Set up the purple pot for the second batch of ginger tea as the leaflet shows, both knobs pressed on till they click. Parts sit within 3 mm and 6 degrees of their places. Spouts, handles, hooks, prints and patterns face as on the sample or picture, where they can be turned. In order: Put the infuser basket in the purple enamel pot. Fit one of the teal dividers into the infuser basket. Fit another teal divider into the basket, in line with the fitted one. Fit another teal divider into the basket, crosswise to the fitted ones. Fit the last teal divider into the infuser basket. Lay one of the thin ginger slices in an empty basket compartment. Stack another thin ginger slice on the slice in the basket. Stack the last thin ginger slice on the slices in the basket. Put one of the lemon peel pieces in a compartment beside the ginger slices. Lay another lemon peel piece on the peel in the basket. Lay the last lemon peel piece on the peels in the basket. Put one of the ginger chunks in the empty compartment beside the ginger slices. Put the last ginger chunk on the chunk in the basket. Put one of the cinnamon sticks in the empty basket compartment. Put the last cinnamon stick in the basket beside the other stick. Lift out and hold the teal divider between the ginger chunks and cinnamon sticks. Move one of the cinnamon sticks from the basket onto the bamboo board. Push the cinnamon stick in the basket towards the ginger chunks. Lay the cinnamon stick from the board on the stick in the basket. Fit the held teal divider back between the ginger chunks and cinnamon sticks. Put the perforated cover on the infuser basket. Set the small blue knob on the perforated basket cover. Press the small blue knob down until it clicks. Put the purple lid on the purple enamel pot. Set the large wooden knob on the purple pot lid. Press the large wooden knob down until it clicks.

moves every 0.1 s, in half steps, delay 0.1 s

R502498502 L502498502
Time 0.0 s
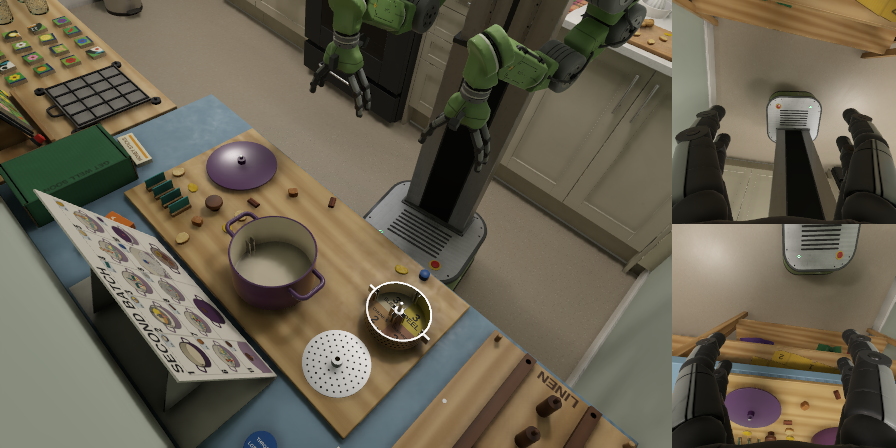C551 R516674496500600500581500441126t518426647i518574647m482574647r482426647e564639550 L584674453500600500419500559126t518574647i518426647m482426647r482574647e643639493

R502494502 L502494502
R502482502e500482500 L502482502e500482500
R502464502e500466500 L502464502e500466500
R502450502e500458500 L502452502e500458500
R502448502e500458500 L502448502e500458500
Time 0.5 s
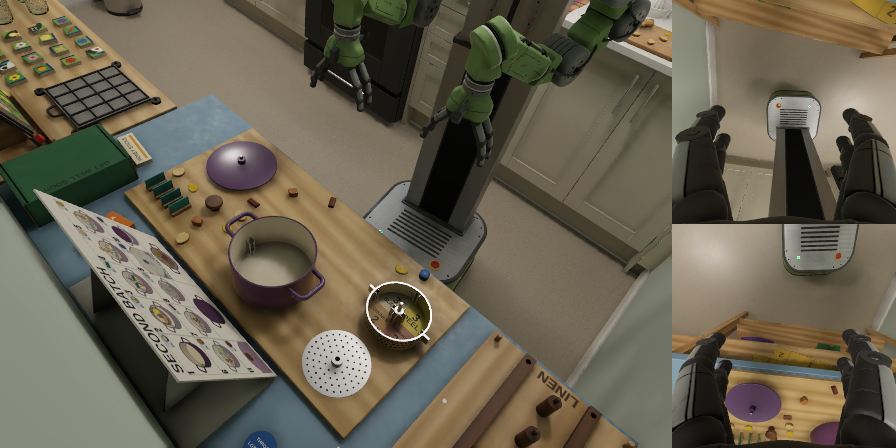C551 R516668496500600500581500441126t518426647i518574647m482574647r482426647e564635550 L584668453500600500419500559126t518574647i518426647m482426647r482574647e643635493

R502452502e500458500 L500450502e500458500
R502454500e500458500 L500454502e500458500
R500458500e498458498 L502458500e500458500
R500468502e500464500 L502468500e500464500
R502484502e500482502 Le500482500
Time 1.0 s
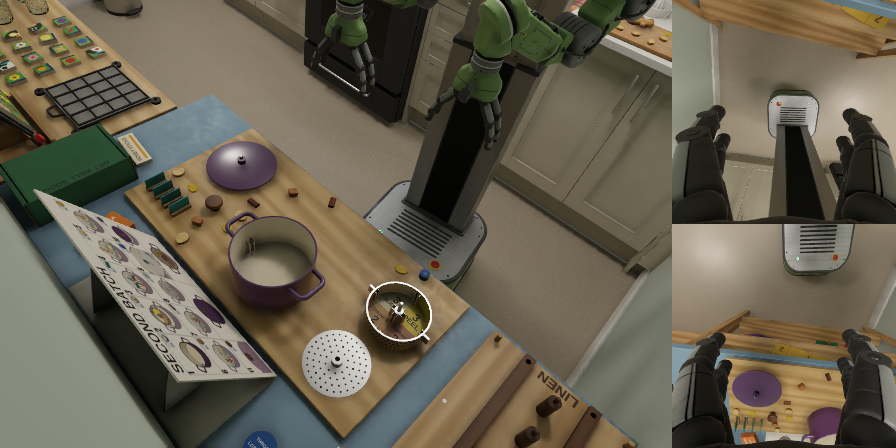C551 R516656496500600500581500441126t518426647i518574647m482574647r482426647e564622549 L584656453500600500419500559126t518574647i518426647m482426647r482574647e643622493

L502496502
hold
hold
hold
B502500499
B508500498
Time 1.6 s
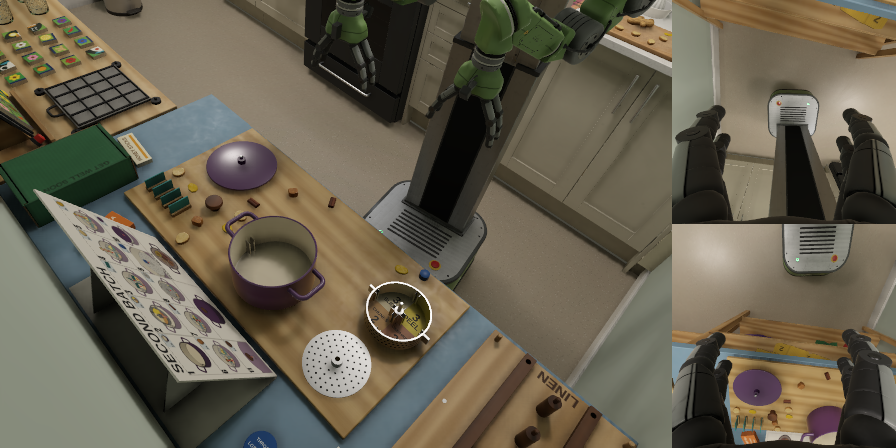C551 R516655496500600500581500441126t518426647i518574647m482574647r482426647e564620550 L584655453500600500419500559126t518574647i518426647m482426647r482574647e643620493

B517501495
B526502492
B535502489
B542502487
B548502485
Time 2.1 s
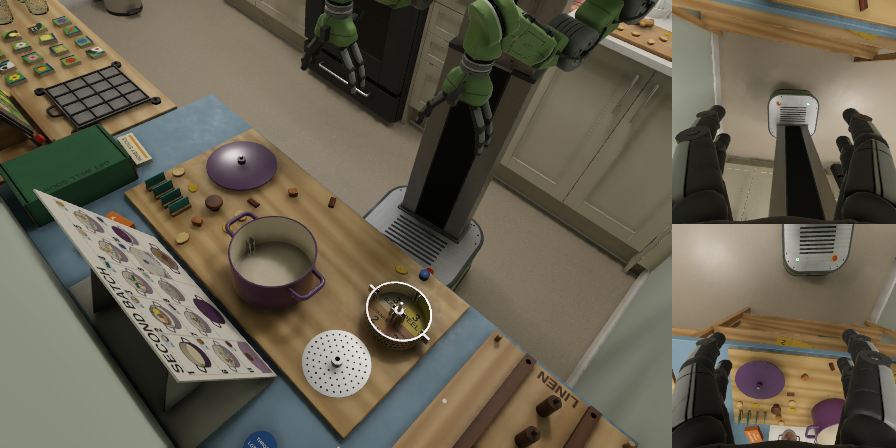C551 R508655489500600500579500439126t518426647i518574647m482574647r482426647e558620542 L575655444500600500421500561126t518574647i518426647m482426647r482574647e636620484

B552503484
B555503483
B555503482
B554502482
B552502484
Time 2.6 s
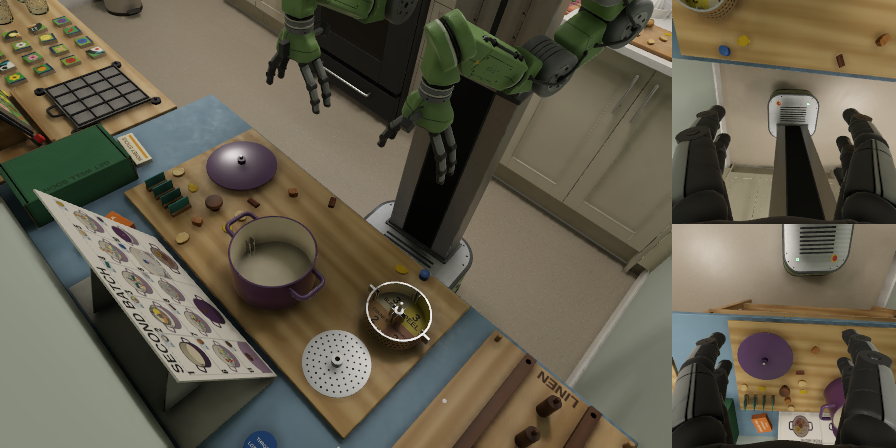C551 R488655471500600500575500434126t518426647i518574647m482574647r482426647e542620522 L551655422500600500425500566126t518574647i518426647m482426647r482574647e617620459

B548502485
B543502487
B536502489
B528502491
B519502494
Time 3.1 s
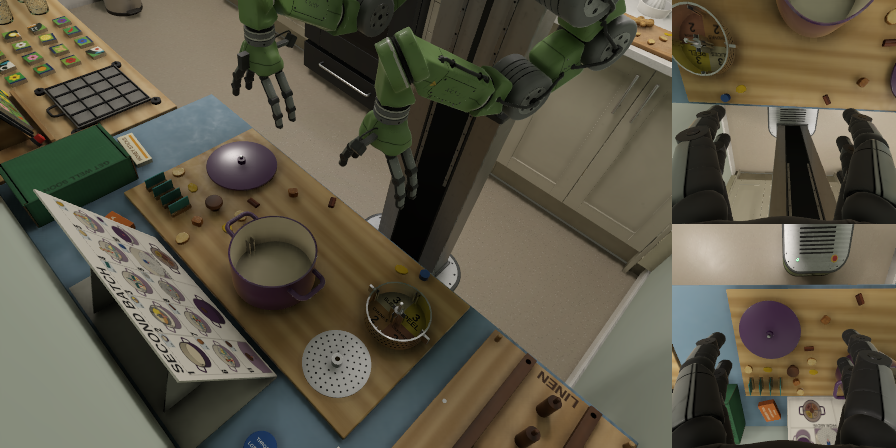C551 R471655458500600500572500430126t518426647i518574647m482574647r482426647e527620506 L532655406500600500428500570126t518574647i518426647m482426647r482574647e598620439

B509501497
hold
hold
hold
hold
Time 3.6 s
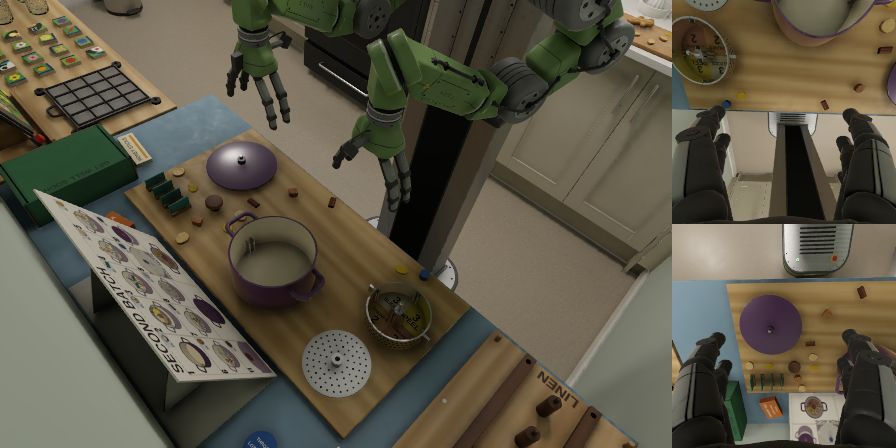C551 R469655457500600500571500430126t518426647i518574647m482574647r482426647e525620503 L530655404500600500429500570126t518574647i518426647m482426647r482574647e594620435

hold
hold
hold
hold
hold
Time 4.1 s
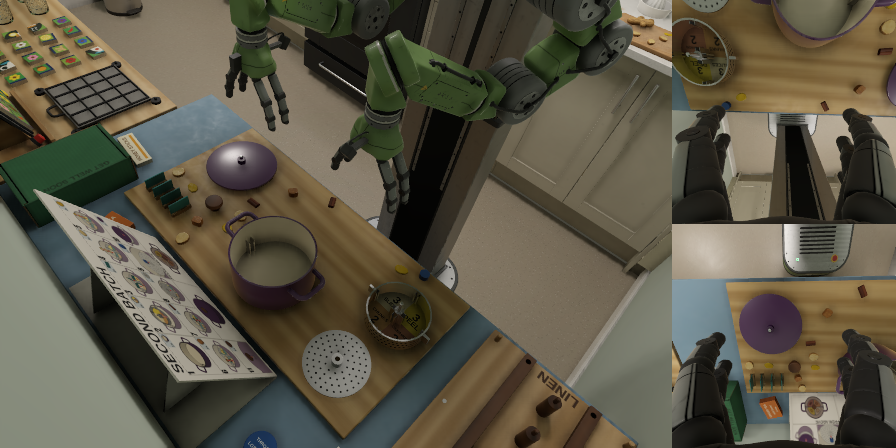C551 R469655456500600500571500430126t518426647i518574647m482574647r482426647e524620502 L529655404500600500429500570126t518574647i518426647m482426647r482574647e594620435

Lt500497500i500504500m500504500r500496500
L496500496500498500500t500491500i500509500m500509500r500491500
L470496476500490500500t500488500i500512500m500512500r500488500
L445488454500480500500t500490500i500511500m500511500r500489500
L433484435500474500500t500493500i500511500m500511500r500489500
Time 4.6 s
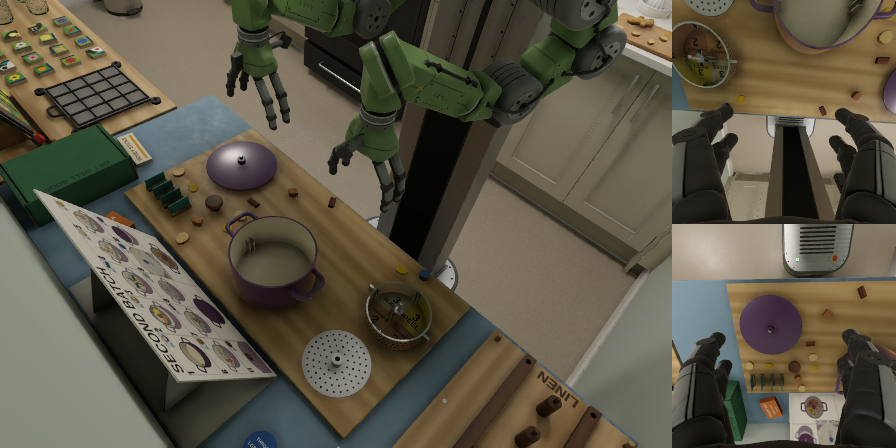C551 R469655457500600500571500430126t518426647i518574647m482574647r482426647e524620502 L525654401500600500425500566110t518563647i518437647m482437647r482563647e591620433

L437486426500470500500t500494500i500511500m500511500r500489500
L471490436498464502500t500495500i500511500m500511500r500489500
L510492447498458502500t500494500i500511500m500511500r500489500
L531492452498454502500t500493500i500511500m500511500r500489500
L535492449498452502500t500492500i500511500m500511500r500489500
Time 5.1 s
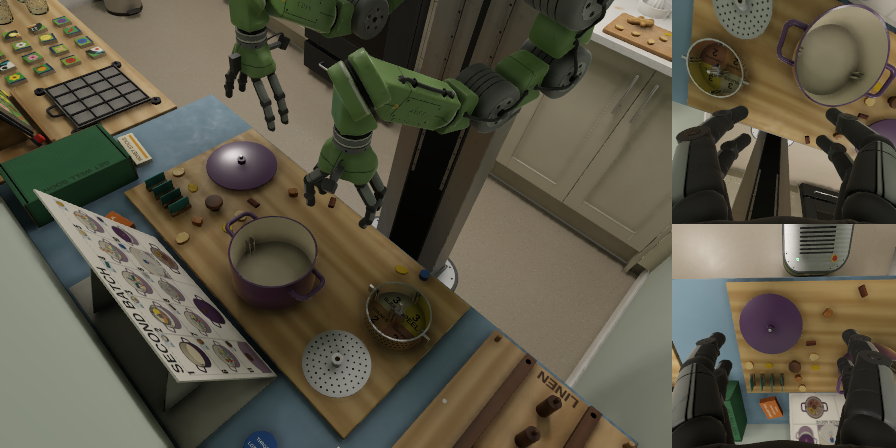C551 R468655456500600500571500430126t518426647i518574647m482574647r482426647e524620503 L517652383500600501408500538084t518553647i518453647m482453647r482547647e577617423

L537496449498448500500t500491500i500512500m500512500r500488500
L537500451498448500500t500491500i500512500m500512500r500488500
L535500451498448500500t500491500i500512500m500512500r500488500
R500500500 L535500453500448500500t500491500i500511500m500511500r500489500
L535504459500448500500t500488500i500506500m500506500r500494500
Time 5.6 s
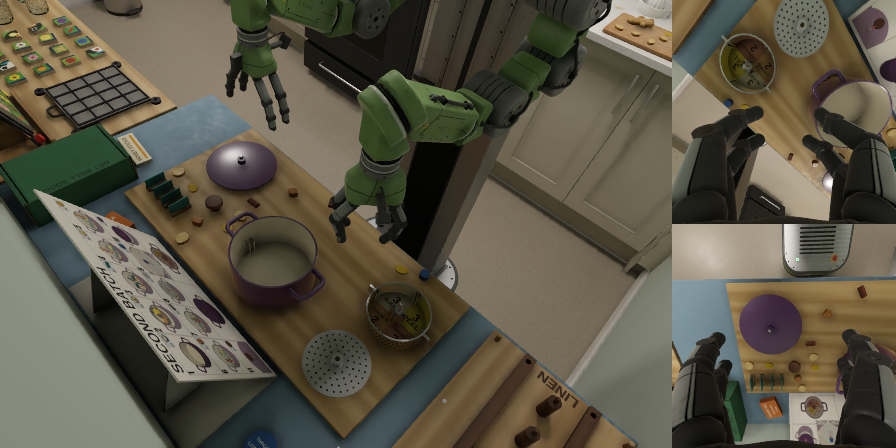C551 R469655456500600500571500430126t518426647i518574647m482574647r482426647e524620502 L526651369499600500401499490053t518539647i518471647m482471647r482529647e579617419

L537508463500448498500t500488500i500504500m500504500r500496500
L540514469498450498500t500498499i500503499m500503499r500497499
L540522475498450500500t500489497i500519494m500519494r500481494e514516497
L535530481500448500500t500497500i500501500m500501500r500499500e516516501
L531534484500448500500t500496501i500496501m500496501r500504501e512518501
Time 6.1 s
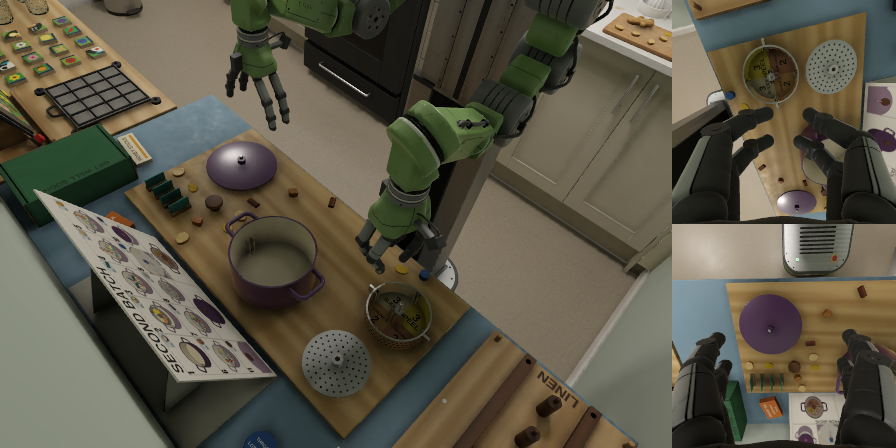C551 R469655456500600500571500430126t518426647i518574647m482574647r482426647e524620502 L536656360500600500417500444024t518525645i518484644m482484644r482516644e582620416

L527540488500448498500t500500501e512524503
L524544492500448500500e513526507
L520548497498448500500e513524509
L514550497498448500500e509526507
L508546495500452500500e504532502
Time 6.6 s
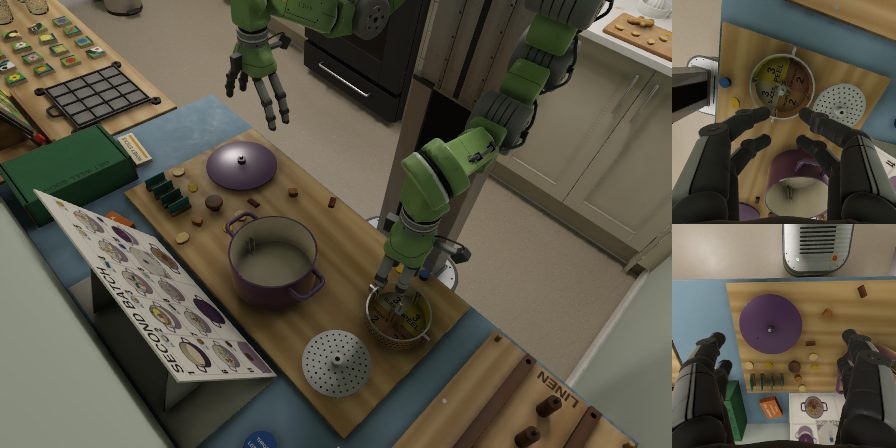C551 R469655456500600500571500430126t518426647i518574647m482574647r482426647e524620502 L542668358500600500454500411031t518524646i518477646m482477646r482523646e586626418

L506542496500456500500
L502538496500462500500
L502532498498468500500
L502524502498476500500
L502518502500482500500
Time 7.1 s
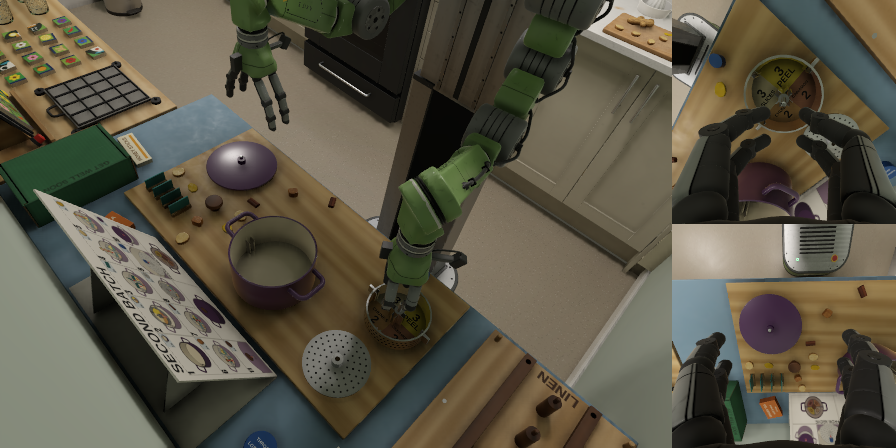C551 R469655456500600500571500430126t518426647i518574647m482574647r482426647e524620502 L543679356500600500488500401031t518524646i518477646m482477646r482523646e586633418

L502512502500486500500
L500508502500492500500
hold
hold
hold
L502498502
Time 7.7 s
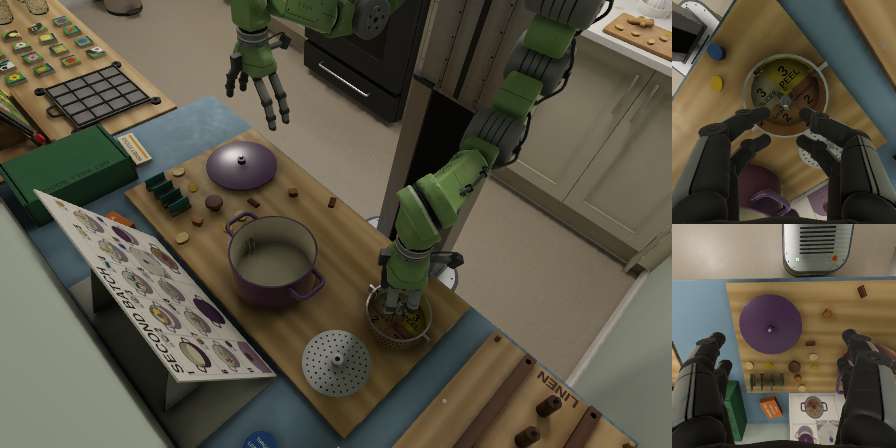C551 R469655456500600500571500430126t518426647i518574647m482574647r482426647e524620502 L543682356500600500497500400031t518524646i518477646m482477646r482523646e586635418

hold
L504496504
hold
hold
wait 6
L500508500
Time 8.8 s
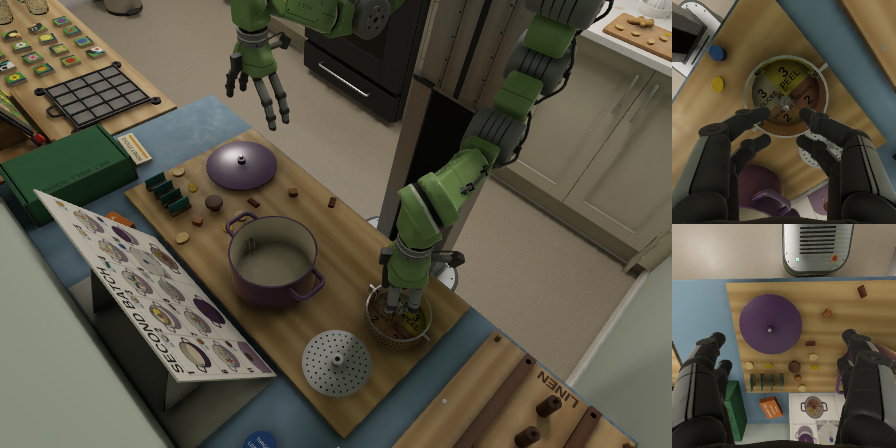C551 R469655456500600500571500430126t518426647i518574647m482574647r482426647e524620502 L544681357500600500497500400031t518524646i518477646m482477646r482523646e586635418

L500516500
L500526498498498500500
L500534498
L500538500
L502538502500500502500
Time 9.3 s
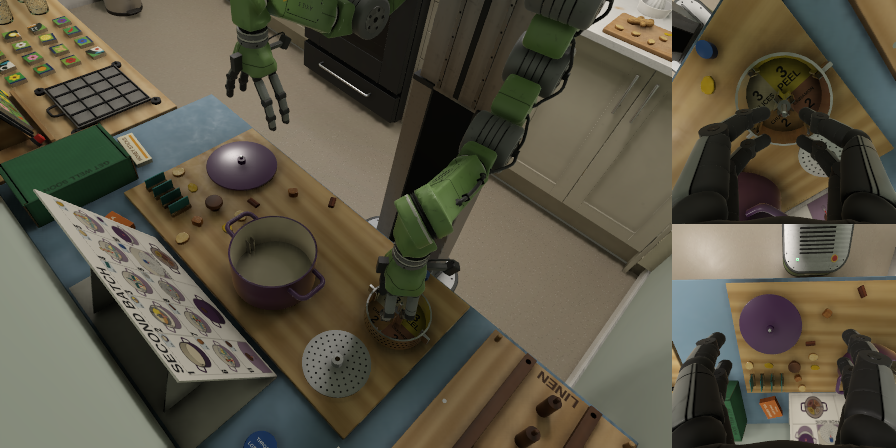C551 R469655456500600500571500430126t518426647i518574647m482574647r482426647e524620502 L543688356501600500498500400031t518524646i518477646m482477646r482523646e587638418

L502536502
L502532502
L502522502
L500514502
hold
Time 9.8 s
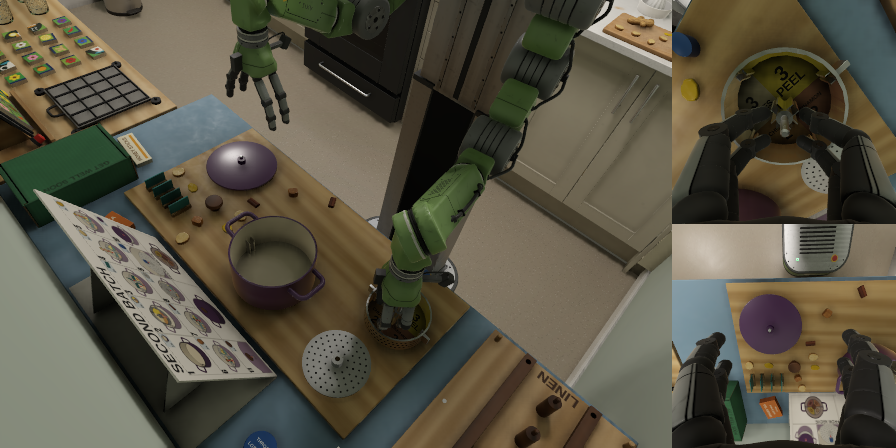C551 R469655456500600500571500430126t518426647i518574647m482574647r482426647e524620502 L543696356500600500498500400031t518524646i518477646m482477646r482523646e587641419

L502502502
hold
hold
Lt500495500i500504500m500504500r500496500
hold
Lt500495500i500504500m500504500r500496500
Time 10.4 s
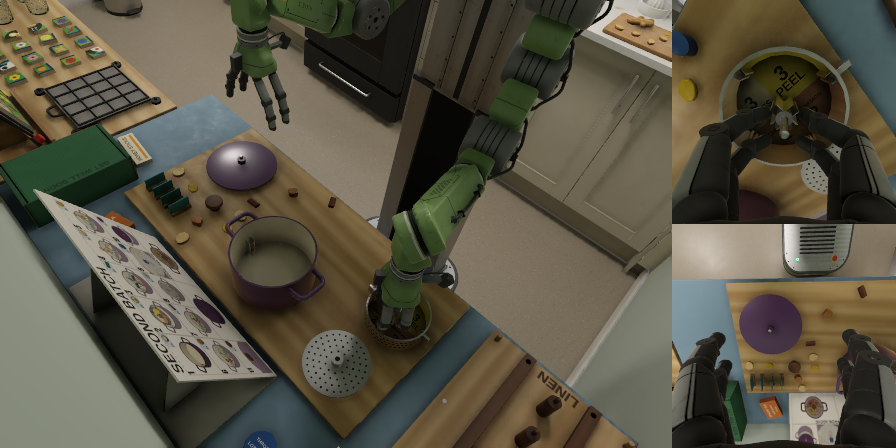C551 R469655456500600500571500430126t518426647i518574647m482574647r482426647e524620502 L543697356500600500498500400027t518521646i518478646m482479646r482521646e587641419

Lt500495500i500504500m500504500r500496500
Lt500495500i500504500m500504500r500496500
Lt500501500i500499500m500504500r500496500
Li500499500m500504500r500496500
Lm500504501r500496501
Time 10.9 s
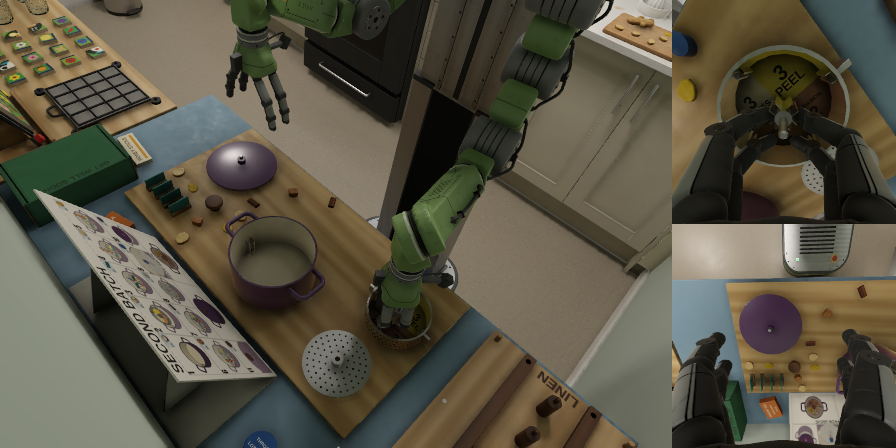C551 R469655456500600500571500430126t518426647i518574647m482574647r482426647e524620502 L543697356500600500498500400021t518518647i518481647m482484646r482515646e587642419

Lm500504500r500496500
Lt500495499i500507498m500506498r500494498
Lt500484494i500523491m500520490r500480490
Lt500496500i500500501m500501500r500499500
Lt500493498i500510497m500507498r500493498
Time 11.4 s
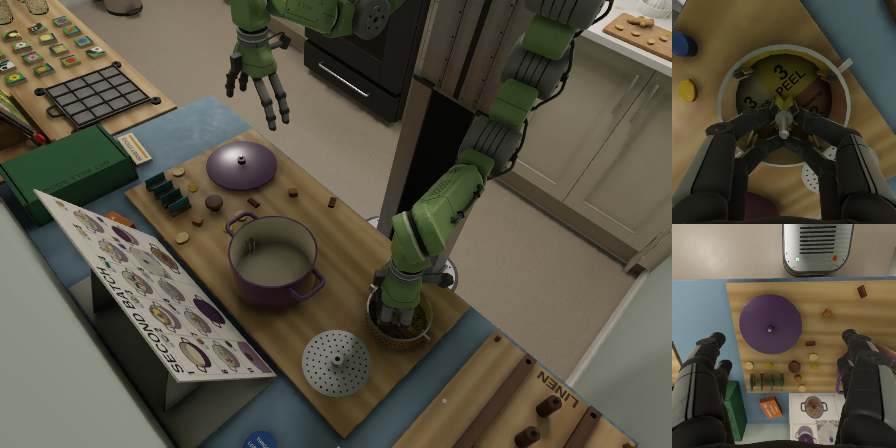C551 R469655456500600500571500430126t518426647i518574647m482574647r482426647e524620502 L543697356500600500498500400016t518515646i518484646m482494644r482506644e587642419

Lt500483492i500525488m500520489r500480489
Lt500474486i500538477m500532478r500468478
Lt500475486
Lt500474486i500537478m500532479r500469479
L500496502
Lm500531479
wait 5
L502492502
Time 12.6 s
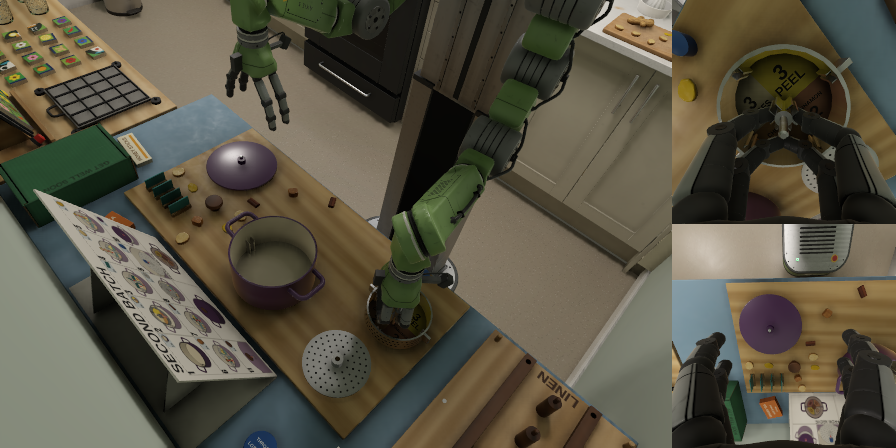C551 R469655456500600500571500430126t518426647i518574647m482574647r482426647e524620502 L543697356500600500498500400013t518514646i518485646m482495644r482505644e587642419

L502486502
L500478502
L500468502
L494448504
L482428507500498498500
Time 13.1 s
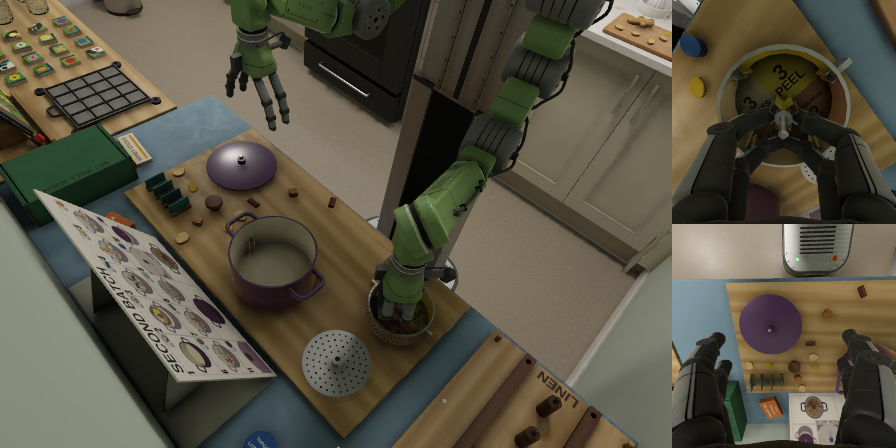C551 R469655456500600500571500430126t518426647i518574647m482574647r482426647e524620502 L543691356500600500498500400013t518514646i518485646m482495644r482505644e587640419

L465420515
L443422522
L426434529502498500500
L412450534
L406468537
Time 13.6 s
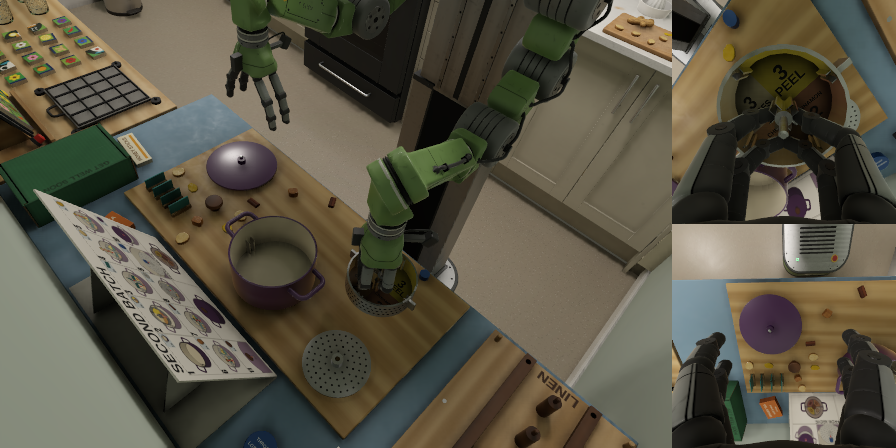C551 R469655456500600500571500430126t518426647i518574647m482574647r482426647e524620502 L529673361500600500500500400013t518514646i518485646m482495644r482505644e580632416

L403482539500498500500
L403492539
L401496539
L403496539500498502500
L403498539
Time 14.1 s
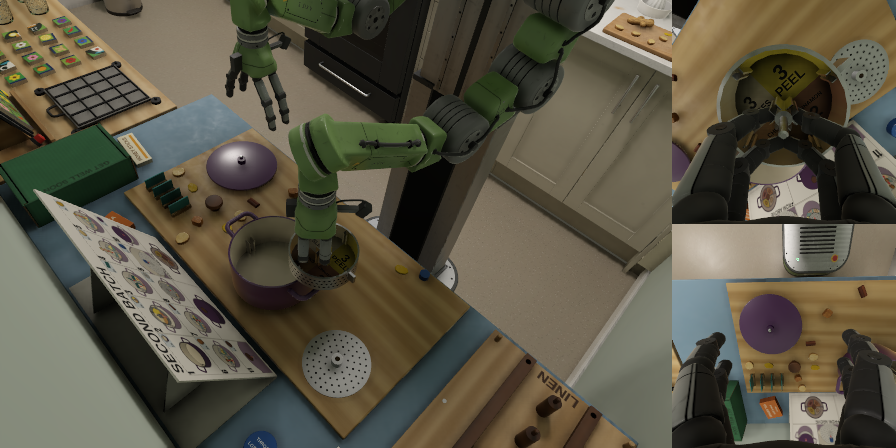C551 R469655456500600500571500430126t518426647i518574647m482574647r482426647e524620502 L501669371501600500501500400013t518514646i518485646m482495644r482505644e564628413

L412502534
L426504529
L447506522
L471508512500498502500
L488508505
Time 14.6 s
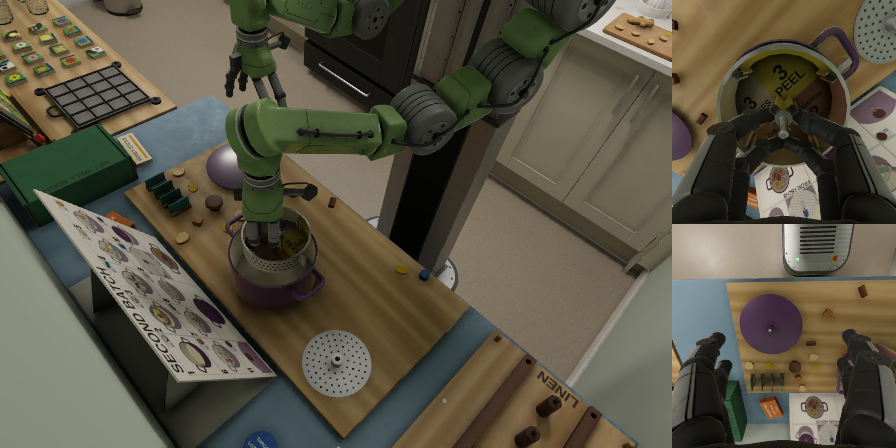C551 R469655456500600500571500430126t518426647i518574647m482574647r482426647e524620503 L481671379501600500502500400013t518514646i518485646m482495644r482505644e549623412

hold
hold
hold
L502498500
hold
hold
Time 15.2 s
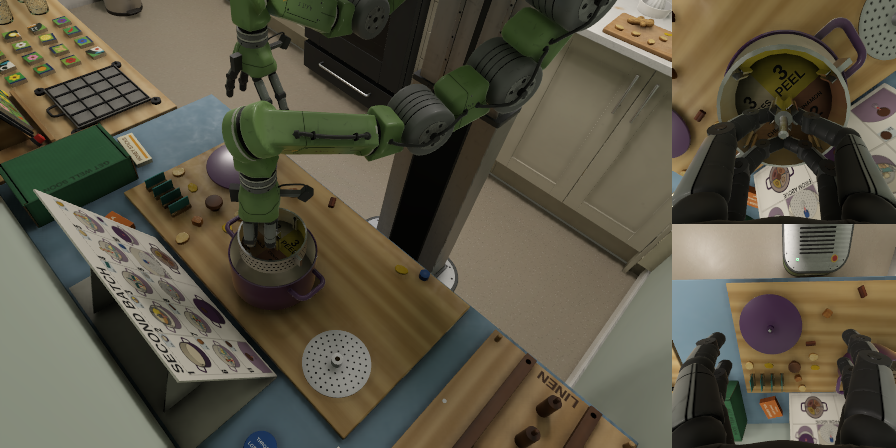C551 R469655456500600500571500430126t518426647i518574647m482574647r482426647e524620503 L480672379501600500502500400013t518514646i518485646m482495644r482505644e548623412

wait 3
L504504500
L504516498
L504530498
L504542500
L502550502
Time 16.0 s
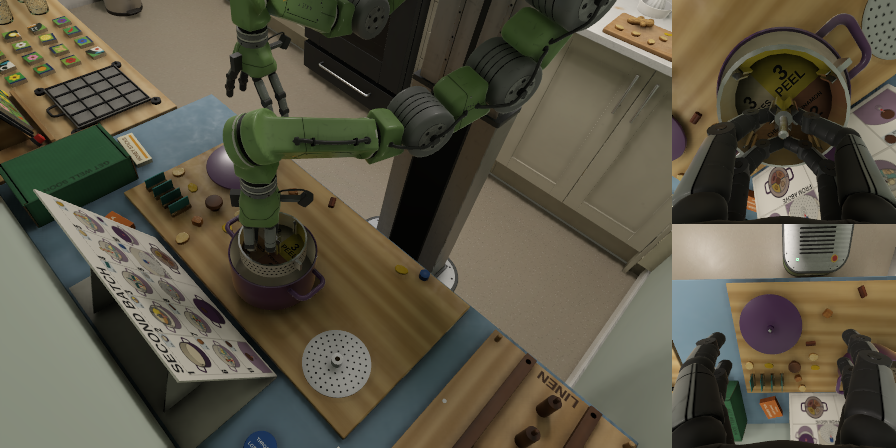C551 R469655456500600500571500430126t518426647i518574647m482574647r482426647e524620503 L480676379501600500502500400013t518514646i518485646m482495644r482505644e548625412

L502552502498500502500
L502552502
L504548502
L504538500
L502526500
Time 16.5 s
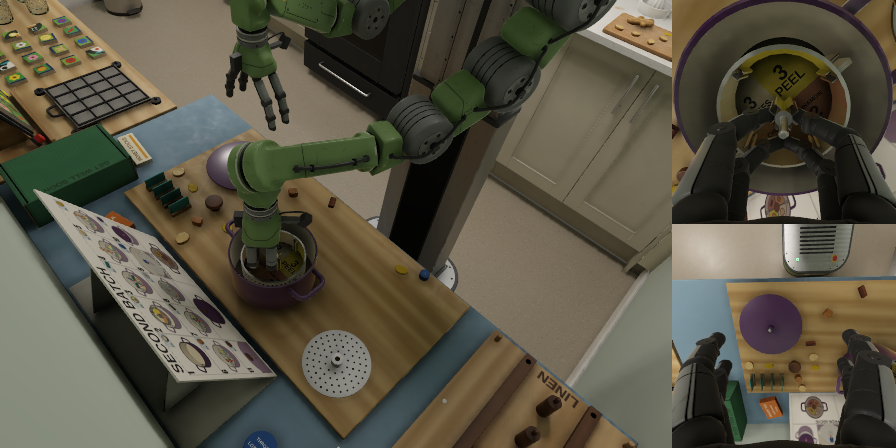C551 R469655456500600500571500430126t518426647i518574647m482574647r482426647e524620503 L480691379500600500502500400013t518514646i518485646m482495644r482505644e549629413

L502516500
L502510502
L502504502
hold
hold
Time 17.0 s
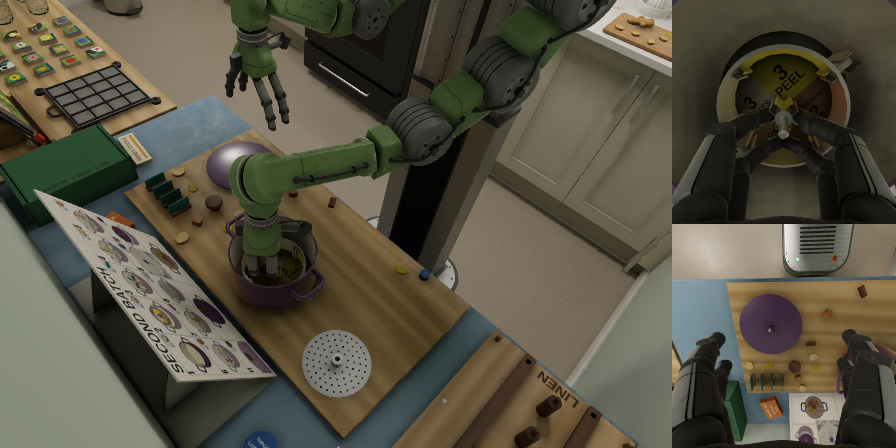C551 R469655456500600500571500430126t518426647i518574647m482574647r482426647e524620503 L480696379500600500502500400013t518514646i518485646m482495644r482505644e549630413

hold
Lt500487494i500520491m500517491r500483491
Lt500501500i500501500m500501500r500499500
Li500499500m500499500r500501500
Lt500501500i500499500m500499500r500501500
Lt500501499i500498499m500499499r500501499
Lt500502499m500498499r500502499
Lt500507500i500493500m500488501r500512501
Lt500509501i500492501m500486502r500513502
Lt500505501i500494501m500488502r500511502
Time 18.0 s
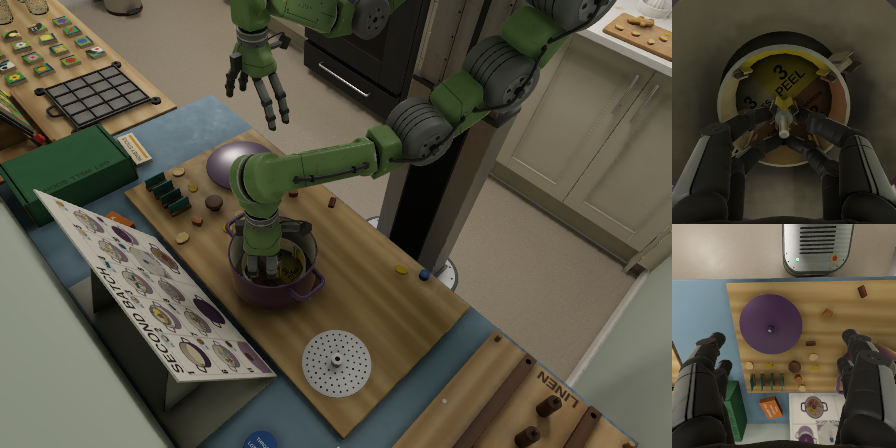C551 R469655456500600500571500430126t518426647i518574647m482574647r482426647e524620502 L480696379500600500502500400027t518521646i518478646m482487645r482513645e549630413

Lt500500501i500500501r500507501
Lm500495501r500504501
Lr500504501
hold
Lm500496501r500504501
Lr500504501
Rt500505500i500495500m500495500r500505500 L502496500m500496501
Rt500511500i500489500m500489500r500511500 L502488500m500496501r500505501
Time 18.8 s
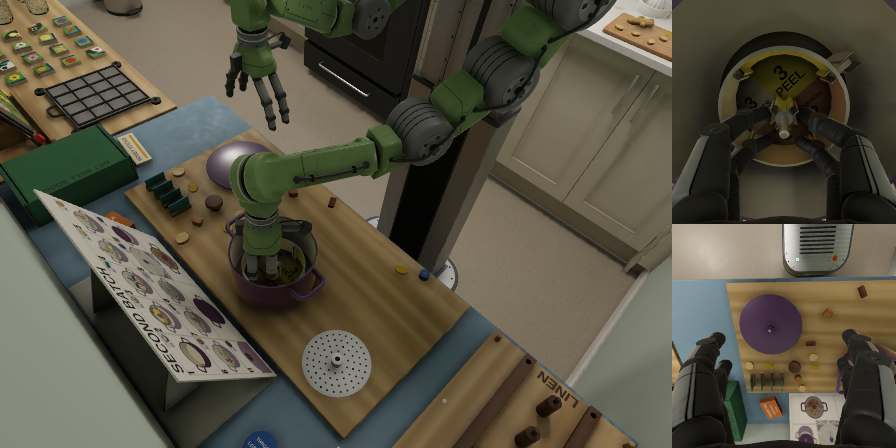C551 R469655456500600500571500430126t518426647i518573647m482573647r482427647e524620502 L480696379500600500502500400030t518523647i518477647m482478646r482522646e549630413

R487498487t500511500i500489500m500489500r500511500 L502470500
R459490465t500509499i500489499m500489499r500511499 L502448500m500500499r500500499
R440486448t500507500i500489500m500489500r500511500 L502434500m500502500r500498500
R432488441t500505500i500489500m500489500r500511500 L502424500m500502500r500498500
R444490450t500506500i500488500m500488500r500512500 L512418497m500501500
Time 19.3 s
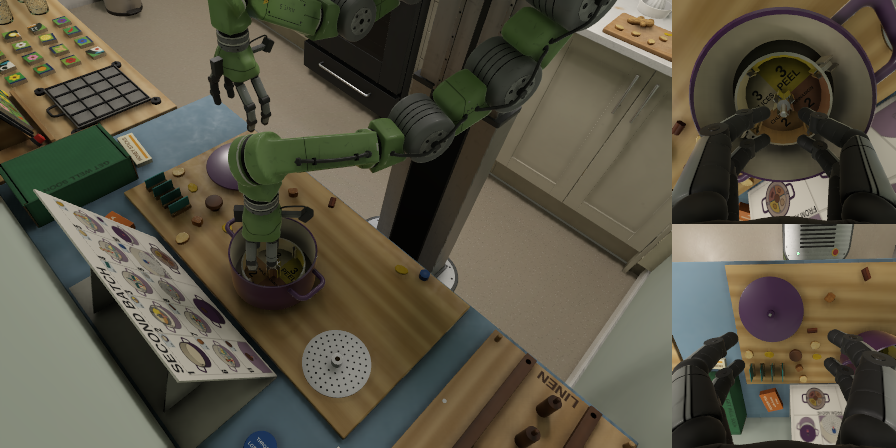C551 R459654448501600501571500430098t518442647i518555647m482555647r482445647e516619496 L480684379500600499502499400030t518523647i518477647m482476647r482524647e549629413

R468490470t500507500i500489500m500489500r500511500 L530418492502498500500
R485490487t500508500i500489500m500489500r500511500 L557436484502492498500
R491490491t500508500i500488500m500488500r500512500 L585462476500482498500
R493492488t500509500i500488500m500488500r500512500 L598482469500478498500
R493496488t500509500i500488500m500488500r500512500 L602494465502476498500e562508500
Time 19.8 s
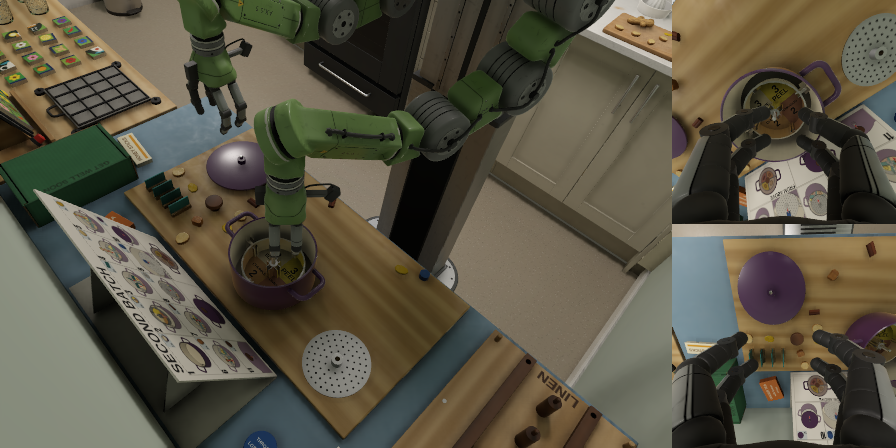C551 R451652441500600500571500430069t518453647i518538647m482538647r482462647e507617488 L493668375499600499511499401030t518523647i518477647m482477647r482523647e556626413

R489498487t500509500i500488500m500488500r500512500 L600500465502476498500
R485498485t500511500i500488500m500488500r500512500 L600502467502474498500
R483498485t500512500i500487500m500487500r500513500 L602504467500474498500
R483498485t500512500i500493500m500493500r500507500 L602500467500476498500
R483498483t500512500i500494500m500494500r500506500 L602500467500476498500
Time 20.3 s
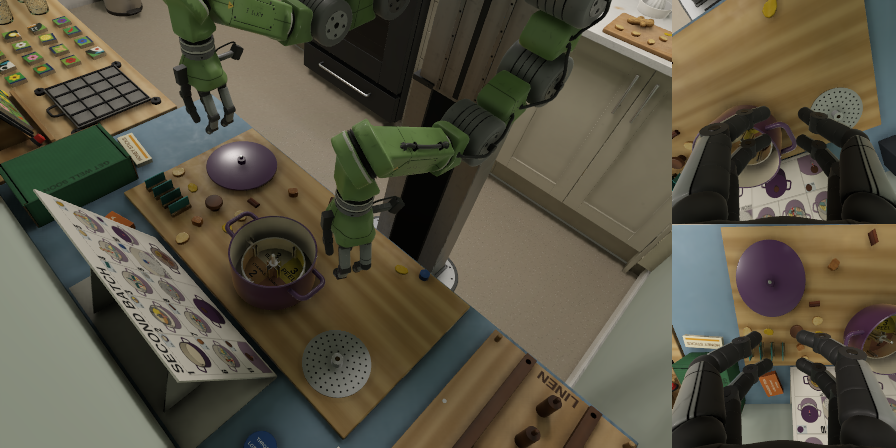C551 R447651437500600500571500430034t518470647i518520647m482520647r482480647e502616484 L520668365499600500534500406030t518523647i518477647m482477647r482523647e573630414

R478500479t500513500i500496500m500496500r500504500 L602500467500476498500
R474506478t500505498i500491497m500491497r500509497 L600500469500476498500
R472510474t500517492i500472486m500472486r500528486 L596500469502476498500
R470514474t500502500i500498500m500498500r500502500 L584500472502480498500
R470520474t500511497i500489495m500488495r500512495 L569502477500484498500
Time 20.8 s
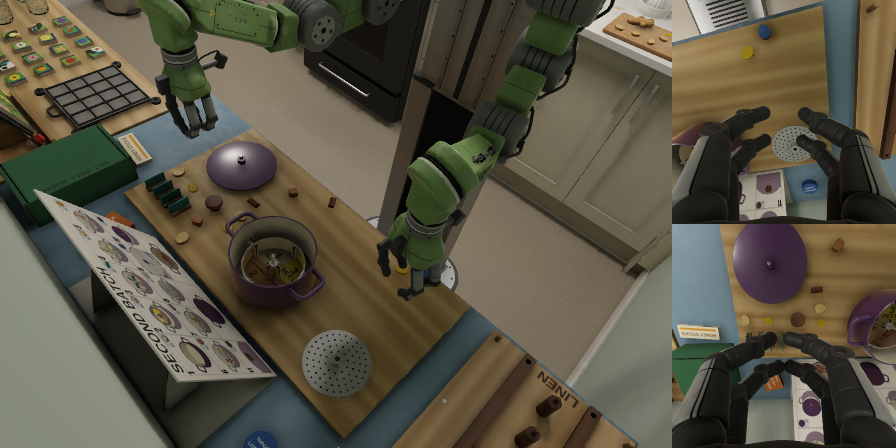C551 R440653430501600500571500430000t518489643i518502641m482506642r482494642e496616478 L546667357499600501553501415030t518523647i518477647m482477647r482523647e586631417

R470526476t500494504i500513506m500509504r500491504 L551502484500488498500
R472528478t500496503 L533498492500492498500
R476532480 L518498497
R479538481t500499500i500505501m500504501r500496501
R483540485 L502500502
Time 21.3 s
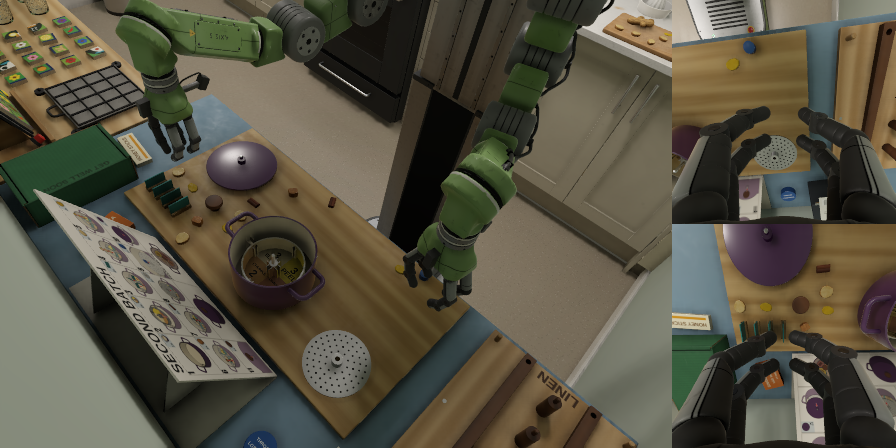C551 R432662423501600501571500430013t518485647i518514647m482514647r482486647e489619472 L556668353500600501560501420030t518523647i518477647m482477647r482523647e590631418

R487544489
R489546491 L502498502500498500500
R491544493498502502500
R494544494
R496544496
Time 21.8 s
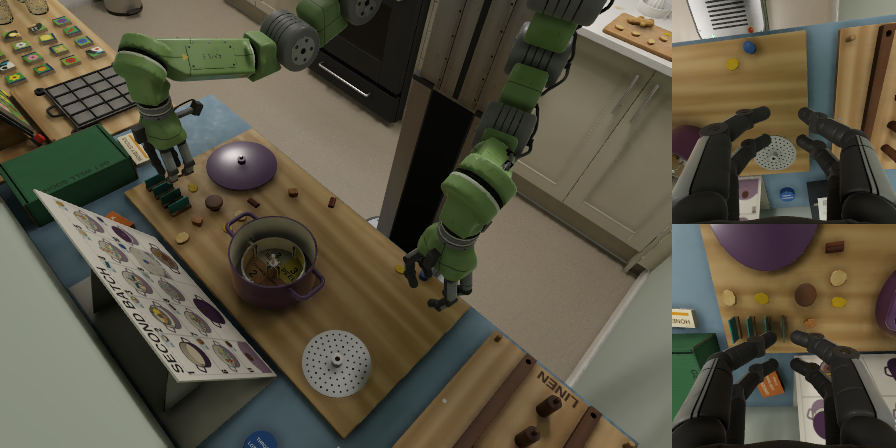C551 R428674420500600500570500429014t518485646i518515647m482515647r482485647e486623470 L556668353500600501561501420030t518523647i518477647m482477647r482523647e590631418

R496540498
R498536500
R500532502
R502528502
R502522502500500500500
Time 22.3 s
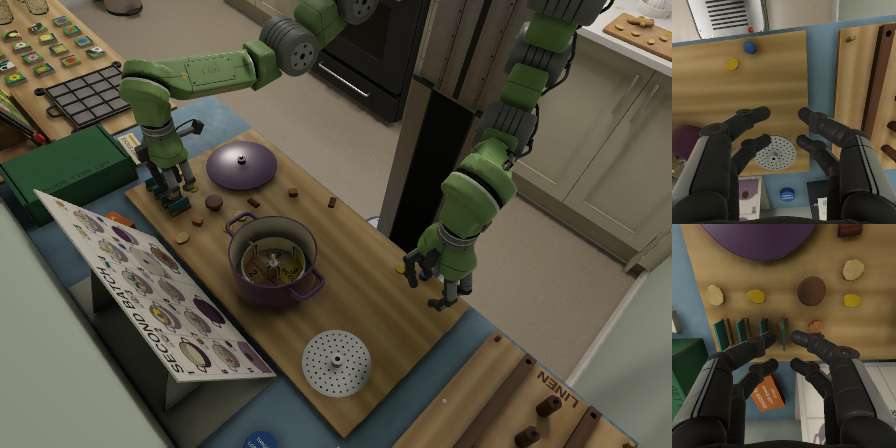C551 R427685419500600500570500429014t518485646i518515647m482515647r482485647e486626469 L556668353500600501561501420030t518523647i518477647m482477647r482523647e590631418

R502516502
R500510502
R500506502
R500502502
R502500502
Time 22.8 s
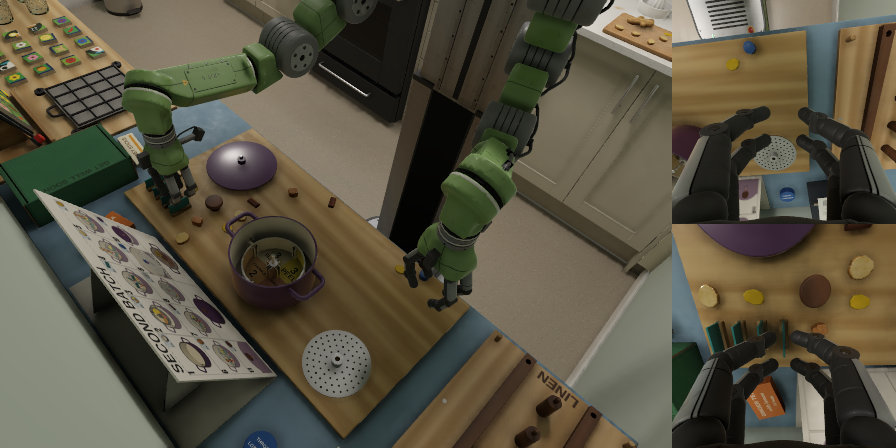C551 R427689419500600500570500429014t518485646i518515647m482515647r482485647e486627469 L556668353500600501561501420030t518523647i518477647m482477647r482523647e590631418

hold
hold
hold
hold
hold
R502496504
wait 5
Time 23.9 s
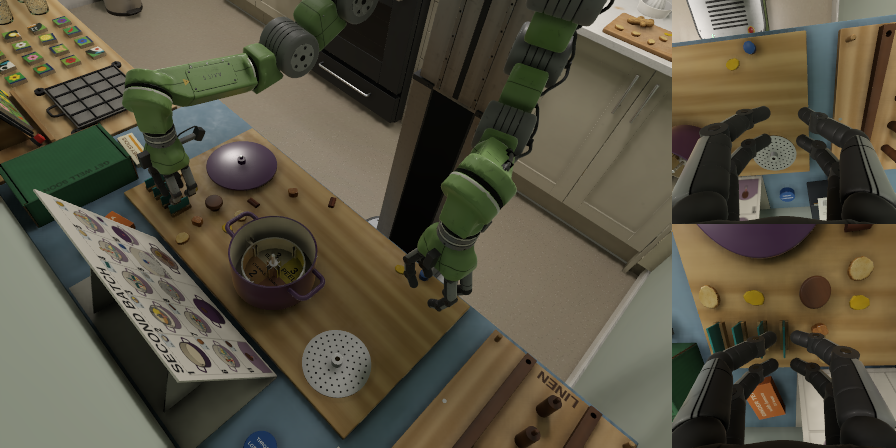C551 R427689419500600500570500429014t518485646i518515647m482515647r482485647e486627470 L556668353500600501561501420030t518523647i518477647m482477647r482523647e590631418

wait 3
R502508502
R502518500
R500524500
R500528500
R500524502
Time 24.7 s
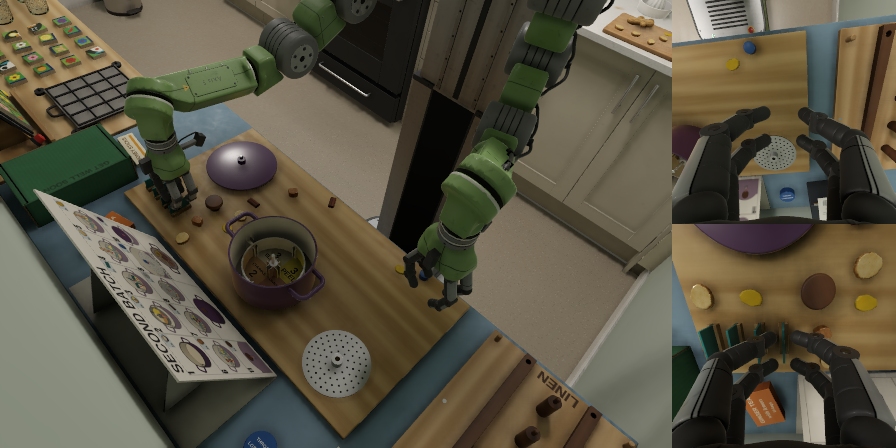C551 R427693419500600500570500429014t518485646i518515647m482515647r482485647e486627469 L556668353500600501561501420030t518523647i518477647m482477647r482523647e590631418

R502514502
R502504502
hold
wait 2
Rt500504500i500495500m500495500r500505500
hold
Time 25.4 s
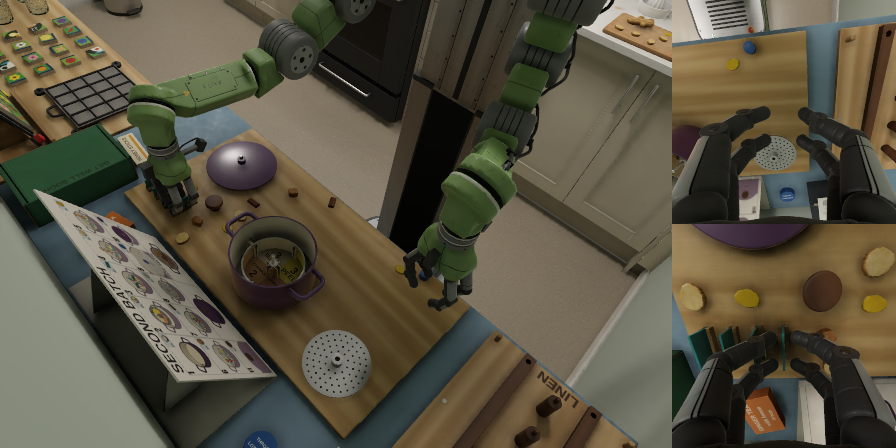C551 R427696419500600500570500429014t518485646i518515647m482515647r482485647e486628469 L556668353500600501561501420030t518523647i518477647m482477647r482523647e590631418

Rt500504500i500495500m500495500r500505500
Rt500504500i500495500m500494500r500506500
Rt500504500i500495500m500494500r500506500
Rt500504501i500495500m500495500r500505500
R502492502t500501500i500498499m500497499r500503499
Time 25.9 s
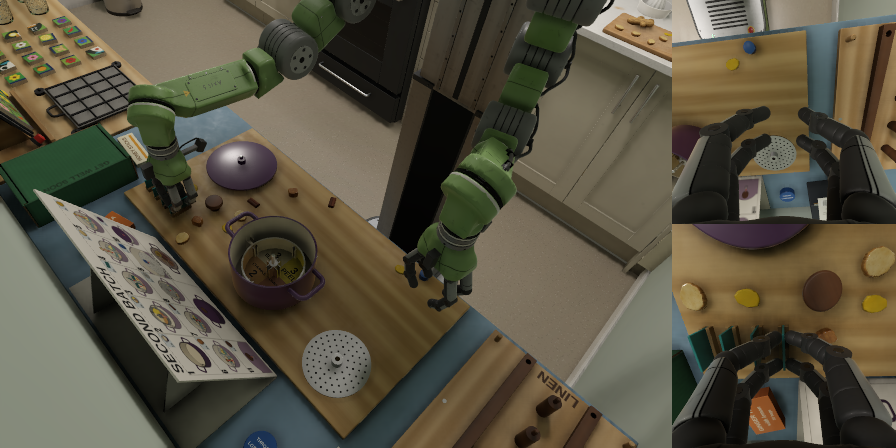C551 R427696419500600500570500429002t518491646i518509647m482508647r482492647e486628469 L556668353500600501561501420030t518523647i518477647m482477647r482523647e590631418

R502484502t500506497i500490495m500488494r500512494
R502470502t500512493i500481490m500479489r500521489
R502456502t500516491i500476486m500474485r500526485
R502436502
R502418502i500477487
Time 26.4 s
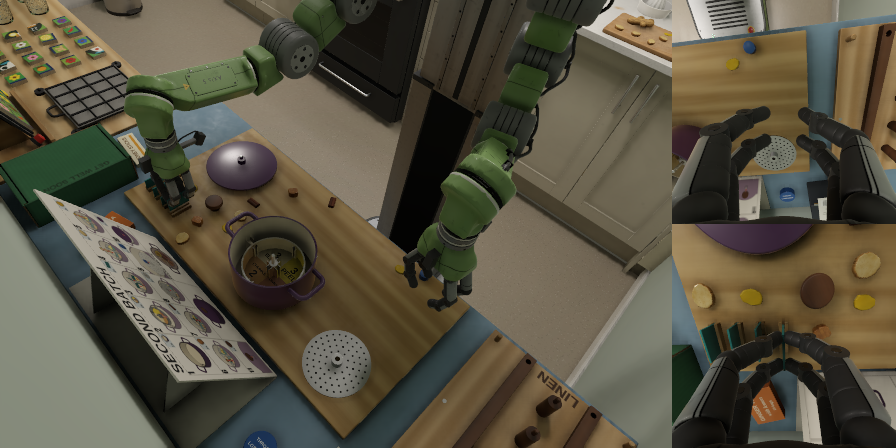C551 R427690419500600500570500429000t518493646i518507646m482507647r482493647e486627469 L556668353500600501561501420030t518523647i518477647m482477647r482523647e590631418

R508408497
R522410492500498500500
R548428477
R577454460
R595476451
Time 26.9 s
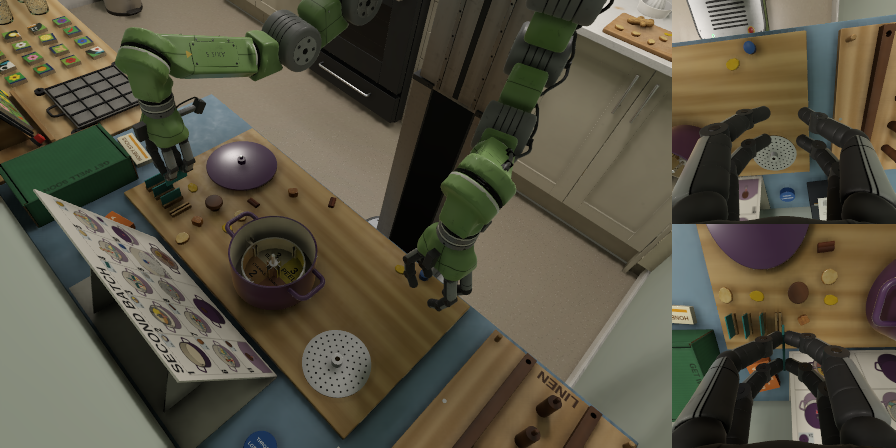C551 R432668416499600499571500430000t518493646i518506646m482507647r482493647e488622468 L556668354500600501561501420030t518523647i518477647m482477647r482523647e590631418

R599492451
R601498449500498498500
R599500451
R597500451
R597500451
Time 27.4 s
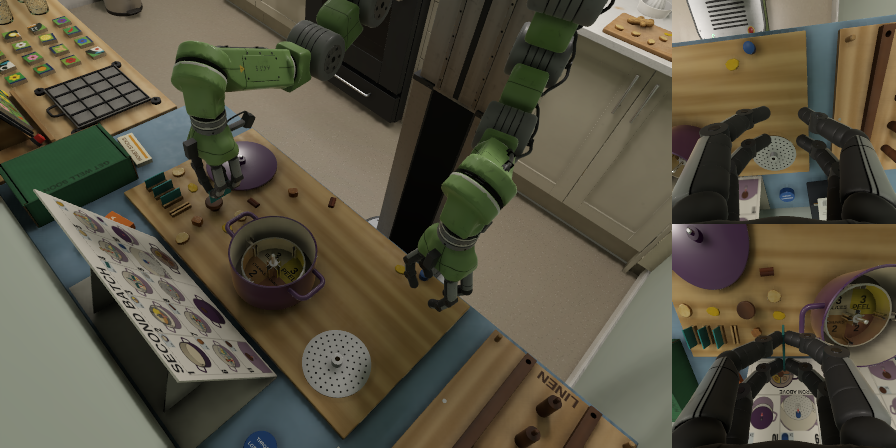C551 R459665402499600500572500430000t518493646i518506646m482507647r482493647e501625464 L556668353500600501561501420030t518523647i518477647m482477647r482523647e590631418

R599500451
R597504451500498500500
R589520456
R578542462
R547558479
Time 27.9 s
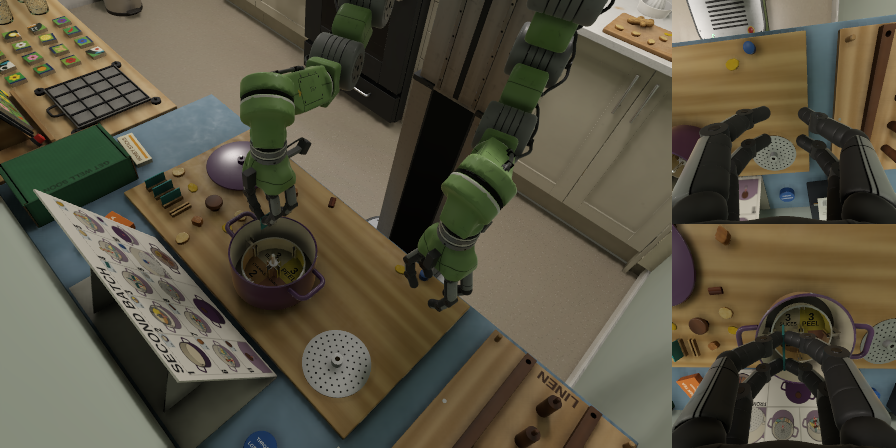C551 R485667389499600500572501431000t518493646i518506646m482507647r482493647e512627458 L556668353500600501561501420030t518523647i518477647m482477647r482523647e590631418

R516564493498500498500
R502550502
R498530504
R498512504
hold
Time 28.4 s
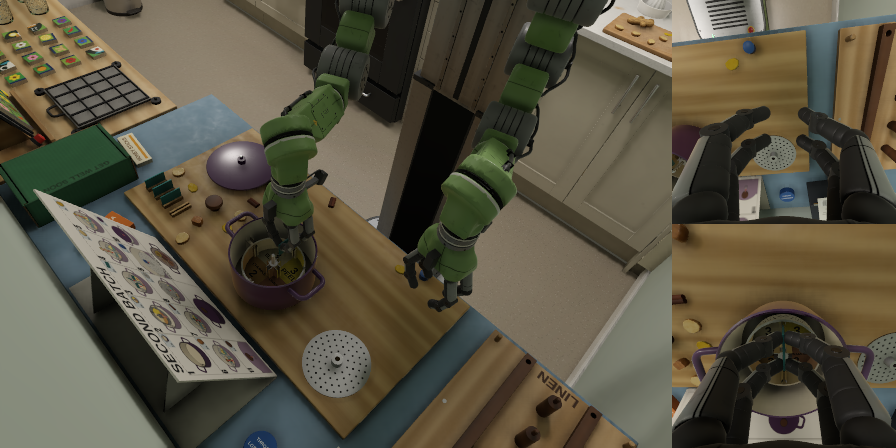C551 R491681385500600500572500431000t518493646i518506646m482507647r482493647e514632458 L556668353500600501561501420030t518523647i518477647m482477647r482523647e590631418

hold
hold
hold
hold
R498500504
hold
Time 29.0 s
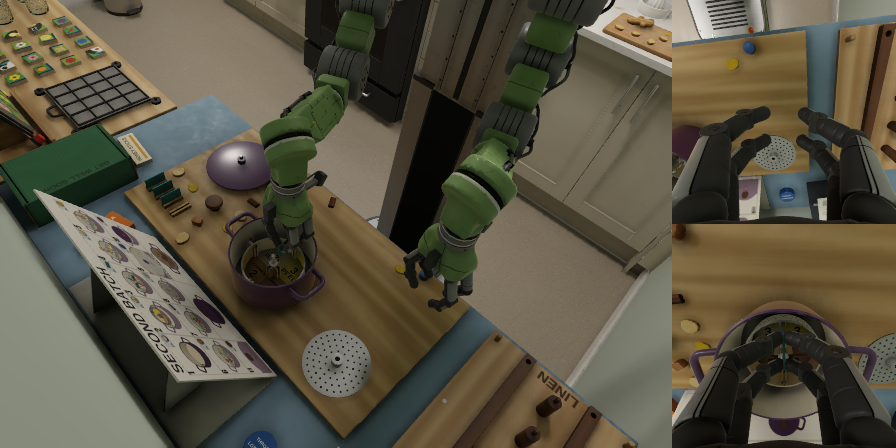C551 R491682385500600500572500431000t518493646i518506646m482507647r482493647e514632458 L556668353500600501561501420030t518523647i518477647m482477647r482523647e590631418

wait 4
Ri500478488
hold
hold
R498504504
R496514504
R498524504
R500532502
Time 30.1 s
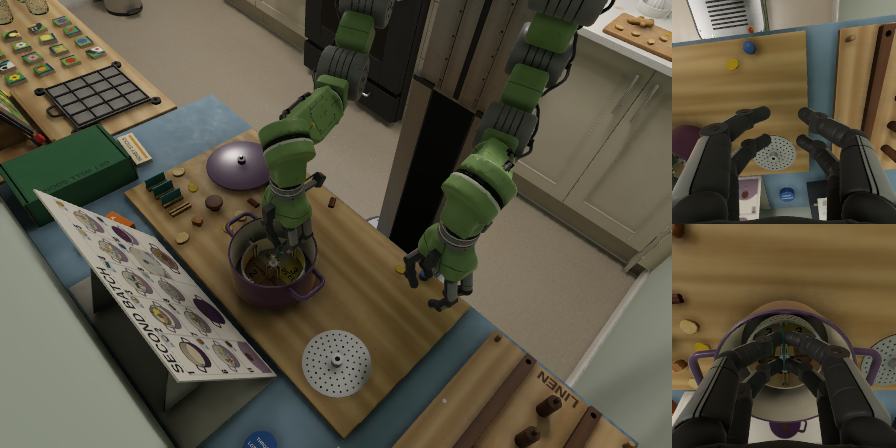C551 R490684386500600500572500431000t518493646i518506646m482507647r482493647e514633459 L556668353500600501561501420030t518523647i518477647m482477647r482523647e590631418

R500530502
R500520502500500500500
R500514504
R500510504
hold
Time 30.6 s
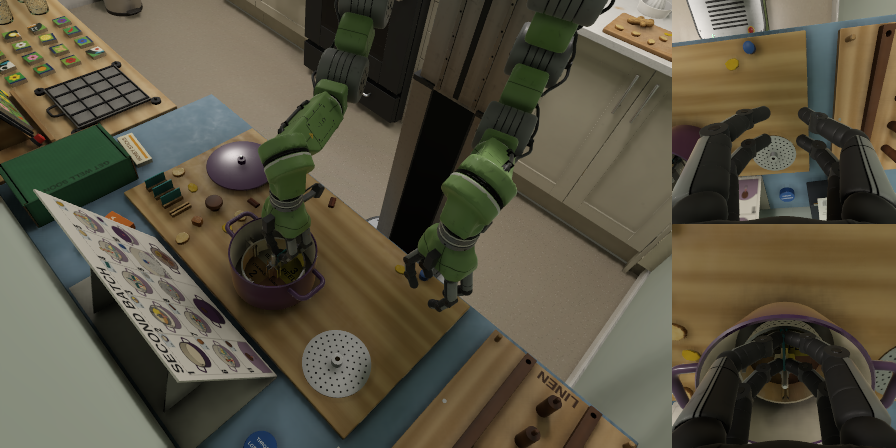C551 R490691386500600500572500431000t518493646i518506646m482506647r482493647e514634459 L556668353500600501561501420030t518523647i518477647m482477647r482523647e590631418

hold
Rt500511495i500483492m500481490r500519490
Rt500504498i500494497m500493497r500507497
Rt500499500i500501500m500501500r500499500
Rt500499500i500501500r500499500
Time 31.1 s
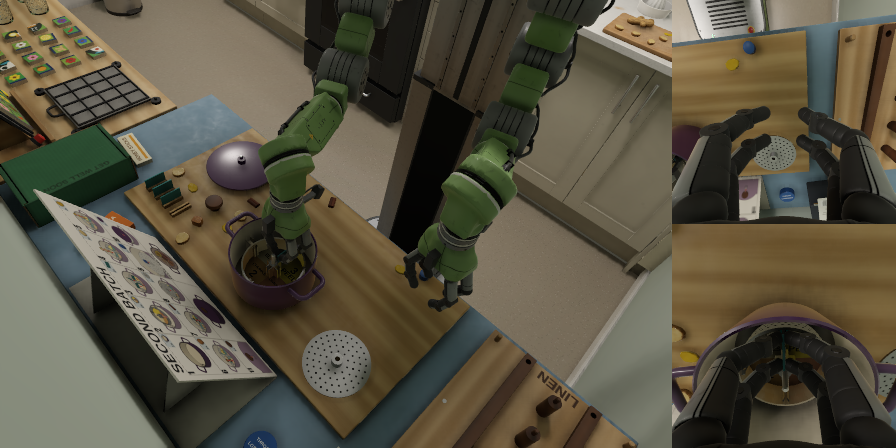C551 R490691386500600500572500431000t518492646i518507646m482507647r482492647e514634459 L556668353500600501561501420030t518523647i518477647m482477647r482523647e590631418

Rt500499500i500502500m500502500r500499500
Rt500498500i500502500m500502500r500498500
Rt500497499i500503499m500502499r500497499
Ri500502500
Rt500499500i500502500m500503500r500497500
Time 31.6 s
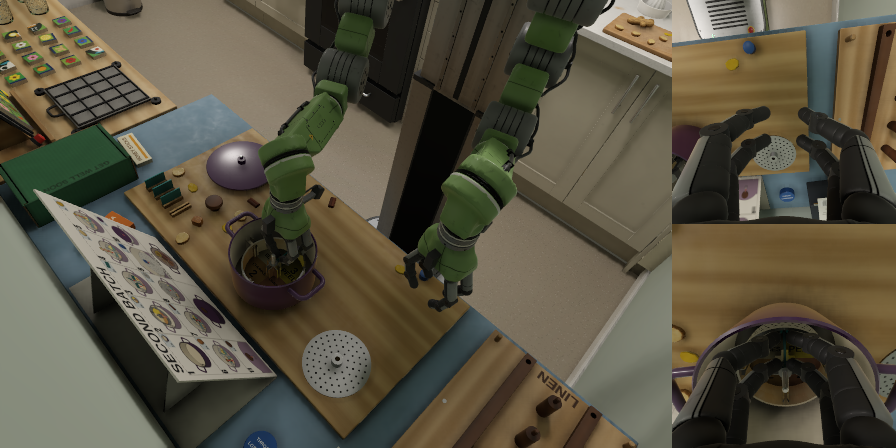C551 R490691386500600500572500431006t518489646i518510646m482510647r482489647e514634459 L556668353500600501561501420030t518523647i518477647m482477647r482523647e590631418

hold
Rt500500501r500499500
R500500502t500499501
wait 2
R500490504t500497500i500503500m500503500r500498500
R500476504t500496500
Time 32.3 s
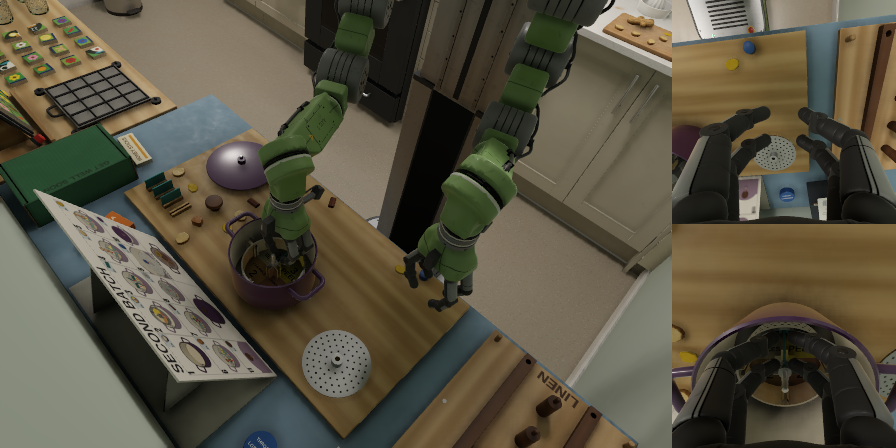C551 R490691386500600500572500431008t518488647i518512646m482513647r482487647e514634459 L556668353500600501561501420030t518523647i518477647m482477647r482523647e590631418

R500458504t500497500m500502500r500498500
R494442506t500499500
R473436516
R450440532t500501500
R429460545
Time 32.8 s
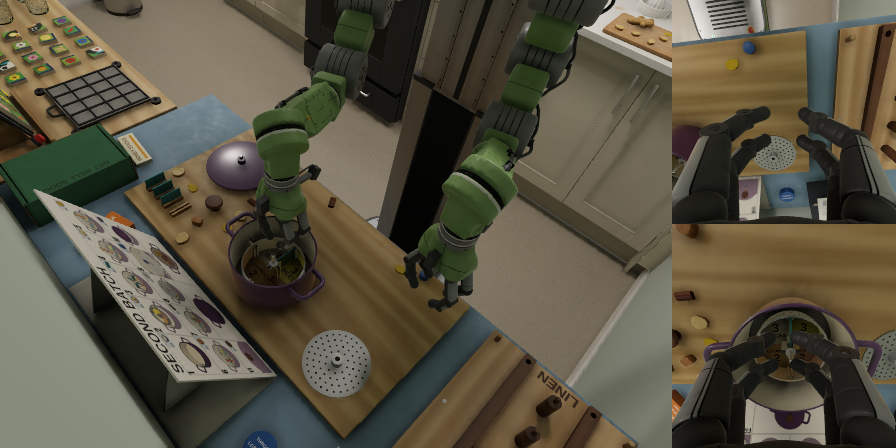C551 R486678388500600500572500431015t518484647i518515646m482515647r482485647e513632459 L556668353500600501561501420030t518523647i518477647m482477647r482523647e590631418

R415482552
R410496555502502500500
R410500555
R412502554
R412504554
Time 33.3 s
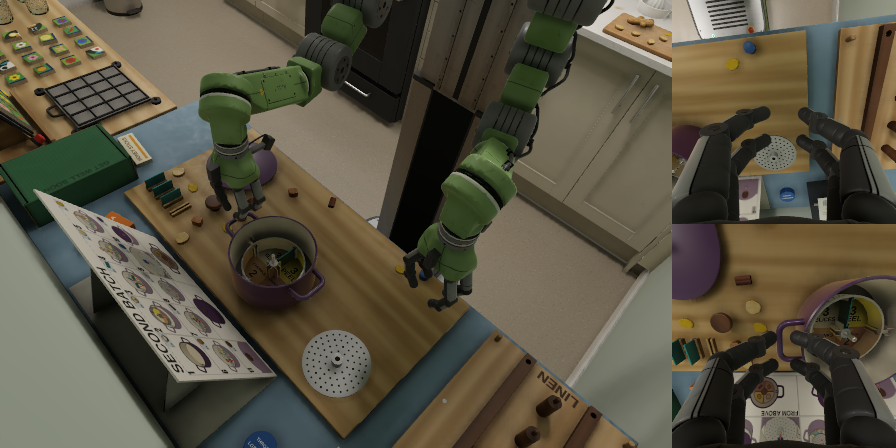C551 R463675401500600500572500430014t518485647i518515646m482515647r482485647e504630464 L556668353500600501561501420030t518523647i518477647m482477647r482523647e590631418

R412506554500502502500
R412508554
R414512554
R413514552
R417522552500502500500
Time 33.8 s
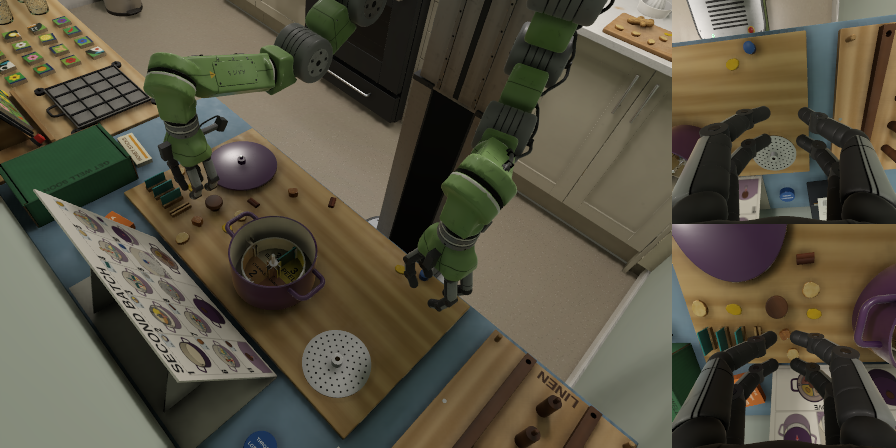C551 R439677415500600500571500430014t518485647i518515646m482515647r482485647e493629469 L556668353500600501561501420030t518523647i518477647m482477647r482523647e590631418

R423528548
R439536538
R458538527
R479532516
R494522506
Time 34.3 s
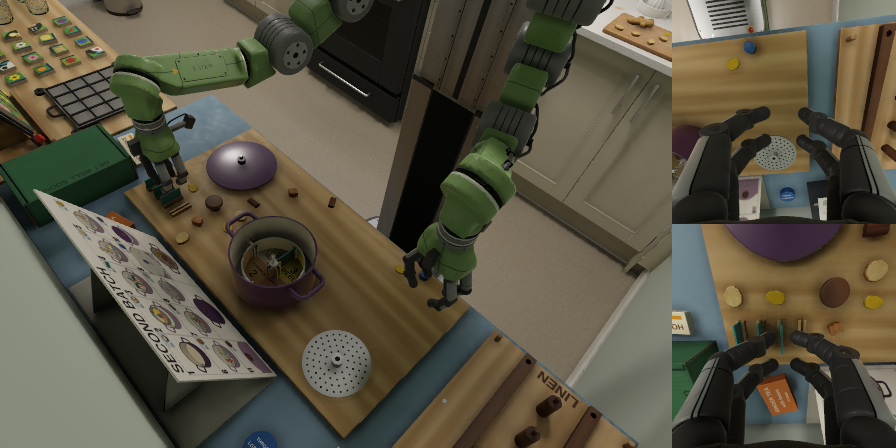C551 R421687425501600500571499429014t518485647i518515646m482515647r482485647e483627471 L556668353500600501561501420030t518523647i518477647m482477647r482523647e590631418

R500510502
hold
R502498502
hold
hold
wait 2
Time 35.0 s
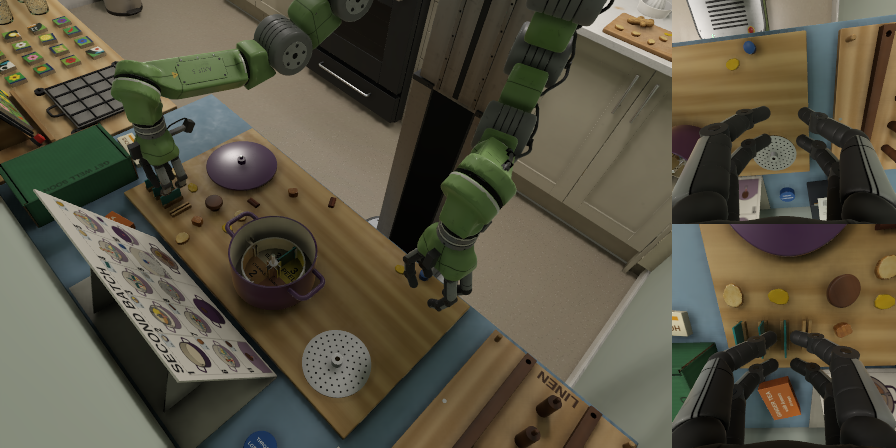C551 R421689425500600500571500429014t518485647i518515646m482515647r482485647e483627472 L556668353500600501561501420030t518523647i518477647m482477647r482523647e590631418

R504498500
hold
hold
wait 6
R502506502
R502516502500502500500
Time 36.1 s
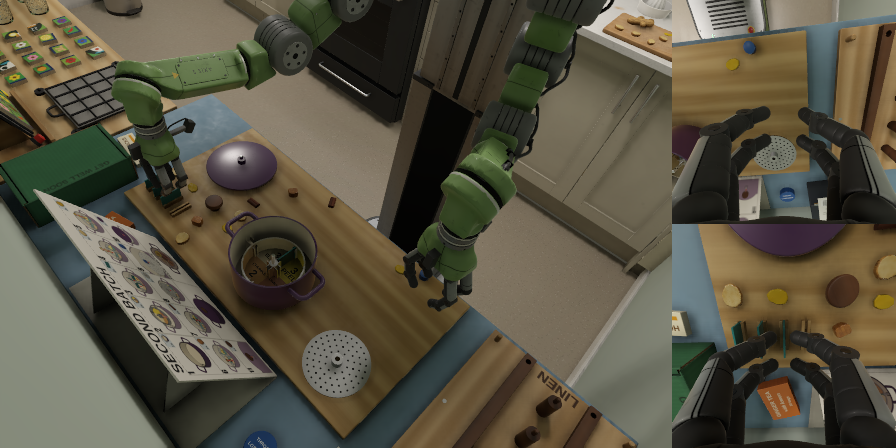C551 R421689425500600500571500429014t518485647i518515646m482515647r482485647e483627472 L556668353500600501561501420030t518523647i518477647m482477647r482523647e590631418

R502524500
R502526500
R502522500498500502500
R502514502
hold
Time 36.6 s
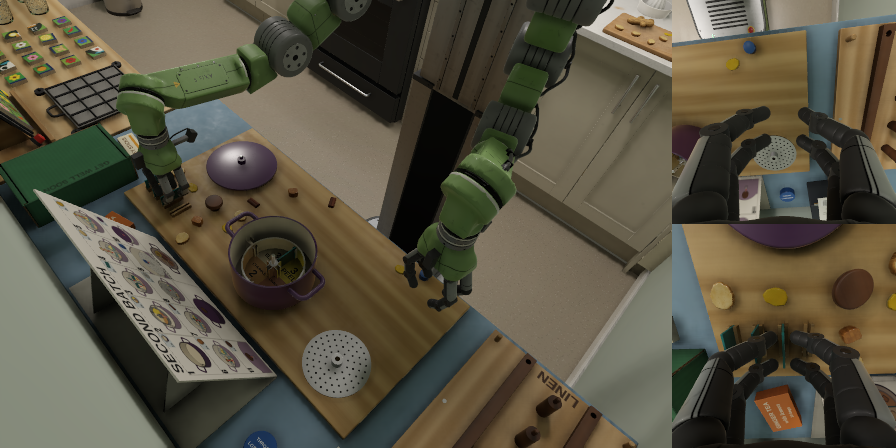C551 R421696425500600500570500428014t518485647i518515646m482515647r482485647e483628472 L556668353500600501561501420030t518523647i518477647m482477647r482523647e590631418

hold
hold
Rt500505500i500496500m500495500r500505500
hold
R502498502t500505500i500496500m500494500r500505500
Rt500505500i500496500m500494500r500505500
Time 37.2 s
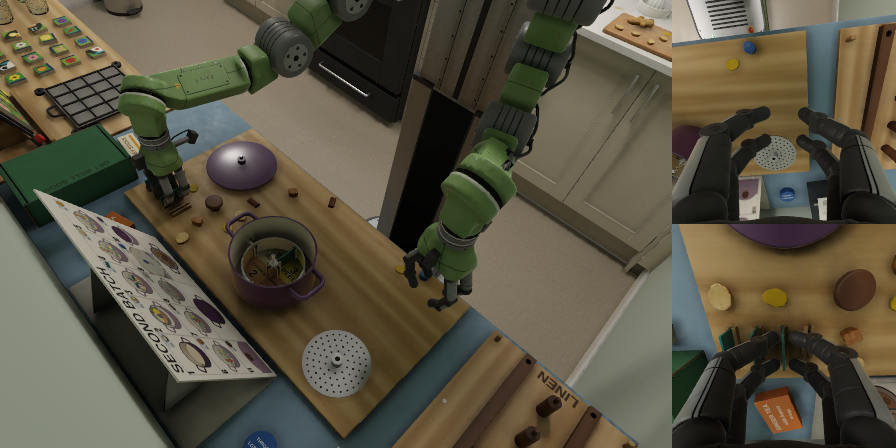C551 R421696425500600500570500428008t518489647i518512646m482512647r482488647e483628472 L556668353500600501561501420030t518523647i518477647m482477647r482523647e590631418

Rt500505500i500496500m500494500r500505500
R502496502t500502500i500496500r500505500
R502492502t500500499i500498500m500499499r500501499
R502484502t500507496i500491496m500489494r500510495
R502468500t500514493i500483491m500480489r500519490
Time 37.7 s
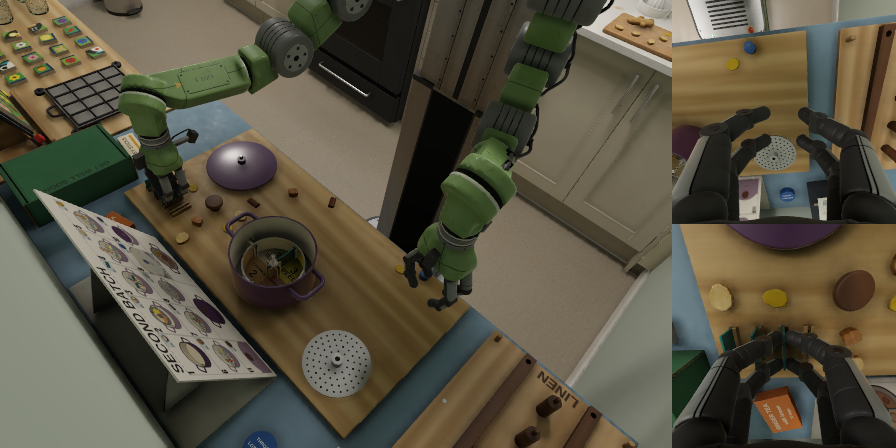C551 R421695425500600500570500429001t518492647i518509647m482508648r482492648e483628472 L556668353500600501561501420030t518523647i518477647m482477647r482523647e590631418

R506454498t500518491i500477487m500474486r500525486
R515436489
R529422478
R547420461
R562430445
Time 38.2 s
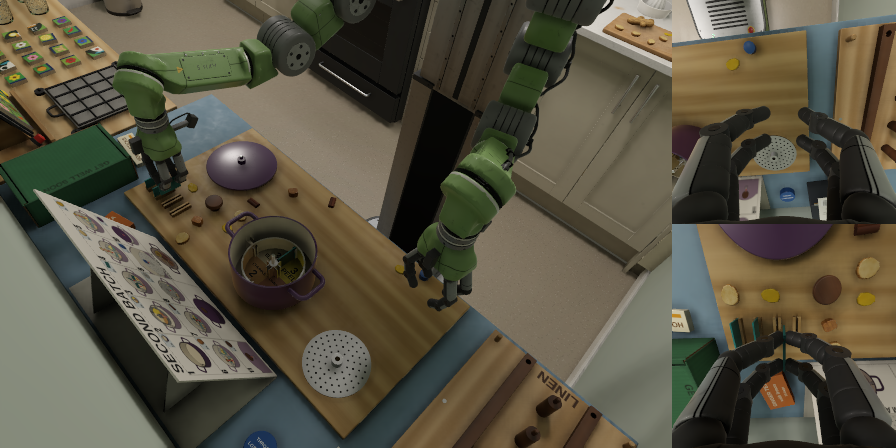C551 R424681422499600499570500428000t518494646i518507646m482506646r482493646e485627471 L556668354500600501561501420030t518523647i518477647m482477647r482523647e590631418

R574448435
R579466430502498498500
R583480426
R581488426500498500500
R583494426
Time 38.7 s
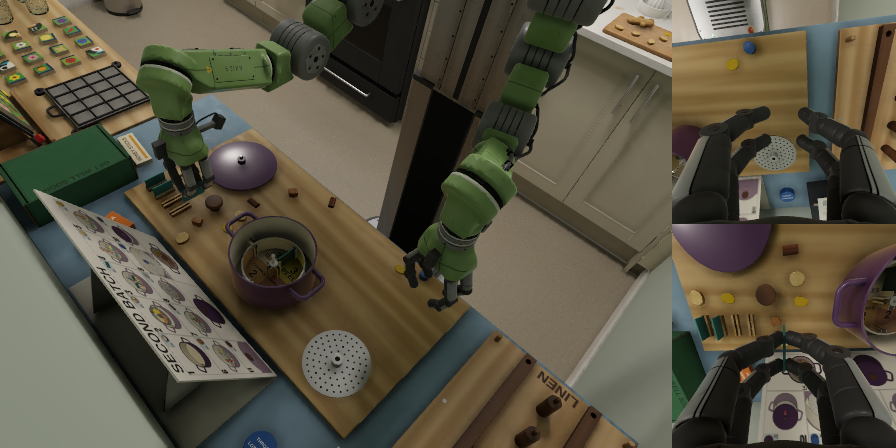C551 R444669404500600500570501429000t518494646i518508646m482506646r482493646e492624462 L556668353500600501561501420030t518523647i518477647m482477647r482523647e590631418

R583496426
R585500426
R581500428498498498500
R579510430
R574524435
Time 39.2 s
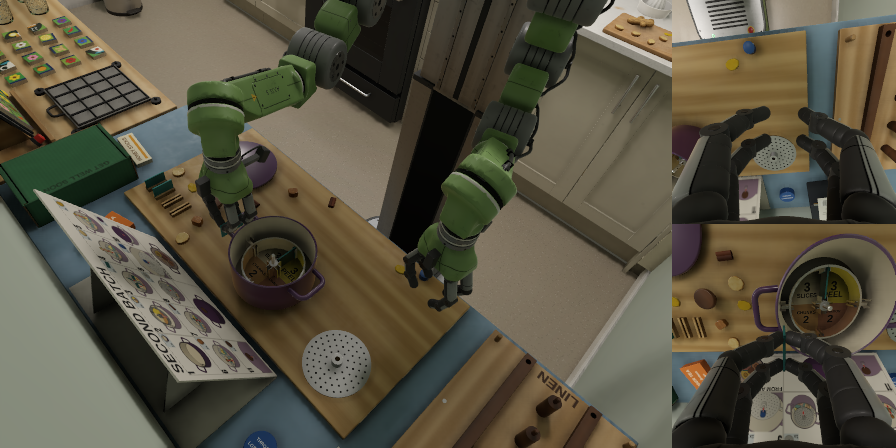C551 R467669383500600500571501430000t518494646i518508646m482506646r482493646e501621451 L556668353500600501561501420030t518523647i518477647m482477647r482523647e590631418

R553544456
R527556478
R510548495
R500530502
R496516506
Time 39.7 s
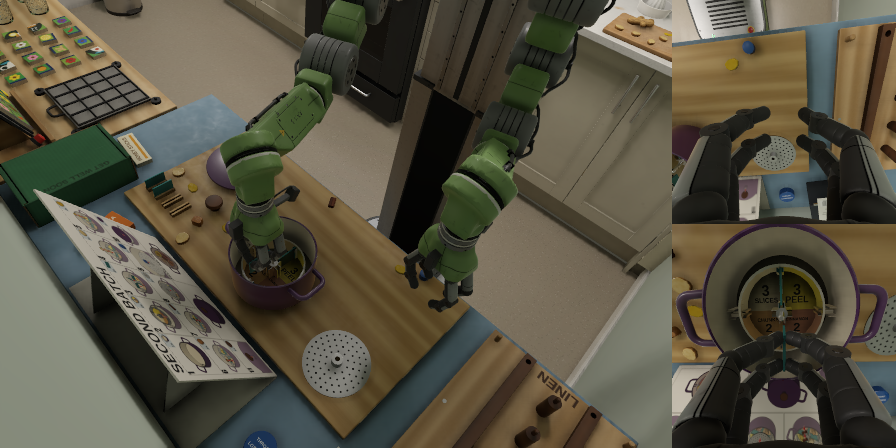C551 R479680372500600500571500430000t518494646i518508646m482506646r482493646e506620445 L556668353500600501561501420030t518523647i518477647m482477647r482523647e590631418

hold
hold
hold
hold
hold
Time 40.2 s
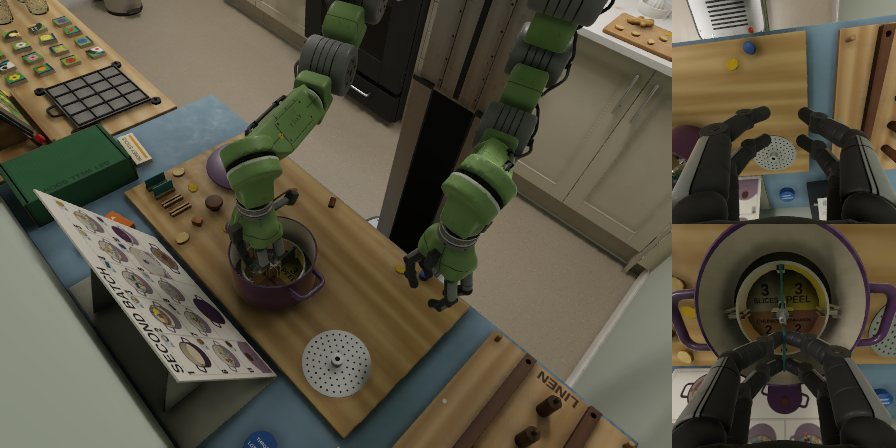C551 R478682373500600500571500430000t518494646i518508646m482506646r482493646e506620445 L556668353500600501561501420030t518523647i518477647m482477647r482523647e590631418

R498498504
hold
Rt500515492i500477486
hold
hold
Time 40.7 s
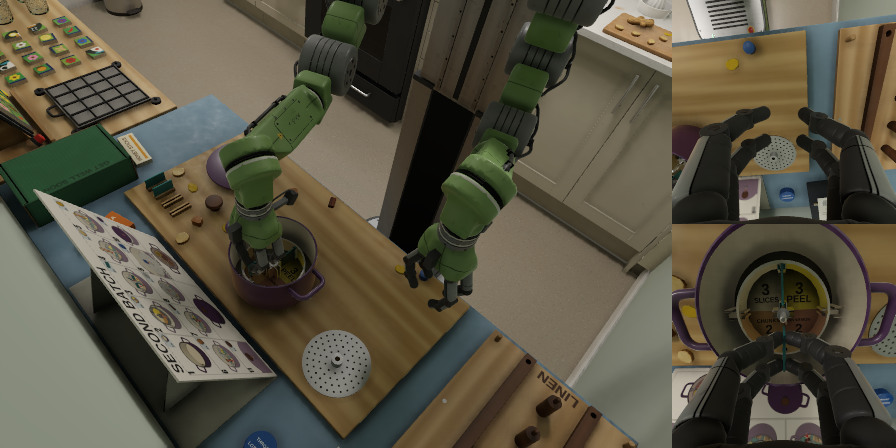C551 R478682373500600500571500430000t518494646i518507646m482506646r482493646e506620445 L556668353500600501561501420030t518523647i518477647m482477647r482523647e590631418

hold
R500498504
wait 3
R500504504
R502514504
R502524504
R500532504
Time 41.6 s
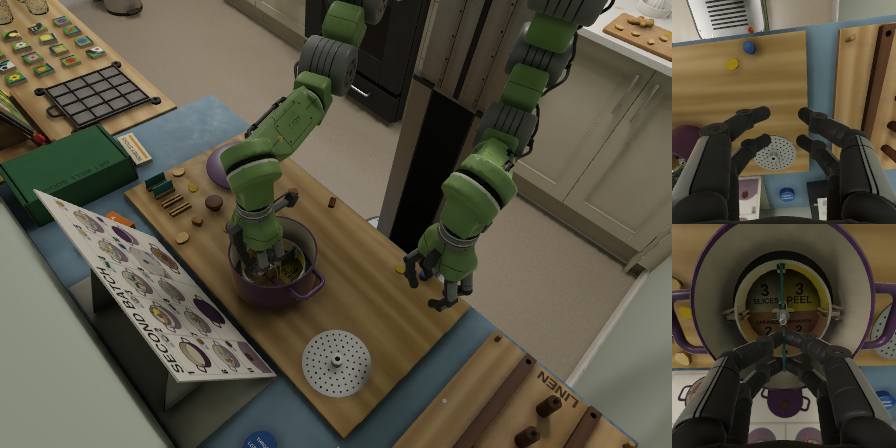C551 R478684373500600500571500430000t518494646i518507646m482506646r482493646e506621445 L556668353500600501561501420030t518523647i518477647m482477647r482523647e590631418

R500528504
R500520504
R500512504
R500510504
hold
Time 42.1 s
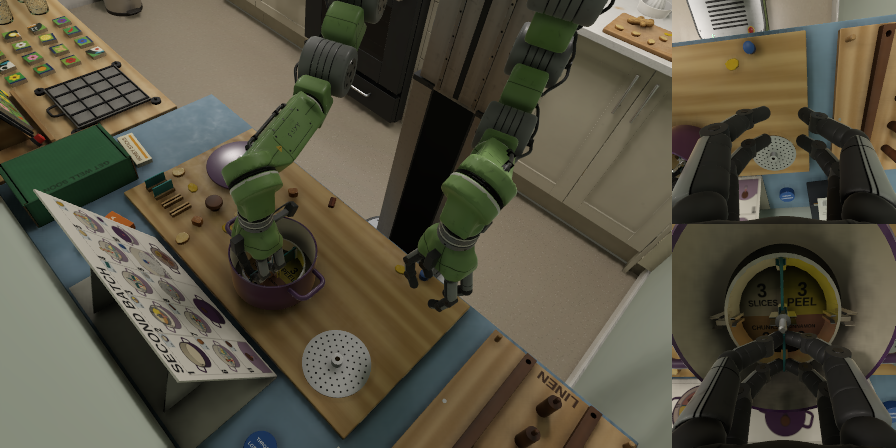C551 R478691373500600500571500430000t518494646i518507645m482506647r482493646e506621445 L556668353500600501561501420030t518523647i518477647m482477647r482523647e590631418

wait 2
Rt500508496i500488494m500487494r500513494
Rt500501500i500499500m500499500r500501500
Rt500499500i500501500m500501500r500499500
Rt500499500i500501500m500501500r500499500
Rt500498499i500501499m500501499r500498499
Rt500498499i500502499m500502499r500498499
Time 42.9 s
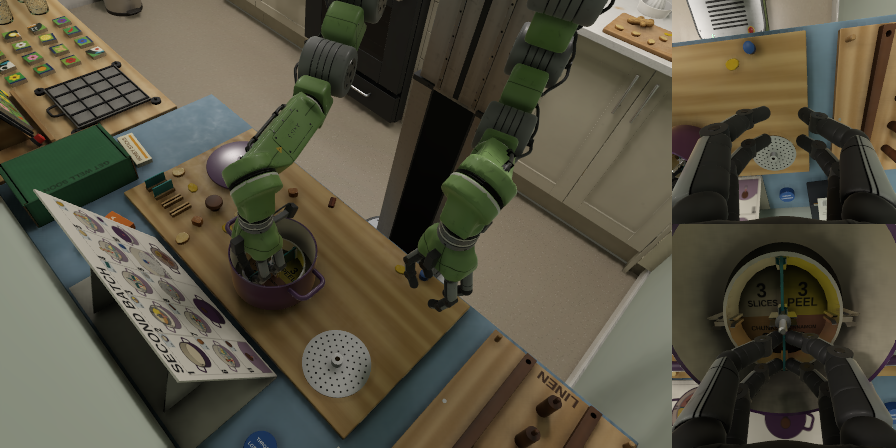C551 R478691373500600500571500430002t518492647i518510646m482509647r482491647e506621445 L556668353500600501561501420030t518523647i518477647m482477647r482523647e590631418

Rt500497500i500503500m500503500r500497500
Ri500502500m500503500r500498500
hold
Rt500499500i500500501r500499500
Rm500501500
Rt500499500i500500501
hold
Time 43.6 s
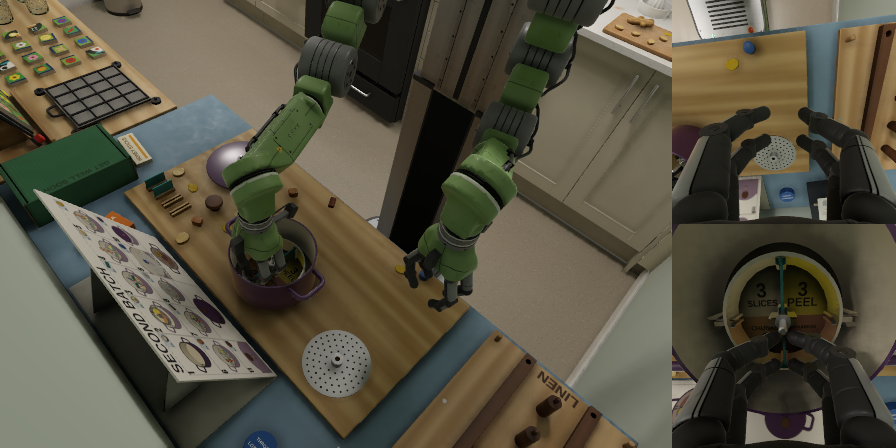C551 R478691373500600500571500430008t518488646i518512647m482512647r482488646e506621445 L556668353500600501561501420030t518523647i518477647m482477647r482523647e590631418

hold
R500488504t500497500i500503500m500503500r500497500
R500476504
R498456504m500502500
R495436508
R474434528
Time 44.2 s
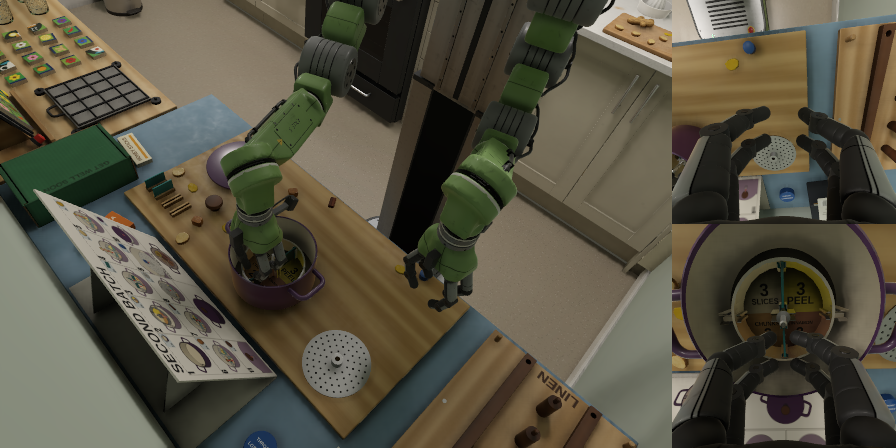C551 R478684373500600499571500430014t518485646i518515647m482515647r482485646e506621446 L556668353500600501561501420030t518523647i518477647m482477647r482523647e590631418

R452444552502500500500
R433466567
R423486576
R419498578
R419500578
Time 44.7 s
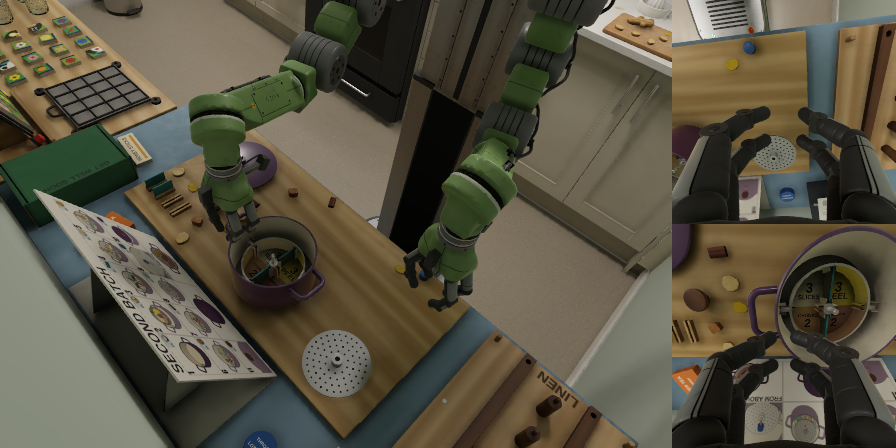C551 R462674388500600500571500430014t518485646i518515647m482515647r482485646e501624453 L556668353500600501561501420030t518523647i518477647m482477647r482523647e590631418

R421502576
R421504576
R423506576
R423508578
R423512578500502502500
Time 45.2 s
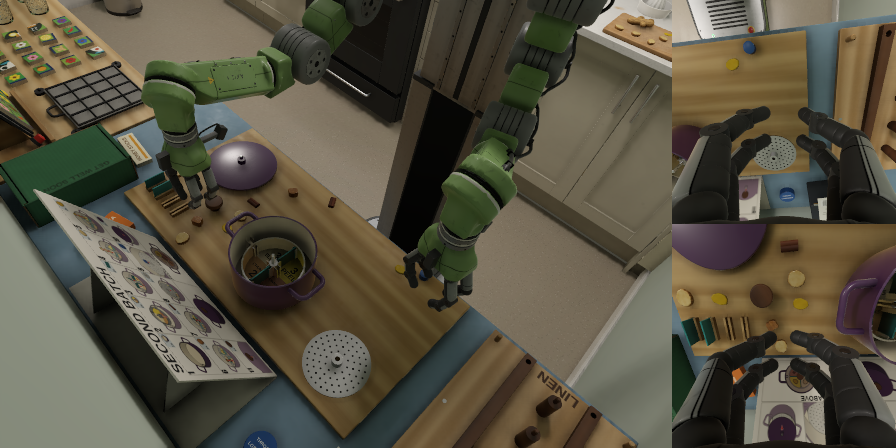C551 R440676408500600500571500430014t518485646i518515647m482515647r482485646e492627464 L556668353500600501561501420030t518523647i518477647m482477647r482523647e590631418

R423516576
R425520571
R429528569
R444534556
R461538541
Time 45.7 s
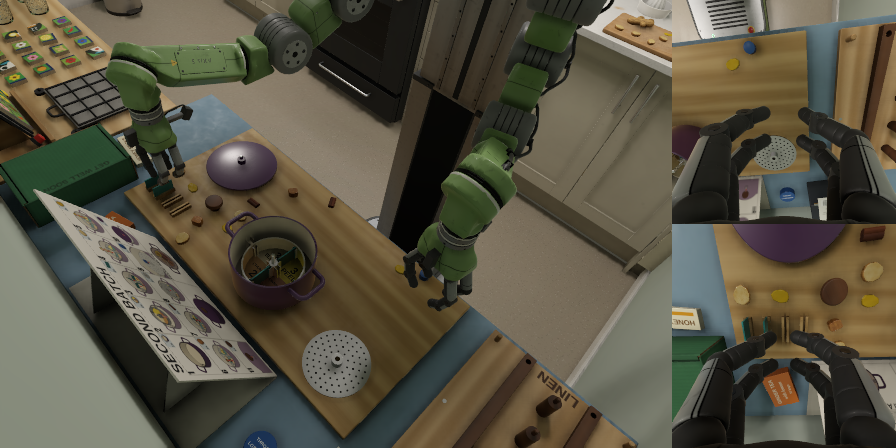C551 R419682427500600500571500429014t518485646i518515647m482515647r482485646e483626472 L556668353500600501561501420030t518523647i518477647m482477647r482523647e590631418

R478532524
R493522509
R502512504
R502502502500502500500
hold
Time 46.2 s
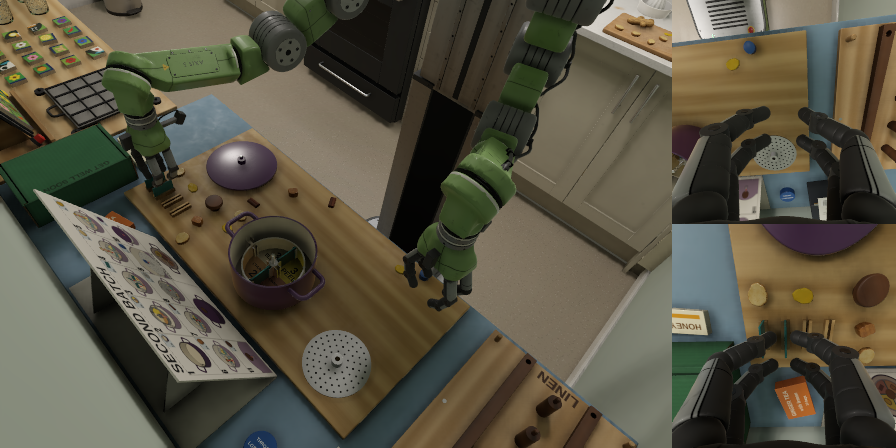C551 R415689431500600500571500429014t518485646i518515647m482515647r482485646e480627474 L556668353500600501561501420030t518523647i518477647m482477647r482523647e590631418

hold
hold
hold
R504498500
hold
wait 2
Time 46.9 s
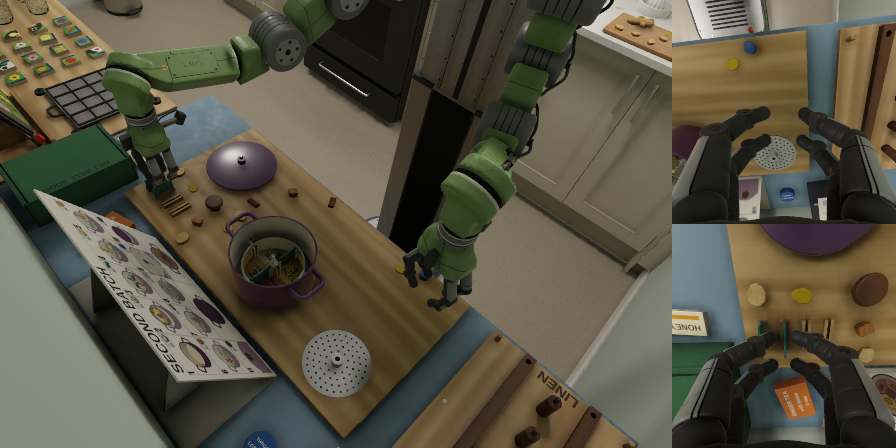C551 R415689431500600500570500429014t518485646i518515647m482515647r482485646e480626474 L556668353500600501561501420030t518523647i518477647m482477647r482523647e590631418

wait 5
R504506500
R504516500
R502524500
R502526500
R502520502
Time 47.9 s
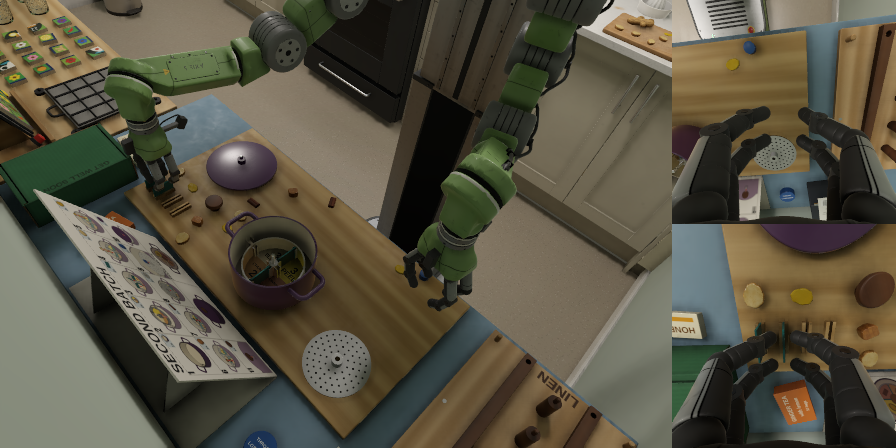C551 R415692431500600500570500429014t518485646i518515647m482515647r482485646e479627474 L556668353500600501561501420030t518523647i518477647m482477647r482523647e590631418

R502514502
R502506502500500502500
hold
hold
Rt500504500i500495500m500495500r500505500
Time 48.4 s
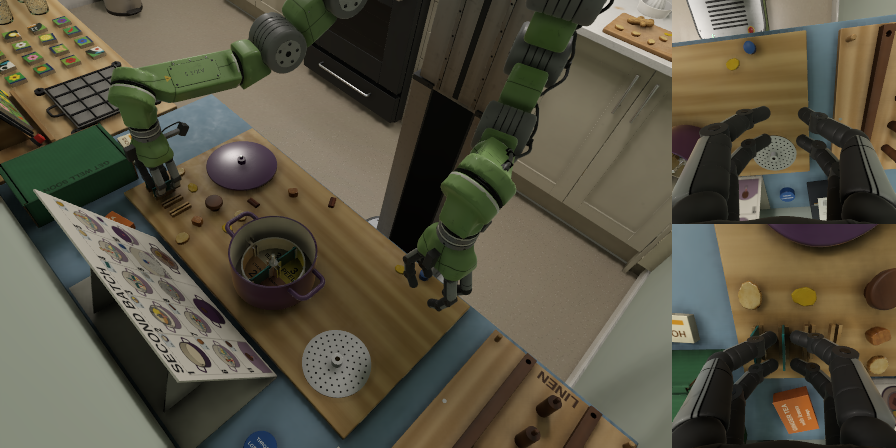C551 R415696431500600500570500429014t518485646i518515647m482515647r482485646e480627474 L556668353500600501561501420030t518523647i518477647m482477647r482523647e590631418

hold
Rt500504500i500495500m500495500r500505500
Rt500504500i500494500m500495500r500505500
Rt500504500i500495500m500495500r500505500
R502496502t500504500i500495500m500495500r500505500
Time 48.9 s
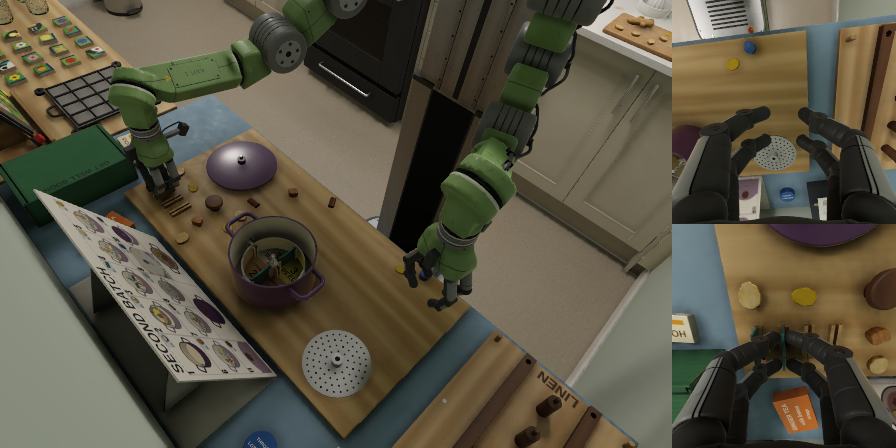C551 R415696431500600500570500429003t518490646i518509647m482509647r482490647e480627474 L556668353500600501561501420030t518523647i518477647m482477647r482523647e590631418

R502490502t500502499i500495498m500495498r500504498
R502484502500498500500t500508496i500486493m500486493r500513493
R504476502500494500500t500514492i500478487m500478487r500522487
R504466500500488500500t500516491i500476486m500476486r500524486
R510450493500478500500t500515492m500477487r500523487
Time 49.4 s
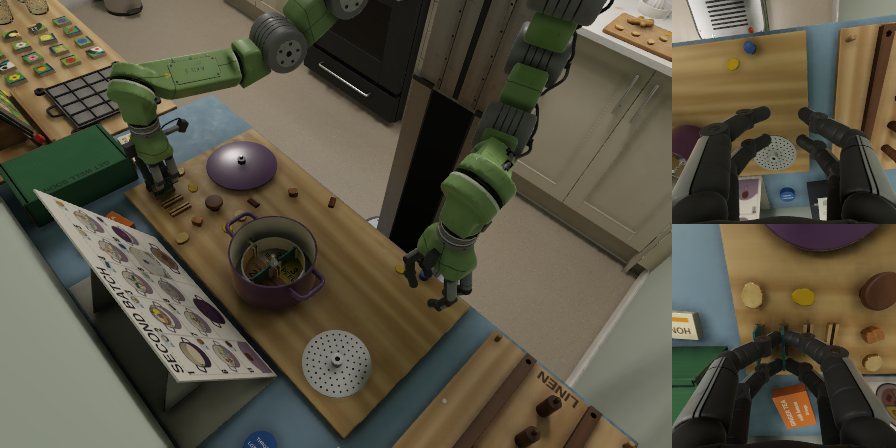C551 R415693431500600500572500430000t518492646i518506646m482506646r482493646e480627474 L556668353500600501561501420030t518523647i518477647m482477647r482523647e590631418

R519438487500472500500i500477487
R536432475500464500500
R553430462502456500500
R571440449502452500500
R580454440500452498500
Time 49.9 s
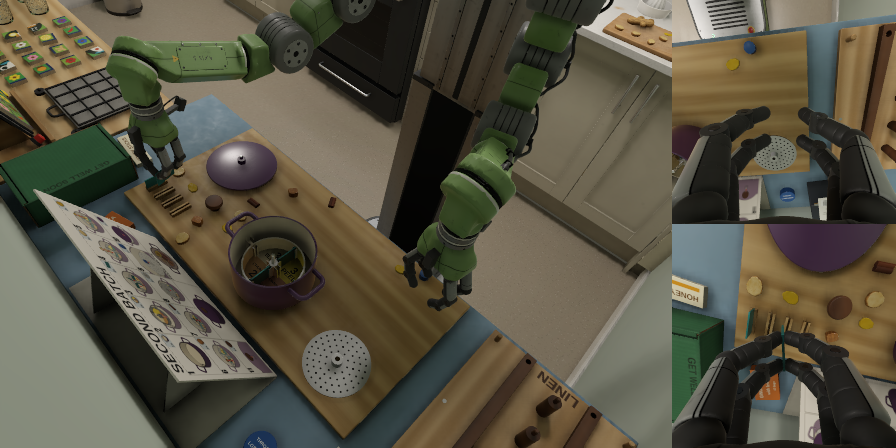C551 R423677425499600500589501454000t518493646i518506646m482506646r482493646e484626472 L556668354500600501561501420030t518523647i518477647m482477647r482523647e590631418

R586468436500452498500
R588478434500450498500
R590486434500450498500
R588492434500452500500
R590496434500452500500
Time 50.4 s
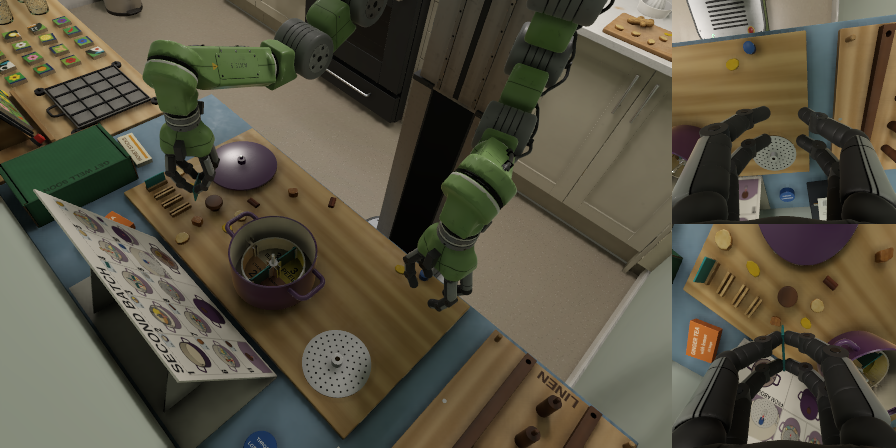C551 R446669408499600500600501499000t518493646i518506646m482506646r482493646e494625465 L556668353500600501561501420030t518523647i518477647m482477647r482523647e590631418

R590498434500450498500
R590498434500452498500
R588498436500452500500e534478466 Le498502498
R588498434498450500500
R586500436498452498500
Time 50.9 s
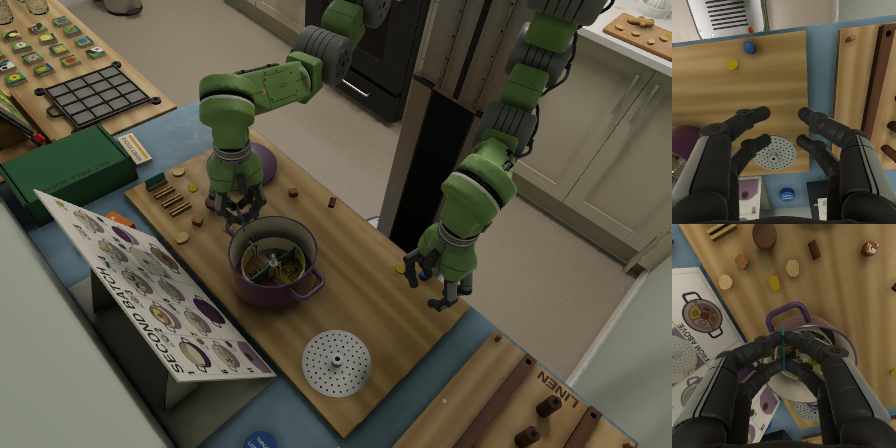C551 R470668389499600501590500544000t518493646i518506646m482506646r482493646e504622456 L556668353500600501561501420030t518523647i518477647m482477647r482523647e590631418

R582510440500458498500
R569524449498466500500
R548544467498480500500
R525556484
R508548497
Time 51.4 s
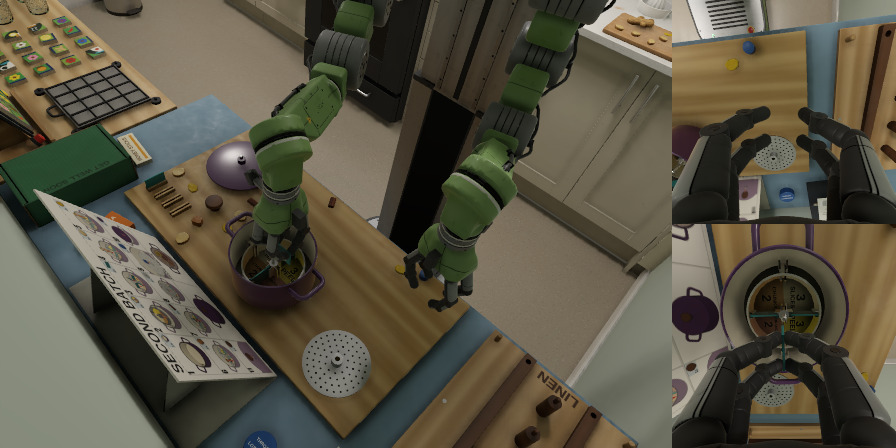C551 R490674374499600501569500573000t518493646i518506646m482506646r482493646e512619447 L556668353500600501561501420030t518523647i518477647m482477647r482523647e590631418

R500530502
R498514504
hold
hold
hold
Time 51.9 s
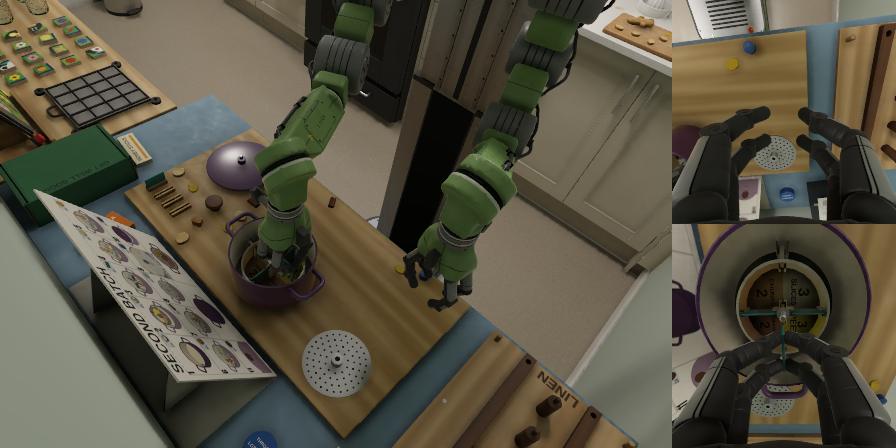C551 R491682373500600500569500572000t518493646i518506646m482506646r482493646e513621447 L556668353500600501561501420030t518523647i518477647m482477647r482523647e590631418

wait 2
R498498504
hold
R498498504
hold
R500498504
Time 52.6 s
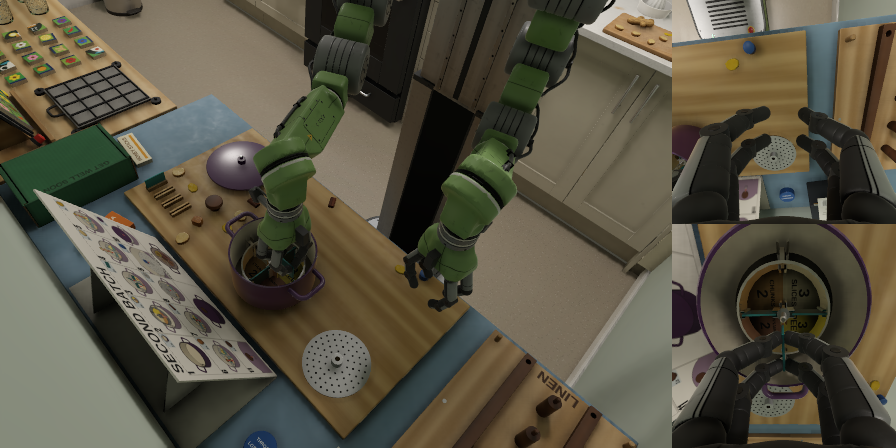C551 R491682373500600500569500572000t518493646i518506646m482506646r482493646e513621447 L556668353500600501561501420030t518523647i518477647m482477647r482523647e590631418

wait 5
R500504504
R500514504
R500526504
R500530502
R500528504
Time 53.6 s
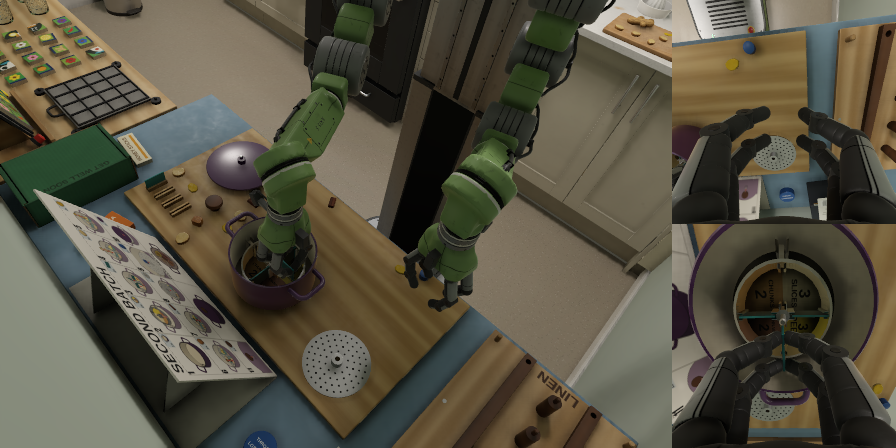C551 R491685373500600500569500572000t518493646i518506646m482506646r482493646e513622447 L556668353500600501561501420030t518523647i518477647m482477647r482523647e590631418

R500520502
R498514502
R500508504
R500504504
hold
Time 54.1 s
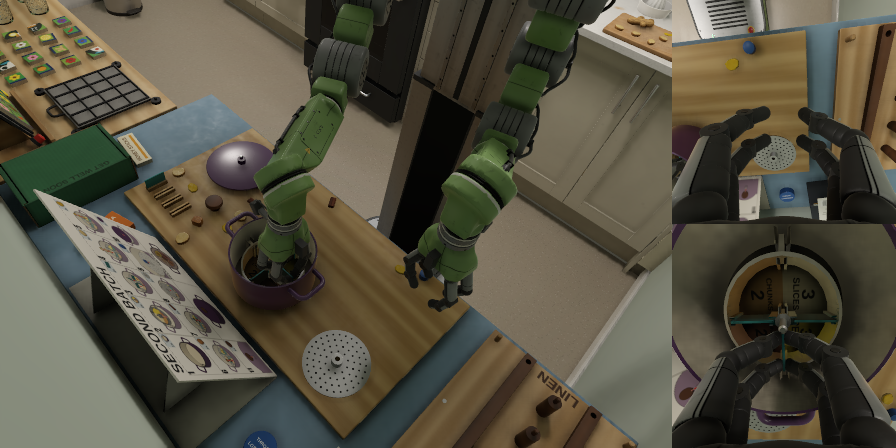C551 R490691373500600500569500572000t518493646i518506646m482506646r482493646e513622447 L556668353500600501561501420030t518523647i518477647m482477647r482523647e590631418

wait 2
R500498504t500508496i500488494m500488494r500512494
Rt500499500i500499500m500499500r500501500
Ri500501500m500501500r500499500
Rt500499500i500501500m500501500r500499500
Rt500499499i500502499m500502499r500498499
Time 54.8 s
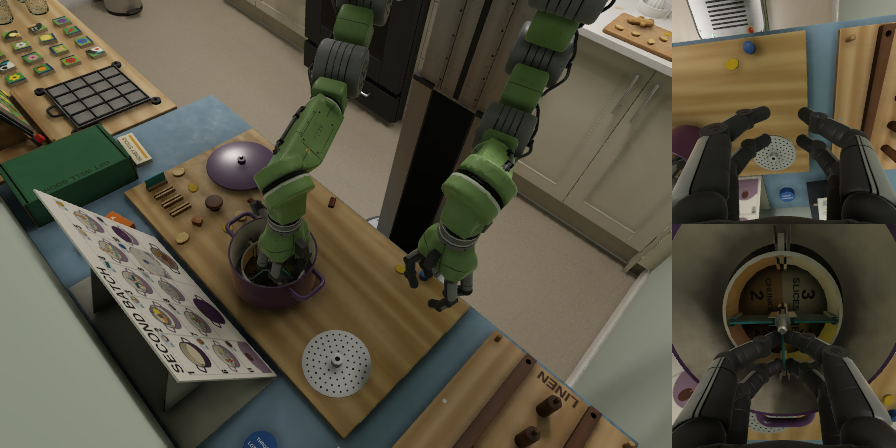C551 R490691373500600500569500572000t518491646i518507647m482508647r482491647e513623447 L556668353500600501561501420030t518523647i518477647m482477647r482523647e590631418

Rt500498499
Rt500498500i500502500
Ri500503500m500503500r500499500
Rt500500501r500498501
Rt500500501
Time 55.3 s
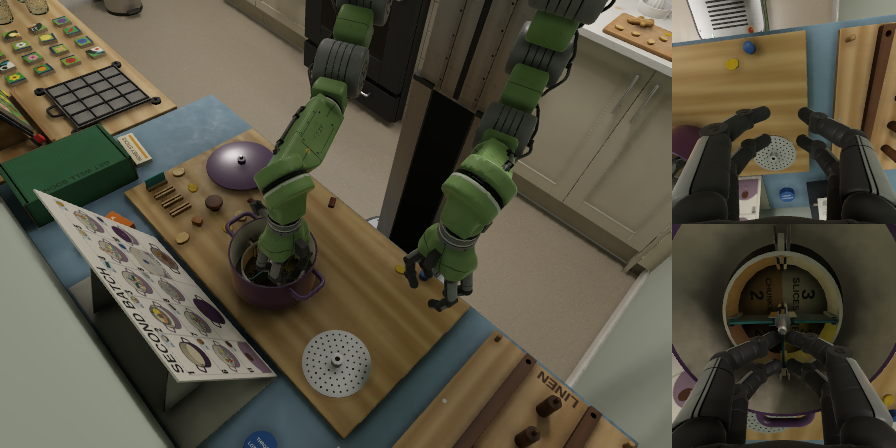C551 R490691373500600500569500572006t518488646i518510646m482510646r482490646e513623447 L556668353500600501561501420030t518523647i518477647m482477647r482523647e590631418

Ri500502501
Rt500499500
Rt500499500
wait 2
R500488504t500497500i500502499m500503500r500497500
R500476504
R500454504t500498500i500502500
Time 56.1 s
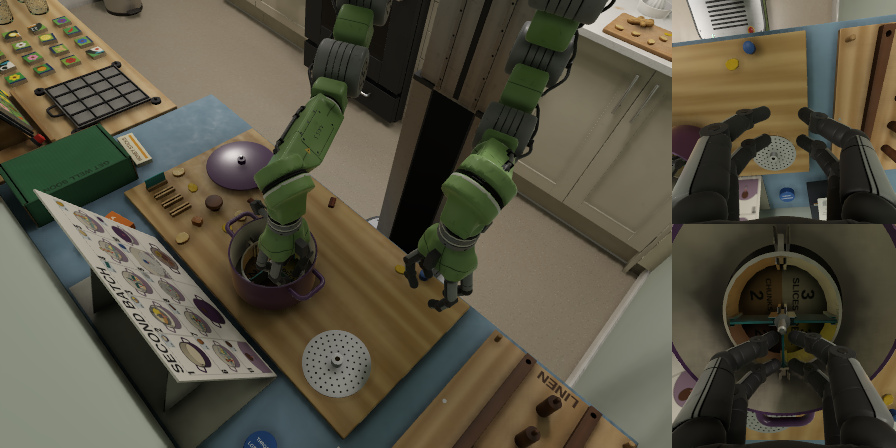C551 R490690373500600500569500572010t518487646i518513647m482513646r482488647e513623447 L556668353500600501561501420030t518523647i518477647m482477647r482523647e590631418

R494436506
R475436522500508500500
R453446541500518500500
R432466557500530500500
R420484566502540500500
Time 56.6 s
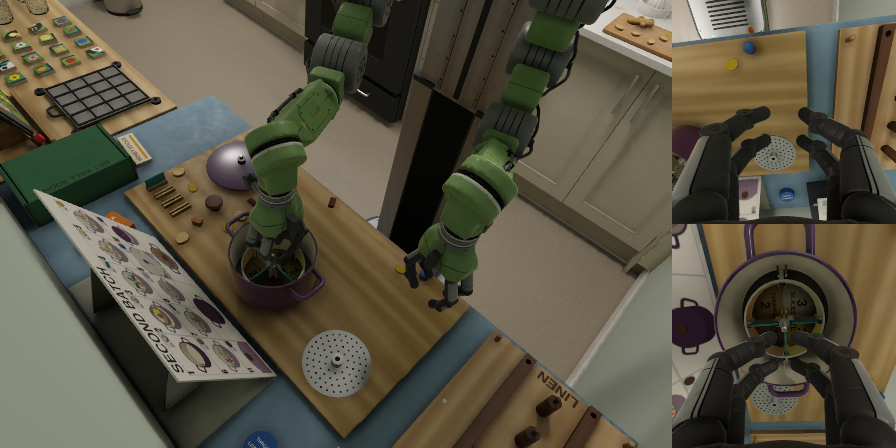C551 R485676377499600499574501568014t518485646i518515647m482515646r482485647e511622451 L556668353500600501561501420030t518523647i518477647m482477647r482523647e590631418

R415496570502546498500
R417500570500548500500
R417500570500548500500
R417502570502548500500
R415504572502548500500
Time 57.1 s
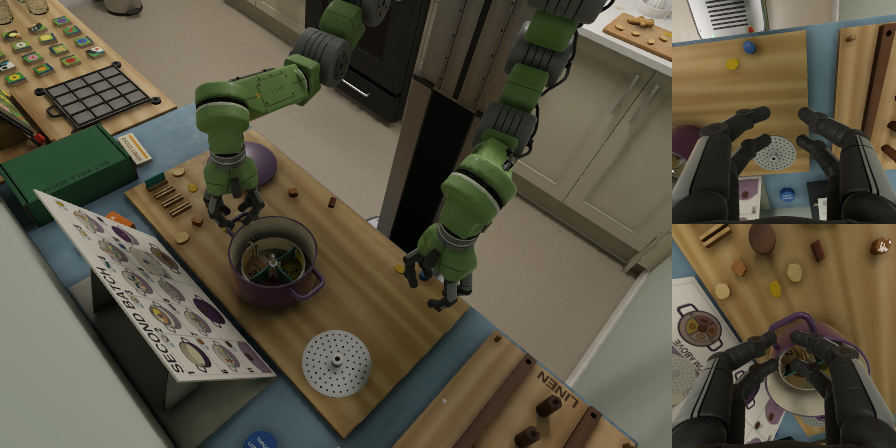C551 R463674395500600499595500532014t518485646i518515647m482515646r482485647e502626461 L556668353500600501561501420030t518523647i518477647m482477647r482523647e590631418

R417504572502548500500
R417506570500548502500
R417506568500548502500
R417508568500546500500
R417510570500546500500
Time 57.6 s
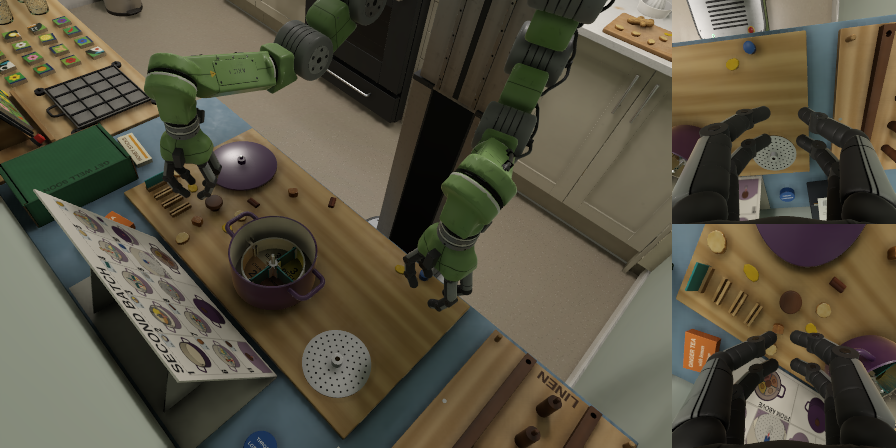C551 R439676414500600500599500486014t518485646i518515647m482515646r482485647e492627469 L556668353500600501561501420030t518523647i518477647m482477647r482523647e590631418

R419514570502548502500
R420518566502546502500
R428522559500542502500
R440526552500538502500
R455530539500532502500
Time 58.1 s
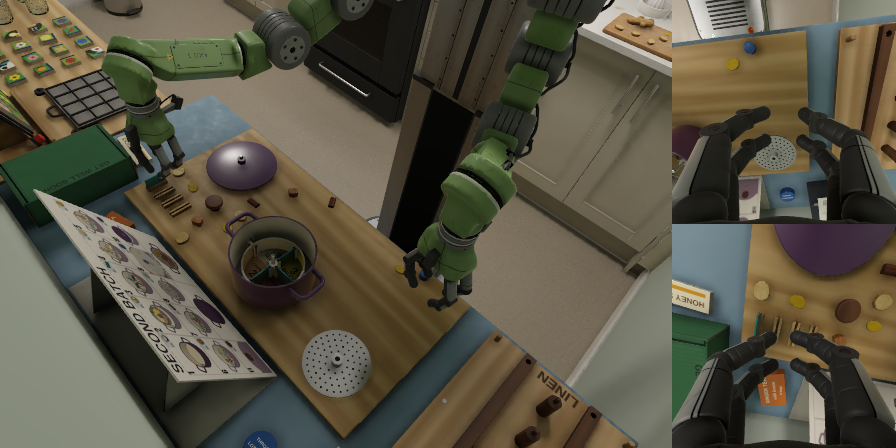C551 R417681431500600500584500446014t518485646i518515647m482515646r482485647e481625474 L556668353500600501561501420030t518523647i518477647m482477647r482523647e590631418

R470530526500524502500
R485526515500516502500
R498518506498510500500
hold
R502500502
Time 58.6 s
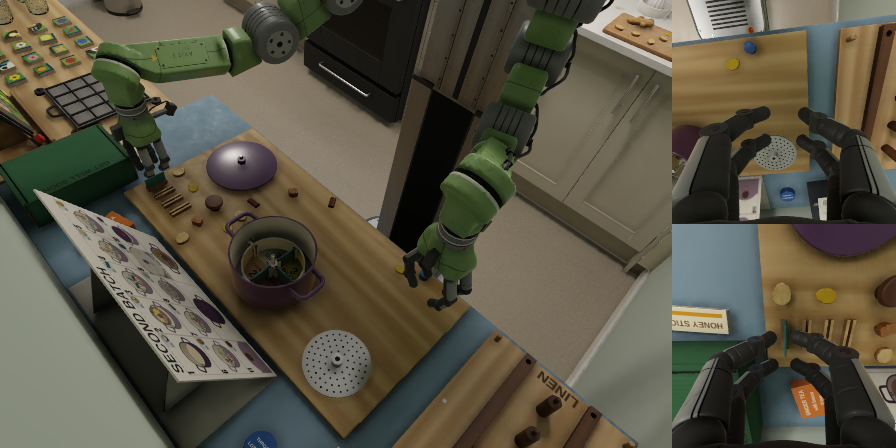C551 R409689437500600500571500429014t518485646i518515647m482515646r482485647e476624476 L556668354500600501561501420030t518523647i518477647m482477647r482523647e590631418

hold
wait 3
R504498500
hold
hold
hold
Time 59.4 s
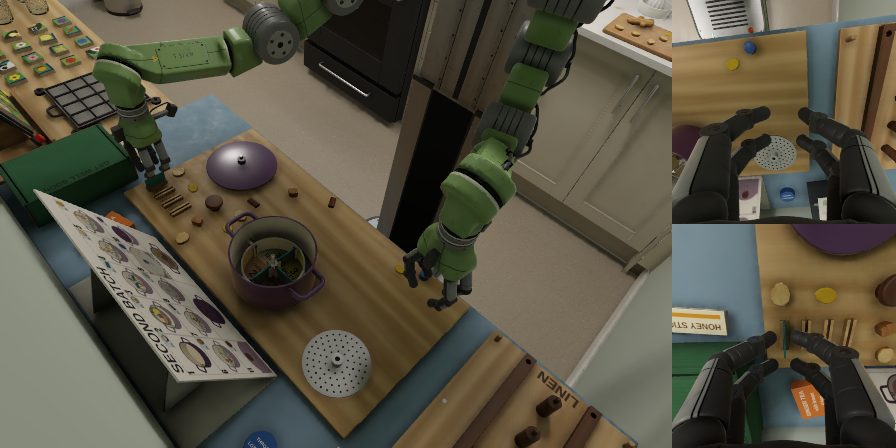C551 R409689437500600500571500429014t518485646i518515647m482515646r482485647e476624476 L556668353500600501561501420030t518523647i518477647m482477647r482523647e590631418

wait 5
R504506500
R504514500
R502522500502502502500
R502528500
R502522500500500500500
R502512502
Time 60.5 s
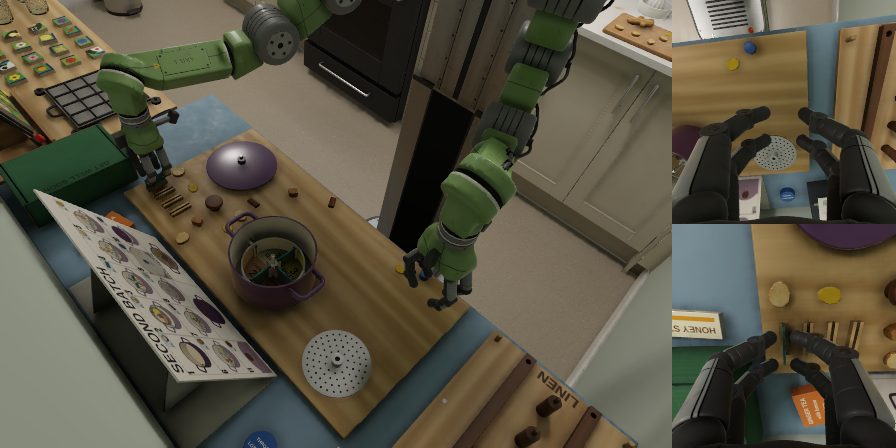C551 R409694437500600501570501429014t518485646i518515647m482515646r482485647e476624476 L556668354500600501561501420030t518523647i518477647m482477647r482523647e590631418

R502506502
hold
hold
hold
Rt500505500i500495500m500496500r500505500
hold
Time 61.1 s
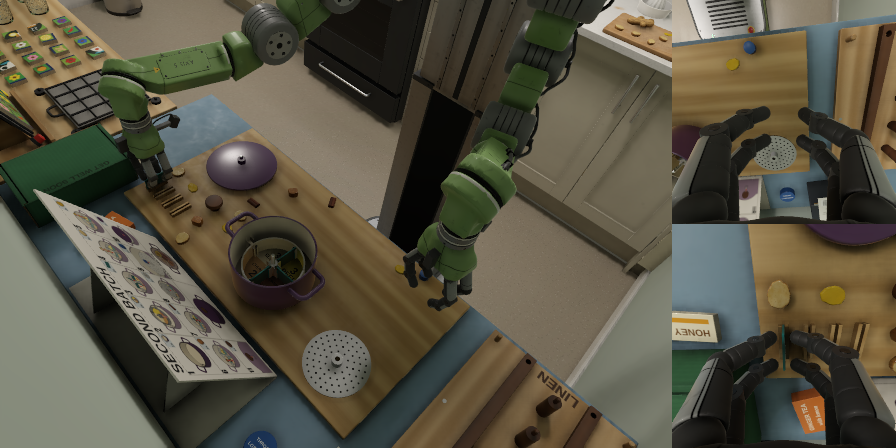C551 R409696437500600500570500429014t518485646i518515647m482515646r482485647e476624476 L556668354500600501561501420030t518523647i518477647m482477647r482523647e590631418

Rt500505500i500495500r500505500
Rt500505500i500494500m500496500r500505500
Rt500505500i500495500m500496500r500505500
R502496502t500505500i500495500m500496501r500505500
R502490502t500499500i500499499m500496500r500501500
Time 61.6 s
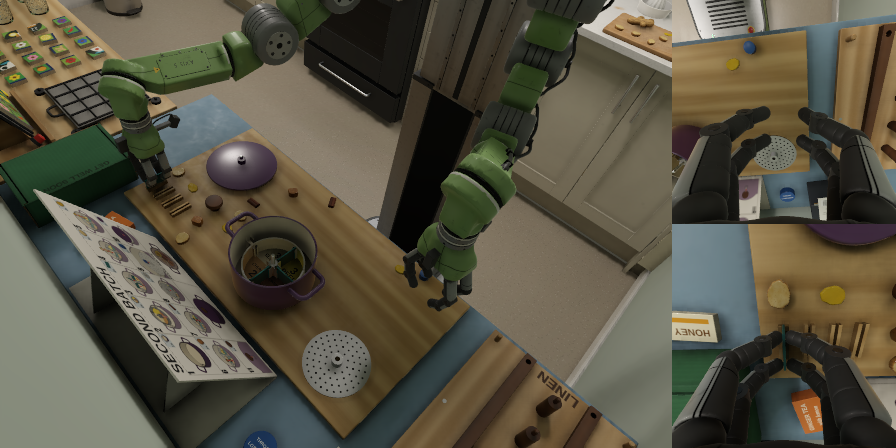C551 R409696437500600500570500429001t518492647i518509647m482510646r482492647e476624476 L556668353500600501561501420030t518523647i518477647m482477647r482523647e590631418

R502482502t500506497i500489495m500492496r500509496
R502470502t500513493i500480489m500483490r500518490
R504454500t500518490i500474485m500477486r500525485
R510432495i500475486m500478488r500524486
R519418491r500523487
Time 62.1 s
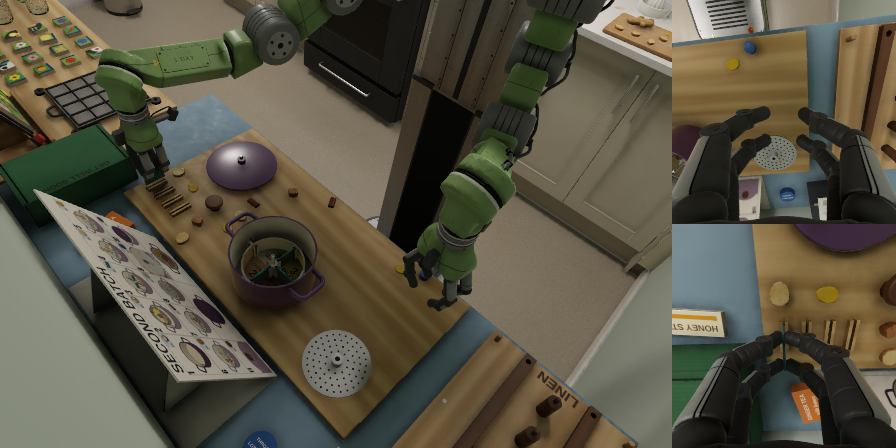C551 R409690437500600500570500429000t518493646i518507646m482507645r482494646e476624476 L556668353500600501561501420030t518523647i518477647m482477647r482523647e590631418

R534414478502496500500
R550422464502488500500
R559438456500472498500
R567456451500454498500
R576472444500442498500
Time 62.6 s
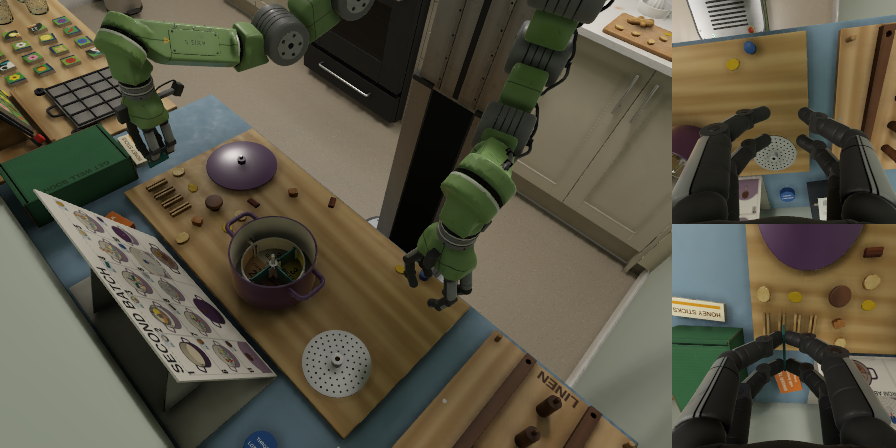C551 R419669429499600500577501437000t518494646i518507646m482507645r482494646e482622473 L556668354500600501561501420030t518523647i518477647m482477647r482523647e590631418

R584482438500436500500
R588490436500432500500
R590496435500432498500
R590500435500432498500
R590500435500432500500
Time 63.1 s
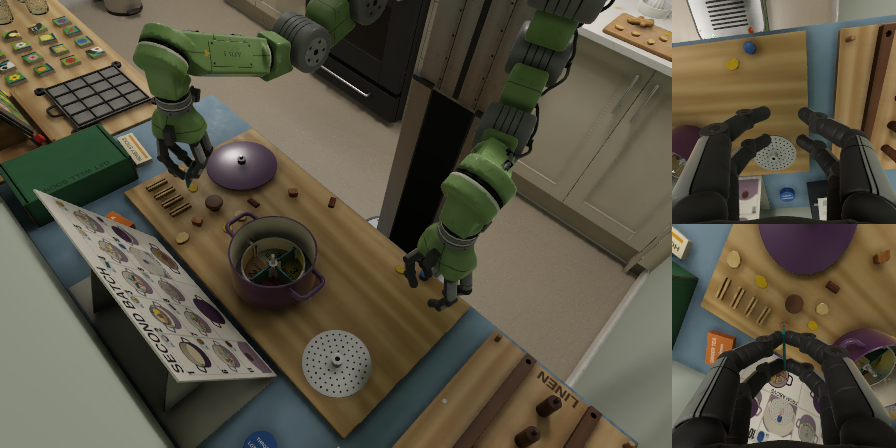C551 R442665412499600500600501492000t518494646i518507646m482507645r482494646e493623467 L556668353500600501561501420030t518523647i518477647m482477647r482523647e590631418

R590498435500434500500
R588498436500434498500
R584500438500436498500
R578506442498442498500
R569522451498456500500
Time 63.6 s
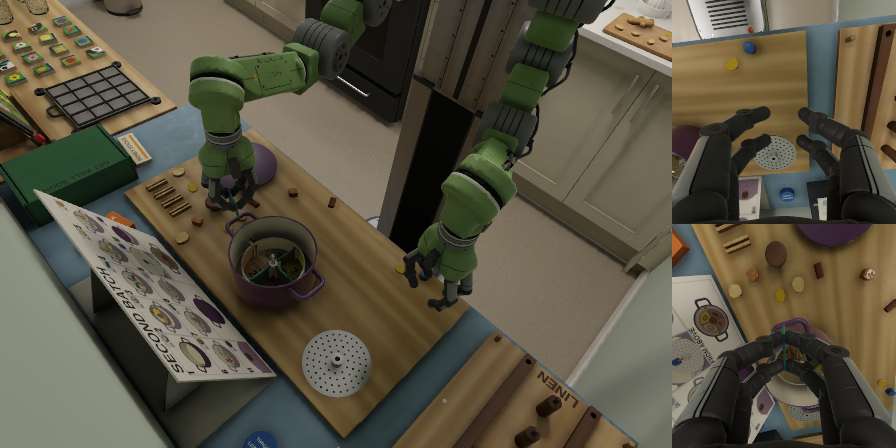C551 R466665394500600500585500553000t518494646i518507646m482507645r482494646e503621460 L556668353500600501561501420030t518523647i518477647m482477647r482523647e590631418

R557540462498470500500
R534556478500484498500
R512562493
R502550502498500500500
R498532504
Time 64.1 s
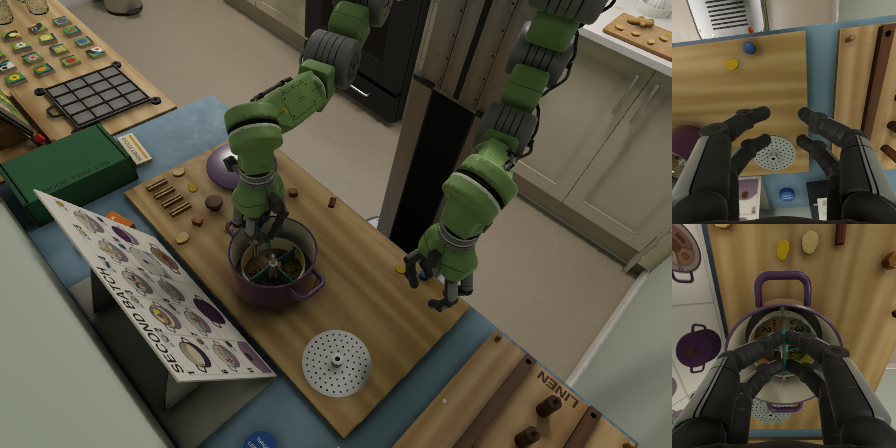C551 R478677385500600501569499572000t518494646i518507646m482507645r482494646e508624455 L556668353500600501561501420030t518523647i518477647m482477647r482523647e590631418

R500512504
R500502504
hold
hold
hold
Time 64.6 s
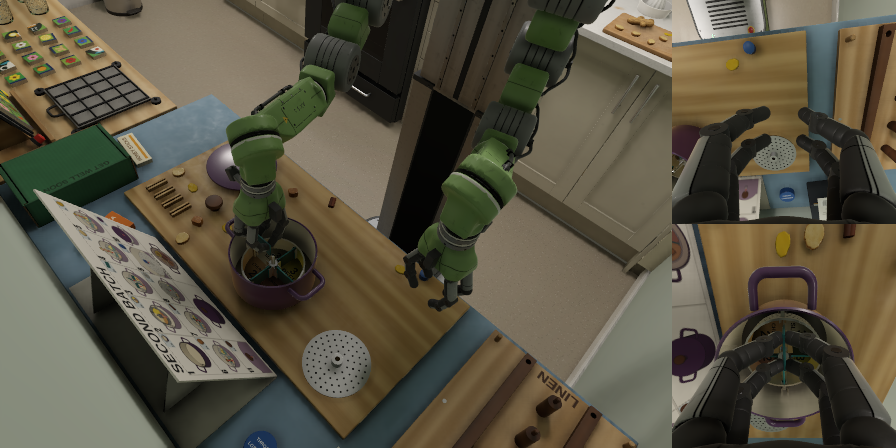C551 R478682385500600500569500572000t518494646i518507646m482507645r482494646e509626456 L556668353500600501561501420030t518523647i518477647m482477647r482523647e590631418

hold
R498498504
hold
R498498504
hold
hold
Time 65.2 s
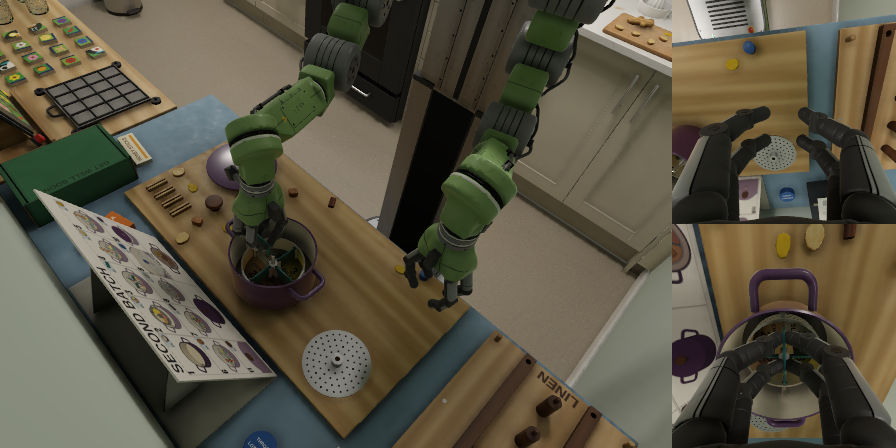C551 R478682385500600500569500572000t518494646i518507646m482507645r482494646e508626456 L556668353500600501561501420030t518523647i518477647m482477647r482523647e590631418

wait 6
R500506502
R500514502
R500524502
R500532502
R500528502
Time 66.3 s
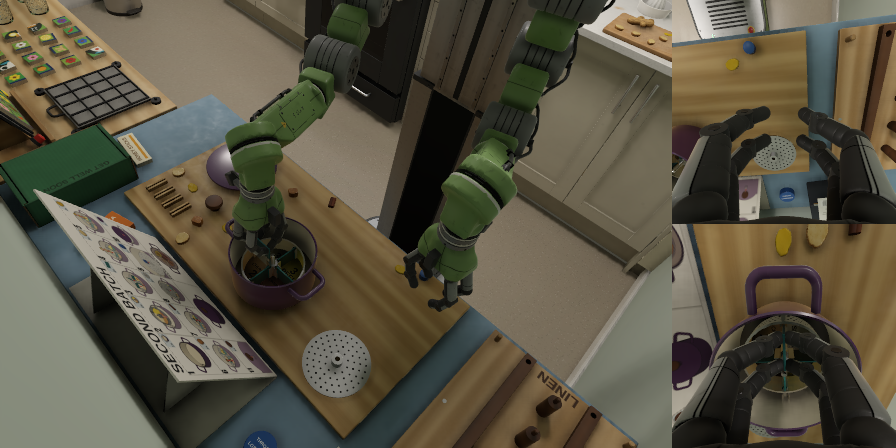C551 R478686385500600500569500572000t518494646i518507646m482507645r482494646e508626456 L556668353500600501561501420030t518523647i518477647m482477647r482523647e590631418

R500520504
R500514504
R500510504
R500504504
hold
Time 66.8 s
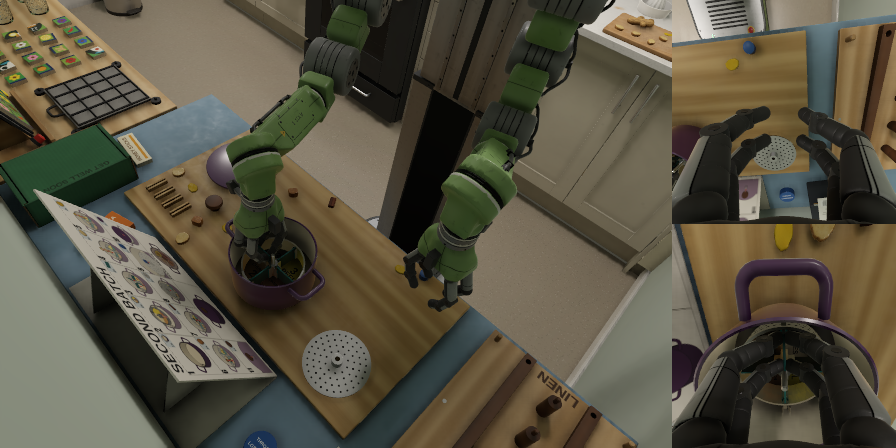C551 R478691385500600500569500572000t518494646i518507646m482507645r482494646e508628456 L556668353500600501561501420030t518523647i518477647m482477647r482523647e590631418

R500500502
hold
Rt500512494i500482491m500483492r500518491
Rt500504498i500494497m500494497r500506497
Rt500499500i500501500m500501500r500499500
Rt500499500i500501500m500501500r500499500
Rt500499500i500502500m500501500r500499500
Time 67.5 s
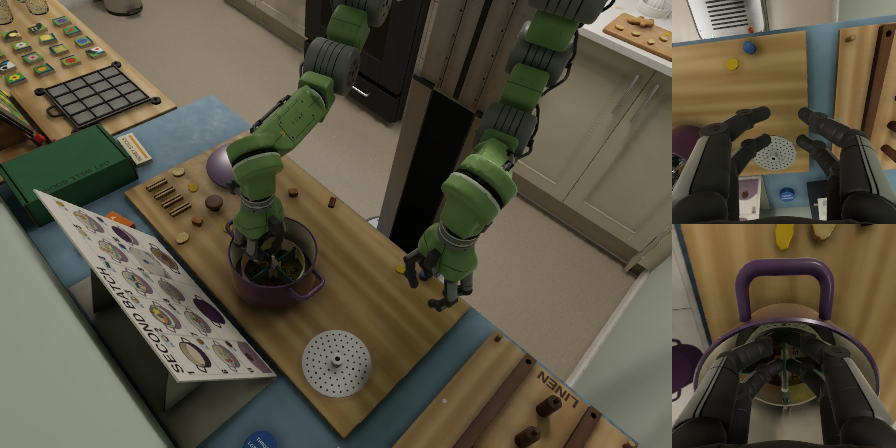C551 R478691385500600500569500572000t518492646i518508646m482508646r482493646e508628456 L556668353500600501561501420030t518523647i518477647m482477647r482523647e590631418

Rt500498500i500502500m500502500r500498500
Rt500497500i500502500m500503500r500498500
Rt500498500
Ri500502500m500501500r500498500
hold
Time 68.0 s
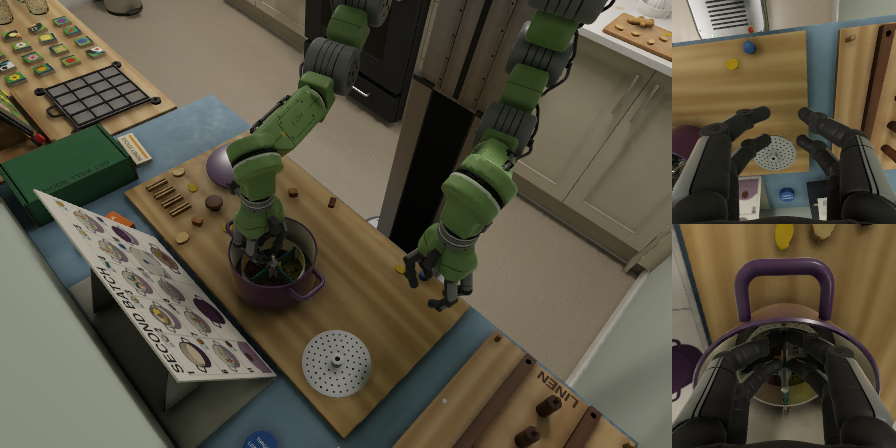C551 R478691385500600500569500572006t518489646i518511647m482512646r482490647e508628456 L556668353500600501561501420030t518523647i518477647m482477647r482523647e590631418

hold
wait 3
R500488504t500494500i500505500m500505500r500494500
R500476504t500489500i500510500m500510500r500490500
R500456502
R500440504r500494500
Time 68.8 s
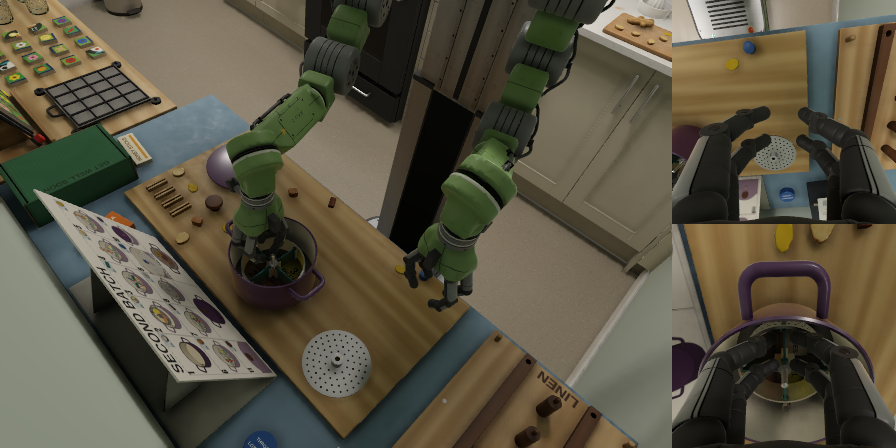C551 R478689385500600500569500572017t518483647i518516647m482516646r482484647e508627457 L556668353500600501561501420030t518523647i518477647m482477647r482523647e590631418

R487432517500506500500
R476438530502516500500
R469458538504534502500
R465478541504550504500
R463490543506560504500
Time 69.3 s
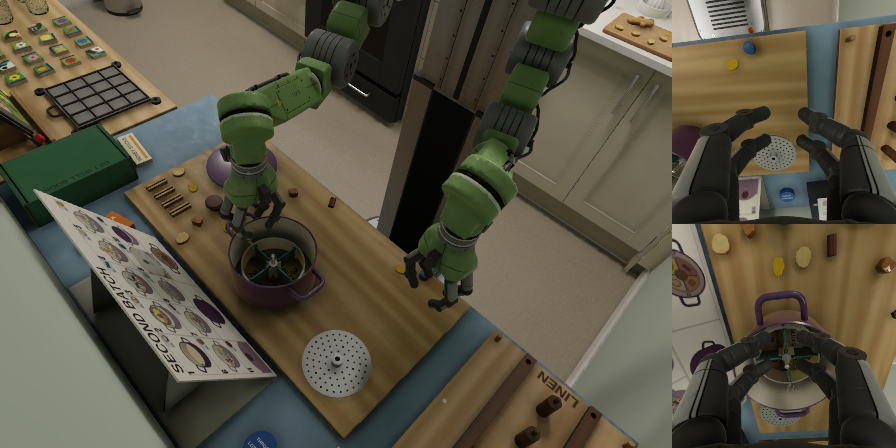C551 R473674390499600501578500562028t518478646i518522647m482522646r482478647e507625459 L556668353500600501561501420030t518523647i518477647m482477647r482523647e590631418

R461496545508564501500
R459498545508566501500
R459498545506564502500
R461498545506564502500
R461500547508564499500
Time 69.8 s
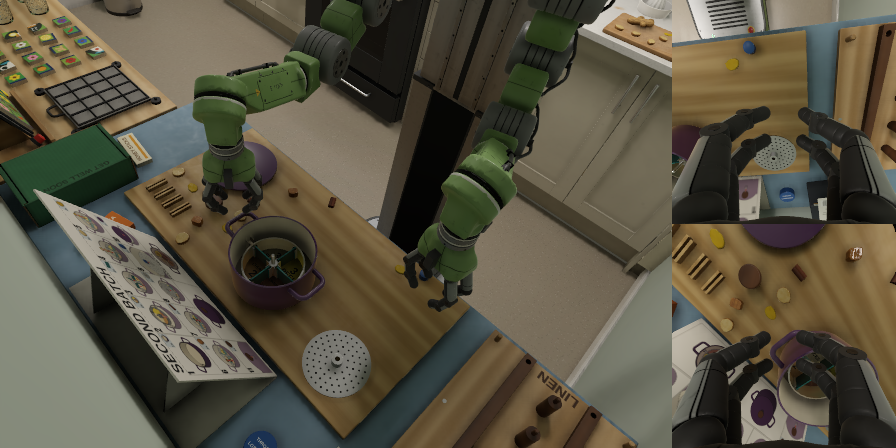C551 R462673402499600507600500507028t518478646i518522647m482522646r482478647e502625462 L556668353500600501561501420030t518523647i518477647m482477647r482523647e590631418

R461502545508564497500
R461504545508564497500
R459502545506562498500
R459502545506562498500
R461504547506564496500
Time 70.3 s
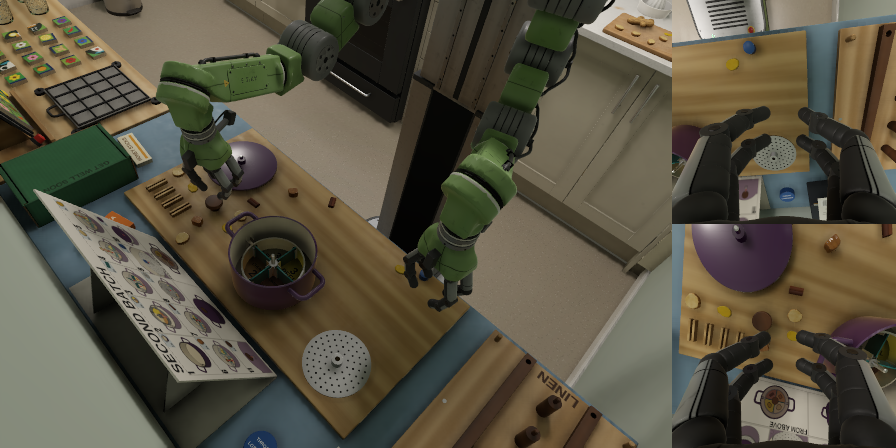C551 R451673413507599512586500449028t518478646i518522647m482522646r482478647e495625465 L556668353500600501561501420030t518523647i518477647m482477647r482523647e590631418

R461504547506564496500
R461506547504564494500
R461508545504564494500
R463508545502562494500
R463508547502562494500
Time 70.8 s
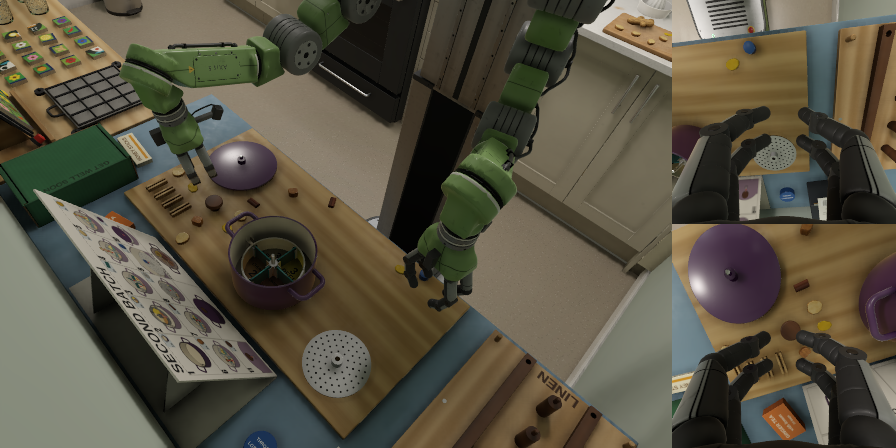C551 R441676425519598508540500408028t518478646i518522647m482522646r482478647e487625470 L556668353500600501561501420030t518523647i518477647m482477647r482523647e590631418

R463512547502564494500
R463514545502564494500
R463518545500564494500
R465520543498564494500
R469526540498564496500
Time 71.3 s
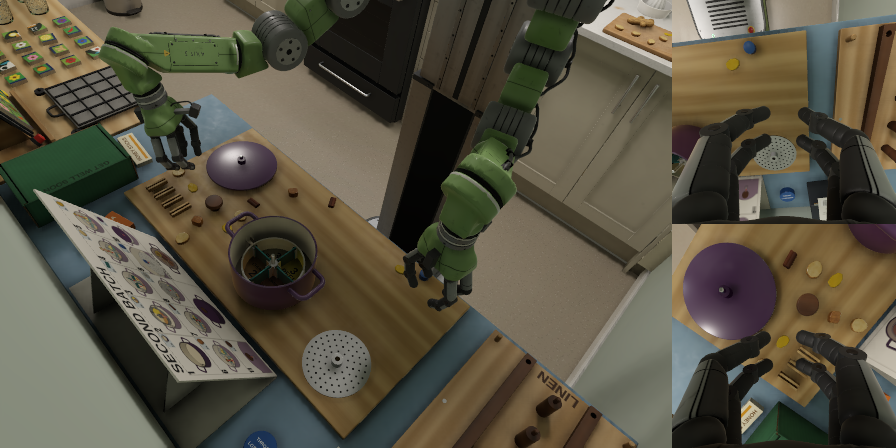C551 R430680437527596495481500402028t518478646i518522647m482522646r482478647e480629478 L556668353500600501561501420030t518523647i518477647m482477647r482523647e590631418

R473530538498562496500
R480534531496556496500
R486534523496550496500
R493530513498542498500
R498524506498532498500
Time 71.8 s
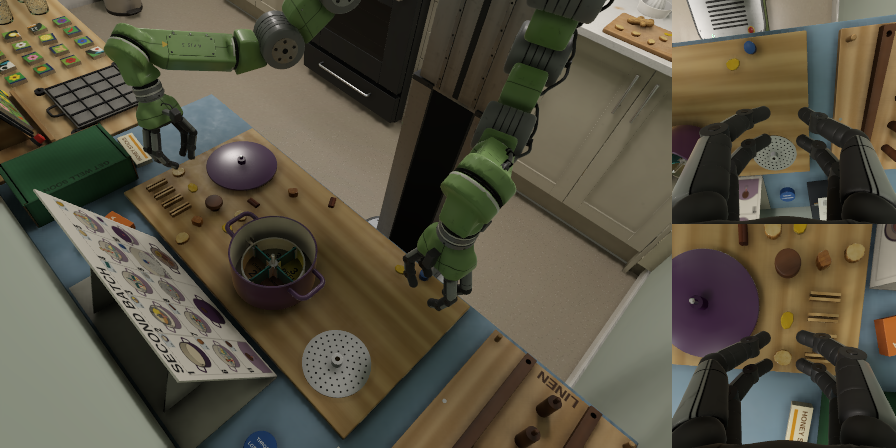C551 R422688445524595478432500426028t518478646i518522647m482522646r482478647e479633487 L556668354500600501561501420030t518523647i518477647m482477647r482523647e590631418

R500516504498520500500
R502510504500512500500
R502504502500506500500
hold
hold
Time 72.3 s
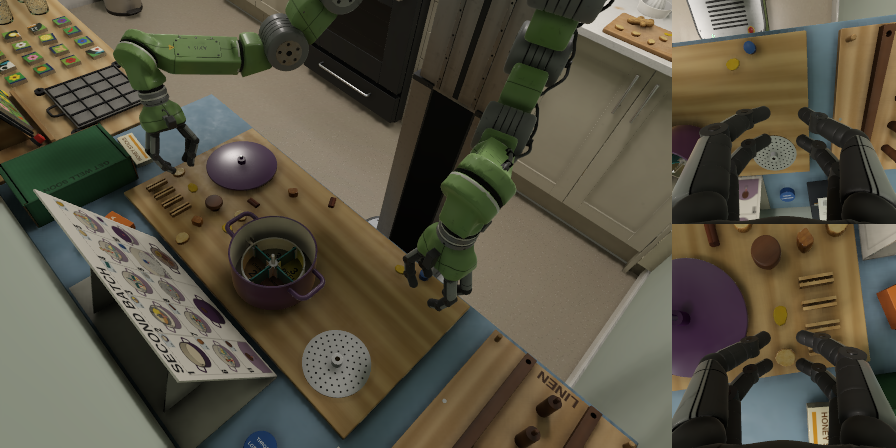C551 R422693446521594473420500440028t518478646i518522647m482522646r482478647e481636490 L556668354500600501561501420030t518523647i518477647m482477647r482523647e590631418

hold
hold
R504498500
R506498500
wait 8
R502500500500502500500
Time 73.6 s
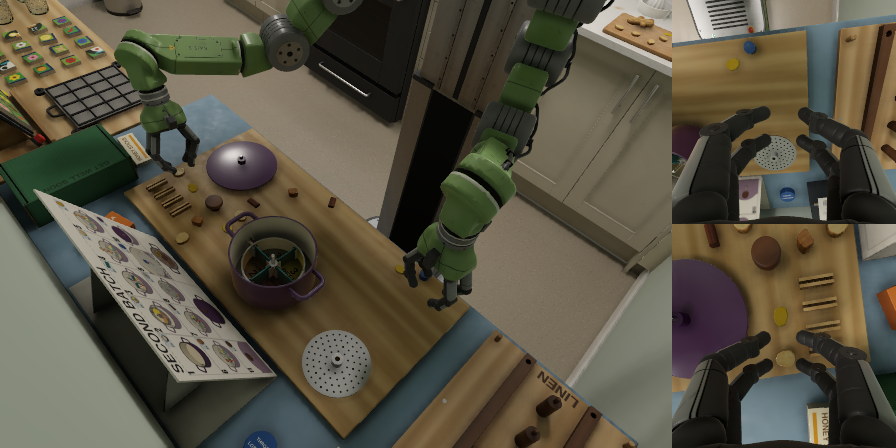C551 R422693446520594473420500440028t518478646i518522647m482522646r482478647e482636490 L556668354500600501561501420030t518523647i518477647m482477647r482523647e590631418

R502502500500506500500
R500506500500512500500
R500510500498514500500
R500516500498510500500
R502518502
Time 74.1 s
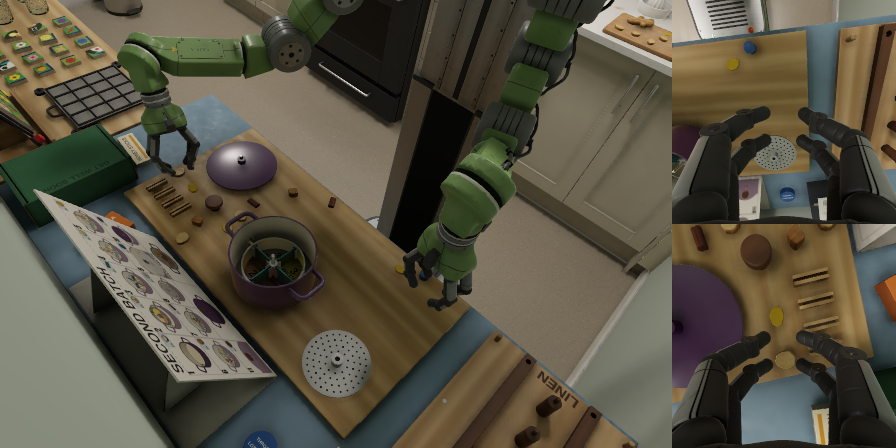C551 R422695445518594471415500447028t518478646i518522647m482522646r482478647e483637490 L556668354500600501561501420030t518523647i518477647m482477647r482523647e590631418

R502514502
R502510500
R502504500
hold
hold
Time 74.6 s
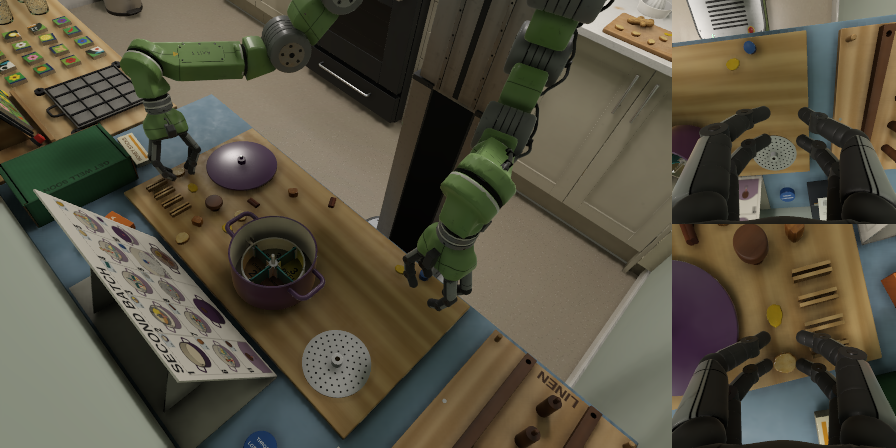C551 R422698445518594471415500448028t518478646i518522647m482522646r482478647e483637490 L556668354500600501561501420030t518523647i518477647m482477647r482523647e590631418

Rt500505500i500494500m500495500r500506500
Rt500511500i500490500m500490500r500510500
Rt500501500i500498500m500499500r500502500
Rt500500499i500498499m500499499r500502499
Rm500499499
Rt500503500i500497500m500497500r500503500
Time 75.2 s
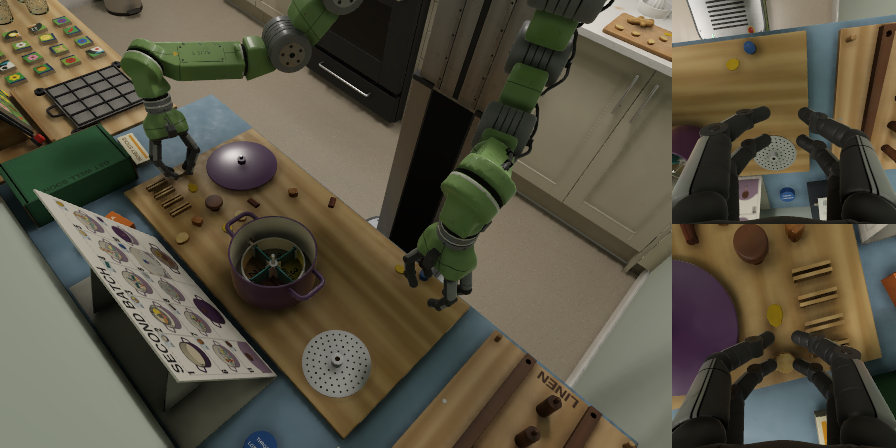C551 R422698445518594471415500448017t518483646i518516646m482518646r482483646e483637490 L556668354500600501561501420030t518523647i518477647m482477647r482523647e590631418

Ri500498500r500503500
R502496502
R502492502
R502486500
R502484500500492500500
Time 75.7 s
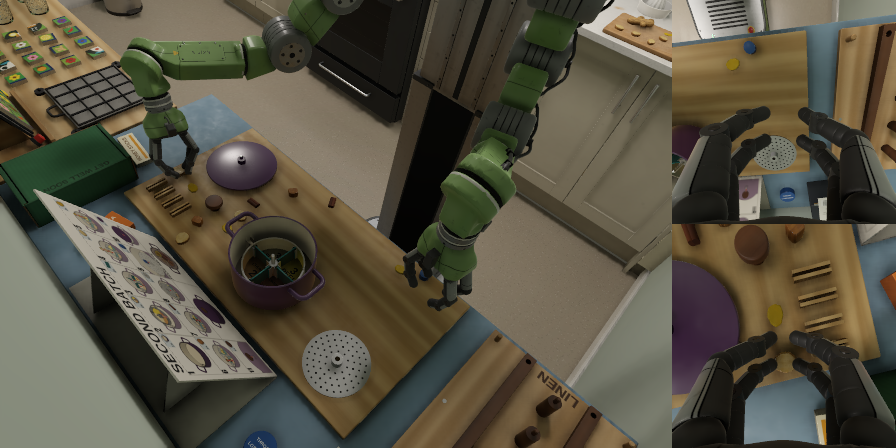C551 R422697446518594471415500448013t518486646i518514646m482518647r482484647e483637490 L556668354500600501561501420030t518523647i518477647m482477647r482523647e590631418

R502484500500482500500
R502480500500472500500
R502474498500462500500
R502468496500450500500
R506464494500440500500
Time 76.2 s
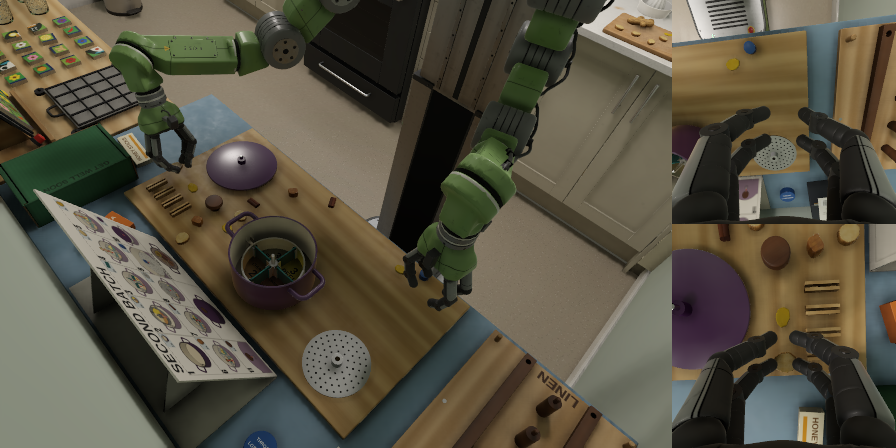C551 R422692445525594476431500428013t518486646i518514646m482518647r482484647e479634488 L556668354500600501561501420030t518523647i518477647m482477647r482523647e590631418

R509462489500436500500
R513462487500432500500
R517464485500432500500
R519466483500432500500
R521468480500432500500
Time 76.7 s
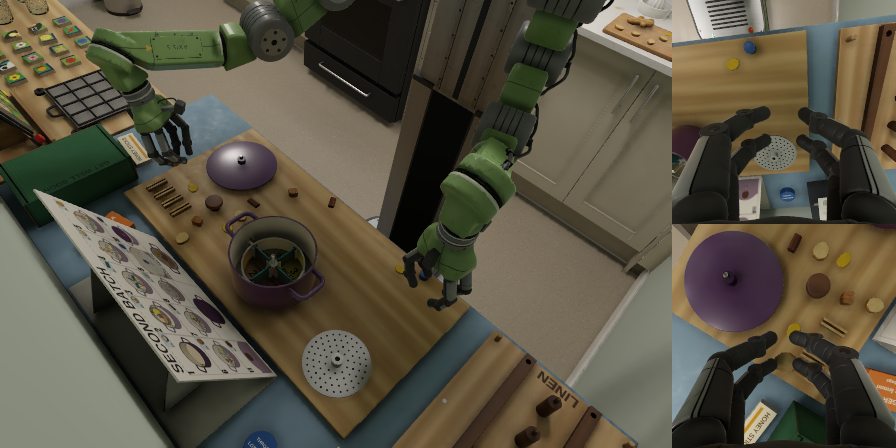C551 R425683442534594494485500401012t518486646i518514646m482518647r482484647e473625481 L556668354500600501561501420030t518523647i518477647m482477647r482523647e590631418

R523470478500432500500
R527474478502432500500
R528478476500432500500
R528480476500432500500
R530482476500432500500
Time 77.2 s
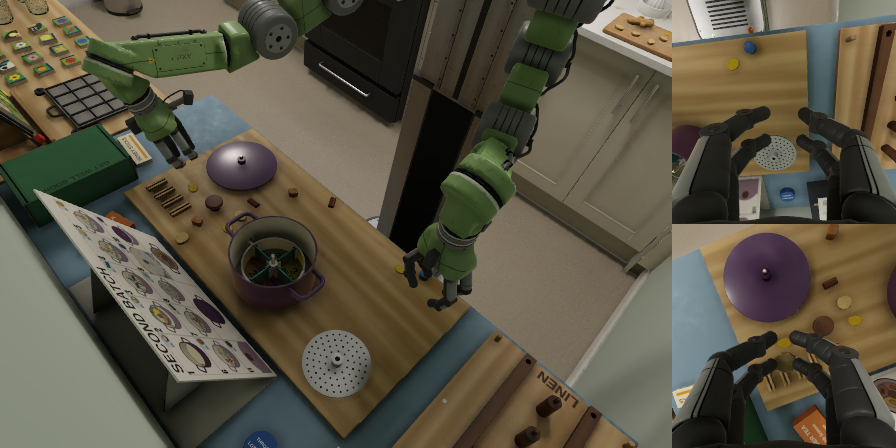C551 R431676436530594516547500412012t518486646i518514646m482518647r482484647e475618471 L556668353500600501561501420030t518523647i518477647m482477647r482523647e590631418

R532482474500432500500
R530486474500432500500
R530488476500432500500
R532490476500434500500
R532490474500434500500
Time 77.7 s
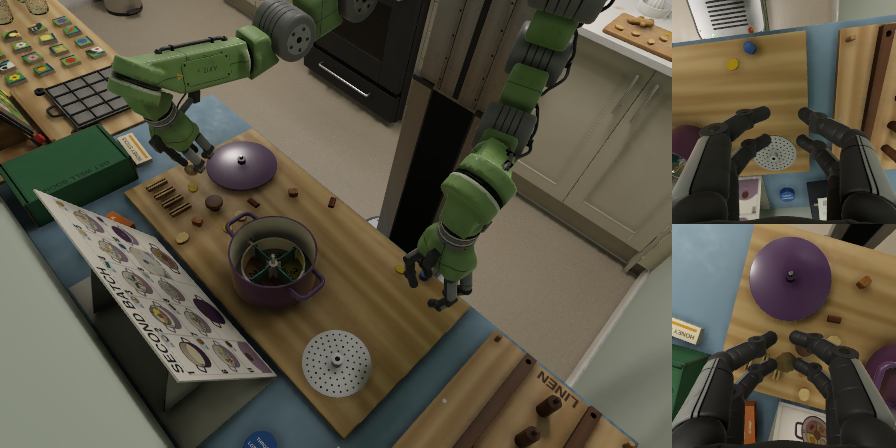C551 R438672429514594531591500458012t518486646i518514646m482518647r482484647e484614464 L556668353500600501561501420030t518523647i518477647m482477647r482523647e590631418

R532492474500434500500
R530494476500434500500
R530494476500432500500
R532494476500432500500
R532496476500434500500
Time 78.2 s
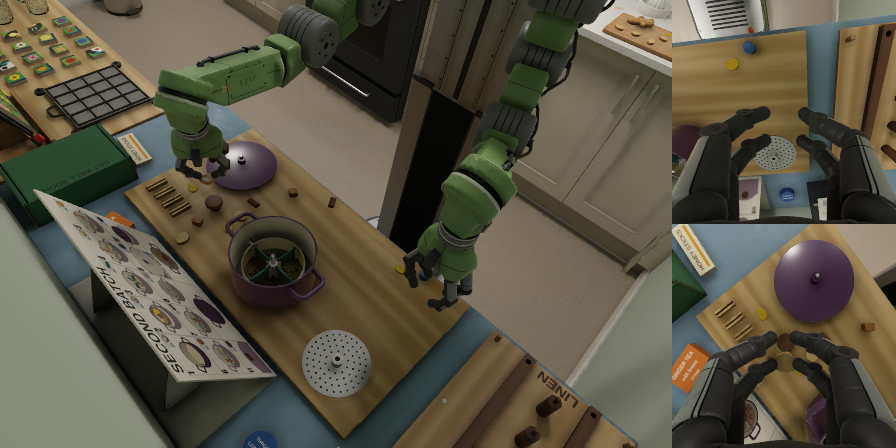C551 R446671422493594533598500521012t518486646i518514646m482518647r482484647e496616463 L556668353500600501561501420030t518523647i518477647m482477647r482523647e590631418

R532498476500434500500
R530498476500434500500
R530498476500434500500
R531498478500434500500
R531500478500434500500
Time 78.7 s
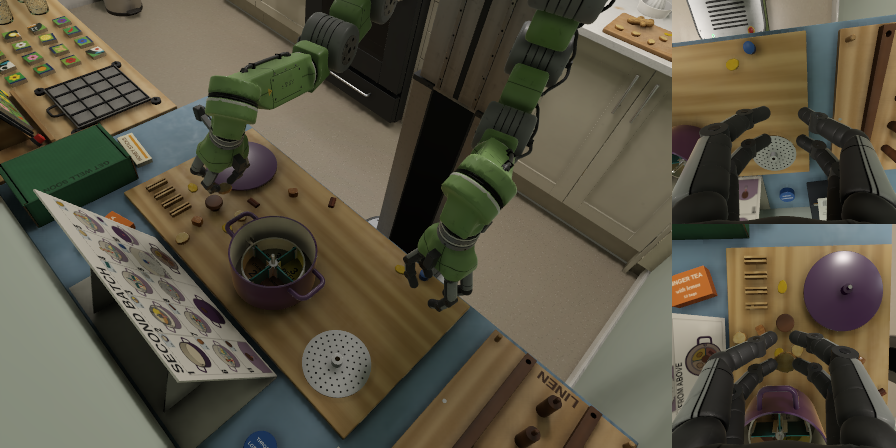C551 R454670414474594523566500575012t518486646i518514646m482518647r482484647e507620466 L556668353500600501561501420030t518523647i518477647m482477647r482523647e590631418

R529500478500432500500
R529500478500434500500
R531498478500434498500
R529498478500434498500
R528498476498432500500
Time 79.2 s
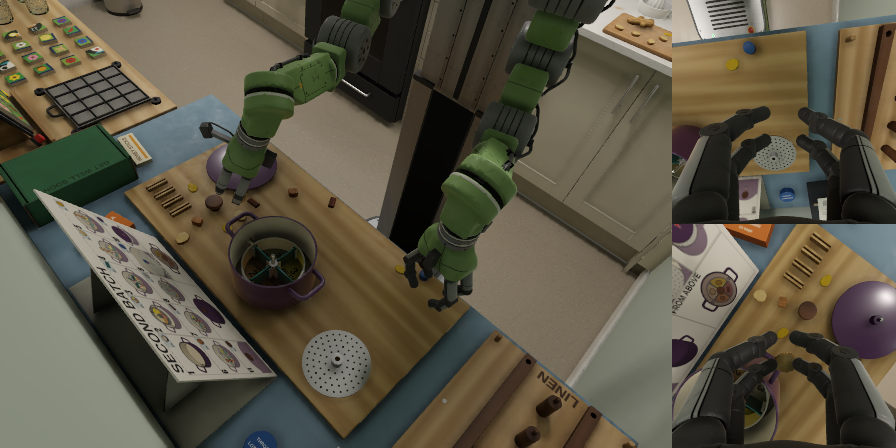C551 R462670407466594503508499600012t518486646i518514646m482518647r482484647e514625473 L556668353500600501561501420030t518523647i518477647m482477647r482523647e590631417

R526500476498432500500
R527500478500434500500
R527498478500434500500
R527498478498432500500
R527500478498432498500
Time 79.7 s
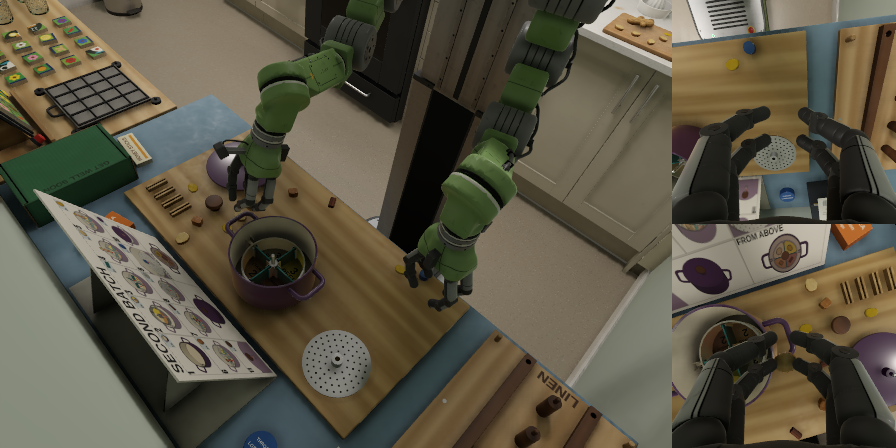C551 R469670399471594482447499585012t518486646i518514646m482518647r482484647e518627479 L556668353500600501561501420030t518523647i518477647m482477647r482523647e590631417

R526500476500432498500
R526500476500432500500
R526500476500434500500
R526502476500434500500
R526506476498434500500
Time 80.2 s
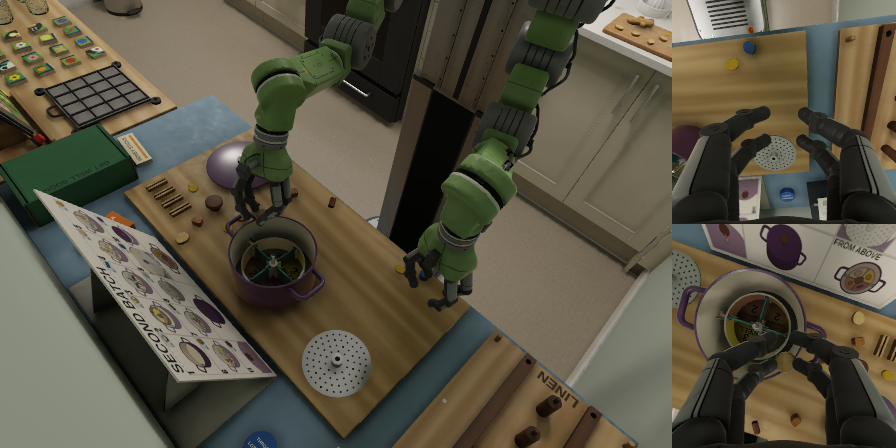C551 R477671392487594469407499536012t518486646i518514646m482518647r482484647e517627480 L556668353500600501561501420030t518523647i518477647m482477647r482523647e590631417

R528516474498444500500
R526528474500458500500
R521546482500478498500
R513558491
R506550500498500500500
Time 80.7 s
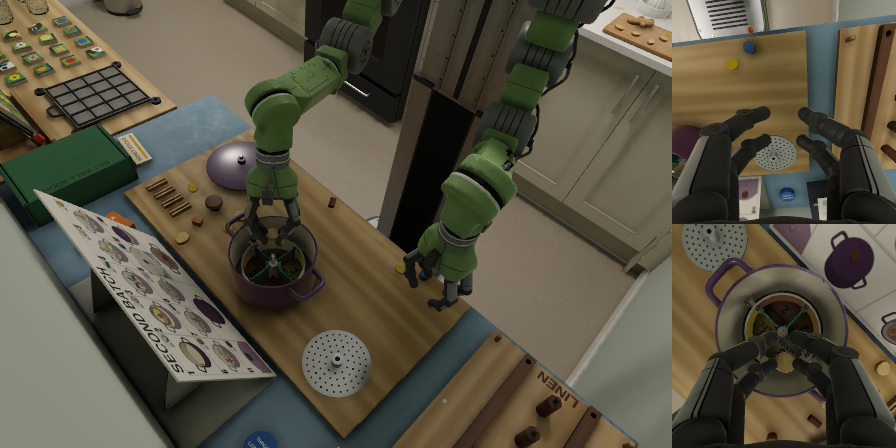C551 R484680385501594467400500498012t518486646i518514646m482518647r482484647e516627476 L556668353500600501561501420030t518523647i518477647m482477647r482523647e590631417

R500530502
R500514504
hold
hold
hold
hold
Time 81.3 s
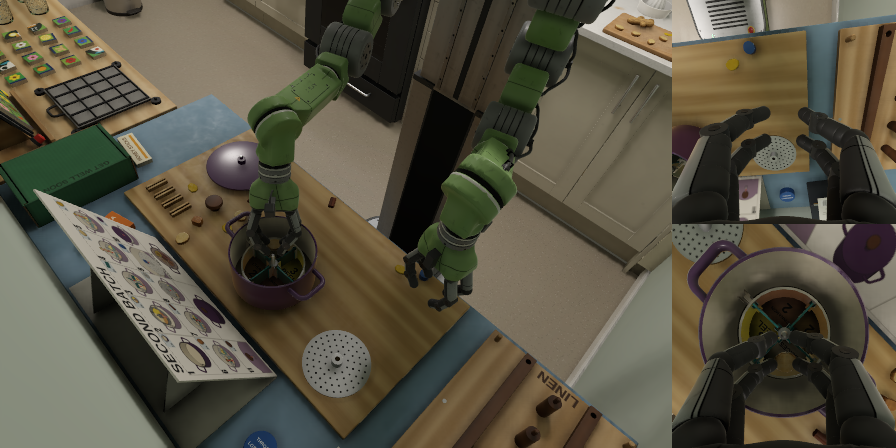C551 R484686385500594466400500498012t518486646i518514646m482518647r482484647e516630476 L556668353500600501561501420030t518523647i518477647m482477647r482523647e590631417

R498498502
R498498504
Re498452496
hold
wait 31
R502508502
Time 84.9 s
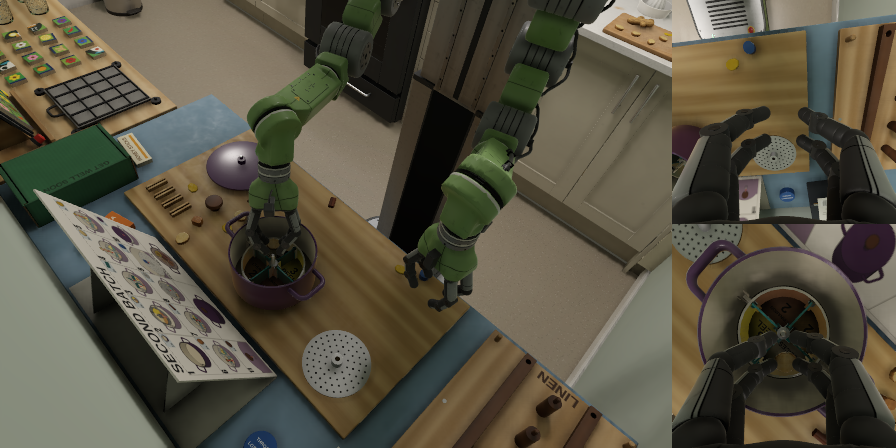C551 R484686385500594466400500499012t518486646i518514646m482518647r482484647e516630476 L556668353500600501561501420030t518523647i518477647m482477647r482523647e590631417

R502518502
R502522502
R500524504
R500520504
R500514502
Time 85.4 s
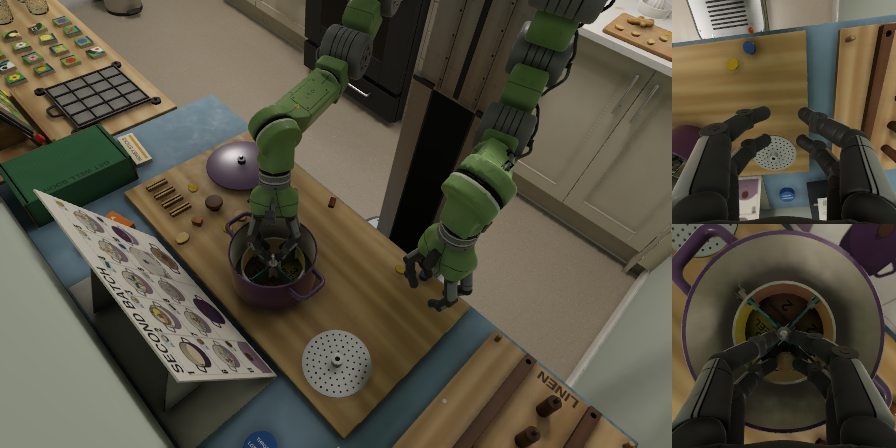C551 R484691385500594466400500499012t518486646i518514646m482518647r482484647e516631477 L556668353500600501561501420030t518523647i518477647m482477647r482523647e590631417

R500506502
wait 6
Rt500499500r500502499
Rt500497500i500502500m500499499r500500499
Rt500495500i500505500m500502499r500497499
Ri500506500m500502500r500496500
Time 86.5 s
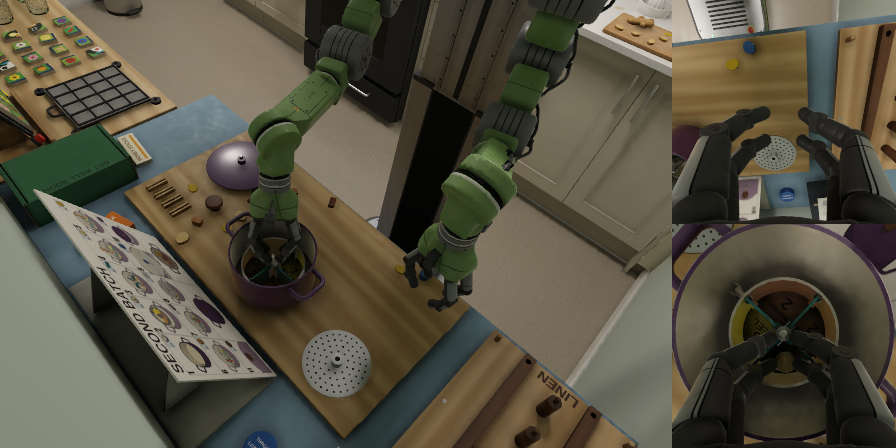C551 R484692385500594466400500499014t518484646i518514646m482518647r482484647e516632477 L556668353500600501561501420030t518523647i518477647m482477647r482523647e590631417

Rm500503500
Rt500499500
Rm500501500
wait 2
R500496502
R500494502
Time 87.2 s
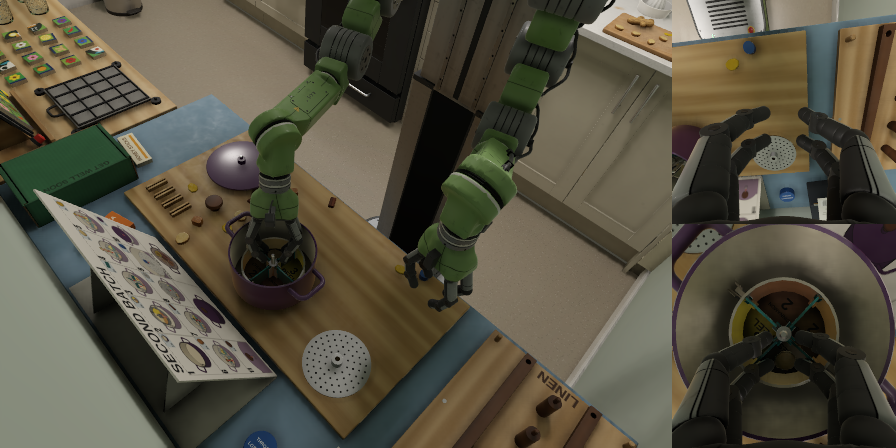C551 R484692385500594466400500499024t518480646i518520646m482520646r482480647e516632477 L556668353500600501561501420030t518523647i518477647m482477647r482523647e590631417

hold
hold
hold
R500488502t500499500
R500474502
R502452502
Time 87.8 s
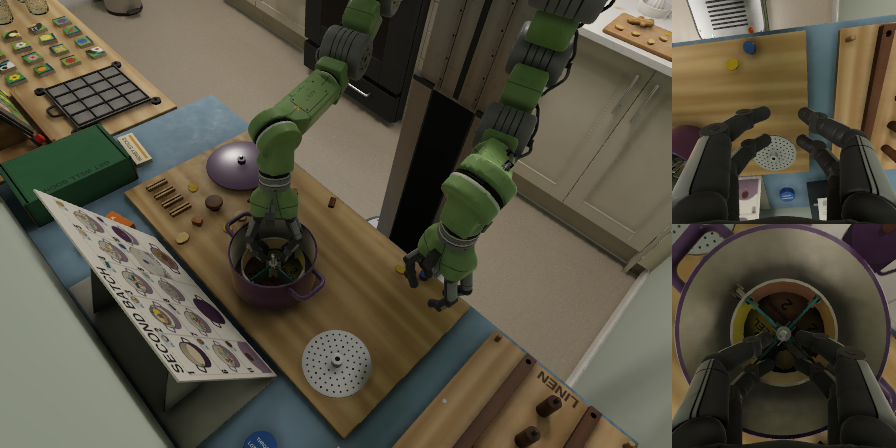C551 R484691385500594466400500499024t518480646i518520646m482520646r482480647e516631476 L556668353500600501561501420030t518523647i518477647m482477647r482523647e590631417

R500436506500502500500
R489432519500508500500
R480440533500518500500
R477460540502538500500
R477478540502558500500
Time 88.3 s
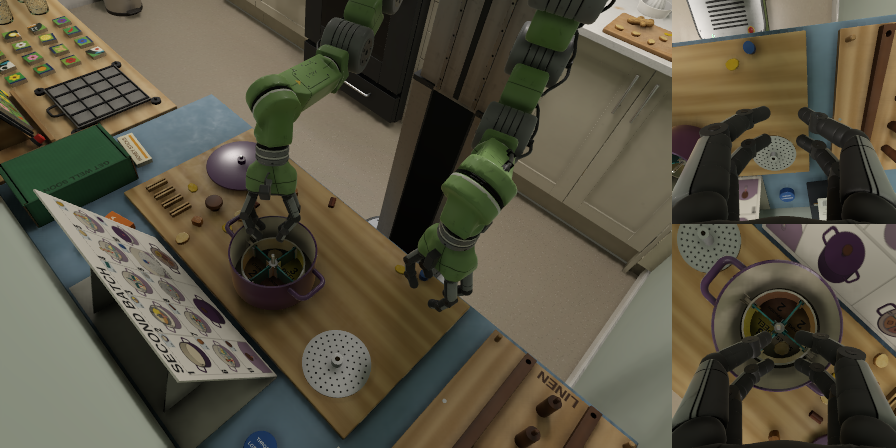C551 R482676388498594465400500505025t518479646i518520646m482520646r482480647e516628479 L556668353500600501561501420030t518523647i518477647m482477647r482523647e590631417

R477490538500566500500
R477496538500568500500
R477500540500568500500
R477500540500568500500
R477504540500568500500
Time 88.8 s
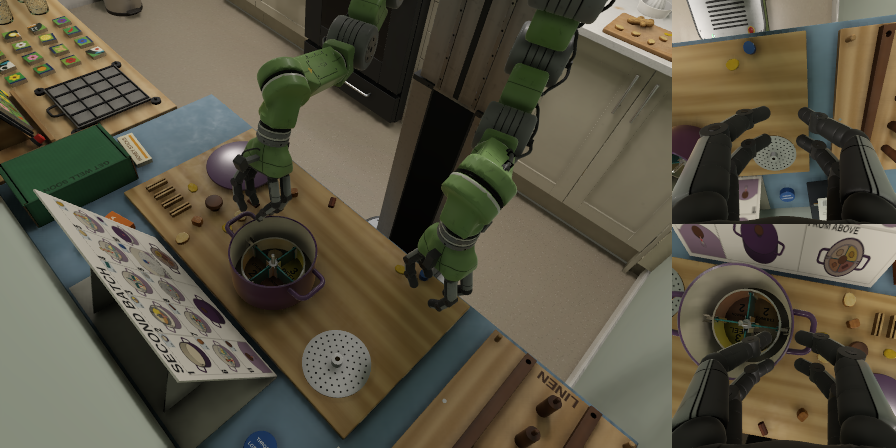C551 R474673399479594473421500561025t518479646i518520646m482520646r482480647e519630484 L556668353500600501561501420030t518523647i518477647m482477647r482523647e590631417

R475506538500568502500
R475508538500568502500
R476510536500568500500
R476516536502568500500
R476520536502568500500
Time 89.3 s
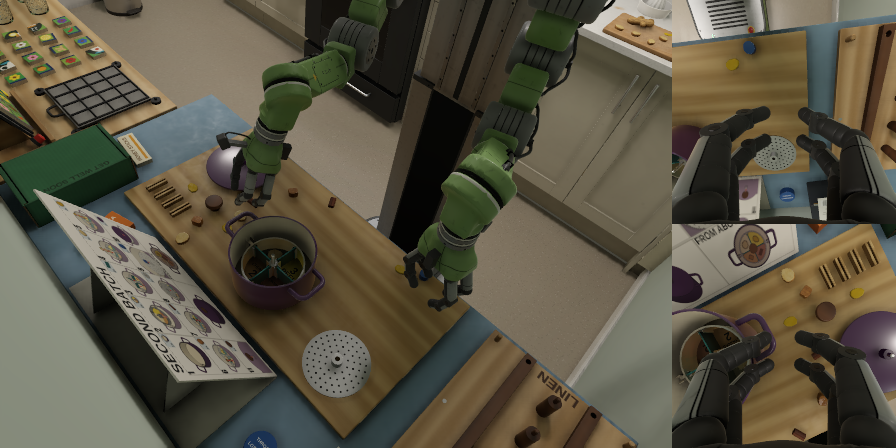C551 R467675409467594490474501596025t518479646i518520646m482520646r482480647e520631484 L556668353500600501561501420030t518523647i518477647m482477647r482523647e590631417

R478524532500568502500
R480530527500568502500
R484536523500568500500
R487538519500566500500
R491538515500562502500
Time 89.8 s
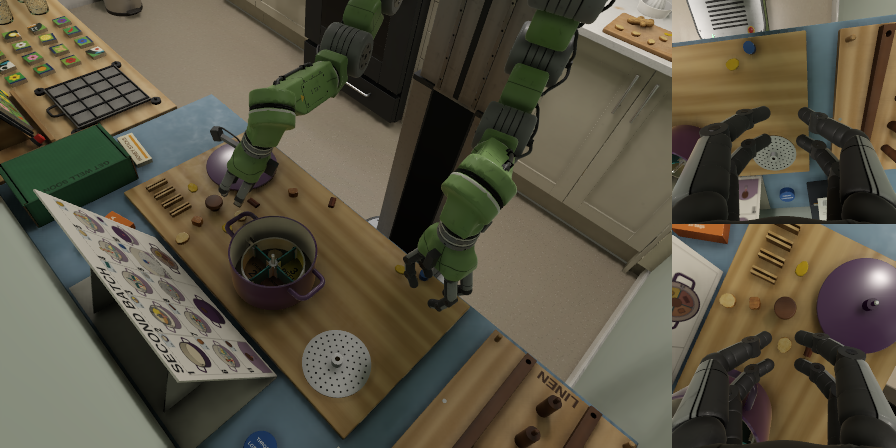C551 R461683417468594513537500593025t518479646i518520646m482520646r482480647e516631478 L556668353500600501561501420030t518523647i518477647m482477647r482523647e590631417

R495536508500556500500
R496530506500546500500
R498522504500534500500
R498514502500522500500
R500506502500514500500
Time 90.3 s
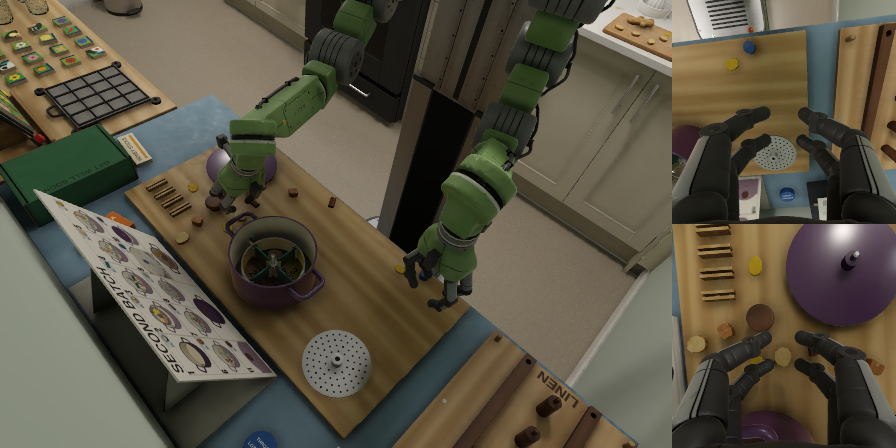C551 R460692420477593527576500565025t518479646i518520646m482520646r482480647e511631471 L556668353500600501561501420030t518523647i518477647m482477647r482523647e590631418

R502502502
hold
R500500502498500500500
hold
hold
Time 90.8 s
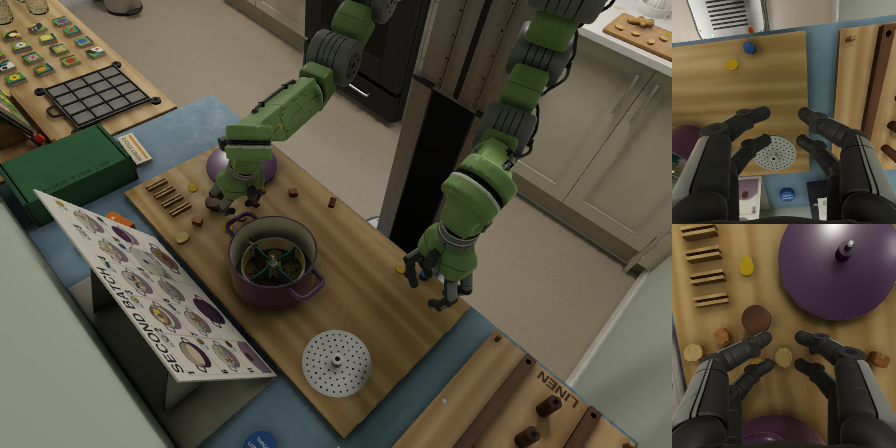C551 R460693420479593529580500560025t518479646i518520646m482520646r482480647e510631470 L556668353500600501561501420030t518523647i518477647m482477647r482523647e590631418

hold
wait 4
R500504504500498500500
R500510504500496500500
R500518502
R500520502500498500500
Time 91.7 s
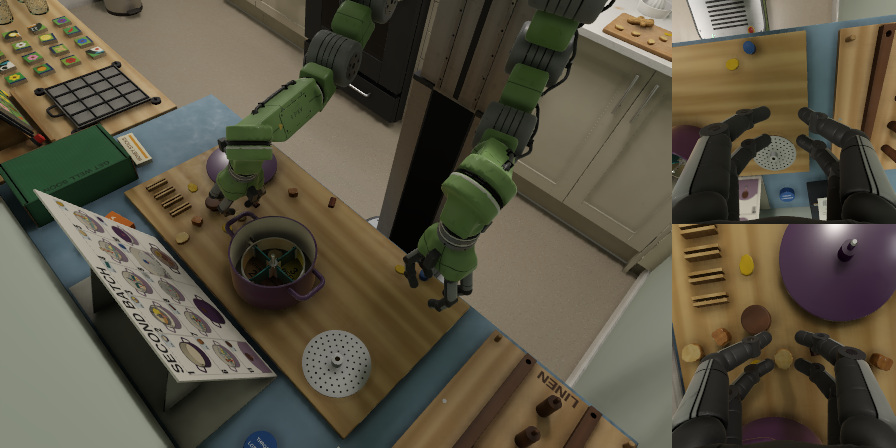C551 R459694420479593528579500561025t518479646i518520646m482520646r482480647e510632470 L556668353500600501561501420030t518523647i518477647m482477647r482523647e590631418

R500518502
R500512502
hold
hold
hold
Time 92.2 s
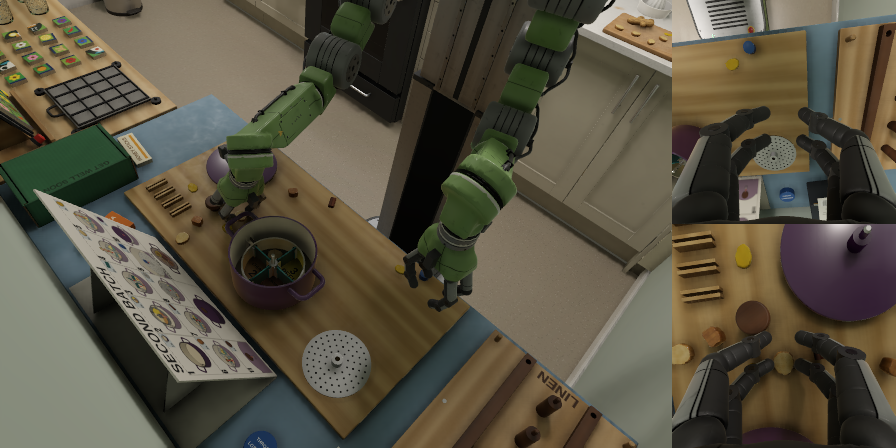C551 R459699420478593528579500562025t518479646i518520646m482520646r482480647e510633470 L556668353500600501561501420030t518523647i518477647m482477647r482523647e590631418

Rt500504500i500496500m500496500r500505500
hold
Rt500504500i500496500m500496500r500505500
Rt500504500i500496500m500495500
Rt500504500i500496500r500500499
Rt500504500i500496500m500495500
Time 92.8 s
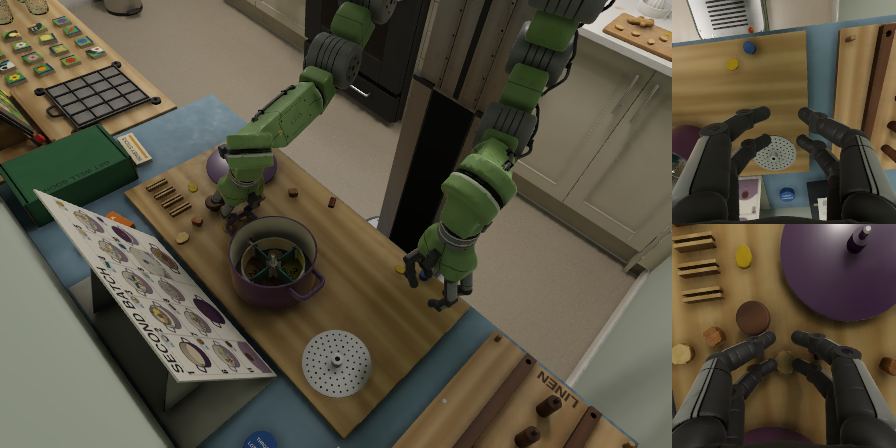C551 R459698420478593528579500562015t518484646i518516646m482516647r482484647e510633470 L556668353500600501561501420030t518523647i518477647m482477647r482523647e590631418

Rt500504500i500496500m500501500r500499500
R500498502t500501500i500499500m500497499r500503500
R500494502t500500499i500499499m500496498r500504499
R500486502t500501499i500498499m500495499r500505499
R500472502
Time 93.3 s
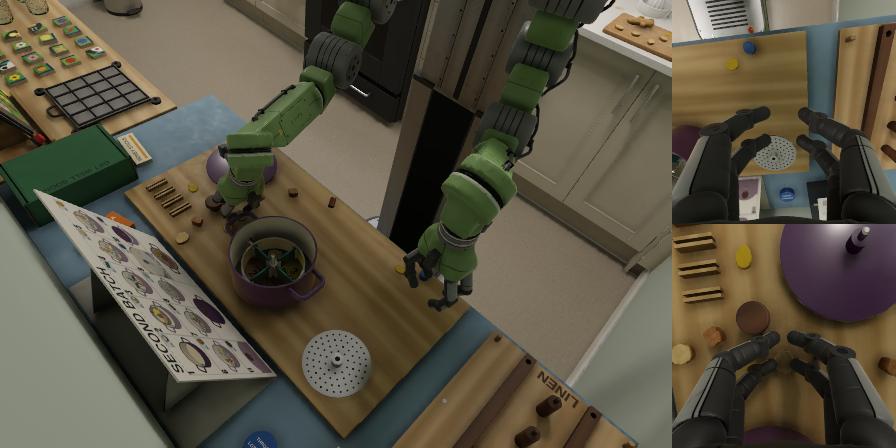C551 R459698420478593528579500562007t518488646i518511646m482514647r482484647e510633470 L556668353500600501561501420030t518523647i518477647m482477647r482523647e590631417

R502456502500498500500t500501500
R506436504500496500500
R512418503500496500500
R527410506502496500500
R545414507502494500500
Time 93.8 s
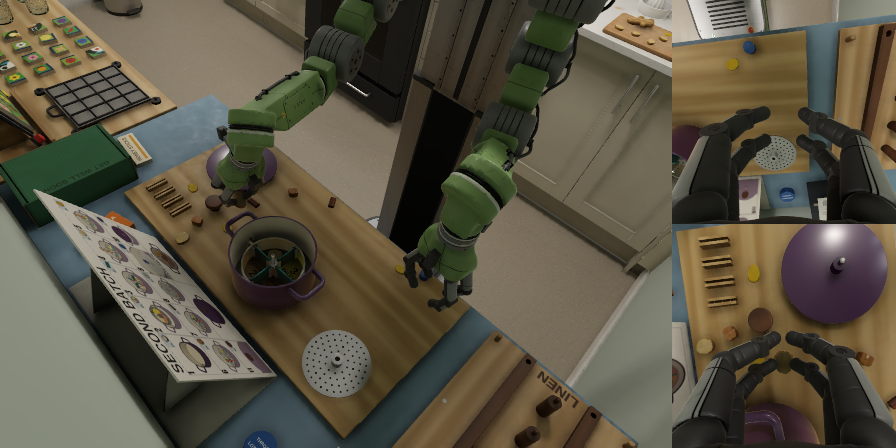C551 R461684420478594527577500564004t518490646i518510645m482514647r482484647e511629471 L556668353500600501561501420030t518523647i518477647m482477647r482523647e590631418

R569454509500494500500
R585500510500494500500
R571550509502494500500
R545582507502496500500
R522588504502496500500e511536511
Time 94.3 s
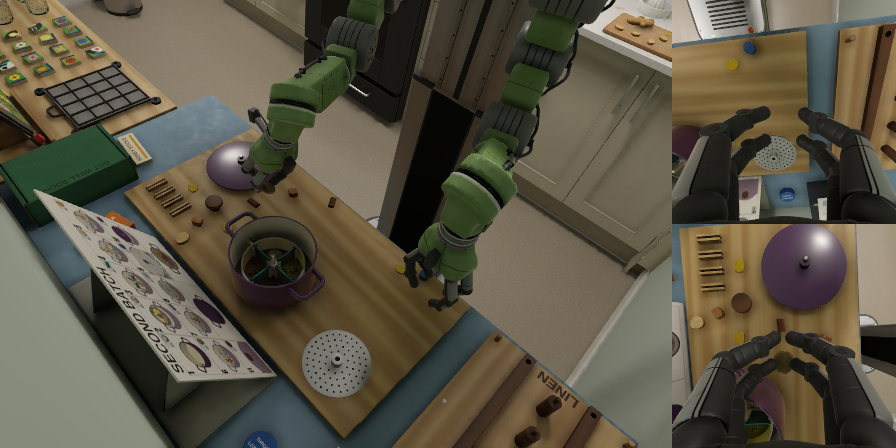C551 R477677422475593526573501568004t518490646i518510645m482514647r482484647e519628477 L556668354500600501561501420030t518523647i518477647m482477647r482523647e590631417

R510574503500496500500
R504550504
R502528504498498498500
R502512502
hold
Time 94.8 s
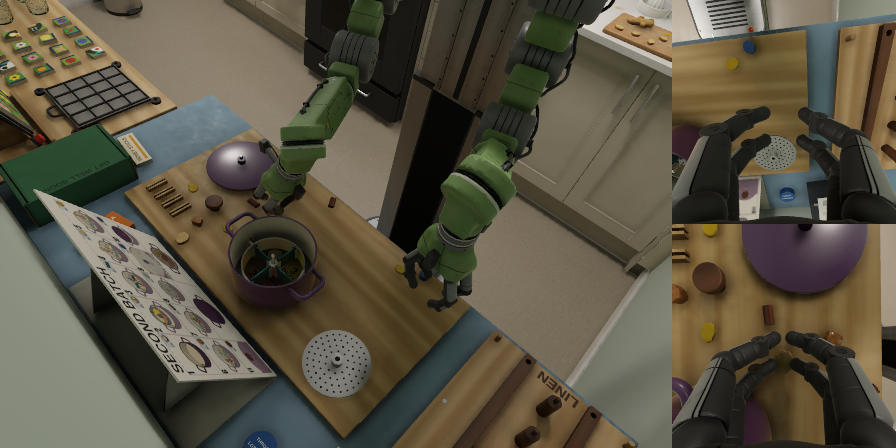C551 R480695422475593526571500570004t518490646i518510645m482514647r482484647e521635479 L556668353500600501561501420030t518523647i518477647m482477647r482523647e590631417

R500498502
hold
hold
hold
hold
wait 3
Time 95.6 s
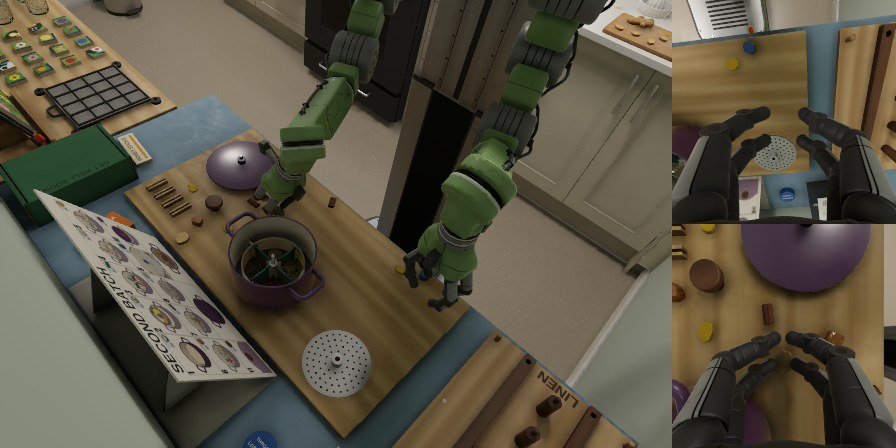C551 R481695422475593526571500570004t518490646i518510645m482514647r482484647e521635479 L556668353500600501561501420030t518523647i518477647m482477647r482523647e590631417

hold
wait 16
R500506502
R500512502
R500512502
R500510504
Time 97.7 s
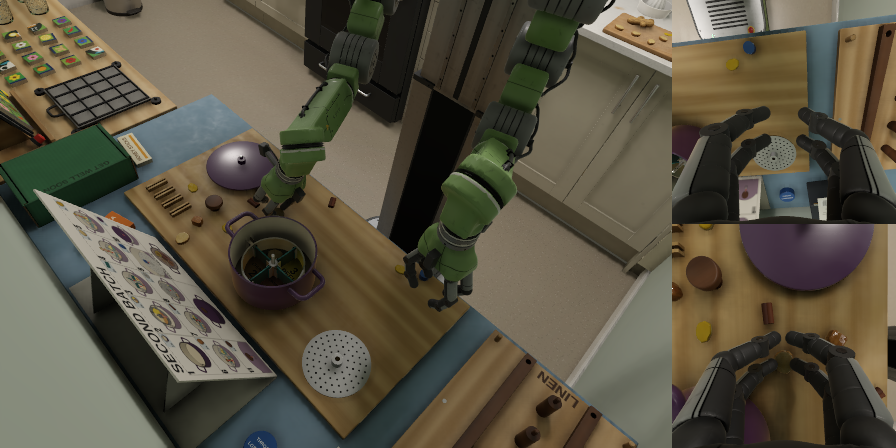C551 R480697422475593526571500570004t518490646i518510645m482514647r482484647e521636479 L556668353500600501561501420030t518523647i518477647m482477647r482523647e590631417

R500506504
hold
R500500502
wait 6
Rt500499500i500501500m500496498
Rt500495501i500505501m500500499r500501499
Rt500491501i500509501m500505499r500497499
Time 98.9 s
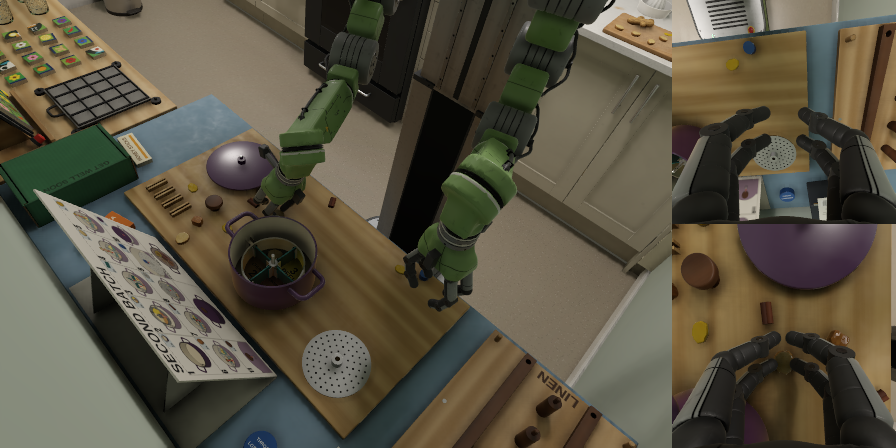C551 R480698422475593526571500570005t518489646i518510645m482514647r482484647e521636479 L556668353500600501561501420030t518523647i518477647m482477647r482523647e590631417

Rt500491501i500510501m500506500r500495500
hold
Rt500498500
Ri500501500r500499500
hold
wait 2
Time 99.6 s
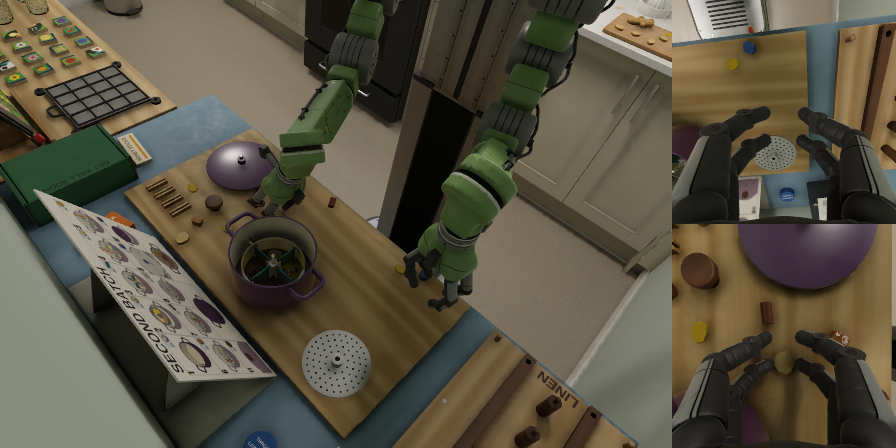C551 R480698422475593526571500570025t518480647i518521647m482520647r482480647e521636479 L556668353500600501561501420030t518523647i518477647m482477647r482523647e590631417

R500494502
R500488502
R500484502
R502482502
R502486504
R500492502
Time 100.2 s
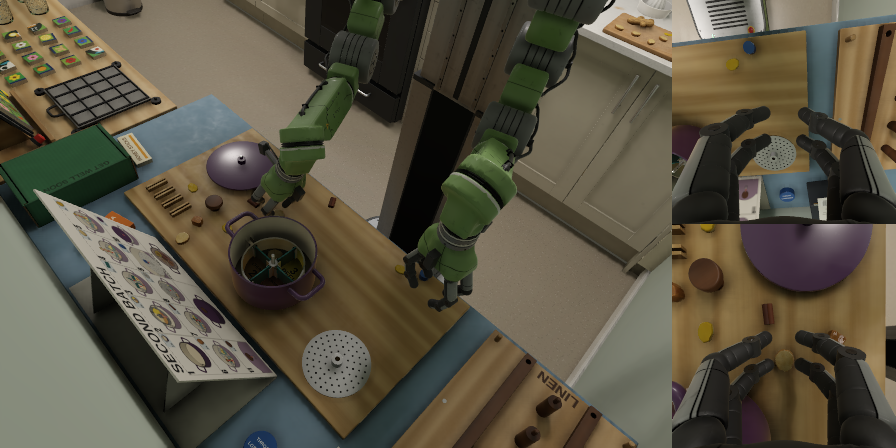C551 R481695422475593525571500570025t518480647i518521647m482520647r482480647e521635479 L556668353500600501561501420030t518523647i518477647m482477647r482523647e590631417

hold
hold
hold
R500498504500494500500t500498500i500501500m500502500r500499500
R500496504500488500500
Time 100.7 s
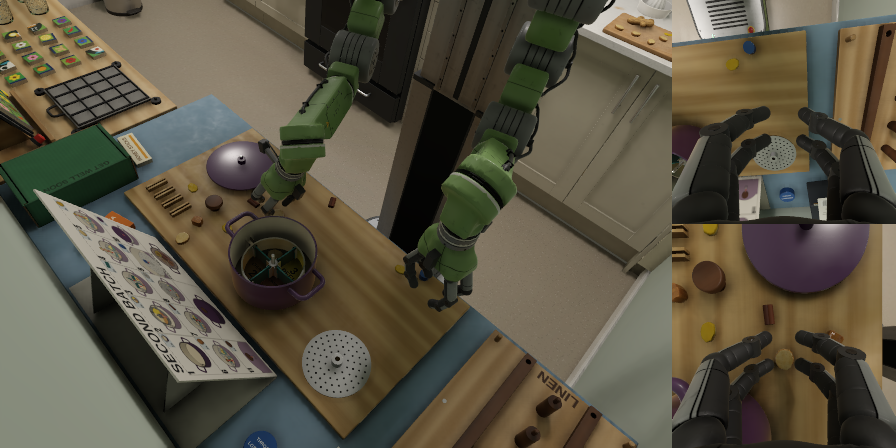C551 R480694422475593525571500571025t518480647i518521647m482520647r482479647e521635479 L556668353500600501561501420030t518523647i518477647m482477647r482523647e590631417

R502494502500478500500t500499500r500499500
R502492502500468500500i500501500r500499500
R502490502498458500500
R500488502498446500500
R500488500500438500500
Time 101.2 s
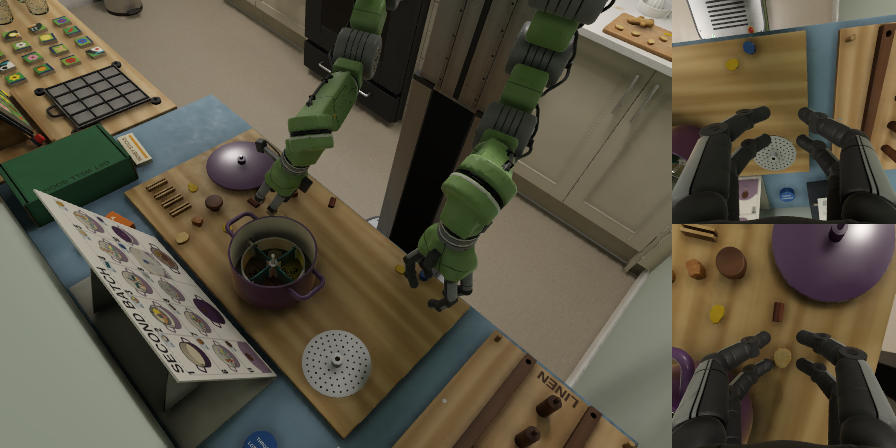C551 R481693422469594517547500588028t518478647i518522647m482522647r482478647e523636484 L556668353500600501561501420030t518523647i518477647m482477647r482523647e590631417

R500488498500434500500
R500490494500432500500
R499496492500432500500
R499500490498432500500
R499502492498432500500
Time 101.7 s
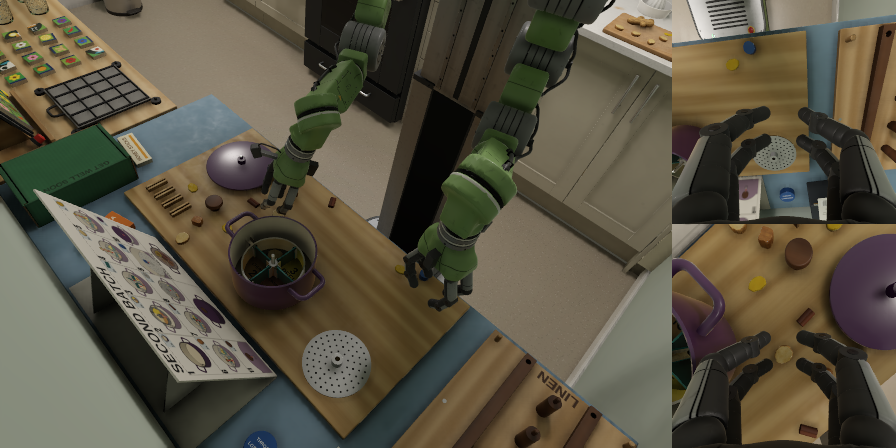C551 R480691419465594495486500599028t518478647i518522647m482522647r482478647e526637494 L556668353500600501561501420030t518523647i518477647m482477647r482523647e590631417

R500504494500436500500
R500508496500442500500
R500508498500452498500
R500508502500464500500
R500504502500476500500
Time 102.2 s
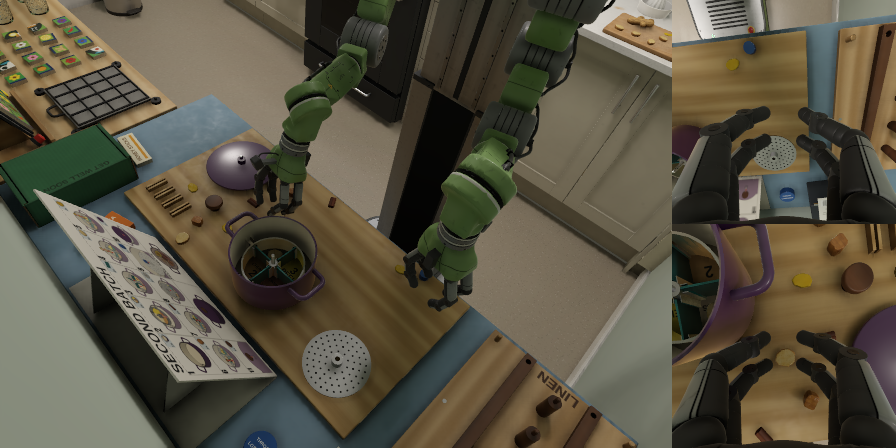C551 R480692417473594478437500578028t518478647i518522647m482522647r482478647e527638501 L556668353500600501561501420030t518523647i518477647m482477647r482523647e590631417

R500502502500484500500
R500500502
hold
hold
hold
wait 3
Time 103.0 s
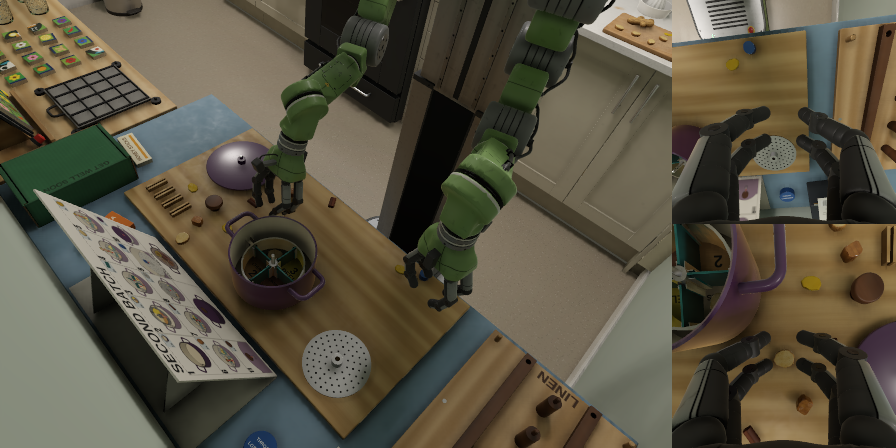C551 R480693417475594476430500571028t518478647i518522647m482522647r482478647e528638502 L556668353500600501561501420030t518523647i518477647m482477647r482523647e590631417

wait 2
R500504502500502500500
R500510502500506500500
R500516502500506500500
R500520502500506500500
R500518502
R500514502
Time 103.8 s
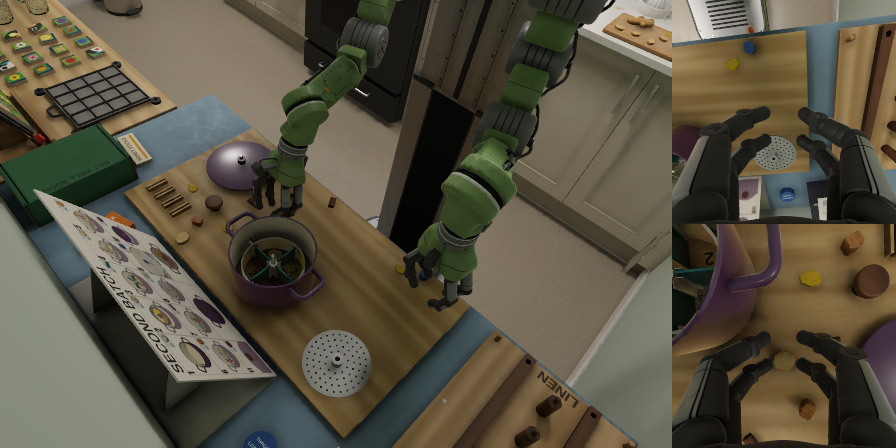C551 R480696417475594477433500574028t518478647i518522647m482522647r482478647e528639502 L556668353500600501561501420030t518523647i518477647m482477647r482523647e590631417

hold
hold
hold
Rt500506500i500494500m500494500r500506500
Rt500511500i500489500m500489500r500511500
Rt500501499i500498499m500498499r500502499
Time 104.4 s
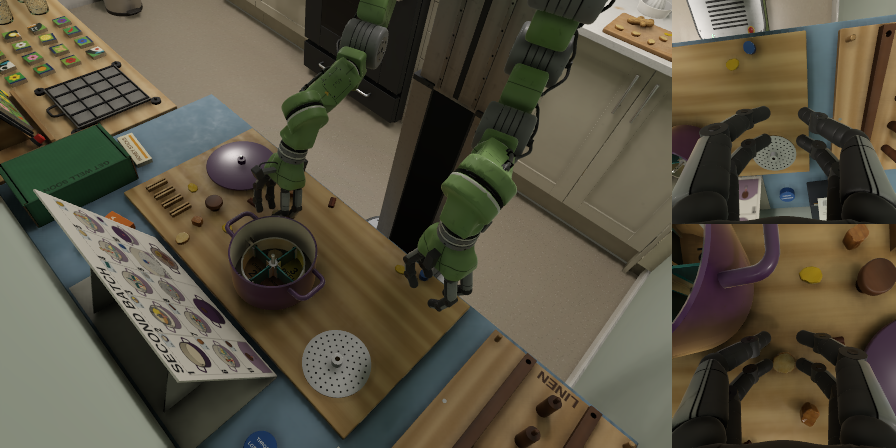C551 R480698417474594477433500574026t518479647i518521647m482521647r482479647e528640502 L556668353500600501561501420030t518523647i518477647m482477647r482523647e590631417

Rt500501499i500497499m500497499r500503499
Rt500500499m500497499r500503499
Rt500502500i500498500
hold
R500498502
R500494502
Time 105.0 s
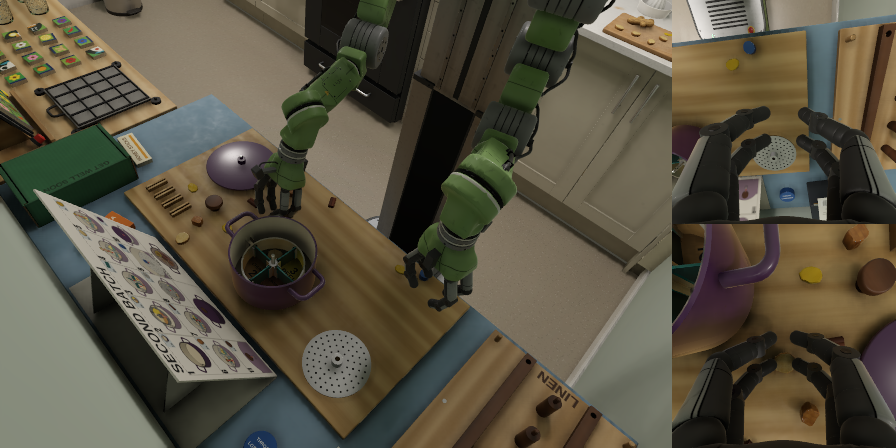C551 R480698417474594477433500574013t518485646i518514646m482517647r482483647e528639502 L556668353500600501561501420030t518523647i518477647m482477647r482523647e590631417

R500486502
R500478502500494500500
R500470502500486500500
R500458500500480500500
R502446496500472500500
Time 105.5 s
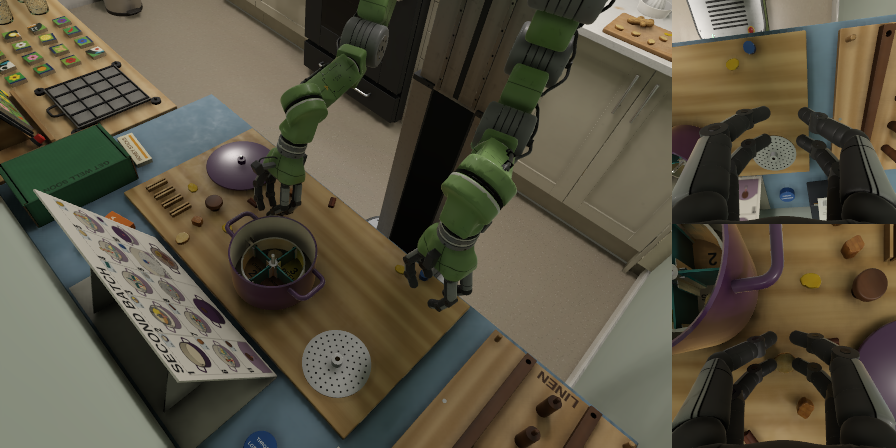C551 R480694417476594476429500571013t518485646i518514646m482517647r482483647e528638502 L556668353500600501561501420030t518523647i518477647m482477647r482523647e590631417

R503432488500464500500
R502422478500456500500
R503424454500450500500
R507436429500446498500
R508462413500446498500
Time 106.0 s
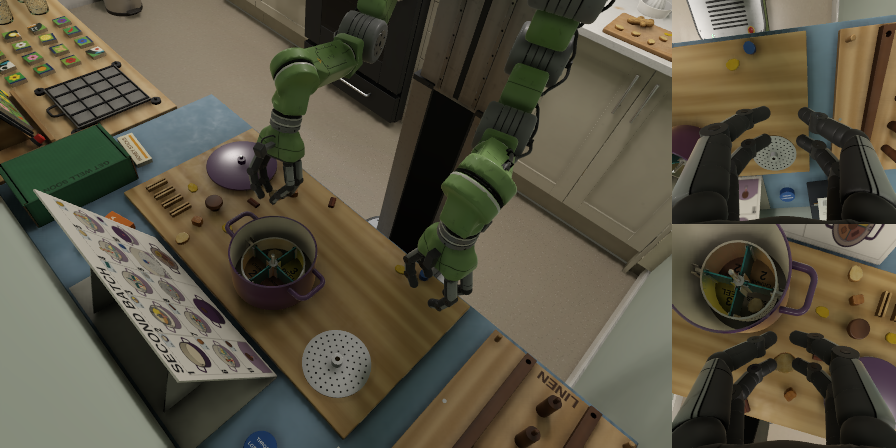C551 R481676411486594469409500541013t518485646i518514646m482517647r482483647e525633497 L556668354500600501561501420030t518523647i518477647m482477647r482523647e590631417

R509490407500448500500
R510516415500458500500
R509534429498470500500
R507552457498484500500
R505560484
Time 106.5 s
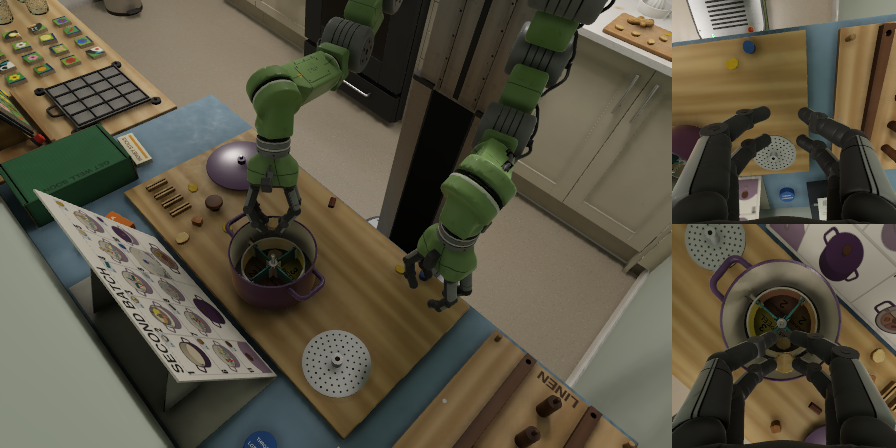C551 R484675387501594467400501500013t518485646i518514646m482517647r482483647e516628477 L556668353500600501561501420030t518523647i518477647m482477647r482523647e590631417

R502548500
R500530504
R500514504
hold
hold
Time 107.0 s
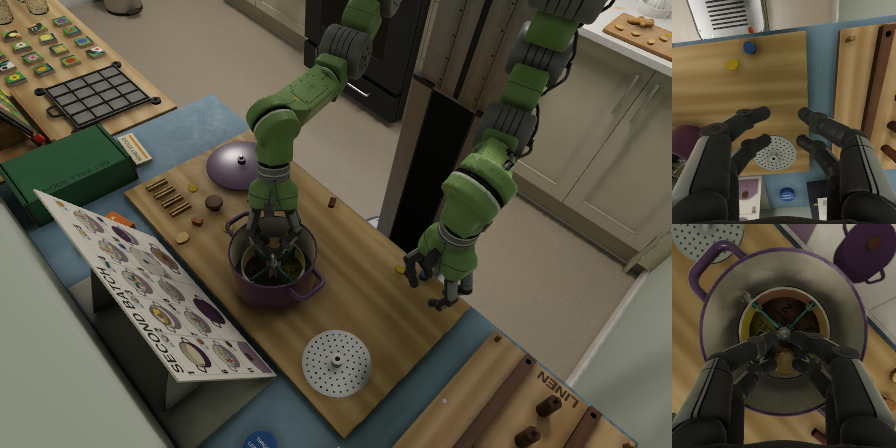C551 R484685385501594466400500498013t518485646i518514646m482517647r482483647e516631476 L556668353500600501561501420030t518523647i518477647m482477647r482523647e590631418

hold
hold
hold
hold
hold
hold
R500500502
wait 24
R500508504
R500518504
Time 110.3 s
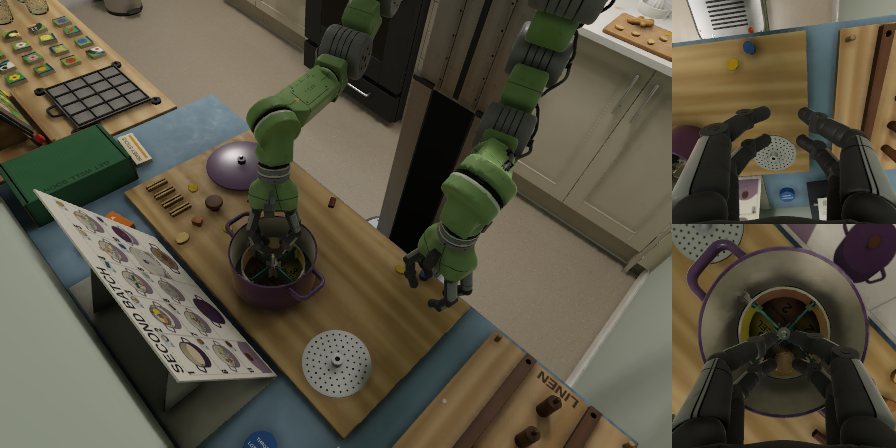C551 R484686385501594466400500498013t518485646i518514646m482517647r482483647e516631476 L556668353500600501561501420030t518523647i518477647m482477647r482523647e590631417

R500524502
R500524502
R500520502
R500514502
R500506502
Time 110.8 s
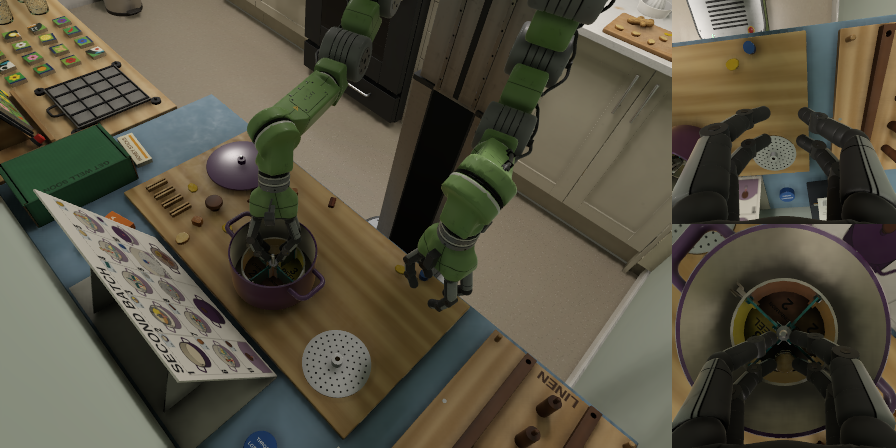C551 R484692385501594466400500498013t518485646i518514646m482517647r482483647e516632476 L556668353500600501561501420030t518523647i518477647m482477647r482523647e590631417

hold
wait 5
Rt500498500i500502500m500499499r500501499
Rt500496501i500505501m500502500r500498500
Rt500495501i500505501m500503500r500497500
Rm500503500r500497500
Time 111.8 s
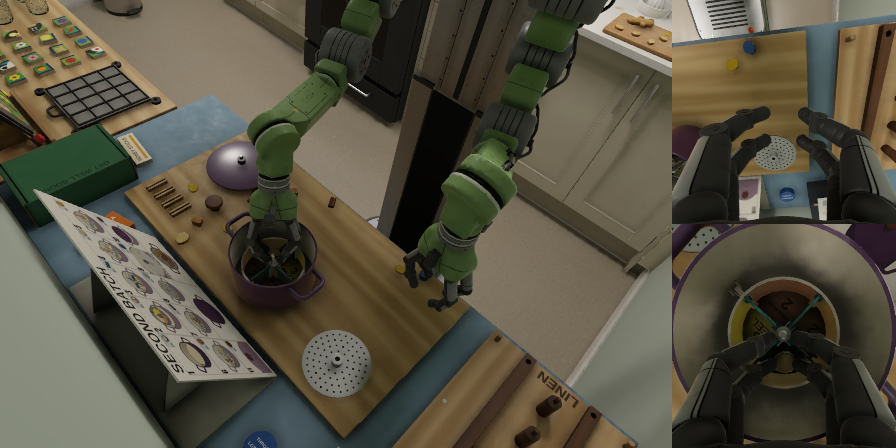C551 R484693385501594466400500498017t518483646i518516646m482517647r482483647e516633476 L556668353500600501561501420030t518523647i518477647m482477647r482523647e590631417

Ri500502500
hold
hold
hold
R500496504
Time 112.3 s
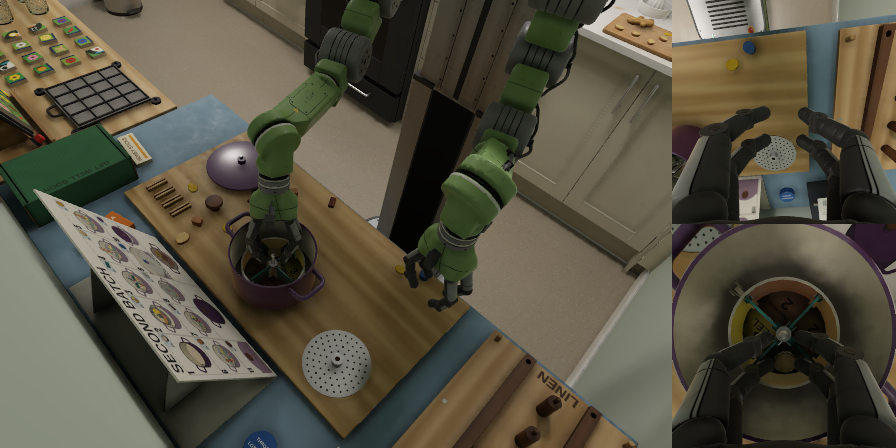C551 R484693385501594466400500498024t518480647i518520647m482520647r482480647e516633476 L556668353500600501561501420030t518523647i518477647m482477647r482523647e590631417

R500494504m500501500
R500496502
hold
hold
R500488504t500498500i500502500m500502500r500498500
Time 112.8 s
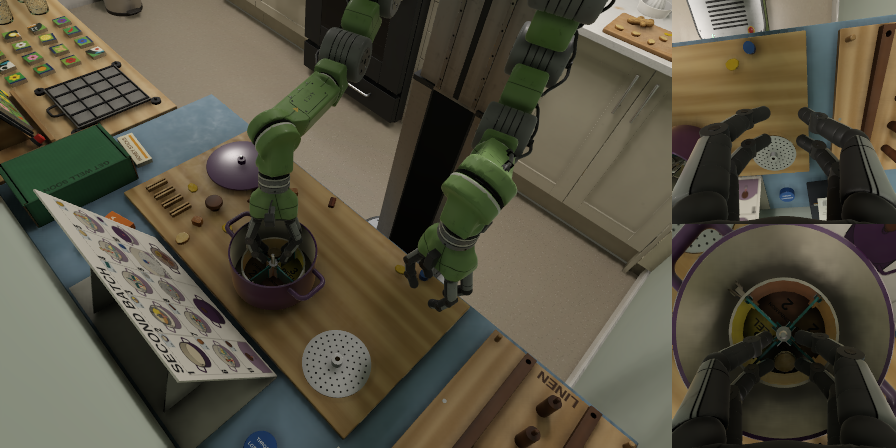C551 R484692385501594466400500498024t518480647i518520647m482520647r482480647e516633476 L556668353500600501561501420030t518523647i518477647m482477647r482523647e590631417

R500474502
R500454502m500503500
R498436504m500502500
R483430509500506500500m500501500
R465434513500514500500m500499500
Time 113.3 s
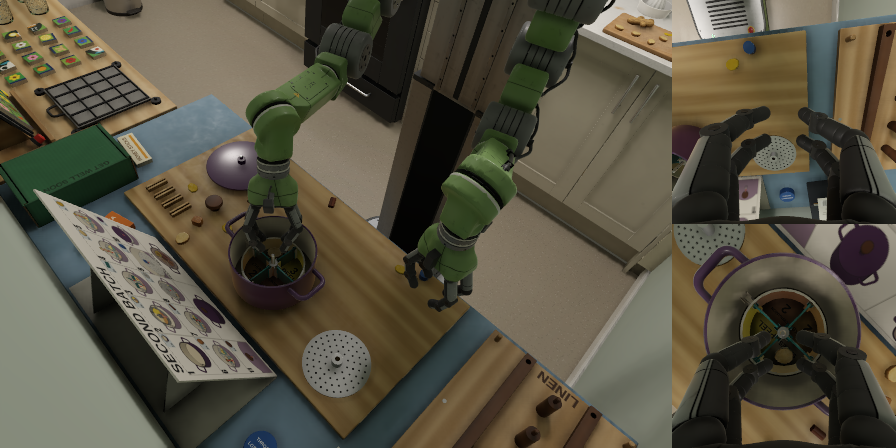C551 R483681385501594466400500499027t518478647i518522647m482523647r482478647e516630476 L556668353500600501561501420030t518523647i518477647m482477647r482523647e590631417

R453454515500534500500m500499500e490482497
R445476518500552500500e492490499
R441492520500562500500e492496497
R437496520500566500500
R437500520500566500500
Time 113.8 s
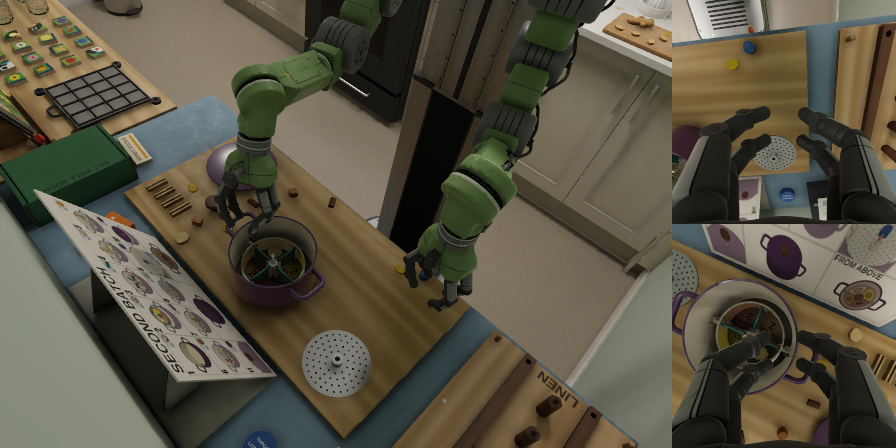C551 R469673389487594468408501540028t518478647i518522647m482522647r482478647e513627476 L556668353500600501561501420030t518523647i518477647m482477647r482523647e590631417

R437502520500568502500
R437502520500568502500
R437506520500568500500
R439510518502566500500
R439512518502566502500
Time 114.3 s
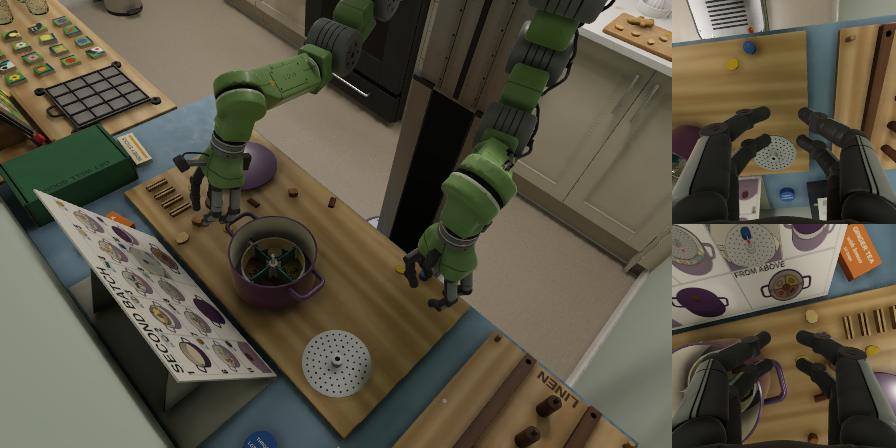C551 R450674395471594483450501587028t518478647i518522647m482522647r482478647e509626472 L556668353500600501561501420030t518523647i518477647m482477647r482523647e590631418

R439518518500566502500
R441524518500566502500
R447530516500568502500
R453536515498566502500
R463540511498558500500
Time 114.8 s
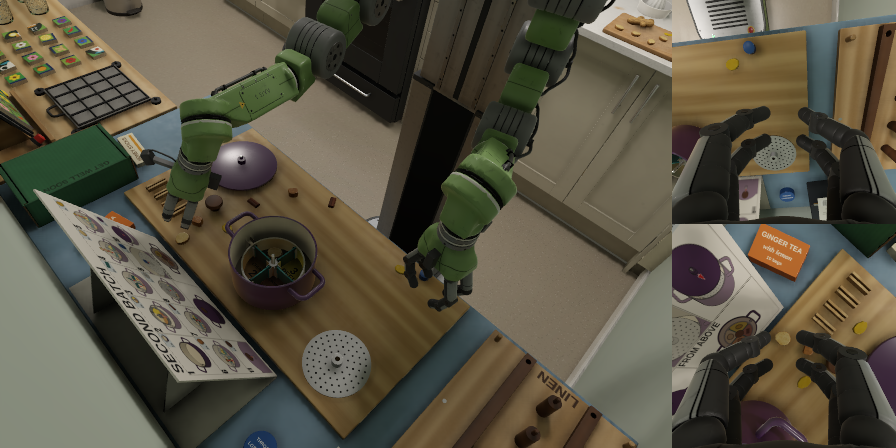C551 R434682399466594504511499599028t518478647i518522647m482522647r482478647e500622462 L556668353500600501561501420030t518523647i518477647m482477647r482523647e590631418

R474542508500552500500
R486536505500542502500
R494530504498532502500
R500518504498522500500
R502510504500514500500
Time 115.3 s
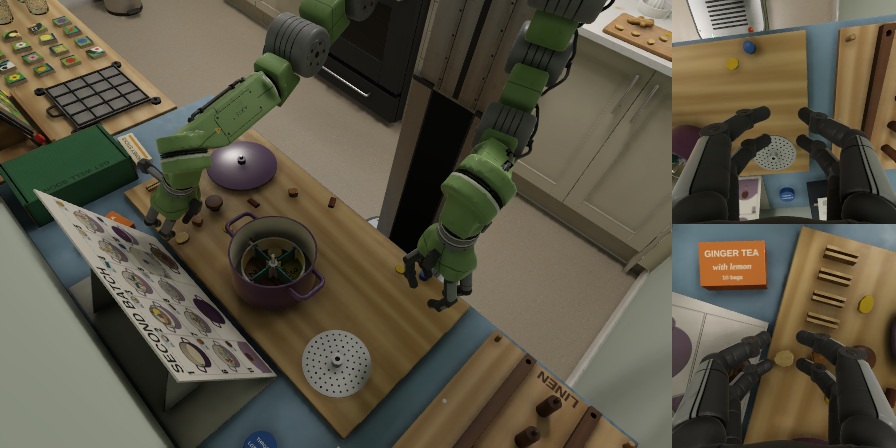C551 R429692401470594518550500587028t518478647i518522647m482522647r482478647e491615452 L556668353500600501561501420030t518523647i518477647m482477647r482523647e590631418

hold
hold
hold
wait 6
R500504504498502500500
R500512504
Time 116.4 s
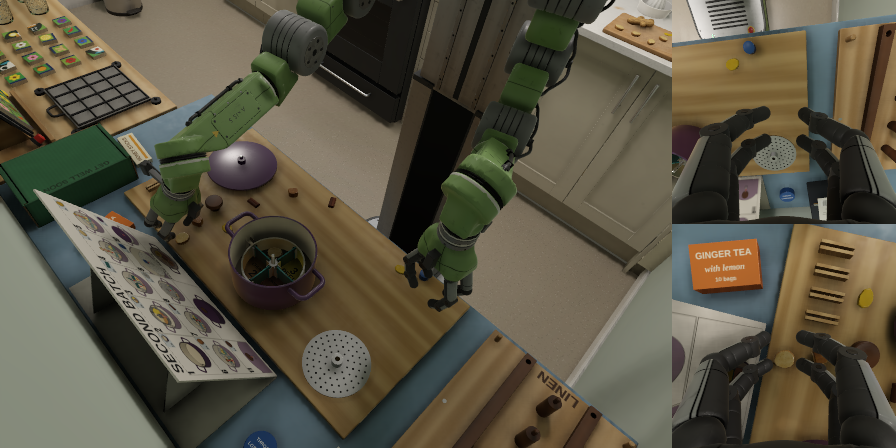C551 R429693401471594519553499585028t518478647i518522647m482522647r482478647e490613450 L556668353500600501561501420030t518523647i518477647m482477647r482523647e590631418

R502518502
R502520502
R502516502
R502510504
hold
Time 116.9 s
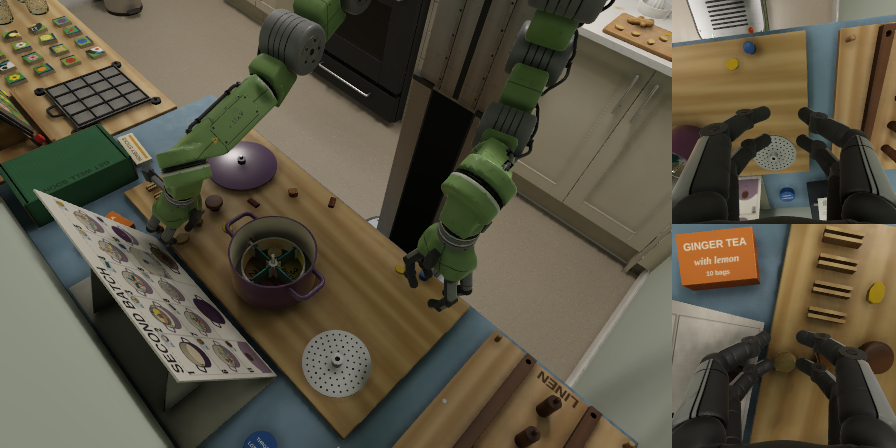C551 R429698400471594519554500584028t518478647i518522647m482522647r482478647e489612448 L556668353500600501561501420030t518523647i518477647m482477647r482523647e590631418

hold
hold
R502498504500502500500
hold
hold
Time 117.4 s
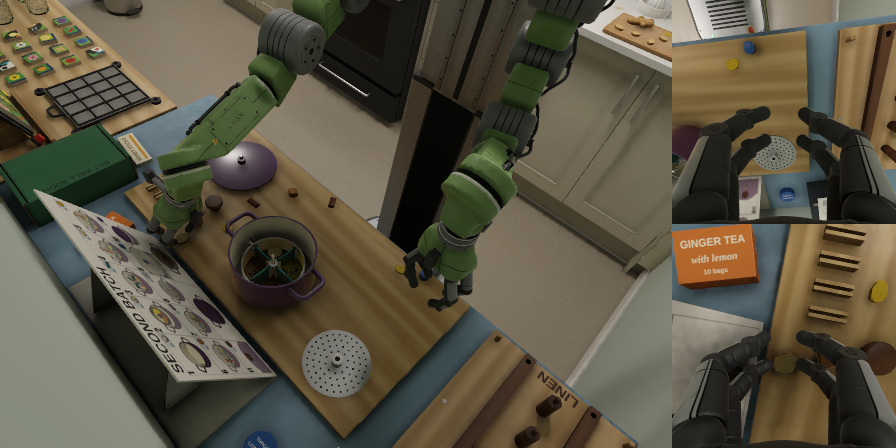C551 R429699400471594519555500584028t518478647i518522647m482522647r482478647e488611448 L556668353500600501561501420030t518523647i518477647m482477647r482523647e590631418

Rt500504500i500497500m500497500r500503500
R500496504t500506500i500495500m500491500r500509500
Rt500506500i500495500m500493500r500507500
Rt500506500i500495500m500501500r500500499
Rt500505500i500495500r500498500
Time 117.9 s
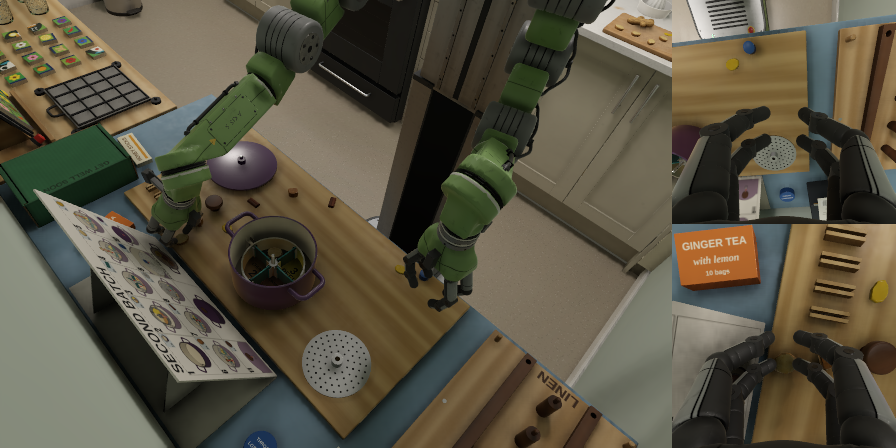C551 R429698400471594519555500584018t518484647i518518647m482517647r482483647e488610447 L556668353500600501561501420030t518523647i518477647m482477647r482523647e590631418

Rt500502500i500497500m500499500r500502500
Rt500501499i500499499m500495499r500504500
Ri500499499m500494499
R504494506r500504499
R504488506
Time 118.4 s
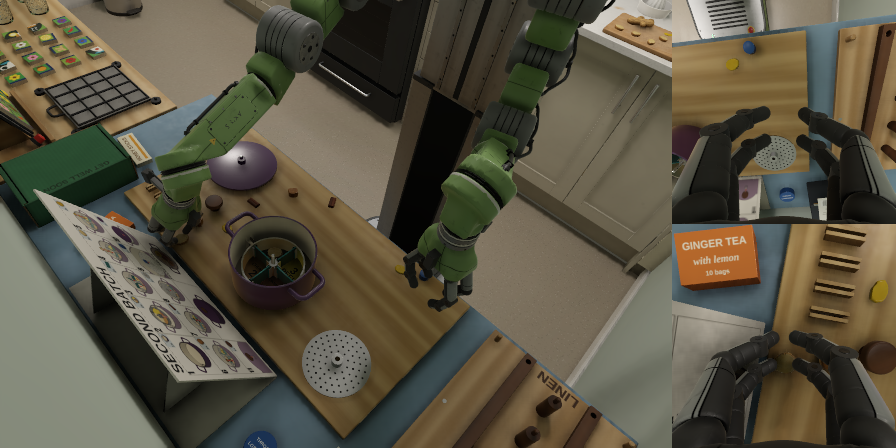C551 R429698400471594519555500584010t518488646i518513646m482517647r482483647e488610447 L556668353500600501561501420030t518523647i518477647m482477647r482523647e590631418

R505482510500494500500r500504499
R507476514500486500500
R511470515500476500500
R511462509500468500500
R510454501500460500500
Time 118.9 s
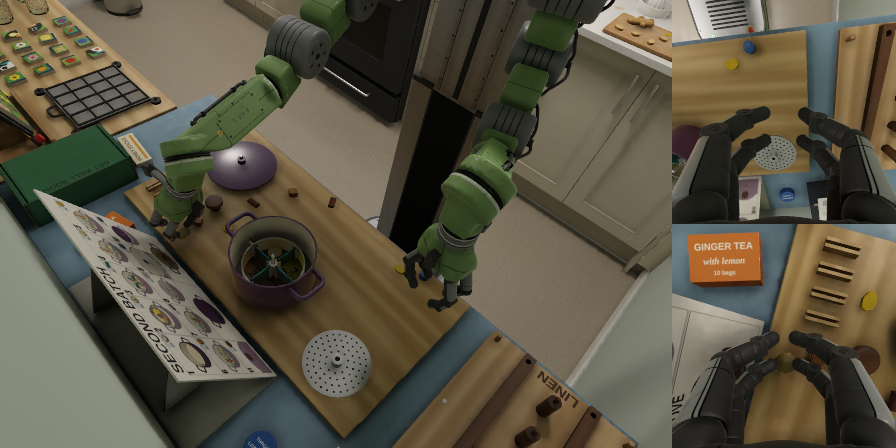C551 R430693402470594516546500589009t518488646i518513646m482517647r482483647e493617454 L556668353500600501561501420030t518523647i518477647m482477647r482523647e590631418

R510446493500452500500
R519444491500444500500
R531444490500440500500
R543448489500436500500
R551456486500436500500
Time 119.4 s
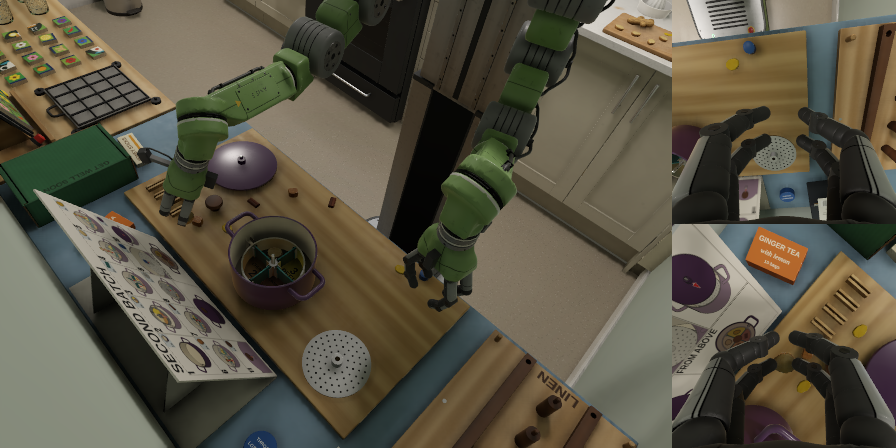C551 R435679399466594500500500600009t518488646i518513646m482517647r482483647e500622464 L556668353500600501561501420030t518523647i518477647m482477647r482523647e590631418

R559468486502436500500
R563476484502436500500
R563486484500436500500
R565492483500436498500e522500523 Le498502498
R565496483500438498500
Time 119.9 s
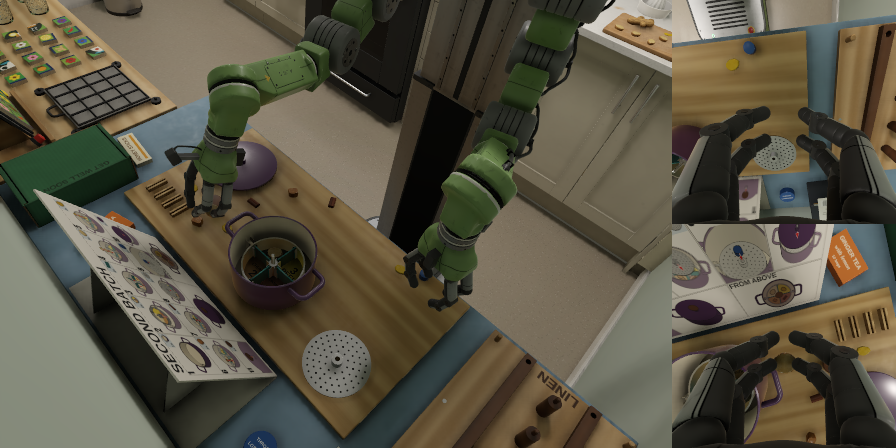C551 R451671394472594480443500582009t518488646i518513646m482517647r482483647e508625472 L556668353500600501561501420030t518523647i518477647m482477647r482523647e590631418

R565498483500438500500
R567500485500436500500
R565498483500436498500
R563502484500438498500
R561510484500442500500
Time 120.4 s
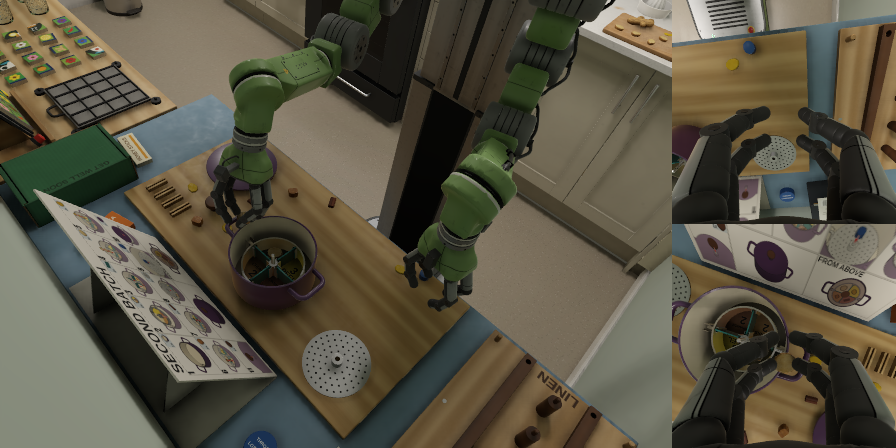C551 R469671389488594468406500535009t518488646i518513646m482517647r482483647e513625476 L556668353500600501561501420030t518523647i518477647m482477647r482523647e590631417

R559522484500454500500
R551534486500468498500
R532548494498484498500
R514556499
R504546502500500500500
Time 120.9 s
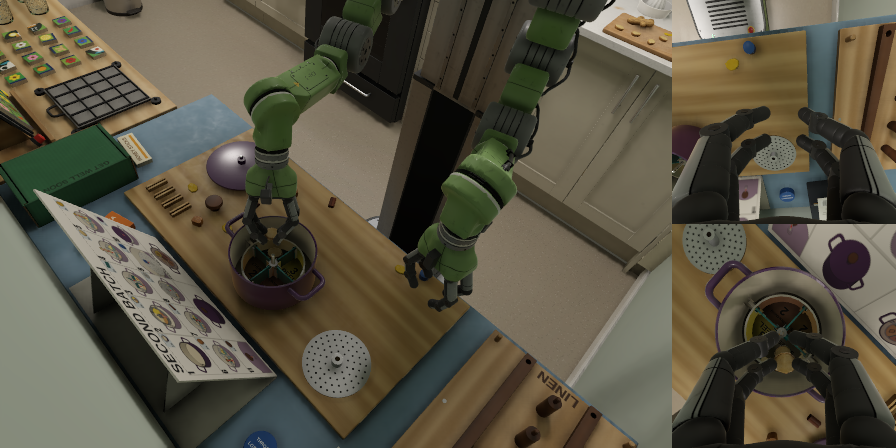C551 R483679385500594466400500499009t518488646i518513646m482517647r482483647e516627476 L556668353500600501561501420030t518523647i518477647m482477647r482523647e590631417

R500528504
R500512504
hold
hold
hold
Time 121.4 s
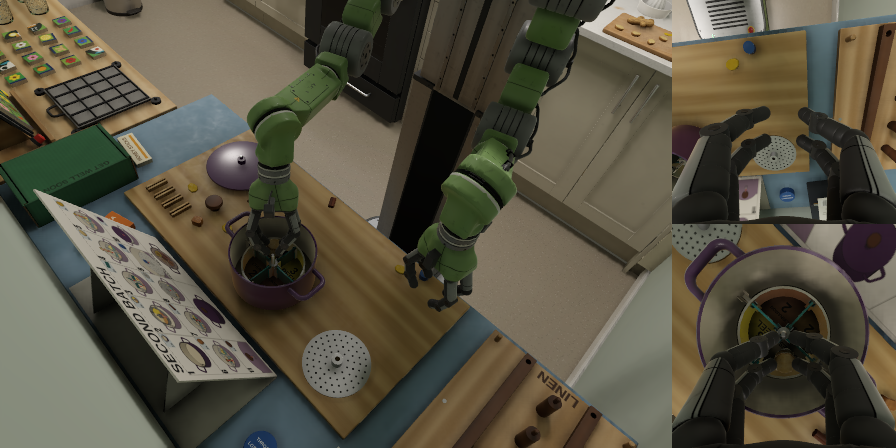C551 R484686385500594466400500499009t518488646i518513646m482517647r482483647e516629476 L556668353500600501561501420030t518523647i518477647m482477647r482523647e590631417

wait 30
R502506502
R502514502
R500518502
R498520502498500500500
R500518502
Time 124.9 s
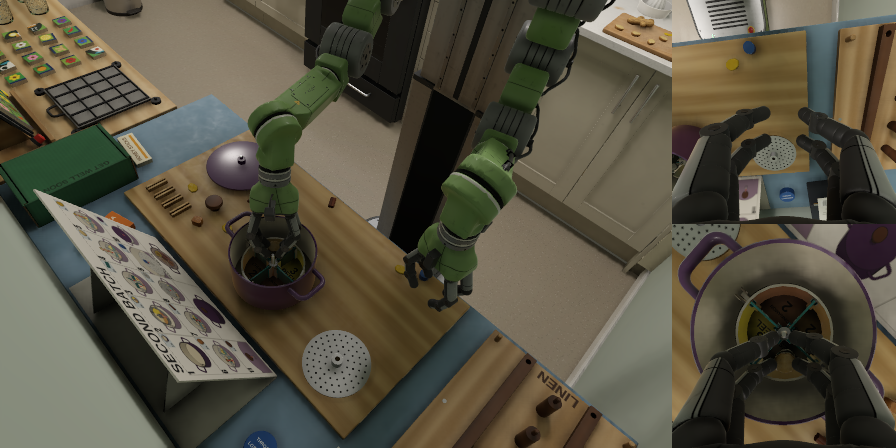C551 R484689385500594466400500499009t518488646i518513646m482517647r482483647e516630476 L556668353500600501561501420030t518523647i518477647m482477647r482523647e590631417

R500512502
hold
hold
hold
hold
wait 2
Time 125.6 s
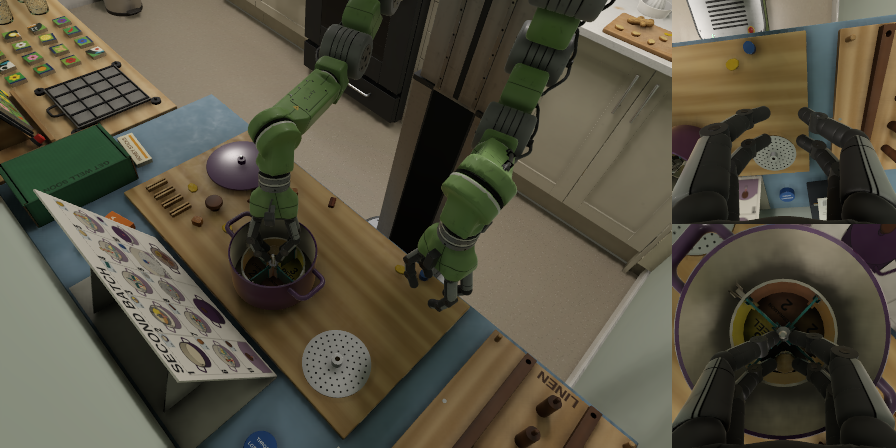C551 R484692385501594466400500499009t518488646i518513646m482517647r482483647e516631477 L556668353500600501561501420030t518523647i518477647m482477647r482523647e590631417

Rt500499500i500501500m500497499r500503499
Rt500496500i500503500m500500499r500500499
Rt500493501i500506501m500502500r500498500
Rt500493501i500506501m500503500r500497500
Rr500497500
Ri500502500
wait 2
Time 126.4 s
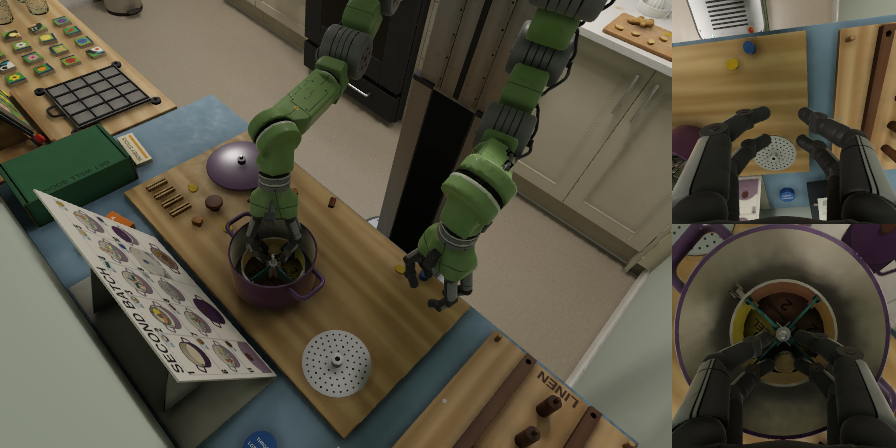C551 R484692385501594466400500499024t518480647i518520647m482520647r482480647e516631477 L556668353500600501561501420030t518523647i518477647m482477647r482523647e590631417

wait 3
R500496502
R500494502
hold
hold
R502498504
R502488502t500499500i500501500m500501500r500499500
R500476502
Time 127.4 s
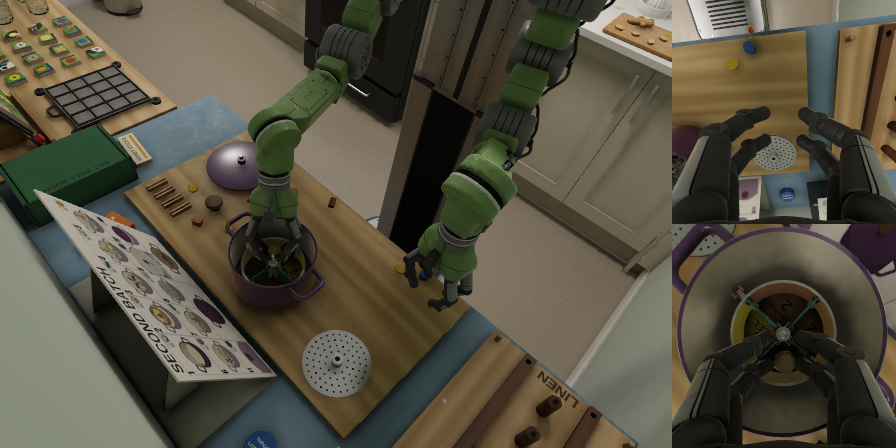C551 R484691385501594466400500499024t518480647i518520647m482520647r482480647e516631477 L556668353500600501561501420030t518523647i518477647m482477647r482523647e590631417

R500456502
R498440504
R489434517500508500500
R478440530500518500500
R474460534500536500500
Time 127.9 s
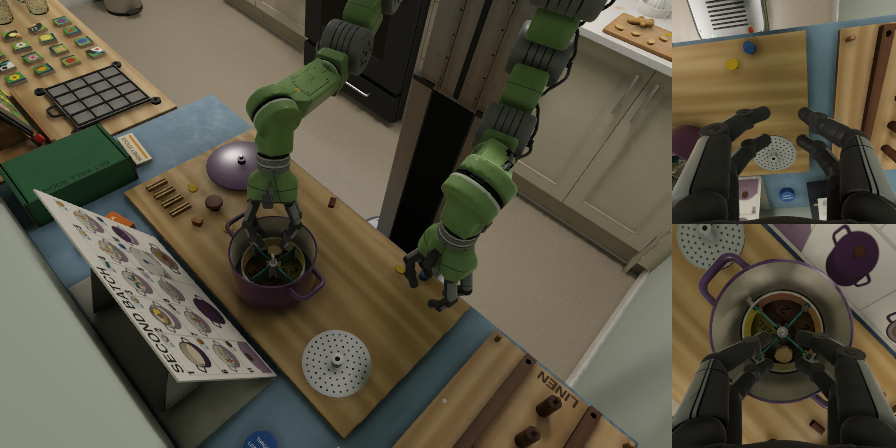C551 R483679386500594465400500501026t518479647i518521647m482521647r482479647e516628477 L556668353500600501561501420030t518523647i518477647m482477647r482523647e590631417

R474480532502554500500
R474490532502562500500
R474494532500564500500
R474498532500566500500
R474500532500566500500
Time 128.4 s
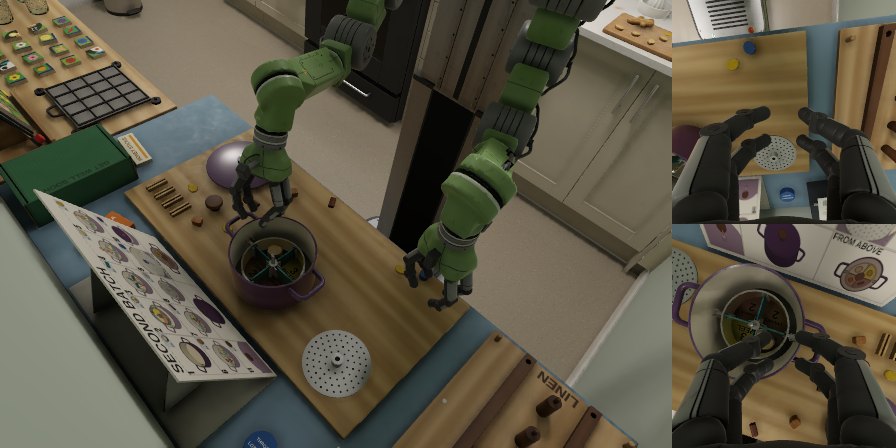C551 R475673395484594470412500548026t518479647i518521647m482521647r482479647e518629482 L556668353500600501561501420030t518523647i518477647m482477647r482523647e590631417

R472500532500566500500
R472500532500566500500
R472500532502564500500
R472500532502564500500
R472500532500566502500
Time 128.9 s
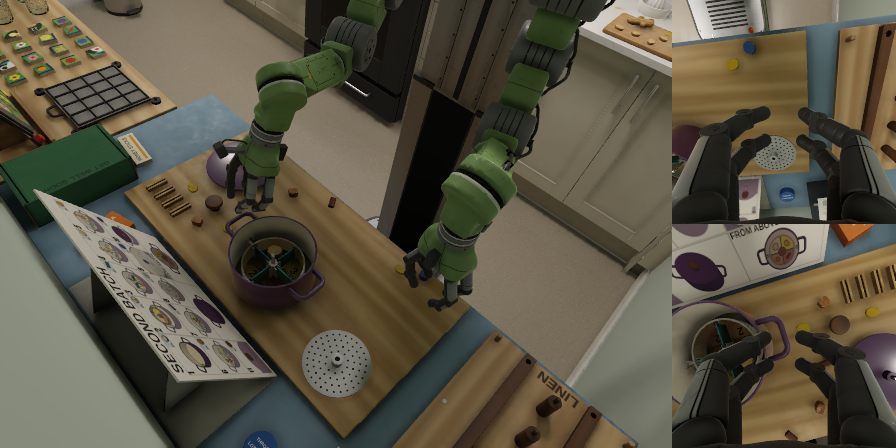C551 R467673403470594485456501590026t518479647i518521647m482521647r482479647e518629481 L556668353500600501561501420030t518523647i518477647m482477647r482523647e590631417

R472502532500566502500
R474502532500566500500
R472502532500566500500
R470504532502566500500
R470502532502564500500
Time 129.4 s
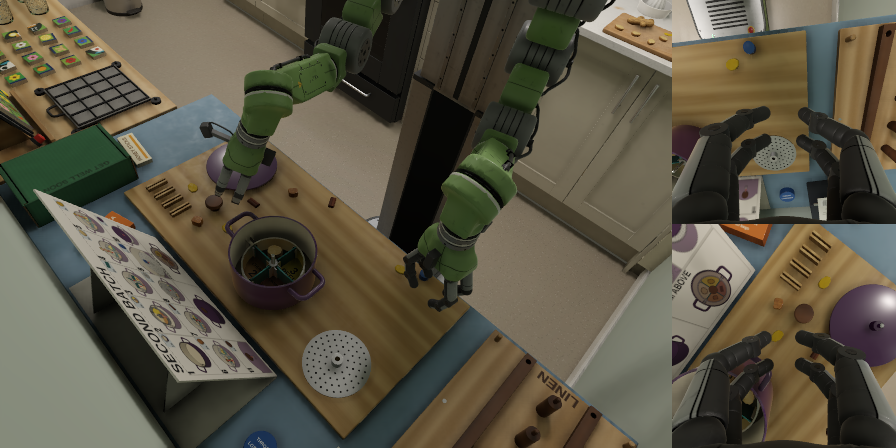C551 R459674412466594505517501598026t518479647i518521647m482521647r482479647e515628477 L556668353500600501561501420030t518523647i518477647m482477647r482523647e590631417

R470504532500564500500
R470504532500566500500
R472506532500564500500
R472506532500564500500
R470508532500566500500
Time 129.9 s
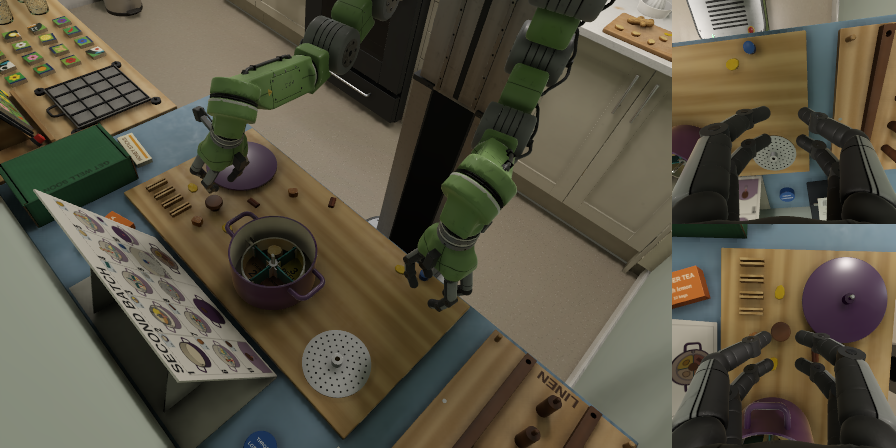C551 R451675421476594524571500570026t518479647i518521647m482521647r482479647e507624471 L556668353500600501561501420030t518523647i518477647m482477647r482523647e590631417

R470508532500564500500
R470510532500564500500
R470512532500564500500
R470514532500564500500
R472516532500564500500
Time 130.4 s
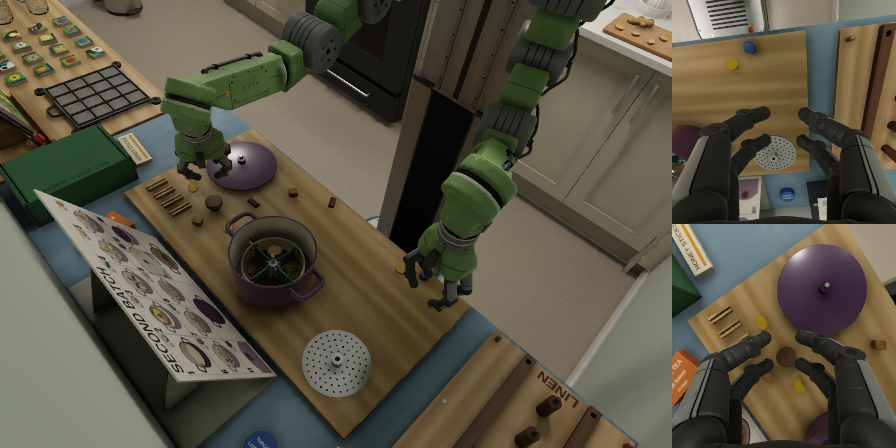C551 R443678429495594534599500515026t518479647i518521647m482521647r482479647e496621467 L556668353500600501561501420030t518523647i518477647m482477647r482523647e590631418

R474518530500566502500
R476522528500564502500
R478526528498564500500
R480530525498564500500
R485530519500558502500
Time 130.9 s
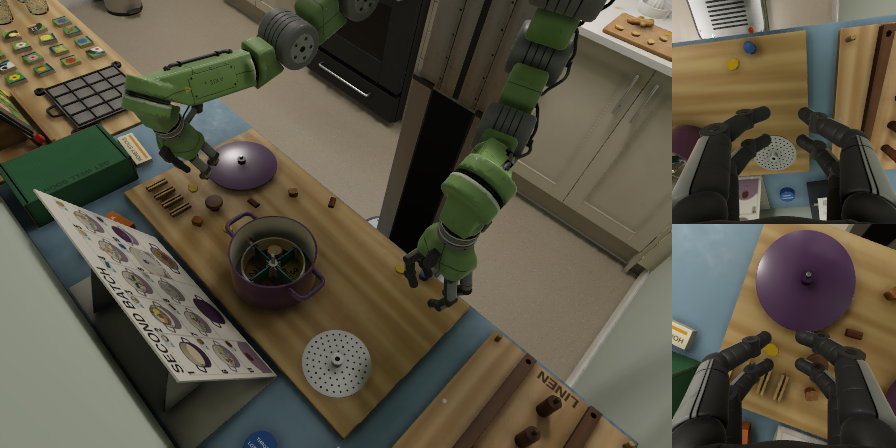C551 R436685437516594531589500455026t518479647i518521647m482521647r482479647e485621468 L556668353500600501561501420030t518523647i518477647m482477647r482523647e590631418

R491528513500552502500
R495524508498542500500
R498518506498532500500
R502512504500522502500
R502506502500514502500
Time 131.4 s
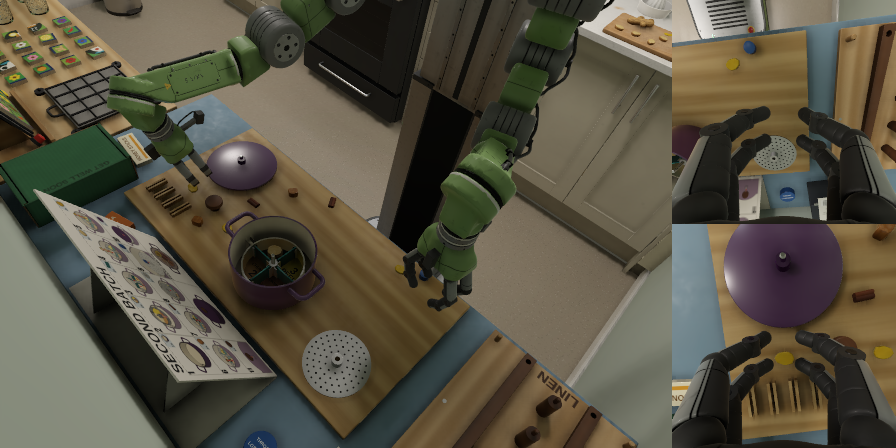C551 R433692439528594521560500420026t518479647i518521647m482521647r482479647e479622471 L556668353500600501561501420030t518523647i518477647m482477647r482523647e590631418

R502502502
hold
R502498502
R500496502500500500500
R502498502
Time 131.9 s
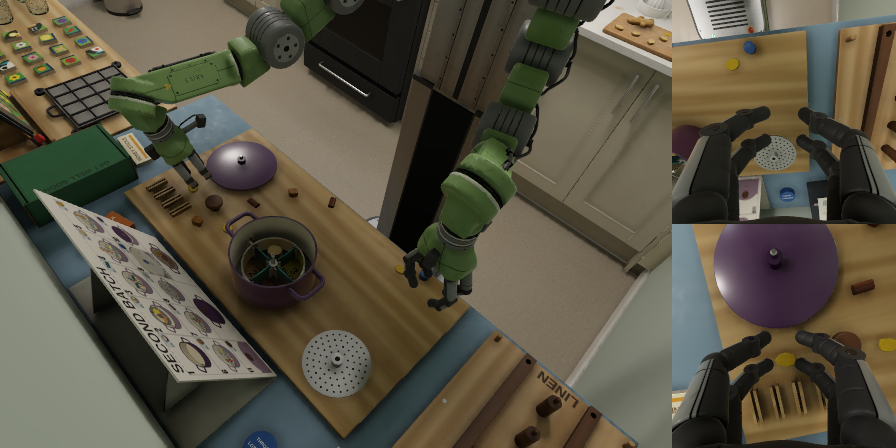C551 R433694439528594519555500417026t518479647i518521647m482521647r482479647e479623471 L556668353500600501561501420030t518523647i518477647m482477647r482523647e590631418

hold
hold
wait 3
R502504502
R502510500
R502516500500498500500
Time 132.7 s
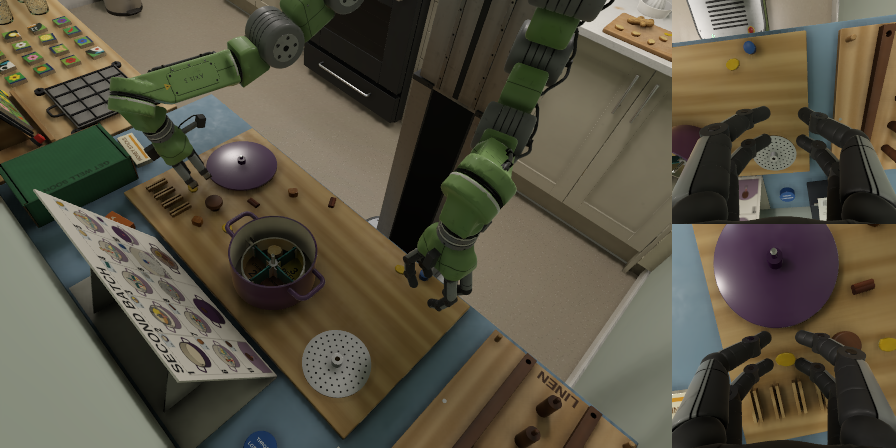C551 R433694439528594519555500417026t518479647i518521647m482521647r482479647e478623471 L556668353500600501561501420030t518523647i518477647m482477647r482523647e590631418

R502520502
R502516500
R502510502
hold
hold
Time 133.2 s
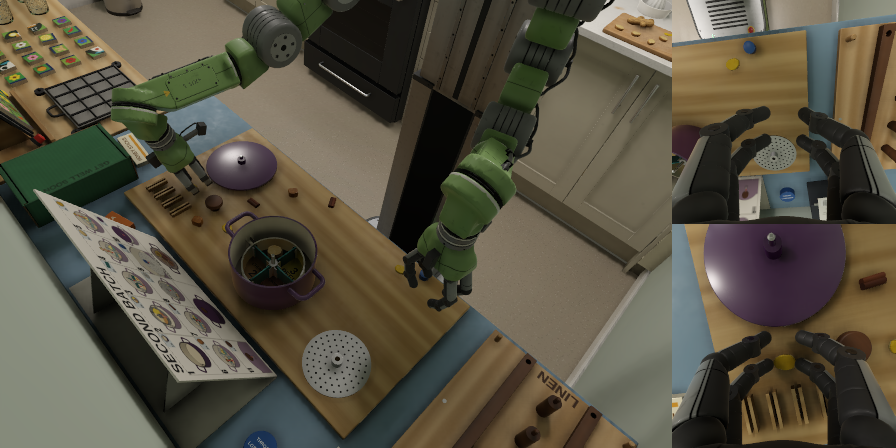C551 R433699439528594520556500417026t518479647i518521647m482521647r482479647e477622470 L556668353500600501561501420030t518523647i518477647m482477647r482523647e590631418

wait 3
R504498502
hold
R504498502
hold
hold
Rt500504500i500497500m500496500r500503500
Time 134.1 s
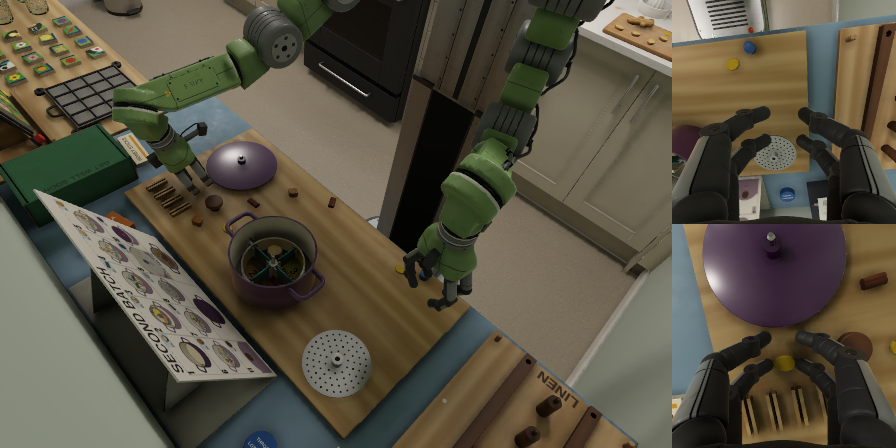C551 R434699439528594520556500417026t518479647i518521647m482521647r482479647e478622470 L556668353500600501561501420030t518523647i518477647m482477647r482523647e590631418

Rt500506500i500495500m500494500r500506500
Rt500506500i500495500
Rt500506500i500495500m500494500r500506500
Ri500495500r500505500
Rt500501499i500499499m500497499r500503499
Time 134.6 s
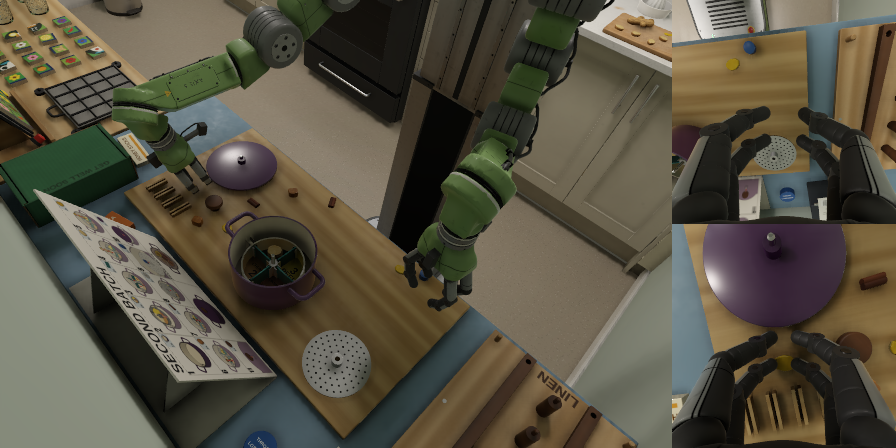C551 R434699439528594519556500417012t518487647i518515647m482515647r482484647e478622470 L556668353500600501561501420030t518523647i518477647m482477647r482523647e590631418

hold
R504498502t500501500i500498500m500495499r500505499
R502492502r500506499
R502484502m500494499r500507499
R502478502500494500500m500493498r500508498
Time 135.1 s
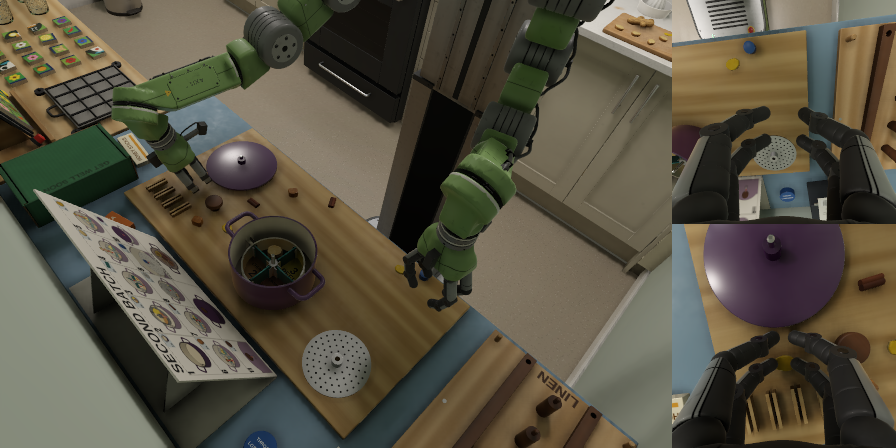C551 R434698439528594520556500417009t518488647i518513646m482515648r482484648e478623471 L556668353500600501561501420030t518523647i518477647m482477647r482523647e590631418

R504474502500484500500m500492497r500508497
R508466499500474500500r500509497
R510456495500466500500m500491496r500509496
R515446487500456500500m500490496r500510496
R523440478500448500500m500489496r500511496
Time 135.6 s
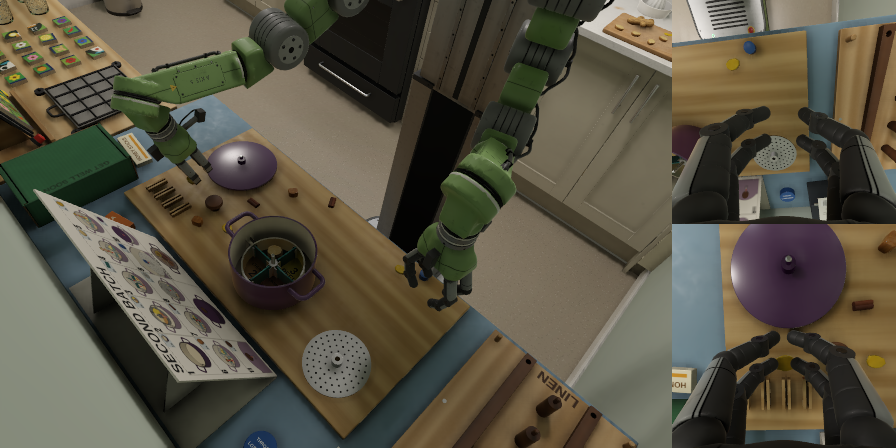C551 R435689438523594525573500432007t518489647i518511647m482515648r482485648e481623470 L556668354500600501561501420030t518523647i518477647m482477647r482523647e590631418

R536442467502440498500r500511496
R545446459502434498500m500488495r500512495
R553454450500432500500m500487495r500513495
R556464446500434500500r500513494
R558474444502434498500m500486494r500514494
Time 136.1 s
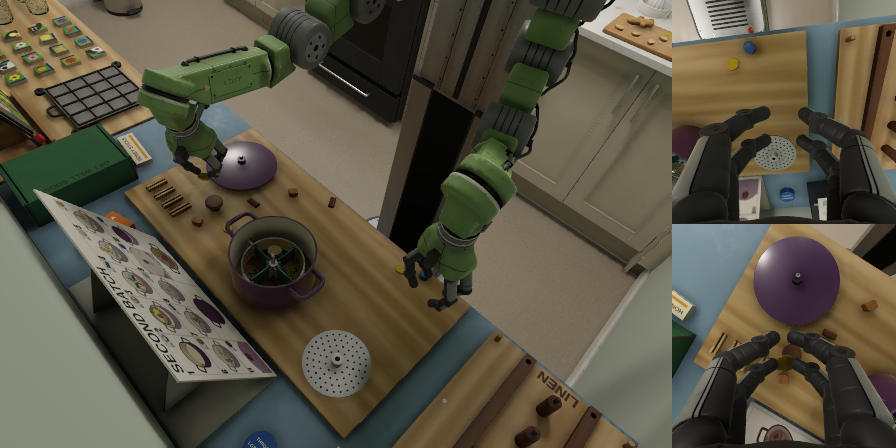C551 R445675427505594533599501484007t518489647i518511646m482515648r482485648e491619465 L556668353500600501561501420030t518523647i518477647m482477647r482523647e590631418

R558482442502434498500m500485494r500515494
R558488444500434500500r500515494
R558492444498434500500m500484493r500516493
R560494442500434500500m500483493
R560496442500434500500m500482492r500517492
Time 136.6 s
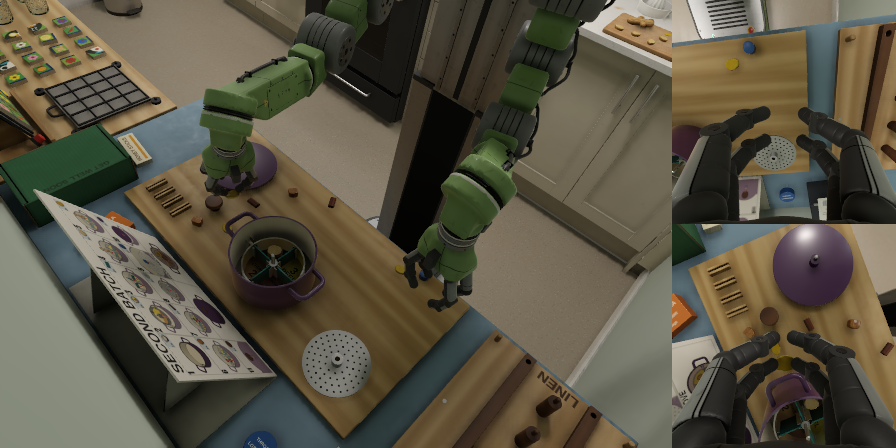C551 R460671411484594531589500546007t518489647i518511646m482515648r482485648e505618461 L556668353500600501561501420030t518523647i518477647m482477647r482523647e590631417

R558498444498434498500r500518492
R558500444498434498500m500481492
R558500444500434500500m500480491r500519492
R556500446500434500500r500520491
R556502446498436500500m500479490
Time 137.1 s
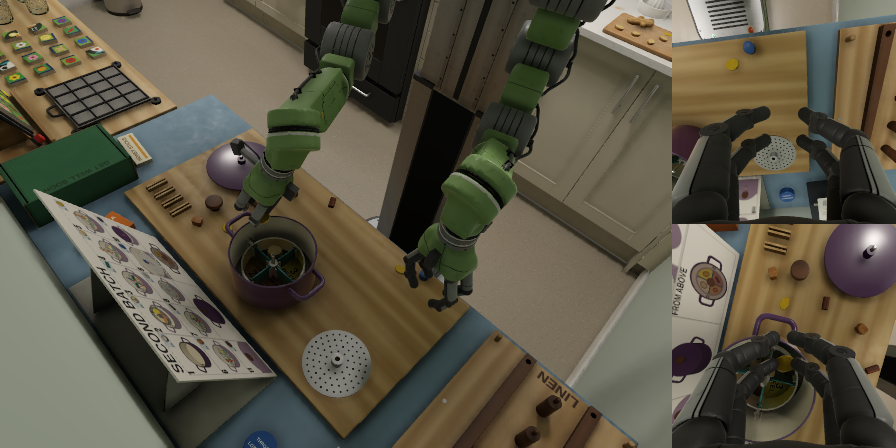C551 R476671394469594516544499590007t518489647i518511646m482515648r482485648e516620458 L556668353500600501561501420030t518523647i518477647m482477647r482523647e590631417

R554504446498438500500m500478490r500521491
R551516452498450498500r500521490
R543532459498464498500m500477489r500522490
R526550474498480500500
R511560489m500476488r500523489
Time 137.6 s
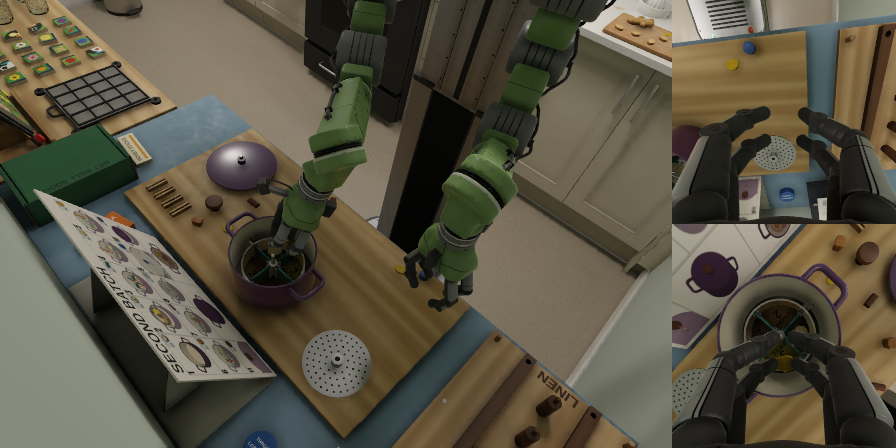C551 R490676380466594500499499600007t518489647i518511646m482515648r482485648e522622456 L556668353500600501561501420030t518523647i518477647m482477647r482523647e590631417

R502550500m500475488r500524489
R500530504m500475487
R498512504m500474487r500525488
hold
Rm500473486r500526487
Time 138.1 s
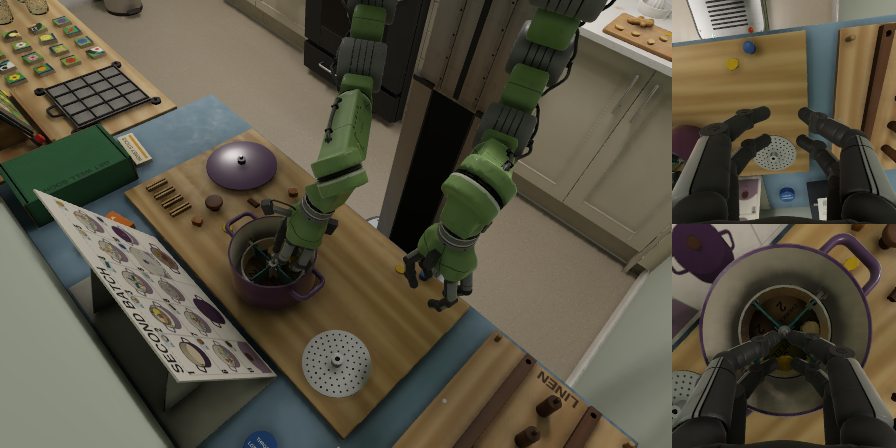C551 R490686379466594499498500600007t518489647i518511646m482515648r482485648e523625456 L556668353500600501561501420030t518523647i518477647m482477647r482523647e590631418

Rr500527487
Rm500472485r500527486
Rr500528486
Rm500471485
R498500504m500470484r500529485
hold
Rr500530484
Rm500469483
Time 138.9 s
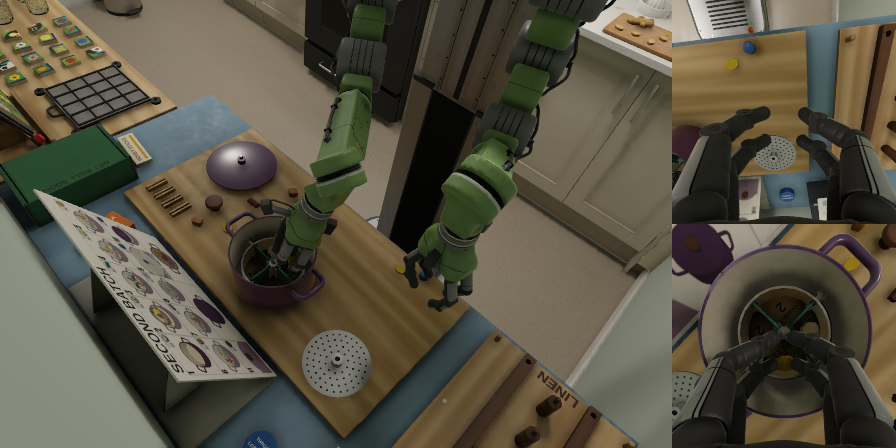C551 R490686379466594499498500600007t518489647i518511646m482515648r482485648e523625456 L556668353500600501561501420030t518523647i518477647m482477647r482523647e590631417

Rr500531484
Rm500468482r500532483
Rm500467482
Rr500533482
Rm500466481
Rr500534481
R498502504m500466480
R498510504m500465480r500535480
R498516504m500465479
R500520504m500464479r500536479
R500522504m500464478
R500516502m500463478
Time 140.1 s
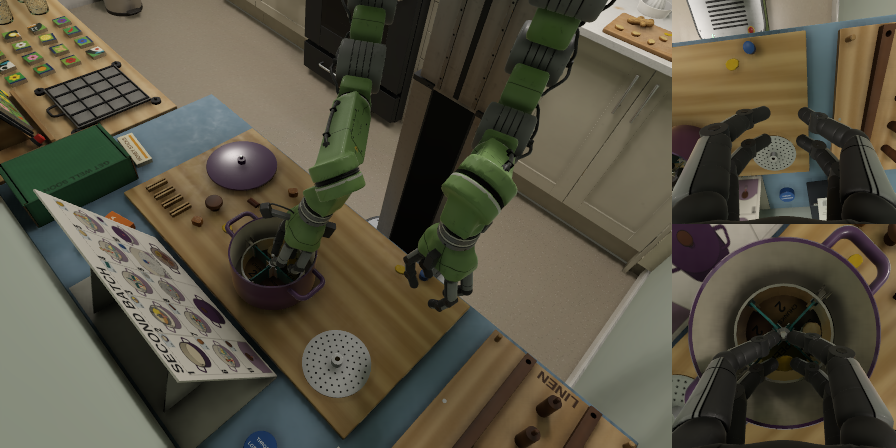C551 R490690379466594499498500600007t518489647i518511646m482515648r482485648e523626456 L556668353500600501561501420030t518523647i518477647m482477647r482523647e590631417

R500510502r500537478
Rm500463477
Rr500538477
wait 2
Rt500495500i500505500m500467479r500533479
Rt500492500i500508500m500471481r500529481
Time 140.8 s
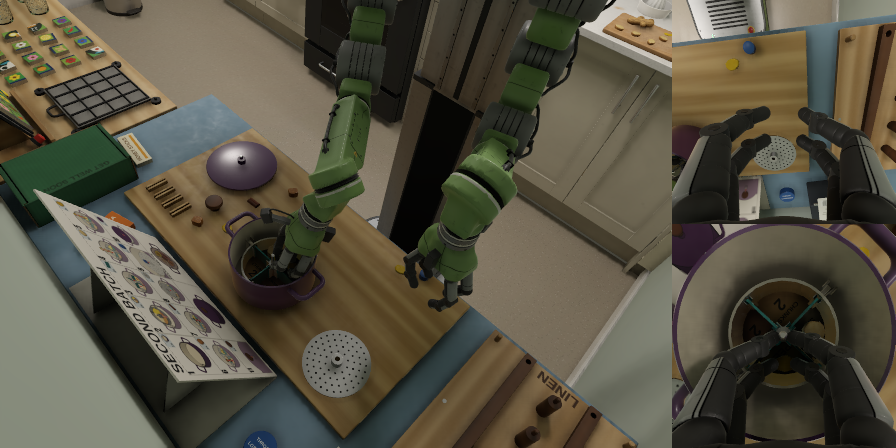C551 R490692379466594499498500600007t518489647i518511646m482515648r482485648e523627456 L556668353500600501561501420030t518523647i518477647m482477647r482523647e590631417

Rm500472482r500528482
Rm500473483r500527483
Rm500474484r500526484
Rm500475485
Rr500525485
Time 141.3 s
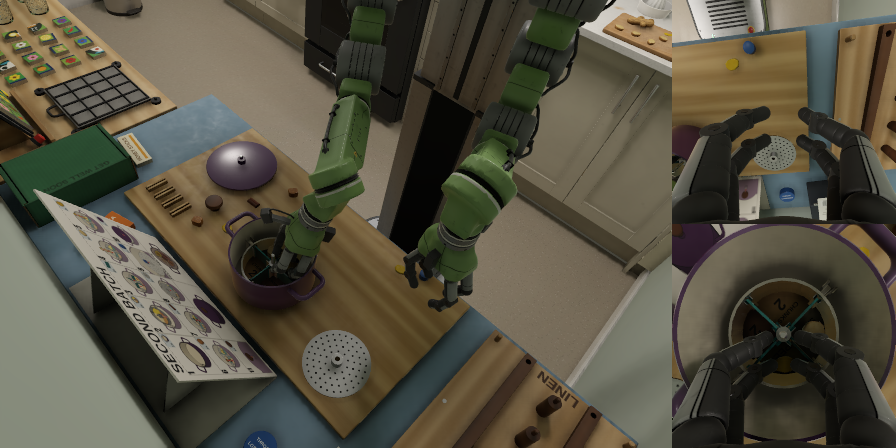C551 R490692379466594499498500600023t518481647i518519647m482515646r482484646e523627456 L556668353500600501561501420030t518523647i518477647m482477647r482523647e590631417

Rm500476486
Rr500524487
Rm500477487r500523487
Rm500477488r500522488
Rr500522489
Rm500478489r500521489
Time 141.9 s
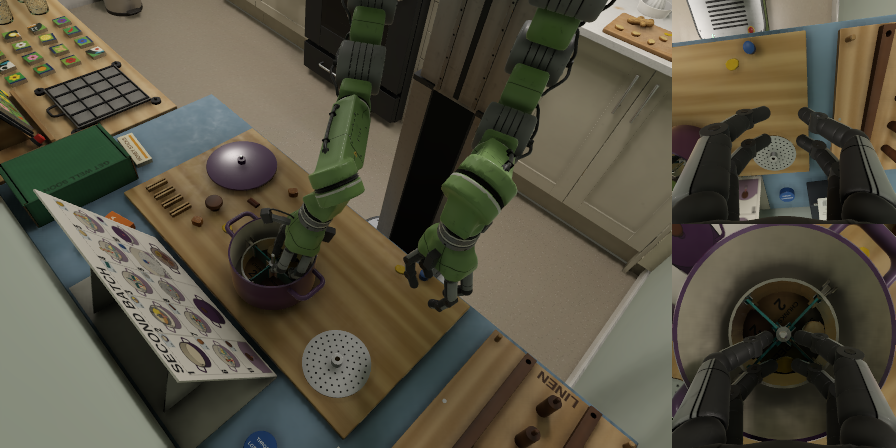C551 R490692379466594499498500600023t518481647i518519647m482516645r482484645e523627456 L556668353500600501561501420030t518523647i518477647m482477647r482523647e590631417

Rm500479490r500521490
Rr500520491
Rm500480491
Rr500519492
Rm500481492r500518492
Rm500482492
Rr500517493
Rm500483493
Rr500516494
Rm500484494
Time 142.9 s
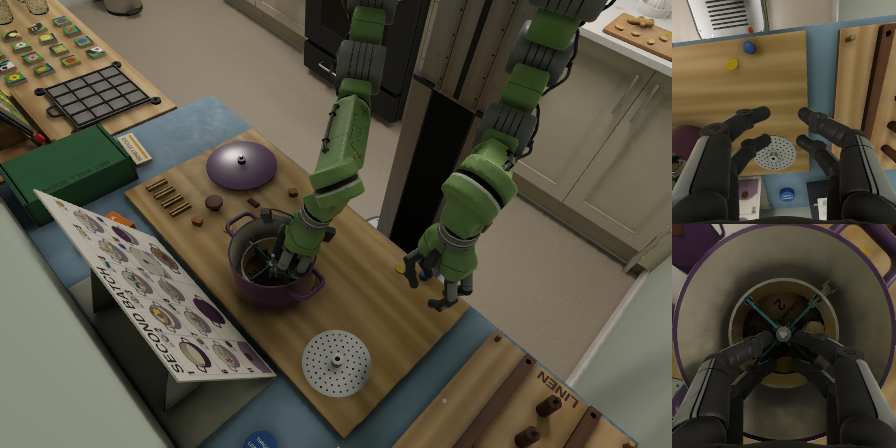C551 R490692379466594499498500600023t518481647i518519647m482516645r482484645e523627456 L556668353500600501561501420030t518523647i518477647m482477647r482523647e590631417

Rm500485494r500515494
Rm500486495r500515495
Rr500514495
Rm500487495r500513495
Rm500488496
Rm500489496r500512495
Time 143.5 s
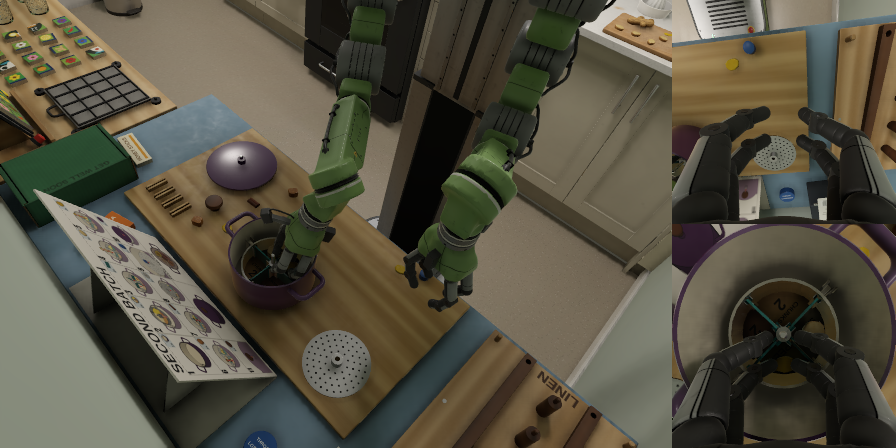C551 R490692379466594499498500600023t518481647i518519647m482516646r482484646e523627456 L556668353500600501561501420030t518523647i518477647m482477647r482523647e590631417

Rr500511496
Rm500490496
Rm500491496r500510496
Rm500491497r500509496
Rm500492497
Rm500493497r500508497
Rr500507497
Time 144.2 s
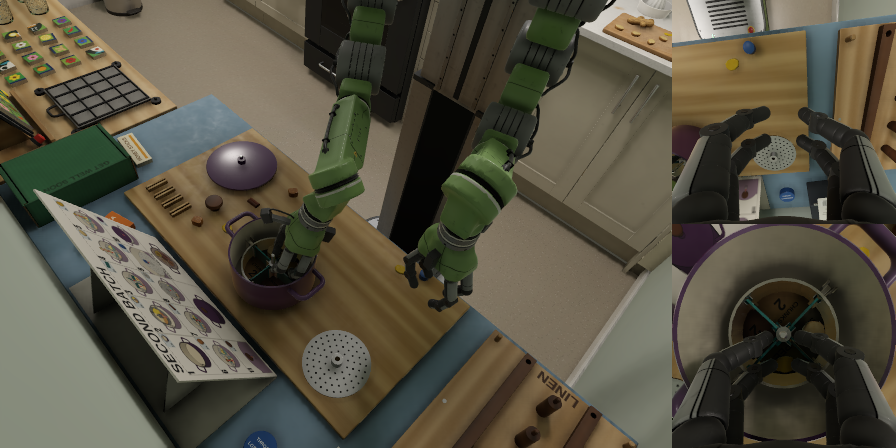C551 R490692379466594499498500600023t518481647i518519647m482516646r482484646e523627456 L556668353500600501561501420030t518523647i518477647m482477647r482523647e590631417

Rm500494498r500506498
Rr500505498
Rm500495498
Rr500504498
Rm500496498r500503498
Rm500497499r500503499
Rr500503499
Rm500498499r500502500
Rm500499500r500501500
hold
Rm500501500r500501500
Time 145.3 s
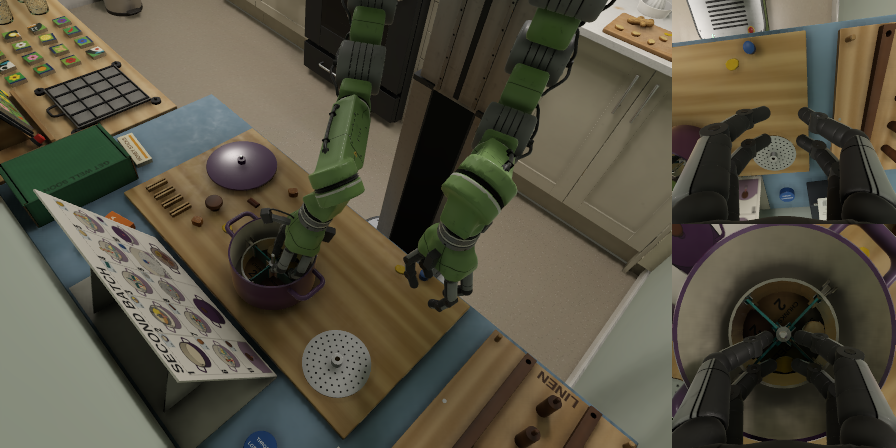C551 R490692379466594499498500600023t518481647i518519647m482516646r482483646e523627456 L556668353500600501561501420030t518523647i518477647m482477647r482523647e590631417

Rr500499500
R500494504m500502500
R500486504m500502501r500497501
R500474502m500502501
R500460502m500502501
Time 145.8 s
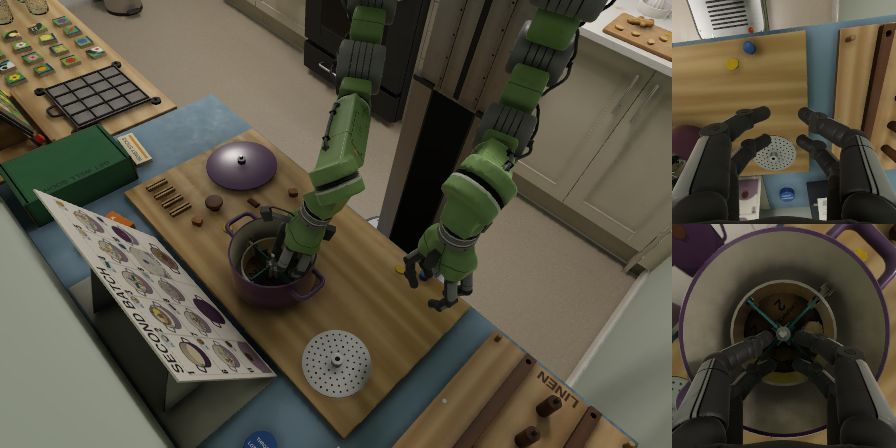C551 R490690379466594499498500600023t518481647i518519647m482518646r482482646e523627456 L556668353500600501561501420030t518523647i518477647m482477647r482523647e590631417

R500458504
R500468504
R498478502
hold
hold
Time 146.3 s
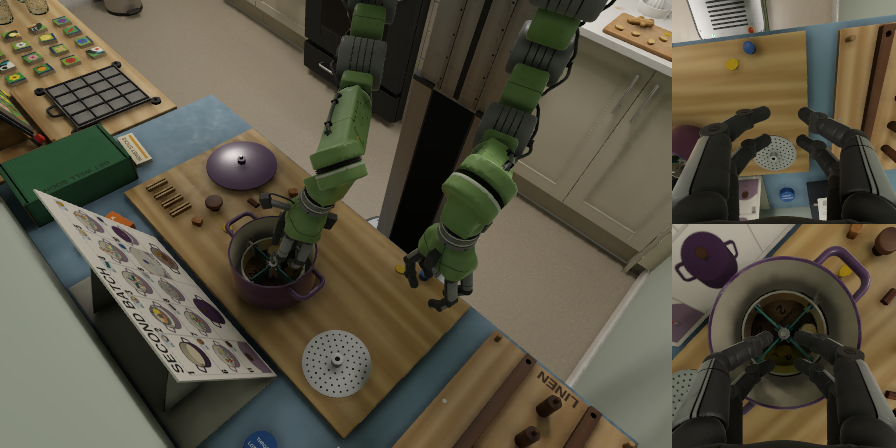C551 R490682379466594499498500600023t518481647i518519647m482519647r482481647e523625456 L556668353500600501561501420030t518523647i518477647m482477647r482523647e590631417

hold
R500498504
hold
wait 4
R500488502
R500474502
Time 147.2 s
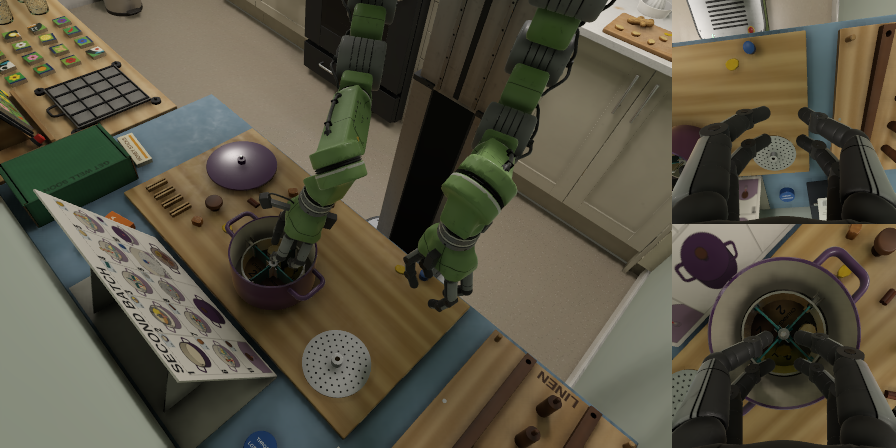C551 R490682379466594499498500600023t518481647i518519647m482519647r482481647e523624456 L556668353500600501561501420030t518523647i518477647m482477647r482523647e590631417

R498452502
R496438500500504498500
R494454500495520490500
R496478500491540485500
R496490500487552481500
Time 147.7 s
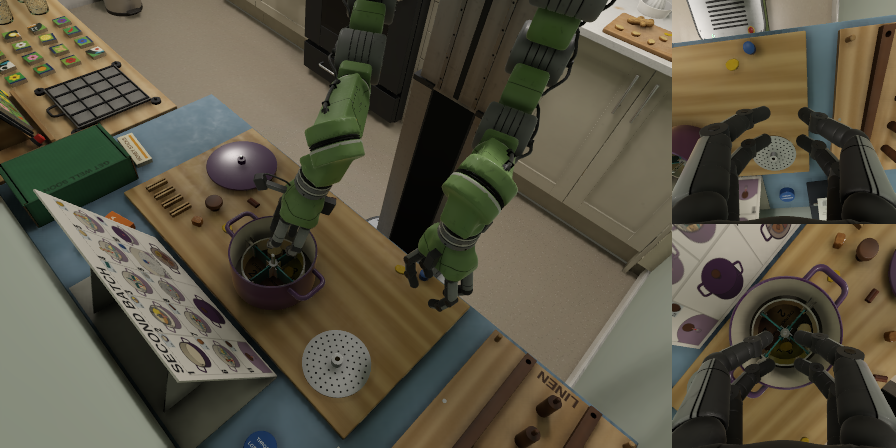C551 R489671379470595500509503600023t518481647i518519647m482519647r482481647e521620455 L556668353500600501561501420030t518523647i518477647m482477647r482523647e590631417

R494492500483556481500
R494492500479558483500
R494494500477558486500
R494494500475558490500
R494496500475558492500
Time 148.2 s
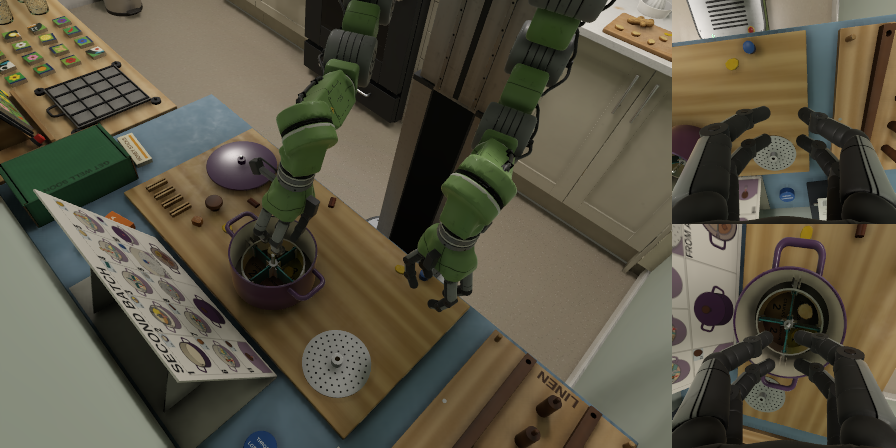C551 R488669378484599494560514579023t518481647i518519647m482519647r482481647e517621455 L556668353500600501561501420030t518523647i518477647m482477647r482523647e590631418

R494498500473558494500
R494500500474558498500
R494498498474558502500
R496500498474558504500
R496500498474554506500
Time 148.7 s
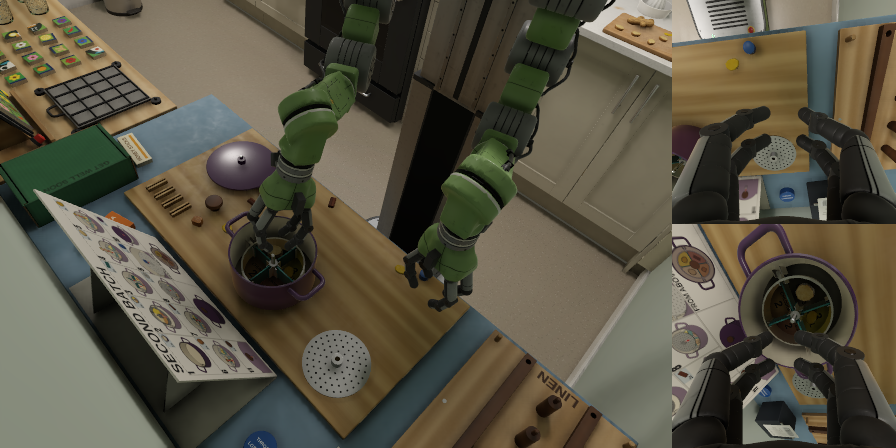C551 R486669376479596480591526531023t518481647i518519647m482519647r482481647e518629461 L556668353500600501561501420030t518523647i518477647m482477647r482523647e590631417

R498500500478550508500
R498498500485540509500
R498500500488530507500
R498500500490522505500
R498498502494514504500
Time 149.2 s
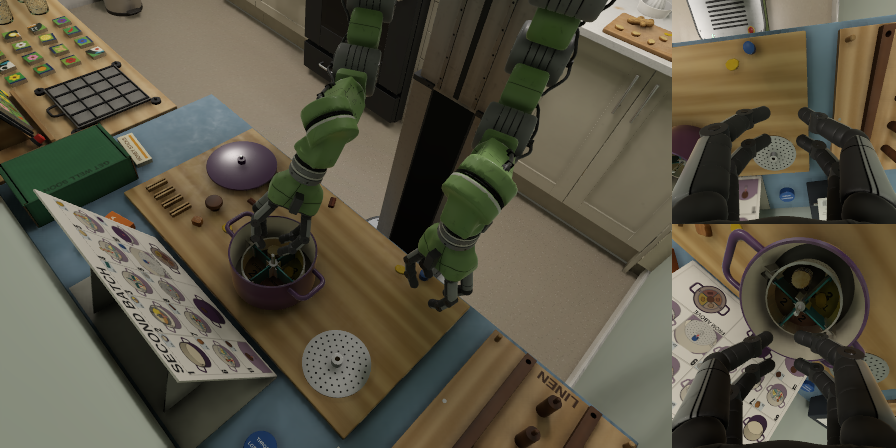C551 R485669375465590475594534490023t518481647i518519647m482519647r482481647e522633464 L556668353500600501561501420030t518523647i518477647m482477647r482523647e590631417

R500498502
R502498502498502500500
hold
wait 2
Rt500505501i500498502m500498502r500501502
Rt500527500i500498506m500496506r500504506
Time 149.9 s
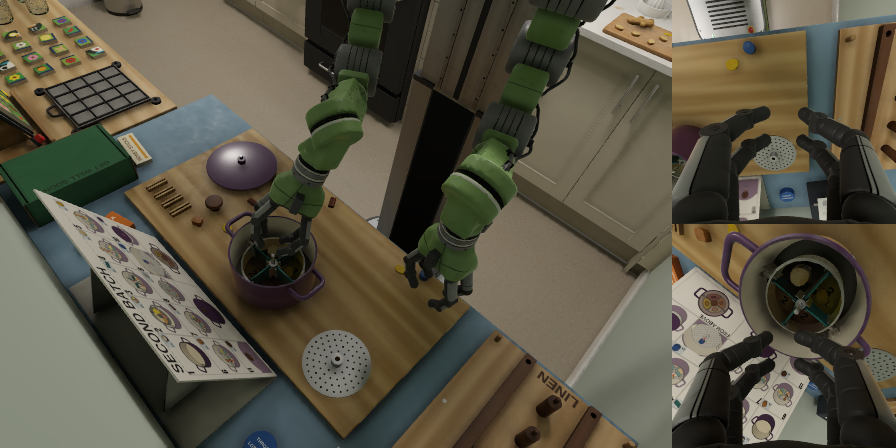C551 R485669375462589475592535484023t518481647i518519647m482519647r482481647e522634464 L556668353500600501561501420030t518523647i518477647m482477647r482523647e590631417

Rt500547492i500492507m500492508r500508508
Rt500550484i500491506m500495506r500505507
Rt500532485i500491503m500492502r500507502
Rt500521487m500495500r500505500
Rt500519486i500482499m500495500r500505499
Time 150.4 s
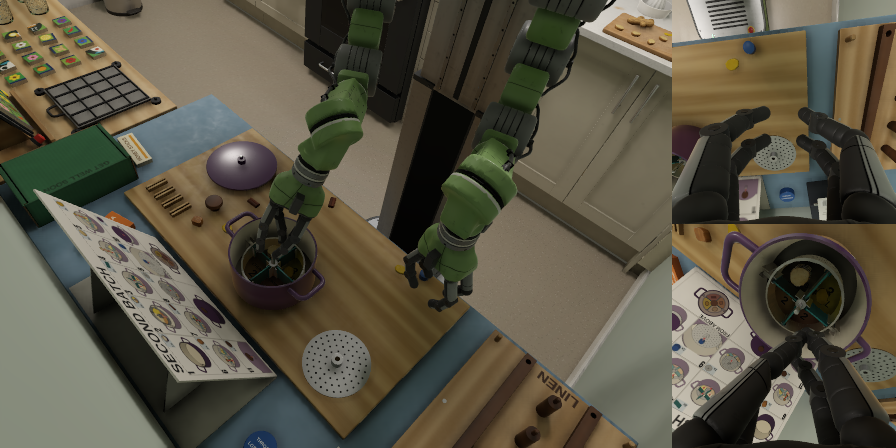C551 R485669375462589475592535484000t518520645i518529657m482514656r482485656e522634464 L556668353500600501561501420030t518523647i518477647m482477647r482523647e590631417

Ri500483499r500503500
Rt500518486i500486499
R500502504498502500500i500482499
R500506506494504500500t500518485
R503512508490508501500t500518484i500484499
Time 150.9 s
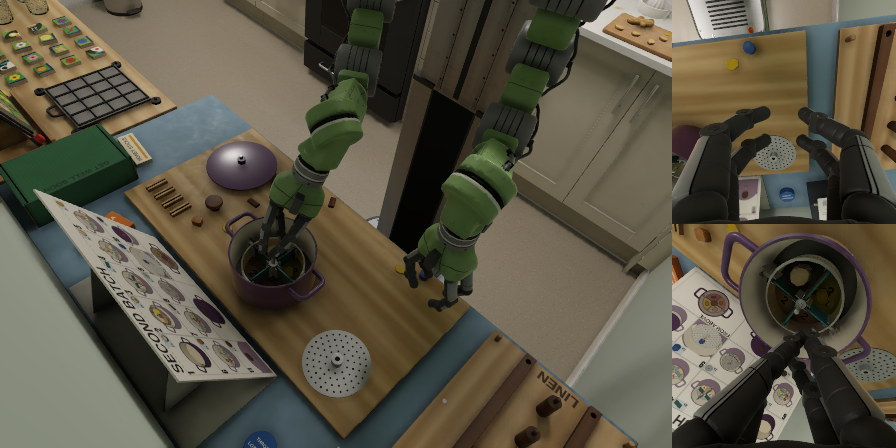C551 R485669375462589475592535484000t518519646i518530658m482509656r482490656e522634464 L556668353500600501561501420030t518523647i518477647m482477647r482523647e590631417

R503518508486510501500t500518483
R503522508484512503500t500518483i500485499
R503522508484512503500t500519482
R503530508490506501500t500516484i500486499
R502536506496502500500t500517483
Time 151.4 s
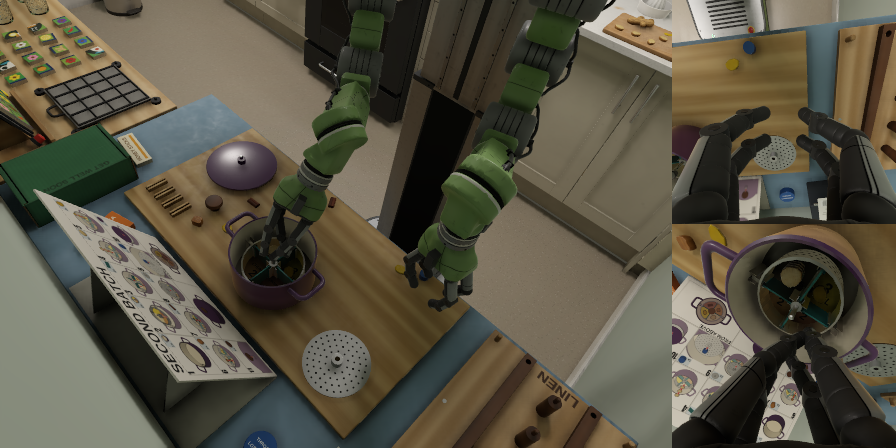C551 R485675376458585468590534471000t518520644i518530658m482509656r482491656e524639471 L556668353500600501561501420030t518523647i518477647m482477647r482523647e590631417

R500540504t500516484
R500538502t500517483i500491500
R500532502t500516483
R500524502i500493500
R500520504t500514485i500487499
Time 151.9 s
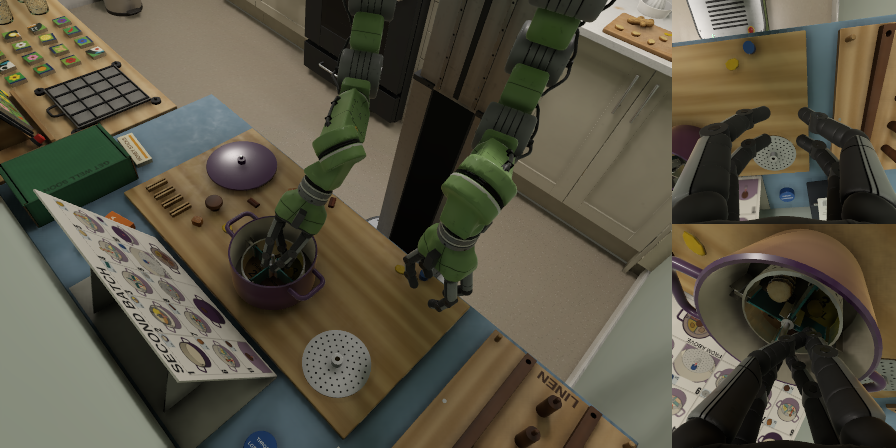C551 R485685376457584467589533470000t518520641i518531658m482509656r482491656e525641473 L556668353500600501561501420030t518523647i518477647m482477647r482523647e590631417

R500516504t500512488
R500512502t500512488
R500510502t500513488i500492500
Ri500492500
R500502504
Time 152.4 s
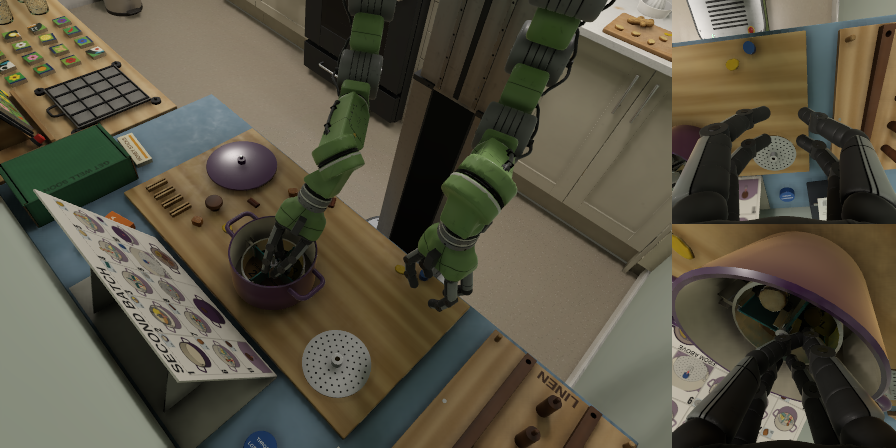C551 R486689376458584467589533470000t518518641i518529658m482509656r482491656e525642473 L556668353500600501561501420030t518523647i518477647m482477647r482523647e590631417

Rt500513489i500488499
Ri500488499
Rt500512490
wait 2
Ri500491500
Rt500514488
Rt500513488
R500500502t500511490i500486499
R500504504t500511490i500486499
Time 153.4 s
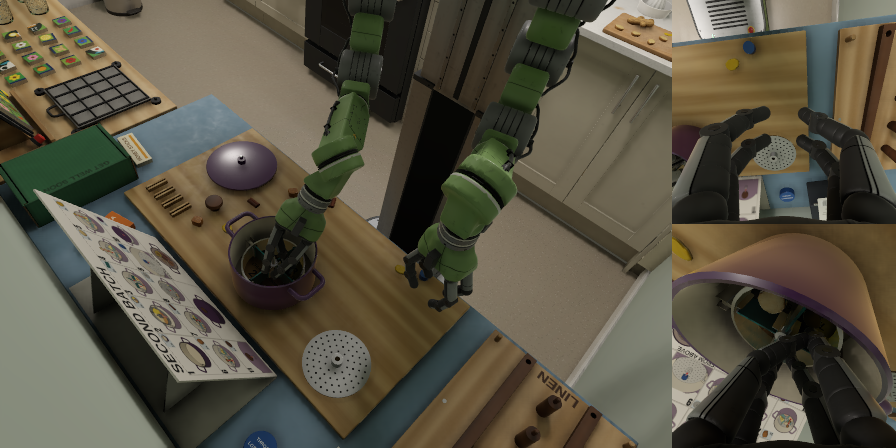C551 R486690377458584467589533470000t518521639i518533658m482509656r482491656e525642473 L556668353500600501561501420030t518523647i518477647m482477647r482523647e590631417

R500506504498500500500t500510491
R500506504t500512490
Rt500511491i500489499
Rt500512490
R500502502500500498500t500510491i500488499
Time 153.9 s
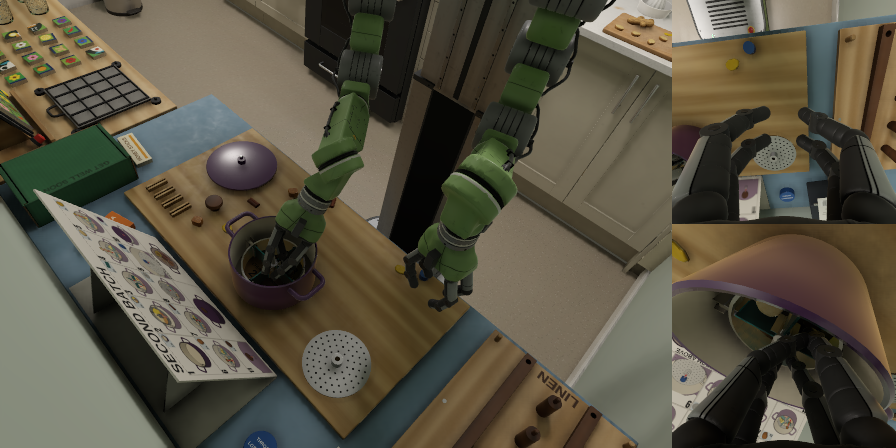C551 R486691377457584466589533469000t518522640i518530658m482509656r482491656e525642474 L556668353500600501561501420030t518523647i518477647m482477647r482523647e590631417

R500502502500498494500t500511490i500487499
R502502504501498492500t500510490
R502502504501500492500t500512489
R500502504501500492500t500511489i500488500
R500502504501500492500t500510491
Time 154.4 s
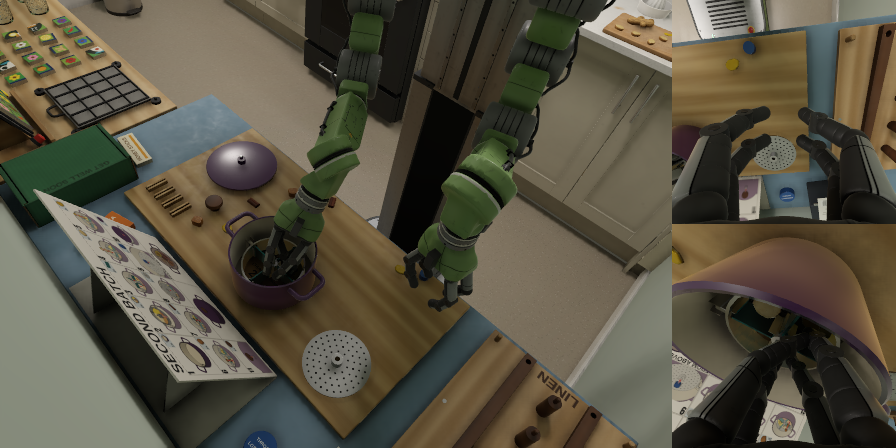C551 R486691377462586467591528470000t518522639i518530658m482509656r482491656e524642474 L556668353500600501561501420030t518523647i518477647m482477647r482523647e590631417

R502502504501500492500t500511490i500488500
R502502502502498494500t500510491i500485499
R500502502t500512490i500486499
R500502502500500498500i500486498
R500500504t500512491i500487498
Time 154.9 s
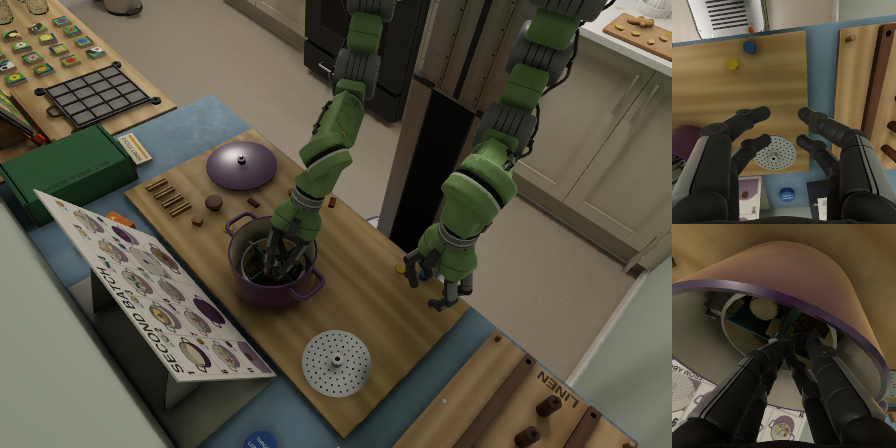C551 R487692377468589467593523471000t518519641i518532658m482509656r482491656e523641473 L556668353500600501561501420030t518523647i518477647m482477647r482523647e590631417

Rt500514489i500492498
Rt500514490i500487497
Rt500515488
Rt500508493i500486498
Rt500508493i500482497
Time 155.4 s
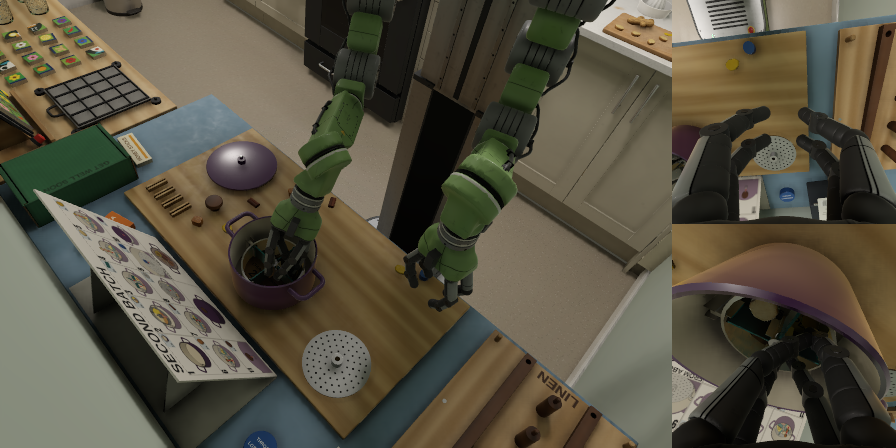C551 R487692377468589467593522471000t518525638i518532657m482509656r482491656e523642473 L556668353500600501561501420030t518523647i518477647m482477647r482523647e590631417

R500496502t500507493i500482498
R500492502t500508492i500487499
R500482502i500488500
R500472502t500511489i500487500
R500456502t500508492
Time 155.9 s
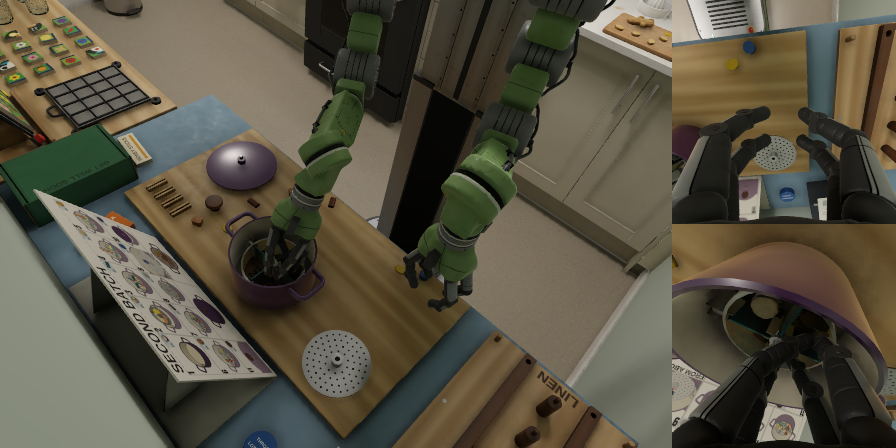C551 R487690377468589467593522471000t518525638i518532657m482509656r482491656e523641473 L556668353500600501561501420030t518523647i518477647m482477647r482523647e590631417

R500440502i500485499
R502434504t500510490i500485499
R504436504502500498500t500508493
R509458507513502491500t500509492i500486498
R513484511523504482500t500509493
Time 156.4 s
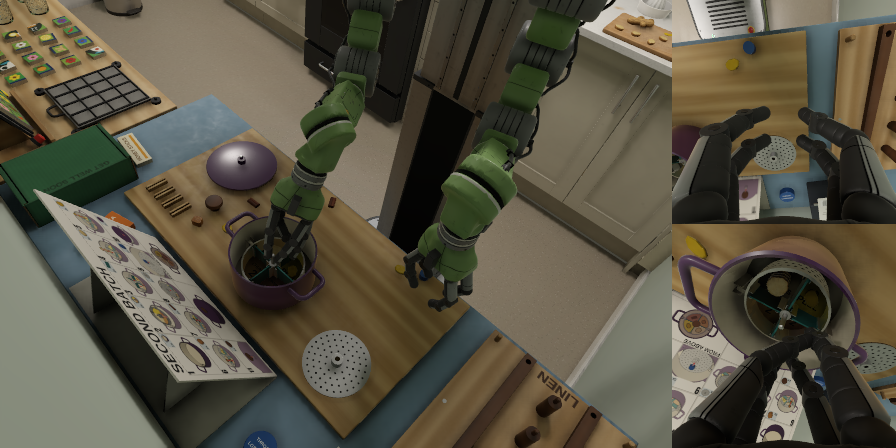C551 R487676377469589468593522471000t518524638i518532657m482509656r482491656e522639471 L556668353500600501561501420030t518523647i518477647m482477647r482523647e590631417

R515498511528504476500t500507494i500486498
R515502513530504476500t500509492i500484498
R515502513528504476500t500507493i500487499
R517502513528504476500t500508493
R515502513528504476500t500508492i500483498
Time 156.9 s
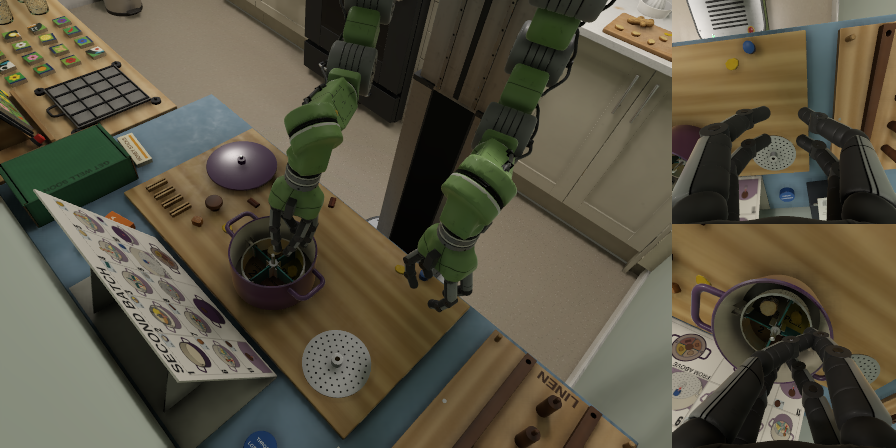C551 R491675381487599492595511472000t518525638i518532656m482509656r482491656e518629459 L556668353500600501561501420030t518523647i518477647m482477647r482523647e590631417

R515502513525504478500t500507493i500487500
R511502511517502485500i500486500
R507500510511502491500t500509491i500484499
R502498506506502496500t500509492i500486499
R500498504t500511490i500487499
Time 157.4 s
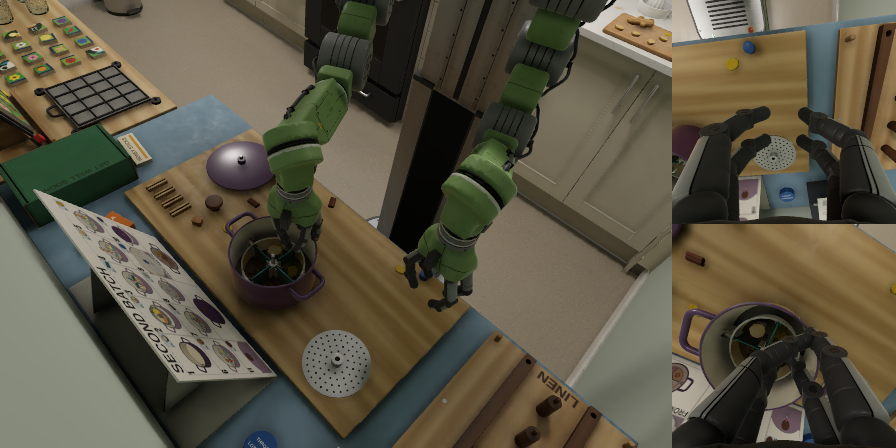C551 R495676383503599512595501470000t518524638i518532657m482509656r482491656e514620450 L556668353500600501561501420030t518523647i518477647m482477647r482523647e590631418

Rt500508493i500487499
Rt500509492
Rt500508494
Rt500498501i500495499m500508501r500492501
Rt500470515i500515499m500529501r500471501
Rt500435518i500537493m500550496r500450496
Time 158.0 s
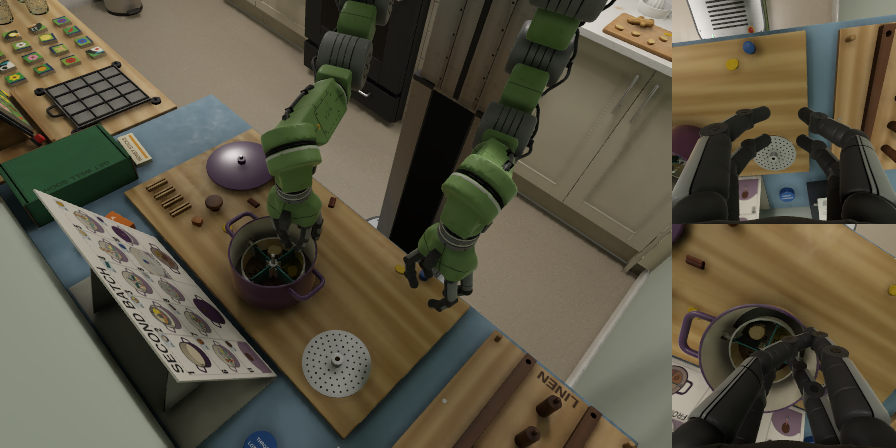C551 R495676384504599513595500470000t518522639i518532657m482513656r482487656e514620450 L556668353500600501561501420030t518523647i518477647m482477647r482523647e590631418

Rt500410505i500545489m500555490r500446490
Rt500428493i500533490m500540490r500460490
Ri500516494
Rt500487496
Rt500498499i500499500
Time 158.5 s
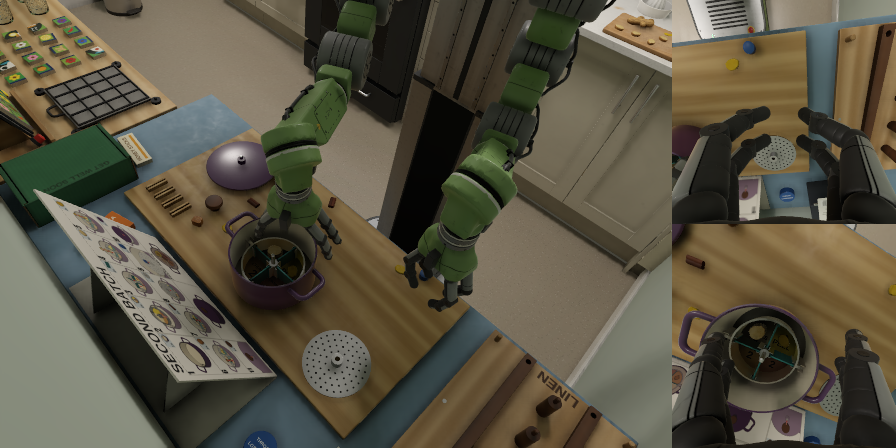C551 R495676384504599513595500470126t518423647i518578647m482572648r482428648e514620450 L556668353500600501561501420030t518523647i518477647m482477647r482523647e590631418

Rt500501500
R496496506500498500500t500502500i500499500
R491492511500494500500
R479492518500490500500i500499500
R468492524500484500500
R454494535500478500500t500501500
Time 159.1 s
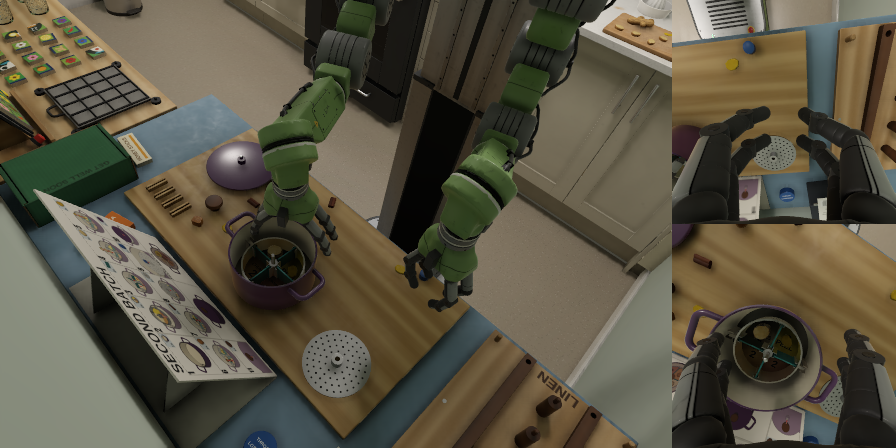C551 R493674385503599513597500474126t518425647i518576647m482574647r482426647e513620451 L556668353500600501561501420030t518523647i518477647m482477647r482523647e590631418

R441494542500472500500
R429496551500466500500i500499500
R424498556500464500500
R420504558500462500500
R420510556502462500500
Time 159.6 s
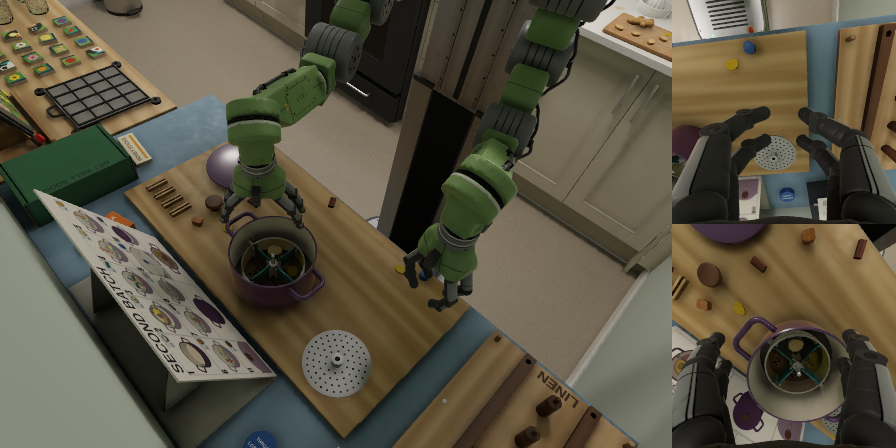C551 R476674396500599513600500502126t518426647i518574647m482574647r482426647e508621458 L556668353500600501561501420030t518523647i518477647m482477647r482523647e590631418

R424526554502462502500
R431542549500462502500
R447556540500464500500
R464560527500468500500
R481556515500474502500
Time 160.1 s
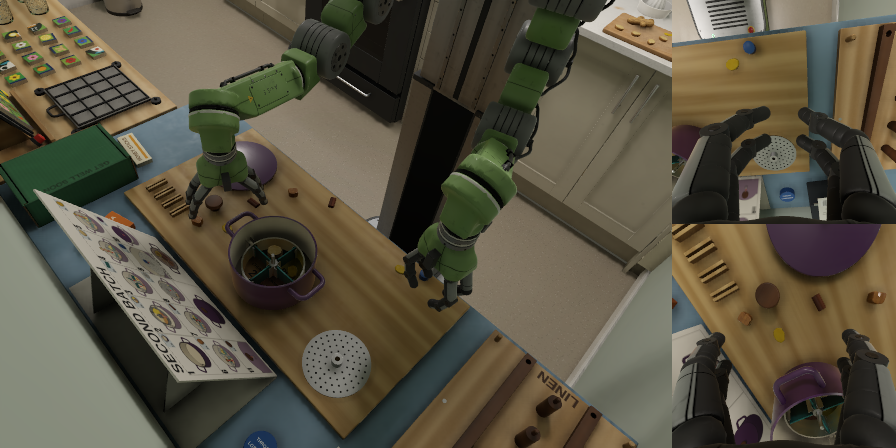C551 R456683409496599513593499537126t518426647i518574647m482574647r482426647e502624465 L556668353500600501561501420030t518523647i518477647m482477647r482523647e590631417

R492546507498480502500
R498532504498488502500
R500518504500494502500
R502508502500496500500
hold
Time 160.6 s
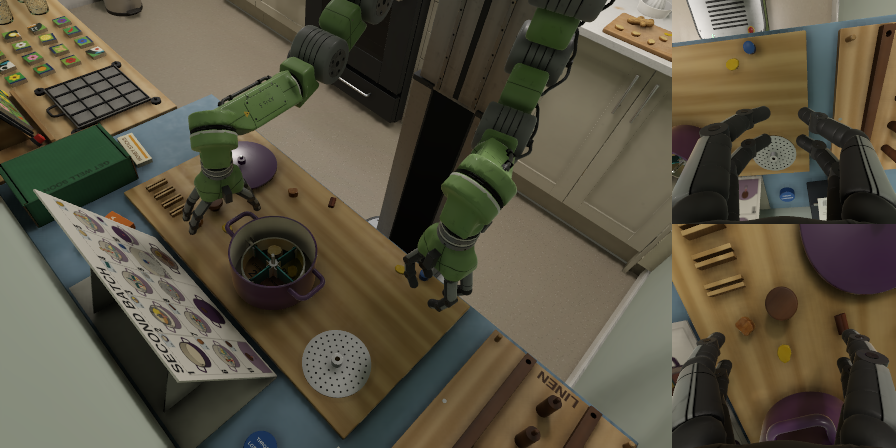C551 R453694411493599512586500552126t518426647i518574647m482574647r482426647e502628467 L556668353500600501561501420030t518523647i518477647m482477647r482523647e590631418

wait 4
R502498502
hold
hold
Rt500503500i500498500m500498500r500502500
Rt500508500i500493500m500493500r500508500
Rt500511499i500489499m500489499r500511499
Rt500510499i500490499m500490499r500510499
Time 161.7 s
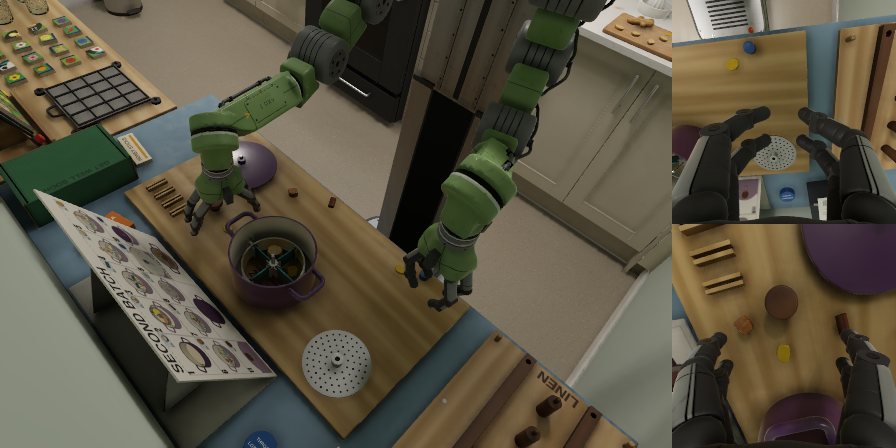C551 R453694411493599512585499552125t518430647i518570648m482570647r482430647e502628467 L556668353500600501561501420030t518523647i518477647m482477647r482523647e590631418

Rt500508500i500491499m500490499r500510499
Rt500506500i500489500m500488500r500512500
Rt500505500i500489500m500488500r500512500
Rt500506500i500488500m500488500r500512500
Rt500507500i500489500m500488500r500512500
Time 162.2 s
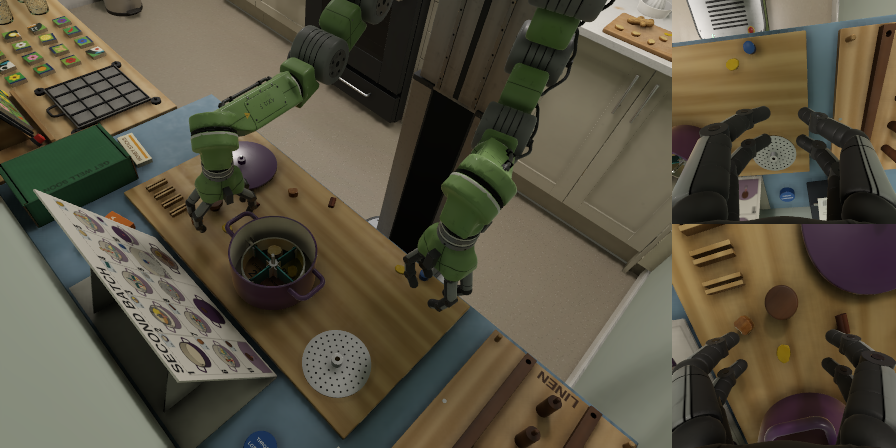C551 R453694411493599512585499552094t518443647i518553647m482552647r482448647e502628467 L556668353500600501561501420030t518523647i518477647m482477647r482523647e590631418

Rt500508500i500488500m500488500r500512500
Rt500509500i500488500m500488500r500512500
Rt500509500i500488500m500488500r500512500
Rt500509500i500488500m500488500r500512500
Rt500509500i500488500m500488500r500512500
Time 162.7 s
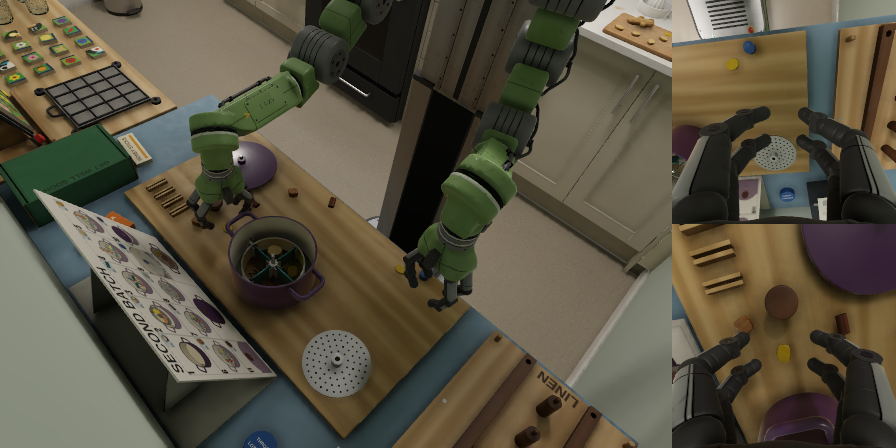C551 R453694411493599512585499552064t518456647i518535647m482534647r482466647e502628467 L556668353500600501561501420030t518523647i518477647m482477647r482523647e590631418

Rt500512500i500488500m500488500r500512500
Rt500512500i500489500m500494500r500505500
Rt500512500i500494500m500495500r500505500
Rt500512500i500496500m500496500r500504500
Rt500504499i500492498m500492498r500508498
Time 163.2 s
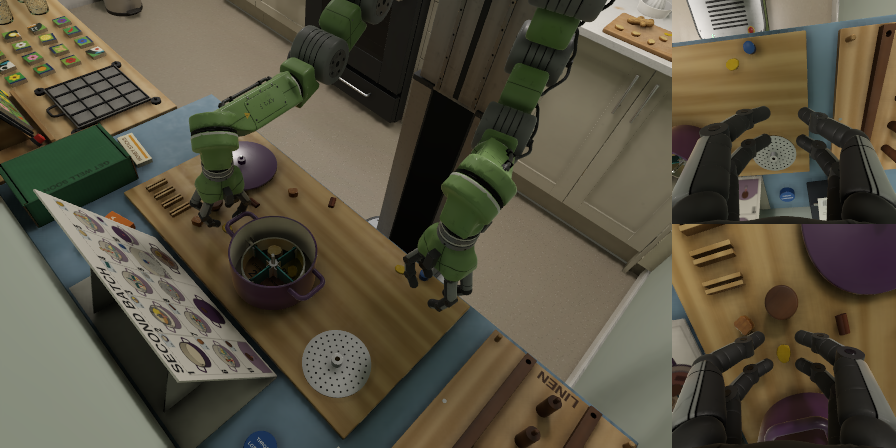C551 R453694411493599512585499552030t518473647i518519647m482521647r482479647e502628467 L556668353500600501561501420030t518523647i518477647m482477647r482523647e590631418

Rt500516493i500473488m500473488r500527488
Rt500504500i500501500m500500501r500500501
Rt500510498i500490496m500490496r500510496
Rt500496503i500514505m500511504r500489504
Rt500496502
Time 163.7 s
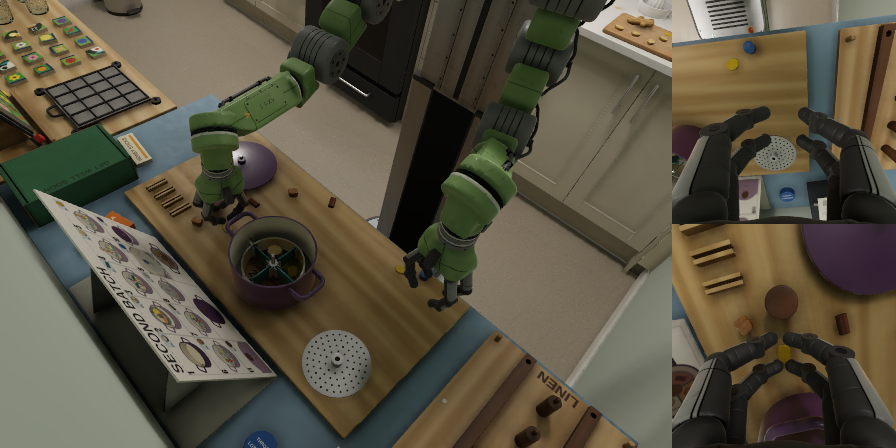C551 R453694411493599512585499552005t518486645i518508643m482509644r482491644e502628467 L556668353500600501561501420030t518523647i518477647m482477647r482523647e590631418

hold
hold
hold
R500504502
R500512502500500502500
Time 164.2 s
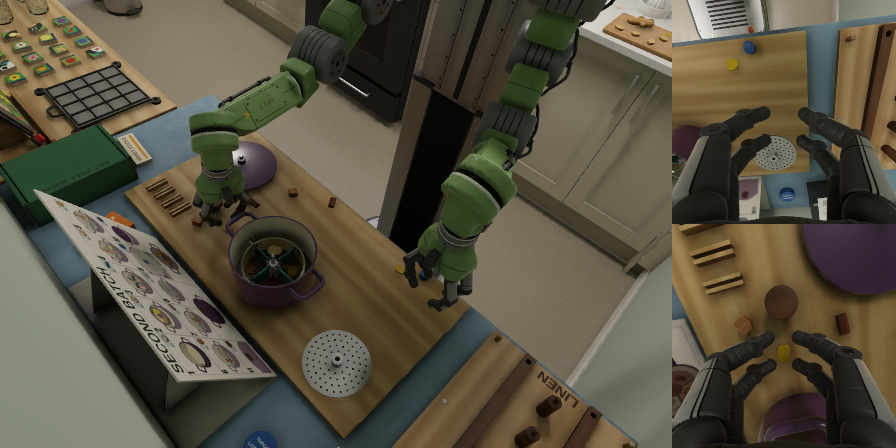C551 R453694411493599512585499552018t518483646i518517646m482517646r482483646e502628467 L556668353500600501561501420030t518523647i518477647m482477647r482523647e590631418

R500518504
R500520504
R500516502
R502512502
R502506502
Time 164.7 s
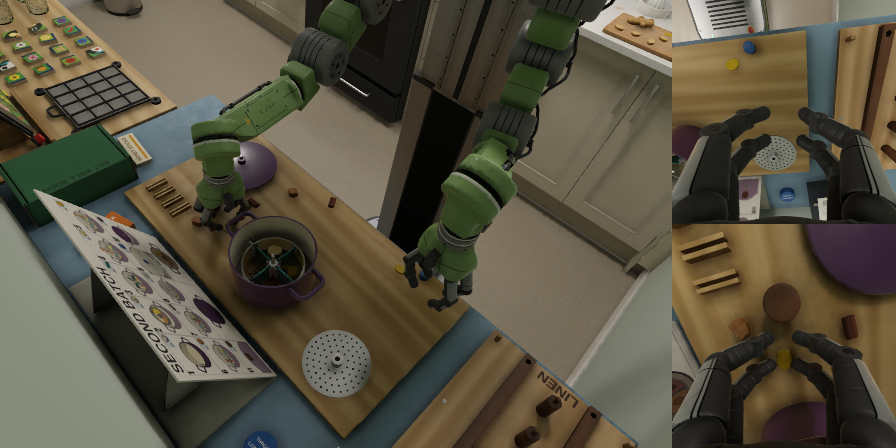C551 R453699411493599512585500552018t518483647i518517646m482517646r482483646e502629467 L556668353500600501561501420030t518523647i518477647m482477647r482523647e590631418

hold
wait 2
Rt500505500i500496500m500496500r500505500
hold
Rt500505500i500496500m500495500r500505500
Rt500505500i500496500m500495500r500505500
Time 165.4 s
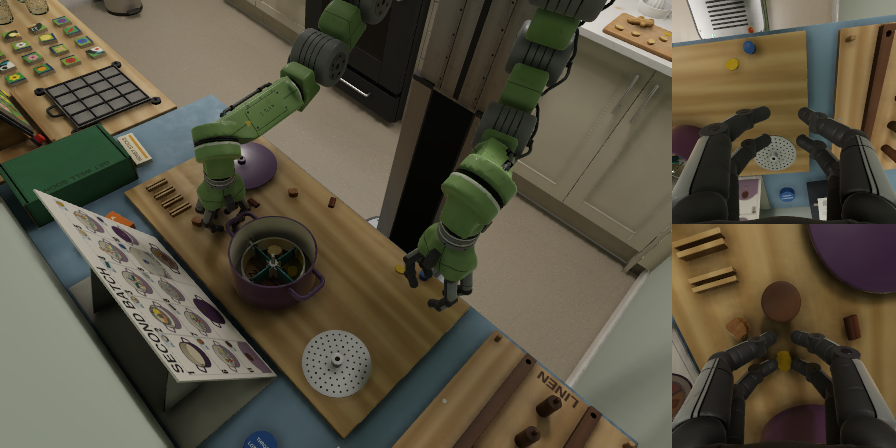C551 R453700411493599512585500552012t518486647i518515646m482515646r482486647e502630467 L556668353500600501561501420030t518523647i518477647m482477647r482523647e590631418

Rt500505500i500496500m500495500r500505500
Rt500505500i500496500m500495500r500505500
Rt500505500i500496500m500499500r500501500
R502500504i500496500
R500494504i500496500
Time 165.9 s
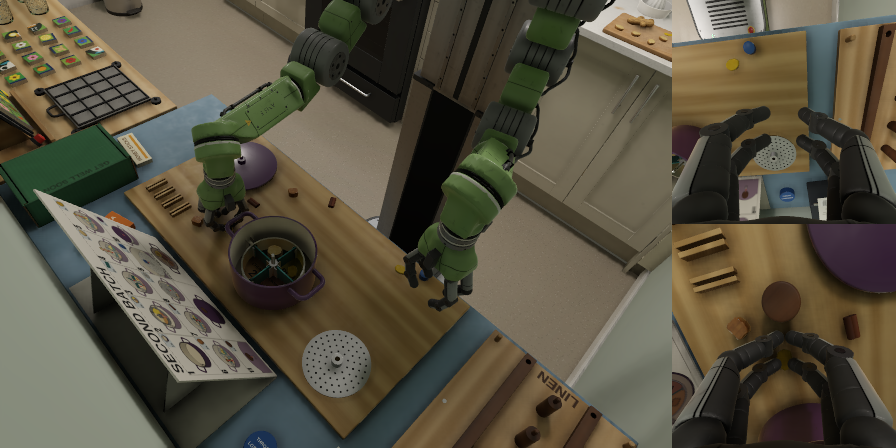C551 R453700411492599512585500552000t518494647i518509646m482512647r482489647e502630467 L556668353500600501561501420030t518523647i518477647m482477647r482523647e590631417

R500486502i500498499m500496498r500504498
R500474502t500503498i500497498m500495498r500506498
R502464502
R504446504t500502499
R510428503500498500500
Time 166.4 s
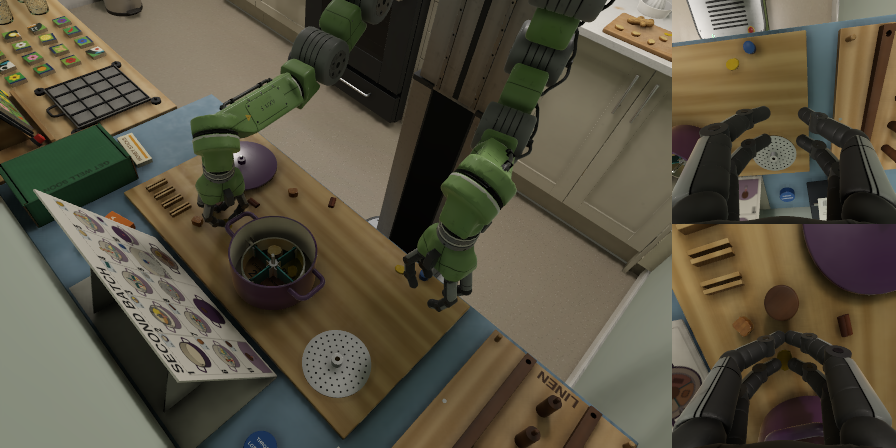C551 R453695411492599512585500552000t518495646i518508646m482512647r482489647e502629467 L556668353500600501561501420030t518523647i518477647m482477647r482523647e590631418

R525416506
R543414509500498500500
R565434515
R585458518502498498500
R598484521502496498500e549496535 Le498502498
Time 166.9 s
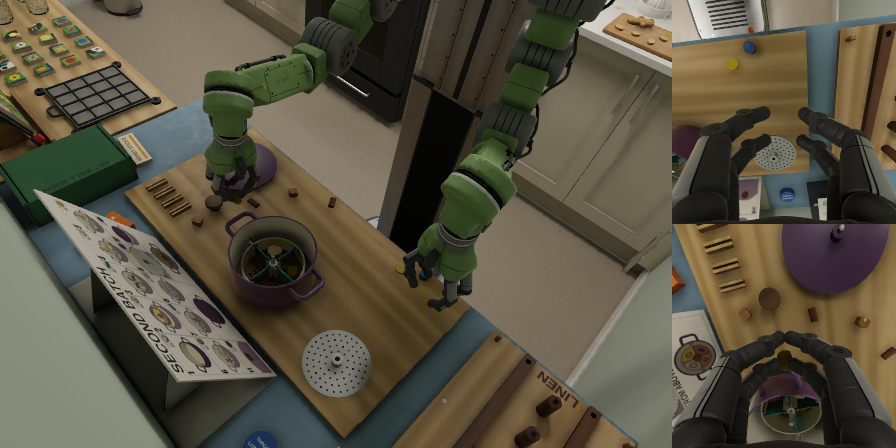C551 R462675413491599511584501554000t518495647i518508646m482512647r482489647e508625471 L556668353500600501561501420030t518523647i518477647m482477647r482523647e590631417

R600502521
R596524521502498498500
R588542520502498498500
R569562515
R549578511500498498500
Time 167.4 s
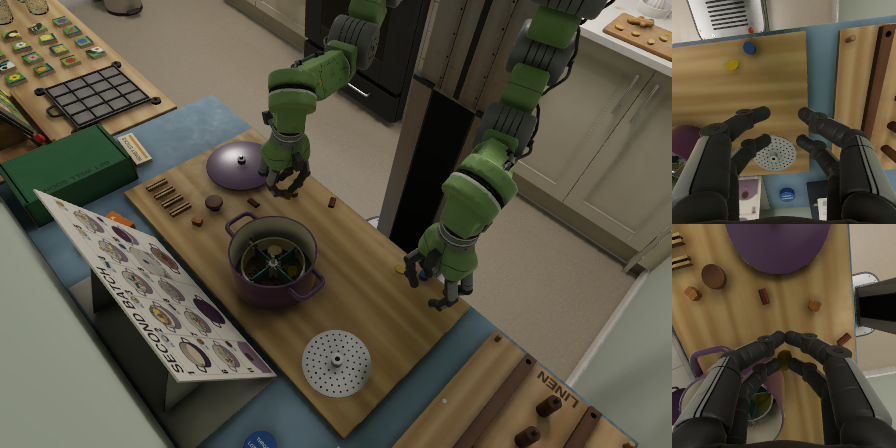C551 R488677418492599511583501556000t518495647i518508646m482512647r482489647e520629482 L556668353500600501561501420030t518523647i518477647m482477647r482523647e590631417

R527576506
R510564503500498500500
R502544504
R502526504
hold
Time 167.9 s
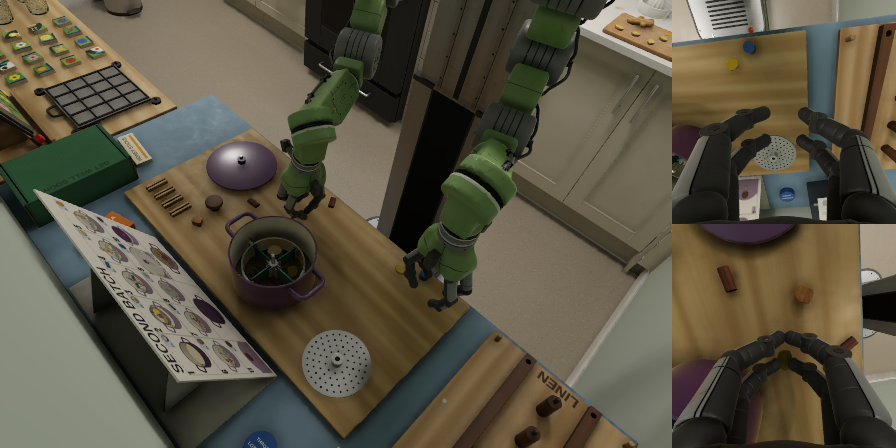C551 R495695419492599512582500557000t518495647i518508646m482512647r482489647e523637485 L556668353500600501561501420030t518523647i518477647m482477647r482523647e590631417

hold
R500498502
hold
hold
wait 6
R500506502
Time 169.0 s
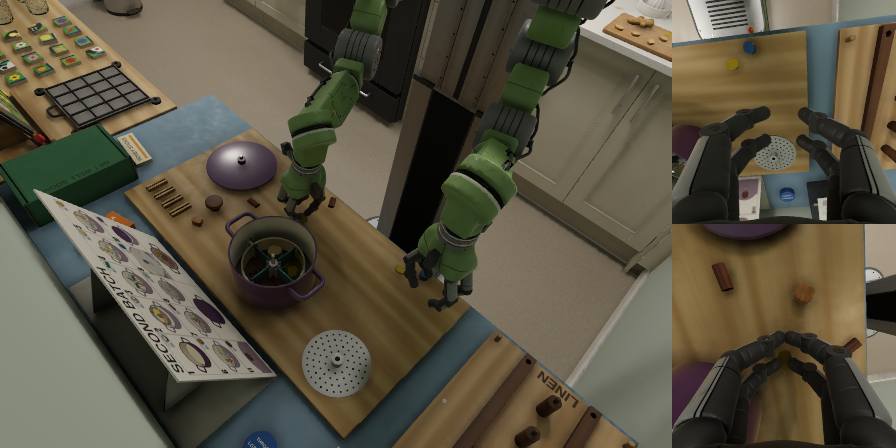C551 R495697419492599512582500557000t518495647i518508646m482512647r482489647e523637486 L556668353500600501561501420030t518523647i518477647m482477647r482523647e590631417

R498512502498500498500
R498514502
R500512502
hold
hold
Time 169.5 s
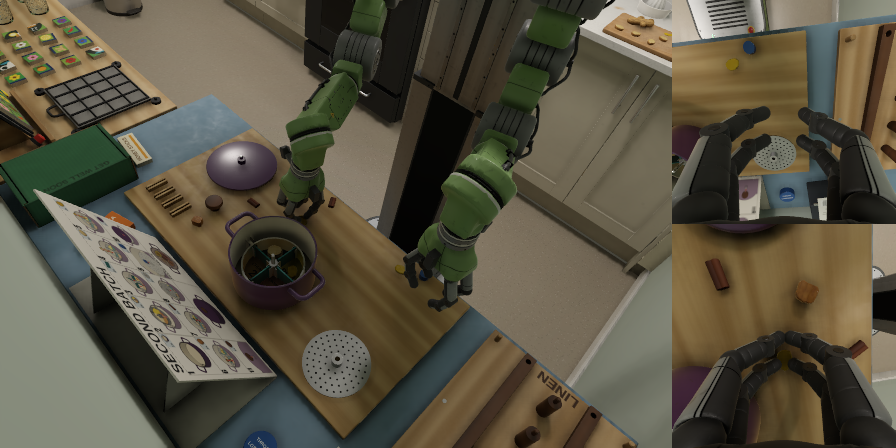C551 R495700419493599511582500557000t518495647i518508646m482512647r482489647e523638486 L556668353500600501561501420030t518523647i518477647m482477647r482523647e590631417

Rr500505498
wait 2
Rt500498500i500501500m500498499r500502499
Rt500491500i500507500m500504499r500496499
Rt500486500i500511500m500508499r500491499
Rm500508500
hold
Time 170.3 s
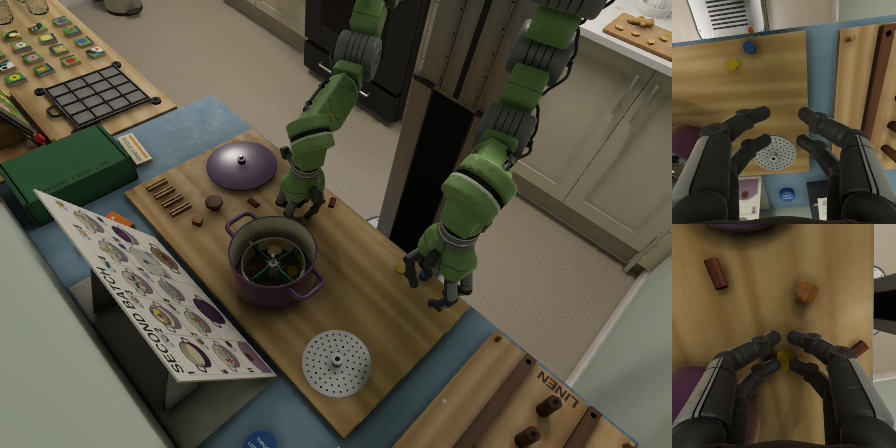C551 R495700419493599511582500557011t518487647i518513646m482515646r482486646e523638486 L556668353500600501561501420030t518523647i518477647m482477647r482523647e590631417

Ri500503500
hold
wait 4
R500498502
R500492502
R500486502
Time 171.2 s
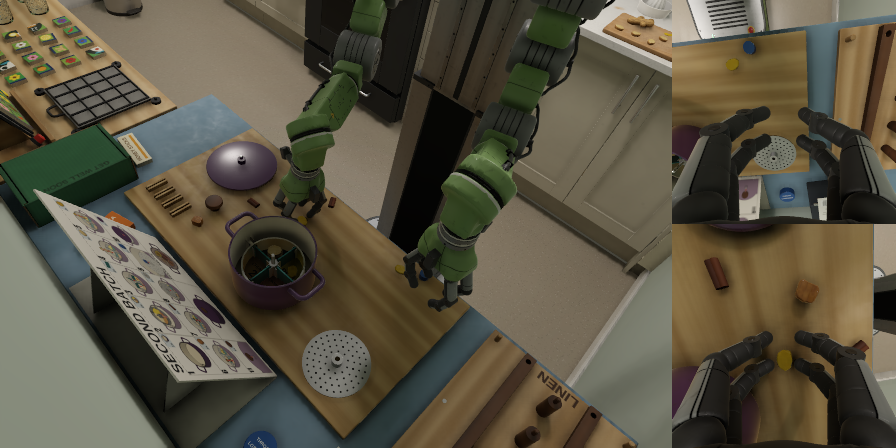C551 R495699419493599511582500557024t518480647i518520646m482520646r482480646e523638486 L556668353500600501561501420030t518523647i518477647m482477647r482523647e590631417

R500482502
R500482502
hold
hold
hold
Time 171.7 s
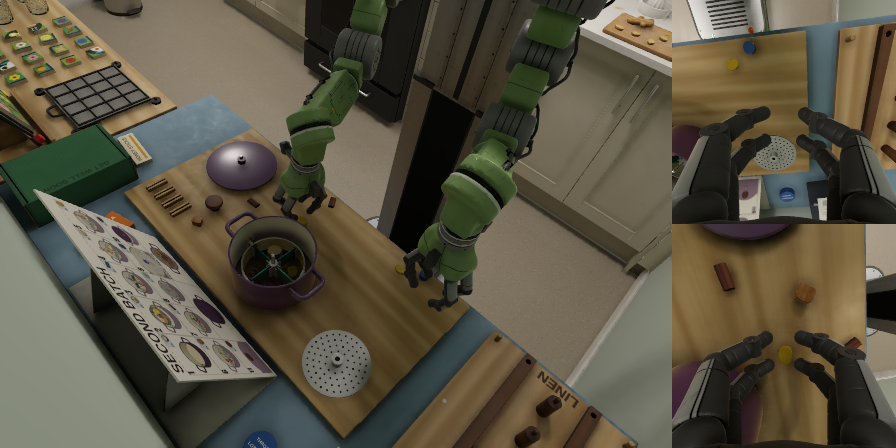C551 R495696419492599511582500557024t518480647i518520646m482520646r482480646e523637486 L556668353500600501561501420030t518523647i518477647m482477647r482523647e590631417

hold
R502488502t500499500i500501500m500501500r500499500
R502476502500498500500
R500466500500494500500t500499500
R500462498502486502500
R500470498504470504500
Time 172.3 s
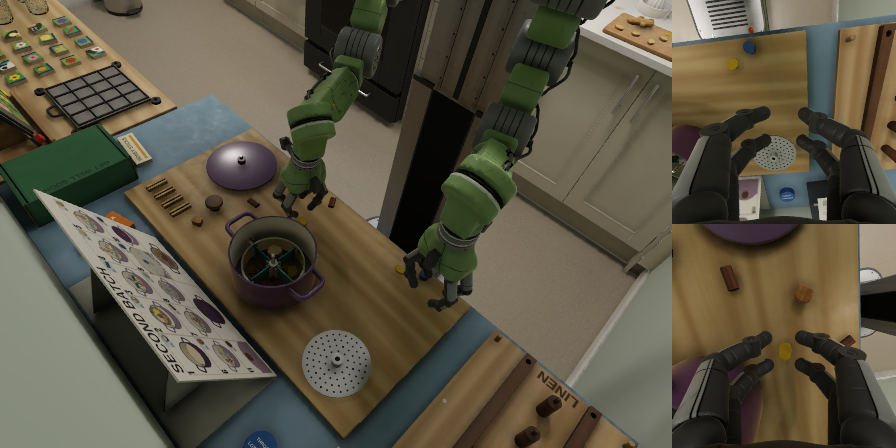C551 R495692419492599511581500559025t518479647i518521646m482521647r482479646e523636486 L556668353500600501561501420030t518523647i518477647m482477647r482523647e590631417

R500484498504454504500
R502492498504442506500
R502492498505436508500
R502492498505434510500
R500494498503434510500
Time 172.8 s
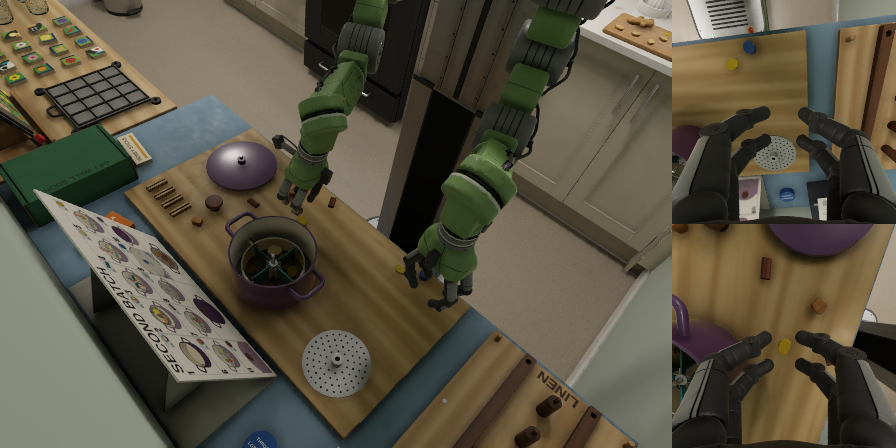C551 R495687418483598509548500588026t518479647i518521646m482521647r482479646e525633486 L556668353500600501561501420030t518523647i518477647m482477647r482523647e590631417

R500498496503434508500
R502500496501434508500
R502500496499434510500
R500504496499434510500
R500506498497438508500
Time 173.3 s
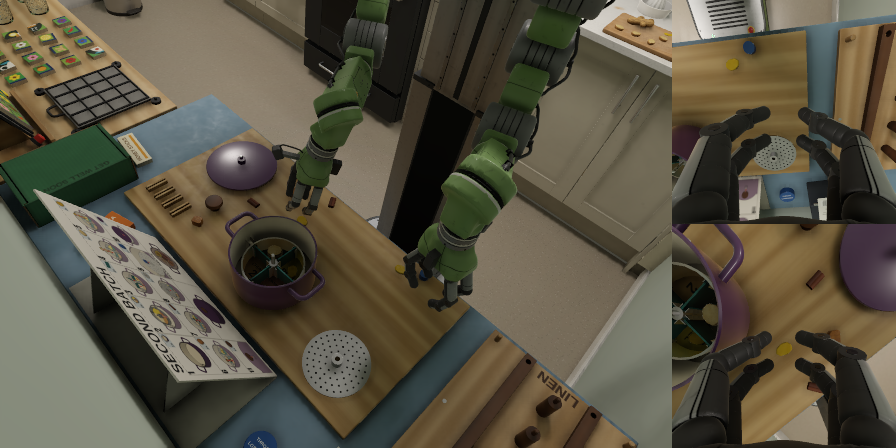C551 R494686416472596496486500599026t518479647i518521646m482521647r482479646e527634493 L556668353500600501561501420030t518523647i518477647m482477647r482523647e590631417

R500508500496446506500
R500514500496460504500
R500522498496476504500
R500526498498488502500
R500524500
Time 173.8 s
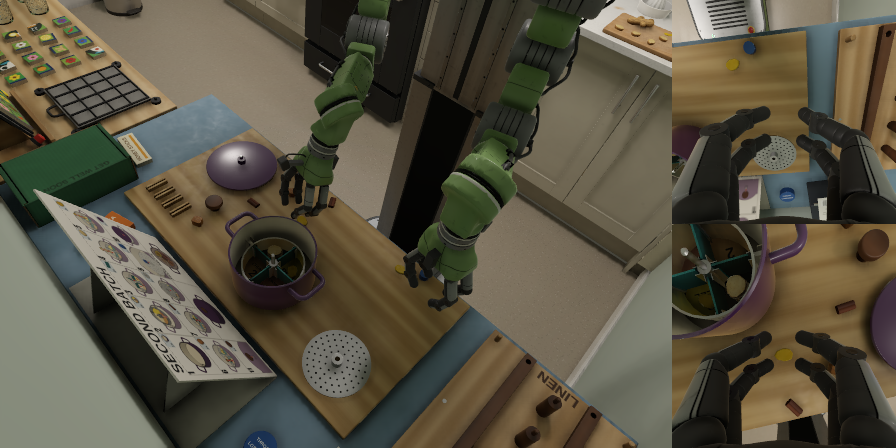C551 R494690414471594481445500584026t518479647i518521646m482521647r482479646e529636501 L556668353500600501561501420030t518523647i518477647m482477647r482523647e590631417

hold
R500502502
hold
hold
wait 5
R502506502
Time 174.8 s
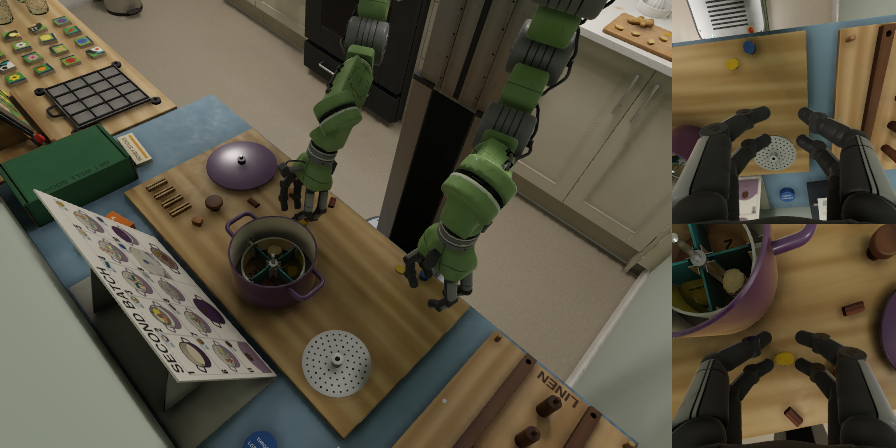C551 R494693414472594481444500583026t518479647i518521646m482521647r482479646e529637501 L556668353500600501561501420030t518523647i518477647m482477647r482523647e590631417

R502512500500498500500
R500518500
R500522502
R500518502
R502512502
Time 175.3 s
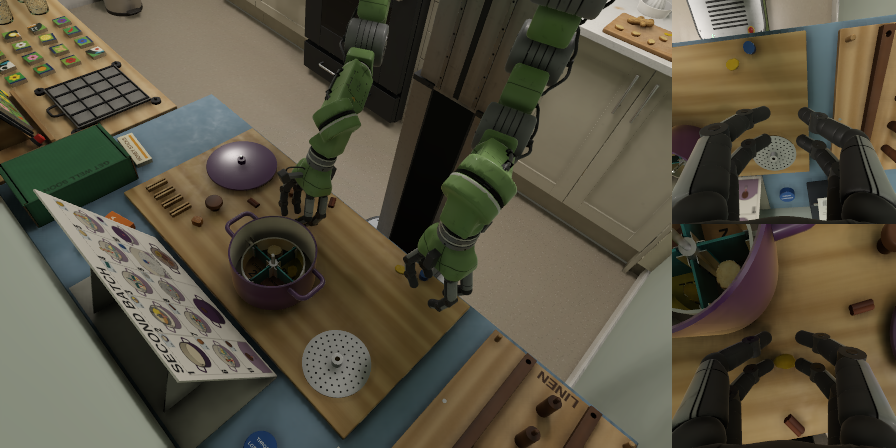C551 R494698414472594481443500582026t518479647i518521646m482521647r482479646e529638501 L556668353500600501561501420030t518523647i518477647m482477647r482523647e590631417

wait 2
R500498502
hold
Rt500503500i500498500m500497500r500502500
Rt500505500i500492500m500495500r500504500
Rt500505500i500496500r500504500
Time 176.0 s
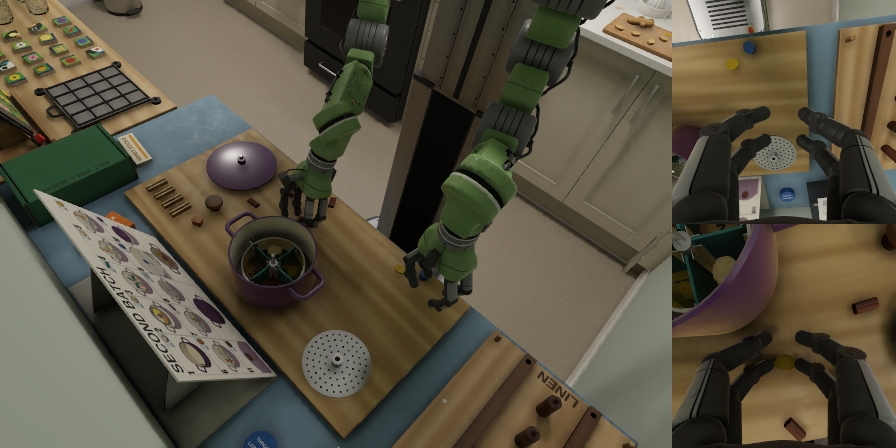C551 R494699414472594481443500582023t518481647i518520646m482519647r482480646e529639501 L556668353500600501561501420030t518523647i518477647m482477647r482523647e590631417

Rt500505500i500496500m500495500r500504500
Rt500505500i500496500m500495500r500504500
Rr500504500
Rt500500499i500500499m500499499r500501499
Ri500501500m500499499
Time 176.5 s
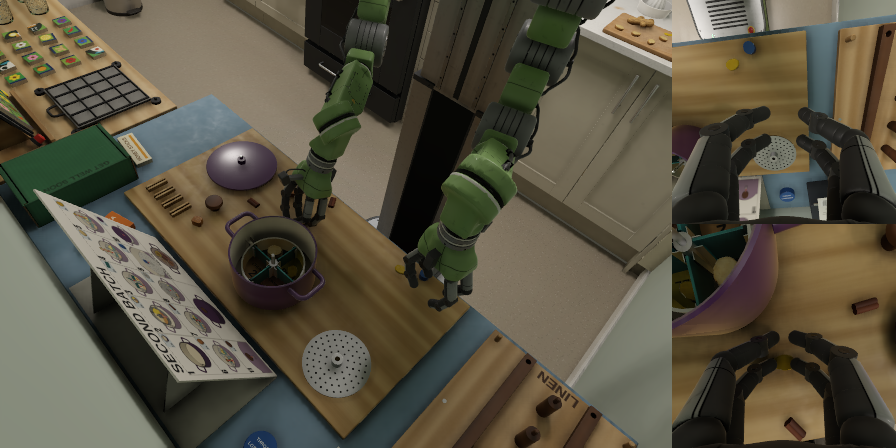C551 R494699414472594481443500582009t518488647i518513646m482515647r482483647e529639501 L556668353500600501561501420030t518523647i518477647m482477647r482523647e590631417

R500500502
Rt500499500
hold
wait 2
R500498502
hold
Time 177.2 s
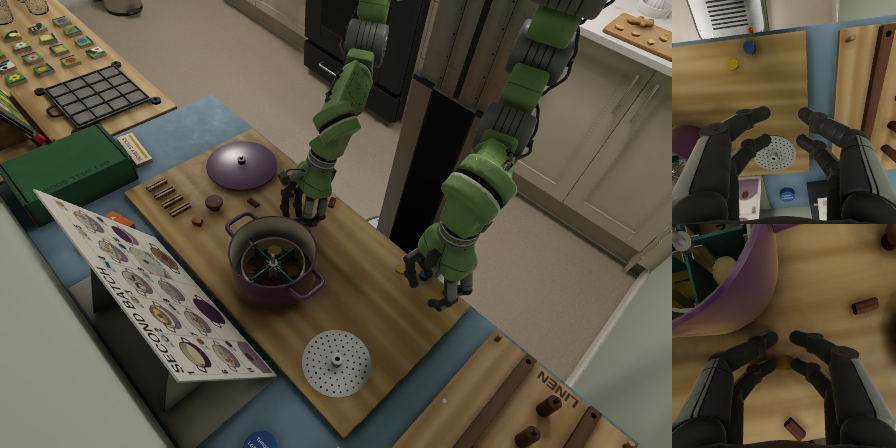C551 R494699414472594481443500582012t518486646i518514646m482515647r482483646e529639501 L556668353500600501561501420030t518523647i518477647m482477647r482523647e590631417

R500492502
R500486502
R500478502500504500500
R502468502500510500500
R502454498500516500500
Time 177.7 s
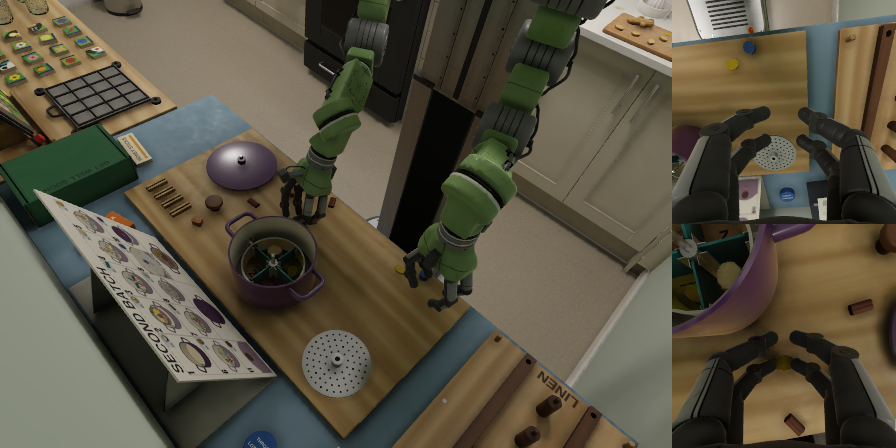C551 R494696414472594481444500583012t518486646i518514646m482515647r482483646e529638501 L556668353500600501561501420030t518523647i518477647m482477647r482523647e590631417

R499440492500520500500
R499424480500526500500
R498418466500532500500
R494426444500534500500
R490444422500536500500
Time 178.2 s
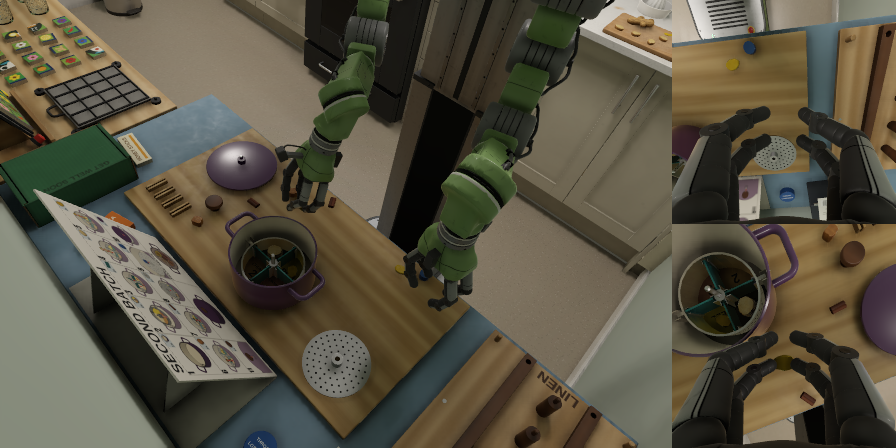C551 R494679409468594487463501593012t518486646i518514646m482515647r482483646e527633492 L556668353500600501561501420030t518523647i518477647m482477647r482523647e590631417

R489470407500536500500
R489494403500534500500
R492518410500528500500
R493538426498520500500
R495552458
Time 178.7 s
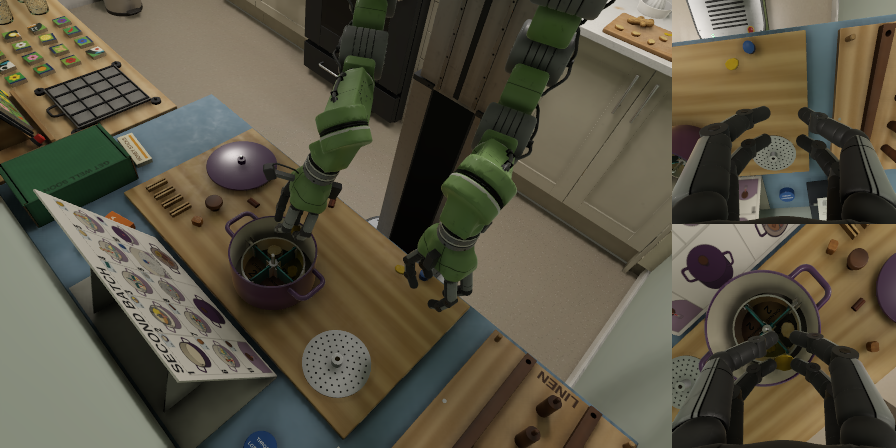C551 R491673385466594499495499600012t518486646i518514646m482515647r482483646e524623462 L556668353500600501561501420030t518523647i518477647m482477647r482523647e590631417

R499558486
R500548502
R500530506498500500500
R500512504
R500504502
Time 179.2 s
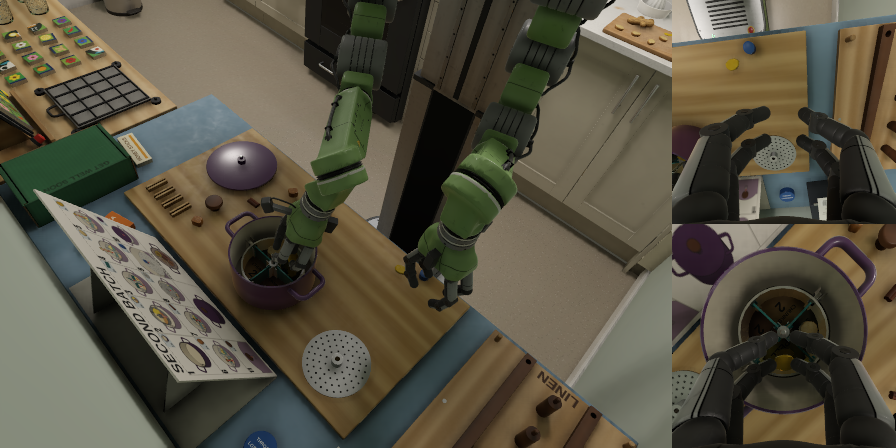C551 R490685379466594500499500600012t518486646i518514646m482515647r482483646e523624456 L556668353500600501561501420030t518523647i518477647m482477647r482523647e590631418

hold
hold
L500498504
hold
hold
R498500504
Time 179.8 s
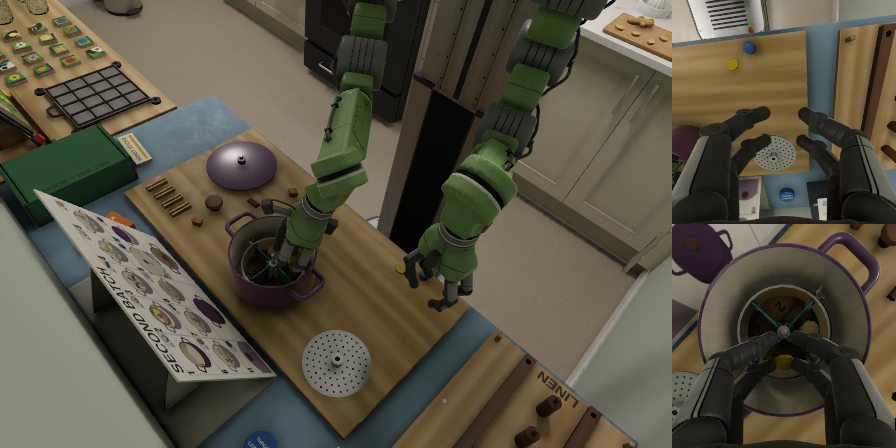C551 R490686379466594500499500600012t518486646i518514646m482515647r482483646e523624456 L556668353500600501561501420030t518523647i518477647m482477647r482523647e590631417

R498500504
hold
hold
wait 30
R500506504500498500500
R500516504
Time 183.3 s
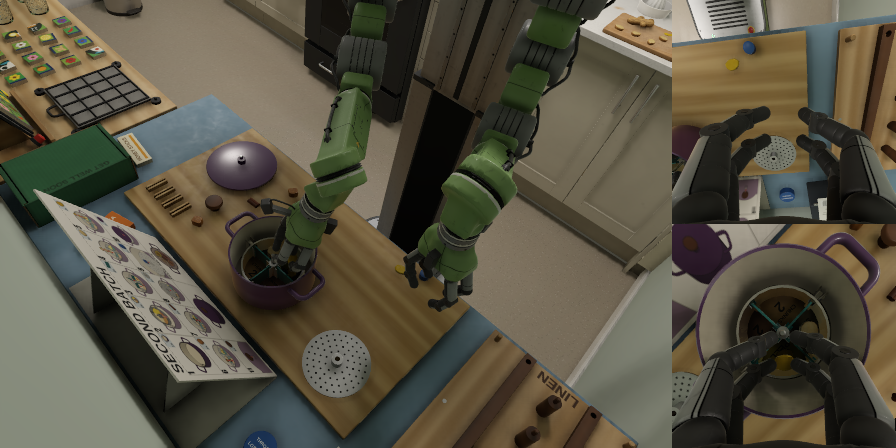C551 R490686379466594500499500600012t518486646i518514646m482515647r482483646e523624456 L556668353500600501561501420030t518523647i518477647m482477647r482523647e590631417

R500522504
R498522502
R498520502
R500514502
hold
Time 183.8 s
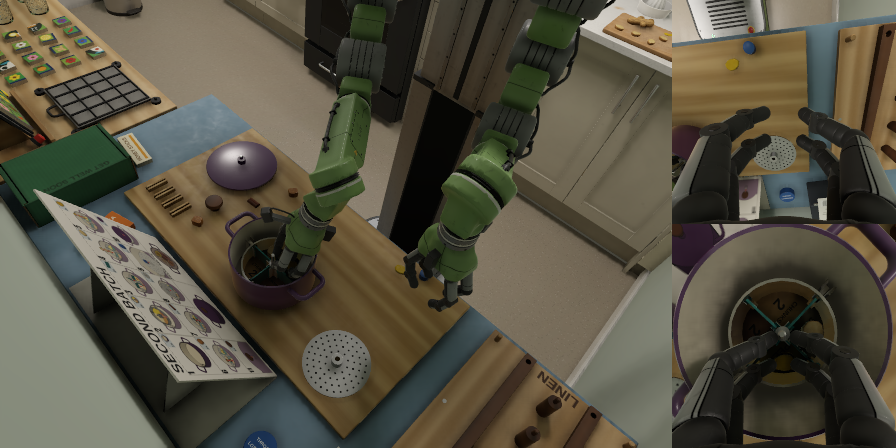C551 R490692379466594500498500600012t518486646i518514646m482515647r482483646e523626456 L556668353500600501561501420030t518523647i518477647m482477647r482523647e590631417

hold
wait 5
Ri500501500r500501500
Rt500497501i500503500m500501500r500499500
Rt500495501i500505500m500504500r500498500
hold
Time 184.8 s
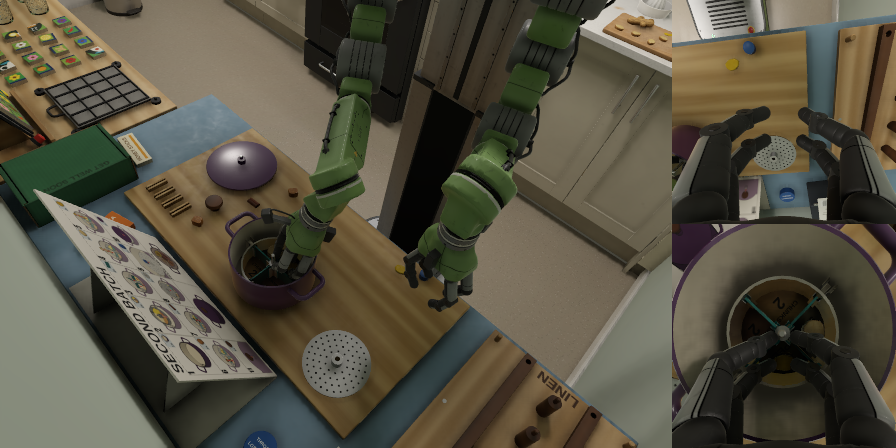C551 R490693379466594499498500600014t518486646i518515646m482515647r482483646e523626456 L556668353500600501561501420030t518523647i518477647m482477647r482523647e590631417

Rt500497500m500504500
hold
Rm500503500
hold
R500498504
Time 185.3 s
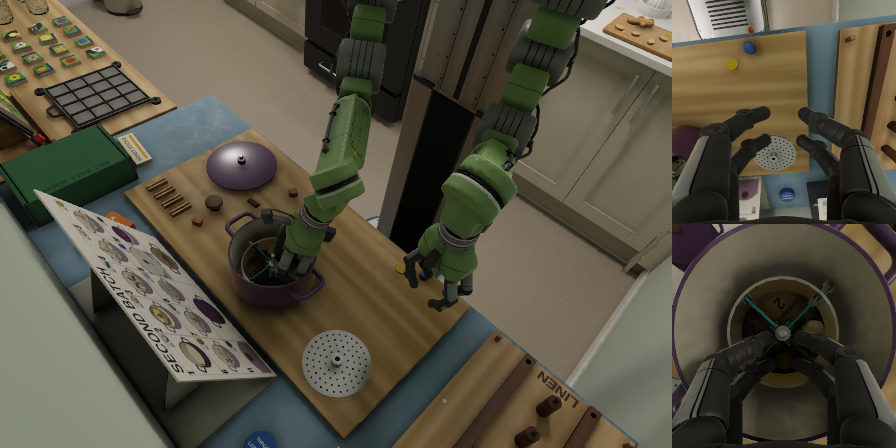C551 R490693379466594499498500600023t518481647i518519646m482519646r482481646e523626456 L556668353500600501561501420030t518523647i518477647m482477647r482523647e590631417

R500494504m500502501
Rm500502501
hold
hold
R500488504
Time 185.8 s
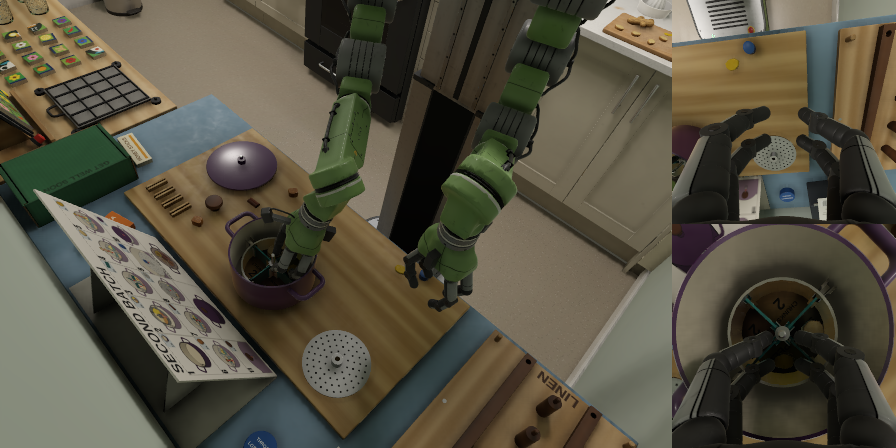C551 R490692379466594500498500600023t518481647i518519646m482520647r482481646e523626456 L556668353500600501561501420030t518523647i518477647m482477647r482523647e590631418

R500476504
R500456504m500499500
R500440502
R500432502
R500436504
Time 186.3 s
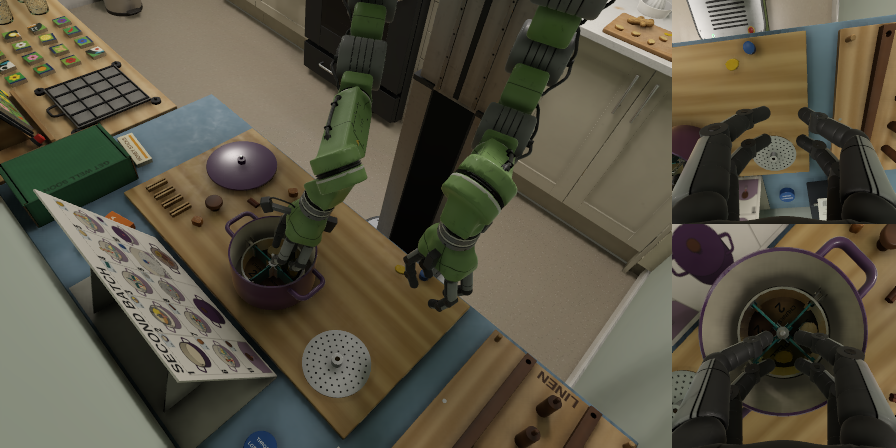C551 R490684379466594499498500600023t518481647i518519646m482520647r482481646e523624457 L556668353500600501561501420030t518523647i518477647m482477647r482523647e590631418

R498452502
R498470502
R500486502
R500494502
hold
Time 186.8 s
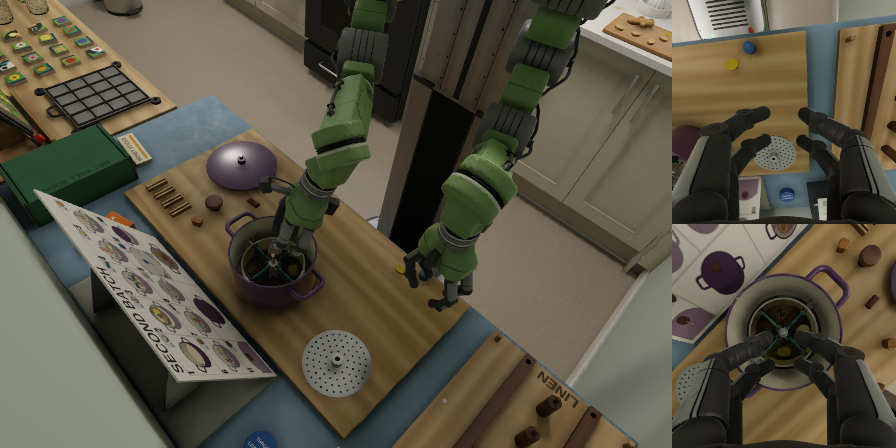C551 R490673379466594499498500600023t518481647i518519646m482520647r482481646e523621456 L556668353500600501561501420030t518523647i518477647m482477647r482523647e590631417

R500498504
B500501500
B501508500
B503520499
B504533498
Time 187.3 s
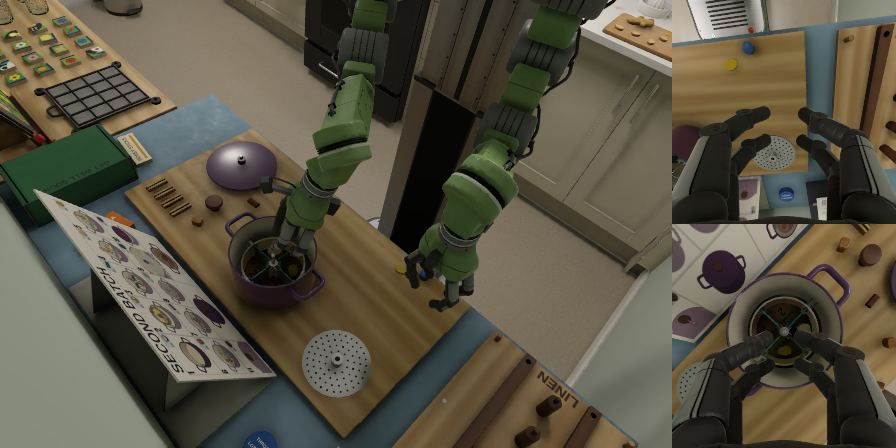C551 R491673379466594499498500600023t518481647i518519646m482520647r482481646e524620455 L557667353500600500561500420030t518523647i518477647m482477647r482523647e591631417

B505542498
B506544498
B505540498
B504530498
B502517499
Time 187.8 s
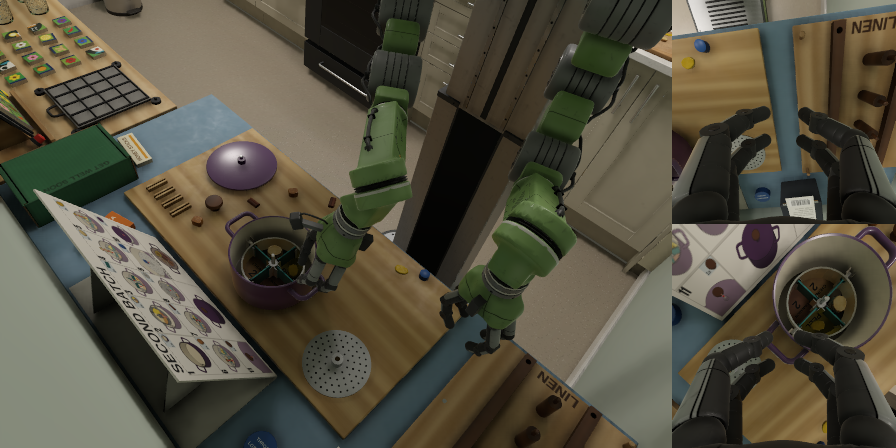C551 R505673360465594500499499600023t518481647i518519646m482520647r482481646e536620439 L571669333499600502560502420030t518523647i518477647m482477647r482523647e603631400

hold
hold
hold
hold
hold
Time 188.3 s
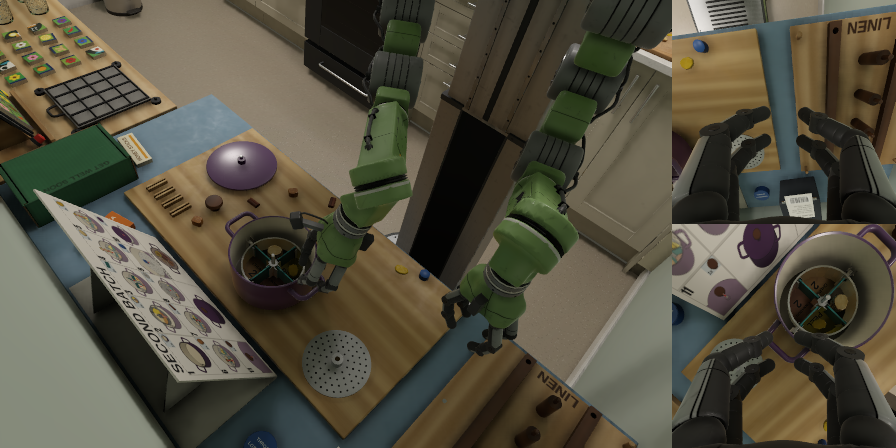C551 R504672361466594499499500600023t518481647i518519646m482520647r482481646e539621437 L570667334500600500560500420030t518523647i518477647m482477647r482523647e605631397

hold
hold
hold
hold
hold
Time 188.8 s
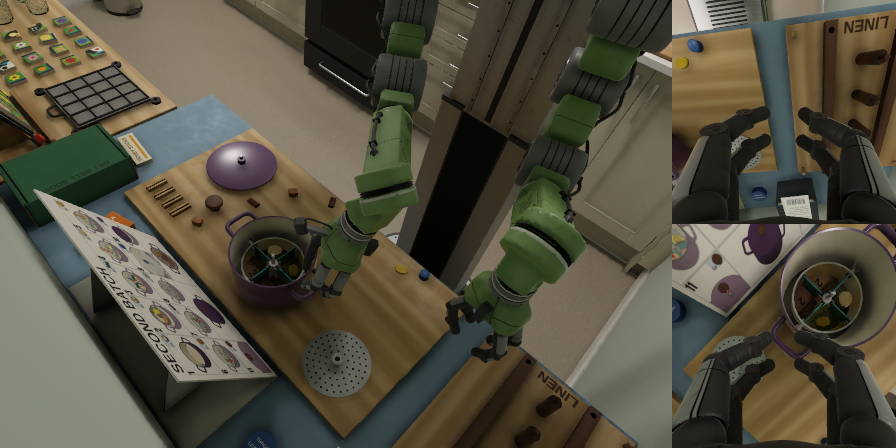C551 R506673359466594500499500600023t518481647i518519646m482520647r482481646e539620436 L572668332500600501560501420030t518523647i518477647m482477647r482523647e605631396

R504494506500496500500t500498500i500502500m500501500r500498500 L504492502500498500500
R512488505500492500500 L512486495500496500500
R525486512500486500500 L527482488500490500500
R540486521500480500500 L545484483500486500500
R556488532500470500500 L560488476498482500500
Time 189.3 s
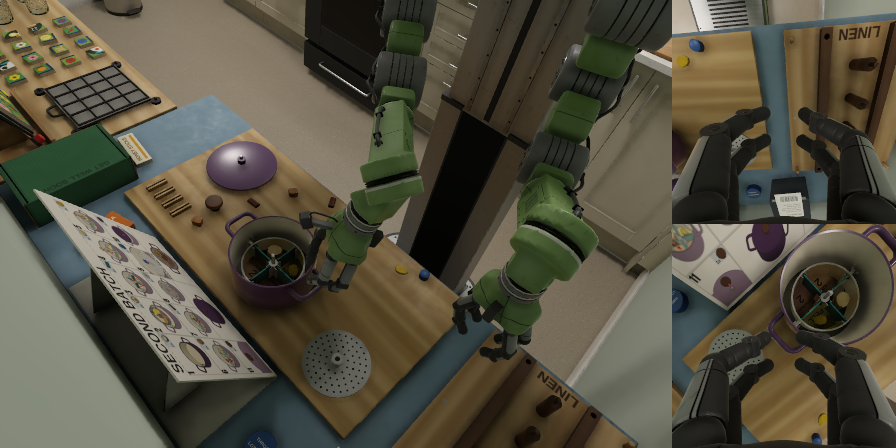C551 R509671361466594497491500600026t518479647i518521646m482520647r482479646e540621438 L575665331500600501564501423030t518523647i518477647m482477647r482523647e606630396

R569490539500464500500 L568494471498480500500
R581494546500458500500 L564502473498482498500
R590498550500452500500 L553508478498484498500
R594508549502450500500 L533512488498488498500
R592518550502450498500 L514512495
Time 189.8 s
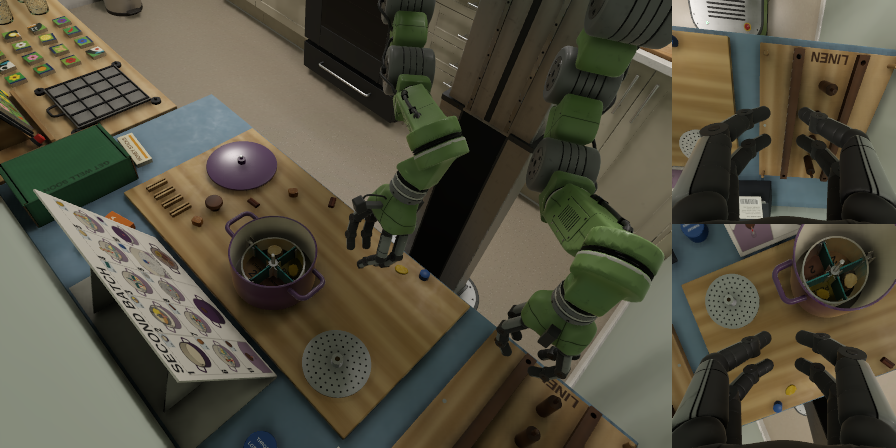C551 R530669372469594483454500589026t518479647i518521646m482521647r482479646e547627456 L591666324500600500576500435030t518523647i518477647m482477647r482523647e610630394

R583538546502450498500 L504506500500498500500
R573556541500450500500
R554568530500454498500
R536572522500460498500
R517564513500468498500
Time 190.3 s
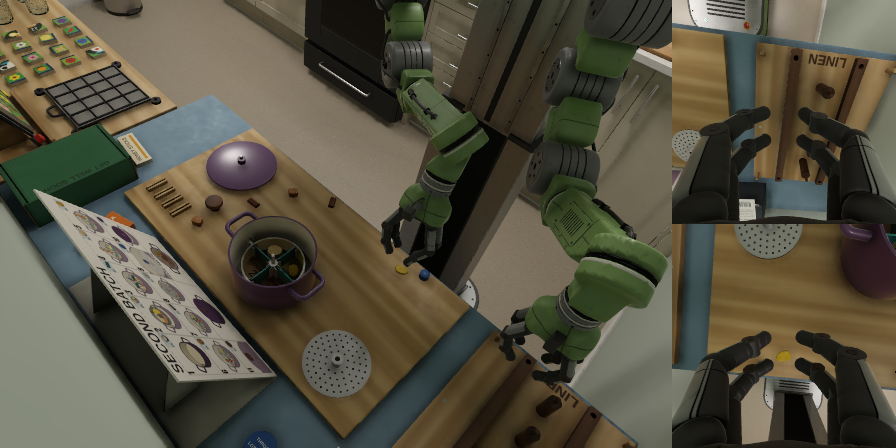C551 R550682382480594473419500559026t518479647i518521646m482521647r482479646e549634473 L593667323500600500577500436030t518523647i518477647m482477647r482523647e610631393

R507550508500476498500
R502532504500484500500
R500520504500490500500
R500510502 L500498504
R500502502498498500500
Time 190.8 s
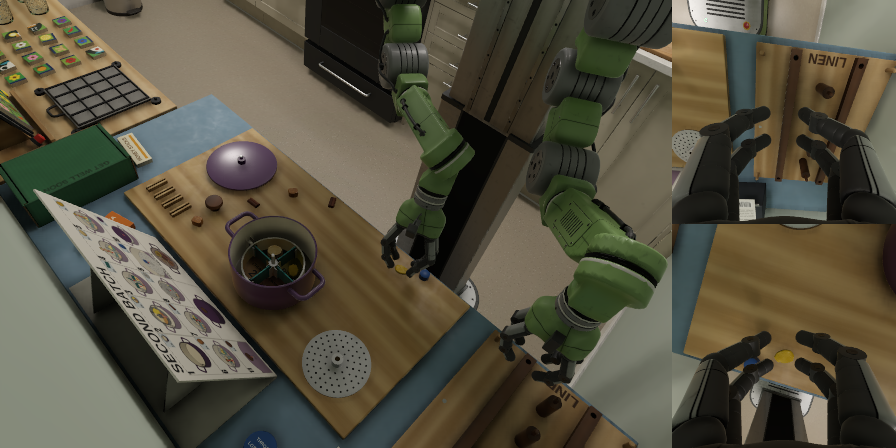C551 R551693383485594470410500544026t518479647i518521646m482521647r482479646e548637478 L592667323500600500577500436030t518523647i518477647m482477647r482523647e610631393

hold
hold
hold
hold
hold
R500500502
hold
hold
R500498502
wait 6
R500506500
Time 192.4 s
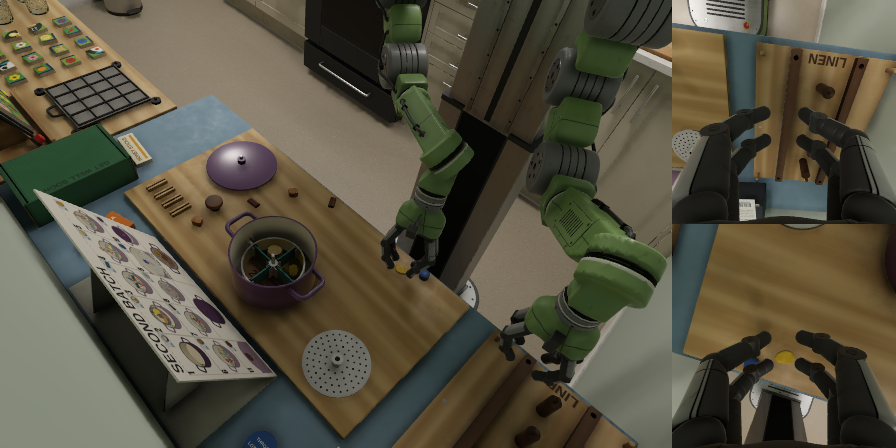C551 R552693383485594469410500544026t518479647i518521646m482521647r482479646e548638478 L592667323500600500577500436030t518523647i518477647m482477647r482523647e610631393

R500512500
R498518500
R498522502
R500518502500498498500
R500512502
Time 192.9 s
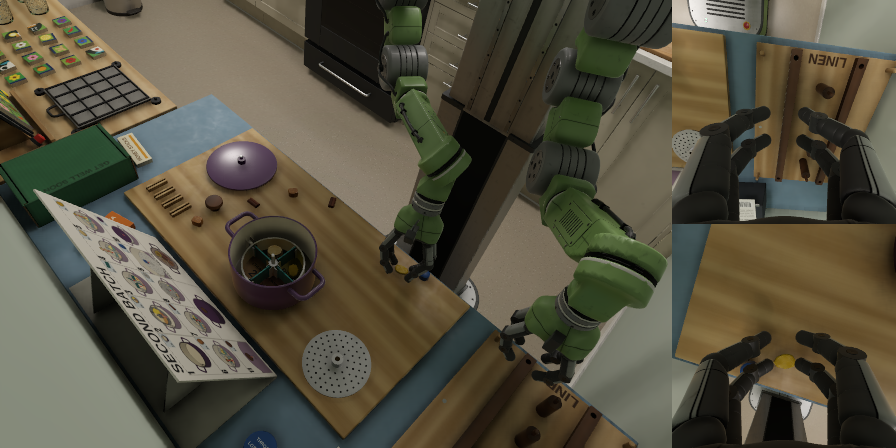C551 R551697382485594469410500544026t518479647i518521646m482521647r482479646e548639478 L592667323500600500577500436030t518523647i518477647m482477647r482523647e610631393

R500506504500500500500
hold
hold
hold
Rt500505500i500495500m500494500r500505500
Rr500510500
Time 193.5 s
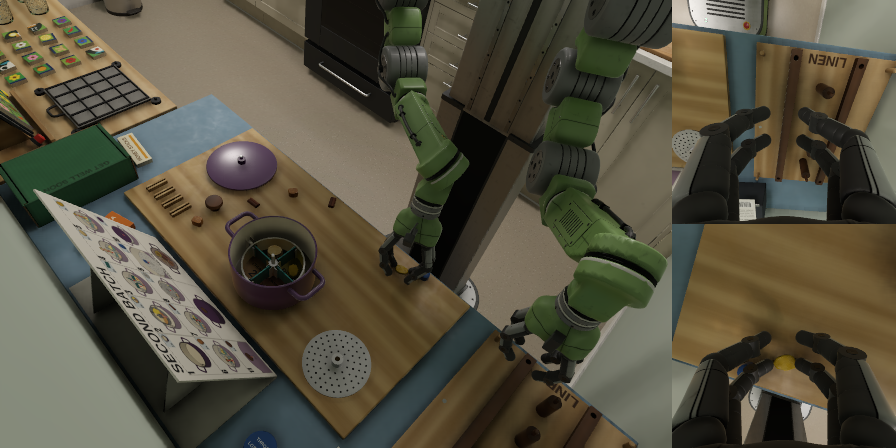C551 R551699382486594469410500543026t518479647i518521646m482520647r482479646e548639478 L592667323500600500577500436030t518523647i518477647m482477647r482523647e610631393

Rt500505500m500494499r500504500
Rt500505500i500495500m500495499
Rt500505500i500495500m500499500r500499500
Rt500501500i500499500m500498500r500502500
Rm500498499r500503499
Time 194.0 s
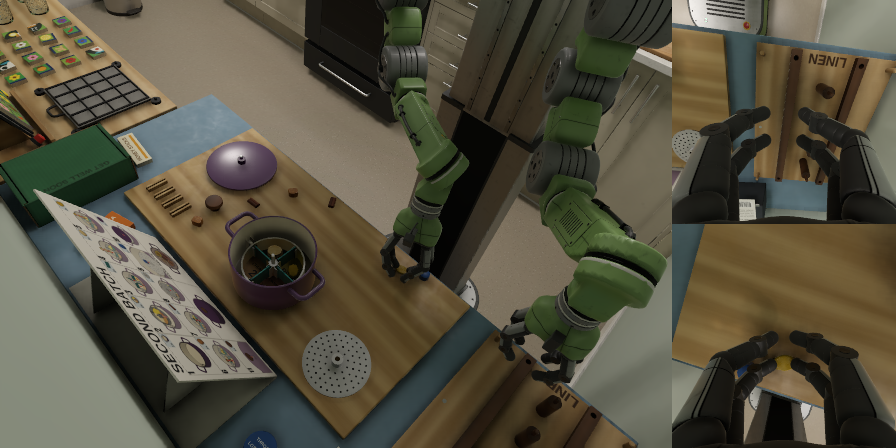C551 R551699382486594469410500543010t518488647i518513647m482515647r482483647e548639478 L592667323500600500577500436030t518523647i518477647m482477647r482523647e610631393

R500498502
R500492502
R500486502
R500478502500506500500
R498470502500512500500
R494454502500518500500
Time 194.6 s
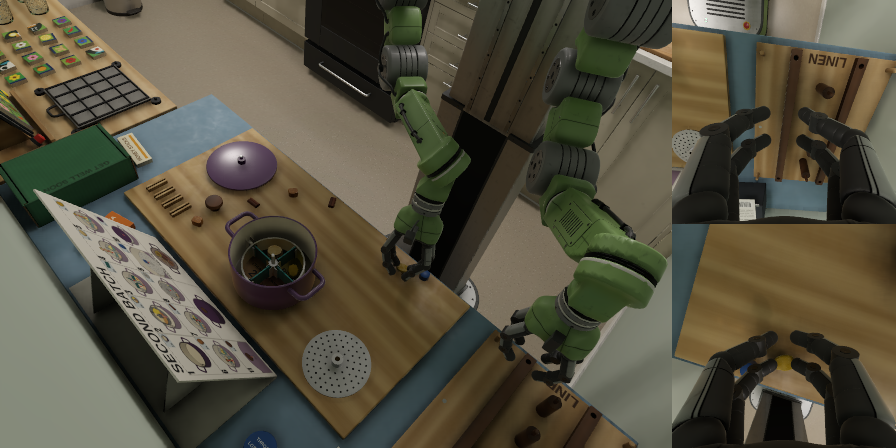C551 R551696382485594470411500545013t518486647i518515647m482516647r482484647e548638477 L592667323500600500577500436030t518523647i518477647m482477647r482523647e610631393

R488442503500526500500
R474430500500534500500
R456426499500538500500
R434432499500542500500
R414444498502546502500
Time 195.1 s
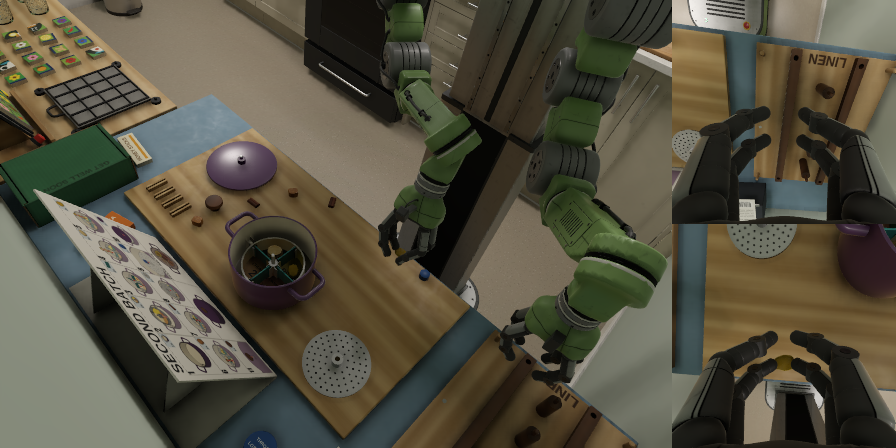C551 R545680382478594474425501567013t518486647i518515647m482516647r482484647e549634473 L592667323500600500577500436030t518523647i518477647m482477647r482523647e610631393

R404464497502548502500
R397478495500548502500
R394490498500546502500
R394496498500546502500
R396500497500546502500
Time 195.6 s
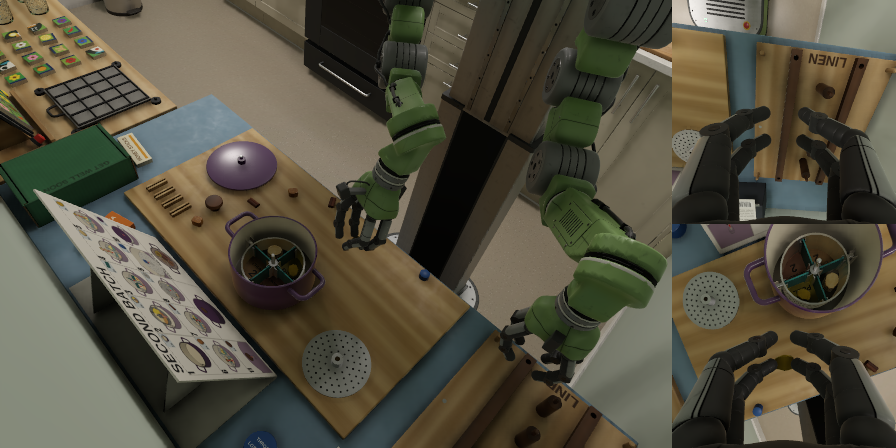C551 R519671381469594487461500592013t518486647i518515647m482516647r482484647e545630464 L592667323500600500577500436030t518523647i518477647m482477647r482523647e610631393

R398504497500544502500
R408520499500536500500
R422536498498526500500
R452550499498514502500
R480558501
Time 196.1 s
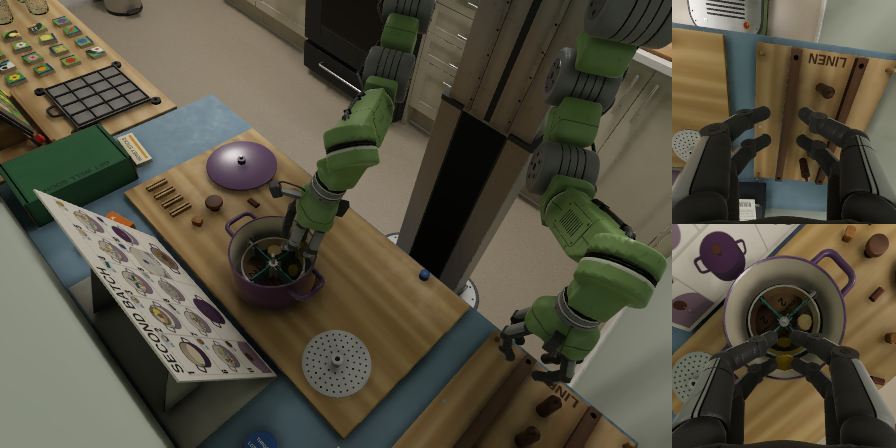C551 R493676379467594499497500600013t518486647i518515647m482516647r482484647e536628453 L592667323500600500577500436030t518523647i518477647m482477647r482523647e610631393

R496548504
R502530504
R502512502
hold
hold
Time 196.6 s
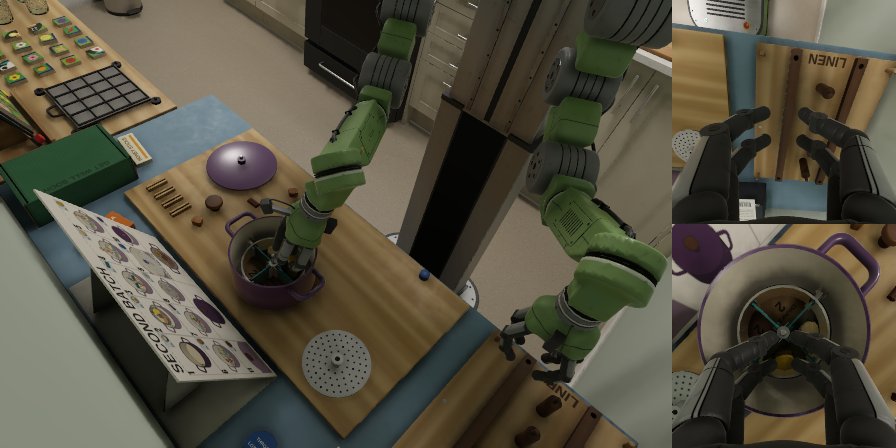C551 R490686379466594499499500600013t518486647i518515647m482516647r482484647e536632453 L593667323500600500577500436030t518523647i518477647m482477647r482523647e610631393

hold
hold
hold
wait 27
R500508504
R500518504500502500500
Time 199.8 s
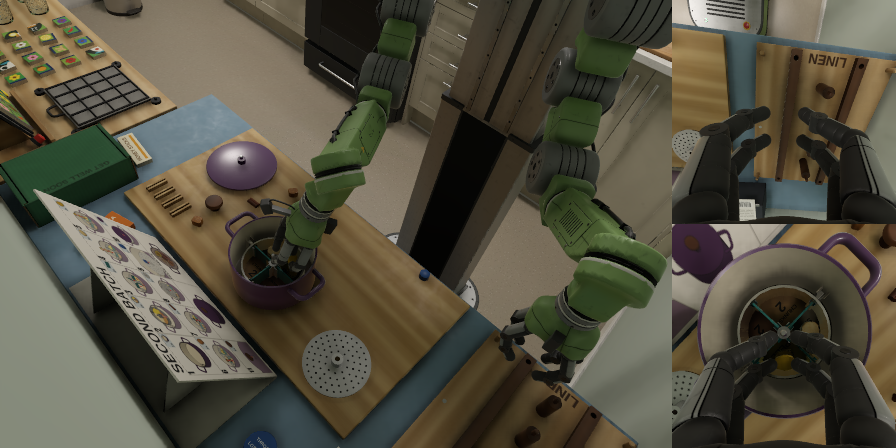C551 R490686379466594499498500600013t518486647i518515647m482516647r482484647e536632453 L592667323500600500577500436030t518523647i518477647m482477647r482523647e610631393

R500522504
R500522502
R500520502
R500514502
R500506504
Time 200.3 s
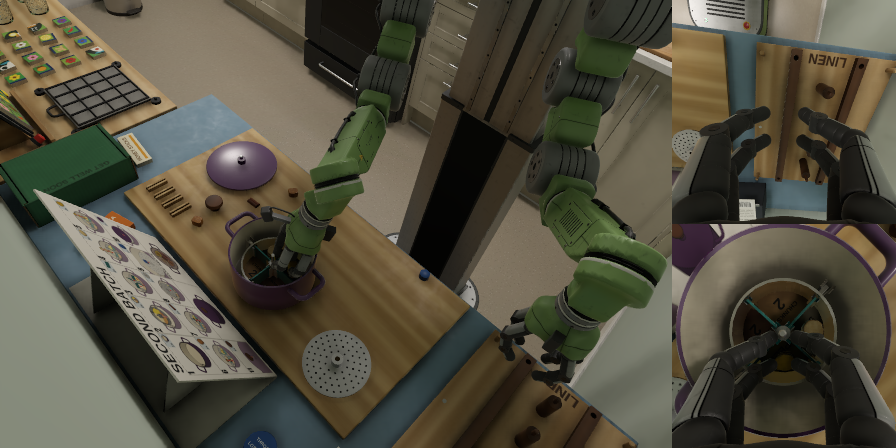C551 R490692379466594500499500600013t518486647i518515647m482516647r482484647e536633453 L592667323500600500577500436030t518523647i518477647m482477647r482523647e610631393

hold
hold
hold
Rt500499500i500501500m500499500r500501500
Rt500496500i500503500m500502500r500499500
Rt500495500i500504500m500504500r500497500
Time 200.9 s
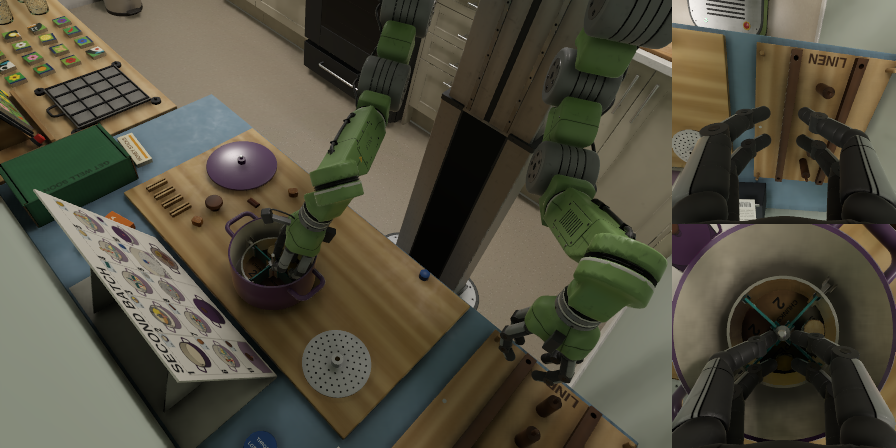C551 R490693379466594500499500600014t518485647i518515647m482516647r482484647e536633453 L592667323500600500577500436030t518523647i518477647m482477647r482523647e610631393

Ri500504500
Rm500504500
hold
Rm500503500
hold
R500496504
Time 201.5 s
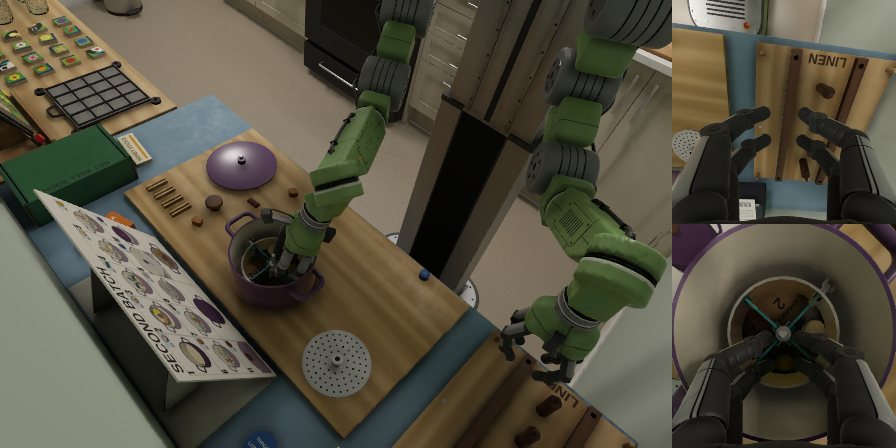C551 R490693379466594500499500600023t518481647i518520647m482519646r482481647e536633453 L592667323500600500577500436030t518523647i518477647m482477647r482523647e610631393

R500494504
hold
hold
hold
R502488502t500501500i500498500m500499500r500502500
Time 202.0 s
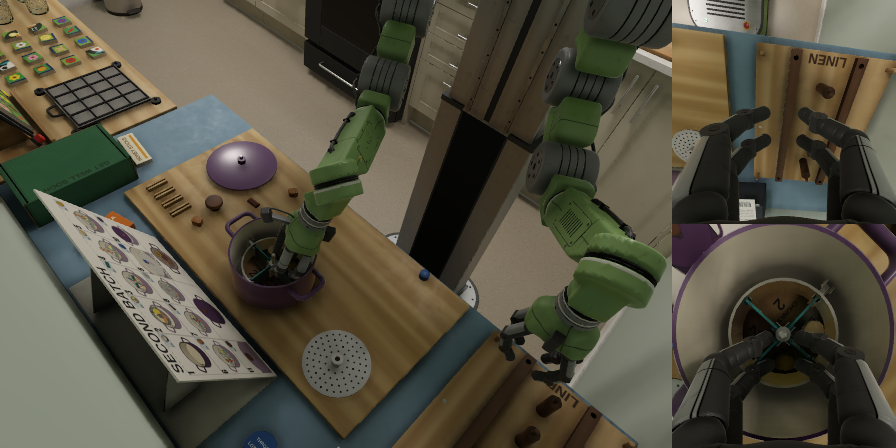C551 R490692379466594500499500600023t518481647i518520647m482520646r482481647e536633453 L592667323500600500577500436030t518523647i518477647m482477647r482523647e610631393

R500474502t500507498i500491497m500491497r500510497
R500452504t500514495i500480492m500481493r500520492
R496436506t500519491i500474487m500474488r500526487
R483430513500506500500t500495502i500507503m500506503r500492503
R466434524500516500500t500490504
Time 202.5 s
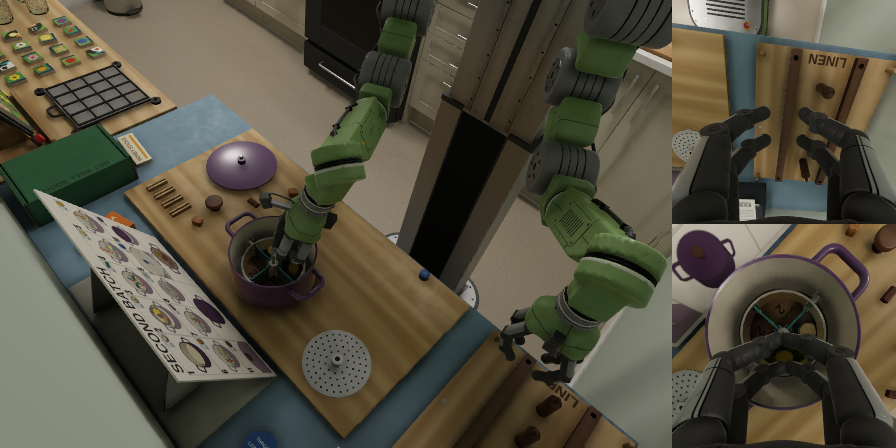C551 R489681380466594499500501600000t518493642i518504641m482507642r482495641e535631453 L593667323500600500577500436030t518523647i518477647m482477647r482523647e610631393

R452454533502534498500
R443476540502552498500
R437492545500562500500
R435498547500566500500
R433500547500566498500
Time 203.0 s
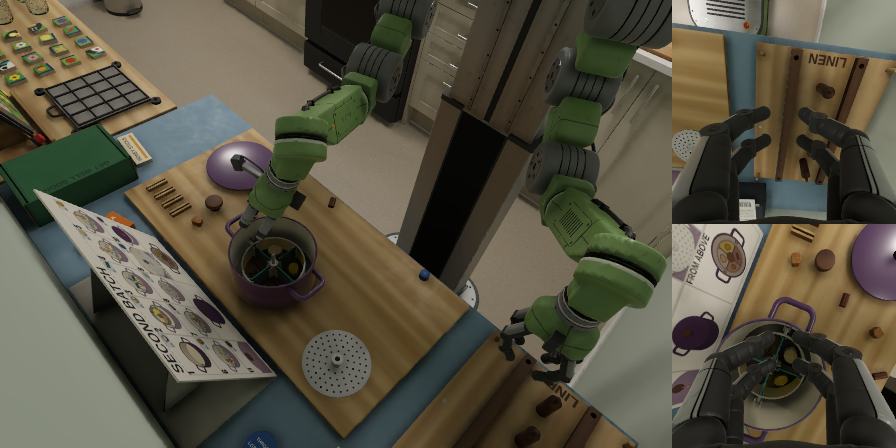C551 R475673390470594513541500591019t518483647i518517647m482517647r482483647e529626451 L592667323500600500577500436030t518523647i518477647m482477647r482523647e610631393

R433502547500566498500
R433506549500566500500
R431510549498568500500
R433514547498566500500
R435518547498566500500
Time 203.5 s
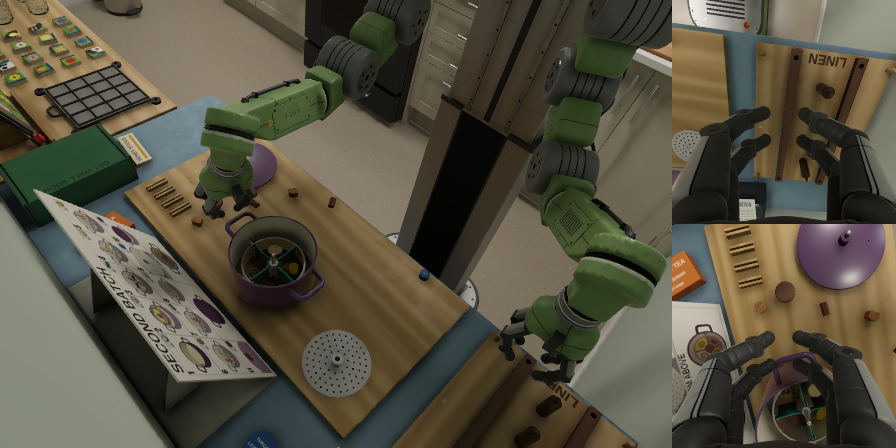C551 R457675402485595527587500549019t518483647i518517647m482518647r482482647e516621446 L592667323500600500577500436030t518523647i518477647m482477647r482523647e610631393

R437526547498566500500
R443534542498564500500
R456538533498558500500
R468540524498550502500
R481538517498540502500
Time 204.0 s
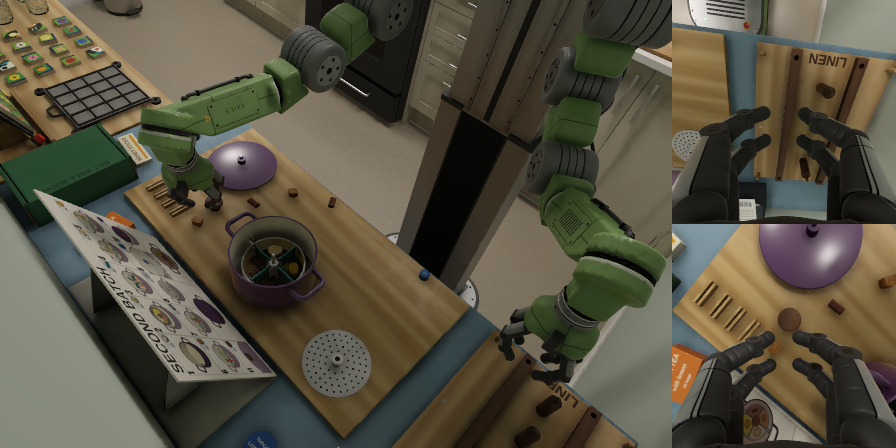C551 R442684413503595530600499492019t518483647i518517647m482518647r482482647e499617445 L592667323500600500577500436030t518523647i518477647m482477647r482523647e610631393

R491532509498530502500
R496522504498520502500
R500512502498512502500
R502506502
R502500504500502500500
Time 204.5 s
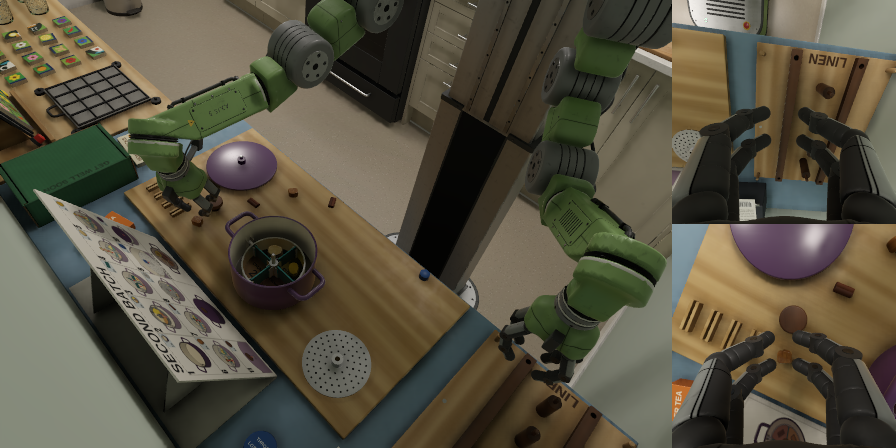C551 R440691414509596528595500470019t518483647i518517647m482518647r482482647e493615444 L592667323500600500577500436030t518523647i518477647m482477647r482523647e610631393

hold
R502498502
hold
hold
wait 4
R502504504
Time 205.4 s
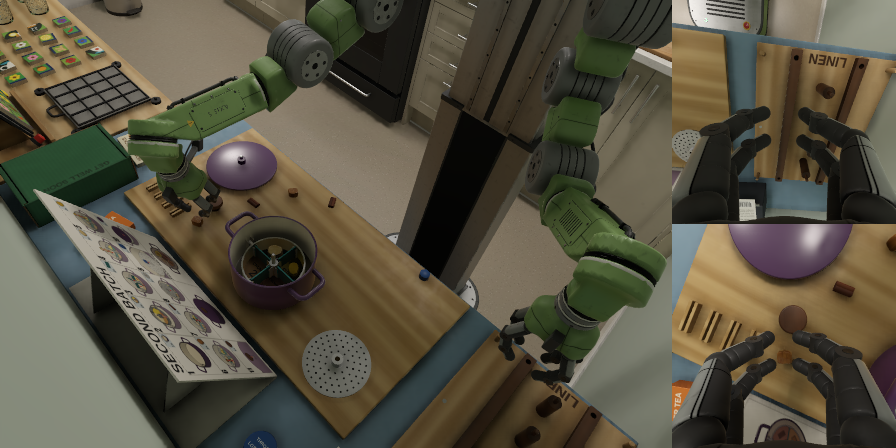C551 R440691414509595528595500469019t518483647i518517647m482518647r482482647e493615444 L592667323500600500577500436030t518523647i518477647m482477647r482523647e610631393

R502510504498502500500
R502516504
R502520502
R504518502
R502510502
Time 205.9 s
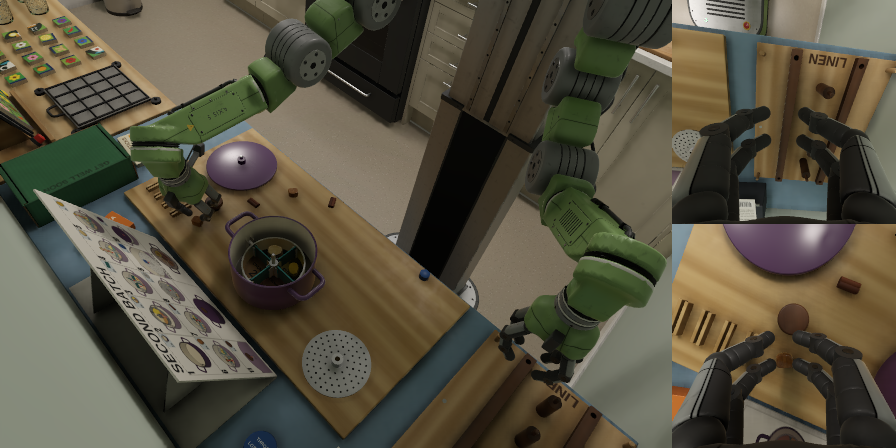C551 R440696414509596528595500469019t518483647i518517647m482518647r482482647e492614444 L592667323500600500577500436030t518523647i518477647m482477647r482523647e610631393

hold
hold
hold
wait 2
R504498504
hold
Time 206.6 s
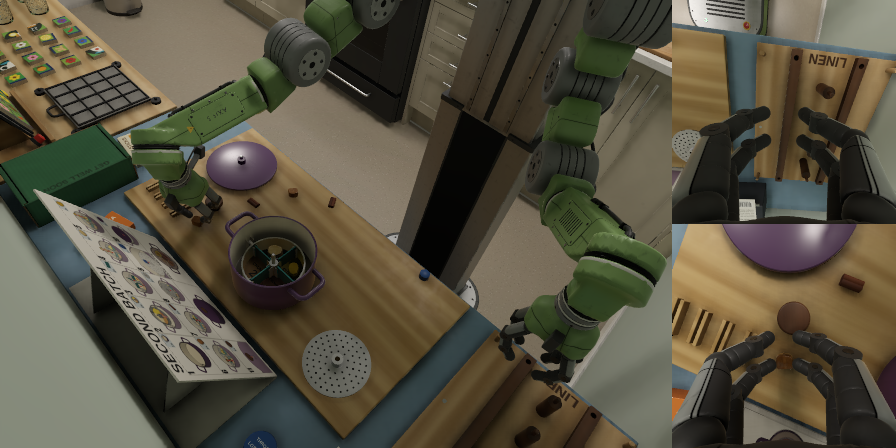C551 R440697414509596528595500469019t518483647i518518647m482518647r482482647e492614443 L592667323500600500577500436030t518523647i518477647m482477647r482523647e610631393

R504498504
hold
hold
Rt500503500i500498500m500497500r500503500
R504498504t500505500i500495500m500495500r500505500
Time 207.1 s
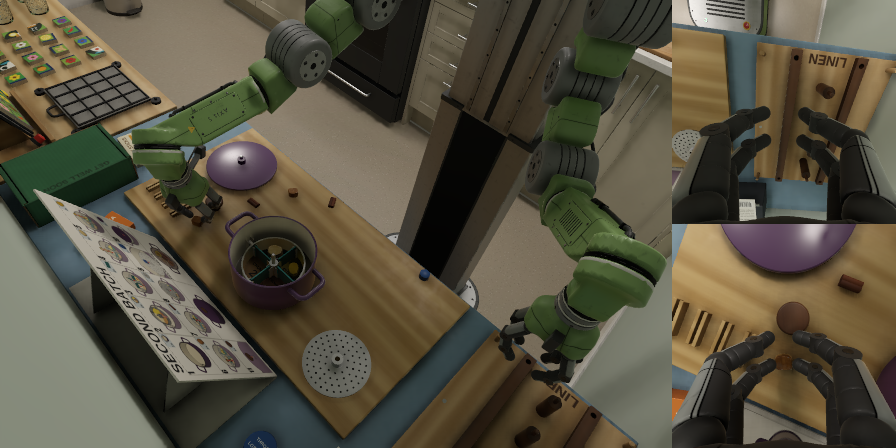C551 R440697414509596528595500469019t518483647i518517646m482518647r482482647e492615444 L592667323500600500577500436030t518523647i518477647m482477647r482523647e610631393

Rt500505500m500495500r500505500
Rt500505500i500495500m500495500r500505500
Rt500501500i500498500m500498500r500502500
R502498502t500502499i500497499m500496499r500504499
Rm500496498r500504498
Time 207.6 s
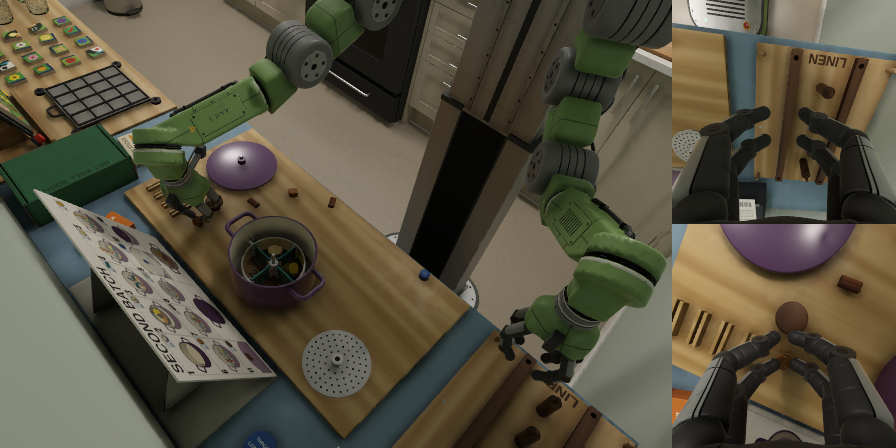C551 R440697414509596527595500469007t518489647i518512647m482513647r482487647e492615444 L592667323500600500577500436030t518523647i518477647m482477647r482523647e610631393

R502496504
R502492504
R502486502
R502478502500506500500
R504472502500512500500
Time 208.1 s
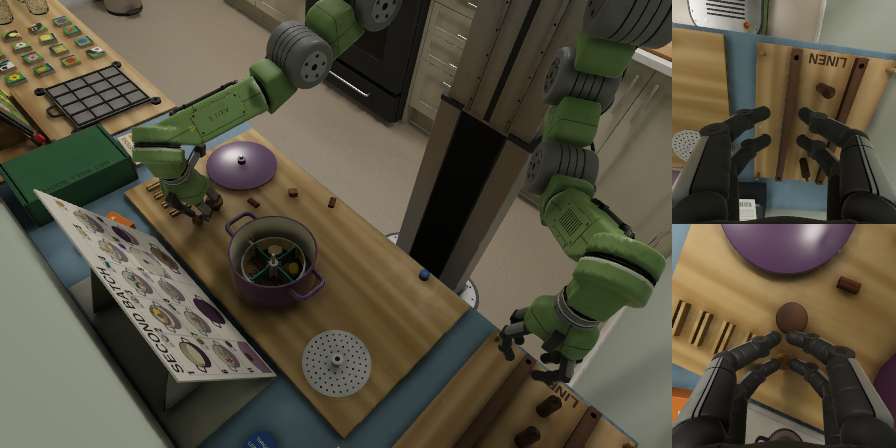C551 R440695414509596528595500469004t518490646i518510646m482513647r482487647e493615444 L592667323500600500577500436030t518523647i518477647m482477647r482523647e610631393

R504462502500518500500
R506452500500526500500
R512440493500534500500
R521430486500540500500
R536428471500548500500
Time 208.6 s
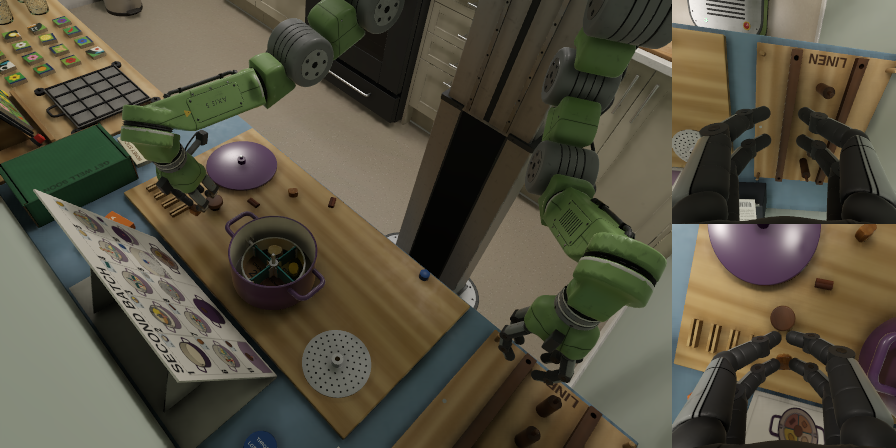C551 R441684413514596525586500450004t518490646i518510646m482513647r482487647e493615445 L592667323500600500577500436030t518523647i518477647m482477647r482523647e610631393

R551434458500554498500
R564450445502556498500e515486483
R572468437502556498500
R576484434500556498500
R576494434500558498500
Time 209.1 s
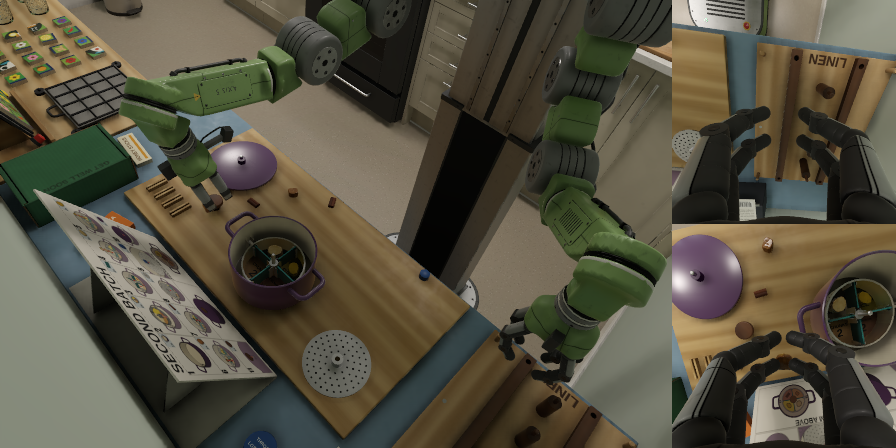C551 R456670400524596515552500415004t518490646i518510646m482513647r482487647e498613443 L592667323500600500577500436030t518523647i518477647m482477647r482523647e610631393

R574502439500556498500
R570506441498550498500
R561520450498538500500
R549538458500526500500
R530552476500514498500
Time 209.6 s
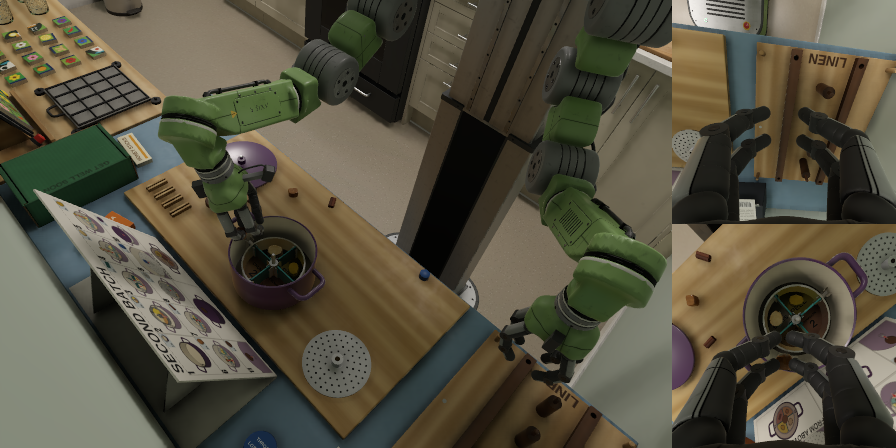C551 R475671383528596502508500400004t518490646i518510646m482513647r482487647e506622440 L592667323500600500577500436030t518523647i518477647m482477647r482523647e610631393

R511554491
R502542502498500500500
R500526504
R500510504
hold
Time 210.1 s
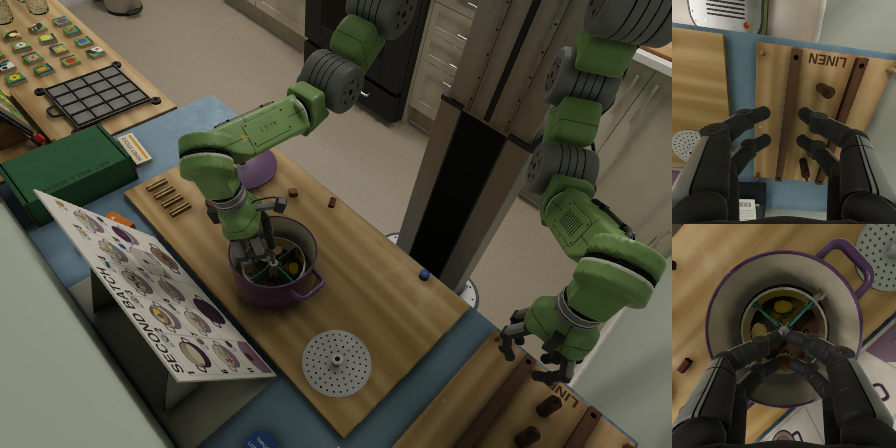C551 R479684379529596501502501400004t518490646i518510646m482513647r482487647e508625439 L592667323500600500577500436030t518523647i518477647m482477647r482523647e610631393

hold
hold
hold
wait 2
R498498504
hold
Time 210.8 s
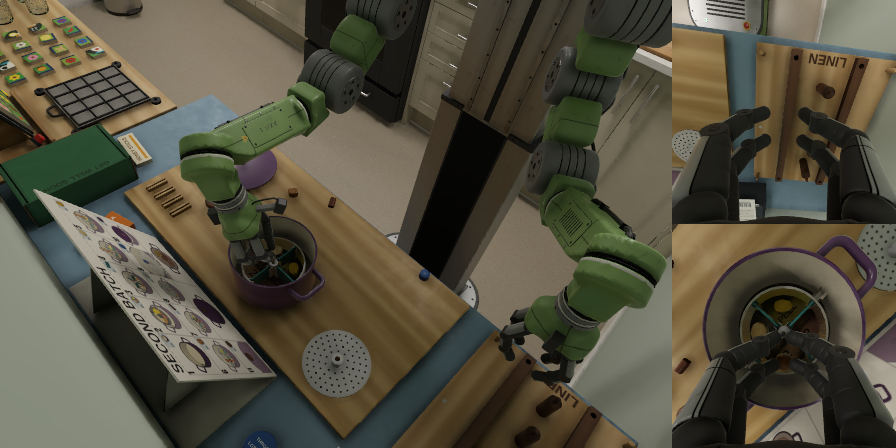C551 R479684379529596501502500400004t518490646i518510646m482513647r482487647e509625439 L592667323500600500577500436030t518523647i518477647m482477647r482523647e610631393

hold
hold
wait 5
R502510502
R504520502
R502528504
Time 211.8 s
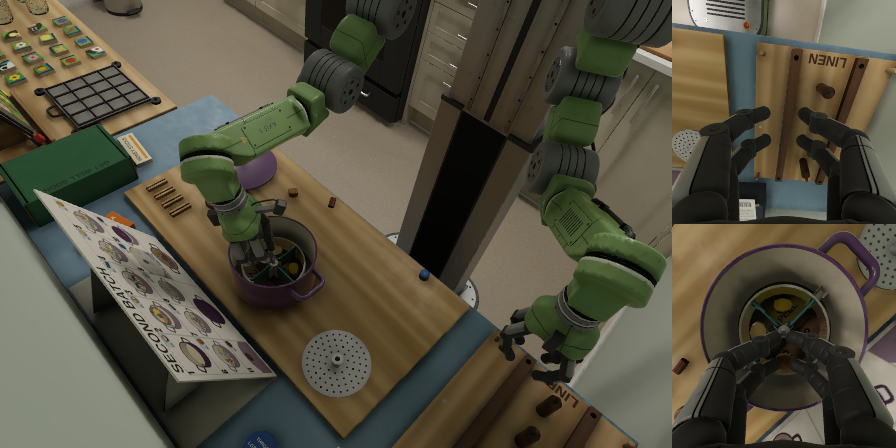C551 R478686379529596501502500400004t518490646i518510646m482513647r482487647e508625439 L592667323500600500577500436030t518523647i518477647m482477647r482523647e610631393

R502530504
R502526504
R500516504
R500506502
hold
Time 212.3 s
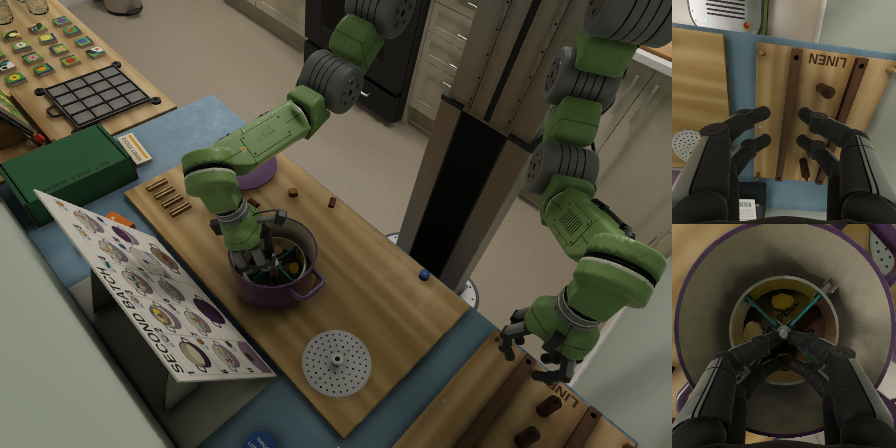C551 R479692379529596501502500400005t518490646i518511646m482513647r482487647e508625439 L592667323500600500577500436030t518523647i518477647m482477647r482523647e610631393

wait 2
Rm500497499r500503499
Rt500497500i500502500m500500499r500500499
Rt500494501i500505501m500503500r500497500
Rt500494501i500506501m500504500r500496500
hold
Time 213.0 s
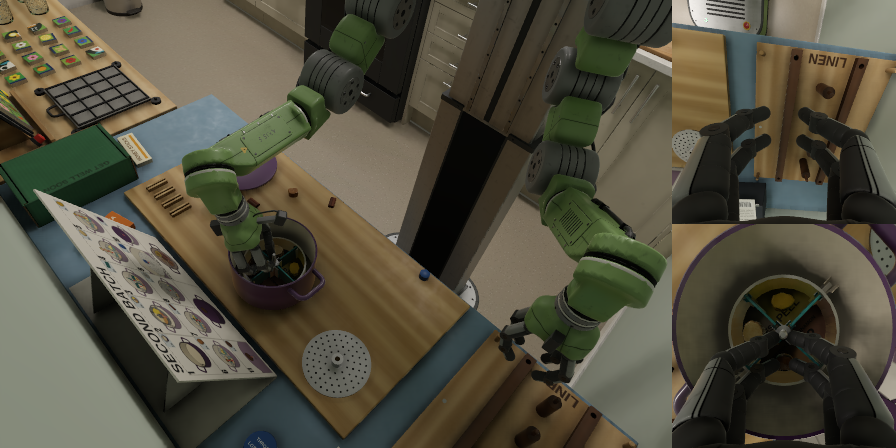C551 R479692379529596501502500400009t518487646i518512646m482514646r482487646e508625439 L592667323500600500577500436030t518523647i518477647m482477647r482523647e610631393

Rt500498500
hold
hold
R500496504
R500494504
R500494504
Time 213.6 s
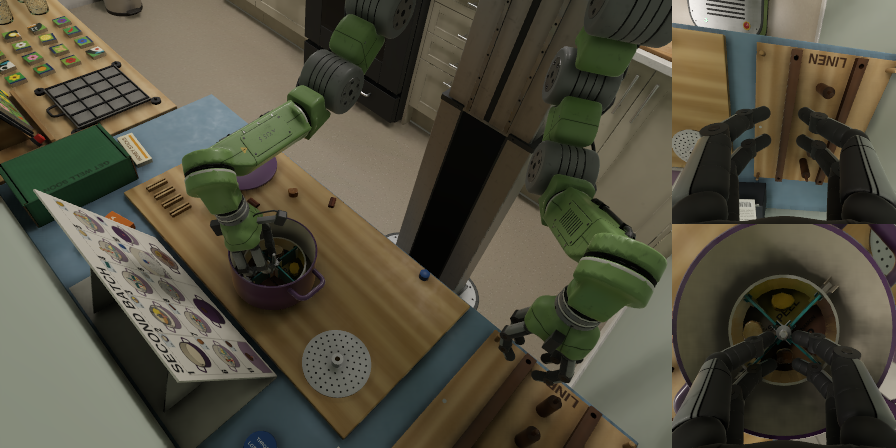C551 R479692379529596501502500400018t518483646i518517647m482517647r482483647e508625439 L592667323500600500577500436030t518523647i518477647m482477647r482523647e610631393

hold
hold
hold
R502488502
R502478502
R500464502
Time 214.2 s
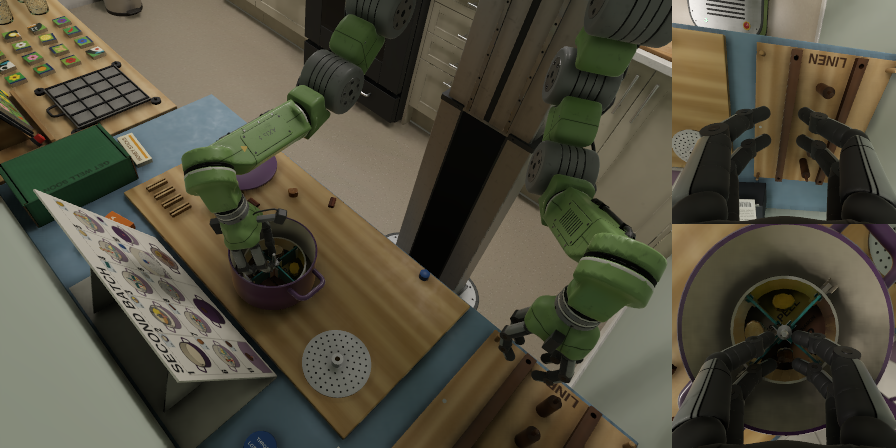C551 R479691379529596501502500400018t518483646i518517647m482517647r482483647e509625439 L592667323500600500577500436030t518523647i518477647m482477647r482523647e610631393

R502458504
R502462504
R500474504
R500486502
hold
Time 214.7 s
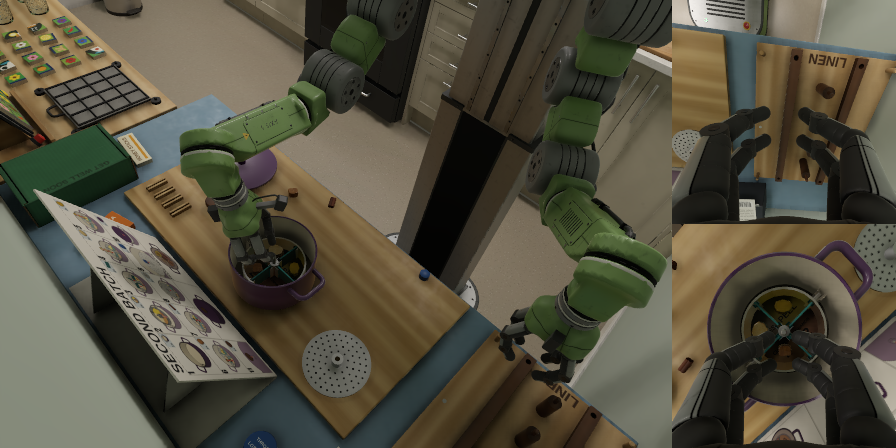C551 R479682379529596500502500400018t518483646i518517647m482517647r482483647e509625440 L592667323500600500577500436030t518523647i518477647m482477647r482523647e610631393

hold
hold
hold
hold
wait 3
R500488504
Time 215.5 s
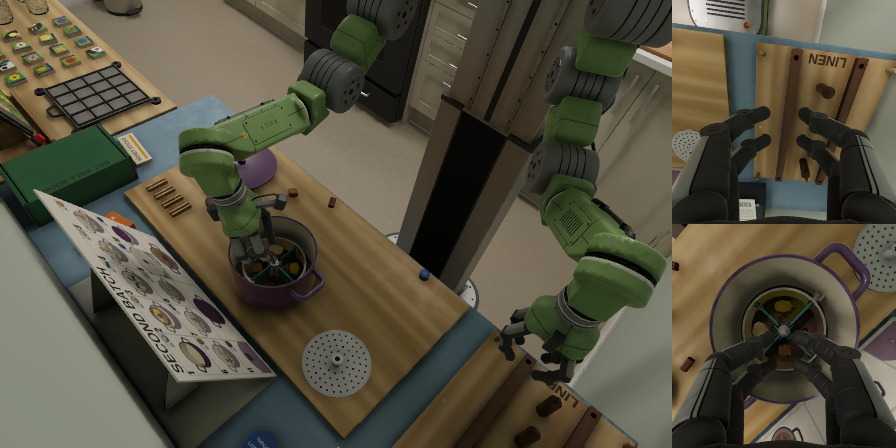C551 R479681379529596501502500400018t518483646i518517647m482517647r482483647e509625439 L592667323500600500577500436030t518523647i518477647m482477647r482523647e610631393

R502474504
R502456502498502500500
R502444502494504500500
R500454502482514501500
R502476504472524502500
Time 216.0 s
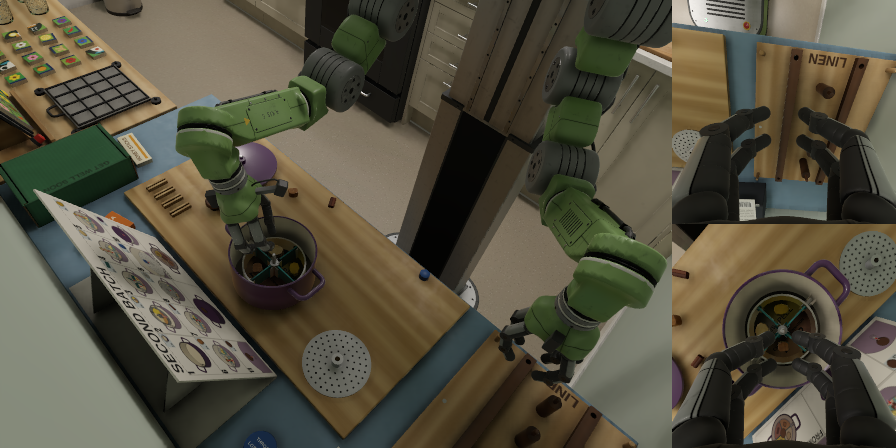C551 R479672379529596496499496400018t518483646i518517647m482517647r482483647e509625440 L592667323500600500577500436030t518523647i518477647m482477647r482523647e610631393

R504496506470524504500
R504508504474520504500
R502508502480514503500
R500506502488510503500
R500502502
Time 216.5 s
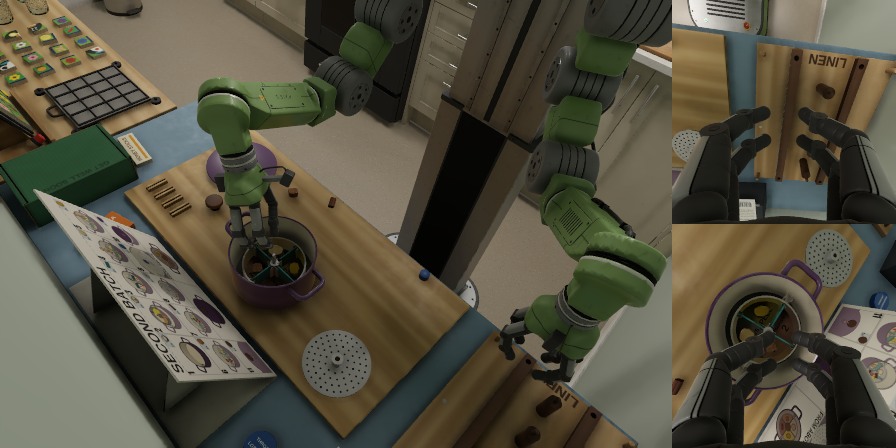C551 R479672378522593470482474405018t518483646i518517647m482517647r482483647e515636452 L592667323500600500577500436030t518523647i518477647m482477647r482523647e610631393

hold
hold
Rt500503501i500500501m500500501r500500501
Rt500516501i500499504m500500504r500500504
Rt500536496i500500507m500495507r500499508
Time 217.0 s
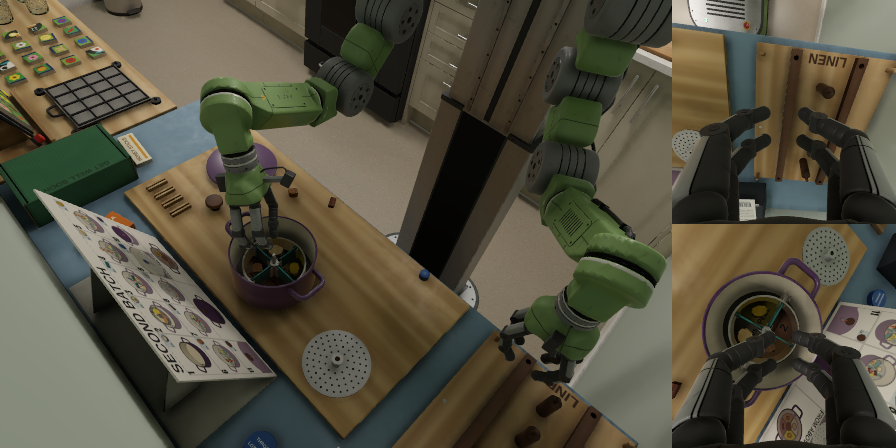C551 R479672378522593469480473406016t518485647i518517647m482517647r482483647e515637453 L592667323500600500577500436030t518523647i518477647m482477647r482523647e610631393

Rt500547488i500493507m500494507r500508507
Rt500541483i500492504m500492504
Rt500527485
Rt500521485i500482499m500495500r500505500
Rt500516488i500481499
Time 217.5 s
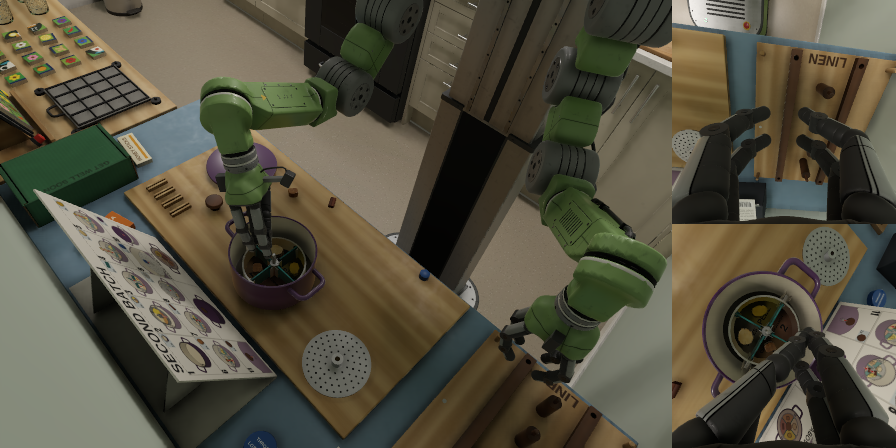C551 R479672378522593469480473406000t518522644i518531658m482511655r482489655e515637453 L592667323500600500577500436030t518523647i518477647m482477647r482523647e610631393

Rt500513489i500482499
R502504502t500516487i500481499
R502512502t500519484
R500526504t500519483i500489499
R500542504t500518484i500484499
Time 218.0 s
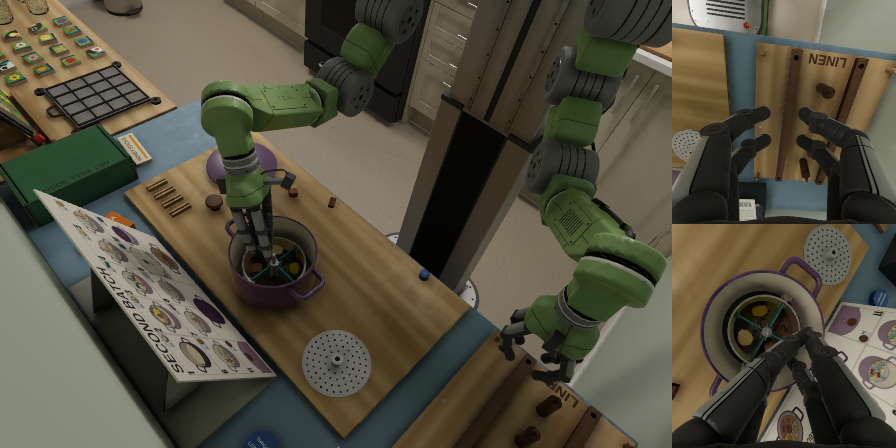C551 R479674378522592469481473406000t518520645i518530658m482509655r482491656e516637453 L592667323500600500577500436030t518523647i518477647m482477647r482523647e610631393

R500552502498500500500t500518483
R500554502t500516484i500482499
R500550502t500515485i500483499
R502538502t500513486i500484499
R502526504t500515484
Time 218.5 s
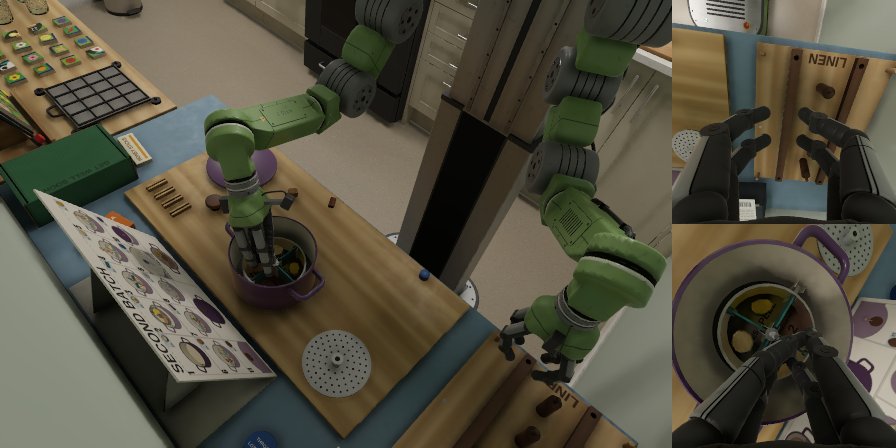C551 R479688378522592468481472406000t518520643i518531658m482509655r482491656e517639455 L592667323500600500577500436030t518523647i518477647m482477647r482523647e610631393

R500516504t500515485i500486499
R500508502t500517483
R502508504t500517482i500492500
R504508504t500518481i500487499
Rt500525484i500492500
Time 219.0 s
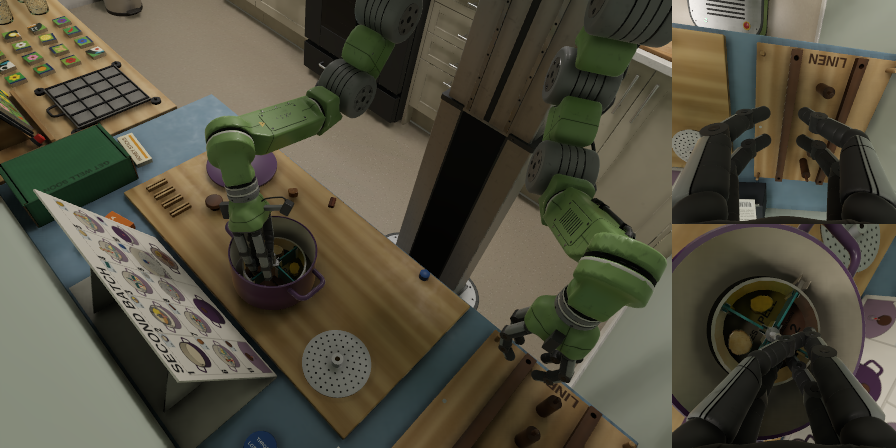C551 R479691378522592468480472406000t518520641i518531658m482509655r482491656e517639455 L592667323500600500577500436030t518523647i518477647m482477647r482523647e610631393

R504508506t500527482i500487499
R500504506t500526481i500492500
R496500504t500510484i500483499
R494500504t500506487
Rt500506487r500498500
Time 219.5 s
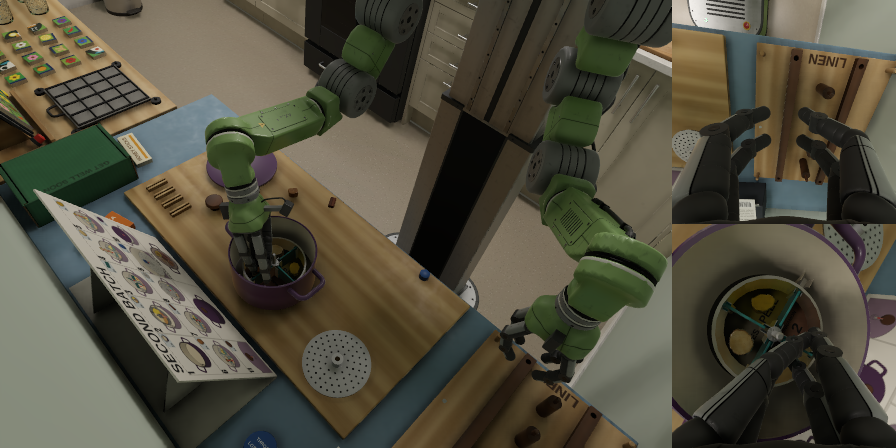C551 R479692378522592468481472406000t518524641i518534658m482509655r482493655e517639455 L592667323500600500577500436030t518523647i518477647m482477647r482523647e610631393

R498500502t500510487r500497500
R500498502t500514487
R500492502t500513488
R500484502t500512489r500497501
R500476502t500511489r500499501
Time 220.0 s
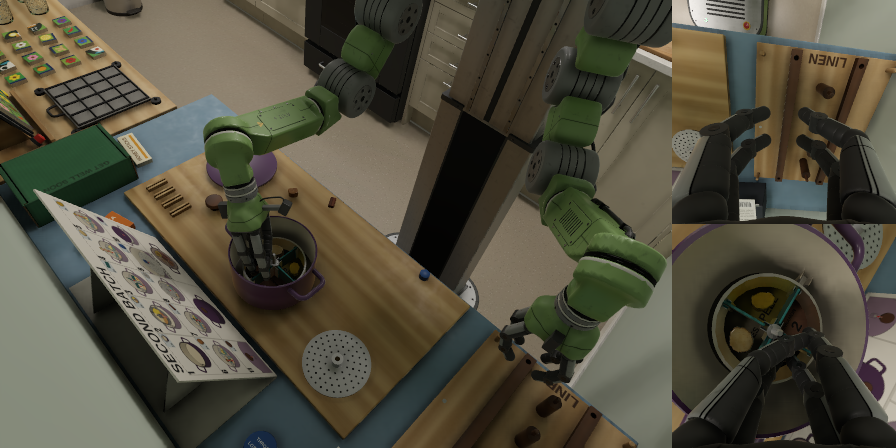C551 R478691379522592468480472406000t518521639i518530658m482509655r482490655e517639455 L592667323500600500577500436030t518523647i518477647m482477647r482523647e610631393

R502464502t500511490r500501500
R500450502
R502444502502500500500i500488500
R504448502508500501500t500512489
R504464500516500503500i500489500
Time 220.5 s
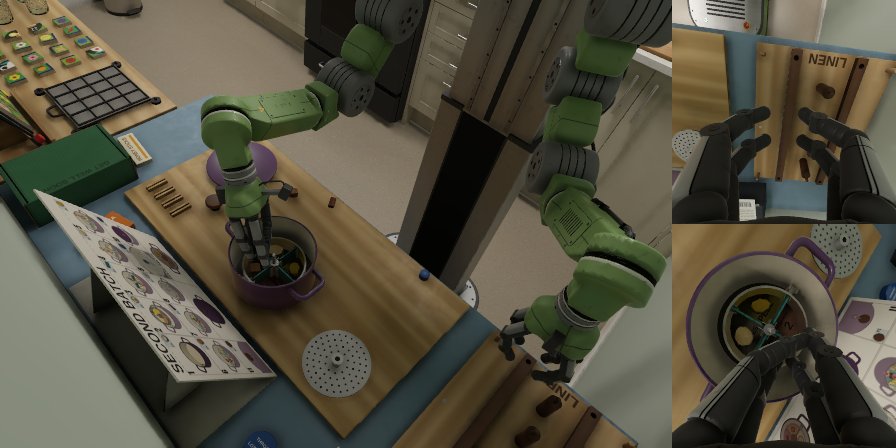C551 R478679379521593469480473406000t518521639i518531658m482509655r482491655e516638454 L592667323500600500577500436030t518523647i518477647m482477647r482523647e610631393

R504482498525500506500t500514487i500487499
R504492498529502508500t500511491
R504494498528502506500t500513490
R504496500522502504500t500512490i500492499
R504498502516500505500t500512490i500486498
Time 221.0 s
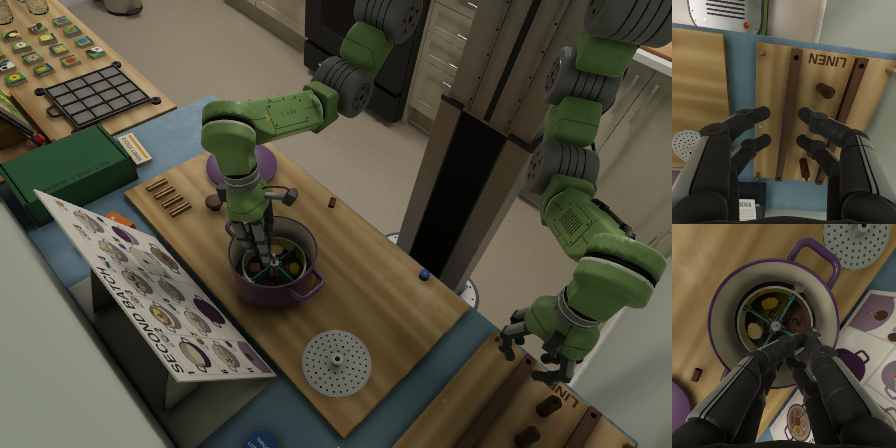C551 R479676378516598491480494402000t518520641i518532658m482509655r482491655e514632445 L592667323500600500577500436030t518523647i518477647m482477647r482523647e610631393

R502498502510500503500t500512491i500492498
Ri500486497
R500498504
Rt500510492
Rt500509492
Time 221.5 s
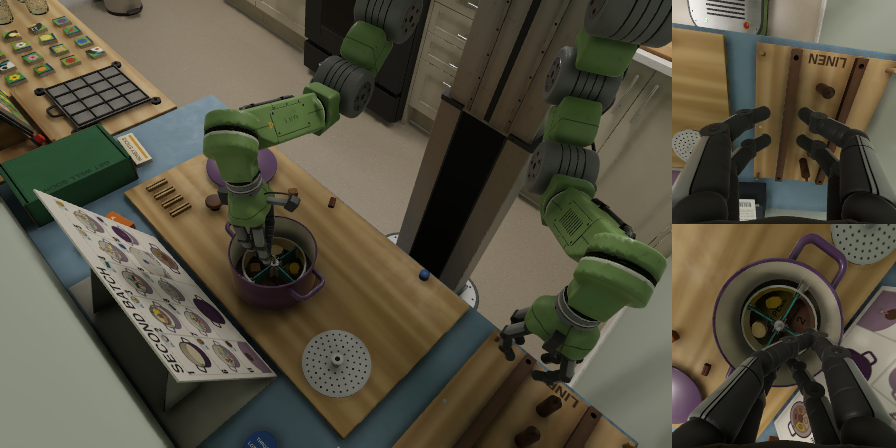C551 R479676378514599497480500402000t518524638i518531656m482509655r482491655e514629442 L592667323500600500577500436030t518523647i518477647m482477647r482523647e610631393

Rt500504497i500490500m500504501r500496501
Rt500479510i500506501m500520502r500480502
Rt500445519i500528497m500543499r500457499
Rt500415512i500544490m500555493r500445493
Rt500423498i500540488m500547489r500454489
Rt500450489i500524491r500472491
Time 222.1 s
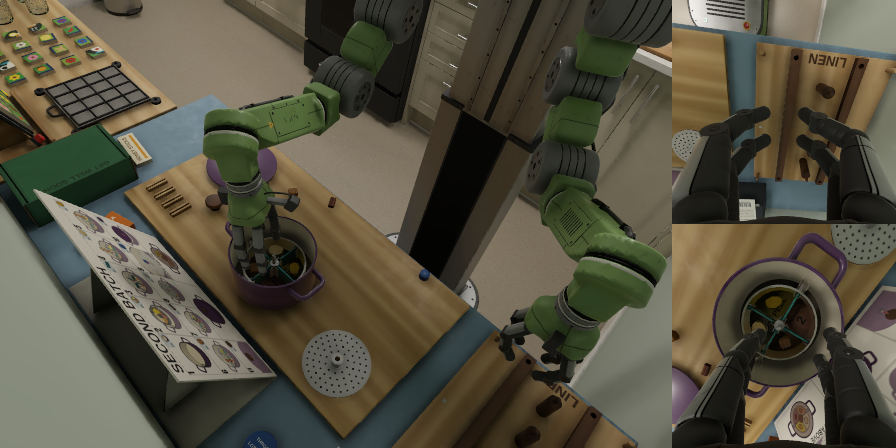C551 R479676378514599497480500402091t518455657i518563652m482555654r482445654e514629442 L592667323500600500577500436030t518523647i518477647m482477647r482523647e610631393

Rt500479492i500509496
hold
Rt500500499i500499500
Rt500506502i500495502m500497502r500503501
Rt500535510i500487505m500481507r500513505
Rt500567508i500465510m500458510r500536510
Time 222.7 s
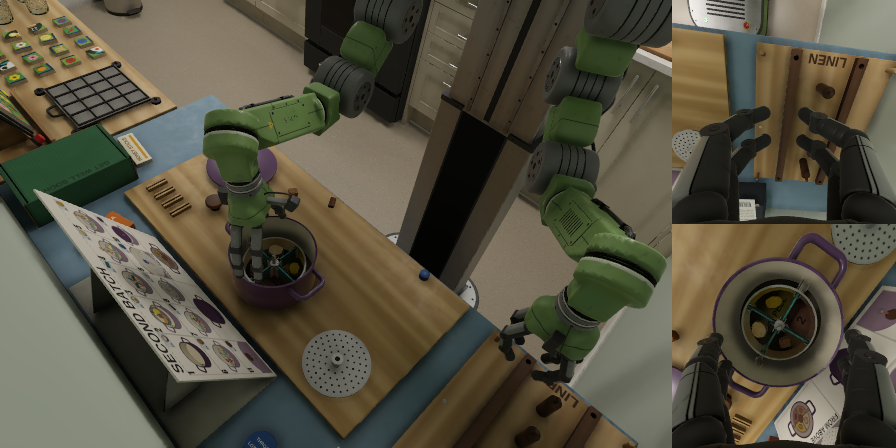C551 R479676378514599497480500402126t518425647i518576647m482574647r482427647e514629442 L592667323500600500577500436030t518523647i518477647m482477647r482523647e610631393

Rt500589492i500446508m500448508r500556508
Rt500582474i500447504m500454503r500545504
Rr500527500
Rt500525482i500482498r500511499
Rt500517487i500481499m500493499r500510499
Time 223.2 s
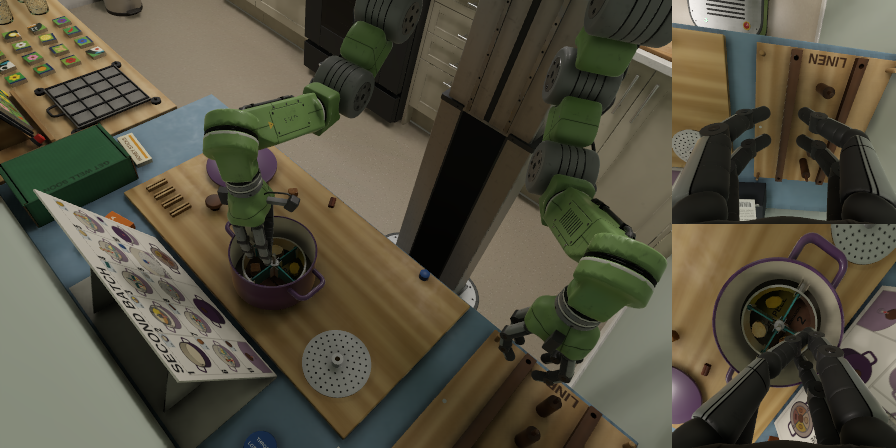C551 R479676378514599497480500402000t518522644i518532658m482516657r482481657e514629442 L592667323500600500577500436030t518523647i518477647m482477647r482523647e610631393

Rt500517486i500479499
R500498502500498498500t500515486i500479499m500498499r500506499
R500500504498494496500t500515486
R498502504497488492500t500516485i500480499
R496504506499482486500t500518483i500482499
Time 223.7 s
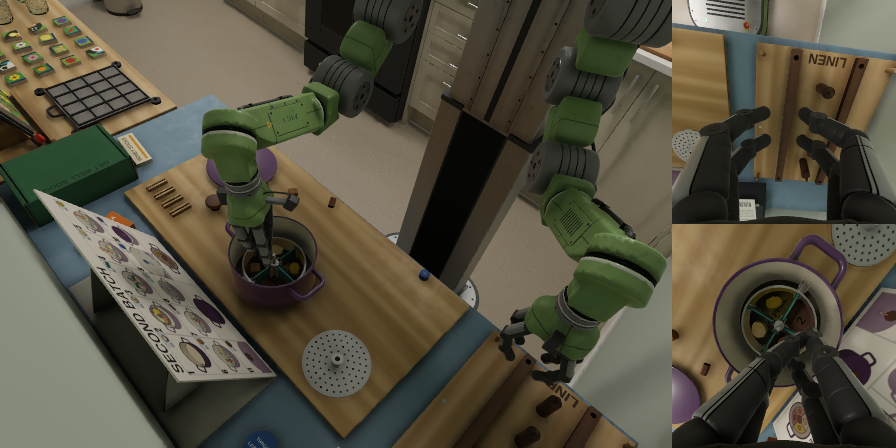C551 R479676378515599497482500402000t518521644i518532658m482509655r482491656e514629442 L592667323500600500577500436030t518523647i518477647m482477647r482523647e610631393

R494504504499476482500t500518483
R494506504497474480500t500518482i500484499
R494512504499478484500t500515485
R496522504499486490500t500514485i500484499
R498528504500494496500t500513486i500485499
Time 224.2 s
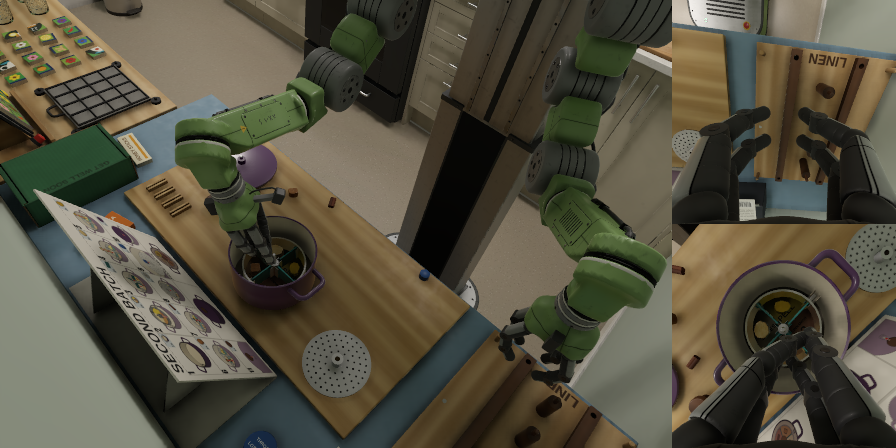C551 R478678379531595501502500400000t518520643i518531658m482509655r482491656e507623439 L592667323500600500577500436030t518523647i518477647m482477647r482523647e610631393

R500534504t500514485i500487499
R502532504t500514485i500493500
R500526504i500492500
R500522502t500517484
R500518502t500516485i500493500
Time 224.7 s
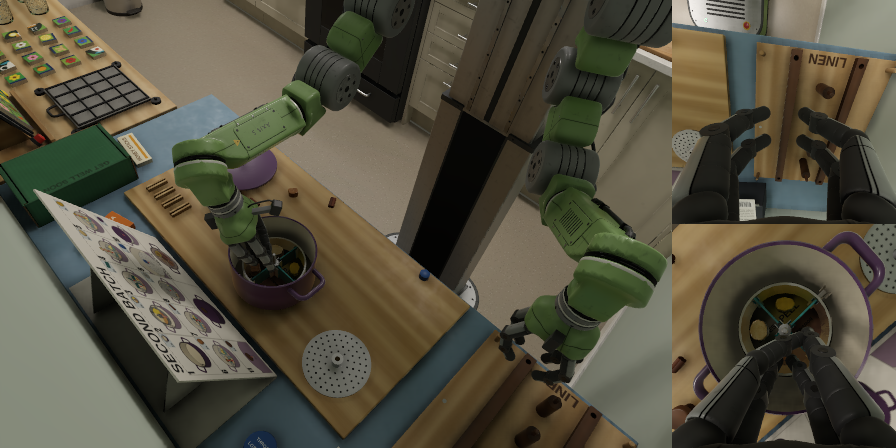C551 R478687379532595502505500400000t518518641i518529658m482509655r482491656e506623438 L592667323500600500577500436030t518523647i518477647m482477647r482523647e610631394

R502514504t500514487i500488499
R500510504
R500508504t500514488i500493500
Ri500488499
Rt500514488
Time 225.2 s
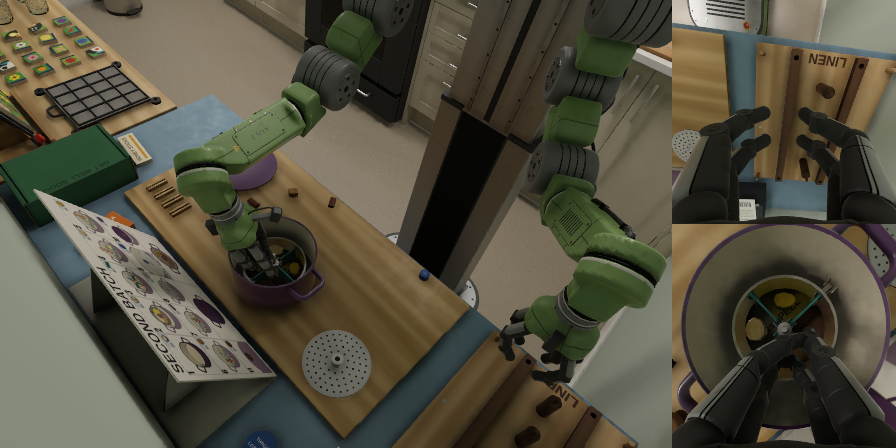C551 R478691379532595502505500400000t518519641i518530658m482509655r482491656e506622438 L592667323500600500577500436030t518523647i518477647m482477647r482523647e610631393

hold
Ri500490500
R502500502t500511490i500489500
R502504502t500511491i500489499
R502506504t500514488i500485498
R500506504t500511491i500485498
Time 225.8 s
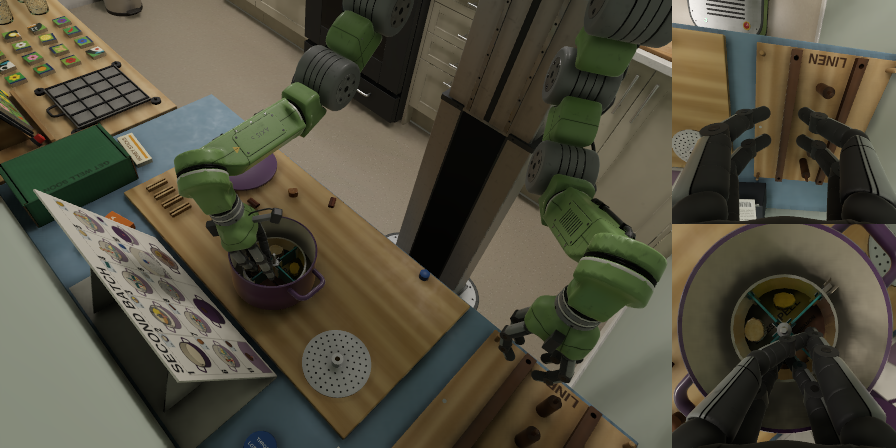C551 R478692379532595502505500400000t518520640i518533658m482509655r482491656e506622438 L592667323500600500577500436030t518523647i518477647m482477647r482523647e610631393

Rt500513490i500486498
Rt500512491i500492498r500499500
Rt500513490i500487497
R500502502500504498500t500512490m500499500
R500502502500508498500i500486498
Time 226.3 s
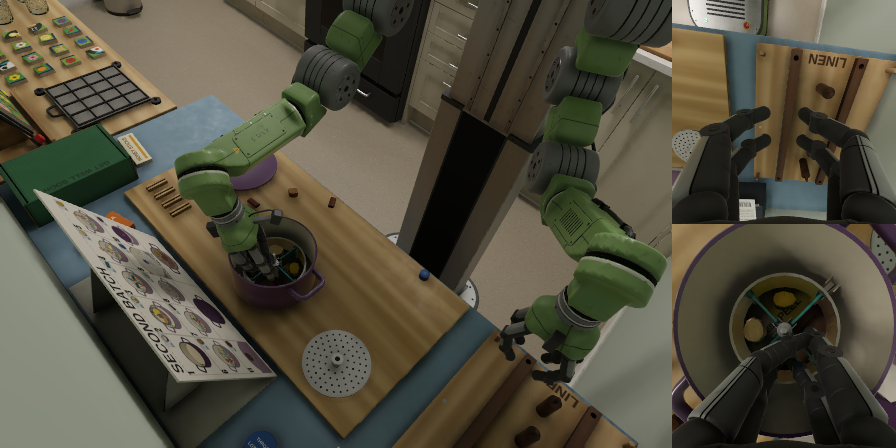C551 R478692379532595502505500400000t518523639i518531657m482509655r482491655e506622438 L592667323500600500577500436030t518523647i518477647m482477647r482523647e610631393

R502500504500510500500t500508493
R502500504500510500500t500509492i500487499m500501500
R502502502500512500500i500483498
R502502502500510500500t500511489i500487500
R502500504500508500500t500508492
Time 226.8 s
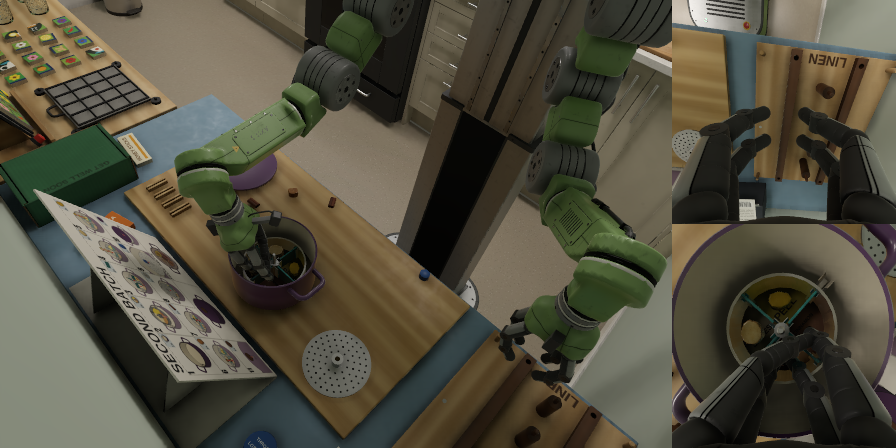C551 R478692379533594499496500400000t518525638i518531656m482509655r482490656e506623439 L592667323500600500577500436030t518523647i518477647m482477647r482523647e610631393

Rt500508492i500484499m500499500
Ri500485499
Rt500508493i500486499
R502496502m500500501
R502490504t500510492
R500482504t500509492
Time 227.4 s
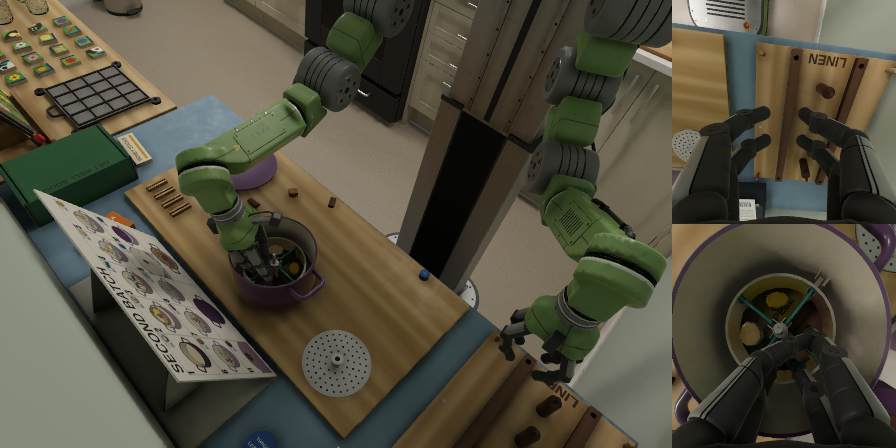C551 R478692379533595498492500400000t518524638i518532657m482509655r482491656e507624439 L592667323500600500577500436030t518523647i518477647m482477647r482523647e610631393

R500470502
R500454502t500511489
R500444502t500508492m500501500
R496440502500500502500t500509491
R488444503500500504500t500509492m500500499
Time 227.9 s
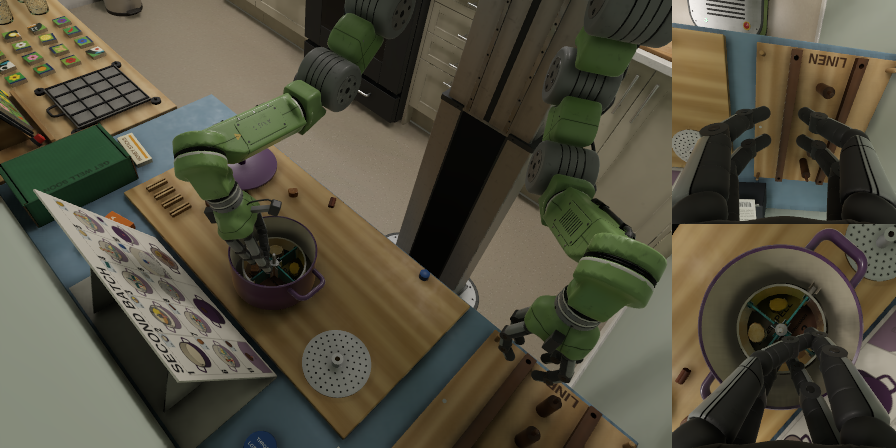C551 R478683379532595497492500400000t518524638i518532657m482509656r482490656e507624440 L592667323500600500577500436030t518523647i518477647m482477647r482523647e610631393

R476452504501500510500
R474464504501500512500t500511490
R480478503501500508500t500508493i500486498
R490488503500500504500t500509492m500500501
R496494502t500508494
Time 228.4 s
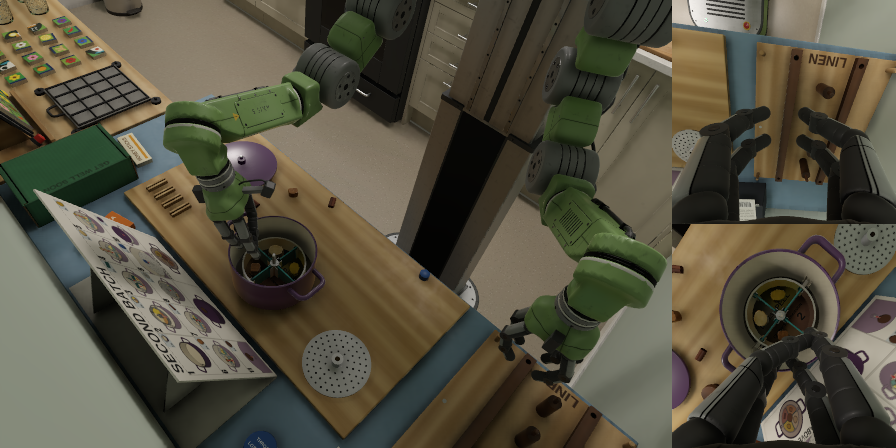C551 R472672379525597497492499400000t518524638i518532657m482509655r482490656e506622439 L592667323500600500577500436030t518523647i518477647m482477647r482523647e610631393

Rt500508493
Rt500509492i500484498
hold
Rt500507493i500487499
Ri500487500
Rt500509491i500483499
Ri500484499
Rt500511489i500486499
Rt500508493 B500497500
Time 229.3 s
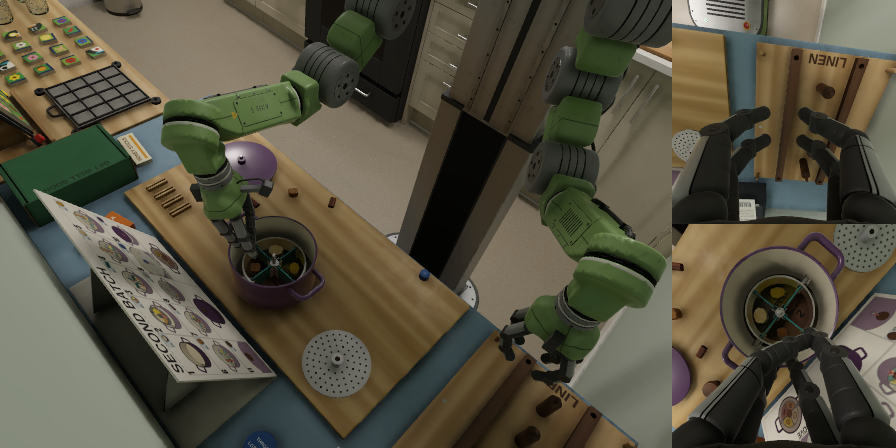C551 R472671379525597498492500400000t518524638i518532657m482509656r482490656e506622439 L592667323500600500577500436030t518523647i518477647m482477647r482523647e610631393

Rt500508493 B500488500
Rt500509493i500486498 B499474500
R495500508500500500500t500508493 B498460501
R491500515t500509492i500485498 L491492513498500498500 B498451501
Ri500484498 B498447500
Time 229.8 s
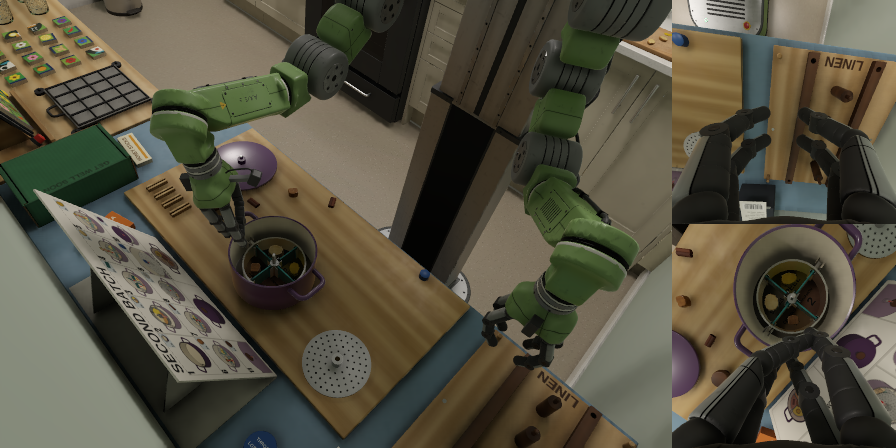C551 R464672387524597499492500400000t518525638i518532657m482509656r482490656e499622446 L585668332500600500577501436030t518523647i518477647m482477647r482523647e603631401

Ri500483498 B498448500
Rt500510490i500487500 B498454500
Rt500507493i500486500 L510504493 B499464500
Rt500508493i500483499 B500478500
Rt500509492i500485499
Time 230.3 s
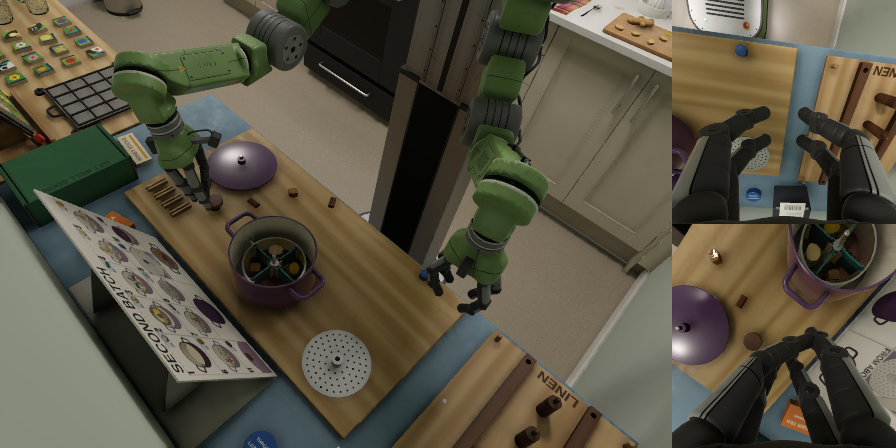C551 R445672407525597497492499400000t518524638i518533657m482509656r482490656e481621465 L566667352501600499577499436030t518523647i518477647m482477647r482523647e586631420

Ri500486499
Rt500507494
Rt500507494i500486498
Rt500508493
Rt500510492
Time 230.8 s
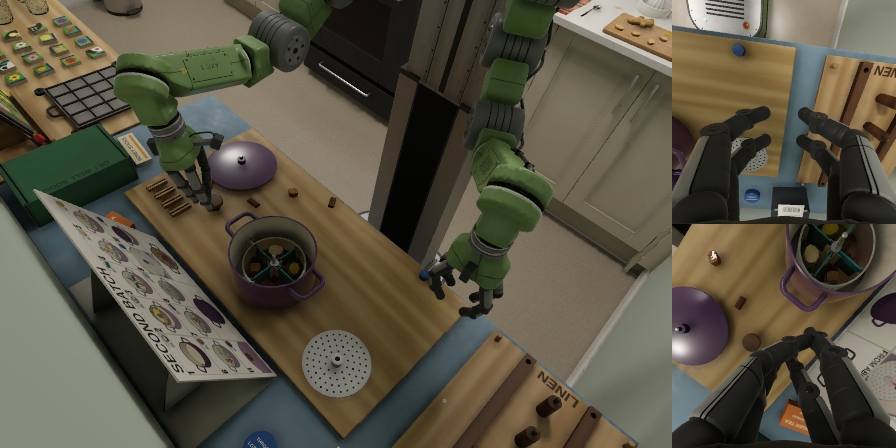C551 R447671405524597498492500400000t518524638i518531657m482509656r482490656e480621466 L568668350500600500577500436030t518523647i518477647m482477647r482523647e585631421

hold
Rt500507494i500483498
Rt500507493i500486499
Rt500508492i500483498
R502496502t500506494i500486500 L502498502t500496500i500504500m500504500r500496500
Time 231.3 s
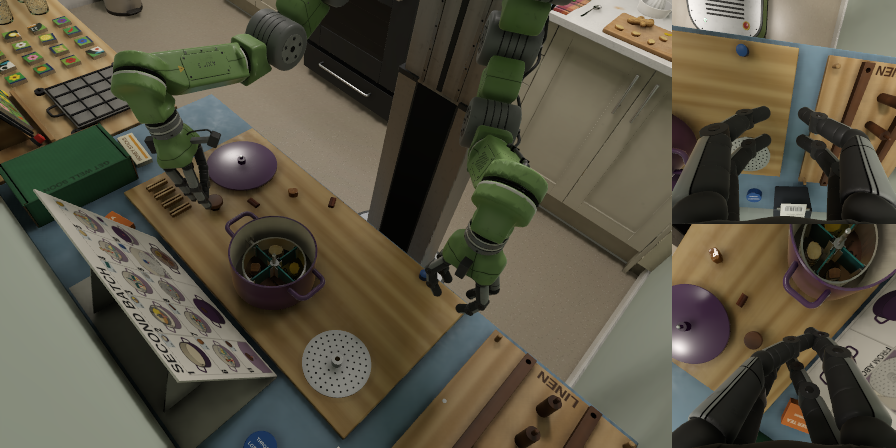C551 R446672407524597498492500400000t518525637i518532657m482509656r482490656e480621467 L566667351500600500577500436030t518523647i518477647m482477647r482523647e584631421

R501490508500502502500t500507493 L496494506500504500500t500494498i500509497m500508497r500491497
R497482518500504502500t500508493i500483499 L491490513500508500500t500479491i500529487m500529487r500470487
R495476538500508502500t500509492i500486499 L482488525500516498500t500499500i500502500m500502500r500498500
R488476559500512506500t500507494 L470488536502524498500t500489496i500516494m500516494r500484494
R484480583501516508500t500508493i500487498 L459490549504532498500t500508504i500488506m500490505r500511505
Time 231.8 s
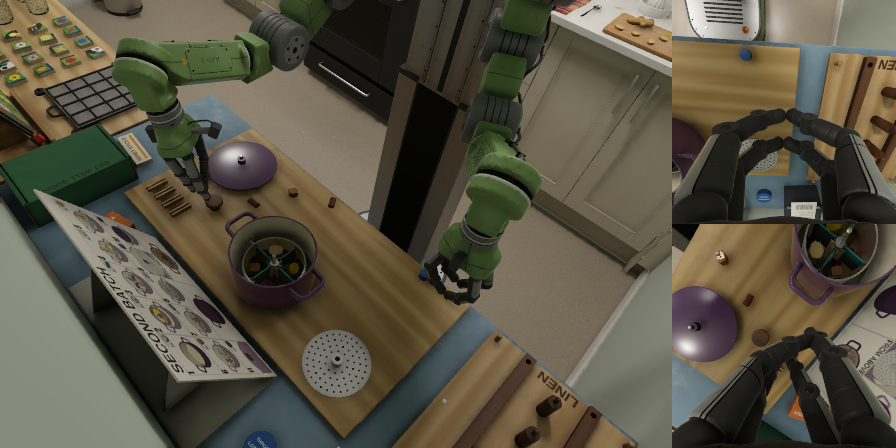C551 R445668412522598497488500401000t518524638i518532657m482509656r482490656e481623469 L564666354501600500571499429004t518512644i518492642m482491643r482509643e584630423

R483484599503518508500t500509493 L450490558504538498500m500491504
R482490608503520508500t500507494i500485498 L439492569502546496500
R480494612505520508500t500507494i500483498 L431494575502552496500
R478496612505520510500t500508492 L427496577504554496500
R480498608505520510500t500506494i500486499 L425496577504556496500
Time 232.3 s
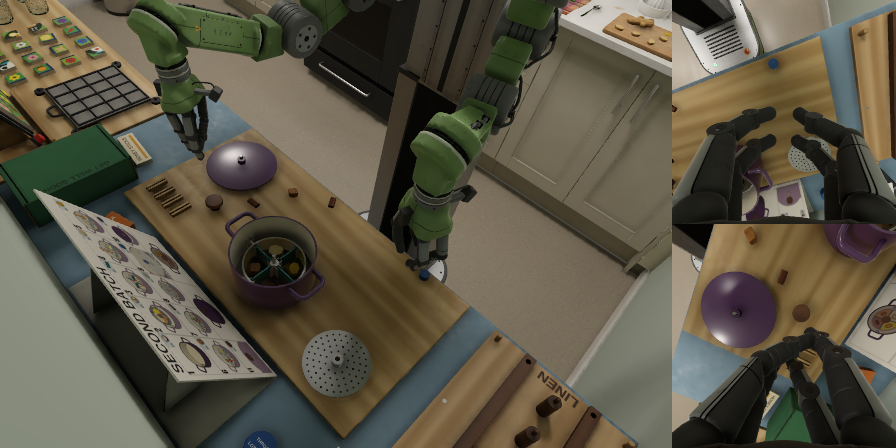C551 R439665439513599495470499405000t518525637i518532656m482509656r482490656e487626486 L548664371505600501536499407018t518517646i518483647m482483647r482517646e583626432

R480502608507520508500t500507493 L423498578502556494500
R480502608507520508500t500508493i500483498 L423498578502556494500
R479502606507520510500i500486499 L424500582502556496500
R481504602507520510500i500483498 L426500583502554496500
R484506587505518508500t500507493i500487500 L428504583500556496500
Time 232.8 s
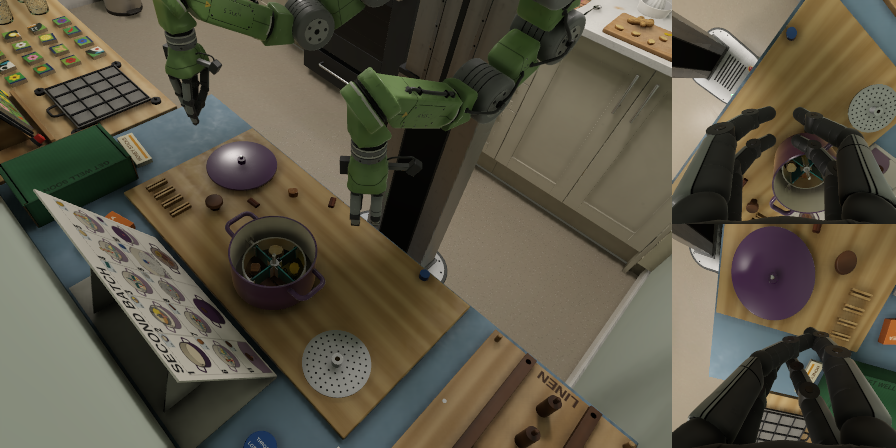C551 R433665467504600497453500412000t518525637i518532657m482509656r482490656e494628501 L526663393512599497483499401019t518517646i518483647m482483647r482517647e580623437

R487508567504512504500i500486500 L430506583500556496500
R491508543504508504500t500509492i500483498 L432512585500556496500
R496508524t500508493i500486499 L434518583498554496500
R501504510502502500500t500509492 L436526581498556498500
Rt500507494i500485498e514458505 L439536578498556498500e473482518
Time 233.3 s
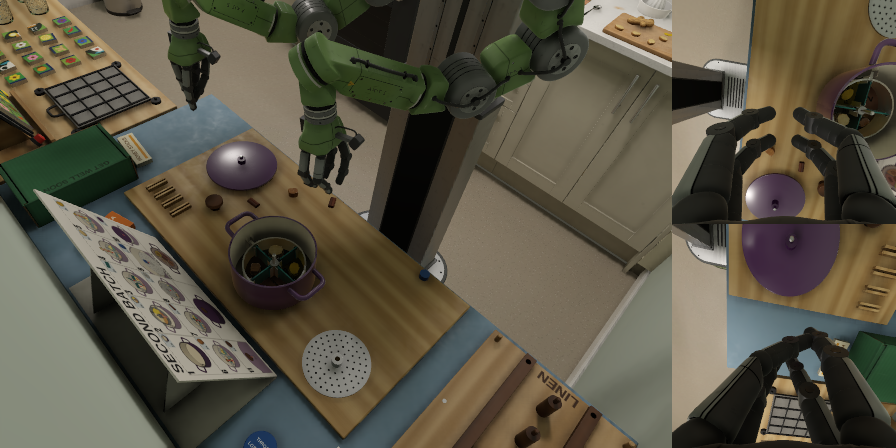C551 R429667481500600500445500416000t518525637i518532657m482509656r482490656e497632506 L507667415514598488435500424019t518517646i518483647m482483647r482517647e572623440

Ri500485498 L445548572498554498500
Rt500509493i500486498 L452558564498552500500
Ri500484498 L463564547496548500500
Rt500510491i500483498 L474566530496540500500
Rt500507494i500486499 L485558517498532502500
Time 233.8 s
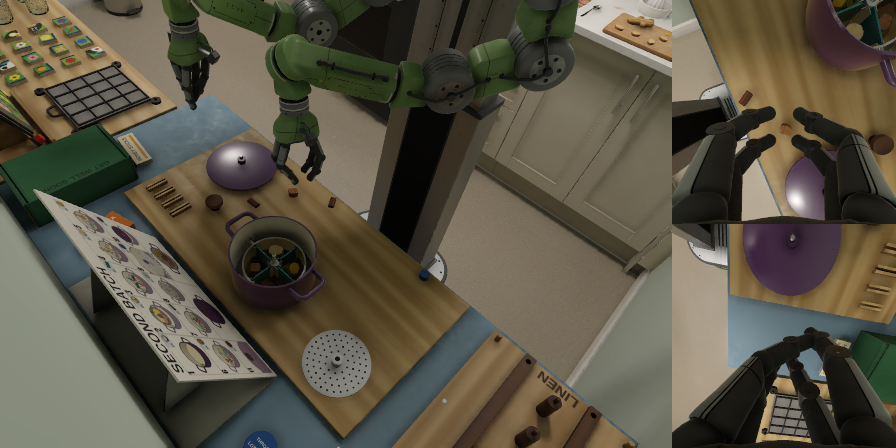C551 R429667481500600500445500417000t518526637i518532656m482509656r482490656e497631506 L494682431510597479407501463019t518517646i518483647m482483647r482517647e565624445

Rt500507493 L495546508500526502500
Rt500508492i500482498 L500532502500518502500
Rt500506494i500486499 L502518500500510502500
Rt500507494 L502508498
Ri500486499
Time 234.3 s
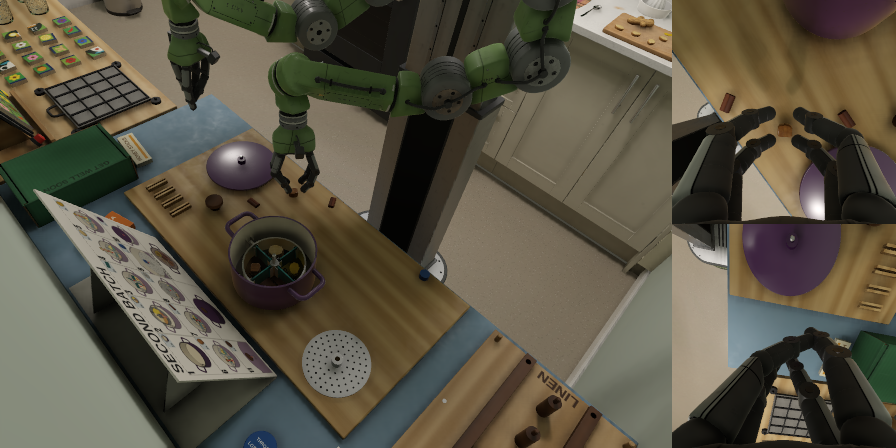C551 R429667481500600500445500417000t518525637i518532656m482509656r482490656e497631506 L492691433505597477402500481019t518517646i518483647m482483647r482517647e566629446

Rt500508493i500482498
Rt500506495
Rt500507494
Ri500486499
R504498500t500508493e516460505
Rt500506494i500483498e516460505 L504500500
R504498500t500507493
Ri500486500e516460505
Rt500508492i500483499e516458505
Rt500508493i500486500
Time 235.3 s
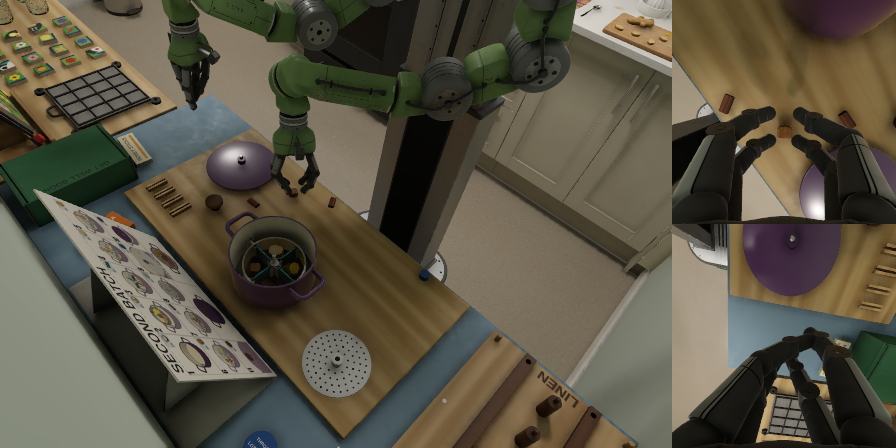C551 R429667481500600500445500417000t518525637i518532657m482509656r482490656e497631506 L492692433505597477402500480019t518517646i518483647m482483647r482517647e566629446

R504498500t500507493i500485499
hold
Rt500509493i500486498
Rt500509493
Rt500508494i500486498
Rt500508493
Rt500507494i500483498
Rt500510491i500486499 L502500500
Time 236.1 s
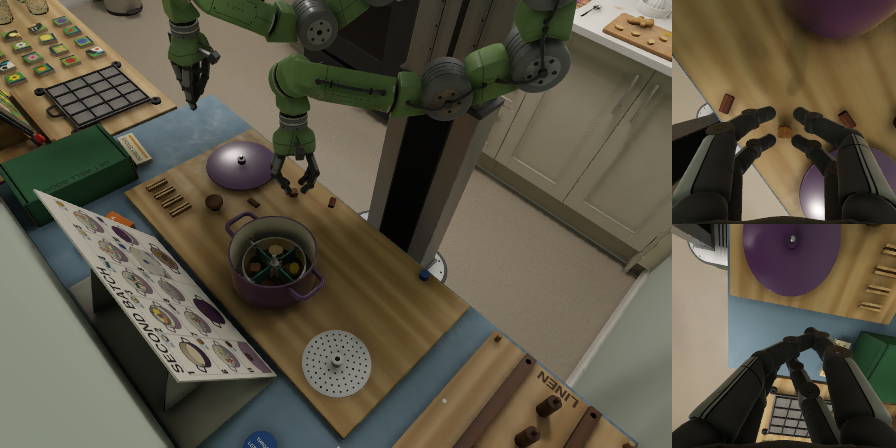C551 R430667481500600500445500417000t518526637i518532656m482509656r482490656e497631506 L492692433505597477402500480019t518517646i518483647m482483647r482517647e566629446

Rt500508493i500486499 L502506498500498500500
Rt500508492i500482498 L502514498498496500500
Rt500506494i500482498 L500518498
Ri500485499 L502518500
Rt500508493 L502514500
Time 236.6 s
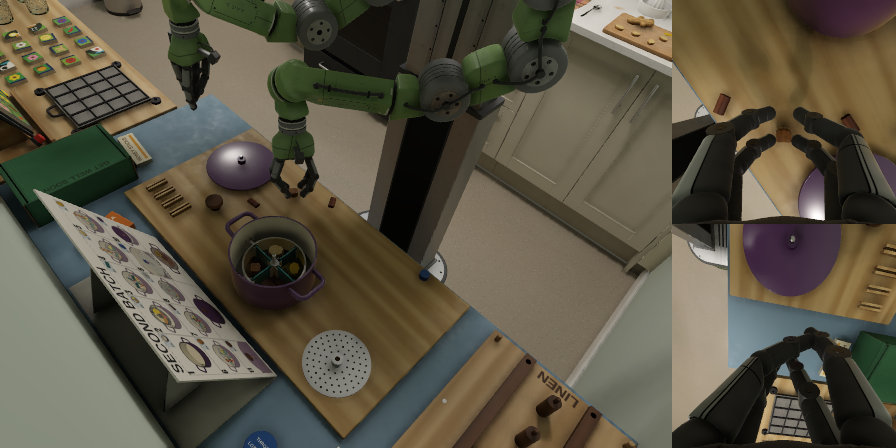C551 R430667481500600500445500417000t518525637i518532656m482509656r482490656e497631506 L491695433506597476402500478019t518517646i518483647m482483647r482517647e565630446

Ri500483497 L502508500500500502500
hold
Rt500510492i500486498
Rt500507495i500487499
Rt500506495
Rt500507494i500486500 Lt500496500i500505500m500505500r500495500
Rt500505495
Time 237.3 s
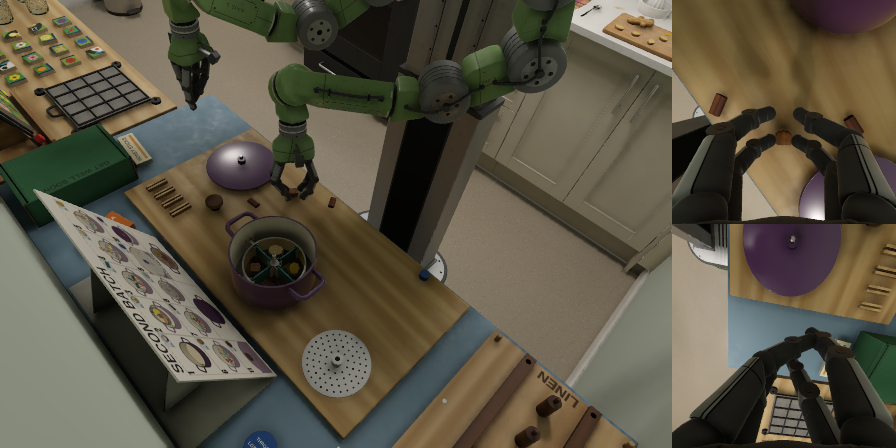C551 R430667481500600500445500417000t518527637i518533656m482509656r482490656e497631506 L491697433505597476402500478019t518517646i518483647m482483647r482517647e565631446

Rt500507493i500485499 L502498500t500496500i500505500m500505500r500495500
Rt500507494i500483498 Lt500499500i500502500m500501500r500499500
Rt500507494i500485499 Lt500498500i500504499m500504499r500497499
Ri500486499
Rt500508493 Lr500496499
Rt500506495i500483498 Lt500499499
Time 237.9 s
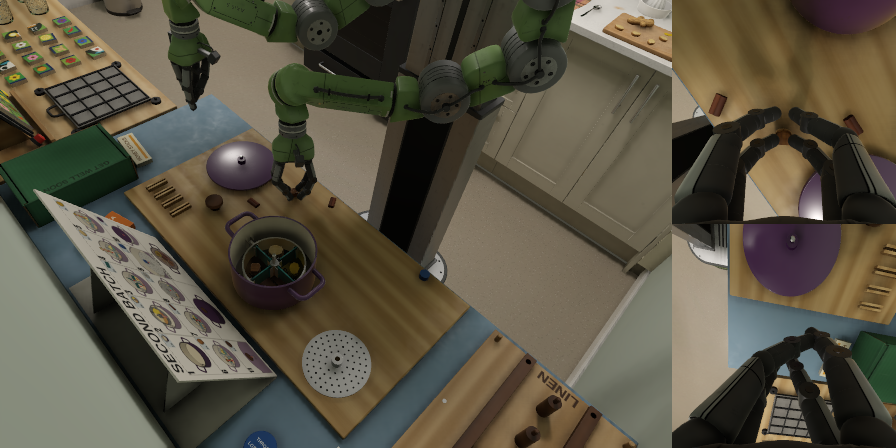C551 R430667481500600500445500417000t518526637i518533657m482509656r482490656e497631506 L491697433505597476402500478006t518512646i518490646m482487647r482513647e565631446

Ri500486499 L502494500
Rt500507494i500486499 L502488500
Rt500507493i500483498 L504482500500496500500
Ri500486499 L504478500500492500500
L502470498500484500500
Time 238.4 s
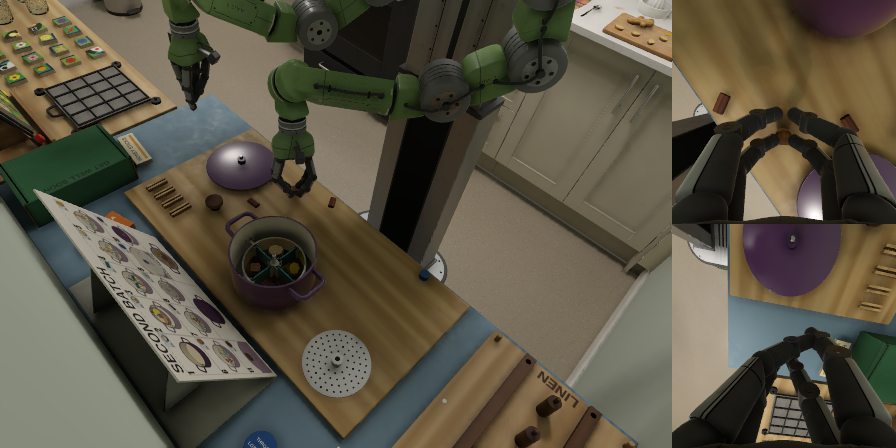C551 R430667481500600500445500417000t518526637i518532656m482509656r482490656e497631506 L491694432505597476403500477004t518511645i518491646m482487647r482513647e565630446

Ri500483499 L500458494500476500500
Ri500486500 L499444486500466500500
Ri500486499 L496432476500458500500
Rt500508493 L491430461500452500500
Rt500506495i500485498 L486432439500446498500
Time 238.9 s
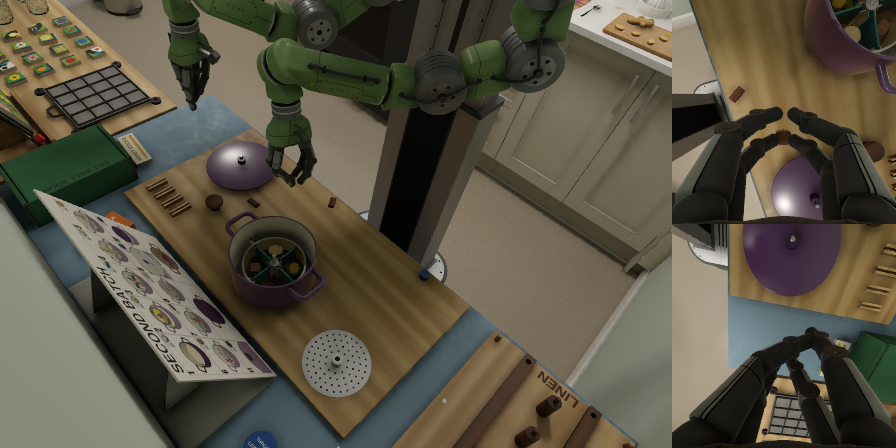C551 R430667481500600500445500417000t518525637i518533657m482509656r482490656e497631506 L490680429512597479414499449004t518511645i518491646m482487647r482513647e561625444

Rt500507494 L482444419500440498500
Rt500508493i500484498 L479462407500438500500
Ri500483498 L477480399500438500500
Rt500506495i500487499 L479492397500440500500
Rt500507494i500483498 L479498399498442500500
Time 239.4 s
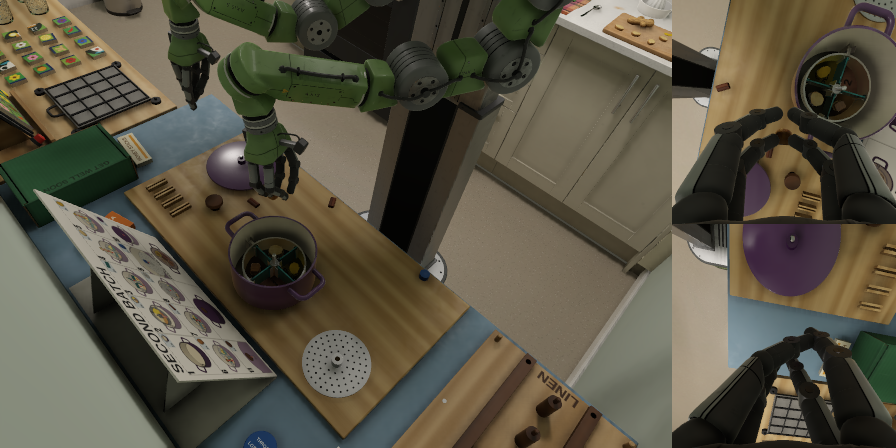C551 R430667481500600500445500417000t518526637i518532656m482509656r482490656e497631506 L485669405522597490456501410004t518511645i518491646m482487647r482513647e547616434

Rt500507493i500486499 L479500403498444500500
Rt500508492i500487500 L482510411498452502500
Rt500506494 L487528423498464502500
L490544445498478502500
Rt500507494i500485499 L496558474
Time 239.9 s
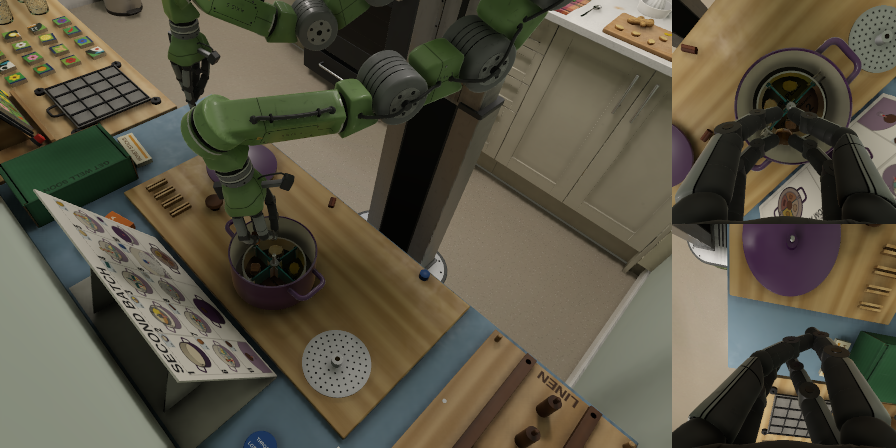C551 R430667481500600500445500417000t518525637i518533657m482509656r482490656e497631506 L480673381526597500499501400004t518511645i518491646m482487647r482513647e534611417

L500556494
Rt500509493 L502540502
Rt500508493i500486498 L502520504
Rt500507494
Rt500508493i500485498 L502500502500500502500
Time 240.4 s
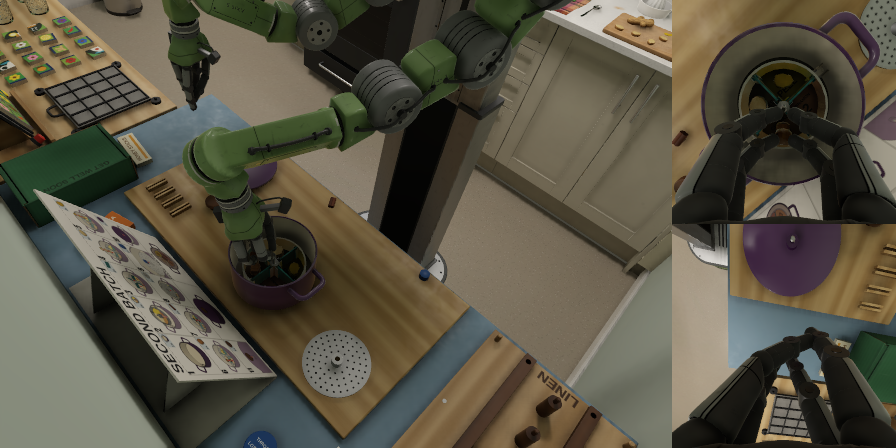C551 R430667481500600500445500417000t518525637i518532657m482509656r482490656e497631506 L479684379525597500500500400004t518511645i518491646m482487647r482513647e532614414

Ri500484497
Rt500506495i500487499
Rt500506495
Rt500507494
Rt500508493i500482498
Rt500506495i500485499
Rt500507493i500486499
Rt500509491i500483498
Rt500507494i500485499
Ri500483498 L504502502
Rt500506495i500486499 L506510500
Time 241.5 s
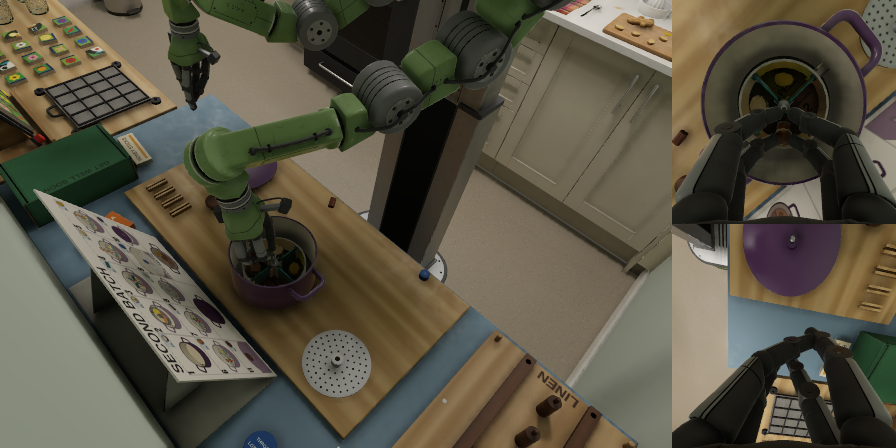C551 R430667481500600500445500417000t518526637i518533656m482509656r482490656e497631506 L479684379524597500500500400004t518511645i518491646m482487647r482513647e532615415

L506518500
Rt500507494i500483498 L504520500
Ri500486499 L504522502
Rt500506494 L504518500
L504510500
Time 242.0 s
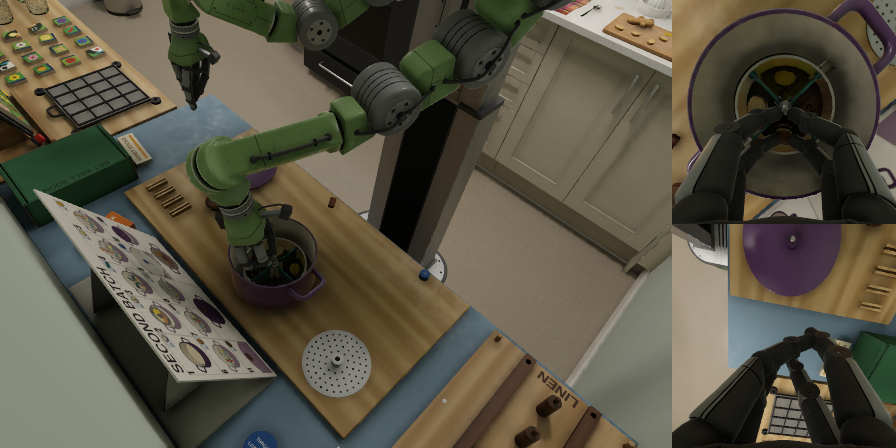C551 R430667481500600500445500417000t518526637i518532656m482509656r482490656e497631506 L479689379525597500500500400005t518511645i518491646m482487647r482513647e532616414

Ri500483498
Rt500506495i500486499
Ri500486499
Rt500507494
hold
Rt500508493 Lt500502501i500497500m500501499r500499499
Ri500483498 Lt500505501i500494500m500497499r500503499
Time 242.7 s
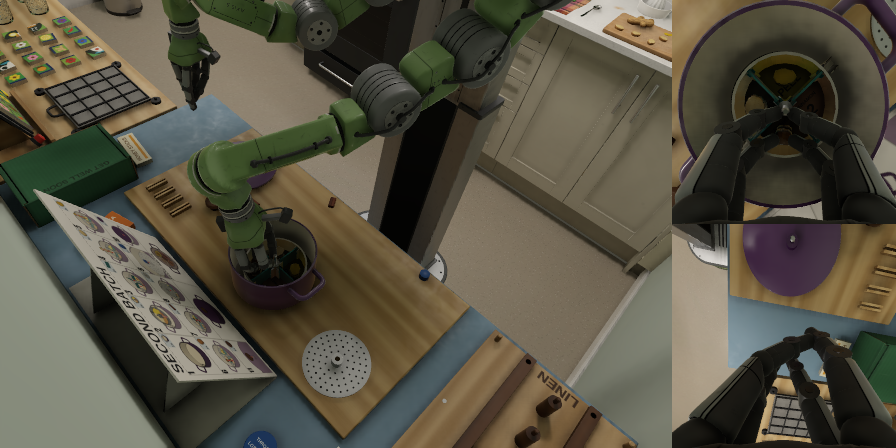C551 R430667481500600500445500417000t518526637i518533656m482509656r482490656e497631506 L479690379524597500500500400005t518511645i518490646m482487647r482513647e532616414

Rt500506495i500486499 Lt500505501i500493501m500496500r500504500
Rt500508494 Lm500496500r500504500
hold
Rt500506495i500486498 Lt500501500
Ri500483497
Ri500486499
L502494502
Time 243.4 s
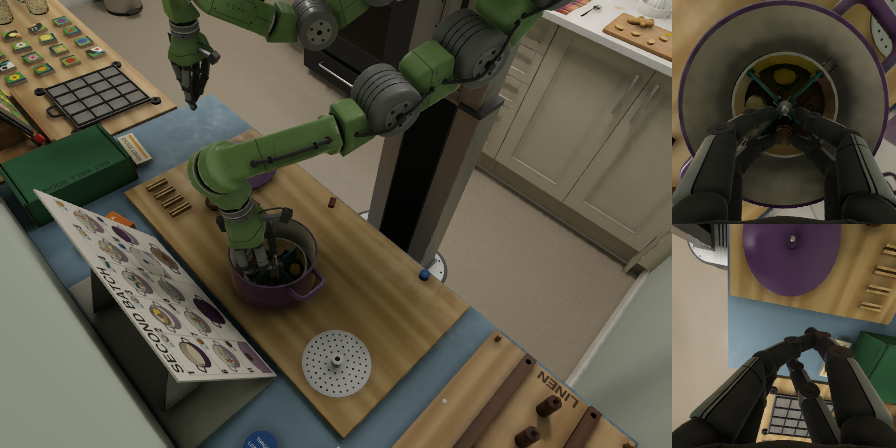C551 R430667481500600500445500417000t518526637i518532656m482509656r482490656e497631506 L479690379524597500500500400018t518517647i518483647m482483646r482517646e532616414

hold
Ri500482498 L504496500
Ri500485499
Rt500505494i500486500
Ri500482499
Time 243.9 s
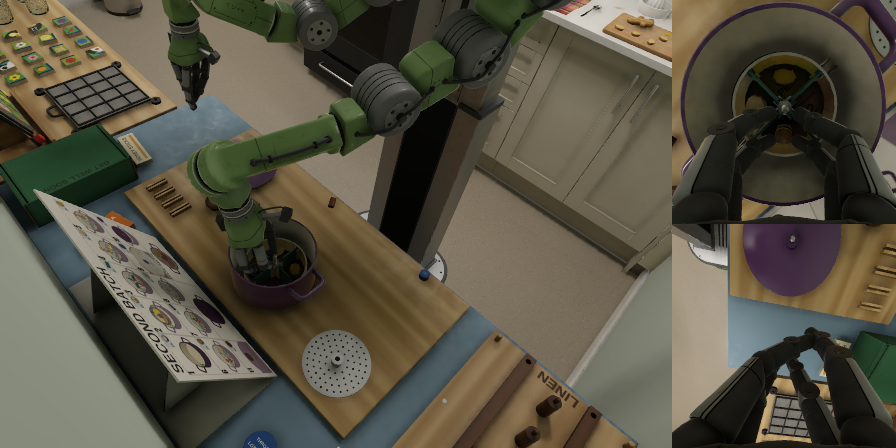C551 R430667481500600500445500417000t518526637i518533656m482509656r482490656e497631506 L479690379524597500500500400018t518517647i518483647m482483646r482517646e532616414

Ri500485499
Ri500487499
Ri500487499 L504494502t500503500i500497500m500497500r500503500
Rt500508494i500486498 L504484502
Ri500487498 L504470502i500497500
Rt500509493i500485498 L504452500
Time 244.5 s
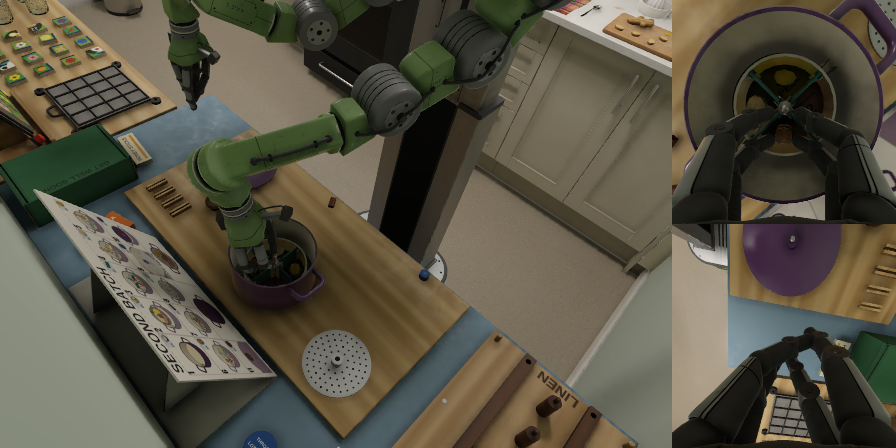C551 R430667481500600500445500417000t518525637i518532657m482509656r482490656e497631506 L479688379524597500500500400022t518519647i518482647m482481646r482519646e532616415

Ri500484498 L511438511
Ri500486499 L528434534500502498500
Rt500509491 L546448557500504496500
Rt500506494i500487500 L557470574500508496500
Ri500483498 L566490582502510494500
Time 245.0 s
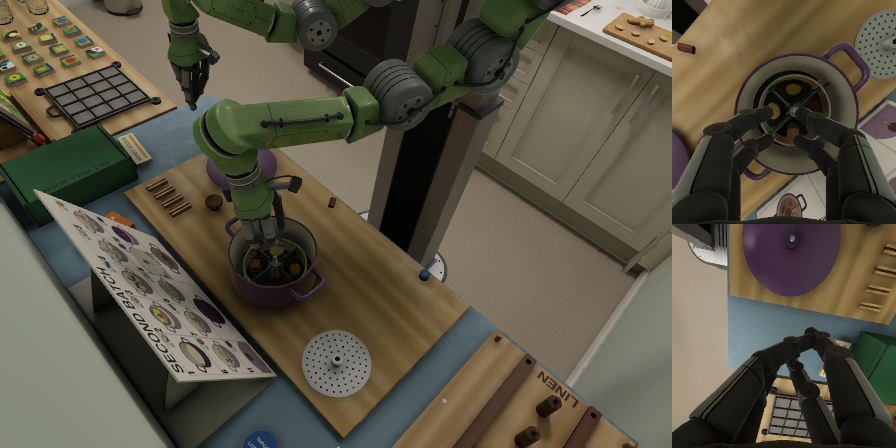C551 R430667481501600500445500417000t518526637i518533656m482509656r482490656e497631506 L484674385524597499499499400024t518520647i518480647m482480646r482520647e539616420

Rt500507493i500486499 L568500583502508494500
Ri500484498 L566506584501508492500
Rt500506495i500484498 L564512584501510492500
Rt500507495i500487499 L564518584502510494500
Ri500486498 L564524584502510494500
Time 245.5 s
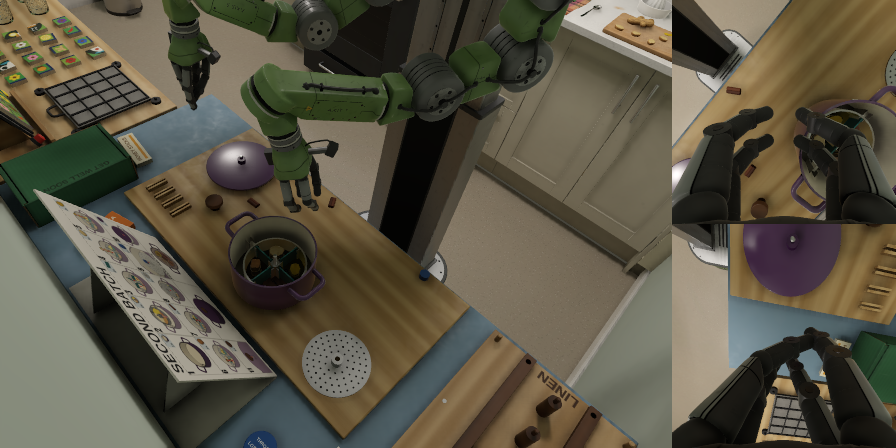C551 R430667481501600500445500417000t518525637i518532656m482509656r482490656e497631506 L501674408528596496490499401024t518520647i518480647m482480647r482520647e557620434

Rt500508494i500487499 L564534580500510494500
Rt500506495 L557546572500508494500
Rt500506494 L548556559502508494500
Rt500507493i500482498 L533558538502508494500
Ri500486499 L520552521
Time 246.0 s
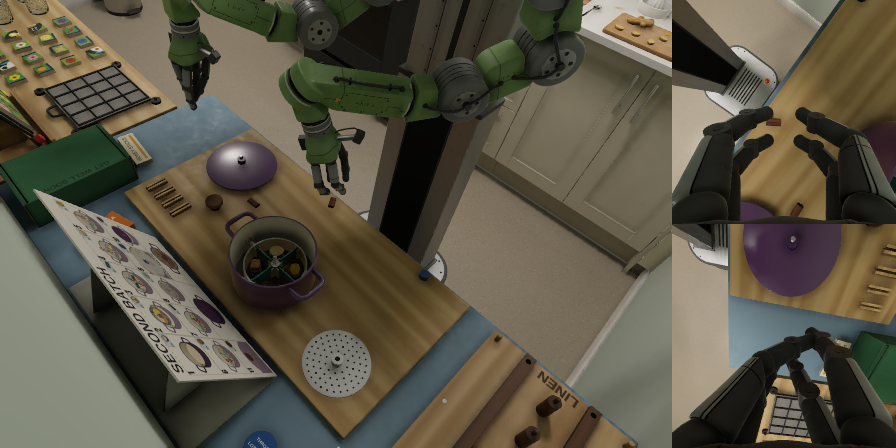C551 R430667481500600500445500417000t518526637i518533656m482509656r482490656e497631506 L516684428532595493481499402024t518520647i518480647m482480647r482520647e572628442

Rt501507494i500485499 L509536509500502498500
Ri500486499 L504520504500502500500
Rt500506495 L502506502
hold
Rt500507494i500482497
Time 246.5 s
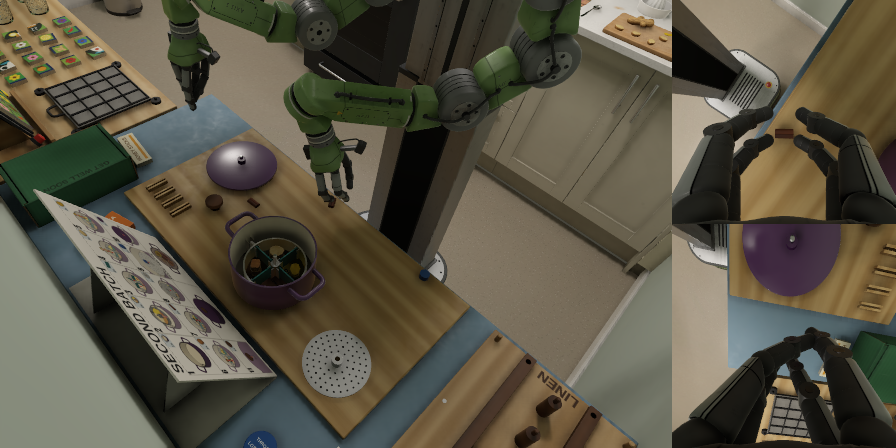C551 R430667481500600500445500417000t518526637i518533656m482509656r482490656e497631506 L518692431533594492478500402024t518520647i518480647m482480647r482520647e574633443

Ri500486498
Ri500482497
Rt500507493i500487499
Rt500505495i500486500
hold
hold
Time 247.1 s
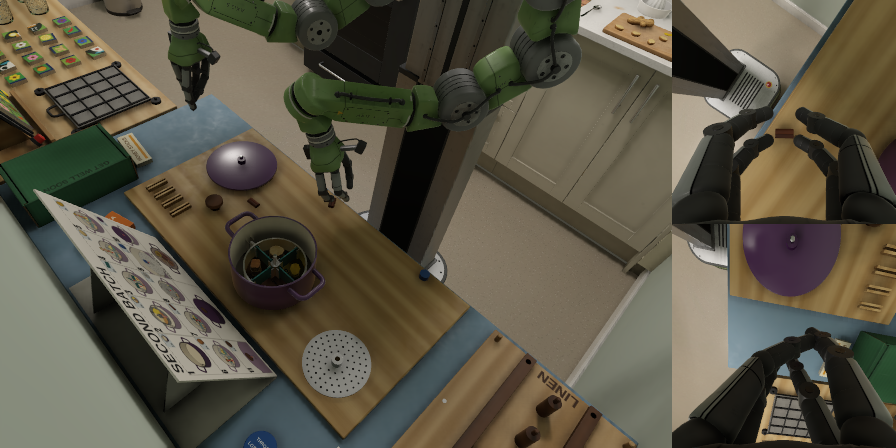C551 R430667481500600500445500417000t518526637i518533656m482509656r482490656e497631506 L518692431533594493478500402024t518520647i518480647m482480647r482520647e574633443

Ri500483498 L502506500
Rt500507494i500486498 L502514498
Rt500507495i500484498 L502518498
Rt500508493i500484498 L502520500e498504500
Rt500510491i500487499 L502518500e498500500
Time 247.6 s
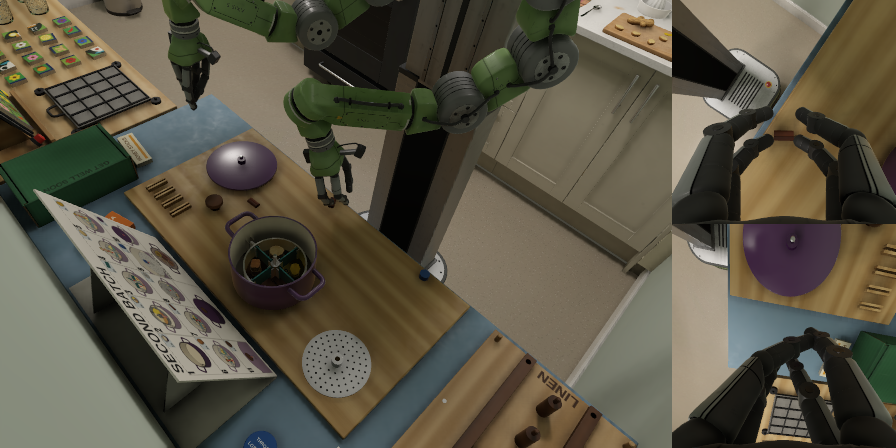C551 R430667481500600500445500417000t518526637i518532656m482509656r482490656e497631506 L518696431533594493478500402024t518520647i518480647m482480647r482520647e574635443

Rt500507493 L502512500
Rt501508493i500486500
Rt501509491 L502500500
Rt500507494i500485499
Ri500484498
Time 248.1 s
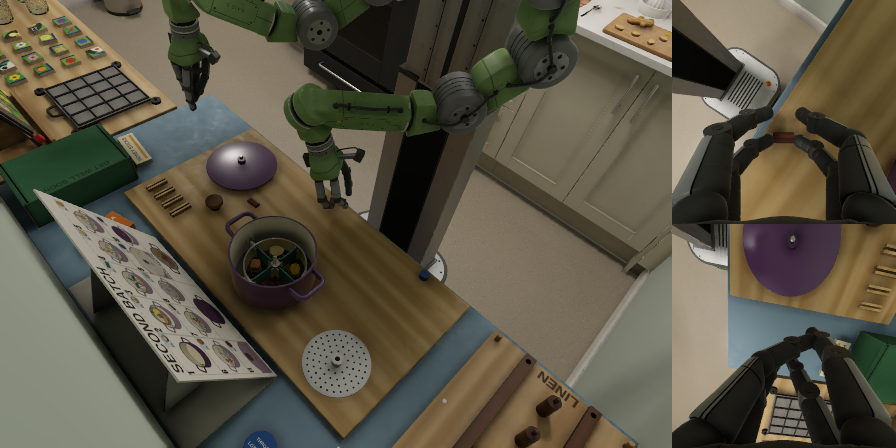C551 R430667481500600500445500417000t518526637i518533657m482509656r482490656e497631506 L518698431533594492478500402024t518520647i518480647m482480647r482520647e574635443

Rt500506495 Lt500497500i500503500m500503500r500497500
Ri500484498 Lt500495500i500506500m500505500r500495500
Rt500508493i500483497 Lt500495500
Rt500506495i500486499 Lt500495500i500506500m500505500r500495500
Rt500506494i500487499 Lt500499500i500502500m500501500r500499500
Rt500507494 Lt500499499i500502499m500502499r500498499
Ri500482498 Lm500502499r500498499
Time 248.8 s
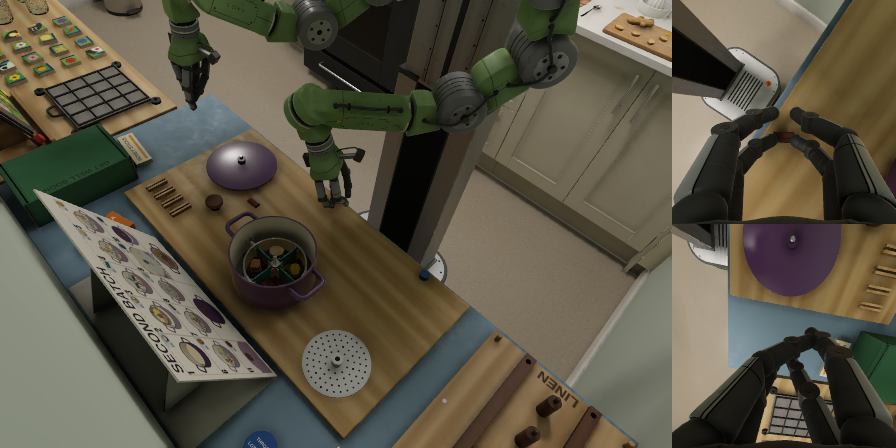C551 R430667481500600500445500417000t518526637i518533656m482509656r482490656e497631506 L518698431533594492478500402010t518513646i518488646m482485646r482516647e574635443

L502498500
hold
Rt500507493i500486500 L502492500
Rt500505494 L502486500
Ri500485499 L500478500500494500500
Rt500506495i500485499 L498472500500484500500
Rt500509493i500485498 L490458497500474500500
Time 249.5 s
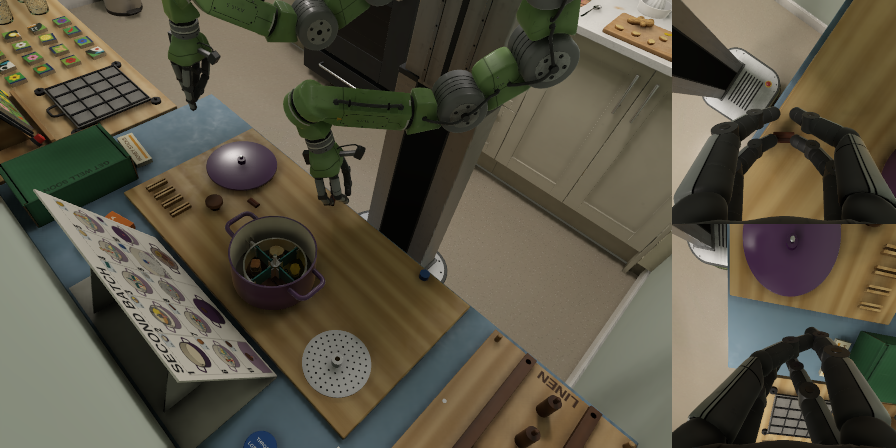C551 R430667481500600500445500417000t518525637i518533657m482509656r482490656e497631506 L518696430533594493479500402009t518513646i518488646m482485646r482516647e574634443

Ri500487498 L484446495500466500500
Ri500485498 L481430493500458500500
Rt500510492i500486498 L483420487500450500500
Rt500506495 L475422462500442500500
Ri500482497 L467436432500436498500
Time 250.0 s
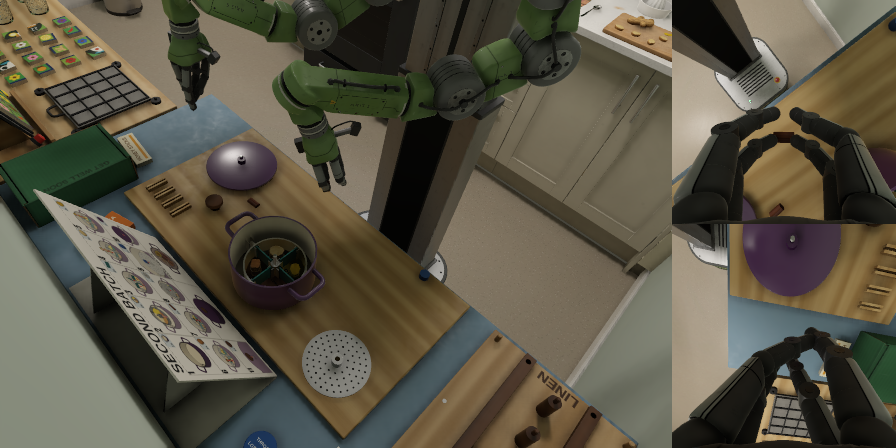C551 R430667481500600500445500417000t518527637i518533656m482509656r482490656e497631506 L513679429533594505515500401009t518513646i518488646m482485646r482516647e568622441

Rt500507494i500486499 L458462413500434500500
Rt500509492i500486499 L455486403500432500500e448482442
Rt500506494 L459500401500432500500e453486437
L463500402500432502500e461488437
Re498498500 L467500408498432502500e470494438
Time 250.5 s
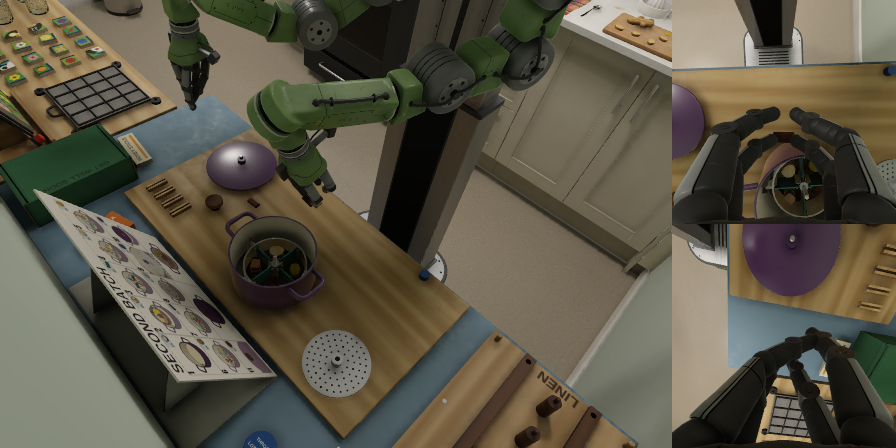C551 R429667481500600500445500417000t518527636i518534656m482509656r482490656e497631506 L502670406525594525570500429009t518513646i518488646m482485646r482516647e555612427

Rt500506495 L468500412498434502500
L464500414498436502500
L462504416498438502500
Rt500507494e498498498 L463518424498448502500e476506448
Rt501505495 L465534436498462502500
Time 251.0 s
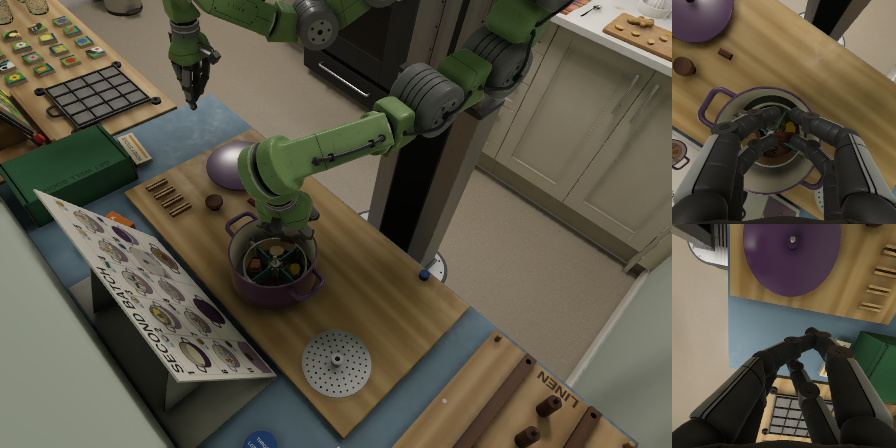C551 R430667481500600500445500417000t518527637i518533656m482509656r482490656e497631506 L491670382506594535599499483010t518513646i518488646m482485646r482516647e547613409

Ri500486499 L477554460498480502500
L491564483
Rt500505495i500486500 L498554498496500502500
L500534502
L502514504
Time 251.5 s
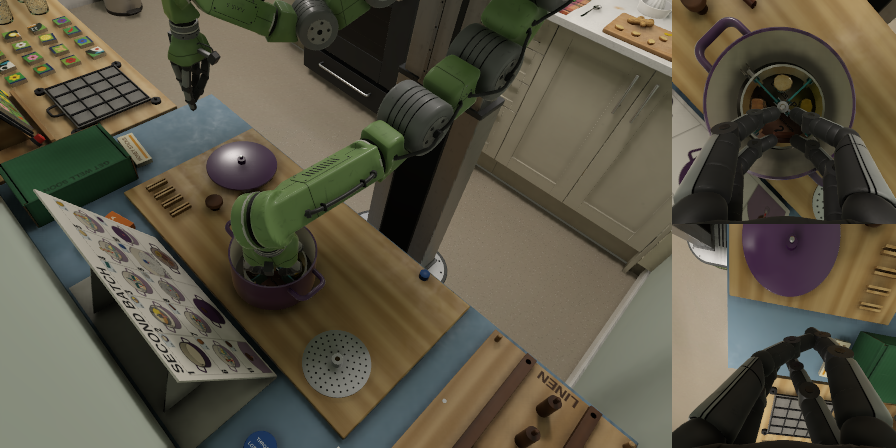C551 R430667481500600500445500417000t518526637i518533656m482509656r482490656e498631506 L486683372500594535600499501010t518513646i518488646m482485646r482516647e543614402

hold
Rt500508493i500484498 L502500502
Rt500508494i500486498
Ri500485498
Rt500508493i500486498
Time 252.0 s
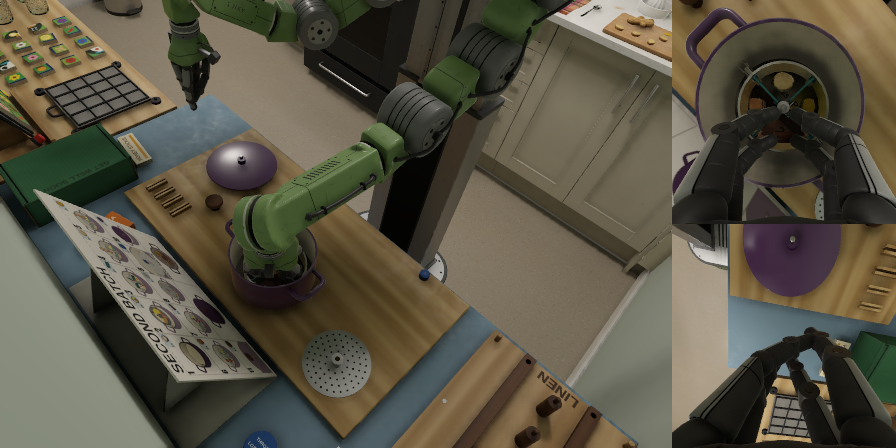C551 R430667481500600500445500417000t518526637i518532656m482509656r482490656e498631506 L485685372500594534600500501010t518513646i518488646m482485646r482516647e543616402

Rt500505495i500486499
Rt500506494i500482498
Ri500486499
Ri500486500
Rt500507494
hold
Ri500484498
Rt500506495i500485498
Rt500507494i500485498
Ri500484498
Rt501508493i500486499
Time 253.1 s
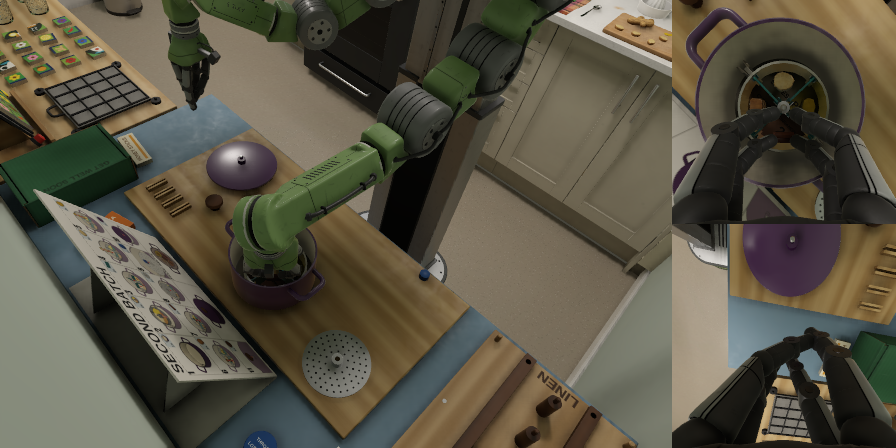C551 R430667481500600500445500417000t518526637i518533657m482509656r482490656e498631506 L485685372500594534600500501010t518513646i518488646m482485646r482516647e543616402

Rt501506495i500483498
Rt500508493i500486499
Rt500507493i500483498
Ri500486500
Rt500508493i500483498
Ri500486499
Rt500507494i500484498
Rt500508493i500486499
Rt500506495i500483498
Ri500486499
Rt500507494i500486498
Rt500508493i500483498
Rt500506495i500486499
Rt501507493
hold
Rt500507494i500486499
Ri500485499
Rt500507494i500483498
Ri500486499
Ri500486498
Rt500509492i500483497
Rt500507494i500486498
Rt500507494i500486499
hold
Rt500506495
hold
Ri500486499
Rt500506495
Rt500505495
Ri500486500
hold
Ri500482498
Ri500484498
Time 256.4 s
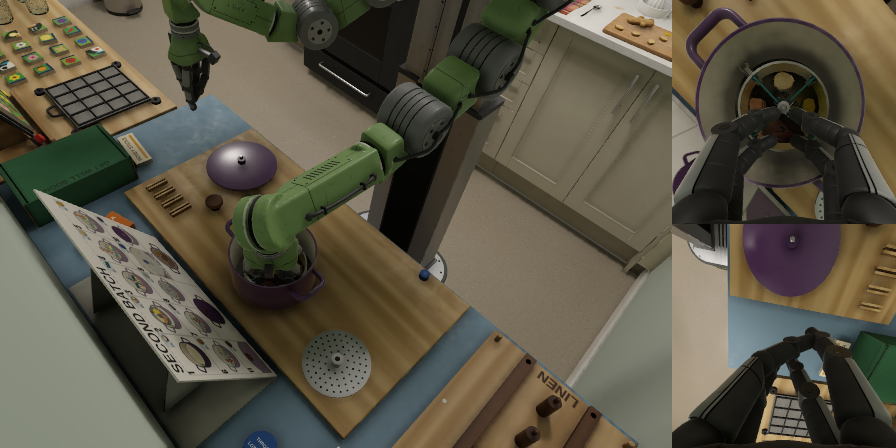C551 R430667481500600500445500417000t518526637i518533657m482509656r482490656e498631506 L485685372500594534600500501010t518513646i518488646m482485646r482516647e543616402

Ri500486499
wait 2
Ri500484498 L502508502
Rt501508493i500486499 L500518502
Rt501510491i500484498 L500522502
Rt500507494i500487499 L502522502
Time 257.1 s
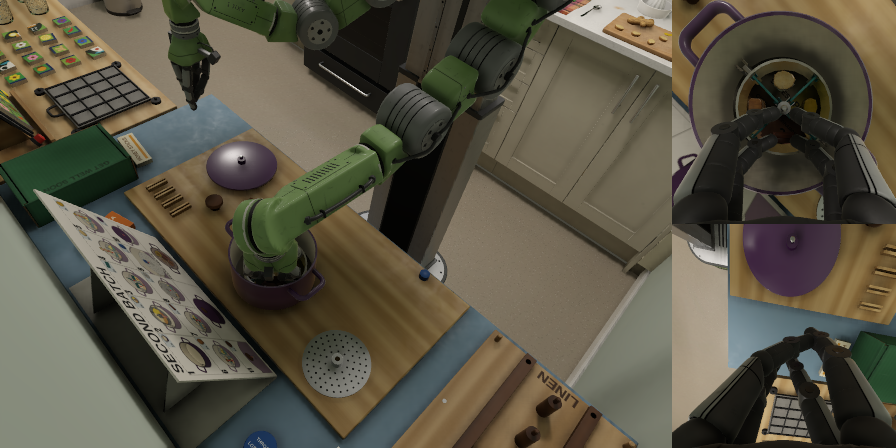C551 R430667481500600500445500417000t518526637i518532657m482509656r482490656e498631506 L485688372500594534600500501010t518513646i518488646m482485646r482516647e543616402

Ri500486498 L504520502
Rt500506495i500483497 L506516500
Ri500486498 L504508498
Rt500508494i500487499 L506504498
Rt500509492
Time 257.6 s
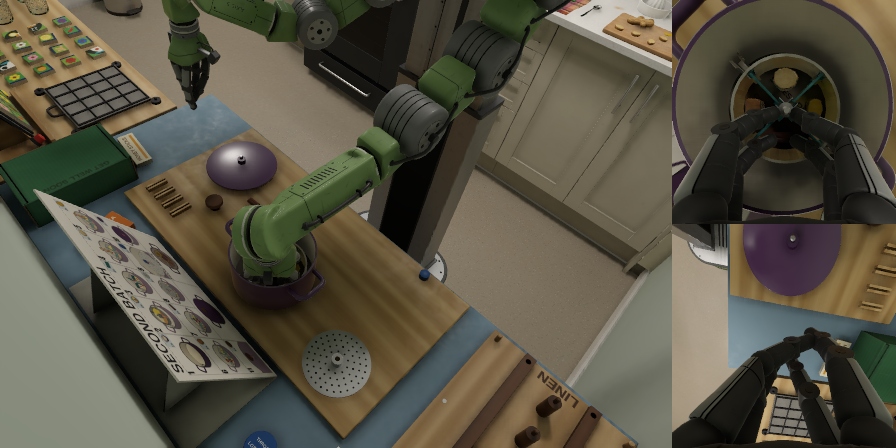C551 R430667481500600500445500417000t518526637i518532656m482509656r482490656e498631506 L485692373500594534600500501010t518513646i518488646m482484647r482515647e542617402

Rt500506494 L506500498
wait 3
Rt500506495 L508500497502500502500
L510500495
Rt501507495
Rt501509492 L510502495502500502500
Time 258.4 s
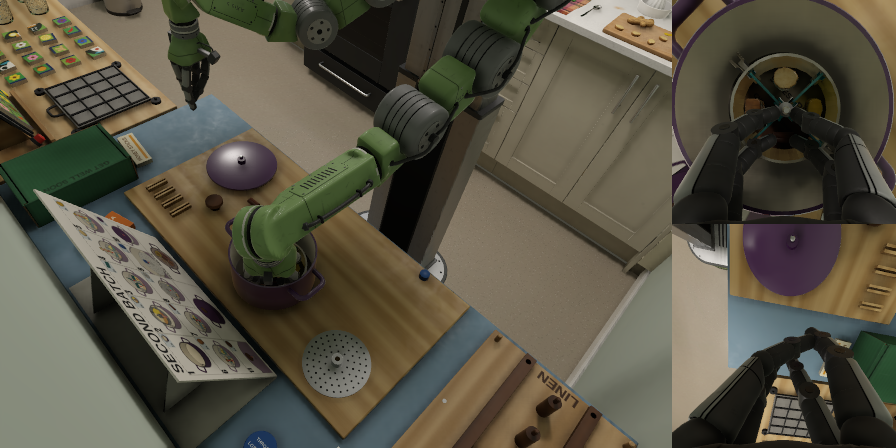C551 R429667481500600500445500417000t518526637i518533656m482509656r482490656e498631506 L485692373500594534600499501010t518513646i518488646m482484647r482514647e542617402

Rt500507494
Rt500507494
R504498498t500505496
Ri500486498
Rt500506495
Ri500486499
Lt500502500i500498500m500502499r500501499
Rt500506494 Lt500504501i500495501m500499500r500503500
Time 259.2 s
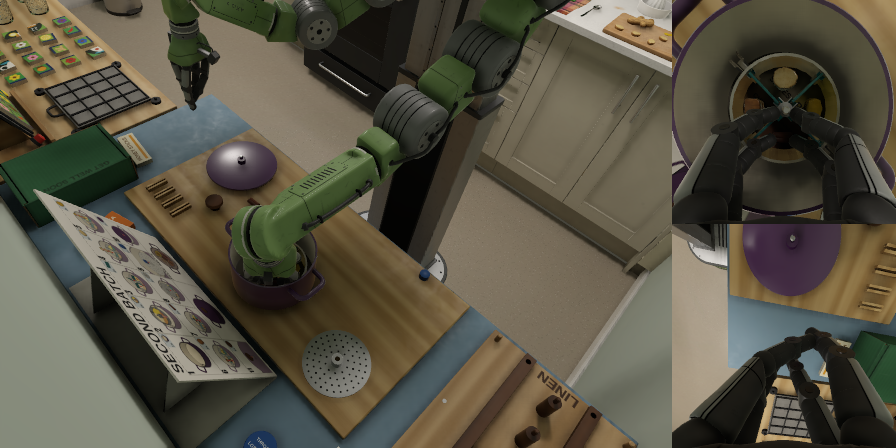C551 R429668481500600500445500417000t518527637i518533656m482509656r482490656e497631506 L485692373500594534600499501010t518513646i518488646m482483647r482514646e542617402

Lt500506501i500493501m500497500r500505500
Ri500486500 Lr500506501
Lr500507501
Ri500485499 Lr500508501
Lr500508501
Rt501506495i500484498 Lr500509501
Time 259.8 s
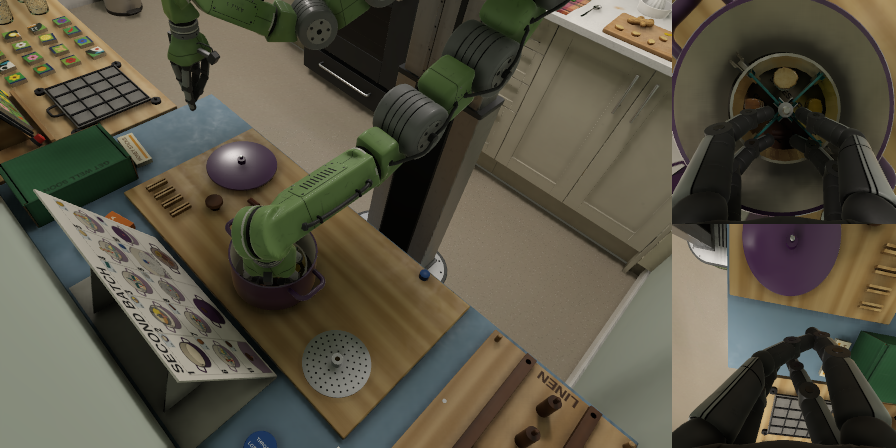C551 R429668481501600500445500417000t518526637i518533657m482509656r482490656e498631506 L485692373500594534600499501023t518520647i518481647m482481647r482516646e542617402

Ri500486498 L510496495m500499500
L510494495r500509501
Rt500506495i500486498
Rt500507494i500486499 Lr500509500
Lr500509500
Ri500486500 Lm500498500r500509500
Rt500506494
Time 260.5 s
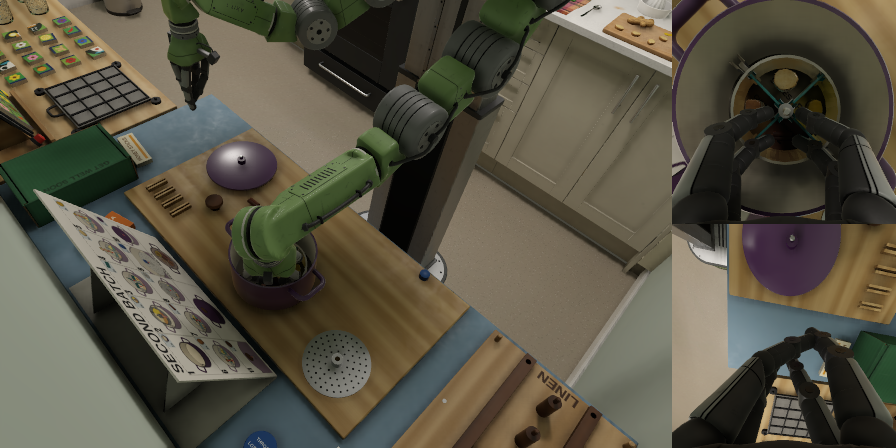C551 R429668481501600500445500417000t518527637i518533656m482509656r482490656e498631506 L485692373500594534600499501023t518520647i518481647m482481647r482518646e542617402

Lr500509501
Ri500485499 L509494491
Ri500484498 L509486491
Rt500507494i500486498 L510476493m500501500
Ri500484498 L510462493m500501500
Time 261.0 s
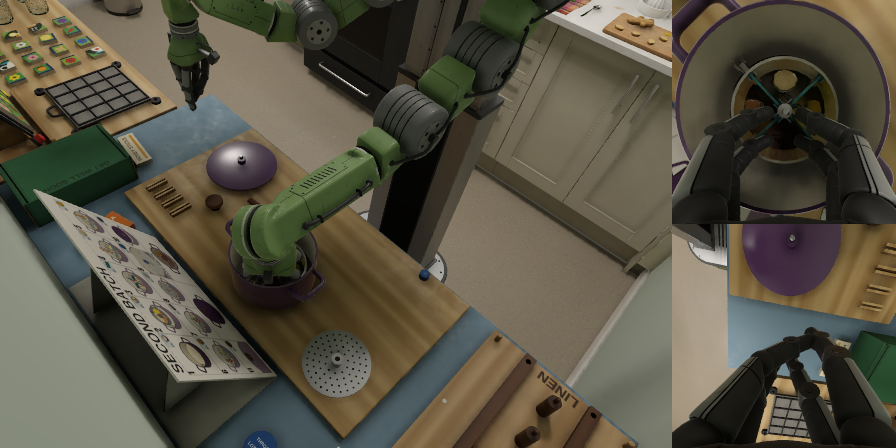C551 R429668481501600500445500417000t518526637i518532657m482509656r482490656e498631506 L485691373500594535600500501023t518520647i518481647m482480646r482520647e542617402

Ri500483497 L509452491r500506500
Rt501508494i500486499 L506462498r500501500
Rt501510491i500487499 L502474502r500494500
Rt500507494 L500486504r500493500
Ri500481498
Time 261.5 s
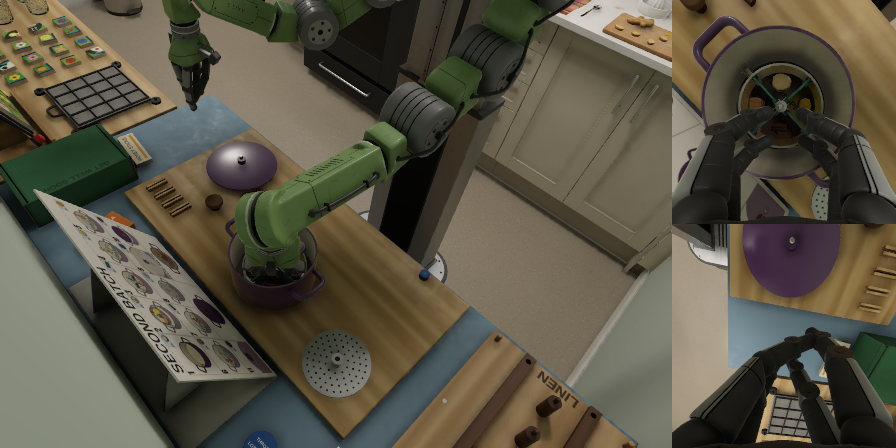C551 R430667480500600500445500417000t518527636i518533656m482509656r482490656e498631506 L486682372499594535600500502023t518520647i518481647m482481646r482524647e544615402

Rt500505495i500485499
Rt500507494
Rt500509491
Rt500506494 L504498500
hold
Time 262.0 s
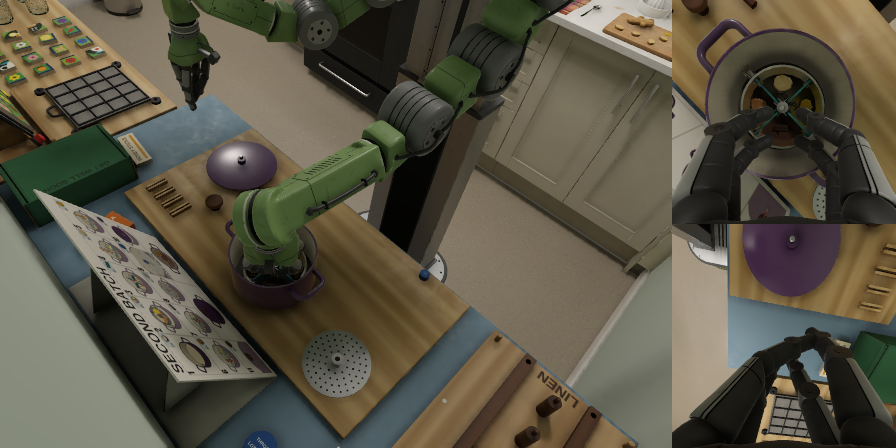C551 R430667481500600500445500417000t518527636i518533656m482509656r482490656e497631506 L486682372499594535600500501023t518520647i518481647m482481646r482520647e543615402

Rt501506495i500482497
Rt501507494i500485498
Rt500509492i500486499
Rt500507494
Rt500507494
L502498504496504500500
Rt500505496i500486499 L500498506492512501500
Rt500506495i500482497 L498496506486518501500
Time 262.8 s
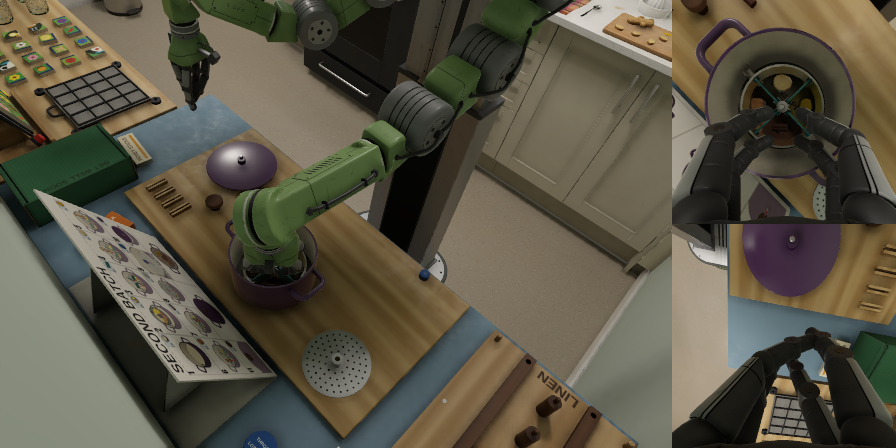C551 R430667481500600500445500417000t518527637i518533656m482509656r482490656e497631506 L486682372500594534600500500023t518520647i518481647m482481646r482520647e543615403

Ri500485498 L497494508482522501500
Rt500507494i500486499 L497496510480526503500
Rt500505495 L497496510478528504500
L499496510478528504500
Ri500486500 L497500510482524505500
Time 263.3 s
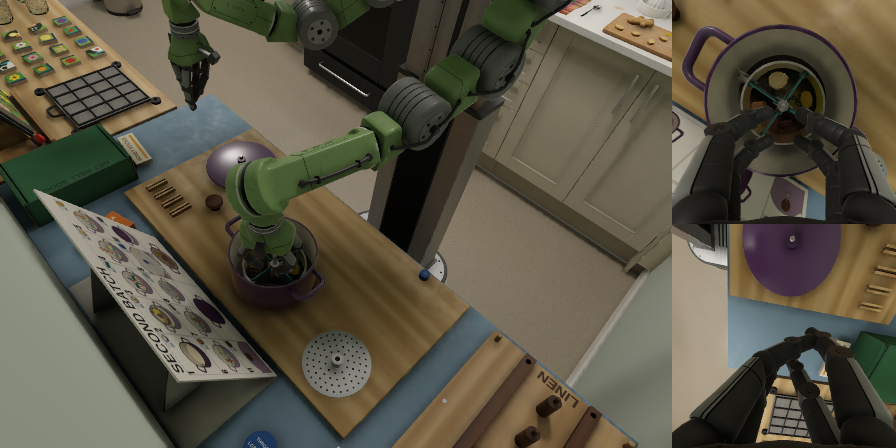C551 R430667481500600500445500417000t518527637i518533656m482509656r482490656e497631506 L484681374503598517598500478023t518520647i518481647m482481646r482520647e544618410

L497508508488516505500
Ri500485499 L500516504494510502500
Ri500486499 L502524502
Rt501508493i500485498 L502526500
Rt501510491i500486498 L502518500
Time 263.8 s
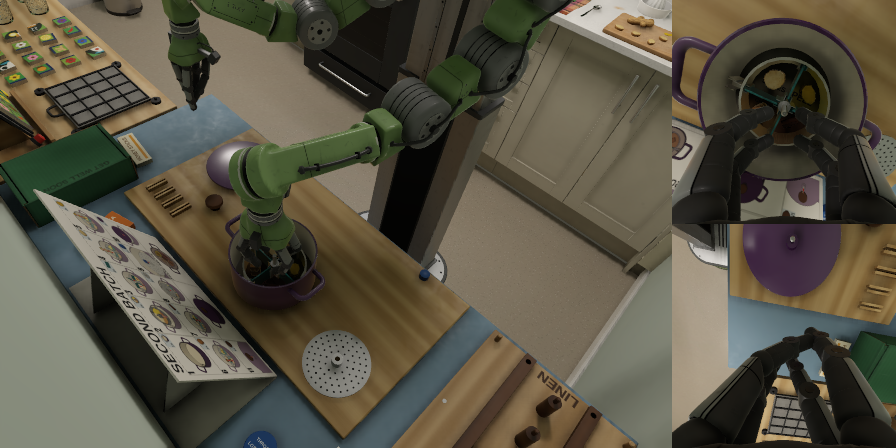C551 R430667481500600500445500417000t518525637i518532657m482509656r482490656e497631506 L483685375503600507594500465023t518520647i518481647m482481646r482520647e546622414

Rt500508494i500484498 L502510500
Ri500483497 L502504502
Rt500507494i500485498
Ri500486499
hold
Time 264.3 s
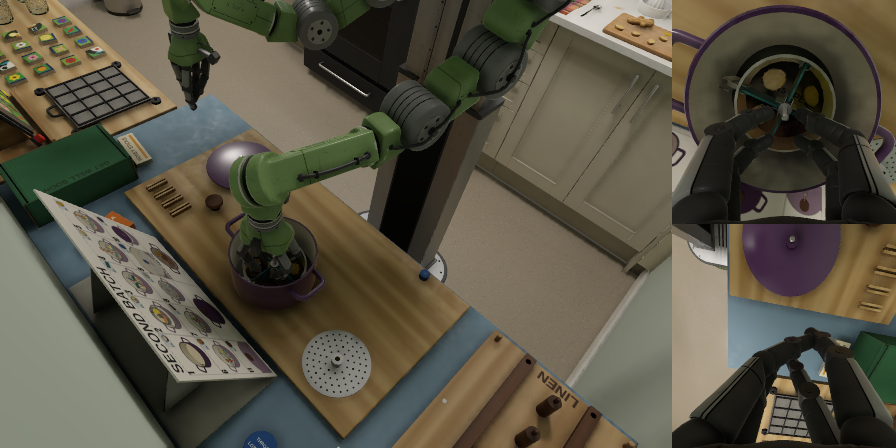C551 R430667481500600500445500417000t518527637i518532656m482509656r482490656e497631506 L483688375502600507594500465023t518520647i518481647m482481646r482520647e546623414

Rt500505495 Lt500495500i500506500m500505500r500494500
Ri500486499
Lt500495500i500506500m500505500r500494500
Ri500486499 Lt500495500i500506500m500505500r500494500
Lt500495500m500505500
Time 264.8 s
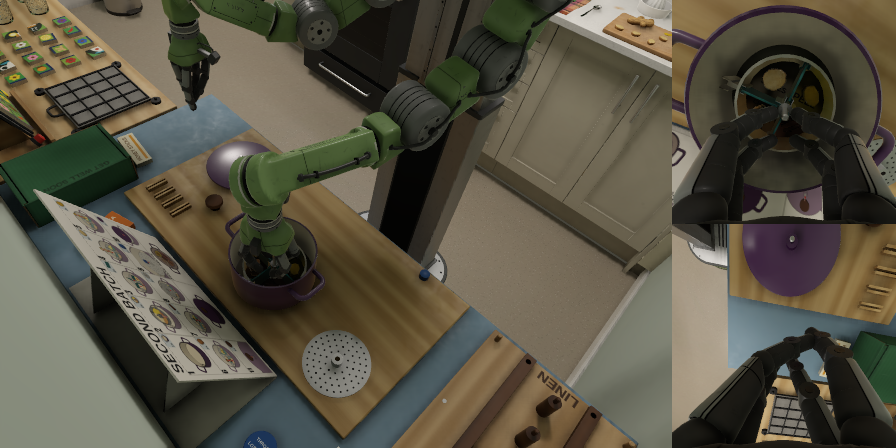C551 R430667481500600500445500417000t518526637i518533656m482509656r482490656e497631506 L483688375502600507594500465012t518514647i518487647m482485647r482514647e546623414

Lt500497499i500505498m500504499r500496498
Lt500494498i500510496m500508497r500491496
Rt501506496 Lt500498500i500500499m500501500r500499500
Lt500497499i500504499m500502500r500498500
Rt500508494 Lt500493497i500510496m500507497r500494497
Rt500509491 Lt500491496i500514494m500511495r500490495
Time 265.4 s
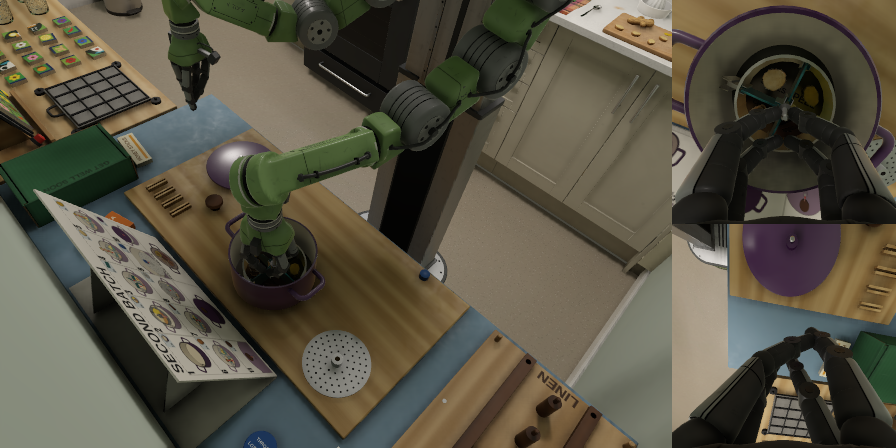C551 R430667481500600500445500417000t518526637i518533656m482509656r482490656e497631506 L483688375502600507594500465004t518510646i518491646m482493645r482506645e546623414

Rt500506494i500482498 Lt500494497i500510496m500506497r500494497
Rt500506494i500485499 Lm500505498r500495498
Ri500486499 Lt500495498i500508497m500504499r500496499
Ri500482498 Lt500494498i500509497
Ri500485499 Li500509496m500505498r500494498
Ri500486499 Li500508497m500504498r500495498
Lt500496498i500506497m500502499r500498499
Ri500482498 Li500505498m500501499r500499499
Ri500485499 Lt500498499i500503499m500499500r500501500
Ri500486499 Lm500501500
L500498502t500495498i500507497m500504499r500497499
Ri500482498 L498498502t500493498i500509496m500506498r500494498
Ri500486499
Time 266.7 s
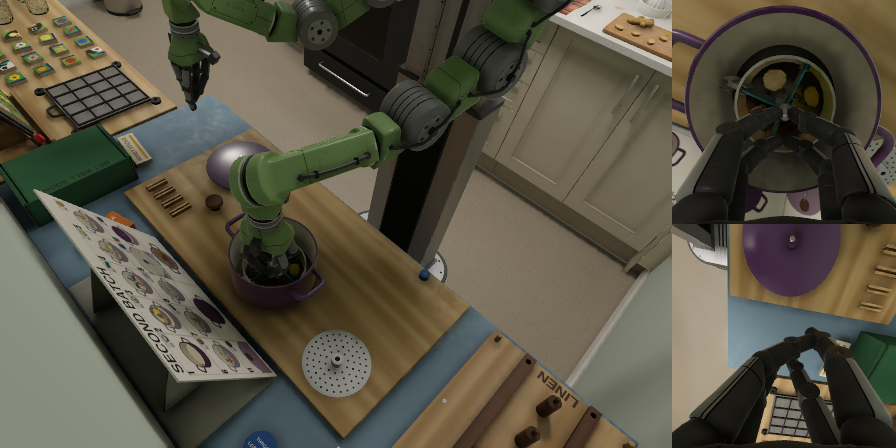C551 R430667481500600500445500417000t518526637i518533656m482509656r482490656e497631506 L483688375502600507594500465004t518511647i518491647m482493645r482507645e546623414

Ri500482497 Lt500495498i500507498m500503499r500496499
Ri500485498 Lt500496498i500506498m500502499r500498499
Ri500486499 Lt500497499i500504499m500501500r500499500
Lm500500499r500501500
Lt500498499i500503499m500499500
Ri500486499 Lr500501500
Li500502499
Ri500482497 Lt500498499
Ri500485498 Lm500499500
Ri500486499 Lt500499499i500501499
Lt500499500i500501500m500501500
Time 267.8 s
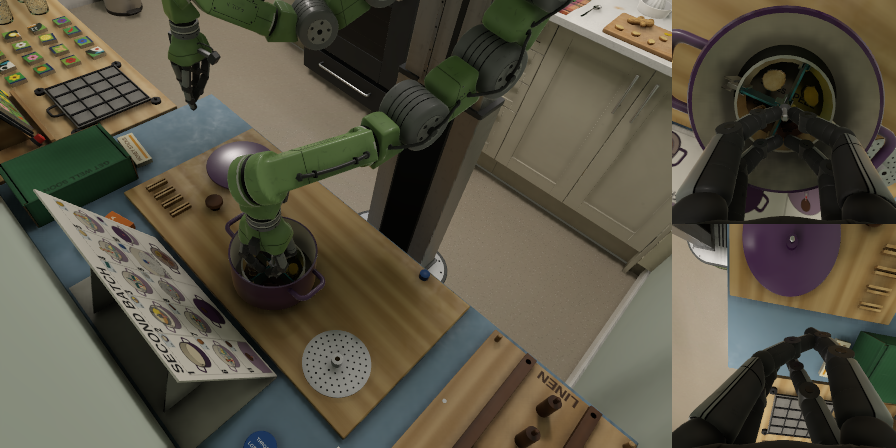C551 R430667481500600500445500417000t518526637i518533656m482509656r482490656e497631506 L483688375502600507594500465005t518511647i518490647m482492645r482508645e545622414

Ri500486500 Lt500501500i500499500m500499500r500501500
Lt500502500i500499500r500502500
Ri500485499 Lt500503500i500498500m500497500r500503500
Rt500507493i500483498 Lt500503500i500497500m500497500r500503500
Rt500506495i500485499 Lt500507500i500491500m500492501r500508501
Rt500507494i500483498 Lm500492501r500508501
Ri500486498 Lr500507501
Rt501507495 Lt500501500m500496500
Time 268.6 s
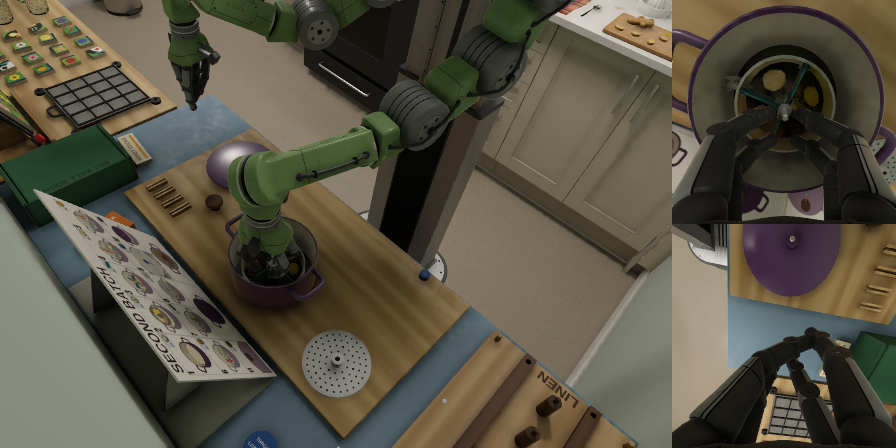C551 R430667481500600500445500417000t518526637i518532656m482509656r482490656e497631506 L483688375502600507594500465022t518519647i518482647m482483646r482516646e545622414

Rt501506494i500487499 Lm500498500r500502500
Rt500505495
Rt500506494 Lr500501500
Ri500486499 L502496502
L502494502
Ri500482497 L502494500
Ri500485498 L504496500
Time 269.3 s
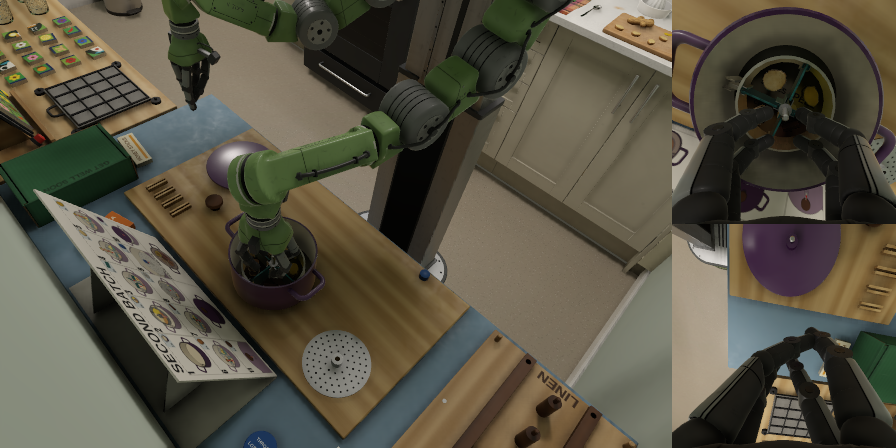C551 R430667481500600500445500417000t518526637i518533656m482509656r482490656e497631506 L483687375502600507594500465024t518520647i518480647m482481646r482519647e545622414

Ri500486499
L502498502
hold
Ri500486499
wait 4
Rt500507495i500485498
Ri500482497
Rt500506495i500486499
L504490500
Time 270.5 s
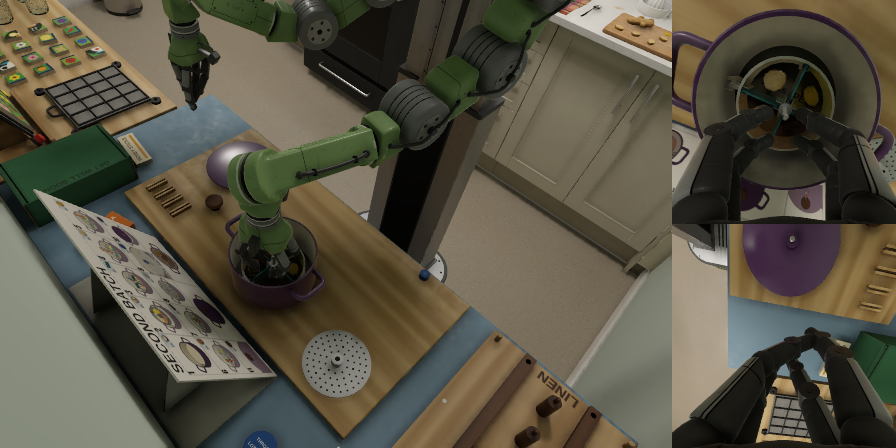C551 R430667481500600500445500417000t518527637i518532656m482509656r482490656e497631506 L483687375502600507594500465024t518520647i518480647m482481646r482519647e545622414

L504480502
L502462502
L502440502
Ri500485500 L504438500498512500500
Rt500505494 L506452502496528498500
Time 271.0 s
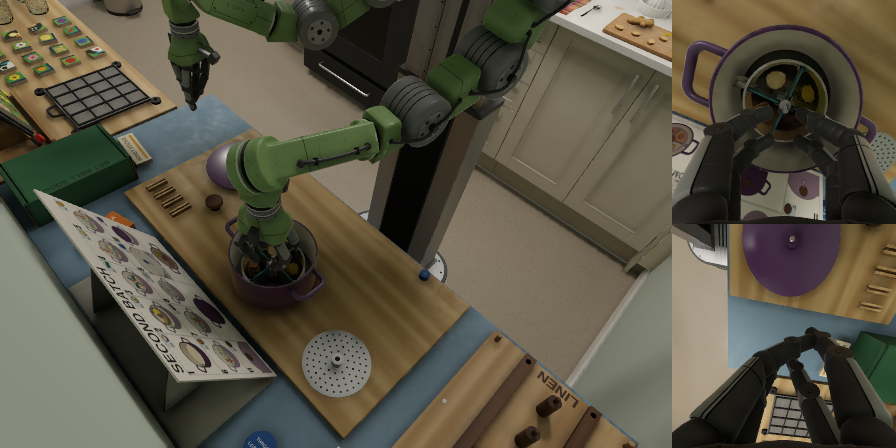C551 R430667481500600500445500417000t518526637i518533656m482509656r482490656e497631506 L483679375502600507594501465024t518520647i518480647m482481646r482519647e545620414

Ri500485499 L506472504496546496500
L504486502494560498500
Rt501507494i500485498 L504496502494566498500
Rt501509493i500487499 L504498504492566499500
Ri500485498 L502496502492568501500
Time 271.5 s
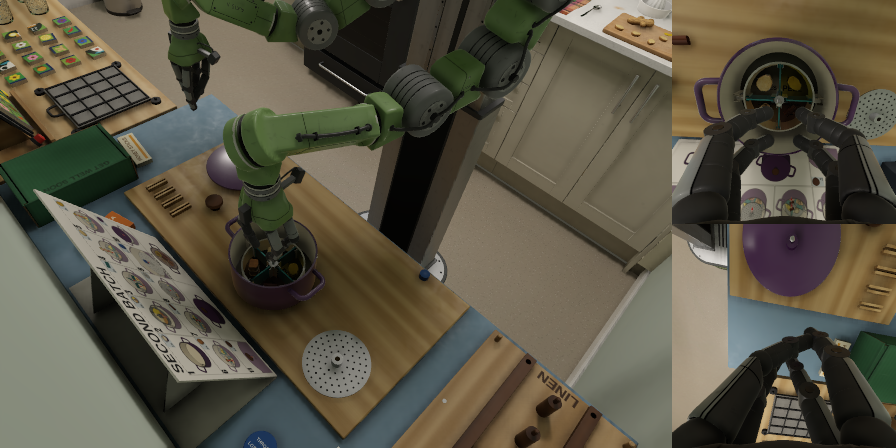C551 R430667481500600500445500417000t518525637i518532657m482509656r482490656e497631506 L484672375505600501569497428024t518520647i518480647m482481646r482519647e546616416

Rt500508494i500487499 L504494502494568502500
Rt500508494i500484497 L506494502494568504500
Rt500506495i500486498 L506496502492568505500
Rt500506494 L506498502494566504500
Rt500505495i500486499 L504496502494566504500
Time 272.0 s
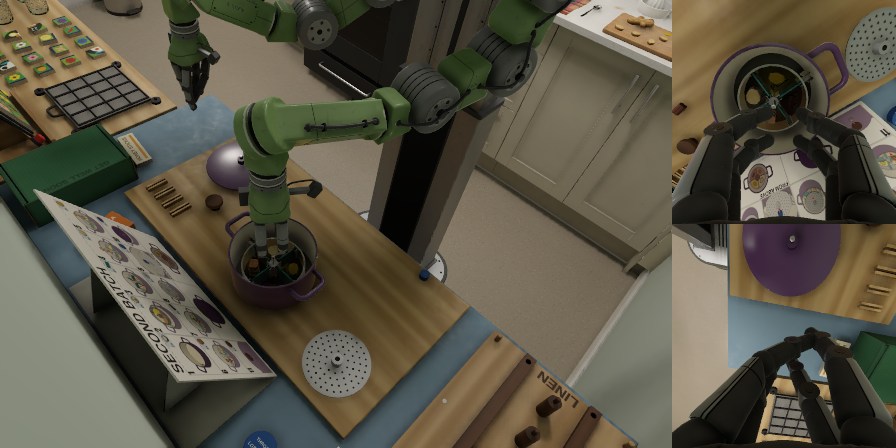C551 R430667481500600500445500417000t518526637i518533656m482509656r482490656e497631506 L484671376500600492512492401024t518520647i518480647m482481646r482519647e550617421

L506496502494568506500
Ri500486500 L506498502496568506500
L506498500496568506500
L508498499498566506500
Ri500486499 L508496501499568508500e518494499
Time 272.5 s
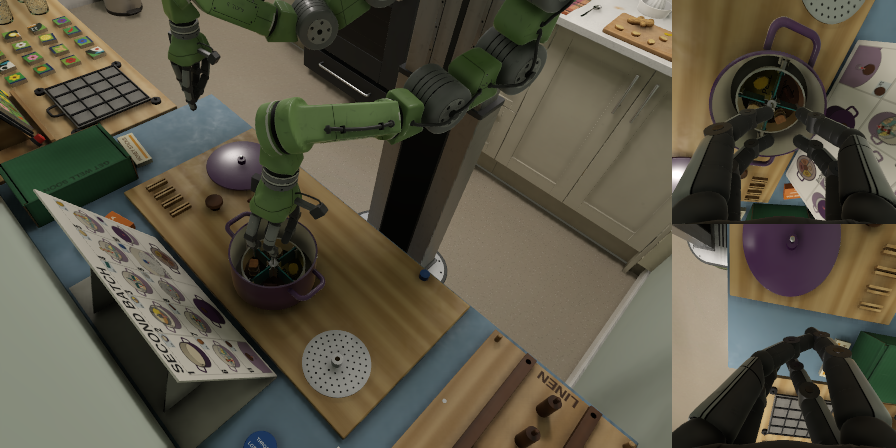C551 R430667481500600500445500417000t518526637i518533657m482509656r482490656e497631506 L484670376489599491451487414024t518520647i518480647m482481646r482519647e556619423

Rt500508493i500484498 L506498502501568508500
Rt500507494i500486498 L506500500501566508500
Ri500484498 L506498500501568508500
Ri500483498 L506498500503568508500
Ri500486499 L506498500504568506500
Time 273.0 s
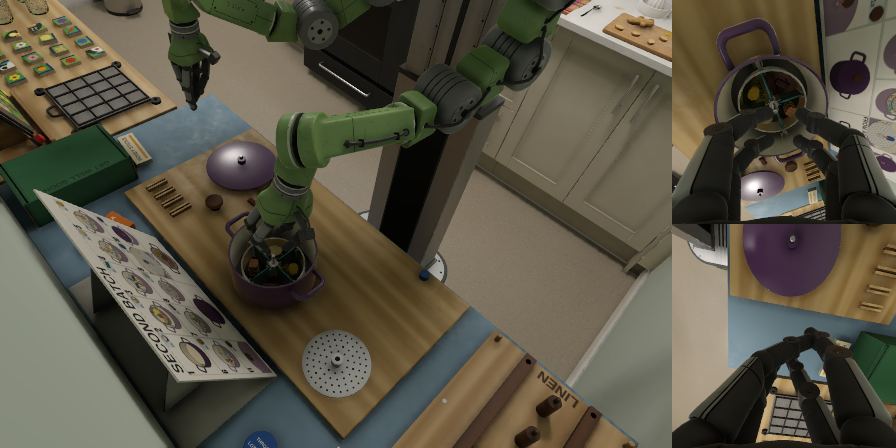C551 R430667481500600500445500417000t518526637i518532656m482509656r482490656e497631506 L485670376479598502410481460024t518520647i518480647m482481646r482519647e560618422

L506498500504568506500
Rt501507493 L506500500504568506500
Ri500486500 L504500500506568506500
Ri500486499 L504498500506568504500
Rt500507494i500484498 L504498500506568504500
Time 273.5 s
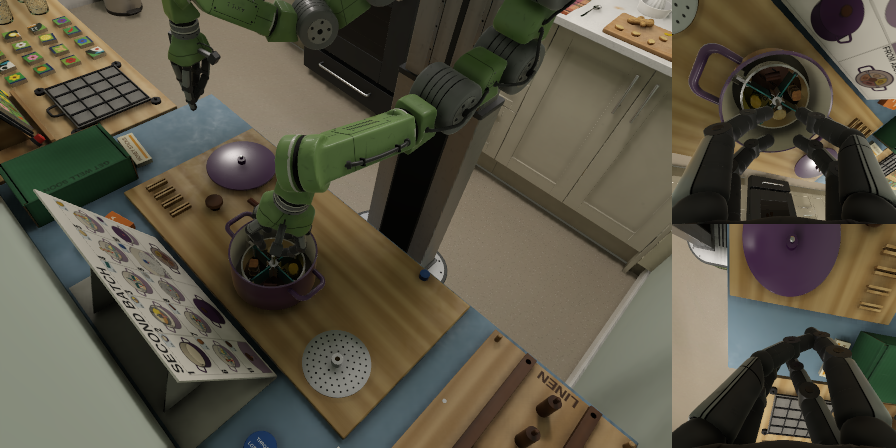C551 R430667481500600500445500417000t518526637i518533657m482509656r482490656e497631506 L486670376481596520405477521024t518520647i518480647m482481646r482519647e556613415

Rt500508493i500485498 L504500500506568504500e466476468
Rt500510491i500484498e498498498 L504498500506566502500e462488469
Rt500507495i500487499e498496498 L504498502506566502500e460486471
L502496502506564502500
Rt500507494i500483497 L502498502506558500500
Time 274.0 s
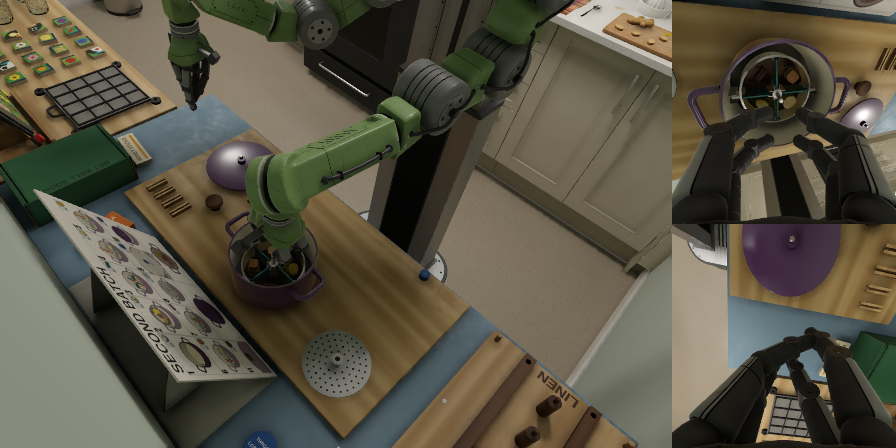C551 R430667481500600500445500417000t518526637i518532656m482509656r482490656e498630506 L487670376496594534436472571024t518520647i518480647m482481646r482519647e547607407

Rt500506495i500486499 L502498502506546498500
Rt500507493 L502498502504532500500
L504498502502526500500
Rt500506494i500485499 L504498502500524500500
Ri500486499 L504498502500516500500
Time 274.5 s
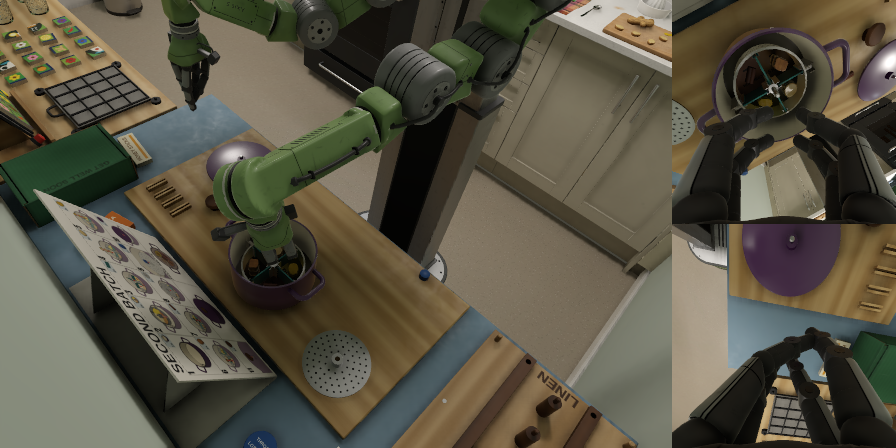C551 R430667481500600500445500417000t518526637i518533656m482509656r482490656e498630506 L487670377512592537468468589024t518520647i518480647m482481646r482519647e539598402

Ri500485499
Rt500506495i500483497
Ri500486498
Ri500486498
Rt500508494i500487499 Lt500494501i500501501m500501502r500499501
Lt500479501i500502504m500503505r500496504
Rt500505495 Lt500460495i500505507m500507508r500493507
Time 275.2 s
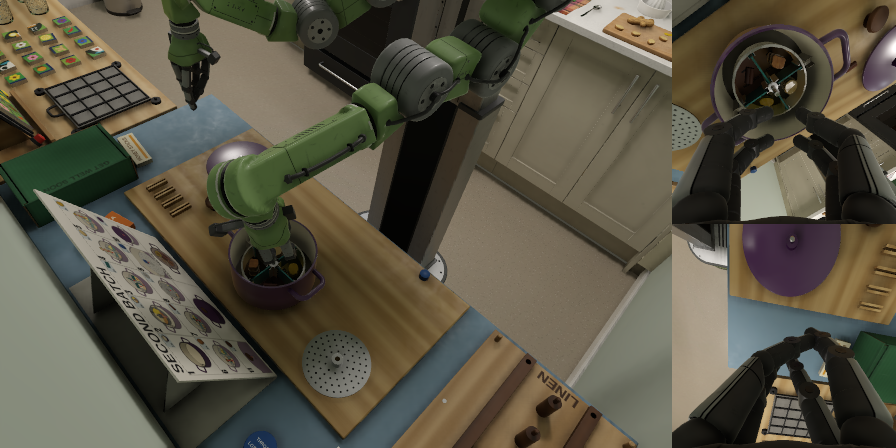C551 R430667481500600500445500417000t518526637i518532656m482509656r482490656e498630506 L487670377514592536475468591022t518519647i518480647m482481647r482519647e538597402

Ri500486500 Lt500449484i500505507m500507507r500491507
Li500509504m500509503
Li500512501
Ri500486499 Lt500484488i500516499r500495500
Ri500484498 Lt500486489i500515499m500502500r500498500
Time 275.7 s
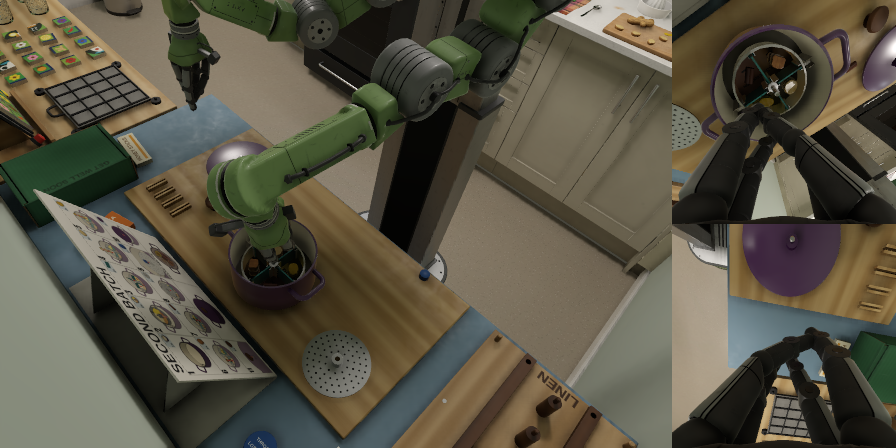C551 R430667481500600500445500417000t518525637i518533657m482509656r482490656e498630506 L487670377514592536475468591000t518478644i518469658m482489655r482511655e538597402

Rt500508493i500486498 Li500514499
Ri500484498 L502504502t500486488
Rt500506495i500487499 L502512502i500513500e496512496
Rt500508493 L502528500t500486488
L502542500t500486487i500513500
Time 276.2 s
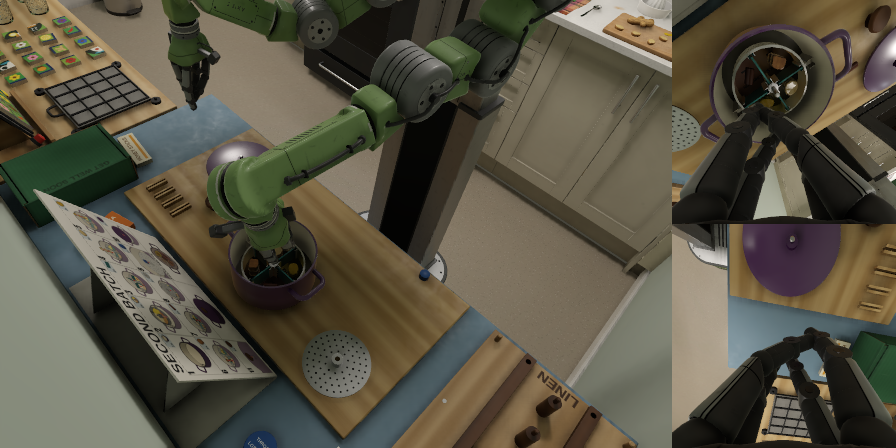C551 R430667481500600500445500417000t518526637i518532656m482509656r482490656e498631506 L487672377514592536475468591000t518478643i518468658m482491655r482509655e537598402

Rt500506495 L502550500i500513500
Ri500485499 L502554502t500487488i500511500
Ri500483498 L502546500t500487487
Rt501507494i500486499 L502536500t500485486i500509500
Ri500486498 L502524500t500484484i500510500
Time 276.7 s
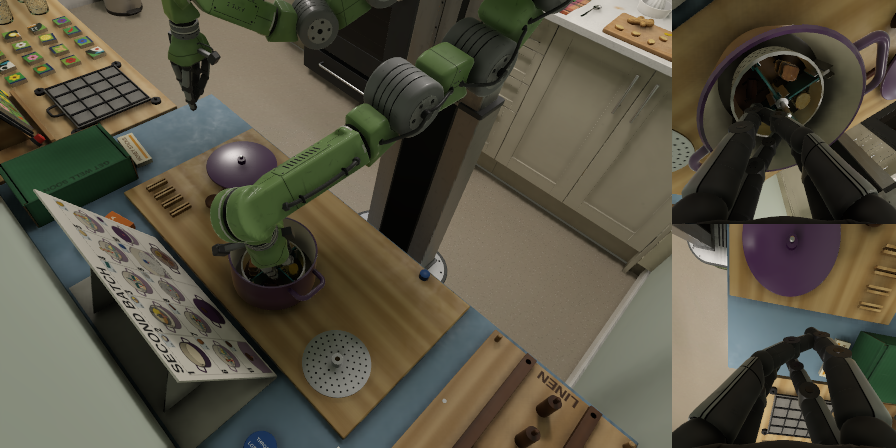C551 R430667481500600500445500417000t518526637i518532656m482509656r482490656e498631506 L487685377515592537475468591000t518479643i518467658m482491655r482509655e536605401

Rt500506495i500487499 L504518502t500486486
Rt500508493 L504510502t500486486i500509500
Rt500507494 Lt500484483
Ri500485499 Lt500488487i500508500
Rt500507494i500486499 Lt500487486i500508500
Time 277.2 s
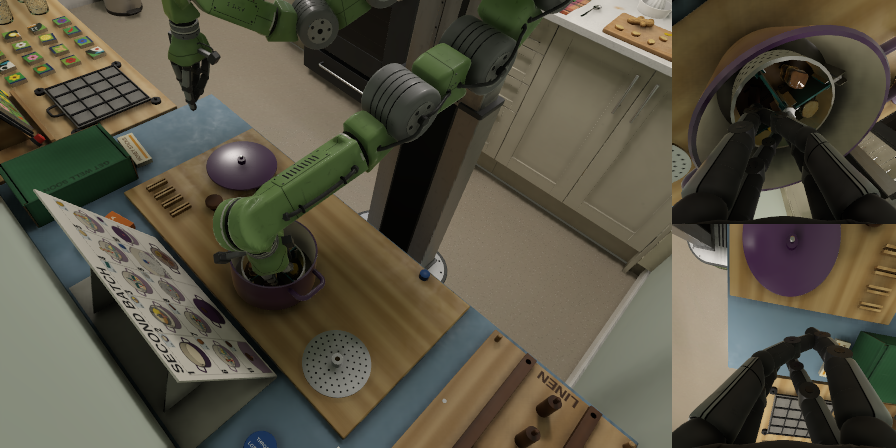C551 R430667481500600500445500417000t518526637i518533656m482509656r482490656e498631506 L487689377514592536475468591000t518478640i518467658m482491655r482509655e535606400

Le500518500
Rt500506495i500485498 Lt500489489i500507500e502518502
Ri500482497 Lt500489488
Rt500507495i500486498 Lt500489489
Rt500506495i500487499 Lt500489490
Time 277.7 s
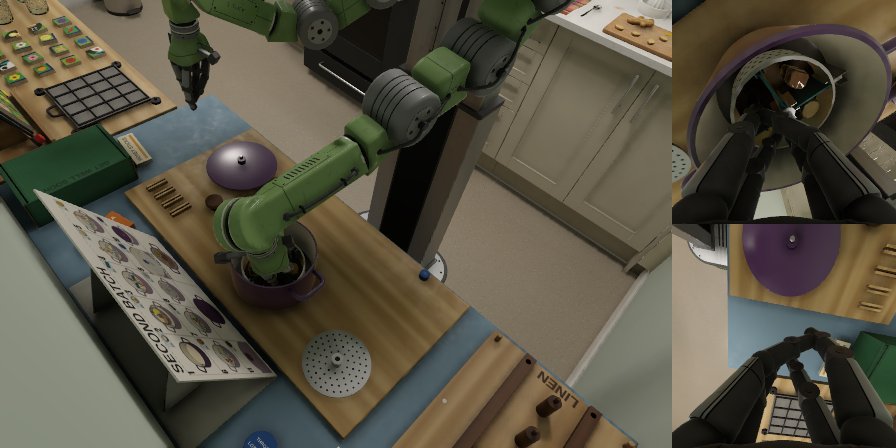C551 R430667481500600500445500417000t518526637i518532656m482509656r482490656e498631506 L487689377514592536475468591000t518479639i518467658m482491655r482509655e536609401

Rt500507493 Lt500488489
Rt500505495 Li500506500
Ri500485500 Lt500488489
Lt500488490
Ri500486499
Ri500485498 L502500504t500488490
Rt501508494i500484498 L502502506
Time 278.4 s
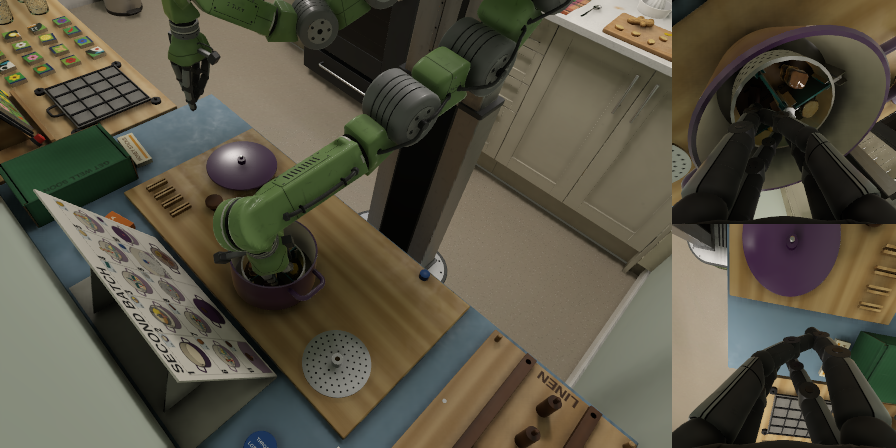C551 R430667481500600500445500417000t518526637i518533657m482509656r482490656e498631506 L487689377514592536475468591000t518478640i518466658m482491655r482509655e536609401

Rt501506494i500486499 L504504506t500488490i500507499
Rt500507494 L504504504t500491492i500507499
Lt500489491i500508499
L502500500t500486488i500509498
Ri500483498 Lt500490492i500509498
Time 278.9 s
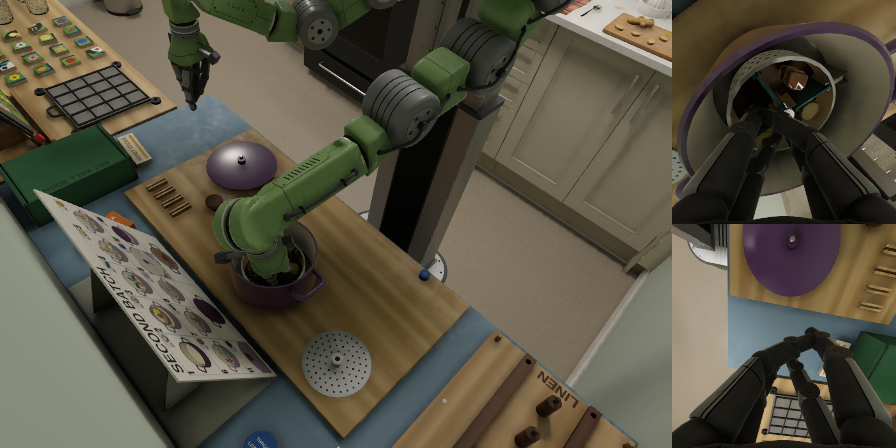C551 R430667481500600500445500417000t518526637i518533656m482509656r482490656e498631506 L487691377514592536475468591000t518479641i518466658m482491655r482509655e536610401

Ri500486499 L504500502t500491493i500508498
Ri500485498 L506500502t500492493i500510498
Ri500483498 Lt500491493i500511499
Ri500486499 L506498500t500494494
L506498500t500494494
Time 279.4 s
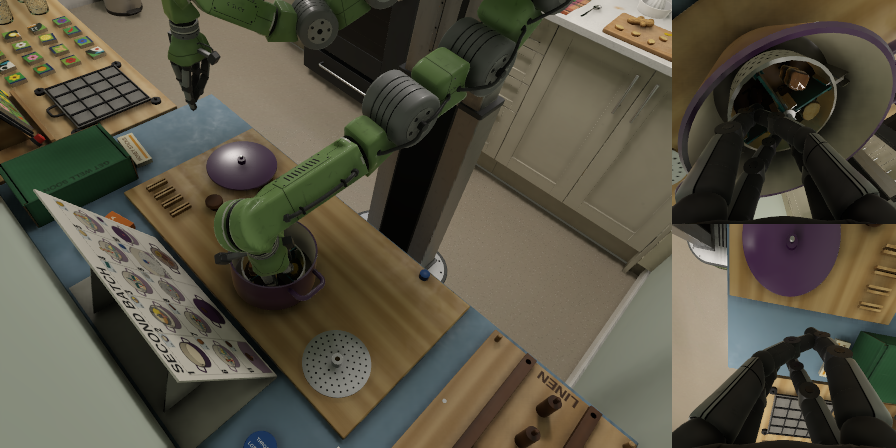C551 R430667481500600500445500417000t518526637i518532656m482509656r482490656e498631506 L487691377514592536475468591000t518474638i518468656m482491655r482509655e536610401

Rt501507493i500486500 L506498502t500492493
L506498502t500494494i500510500
Rt500507494i500485499 L506498500
Rt500507494i500484498 Lt500494493i500512499
Rt500506495 Lt500491492i500510500
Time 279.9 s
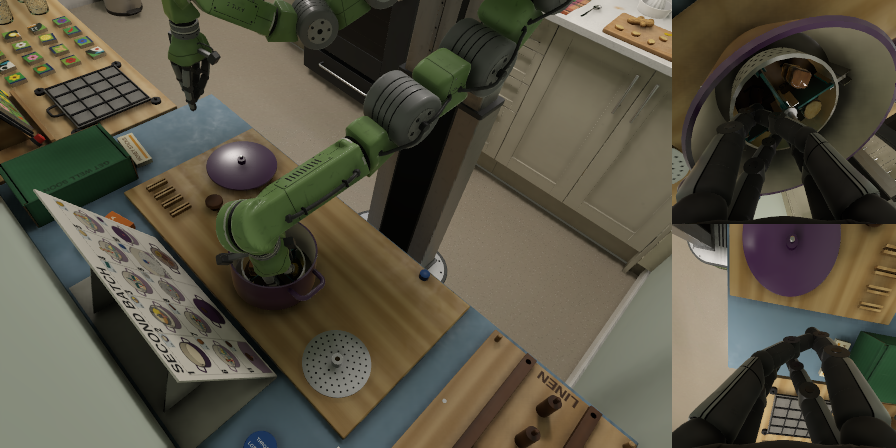C551 R430667481500600500445500417000t518526637i518533657m482509656r482490656e498631506 L488691377514592536475468591000t518475638i518468657m482491655r482509655e536610401

Ri500484498 Lt500493493i500511500
Rt500508493i500483498 Lt500492493i500509500
Rt500507493i500487499 Lt500492492
Rt500506494i500483498 Lt500491492
Ri500486499 Lt500492493
Ri500487499 L504500504t500491492
Rt500508493i500483498 Lt500491493i500510499
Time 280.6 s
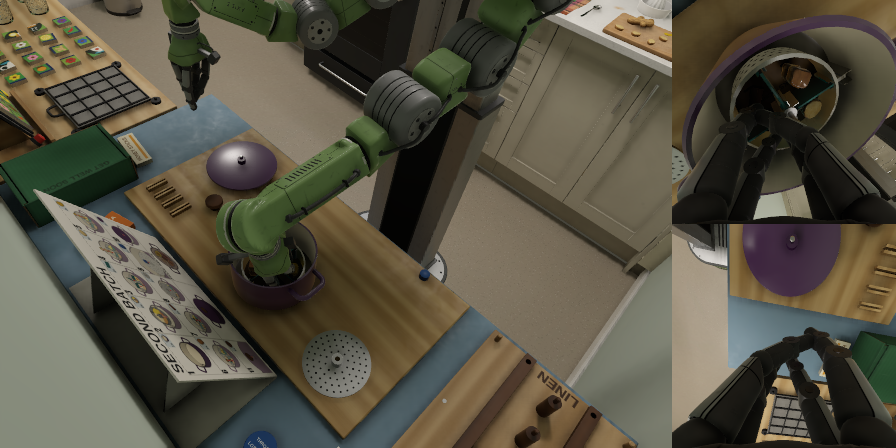C551 R430667481500600500445500417000t518525637i518532656m482509656r482490656e498631506 L488691377514592536475468591000t518476638i518468657m482491655r482509655e536610401

Ri500486499
Ri500487499 L504500504t500489491
Rt500506495i500483498 Lt500493494i500511499
Rt500508493i500486499 Lt500492492i500511499
Lt500494493i500512499
Rt501508494 L506500502i500511500
Ri500483497 Lt500492492
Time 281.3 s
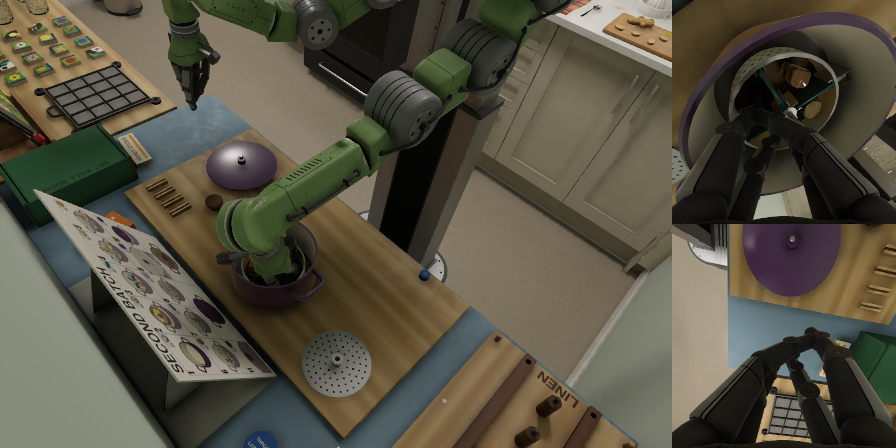C551 R430667481500600500445500417000t518526637i518533656m482509656r482490656e498631506 L488691377514592536475468591000t518475637i518468656m482491655r482509655e537610401

Rt500506496i500486498 L506498500t500490490
Rt500506494 Lt500492493i500512500
Rt500507493i500486499 Li500511499
Rt500505495 L504498502t500491493i500510499
Ri500486500 Lt500491492
Rt500505495 Lt500492493
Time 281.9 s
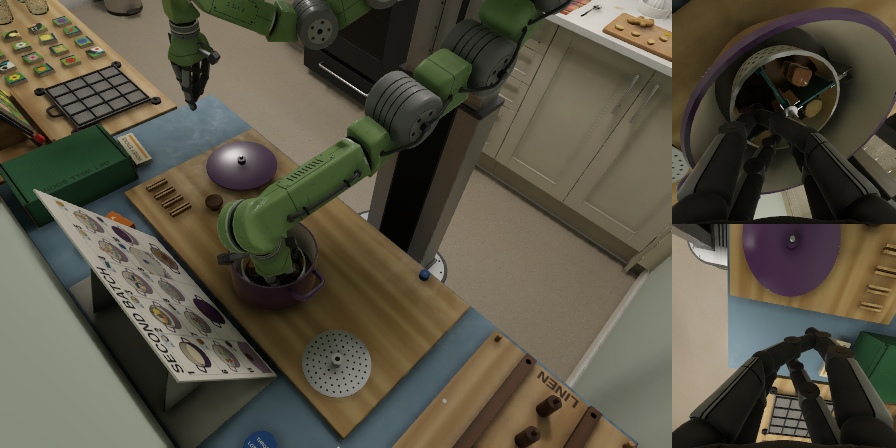C551 R430667481500600500445500417000t518527636i518533656m482509656r482490656e498631506 L488691377514592536475468591000t518475638i518468657m482491655r482509655e537610401

Lt500494494i500511499
Lt500492493
Ri500484498 Li500512499
Ri500486498 L502496502t500494494i500510500
Ri500484498 Lt500493493i500511500
Rt500508493i500484498 Lt500492493i500512499
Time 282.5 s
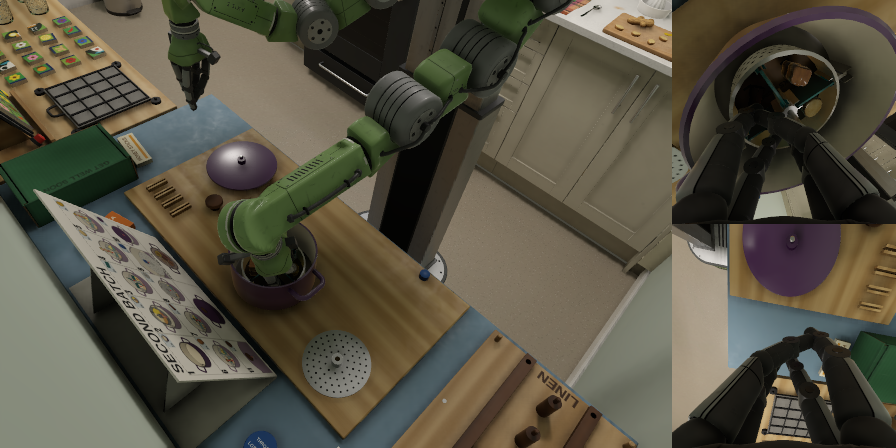C551 R430667481500600500445500417000t518525637i518532656m482509656r482490656e498631506 L488691377514592536475468591000t518474637i518467657m482491655r482509655e537610401

Ri500483498 Lt500492493i500511499
Rt500510491i500487499 Lt500493494i500510499
Rt500507493i500487500 Lt500492493i500512499
Rt500508493 Lt500493494i500510499
Ri500485499 L502496504t500490491i500511499
L500494504500502500500t500493494i500512499
Rt501506494i500486499 L498496504500506500500i500511500
Rt501507494 L498496502500508500500t500493494
Rt500507495i500484498 L498498502500506500500t500494495i500511499
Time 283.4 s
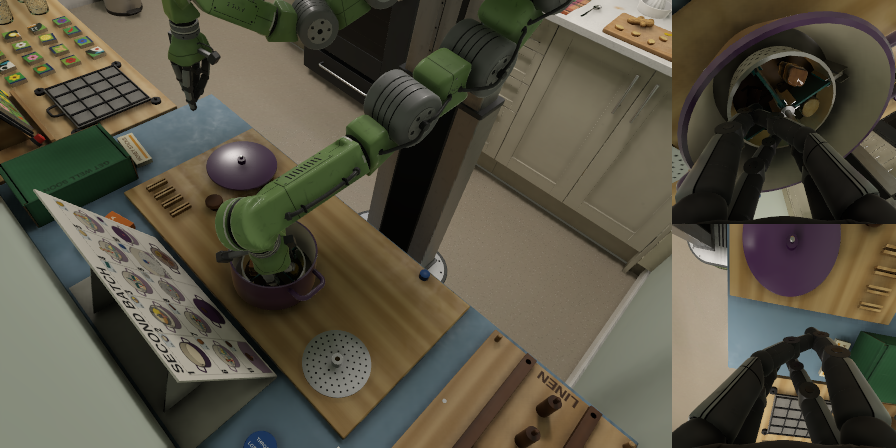C551 R430667481500600500445500417000t518526637i518533657m482509656r482490656e498631506 L488690377515592536477468592000t518474637i518466656m482491655r482509655e536610401

Rt500507495i500486498 L498500502500504500500t500493493
Rt500508493i500484497 L500502502t500493494i500512499
Ri500486498 L504502502t500491491i500513499
Rt500505495i500486499 L504500502t500494494
L504500502
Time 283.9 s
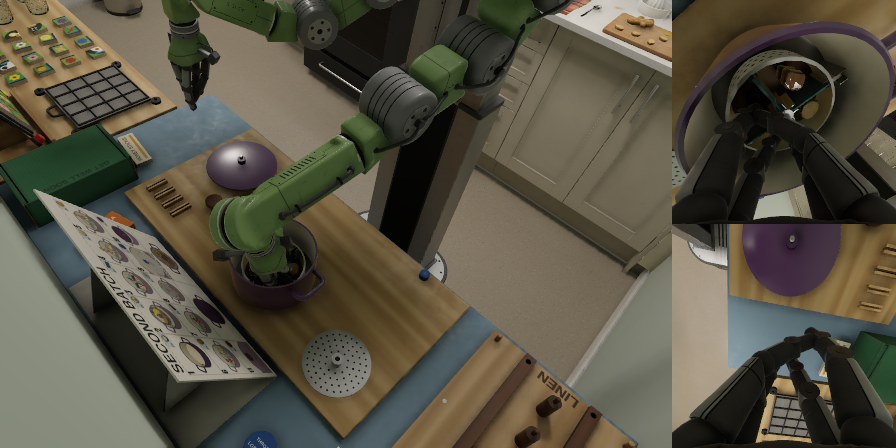C551 R430667481500600500445500417000t518527637i518533656m482509656r482490656e498631506 L487691377517592536480468592000t518474637i518467656m482491655r482509655e535609401

Rt500505495i500486500
Lt500492493
L502500500500498500500t500491491i500511500
Ri500484498 L502500500500496500500t500493493
Ri500486499 L504500500500496500500
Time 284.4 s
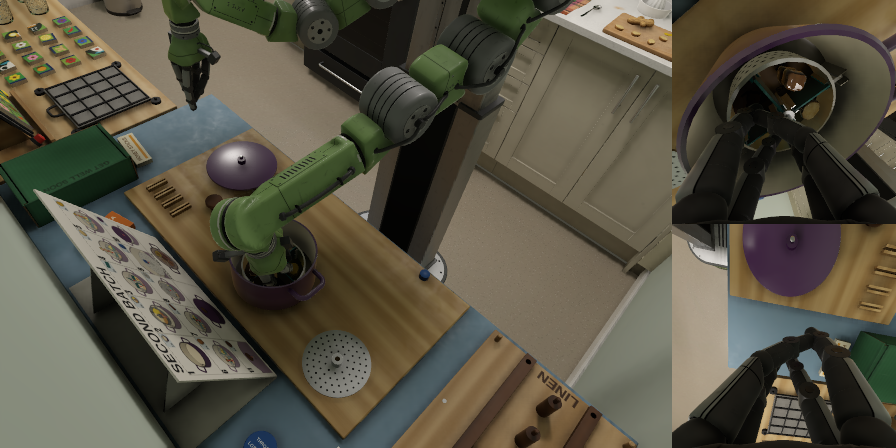C551 R430667481500600500445500417000t518525637i518533657m482509656r482490656e498631506 L487691377516592535479468592000t518474637i518467656m482491655r482509655e534609401

Rt500508493i500484498 L504500500500496500500i500512499
Rt500508494 L504500500500496500500t500490491i500512499
Ri500484497 L504500500500496500500t500493494i500512499
Rt500508493i500487499 Li500510499
Rt500506495i500483498 L504498500500498500500t500492494
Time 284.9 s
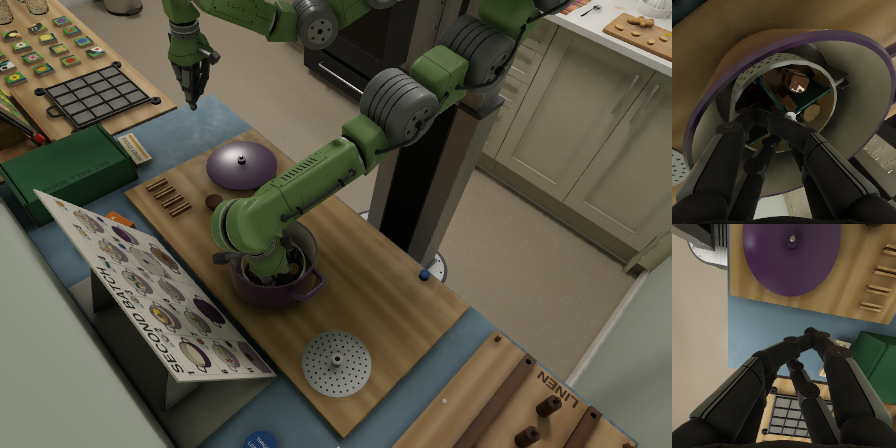C551 R430667481500600500445500417000t518526637i518532656m482509656r482490656e498631506 L487691377515592536475468592000t518474637i518468656m482491655r482509655e535609400

Rt500506494i500486500 Lt500494495
hold
Ri500485499 Lt500493493i500511500
Ri500485499 Lt500495495
Rt501508493i500484498 Lt500493493i500513499
Ri500486498 Li500511500
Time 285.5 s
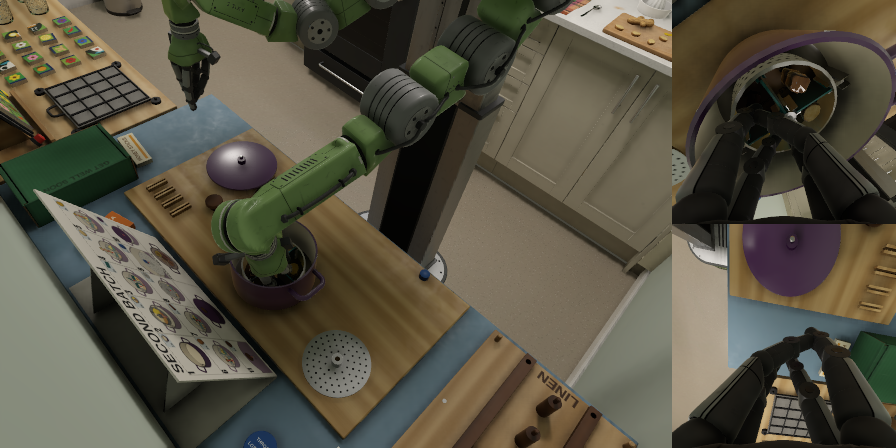C551 R430667481500600500445500417000t518525637i518533657m482509656r482490656e498631506 L487691376515592536475468591000t518474637i518467657m482491655r482509655e535609400

Rt500507494i500484498 Lt500493494i500512499
Rt500506495i500483497 Li500510499
Ri500486499 Li500512499
Rt500508494i500487499 Lt500492494i500511499
Rt500507494 Lt500494495
Ri500486500 L504496504i500513499
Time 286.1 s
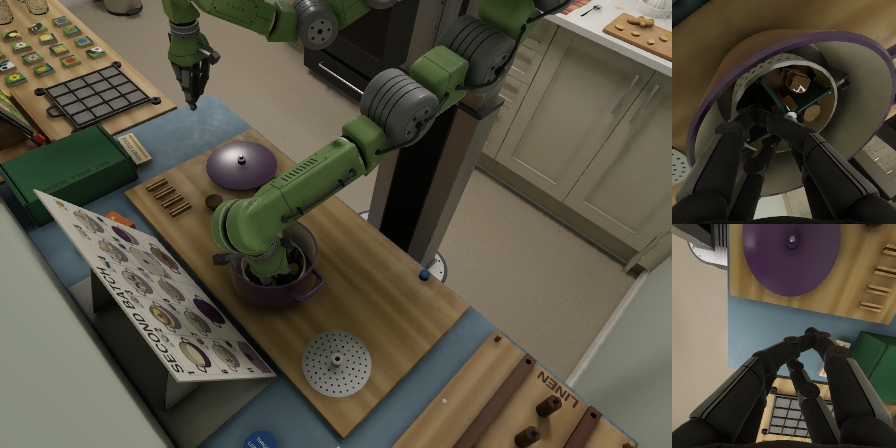C551 R430667481500600500445500417000t518526637i518533656m482509656r482490656e498631506 L487691376515592536475468591000t518474637i518467656m482491655r482509655e535609400

Ri500482498 L506494502t500493493i500511499
Ri500485499 L508494501i500511500
L510494499
L514496499t500494494i500513499
Ri500483498 L512496499i500512499
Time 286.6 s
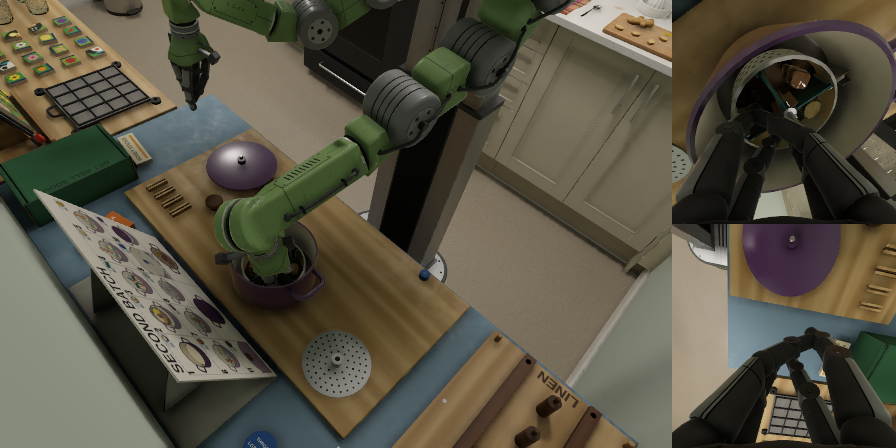C551 R430667481500600500445500417000t518526637i518533657m482509656r482490656e498631506 L488690376515592536475468591000t518474637i518466657m482491655r482509655e536610401

Ri500486499 L510502501t500494495i500512499
L506502502i500512499
Ri500483498 L504504502i500511499
Ri500486499 L502502502t500493494
Lt500494495
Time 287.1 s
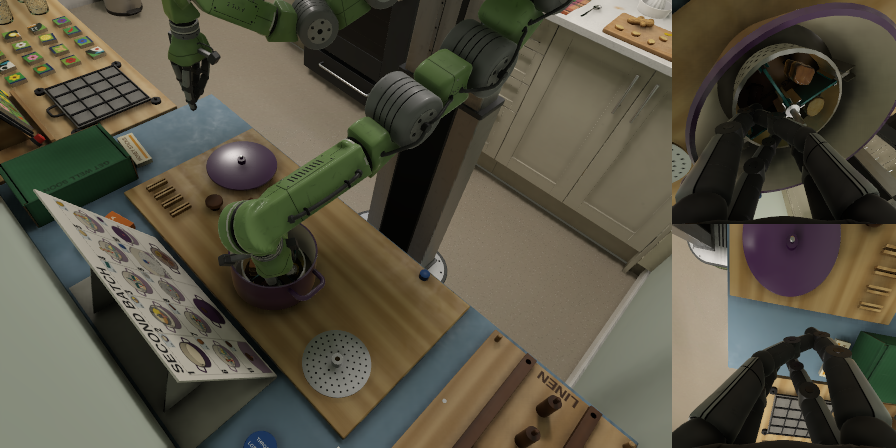C551 R430667481500600500445500417000t518526637i518533656m482509656r482490656e498631506 L489691376515592536475468591000t518474637i518467656m482491655r482509655e537610401

Ri500483498 Lt500494494
Ri500486499 Li500511500
hold
Ri500483498 L502498504i500513499
Ri500486499 Lt500493494i500511499
Ri500486498 L504500504t500494495i500512499
Ri500483498 Li500511499
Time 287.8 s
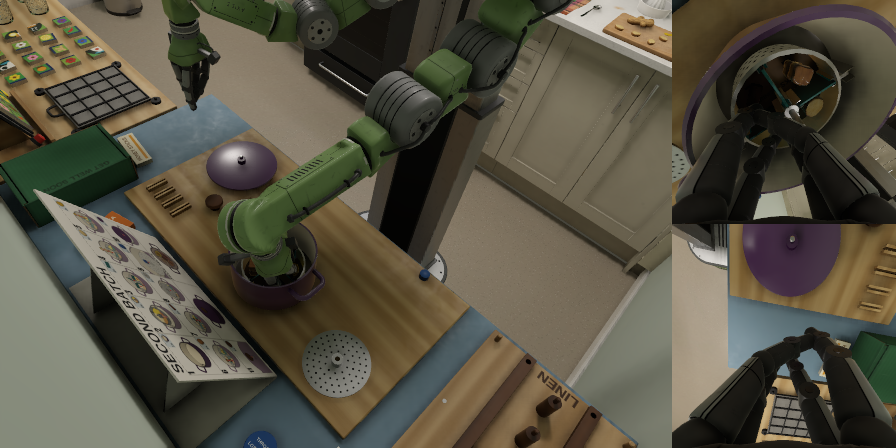C551 R430667481500600500445500417000t518526637i518533656m482509656r482490656e498631506 L489691377515592536475468591000t518474637i518467656m482491655r482509655e537610401

Ri500486499 L504498502t500493495
L504496502t500493494i500513499
L504492502t500495495
Ri500482498 Lt500493493
Ri500486499 Lt500493494
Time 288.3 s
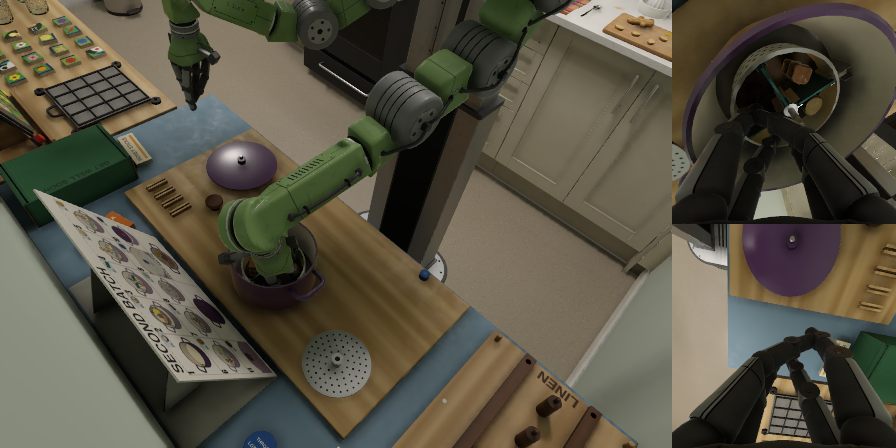C551 R430667481500600500445500417000t518526637i518533656m482509656r482490656e498631506 L489690377515592536475468591000t518474637i518467656m482491655r482509655e537611401

Ri500485499
Ri500486499 Lt500494494
Rt500507495i500482497 Lt500493493
Ri500486498 Lt500495495
Rt500507494i500486498
Ri500486499
Lt500494495i500513498
Ri500486500 Li500511499
L502494502t500492494
Ri500481498 L502486502
Ri500485499 L504474502t500495495i500511500
Ri500483498 L504458502
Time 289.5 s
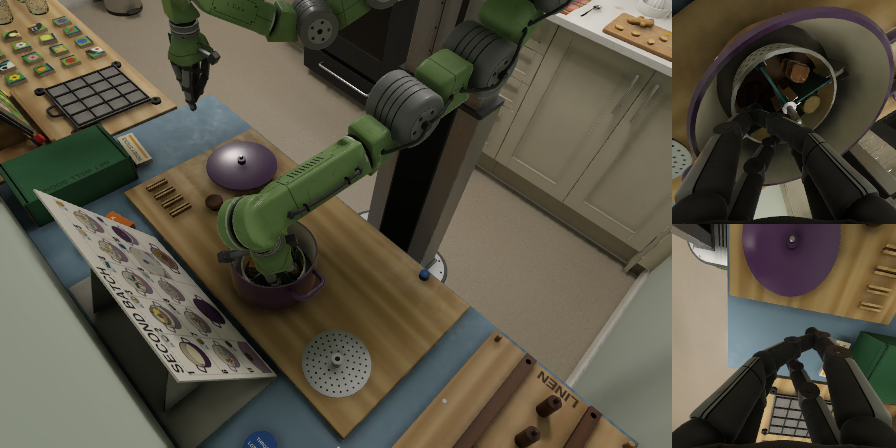C551 R430667481500600500445500417000t518526637i518533656m482509656r482490656e498631506 L489688377515592536475468591000t518473637i518466656m482491655r482509655e538610402

Ri500486499 L504444502
L502434502
Rt500506493i500483499 L502436500498496502500
Ri500486499 L500454498490486507500i500513499
Ri500485499 L500474494481476511500t500494496i500511499
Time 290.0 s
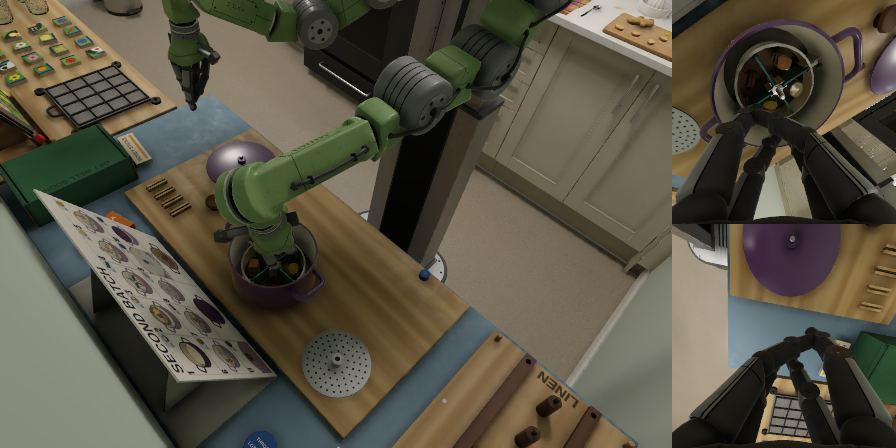C551 R430667481500600500445500417000t518526637i518533657m482509656r482490656e498631506 L488673376512593534473470591000t518474637i518467656m482491655r482509655e540605403

Rt501507494 L497486492471466514500
Ri500486499 L495492492465462517500t500492494i500512498
Rt500508494i500484498 L496496494465462515500t500493494i500512499
Rt500508494i500486498 L496498494469466510500t500494494i500511499
Rt500507495 L494500494474472508500i500512500
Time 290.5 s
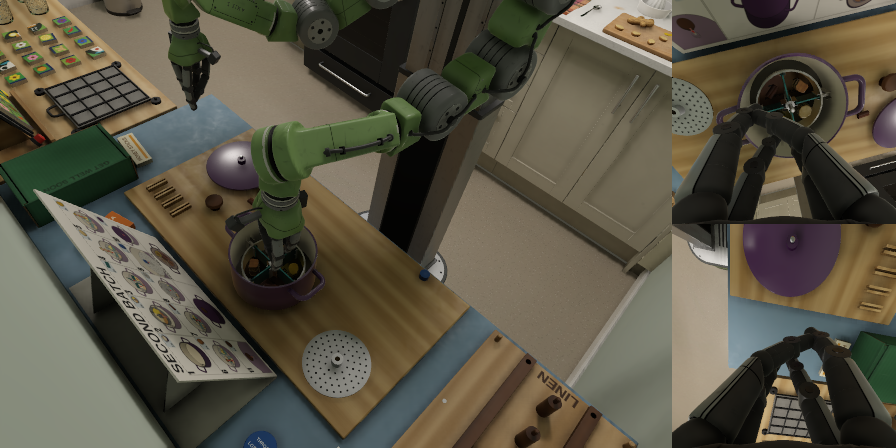C551 R430667481500600500445500417000t518526637i518532656m482509656r482490656e498631506 L487670373493600506447491584000t518473637i518466656m482491655r482509655e551617415

Rt500506495 L496500494480480505500i500512500
Rt500507493i500486499 L498500498486488503500
Rt500505495 L500500498492492501500
Ri500486500 Li500512499
L504498502i500513499
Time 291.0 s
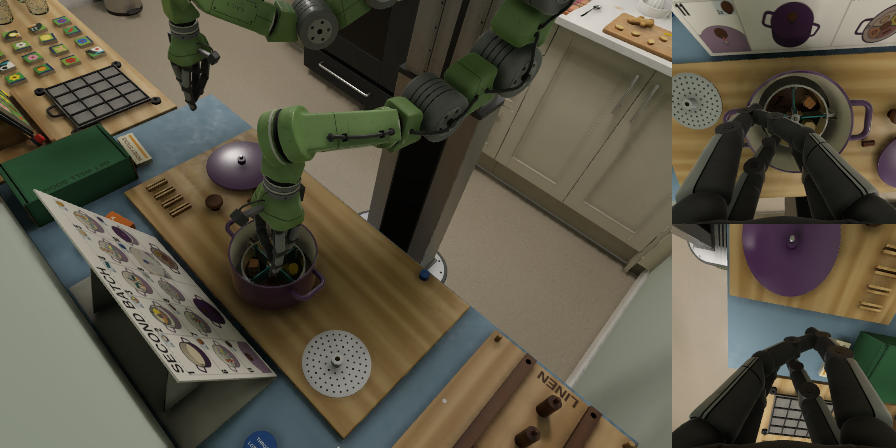C551 R430667481500600500445500417000t518526637i518533656m482509656r482490656e497631506 L485671372490599491435500576000t518473637i518466656m482491655r482509655e555622420

Ri500486499 L504498502t500494495i500512499
hold
Ri500484498
Ri500486498 Lt500493494i500514498
Ri500487499 L502500500t500495496i500512498
Ri500486499 Li500511499
L502498500
Ri500486499 Lt500495496
Rt500506494 Li500512500
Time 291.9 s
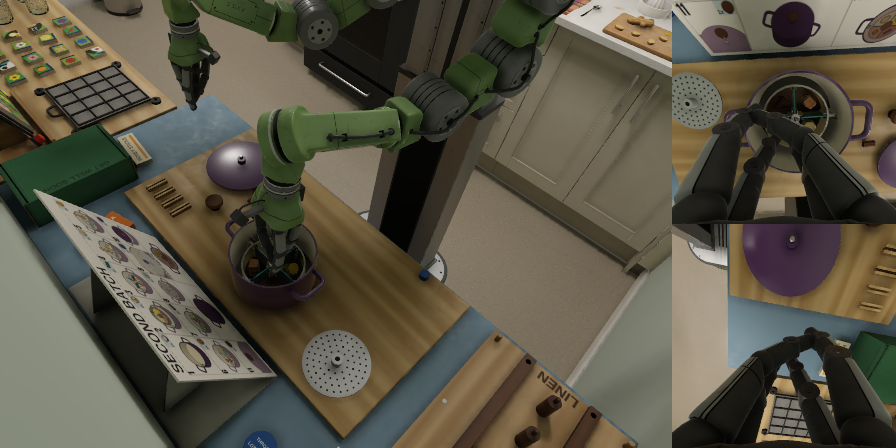C551 R430667481500600500445500417000t518525637i518532656m482509656r482490656e497631506 L485671372490599491435500576000t518473637i518466656m482491655r482509655e554622420

Ri500483499 Lt500493492i500515499
Ri500486500 Lt500504501i500508500m500493501r500507501
Ri500486499 Lt500534516i500489500m500473501r500527501
Rt501509493i500487499 Lt500566521i500467495m500452497r500548497
Ri500486498 Lt500589508i500456490m500445491r500555491
Ri500485498 Lt500570494i500466490m500458490r500541490
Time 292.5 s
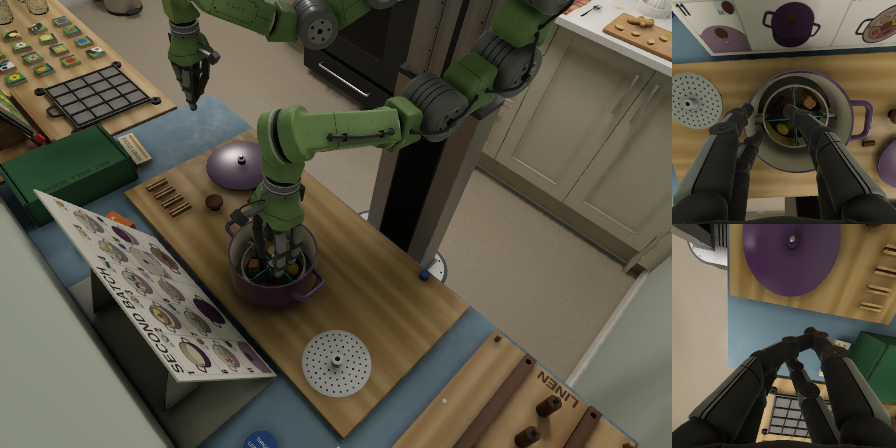C551 R430667481500600500445500417000t518525637i518533657m482509656r482490656e498631506 L485671372490599491435500576059t518522657i518447655m482458656r482542656e554622420

Rt500510491i500486498 Lt500540489m500477492r500523492
Rt500506495 Lt500514494i500494497
Rt500507495
Rt500507494 Li500498499
Rt500505495 Lt500490504i500506503m500506503r500494503
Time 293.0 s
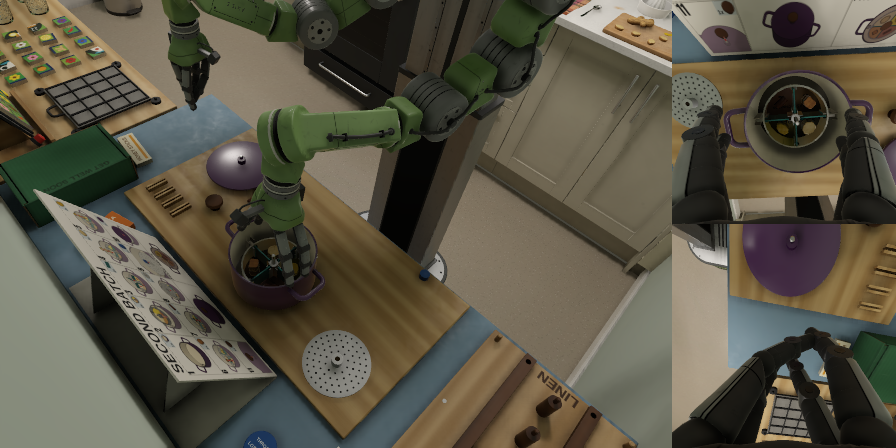C551 R430667481500600500445500417000t518527637i518533656m482509656r482490656e497631506 L485671372490599491435500576126t518577647i518423646m482426647r482574647e554622420

Rt500507493 Lt500455510i500526509m500518507r500482507
Rt500505495i500486499 Lt500424505i500549511m500541510r500459510
Lt500407485i500556506m500553507r500447507
Ri500486500 Lt500429476i500540502m500547502r500453502
Lt500462480
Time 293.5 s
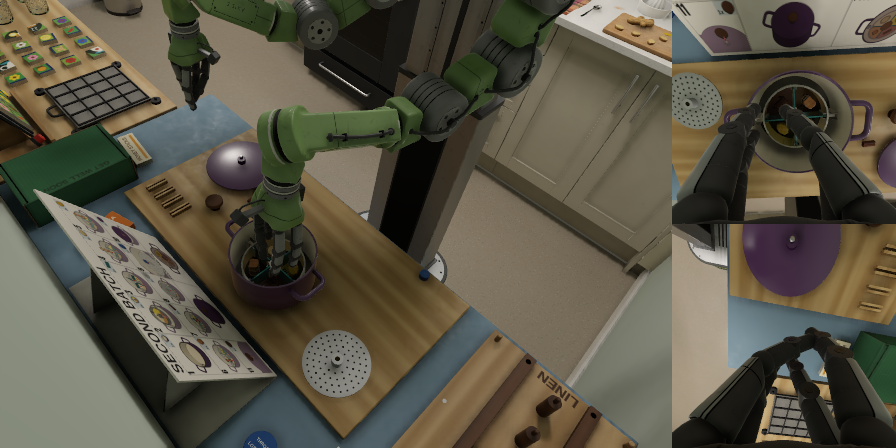C551 R430667481500600500445500417000t518526637i518533656m482509656r482490656e497631506 L485671372490599491435500576000t518487648i518472657m482470657r482530657e554622420

Ri500485499 Li500513499
Ri500485499 Lt500486489i500515499
Rt500508493i500484498 Lt500487490i500515499
Rt500510491i500486498 L502500500502502498500t500487489m500501500r500499500
Rt500507494i500484498 L502500500504504496500t500487488i500514500
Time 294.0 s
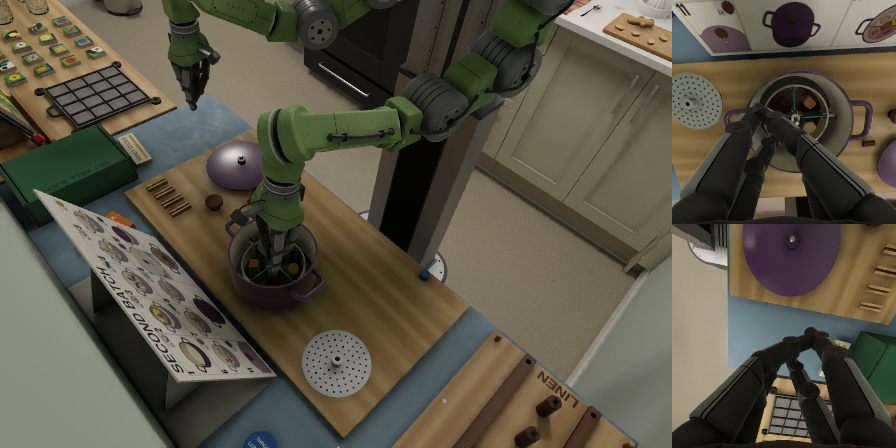C551 R430667481500600500445500417000t518526637i518532657m482509656r482490656e498631506 L485671372490599492435500576000t518478644i518468658m482490656r482510656e554622420

Ri500483497 L504500502507510491500
Ri500485498 L504500506513514487500t500486487i500513500
Rt500508494i500486499 L505500508517520481500t500486487
Rt500506495i500487499 L505504510520524475500t500483484i500512500
Ri500486500 L505504512522528470500t500482483
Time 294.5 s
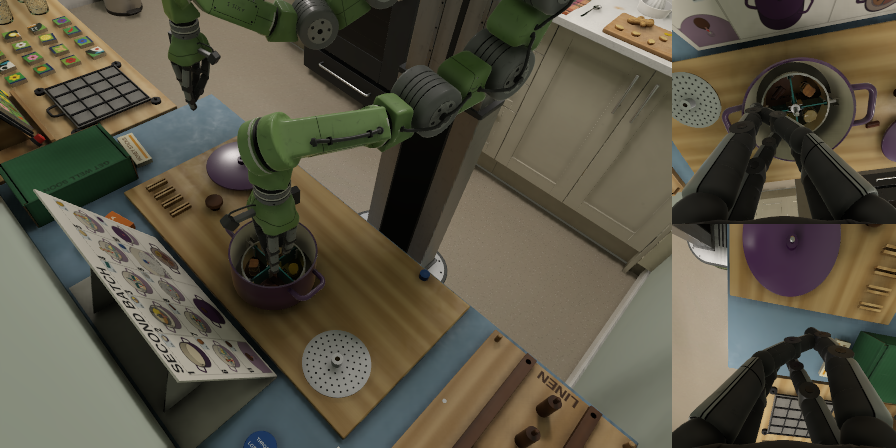C551 R430667481500600500445500417000t518527637i518533656m482509656r482490656e497631506 L486671373503600503446499584000t518479643i518467658m482491656r482510656e549616416

Rt501505494 L505504512520528471500t500487487i500511500
Rt501506494i500482498 L505506510516526473500t500488487i500511500
Ri500483498 L505510510514522475500t500487486i500511500
Ri500486498 L507524508509512485500t500488487
Rt500507494i500486499 L507542508502504496500t500487486i500509500
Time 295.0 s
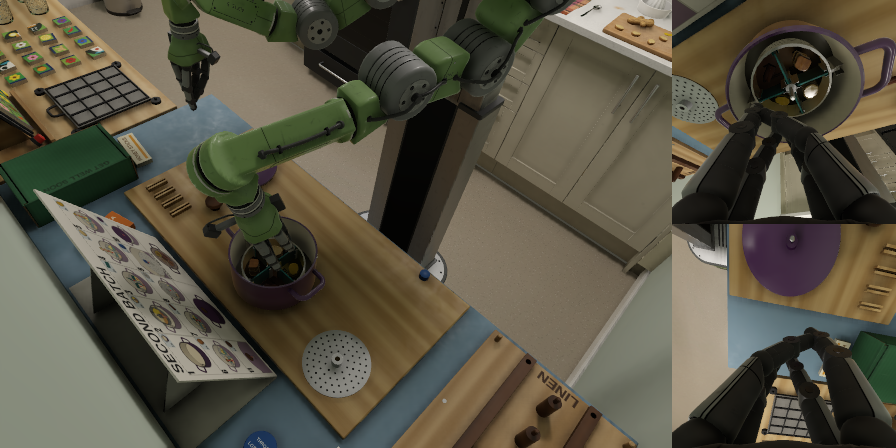C551 R430667481500600500445500417000t518526637i518532656m482509656r482490656e498631506 L487674376530594516466495594000t518479641i518468658m482491656r482510656e533602408

Ri500487499 L506552506i500508500
Rt500507494i500487500 L504552502t500484484
Rt500508493i500483498 L502544500t500488488
Rt500509491i500486499 L502532500t500487487i500507500
Rt500507494i500484498 L502522500
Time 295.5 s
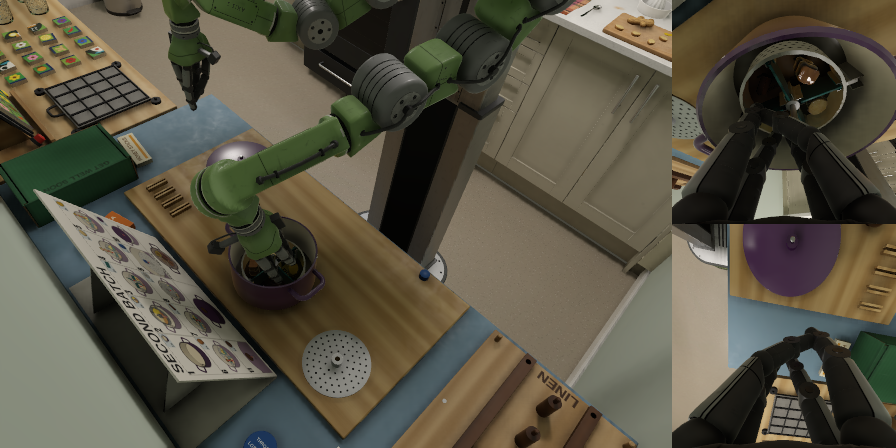C551 R430667481500600500445500417000t518526637i518532657m482509656r482490656e498631506 L488687377531594516466495594000t518479640i518468658m482491656r482510656e531607407

Rt500508494i500483498 L502516502t500488489
Ri500486499 L504510502i500507500
Rt500506495i500486499
Rt500506494i500486499
Rt500507493 Lt500488490
Rt500505495i500483498
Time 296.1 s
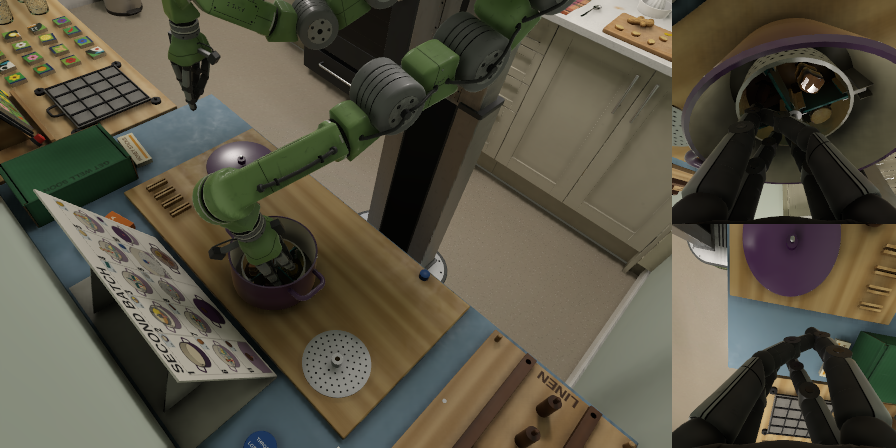C551 R430667481500600500445500417000t518526637i518533656m482509656r482490656e498631506 L488691377531594516466495594000t518479640i518467658m482491656r482510656e531609407

Ri500486499
Ri500486498 Lt500488490
Ri500487499 Lt500489491i500507499
Ri500483498 Li500507499
Ri500487499 Lt500490492i500508499
Rt500506495i500487500 Lt500489491i500507499
Rt500506494 Lt500487490i500507498
Ri500486499 Lt500487490i500509498
Rt500508493 Lt500490493i500508498
Ri500485498 Lt500492494i500511498
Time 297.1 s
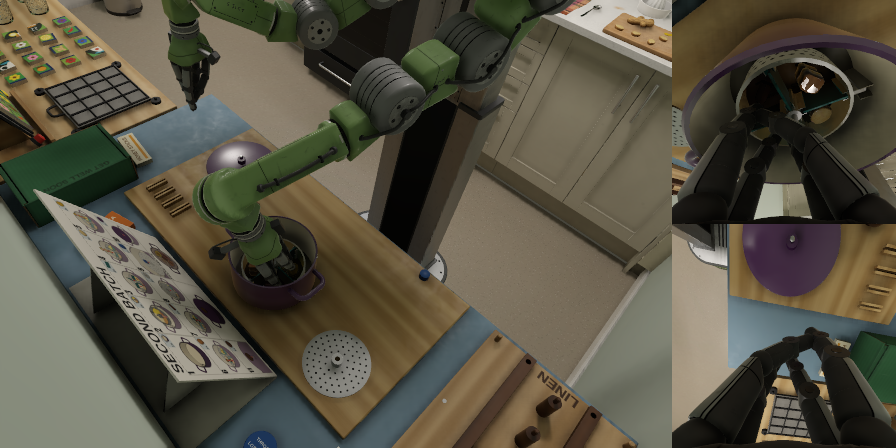C551 R430667481500600500445500417000t518525637i518532657m482509656r482490656e498631506 L487691377531594516466495594000t518475639i518467657m482491656r482510656e531609407

Rt500507495i500486498 Lt500491492
Rt500508493i500487499 Lt500493493i500514498
Rt500507494i500486499 Lt500493493i500511499
Rt500508493i500486499 L504500500t500493493i500511500
Rt500506495i500482498 L506502500
Rt501507494i500486499 L504504500t500494494i500511500
Rt501509492i500485499 L504504500t500493493i500513499
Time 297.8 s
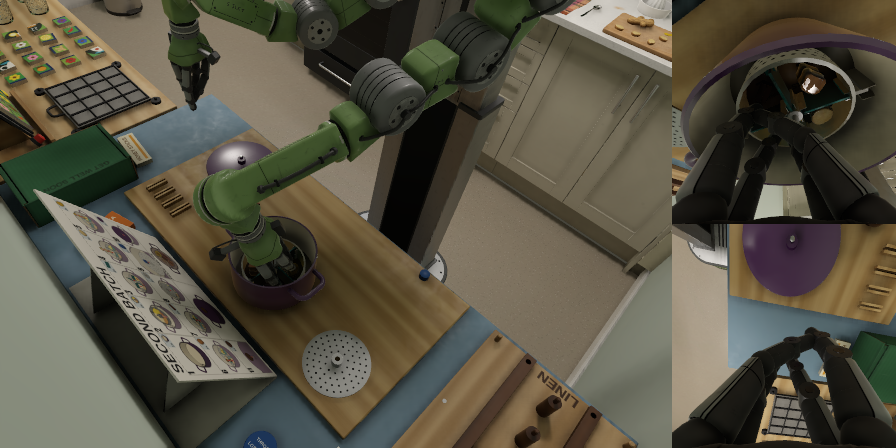C551 R430667481500600500445500417000t518526637i518533656m482509656r482490656e498631506 L488691376531594516466495594000t518475638i518467657m482491656r482510656e531609407

Rt500507494i500486499 L504502500t500493493i500510500
Rt500507494i500482498 L504502502t500492492i500510500
Rt500505496i500485499 Li500512500
Rt500507494i500485498 L504500502t500493493i500510500
Ri500483498 L504500502t500492493
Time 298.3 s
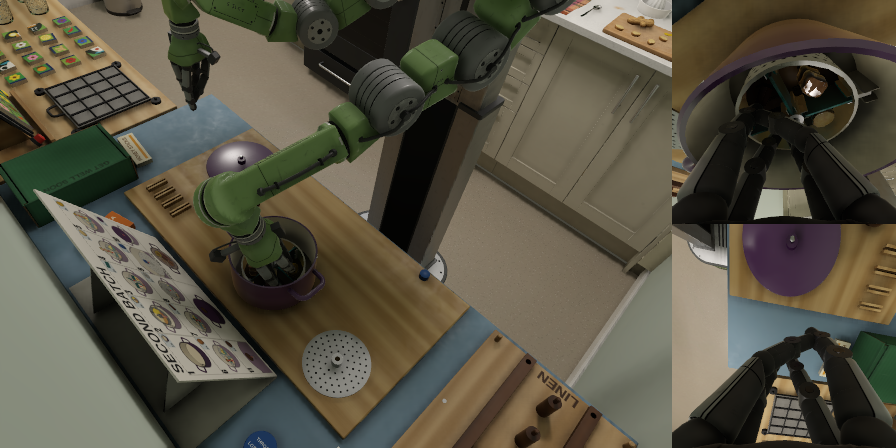C551 R430667481500600500445500417000t518526637i518533656m482509656r482490656e498631506 L488692376531594516466495594000t518475638i518467657m482491656r482510656e530609406

Ri500486499 L504498504
L504498504t500492493
Rt500505494 L504498504i500510499
Rt500505495i500482498 Lt500491492
Ri500486499 Lt500492493
Ri500483498 L504498502t500492493i500511499
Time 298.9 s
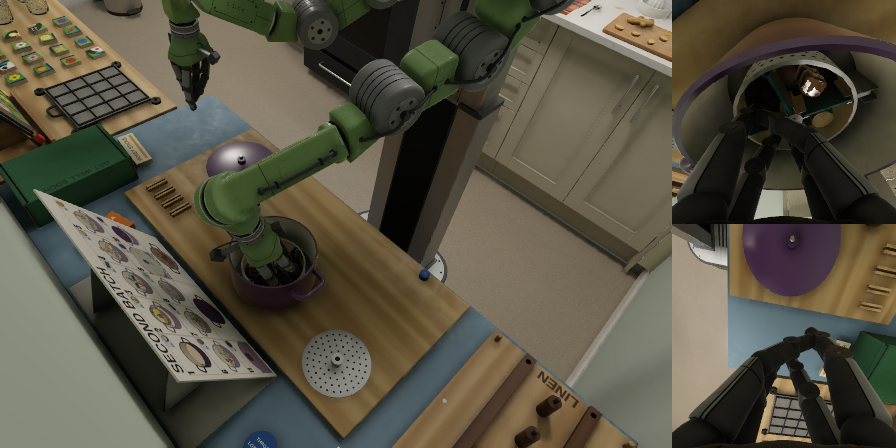C551 R430667481500600500445500417000t518526637i518532656m482509656r482490656e498631506 L488692377531594516466495594000t518475638i518467657m482491656r482510656e530609407

Rt500508493i500483498 Lt500493494i500510499
Lt500492492i500511499
Rt500506494i500487500 Lt500492493i500510500
Rt501508493 Lt500490490
Ri500486499 Lt500493493i500512500
Rt500510491i500486499 Li500511500
Rt500507494i500485498 Lt500492493
Ri500484498 Lt500493494i500510499
Rt500507494i500486498 Li500510499
L502498500t500491492
Rt500506495i500483498 L502496498t500491493i500511499
Ri500486499 Lt500493495i500510499
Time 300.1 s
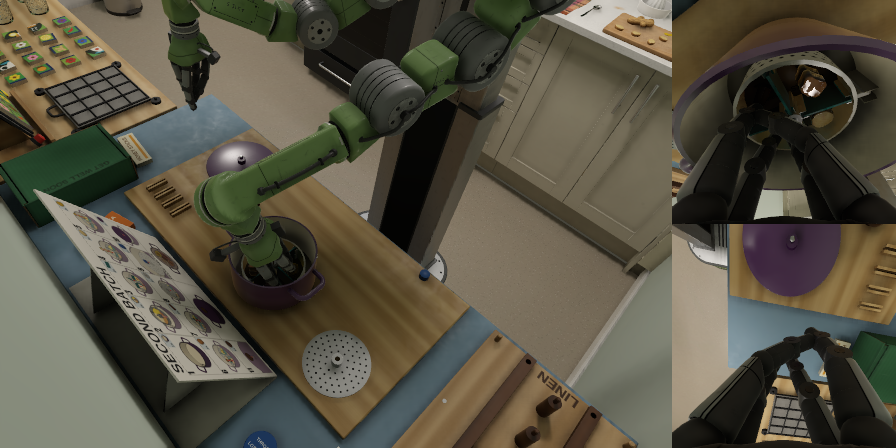C551 R430667481500600500445500417000t518526637i518533656m482509656r482490656e498631506 L488692377531594516466495594000t518475637i518467657m482491656r482510656e530609406

Rt500507494 L504500500i500512498
Rt500507493i500487500 Lt500492493i500511499
hold
Rt500507493 L504500502t500495494i500511500
Ri500485499 L504500502
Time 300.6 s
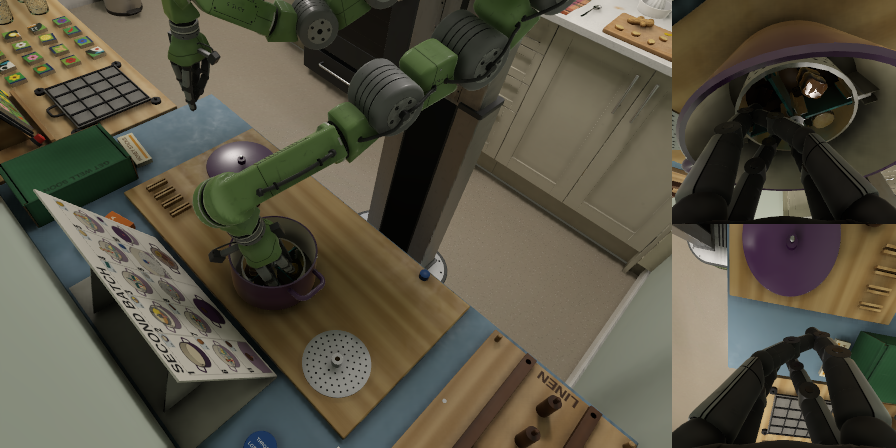C551 R430667481500600500445500417000t518526637i518534657m482509656r482490656e498631506 L487692376531594516466495594000t518474637i518466656m482491656r482510656e530609406

Rt500510491i500484498
Rt501507494i500485498 L502498502i500512499
Rt501508494e498498498 L504498504t500492493i500510500e498504498
Re498496498 L504498504t500491493i500510499e500506500
Rt500506495i500482497 Le498502498
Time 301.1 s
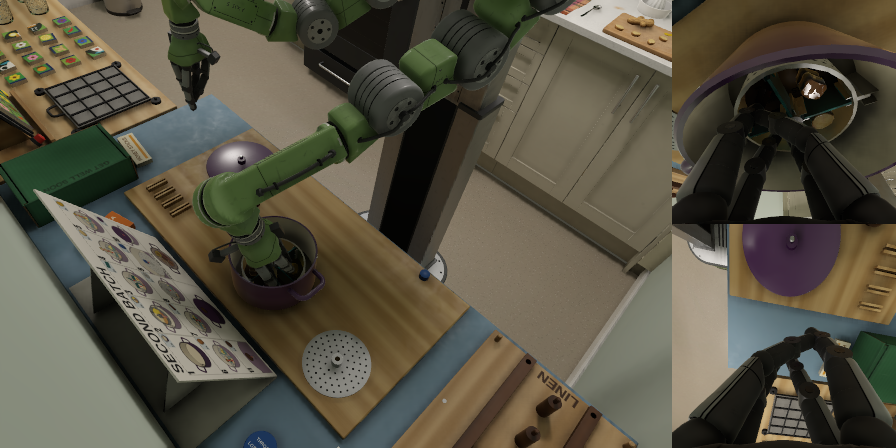C551 R430667481501600500445500417000t518526637i518533656m482509656r482490656e498631506 L487693377531594516466495594000t518475637i518467657m482491656r482510656e530609406

Ri500485498 L504498504t500490491
Rt500507494i500486499 Lt500494494
Lt500494495
Rt500506494 Lt500493494
Lt500494496i500513498
Rt500506495 Lt500494495i500512499
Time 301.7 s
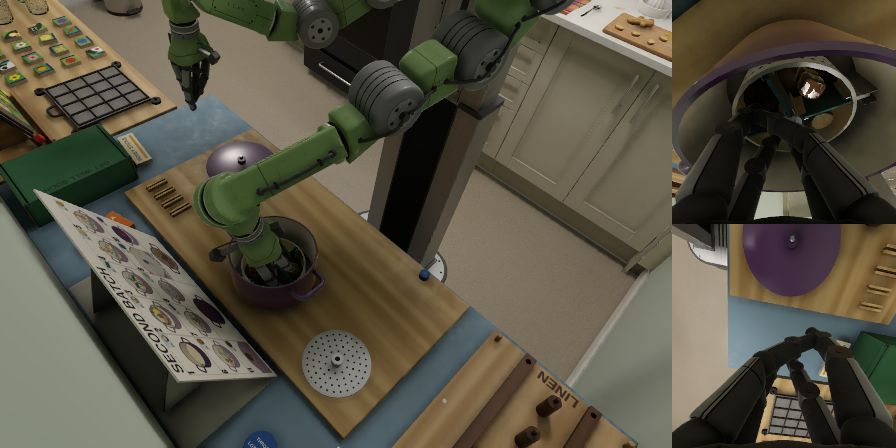C551 R430667481500600500445500417000t518527636i518533656m482509656r482490656e498630506 L487693377531594516466495594000t518474637i518467656m482491656r482510656e530610407

Lt500493493i500511499
Lt500495495i500511500
Rt500505495 Lt500494494
Ri500481498
Ri500486499
Ri500486500 L504496500502500500500i500513499
Li500511499
Ri500485499 L506498500
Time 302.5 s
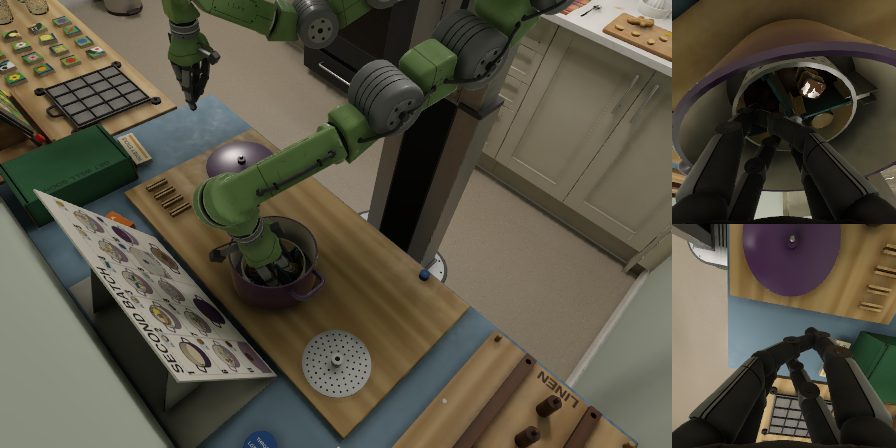C551 R430667481500600500445500417000t518526637i518533657m482509656r482490656e498630506 L487693377531594517466494594000t518474637i518467656m482491656r482510656e530609406

Ri500486499 Li500513499
Rt500507494i500485498 Lt500493493i500512500
Ri500485498 L504500500t500495495
Ri500486498 Lt500493493
Ri500487499 Lt500493494i500512499
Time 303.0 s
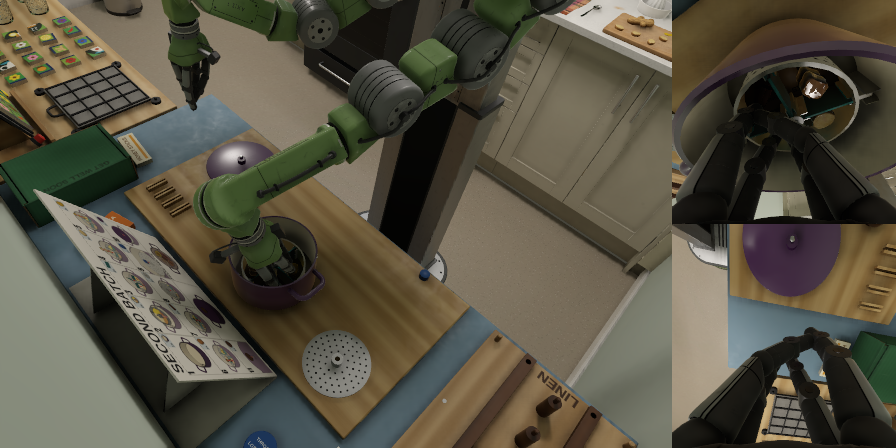C551 R430667481500600500445500417000t518526637i518532656m482509656r482490656e498630506 L488693376531594517466494594000t518474637i518467657m482491656r482510656e530609406

Ri500483498 L504500504t500493494i500511499
Ri500487499 Lt500494495
Rt500507493i500483498 L504498504t500492493i500511499
L504498504t500493494i500513498
Ri500483499 L504498504t500492494i500511499
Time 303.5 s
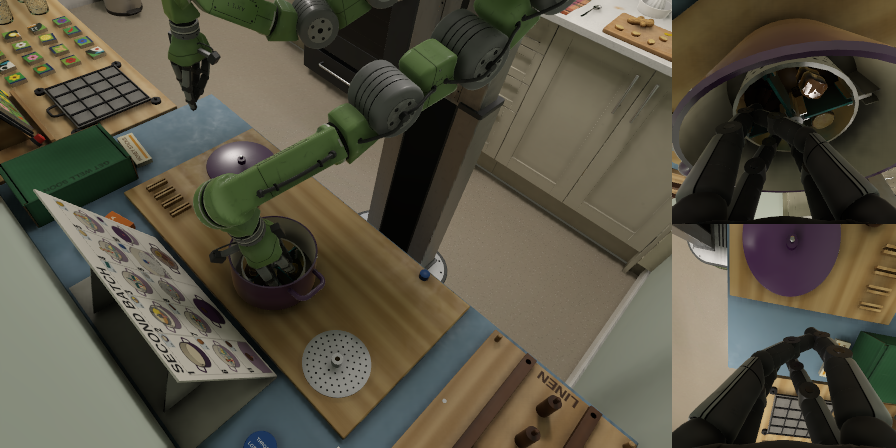C551 R430667481500600500445500417000t518526637i518532656m482509656r482490656e498630506 L488693377531594517466494594000t518474637i518467656m482491656r482510656e530609406

Ri500487500 Lt500495495
Rt501507494 Lt500493494
Ri500486499 L504498502t500494494
Ri500485498 Li500511500
Rt500508494
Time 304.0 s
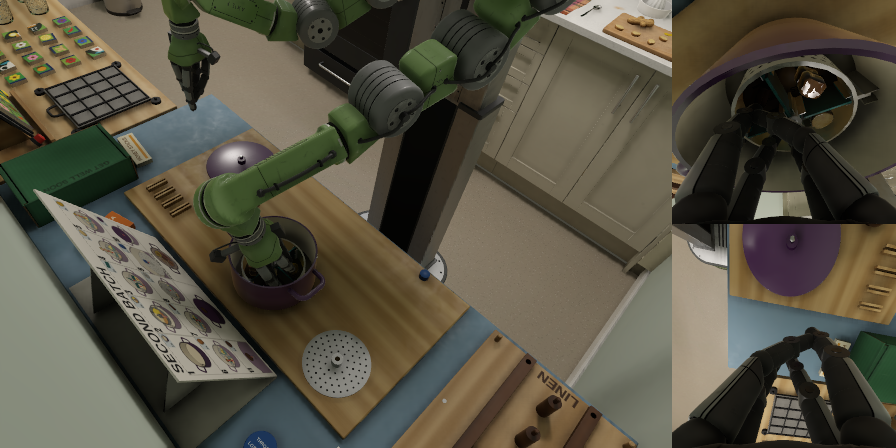C551 R430667481500600500445500417000t518525637i518533657m482509656r482490656e498630506 L488693377531594517466494594000t518473637i518466656m482491656r482510656e530610406

Rt500506495
Rt500506495 Li500513499
Rt500507493i500486499 Lt500493494i500511499
Ri500483498 Lt500495495i500512499
Rt500506495i500486499 Lt500493494i500513499
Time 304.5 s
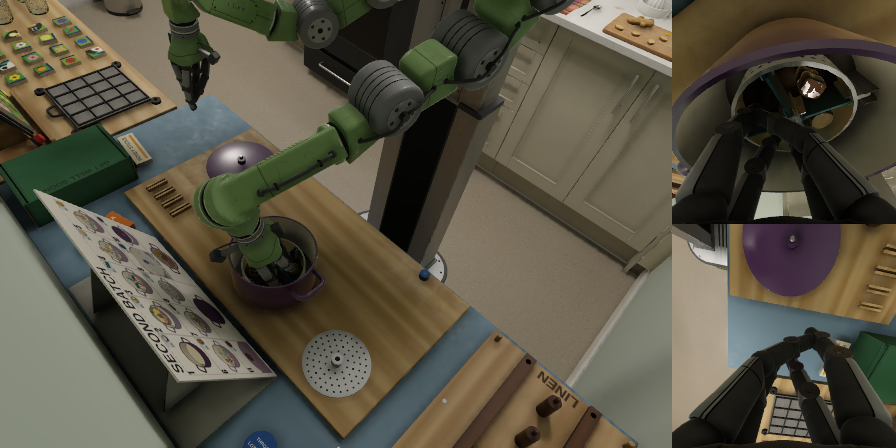C551 R430667481500600500445500417000t518526637i518533656m482509656r482490656e498630506 L488693377531594517466494594000t518474637i518466656m482491656r482510656e530610406

Li500512499
Rt500508494 Lt500494495i500511499
Rt500509492
Rt500507494i500482497 Lt500495496
Ri500486498 L502498502502496500500t500494495
Rt500505496i500485498 L502498500504494500500t500494494
Ri500486499 L504498500504494500500i500511500
L504498500502494502500t500494494
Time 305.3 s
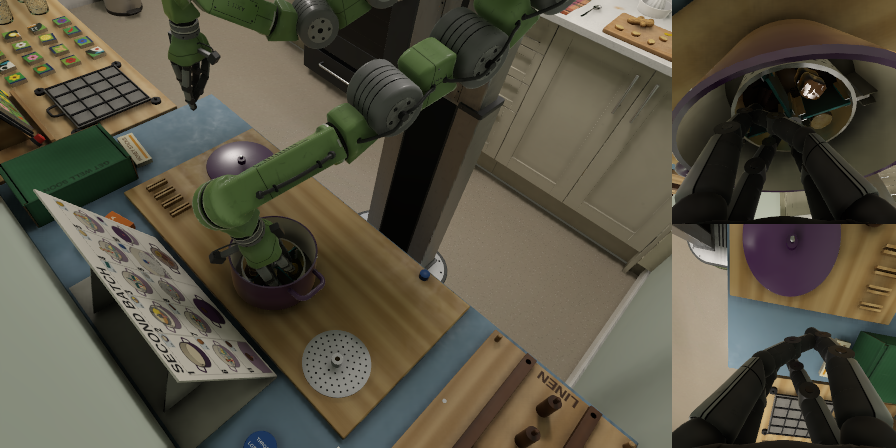C551 R430667481500600500445500417000t518527637i518533656m482509656r482490656e498630506 L487693377531593519464493593000t518473637i518466656m482491656r482510656e529608405

Rt500505495 L504498500502494502500
Li500513499
Ri500486500 Li500511499
L504496502t500494495i500512499
Li500513498
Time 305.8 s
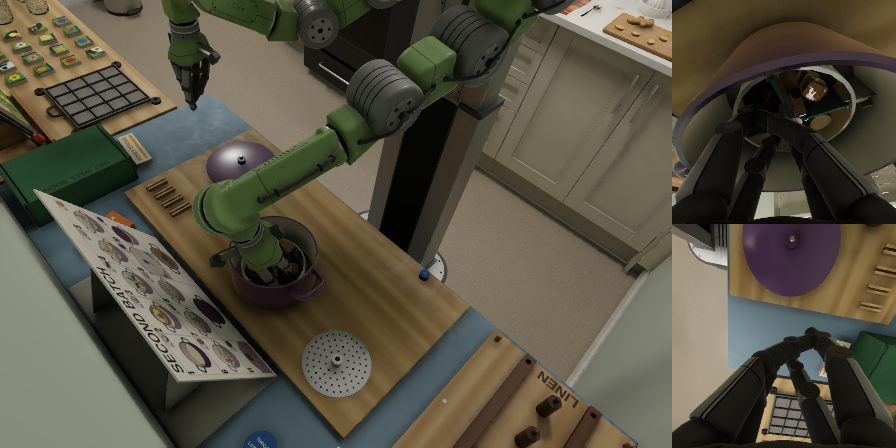C551 R430667481500600500445500417000t518526637i518533656m482509656r482490656e498630506 L487693377530593521461492592000t518474637i518467656m482491656r482510656e529608404

Ri500486499 L504494502i500512499
Ri500484498 L504492502t500493494i500511499
Ri500486498 L506492502t500495495i500511500
Ri500484498
Ri500484498
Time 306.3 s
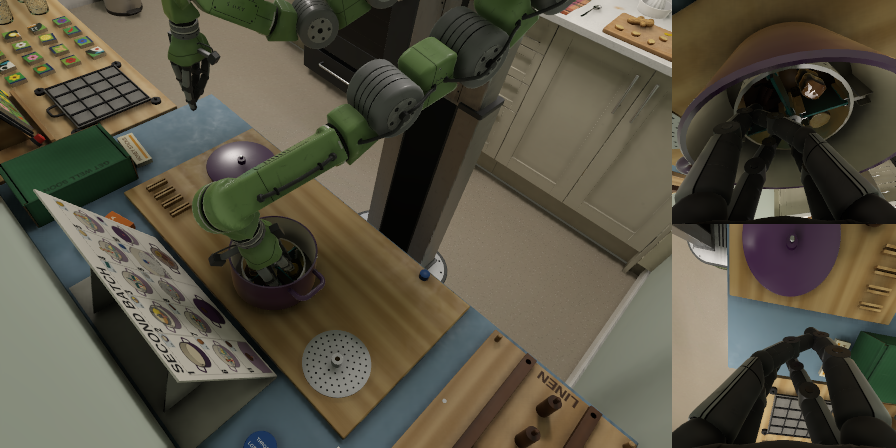C551 R430667481500600500445500417000t518525637i518532656m482509656r482490656e498630506 L487692377530593521461491592000t518473637i518466656m482491656r482510656e530608404

Ri500486499 L504498502
Li500513499
Ri500483498 Li500511499
Rt500506494i500486499
Ri500487500 Lt500492494i500512498
Ri500487500 Li500511499
Lt500491492
Rt501507493i500485499 L504496502504502504500t500494495
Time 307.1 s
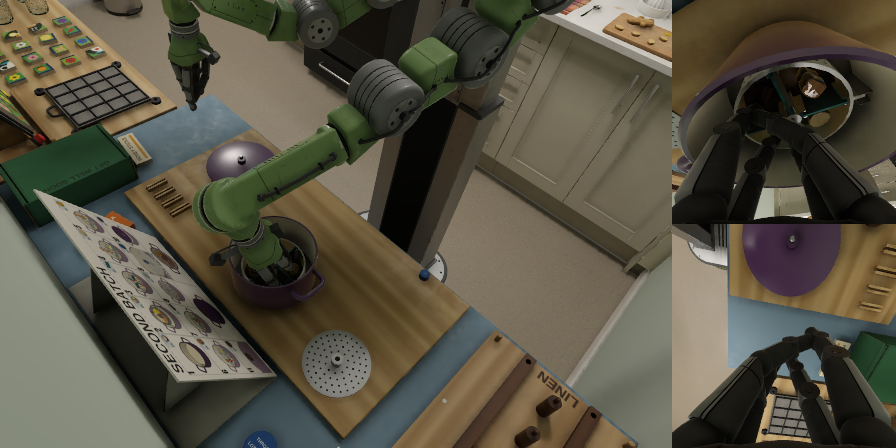C551 R430667481500600500445500417000t518525637i518533657m482509656r482490656e498630506 L487692377530593521461491592000t519473636i518467656m482491656r482510656e530608404

Ri500486499 L506492502509506507500t500494494
Rt500509493 L506490500511510511500t500496496
Rt500509493i500486498 L506490502513512515500
Rt500511491 L506492502515512515500
Rt500507495 L504494500515510515500
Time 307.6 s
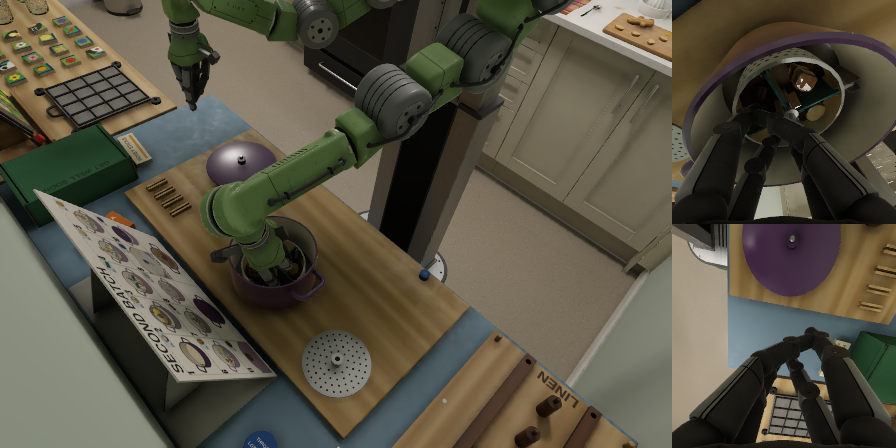C551 R430667481500600500445500417000t518526637i518533657m482509656r482490656e498630506 L487690377523593528469480593000t519473637i518466656m482491656r482510656e533609403

Rt500507494i500483497 L502496500515510513500
Ri500486498 L504498500511508511500
Ri500482497 L504500500507506508500t500495495i500511500
Ri500486499 L504502502
Rt500505495i500486500 L504502502
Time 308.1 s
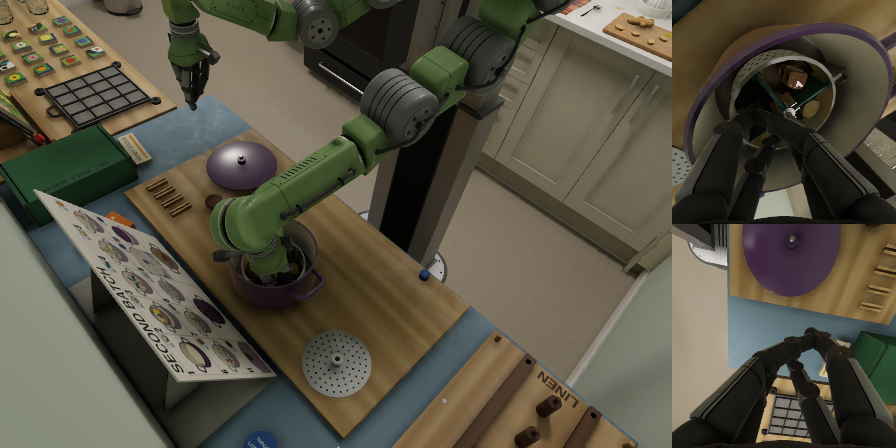C551 R430667481500600500445500417000t518527637i518532656m482509656r482490656e498630506 L487690377516592536479468592000t519474637i518466656m482491656r482510656e535609401

L504502502
hold
Ri500483498 Li500513499
L504500502i500511499
Rt500508494i500486498 Lt500494496
Ri500484498 L506498500t500493494i500513498
Rt500507494i500487499 Lt500491492i500511499
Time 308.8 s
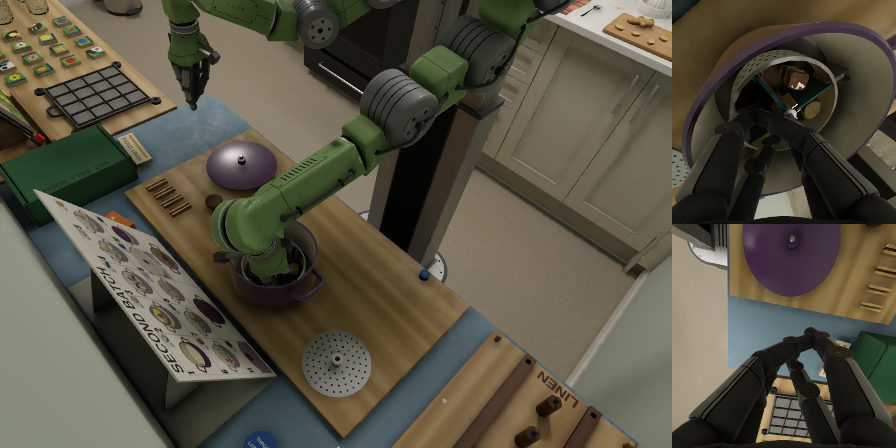C551 R430667481500600500445500417000t518526637i518532656m482509656r482490656e498630506 L487691377516592536479468592000t519474637i518467656m482491656r482510656e535609400

Rt500507493i500486500 Lt500494494
Rt500505494 Li500511500
Ri500482498 Lt500494495
Rt501506495i500484498 L504496502
Rt501508493i500487499 L504494502i500512499
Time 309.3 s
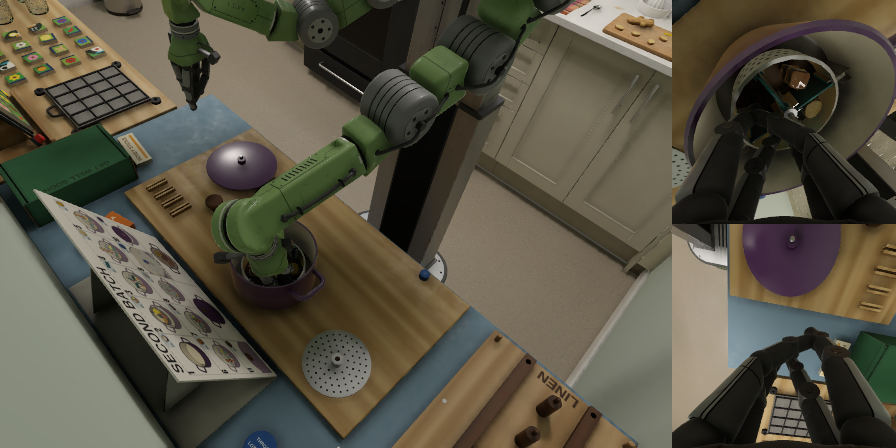C551 R430667481500600500445500417000t518525637i518532657m482509656r482490656e498630506 L487691376516592536479468592000t519473637i518466656m482491656r482510656e535609400

L504490502i500512499
Rt500508493i500486499 Lt500495496
Ri500484498 Lt500494495
Rt500506495i500486498 Li500514498
Rt500508494 Li500512499
Ri500486498 Lt500494494
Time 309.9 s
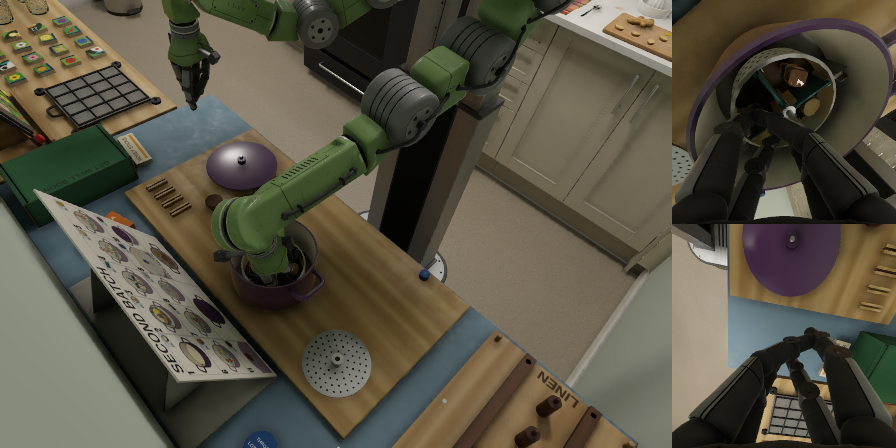C551 R430667481500600500445500417000t518526637i518532656m482509656r482490656e498630506 L488690376516592536479468592000t519473637i518467656m482491656r482510656e535609401

Ri500487499 Li500511500
Rt500509492
Rt500506494
hold
Ri500485499
Rt500506495 L504492502i500513499
L504482502t500494495i500512499
L504466502e504496502
Rt500507494 L502450502i500513498e504492504
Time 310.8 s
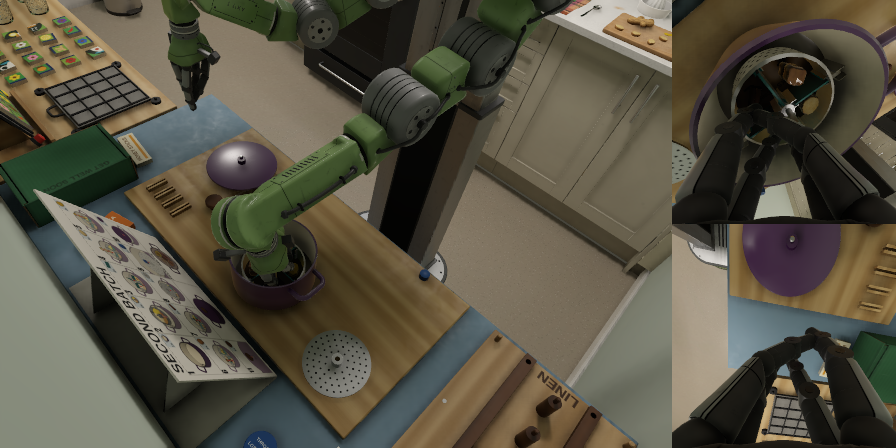C551 R430667481500600500445500417000t518527637i518533656m482509656r482490656e498630506 L488688376516592536479468592000t519473637i518466656m482491656r482510656e536609401

Rt500505496 L502436502t500493495i500512499
L502428500t500495496
L502442498494490504500
Rt501505495 L502466496483476511500t500496495i500512500
L502484494473464516500
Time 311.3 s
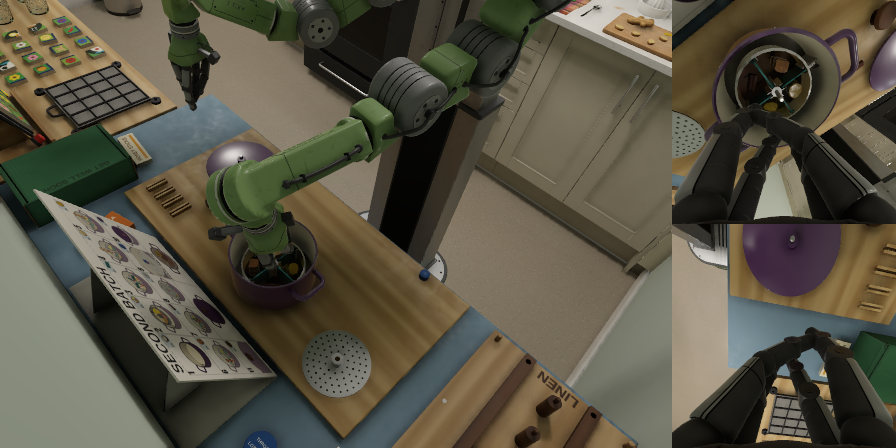C551 R430667481500600500445500417000t518526637i518533656m482509656r482490656e498630506 L487672376513593534477470592000t519473637i518466656m482491656r482510656e539606403

L499492492467458516500
Rt500505495i500486500 L498496494467458514500
Rt500505494 L496498494469462512500
Ri500485499 L496500494473468510500i500512499
Rt500506494i500486499 L498502496476474506500i500511499
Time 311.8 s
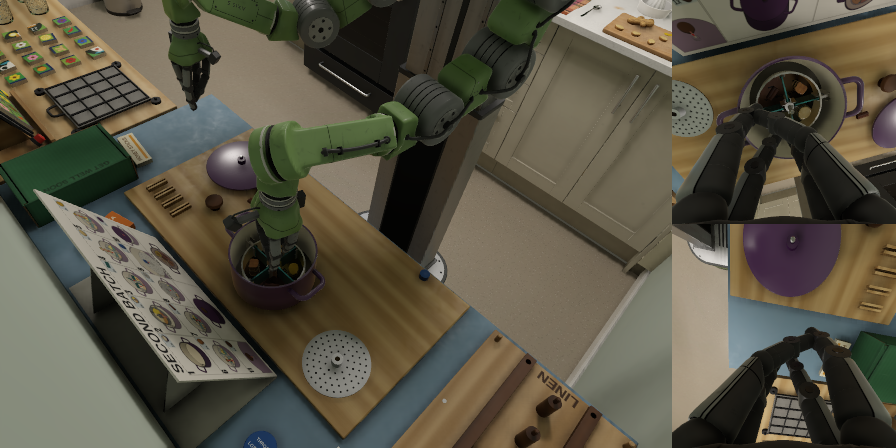C551 R430667481500600500445500417000t518525637i518533657m482509656r482490656e498630506 L486670373492600506447491584000t519474637i518467657m482491656r482510656e551620415

Rt500507495i500485498 L498500498484482503500
Rt500508494i500487499 L500500498490488503500t500493495i500512498
Ri500485498 Li500511499
Rt500508494 L504500500498498500500
Ri500486498 L502498500
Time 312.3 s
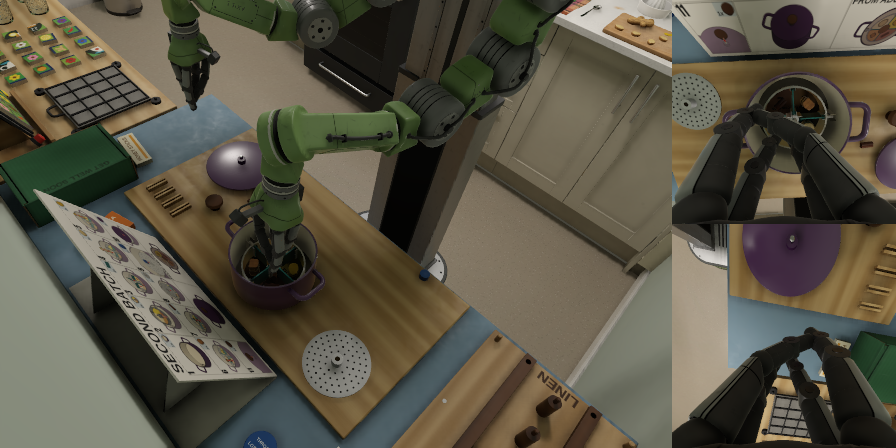C551 R430667481500600500445500417000t518525637i518532657m482509656r482490656e498630506 L485671372489599491435499576000t519473637i518467656m482491656r482510656e554625420

Rt500507495 Lt500495495
Rt500506494i500487499 Lt500495494i500512500
Rt500507493 Lt500495495
Lt500493494i500514500m500499500r500501500
Lt500511506i500501500m500487501r500513501
Rt501506494i500482498 Lt500543518i500479498m500464500r500536500
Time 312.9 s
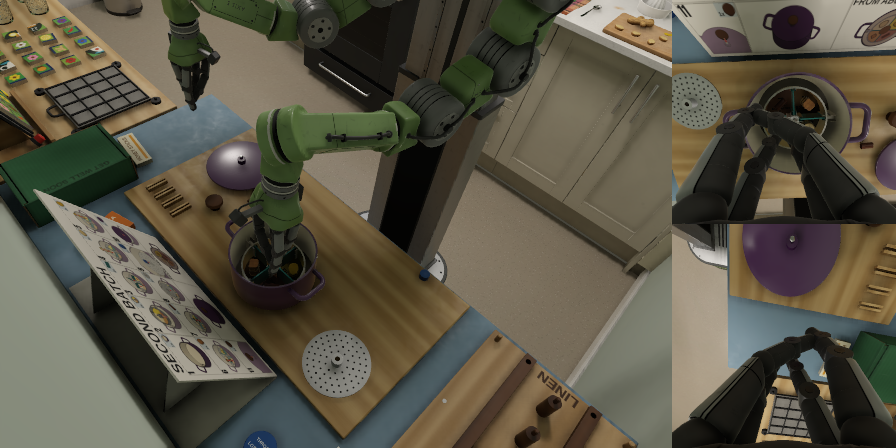C551 R430667481500600500445500417000t518527636i518533656m482509656r482490656e498630506 L484670372489599491434500575000t519474637i518466657m482490656r482510656e554625420

Ri500485499 Lt500576518i500460492m500446495r500554495
Rt500506495 Lt500587502i500457488m500448490r500552490
Rt500506495i500486499 Lt500559493i500473491
Lt500531490i500490495
Rt500507494i500482497 Lt500510496i500496498
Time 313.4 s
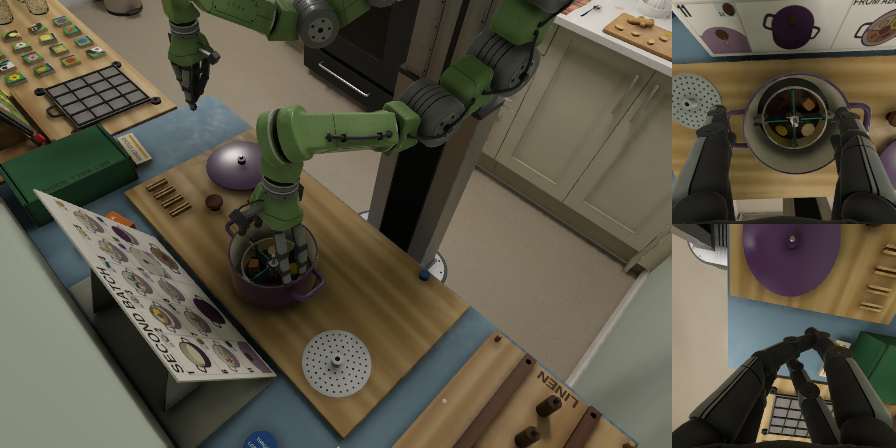C551 R430667481500600500445500417000t518526637i518533656m482509656r482490656e498630506 L484670372489599491434500575126t519571649i518425648m482430648r482570648e554625420

Rt500508494i500485498 Lt500503498i500500499
Rt500506495i500487499 Lt500496500i500505500m500503500r500497500
L502498504500496500500t500489500i500511500m500509500r500491500
Rt500506494 L503498508500490500500t500488500i500511500m500511500r500489500
L501498514498484502500t500491499i500509499m500510499r500490499
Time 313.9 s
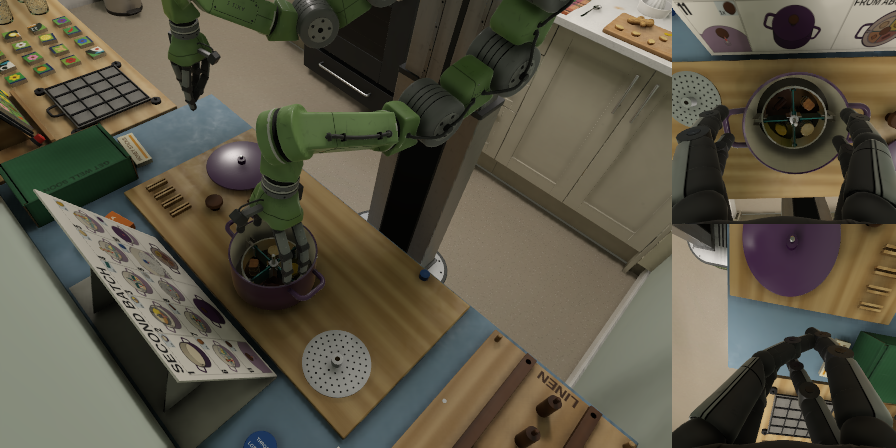C551 R430667481500600500445500417000t518527637i518533656m482509656r482490656e498630506 L484670372490599491433500574121t519569647i518432647m482433647r482567647e554625420

L497500520498476502500t500493499i500509499m500510499r500490499
L496500526498466502500t500494499i500510499m500511499r500489499
L494498530498458502500t500494500i500511500m500512500r500488500
L493498537498452500500t500493500i500512500m500513500r500487500
Rt501506495 L493500541498446500500t500492500i500512500m500513500r500487500
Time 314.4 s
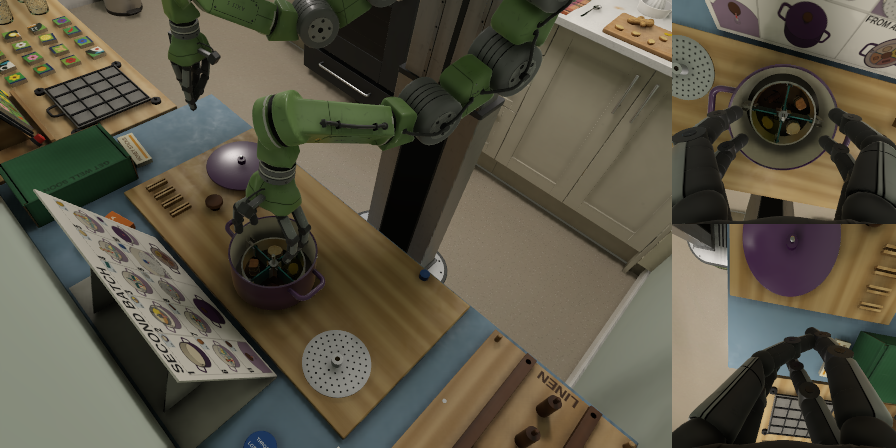C551 R430667481500600500445500417000t518527636i518533656m482509656r482490656e498630506 L483670378492599486413500550093t519557646i518448647m482450646r482550646e554627424

L491502543496442502500t500491500i500512500m500512500r500488500
Rt500507495 L491502545496440502500t500491500i500512500m500512500r500488500
Rt500507494i500486498 L491500545496440500500t500491500i500512500m500512500r500488500
Rt500506495i500482497 L491502543496440500500t500491500i500512500m500512500r500488500
Ri500486499 L491502543496440500500t500490500i500512500m500512500r500488500
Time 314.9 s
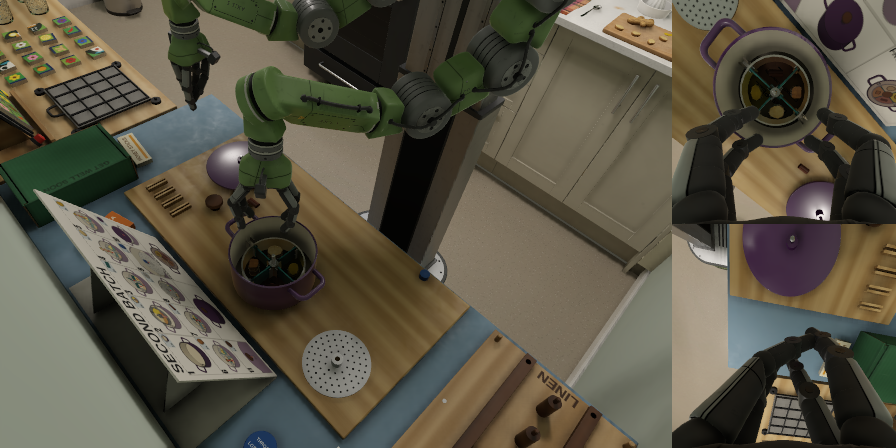C551 R430667481500600500445500417000t518527637i518533656m482509656r482490656e498630506 L480671390500598480400500497061t519543646i518466647m482469647r482531647e551628429

Rt500507494 L491504543498440498500t500488500i500512500m500505500r500494500
Rt500505495 L491504543498440498500t500488500i500505500m500505500r500495500
L491504543498440498500t500488500i500505500m500504500r500496500
L491504543498442498500t500497500m500503500r500497500
Ri500486500 L493506541498442498500t500487496i500523492m500522492r500478492
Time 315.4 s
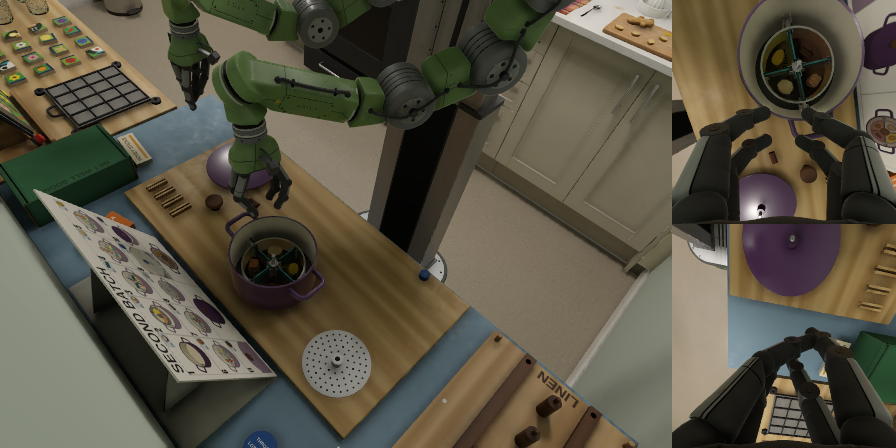C551 R430667481500600500445500417000t518526637i518533656m482509656r482490656e498630506 L477673402513597481418500443031t519525647i518478647m482479647r482521647e543626432

L493508541498440498500t500497500i500502500m500501500r500499500
Ri500485499 L491508541498440498500t500492498i500510497m500510497r500491497
Ri500485499 L493508539498440498500t500501502i500490503m500490503r500510503
Ri500484498 L493510539498440496500t500501501e470480502
Ri500486498 L493512539500440496500e472478500
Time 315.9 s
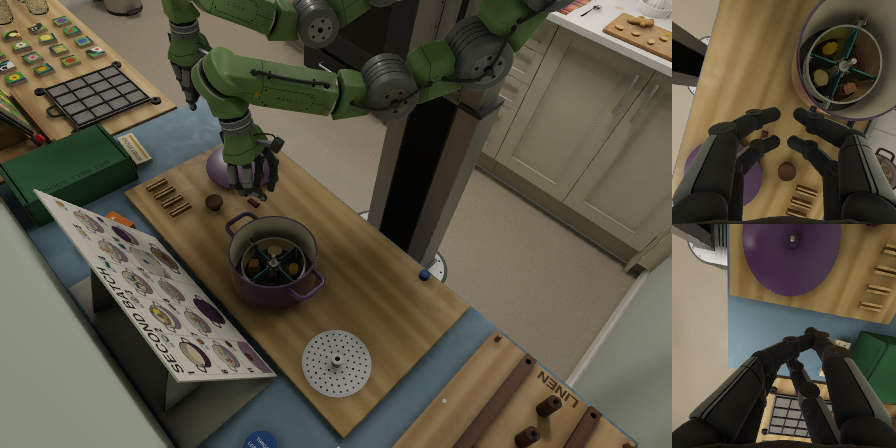C551 R430667481500600500445500417000t518525637i518533657m482509656r482490656e498630506 L474675413525596489461500408017t519518646i518486645m482486645r482514645e535623434

Rt500508493i500484498 L493514539500440498500e478488500
Rt500507494i500483498 L495518536500442498500
L494520534500440498500
Ri500487499 L494522532502440498500
Rt500507493i500487500 L496526528502440498500
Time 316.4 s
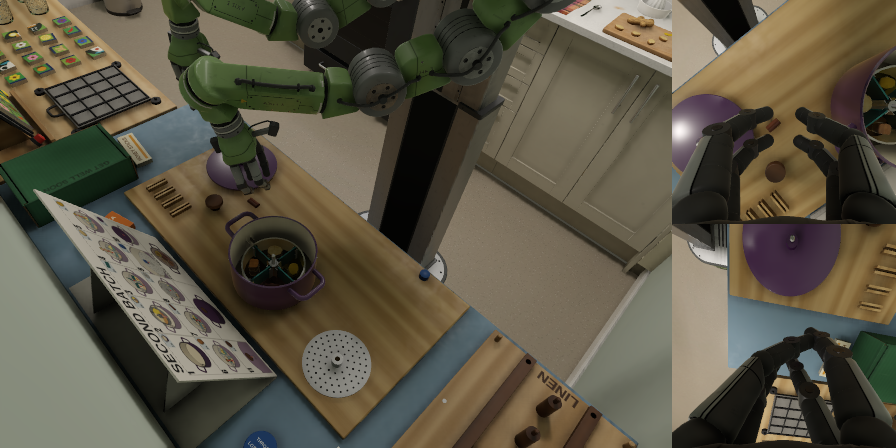C551 R430667481500600500445500417000t518526637i518532656m482509656r482490656e498630506 L472680424530595505517499401024t519520646i518480646m482480646r482520646e530621434

L498528524502442498500
Ri500483498 L499530520502444498500
Ri500484498 L501530514502450498500
Rt501508493 L501526508502456500500
Ri500486499 L502522504502466500500
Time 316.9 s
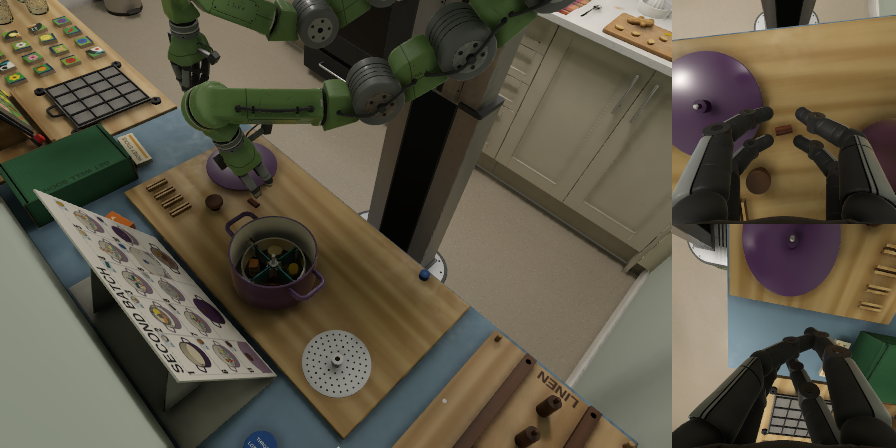C551 R430667481500600500445500417000t518526637i518532656m482509656r482490656e498630506 L470689430527594521563499422024t519520646i518480646m482480646r482520646e529624433

Rt500506495i500487499 L504516502502474500500
Rt500507495i500483498 L504510500500482500500
Ri500486498 L504506500500490502500
Rt500508494
Ri500487499 L504500500500500500500
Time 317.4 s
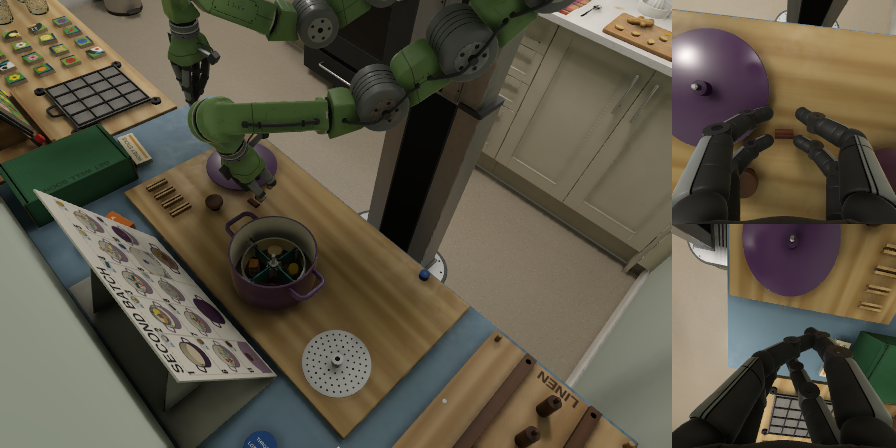C551 R430667481500600500445500417000t518526637i518533656m482509656r482490656e498630506 L470693430522594526576500435024t519520646i518480646m482480646r482520646e531627431

Rt500506494 L502498500
hold
Rt500505495i500484499
Ri500485499
Ri500486499
Rt501505495i500482497
Ri500485498
Ri500486499
Rt500506495i500487499 L504504500
L504512500
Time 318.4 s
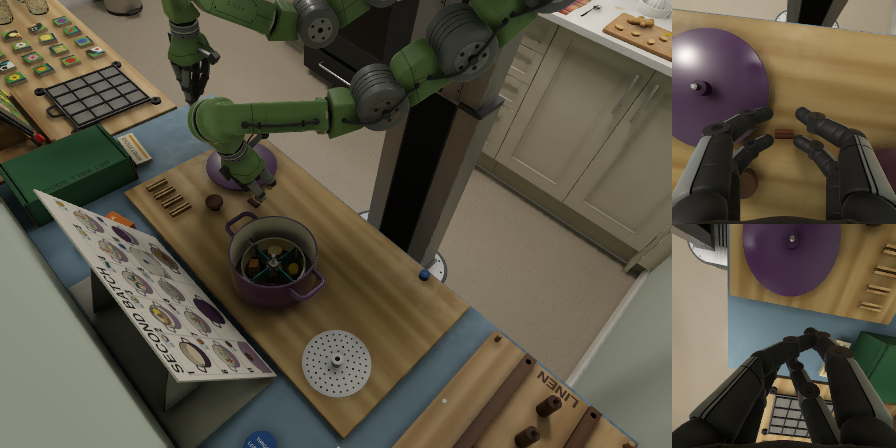C551 R430667481500600500445500417000t518526637i518532656m482509656r482490656e498630506 L470693430522594526576500435024t519520646i518480646m482480646r482520646e531627431

Ri500487500 L504518500
Rt500507494 L502520498
L502516498
Ri500486499 L504510500
Ri500484498
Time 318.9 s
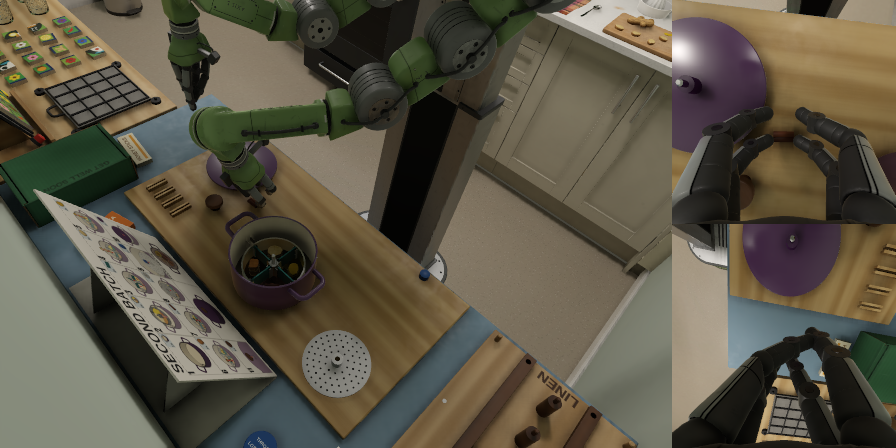C551 R430667481500600500445500417000t518526637i518533657m482509656r482490656e498630506 L470697430523594526576500435024t519520646i518480646m482480646r482520646e530626431

Rt500508493i500486498
Rt500507494i500486498
Rt500506495
Lt500497500i500502500m500502500r500498500
Rt500507494 Lt500496500i500504500m500504500r500496500
Rt500508493i500487499 Lt500496500
Rt500509491i500487500 Lt500496500i500504500m500504500r500496500
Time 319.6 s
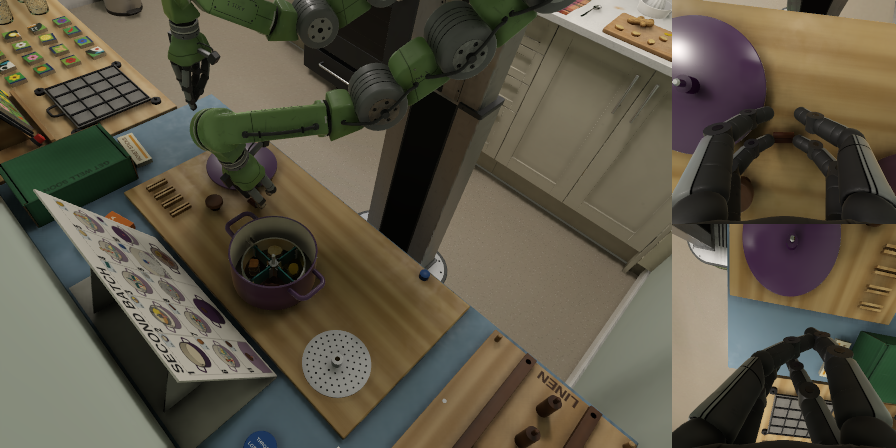C551 R430667481500600500445500417000t518526637i518532656m482509656r482490656e498630506 L470698430522594526576500435020t519517646i518482646m482482646r482518646e531626431

Rt500507494 Lt500496500i500504500m500504500r500496500
Ri500485499 Lt500496500i500504500m500504500
Lt500501500i500501500m500501500r500499500
Ri500483498 L502498500t500502500
Ri500486498 L502496500i500499500
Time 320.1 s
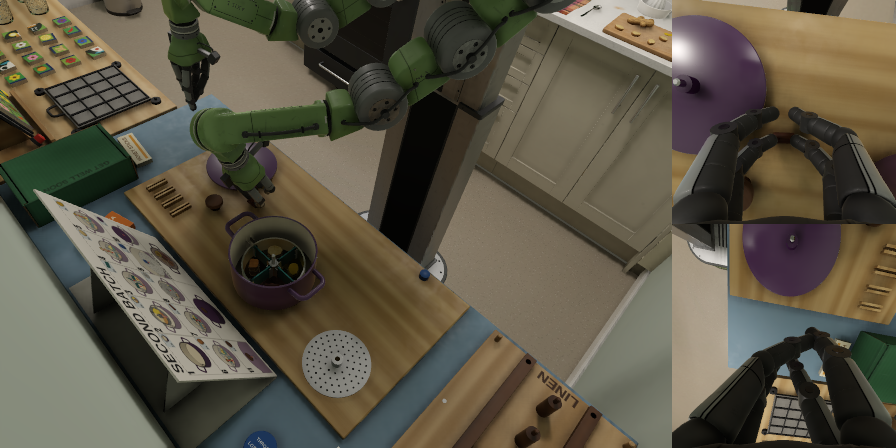C551 R430667481500600500445500417000t518526637i518533657m482509656r482490656e498630506 L470698430522594526576500435009t519512646i518487646m482485647r482515647e531626431

Rt501506495 L504490500
Ri500486498 L504482500
Rt500506495i500486499 L504468500
Rt500506495 L506452496
L507430485
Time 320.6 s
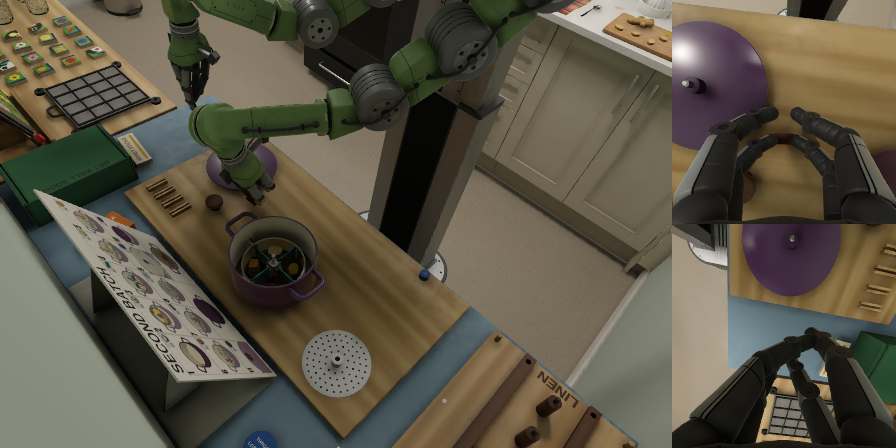C551 R430667481500600500445500417000t518526637i518533656m482509656r482490656e498630506 L470694430522594526576500435012t519514646i518486646m482485647r482515647e531627431

Rt500506494i500486500 L510418471500498500500
L514420449500490500500
L521432430502482498500
Ri500485499 L526450412502468498500
L531466398500458498500
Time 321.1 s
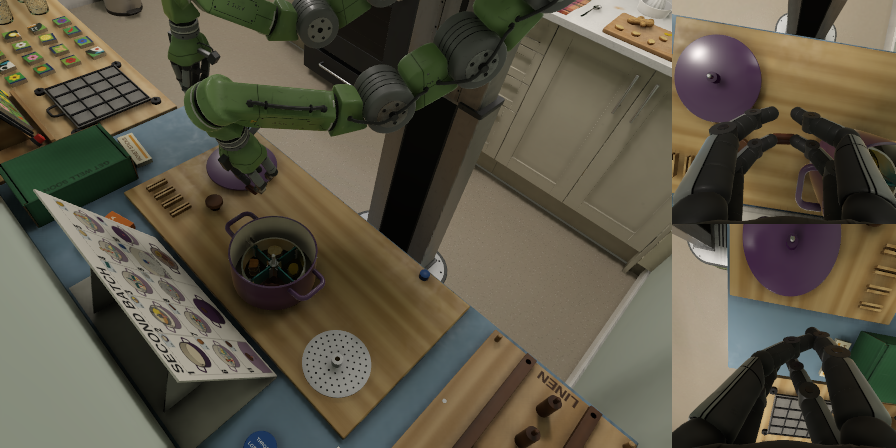C551 R430667481501600500445500417000t518526637i518533657m482509656r482490656e498630506 L472675419520594528581501441012t519514646i518486646m482485647r482515647e533624426

Rt500507494i500484498 L532482391500454498500
Ri500486498 L530492392500454500500
Ri500484497 L530496392500454500500
Rt501508494i500483497 L531502394498456500500
Rt501506495i500487499 L529516402498464500500
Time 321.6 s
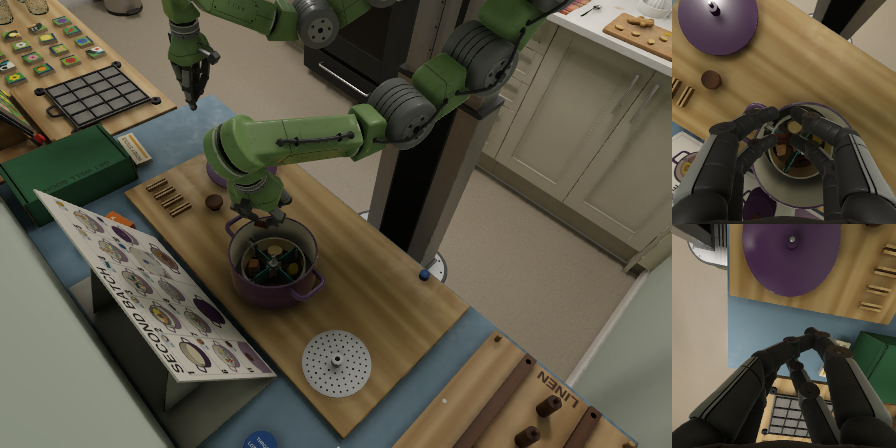C551 R430667481500600500445500417000t518526637i518532656m482509656r482490656e498630506 L480670391507594534598500480012t519514646i518486646m482485647r482515647e540621411

Rt500507494 L524534418498472500500
L514552449498484500500
Rt500506494 L509560479
L504548498
L502530502
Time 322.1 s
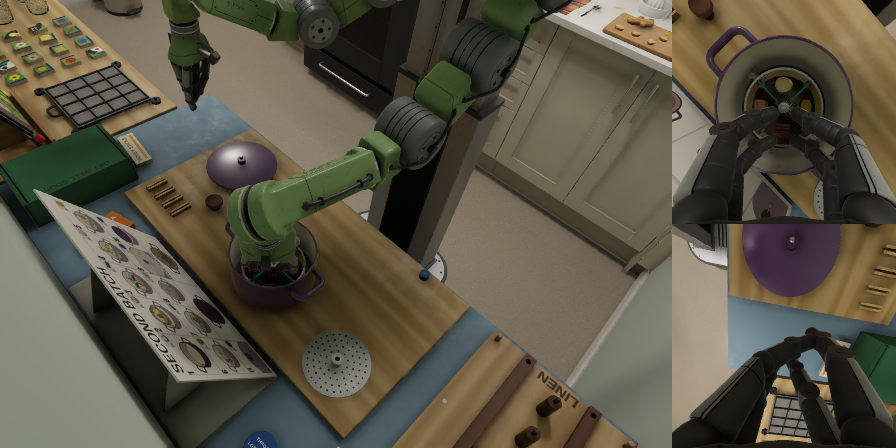C551 R430667480500600500445500417000t518527636i518533656m482509656r482490656e498630506 L485681372500594535600500501012t519514646i518486646m482485647r482515647e543623402

hold
Rt500506495 L502502504
hold
hold
hold
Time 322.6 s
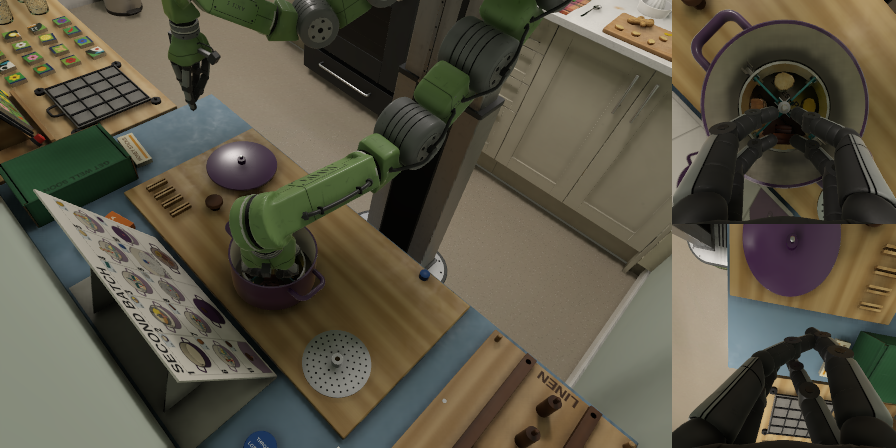C551 R430667481500600500445500417000t518527637i518533656m482509656r482490656e498630506 L484685372500594534600500501012t519514646i518486646m482485647r482515647e543623402

hold
Rt501506496i500486498
hold
Rt500506495
Ri500486499
hold
Rt500506494
Ri500485500
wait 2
Ri500482498
Rt501506494i500485498
Ri500483498
Ri500483497
Ri500486499
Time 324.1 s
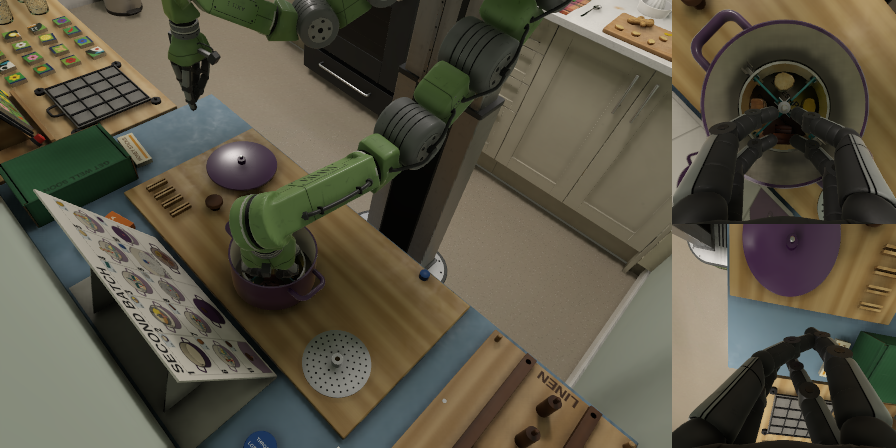C551 R430667481500600500445500417000t518526637i518532656m482509656r482490656e498630506 L484685372500594534600500501012t519514646i518486646m482485647r482515647e543623402

Rt500506495
Rt500506495
Ri500486499
Rt500507494i500485499
hold
Rt500506495
Rt500507494i500486499
hold
Rt500506495i500483497
Rt501507494i500486498
Rt501509492i500486499
Rt500507494
hold
Ri500481498
Ri500485499
hold
Rt501506495
Ri500482497
Ri500485498
Ri500482497
Ri500486499
Rt500506494
Ri500486500
Ri500486500
hold
Ri500485499
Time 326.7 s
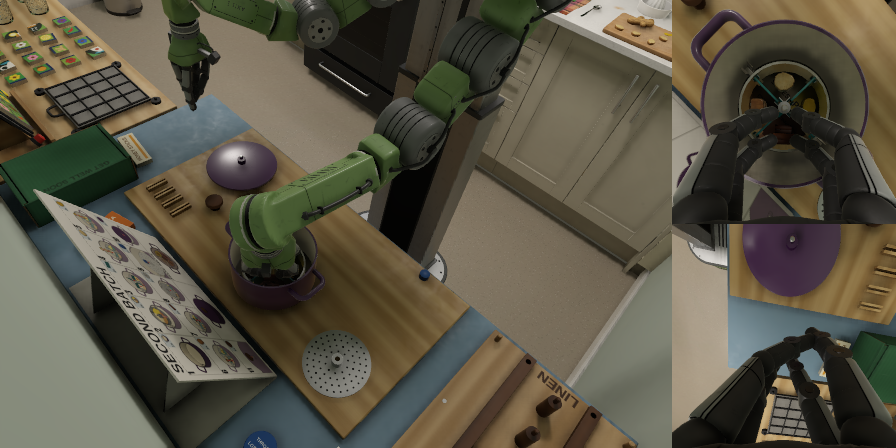C551 R430667481500600500445500417000t518526637i518533657m482509656r482490656e498630506 L484685372500594534600500501012t519514646i518486646m482485647r482515647e543623402

hold
Rt500508494i500484498
Rt500506495i500486498
Rt500508494i500484497
Rt500507494i500483497
Rt500506495i500486499
Ri500486500
Rt500505495
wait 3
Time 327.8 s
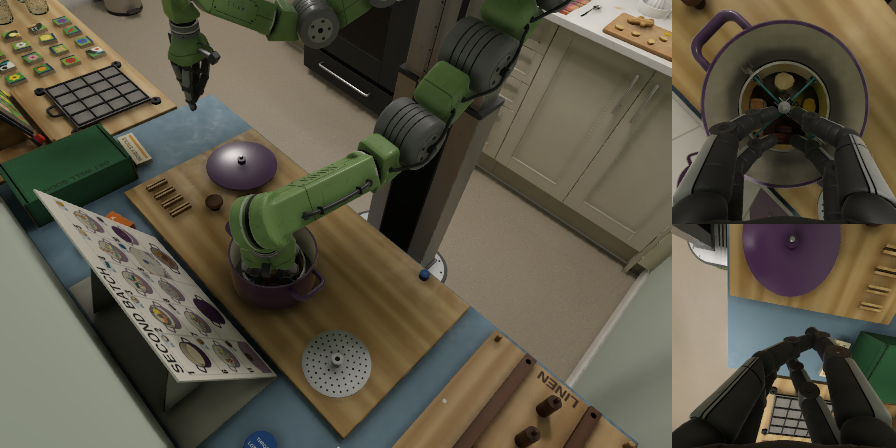C551 R430667481500600500445500417000t518526637i518532656m482509656r482490656e498630506 L484685372500594534600500501012t519514646i518486646m482485647r482515647e543623402

Ri500484498
Ri500486498
Ri500484498
Ri500487499
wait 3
Ri500486500
Rt501506494i500482499
Ri500485499
Ri500486499
Ri500485498
Rt500508494i500487499
Rt500507494i500485498
Ri500487498
Rt500508494i500486498
Rt500508493
Rt500506495i500487499
Rt500506494
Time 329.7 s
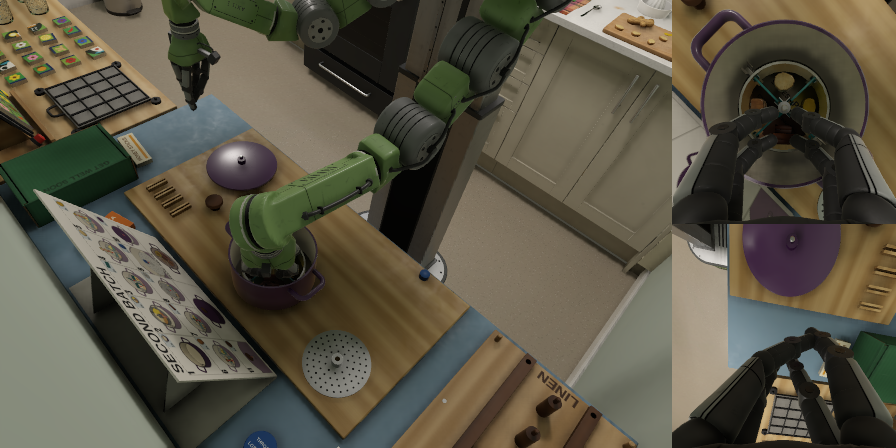C551 R430667481500600500445500417000t518526637i518533656m482509656r482490656e498630506 L484685372500594534600500501012t519514646i518486646m482485647r482515647e543623402

Ri500486500
hold
Ri500485499
Ri500485499
Ri500484498
Ri500486499
Rt500508493i500484498
Rt500506495
Rt500508494i500484497
Rt500507494i500487499
hold
Rt500506495
Rt500505495i500485499
Ri500486499
Rt501507494i500485499
Ri500483497
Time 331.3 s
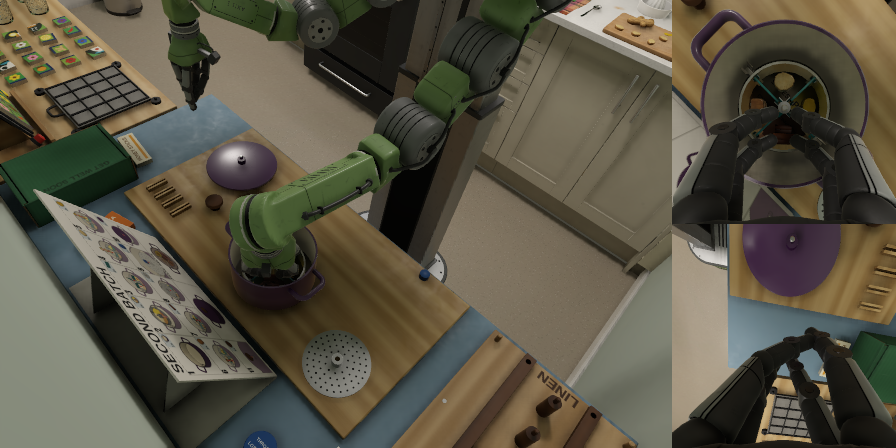C551 R430667481500600500445500417000t518526637i518533656m482509656r482490656e498630506 L484685372500594534600500501012t519514646i518486646m482485647r482515647e543623402

Rt500510492i500486498
Rt500507494
Ri500486499
Rt500504495i500486500
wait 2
Ri500483498
Rt500508494
Rt500507495i500486498
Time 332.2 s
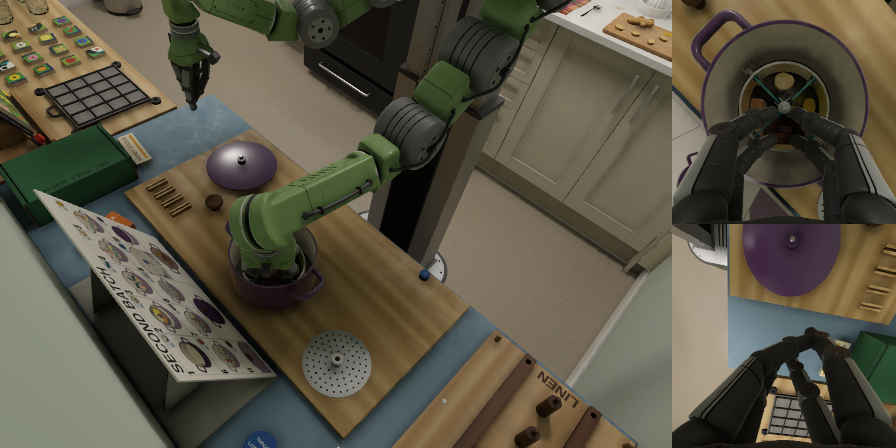C551 R430667481500600500445500417000t518526637i518532656m482509656r482490656e498630506 L484685372500594534600500501012t519514646i518486646m482485647r482515647e543623402

Ri500487499
Rt500508493
hold
Rt500505495i500482498
Ri500486499
Ri500485499
Rt500508493i500486499
hold
Rt500506495
Rt501508494i500483498
Ri500486498
Rt500506495
Ri500486499
Rt500505495
Ri500486500
Rt500505494i500482498
Ri500485499
Rt500506495i500486499
Ri500484498
Rt500509493i500487499
Rt500510491
Rt500507494i500484498
Ri500486499
Rt501508493
Rt501509491i500483498
Rt500507494i500486499
Ri500486498
Rt500505496i500483497
Rt500506495i500486498
Rt500507494
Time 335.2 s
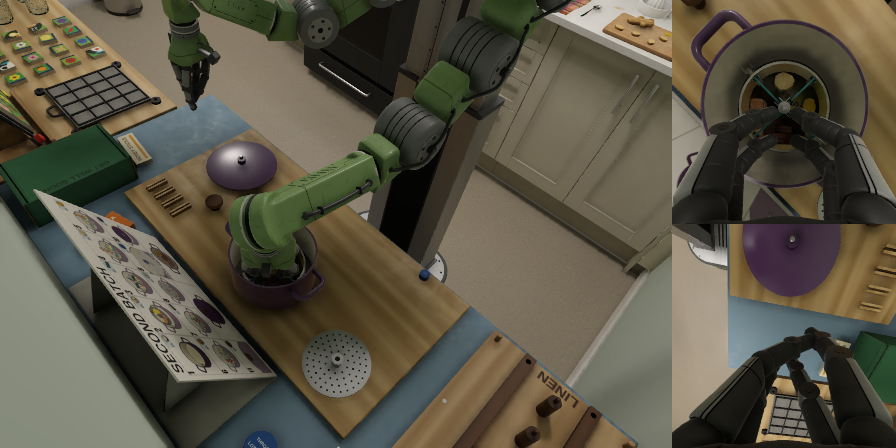C551 R430667481500600500445500417000t518526637i518532656m482509656r482490656e498630506 L484685372500594534600500501012t519514646i518486646m482485647r482515647e543623402

Ri500487499
Rt500505495i500486500
Ri500486500
hold
Ri500483498
Ri500484498
Rt500508493i500486499
hold
Ri500487499
hold
Rt501510491
Rt501508494i500484498
Ri500486498
Rt500507495
Rt500509491i500486499
Rt500505494
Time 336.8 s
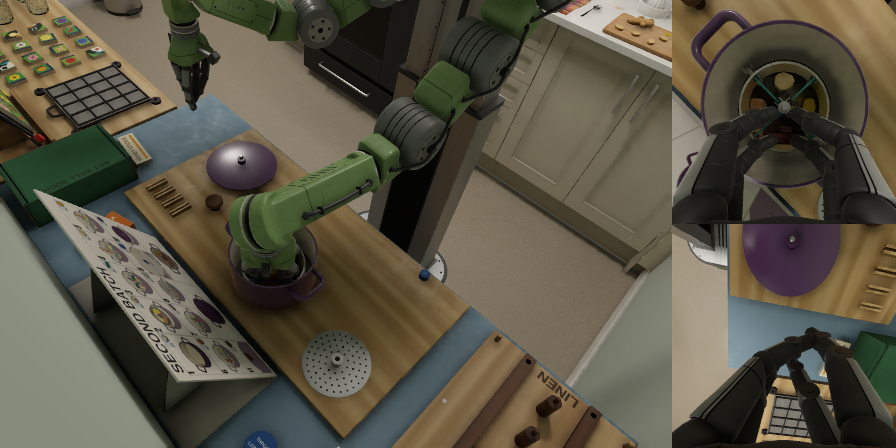C551 R430667481500600500445500417000t518527636i518534656m482509656r482490656e498630506 L484685372500594534600500501012t519514646i518486646m482485647r482515647e543623402

Rt500506494
hold
hold
Rt500506495
hold
Rt500507495i500482497
Rt500507494i500485499
Rt500505495i500486499
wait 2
Rt501506494
Ri500486500
hold
Rt500506494 L504500502
Rt500508493i500485499 L504502504
L504506504
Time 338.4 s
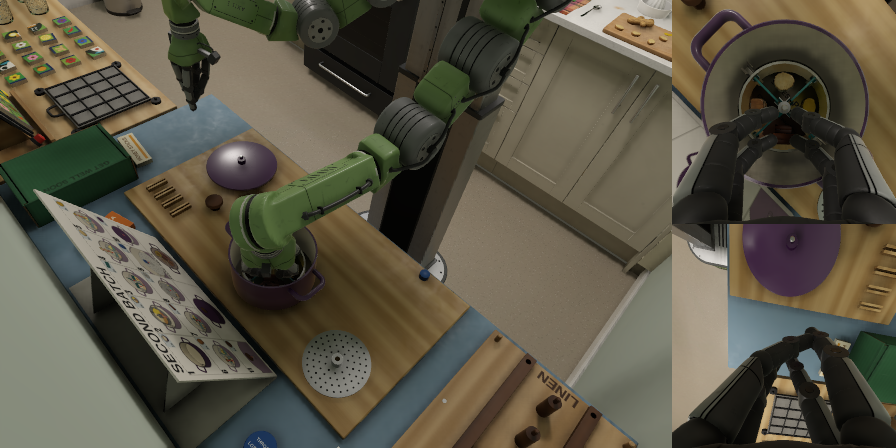C551 R430667481500600500445500417000t518525637i518533657m482509656r482490656e498630506 L484685372500594534600500501012t519514646i518486646m482485647r482515647e543623403

Rt500507494i500486498 L502514506500502500500
L502522506
Rt500508494 L502522504
Ri500484497 L504520502
Rt500506495i500487498 L504516500
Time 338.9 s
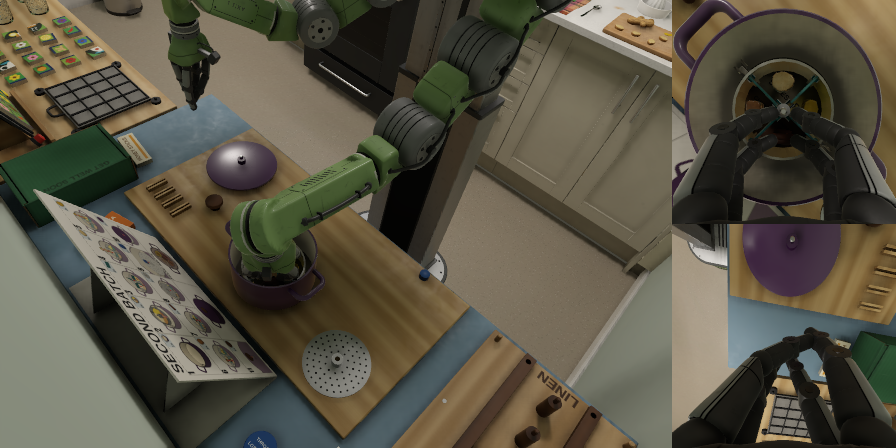C551 R430667481500600500445500417000t518525637i518532656m482509656r482490656e498630506 L485690373500594534600500500012t519514646i518486646m482485647r482515647e542624403

Rt500506495i500487499 L502510500
Rt500507494 L502504500
hold
Ri500486500
hold
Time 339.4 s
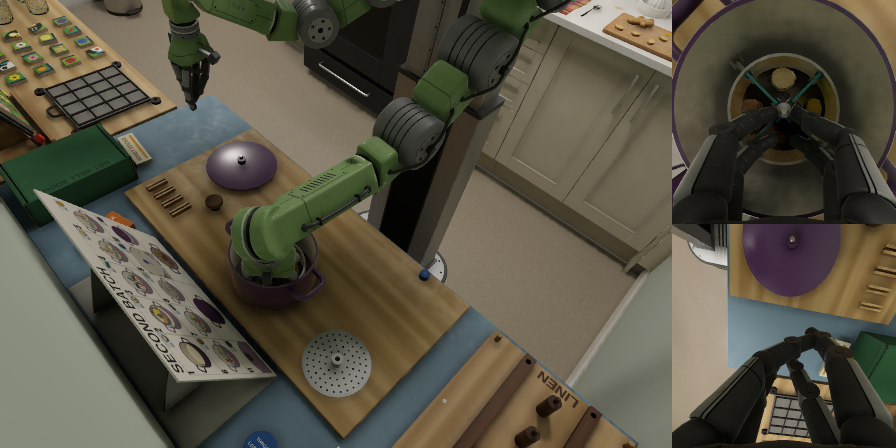C551 R430667481500600500445500417000t518527637i518534656m482509656r482490656e498630506 L484693373500594534600500500013t519514646i518486646m482485647r482515647e542623403

Ri500485499
hold
Rt500506495i500484498
Ri500485498
Ri500483497 Li500499500m500500499r500500499
Rt500507493i500486499 Lt500503500i500497500m500498500r500502500
Rt500507494 Lt500505500i500496500m500496500r500504500
Li500496500
Ri500482498
Ri500485499
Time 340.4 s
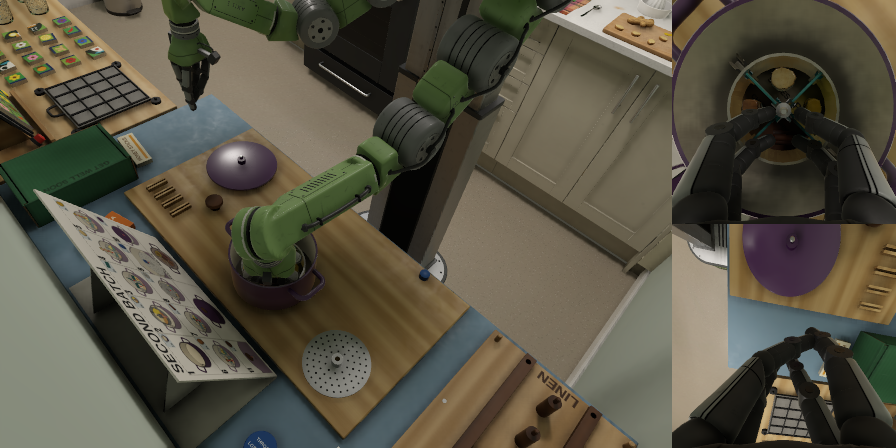C551 R430667481500600500445500417000t518526637i518533656m482509656r482490656e498630506 L485693373500594534600500500021t519519646i518482646m482482647r482518647e542623403

Ri500486499 Lr500501500
Lr500501500
Ri500482498 L504496502
Ri500485499 L504492502m500499500r500501500
Ri500486499
hold
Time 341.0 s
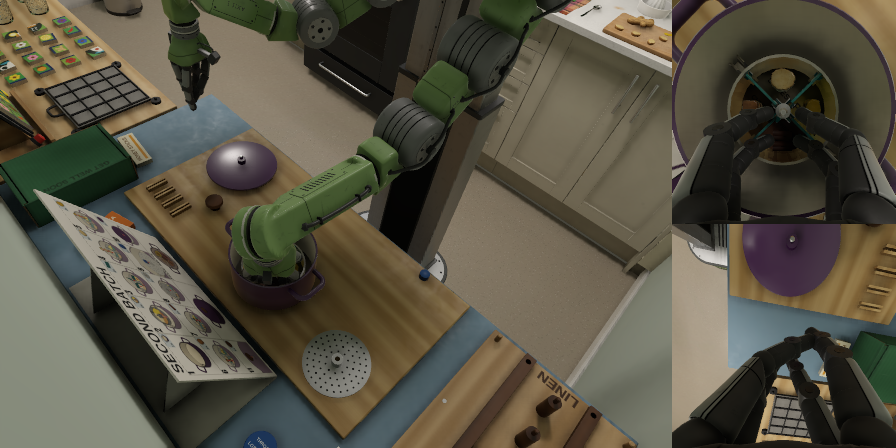C551 R430667481500600500445500417000t518526637i518533656m482509656r482490656e498630506 L485692373500594534600500500023t519519646i518481646m482481647r482519647e542624403

Ri500482498
Ri500486499
Ri500485499
Ri500486500
Ri500486499
Ri500485499 L502494502
Ri500484498 L502488504
Ri500485498 L500484506
Ri500483498 L500484506
Ri500486499 L502488506
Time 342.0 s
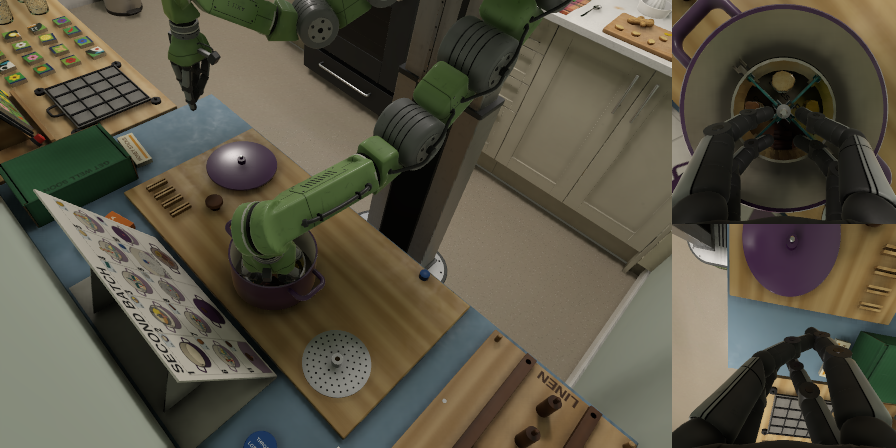C551 R430667481500600500445500417000t518526637i518533656m482509656r482490656e498630506 L484690374500594534600500500023t519519646i518481646m482480647r482520647e543624403

hold
hold
Rt500506493i500482498 Li500501500m500501500r500499500
Ri500486500 Lt500496500i500505500m500505500r500495500
Ri500485499 L504498500
Ri500486499 Lt500496500i500505500m500505500r500495500
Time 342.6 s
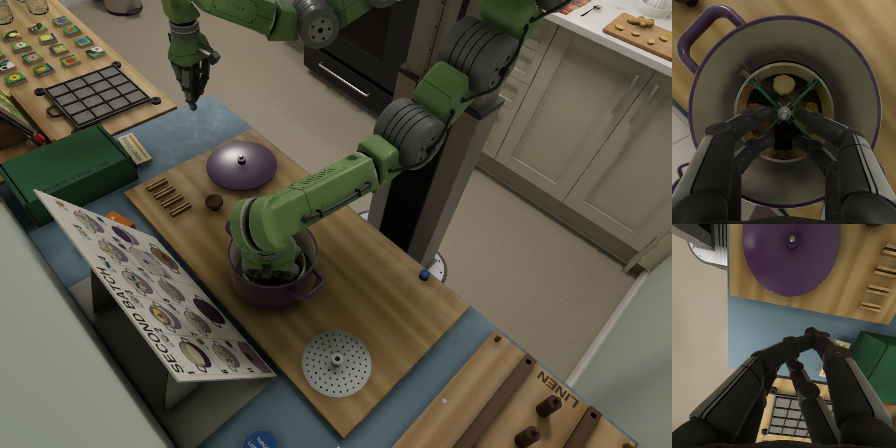C551 R430667481500600500445500417000t518526637i518533657m482509656r482490656e498630506 L484689374500594534600500500018t519517646i518483646m482483647r482517647e543624404

Rt501508494i500484498 Lt500496500i500505500m500505500r500495500
Ri500486499 Lt500496500i500505500m500505500r500495500
Ri500487499 Lt500496500r500496500
Rt500510491i500486498 Lt500498499i500504498m500505498r500495498
Rt500506495i500483497 Lt500495498i500509496m500509496r500491496
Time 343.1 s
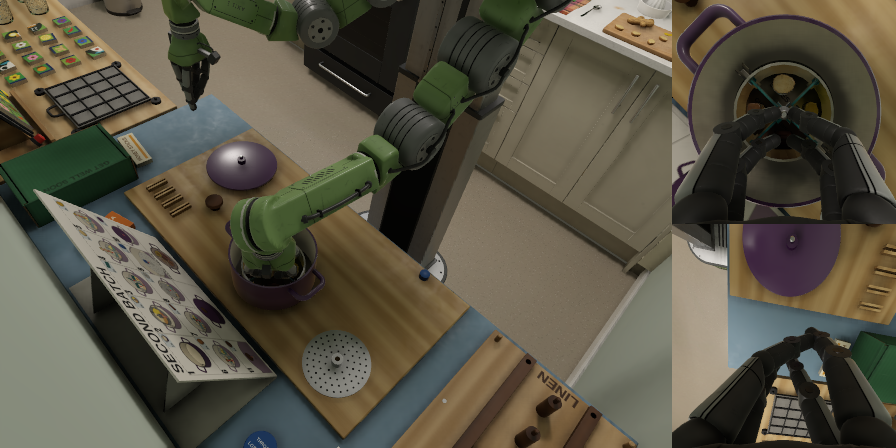C551 R430667481500600500445500417000t518526637i518533657m482509656r482490656e498630506 L484689374500594534600500500006t519511646i518489647m482489647r482511647e543624404

Rt500507495i500485498 Lt500491496i500515493m500514493r500486493
Rt500507494i500486499 Lt500491496i500515493m500512494r500488494
Rt500505495 Lt500490496m500511495r500489495
Rt500507493 Lr500489495
Rt500505495i500486500 Li500514494
Ri500486499
Ri500485499 L502498504
Ri500483498
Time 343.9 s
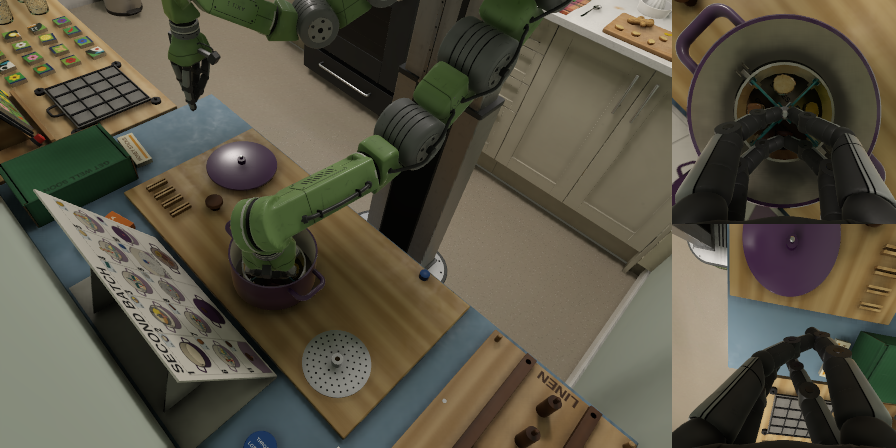C551 R430667481500600500445500417000t518526637i518533657m482509656r482490656e498630506 L484689374500594534600500500003t519510646i518491646m482494644r482506644e543624404

Ri500486499 L500498506
L500498506
L502498506
hold
Ri500483498
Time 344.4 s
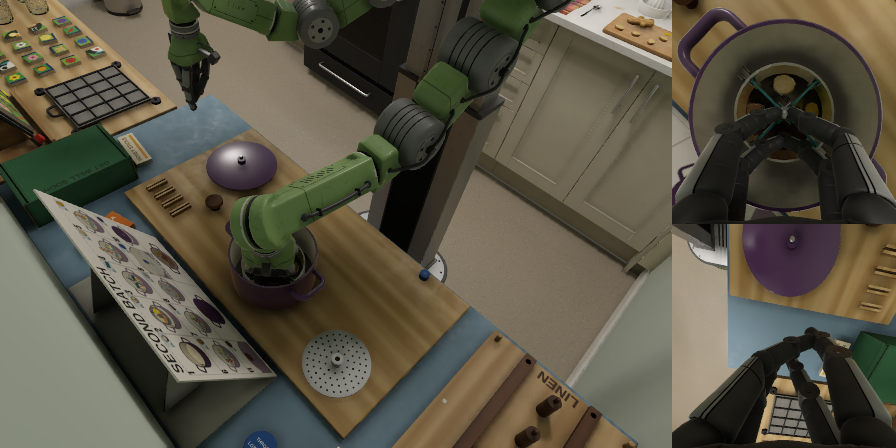C551 R430667481500600500445500417000t518526637i518533656m482509656r482490656e498630506 L484689375500594534600500500003t519510646i518491646m482494644r482506644e543625404

Ri500486499
Lt500492496i500513494m500510496r500490496
Ri500483498 Lt500496498i500506497m500505498r500495498
Ri500486499 Lt500501500i500499500m500499500r500500499
Lt500501500r500501500
Ri500483498 Lt500502500i500499500m500498500r500502500
Ri500486499 Lt500502500i500498500m500498500r500502500
Lt500504500i500496500m500496500r500504500
Ri500483499 Lt500506500i500493500m500492501r500508501
Ri500486499 Lm500491502r500509502
Lt500504501i500495501r500507502
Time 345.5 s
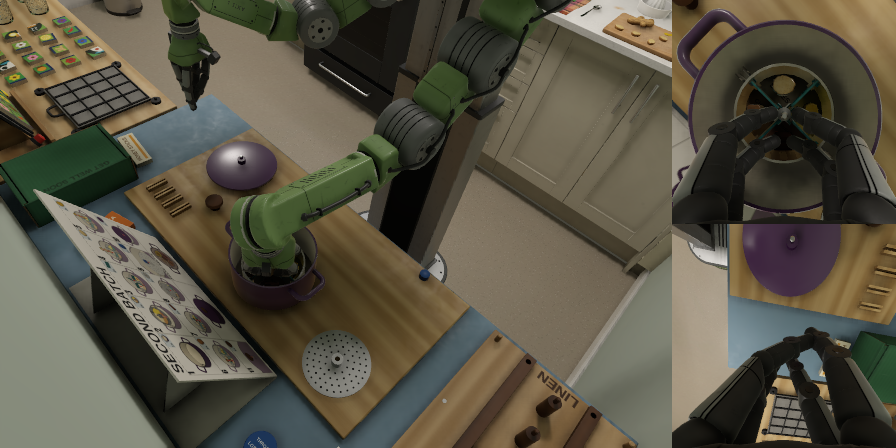C551 R430667481500600500445500417000t518525637i518533657m482509656r482490656e498630506 L484689375500594534600500500016t518517646i518484646m482487645r482513645e543625404

Lm500495501r500505501
Ri500484498
Ri500486498
Ri500484498
Ri500487499
hold
Ri500487500
Rt500506494
Ri500486499
hold
Rt500508493i500485498
Ri500485498
Rt501507494i500487499
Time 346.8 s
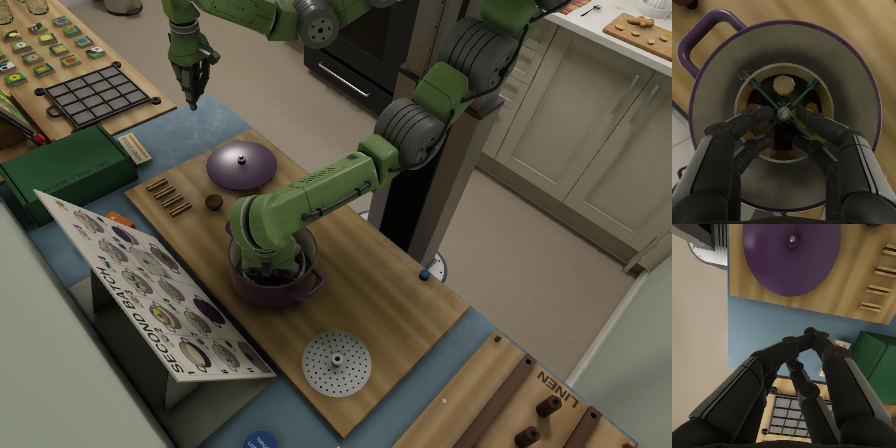C551 R430667481500600500445500417000t518525637i518532657m482509656r482490656e498630506 L484689375500594534600500500023t518519647i518481647m482481646r482519646e543625404

Ri500486499
Rt500507494i500487499
Rt500508494i500483497
Rt500508493i500490499m500503500
Rt500502498i500494500m500507501r500496501
Rt500474514i500510501m500524502r500478502
Rt500439521i500530496m500545498r500456498
Rt500412511i500542490m500554491r500445491
Rt500423495i500535489m500543489r500455489
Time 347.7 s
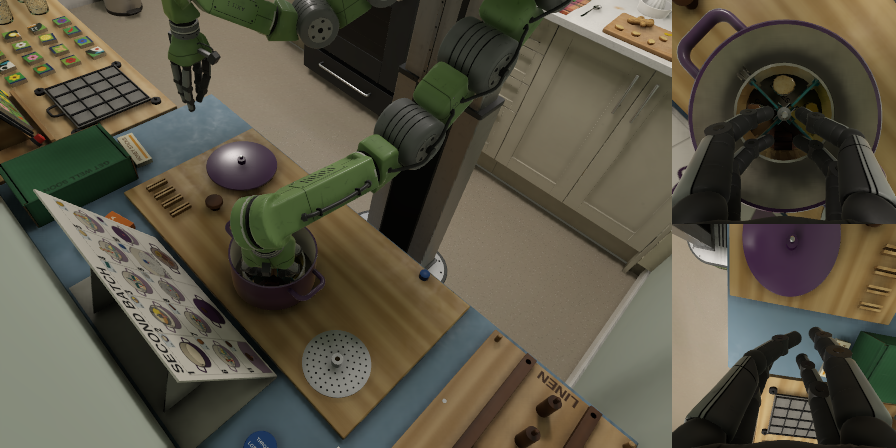C551 R430667481500600500445500417028t518499651i518544657m482531658r482471657e498630506 L484689375500594534600500500023t518519647i518481647m482481646r482519646e543625404

hold
Ri500507496
Rt501496498i500501499
Rt501501499i500499500r500499499 Lt500499500i500501500
R504498500t500507500i500493500m500495500r500506500 L502492502t500498500m500502500r500498500
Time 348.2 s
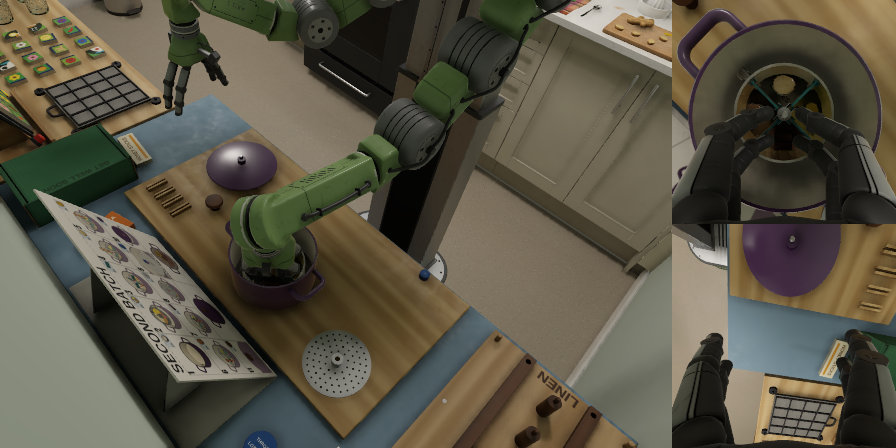C551 R430667481500600500445500417126t518423647i518577646m482573647r482427647e498630506 L484689375500594534600500500023t518519647i518481647m482481646r482519646e543625404

R504498496500498502500t500513500i500487500m500489500r500512500 L502484502t500487496i500519493m500518494r500483494
R507498489500496502500m500489500r500512500 L504466500t500497500i500503500m500502500r500498500
R511498483502494502500t500509500i500490500m500490500r500511500e506494496 L504448500t500493498i500510497m500509497r500492497e498494498
R512498477502492504500t500506500i500489500m500490500r500511500e508490493 L508432499t500504502i500494503m500495503r500505503e496494496
R514498471502490504500t500506500i500489500m500490500r500511500 L518422495
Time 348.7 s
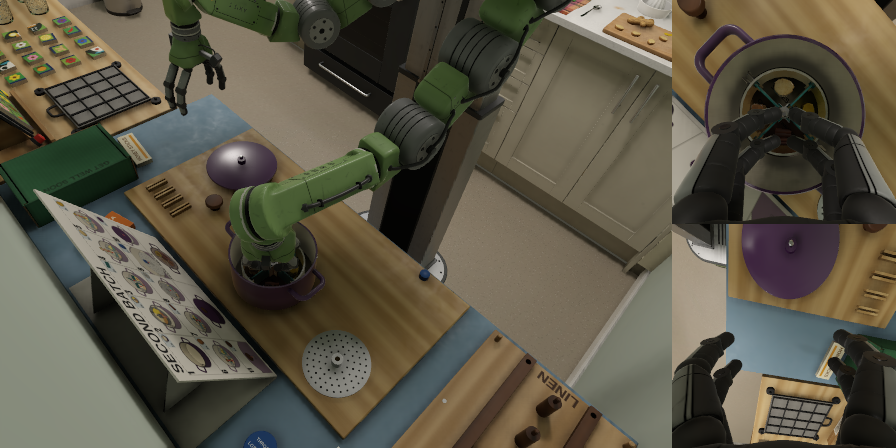C551 R431667478499600501447500415109t518437647i518563647m482561647r482440647e499630506 L484682375500594534600500500007t518512645i518490645m482489645r482512644e543625404

R518498465502486506500t500506500i500488500m500490500r500511500 L541432483498496500500
R521498456502484506500t500507500i500488500m500490500r500511500 L568452471492488499500
R527498450502482506500t500508500i500488500m500490500r500512500 L590474466488484499500i500499500m500499500
R528498444503478508500t500508500i500488500m500489500r500512500 L598488463486482497500
R528500440503476508500t500509500i500488500m500489500r500512500 L599496461484482497500
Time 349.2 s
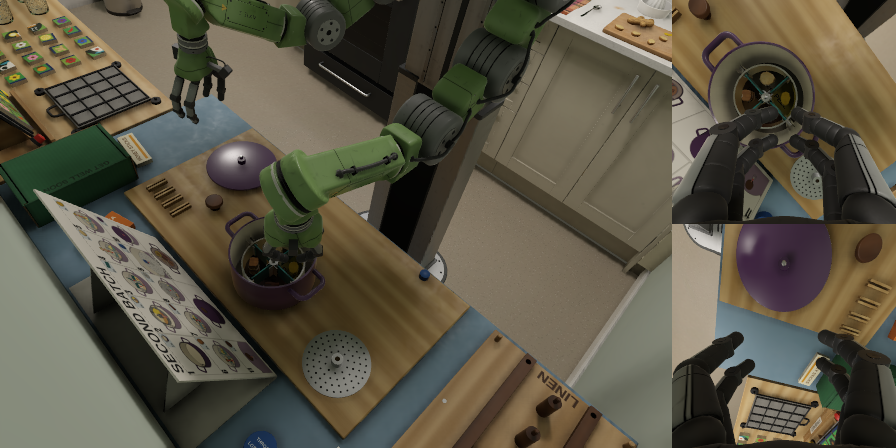C551 R435667468494600503459501409080t518448647i518544647m482545647r482457647e501630503 L497667369497596528600501508014t518515647i518485647m482485647r482515647e552623406

R528498438501476510500t500509500i500488500m500488500r500512500e509498485 L597500459484482495500
R528498438501476510500t500509500i500488500m500488500r500512500 L595502459484480495500
R528500438501478508500t500510500i500488500m500487500r500513500 L595500459484480495500
R528500438501478508500t500512500i500488500m500487500r500513500 L592502461485480493500
R528498440501476510500t500513500i500488500m500487500r500507500 L588500464485482493500
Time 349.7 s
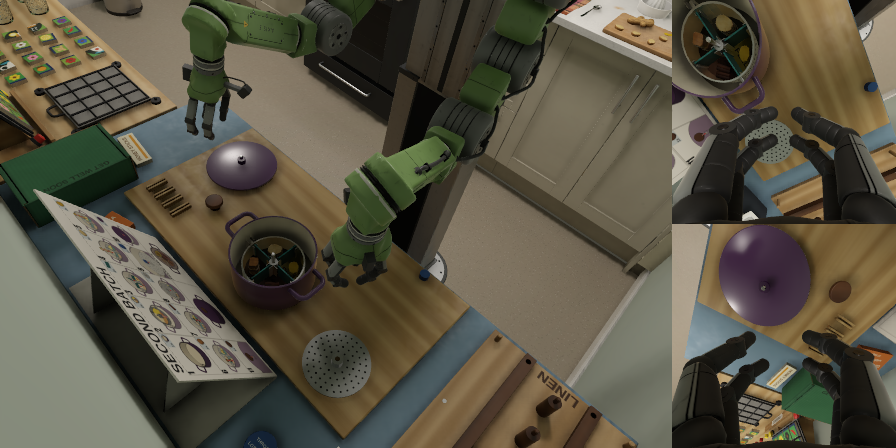C551 R442667450485599503480500402048t518463647i518527647m482528647r482475647e504631499 L523667358496599512597501526014t518515647i518485647m482485647r482515647e568627411

R528498438499476510500t500513500i500494500m500493500r500506500 L578500468488484495500
R528500440499476508500t500514499i500494499m500494499 L562498474490488495500
R526498440499476508500t500506498i500491497m500490497r500510497 L545500483492490495500
R526498440499476510500t500519491i500470485m500469485r500530485 L527498490
R526498440499476510500t500504500i500500501m500500501r500499500 L514498495498498498500
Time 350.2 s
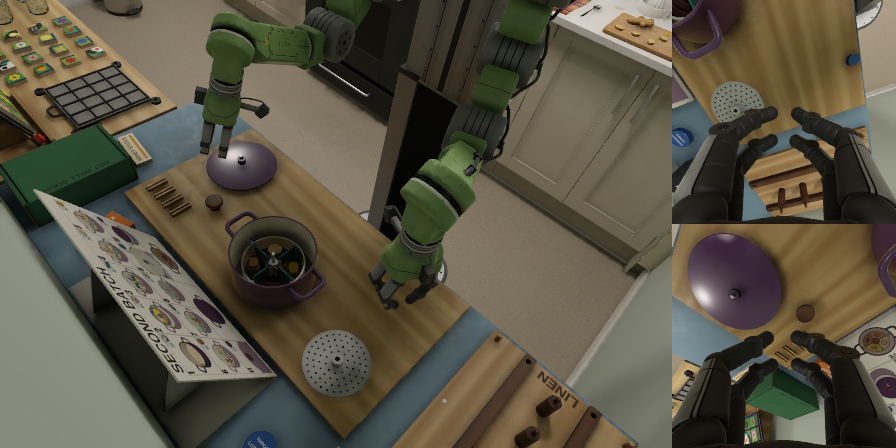C551 R450667433476597500503500400016t518482646i518514646m482514646r482486646e506632493 L542667349499600501592500539014t518515647i518485647m482485647r482515647e575631414

R528500440497476508500t500510497i500490495m500488494r500512494
R528500440497476508500t500495503i500512505m500508503r500492503
R528498440497476508500t500496503
R528498440497476508500t500496503
R528500440497476508500t500499501
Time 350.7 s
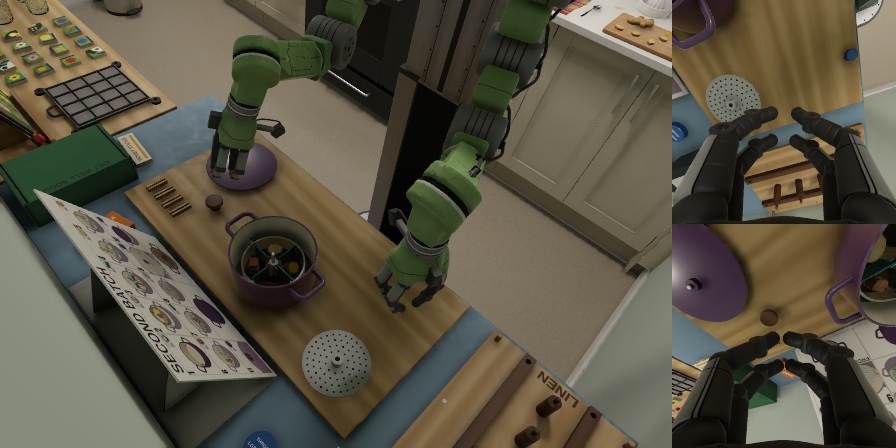C551 R457667415469595492525500403007t518487646i518510645m482510646r482490645e508632487 L544667348500600500592500540014t518515647i518485647m482485647r482515647e575631414

R526498440495476508500
R526498440495476508500
R526498442495476508500
R528498442495476508500
R526500442493476509500
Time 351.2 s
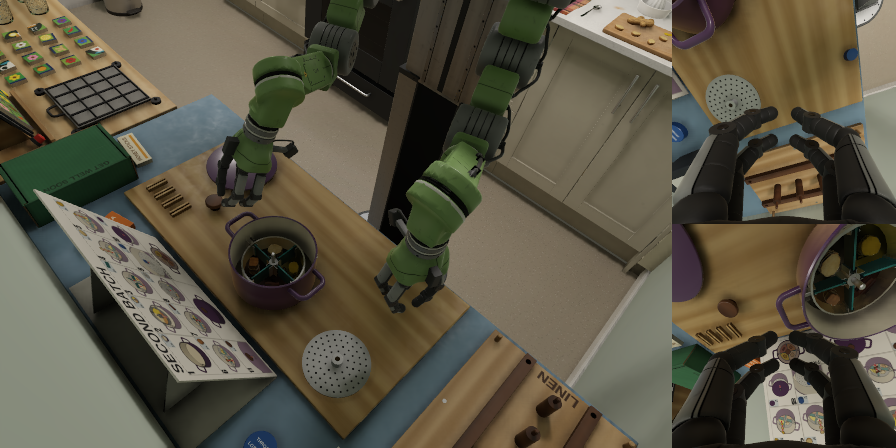C551 R464667398464592481546500411012t518486647i518513646m482514647r482486646e509632480 L544667348500600500592500540014t518515647i518485647m482485647r482515647e575631414

R526500442493476509500
R526500442492476507500
R524500444492476507500 L500498504
R522506448494480506500
R521512454494482504500
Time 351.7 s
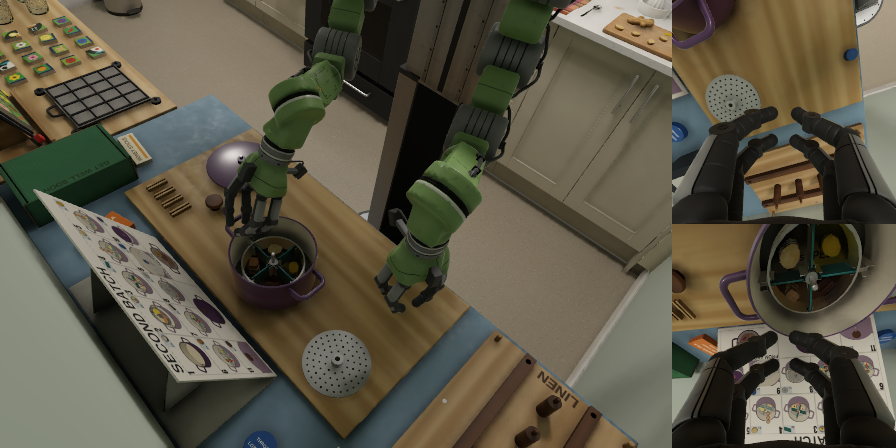C551 R471668381463587469565500424012t518486647i518514646m482514647r482486646e511631474 L544667348500600500592500540014t518515647i518485647m482485647r482515647e575631414

R517520463494486502500
R512530473
R507532483
R504530496
R502522502
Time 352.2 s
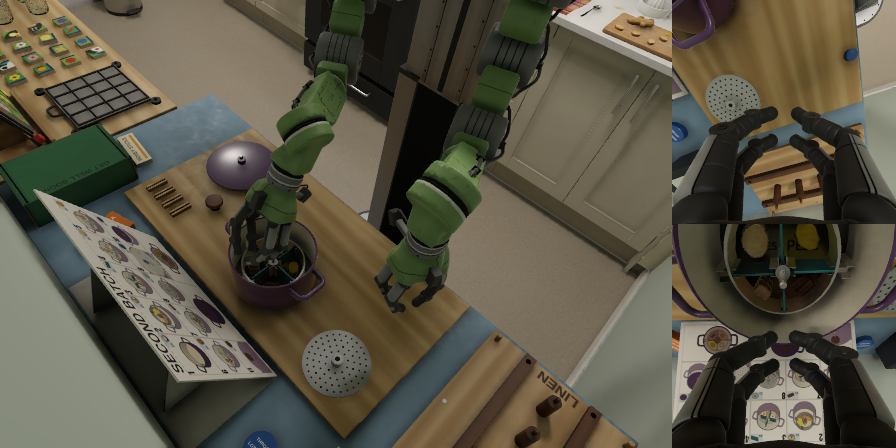C551 R475674370464586463572500430012t518486647i518514646m482514647r482486646e512631469 L544667348500600500592500540014t518515647i518485647m482485647r482515647e575631414

R500514504
R500506504
hold
hold
R498498502
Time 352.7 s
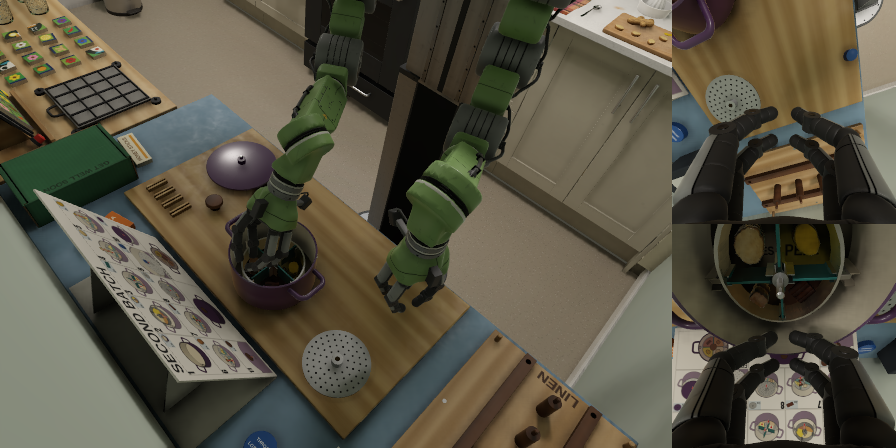C551 R475678370464586463572499430012t518486647i518514646m482514647r482486646e512632470 L544667348500600500592500540014t518515647i518485647m482485647r482515647e575631414

hold
hold
R496498504 L498498504
R496498506 L496498504
hold
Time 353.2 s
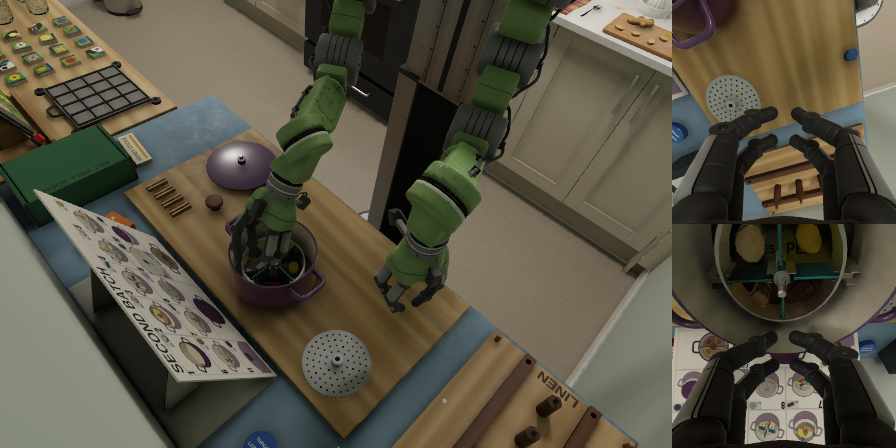C551 R475678370464586462572499430012t518486647i518514646m482514647r482486646e512632470 L544667348500600500592500540014t518515647i518485647m482485647r482515647e575631414

hold
hold
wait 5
R500506502
R502516502
R502524502
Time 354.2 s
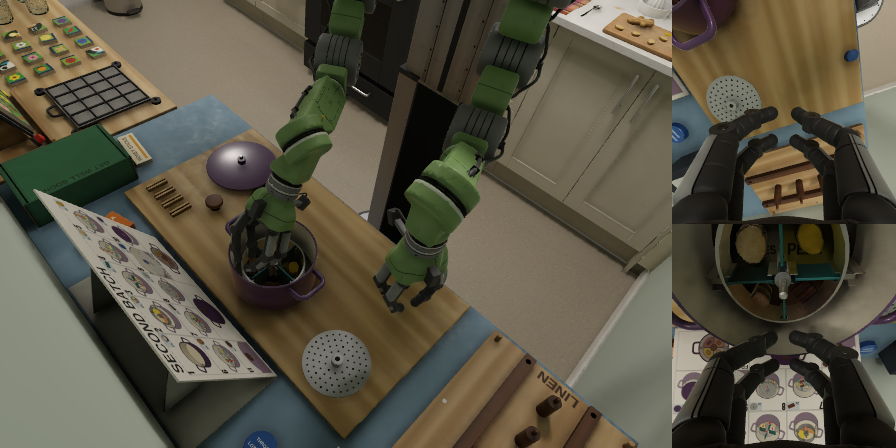C551 R475679370464586462572499430012t518486647i518514646m482514647r482486646e512632470 L543667349500600500592500540014t518515647i518485647m482485647r482515647e575631414

R502530502
R500532502
R500532504500500502500
R498526504
R500520504500500500500
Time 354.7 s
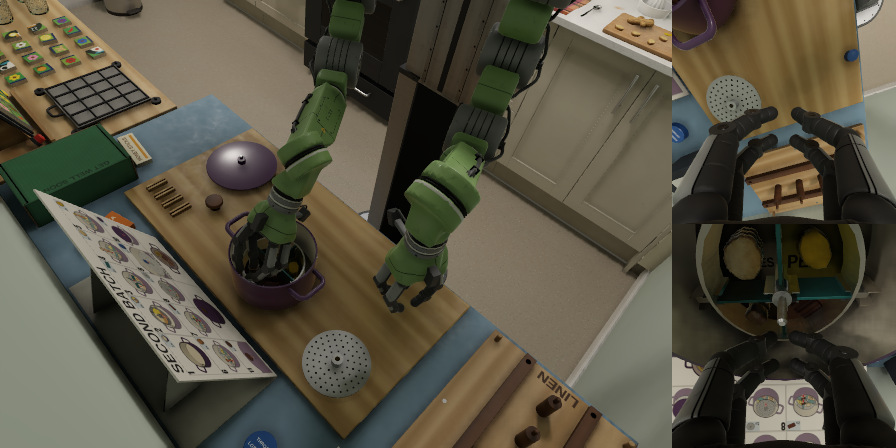C551 R475688370464586463572500430012t518486647i518514646m482514647r482486646e512633470 L543667348500600500592500540014t518515647i518485647m482485647r482515647e575631414

R500514502
R500510502
hold
hold
hold
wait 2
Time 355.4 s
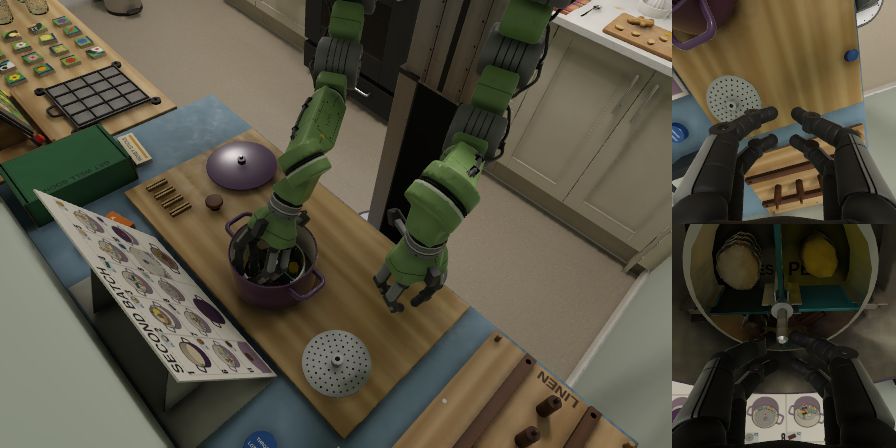C551 R475691370464586463572500430012t518486647i518514646m482514647r482486646e512634470 L543667349500600500592500540014t518515647i518485647m482485647r482515647e575631414

hold
R502498504
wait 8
Rt500506500i500496500m500495500r500504500
hold
Rt500506500i500496500m500494500r500505500
Rt500506500i500496500m500494500r500505500
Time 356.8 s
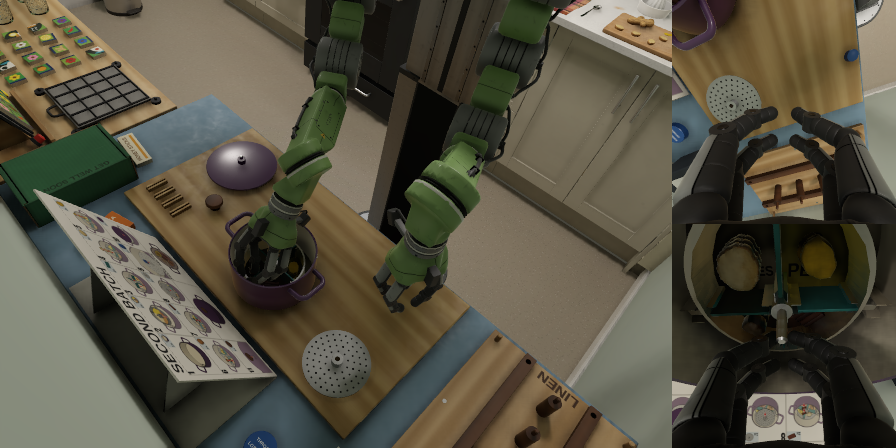C551 R475691370464586463572500430005t518490647i518511646m482511647r482489646e512634470 L543667348500600500592500540014t518515647i518485647m482485647r482515647e575631414

Ri500496500m500495500r500505500
Rt500502499i500499500m500498499r500502500
R500500502t500505497i500493497m500494497r500506497
Rt500509495i500487494m500488494r500511494
Rt500512494i500483492m500484492r500515492
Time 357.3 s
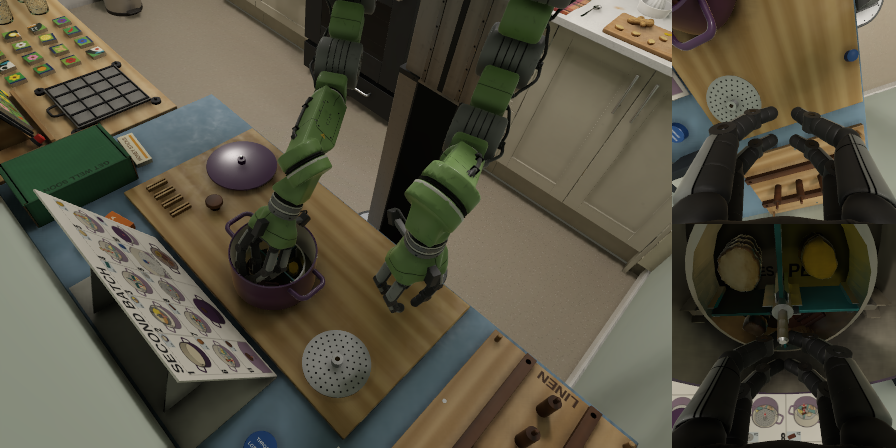C551 R475691370464586463572500430000t518494647i518509647m482506647r482494646e512634470 L543667349500600500592500540014t518515647i518485647m482485647r482515647e575631414

Rm500484492
R500496504
R500494504i500484492
R500492502
R500490502
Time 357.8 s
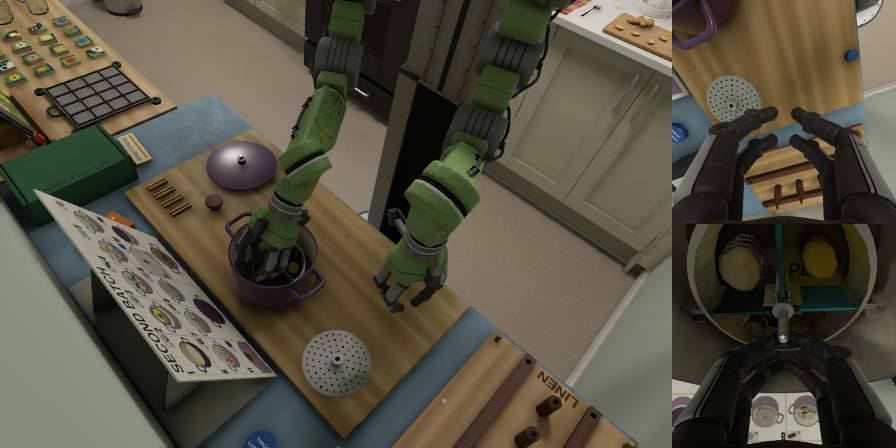C551 R475691370464586463572500430000t518494646i518508646m482505646r482494646e512634470 L543667348500600500592500540014t518515647i518485647m482485647r482515647e575631414

R500486502
R500482504
R500478504
R500474502
R500474502
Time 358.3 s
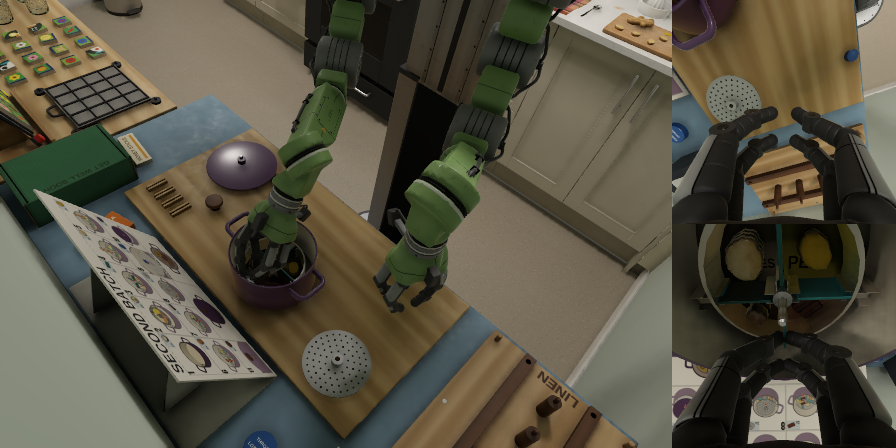C551 R475686370464586463572500430000t518494646i518508646m482505646r482494646e512633470 L543667348500600500592500540014t518515647i518485647m482485647r482515647e575631414

R500474504
R500474504
R498476502
R500482502
hold
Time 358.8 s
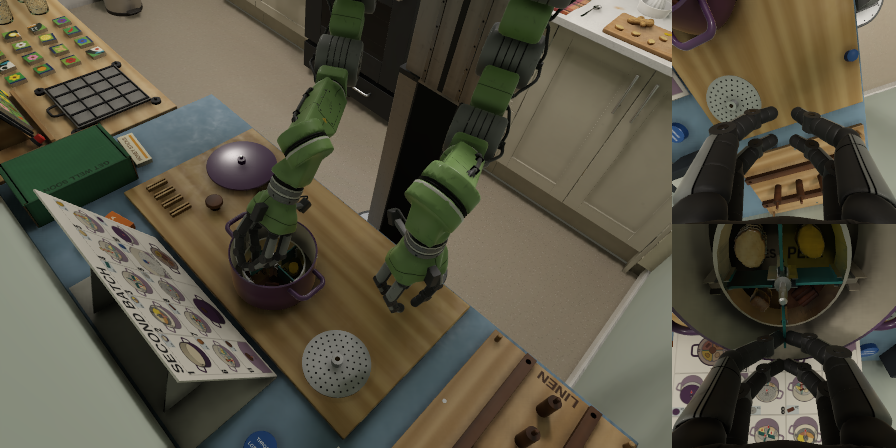C551 R475680370464586463572500430000t518494646i518508646m482505646r482494646e512632470 L543667349500600500592500540014t518515647i518485647m482485647r482515647e575631414

hold
hold
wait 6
R500488504 Lt500501500i500499500m500499500r500502500
R500476504 Lt500502500i500497500m500497500r500503500
R500462504 Lt500502500
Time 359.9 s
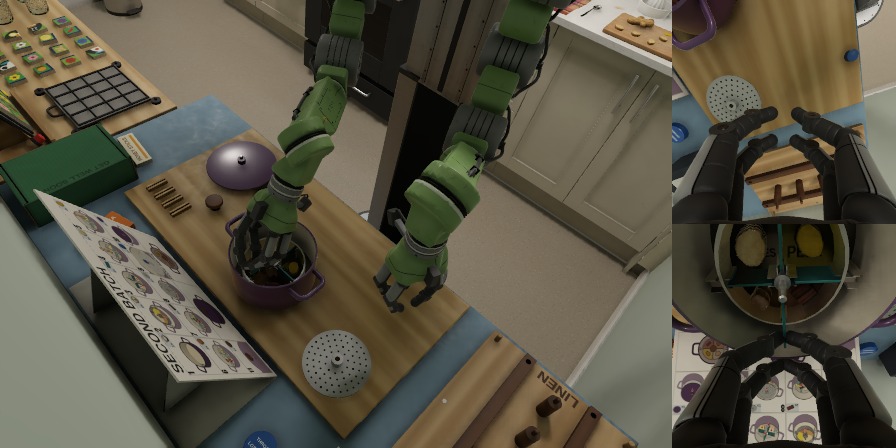C551 R475679370464586463572500430000t518494646i518508646m482505646r482494646e512632470 L543667348500600500592500540014t518515647i518485647m482485647r482515647e575631414

R500454506
R495452512500502500500 L492498507498502500500
R484456523500506500500 L483498509498504500500
R463472541500510500500e496498502 L467498514496508498500e488494507
R446492556502514500500e486508525 L449498522492514497500
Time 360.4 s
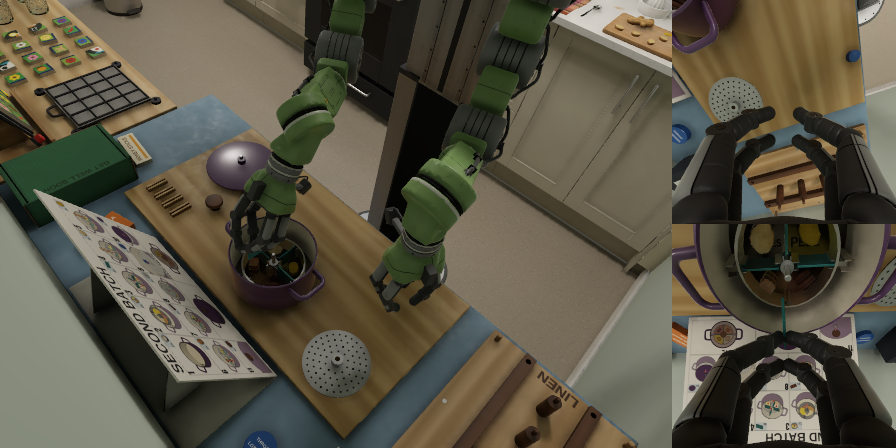C551 R474667373463585463570500429000t518494646i518508646m482505646r482494646e512630470 L542667349500600500592500538019t518517647i518482647m482482647r482518647e575631414

R436498565500518500500e491508515 L430498529488518495500e475496516
R439500567500518500500e486514529 L414496532486522495500
R438500565500518500500e486512529 L406498535486524497500
R438500565500518500500e486508527 L402498535484526497500
R440498562500518500500e488504525 L400496535484528497500
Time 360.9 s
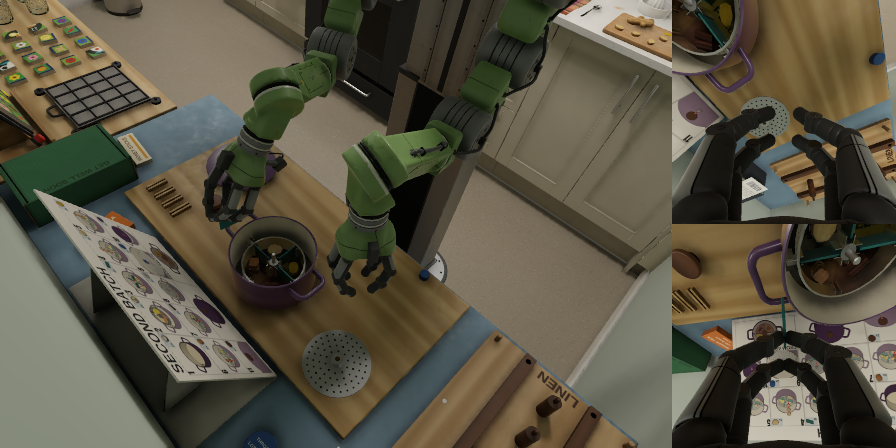C551 R457667389459586470559500419000t518494646i518508646m482505646r482494646e508633478 L522668355503599489598499521019t518517647i518482647m482482647r482518647e567631418

R440498562500518502500 L400498537484528499500
R438498563500518502500 L400500537484526501500
R440498562500518500500 L404504537484526501500
R440498562500518500500 L412522534486522501500
R440500562502516500500 L426542527490514503500
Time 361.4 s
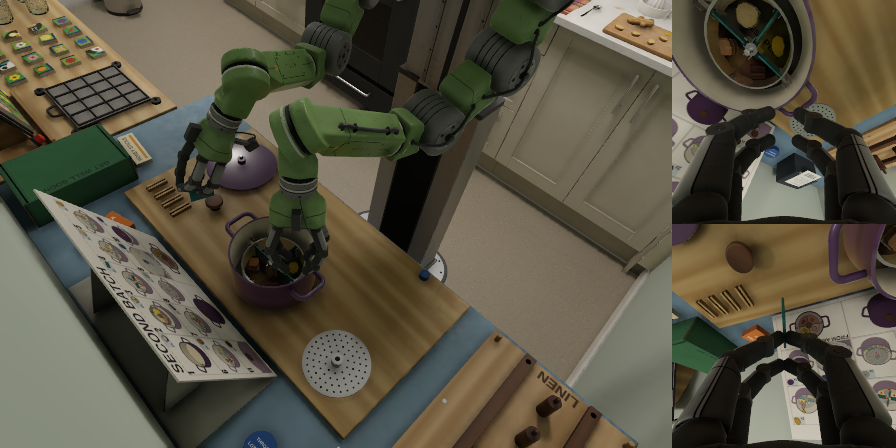C551 R440666406454586477544499410000t518494646i518508646m482505646r482494646e505635485 L494668364501596473600498496019t518517647i518482647m482482647r482518647e555631422

R446498556502516502500 L457556515496508502500
R457498545500514502500 L486560505
R472498530500510500500 L502548502
R483498519500506500500 L506530500
R495498510 L506514500
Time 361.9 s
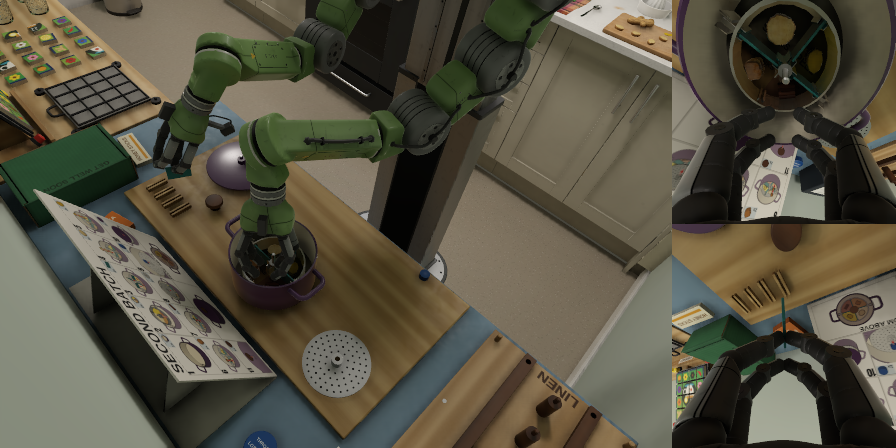C551 R426667419452586483532499405000t518494646i518508646m482505646r482494646e501636489 L483681368499595469599498489019t518517647i518482647m482482647r482518647e551633424

hold
hold
hold
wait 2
R504498500 L504498500
hold
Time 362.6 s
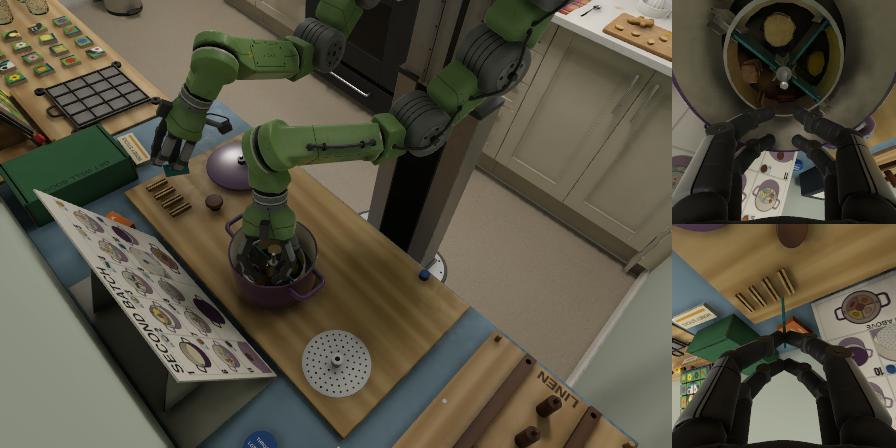C551 R425667420451586484531500405000t518494646i518508646m482505646r482494646e501636489 L483683368498595469599498489019t518517647i518482647m482482647r482518647e551634424

R502500500t500510495i500483491
hold
hold
hold
hold
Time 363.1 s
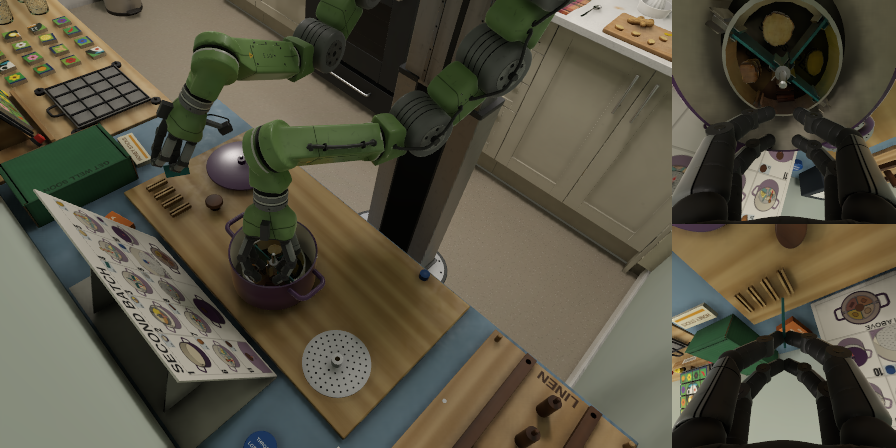C551 R426667420451586484531500405000t518494646i518508646m482505646r482494646e501636489 L483683367498595469599498489019t518517647i518482647m482482647r482518647e552634424

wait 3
L502506498t500498500i500502500m500502500r500498500
L502516496502500500500t500495498i500506498m500506498r500494498
L502522496504498500500t500499500i500502500m500502500r500498500
L502524498504498500500
L500522498
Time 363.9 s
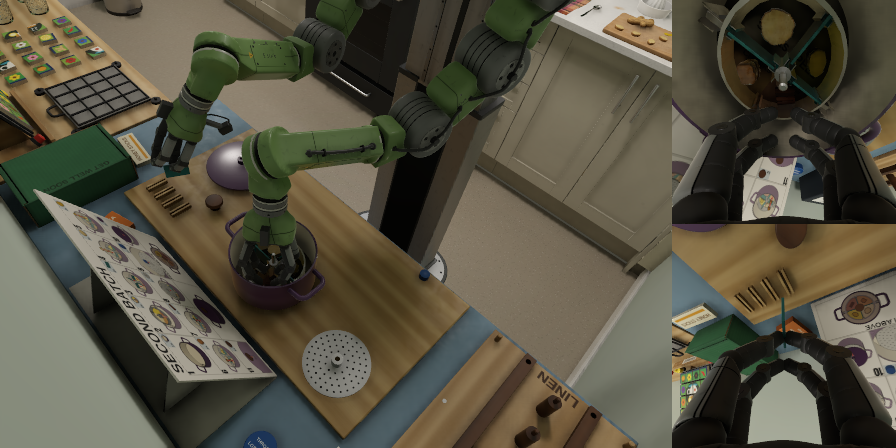C551 R426667420451586484531500405000t518494646i518508646m482505646r482494646e501636489 L483687367499596471599498490012t518514646i518486646m482486646r482514646e551634423

L502520498
L504514500
L502510500
L502510500r500501500
R502498500 L502508498
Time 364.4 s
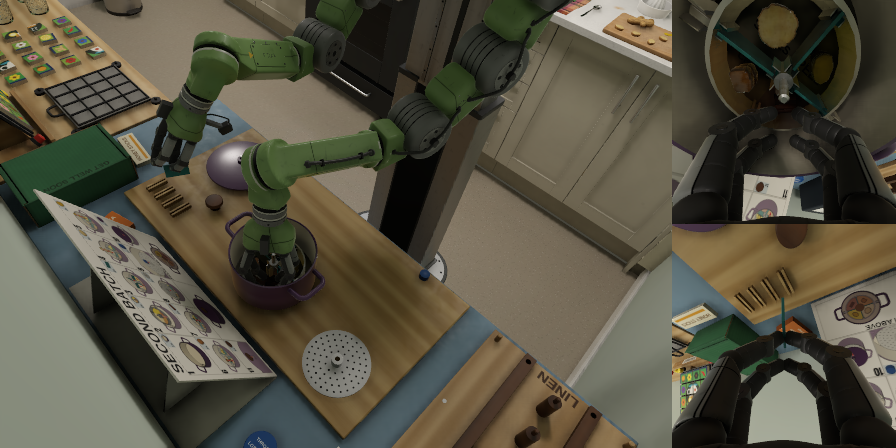C551 R426667420451586483531500405000t518494646i518508646m482505646r482494646e501636489 L483692366499596472599498490015t518516647i518485647m482485647r482515646e551635422

L502508500
L502508500r500502501
L502506500
L502504500
L502504500m500499500r500502500
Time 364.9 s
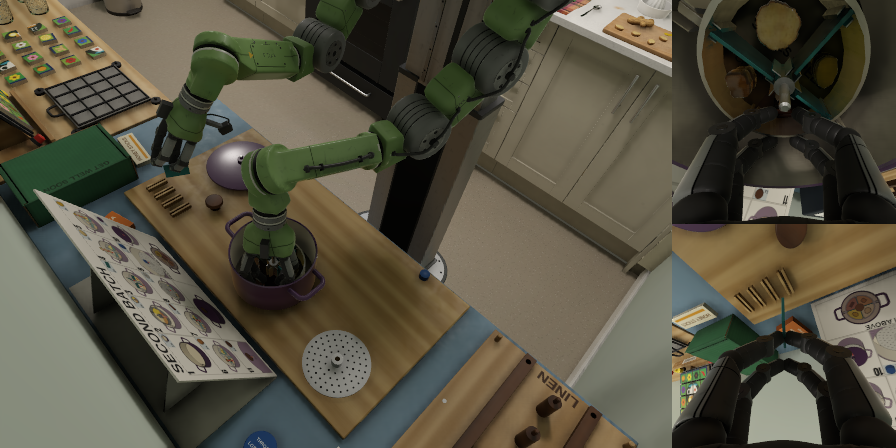C551 R426667420451586484531500405000t518494646i518508646m482505646r482494646e501636489 L483694366499596472599498490015t518516647i518485647m482485647r482515647e551635422

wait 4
Lr500502501
Lm500498501
hold
hold
L504500498m500498500
L504502498
L504504500498500502500
L502504498496500502500
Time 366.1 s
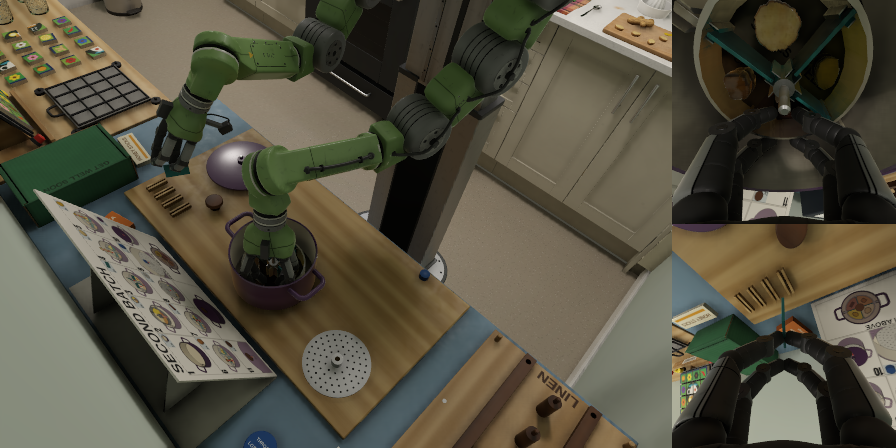C551 R425667420451586483531500405000t518494646i518508646m482505646r482494646e501636489 L483695366499596471599498490015t518516647i518485647m482484647r482515647e551635423

L502504498
L504504500498502500500
Lr500502500
hold
hold
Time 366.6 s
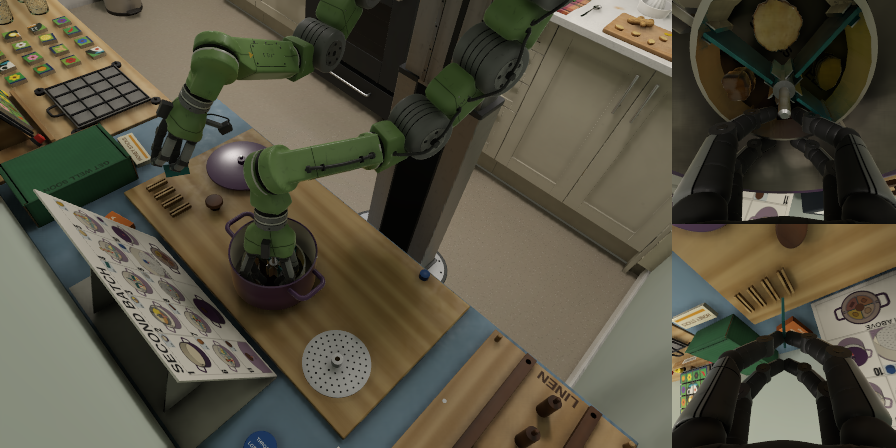C551 R425667420451586483531500405000t518494646i518508646m482505646r482494646e501636489 L483695366498595469599498489014t518515646i518485647m482484646r482515647e552636423

hold
L504500498t500499499i500503499m500502499r500498499
L504498498t500493497i500511496m500510496r500490496
L502496500t500488495i500519492m500518493r500482493
L502494500t500484493i500524488m500524489r500477489
L500496504496504500500t500506503i500492504m500493504r500507504
L500496506494506500500i500490504m500492504r500509504
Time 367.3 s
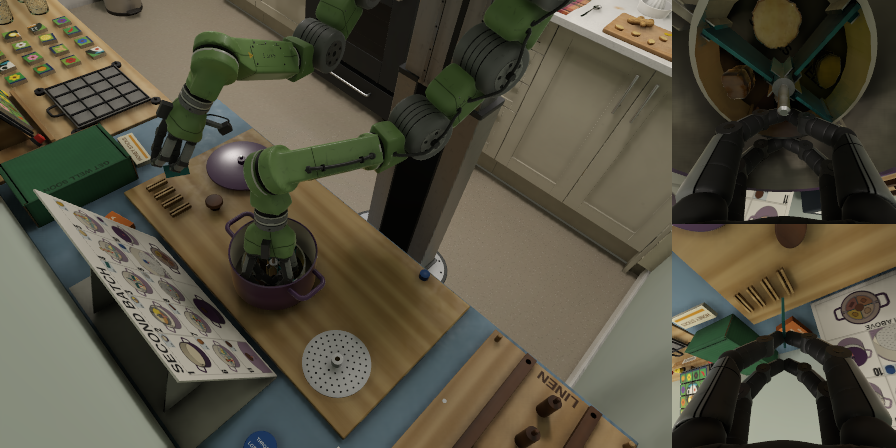C551 R426667420451586484531500405000t518494646i518508646m482505646r482494646e501636489 L483695366498595469599499489000t518507643i518496642m482494643r482505642e552636423

L500498506494506500500m500492503
L498498504494504500500m500496501
hold
hold
L502500500
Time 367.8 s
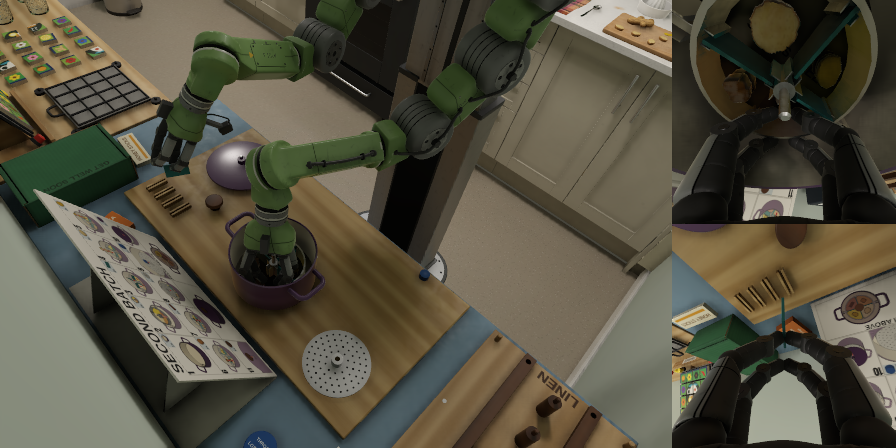C551 R426667420451586483531500405000t518494646i518508646m482505646r482494646e501636489 L483694366497593465599498485012t518514647i518487646m482486646r482514646e553637425

L504500498
hold
hold
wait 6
L500498502
L500498504
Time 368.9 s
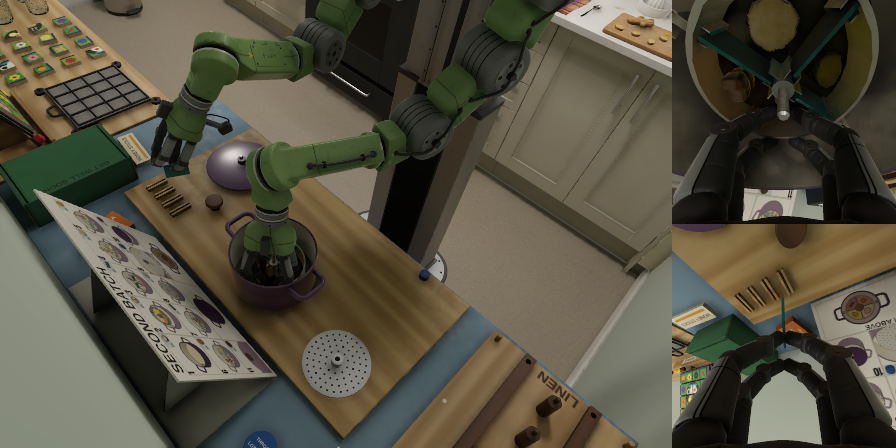C551 R426667420451586484531500405000t518494646i518508646m482505646r482494646e501636489 L483695366497594465599498485012t518514647i518486646m482486647r482514646e553637425

L500498504
L500498504
L500498504
L502498504
L502498504
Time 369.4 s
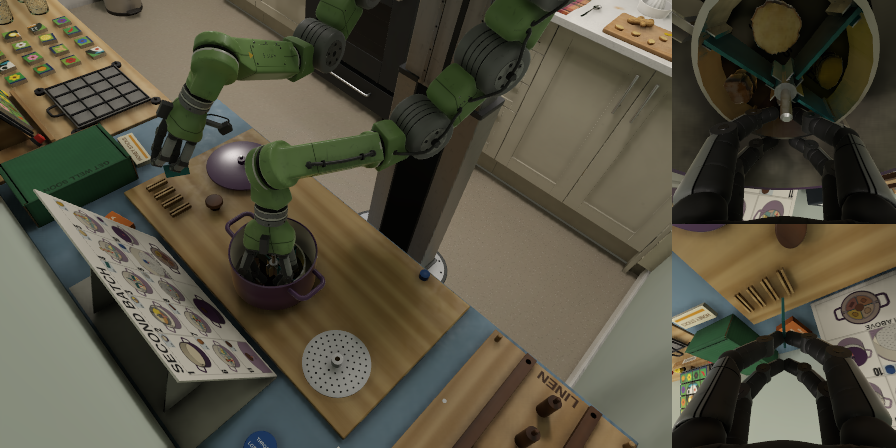C551 R426667420451586484531500405000t518494646i518508646m482505646r482494646e501636489 L482694367497594465599498485012t518514647i518486646m482486647r482514646e553637425

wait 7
L502498502498502500500
L504498500498504500500
L504498500496504500500
L504498498
L504498498496504502500m500501500
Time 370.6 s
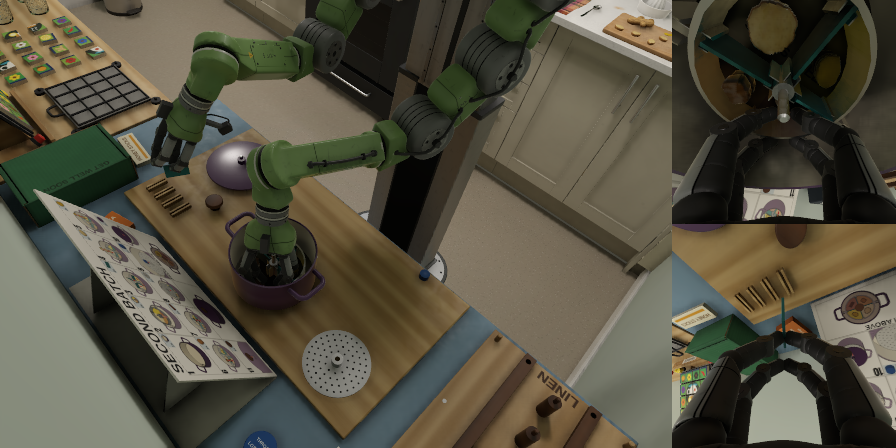C551 R426667420451586484531500405000t518494646i518508646m482505646r482494646e501636489 L483694367496593463599498483012t518514647i518486646m482485647r482514646e554638426

L504498498
L504500500
hold
hold
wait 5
L502498500500504500500t500502500i500498500m500498500r500503501
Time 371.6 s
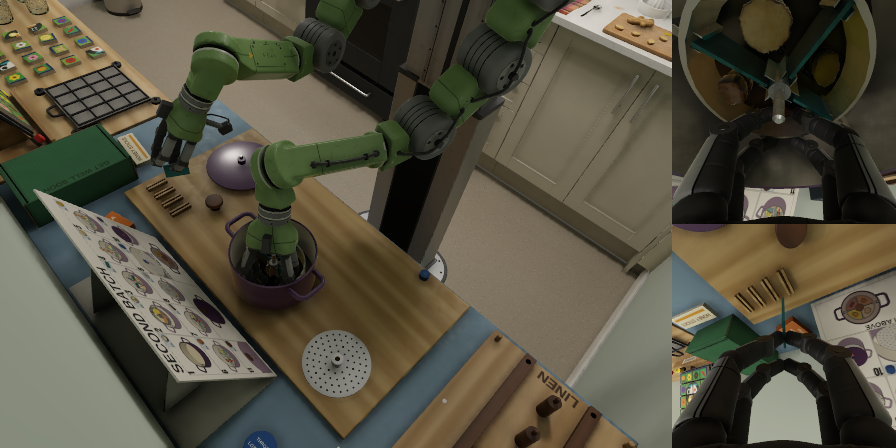C551 R426667420451586484531500405000t518494646i518508646m482505646r482494646e501636489 L483695366495592462598498482012t518514647i518486646m482486647r482514646e555638426

L500498500500506500500
Lt500501500
L502498498500502500500r500503500
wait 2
L502500498
hold
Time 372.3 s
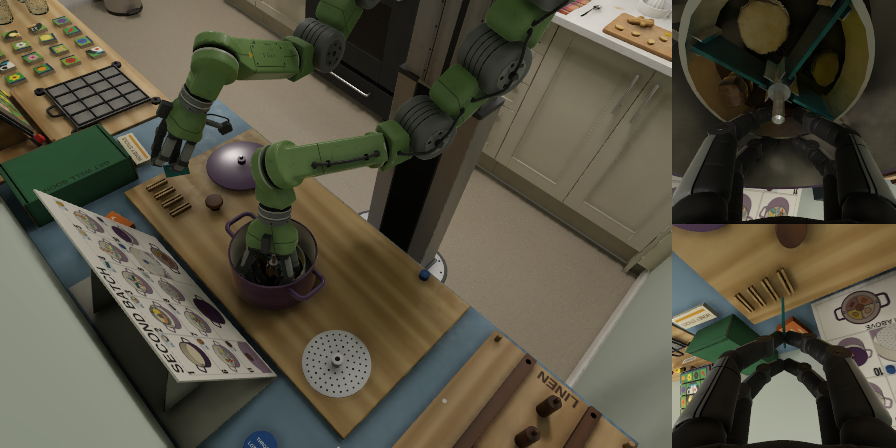C551 R425667420451586483531500405000t518494646i518508646m482505646r482494646e501636489 L483695366494592462598498479015t518516647i518485646m482484647r482515646e555638426

L502502498r500503501
L502504498
L504504498
L504504498
hold
hold
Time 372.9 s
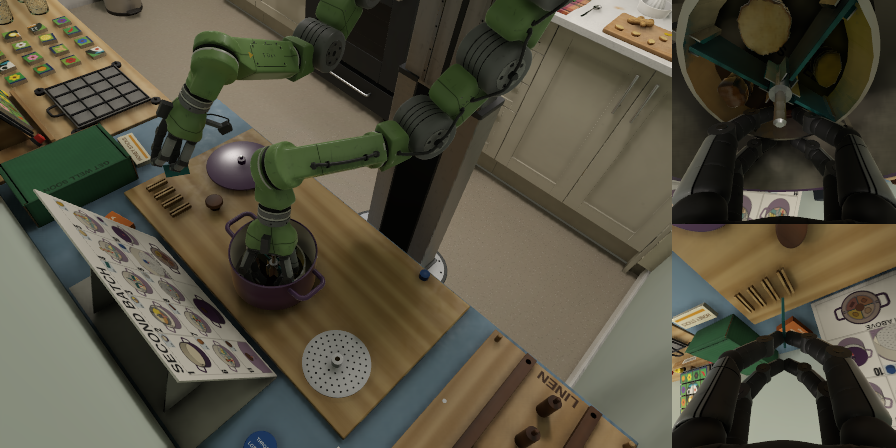C551 R425667420451586483531500405000t518494646i518508646m482505646r482494646e501636489 L483695366494592462598498479015t518516647i518485646m482484647r482516646e555638426

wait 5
Lt500499500i500501500m500502500r500500501
Lt500496498i500506498m500507497r500495498
Lt500489496i500515494m500515494r500486494
Lt500500501i500500501m500500501r500500501
Lt500498500i500504499m500500501r500500501
Lt500493497i500511496m500504498r500495498
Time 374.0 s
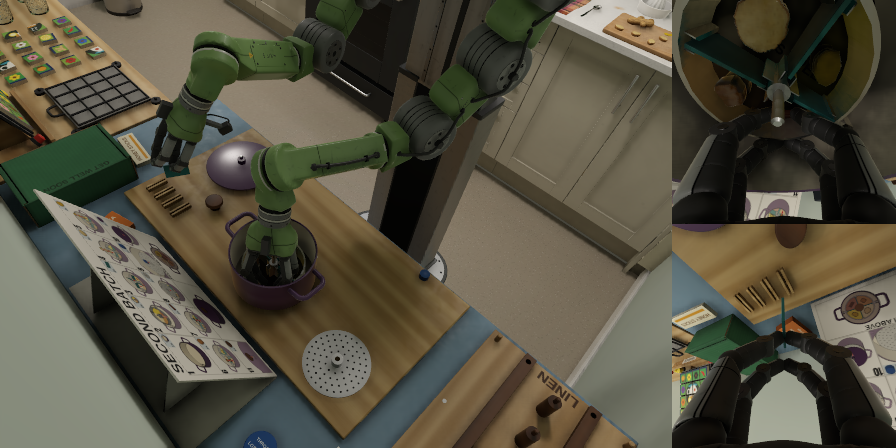C551 R426667420451586484531500405000t518494646i518508646m482505646r482494646e501636489 L483696366494592462598498479012t518514647i518486646m482491645r482509645e555638426

Lt500492496i500512495m500508496r500492496
Lt500495498i500507497m500503499r500498499
Lt500497499i500505498m500499501r500502501
Lt500498499i500504498m500497501r500503501
Li500503499r500503501
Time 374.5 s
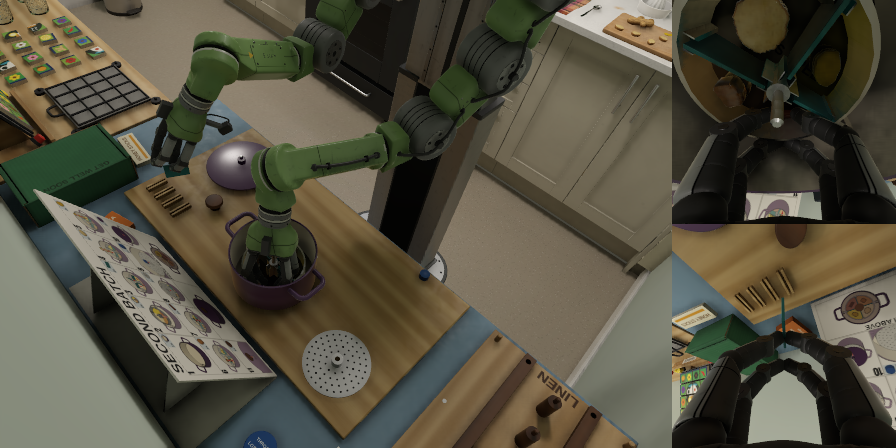C551 R426667420451586484531500405000t518494646i518508646m482505646r482494646e501636489 L483696366494592462598498479012t518514647i518486646m482493644r482508644e555638426

L502500504t500498499i500502499m500497501r500503501
Lt500499499m500497501
Lt500497499i500504499m500499500r500499500
Li500505498m500502499
Lt500494498i500509497m500506498r500494498
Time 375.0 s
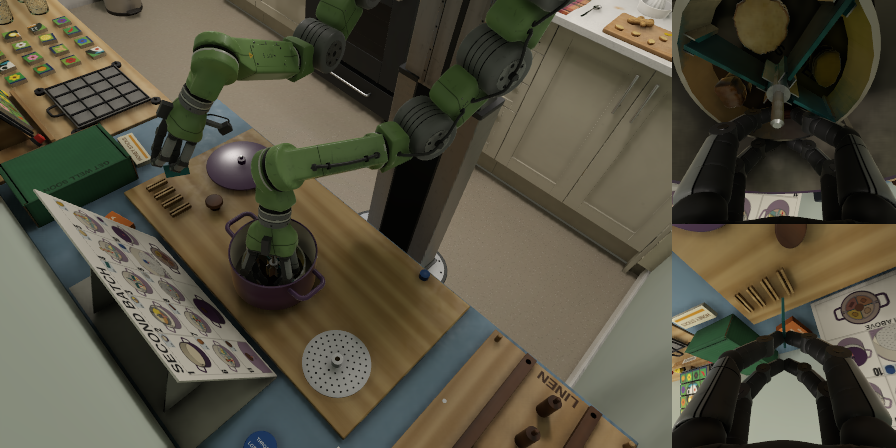C551 R426667420451586484531500405000t518494646i518508646m482505646r482494646e501636489 L483696366494592462598498479012t518514646i518486646m482490645r482510645e555638426

Lt500493497i500510496m500507497r500494497
Lt500494498i500508497m500505498r500497498
L502496502t500495498i500506497m500501499r500501500
Lt500496498i500505498m500500501r500502501
L502494502
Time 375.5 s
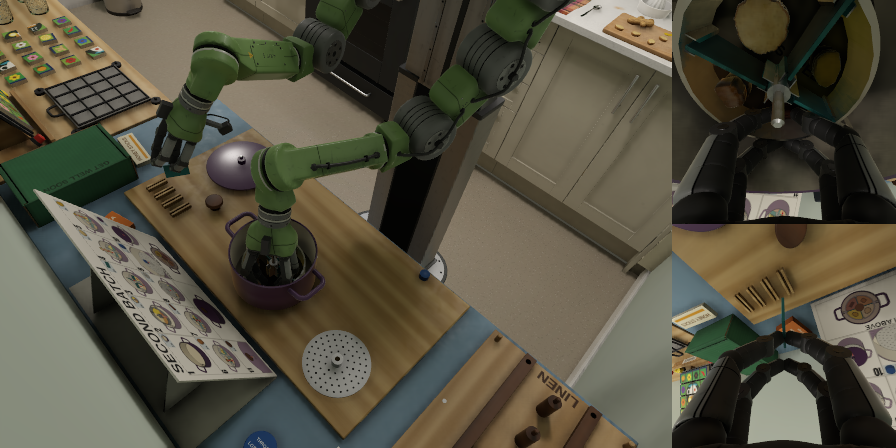C551 R425667420451586484531500405000t518494646i518508646m482505646r482494646e501636489 L483695366494592462598498479012t518514646i518486646m482492644r482507644e555638426

L502494502i500507498m500501500r500499500
Lt500495498m500502498
Li500508497m500503498r500498499
Lm500502499
Lt501494498r500498499
Lt501495498
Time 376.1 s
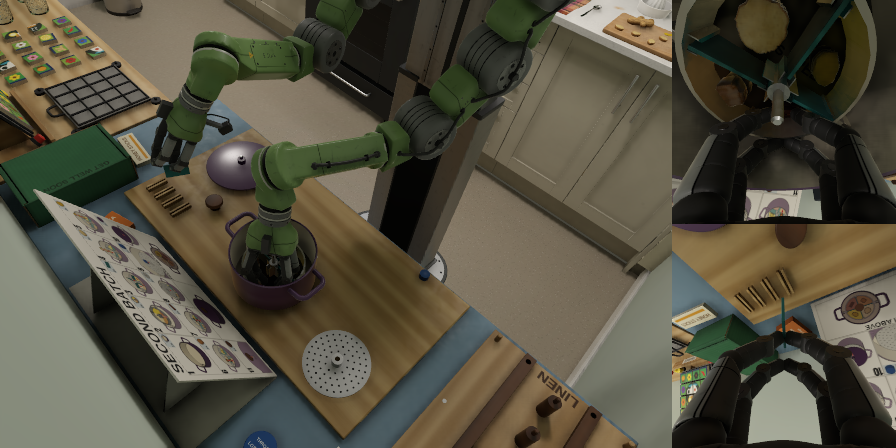C551 R426667420451586484531500405000t518494646i518508646m482505646r482494646e501636489 L483695366494592462598498479012t518514646i518486646m482493644r482507644e555638426

Lt500497499i500504498m500498501r500502501
L502498502t499500500i500500499m500493502r500507502
Lt500501501i500498501m500492503r500508503
Li500498501m500492502r500507502
Lm500494502
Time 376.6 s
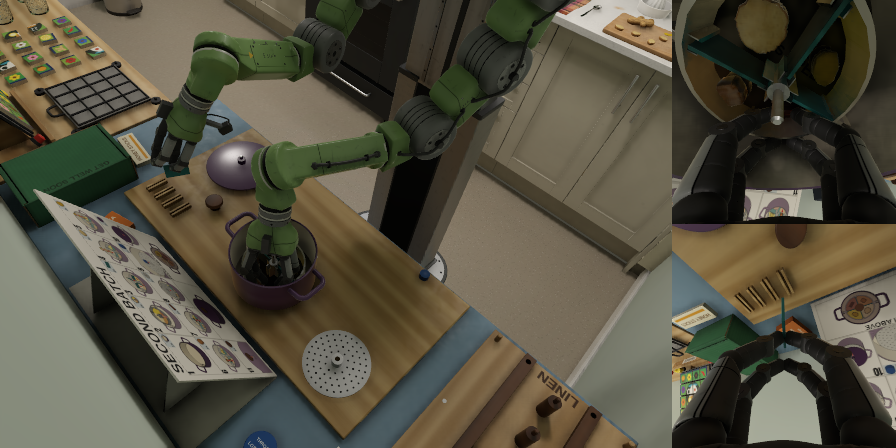C551 R426667420451586484531500405000t518494646i518508646m482505646r482494646e501636489 L483695366494592462598498479013t518515646i518486646m482488646r482512646e555638426

Lm500496501
Lm500499500r500503501
L502500500m500501500
L502502500r500503501
hold
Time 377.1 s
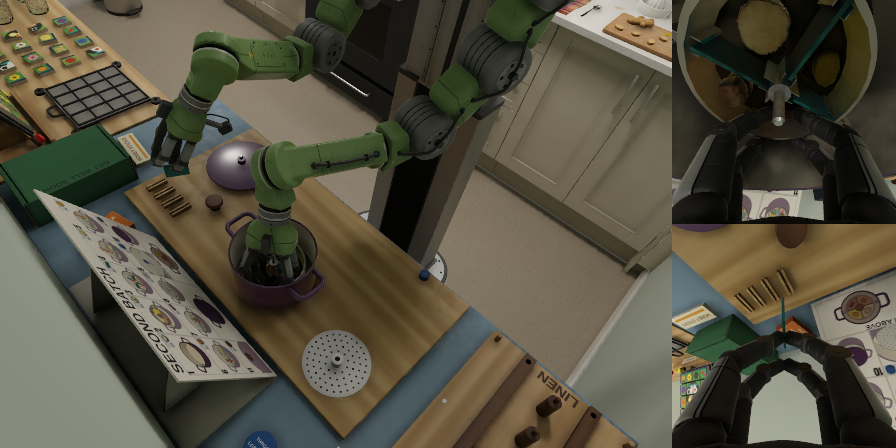C551 R425667420451586484531500405000t518494646i518508646m482505646r482494646e501636489 L483695366494592462598498479015t519515647i518484647m482483647r482515647e555638426

L504504500
Lr500503500
Lt500501499
hold
hold
Lm500500499r500504501
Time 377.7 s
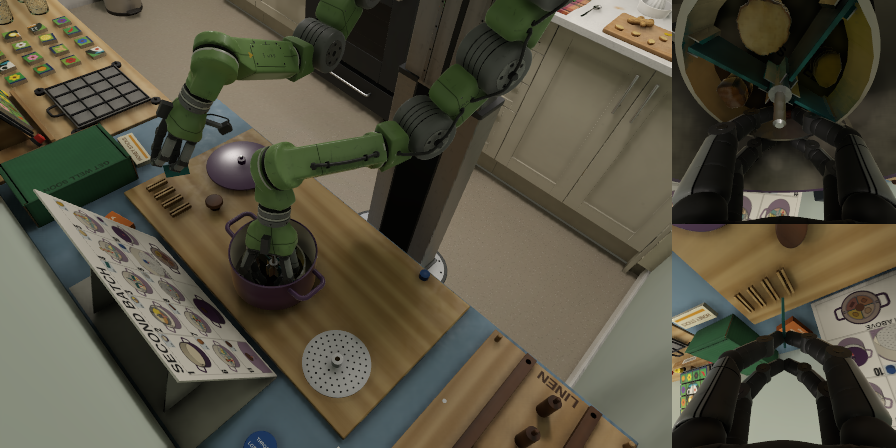C551 R425667420451586484531500405000t518494646i518508646m482505646r482494646e501636489 L483695366494592462598498479014t518515646i518484647m482484647r482515646e555638426

Lt500502501
hold
hold
Lr500504502
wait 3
Lt500497501i500505500m500504501r500496500
Lt500496501r500495500
Lt500495500m500505500r500495499
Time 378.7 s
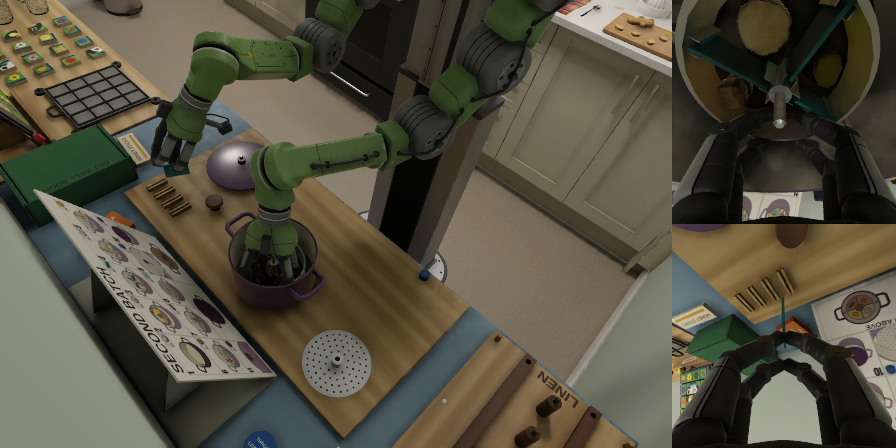C551 R425667420451586483531500405000t518494646i518508646m482505646r482494646e501636489 L483695366494592462598498479012t518514647i518486647m482485647r482514647e555638426

Lt500498499i500502499m500502499
Lr500499499
Lm500500499
hold
hold
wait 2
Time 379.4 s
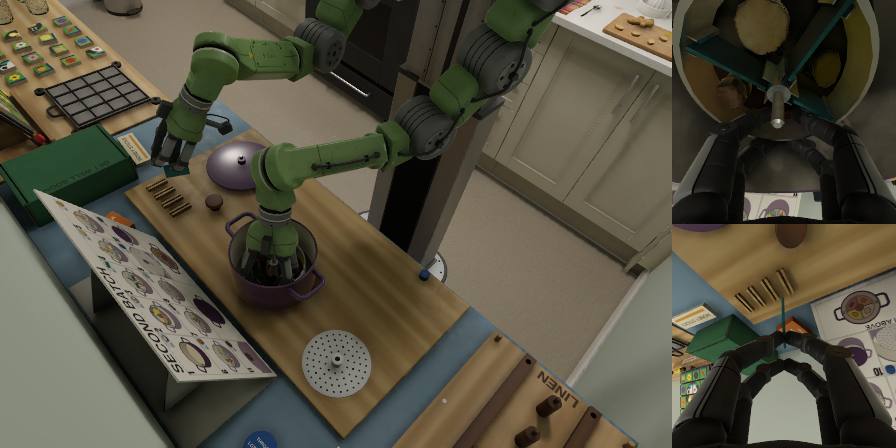C551 R426667420451586484531500405000t518494646i518508646m482505646r482494646e501636489 L483695366494592462598498479012t518514647i518486647m482487646r482511646e555638426

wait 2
L502498502
L502496502
L502492502
L502488502
L502486502
L500482502
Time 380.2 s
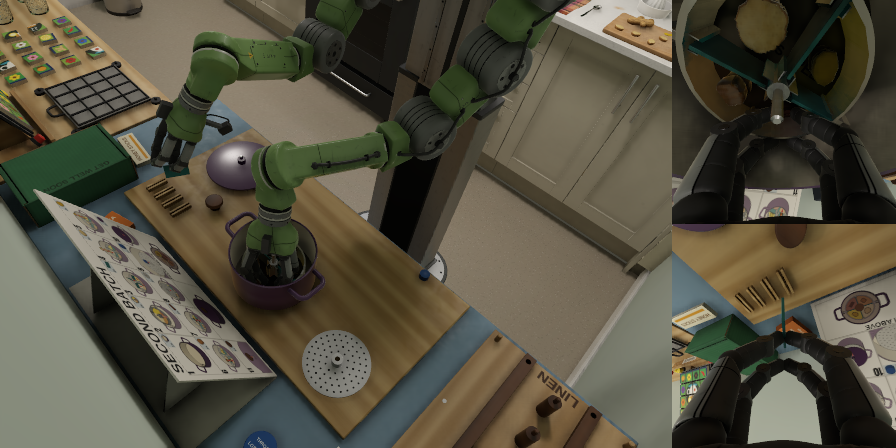C551 R425667420451586484531500405000t518494646i518508646m482505646r482494646e501636489 L483694366494592462598498479012t518514647i518486647m482487646r482511646e555638426

L500478502
L502476502
L502474502
L500470502
L500470504
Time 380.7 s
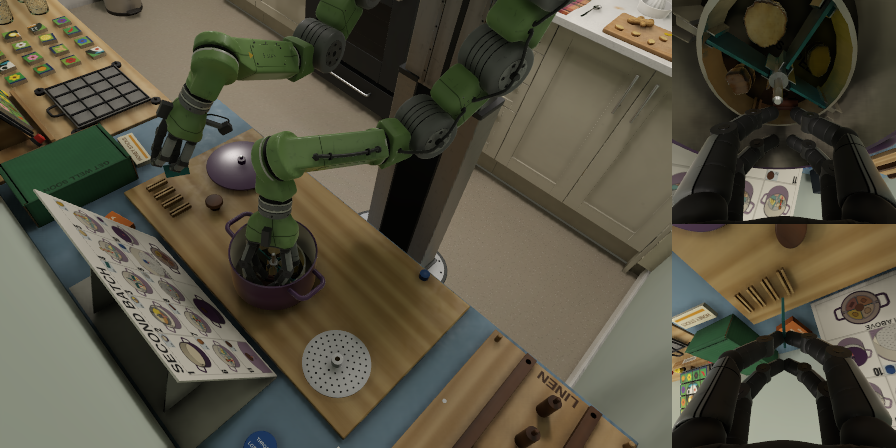C551 R426667420451586484531500405000t518494646i518508646m482505646r482494646e501636489 L483689366494592462598498479012t518514647i518486647m482487646r482511646e555638426

L502474506
L502480504
hold
L502496502
hold
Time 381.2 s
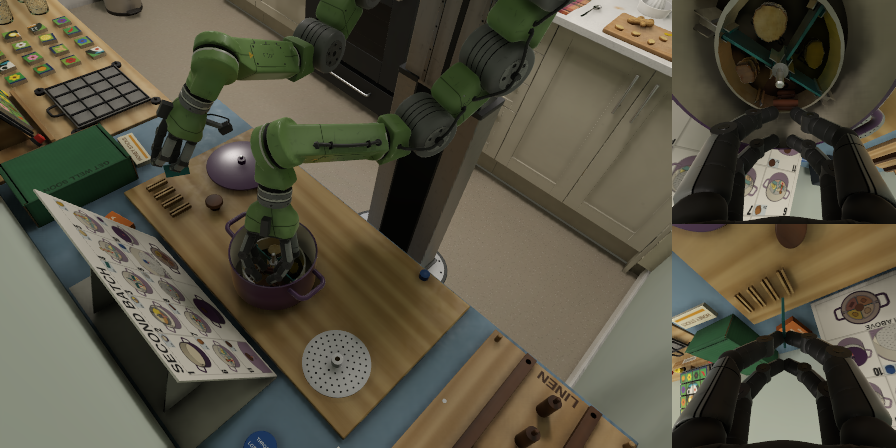C551 R426667420451586484531500405000t518494646i518508646m482505646r482494646e501636489 L483683367494592462598498479012t518514647i518486647m482487646r482511646e555637426

hold
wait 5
L502490502
L502476502
L510456501
L522444504500498500500
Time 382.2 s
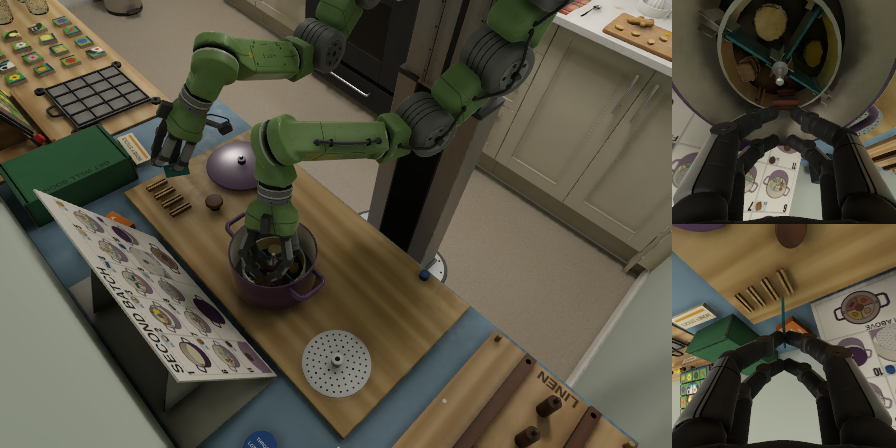C551 R426667420451586484531500405000t518494646i518508646m482505646r482494646e501636489 L483681367493592462598498479012t518514647i518486647m482487646r482511646e555636426

L551450510500490500500
L581466514500480500500
L599484517500472500500
L608500518500468498500
L606518519500468498500
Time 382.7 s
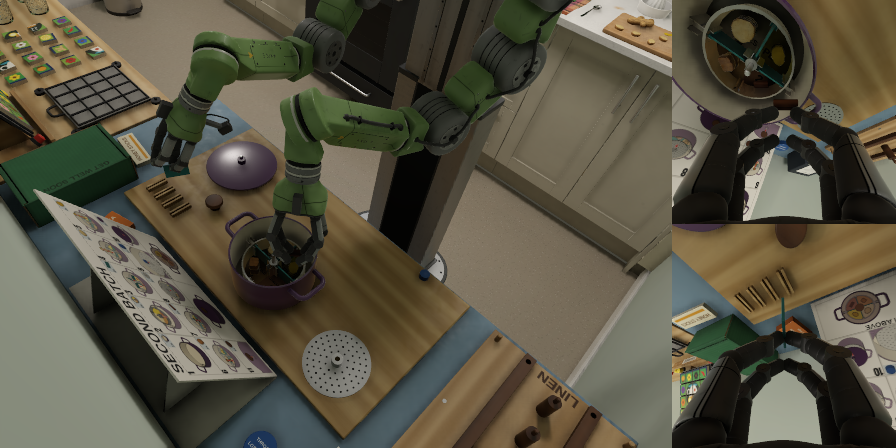C551 R426667420451586484531500405000t518494646i518508646m482505646r482494646e501636489 L499670370497592462600499491012t518514647i518486647m482487646r482511646e564638430

L599534517500466498500e562516532
L589554516500466498500e556516530
L573570513500468498500e548518527
L551576508500472498500
L528572506500476498500
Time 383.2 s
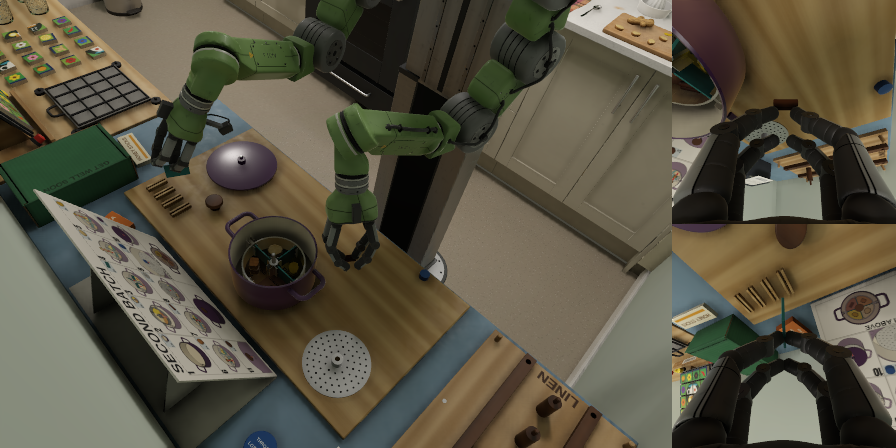C551 R426667420451586484531500405000t518494646i518508646m482505646r482494646e501636489 L524682375509592463598499521012t518514647i518486647m482487646r482511646e581643439

L512558503500482500500
L504542504500488500500
L502524502500494500500
L502514502500496500500
L502508502
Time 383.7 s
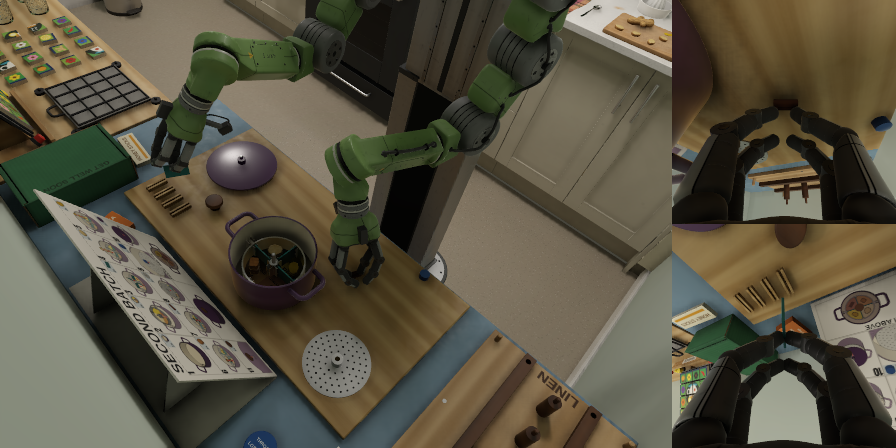C551 R425667420451586484531500405000t518494646i518508646m482505646r482494646e501636489 L528696375516592465593498536012t518514647i518486647m482487646r482511646e582646440

L502506502500498502500
hold
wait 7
L500500502t500499499
Lt500500499i500500499m500498500r500503500
Lt500502500i500498500m500496501r500505501
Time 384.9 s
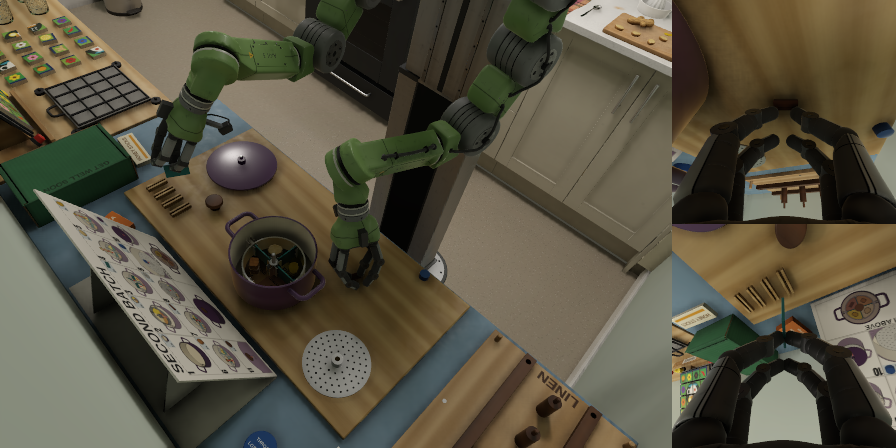C551 R426667420451586484531500405000t518494646i518508646m482505646r482494646e501636489 L528698375516592465593498538012t518514647i518486647m482487646r482511646e582646440

Lt500503500i500497500r500506501
Lr500504500
Lr500502500
Lm500499500
hold
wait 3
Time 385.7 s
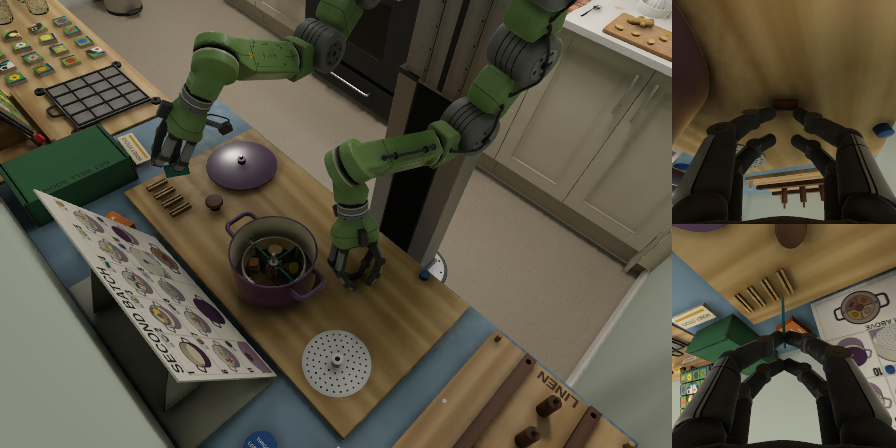C551 R426667420451586484531500405000t518494646i518508646m482505646r482494646e501636489 L528698375516592465593498538018t518517647i518483647m482483647r482517647e582646440

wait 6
L502492500t500504500i500496500m500496500r500504500
L502484500t500510500i500490500m500490500r500510500
L502480502500506500500t500514500i500485500m500485500r500515500
L500480502500516500500t500517500i500482500m500483500r500518500
L500474502502526498500t500517500i500482500m500482500r500518500
L500464500502534498500t500517500i500482500m500482500r500519500
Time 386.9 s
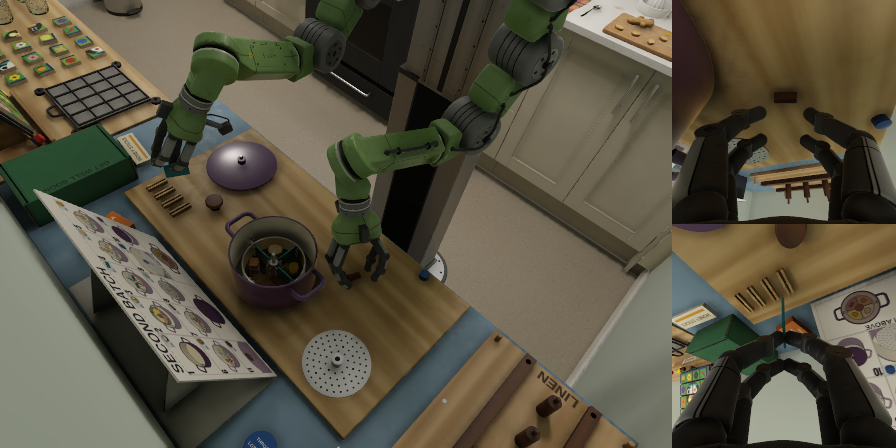C551 R426667420451586484531500405000t518494646i518508646m482505646r482494646e501636489 L528694375514592464595498532046t518532647i518469647m482469647r482531647e583646440

L496454498502544498500t500512500i500487500r500513500
L490448497502552496500
L482444495504560494500
L475444494504564494500
L465448488502566496500
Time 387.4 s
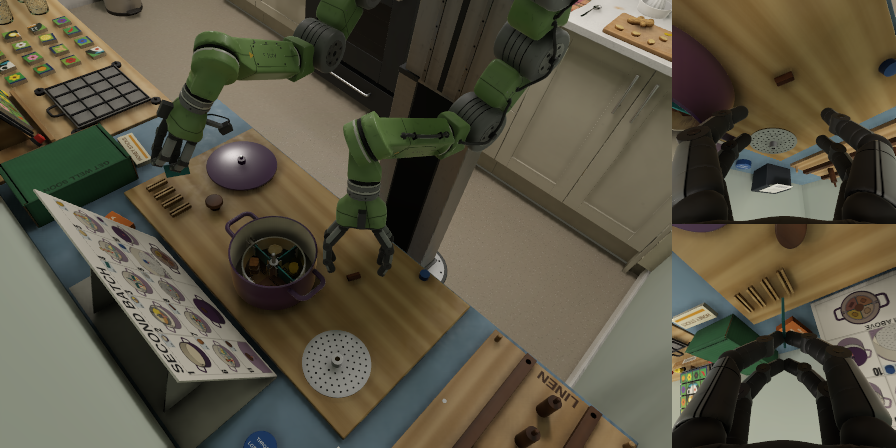C551 R426667420451586484531500405000t518494646i518508646m482505646r482494646e501636489 L525682374501593463599495489082t518549647i518451647m482452647r482549647e585644441

L457456487500566496500
L451466483500566494500
L445474484500564494500
L441480482500564494500
L443488482498566496500
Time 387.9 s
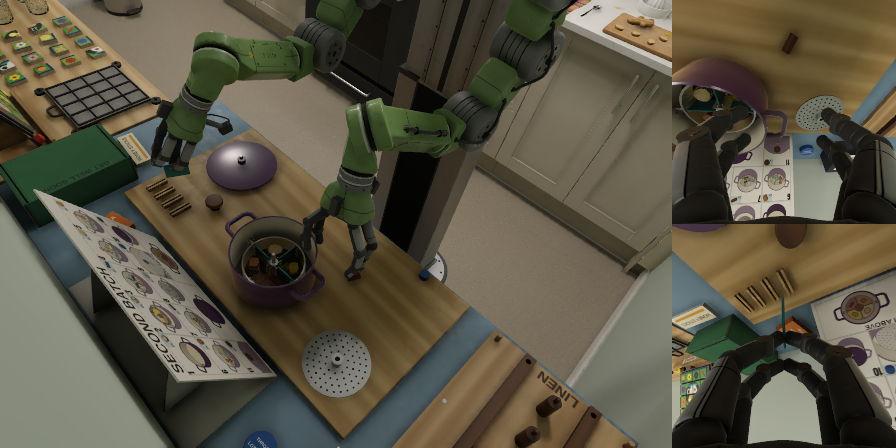C551 R426667420451586484531500405000t518494646i518508646m482505646r482494646e501636489 L512671370484594469574491433082t518549647i518451647m482452647r482549647e578640435

L442492480496566496500
L441496482496566496500
L441498482496566496500
L441500482496564498500
L441500482496564498500
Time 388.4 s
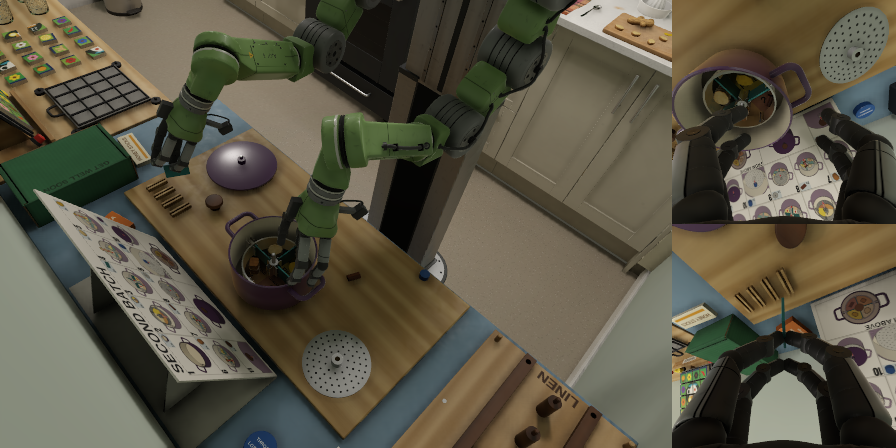C551 R426667420451586484531500405000t518494646i518508646m482505646r482494646e501636489 L495669365473594481520486403082t518549647i518451647m482452647r482549647e567635425

L443500482496564498500
L447502484496558498500
L455504487496550500500
L465506490496540502500
L473506494496530502500
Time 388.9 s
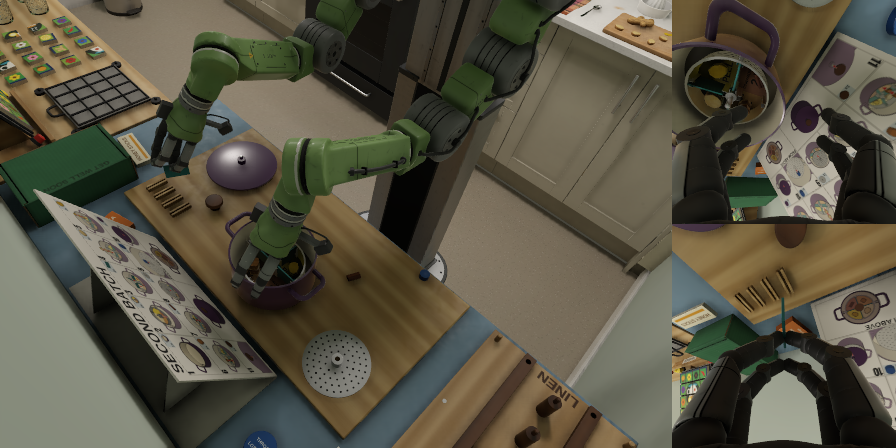C551 R426667420451586484531500405000t518494646i518508646m482505646r482494646e501636489 L479670360468595495465483408082t518549647i518451647m482452647r482549647e556628414

L484504497498520500500
L492504499498512500500
hold
hold
L502498502500500500500
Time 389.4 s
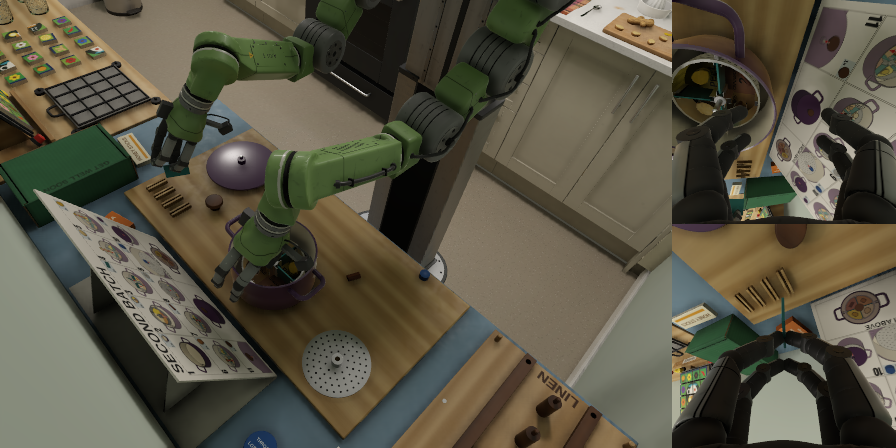C551 R426667420451586484531500405000t518494646i518508646m482505646r482494646e501636489 L474672359467594499449481416082t518549647i518451647m482452647r482549647e552625411

hold
L502500502
hold
hold
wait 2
L502508502
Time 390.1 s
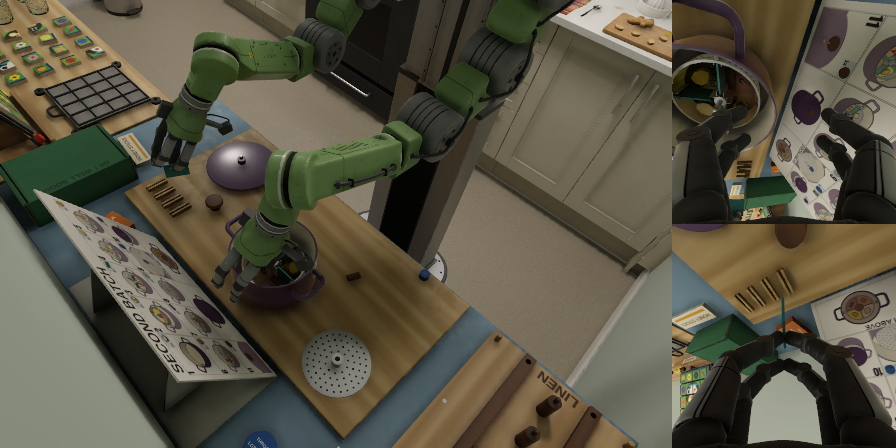C551 R426667420451586484531500405000t518494646i518508646m482505646r482494646e501636489 L475672359467594499449481416082t518549647i518451647m482452647r482549647e552625411

L502520500
L502532500
L502538500
L504542502
L502540502
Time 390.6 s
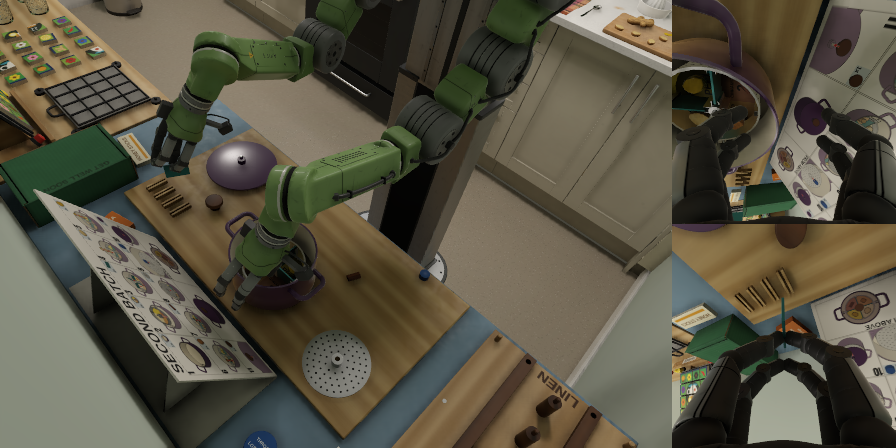C551 R426667420451586484531500405000t518494646i518508646m482505646r482494646e501636489 L475680358467594499449481416082t518549647i518451647m482452647r482549647e552627411

L502542502
L502542502
L502534502
L502524502
L502516502
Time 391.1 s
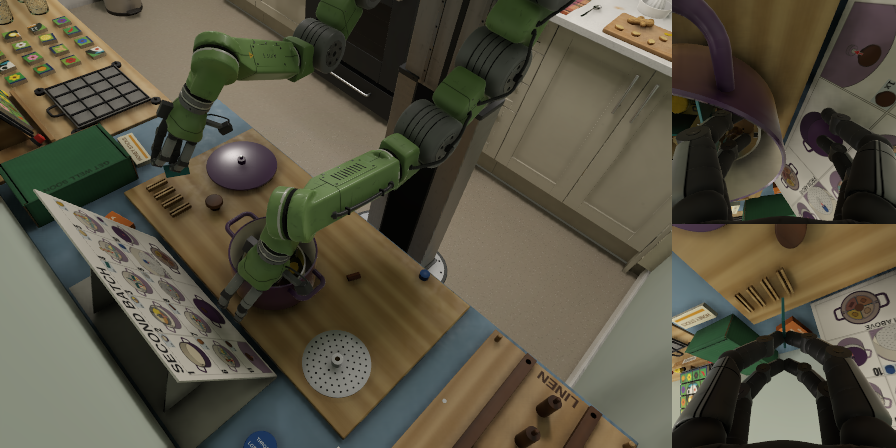C551 R426667420451586484531500405000t518494646i518508646m482505646r482494646e501636489 L475691359467594499449481416082t518549647i518451647m482452647r482549647e553629411

L502508502
L502504502
L502504502
L502504502
Re498498498 L502504502e498508498
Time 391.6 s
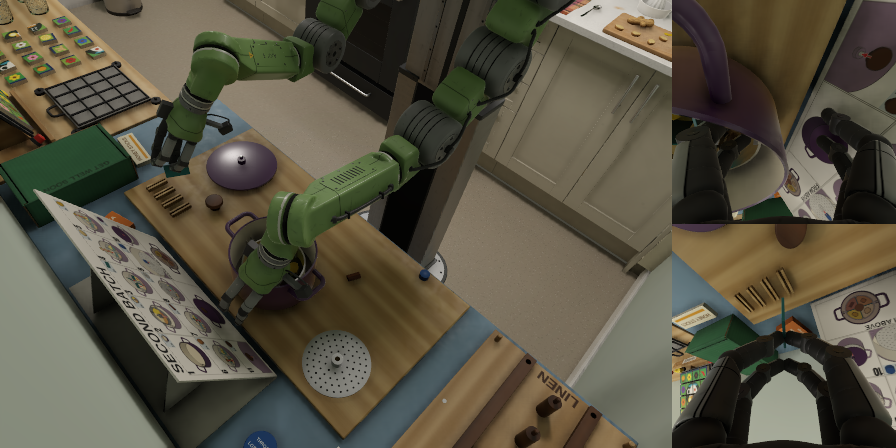C551 R426667420451586484531500405000t518494646i518508646m482505646r482494646e501636489 L475693358467594499449481416082t518549647i518451647m482452647r482549647e553630411

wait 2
Li500499500
hold
L502504502i500499500
L502504502502500500500
L502504504504498498500
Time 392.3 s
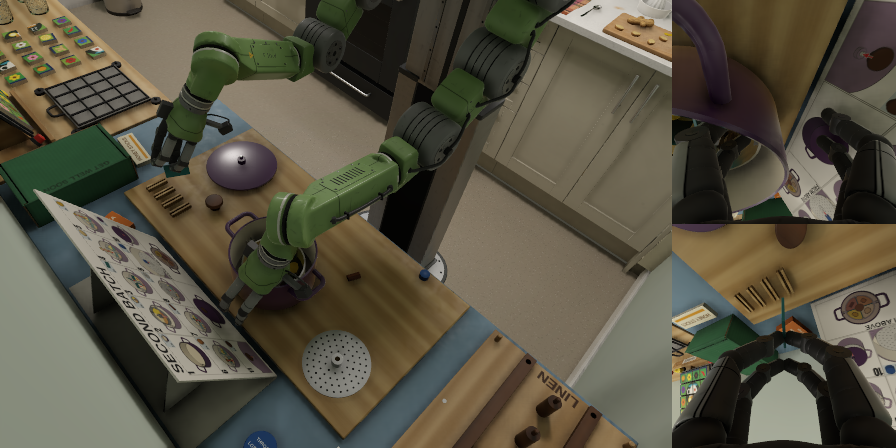C551 R426667420451586484531500405000t518494646i518508646m482505646r482494646e501636489 L475693359467595499449482416082t518549647i518451646m482452647r482549647e553631411

L502504504504498498500
L502504504504498498500
L502504504506496498500i500497501
L502504506506496498500
L502506506506498498500
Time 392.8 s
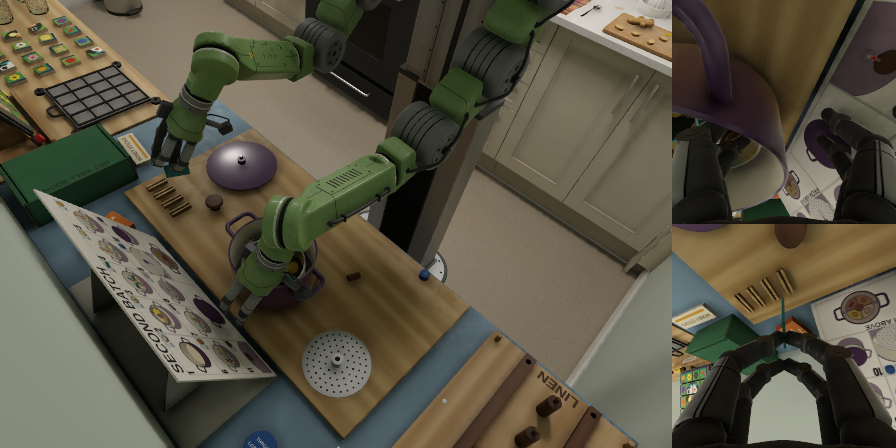C551 R426667420451586484531500405000t518494646i518508646m482505646r482494646e501636489 L475694359470595503451487414081t518549647i518452646m482452647r482549647e551629409

L502506504506498498500i500498500
L502500502506496498500i500501500
L504500504506496498500
L502500504504498498500
L502500504504498496500
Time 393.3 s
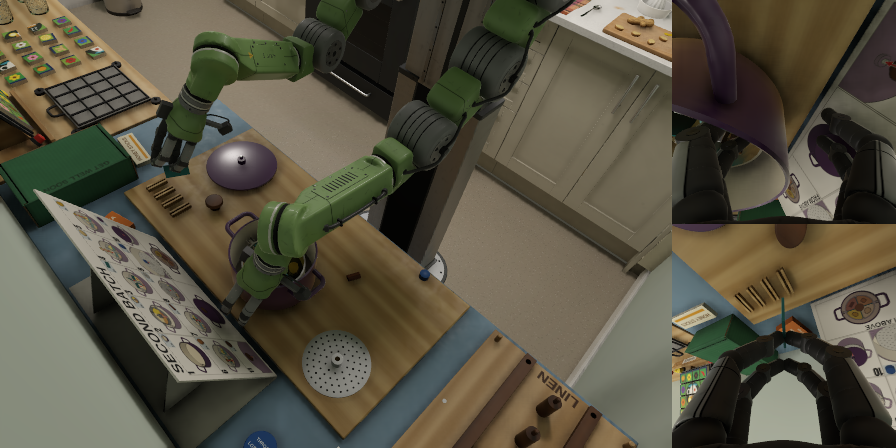C551 R425667420451586484531500405000t518494646i518508646m482505646r482494646e501636489 L475695360472596508453494412084t518549647i518450647m482452647r482549647e549627407

L502500504506498496500
L502500504506498498500
hold
hold
L502496502
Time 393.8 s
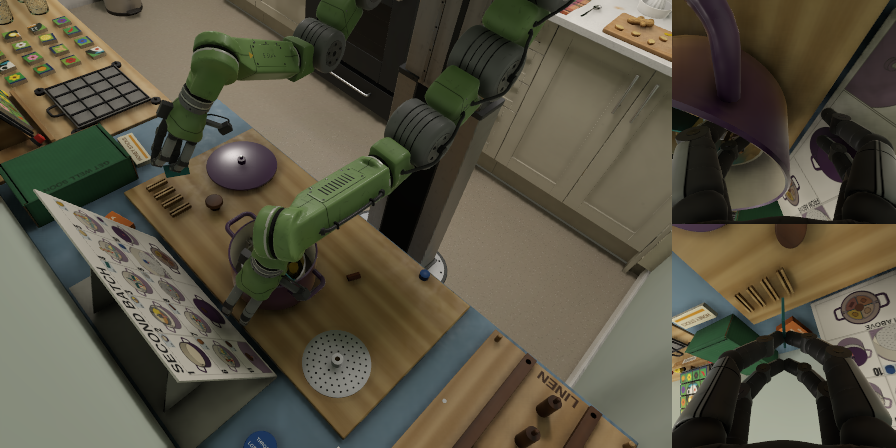C551 R426667420451586484531500405000t518494646i518508646m482505646r482494646e501636489 L475696360475596511454499411083t518549647i518450647m482452647r482549647e548626406

L502492502
L502488502
L502484504
L502470502
L502454502
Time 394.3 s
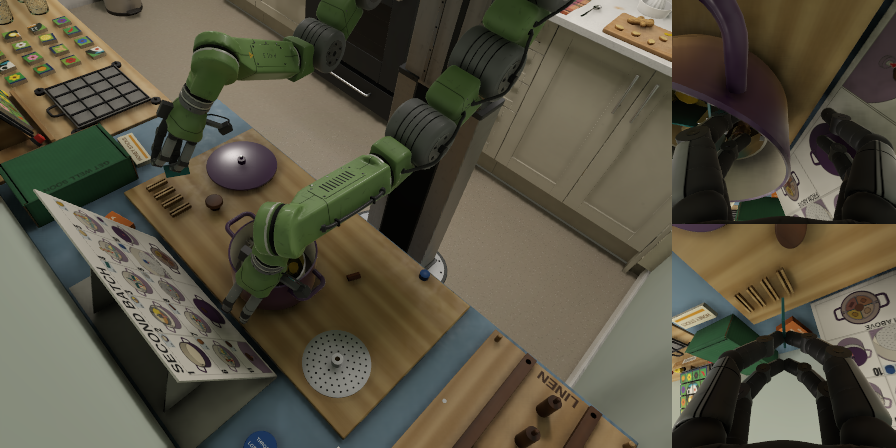C551 R426667420451586484531500405000t518494646i518508646m482505646r482494646e501636489 L476693361475596511454499411083t518549647i518450647m482452647r482549647e548626406

L502442502
L502440502
L500442506496502502500
L499448512490504505500
L499454516485508509500
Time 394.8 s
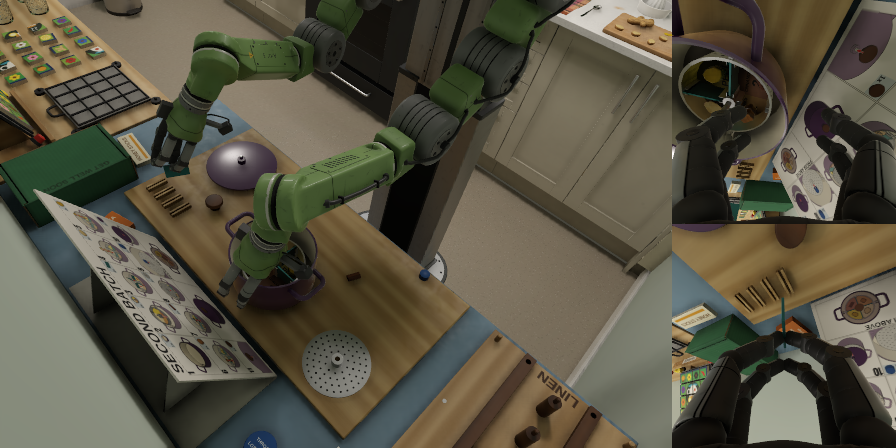C551 R426667420451586484531500405000t518494646i518508646m482505646r482494646e501636489 L475679361474596510454497411083t518549647i518450647m482452647r482549647e549624407

L499460518481510511500
L501472516484508507500
L501482510492504505500
L500492504
hold
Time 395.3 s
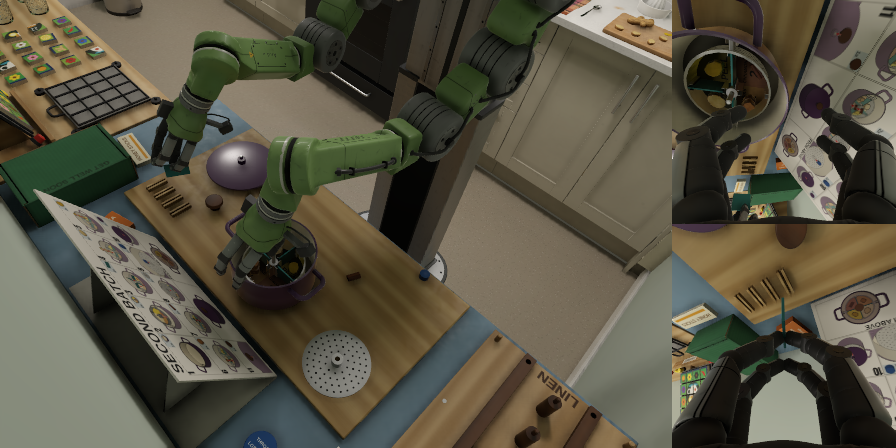C551 R426667420451586483531500405000t518494646i518508646m482505646r482494646e501636489 L475670364467594499449481416083t518549647i518450647m482452647r482549647e553628413

L502498500500500500500
L502498502
hold
hold
hold
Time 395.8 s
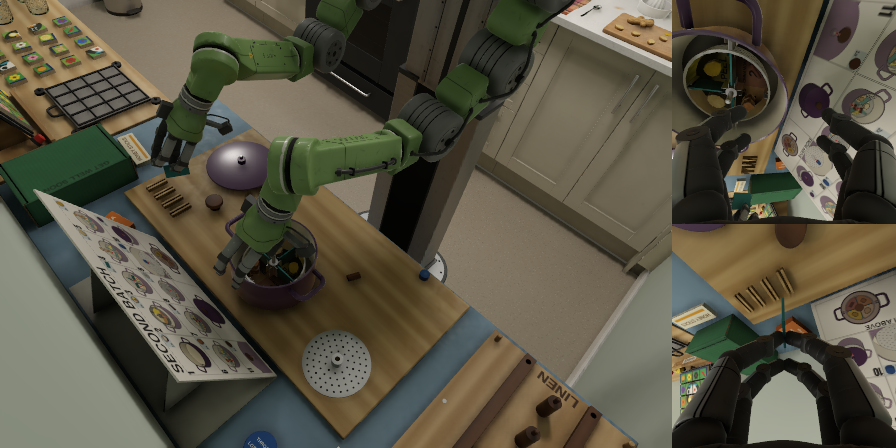C551 R426667420451586484531500405000t518494646i518508646m482505646r482494646e501636489 L475670364467594499449482416083t518549647i518450647m482452647r482549647e553628414

hold
hold
L502500498496498500500t500503500i500498500m500496500r500503500
L502502494492496501500t500506500i500495500m500493500r500506500
L503506490486494501500
L503508486482494499500
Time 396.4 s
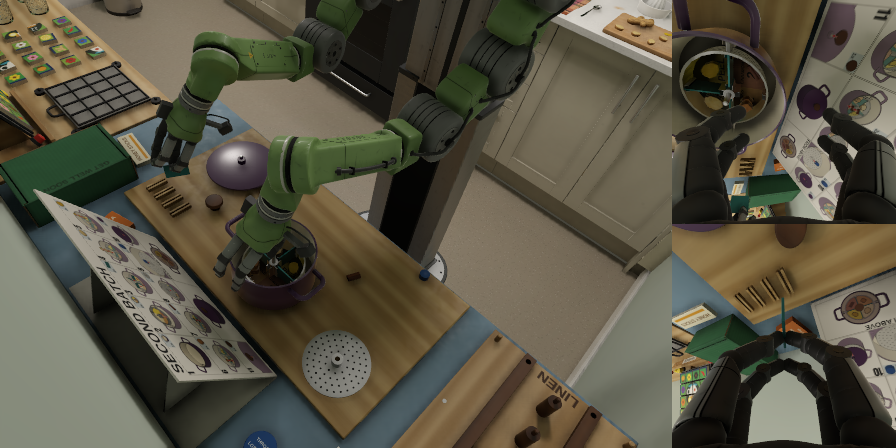C551 R426667420451586484531500405000t518494646i518508646m482505646r482494646e501636489 L475671363467594496450479416088t518552647i518448647m482448647r482551647e554628414

L503510484480492499500
L503512484480492499500
L501522488486494501500
L502534494492496501500
L502540498
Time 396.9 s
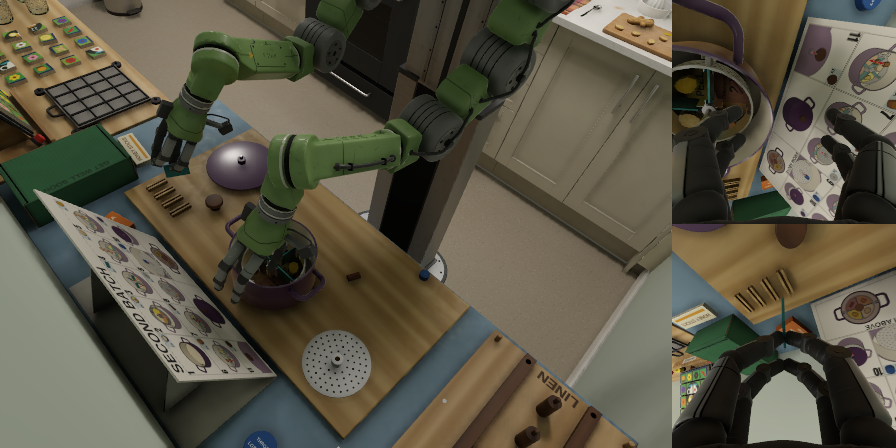C551 R426667420451586484531500405000t518494646i518508646m482505646r482494646e501636489 L475674358468592479456466417094t518555647i518445647m482445647r482555647e555632418

L502542500
L502542500
L504540500
L502534500
L502526500
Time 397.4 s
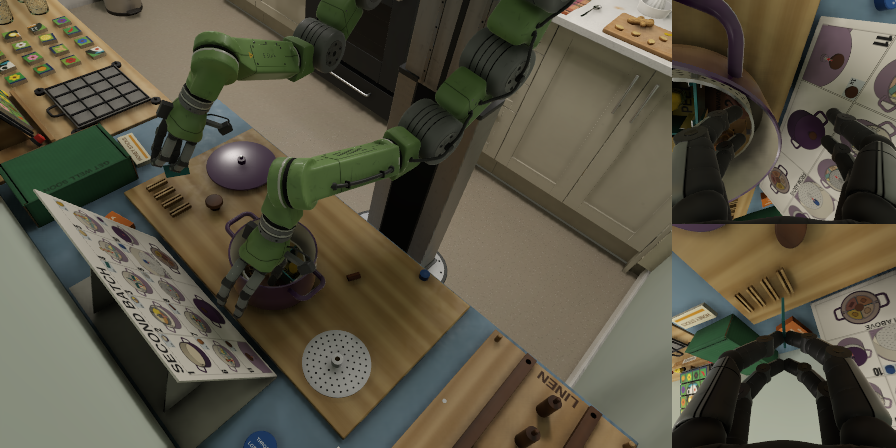C551 R426667420451586484531500405000t518494646i518508646m482505646r482494646e501636489 L475686358468592478456465417094t518555647i518445647m482445647r482555647e556635419

L502516502
L502508502
L502506502
L502506502
L502504502
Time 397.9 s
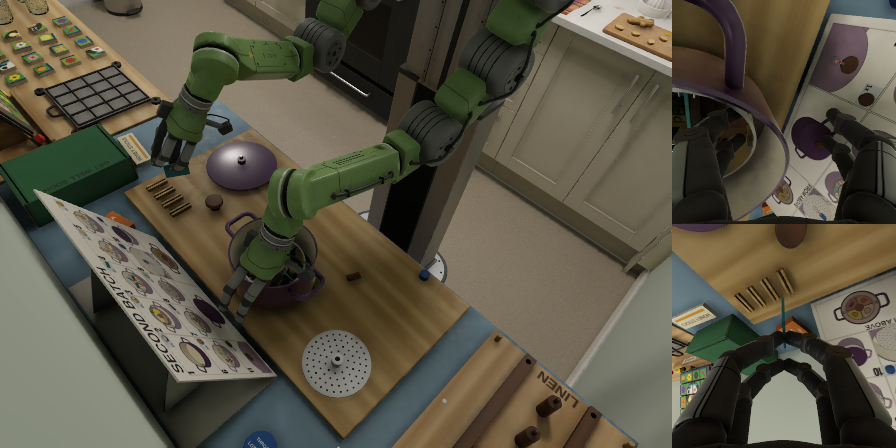C551 R426667420451586484531500405000t518494646i518508646m482505646r482494646e501636489 L475691357468592477456465417094t518555647i518445647m482445647r482555647e556636419

L502504502
hold
Li500498500
hold
Li500498500
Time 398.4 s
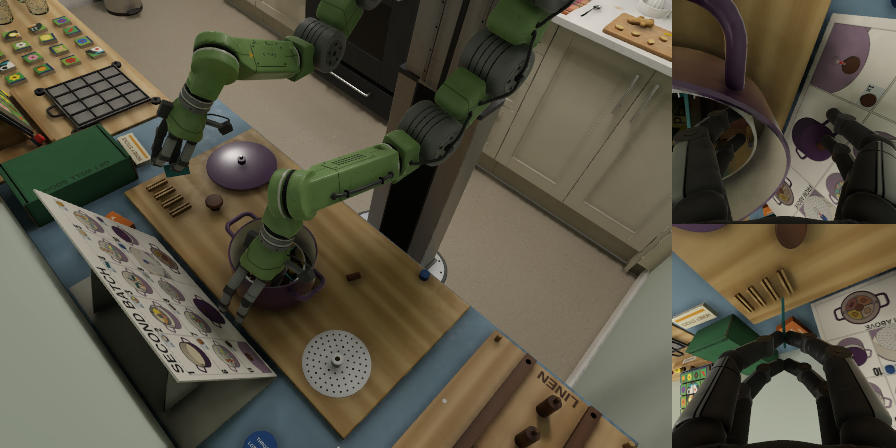C551 R426667420451586484531500405000t518494646i518508646m482505646r482494646e501636489 L475691358468592478456465417093t518555647i518446647m482445647r482555647e556635419

L502504502500500500500i500498500
L502506502502500500500i500497500
L502506502506498498500i500497499
L502506502508498497500
L500506502508498497500
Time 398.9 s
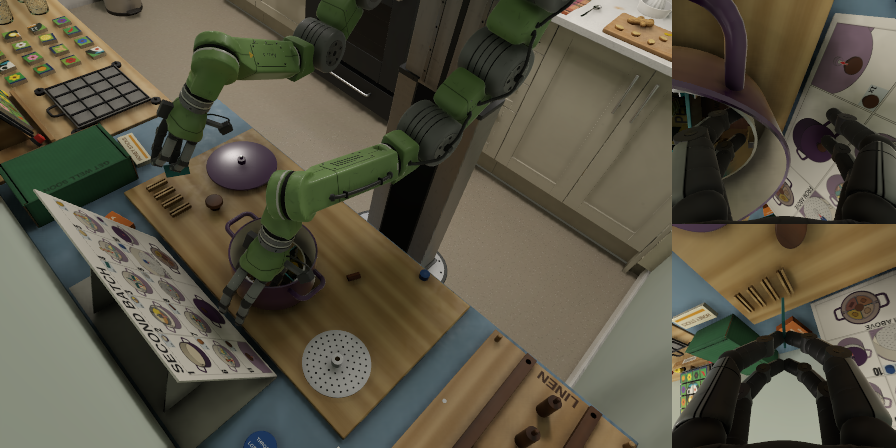C551 R426667420451586483531500405000t518494646i518508646m482505646r482494646e501636489 L475692358470593480456468416092t518555647i518447647m482445647r482555647e555635418

L502506502508498495500i500496500
L502504504506498496500
L502504504506498498500
L502506504506500498500i500496500
L502504504504500498500
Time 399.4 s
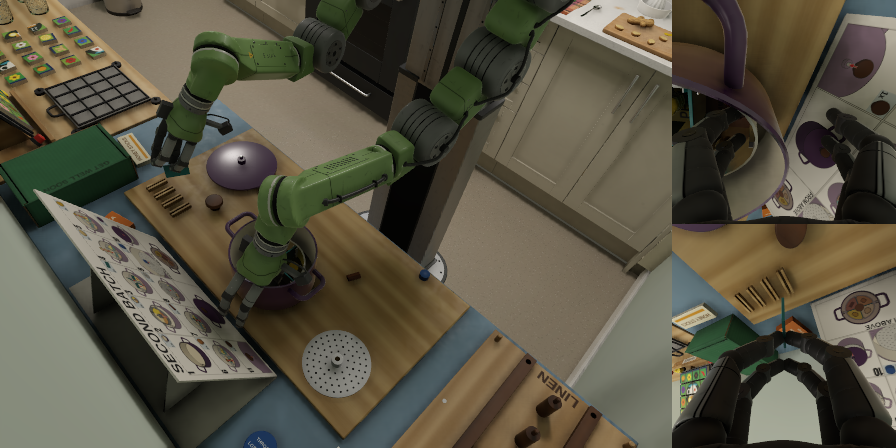C551 R426667420451586484531500405000t518494646i518508646m482505646r482494646e501636489 L475693358473595485457474414094t518555647i518445646m482445647r482555647e552632415

hold
hold
L502504502504500500500
L502506504506498498500i500498500
L502506504506498498500
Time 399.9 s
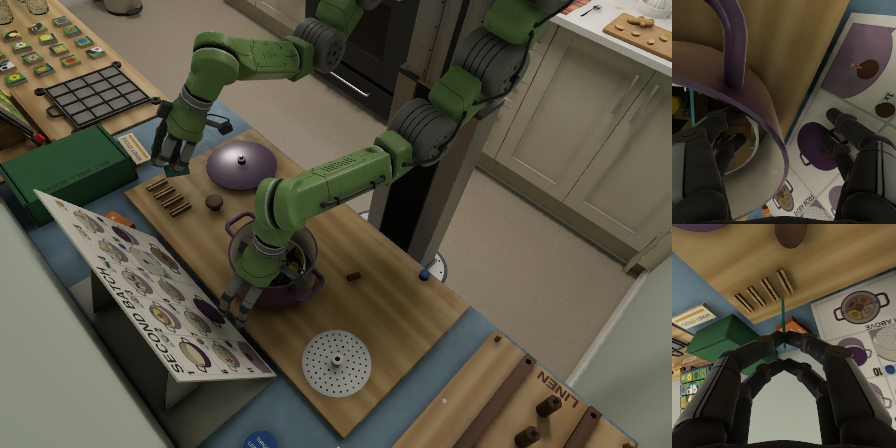C551 R426667420451586484531500405000t518494646i518508646m482505646r482494646e501636489 L475693358475596489457479413095t518555647i518444646m482445647r482555647e551631413

L502506504508498497500
L502506504508498497500
L502506504508498497500
L502506504508498497500
L502506504506498498500i500499501
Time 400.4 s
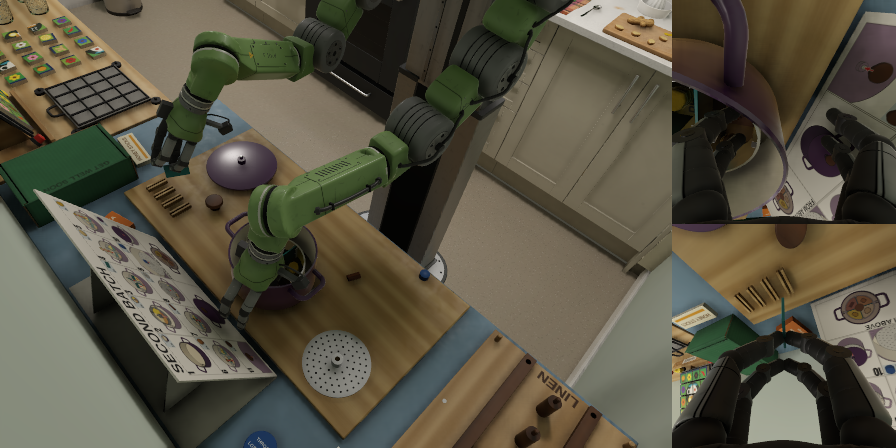C551 R426667420451586484531500405000t518494646i518508646m482505646r482494646e501636489 L475694359479598495457486411096t518555647i518443646m482445647r482555647e548628411

hold
L502502502i500501501
L502502502500500500500
hold
Li500502501
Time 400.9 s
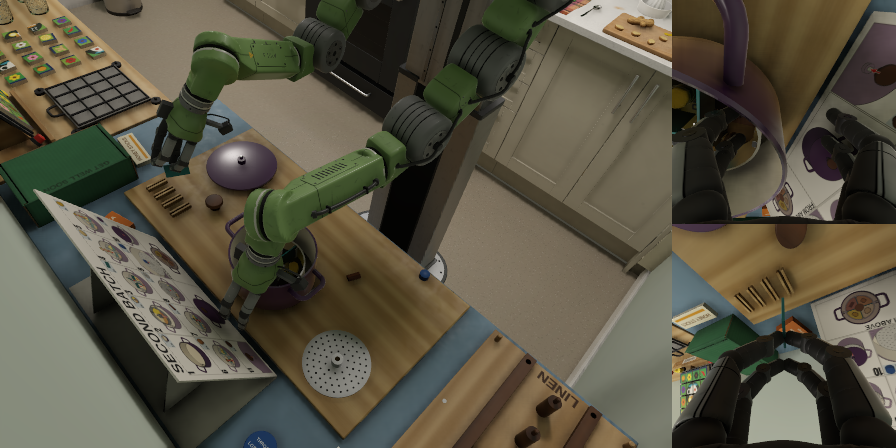C551 R426667420451586484531500405000t518494646i518508646m482505646r482494646e501636489 L475695359480598499458490410097t518555647i518443647m482445647r482555647e547627409

Li500503501
L502498502i500503500
L502492502
L502482502i500503500
L502470502i500500499
L502454502i500499500
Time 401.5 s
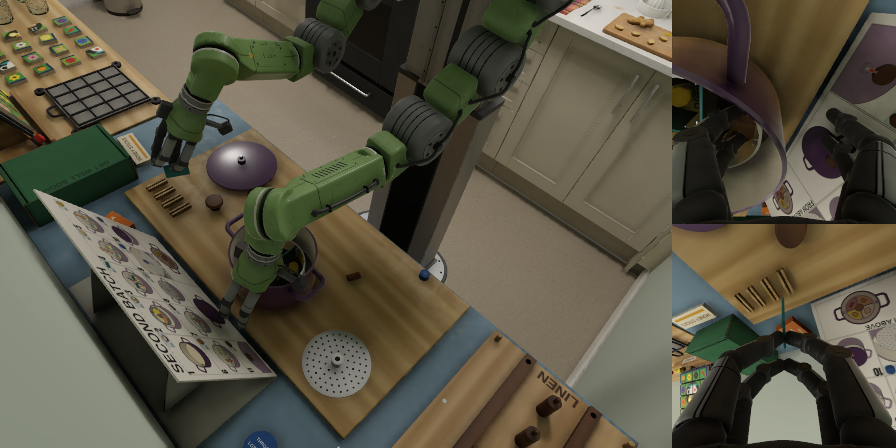C551 R425667420451586484531500405000t518494646i518508646m482505646r482494646e501636489 L475693359480598498458490410094t518555647i518446647m482445647r482555647e547627409

L502442502i500499500
L500436502
L500436504498500500500
Rt500510496i500482491 L501446510488502505500
L503456516479506512500
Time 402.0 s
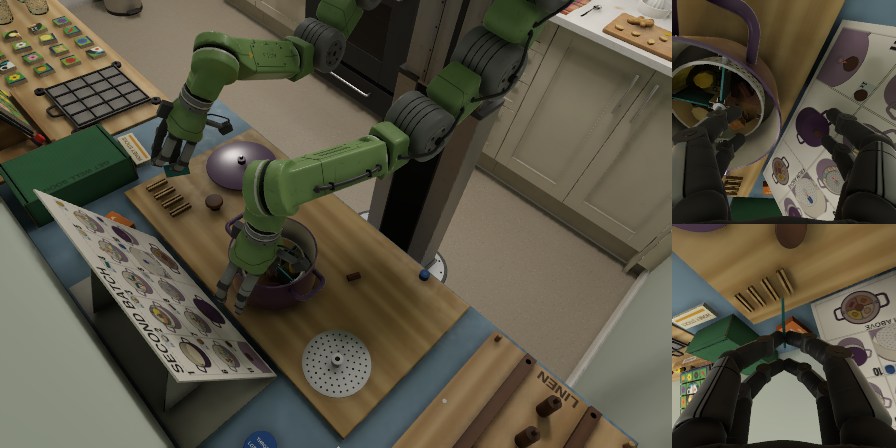C551 R426667420451586484531500405000t518494646i518508646m482505646r482494646e501636489 L475678359480598497458489410094t518555647i518445647m482445647r482555647e548624410

L503464520475506512500
L503468520477506512500
L503478514483504509500
L503488508490502505500
L500494504496502502500
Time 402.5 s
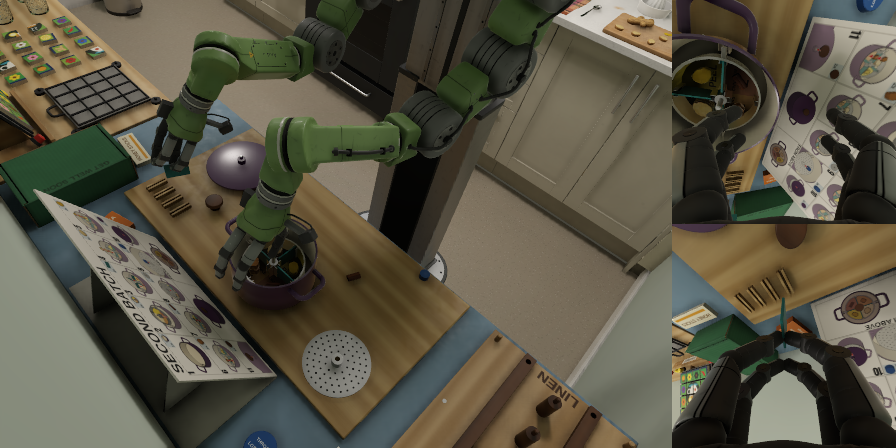C551 R426667420451586483531500405000t518494647i518507646m482505646r482494646e501636489 L475669363470593479456467416094t518555647i518445647m482445647r482555647e555631419

L500498502498500502500
hold
L502498502500500500500
hold
hold
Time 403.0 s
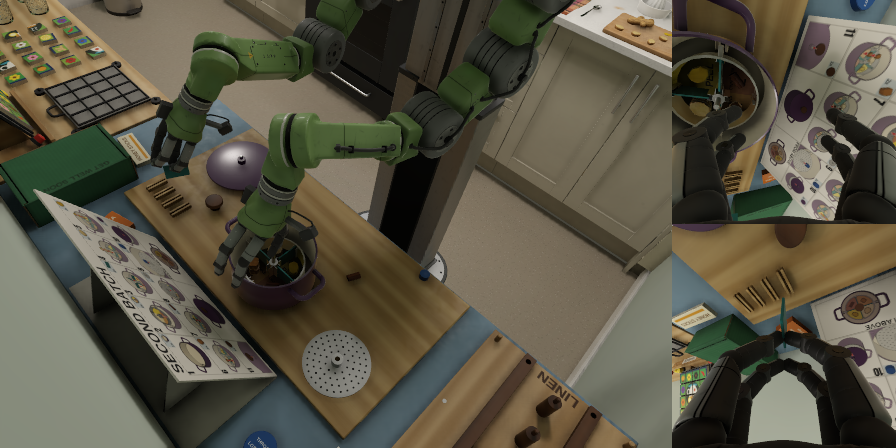C551 R425667420451586484531500405000t518494647i518507646m482505646r482494646e501636489 L475668363468592477456465417094t518555647i518445647m482445647r482555647e556632420

hold
hold
hold
L504500502500496500500t500498500i500502500m500501500r500499500
L508498503502490500500t500492500i500508500m500506500r500493500
L512498505504482502500t500488500i500512500m500510500r500489500
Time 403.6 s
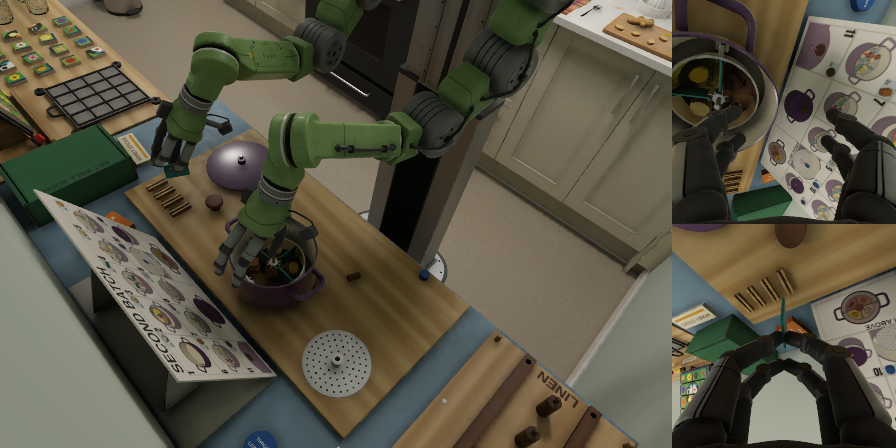C551 R426667420451586484531500405000t518494647i518507646m482505646r482494646e501636489 L475668363469592477457465417094t518555647i518445647m482445647r482554647e556632420

L516498505504472502500i500512500m500511500r500489500
L523500506506462502500t500494500i500512500m500511500r500489500
L527498508508452501500t500497500i500512500m500511500r500488500
L533500510508444503500t500496500i500512500m500512500r500488500
L535500512508438505500t500494500i500512500m500512500r500488500
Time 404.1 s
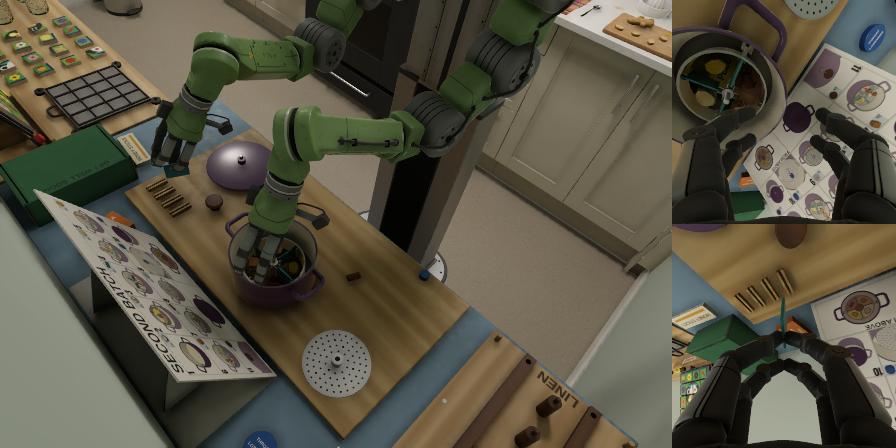C551 R426667420451586484531500405000t518494647i518507646m482505646r482494646e501636489 L480668364475593474485469406064t518542647i518462647m482460647r482539647e557633422

L537500511509438507500t500489500i500512500m500512500r500488500
L537500509509438507500t500488500i500512500m500513500r500487500
Rt500511495i500484492 L537502509507436508500t500488500i500511500m500513500r500488500
L537504511505436508500t500487500i500506500m500506500r500494500
L535502512505436510500t500496499i500502499m500503499r500497499
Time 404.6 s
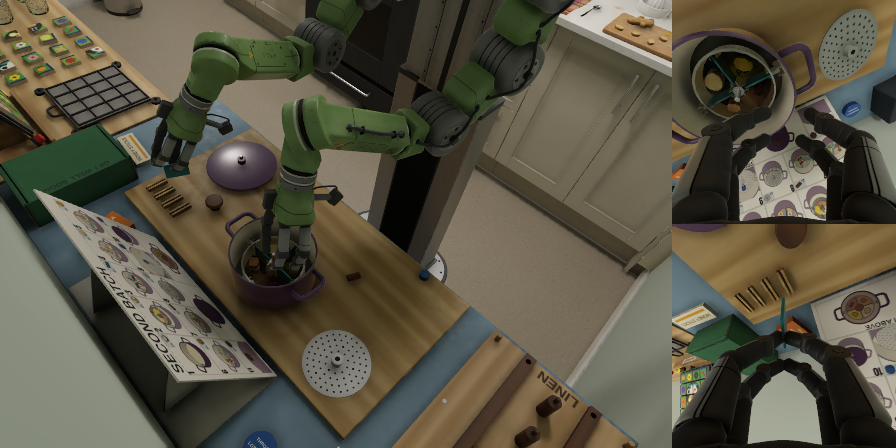C551 R426667420451586484531500405000t518494647i518507646m482505646r482494646e501636489 L490669367485594469543477412032t518528647i518480647m482478647r482520647e561635426

L535502510505436512500t500488496i500519493m500520493r500481493
L537504509503436510500t500497500i500501500m500502500r500499500
L537506509501436510500t500493498i500509497m500509497r500491497
L537506509499436510500t500482493i500520489m500521489r500479489
L535506510497436510500t500500501i500494502m500494502r500506502
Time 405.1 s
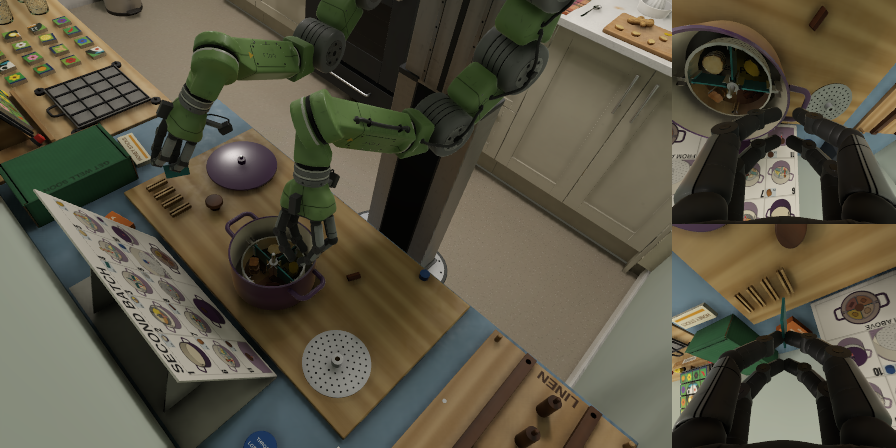C551 R426667420451586484531500405000t518494647i518507646m482505646r482494646e501636489 L500670369496594465587486453011t518516645i518489645m482489645r482511645e564638429

L535508510497436510500
L535508510495436508500
L535510510495436508500m500495501
L535512510493438509500
L539516511492446507500
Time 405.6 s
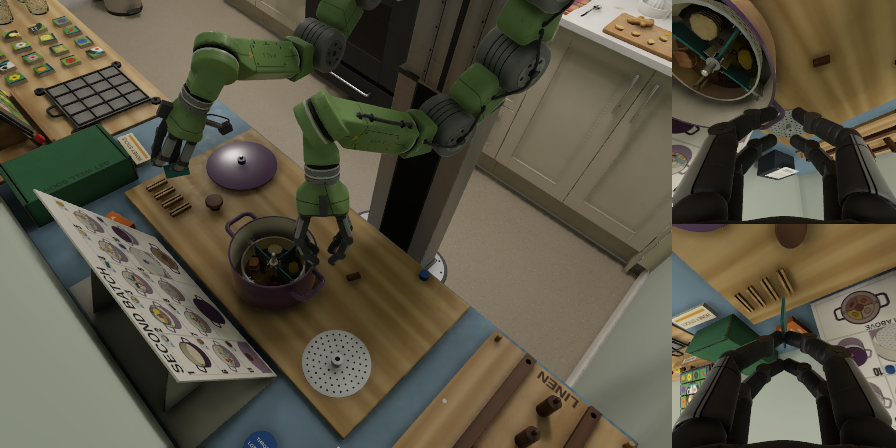C551 R426667420451586484531500405000t518494647i518507646m482505646r482494646e501636489 L510672371509592463599495512015t518516646i518484646m482484647r482516647e567640431

L545522511494458504500
L557540514498476500500
L567558517
L555566514500500500500
L533564508
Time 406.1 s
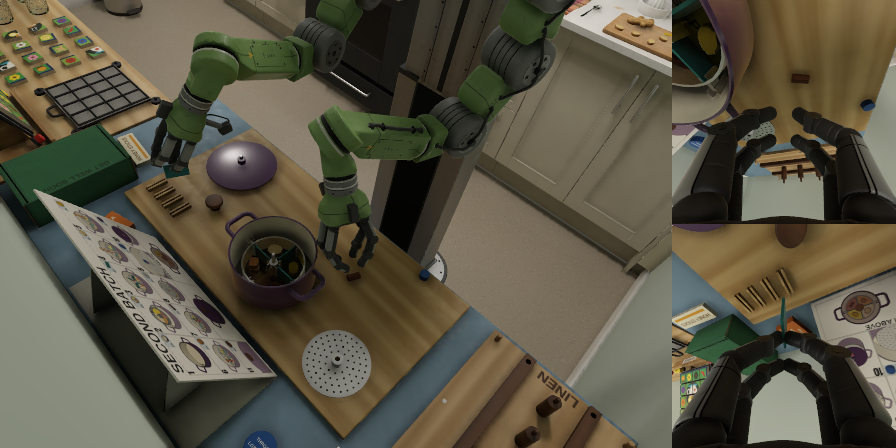C551 R425667420451586484531500405000t518494647i518507646m482505646r482494646e501636489 L523682375519591464590499543016t518516646i518484646m482483647r482516647e576645436

L514548505
L504528504
L500512502
hold
L502498502
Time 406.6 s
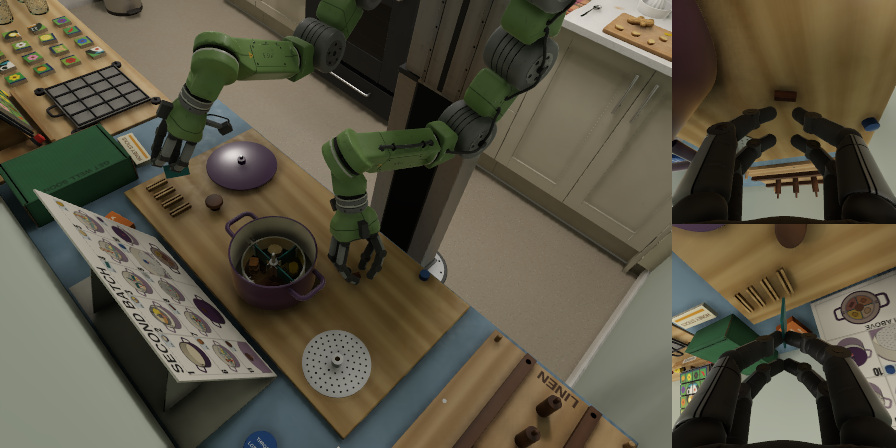C551 R425667420451586484531500405000t518494647i518507646m482505646r482494646e501635489 L528693376518591464590499543016t518516646i518484647m482483647r482516647e581648439

hold
hold
hold
hold
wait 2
L500504500500502500500
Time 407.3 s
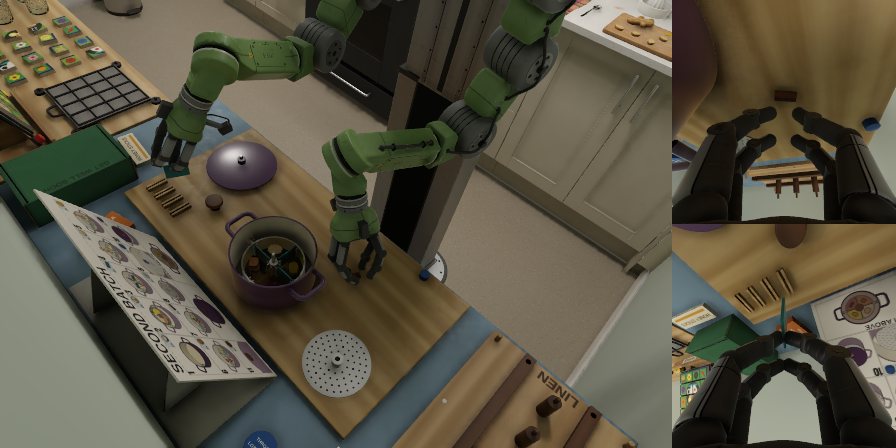C551 R426667420451586484531500405000t518494647i518507646m482505646r482494646e501635489 L528693376518591464591499542016t518516646i518484647m482483647r482516647e581648439

L500508500500506500500
L500512502500508500500
L502516502498506500500
L502516502
L500510502
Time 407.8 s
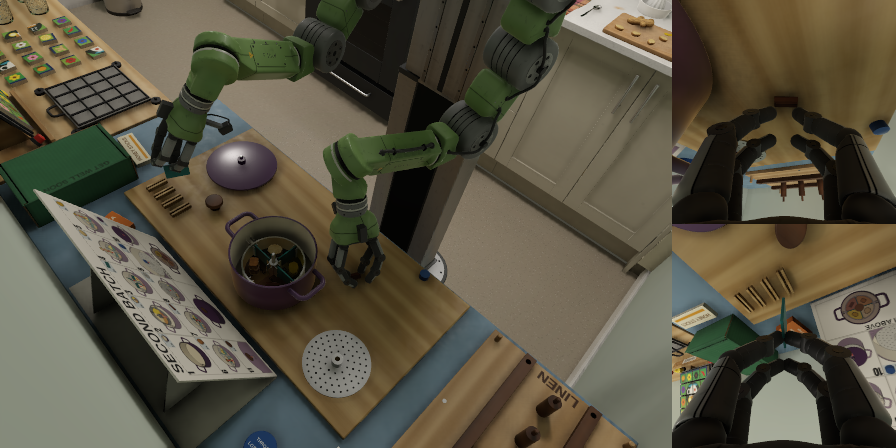C551 R426667420451586484531500405000t518494647i518507646m482505646r482494646e501636489 L528696376517591462592499538016t518516646i518484647m482483647r482516647e582648440

L500504500
hold
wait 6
Lt500498500i500502500m500502500r500497500
Lt500495500i500505500m500505500r500495500
Lr500495500
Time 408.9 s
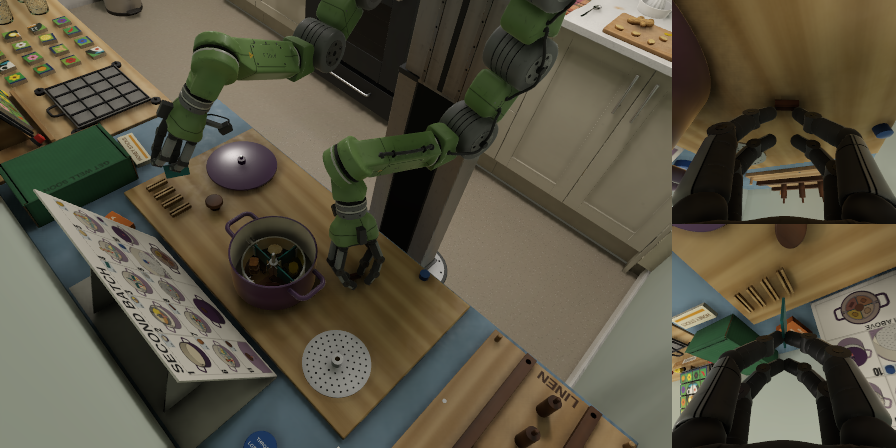C551 R426667420451586484531500405000t518494647i518507646m482505646r482494646e501635489 L527697376517591462592499538016t518516646i518484647m482484647r482516647e582649440

Lt500499500i500502500m500502500r500498500
Li500502499m500500499r500499499
L502500502
hold
hold
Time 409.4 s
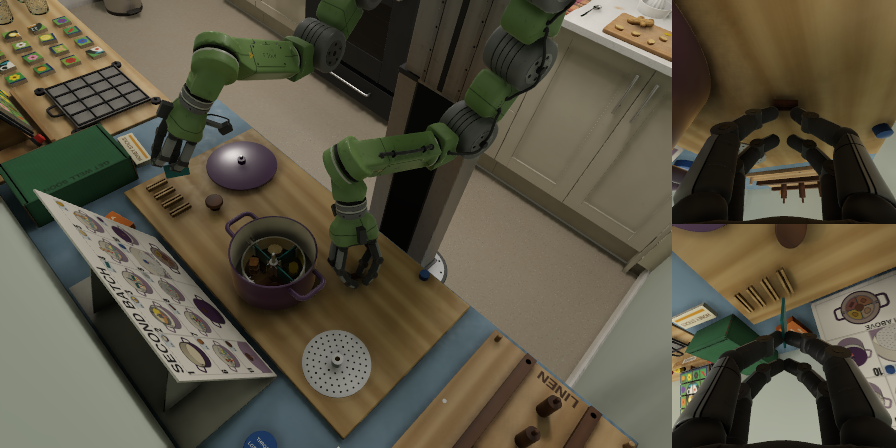C551 R426667420451586484531500405000t518494647i518507646m482505646r482494646e501635489 L527698376517591462592499538012t518514647i518486647m482487646r482511646e582649440

hold
hold
Rt500512494i499485493
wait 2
L502496502
L502492502
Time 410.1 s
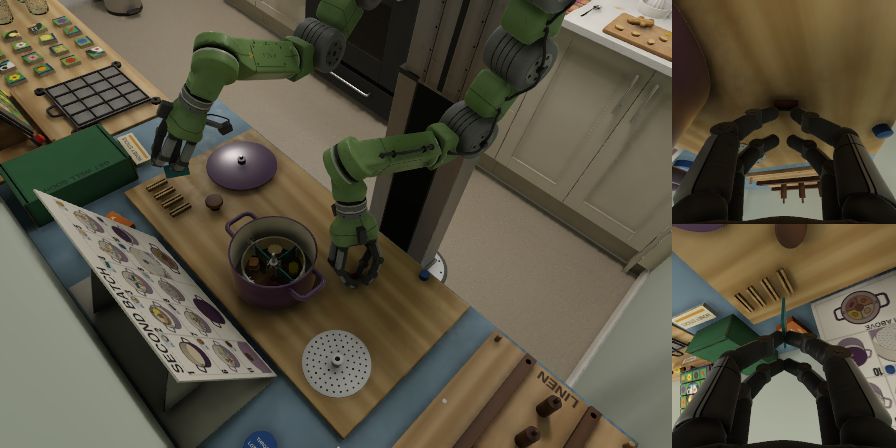C551 R426667420451586484531500405000t518494647i518508646m482505646r482494646e501635489 L527698376517591462592499538012t518514647i518486647m482487646r482511646e582649440

L500488502
L500484500
L502484500
L502486502
L502492502
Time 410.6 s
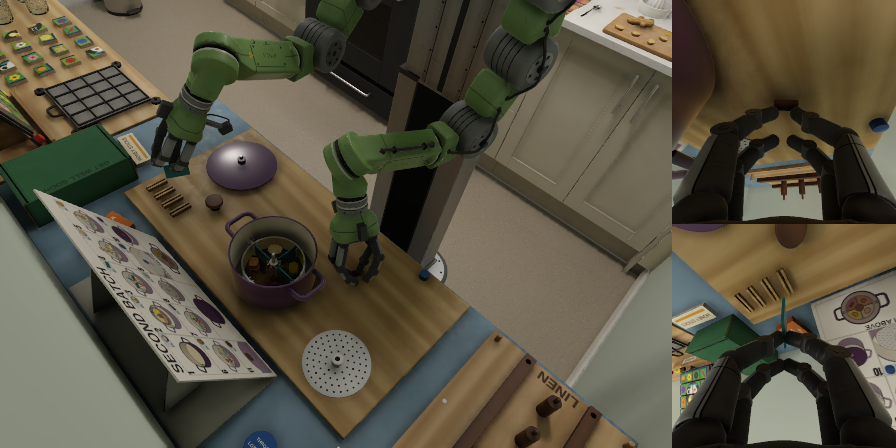C551 R426667420451586484531500405000t518494647i518508646m482505646r482494646e501635489 L527695376516591462592499538012t518514647i518486647m482487646r482511646e582648440

hold
hold
hold
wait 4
L500490502
L500480502
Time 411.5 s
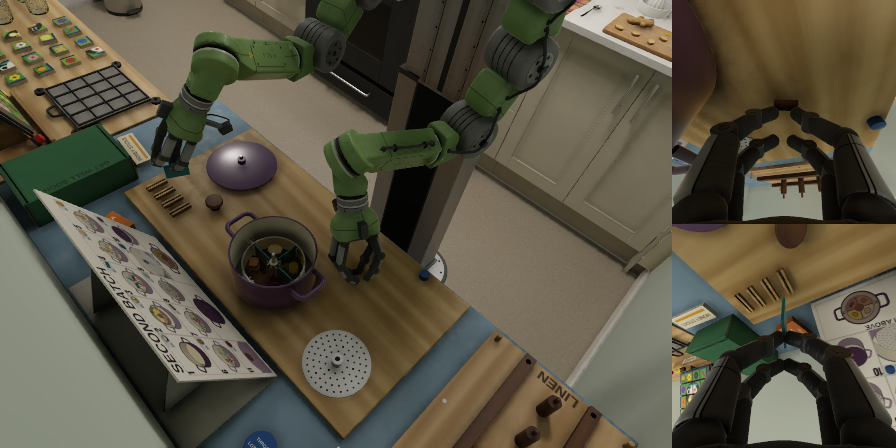C551 R426667420451586484531500405000t518494647i518508646m482505646r482494646e501635489 L528694376517591462592499538012t518514647i518486647m482487646r482511646e582648440

L502466500
L502454500
L502444502500502500500
L500440502500506500500
L494438500500510500500
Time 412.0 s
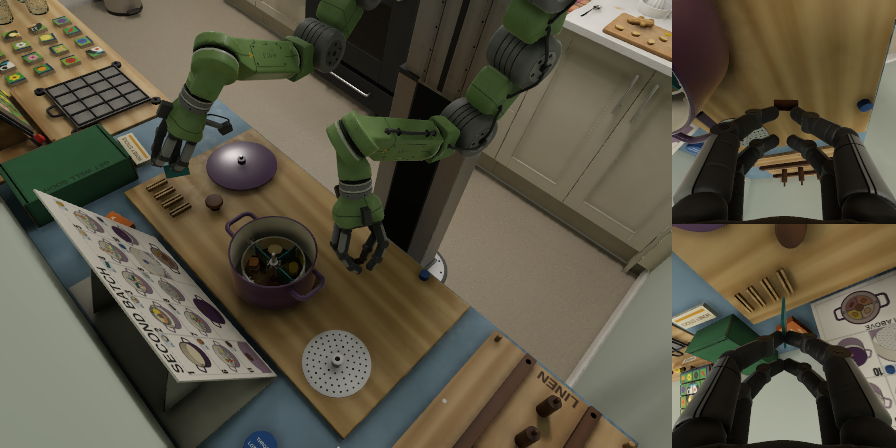C551 R426667420451586484531500405000t518494647i518508646m482505646r482494646e501635489 L528682376516591462593499537012t518514647i518486647m482487646r482511646e581646439

L486438497500514500500
L468452494502518500500
L447468492502520500500
L437484488500518498500
L433494487498518500500
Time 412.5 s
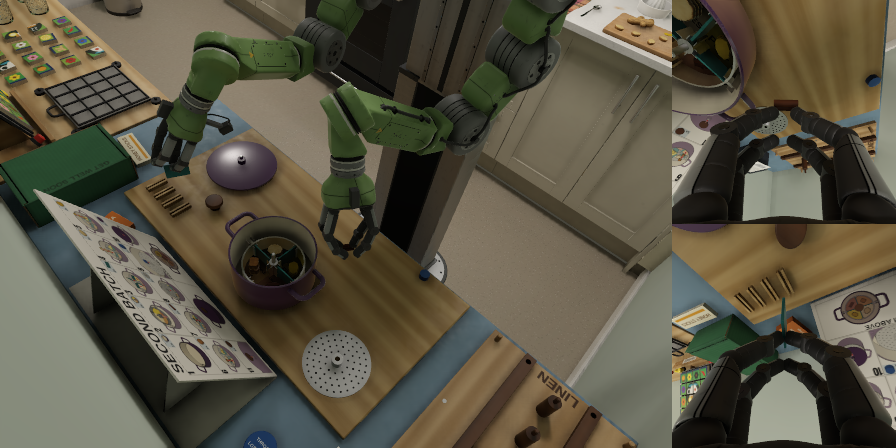C551 R426667420451586484531500405000t518494647i518508646m482505646r482494646e501635489 L518670374510591461598499522012t518514647i518486647m482487646r482511646e575642436

L433498487500520500500
L433498489500520500500
L435498491500518502500
L435498489500518502500
L435500489500516502500
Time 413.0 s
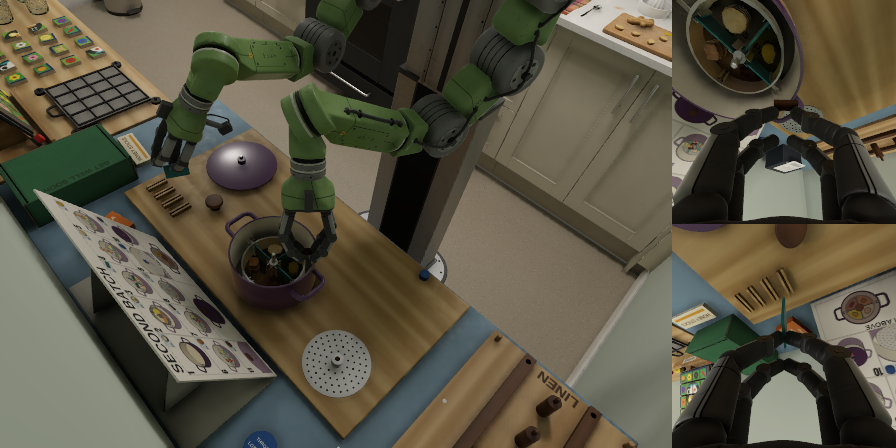C551 R426667420451586484531500405000t518494647i518508646m482505646r482494646e501636489 L499670370504591460600498505012t518514647i518486647m482487646r482511646e562639430

L435502489500512502500
L443512490498508502500
L457524493
L480534497
L496538500
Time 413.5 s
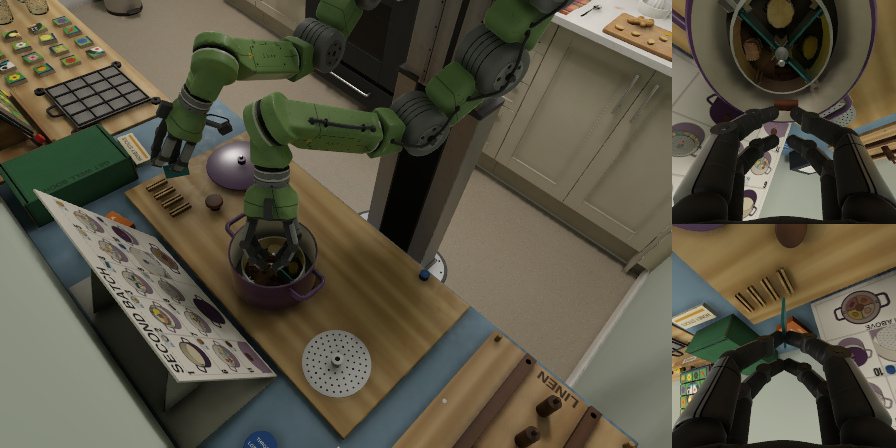C551 R425667420451586484531500405000t518494647i518508646m482505646r482494646e501636489 L484673367500591459600498497012t518514647i518486647m482487646r482511646e551636426

L504540502500500502500
L504538502
L502538502
L502536500
L502528500
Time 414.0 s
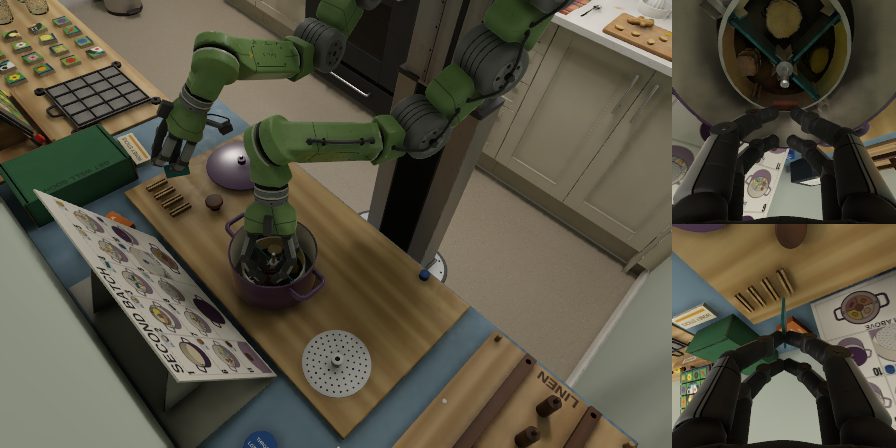C551 R426667420451586484531500405000t518494647i518508646m482505646r482494646e501636489 L484684367500591459600499498012t518514647i518486647m482487646r482511646e552638426

L502518502
L502508502
hold
hold
hold
hold
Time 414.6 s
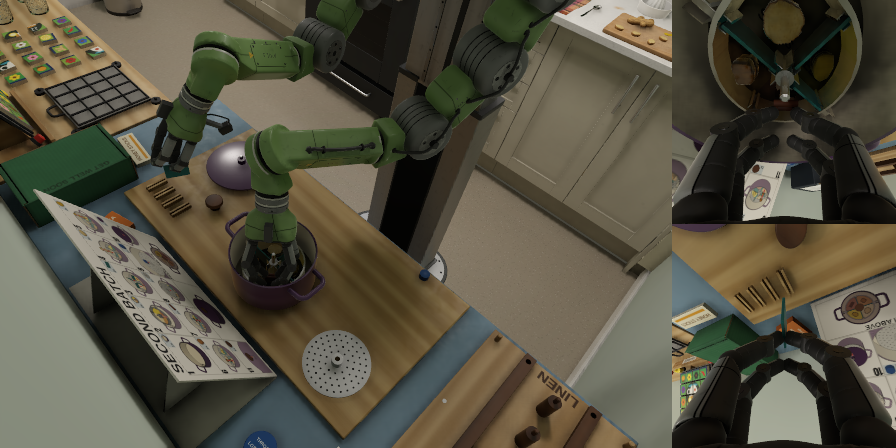C551 R426667420451586484531500405000t518494647i518508646m482505646r482494646e501636489 L484688367500591459600499497012t518514647i518486647m482487646r482511646e553639427

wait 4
L502504500
L502512498
L502516498
L502516500
L502512500
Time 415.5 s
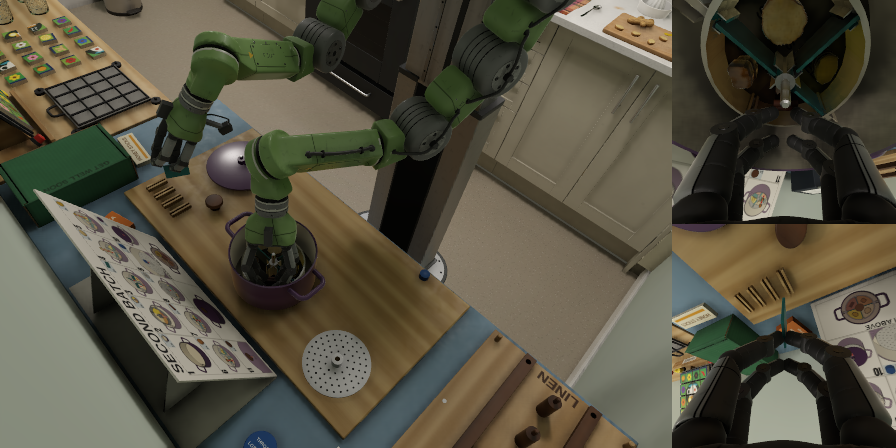C551 R426667420451586484531500405000t518494647i518508646m482505646r482494646e501636489 L484691366500591459600499497012t518514647i518486647m482487646r482511646e553639426

L502506500
L502502502
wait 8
L502500502
hold
L502502502
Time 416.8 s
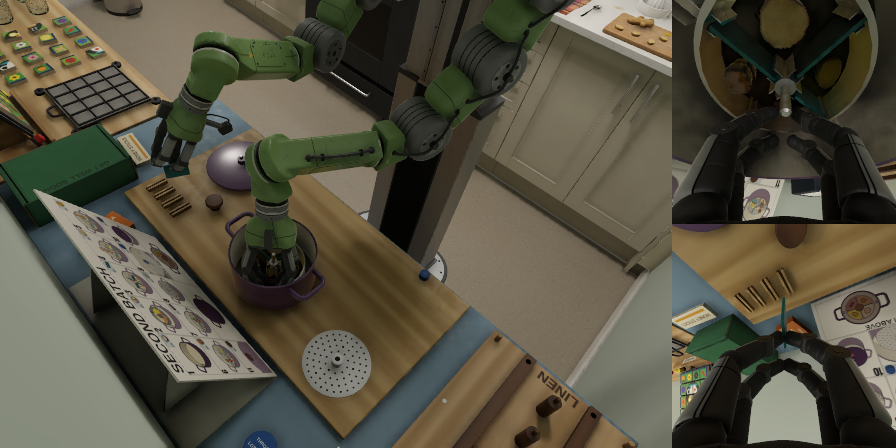C551 R426667420451586484531500405000t518494647i518508646m482505646r482494646e501636489 L484693366500591459600499497012t518514647i518486647m482487646r482511646e553639427

hold
hold
hold
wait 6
L502500500
L502500500500498500500
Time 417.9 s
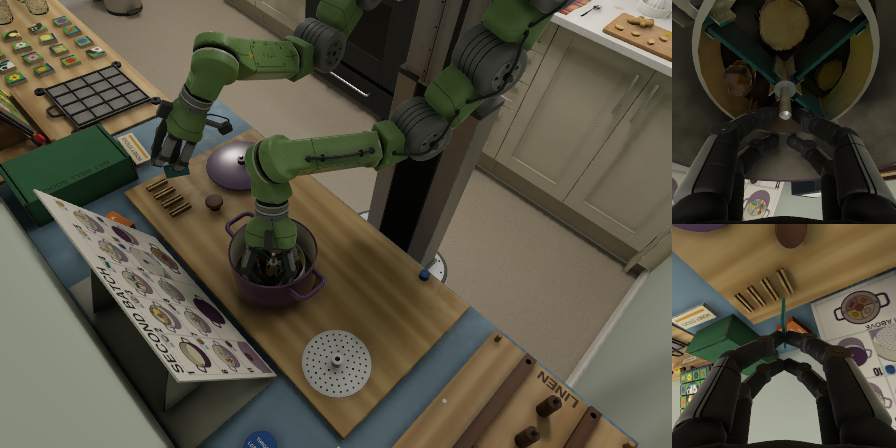C551 R426667420451586484531500405000t518494647i518508646m482505646r482494646e501636489 L484693366500591459600499497012t518514647i518486647m482487646r482511646e553640427

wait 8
Li500501499
Lt500500499i500500499m500499500r500502500
Lt500502500i500498500m500497501r500504501
Li500498500r500505501
hold
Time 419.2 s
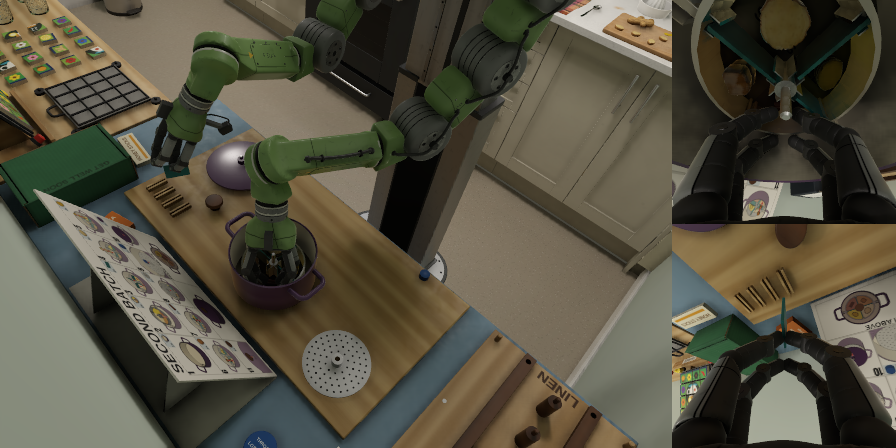C551 R426667420451586484531500405000t518494647i518508646m482505646r482494646e501636489 L484693366500591459600499498014t518515647i518485646m482486646r482514646e553639426

Lt500501500r500502500
Lt500501500m500499500
hold
hold
hold
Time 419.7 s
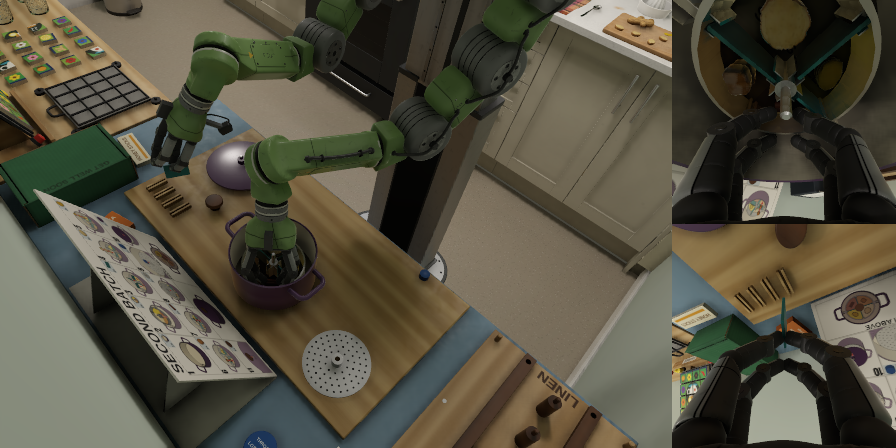C551 R426667420451586484531500405000t518494647i518508646m482505646r482494646e501636489 L484693366500591459600499498016t518516647i518484646m482484647r482516647e553639426

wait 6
L500498500
hold
hold
L500498502
hold
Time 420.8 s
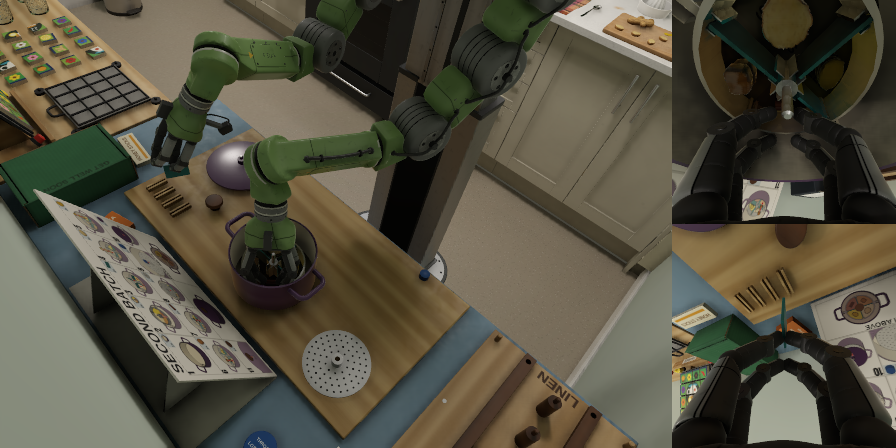C551 R426667420451586484531500405000t518494647i518508646m482505646r482494646e501636489 L484693366500591459600499498016t518516647i518484646m482484647r482516647e553639426

hold
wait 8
L502496500
L502494500
L502490502
L502484504
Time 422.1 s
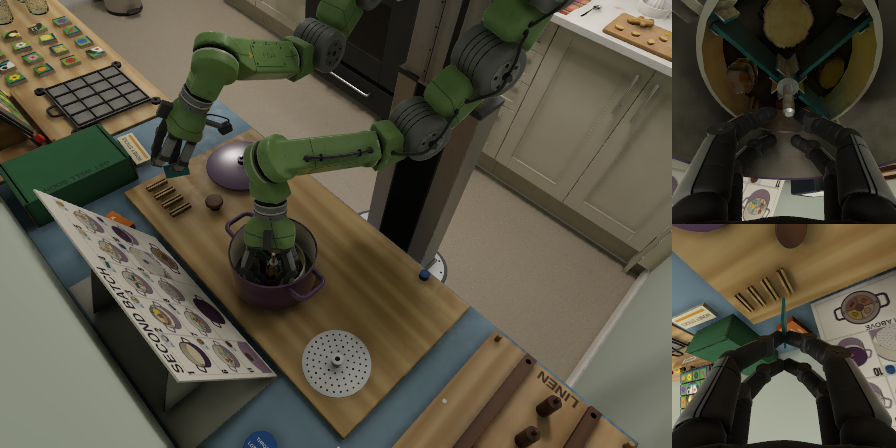C551 R426667420451586484531500405000t518494647i518508646m482505646r482494646e501636489 L484692366500591459600499498016t518516647i518484646m482484646r482516647e553639426

L500476506
L500464506
L502450506
L502438504
L502432500
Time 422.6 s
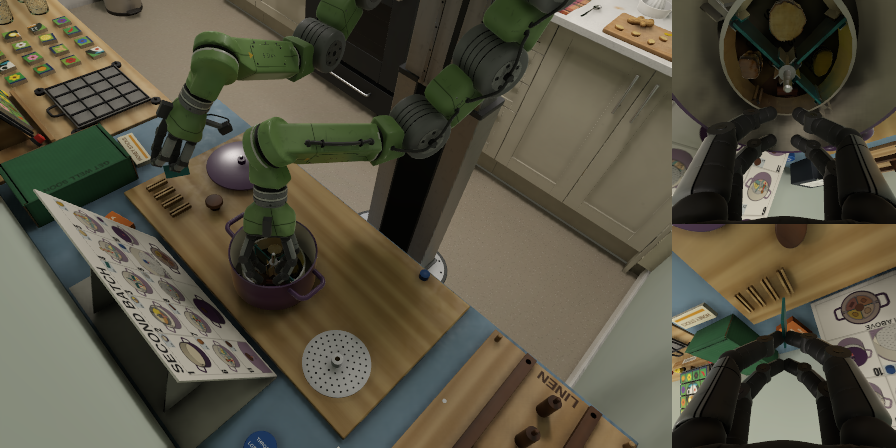C551 R425667420451586484531500405000t518494647i518508646m482505646r482494646e501636489 L483683367500591459600499498016t518516647i518484646m482484646r482516647e552638427

L506434496500502500500
L521450482504512500500
L536470469506522498500
L543486463508530497500
L545496463508534499500
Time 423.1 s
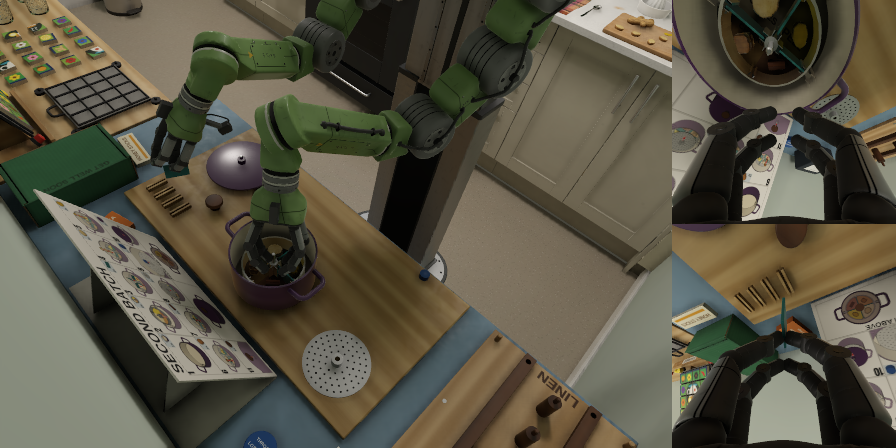C551 R425667420451586483531500405000t518494647i518508646m482505646r482494646e501636489 L488670363496592462599499486016t518516647i518484646m482484646r482516647e554636424

L543500463508534497500
L541498463508534497500
L541498463510534495500
L541498463510534495500
L541498463508534495500
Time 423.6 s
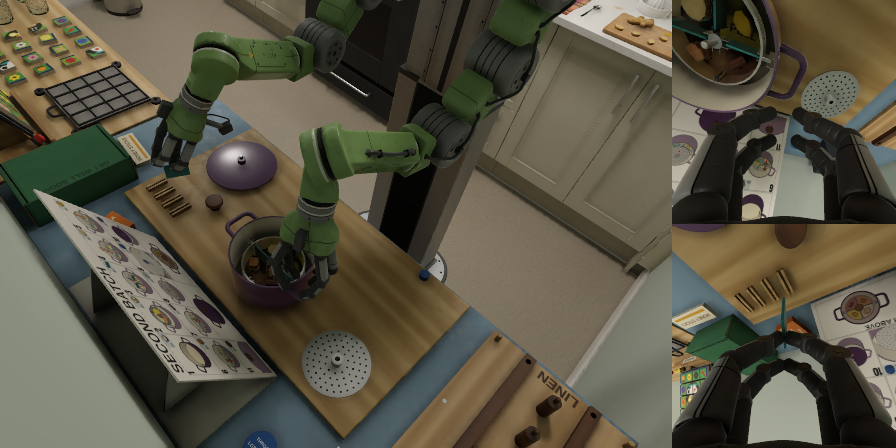C551 R426667420451586483531500405000t518494647i518508646m482505646r482494646e501636489 L500670352487596473589499455016t518516647i518484646m482484646r482516647e561637419

L543498463508536495500
L541498463508536493500
L542498465508534493500
L542498465506534494500
L541498463506534494500
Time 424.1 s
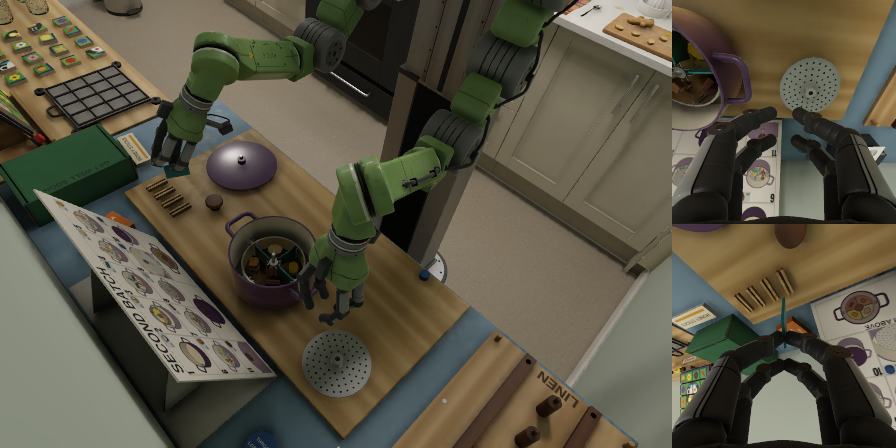C551 R426667420451586484531500405000t518494647i518508646m482505646r482494646e501636489 L511670343485598486570500428016t518516647i518484646m482484646r482516647e564633411

L540504465505536492500
L538512467503536492500
L534524472503534492500
L528534476503534492500
L517542485503534490500
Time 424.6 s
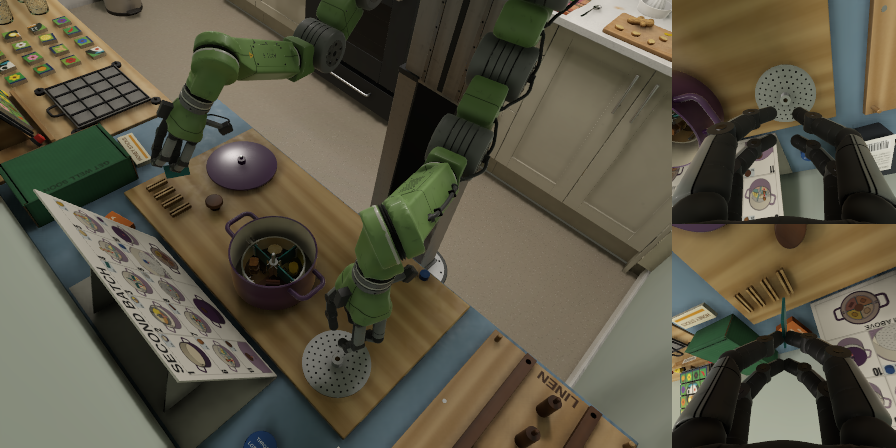C551 R426667420451586484531500405000t518494647i518508646m482505646r482494646e501636489 L521674333489599495542500409016t518516647i518484646m482484646r482516647e566629403

L508548495501534490500
L502550500501534492500
L500548502501532492500
L500542504499530492500
L500538504500526494500
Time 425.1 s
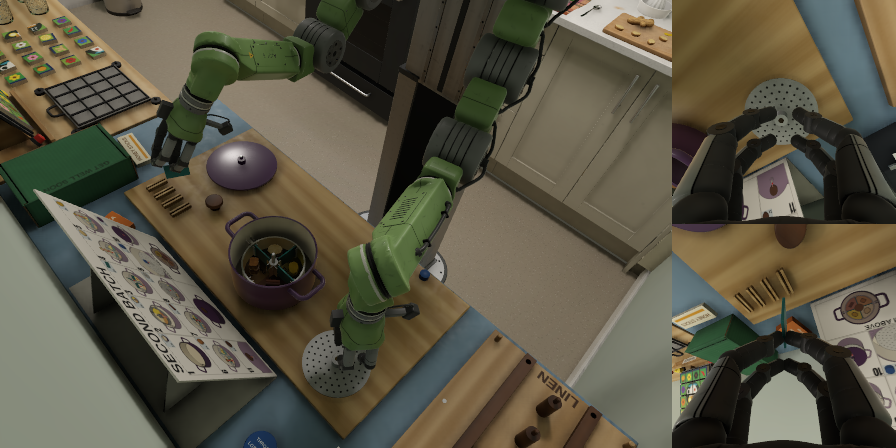C551 R426667420451586484531500405000t518494647i518508646m482505646r482494646e501636489 L523688332497600500511501401016t518516647i518484646m482484646r482516647e564628399

L500526502500518496500
L500514502498510498500
L500504502498504498500
hold
hold
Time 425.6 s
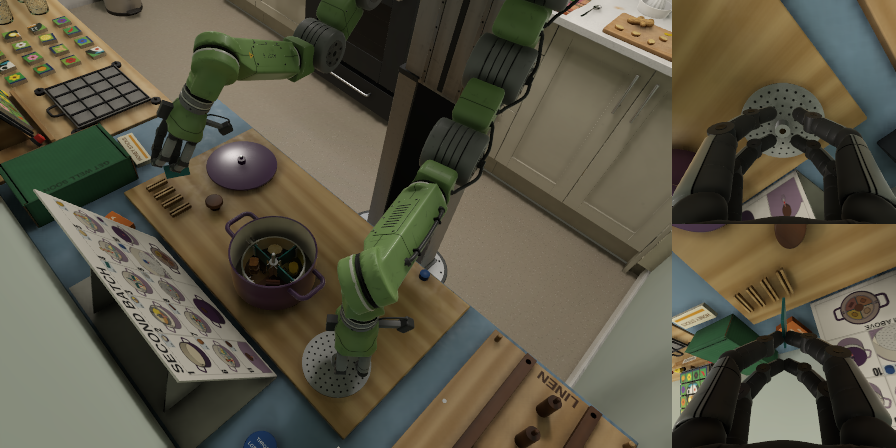C551 R426667420451586484531500405000t518494647i518508646m482505646r482494646e501636489 L522693332500600500499500400016t518516647i518484646m482484646r482516647e562628398

hold
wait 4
R508498497500498500500 Lt500506500i500494500m500494500r500506500
R515498489500496500500 Lt500507500i500492500m500493500r500507500
R526498476500492500500
R538498465500488500500
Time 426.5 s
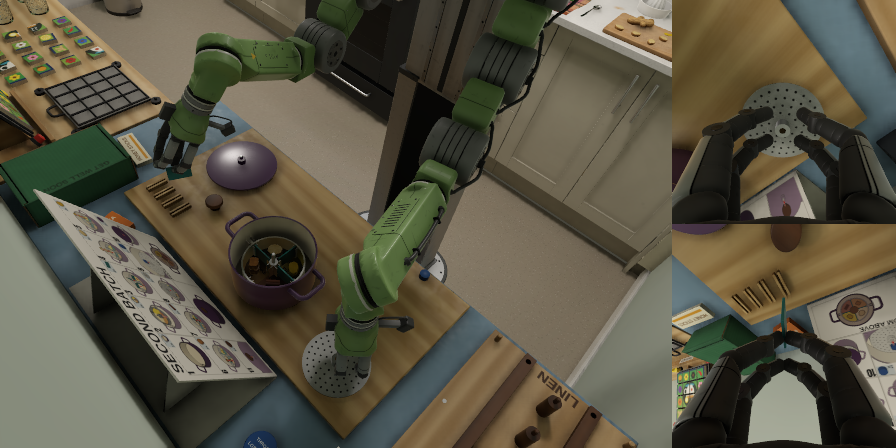C551 R428667418452586483533500406000t518494647i518508646m482505646r482494646e502636489 L522693332500600500499500400028t518522647i518479646m482479647r482521647e562628398

R549498454500484500500
R558498446500480500500
R562498443500478500500
R562498443500478500500
R560498444498478500500
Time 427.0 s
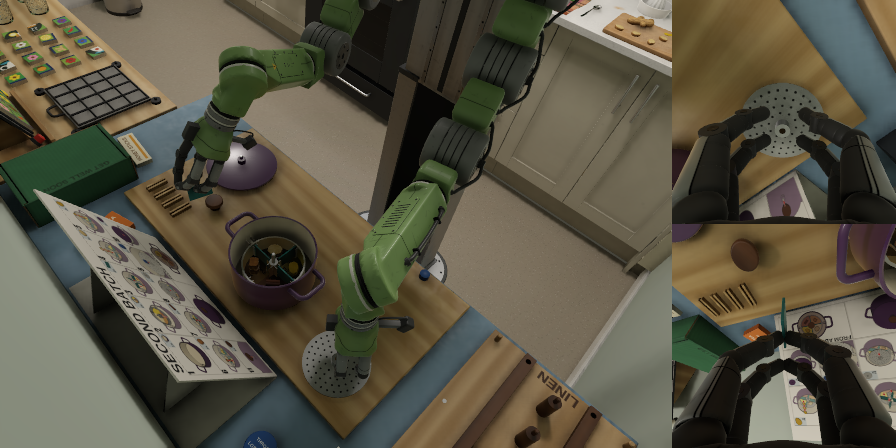C551 R442666403455586475549501413000t518494647i518508646m482505646r482494646e505635485 L522693332500600500499500400031t518523647i518476646m482477647r482523647e562628398

R560498444498480500500
R560498444500480500500
R560496444500478498500
R560498444500478498500
R560498444498480500500
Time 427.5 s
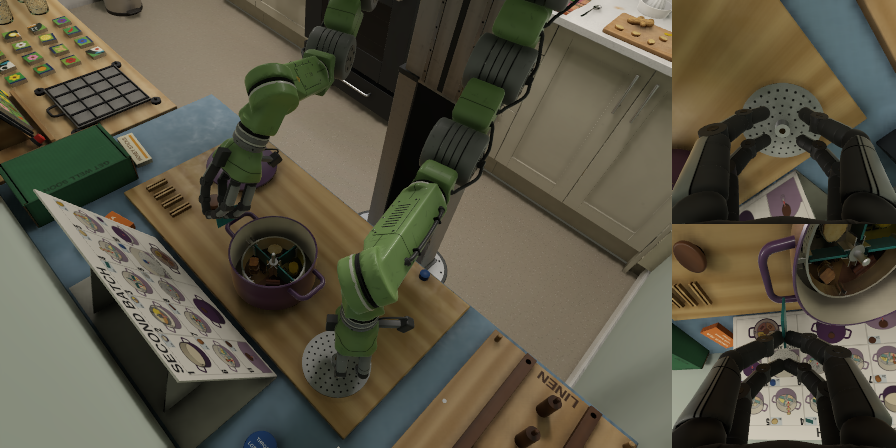C551 R459666387461586467565501424000t518494647i518508646m482505646r482494646e508634479 L522693332500600500499500400031t518523647i518476646m482477647r482523647e562628398

R560496444498486500500
R558500446
R549510454
R536522467500498500500
R519532485
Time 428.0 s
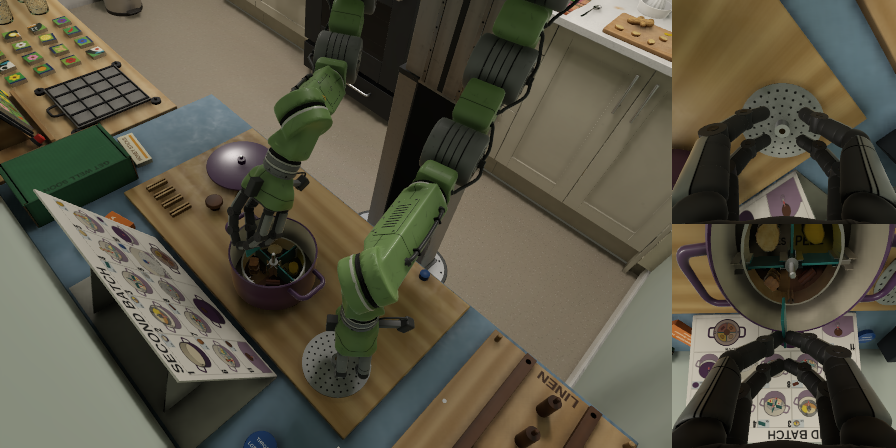C551 R474668372463586464571501430000t518494647i518508646m482505646r482494646e512630470 L523693332500600500499500400031t518523647i518476646m482477647r482523647e562628398

R506538496
R498538502
R496532504
R498524502
R500518502
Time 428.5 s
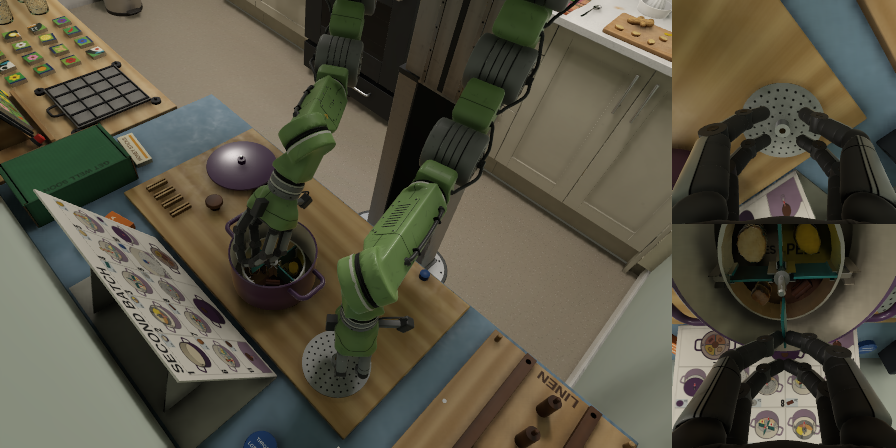C551 R475678370464586464571501430000t518494647i518508646m482505646r482494646e512632469 L522693332500600500499500400031t518523647i518476646m482477647r482523647e562628398

hold
R498500502
hold
hold
R500498504
hold
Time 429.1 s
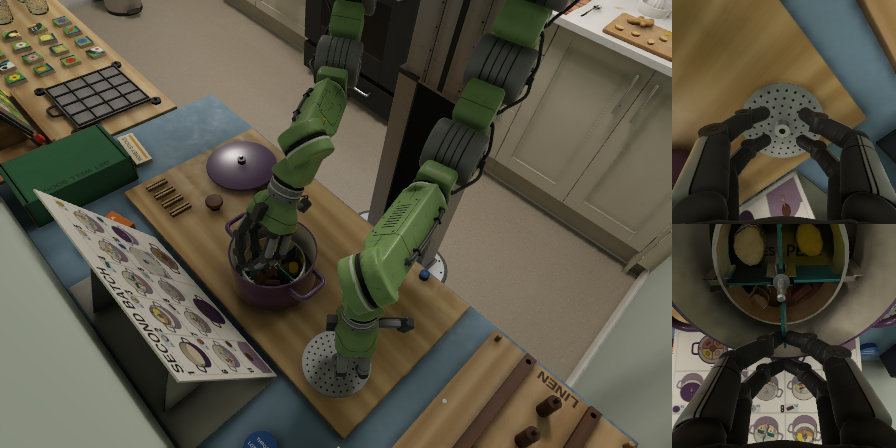C551 R475680370464586464572501430000t518494647i518508646m482505646r482494646e512632469 L523693332500600500499500400031t518523647i518476646m482477647r482523647e562628398

R500498504
R498498506
hold
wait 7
R500500502
R500504502500502502500
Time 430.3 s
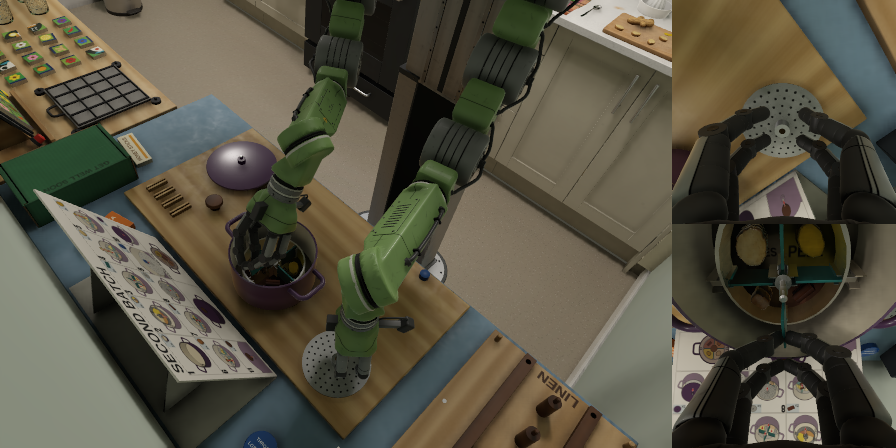C551 R475680370464586464572501430000t518494647i518508646m482505646r482494646e512633469 L523693332500600500499500400031t518523647i518476646m482477647r482523647e562628398

R500506502502504504500
R502506502504504504500
R502506502502504502500
R500506504502504502500
hold
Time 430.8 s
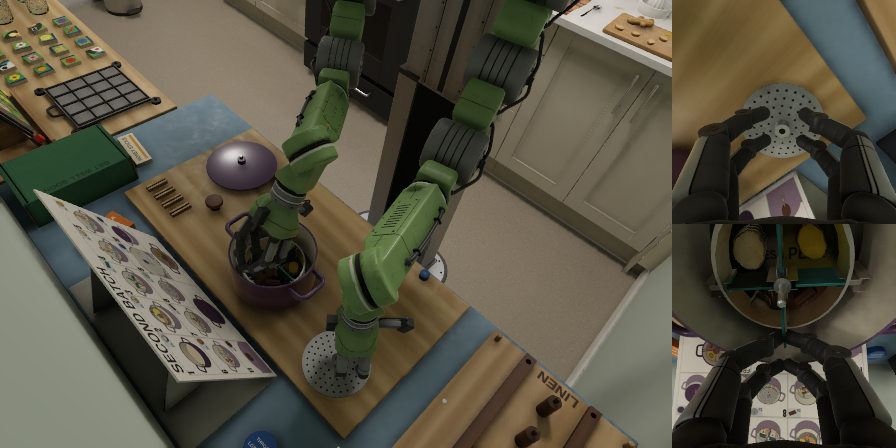C551 R475682370460586467569504428000t518494647i518508646m482505646r482494646e513632468 L523693332500600500499500400031t518523647i518476646m482477647r482523647e562628398

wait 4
R500498502
hold
hold
R500502504
R500508504
R500512504
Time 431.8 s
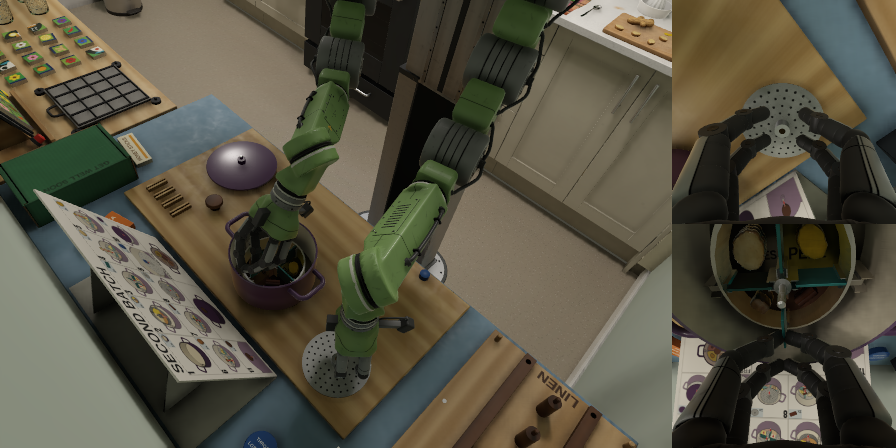C551 R475682370460586468569505427000t518494647i518508646m482505646r482494646e513632467 L523693332500600500499500400031t518523647i518476646m482477647r482523647e562628398

R500512502
R500516502
R502518502
R502518504
R500518504
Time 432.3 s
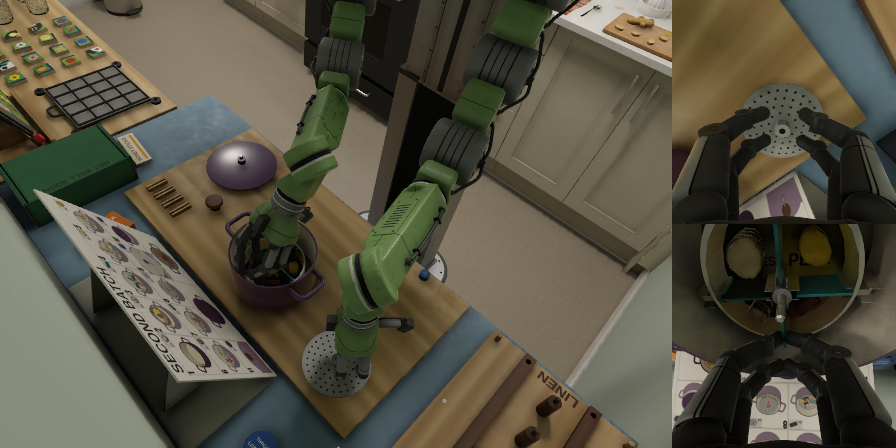C551 R475687370460586468569505427000t518494647i518508646m482505646r482494646e513632467 L523693332500600500499500400031t518523647i518476646m482477647r482523647e562628398

R500514502
R500510502
R500504504
R500500504
hold
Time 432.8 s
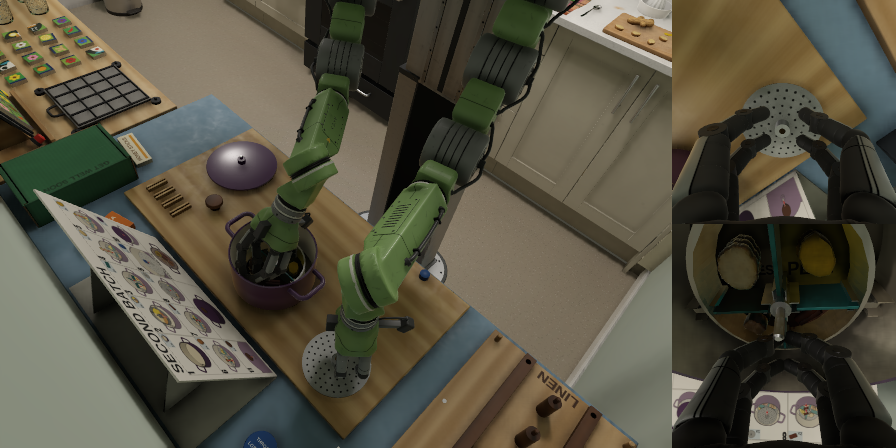C551 R475691370460586468569505427000t518494647i518508646m482505646r482494646e513633467 L523693332500600500499500400031t518523647i518476646m482477647r482523647e562628398

hold
Rt500509496i499487494m500487494r500512495
Rt500503499i500495498m500495498r500505498
R498498502t500499500i500501500m500501500r500499500
Rt500499500i500501500m500501500
Rt500498500i500502500m500502500r500498500
R500496504i500502500m500502500r500498500
Rt500495500i500505500m500505500r500495500
R500496504t500495499i500504500m500505500r500496500
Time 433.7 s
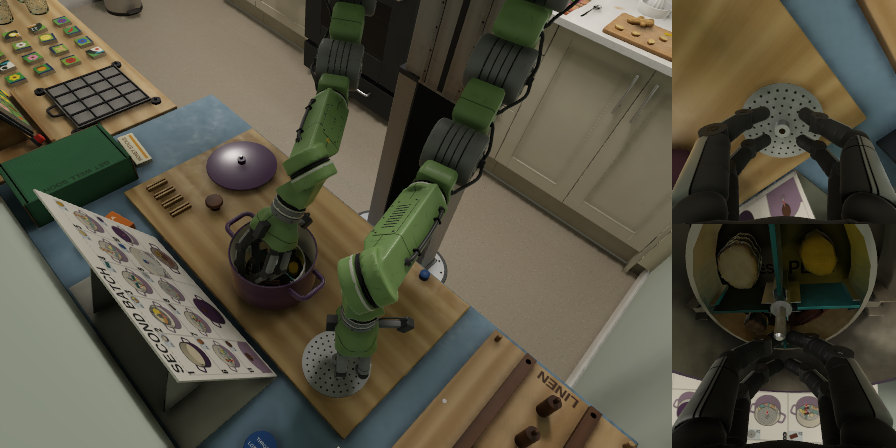C551 R475690370460586468569505427003t518491647i518510646m482508647r482491646e513633467 L523693332500600500499500400031t518523647i518476646m482477647r482523647e562628398

Ri500502500
Rm500503500r500498500
R500498502
hold
hold
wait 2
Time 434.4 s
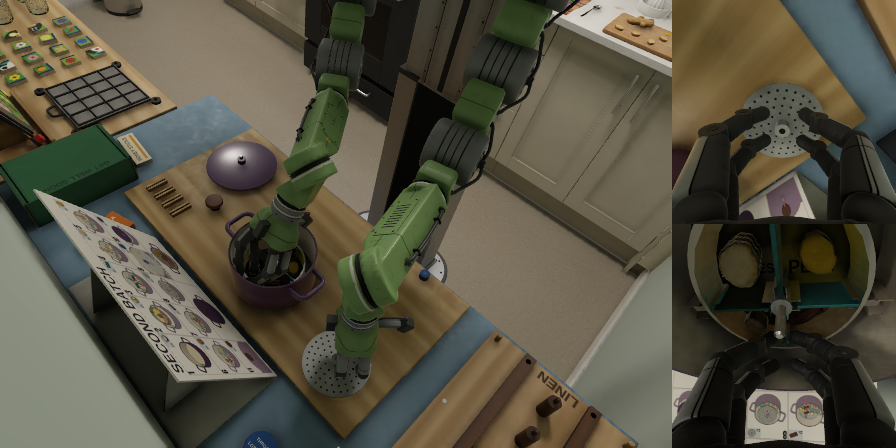C551 R475690370460586468569505427012t518486646i518514646m482514647r482487646e513633467 L523693332500600500499500400031t518523647i518476646m482477647r482523647e562628398

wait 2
R502488504
R502474506
R502458506
R502444506 L500496504
R502426506
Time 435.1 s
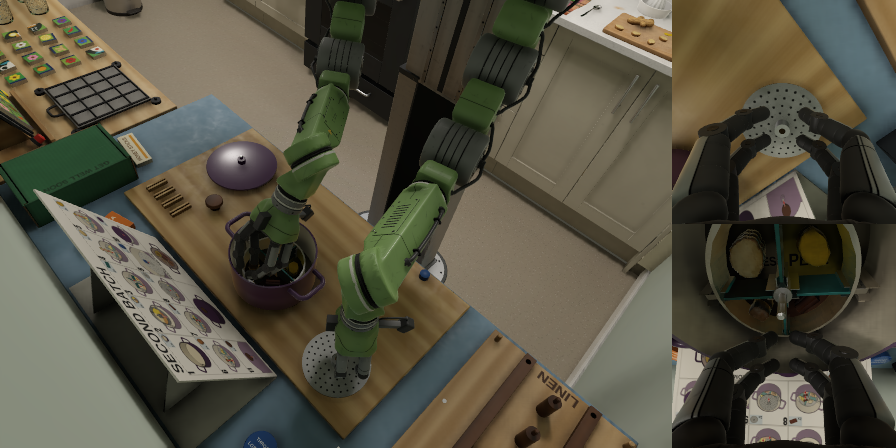C551 R475684371460586467569505427012t518486646i518514646m482514647r482487646e513633468 L523693332500600500499500400031t518523647i518476646m482477647r482523647e562628398

R499416510
R487428537502506498500
R473448568506514494500
R462470591507522491500
R457486599509528489500
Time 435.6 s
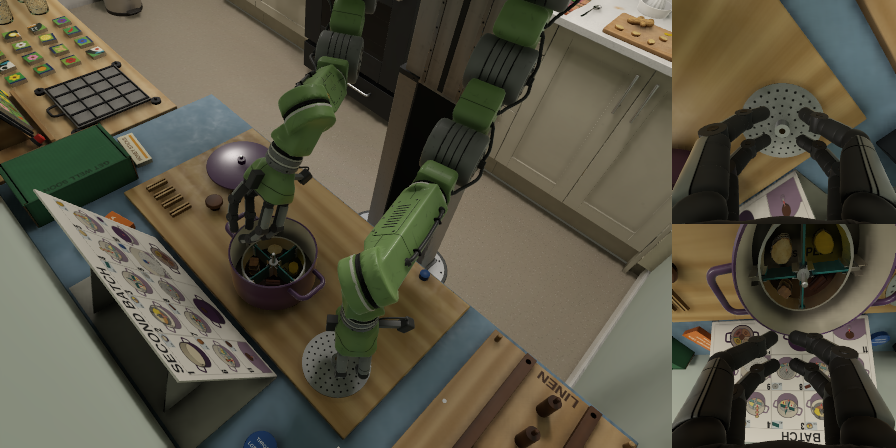C551 R472666381460587471564504423011t518486646i518514646m482514647r482487646e512631471 L523693332500600500499500400031t518523647i518476646m482477647r482523647e562628398

R455494603509530487500e485500537
R455496603507530485500e485496539 Le498500496
R457498603507530485500
R457498603507530485500
R457496603507530485500
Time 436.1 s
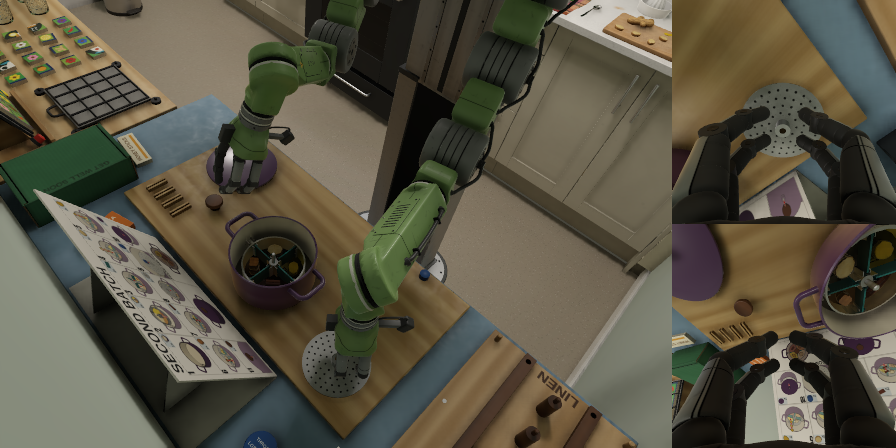C551 R460665408467593487542502409011t518486646i518514646m482514647r482487646e509632483 L522693332500600500499500400031t518523647i518476646m482477647r482523647e562628398

R455498603507530483500
R455496603505528484500
R455496605505528486500
R457498605503530486500
R457498605503530484500
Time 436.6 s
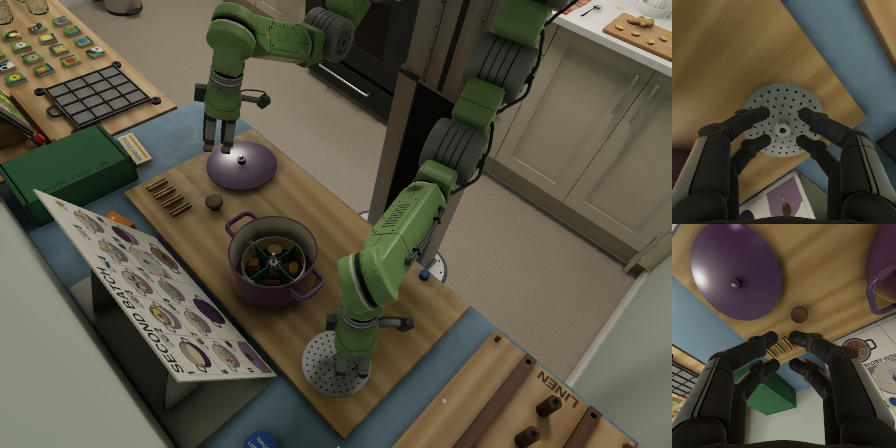C551 R448663436478598497517501401011t518486646i518514646m482514647r482487646e506631494 L522693332500600500499500400031t518523647i518476646m482477647r482523647e562628398

R455496605501530484500
R455496603501530484500 L500500502
R459498601501528486500 L500506504
R461498597499526486500e486472523 L500514504e498502500
R466498583499524488500e485468519 L502522504e500504500
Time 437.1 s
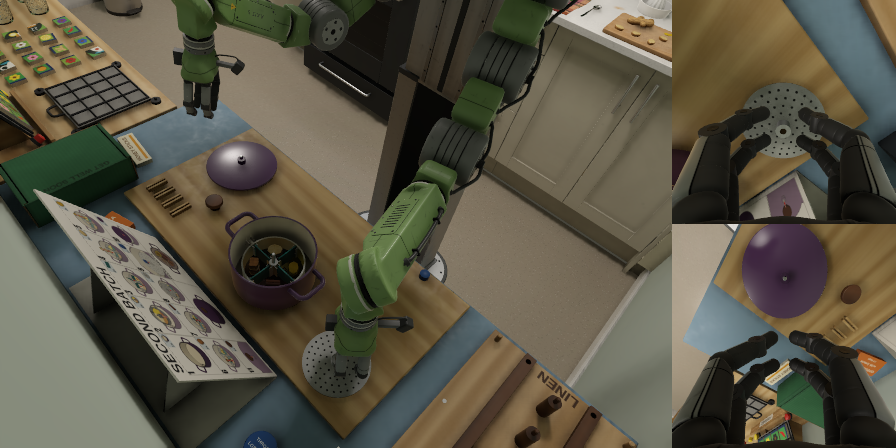C551 R437663463493600500491500400011t518486646i518514646m482514647r482487646e502628502 L522694332500600500499500400031t518523647i518476646m482477647r482523647e562628398

R475496566499518492500e487472513 L502526504e500504500
R485498545500512494500e491482509 L502524504e500504498
R492498527500508496500 L500514502e498500498
R497498512 Le500498498
L502500502
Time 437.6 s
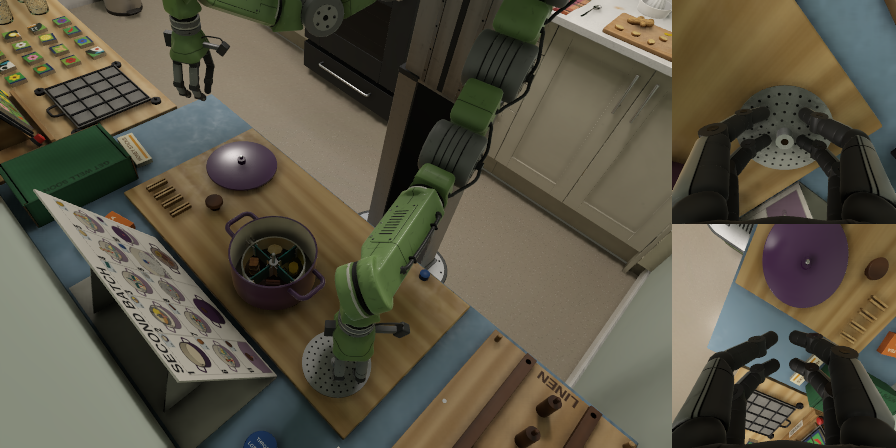C551 R432662476500600500478500403011t518486646i518514646m482514647r482487646e499622506 L522700333500600500499500400031t518523647i518476646m482477647r482523647e562629398

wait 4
R502500500
hold
hold
hold
L504500500500500502500
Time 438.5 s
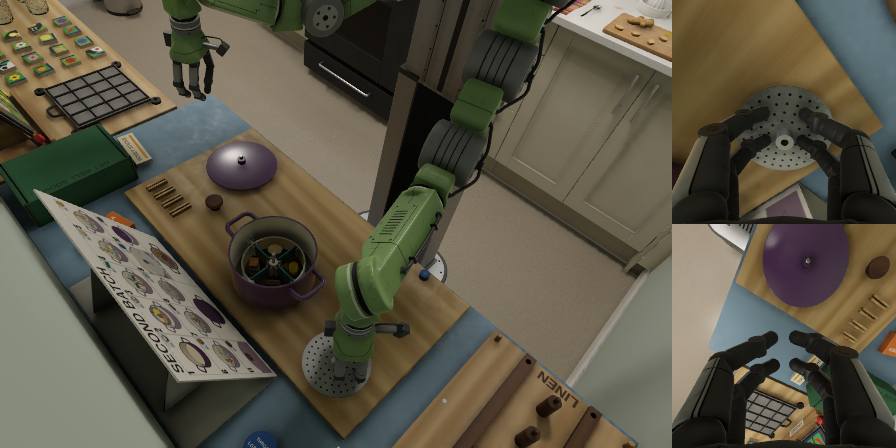C551 R432662476500600500478500403011t518486646i518514646m482514647r482487646e499622506 L522700332500600500499500400031t518523647i518476646m482477647r482523647e562629398

hold
L504500502
hold
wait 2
Lt500494500i500505500m500505500r500494500
Lt500489500i500511500m500511500r500489500
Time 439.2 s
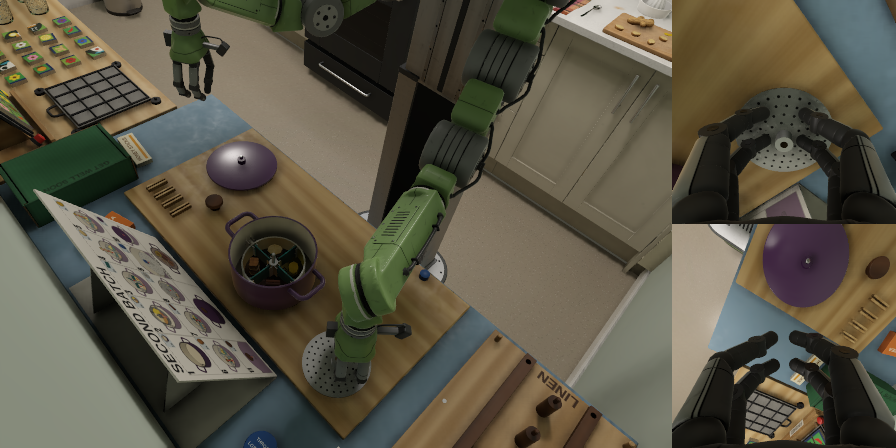C551 R432662476500600500478500403011t518486646i518514646m482514647r482487646e499622506 L523700332499600500499500400031t518523647i518476646m482477647r482523647e563629398

Lt500497499i500504499m500504499r500496499
Lt500495498i500508497m500509497r500492497
Lr500492497
Lt500495499i500506499m500509498r500491498
Lm500508498r500491498
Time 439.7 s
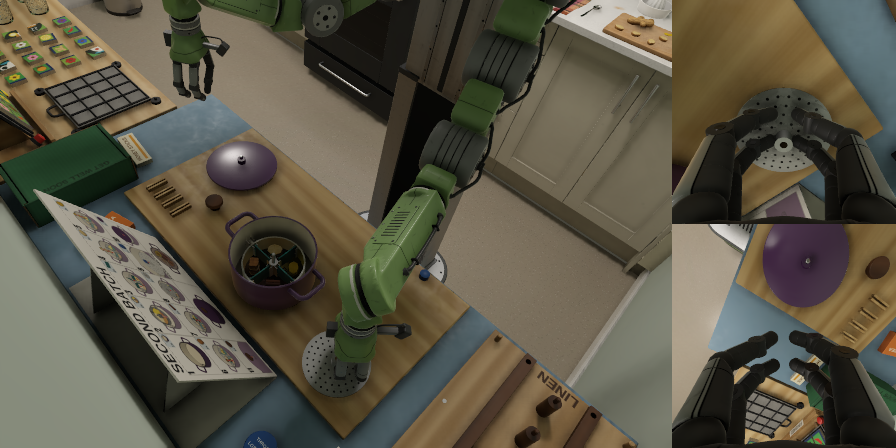C551 R432662476500600500478500403011t518486646i518514646m482514647r482487646e499622506 L523700332500600500499500400012t518514645i518486644m482483646r482517646e563629398

hold
hold
L502496502r500492497
L502492502
L502484502
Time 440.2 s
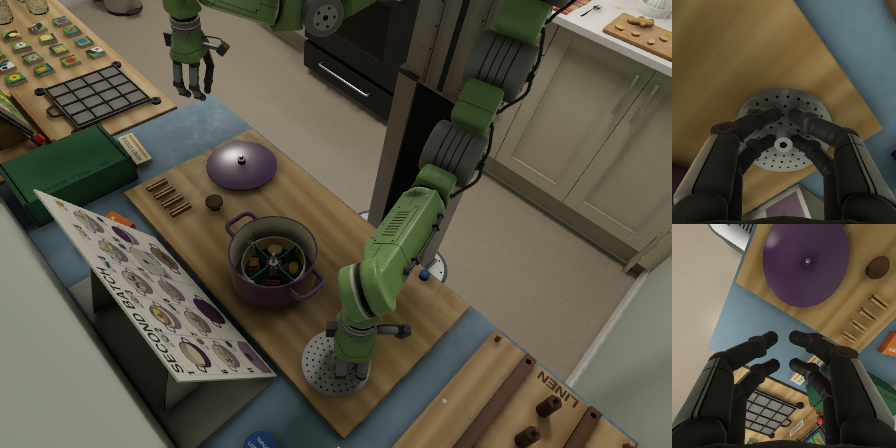C551 R432662476500600500478500403011t518486646i518514646m482514647r482487646e499622506 L523700332500600500499500400006t518511645i518490644m482483646r482517647e563629398

L500474502
L500462502
L498444506
L495428512
L484418525
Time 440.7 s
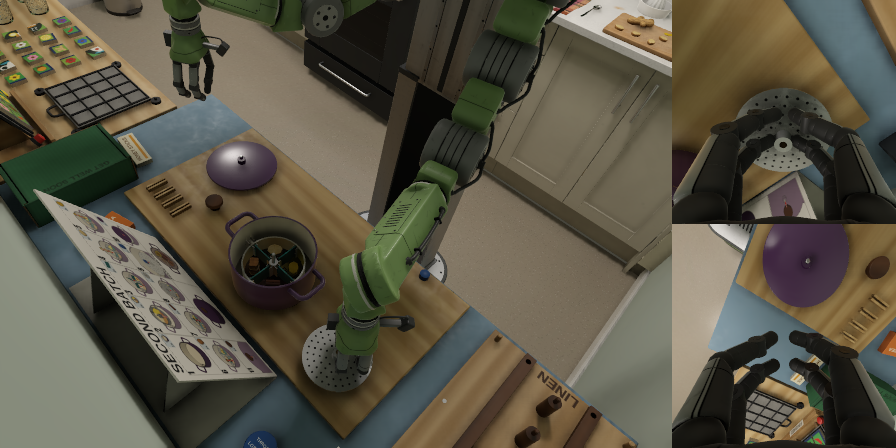C551 R432662476500600500478500403011t518486646i518514646m482514647r482487646e499622506 L523692333499600500499500400006t518511645i518490644m482483647r482517647e563629399

L473418542
L460434561
L451454574
L446476582
L444490584
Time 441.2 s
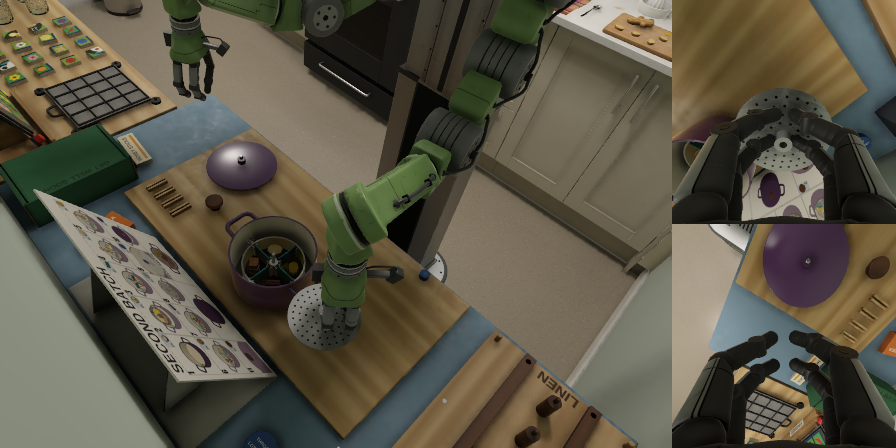C551 R432662476500600500478500403011t518486646i518514646m482514647r482487646e499622506 L514674345499600499499499400006t518511645i518490644m482483647r482516646e560628405

L442498586
L442498584
L444498584
L448502580
L457508567
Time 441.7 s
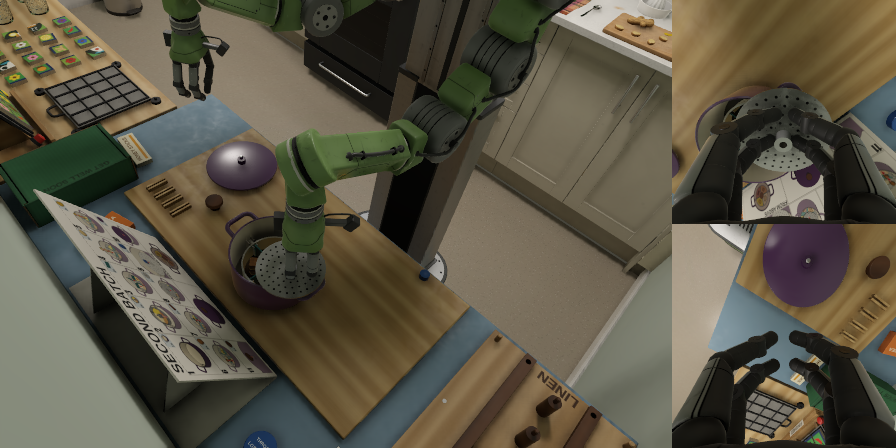C551 R431662476500600500478500403011t518486646i518514646m482514647r482487646e499622506 L497673368500600500499500400006t518511645i518490644m482483647r482516646e555630416

L468512552
L480514531
L491514515
L500508504
hold
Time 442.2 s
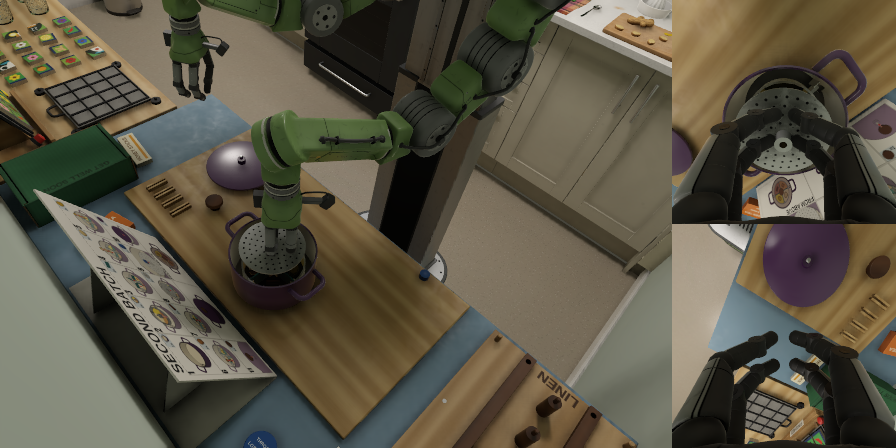C551 R431663476500600500478500403011t518486646i518514646m482514647r482487646e499622506 L489677380500600500500500400006t518511645i518490644m482483647r482516646e552632420

hold
L502496502
hold
hold
hold
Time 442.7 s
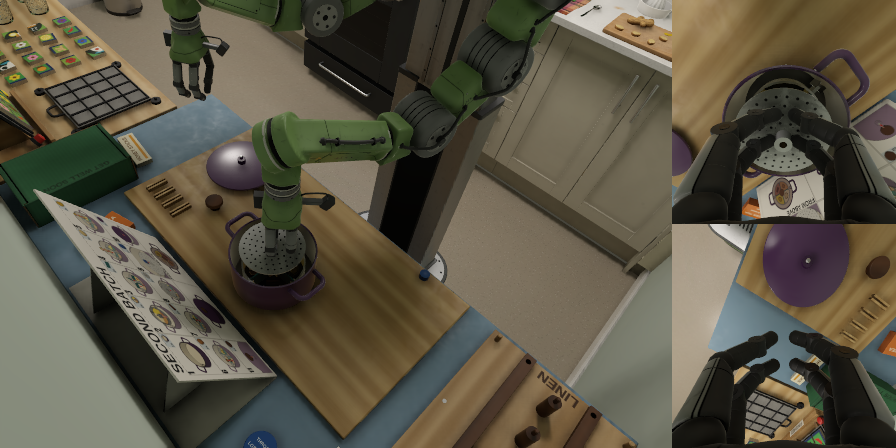C551 R431662476500600500478500403011t518486646i518514646m482514647r482487646e499622506 L489677380500600500499500400006t518511645i518490644m482483647r482516646e553632421

hold
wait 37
L504504500
L504510500
L504526500
L504538500
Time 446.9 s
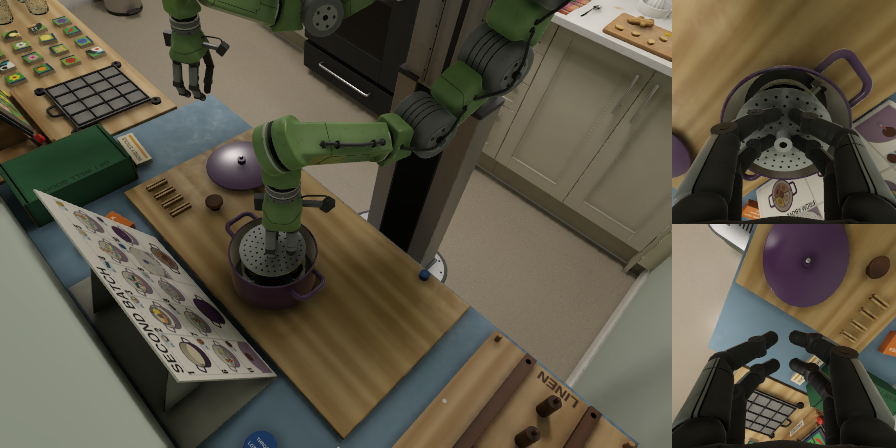C551 R431662476500600500478500403011t518486646i518514646m482514647r482487646e499622506 L489679380500600500499500400006t518511645i518490644m482483647r482516646e553632421

L504540500
L504534500
L504524502
L502514502
L502506502
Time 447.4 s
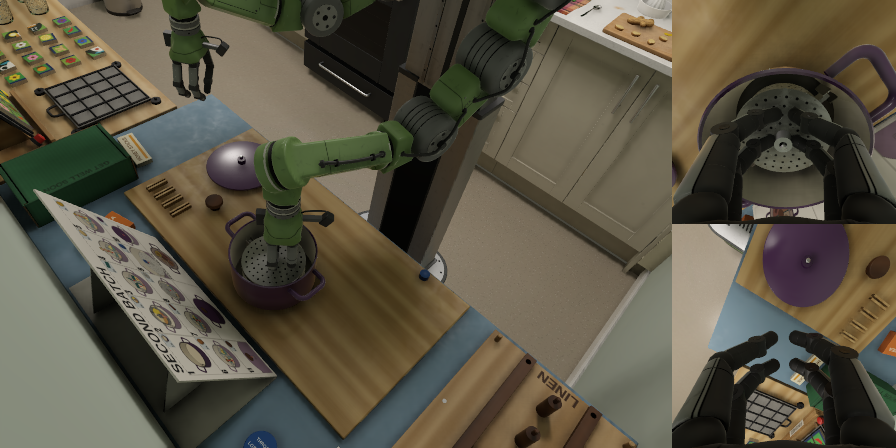C551 R431662476500600500478500403011t518486646i518514646m482514647r482487646e499622506 L489688380500600500499500400006t518511645i518490644m482483647r482516646e554635421

hold
L502498500
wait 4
L504498500
L504498498
hold
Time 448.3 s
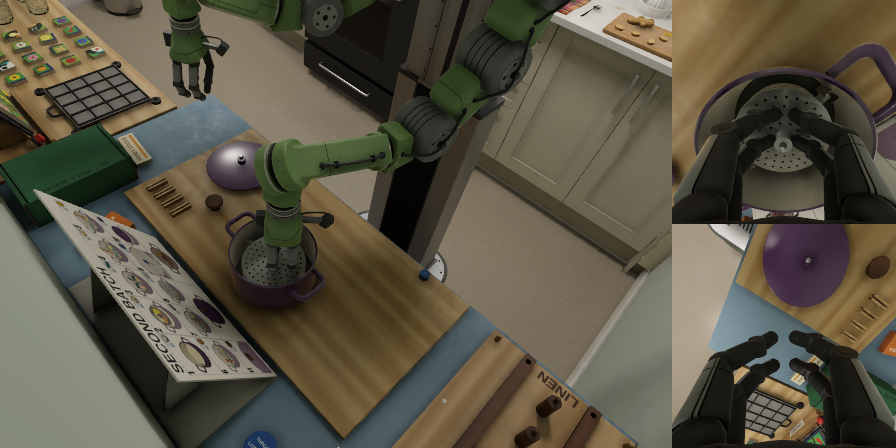C551 R431662476500600500478500403011t518486646i518514646m482514647r482487646e499622506 L490689379500600500499500400006t518511645i518490644m482483646r482517646e554635421

L502498498
hold
L504498498
hold
hold
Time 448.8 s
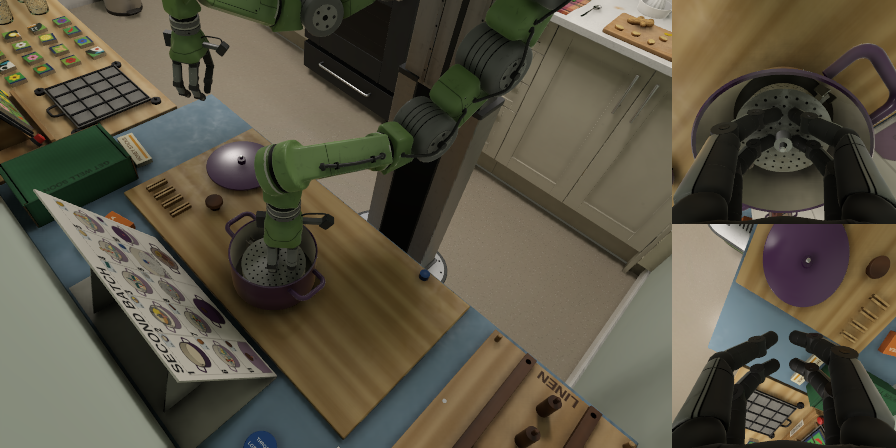C551 R431662476500600500478500403011t518486646i518514646m482514647r482487646e499622506 L490689379500600500499500400006t518511645i518490644m482483646r482516646e554635421

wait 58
Lt500502500i500498500m500505498r500495498
Lt500507501i500492501m500499499r500501499
Lt500511502i500488502m500495500r500506500
Lm500494500r500506500
hold
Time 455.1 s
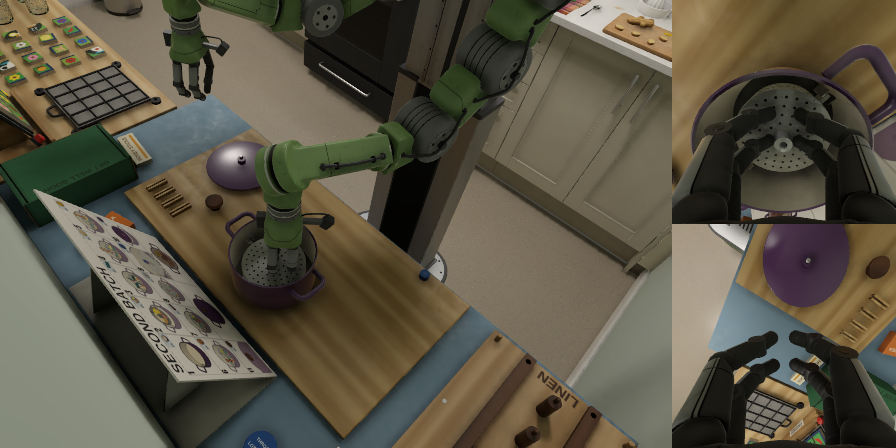C551 R431662476500600500478500403011t518486646i518514646m482514647r482487646e499622506 L490689379500600500499500400022t518520646i518481646m482480646r482520646e554635421

Li500497501
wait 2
L504492500
L504482500
L502466500
L502454500
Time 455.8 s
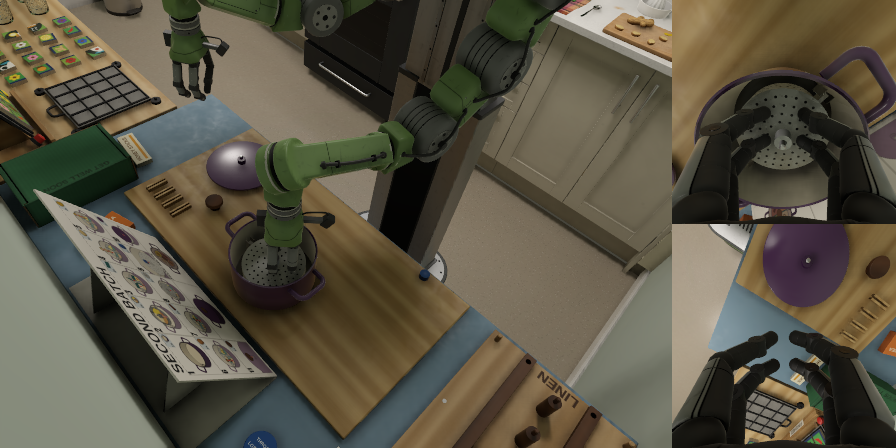C551 R431662476500600500478500403011t518486646i518514646m482514647r482487646e499622506 L490687379499600500499500400029t518522647i518477647m482477646r482523646e554635421

L502450502
L502452502
L502462500
L502476500
hold
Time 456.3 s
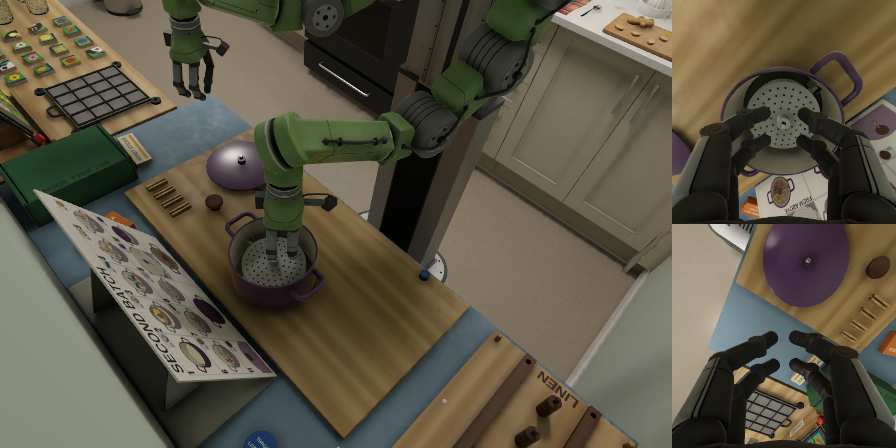C551 R432662476500600500478500403011t518486646i518514646m482514647r482487646e499622506 L490675379499600500499500400029t518523647i518477647m482477646r482523646e553632420

hold
L502498500
hold
B500499500
B500493500
B500481500
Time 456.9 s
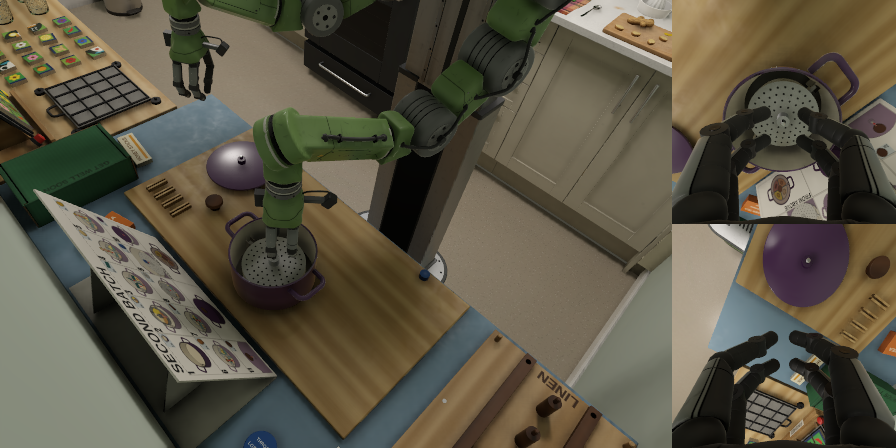C551 R431662476500600500478500403011t518486646i518514646m482514647r482487646e499622506 L490674379500600500499500400029t518523647i518477647m482477646r482523646e552631420

B500468500
B499457500
B499451500
B499450500
B500453500
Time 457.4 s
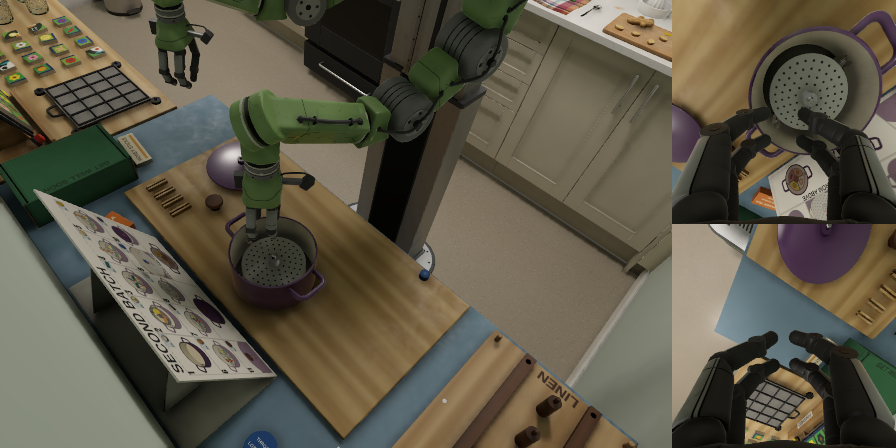C551 R419662489500600500478500403011t518486646i518514646m482514647r482487646e487622519 L477674391499600500499500400029t518523647i518477647m482477646r482523646e540631433

R508496493 B500461500
B500472500
B499485500
hold
hold
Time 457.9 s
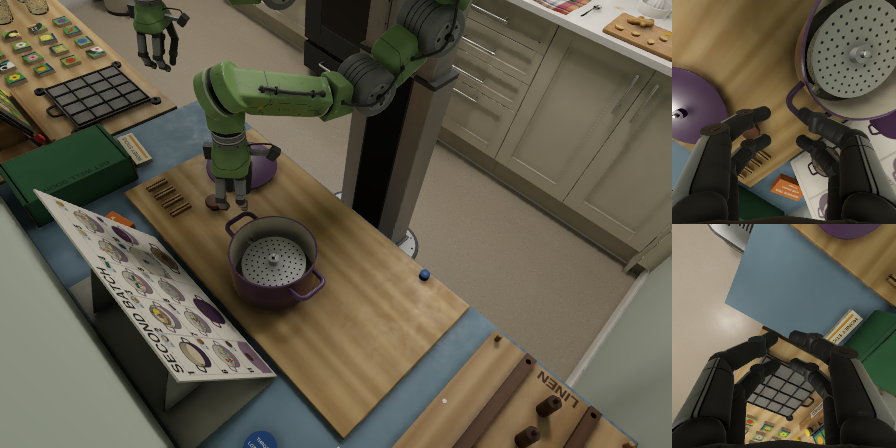C551 R405663503500600500478500403011t518486646i518514646m482514647r482487646e474622532 L463674405500600500499500400029t518523647i518477647m482477646r482523646e527631446

hold
hold
L496498506
hold
hold
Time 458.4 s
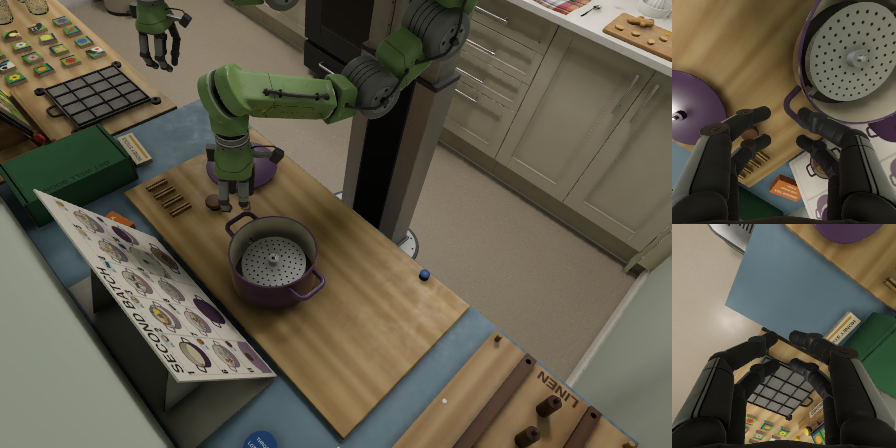C551 R406662501500600500478500403011t518486646i518514646m482514647r482487646e474622532 L465674404499600500499500400029t518523647i518477647m482477646r482523646e527631446

hold
hold
hold
Lt500503501i500497501m500498501r500502501
Lt500515504i500485504m500486504r500514504
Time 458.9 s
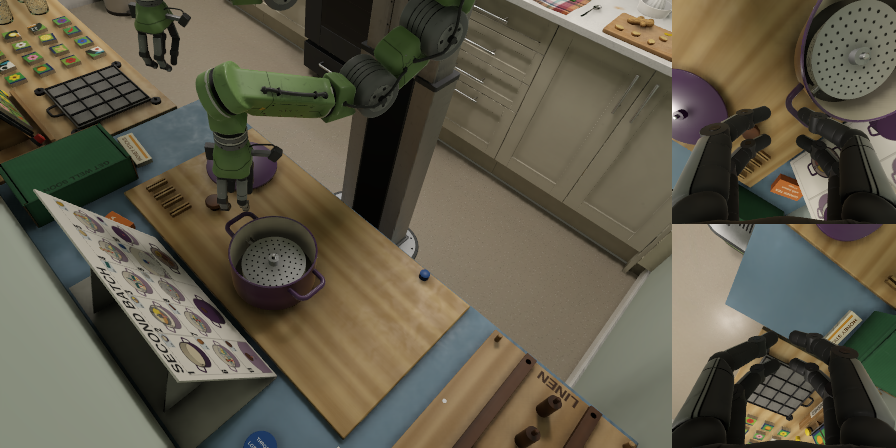C551 R406662502500600500478500403011t518486646i518514646m482514647r482487646e474622532 L464674405500600500499500400029t518523647i518477647m482477646r482523646e527631446

Lt500530504i500467504m500467504r500533504
Lt500541500i500457500m500457500r500543500
Lt500536496i500464496m500464496r500536496
Li500479495r500521495
Lm500491497r500509497
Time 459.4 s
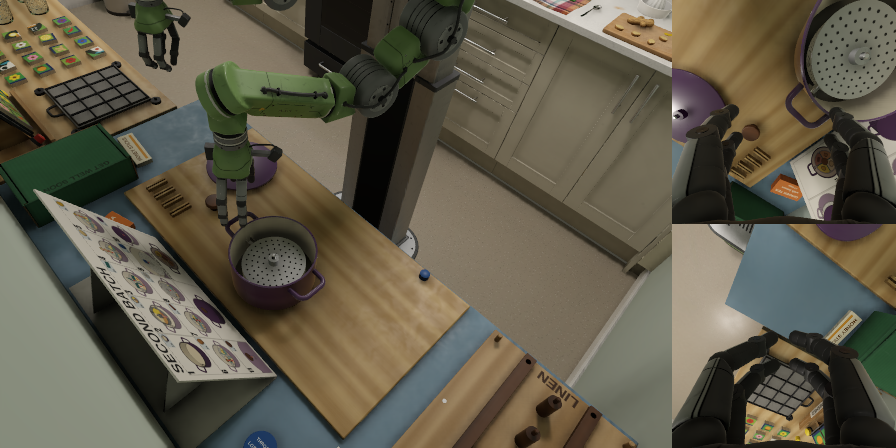C551 R406663502500600500478500403011t518486646i518514646m482514647r482487646e474622532 L464674405500600500499500400115t518565649i518435650m482435649r482565649e527631446

hold
hold
L506494500t500489500i500505500m500505500r500494500
L512490499500498500500t500487500i500511500m500511500r500489500
L524490498500494500500i500511500m500512500r500489500
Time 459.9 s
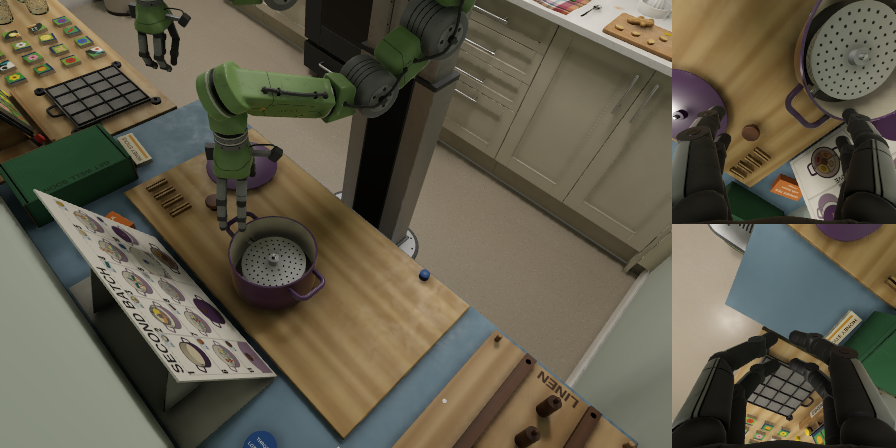C551 R406663502500600500478500403011t518486646i518514646m482514647r482487646e474622532 L465674405500600500499500400126t518571647i518428647m482428647r482572647e527631446

L538490493500492500500t500493499i500510499m500511499r500489499
L553490490500490500500t500495500i500511500m500511500r500489500
L565492489500488500500t500495500i500511500m500512500r500489500
L575494487500486500500t500495500i500512500m500512500r500488500
L583494484500486498500t500493500i500511499m500512497r500488497
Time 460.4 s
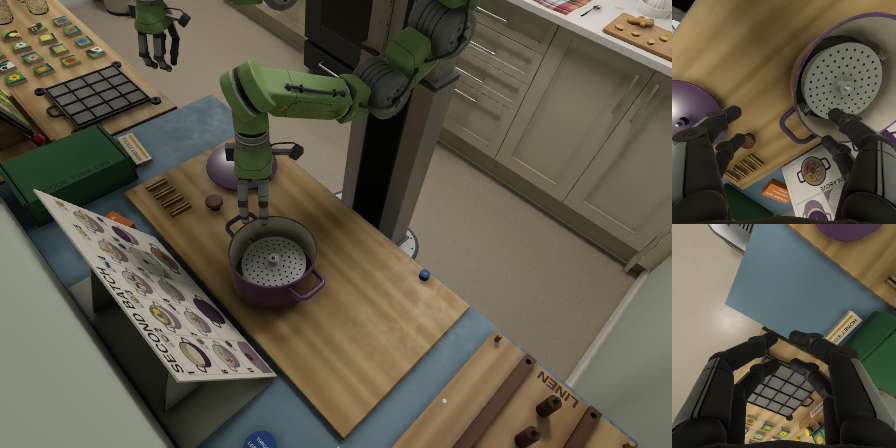C551 R406663502500600500478500403011t518486646i518514646m482514647r482487646e474622532 L476671403499600500508500400095t518557647i518446647m482447647r482553647e535633448

L585496484500484498500t500493500i500511494m500512491r500488492
L585498484500484498500t500492500i500512488m500513486r500487486
L585498484502484498500t500492497i500512485m500511487r500489487
L585498486502484500500t500491493i500511490m500510492r500490492
L585500486500484500500t500491490i500510495m500509497r500491497
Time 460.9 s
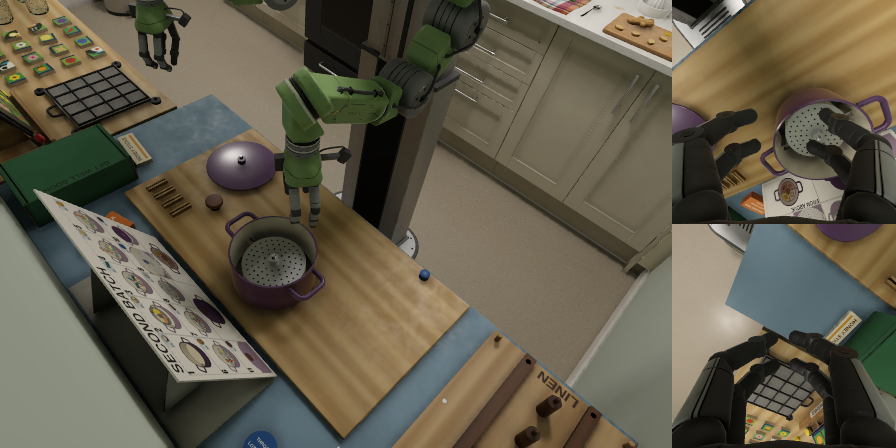C551 R406662502500600500478500403011t518486646i518514646m482514647r482487646e474622532 L498670399499600500522500403063t518545646i518466636m482468633r482532634e548634452

L585500484500484498500t500488487i500503499m500504500r500497499
L585500484500484498500t500489490i500505499m500503500r500496499
L585500486500484498500t500491495r500498500
L585502486500484498500t500494499i500503500
L585504484500484498500t500503503i500504499m500504499r500496499
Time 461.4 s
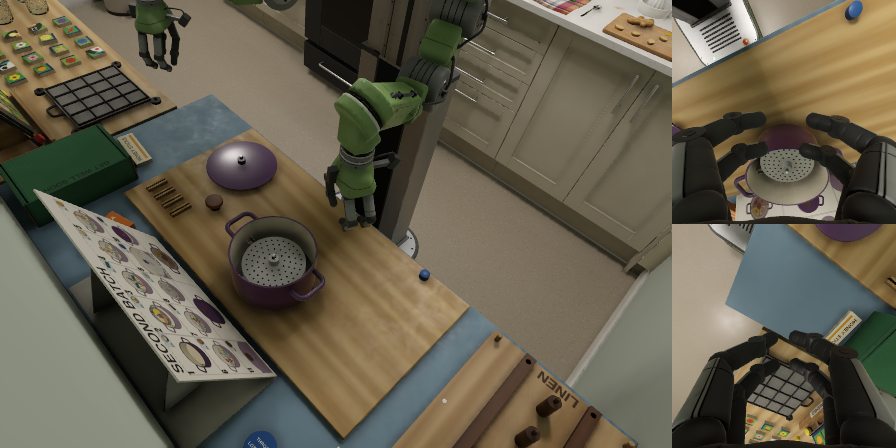C551 R406662502500600500478500403011t518486646i518514646m482514647r482487646e474622532 L521670395499600500537501407037t518528631i518475630m482475631r482525630e557635458

L583508484500484498500t500497500i500501500m500501500r500499500
L583512486500484498500t500497499
L583516486500484498500
L581520486500484498500i500499500r500501500
L579526486500484498500
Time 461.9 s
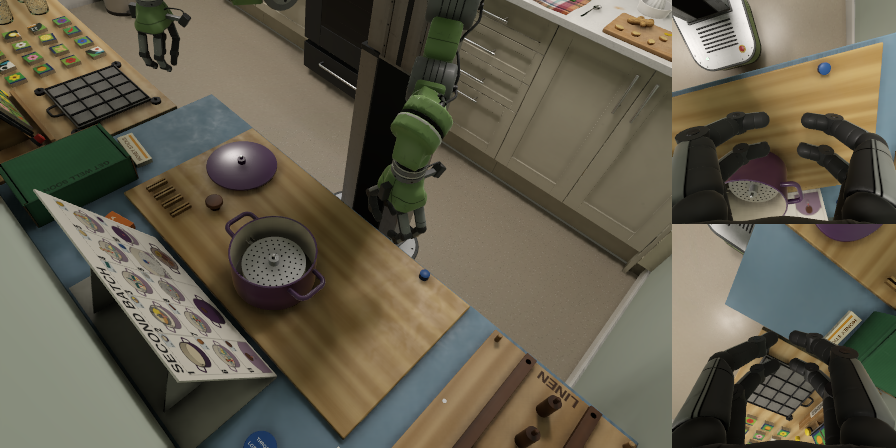C551 R406662502500600500478500403011t518486646i518514646m482514647r482487646e474622532 L544673390499600500551501414031t518524631i518477630m482477631r482523631e562636461

L577534487500484498500
L569544487498484498500
L561552490498484498500
L548558493500486500500
L532558496500488500500
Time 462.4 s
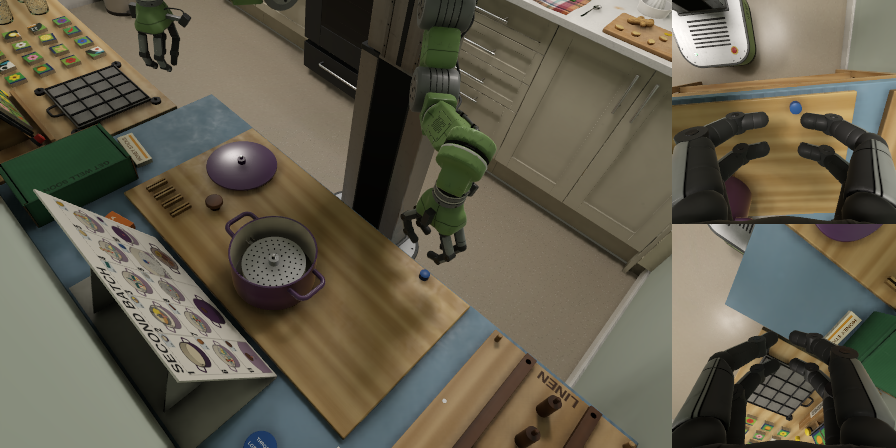C551 R406662502500600500478500403011t518486646i518514646m482514647r482487646e474622532 L564684387500600500563500423031t518524631i518477630m482477631r482523630e565641461

L520550499498490498500
L510540499498492498500
L504526502498494500500
L500516502
hold
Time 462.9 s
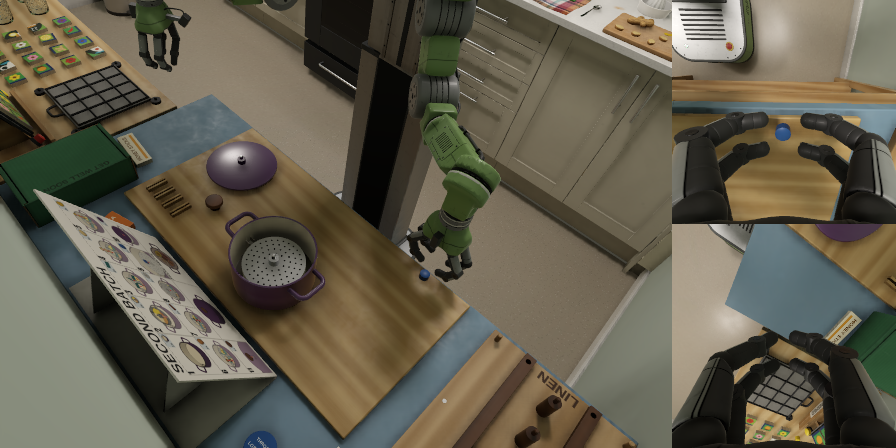C551 R406662502500600500478500403011t518486646i518514646m482514647r482487646e474622532 L569697386500600500570500428031t518524631i518477630m482477631r482524630e565645462

hold
hold
hold
L502500502
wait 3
L500506502502498500500
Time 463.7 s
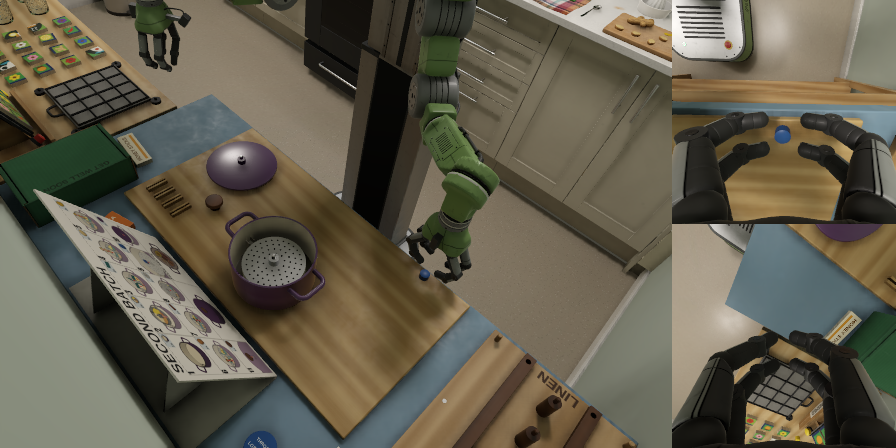C551 R406662502500600500478500403011t518486646i518514646m482514647r482487646e474622532 L569698386500600500570500429031t518524631i518477630m482477631r482524630e565645462

L500514504
L500524504
L500528502
L500522502
L502514502
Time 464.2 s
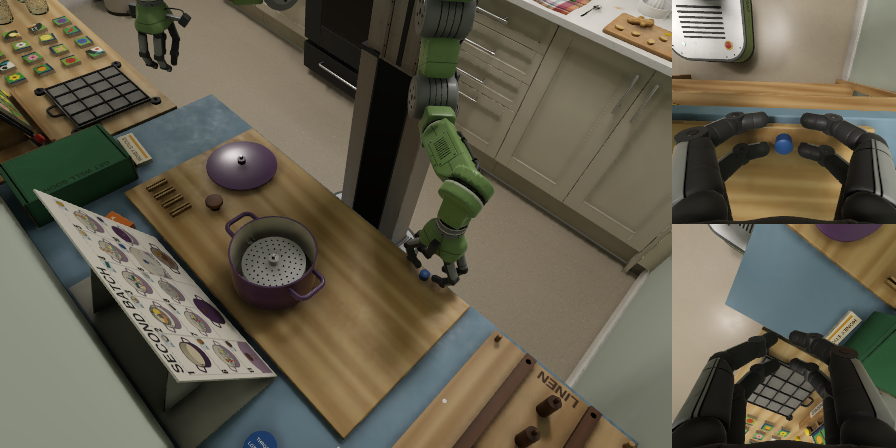C551 R406662502500600500478500403011t518486646i518514646m482514647r482487646e474622532 L569703386500600501571501429031t518524631i518477630m482477631r482524630e565646462

hold
hold
L500498500
L500498500500500498500
hold
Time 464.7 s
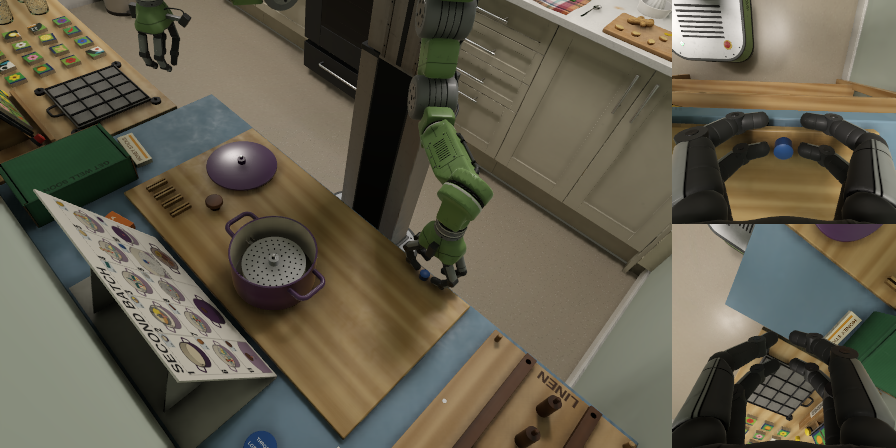C551 R406662502500600500478500403011t518486646i518514646m482514647r482487646e474622532 L569705386500600501571501429031t518524631i518477630m482477631r482524630e565646463

hold
L500500502
hold
Lt500494500i500505500m500506500r500495500
L502498502t500489500i500511500m500511500r500489500
Lt500498499i500503499m500503499r500497499
Lt500502500i500501500m500501500r500499500
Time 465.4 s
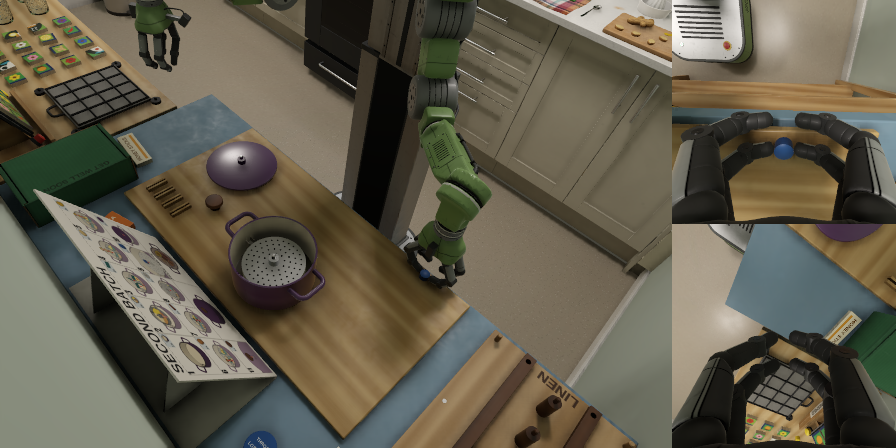C551 R406662502500600500478500403011t518486646i518514646m482514647r482487646e474622532 L569705386501600501571500429017t518516631i518483630m482483631r482518631e565646463

Lt500499500i500504501
Lt500497500i500504501
Lt500495500i500505500
Lt500500499i500501499m500502499r500498499
Lt500499499i500503498m500505498r500495498
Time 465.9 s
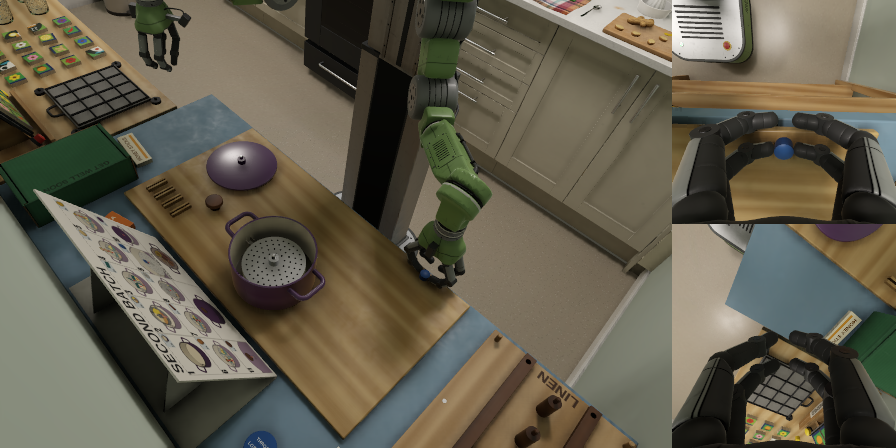C551 R406662502500600500478500403011t518486646i518514646m482514647r482487646e474622532 L569705386501600501571500429012t518515631i518487631m482482631r482519631e565646463

Lt500499498i500504497m500506497r500494497
Lt500498499i500504498m500506498r500494498
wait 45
L500498502
hold
hold
hold
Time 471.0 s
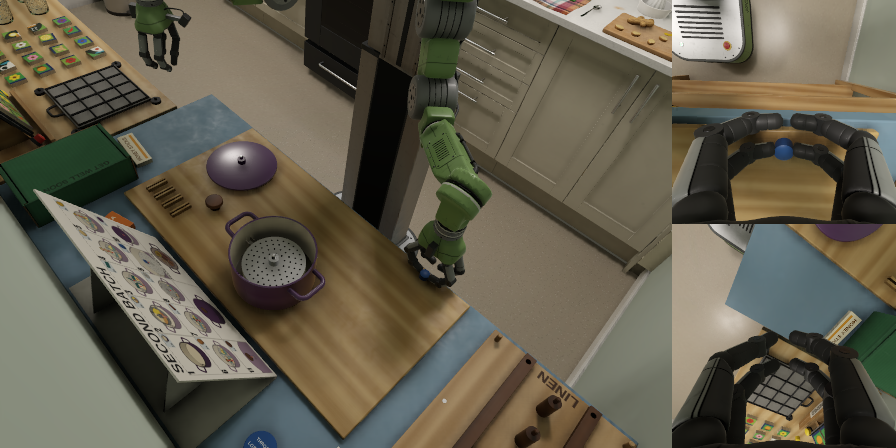C551 R406662502500600500478500403011t518486646i518514646m482514647r482487646e474622532 L569704386501600501571500429006t518513629i518491628m482484630r482517630e565646463

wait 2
L502494502
L502488502
L500478500
L498466500
L490450501
L476430502
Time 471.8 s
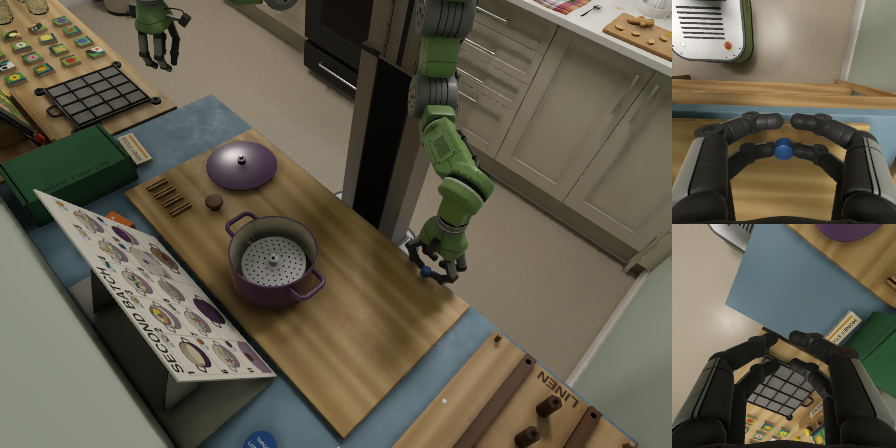C551 R406662502500600500478500403011t518486646i518514646m482514647r482487646e474622532 L569700386501600501571500429006t518513629i518491628m482484630r482517630e565646462

L456422501
L432428499500500502500
L414440498
L402456497
L396472497
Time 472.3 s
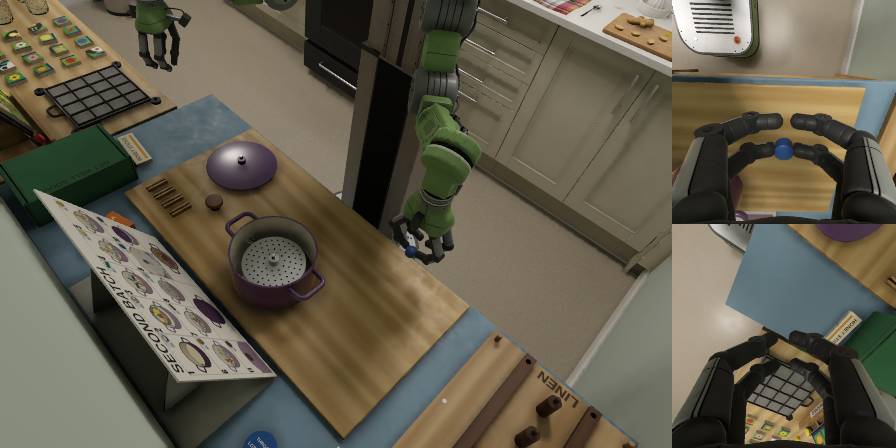C551 R406662502500600500478500403011t518486646i518514646m482514647r482487646e474622532 L554681385500600500571500429006t518513629i518491628m482484630r482517630e563641459

L393484496e472486470
L393490496e468490470
L392494498e464494468
L392498498498500502500e460494471
Re498498500 L392498498e454494467
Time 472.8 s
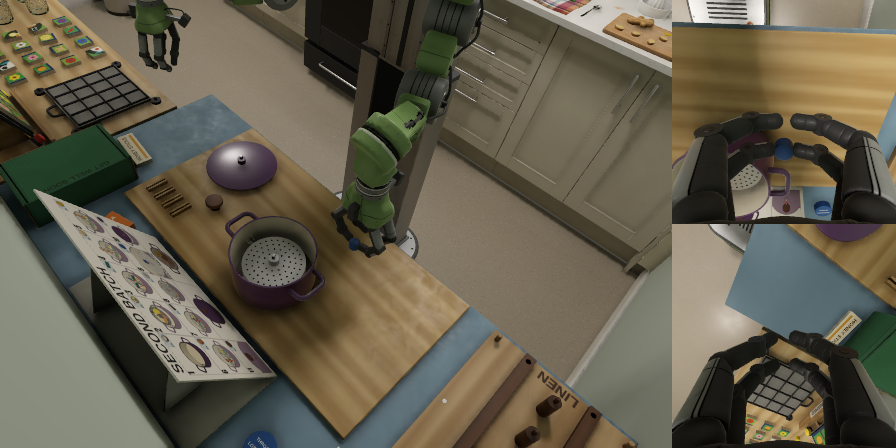C551 R406663502500600500478500403011t518486646i518514646m482514647r482487646e474622532 L524677384501600501571500429006t518513629i518491628m482484630r482517630e555638450

L392500498
L393502496
L403508495
L424520497
L450526500
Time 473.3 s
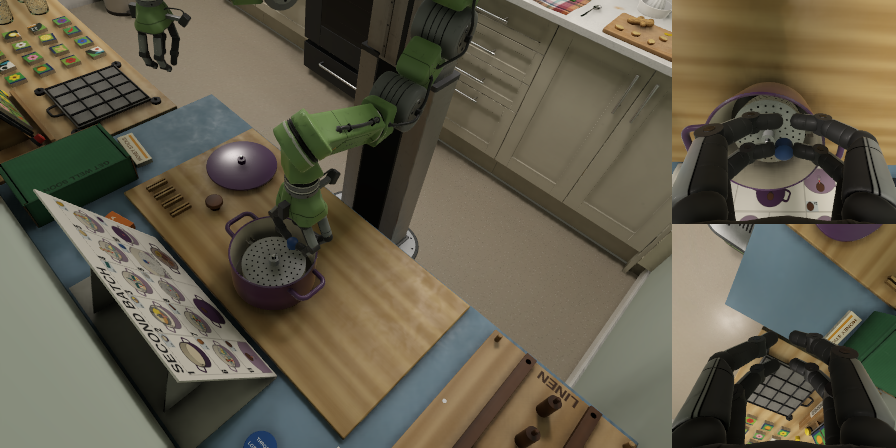C551 R406662502500600500478500403011t518486646i518514646m482514647r482487646e474622532 L495678383501600500571499429006t518513629i518491628m482484630r482517630e541635441

L476526500
L494518500
L502508500
hold
hold
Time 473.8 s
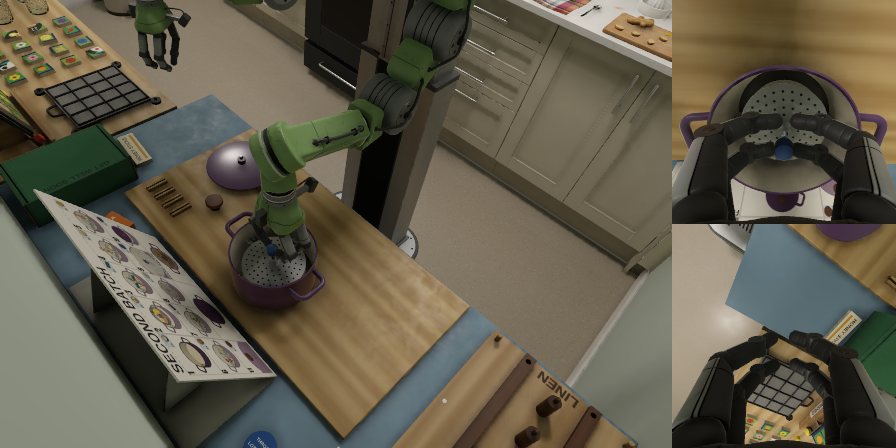C551 R406662502500600500478500403011t518486646i518514646m482514647r482487646e474622532 L488684382500600500571500429006t518513629i518491628m482484630r482517630e537636440

hold
hold
hold
L502498502
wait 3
L502502502500502500500
L504506502
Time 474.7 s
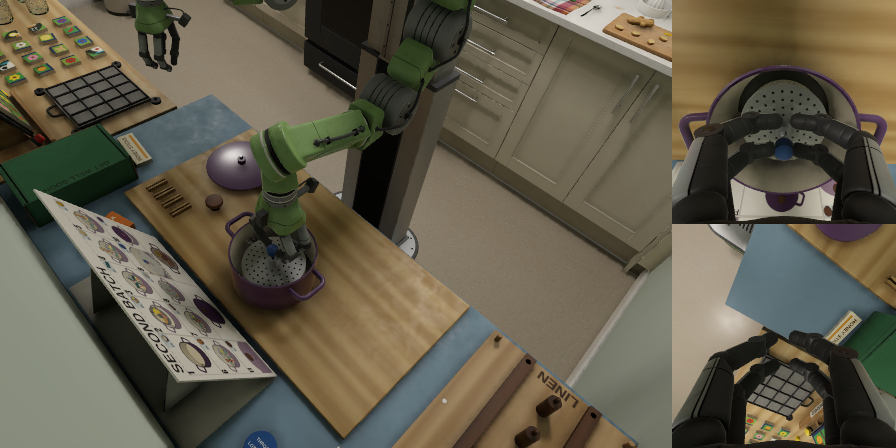C551 R406662502500600500478500403011t518486646i518514646m482514647r482487646e474622532 L488684382500600500571500429006t518513629i518491628m482484630r482517630e538636440

L504512504
L504516504
L502514504
L502510500
hold
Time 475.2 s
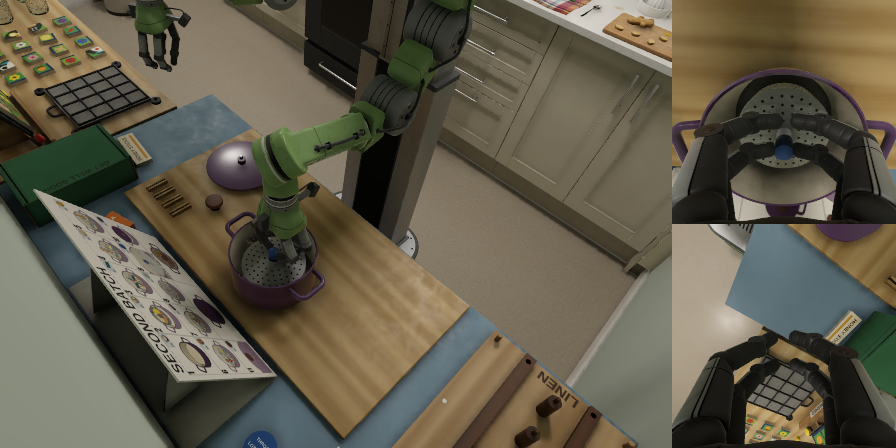C551 R406662502500600500478500403011t518486646i518514646m482514647r482487646e474622532 L488687383500600500570500429006t518513629i518491628m482484630r482517630e538637440

hold
hold
hold
hold
Li500499501m500504498r500496498
Lt500503501i500494502m500501499r500499499
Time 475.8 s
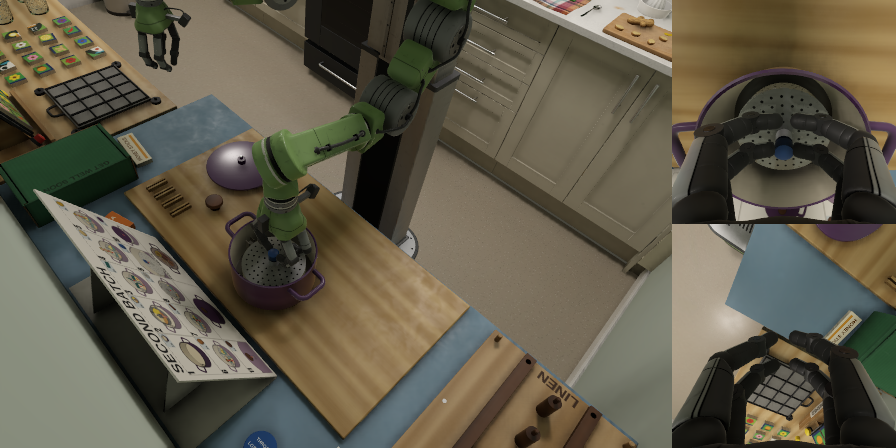C551 R406662502500600500478500403011t518486646i518514646m482514647r482487646e474622532 L488688383500600500570500429006t518513629i518491628m482484631r482517630e538637440

Lt500507501i500489502m500496500r500503500
Lt500508501i500489502m500495500r500504500
Lt500505501m500495500r500504501
Lm500497500
Lm500499500r500501500
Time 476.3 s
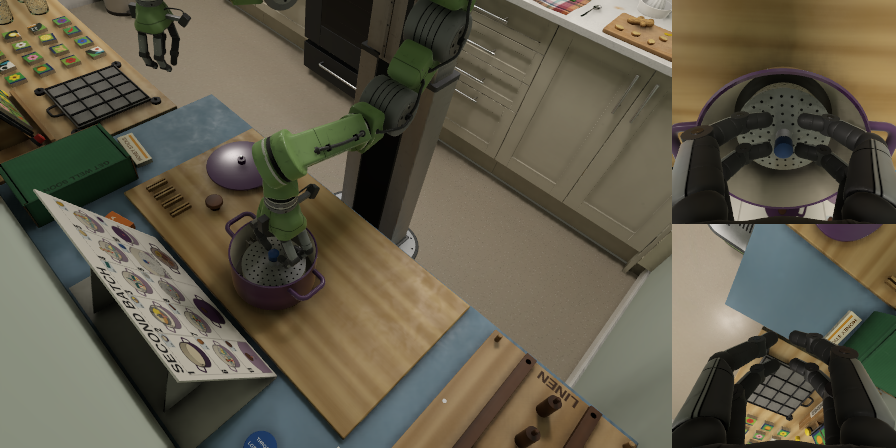C551 R406662502500600500478500403011t518486646i518514646m482514647r482487646e474622532 L488688382500600500570500429025t518521630i518480630m482479631r482520630e538637440

hold
L502494502
L502488502
L500484502
L500482500
L500486498
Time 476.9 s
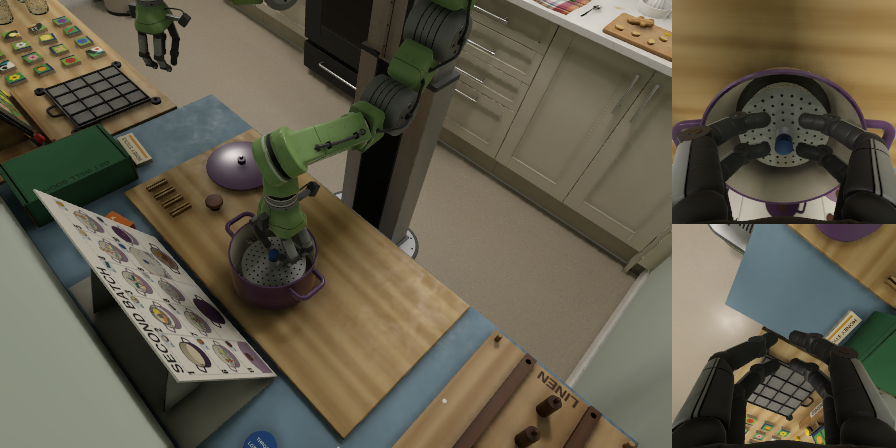C551 R406662502500600500478500403011t518486646i518514646m482514647r482487646e474622532 L488687383500600500570500429027t518521631i518479631m482478631r482521630e538637440

hold
L500498500
hold
hold
Lt500494500i500505500m500505500r500495500
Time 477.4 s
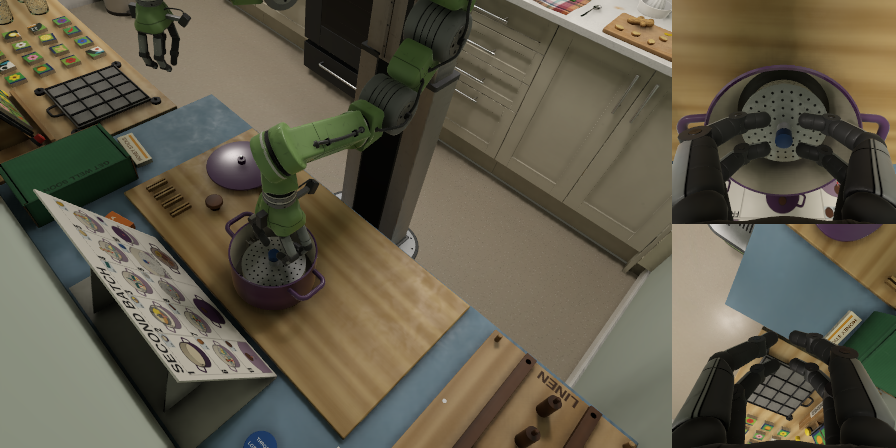C551 R406662502500600500478500403011t518486646i518514646m482514647r482487646e474622532 L488684382500600500570500429027t518521631i518479631m482478631r482521630e538636440

hold
Li500505500m500505500r500495500
Lt500497500i500505500m500505500r500495500
Li500505500m500505500r500495500
Lt500497500i500505500m500505500r500495500
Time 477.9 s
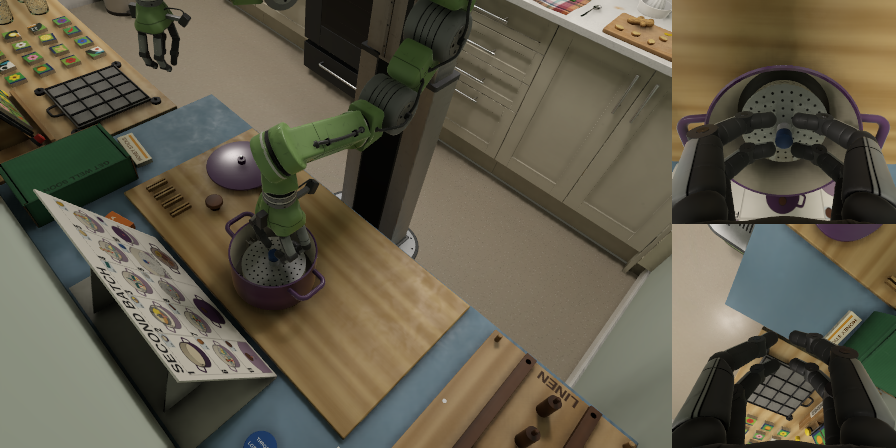C551 R406662502500600500478500403011t518486646i518514646m482514647r482487646e474622532 L488685382500600500570500429014t518515631i518485631m482485631r482515630e538636440

Lt500497500i500505500m500505500r500495500
Lt500496500i500505500m500505500r500495500
Lt500496500i500505500m500505500r500495500
Lt500496500i500505500m500505500r500495500
Lt500496500i500504500m500505500r500496500
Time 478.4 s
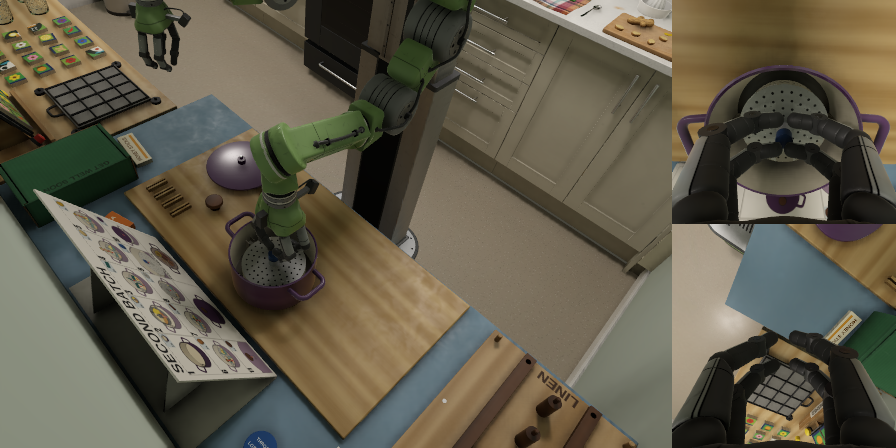C551 R406662502500600500478500403011t518486646i518514646m482514647r482487646e474622532 L488685382500600500570500429001t518510631i518493631m482492631r482508631e538636440

Lt500496500
Lt500497498i500505497m500505497r500495497
Li500505497r500495497
L502500502m500505497
Lr500495498
hold
L502500500
L502502500t500498499m500504498r500496498
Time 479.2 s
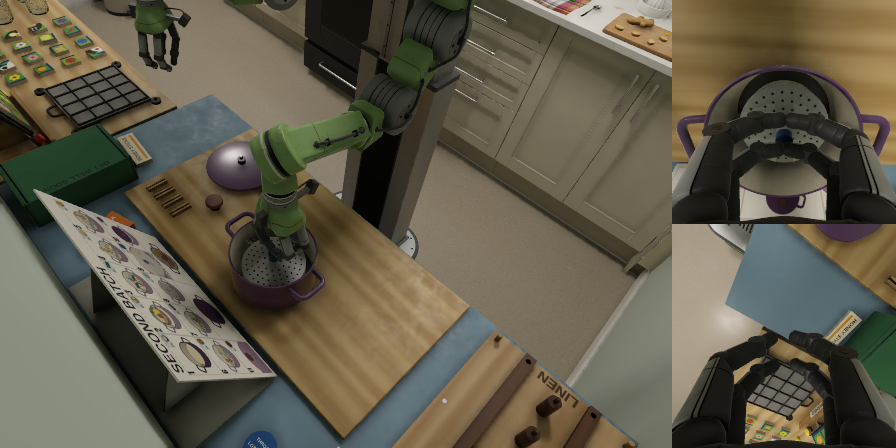C551 R406662502500600500478500403011t518486646i518514646m482514647r482487646e474622532 L488685382500600500570500429000t518507631i518495631m482494631r482506631e538636440

L502504502
L502508502i500503498
L502512502t500499499m500503498
L502518502m500503498r500497498
L502524502
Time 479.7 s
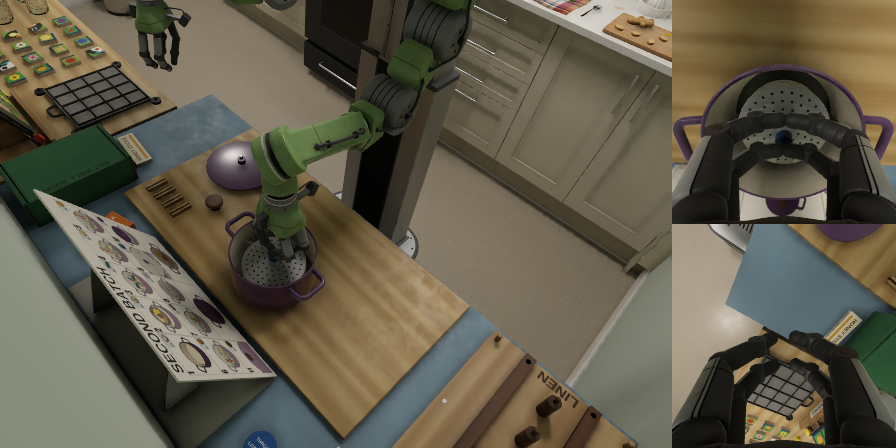C551 R406662502500600500478500403011t518486646i518514646m482514647r482487646e474622532 L488686382499600499570500429000t518508631i518495631m482494630r482506630e538637440

L504528502m500503499
L504530502
L504532502504500498500r500497501
hold
Lm500502502r500497502
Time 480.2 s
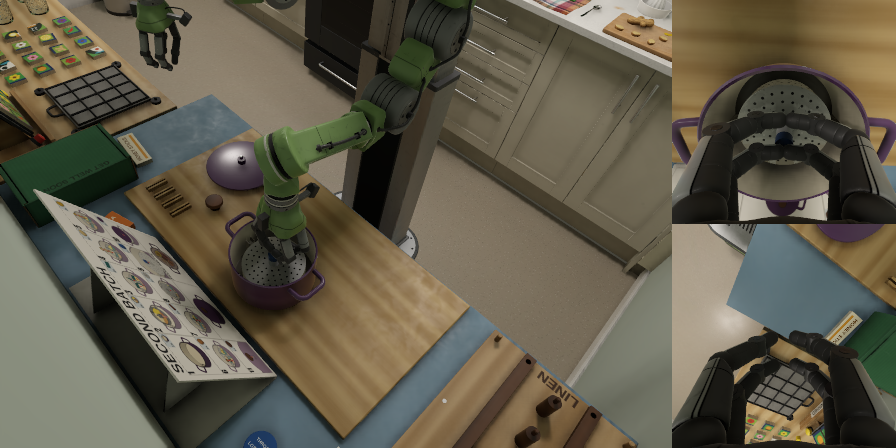C551 R406662503500600500478500403011t518486646i518514646m482514647r482487646e474622532 L488687382498600498570500429000t518508631i518495631m482494627r482506627e538637440

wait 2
L504522502
L504512502
L504500502
L502486502i500502498
L502468502r500498500
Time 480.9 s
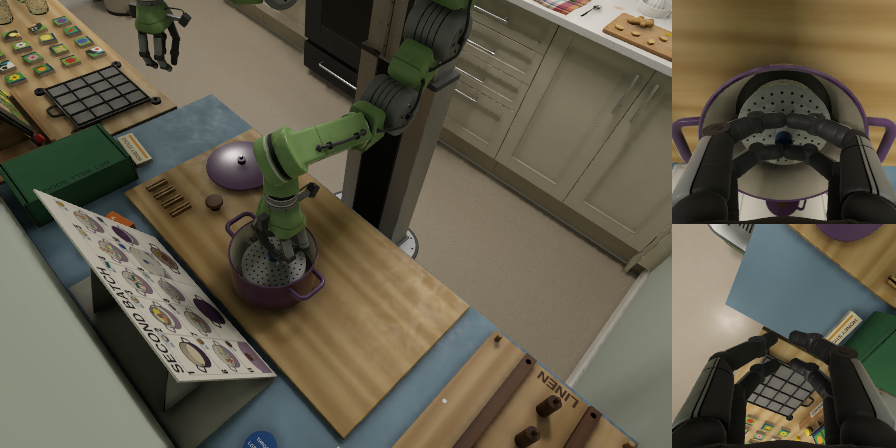C551 R406663502500600500478500403011t518486646i518514646m482514647r482487646e474622532 L488686382499600499570500429000t518508631i518495631m482494628r482506628e538637440

L502454502t500499499r500498499
L504460504
L504472504
L502486502
hold
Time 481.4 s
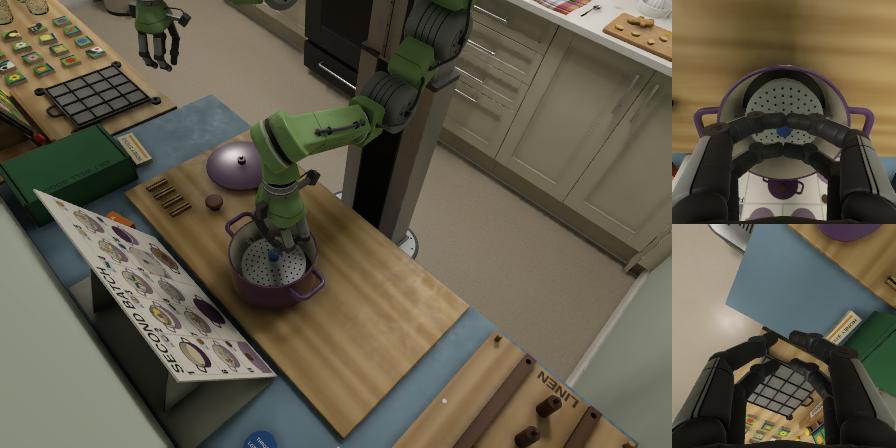C551 R406662502500600500478500403011t518486646i518514646m482514647r482487646e474622532 L488678382499600500570500429000t518508630i518495630m482493630r482506630e537634439

hold
hold
hold
hold
hold
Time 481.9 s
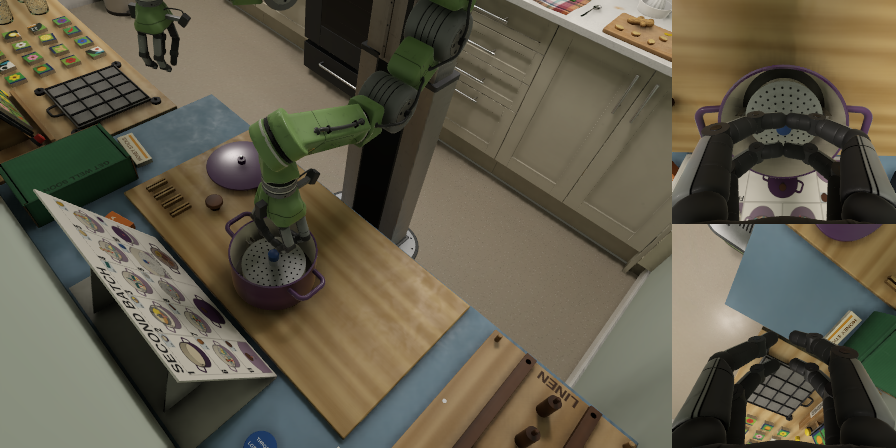C551 R406662502500600500478500403011t518486646i518514646m482514647r482487646e474622532 L488678382500600500570500429000t518508630i518495630m482493630r482506630e537634439

hold
hold
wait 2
Lt500501501i500501501m500500501r500500501
Lt500512510i500490509m500490509r500510509
Lt500535519i500461520m500461520r500539520
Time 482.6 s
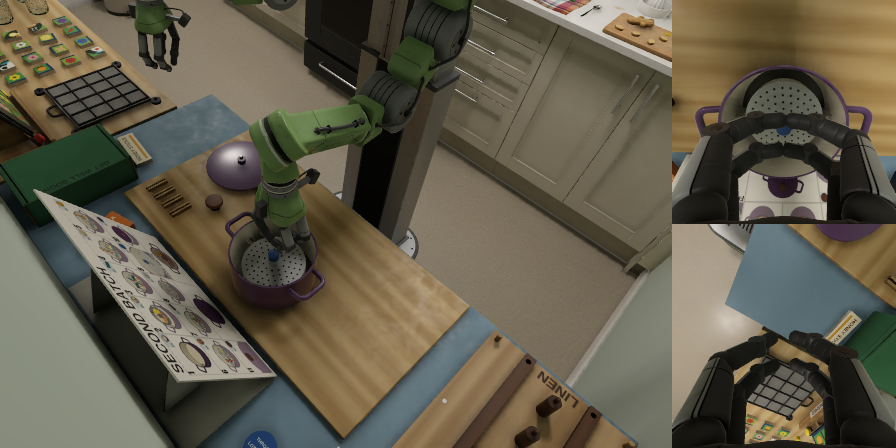C551 R406662502500600500478500403011t518486646i518514646m482514647r482487646e474622532 L488678382500600500570500429000t518508630i518495630m482493630r482506630e537634439

Lt500552515i500442516m500443516r500558516
Lt500551505i500446506m500447506r500554506
Lr500532498
Lt500515497i500483496m500484496r500516496
Lm500494498r500506498
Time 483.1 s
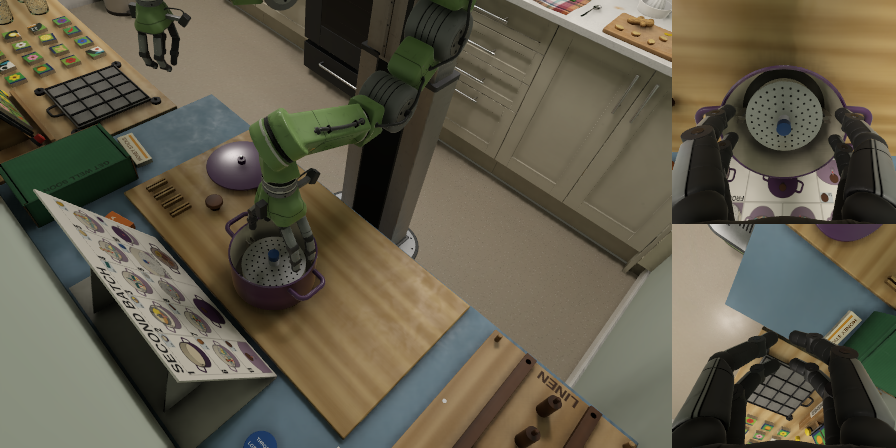C551 R406662502500600500478500403011t518486646i518514646m482514647r482487646e474622532 L488678382500600500570500429121t518570648i518433649m482431649r482569649e537634439

Lt500503499
Li500499500
L500496504t500499500
L499488508
L493484521500504500500
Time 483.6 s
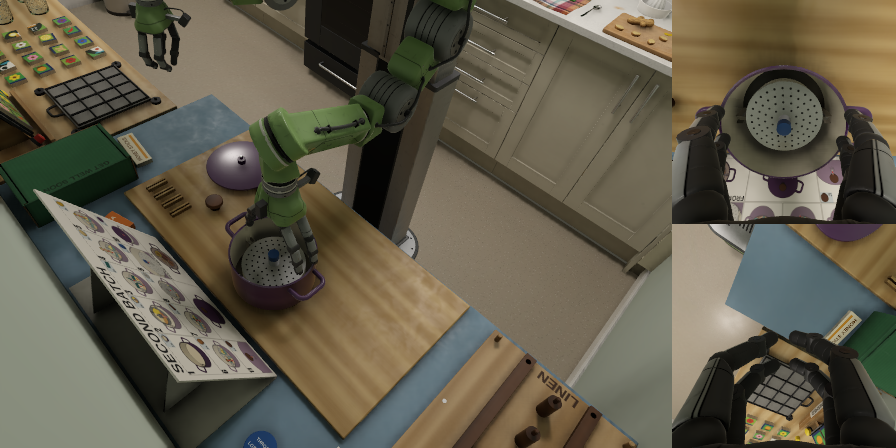C551 R406662502500600500478500403011t518486646i518514646m482514647r482487646e474622532 L488677382500600500570500429126t518575646i518425647m482426647r482574647e537634439

L489484537500510500500
L482488551500520500500
L474492564500532500500
L469496576500542500500
L466498587500548500500
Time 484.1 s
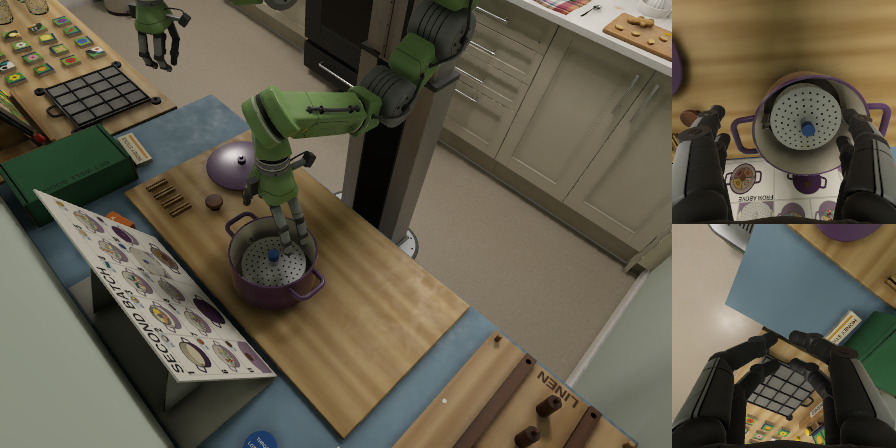C551 R406662502500600500478500403011t518486646i518514646m482514647r482487646e474622532 L484674391500600500561500421126t518574646i518426647m482426647r482574647e537634444

L461500597502554500500
L459502599502556500500
L461504599502556500500
L461504599500556500500
L461508599500556500500
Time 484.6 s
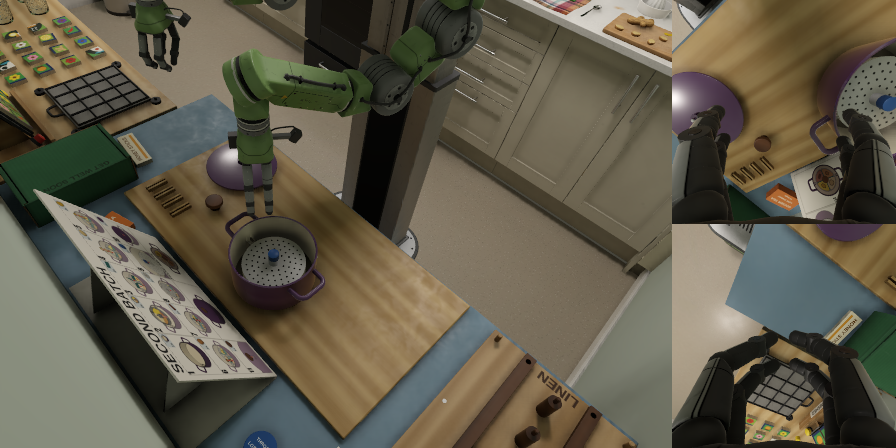C551 R406662502500600500478500403011t518486646i518514646m482514647r482487646e474622532 L472675419500600500512500401126t518574646i518426647m482426647r482574647e536635455

L459508599502556502500
L461512599502554502500
L461516597502554500500
L464522589502552500500
L471528576502546502500
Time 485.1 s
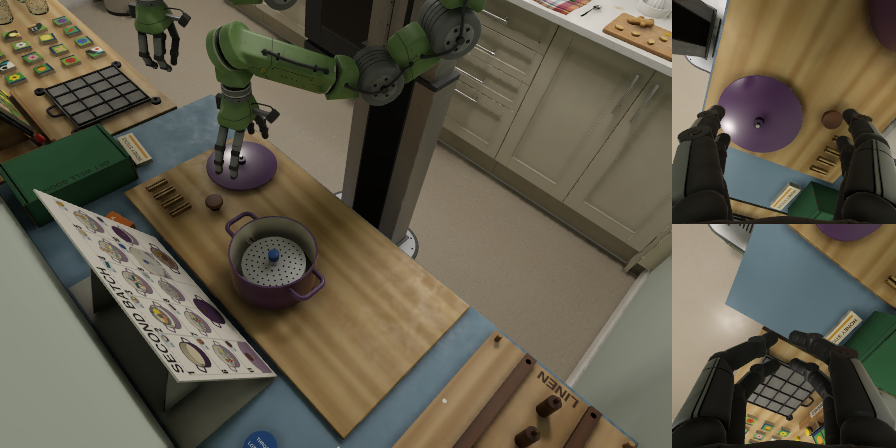C551 R406662502500600500478500403011t518486646i518514646m482514647r482487646e474622532 L460678446501600500460500408126t518574646i518426647m482426647r482574647e532635464

L478532562500538502500
L485532543500530502500
L492530525502522502500
L499522510502514502500
L502514502500508502500
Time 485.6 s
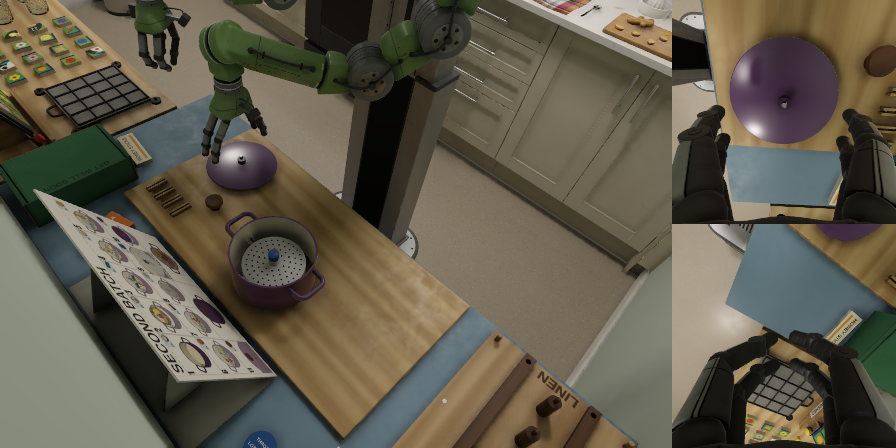C551 R406663502500600500478500403011t518486646i518514646m482514647r482487646e474622532 L454687461501600500432500427126t518574646i518426647m482426647r482574647e529637468

hold
hold
L504498500500500500500
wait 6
Lt500495500i500505500m500505500r500495500
Lt500489500i500511500m500511500r500489500
Lt500488500i500511500m500511500r500489500
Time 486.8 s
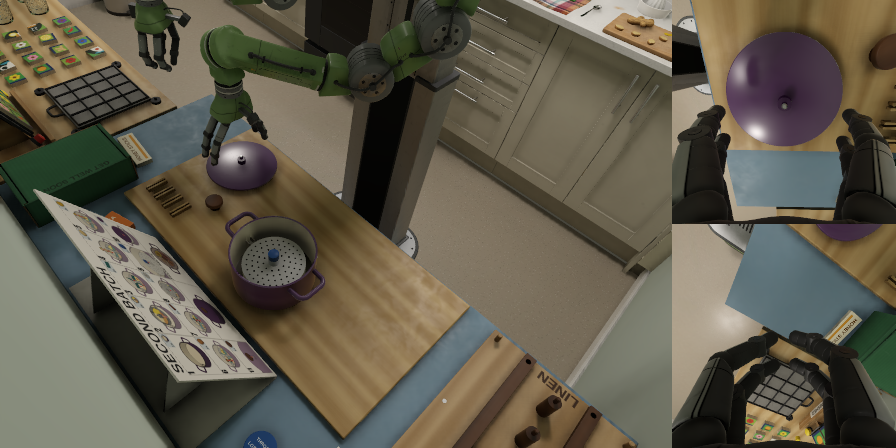C551 R406663502500600500478500403011t518486646i518514646m482514647r482487646e474622532 L454688461500600500429500430126t518573647i518427647m482427647r482573647e530637468

Lt500490500i500510499m500510499r500490499
Lt500494500i500510500m500510500r500489500
Lt500495500i500511500m500511500r500489500
Lt500495500i500511500m500511500r500488500
Lt500494500i500511500m500511500r500489500
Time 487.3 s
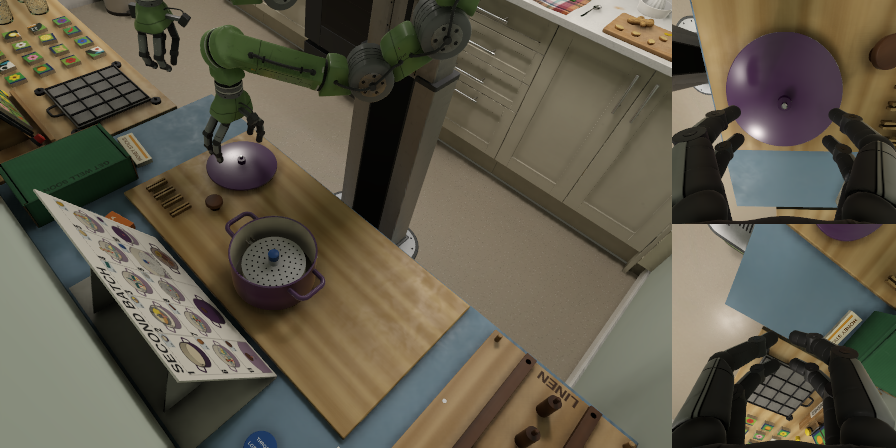C551 R406663502500600500478500403011t518486646i518514646m482514647r482487646e474622532 L454688461500600500429500430096t518557647i518445647m482445647r482555647e530637468

Lt500493500i500511500m500511500r500489500
Lt500492500i500511500m500511500r500488500
Lt500492500i500512500m500512500r500488500
Lt500491500i500512500m500512500r500488500
Lt500491500i500512500m500512500r500488500
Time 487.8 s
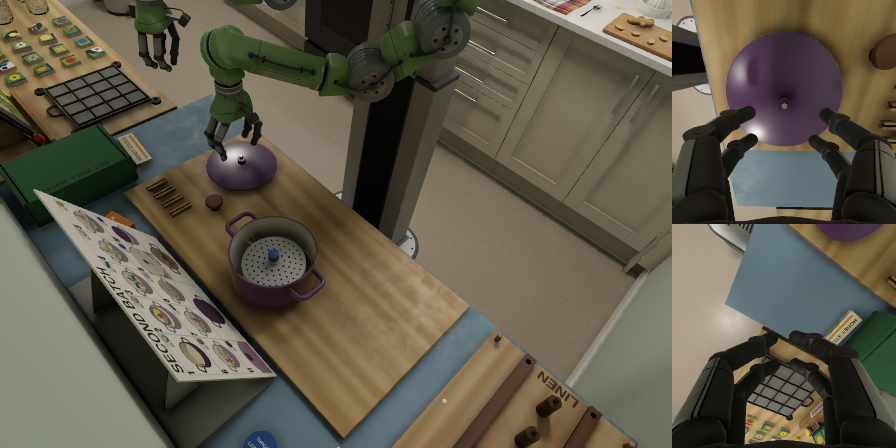C551 R406663502500600500478500403011t518486646i518514646m482514647r482487646e474622532 L454688461500600500429500430068t518546647i518462647m482462647r482537647e530637468

Lt500490500i500511500m500511500r500493500
Lt500488500i500506500m500506500r500494500
Lt500488500i500504500m500504500r500496500
Lt500496499i500507498m500507498r500493498
Lt500484494i500526490m500526490r500474490
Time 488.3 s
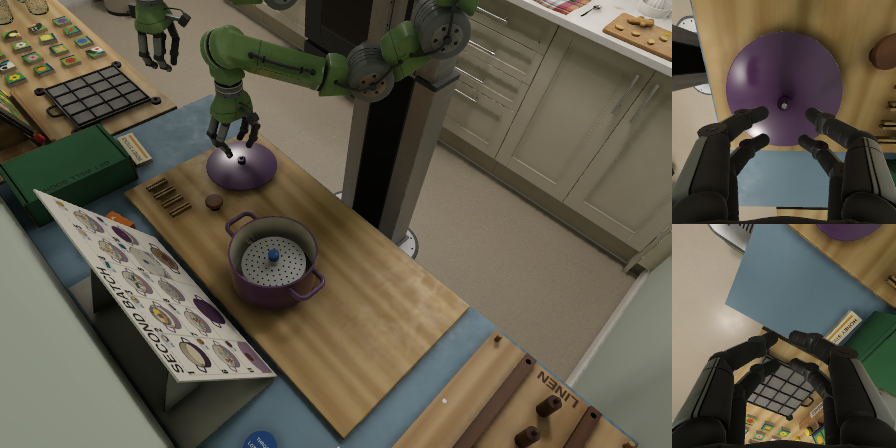C551 R406663502500600500478500403011t518486646i518514646m482514647r482487646e474622532 L454688461500600500429500430038t518529647i518475647m482475647r482525647e530637468

Lt500496500i500499500m500499500r500501500
Lt500489497i500511496m500510496r500489496
Lt500504502i500487504m500487504r500513504
Lt500504502
hold
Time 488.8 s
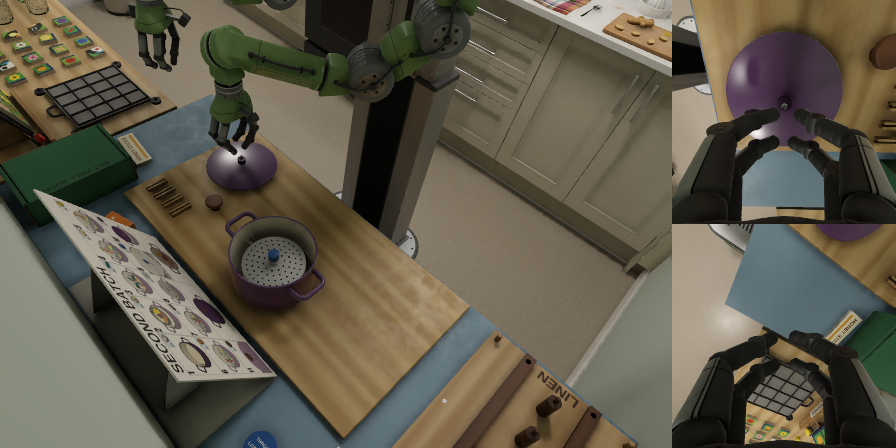C551 R406663502500600500478500403011t518486646i518514646m482514647r482487646e474622532 L454688461500600500429500430015t518518644i518487643m482487643r482513643e530637468

hold
hold
L504510498
L504520498
L504528498
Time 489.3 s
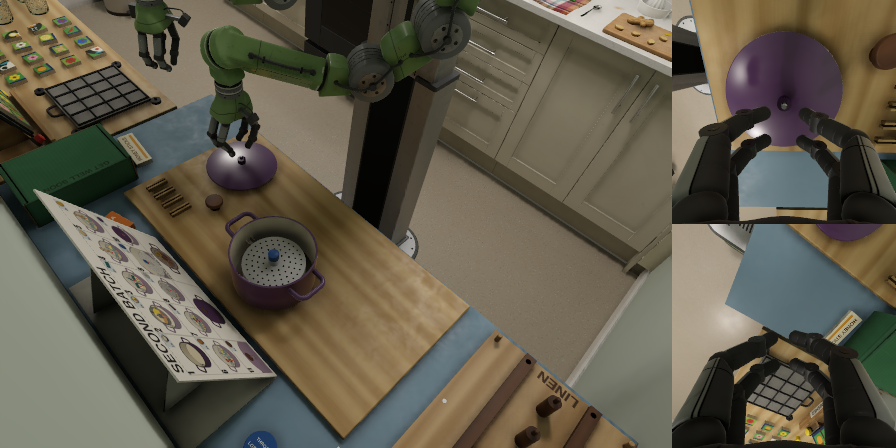C551 R406663502500600500478500403011t518486646i518514646m482514647r482487646e474622532 L454689461500600500429500430031t518524647i518477646m482477646r482523646e530638468

L504532498
L504526498
L504518500
hold
hold
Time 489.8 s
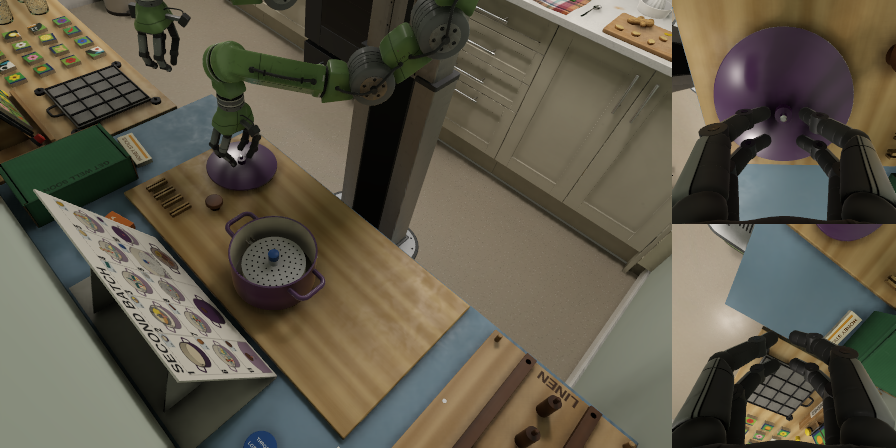C551 R406663502500600500478500403011t518486646i518514646m482514647r482487646e474622532 L454697460500600500429500430031t518524647i518477646m482477646r482523646e531639468

hold
hold
Lt500494499i500505500m500505500r500495500
Lt500488500i500510501m500510501r500490501
Lt500497499i500503499m500503499r500497499
Lt500489496i500517494m500517494r500483494
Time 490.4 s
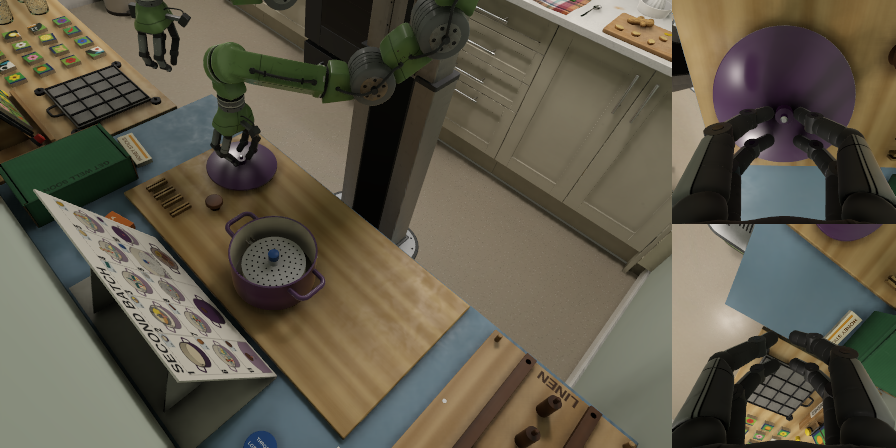C551 R406663502500600500478500403011t518486646i518514646m482514647r482487646e474622532 L454697460500600500429500430018t518516647i518482647m482483647r482518647e531639468

L502500500t500480490i500529485m500529485r500472485
Lt500477489i500531483m500530484r500471484
Lt500484493i500523489m500512494r500488494
L502496500t500490496i500516494m500504498r500495499
L502490500
L502482500m500505498
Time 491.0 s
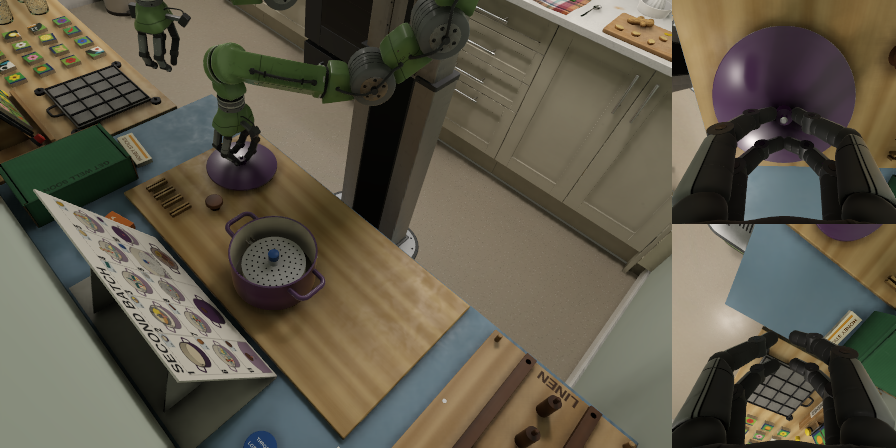C551 R406662502500600500478500403011t518486646i518514646m482514647r482487646e474622532 L454697460500600500429500430014t518514645i518485645m482495642r482506642e531639468

L502468498t500488495i500518492m500508497r500492496
L504454496t500485493i500522489m500511494r500489494
L507430483t500482492i500525487m500515492r500485492
L514416469t500480490i500529485m500518490r500482490
L520418446t500477488i500532482m500521487r500479487
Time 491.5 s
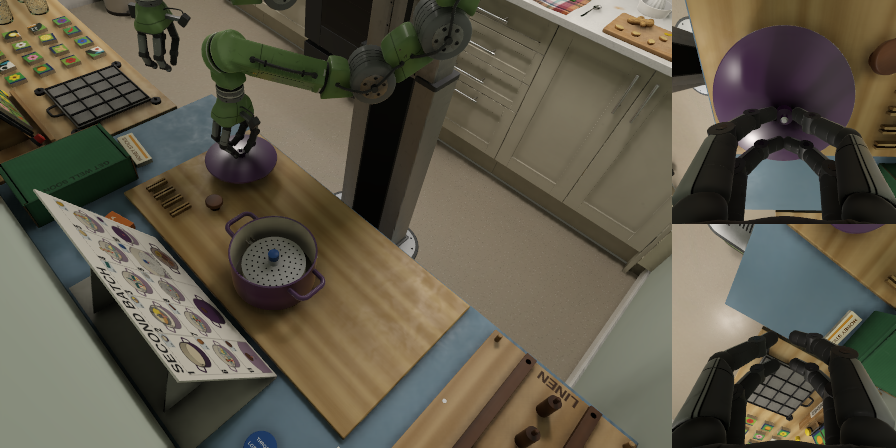C551 R406663502500600500478500403011t518486646i518514646m482514647r482487646e474622532 L455688459500600500429500430014t518515646i518485646m482495642r482506642e531637467

L529430426t500475486i500535479m500524485r500476485
L534446409
L535460401
L537474397t500476487
L539484397
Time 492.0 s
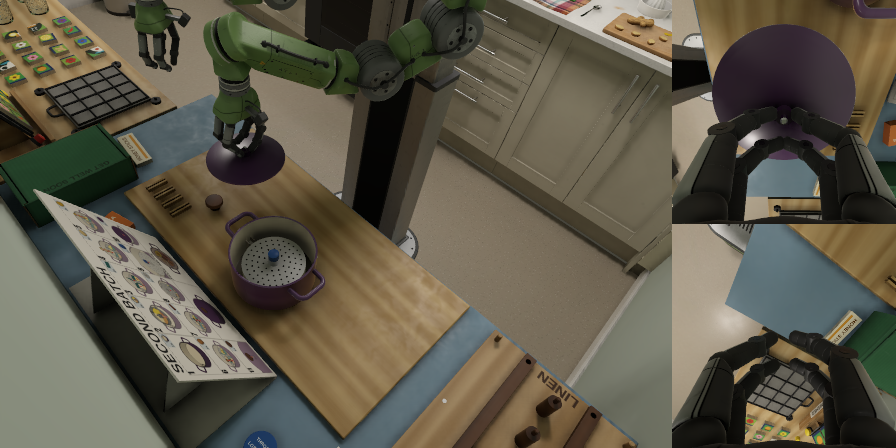C551 R406663502500600500478500403011t518486646i518514646m482514647r482487646e474622532 L462671438499600501429500430013t518514645i518485645m482495642r482505642e532631461

L539490397
L539494397
L539496397
L539496397
L537494399
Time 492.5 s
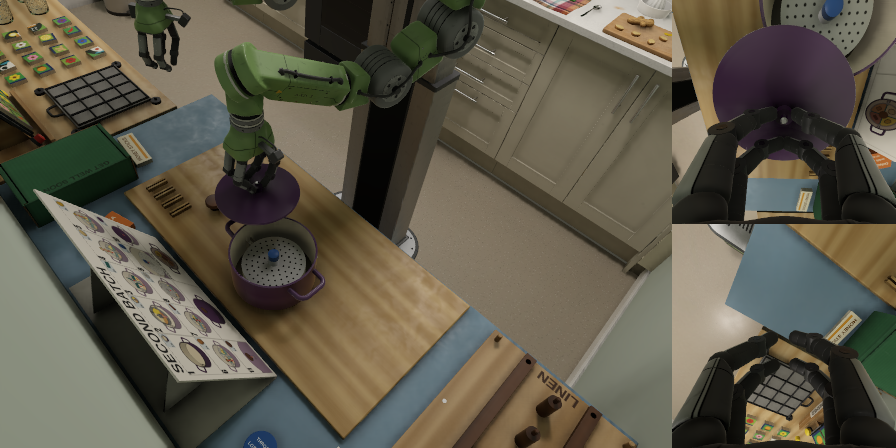C551 R406662502500600500478500403011t518486646i518514646m482514647r482487646e474622532 L472670410500600501429500430013t518514645i518485645m482495642r482505642e534628451

L537496401
L532500416
L525502432
L517504457
L510506477
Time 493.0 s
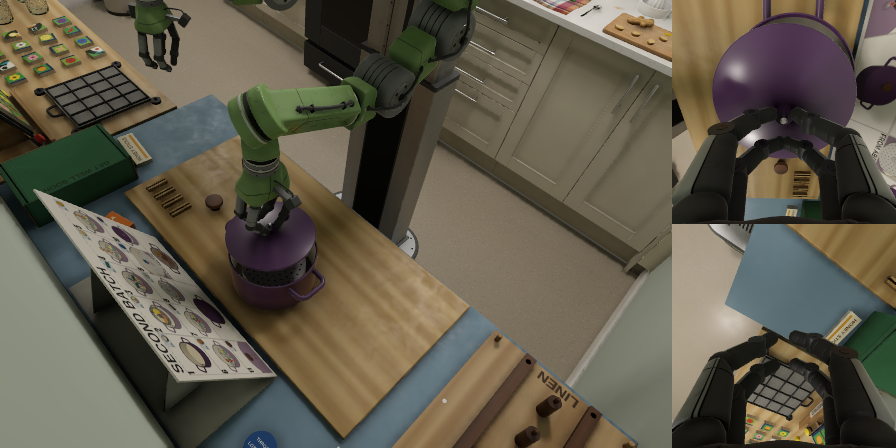C551 R406662502500600500478500403011t518486646i518514646m482514647r482487646e474622532 L481671385500600501429501430013t518514645i518485645m482495642r482505642e533625439

hold
L502496502
hold
hold
hold
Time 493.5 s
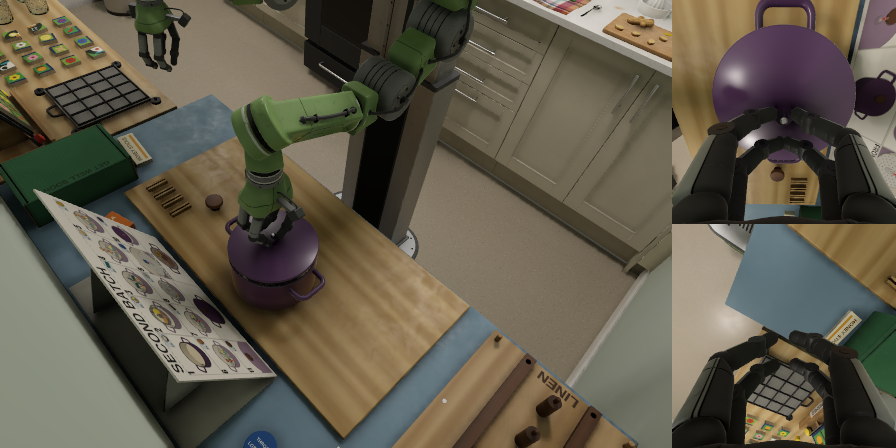C551 R406662502500600500478500403011t518486646i518514646m482514647r482487646e474622532 L482672382500600500429500430013t518514645i518485645m482495642r482505642e534625437

hold
L500496502
L500496504
hold
hold
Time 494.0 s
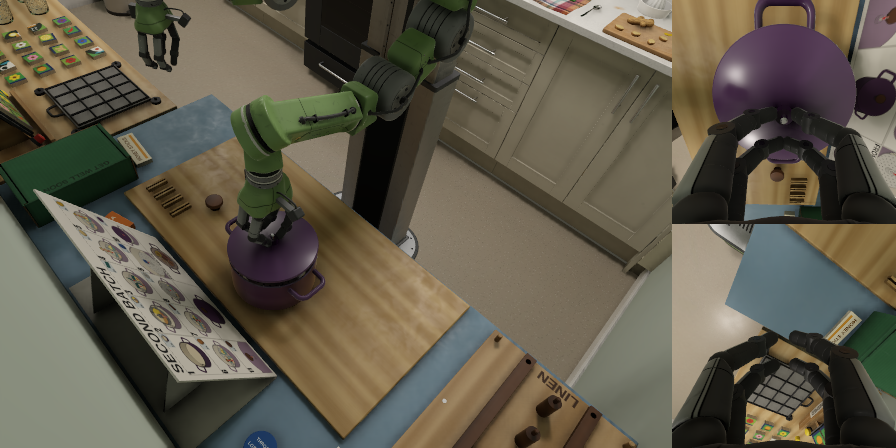C551 R406662502500600500478500403011t518486646i518514646m482514647r482487646e474622532 L482672382500600500429500430013t518514645i518485645m482495642r482505642e533625438

hold
hold
hold
hold
hold
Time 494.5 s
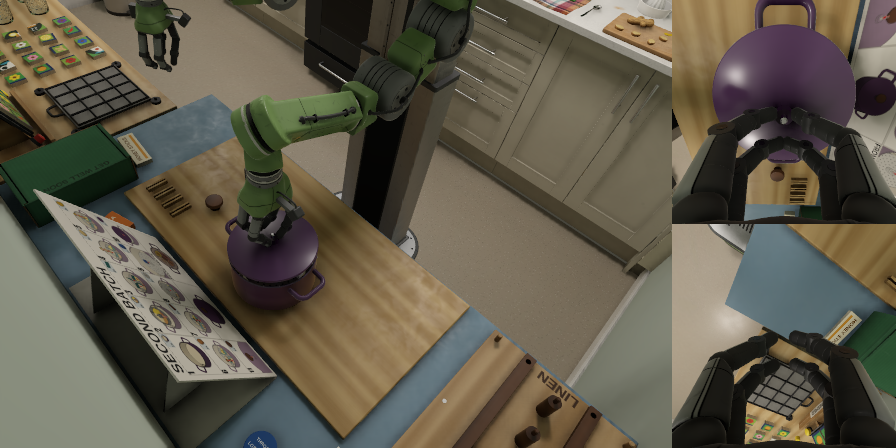C551 R406662502500600500478500403011t518486646i518514646m482514647r482487646e474622532 L482672382500600500429500430013t518514645i518485645m482495642r482505642e533626438

hold
L502504502
L502512500
L502514500
L502510502
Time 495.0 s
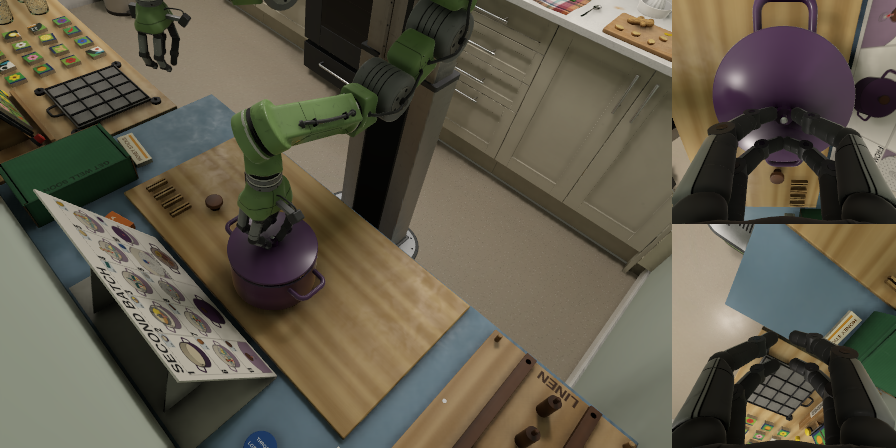C551 R406662502500600500478500403011t518486646i518514646m482514647r482487646e474622532 L482675382500600500429500430013t518514645i518485645m482495642r482505642e534626438

L502504502
hold
hold
hold
L502492502
L502484502500498500500
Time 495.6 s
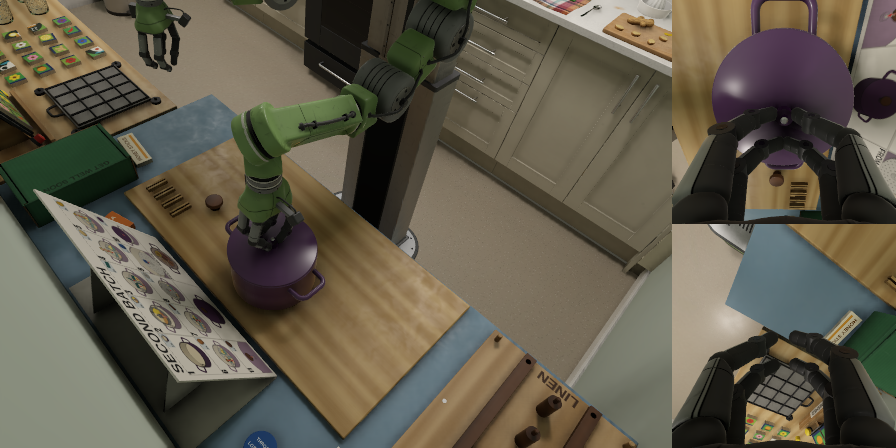C551 R406662502500600500478500403011t518486646i518514646m482514647r482487646e474622532 L481675382500600500429500430013t518514645i518486645m482495642r482505642e533627438

L502476502
L502472502
L502480502
L502488502
hold
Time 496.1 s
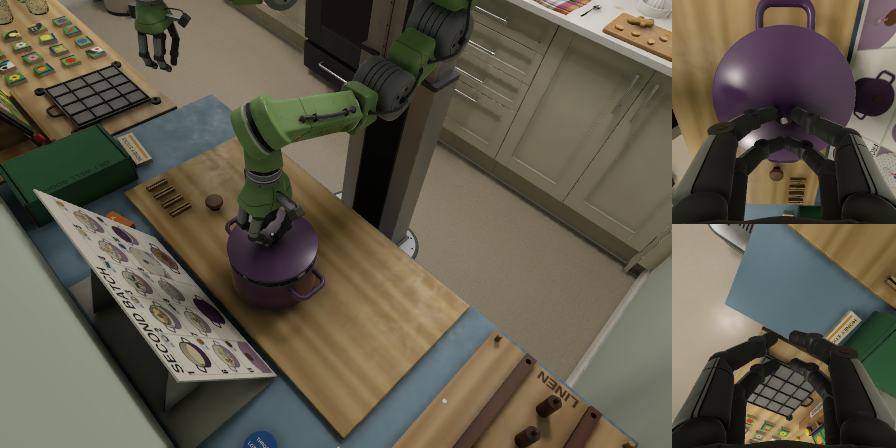C551 R406662502500600500478500403011t518486646i518514646m482514647r482487646e474622532 L482672382500600500429500429013t518514645i518486645m482495642r482505642e533625437

hold
hold
hold
hold
hold
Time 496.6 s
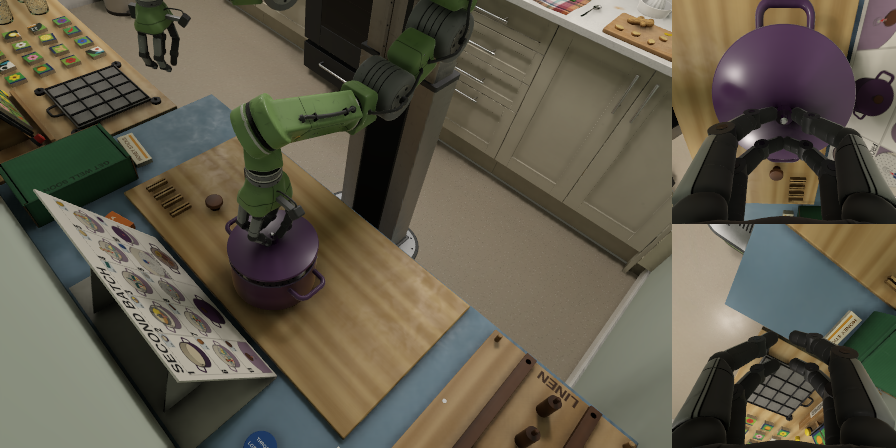C551 R406663502500600500478500403011t518486646i518514646m482514647r482487646e474622532 L482671382500600500429500429013t518514645i518486645m482495642r482505642e533625437

hold
L500500502
L500508502
L500512504
L500512502500502500500
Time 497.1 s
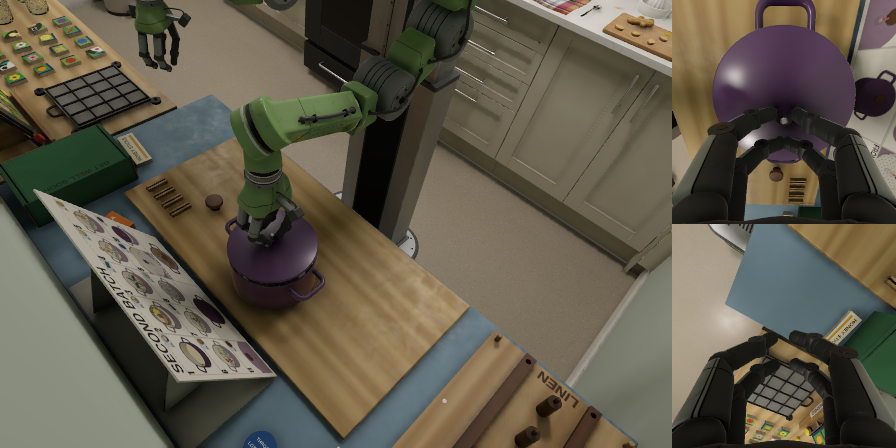C551 R406662502500600500478500403011t518486646i518514646m482514647r482487646e474622532 L481673382500600500429500429013t518514645i518486645m482495642r482505642e533626437

L502510502
L502506502
L502502504
hold
hold
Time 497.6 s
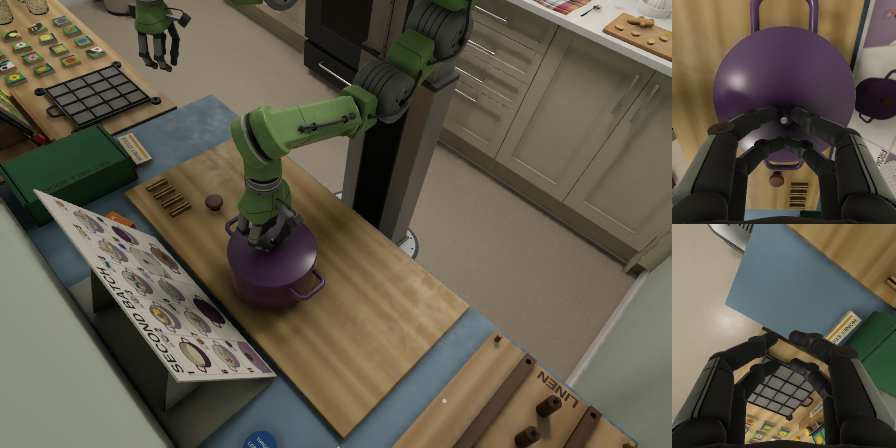C551 R406662502500600500478500403011t518486646i518514646m482514647r482487646e474622532 L481676382500600500429500430013t518514645i518486645m482495642r482505642e534627438

hold
L500500502t500487495i500519492m500513494r500488494
Lt500501500i500501500m500501500r500499500
Li500499500m500499500r500501500
Lt500501500i500499500m500499500r500501500
L502500502t500501499i500499499m500499499r500501499
Lt500502500i500498500m500498500r500502500
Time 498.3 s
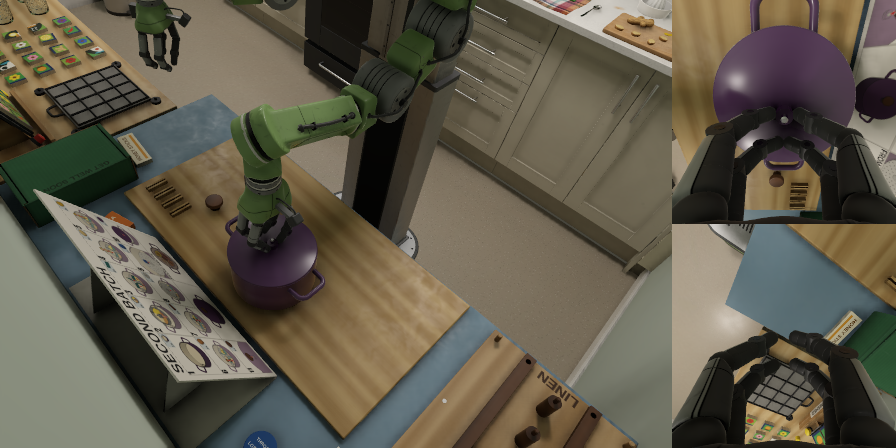C551 R406662502500600500478500403011t518486646i518514646m482514647r482487646e474622532 L481676382500600500429500430018t518517646i518483646m482493643r482507642e533627438

Lt500506500i500494500m500490502r500509502
Lt500506501i500494501m500488503r500512503
Lt500504501m500489503r500511503
Lm500493502r500508502
Lm500496501
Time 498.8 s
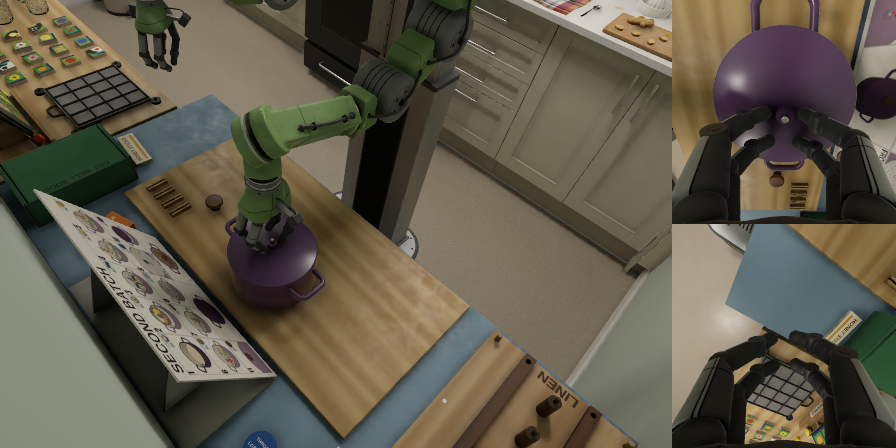C551 R406662502500600500478500403011t518486646i518514646m482514647r482487646e474622532 L481676382500600500429500430030t518523647i518477646m482481645r482519645e533627438

Lm500497501r500503501
hold
hold
L500488502t500505500i500494500m500494500r500506500
L498476504i500493500
L491462515i500496500
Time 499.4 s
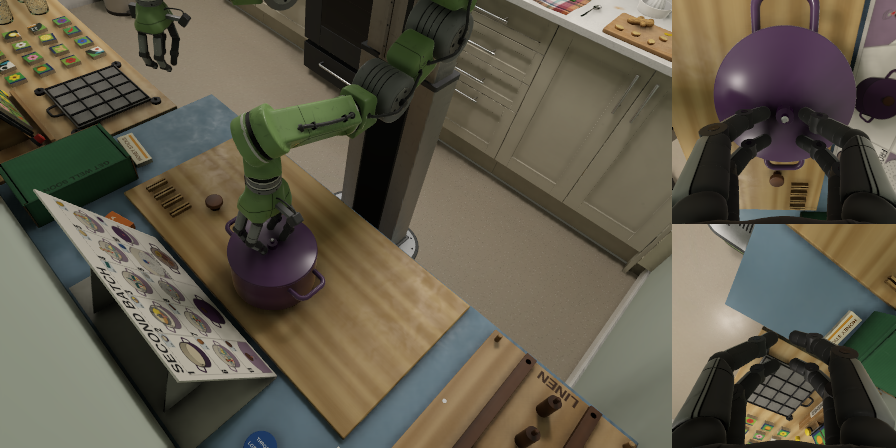C551 R406662502500600500478500403011t518486646i518514646m482514647r482487646e474622532 L481675382500600500429500430032t518524647i518476646m482476647r482524646e533627438

L480454529500496500500
L463462549500484500500
L448478564500472500500
L437492575500466500500
L432502581502464500500
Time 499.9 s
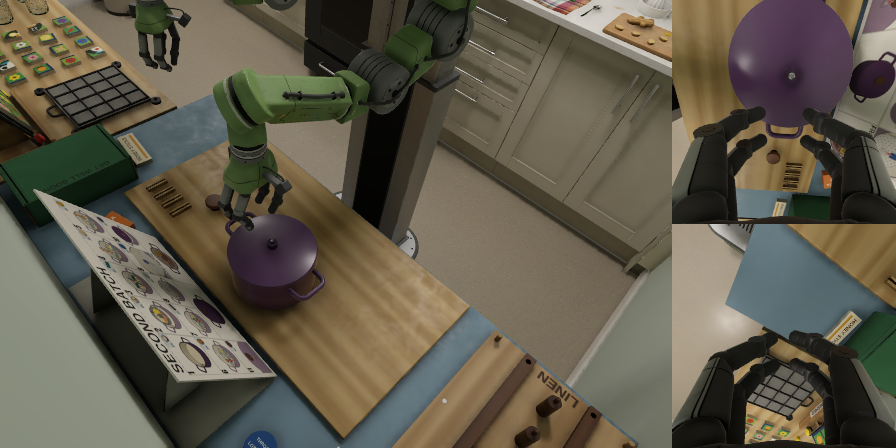C551 R406662502500600500478500403011t518486646i518514646m482514647r482487646e474622532 L473666392500600500437500422041t518528647i518472646m482472646r482528646e530624441

L434512581502462500500
L435520579500462500500
L439536576500464502500
L443550570500464502500
L456564555500464502500
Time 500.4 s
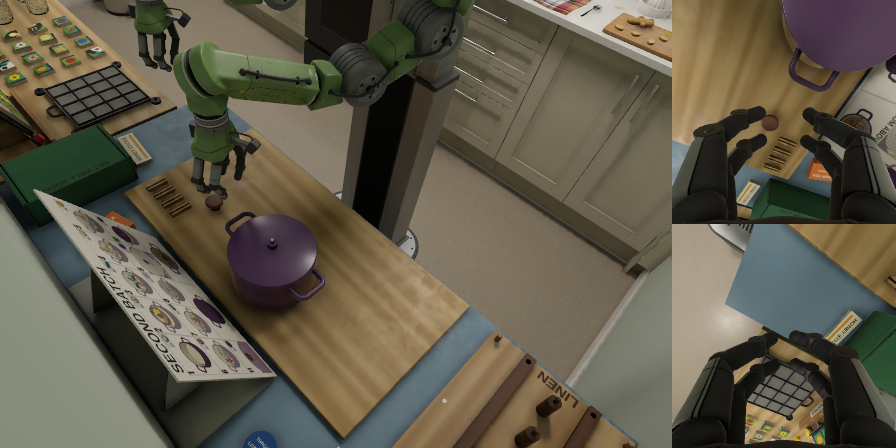C551 R406663502500600500478500403011t518486646i518514646m482514647r482487646e474622532 L454671413501600500468500405041t518528647i518472646m482472646r482528646e520627448

L469570540500466502500
L484566523500472502500
L493556511500478502500
L500540502500486502500
L502524500500492502500
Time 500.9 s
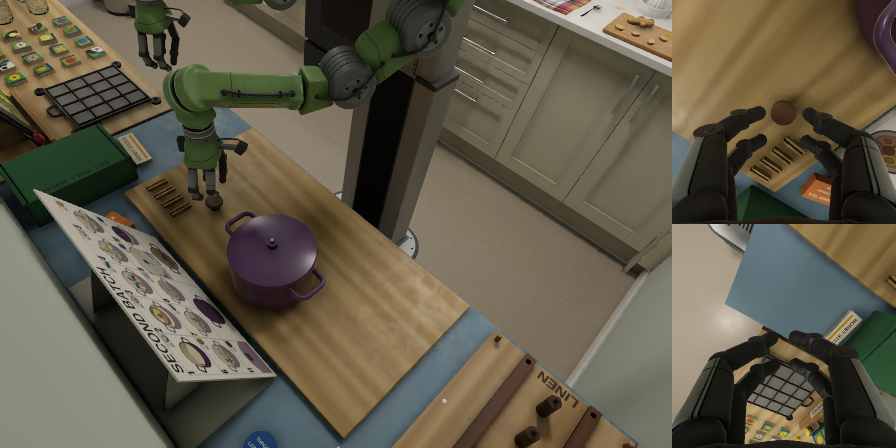C551 R406663502500600500478500403011t518486646i518514646m482514647r482487646e474622532 L446689423501600500496500400041t518528647i518472646m482472646r482528646e517631452

L504510500
hold
L504498500500500502500
hold
hold
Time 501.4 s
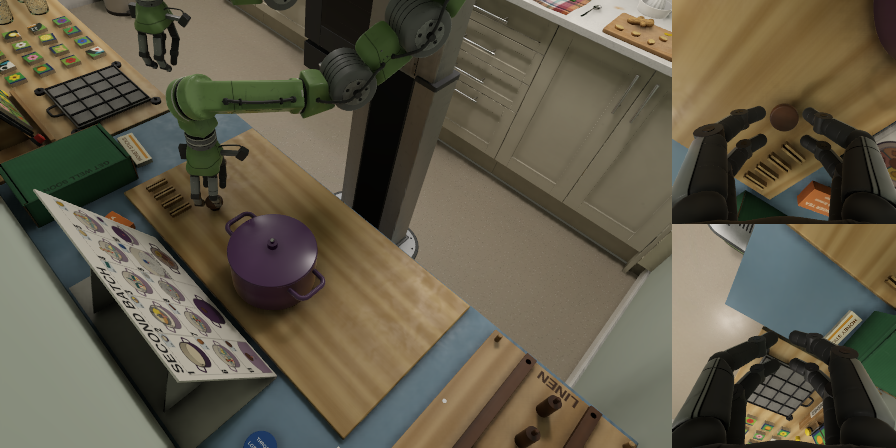C551 R406663502500600500478500403011t518486646i518514646m482514647r482487646e474622532 L446692423500600500500500400041t518528647i518472646m482472646r482528646e517632452

hold
hold
hold
L504498498
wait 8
L502506502
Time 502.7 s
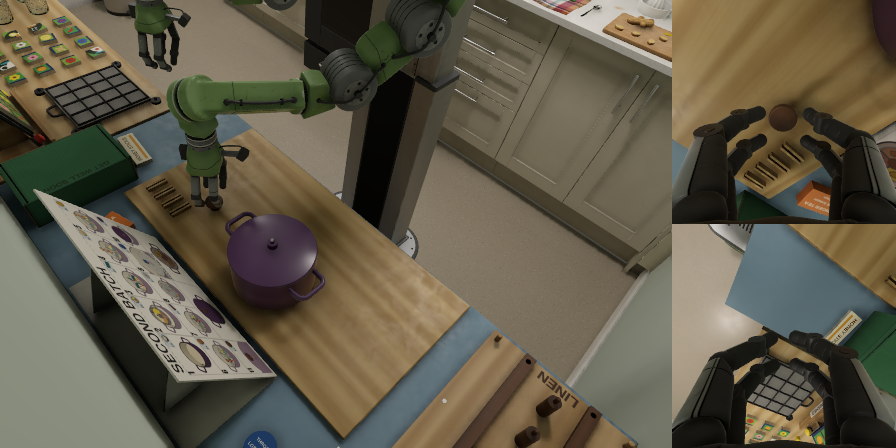C551 R406663502500600500478500403011t518486646i518514646m482514647r482487646e474622532 L446692423500600500500500400041t518528647i518472646m482472646r482528646e517632452

L504516502
L504524502
L504528502
L502522502
L502514502
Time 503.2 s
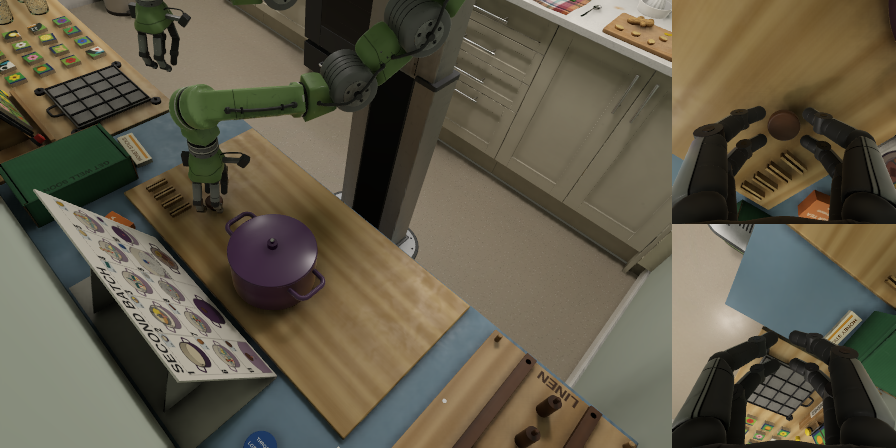C551 R406663502500600500478500403011t518486646i518514646m482514647r482487646e474622532 L446698423500600500500500400041t518528647i518472646m482472646r482528646e518633452

hold
hold
hold
hold
Lt500494500i500505500m500505500r500495500
L502498500t500489500i500511500m500511500r500489500
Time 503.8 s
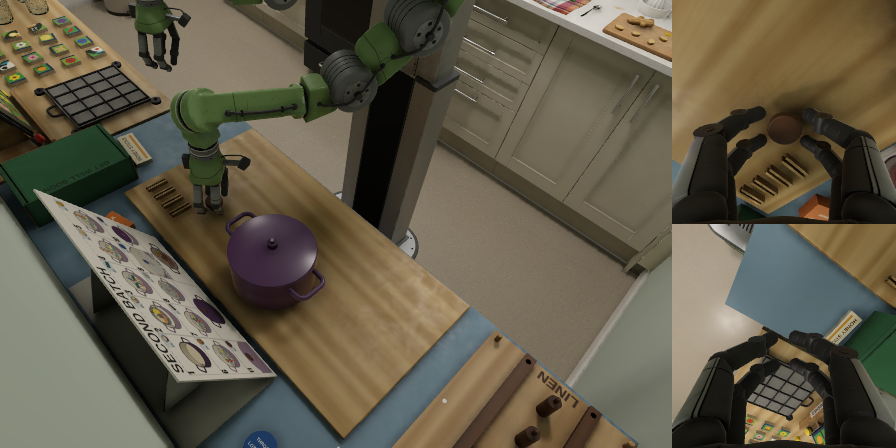C551 R406662502500600500478500403011t518486646i518514646m482514647r482487646e474622532 L446699423500600500500500400040t518528647i518472646m482472646r482528646e518633452

Lt500488500i500512500m500512500r500489500
Lt500495500i500506500m500506500r500490500
Lt500500499m500499500r500495500
Lt500496498i500505498m500506498r500496498
Lt500493498i500508497m500510497r500495497
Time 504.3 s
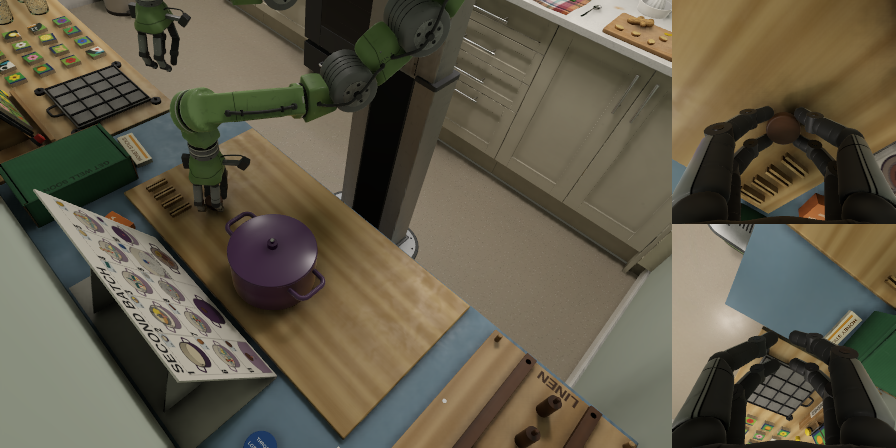C551 R406663502500600500478500403011t518486646i518514646m482514647r482487646e474622532 L446699423500600500500500400022t518519647i518481647m482479647r482518647e517633452

L502496500t500495499i500506498m500508498r500496498
L502492500
L502484500r500495499
L504472500
L504460500
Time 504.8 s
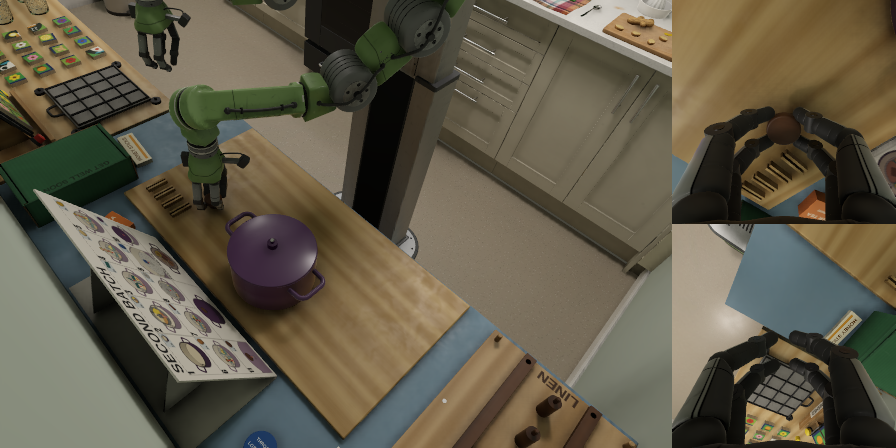C551 R406663502500600500478500403011t518486646i518514646m482514647r482487646e474622532 L446697423500600500500500400019t519517646i518482646m482481647r482518646e517633452

L508440495
L511422491
L521410480t500495499i500506498m500507498r500494498
L530408468t500495498i500507497m500508497r500493497
L543416453t500494498r500492497
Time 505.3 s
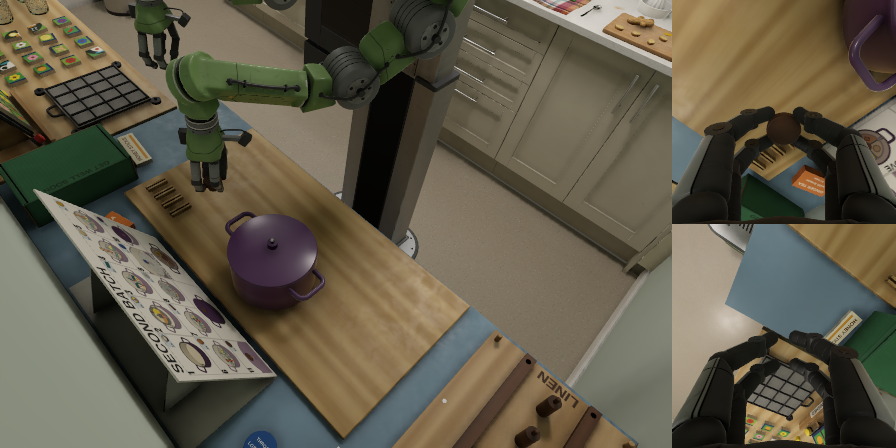C551 R406663502500600500478500403011t518486646i518514646m482514647r482487646e474622532 L449678420499600500500500400019t519517647i518482646m482482647r482518646e518630451

L554432442i500507498
L561452431t499495498r500493498
L569470423
L572486419
L572494419
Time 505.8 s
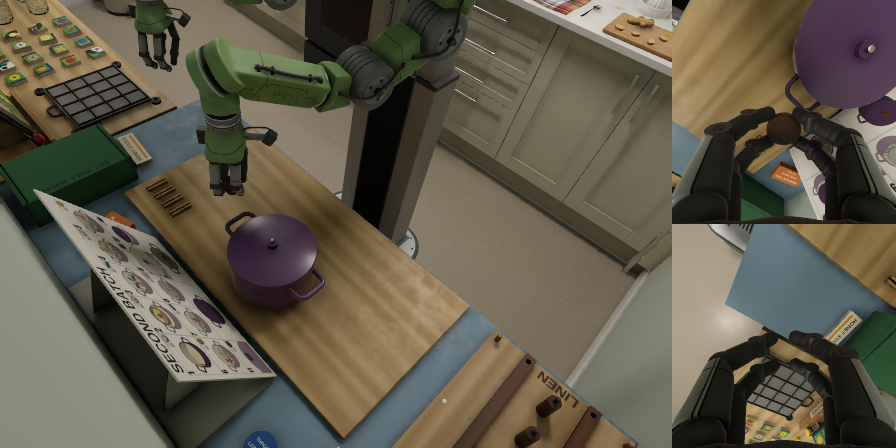C551 R406662502500600500478500403011t518486646i518514646m482514647r482487646e474622532 L464664402499600500500500400018t519516646i518482646m482482646r482518646e524626445

L571500421
L567500423
L560504436
L548508448
L532512468
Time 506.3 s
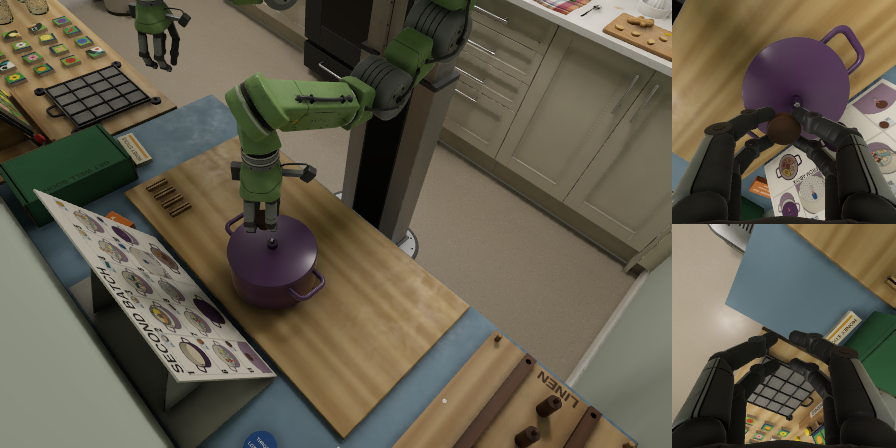C551 R406662502500600500478500403011t518486646i518514646m482514647r482487646e474622532 L481665383500600501500501400018t519516646i518482646m482482646r482518646e532625437

L517510483
L508506495
hold
hold
hold
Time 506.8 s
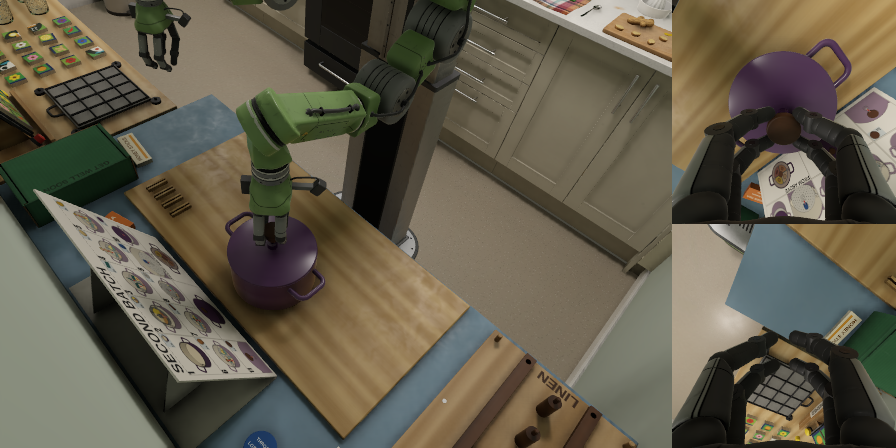C551 R406662502500600500478500403011t518486646i518514646m482514647r482487646e474622532 L485667379500600500500500400018t519516646i518482646m482482646r482518646e533626435

hold
L500498502
hold
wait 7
L502508504
L502516504i501507498m501508498r501492498
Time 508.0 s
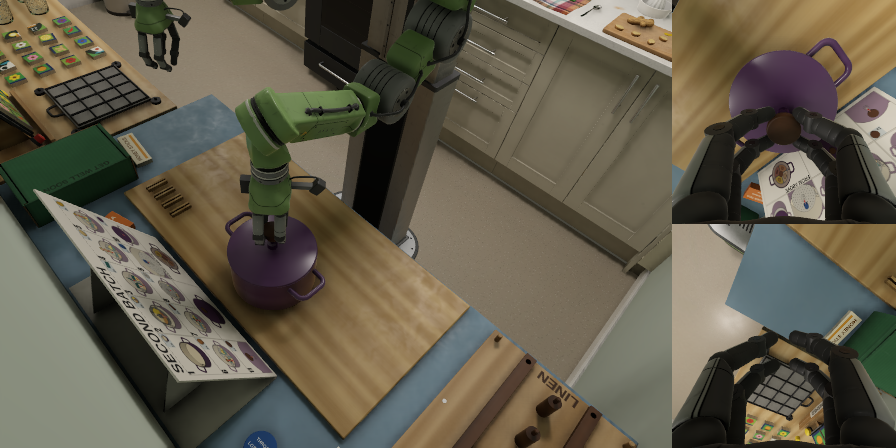C551 R406662502500600500478500403011t518486646i518514646m482514647r482487646e474622532 L484667379500600500500500400018t519516646i518482646m482482646r482518646e533626435

L502518504i501507498m501508498r501492498
L502512500i501507498m501508498r501492498
L502508502i501507498m501508497r501493497
Li501507498m501508497r501492497
Li501507498m501508497r501493497
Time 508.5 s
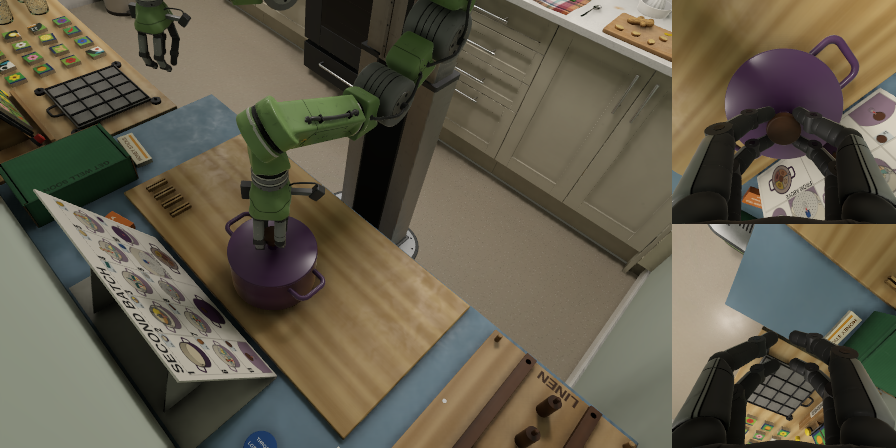C551 R406662502500600500478500403011t518486646i518514646m482514647r482487646e474622532 L484671379500600500500500400018t519516646i518482646m482482646r482518646e534628435

Li501507498m501508498r501493498
Lt499496499i501505498m501506498r501494498
Lt500499500i500502500m500502500r500498500
Lt500501500i500499500m500499500r500501500
Lt500501500i500499500m500499500r500501500
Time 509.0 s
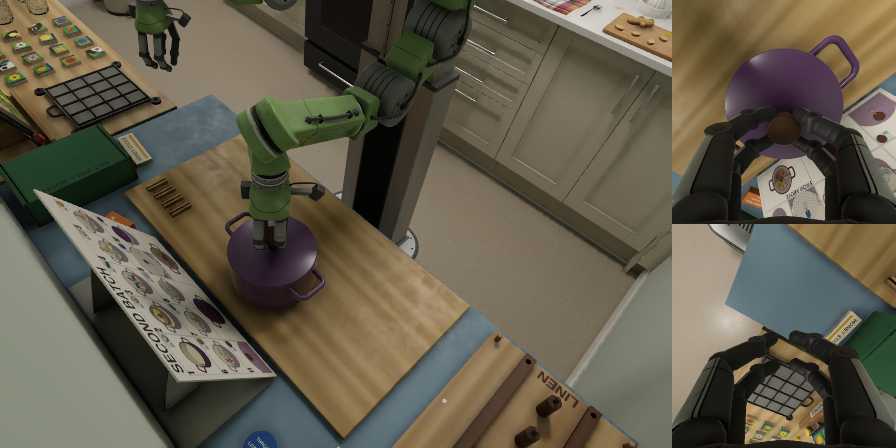C551 R406662502500600500478500403011t518486646i518514646m482514647r482487646e474622532 L484671379500600500500500400019t519517647i518482646m482481647r482518646e534628436

Lt500502500i500498500m500498500r500502500
Lt500502500i500497500m500498500r500502500
Lt500504500i500496500m500496500r500504500
hold
Lt500503500m500498500
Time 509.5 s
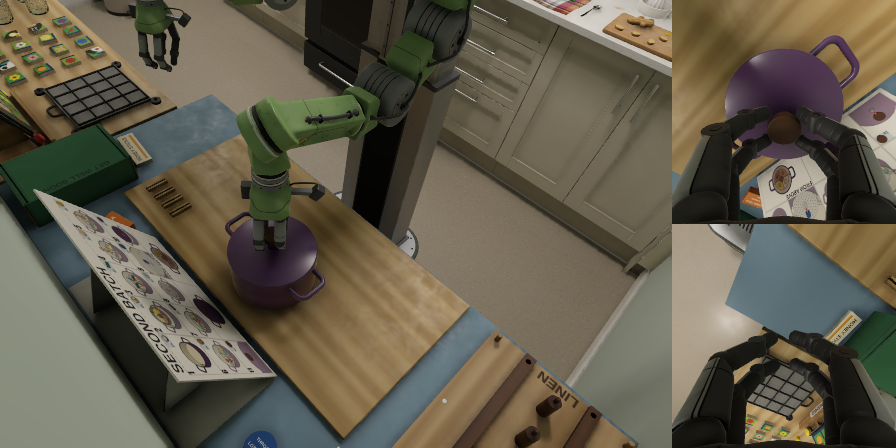C551 R406662502500600500478500403011t518486646i518514646m482514647r482487646e474622532 L484671379500600500500500400028t519521647i518478647m482478647r482522646e534628436

hold
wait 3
L502490502
L502484502
L502478502
L500478502
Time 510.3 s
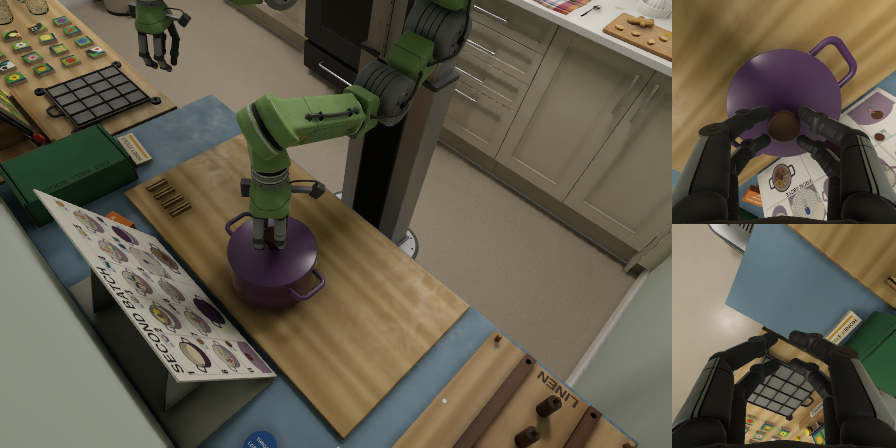C551 R406662502500600500478500403011t518486646i518514646m482514647r482487646e474622532 L484669379500600500500500400031t519523647i518477647m482476647r482524646e534627435

L492484501
L482492501
L480496501
L484498501
hold
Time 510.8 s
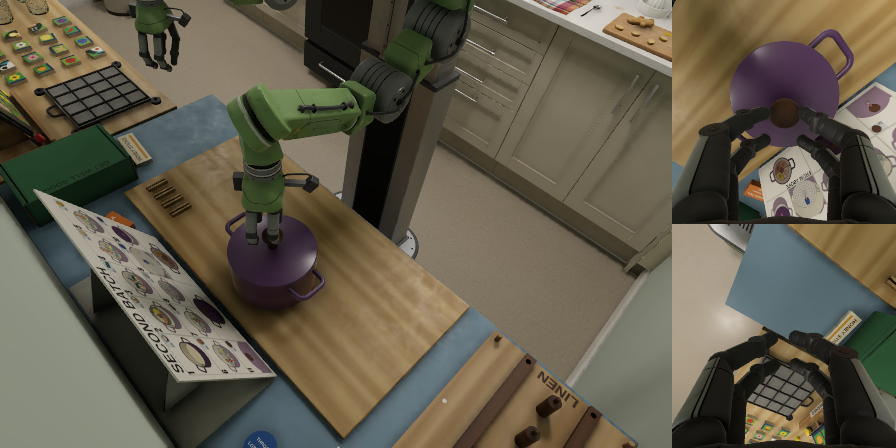C551 R406662502500600500478500403011t518486646i518514646m482514647r482487646e474622532 L481666379500600500500500400031t519523647i518477647m482476647r482524646e531625434

L500498502
hold
L502498502
Lt499497500i500503500m500503500r500498500
Lt499495500i500505500m500505500r500495500
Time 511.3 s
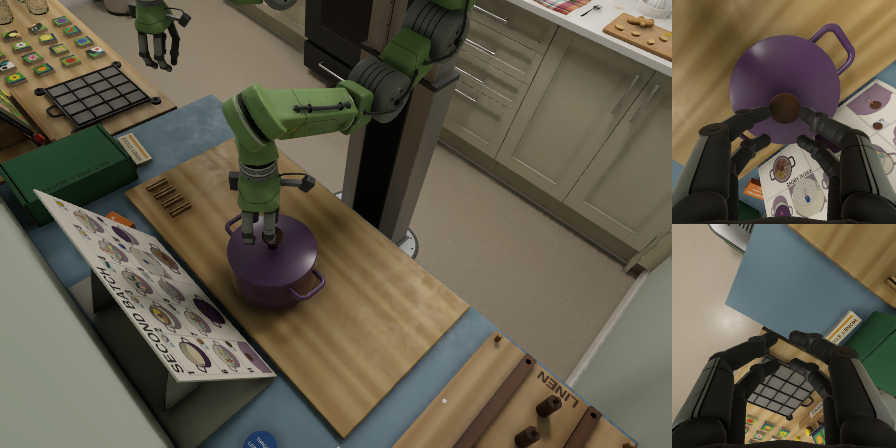C551 R406662502500600500478500403011t518486646i518514646m482514647r482487646e474622532 L480666380500600500500500400031t519523647i518477647m482476647r482524646e530624434

Lt500495500m500505500
Lt500495500i500505500m500505500r500495500
Lt500495500i500505500m500505500r500495500
Lt500495500i500505500m500505500r500495500
Lt500495500i500505500m500505500r500495500
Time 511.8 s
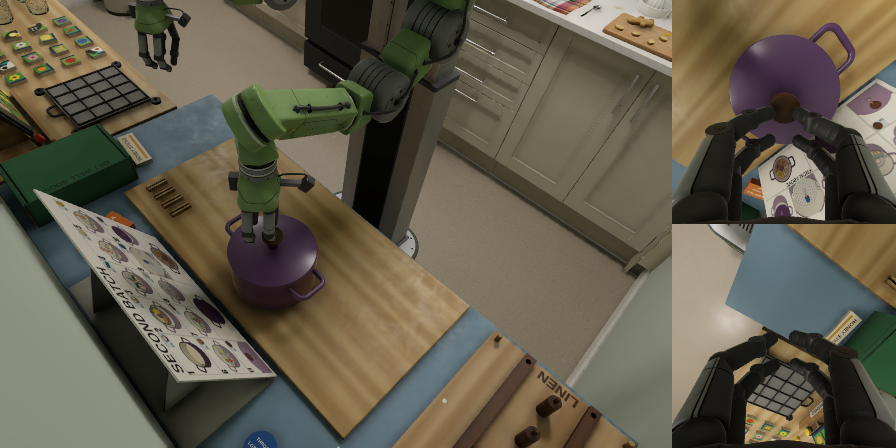C551 R406662502500600500478500403011t518486646i518514646m482514647r482487646e474622532 L480666379500600500500500400017t518516647i518483647m482483647r482518646e530624434

Lt500495500i500505500m500505500r500495500
Lt500495500i500505500m500505500r500495500
Lt500495500i500505500m500506500r500495500
Lt500495500i500505500m500506500r500495500
Lt500496500i500505500m500506500r500495500
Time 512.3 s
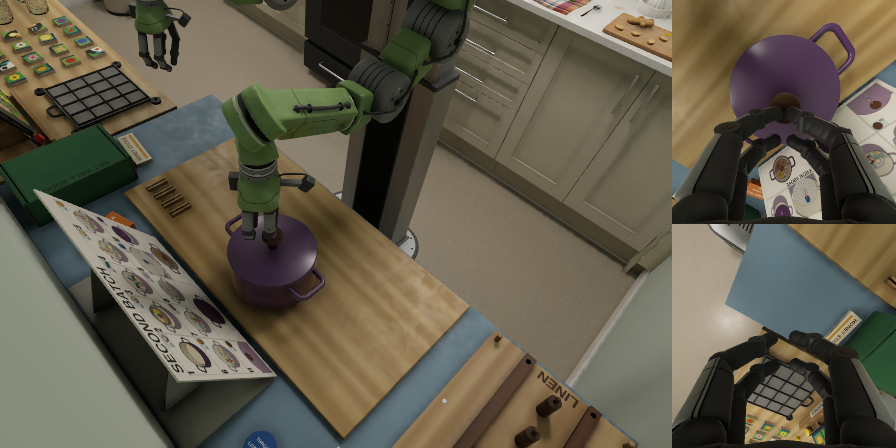C551 R406662502500600500478500403011t518486646i518514646m482514647r482487646e474622532 L480666379500600500500500400002t518508647i518490647m482490647r482510647e530624434

Li500505500r500495500
L502500502t500488494i500517492m500516492r500484492
Lt500493497i500509496m500509496r500492496
Lt500496498i500505497m500505497r500496498
Li500506497m500505497
Lr500495498
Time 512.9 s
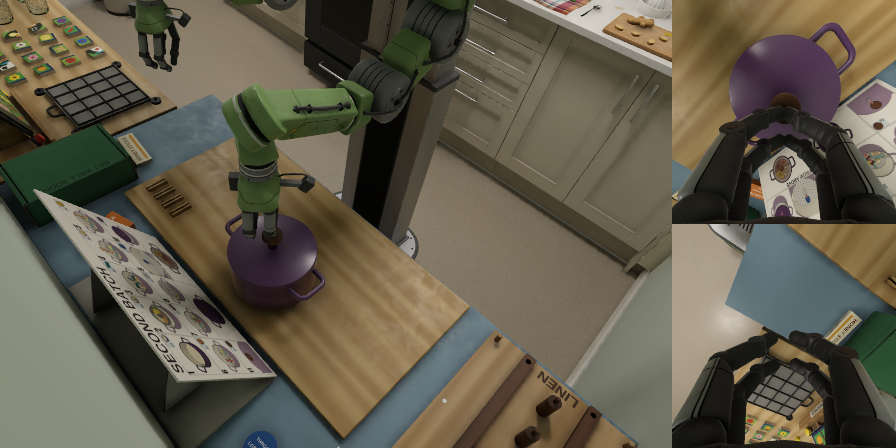C551 R406662502500600500478500403011t518486646i518514646m482514647r482487646e474622532 L480666380500600500500500400000t518505647i518493647m482494647r482507647e530624434

L502500502
hold
L502500500i500506498
L502504500
L502508502t500497498
L502514502t500489494i500516492m500516492r500485492
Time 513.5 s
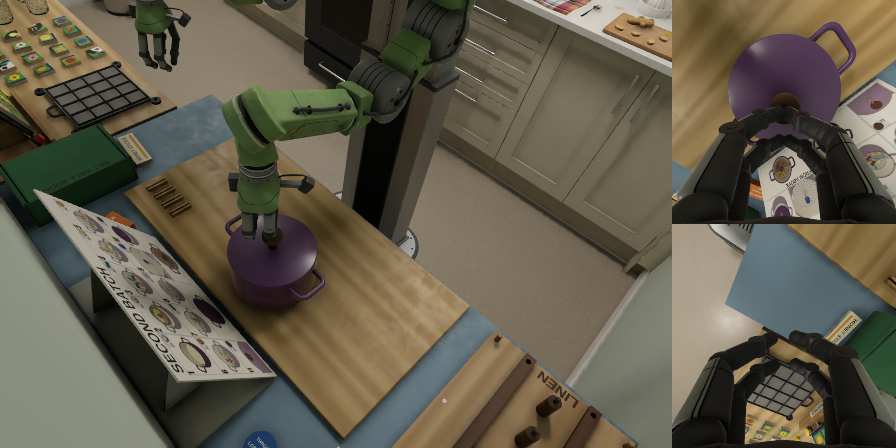C551 R406662502500600500478500403011t518486646i518514646m482514647r482487646e474622532 L480666379500600500500500400000t518505647i518493647m482494646r482507647e530625434

L502520502t500473483i500537474m500536474r500464475
L504526502500500500500t500462469i500550452m500549451r500451452
L504532500t500461466i500551448m500550447r500450448
L504536502t500461467i500551449m500550448r500450449
L504540502t500462468i500551450r500450450
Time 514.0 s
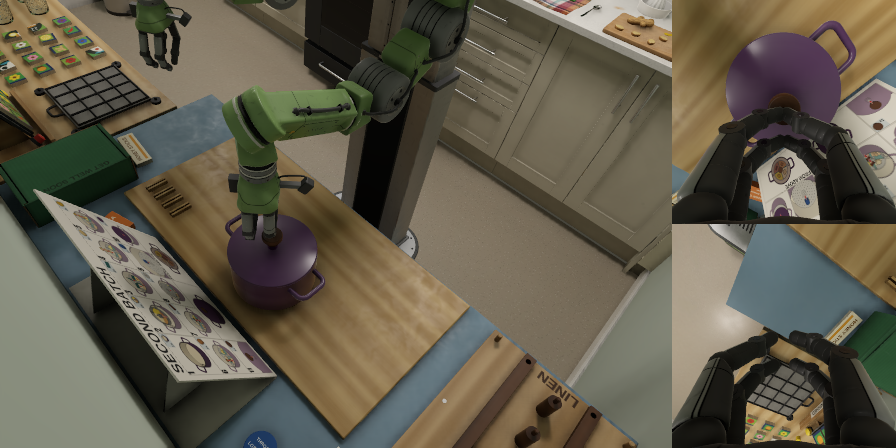C551 R406662503500600500478500403011t518486646i518514646m482514647r482487646e474622532 L480667379500600498500498400000t518503644i518494645m482496645r482505645e530625434

L504542502t500462469
hold
hold
L504534502t500467474i500547458m500546456r500454457
L504524502t500489491i500524484m500523483r500478484
L504512502t500519501i500487500m500486500r500514500
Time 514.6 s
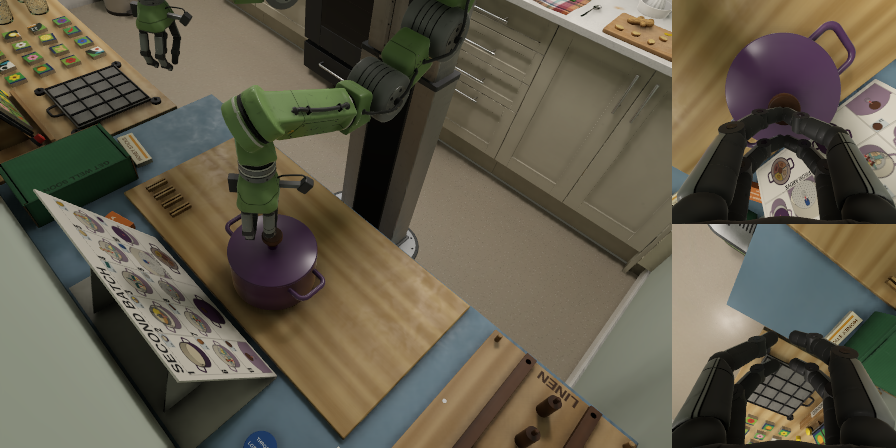C551 R406662503500600500478499403011t518486646i518514646m482514647r482487646e474622532 L479667379501600498500498400000t519503644i518494645m482496645r482505645e530625434

L504496502t500530502i500473502m500471501r500528501
L504472500t500527504i500473504
L506454502t500521503i500480503
Re500502500 L509440507t500506501e500460498
L509432511t500501500i500497500
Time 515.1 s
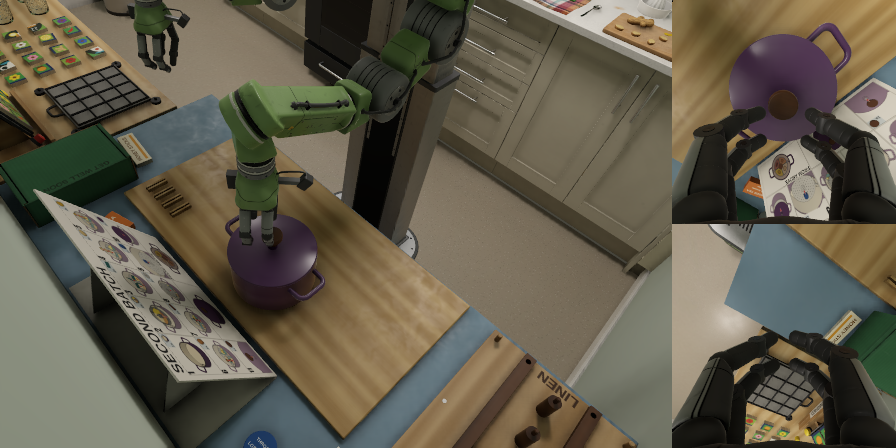C551 R406663502500600500478500403011t518486646i518514646m482514647r482487646e474622532 L479663379500600500500500400047t519533647i518470647m482470646r482530646e530623434

L518432521
L526438530
L532446532t500499500
L532458532
L526472526
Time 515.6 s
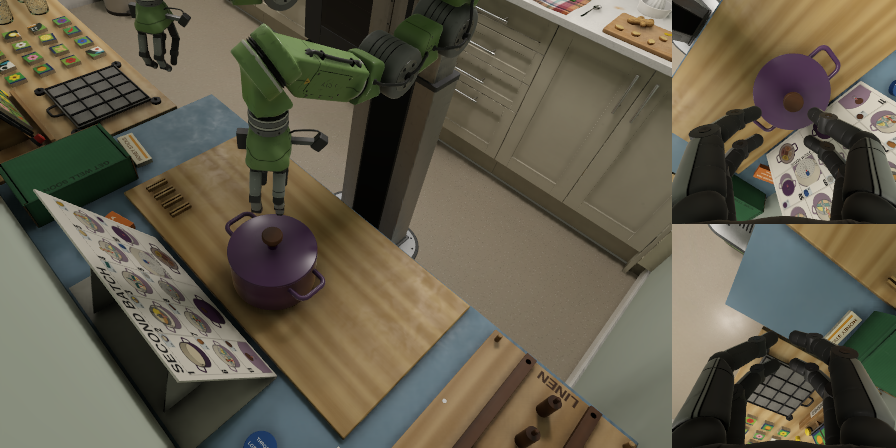C551 R406662502500600500478500403011t518486646i518514646m482514647r482487646e474622532 L485646385499600499500499400051t519534647i518467647m482467646r482533646e534612438

L517482517
L509492507
hold
hold
hold
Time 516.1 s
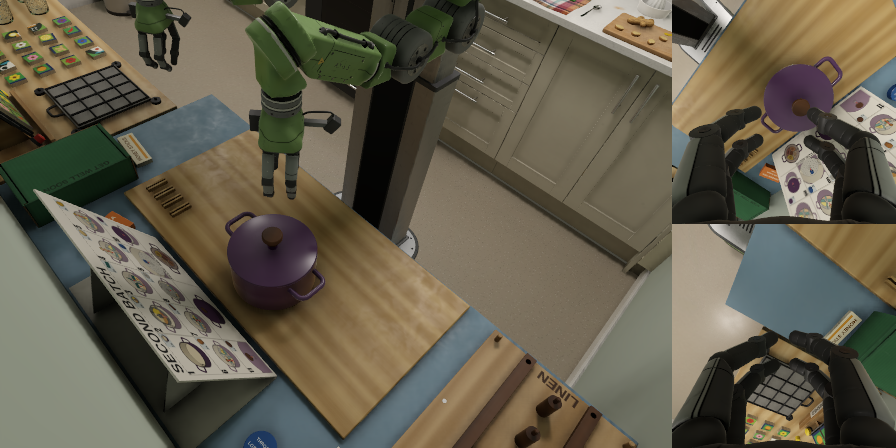C551 R406662502500600500478500403011t518486646i518514646m482514647r482487646e474622532 L488642389500600500500500400050t519533647i518467647m482467646r482533646e537607441

hold
hold
hold
hold
hold
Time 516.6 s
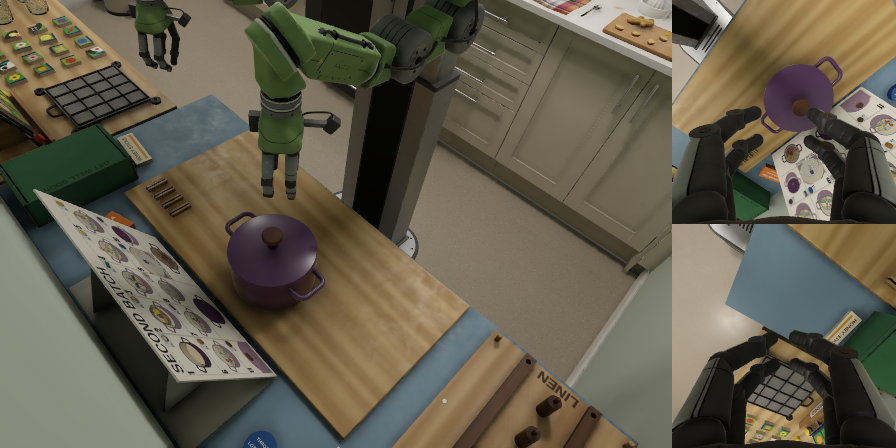C551 R406662502500600500478500403011t518486646i518514646m482514647r482487646e474622532 L488642389500600500500500400050t519533647i518467647m482467646r482533646e537607441

L512502499
L524504496
Re498502498 L543506491e523496506
L561510486
L571514483
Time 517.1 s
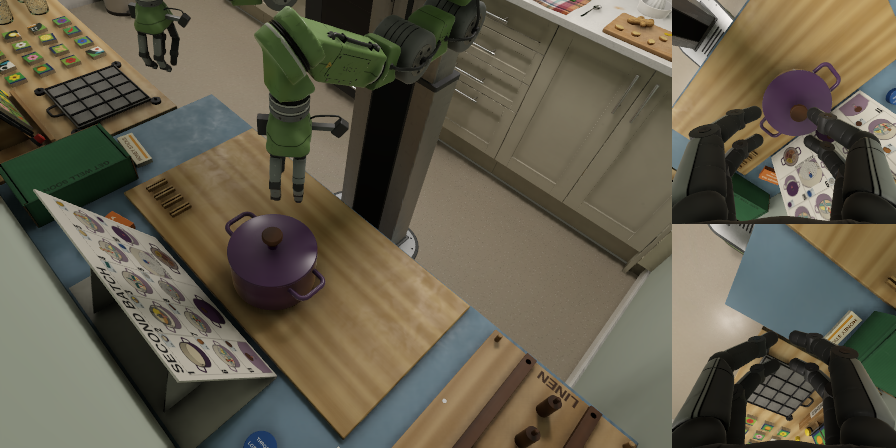C551 R406663502500600500478500403011t518486646i518514646m482514647r482487646e474623532 L493643387500600500500500400050t519533647i518467647m482467646r482533646e540607443

L577518483
L575526483
L569534483
L561544484
L555554486
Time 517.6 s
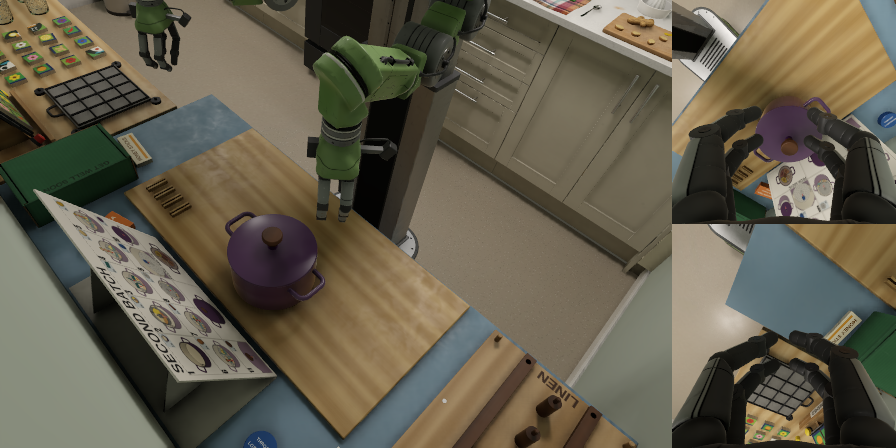C551 R406662502500600500478500403011t518486646i518514646m482514647r482487646e474623532 L512649383499600500500500400050t519533647i518467647m482467646r482533646e550612445

L549556490
L543552491
L532538494
L518522497
L508510499
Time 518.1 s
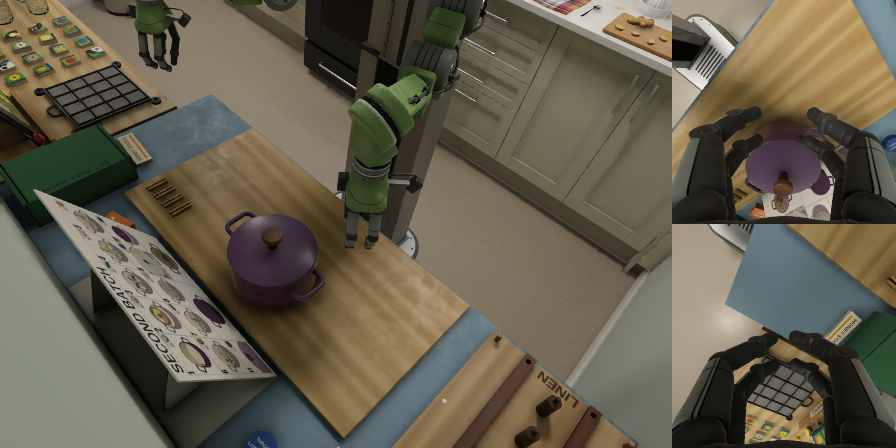C551 R406662502500600500478500403011t518486646i518514646m482514647r482487646e474623532 L525663379500600500500500400050t519533647i518467647m482467646r482533646e555621448

L504502502
hold
hold
hold
hold
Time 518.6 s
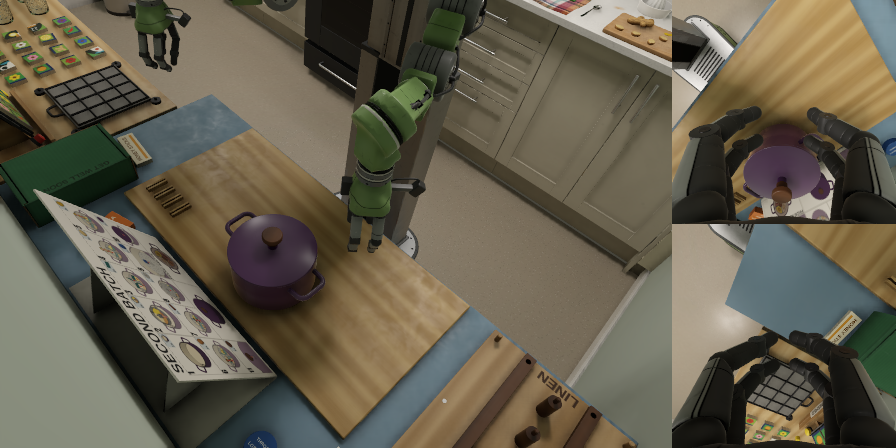C551 R406662502500600500478500403011t518486646i518514646m482514647r482487646e474623532 L526664379500600500500500400050t519533647i518467647m482467646r482533646e555622448

hold
hold
hold
hold
hold
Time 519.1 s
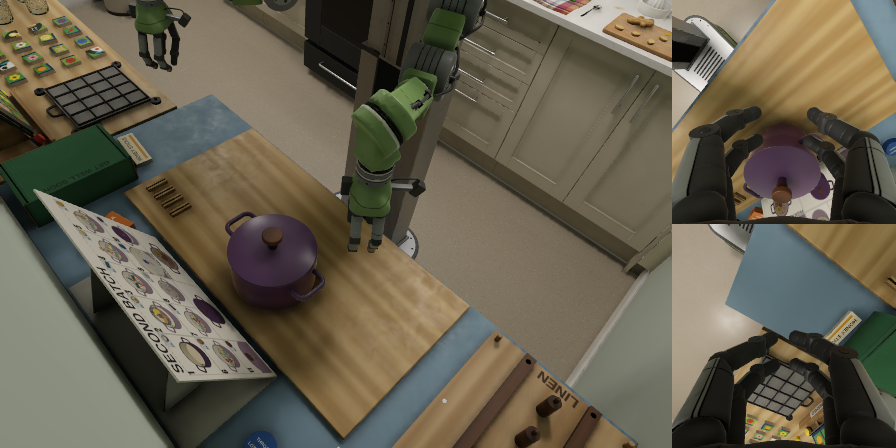C551 R406662502500600500478500403011t518486646i518514646m482514647r482487646e474623532 L526664379500600500500500400050t519533647i518467647m482467646r482533646e555621448

done
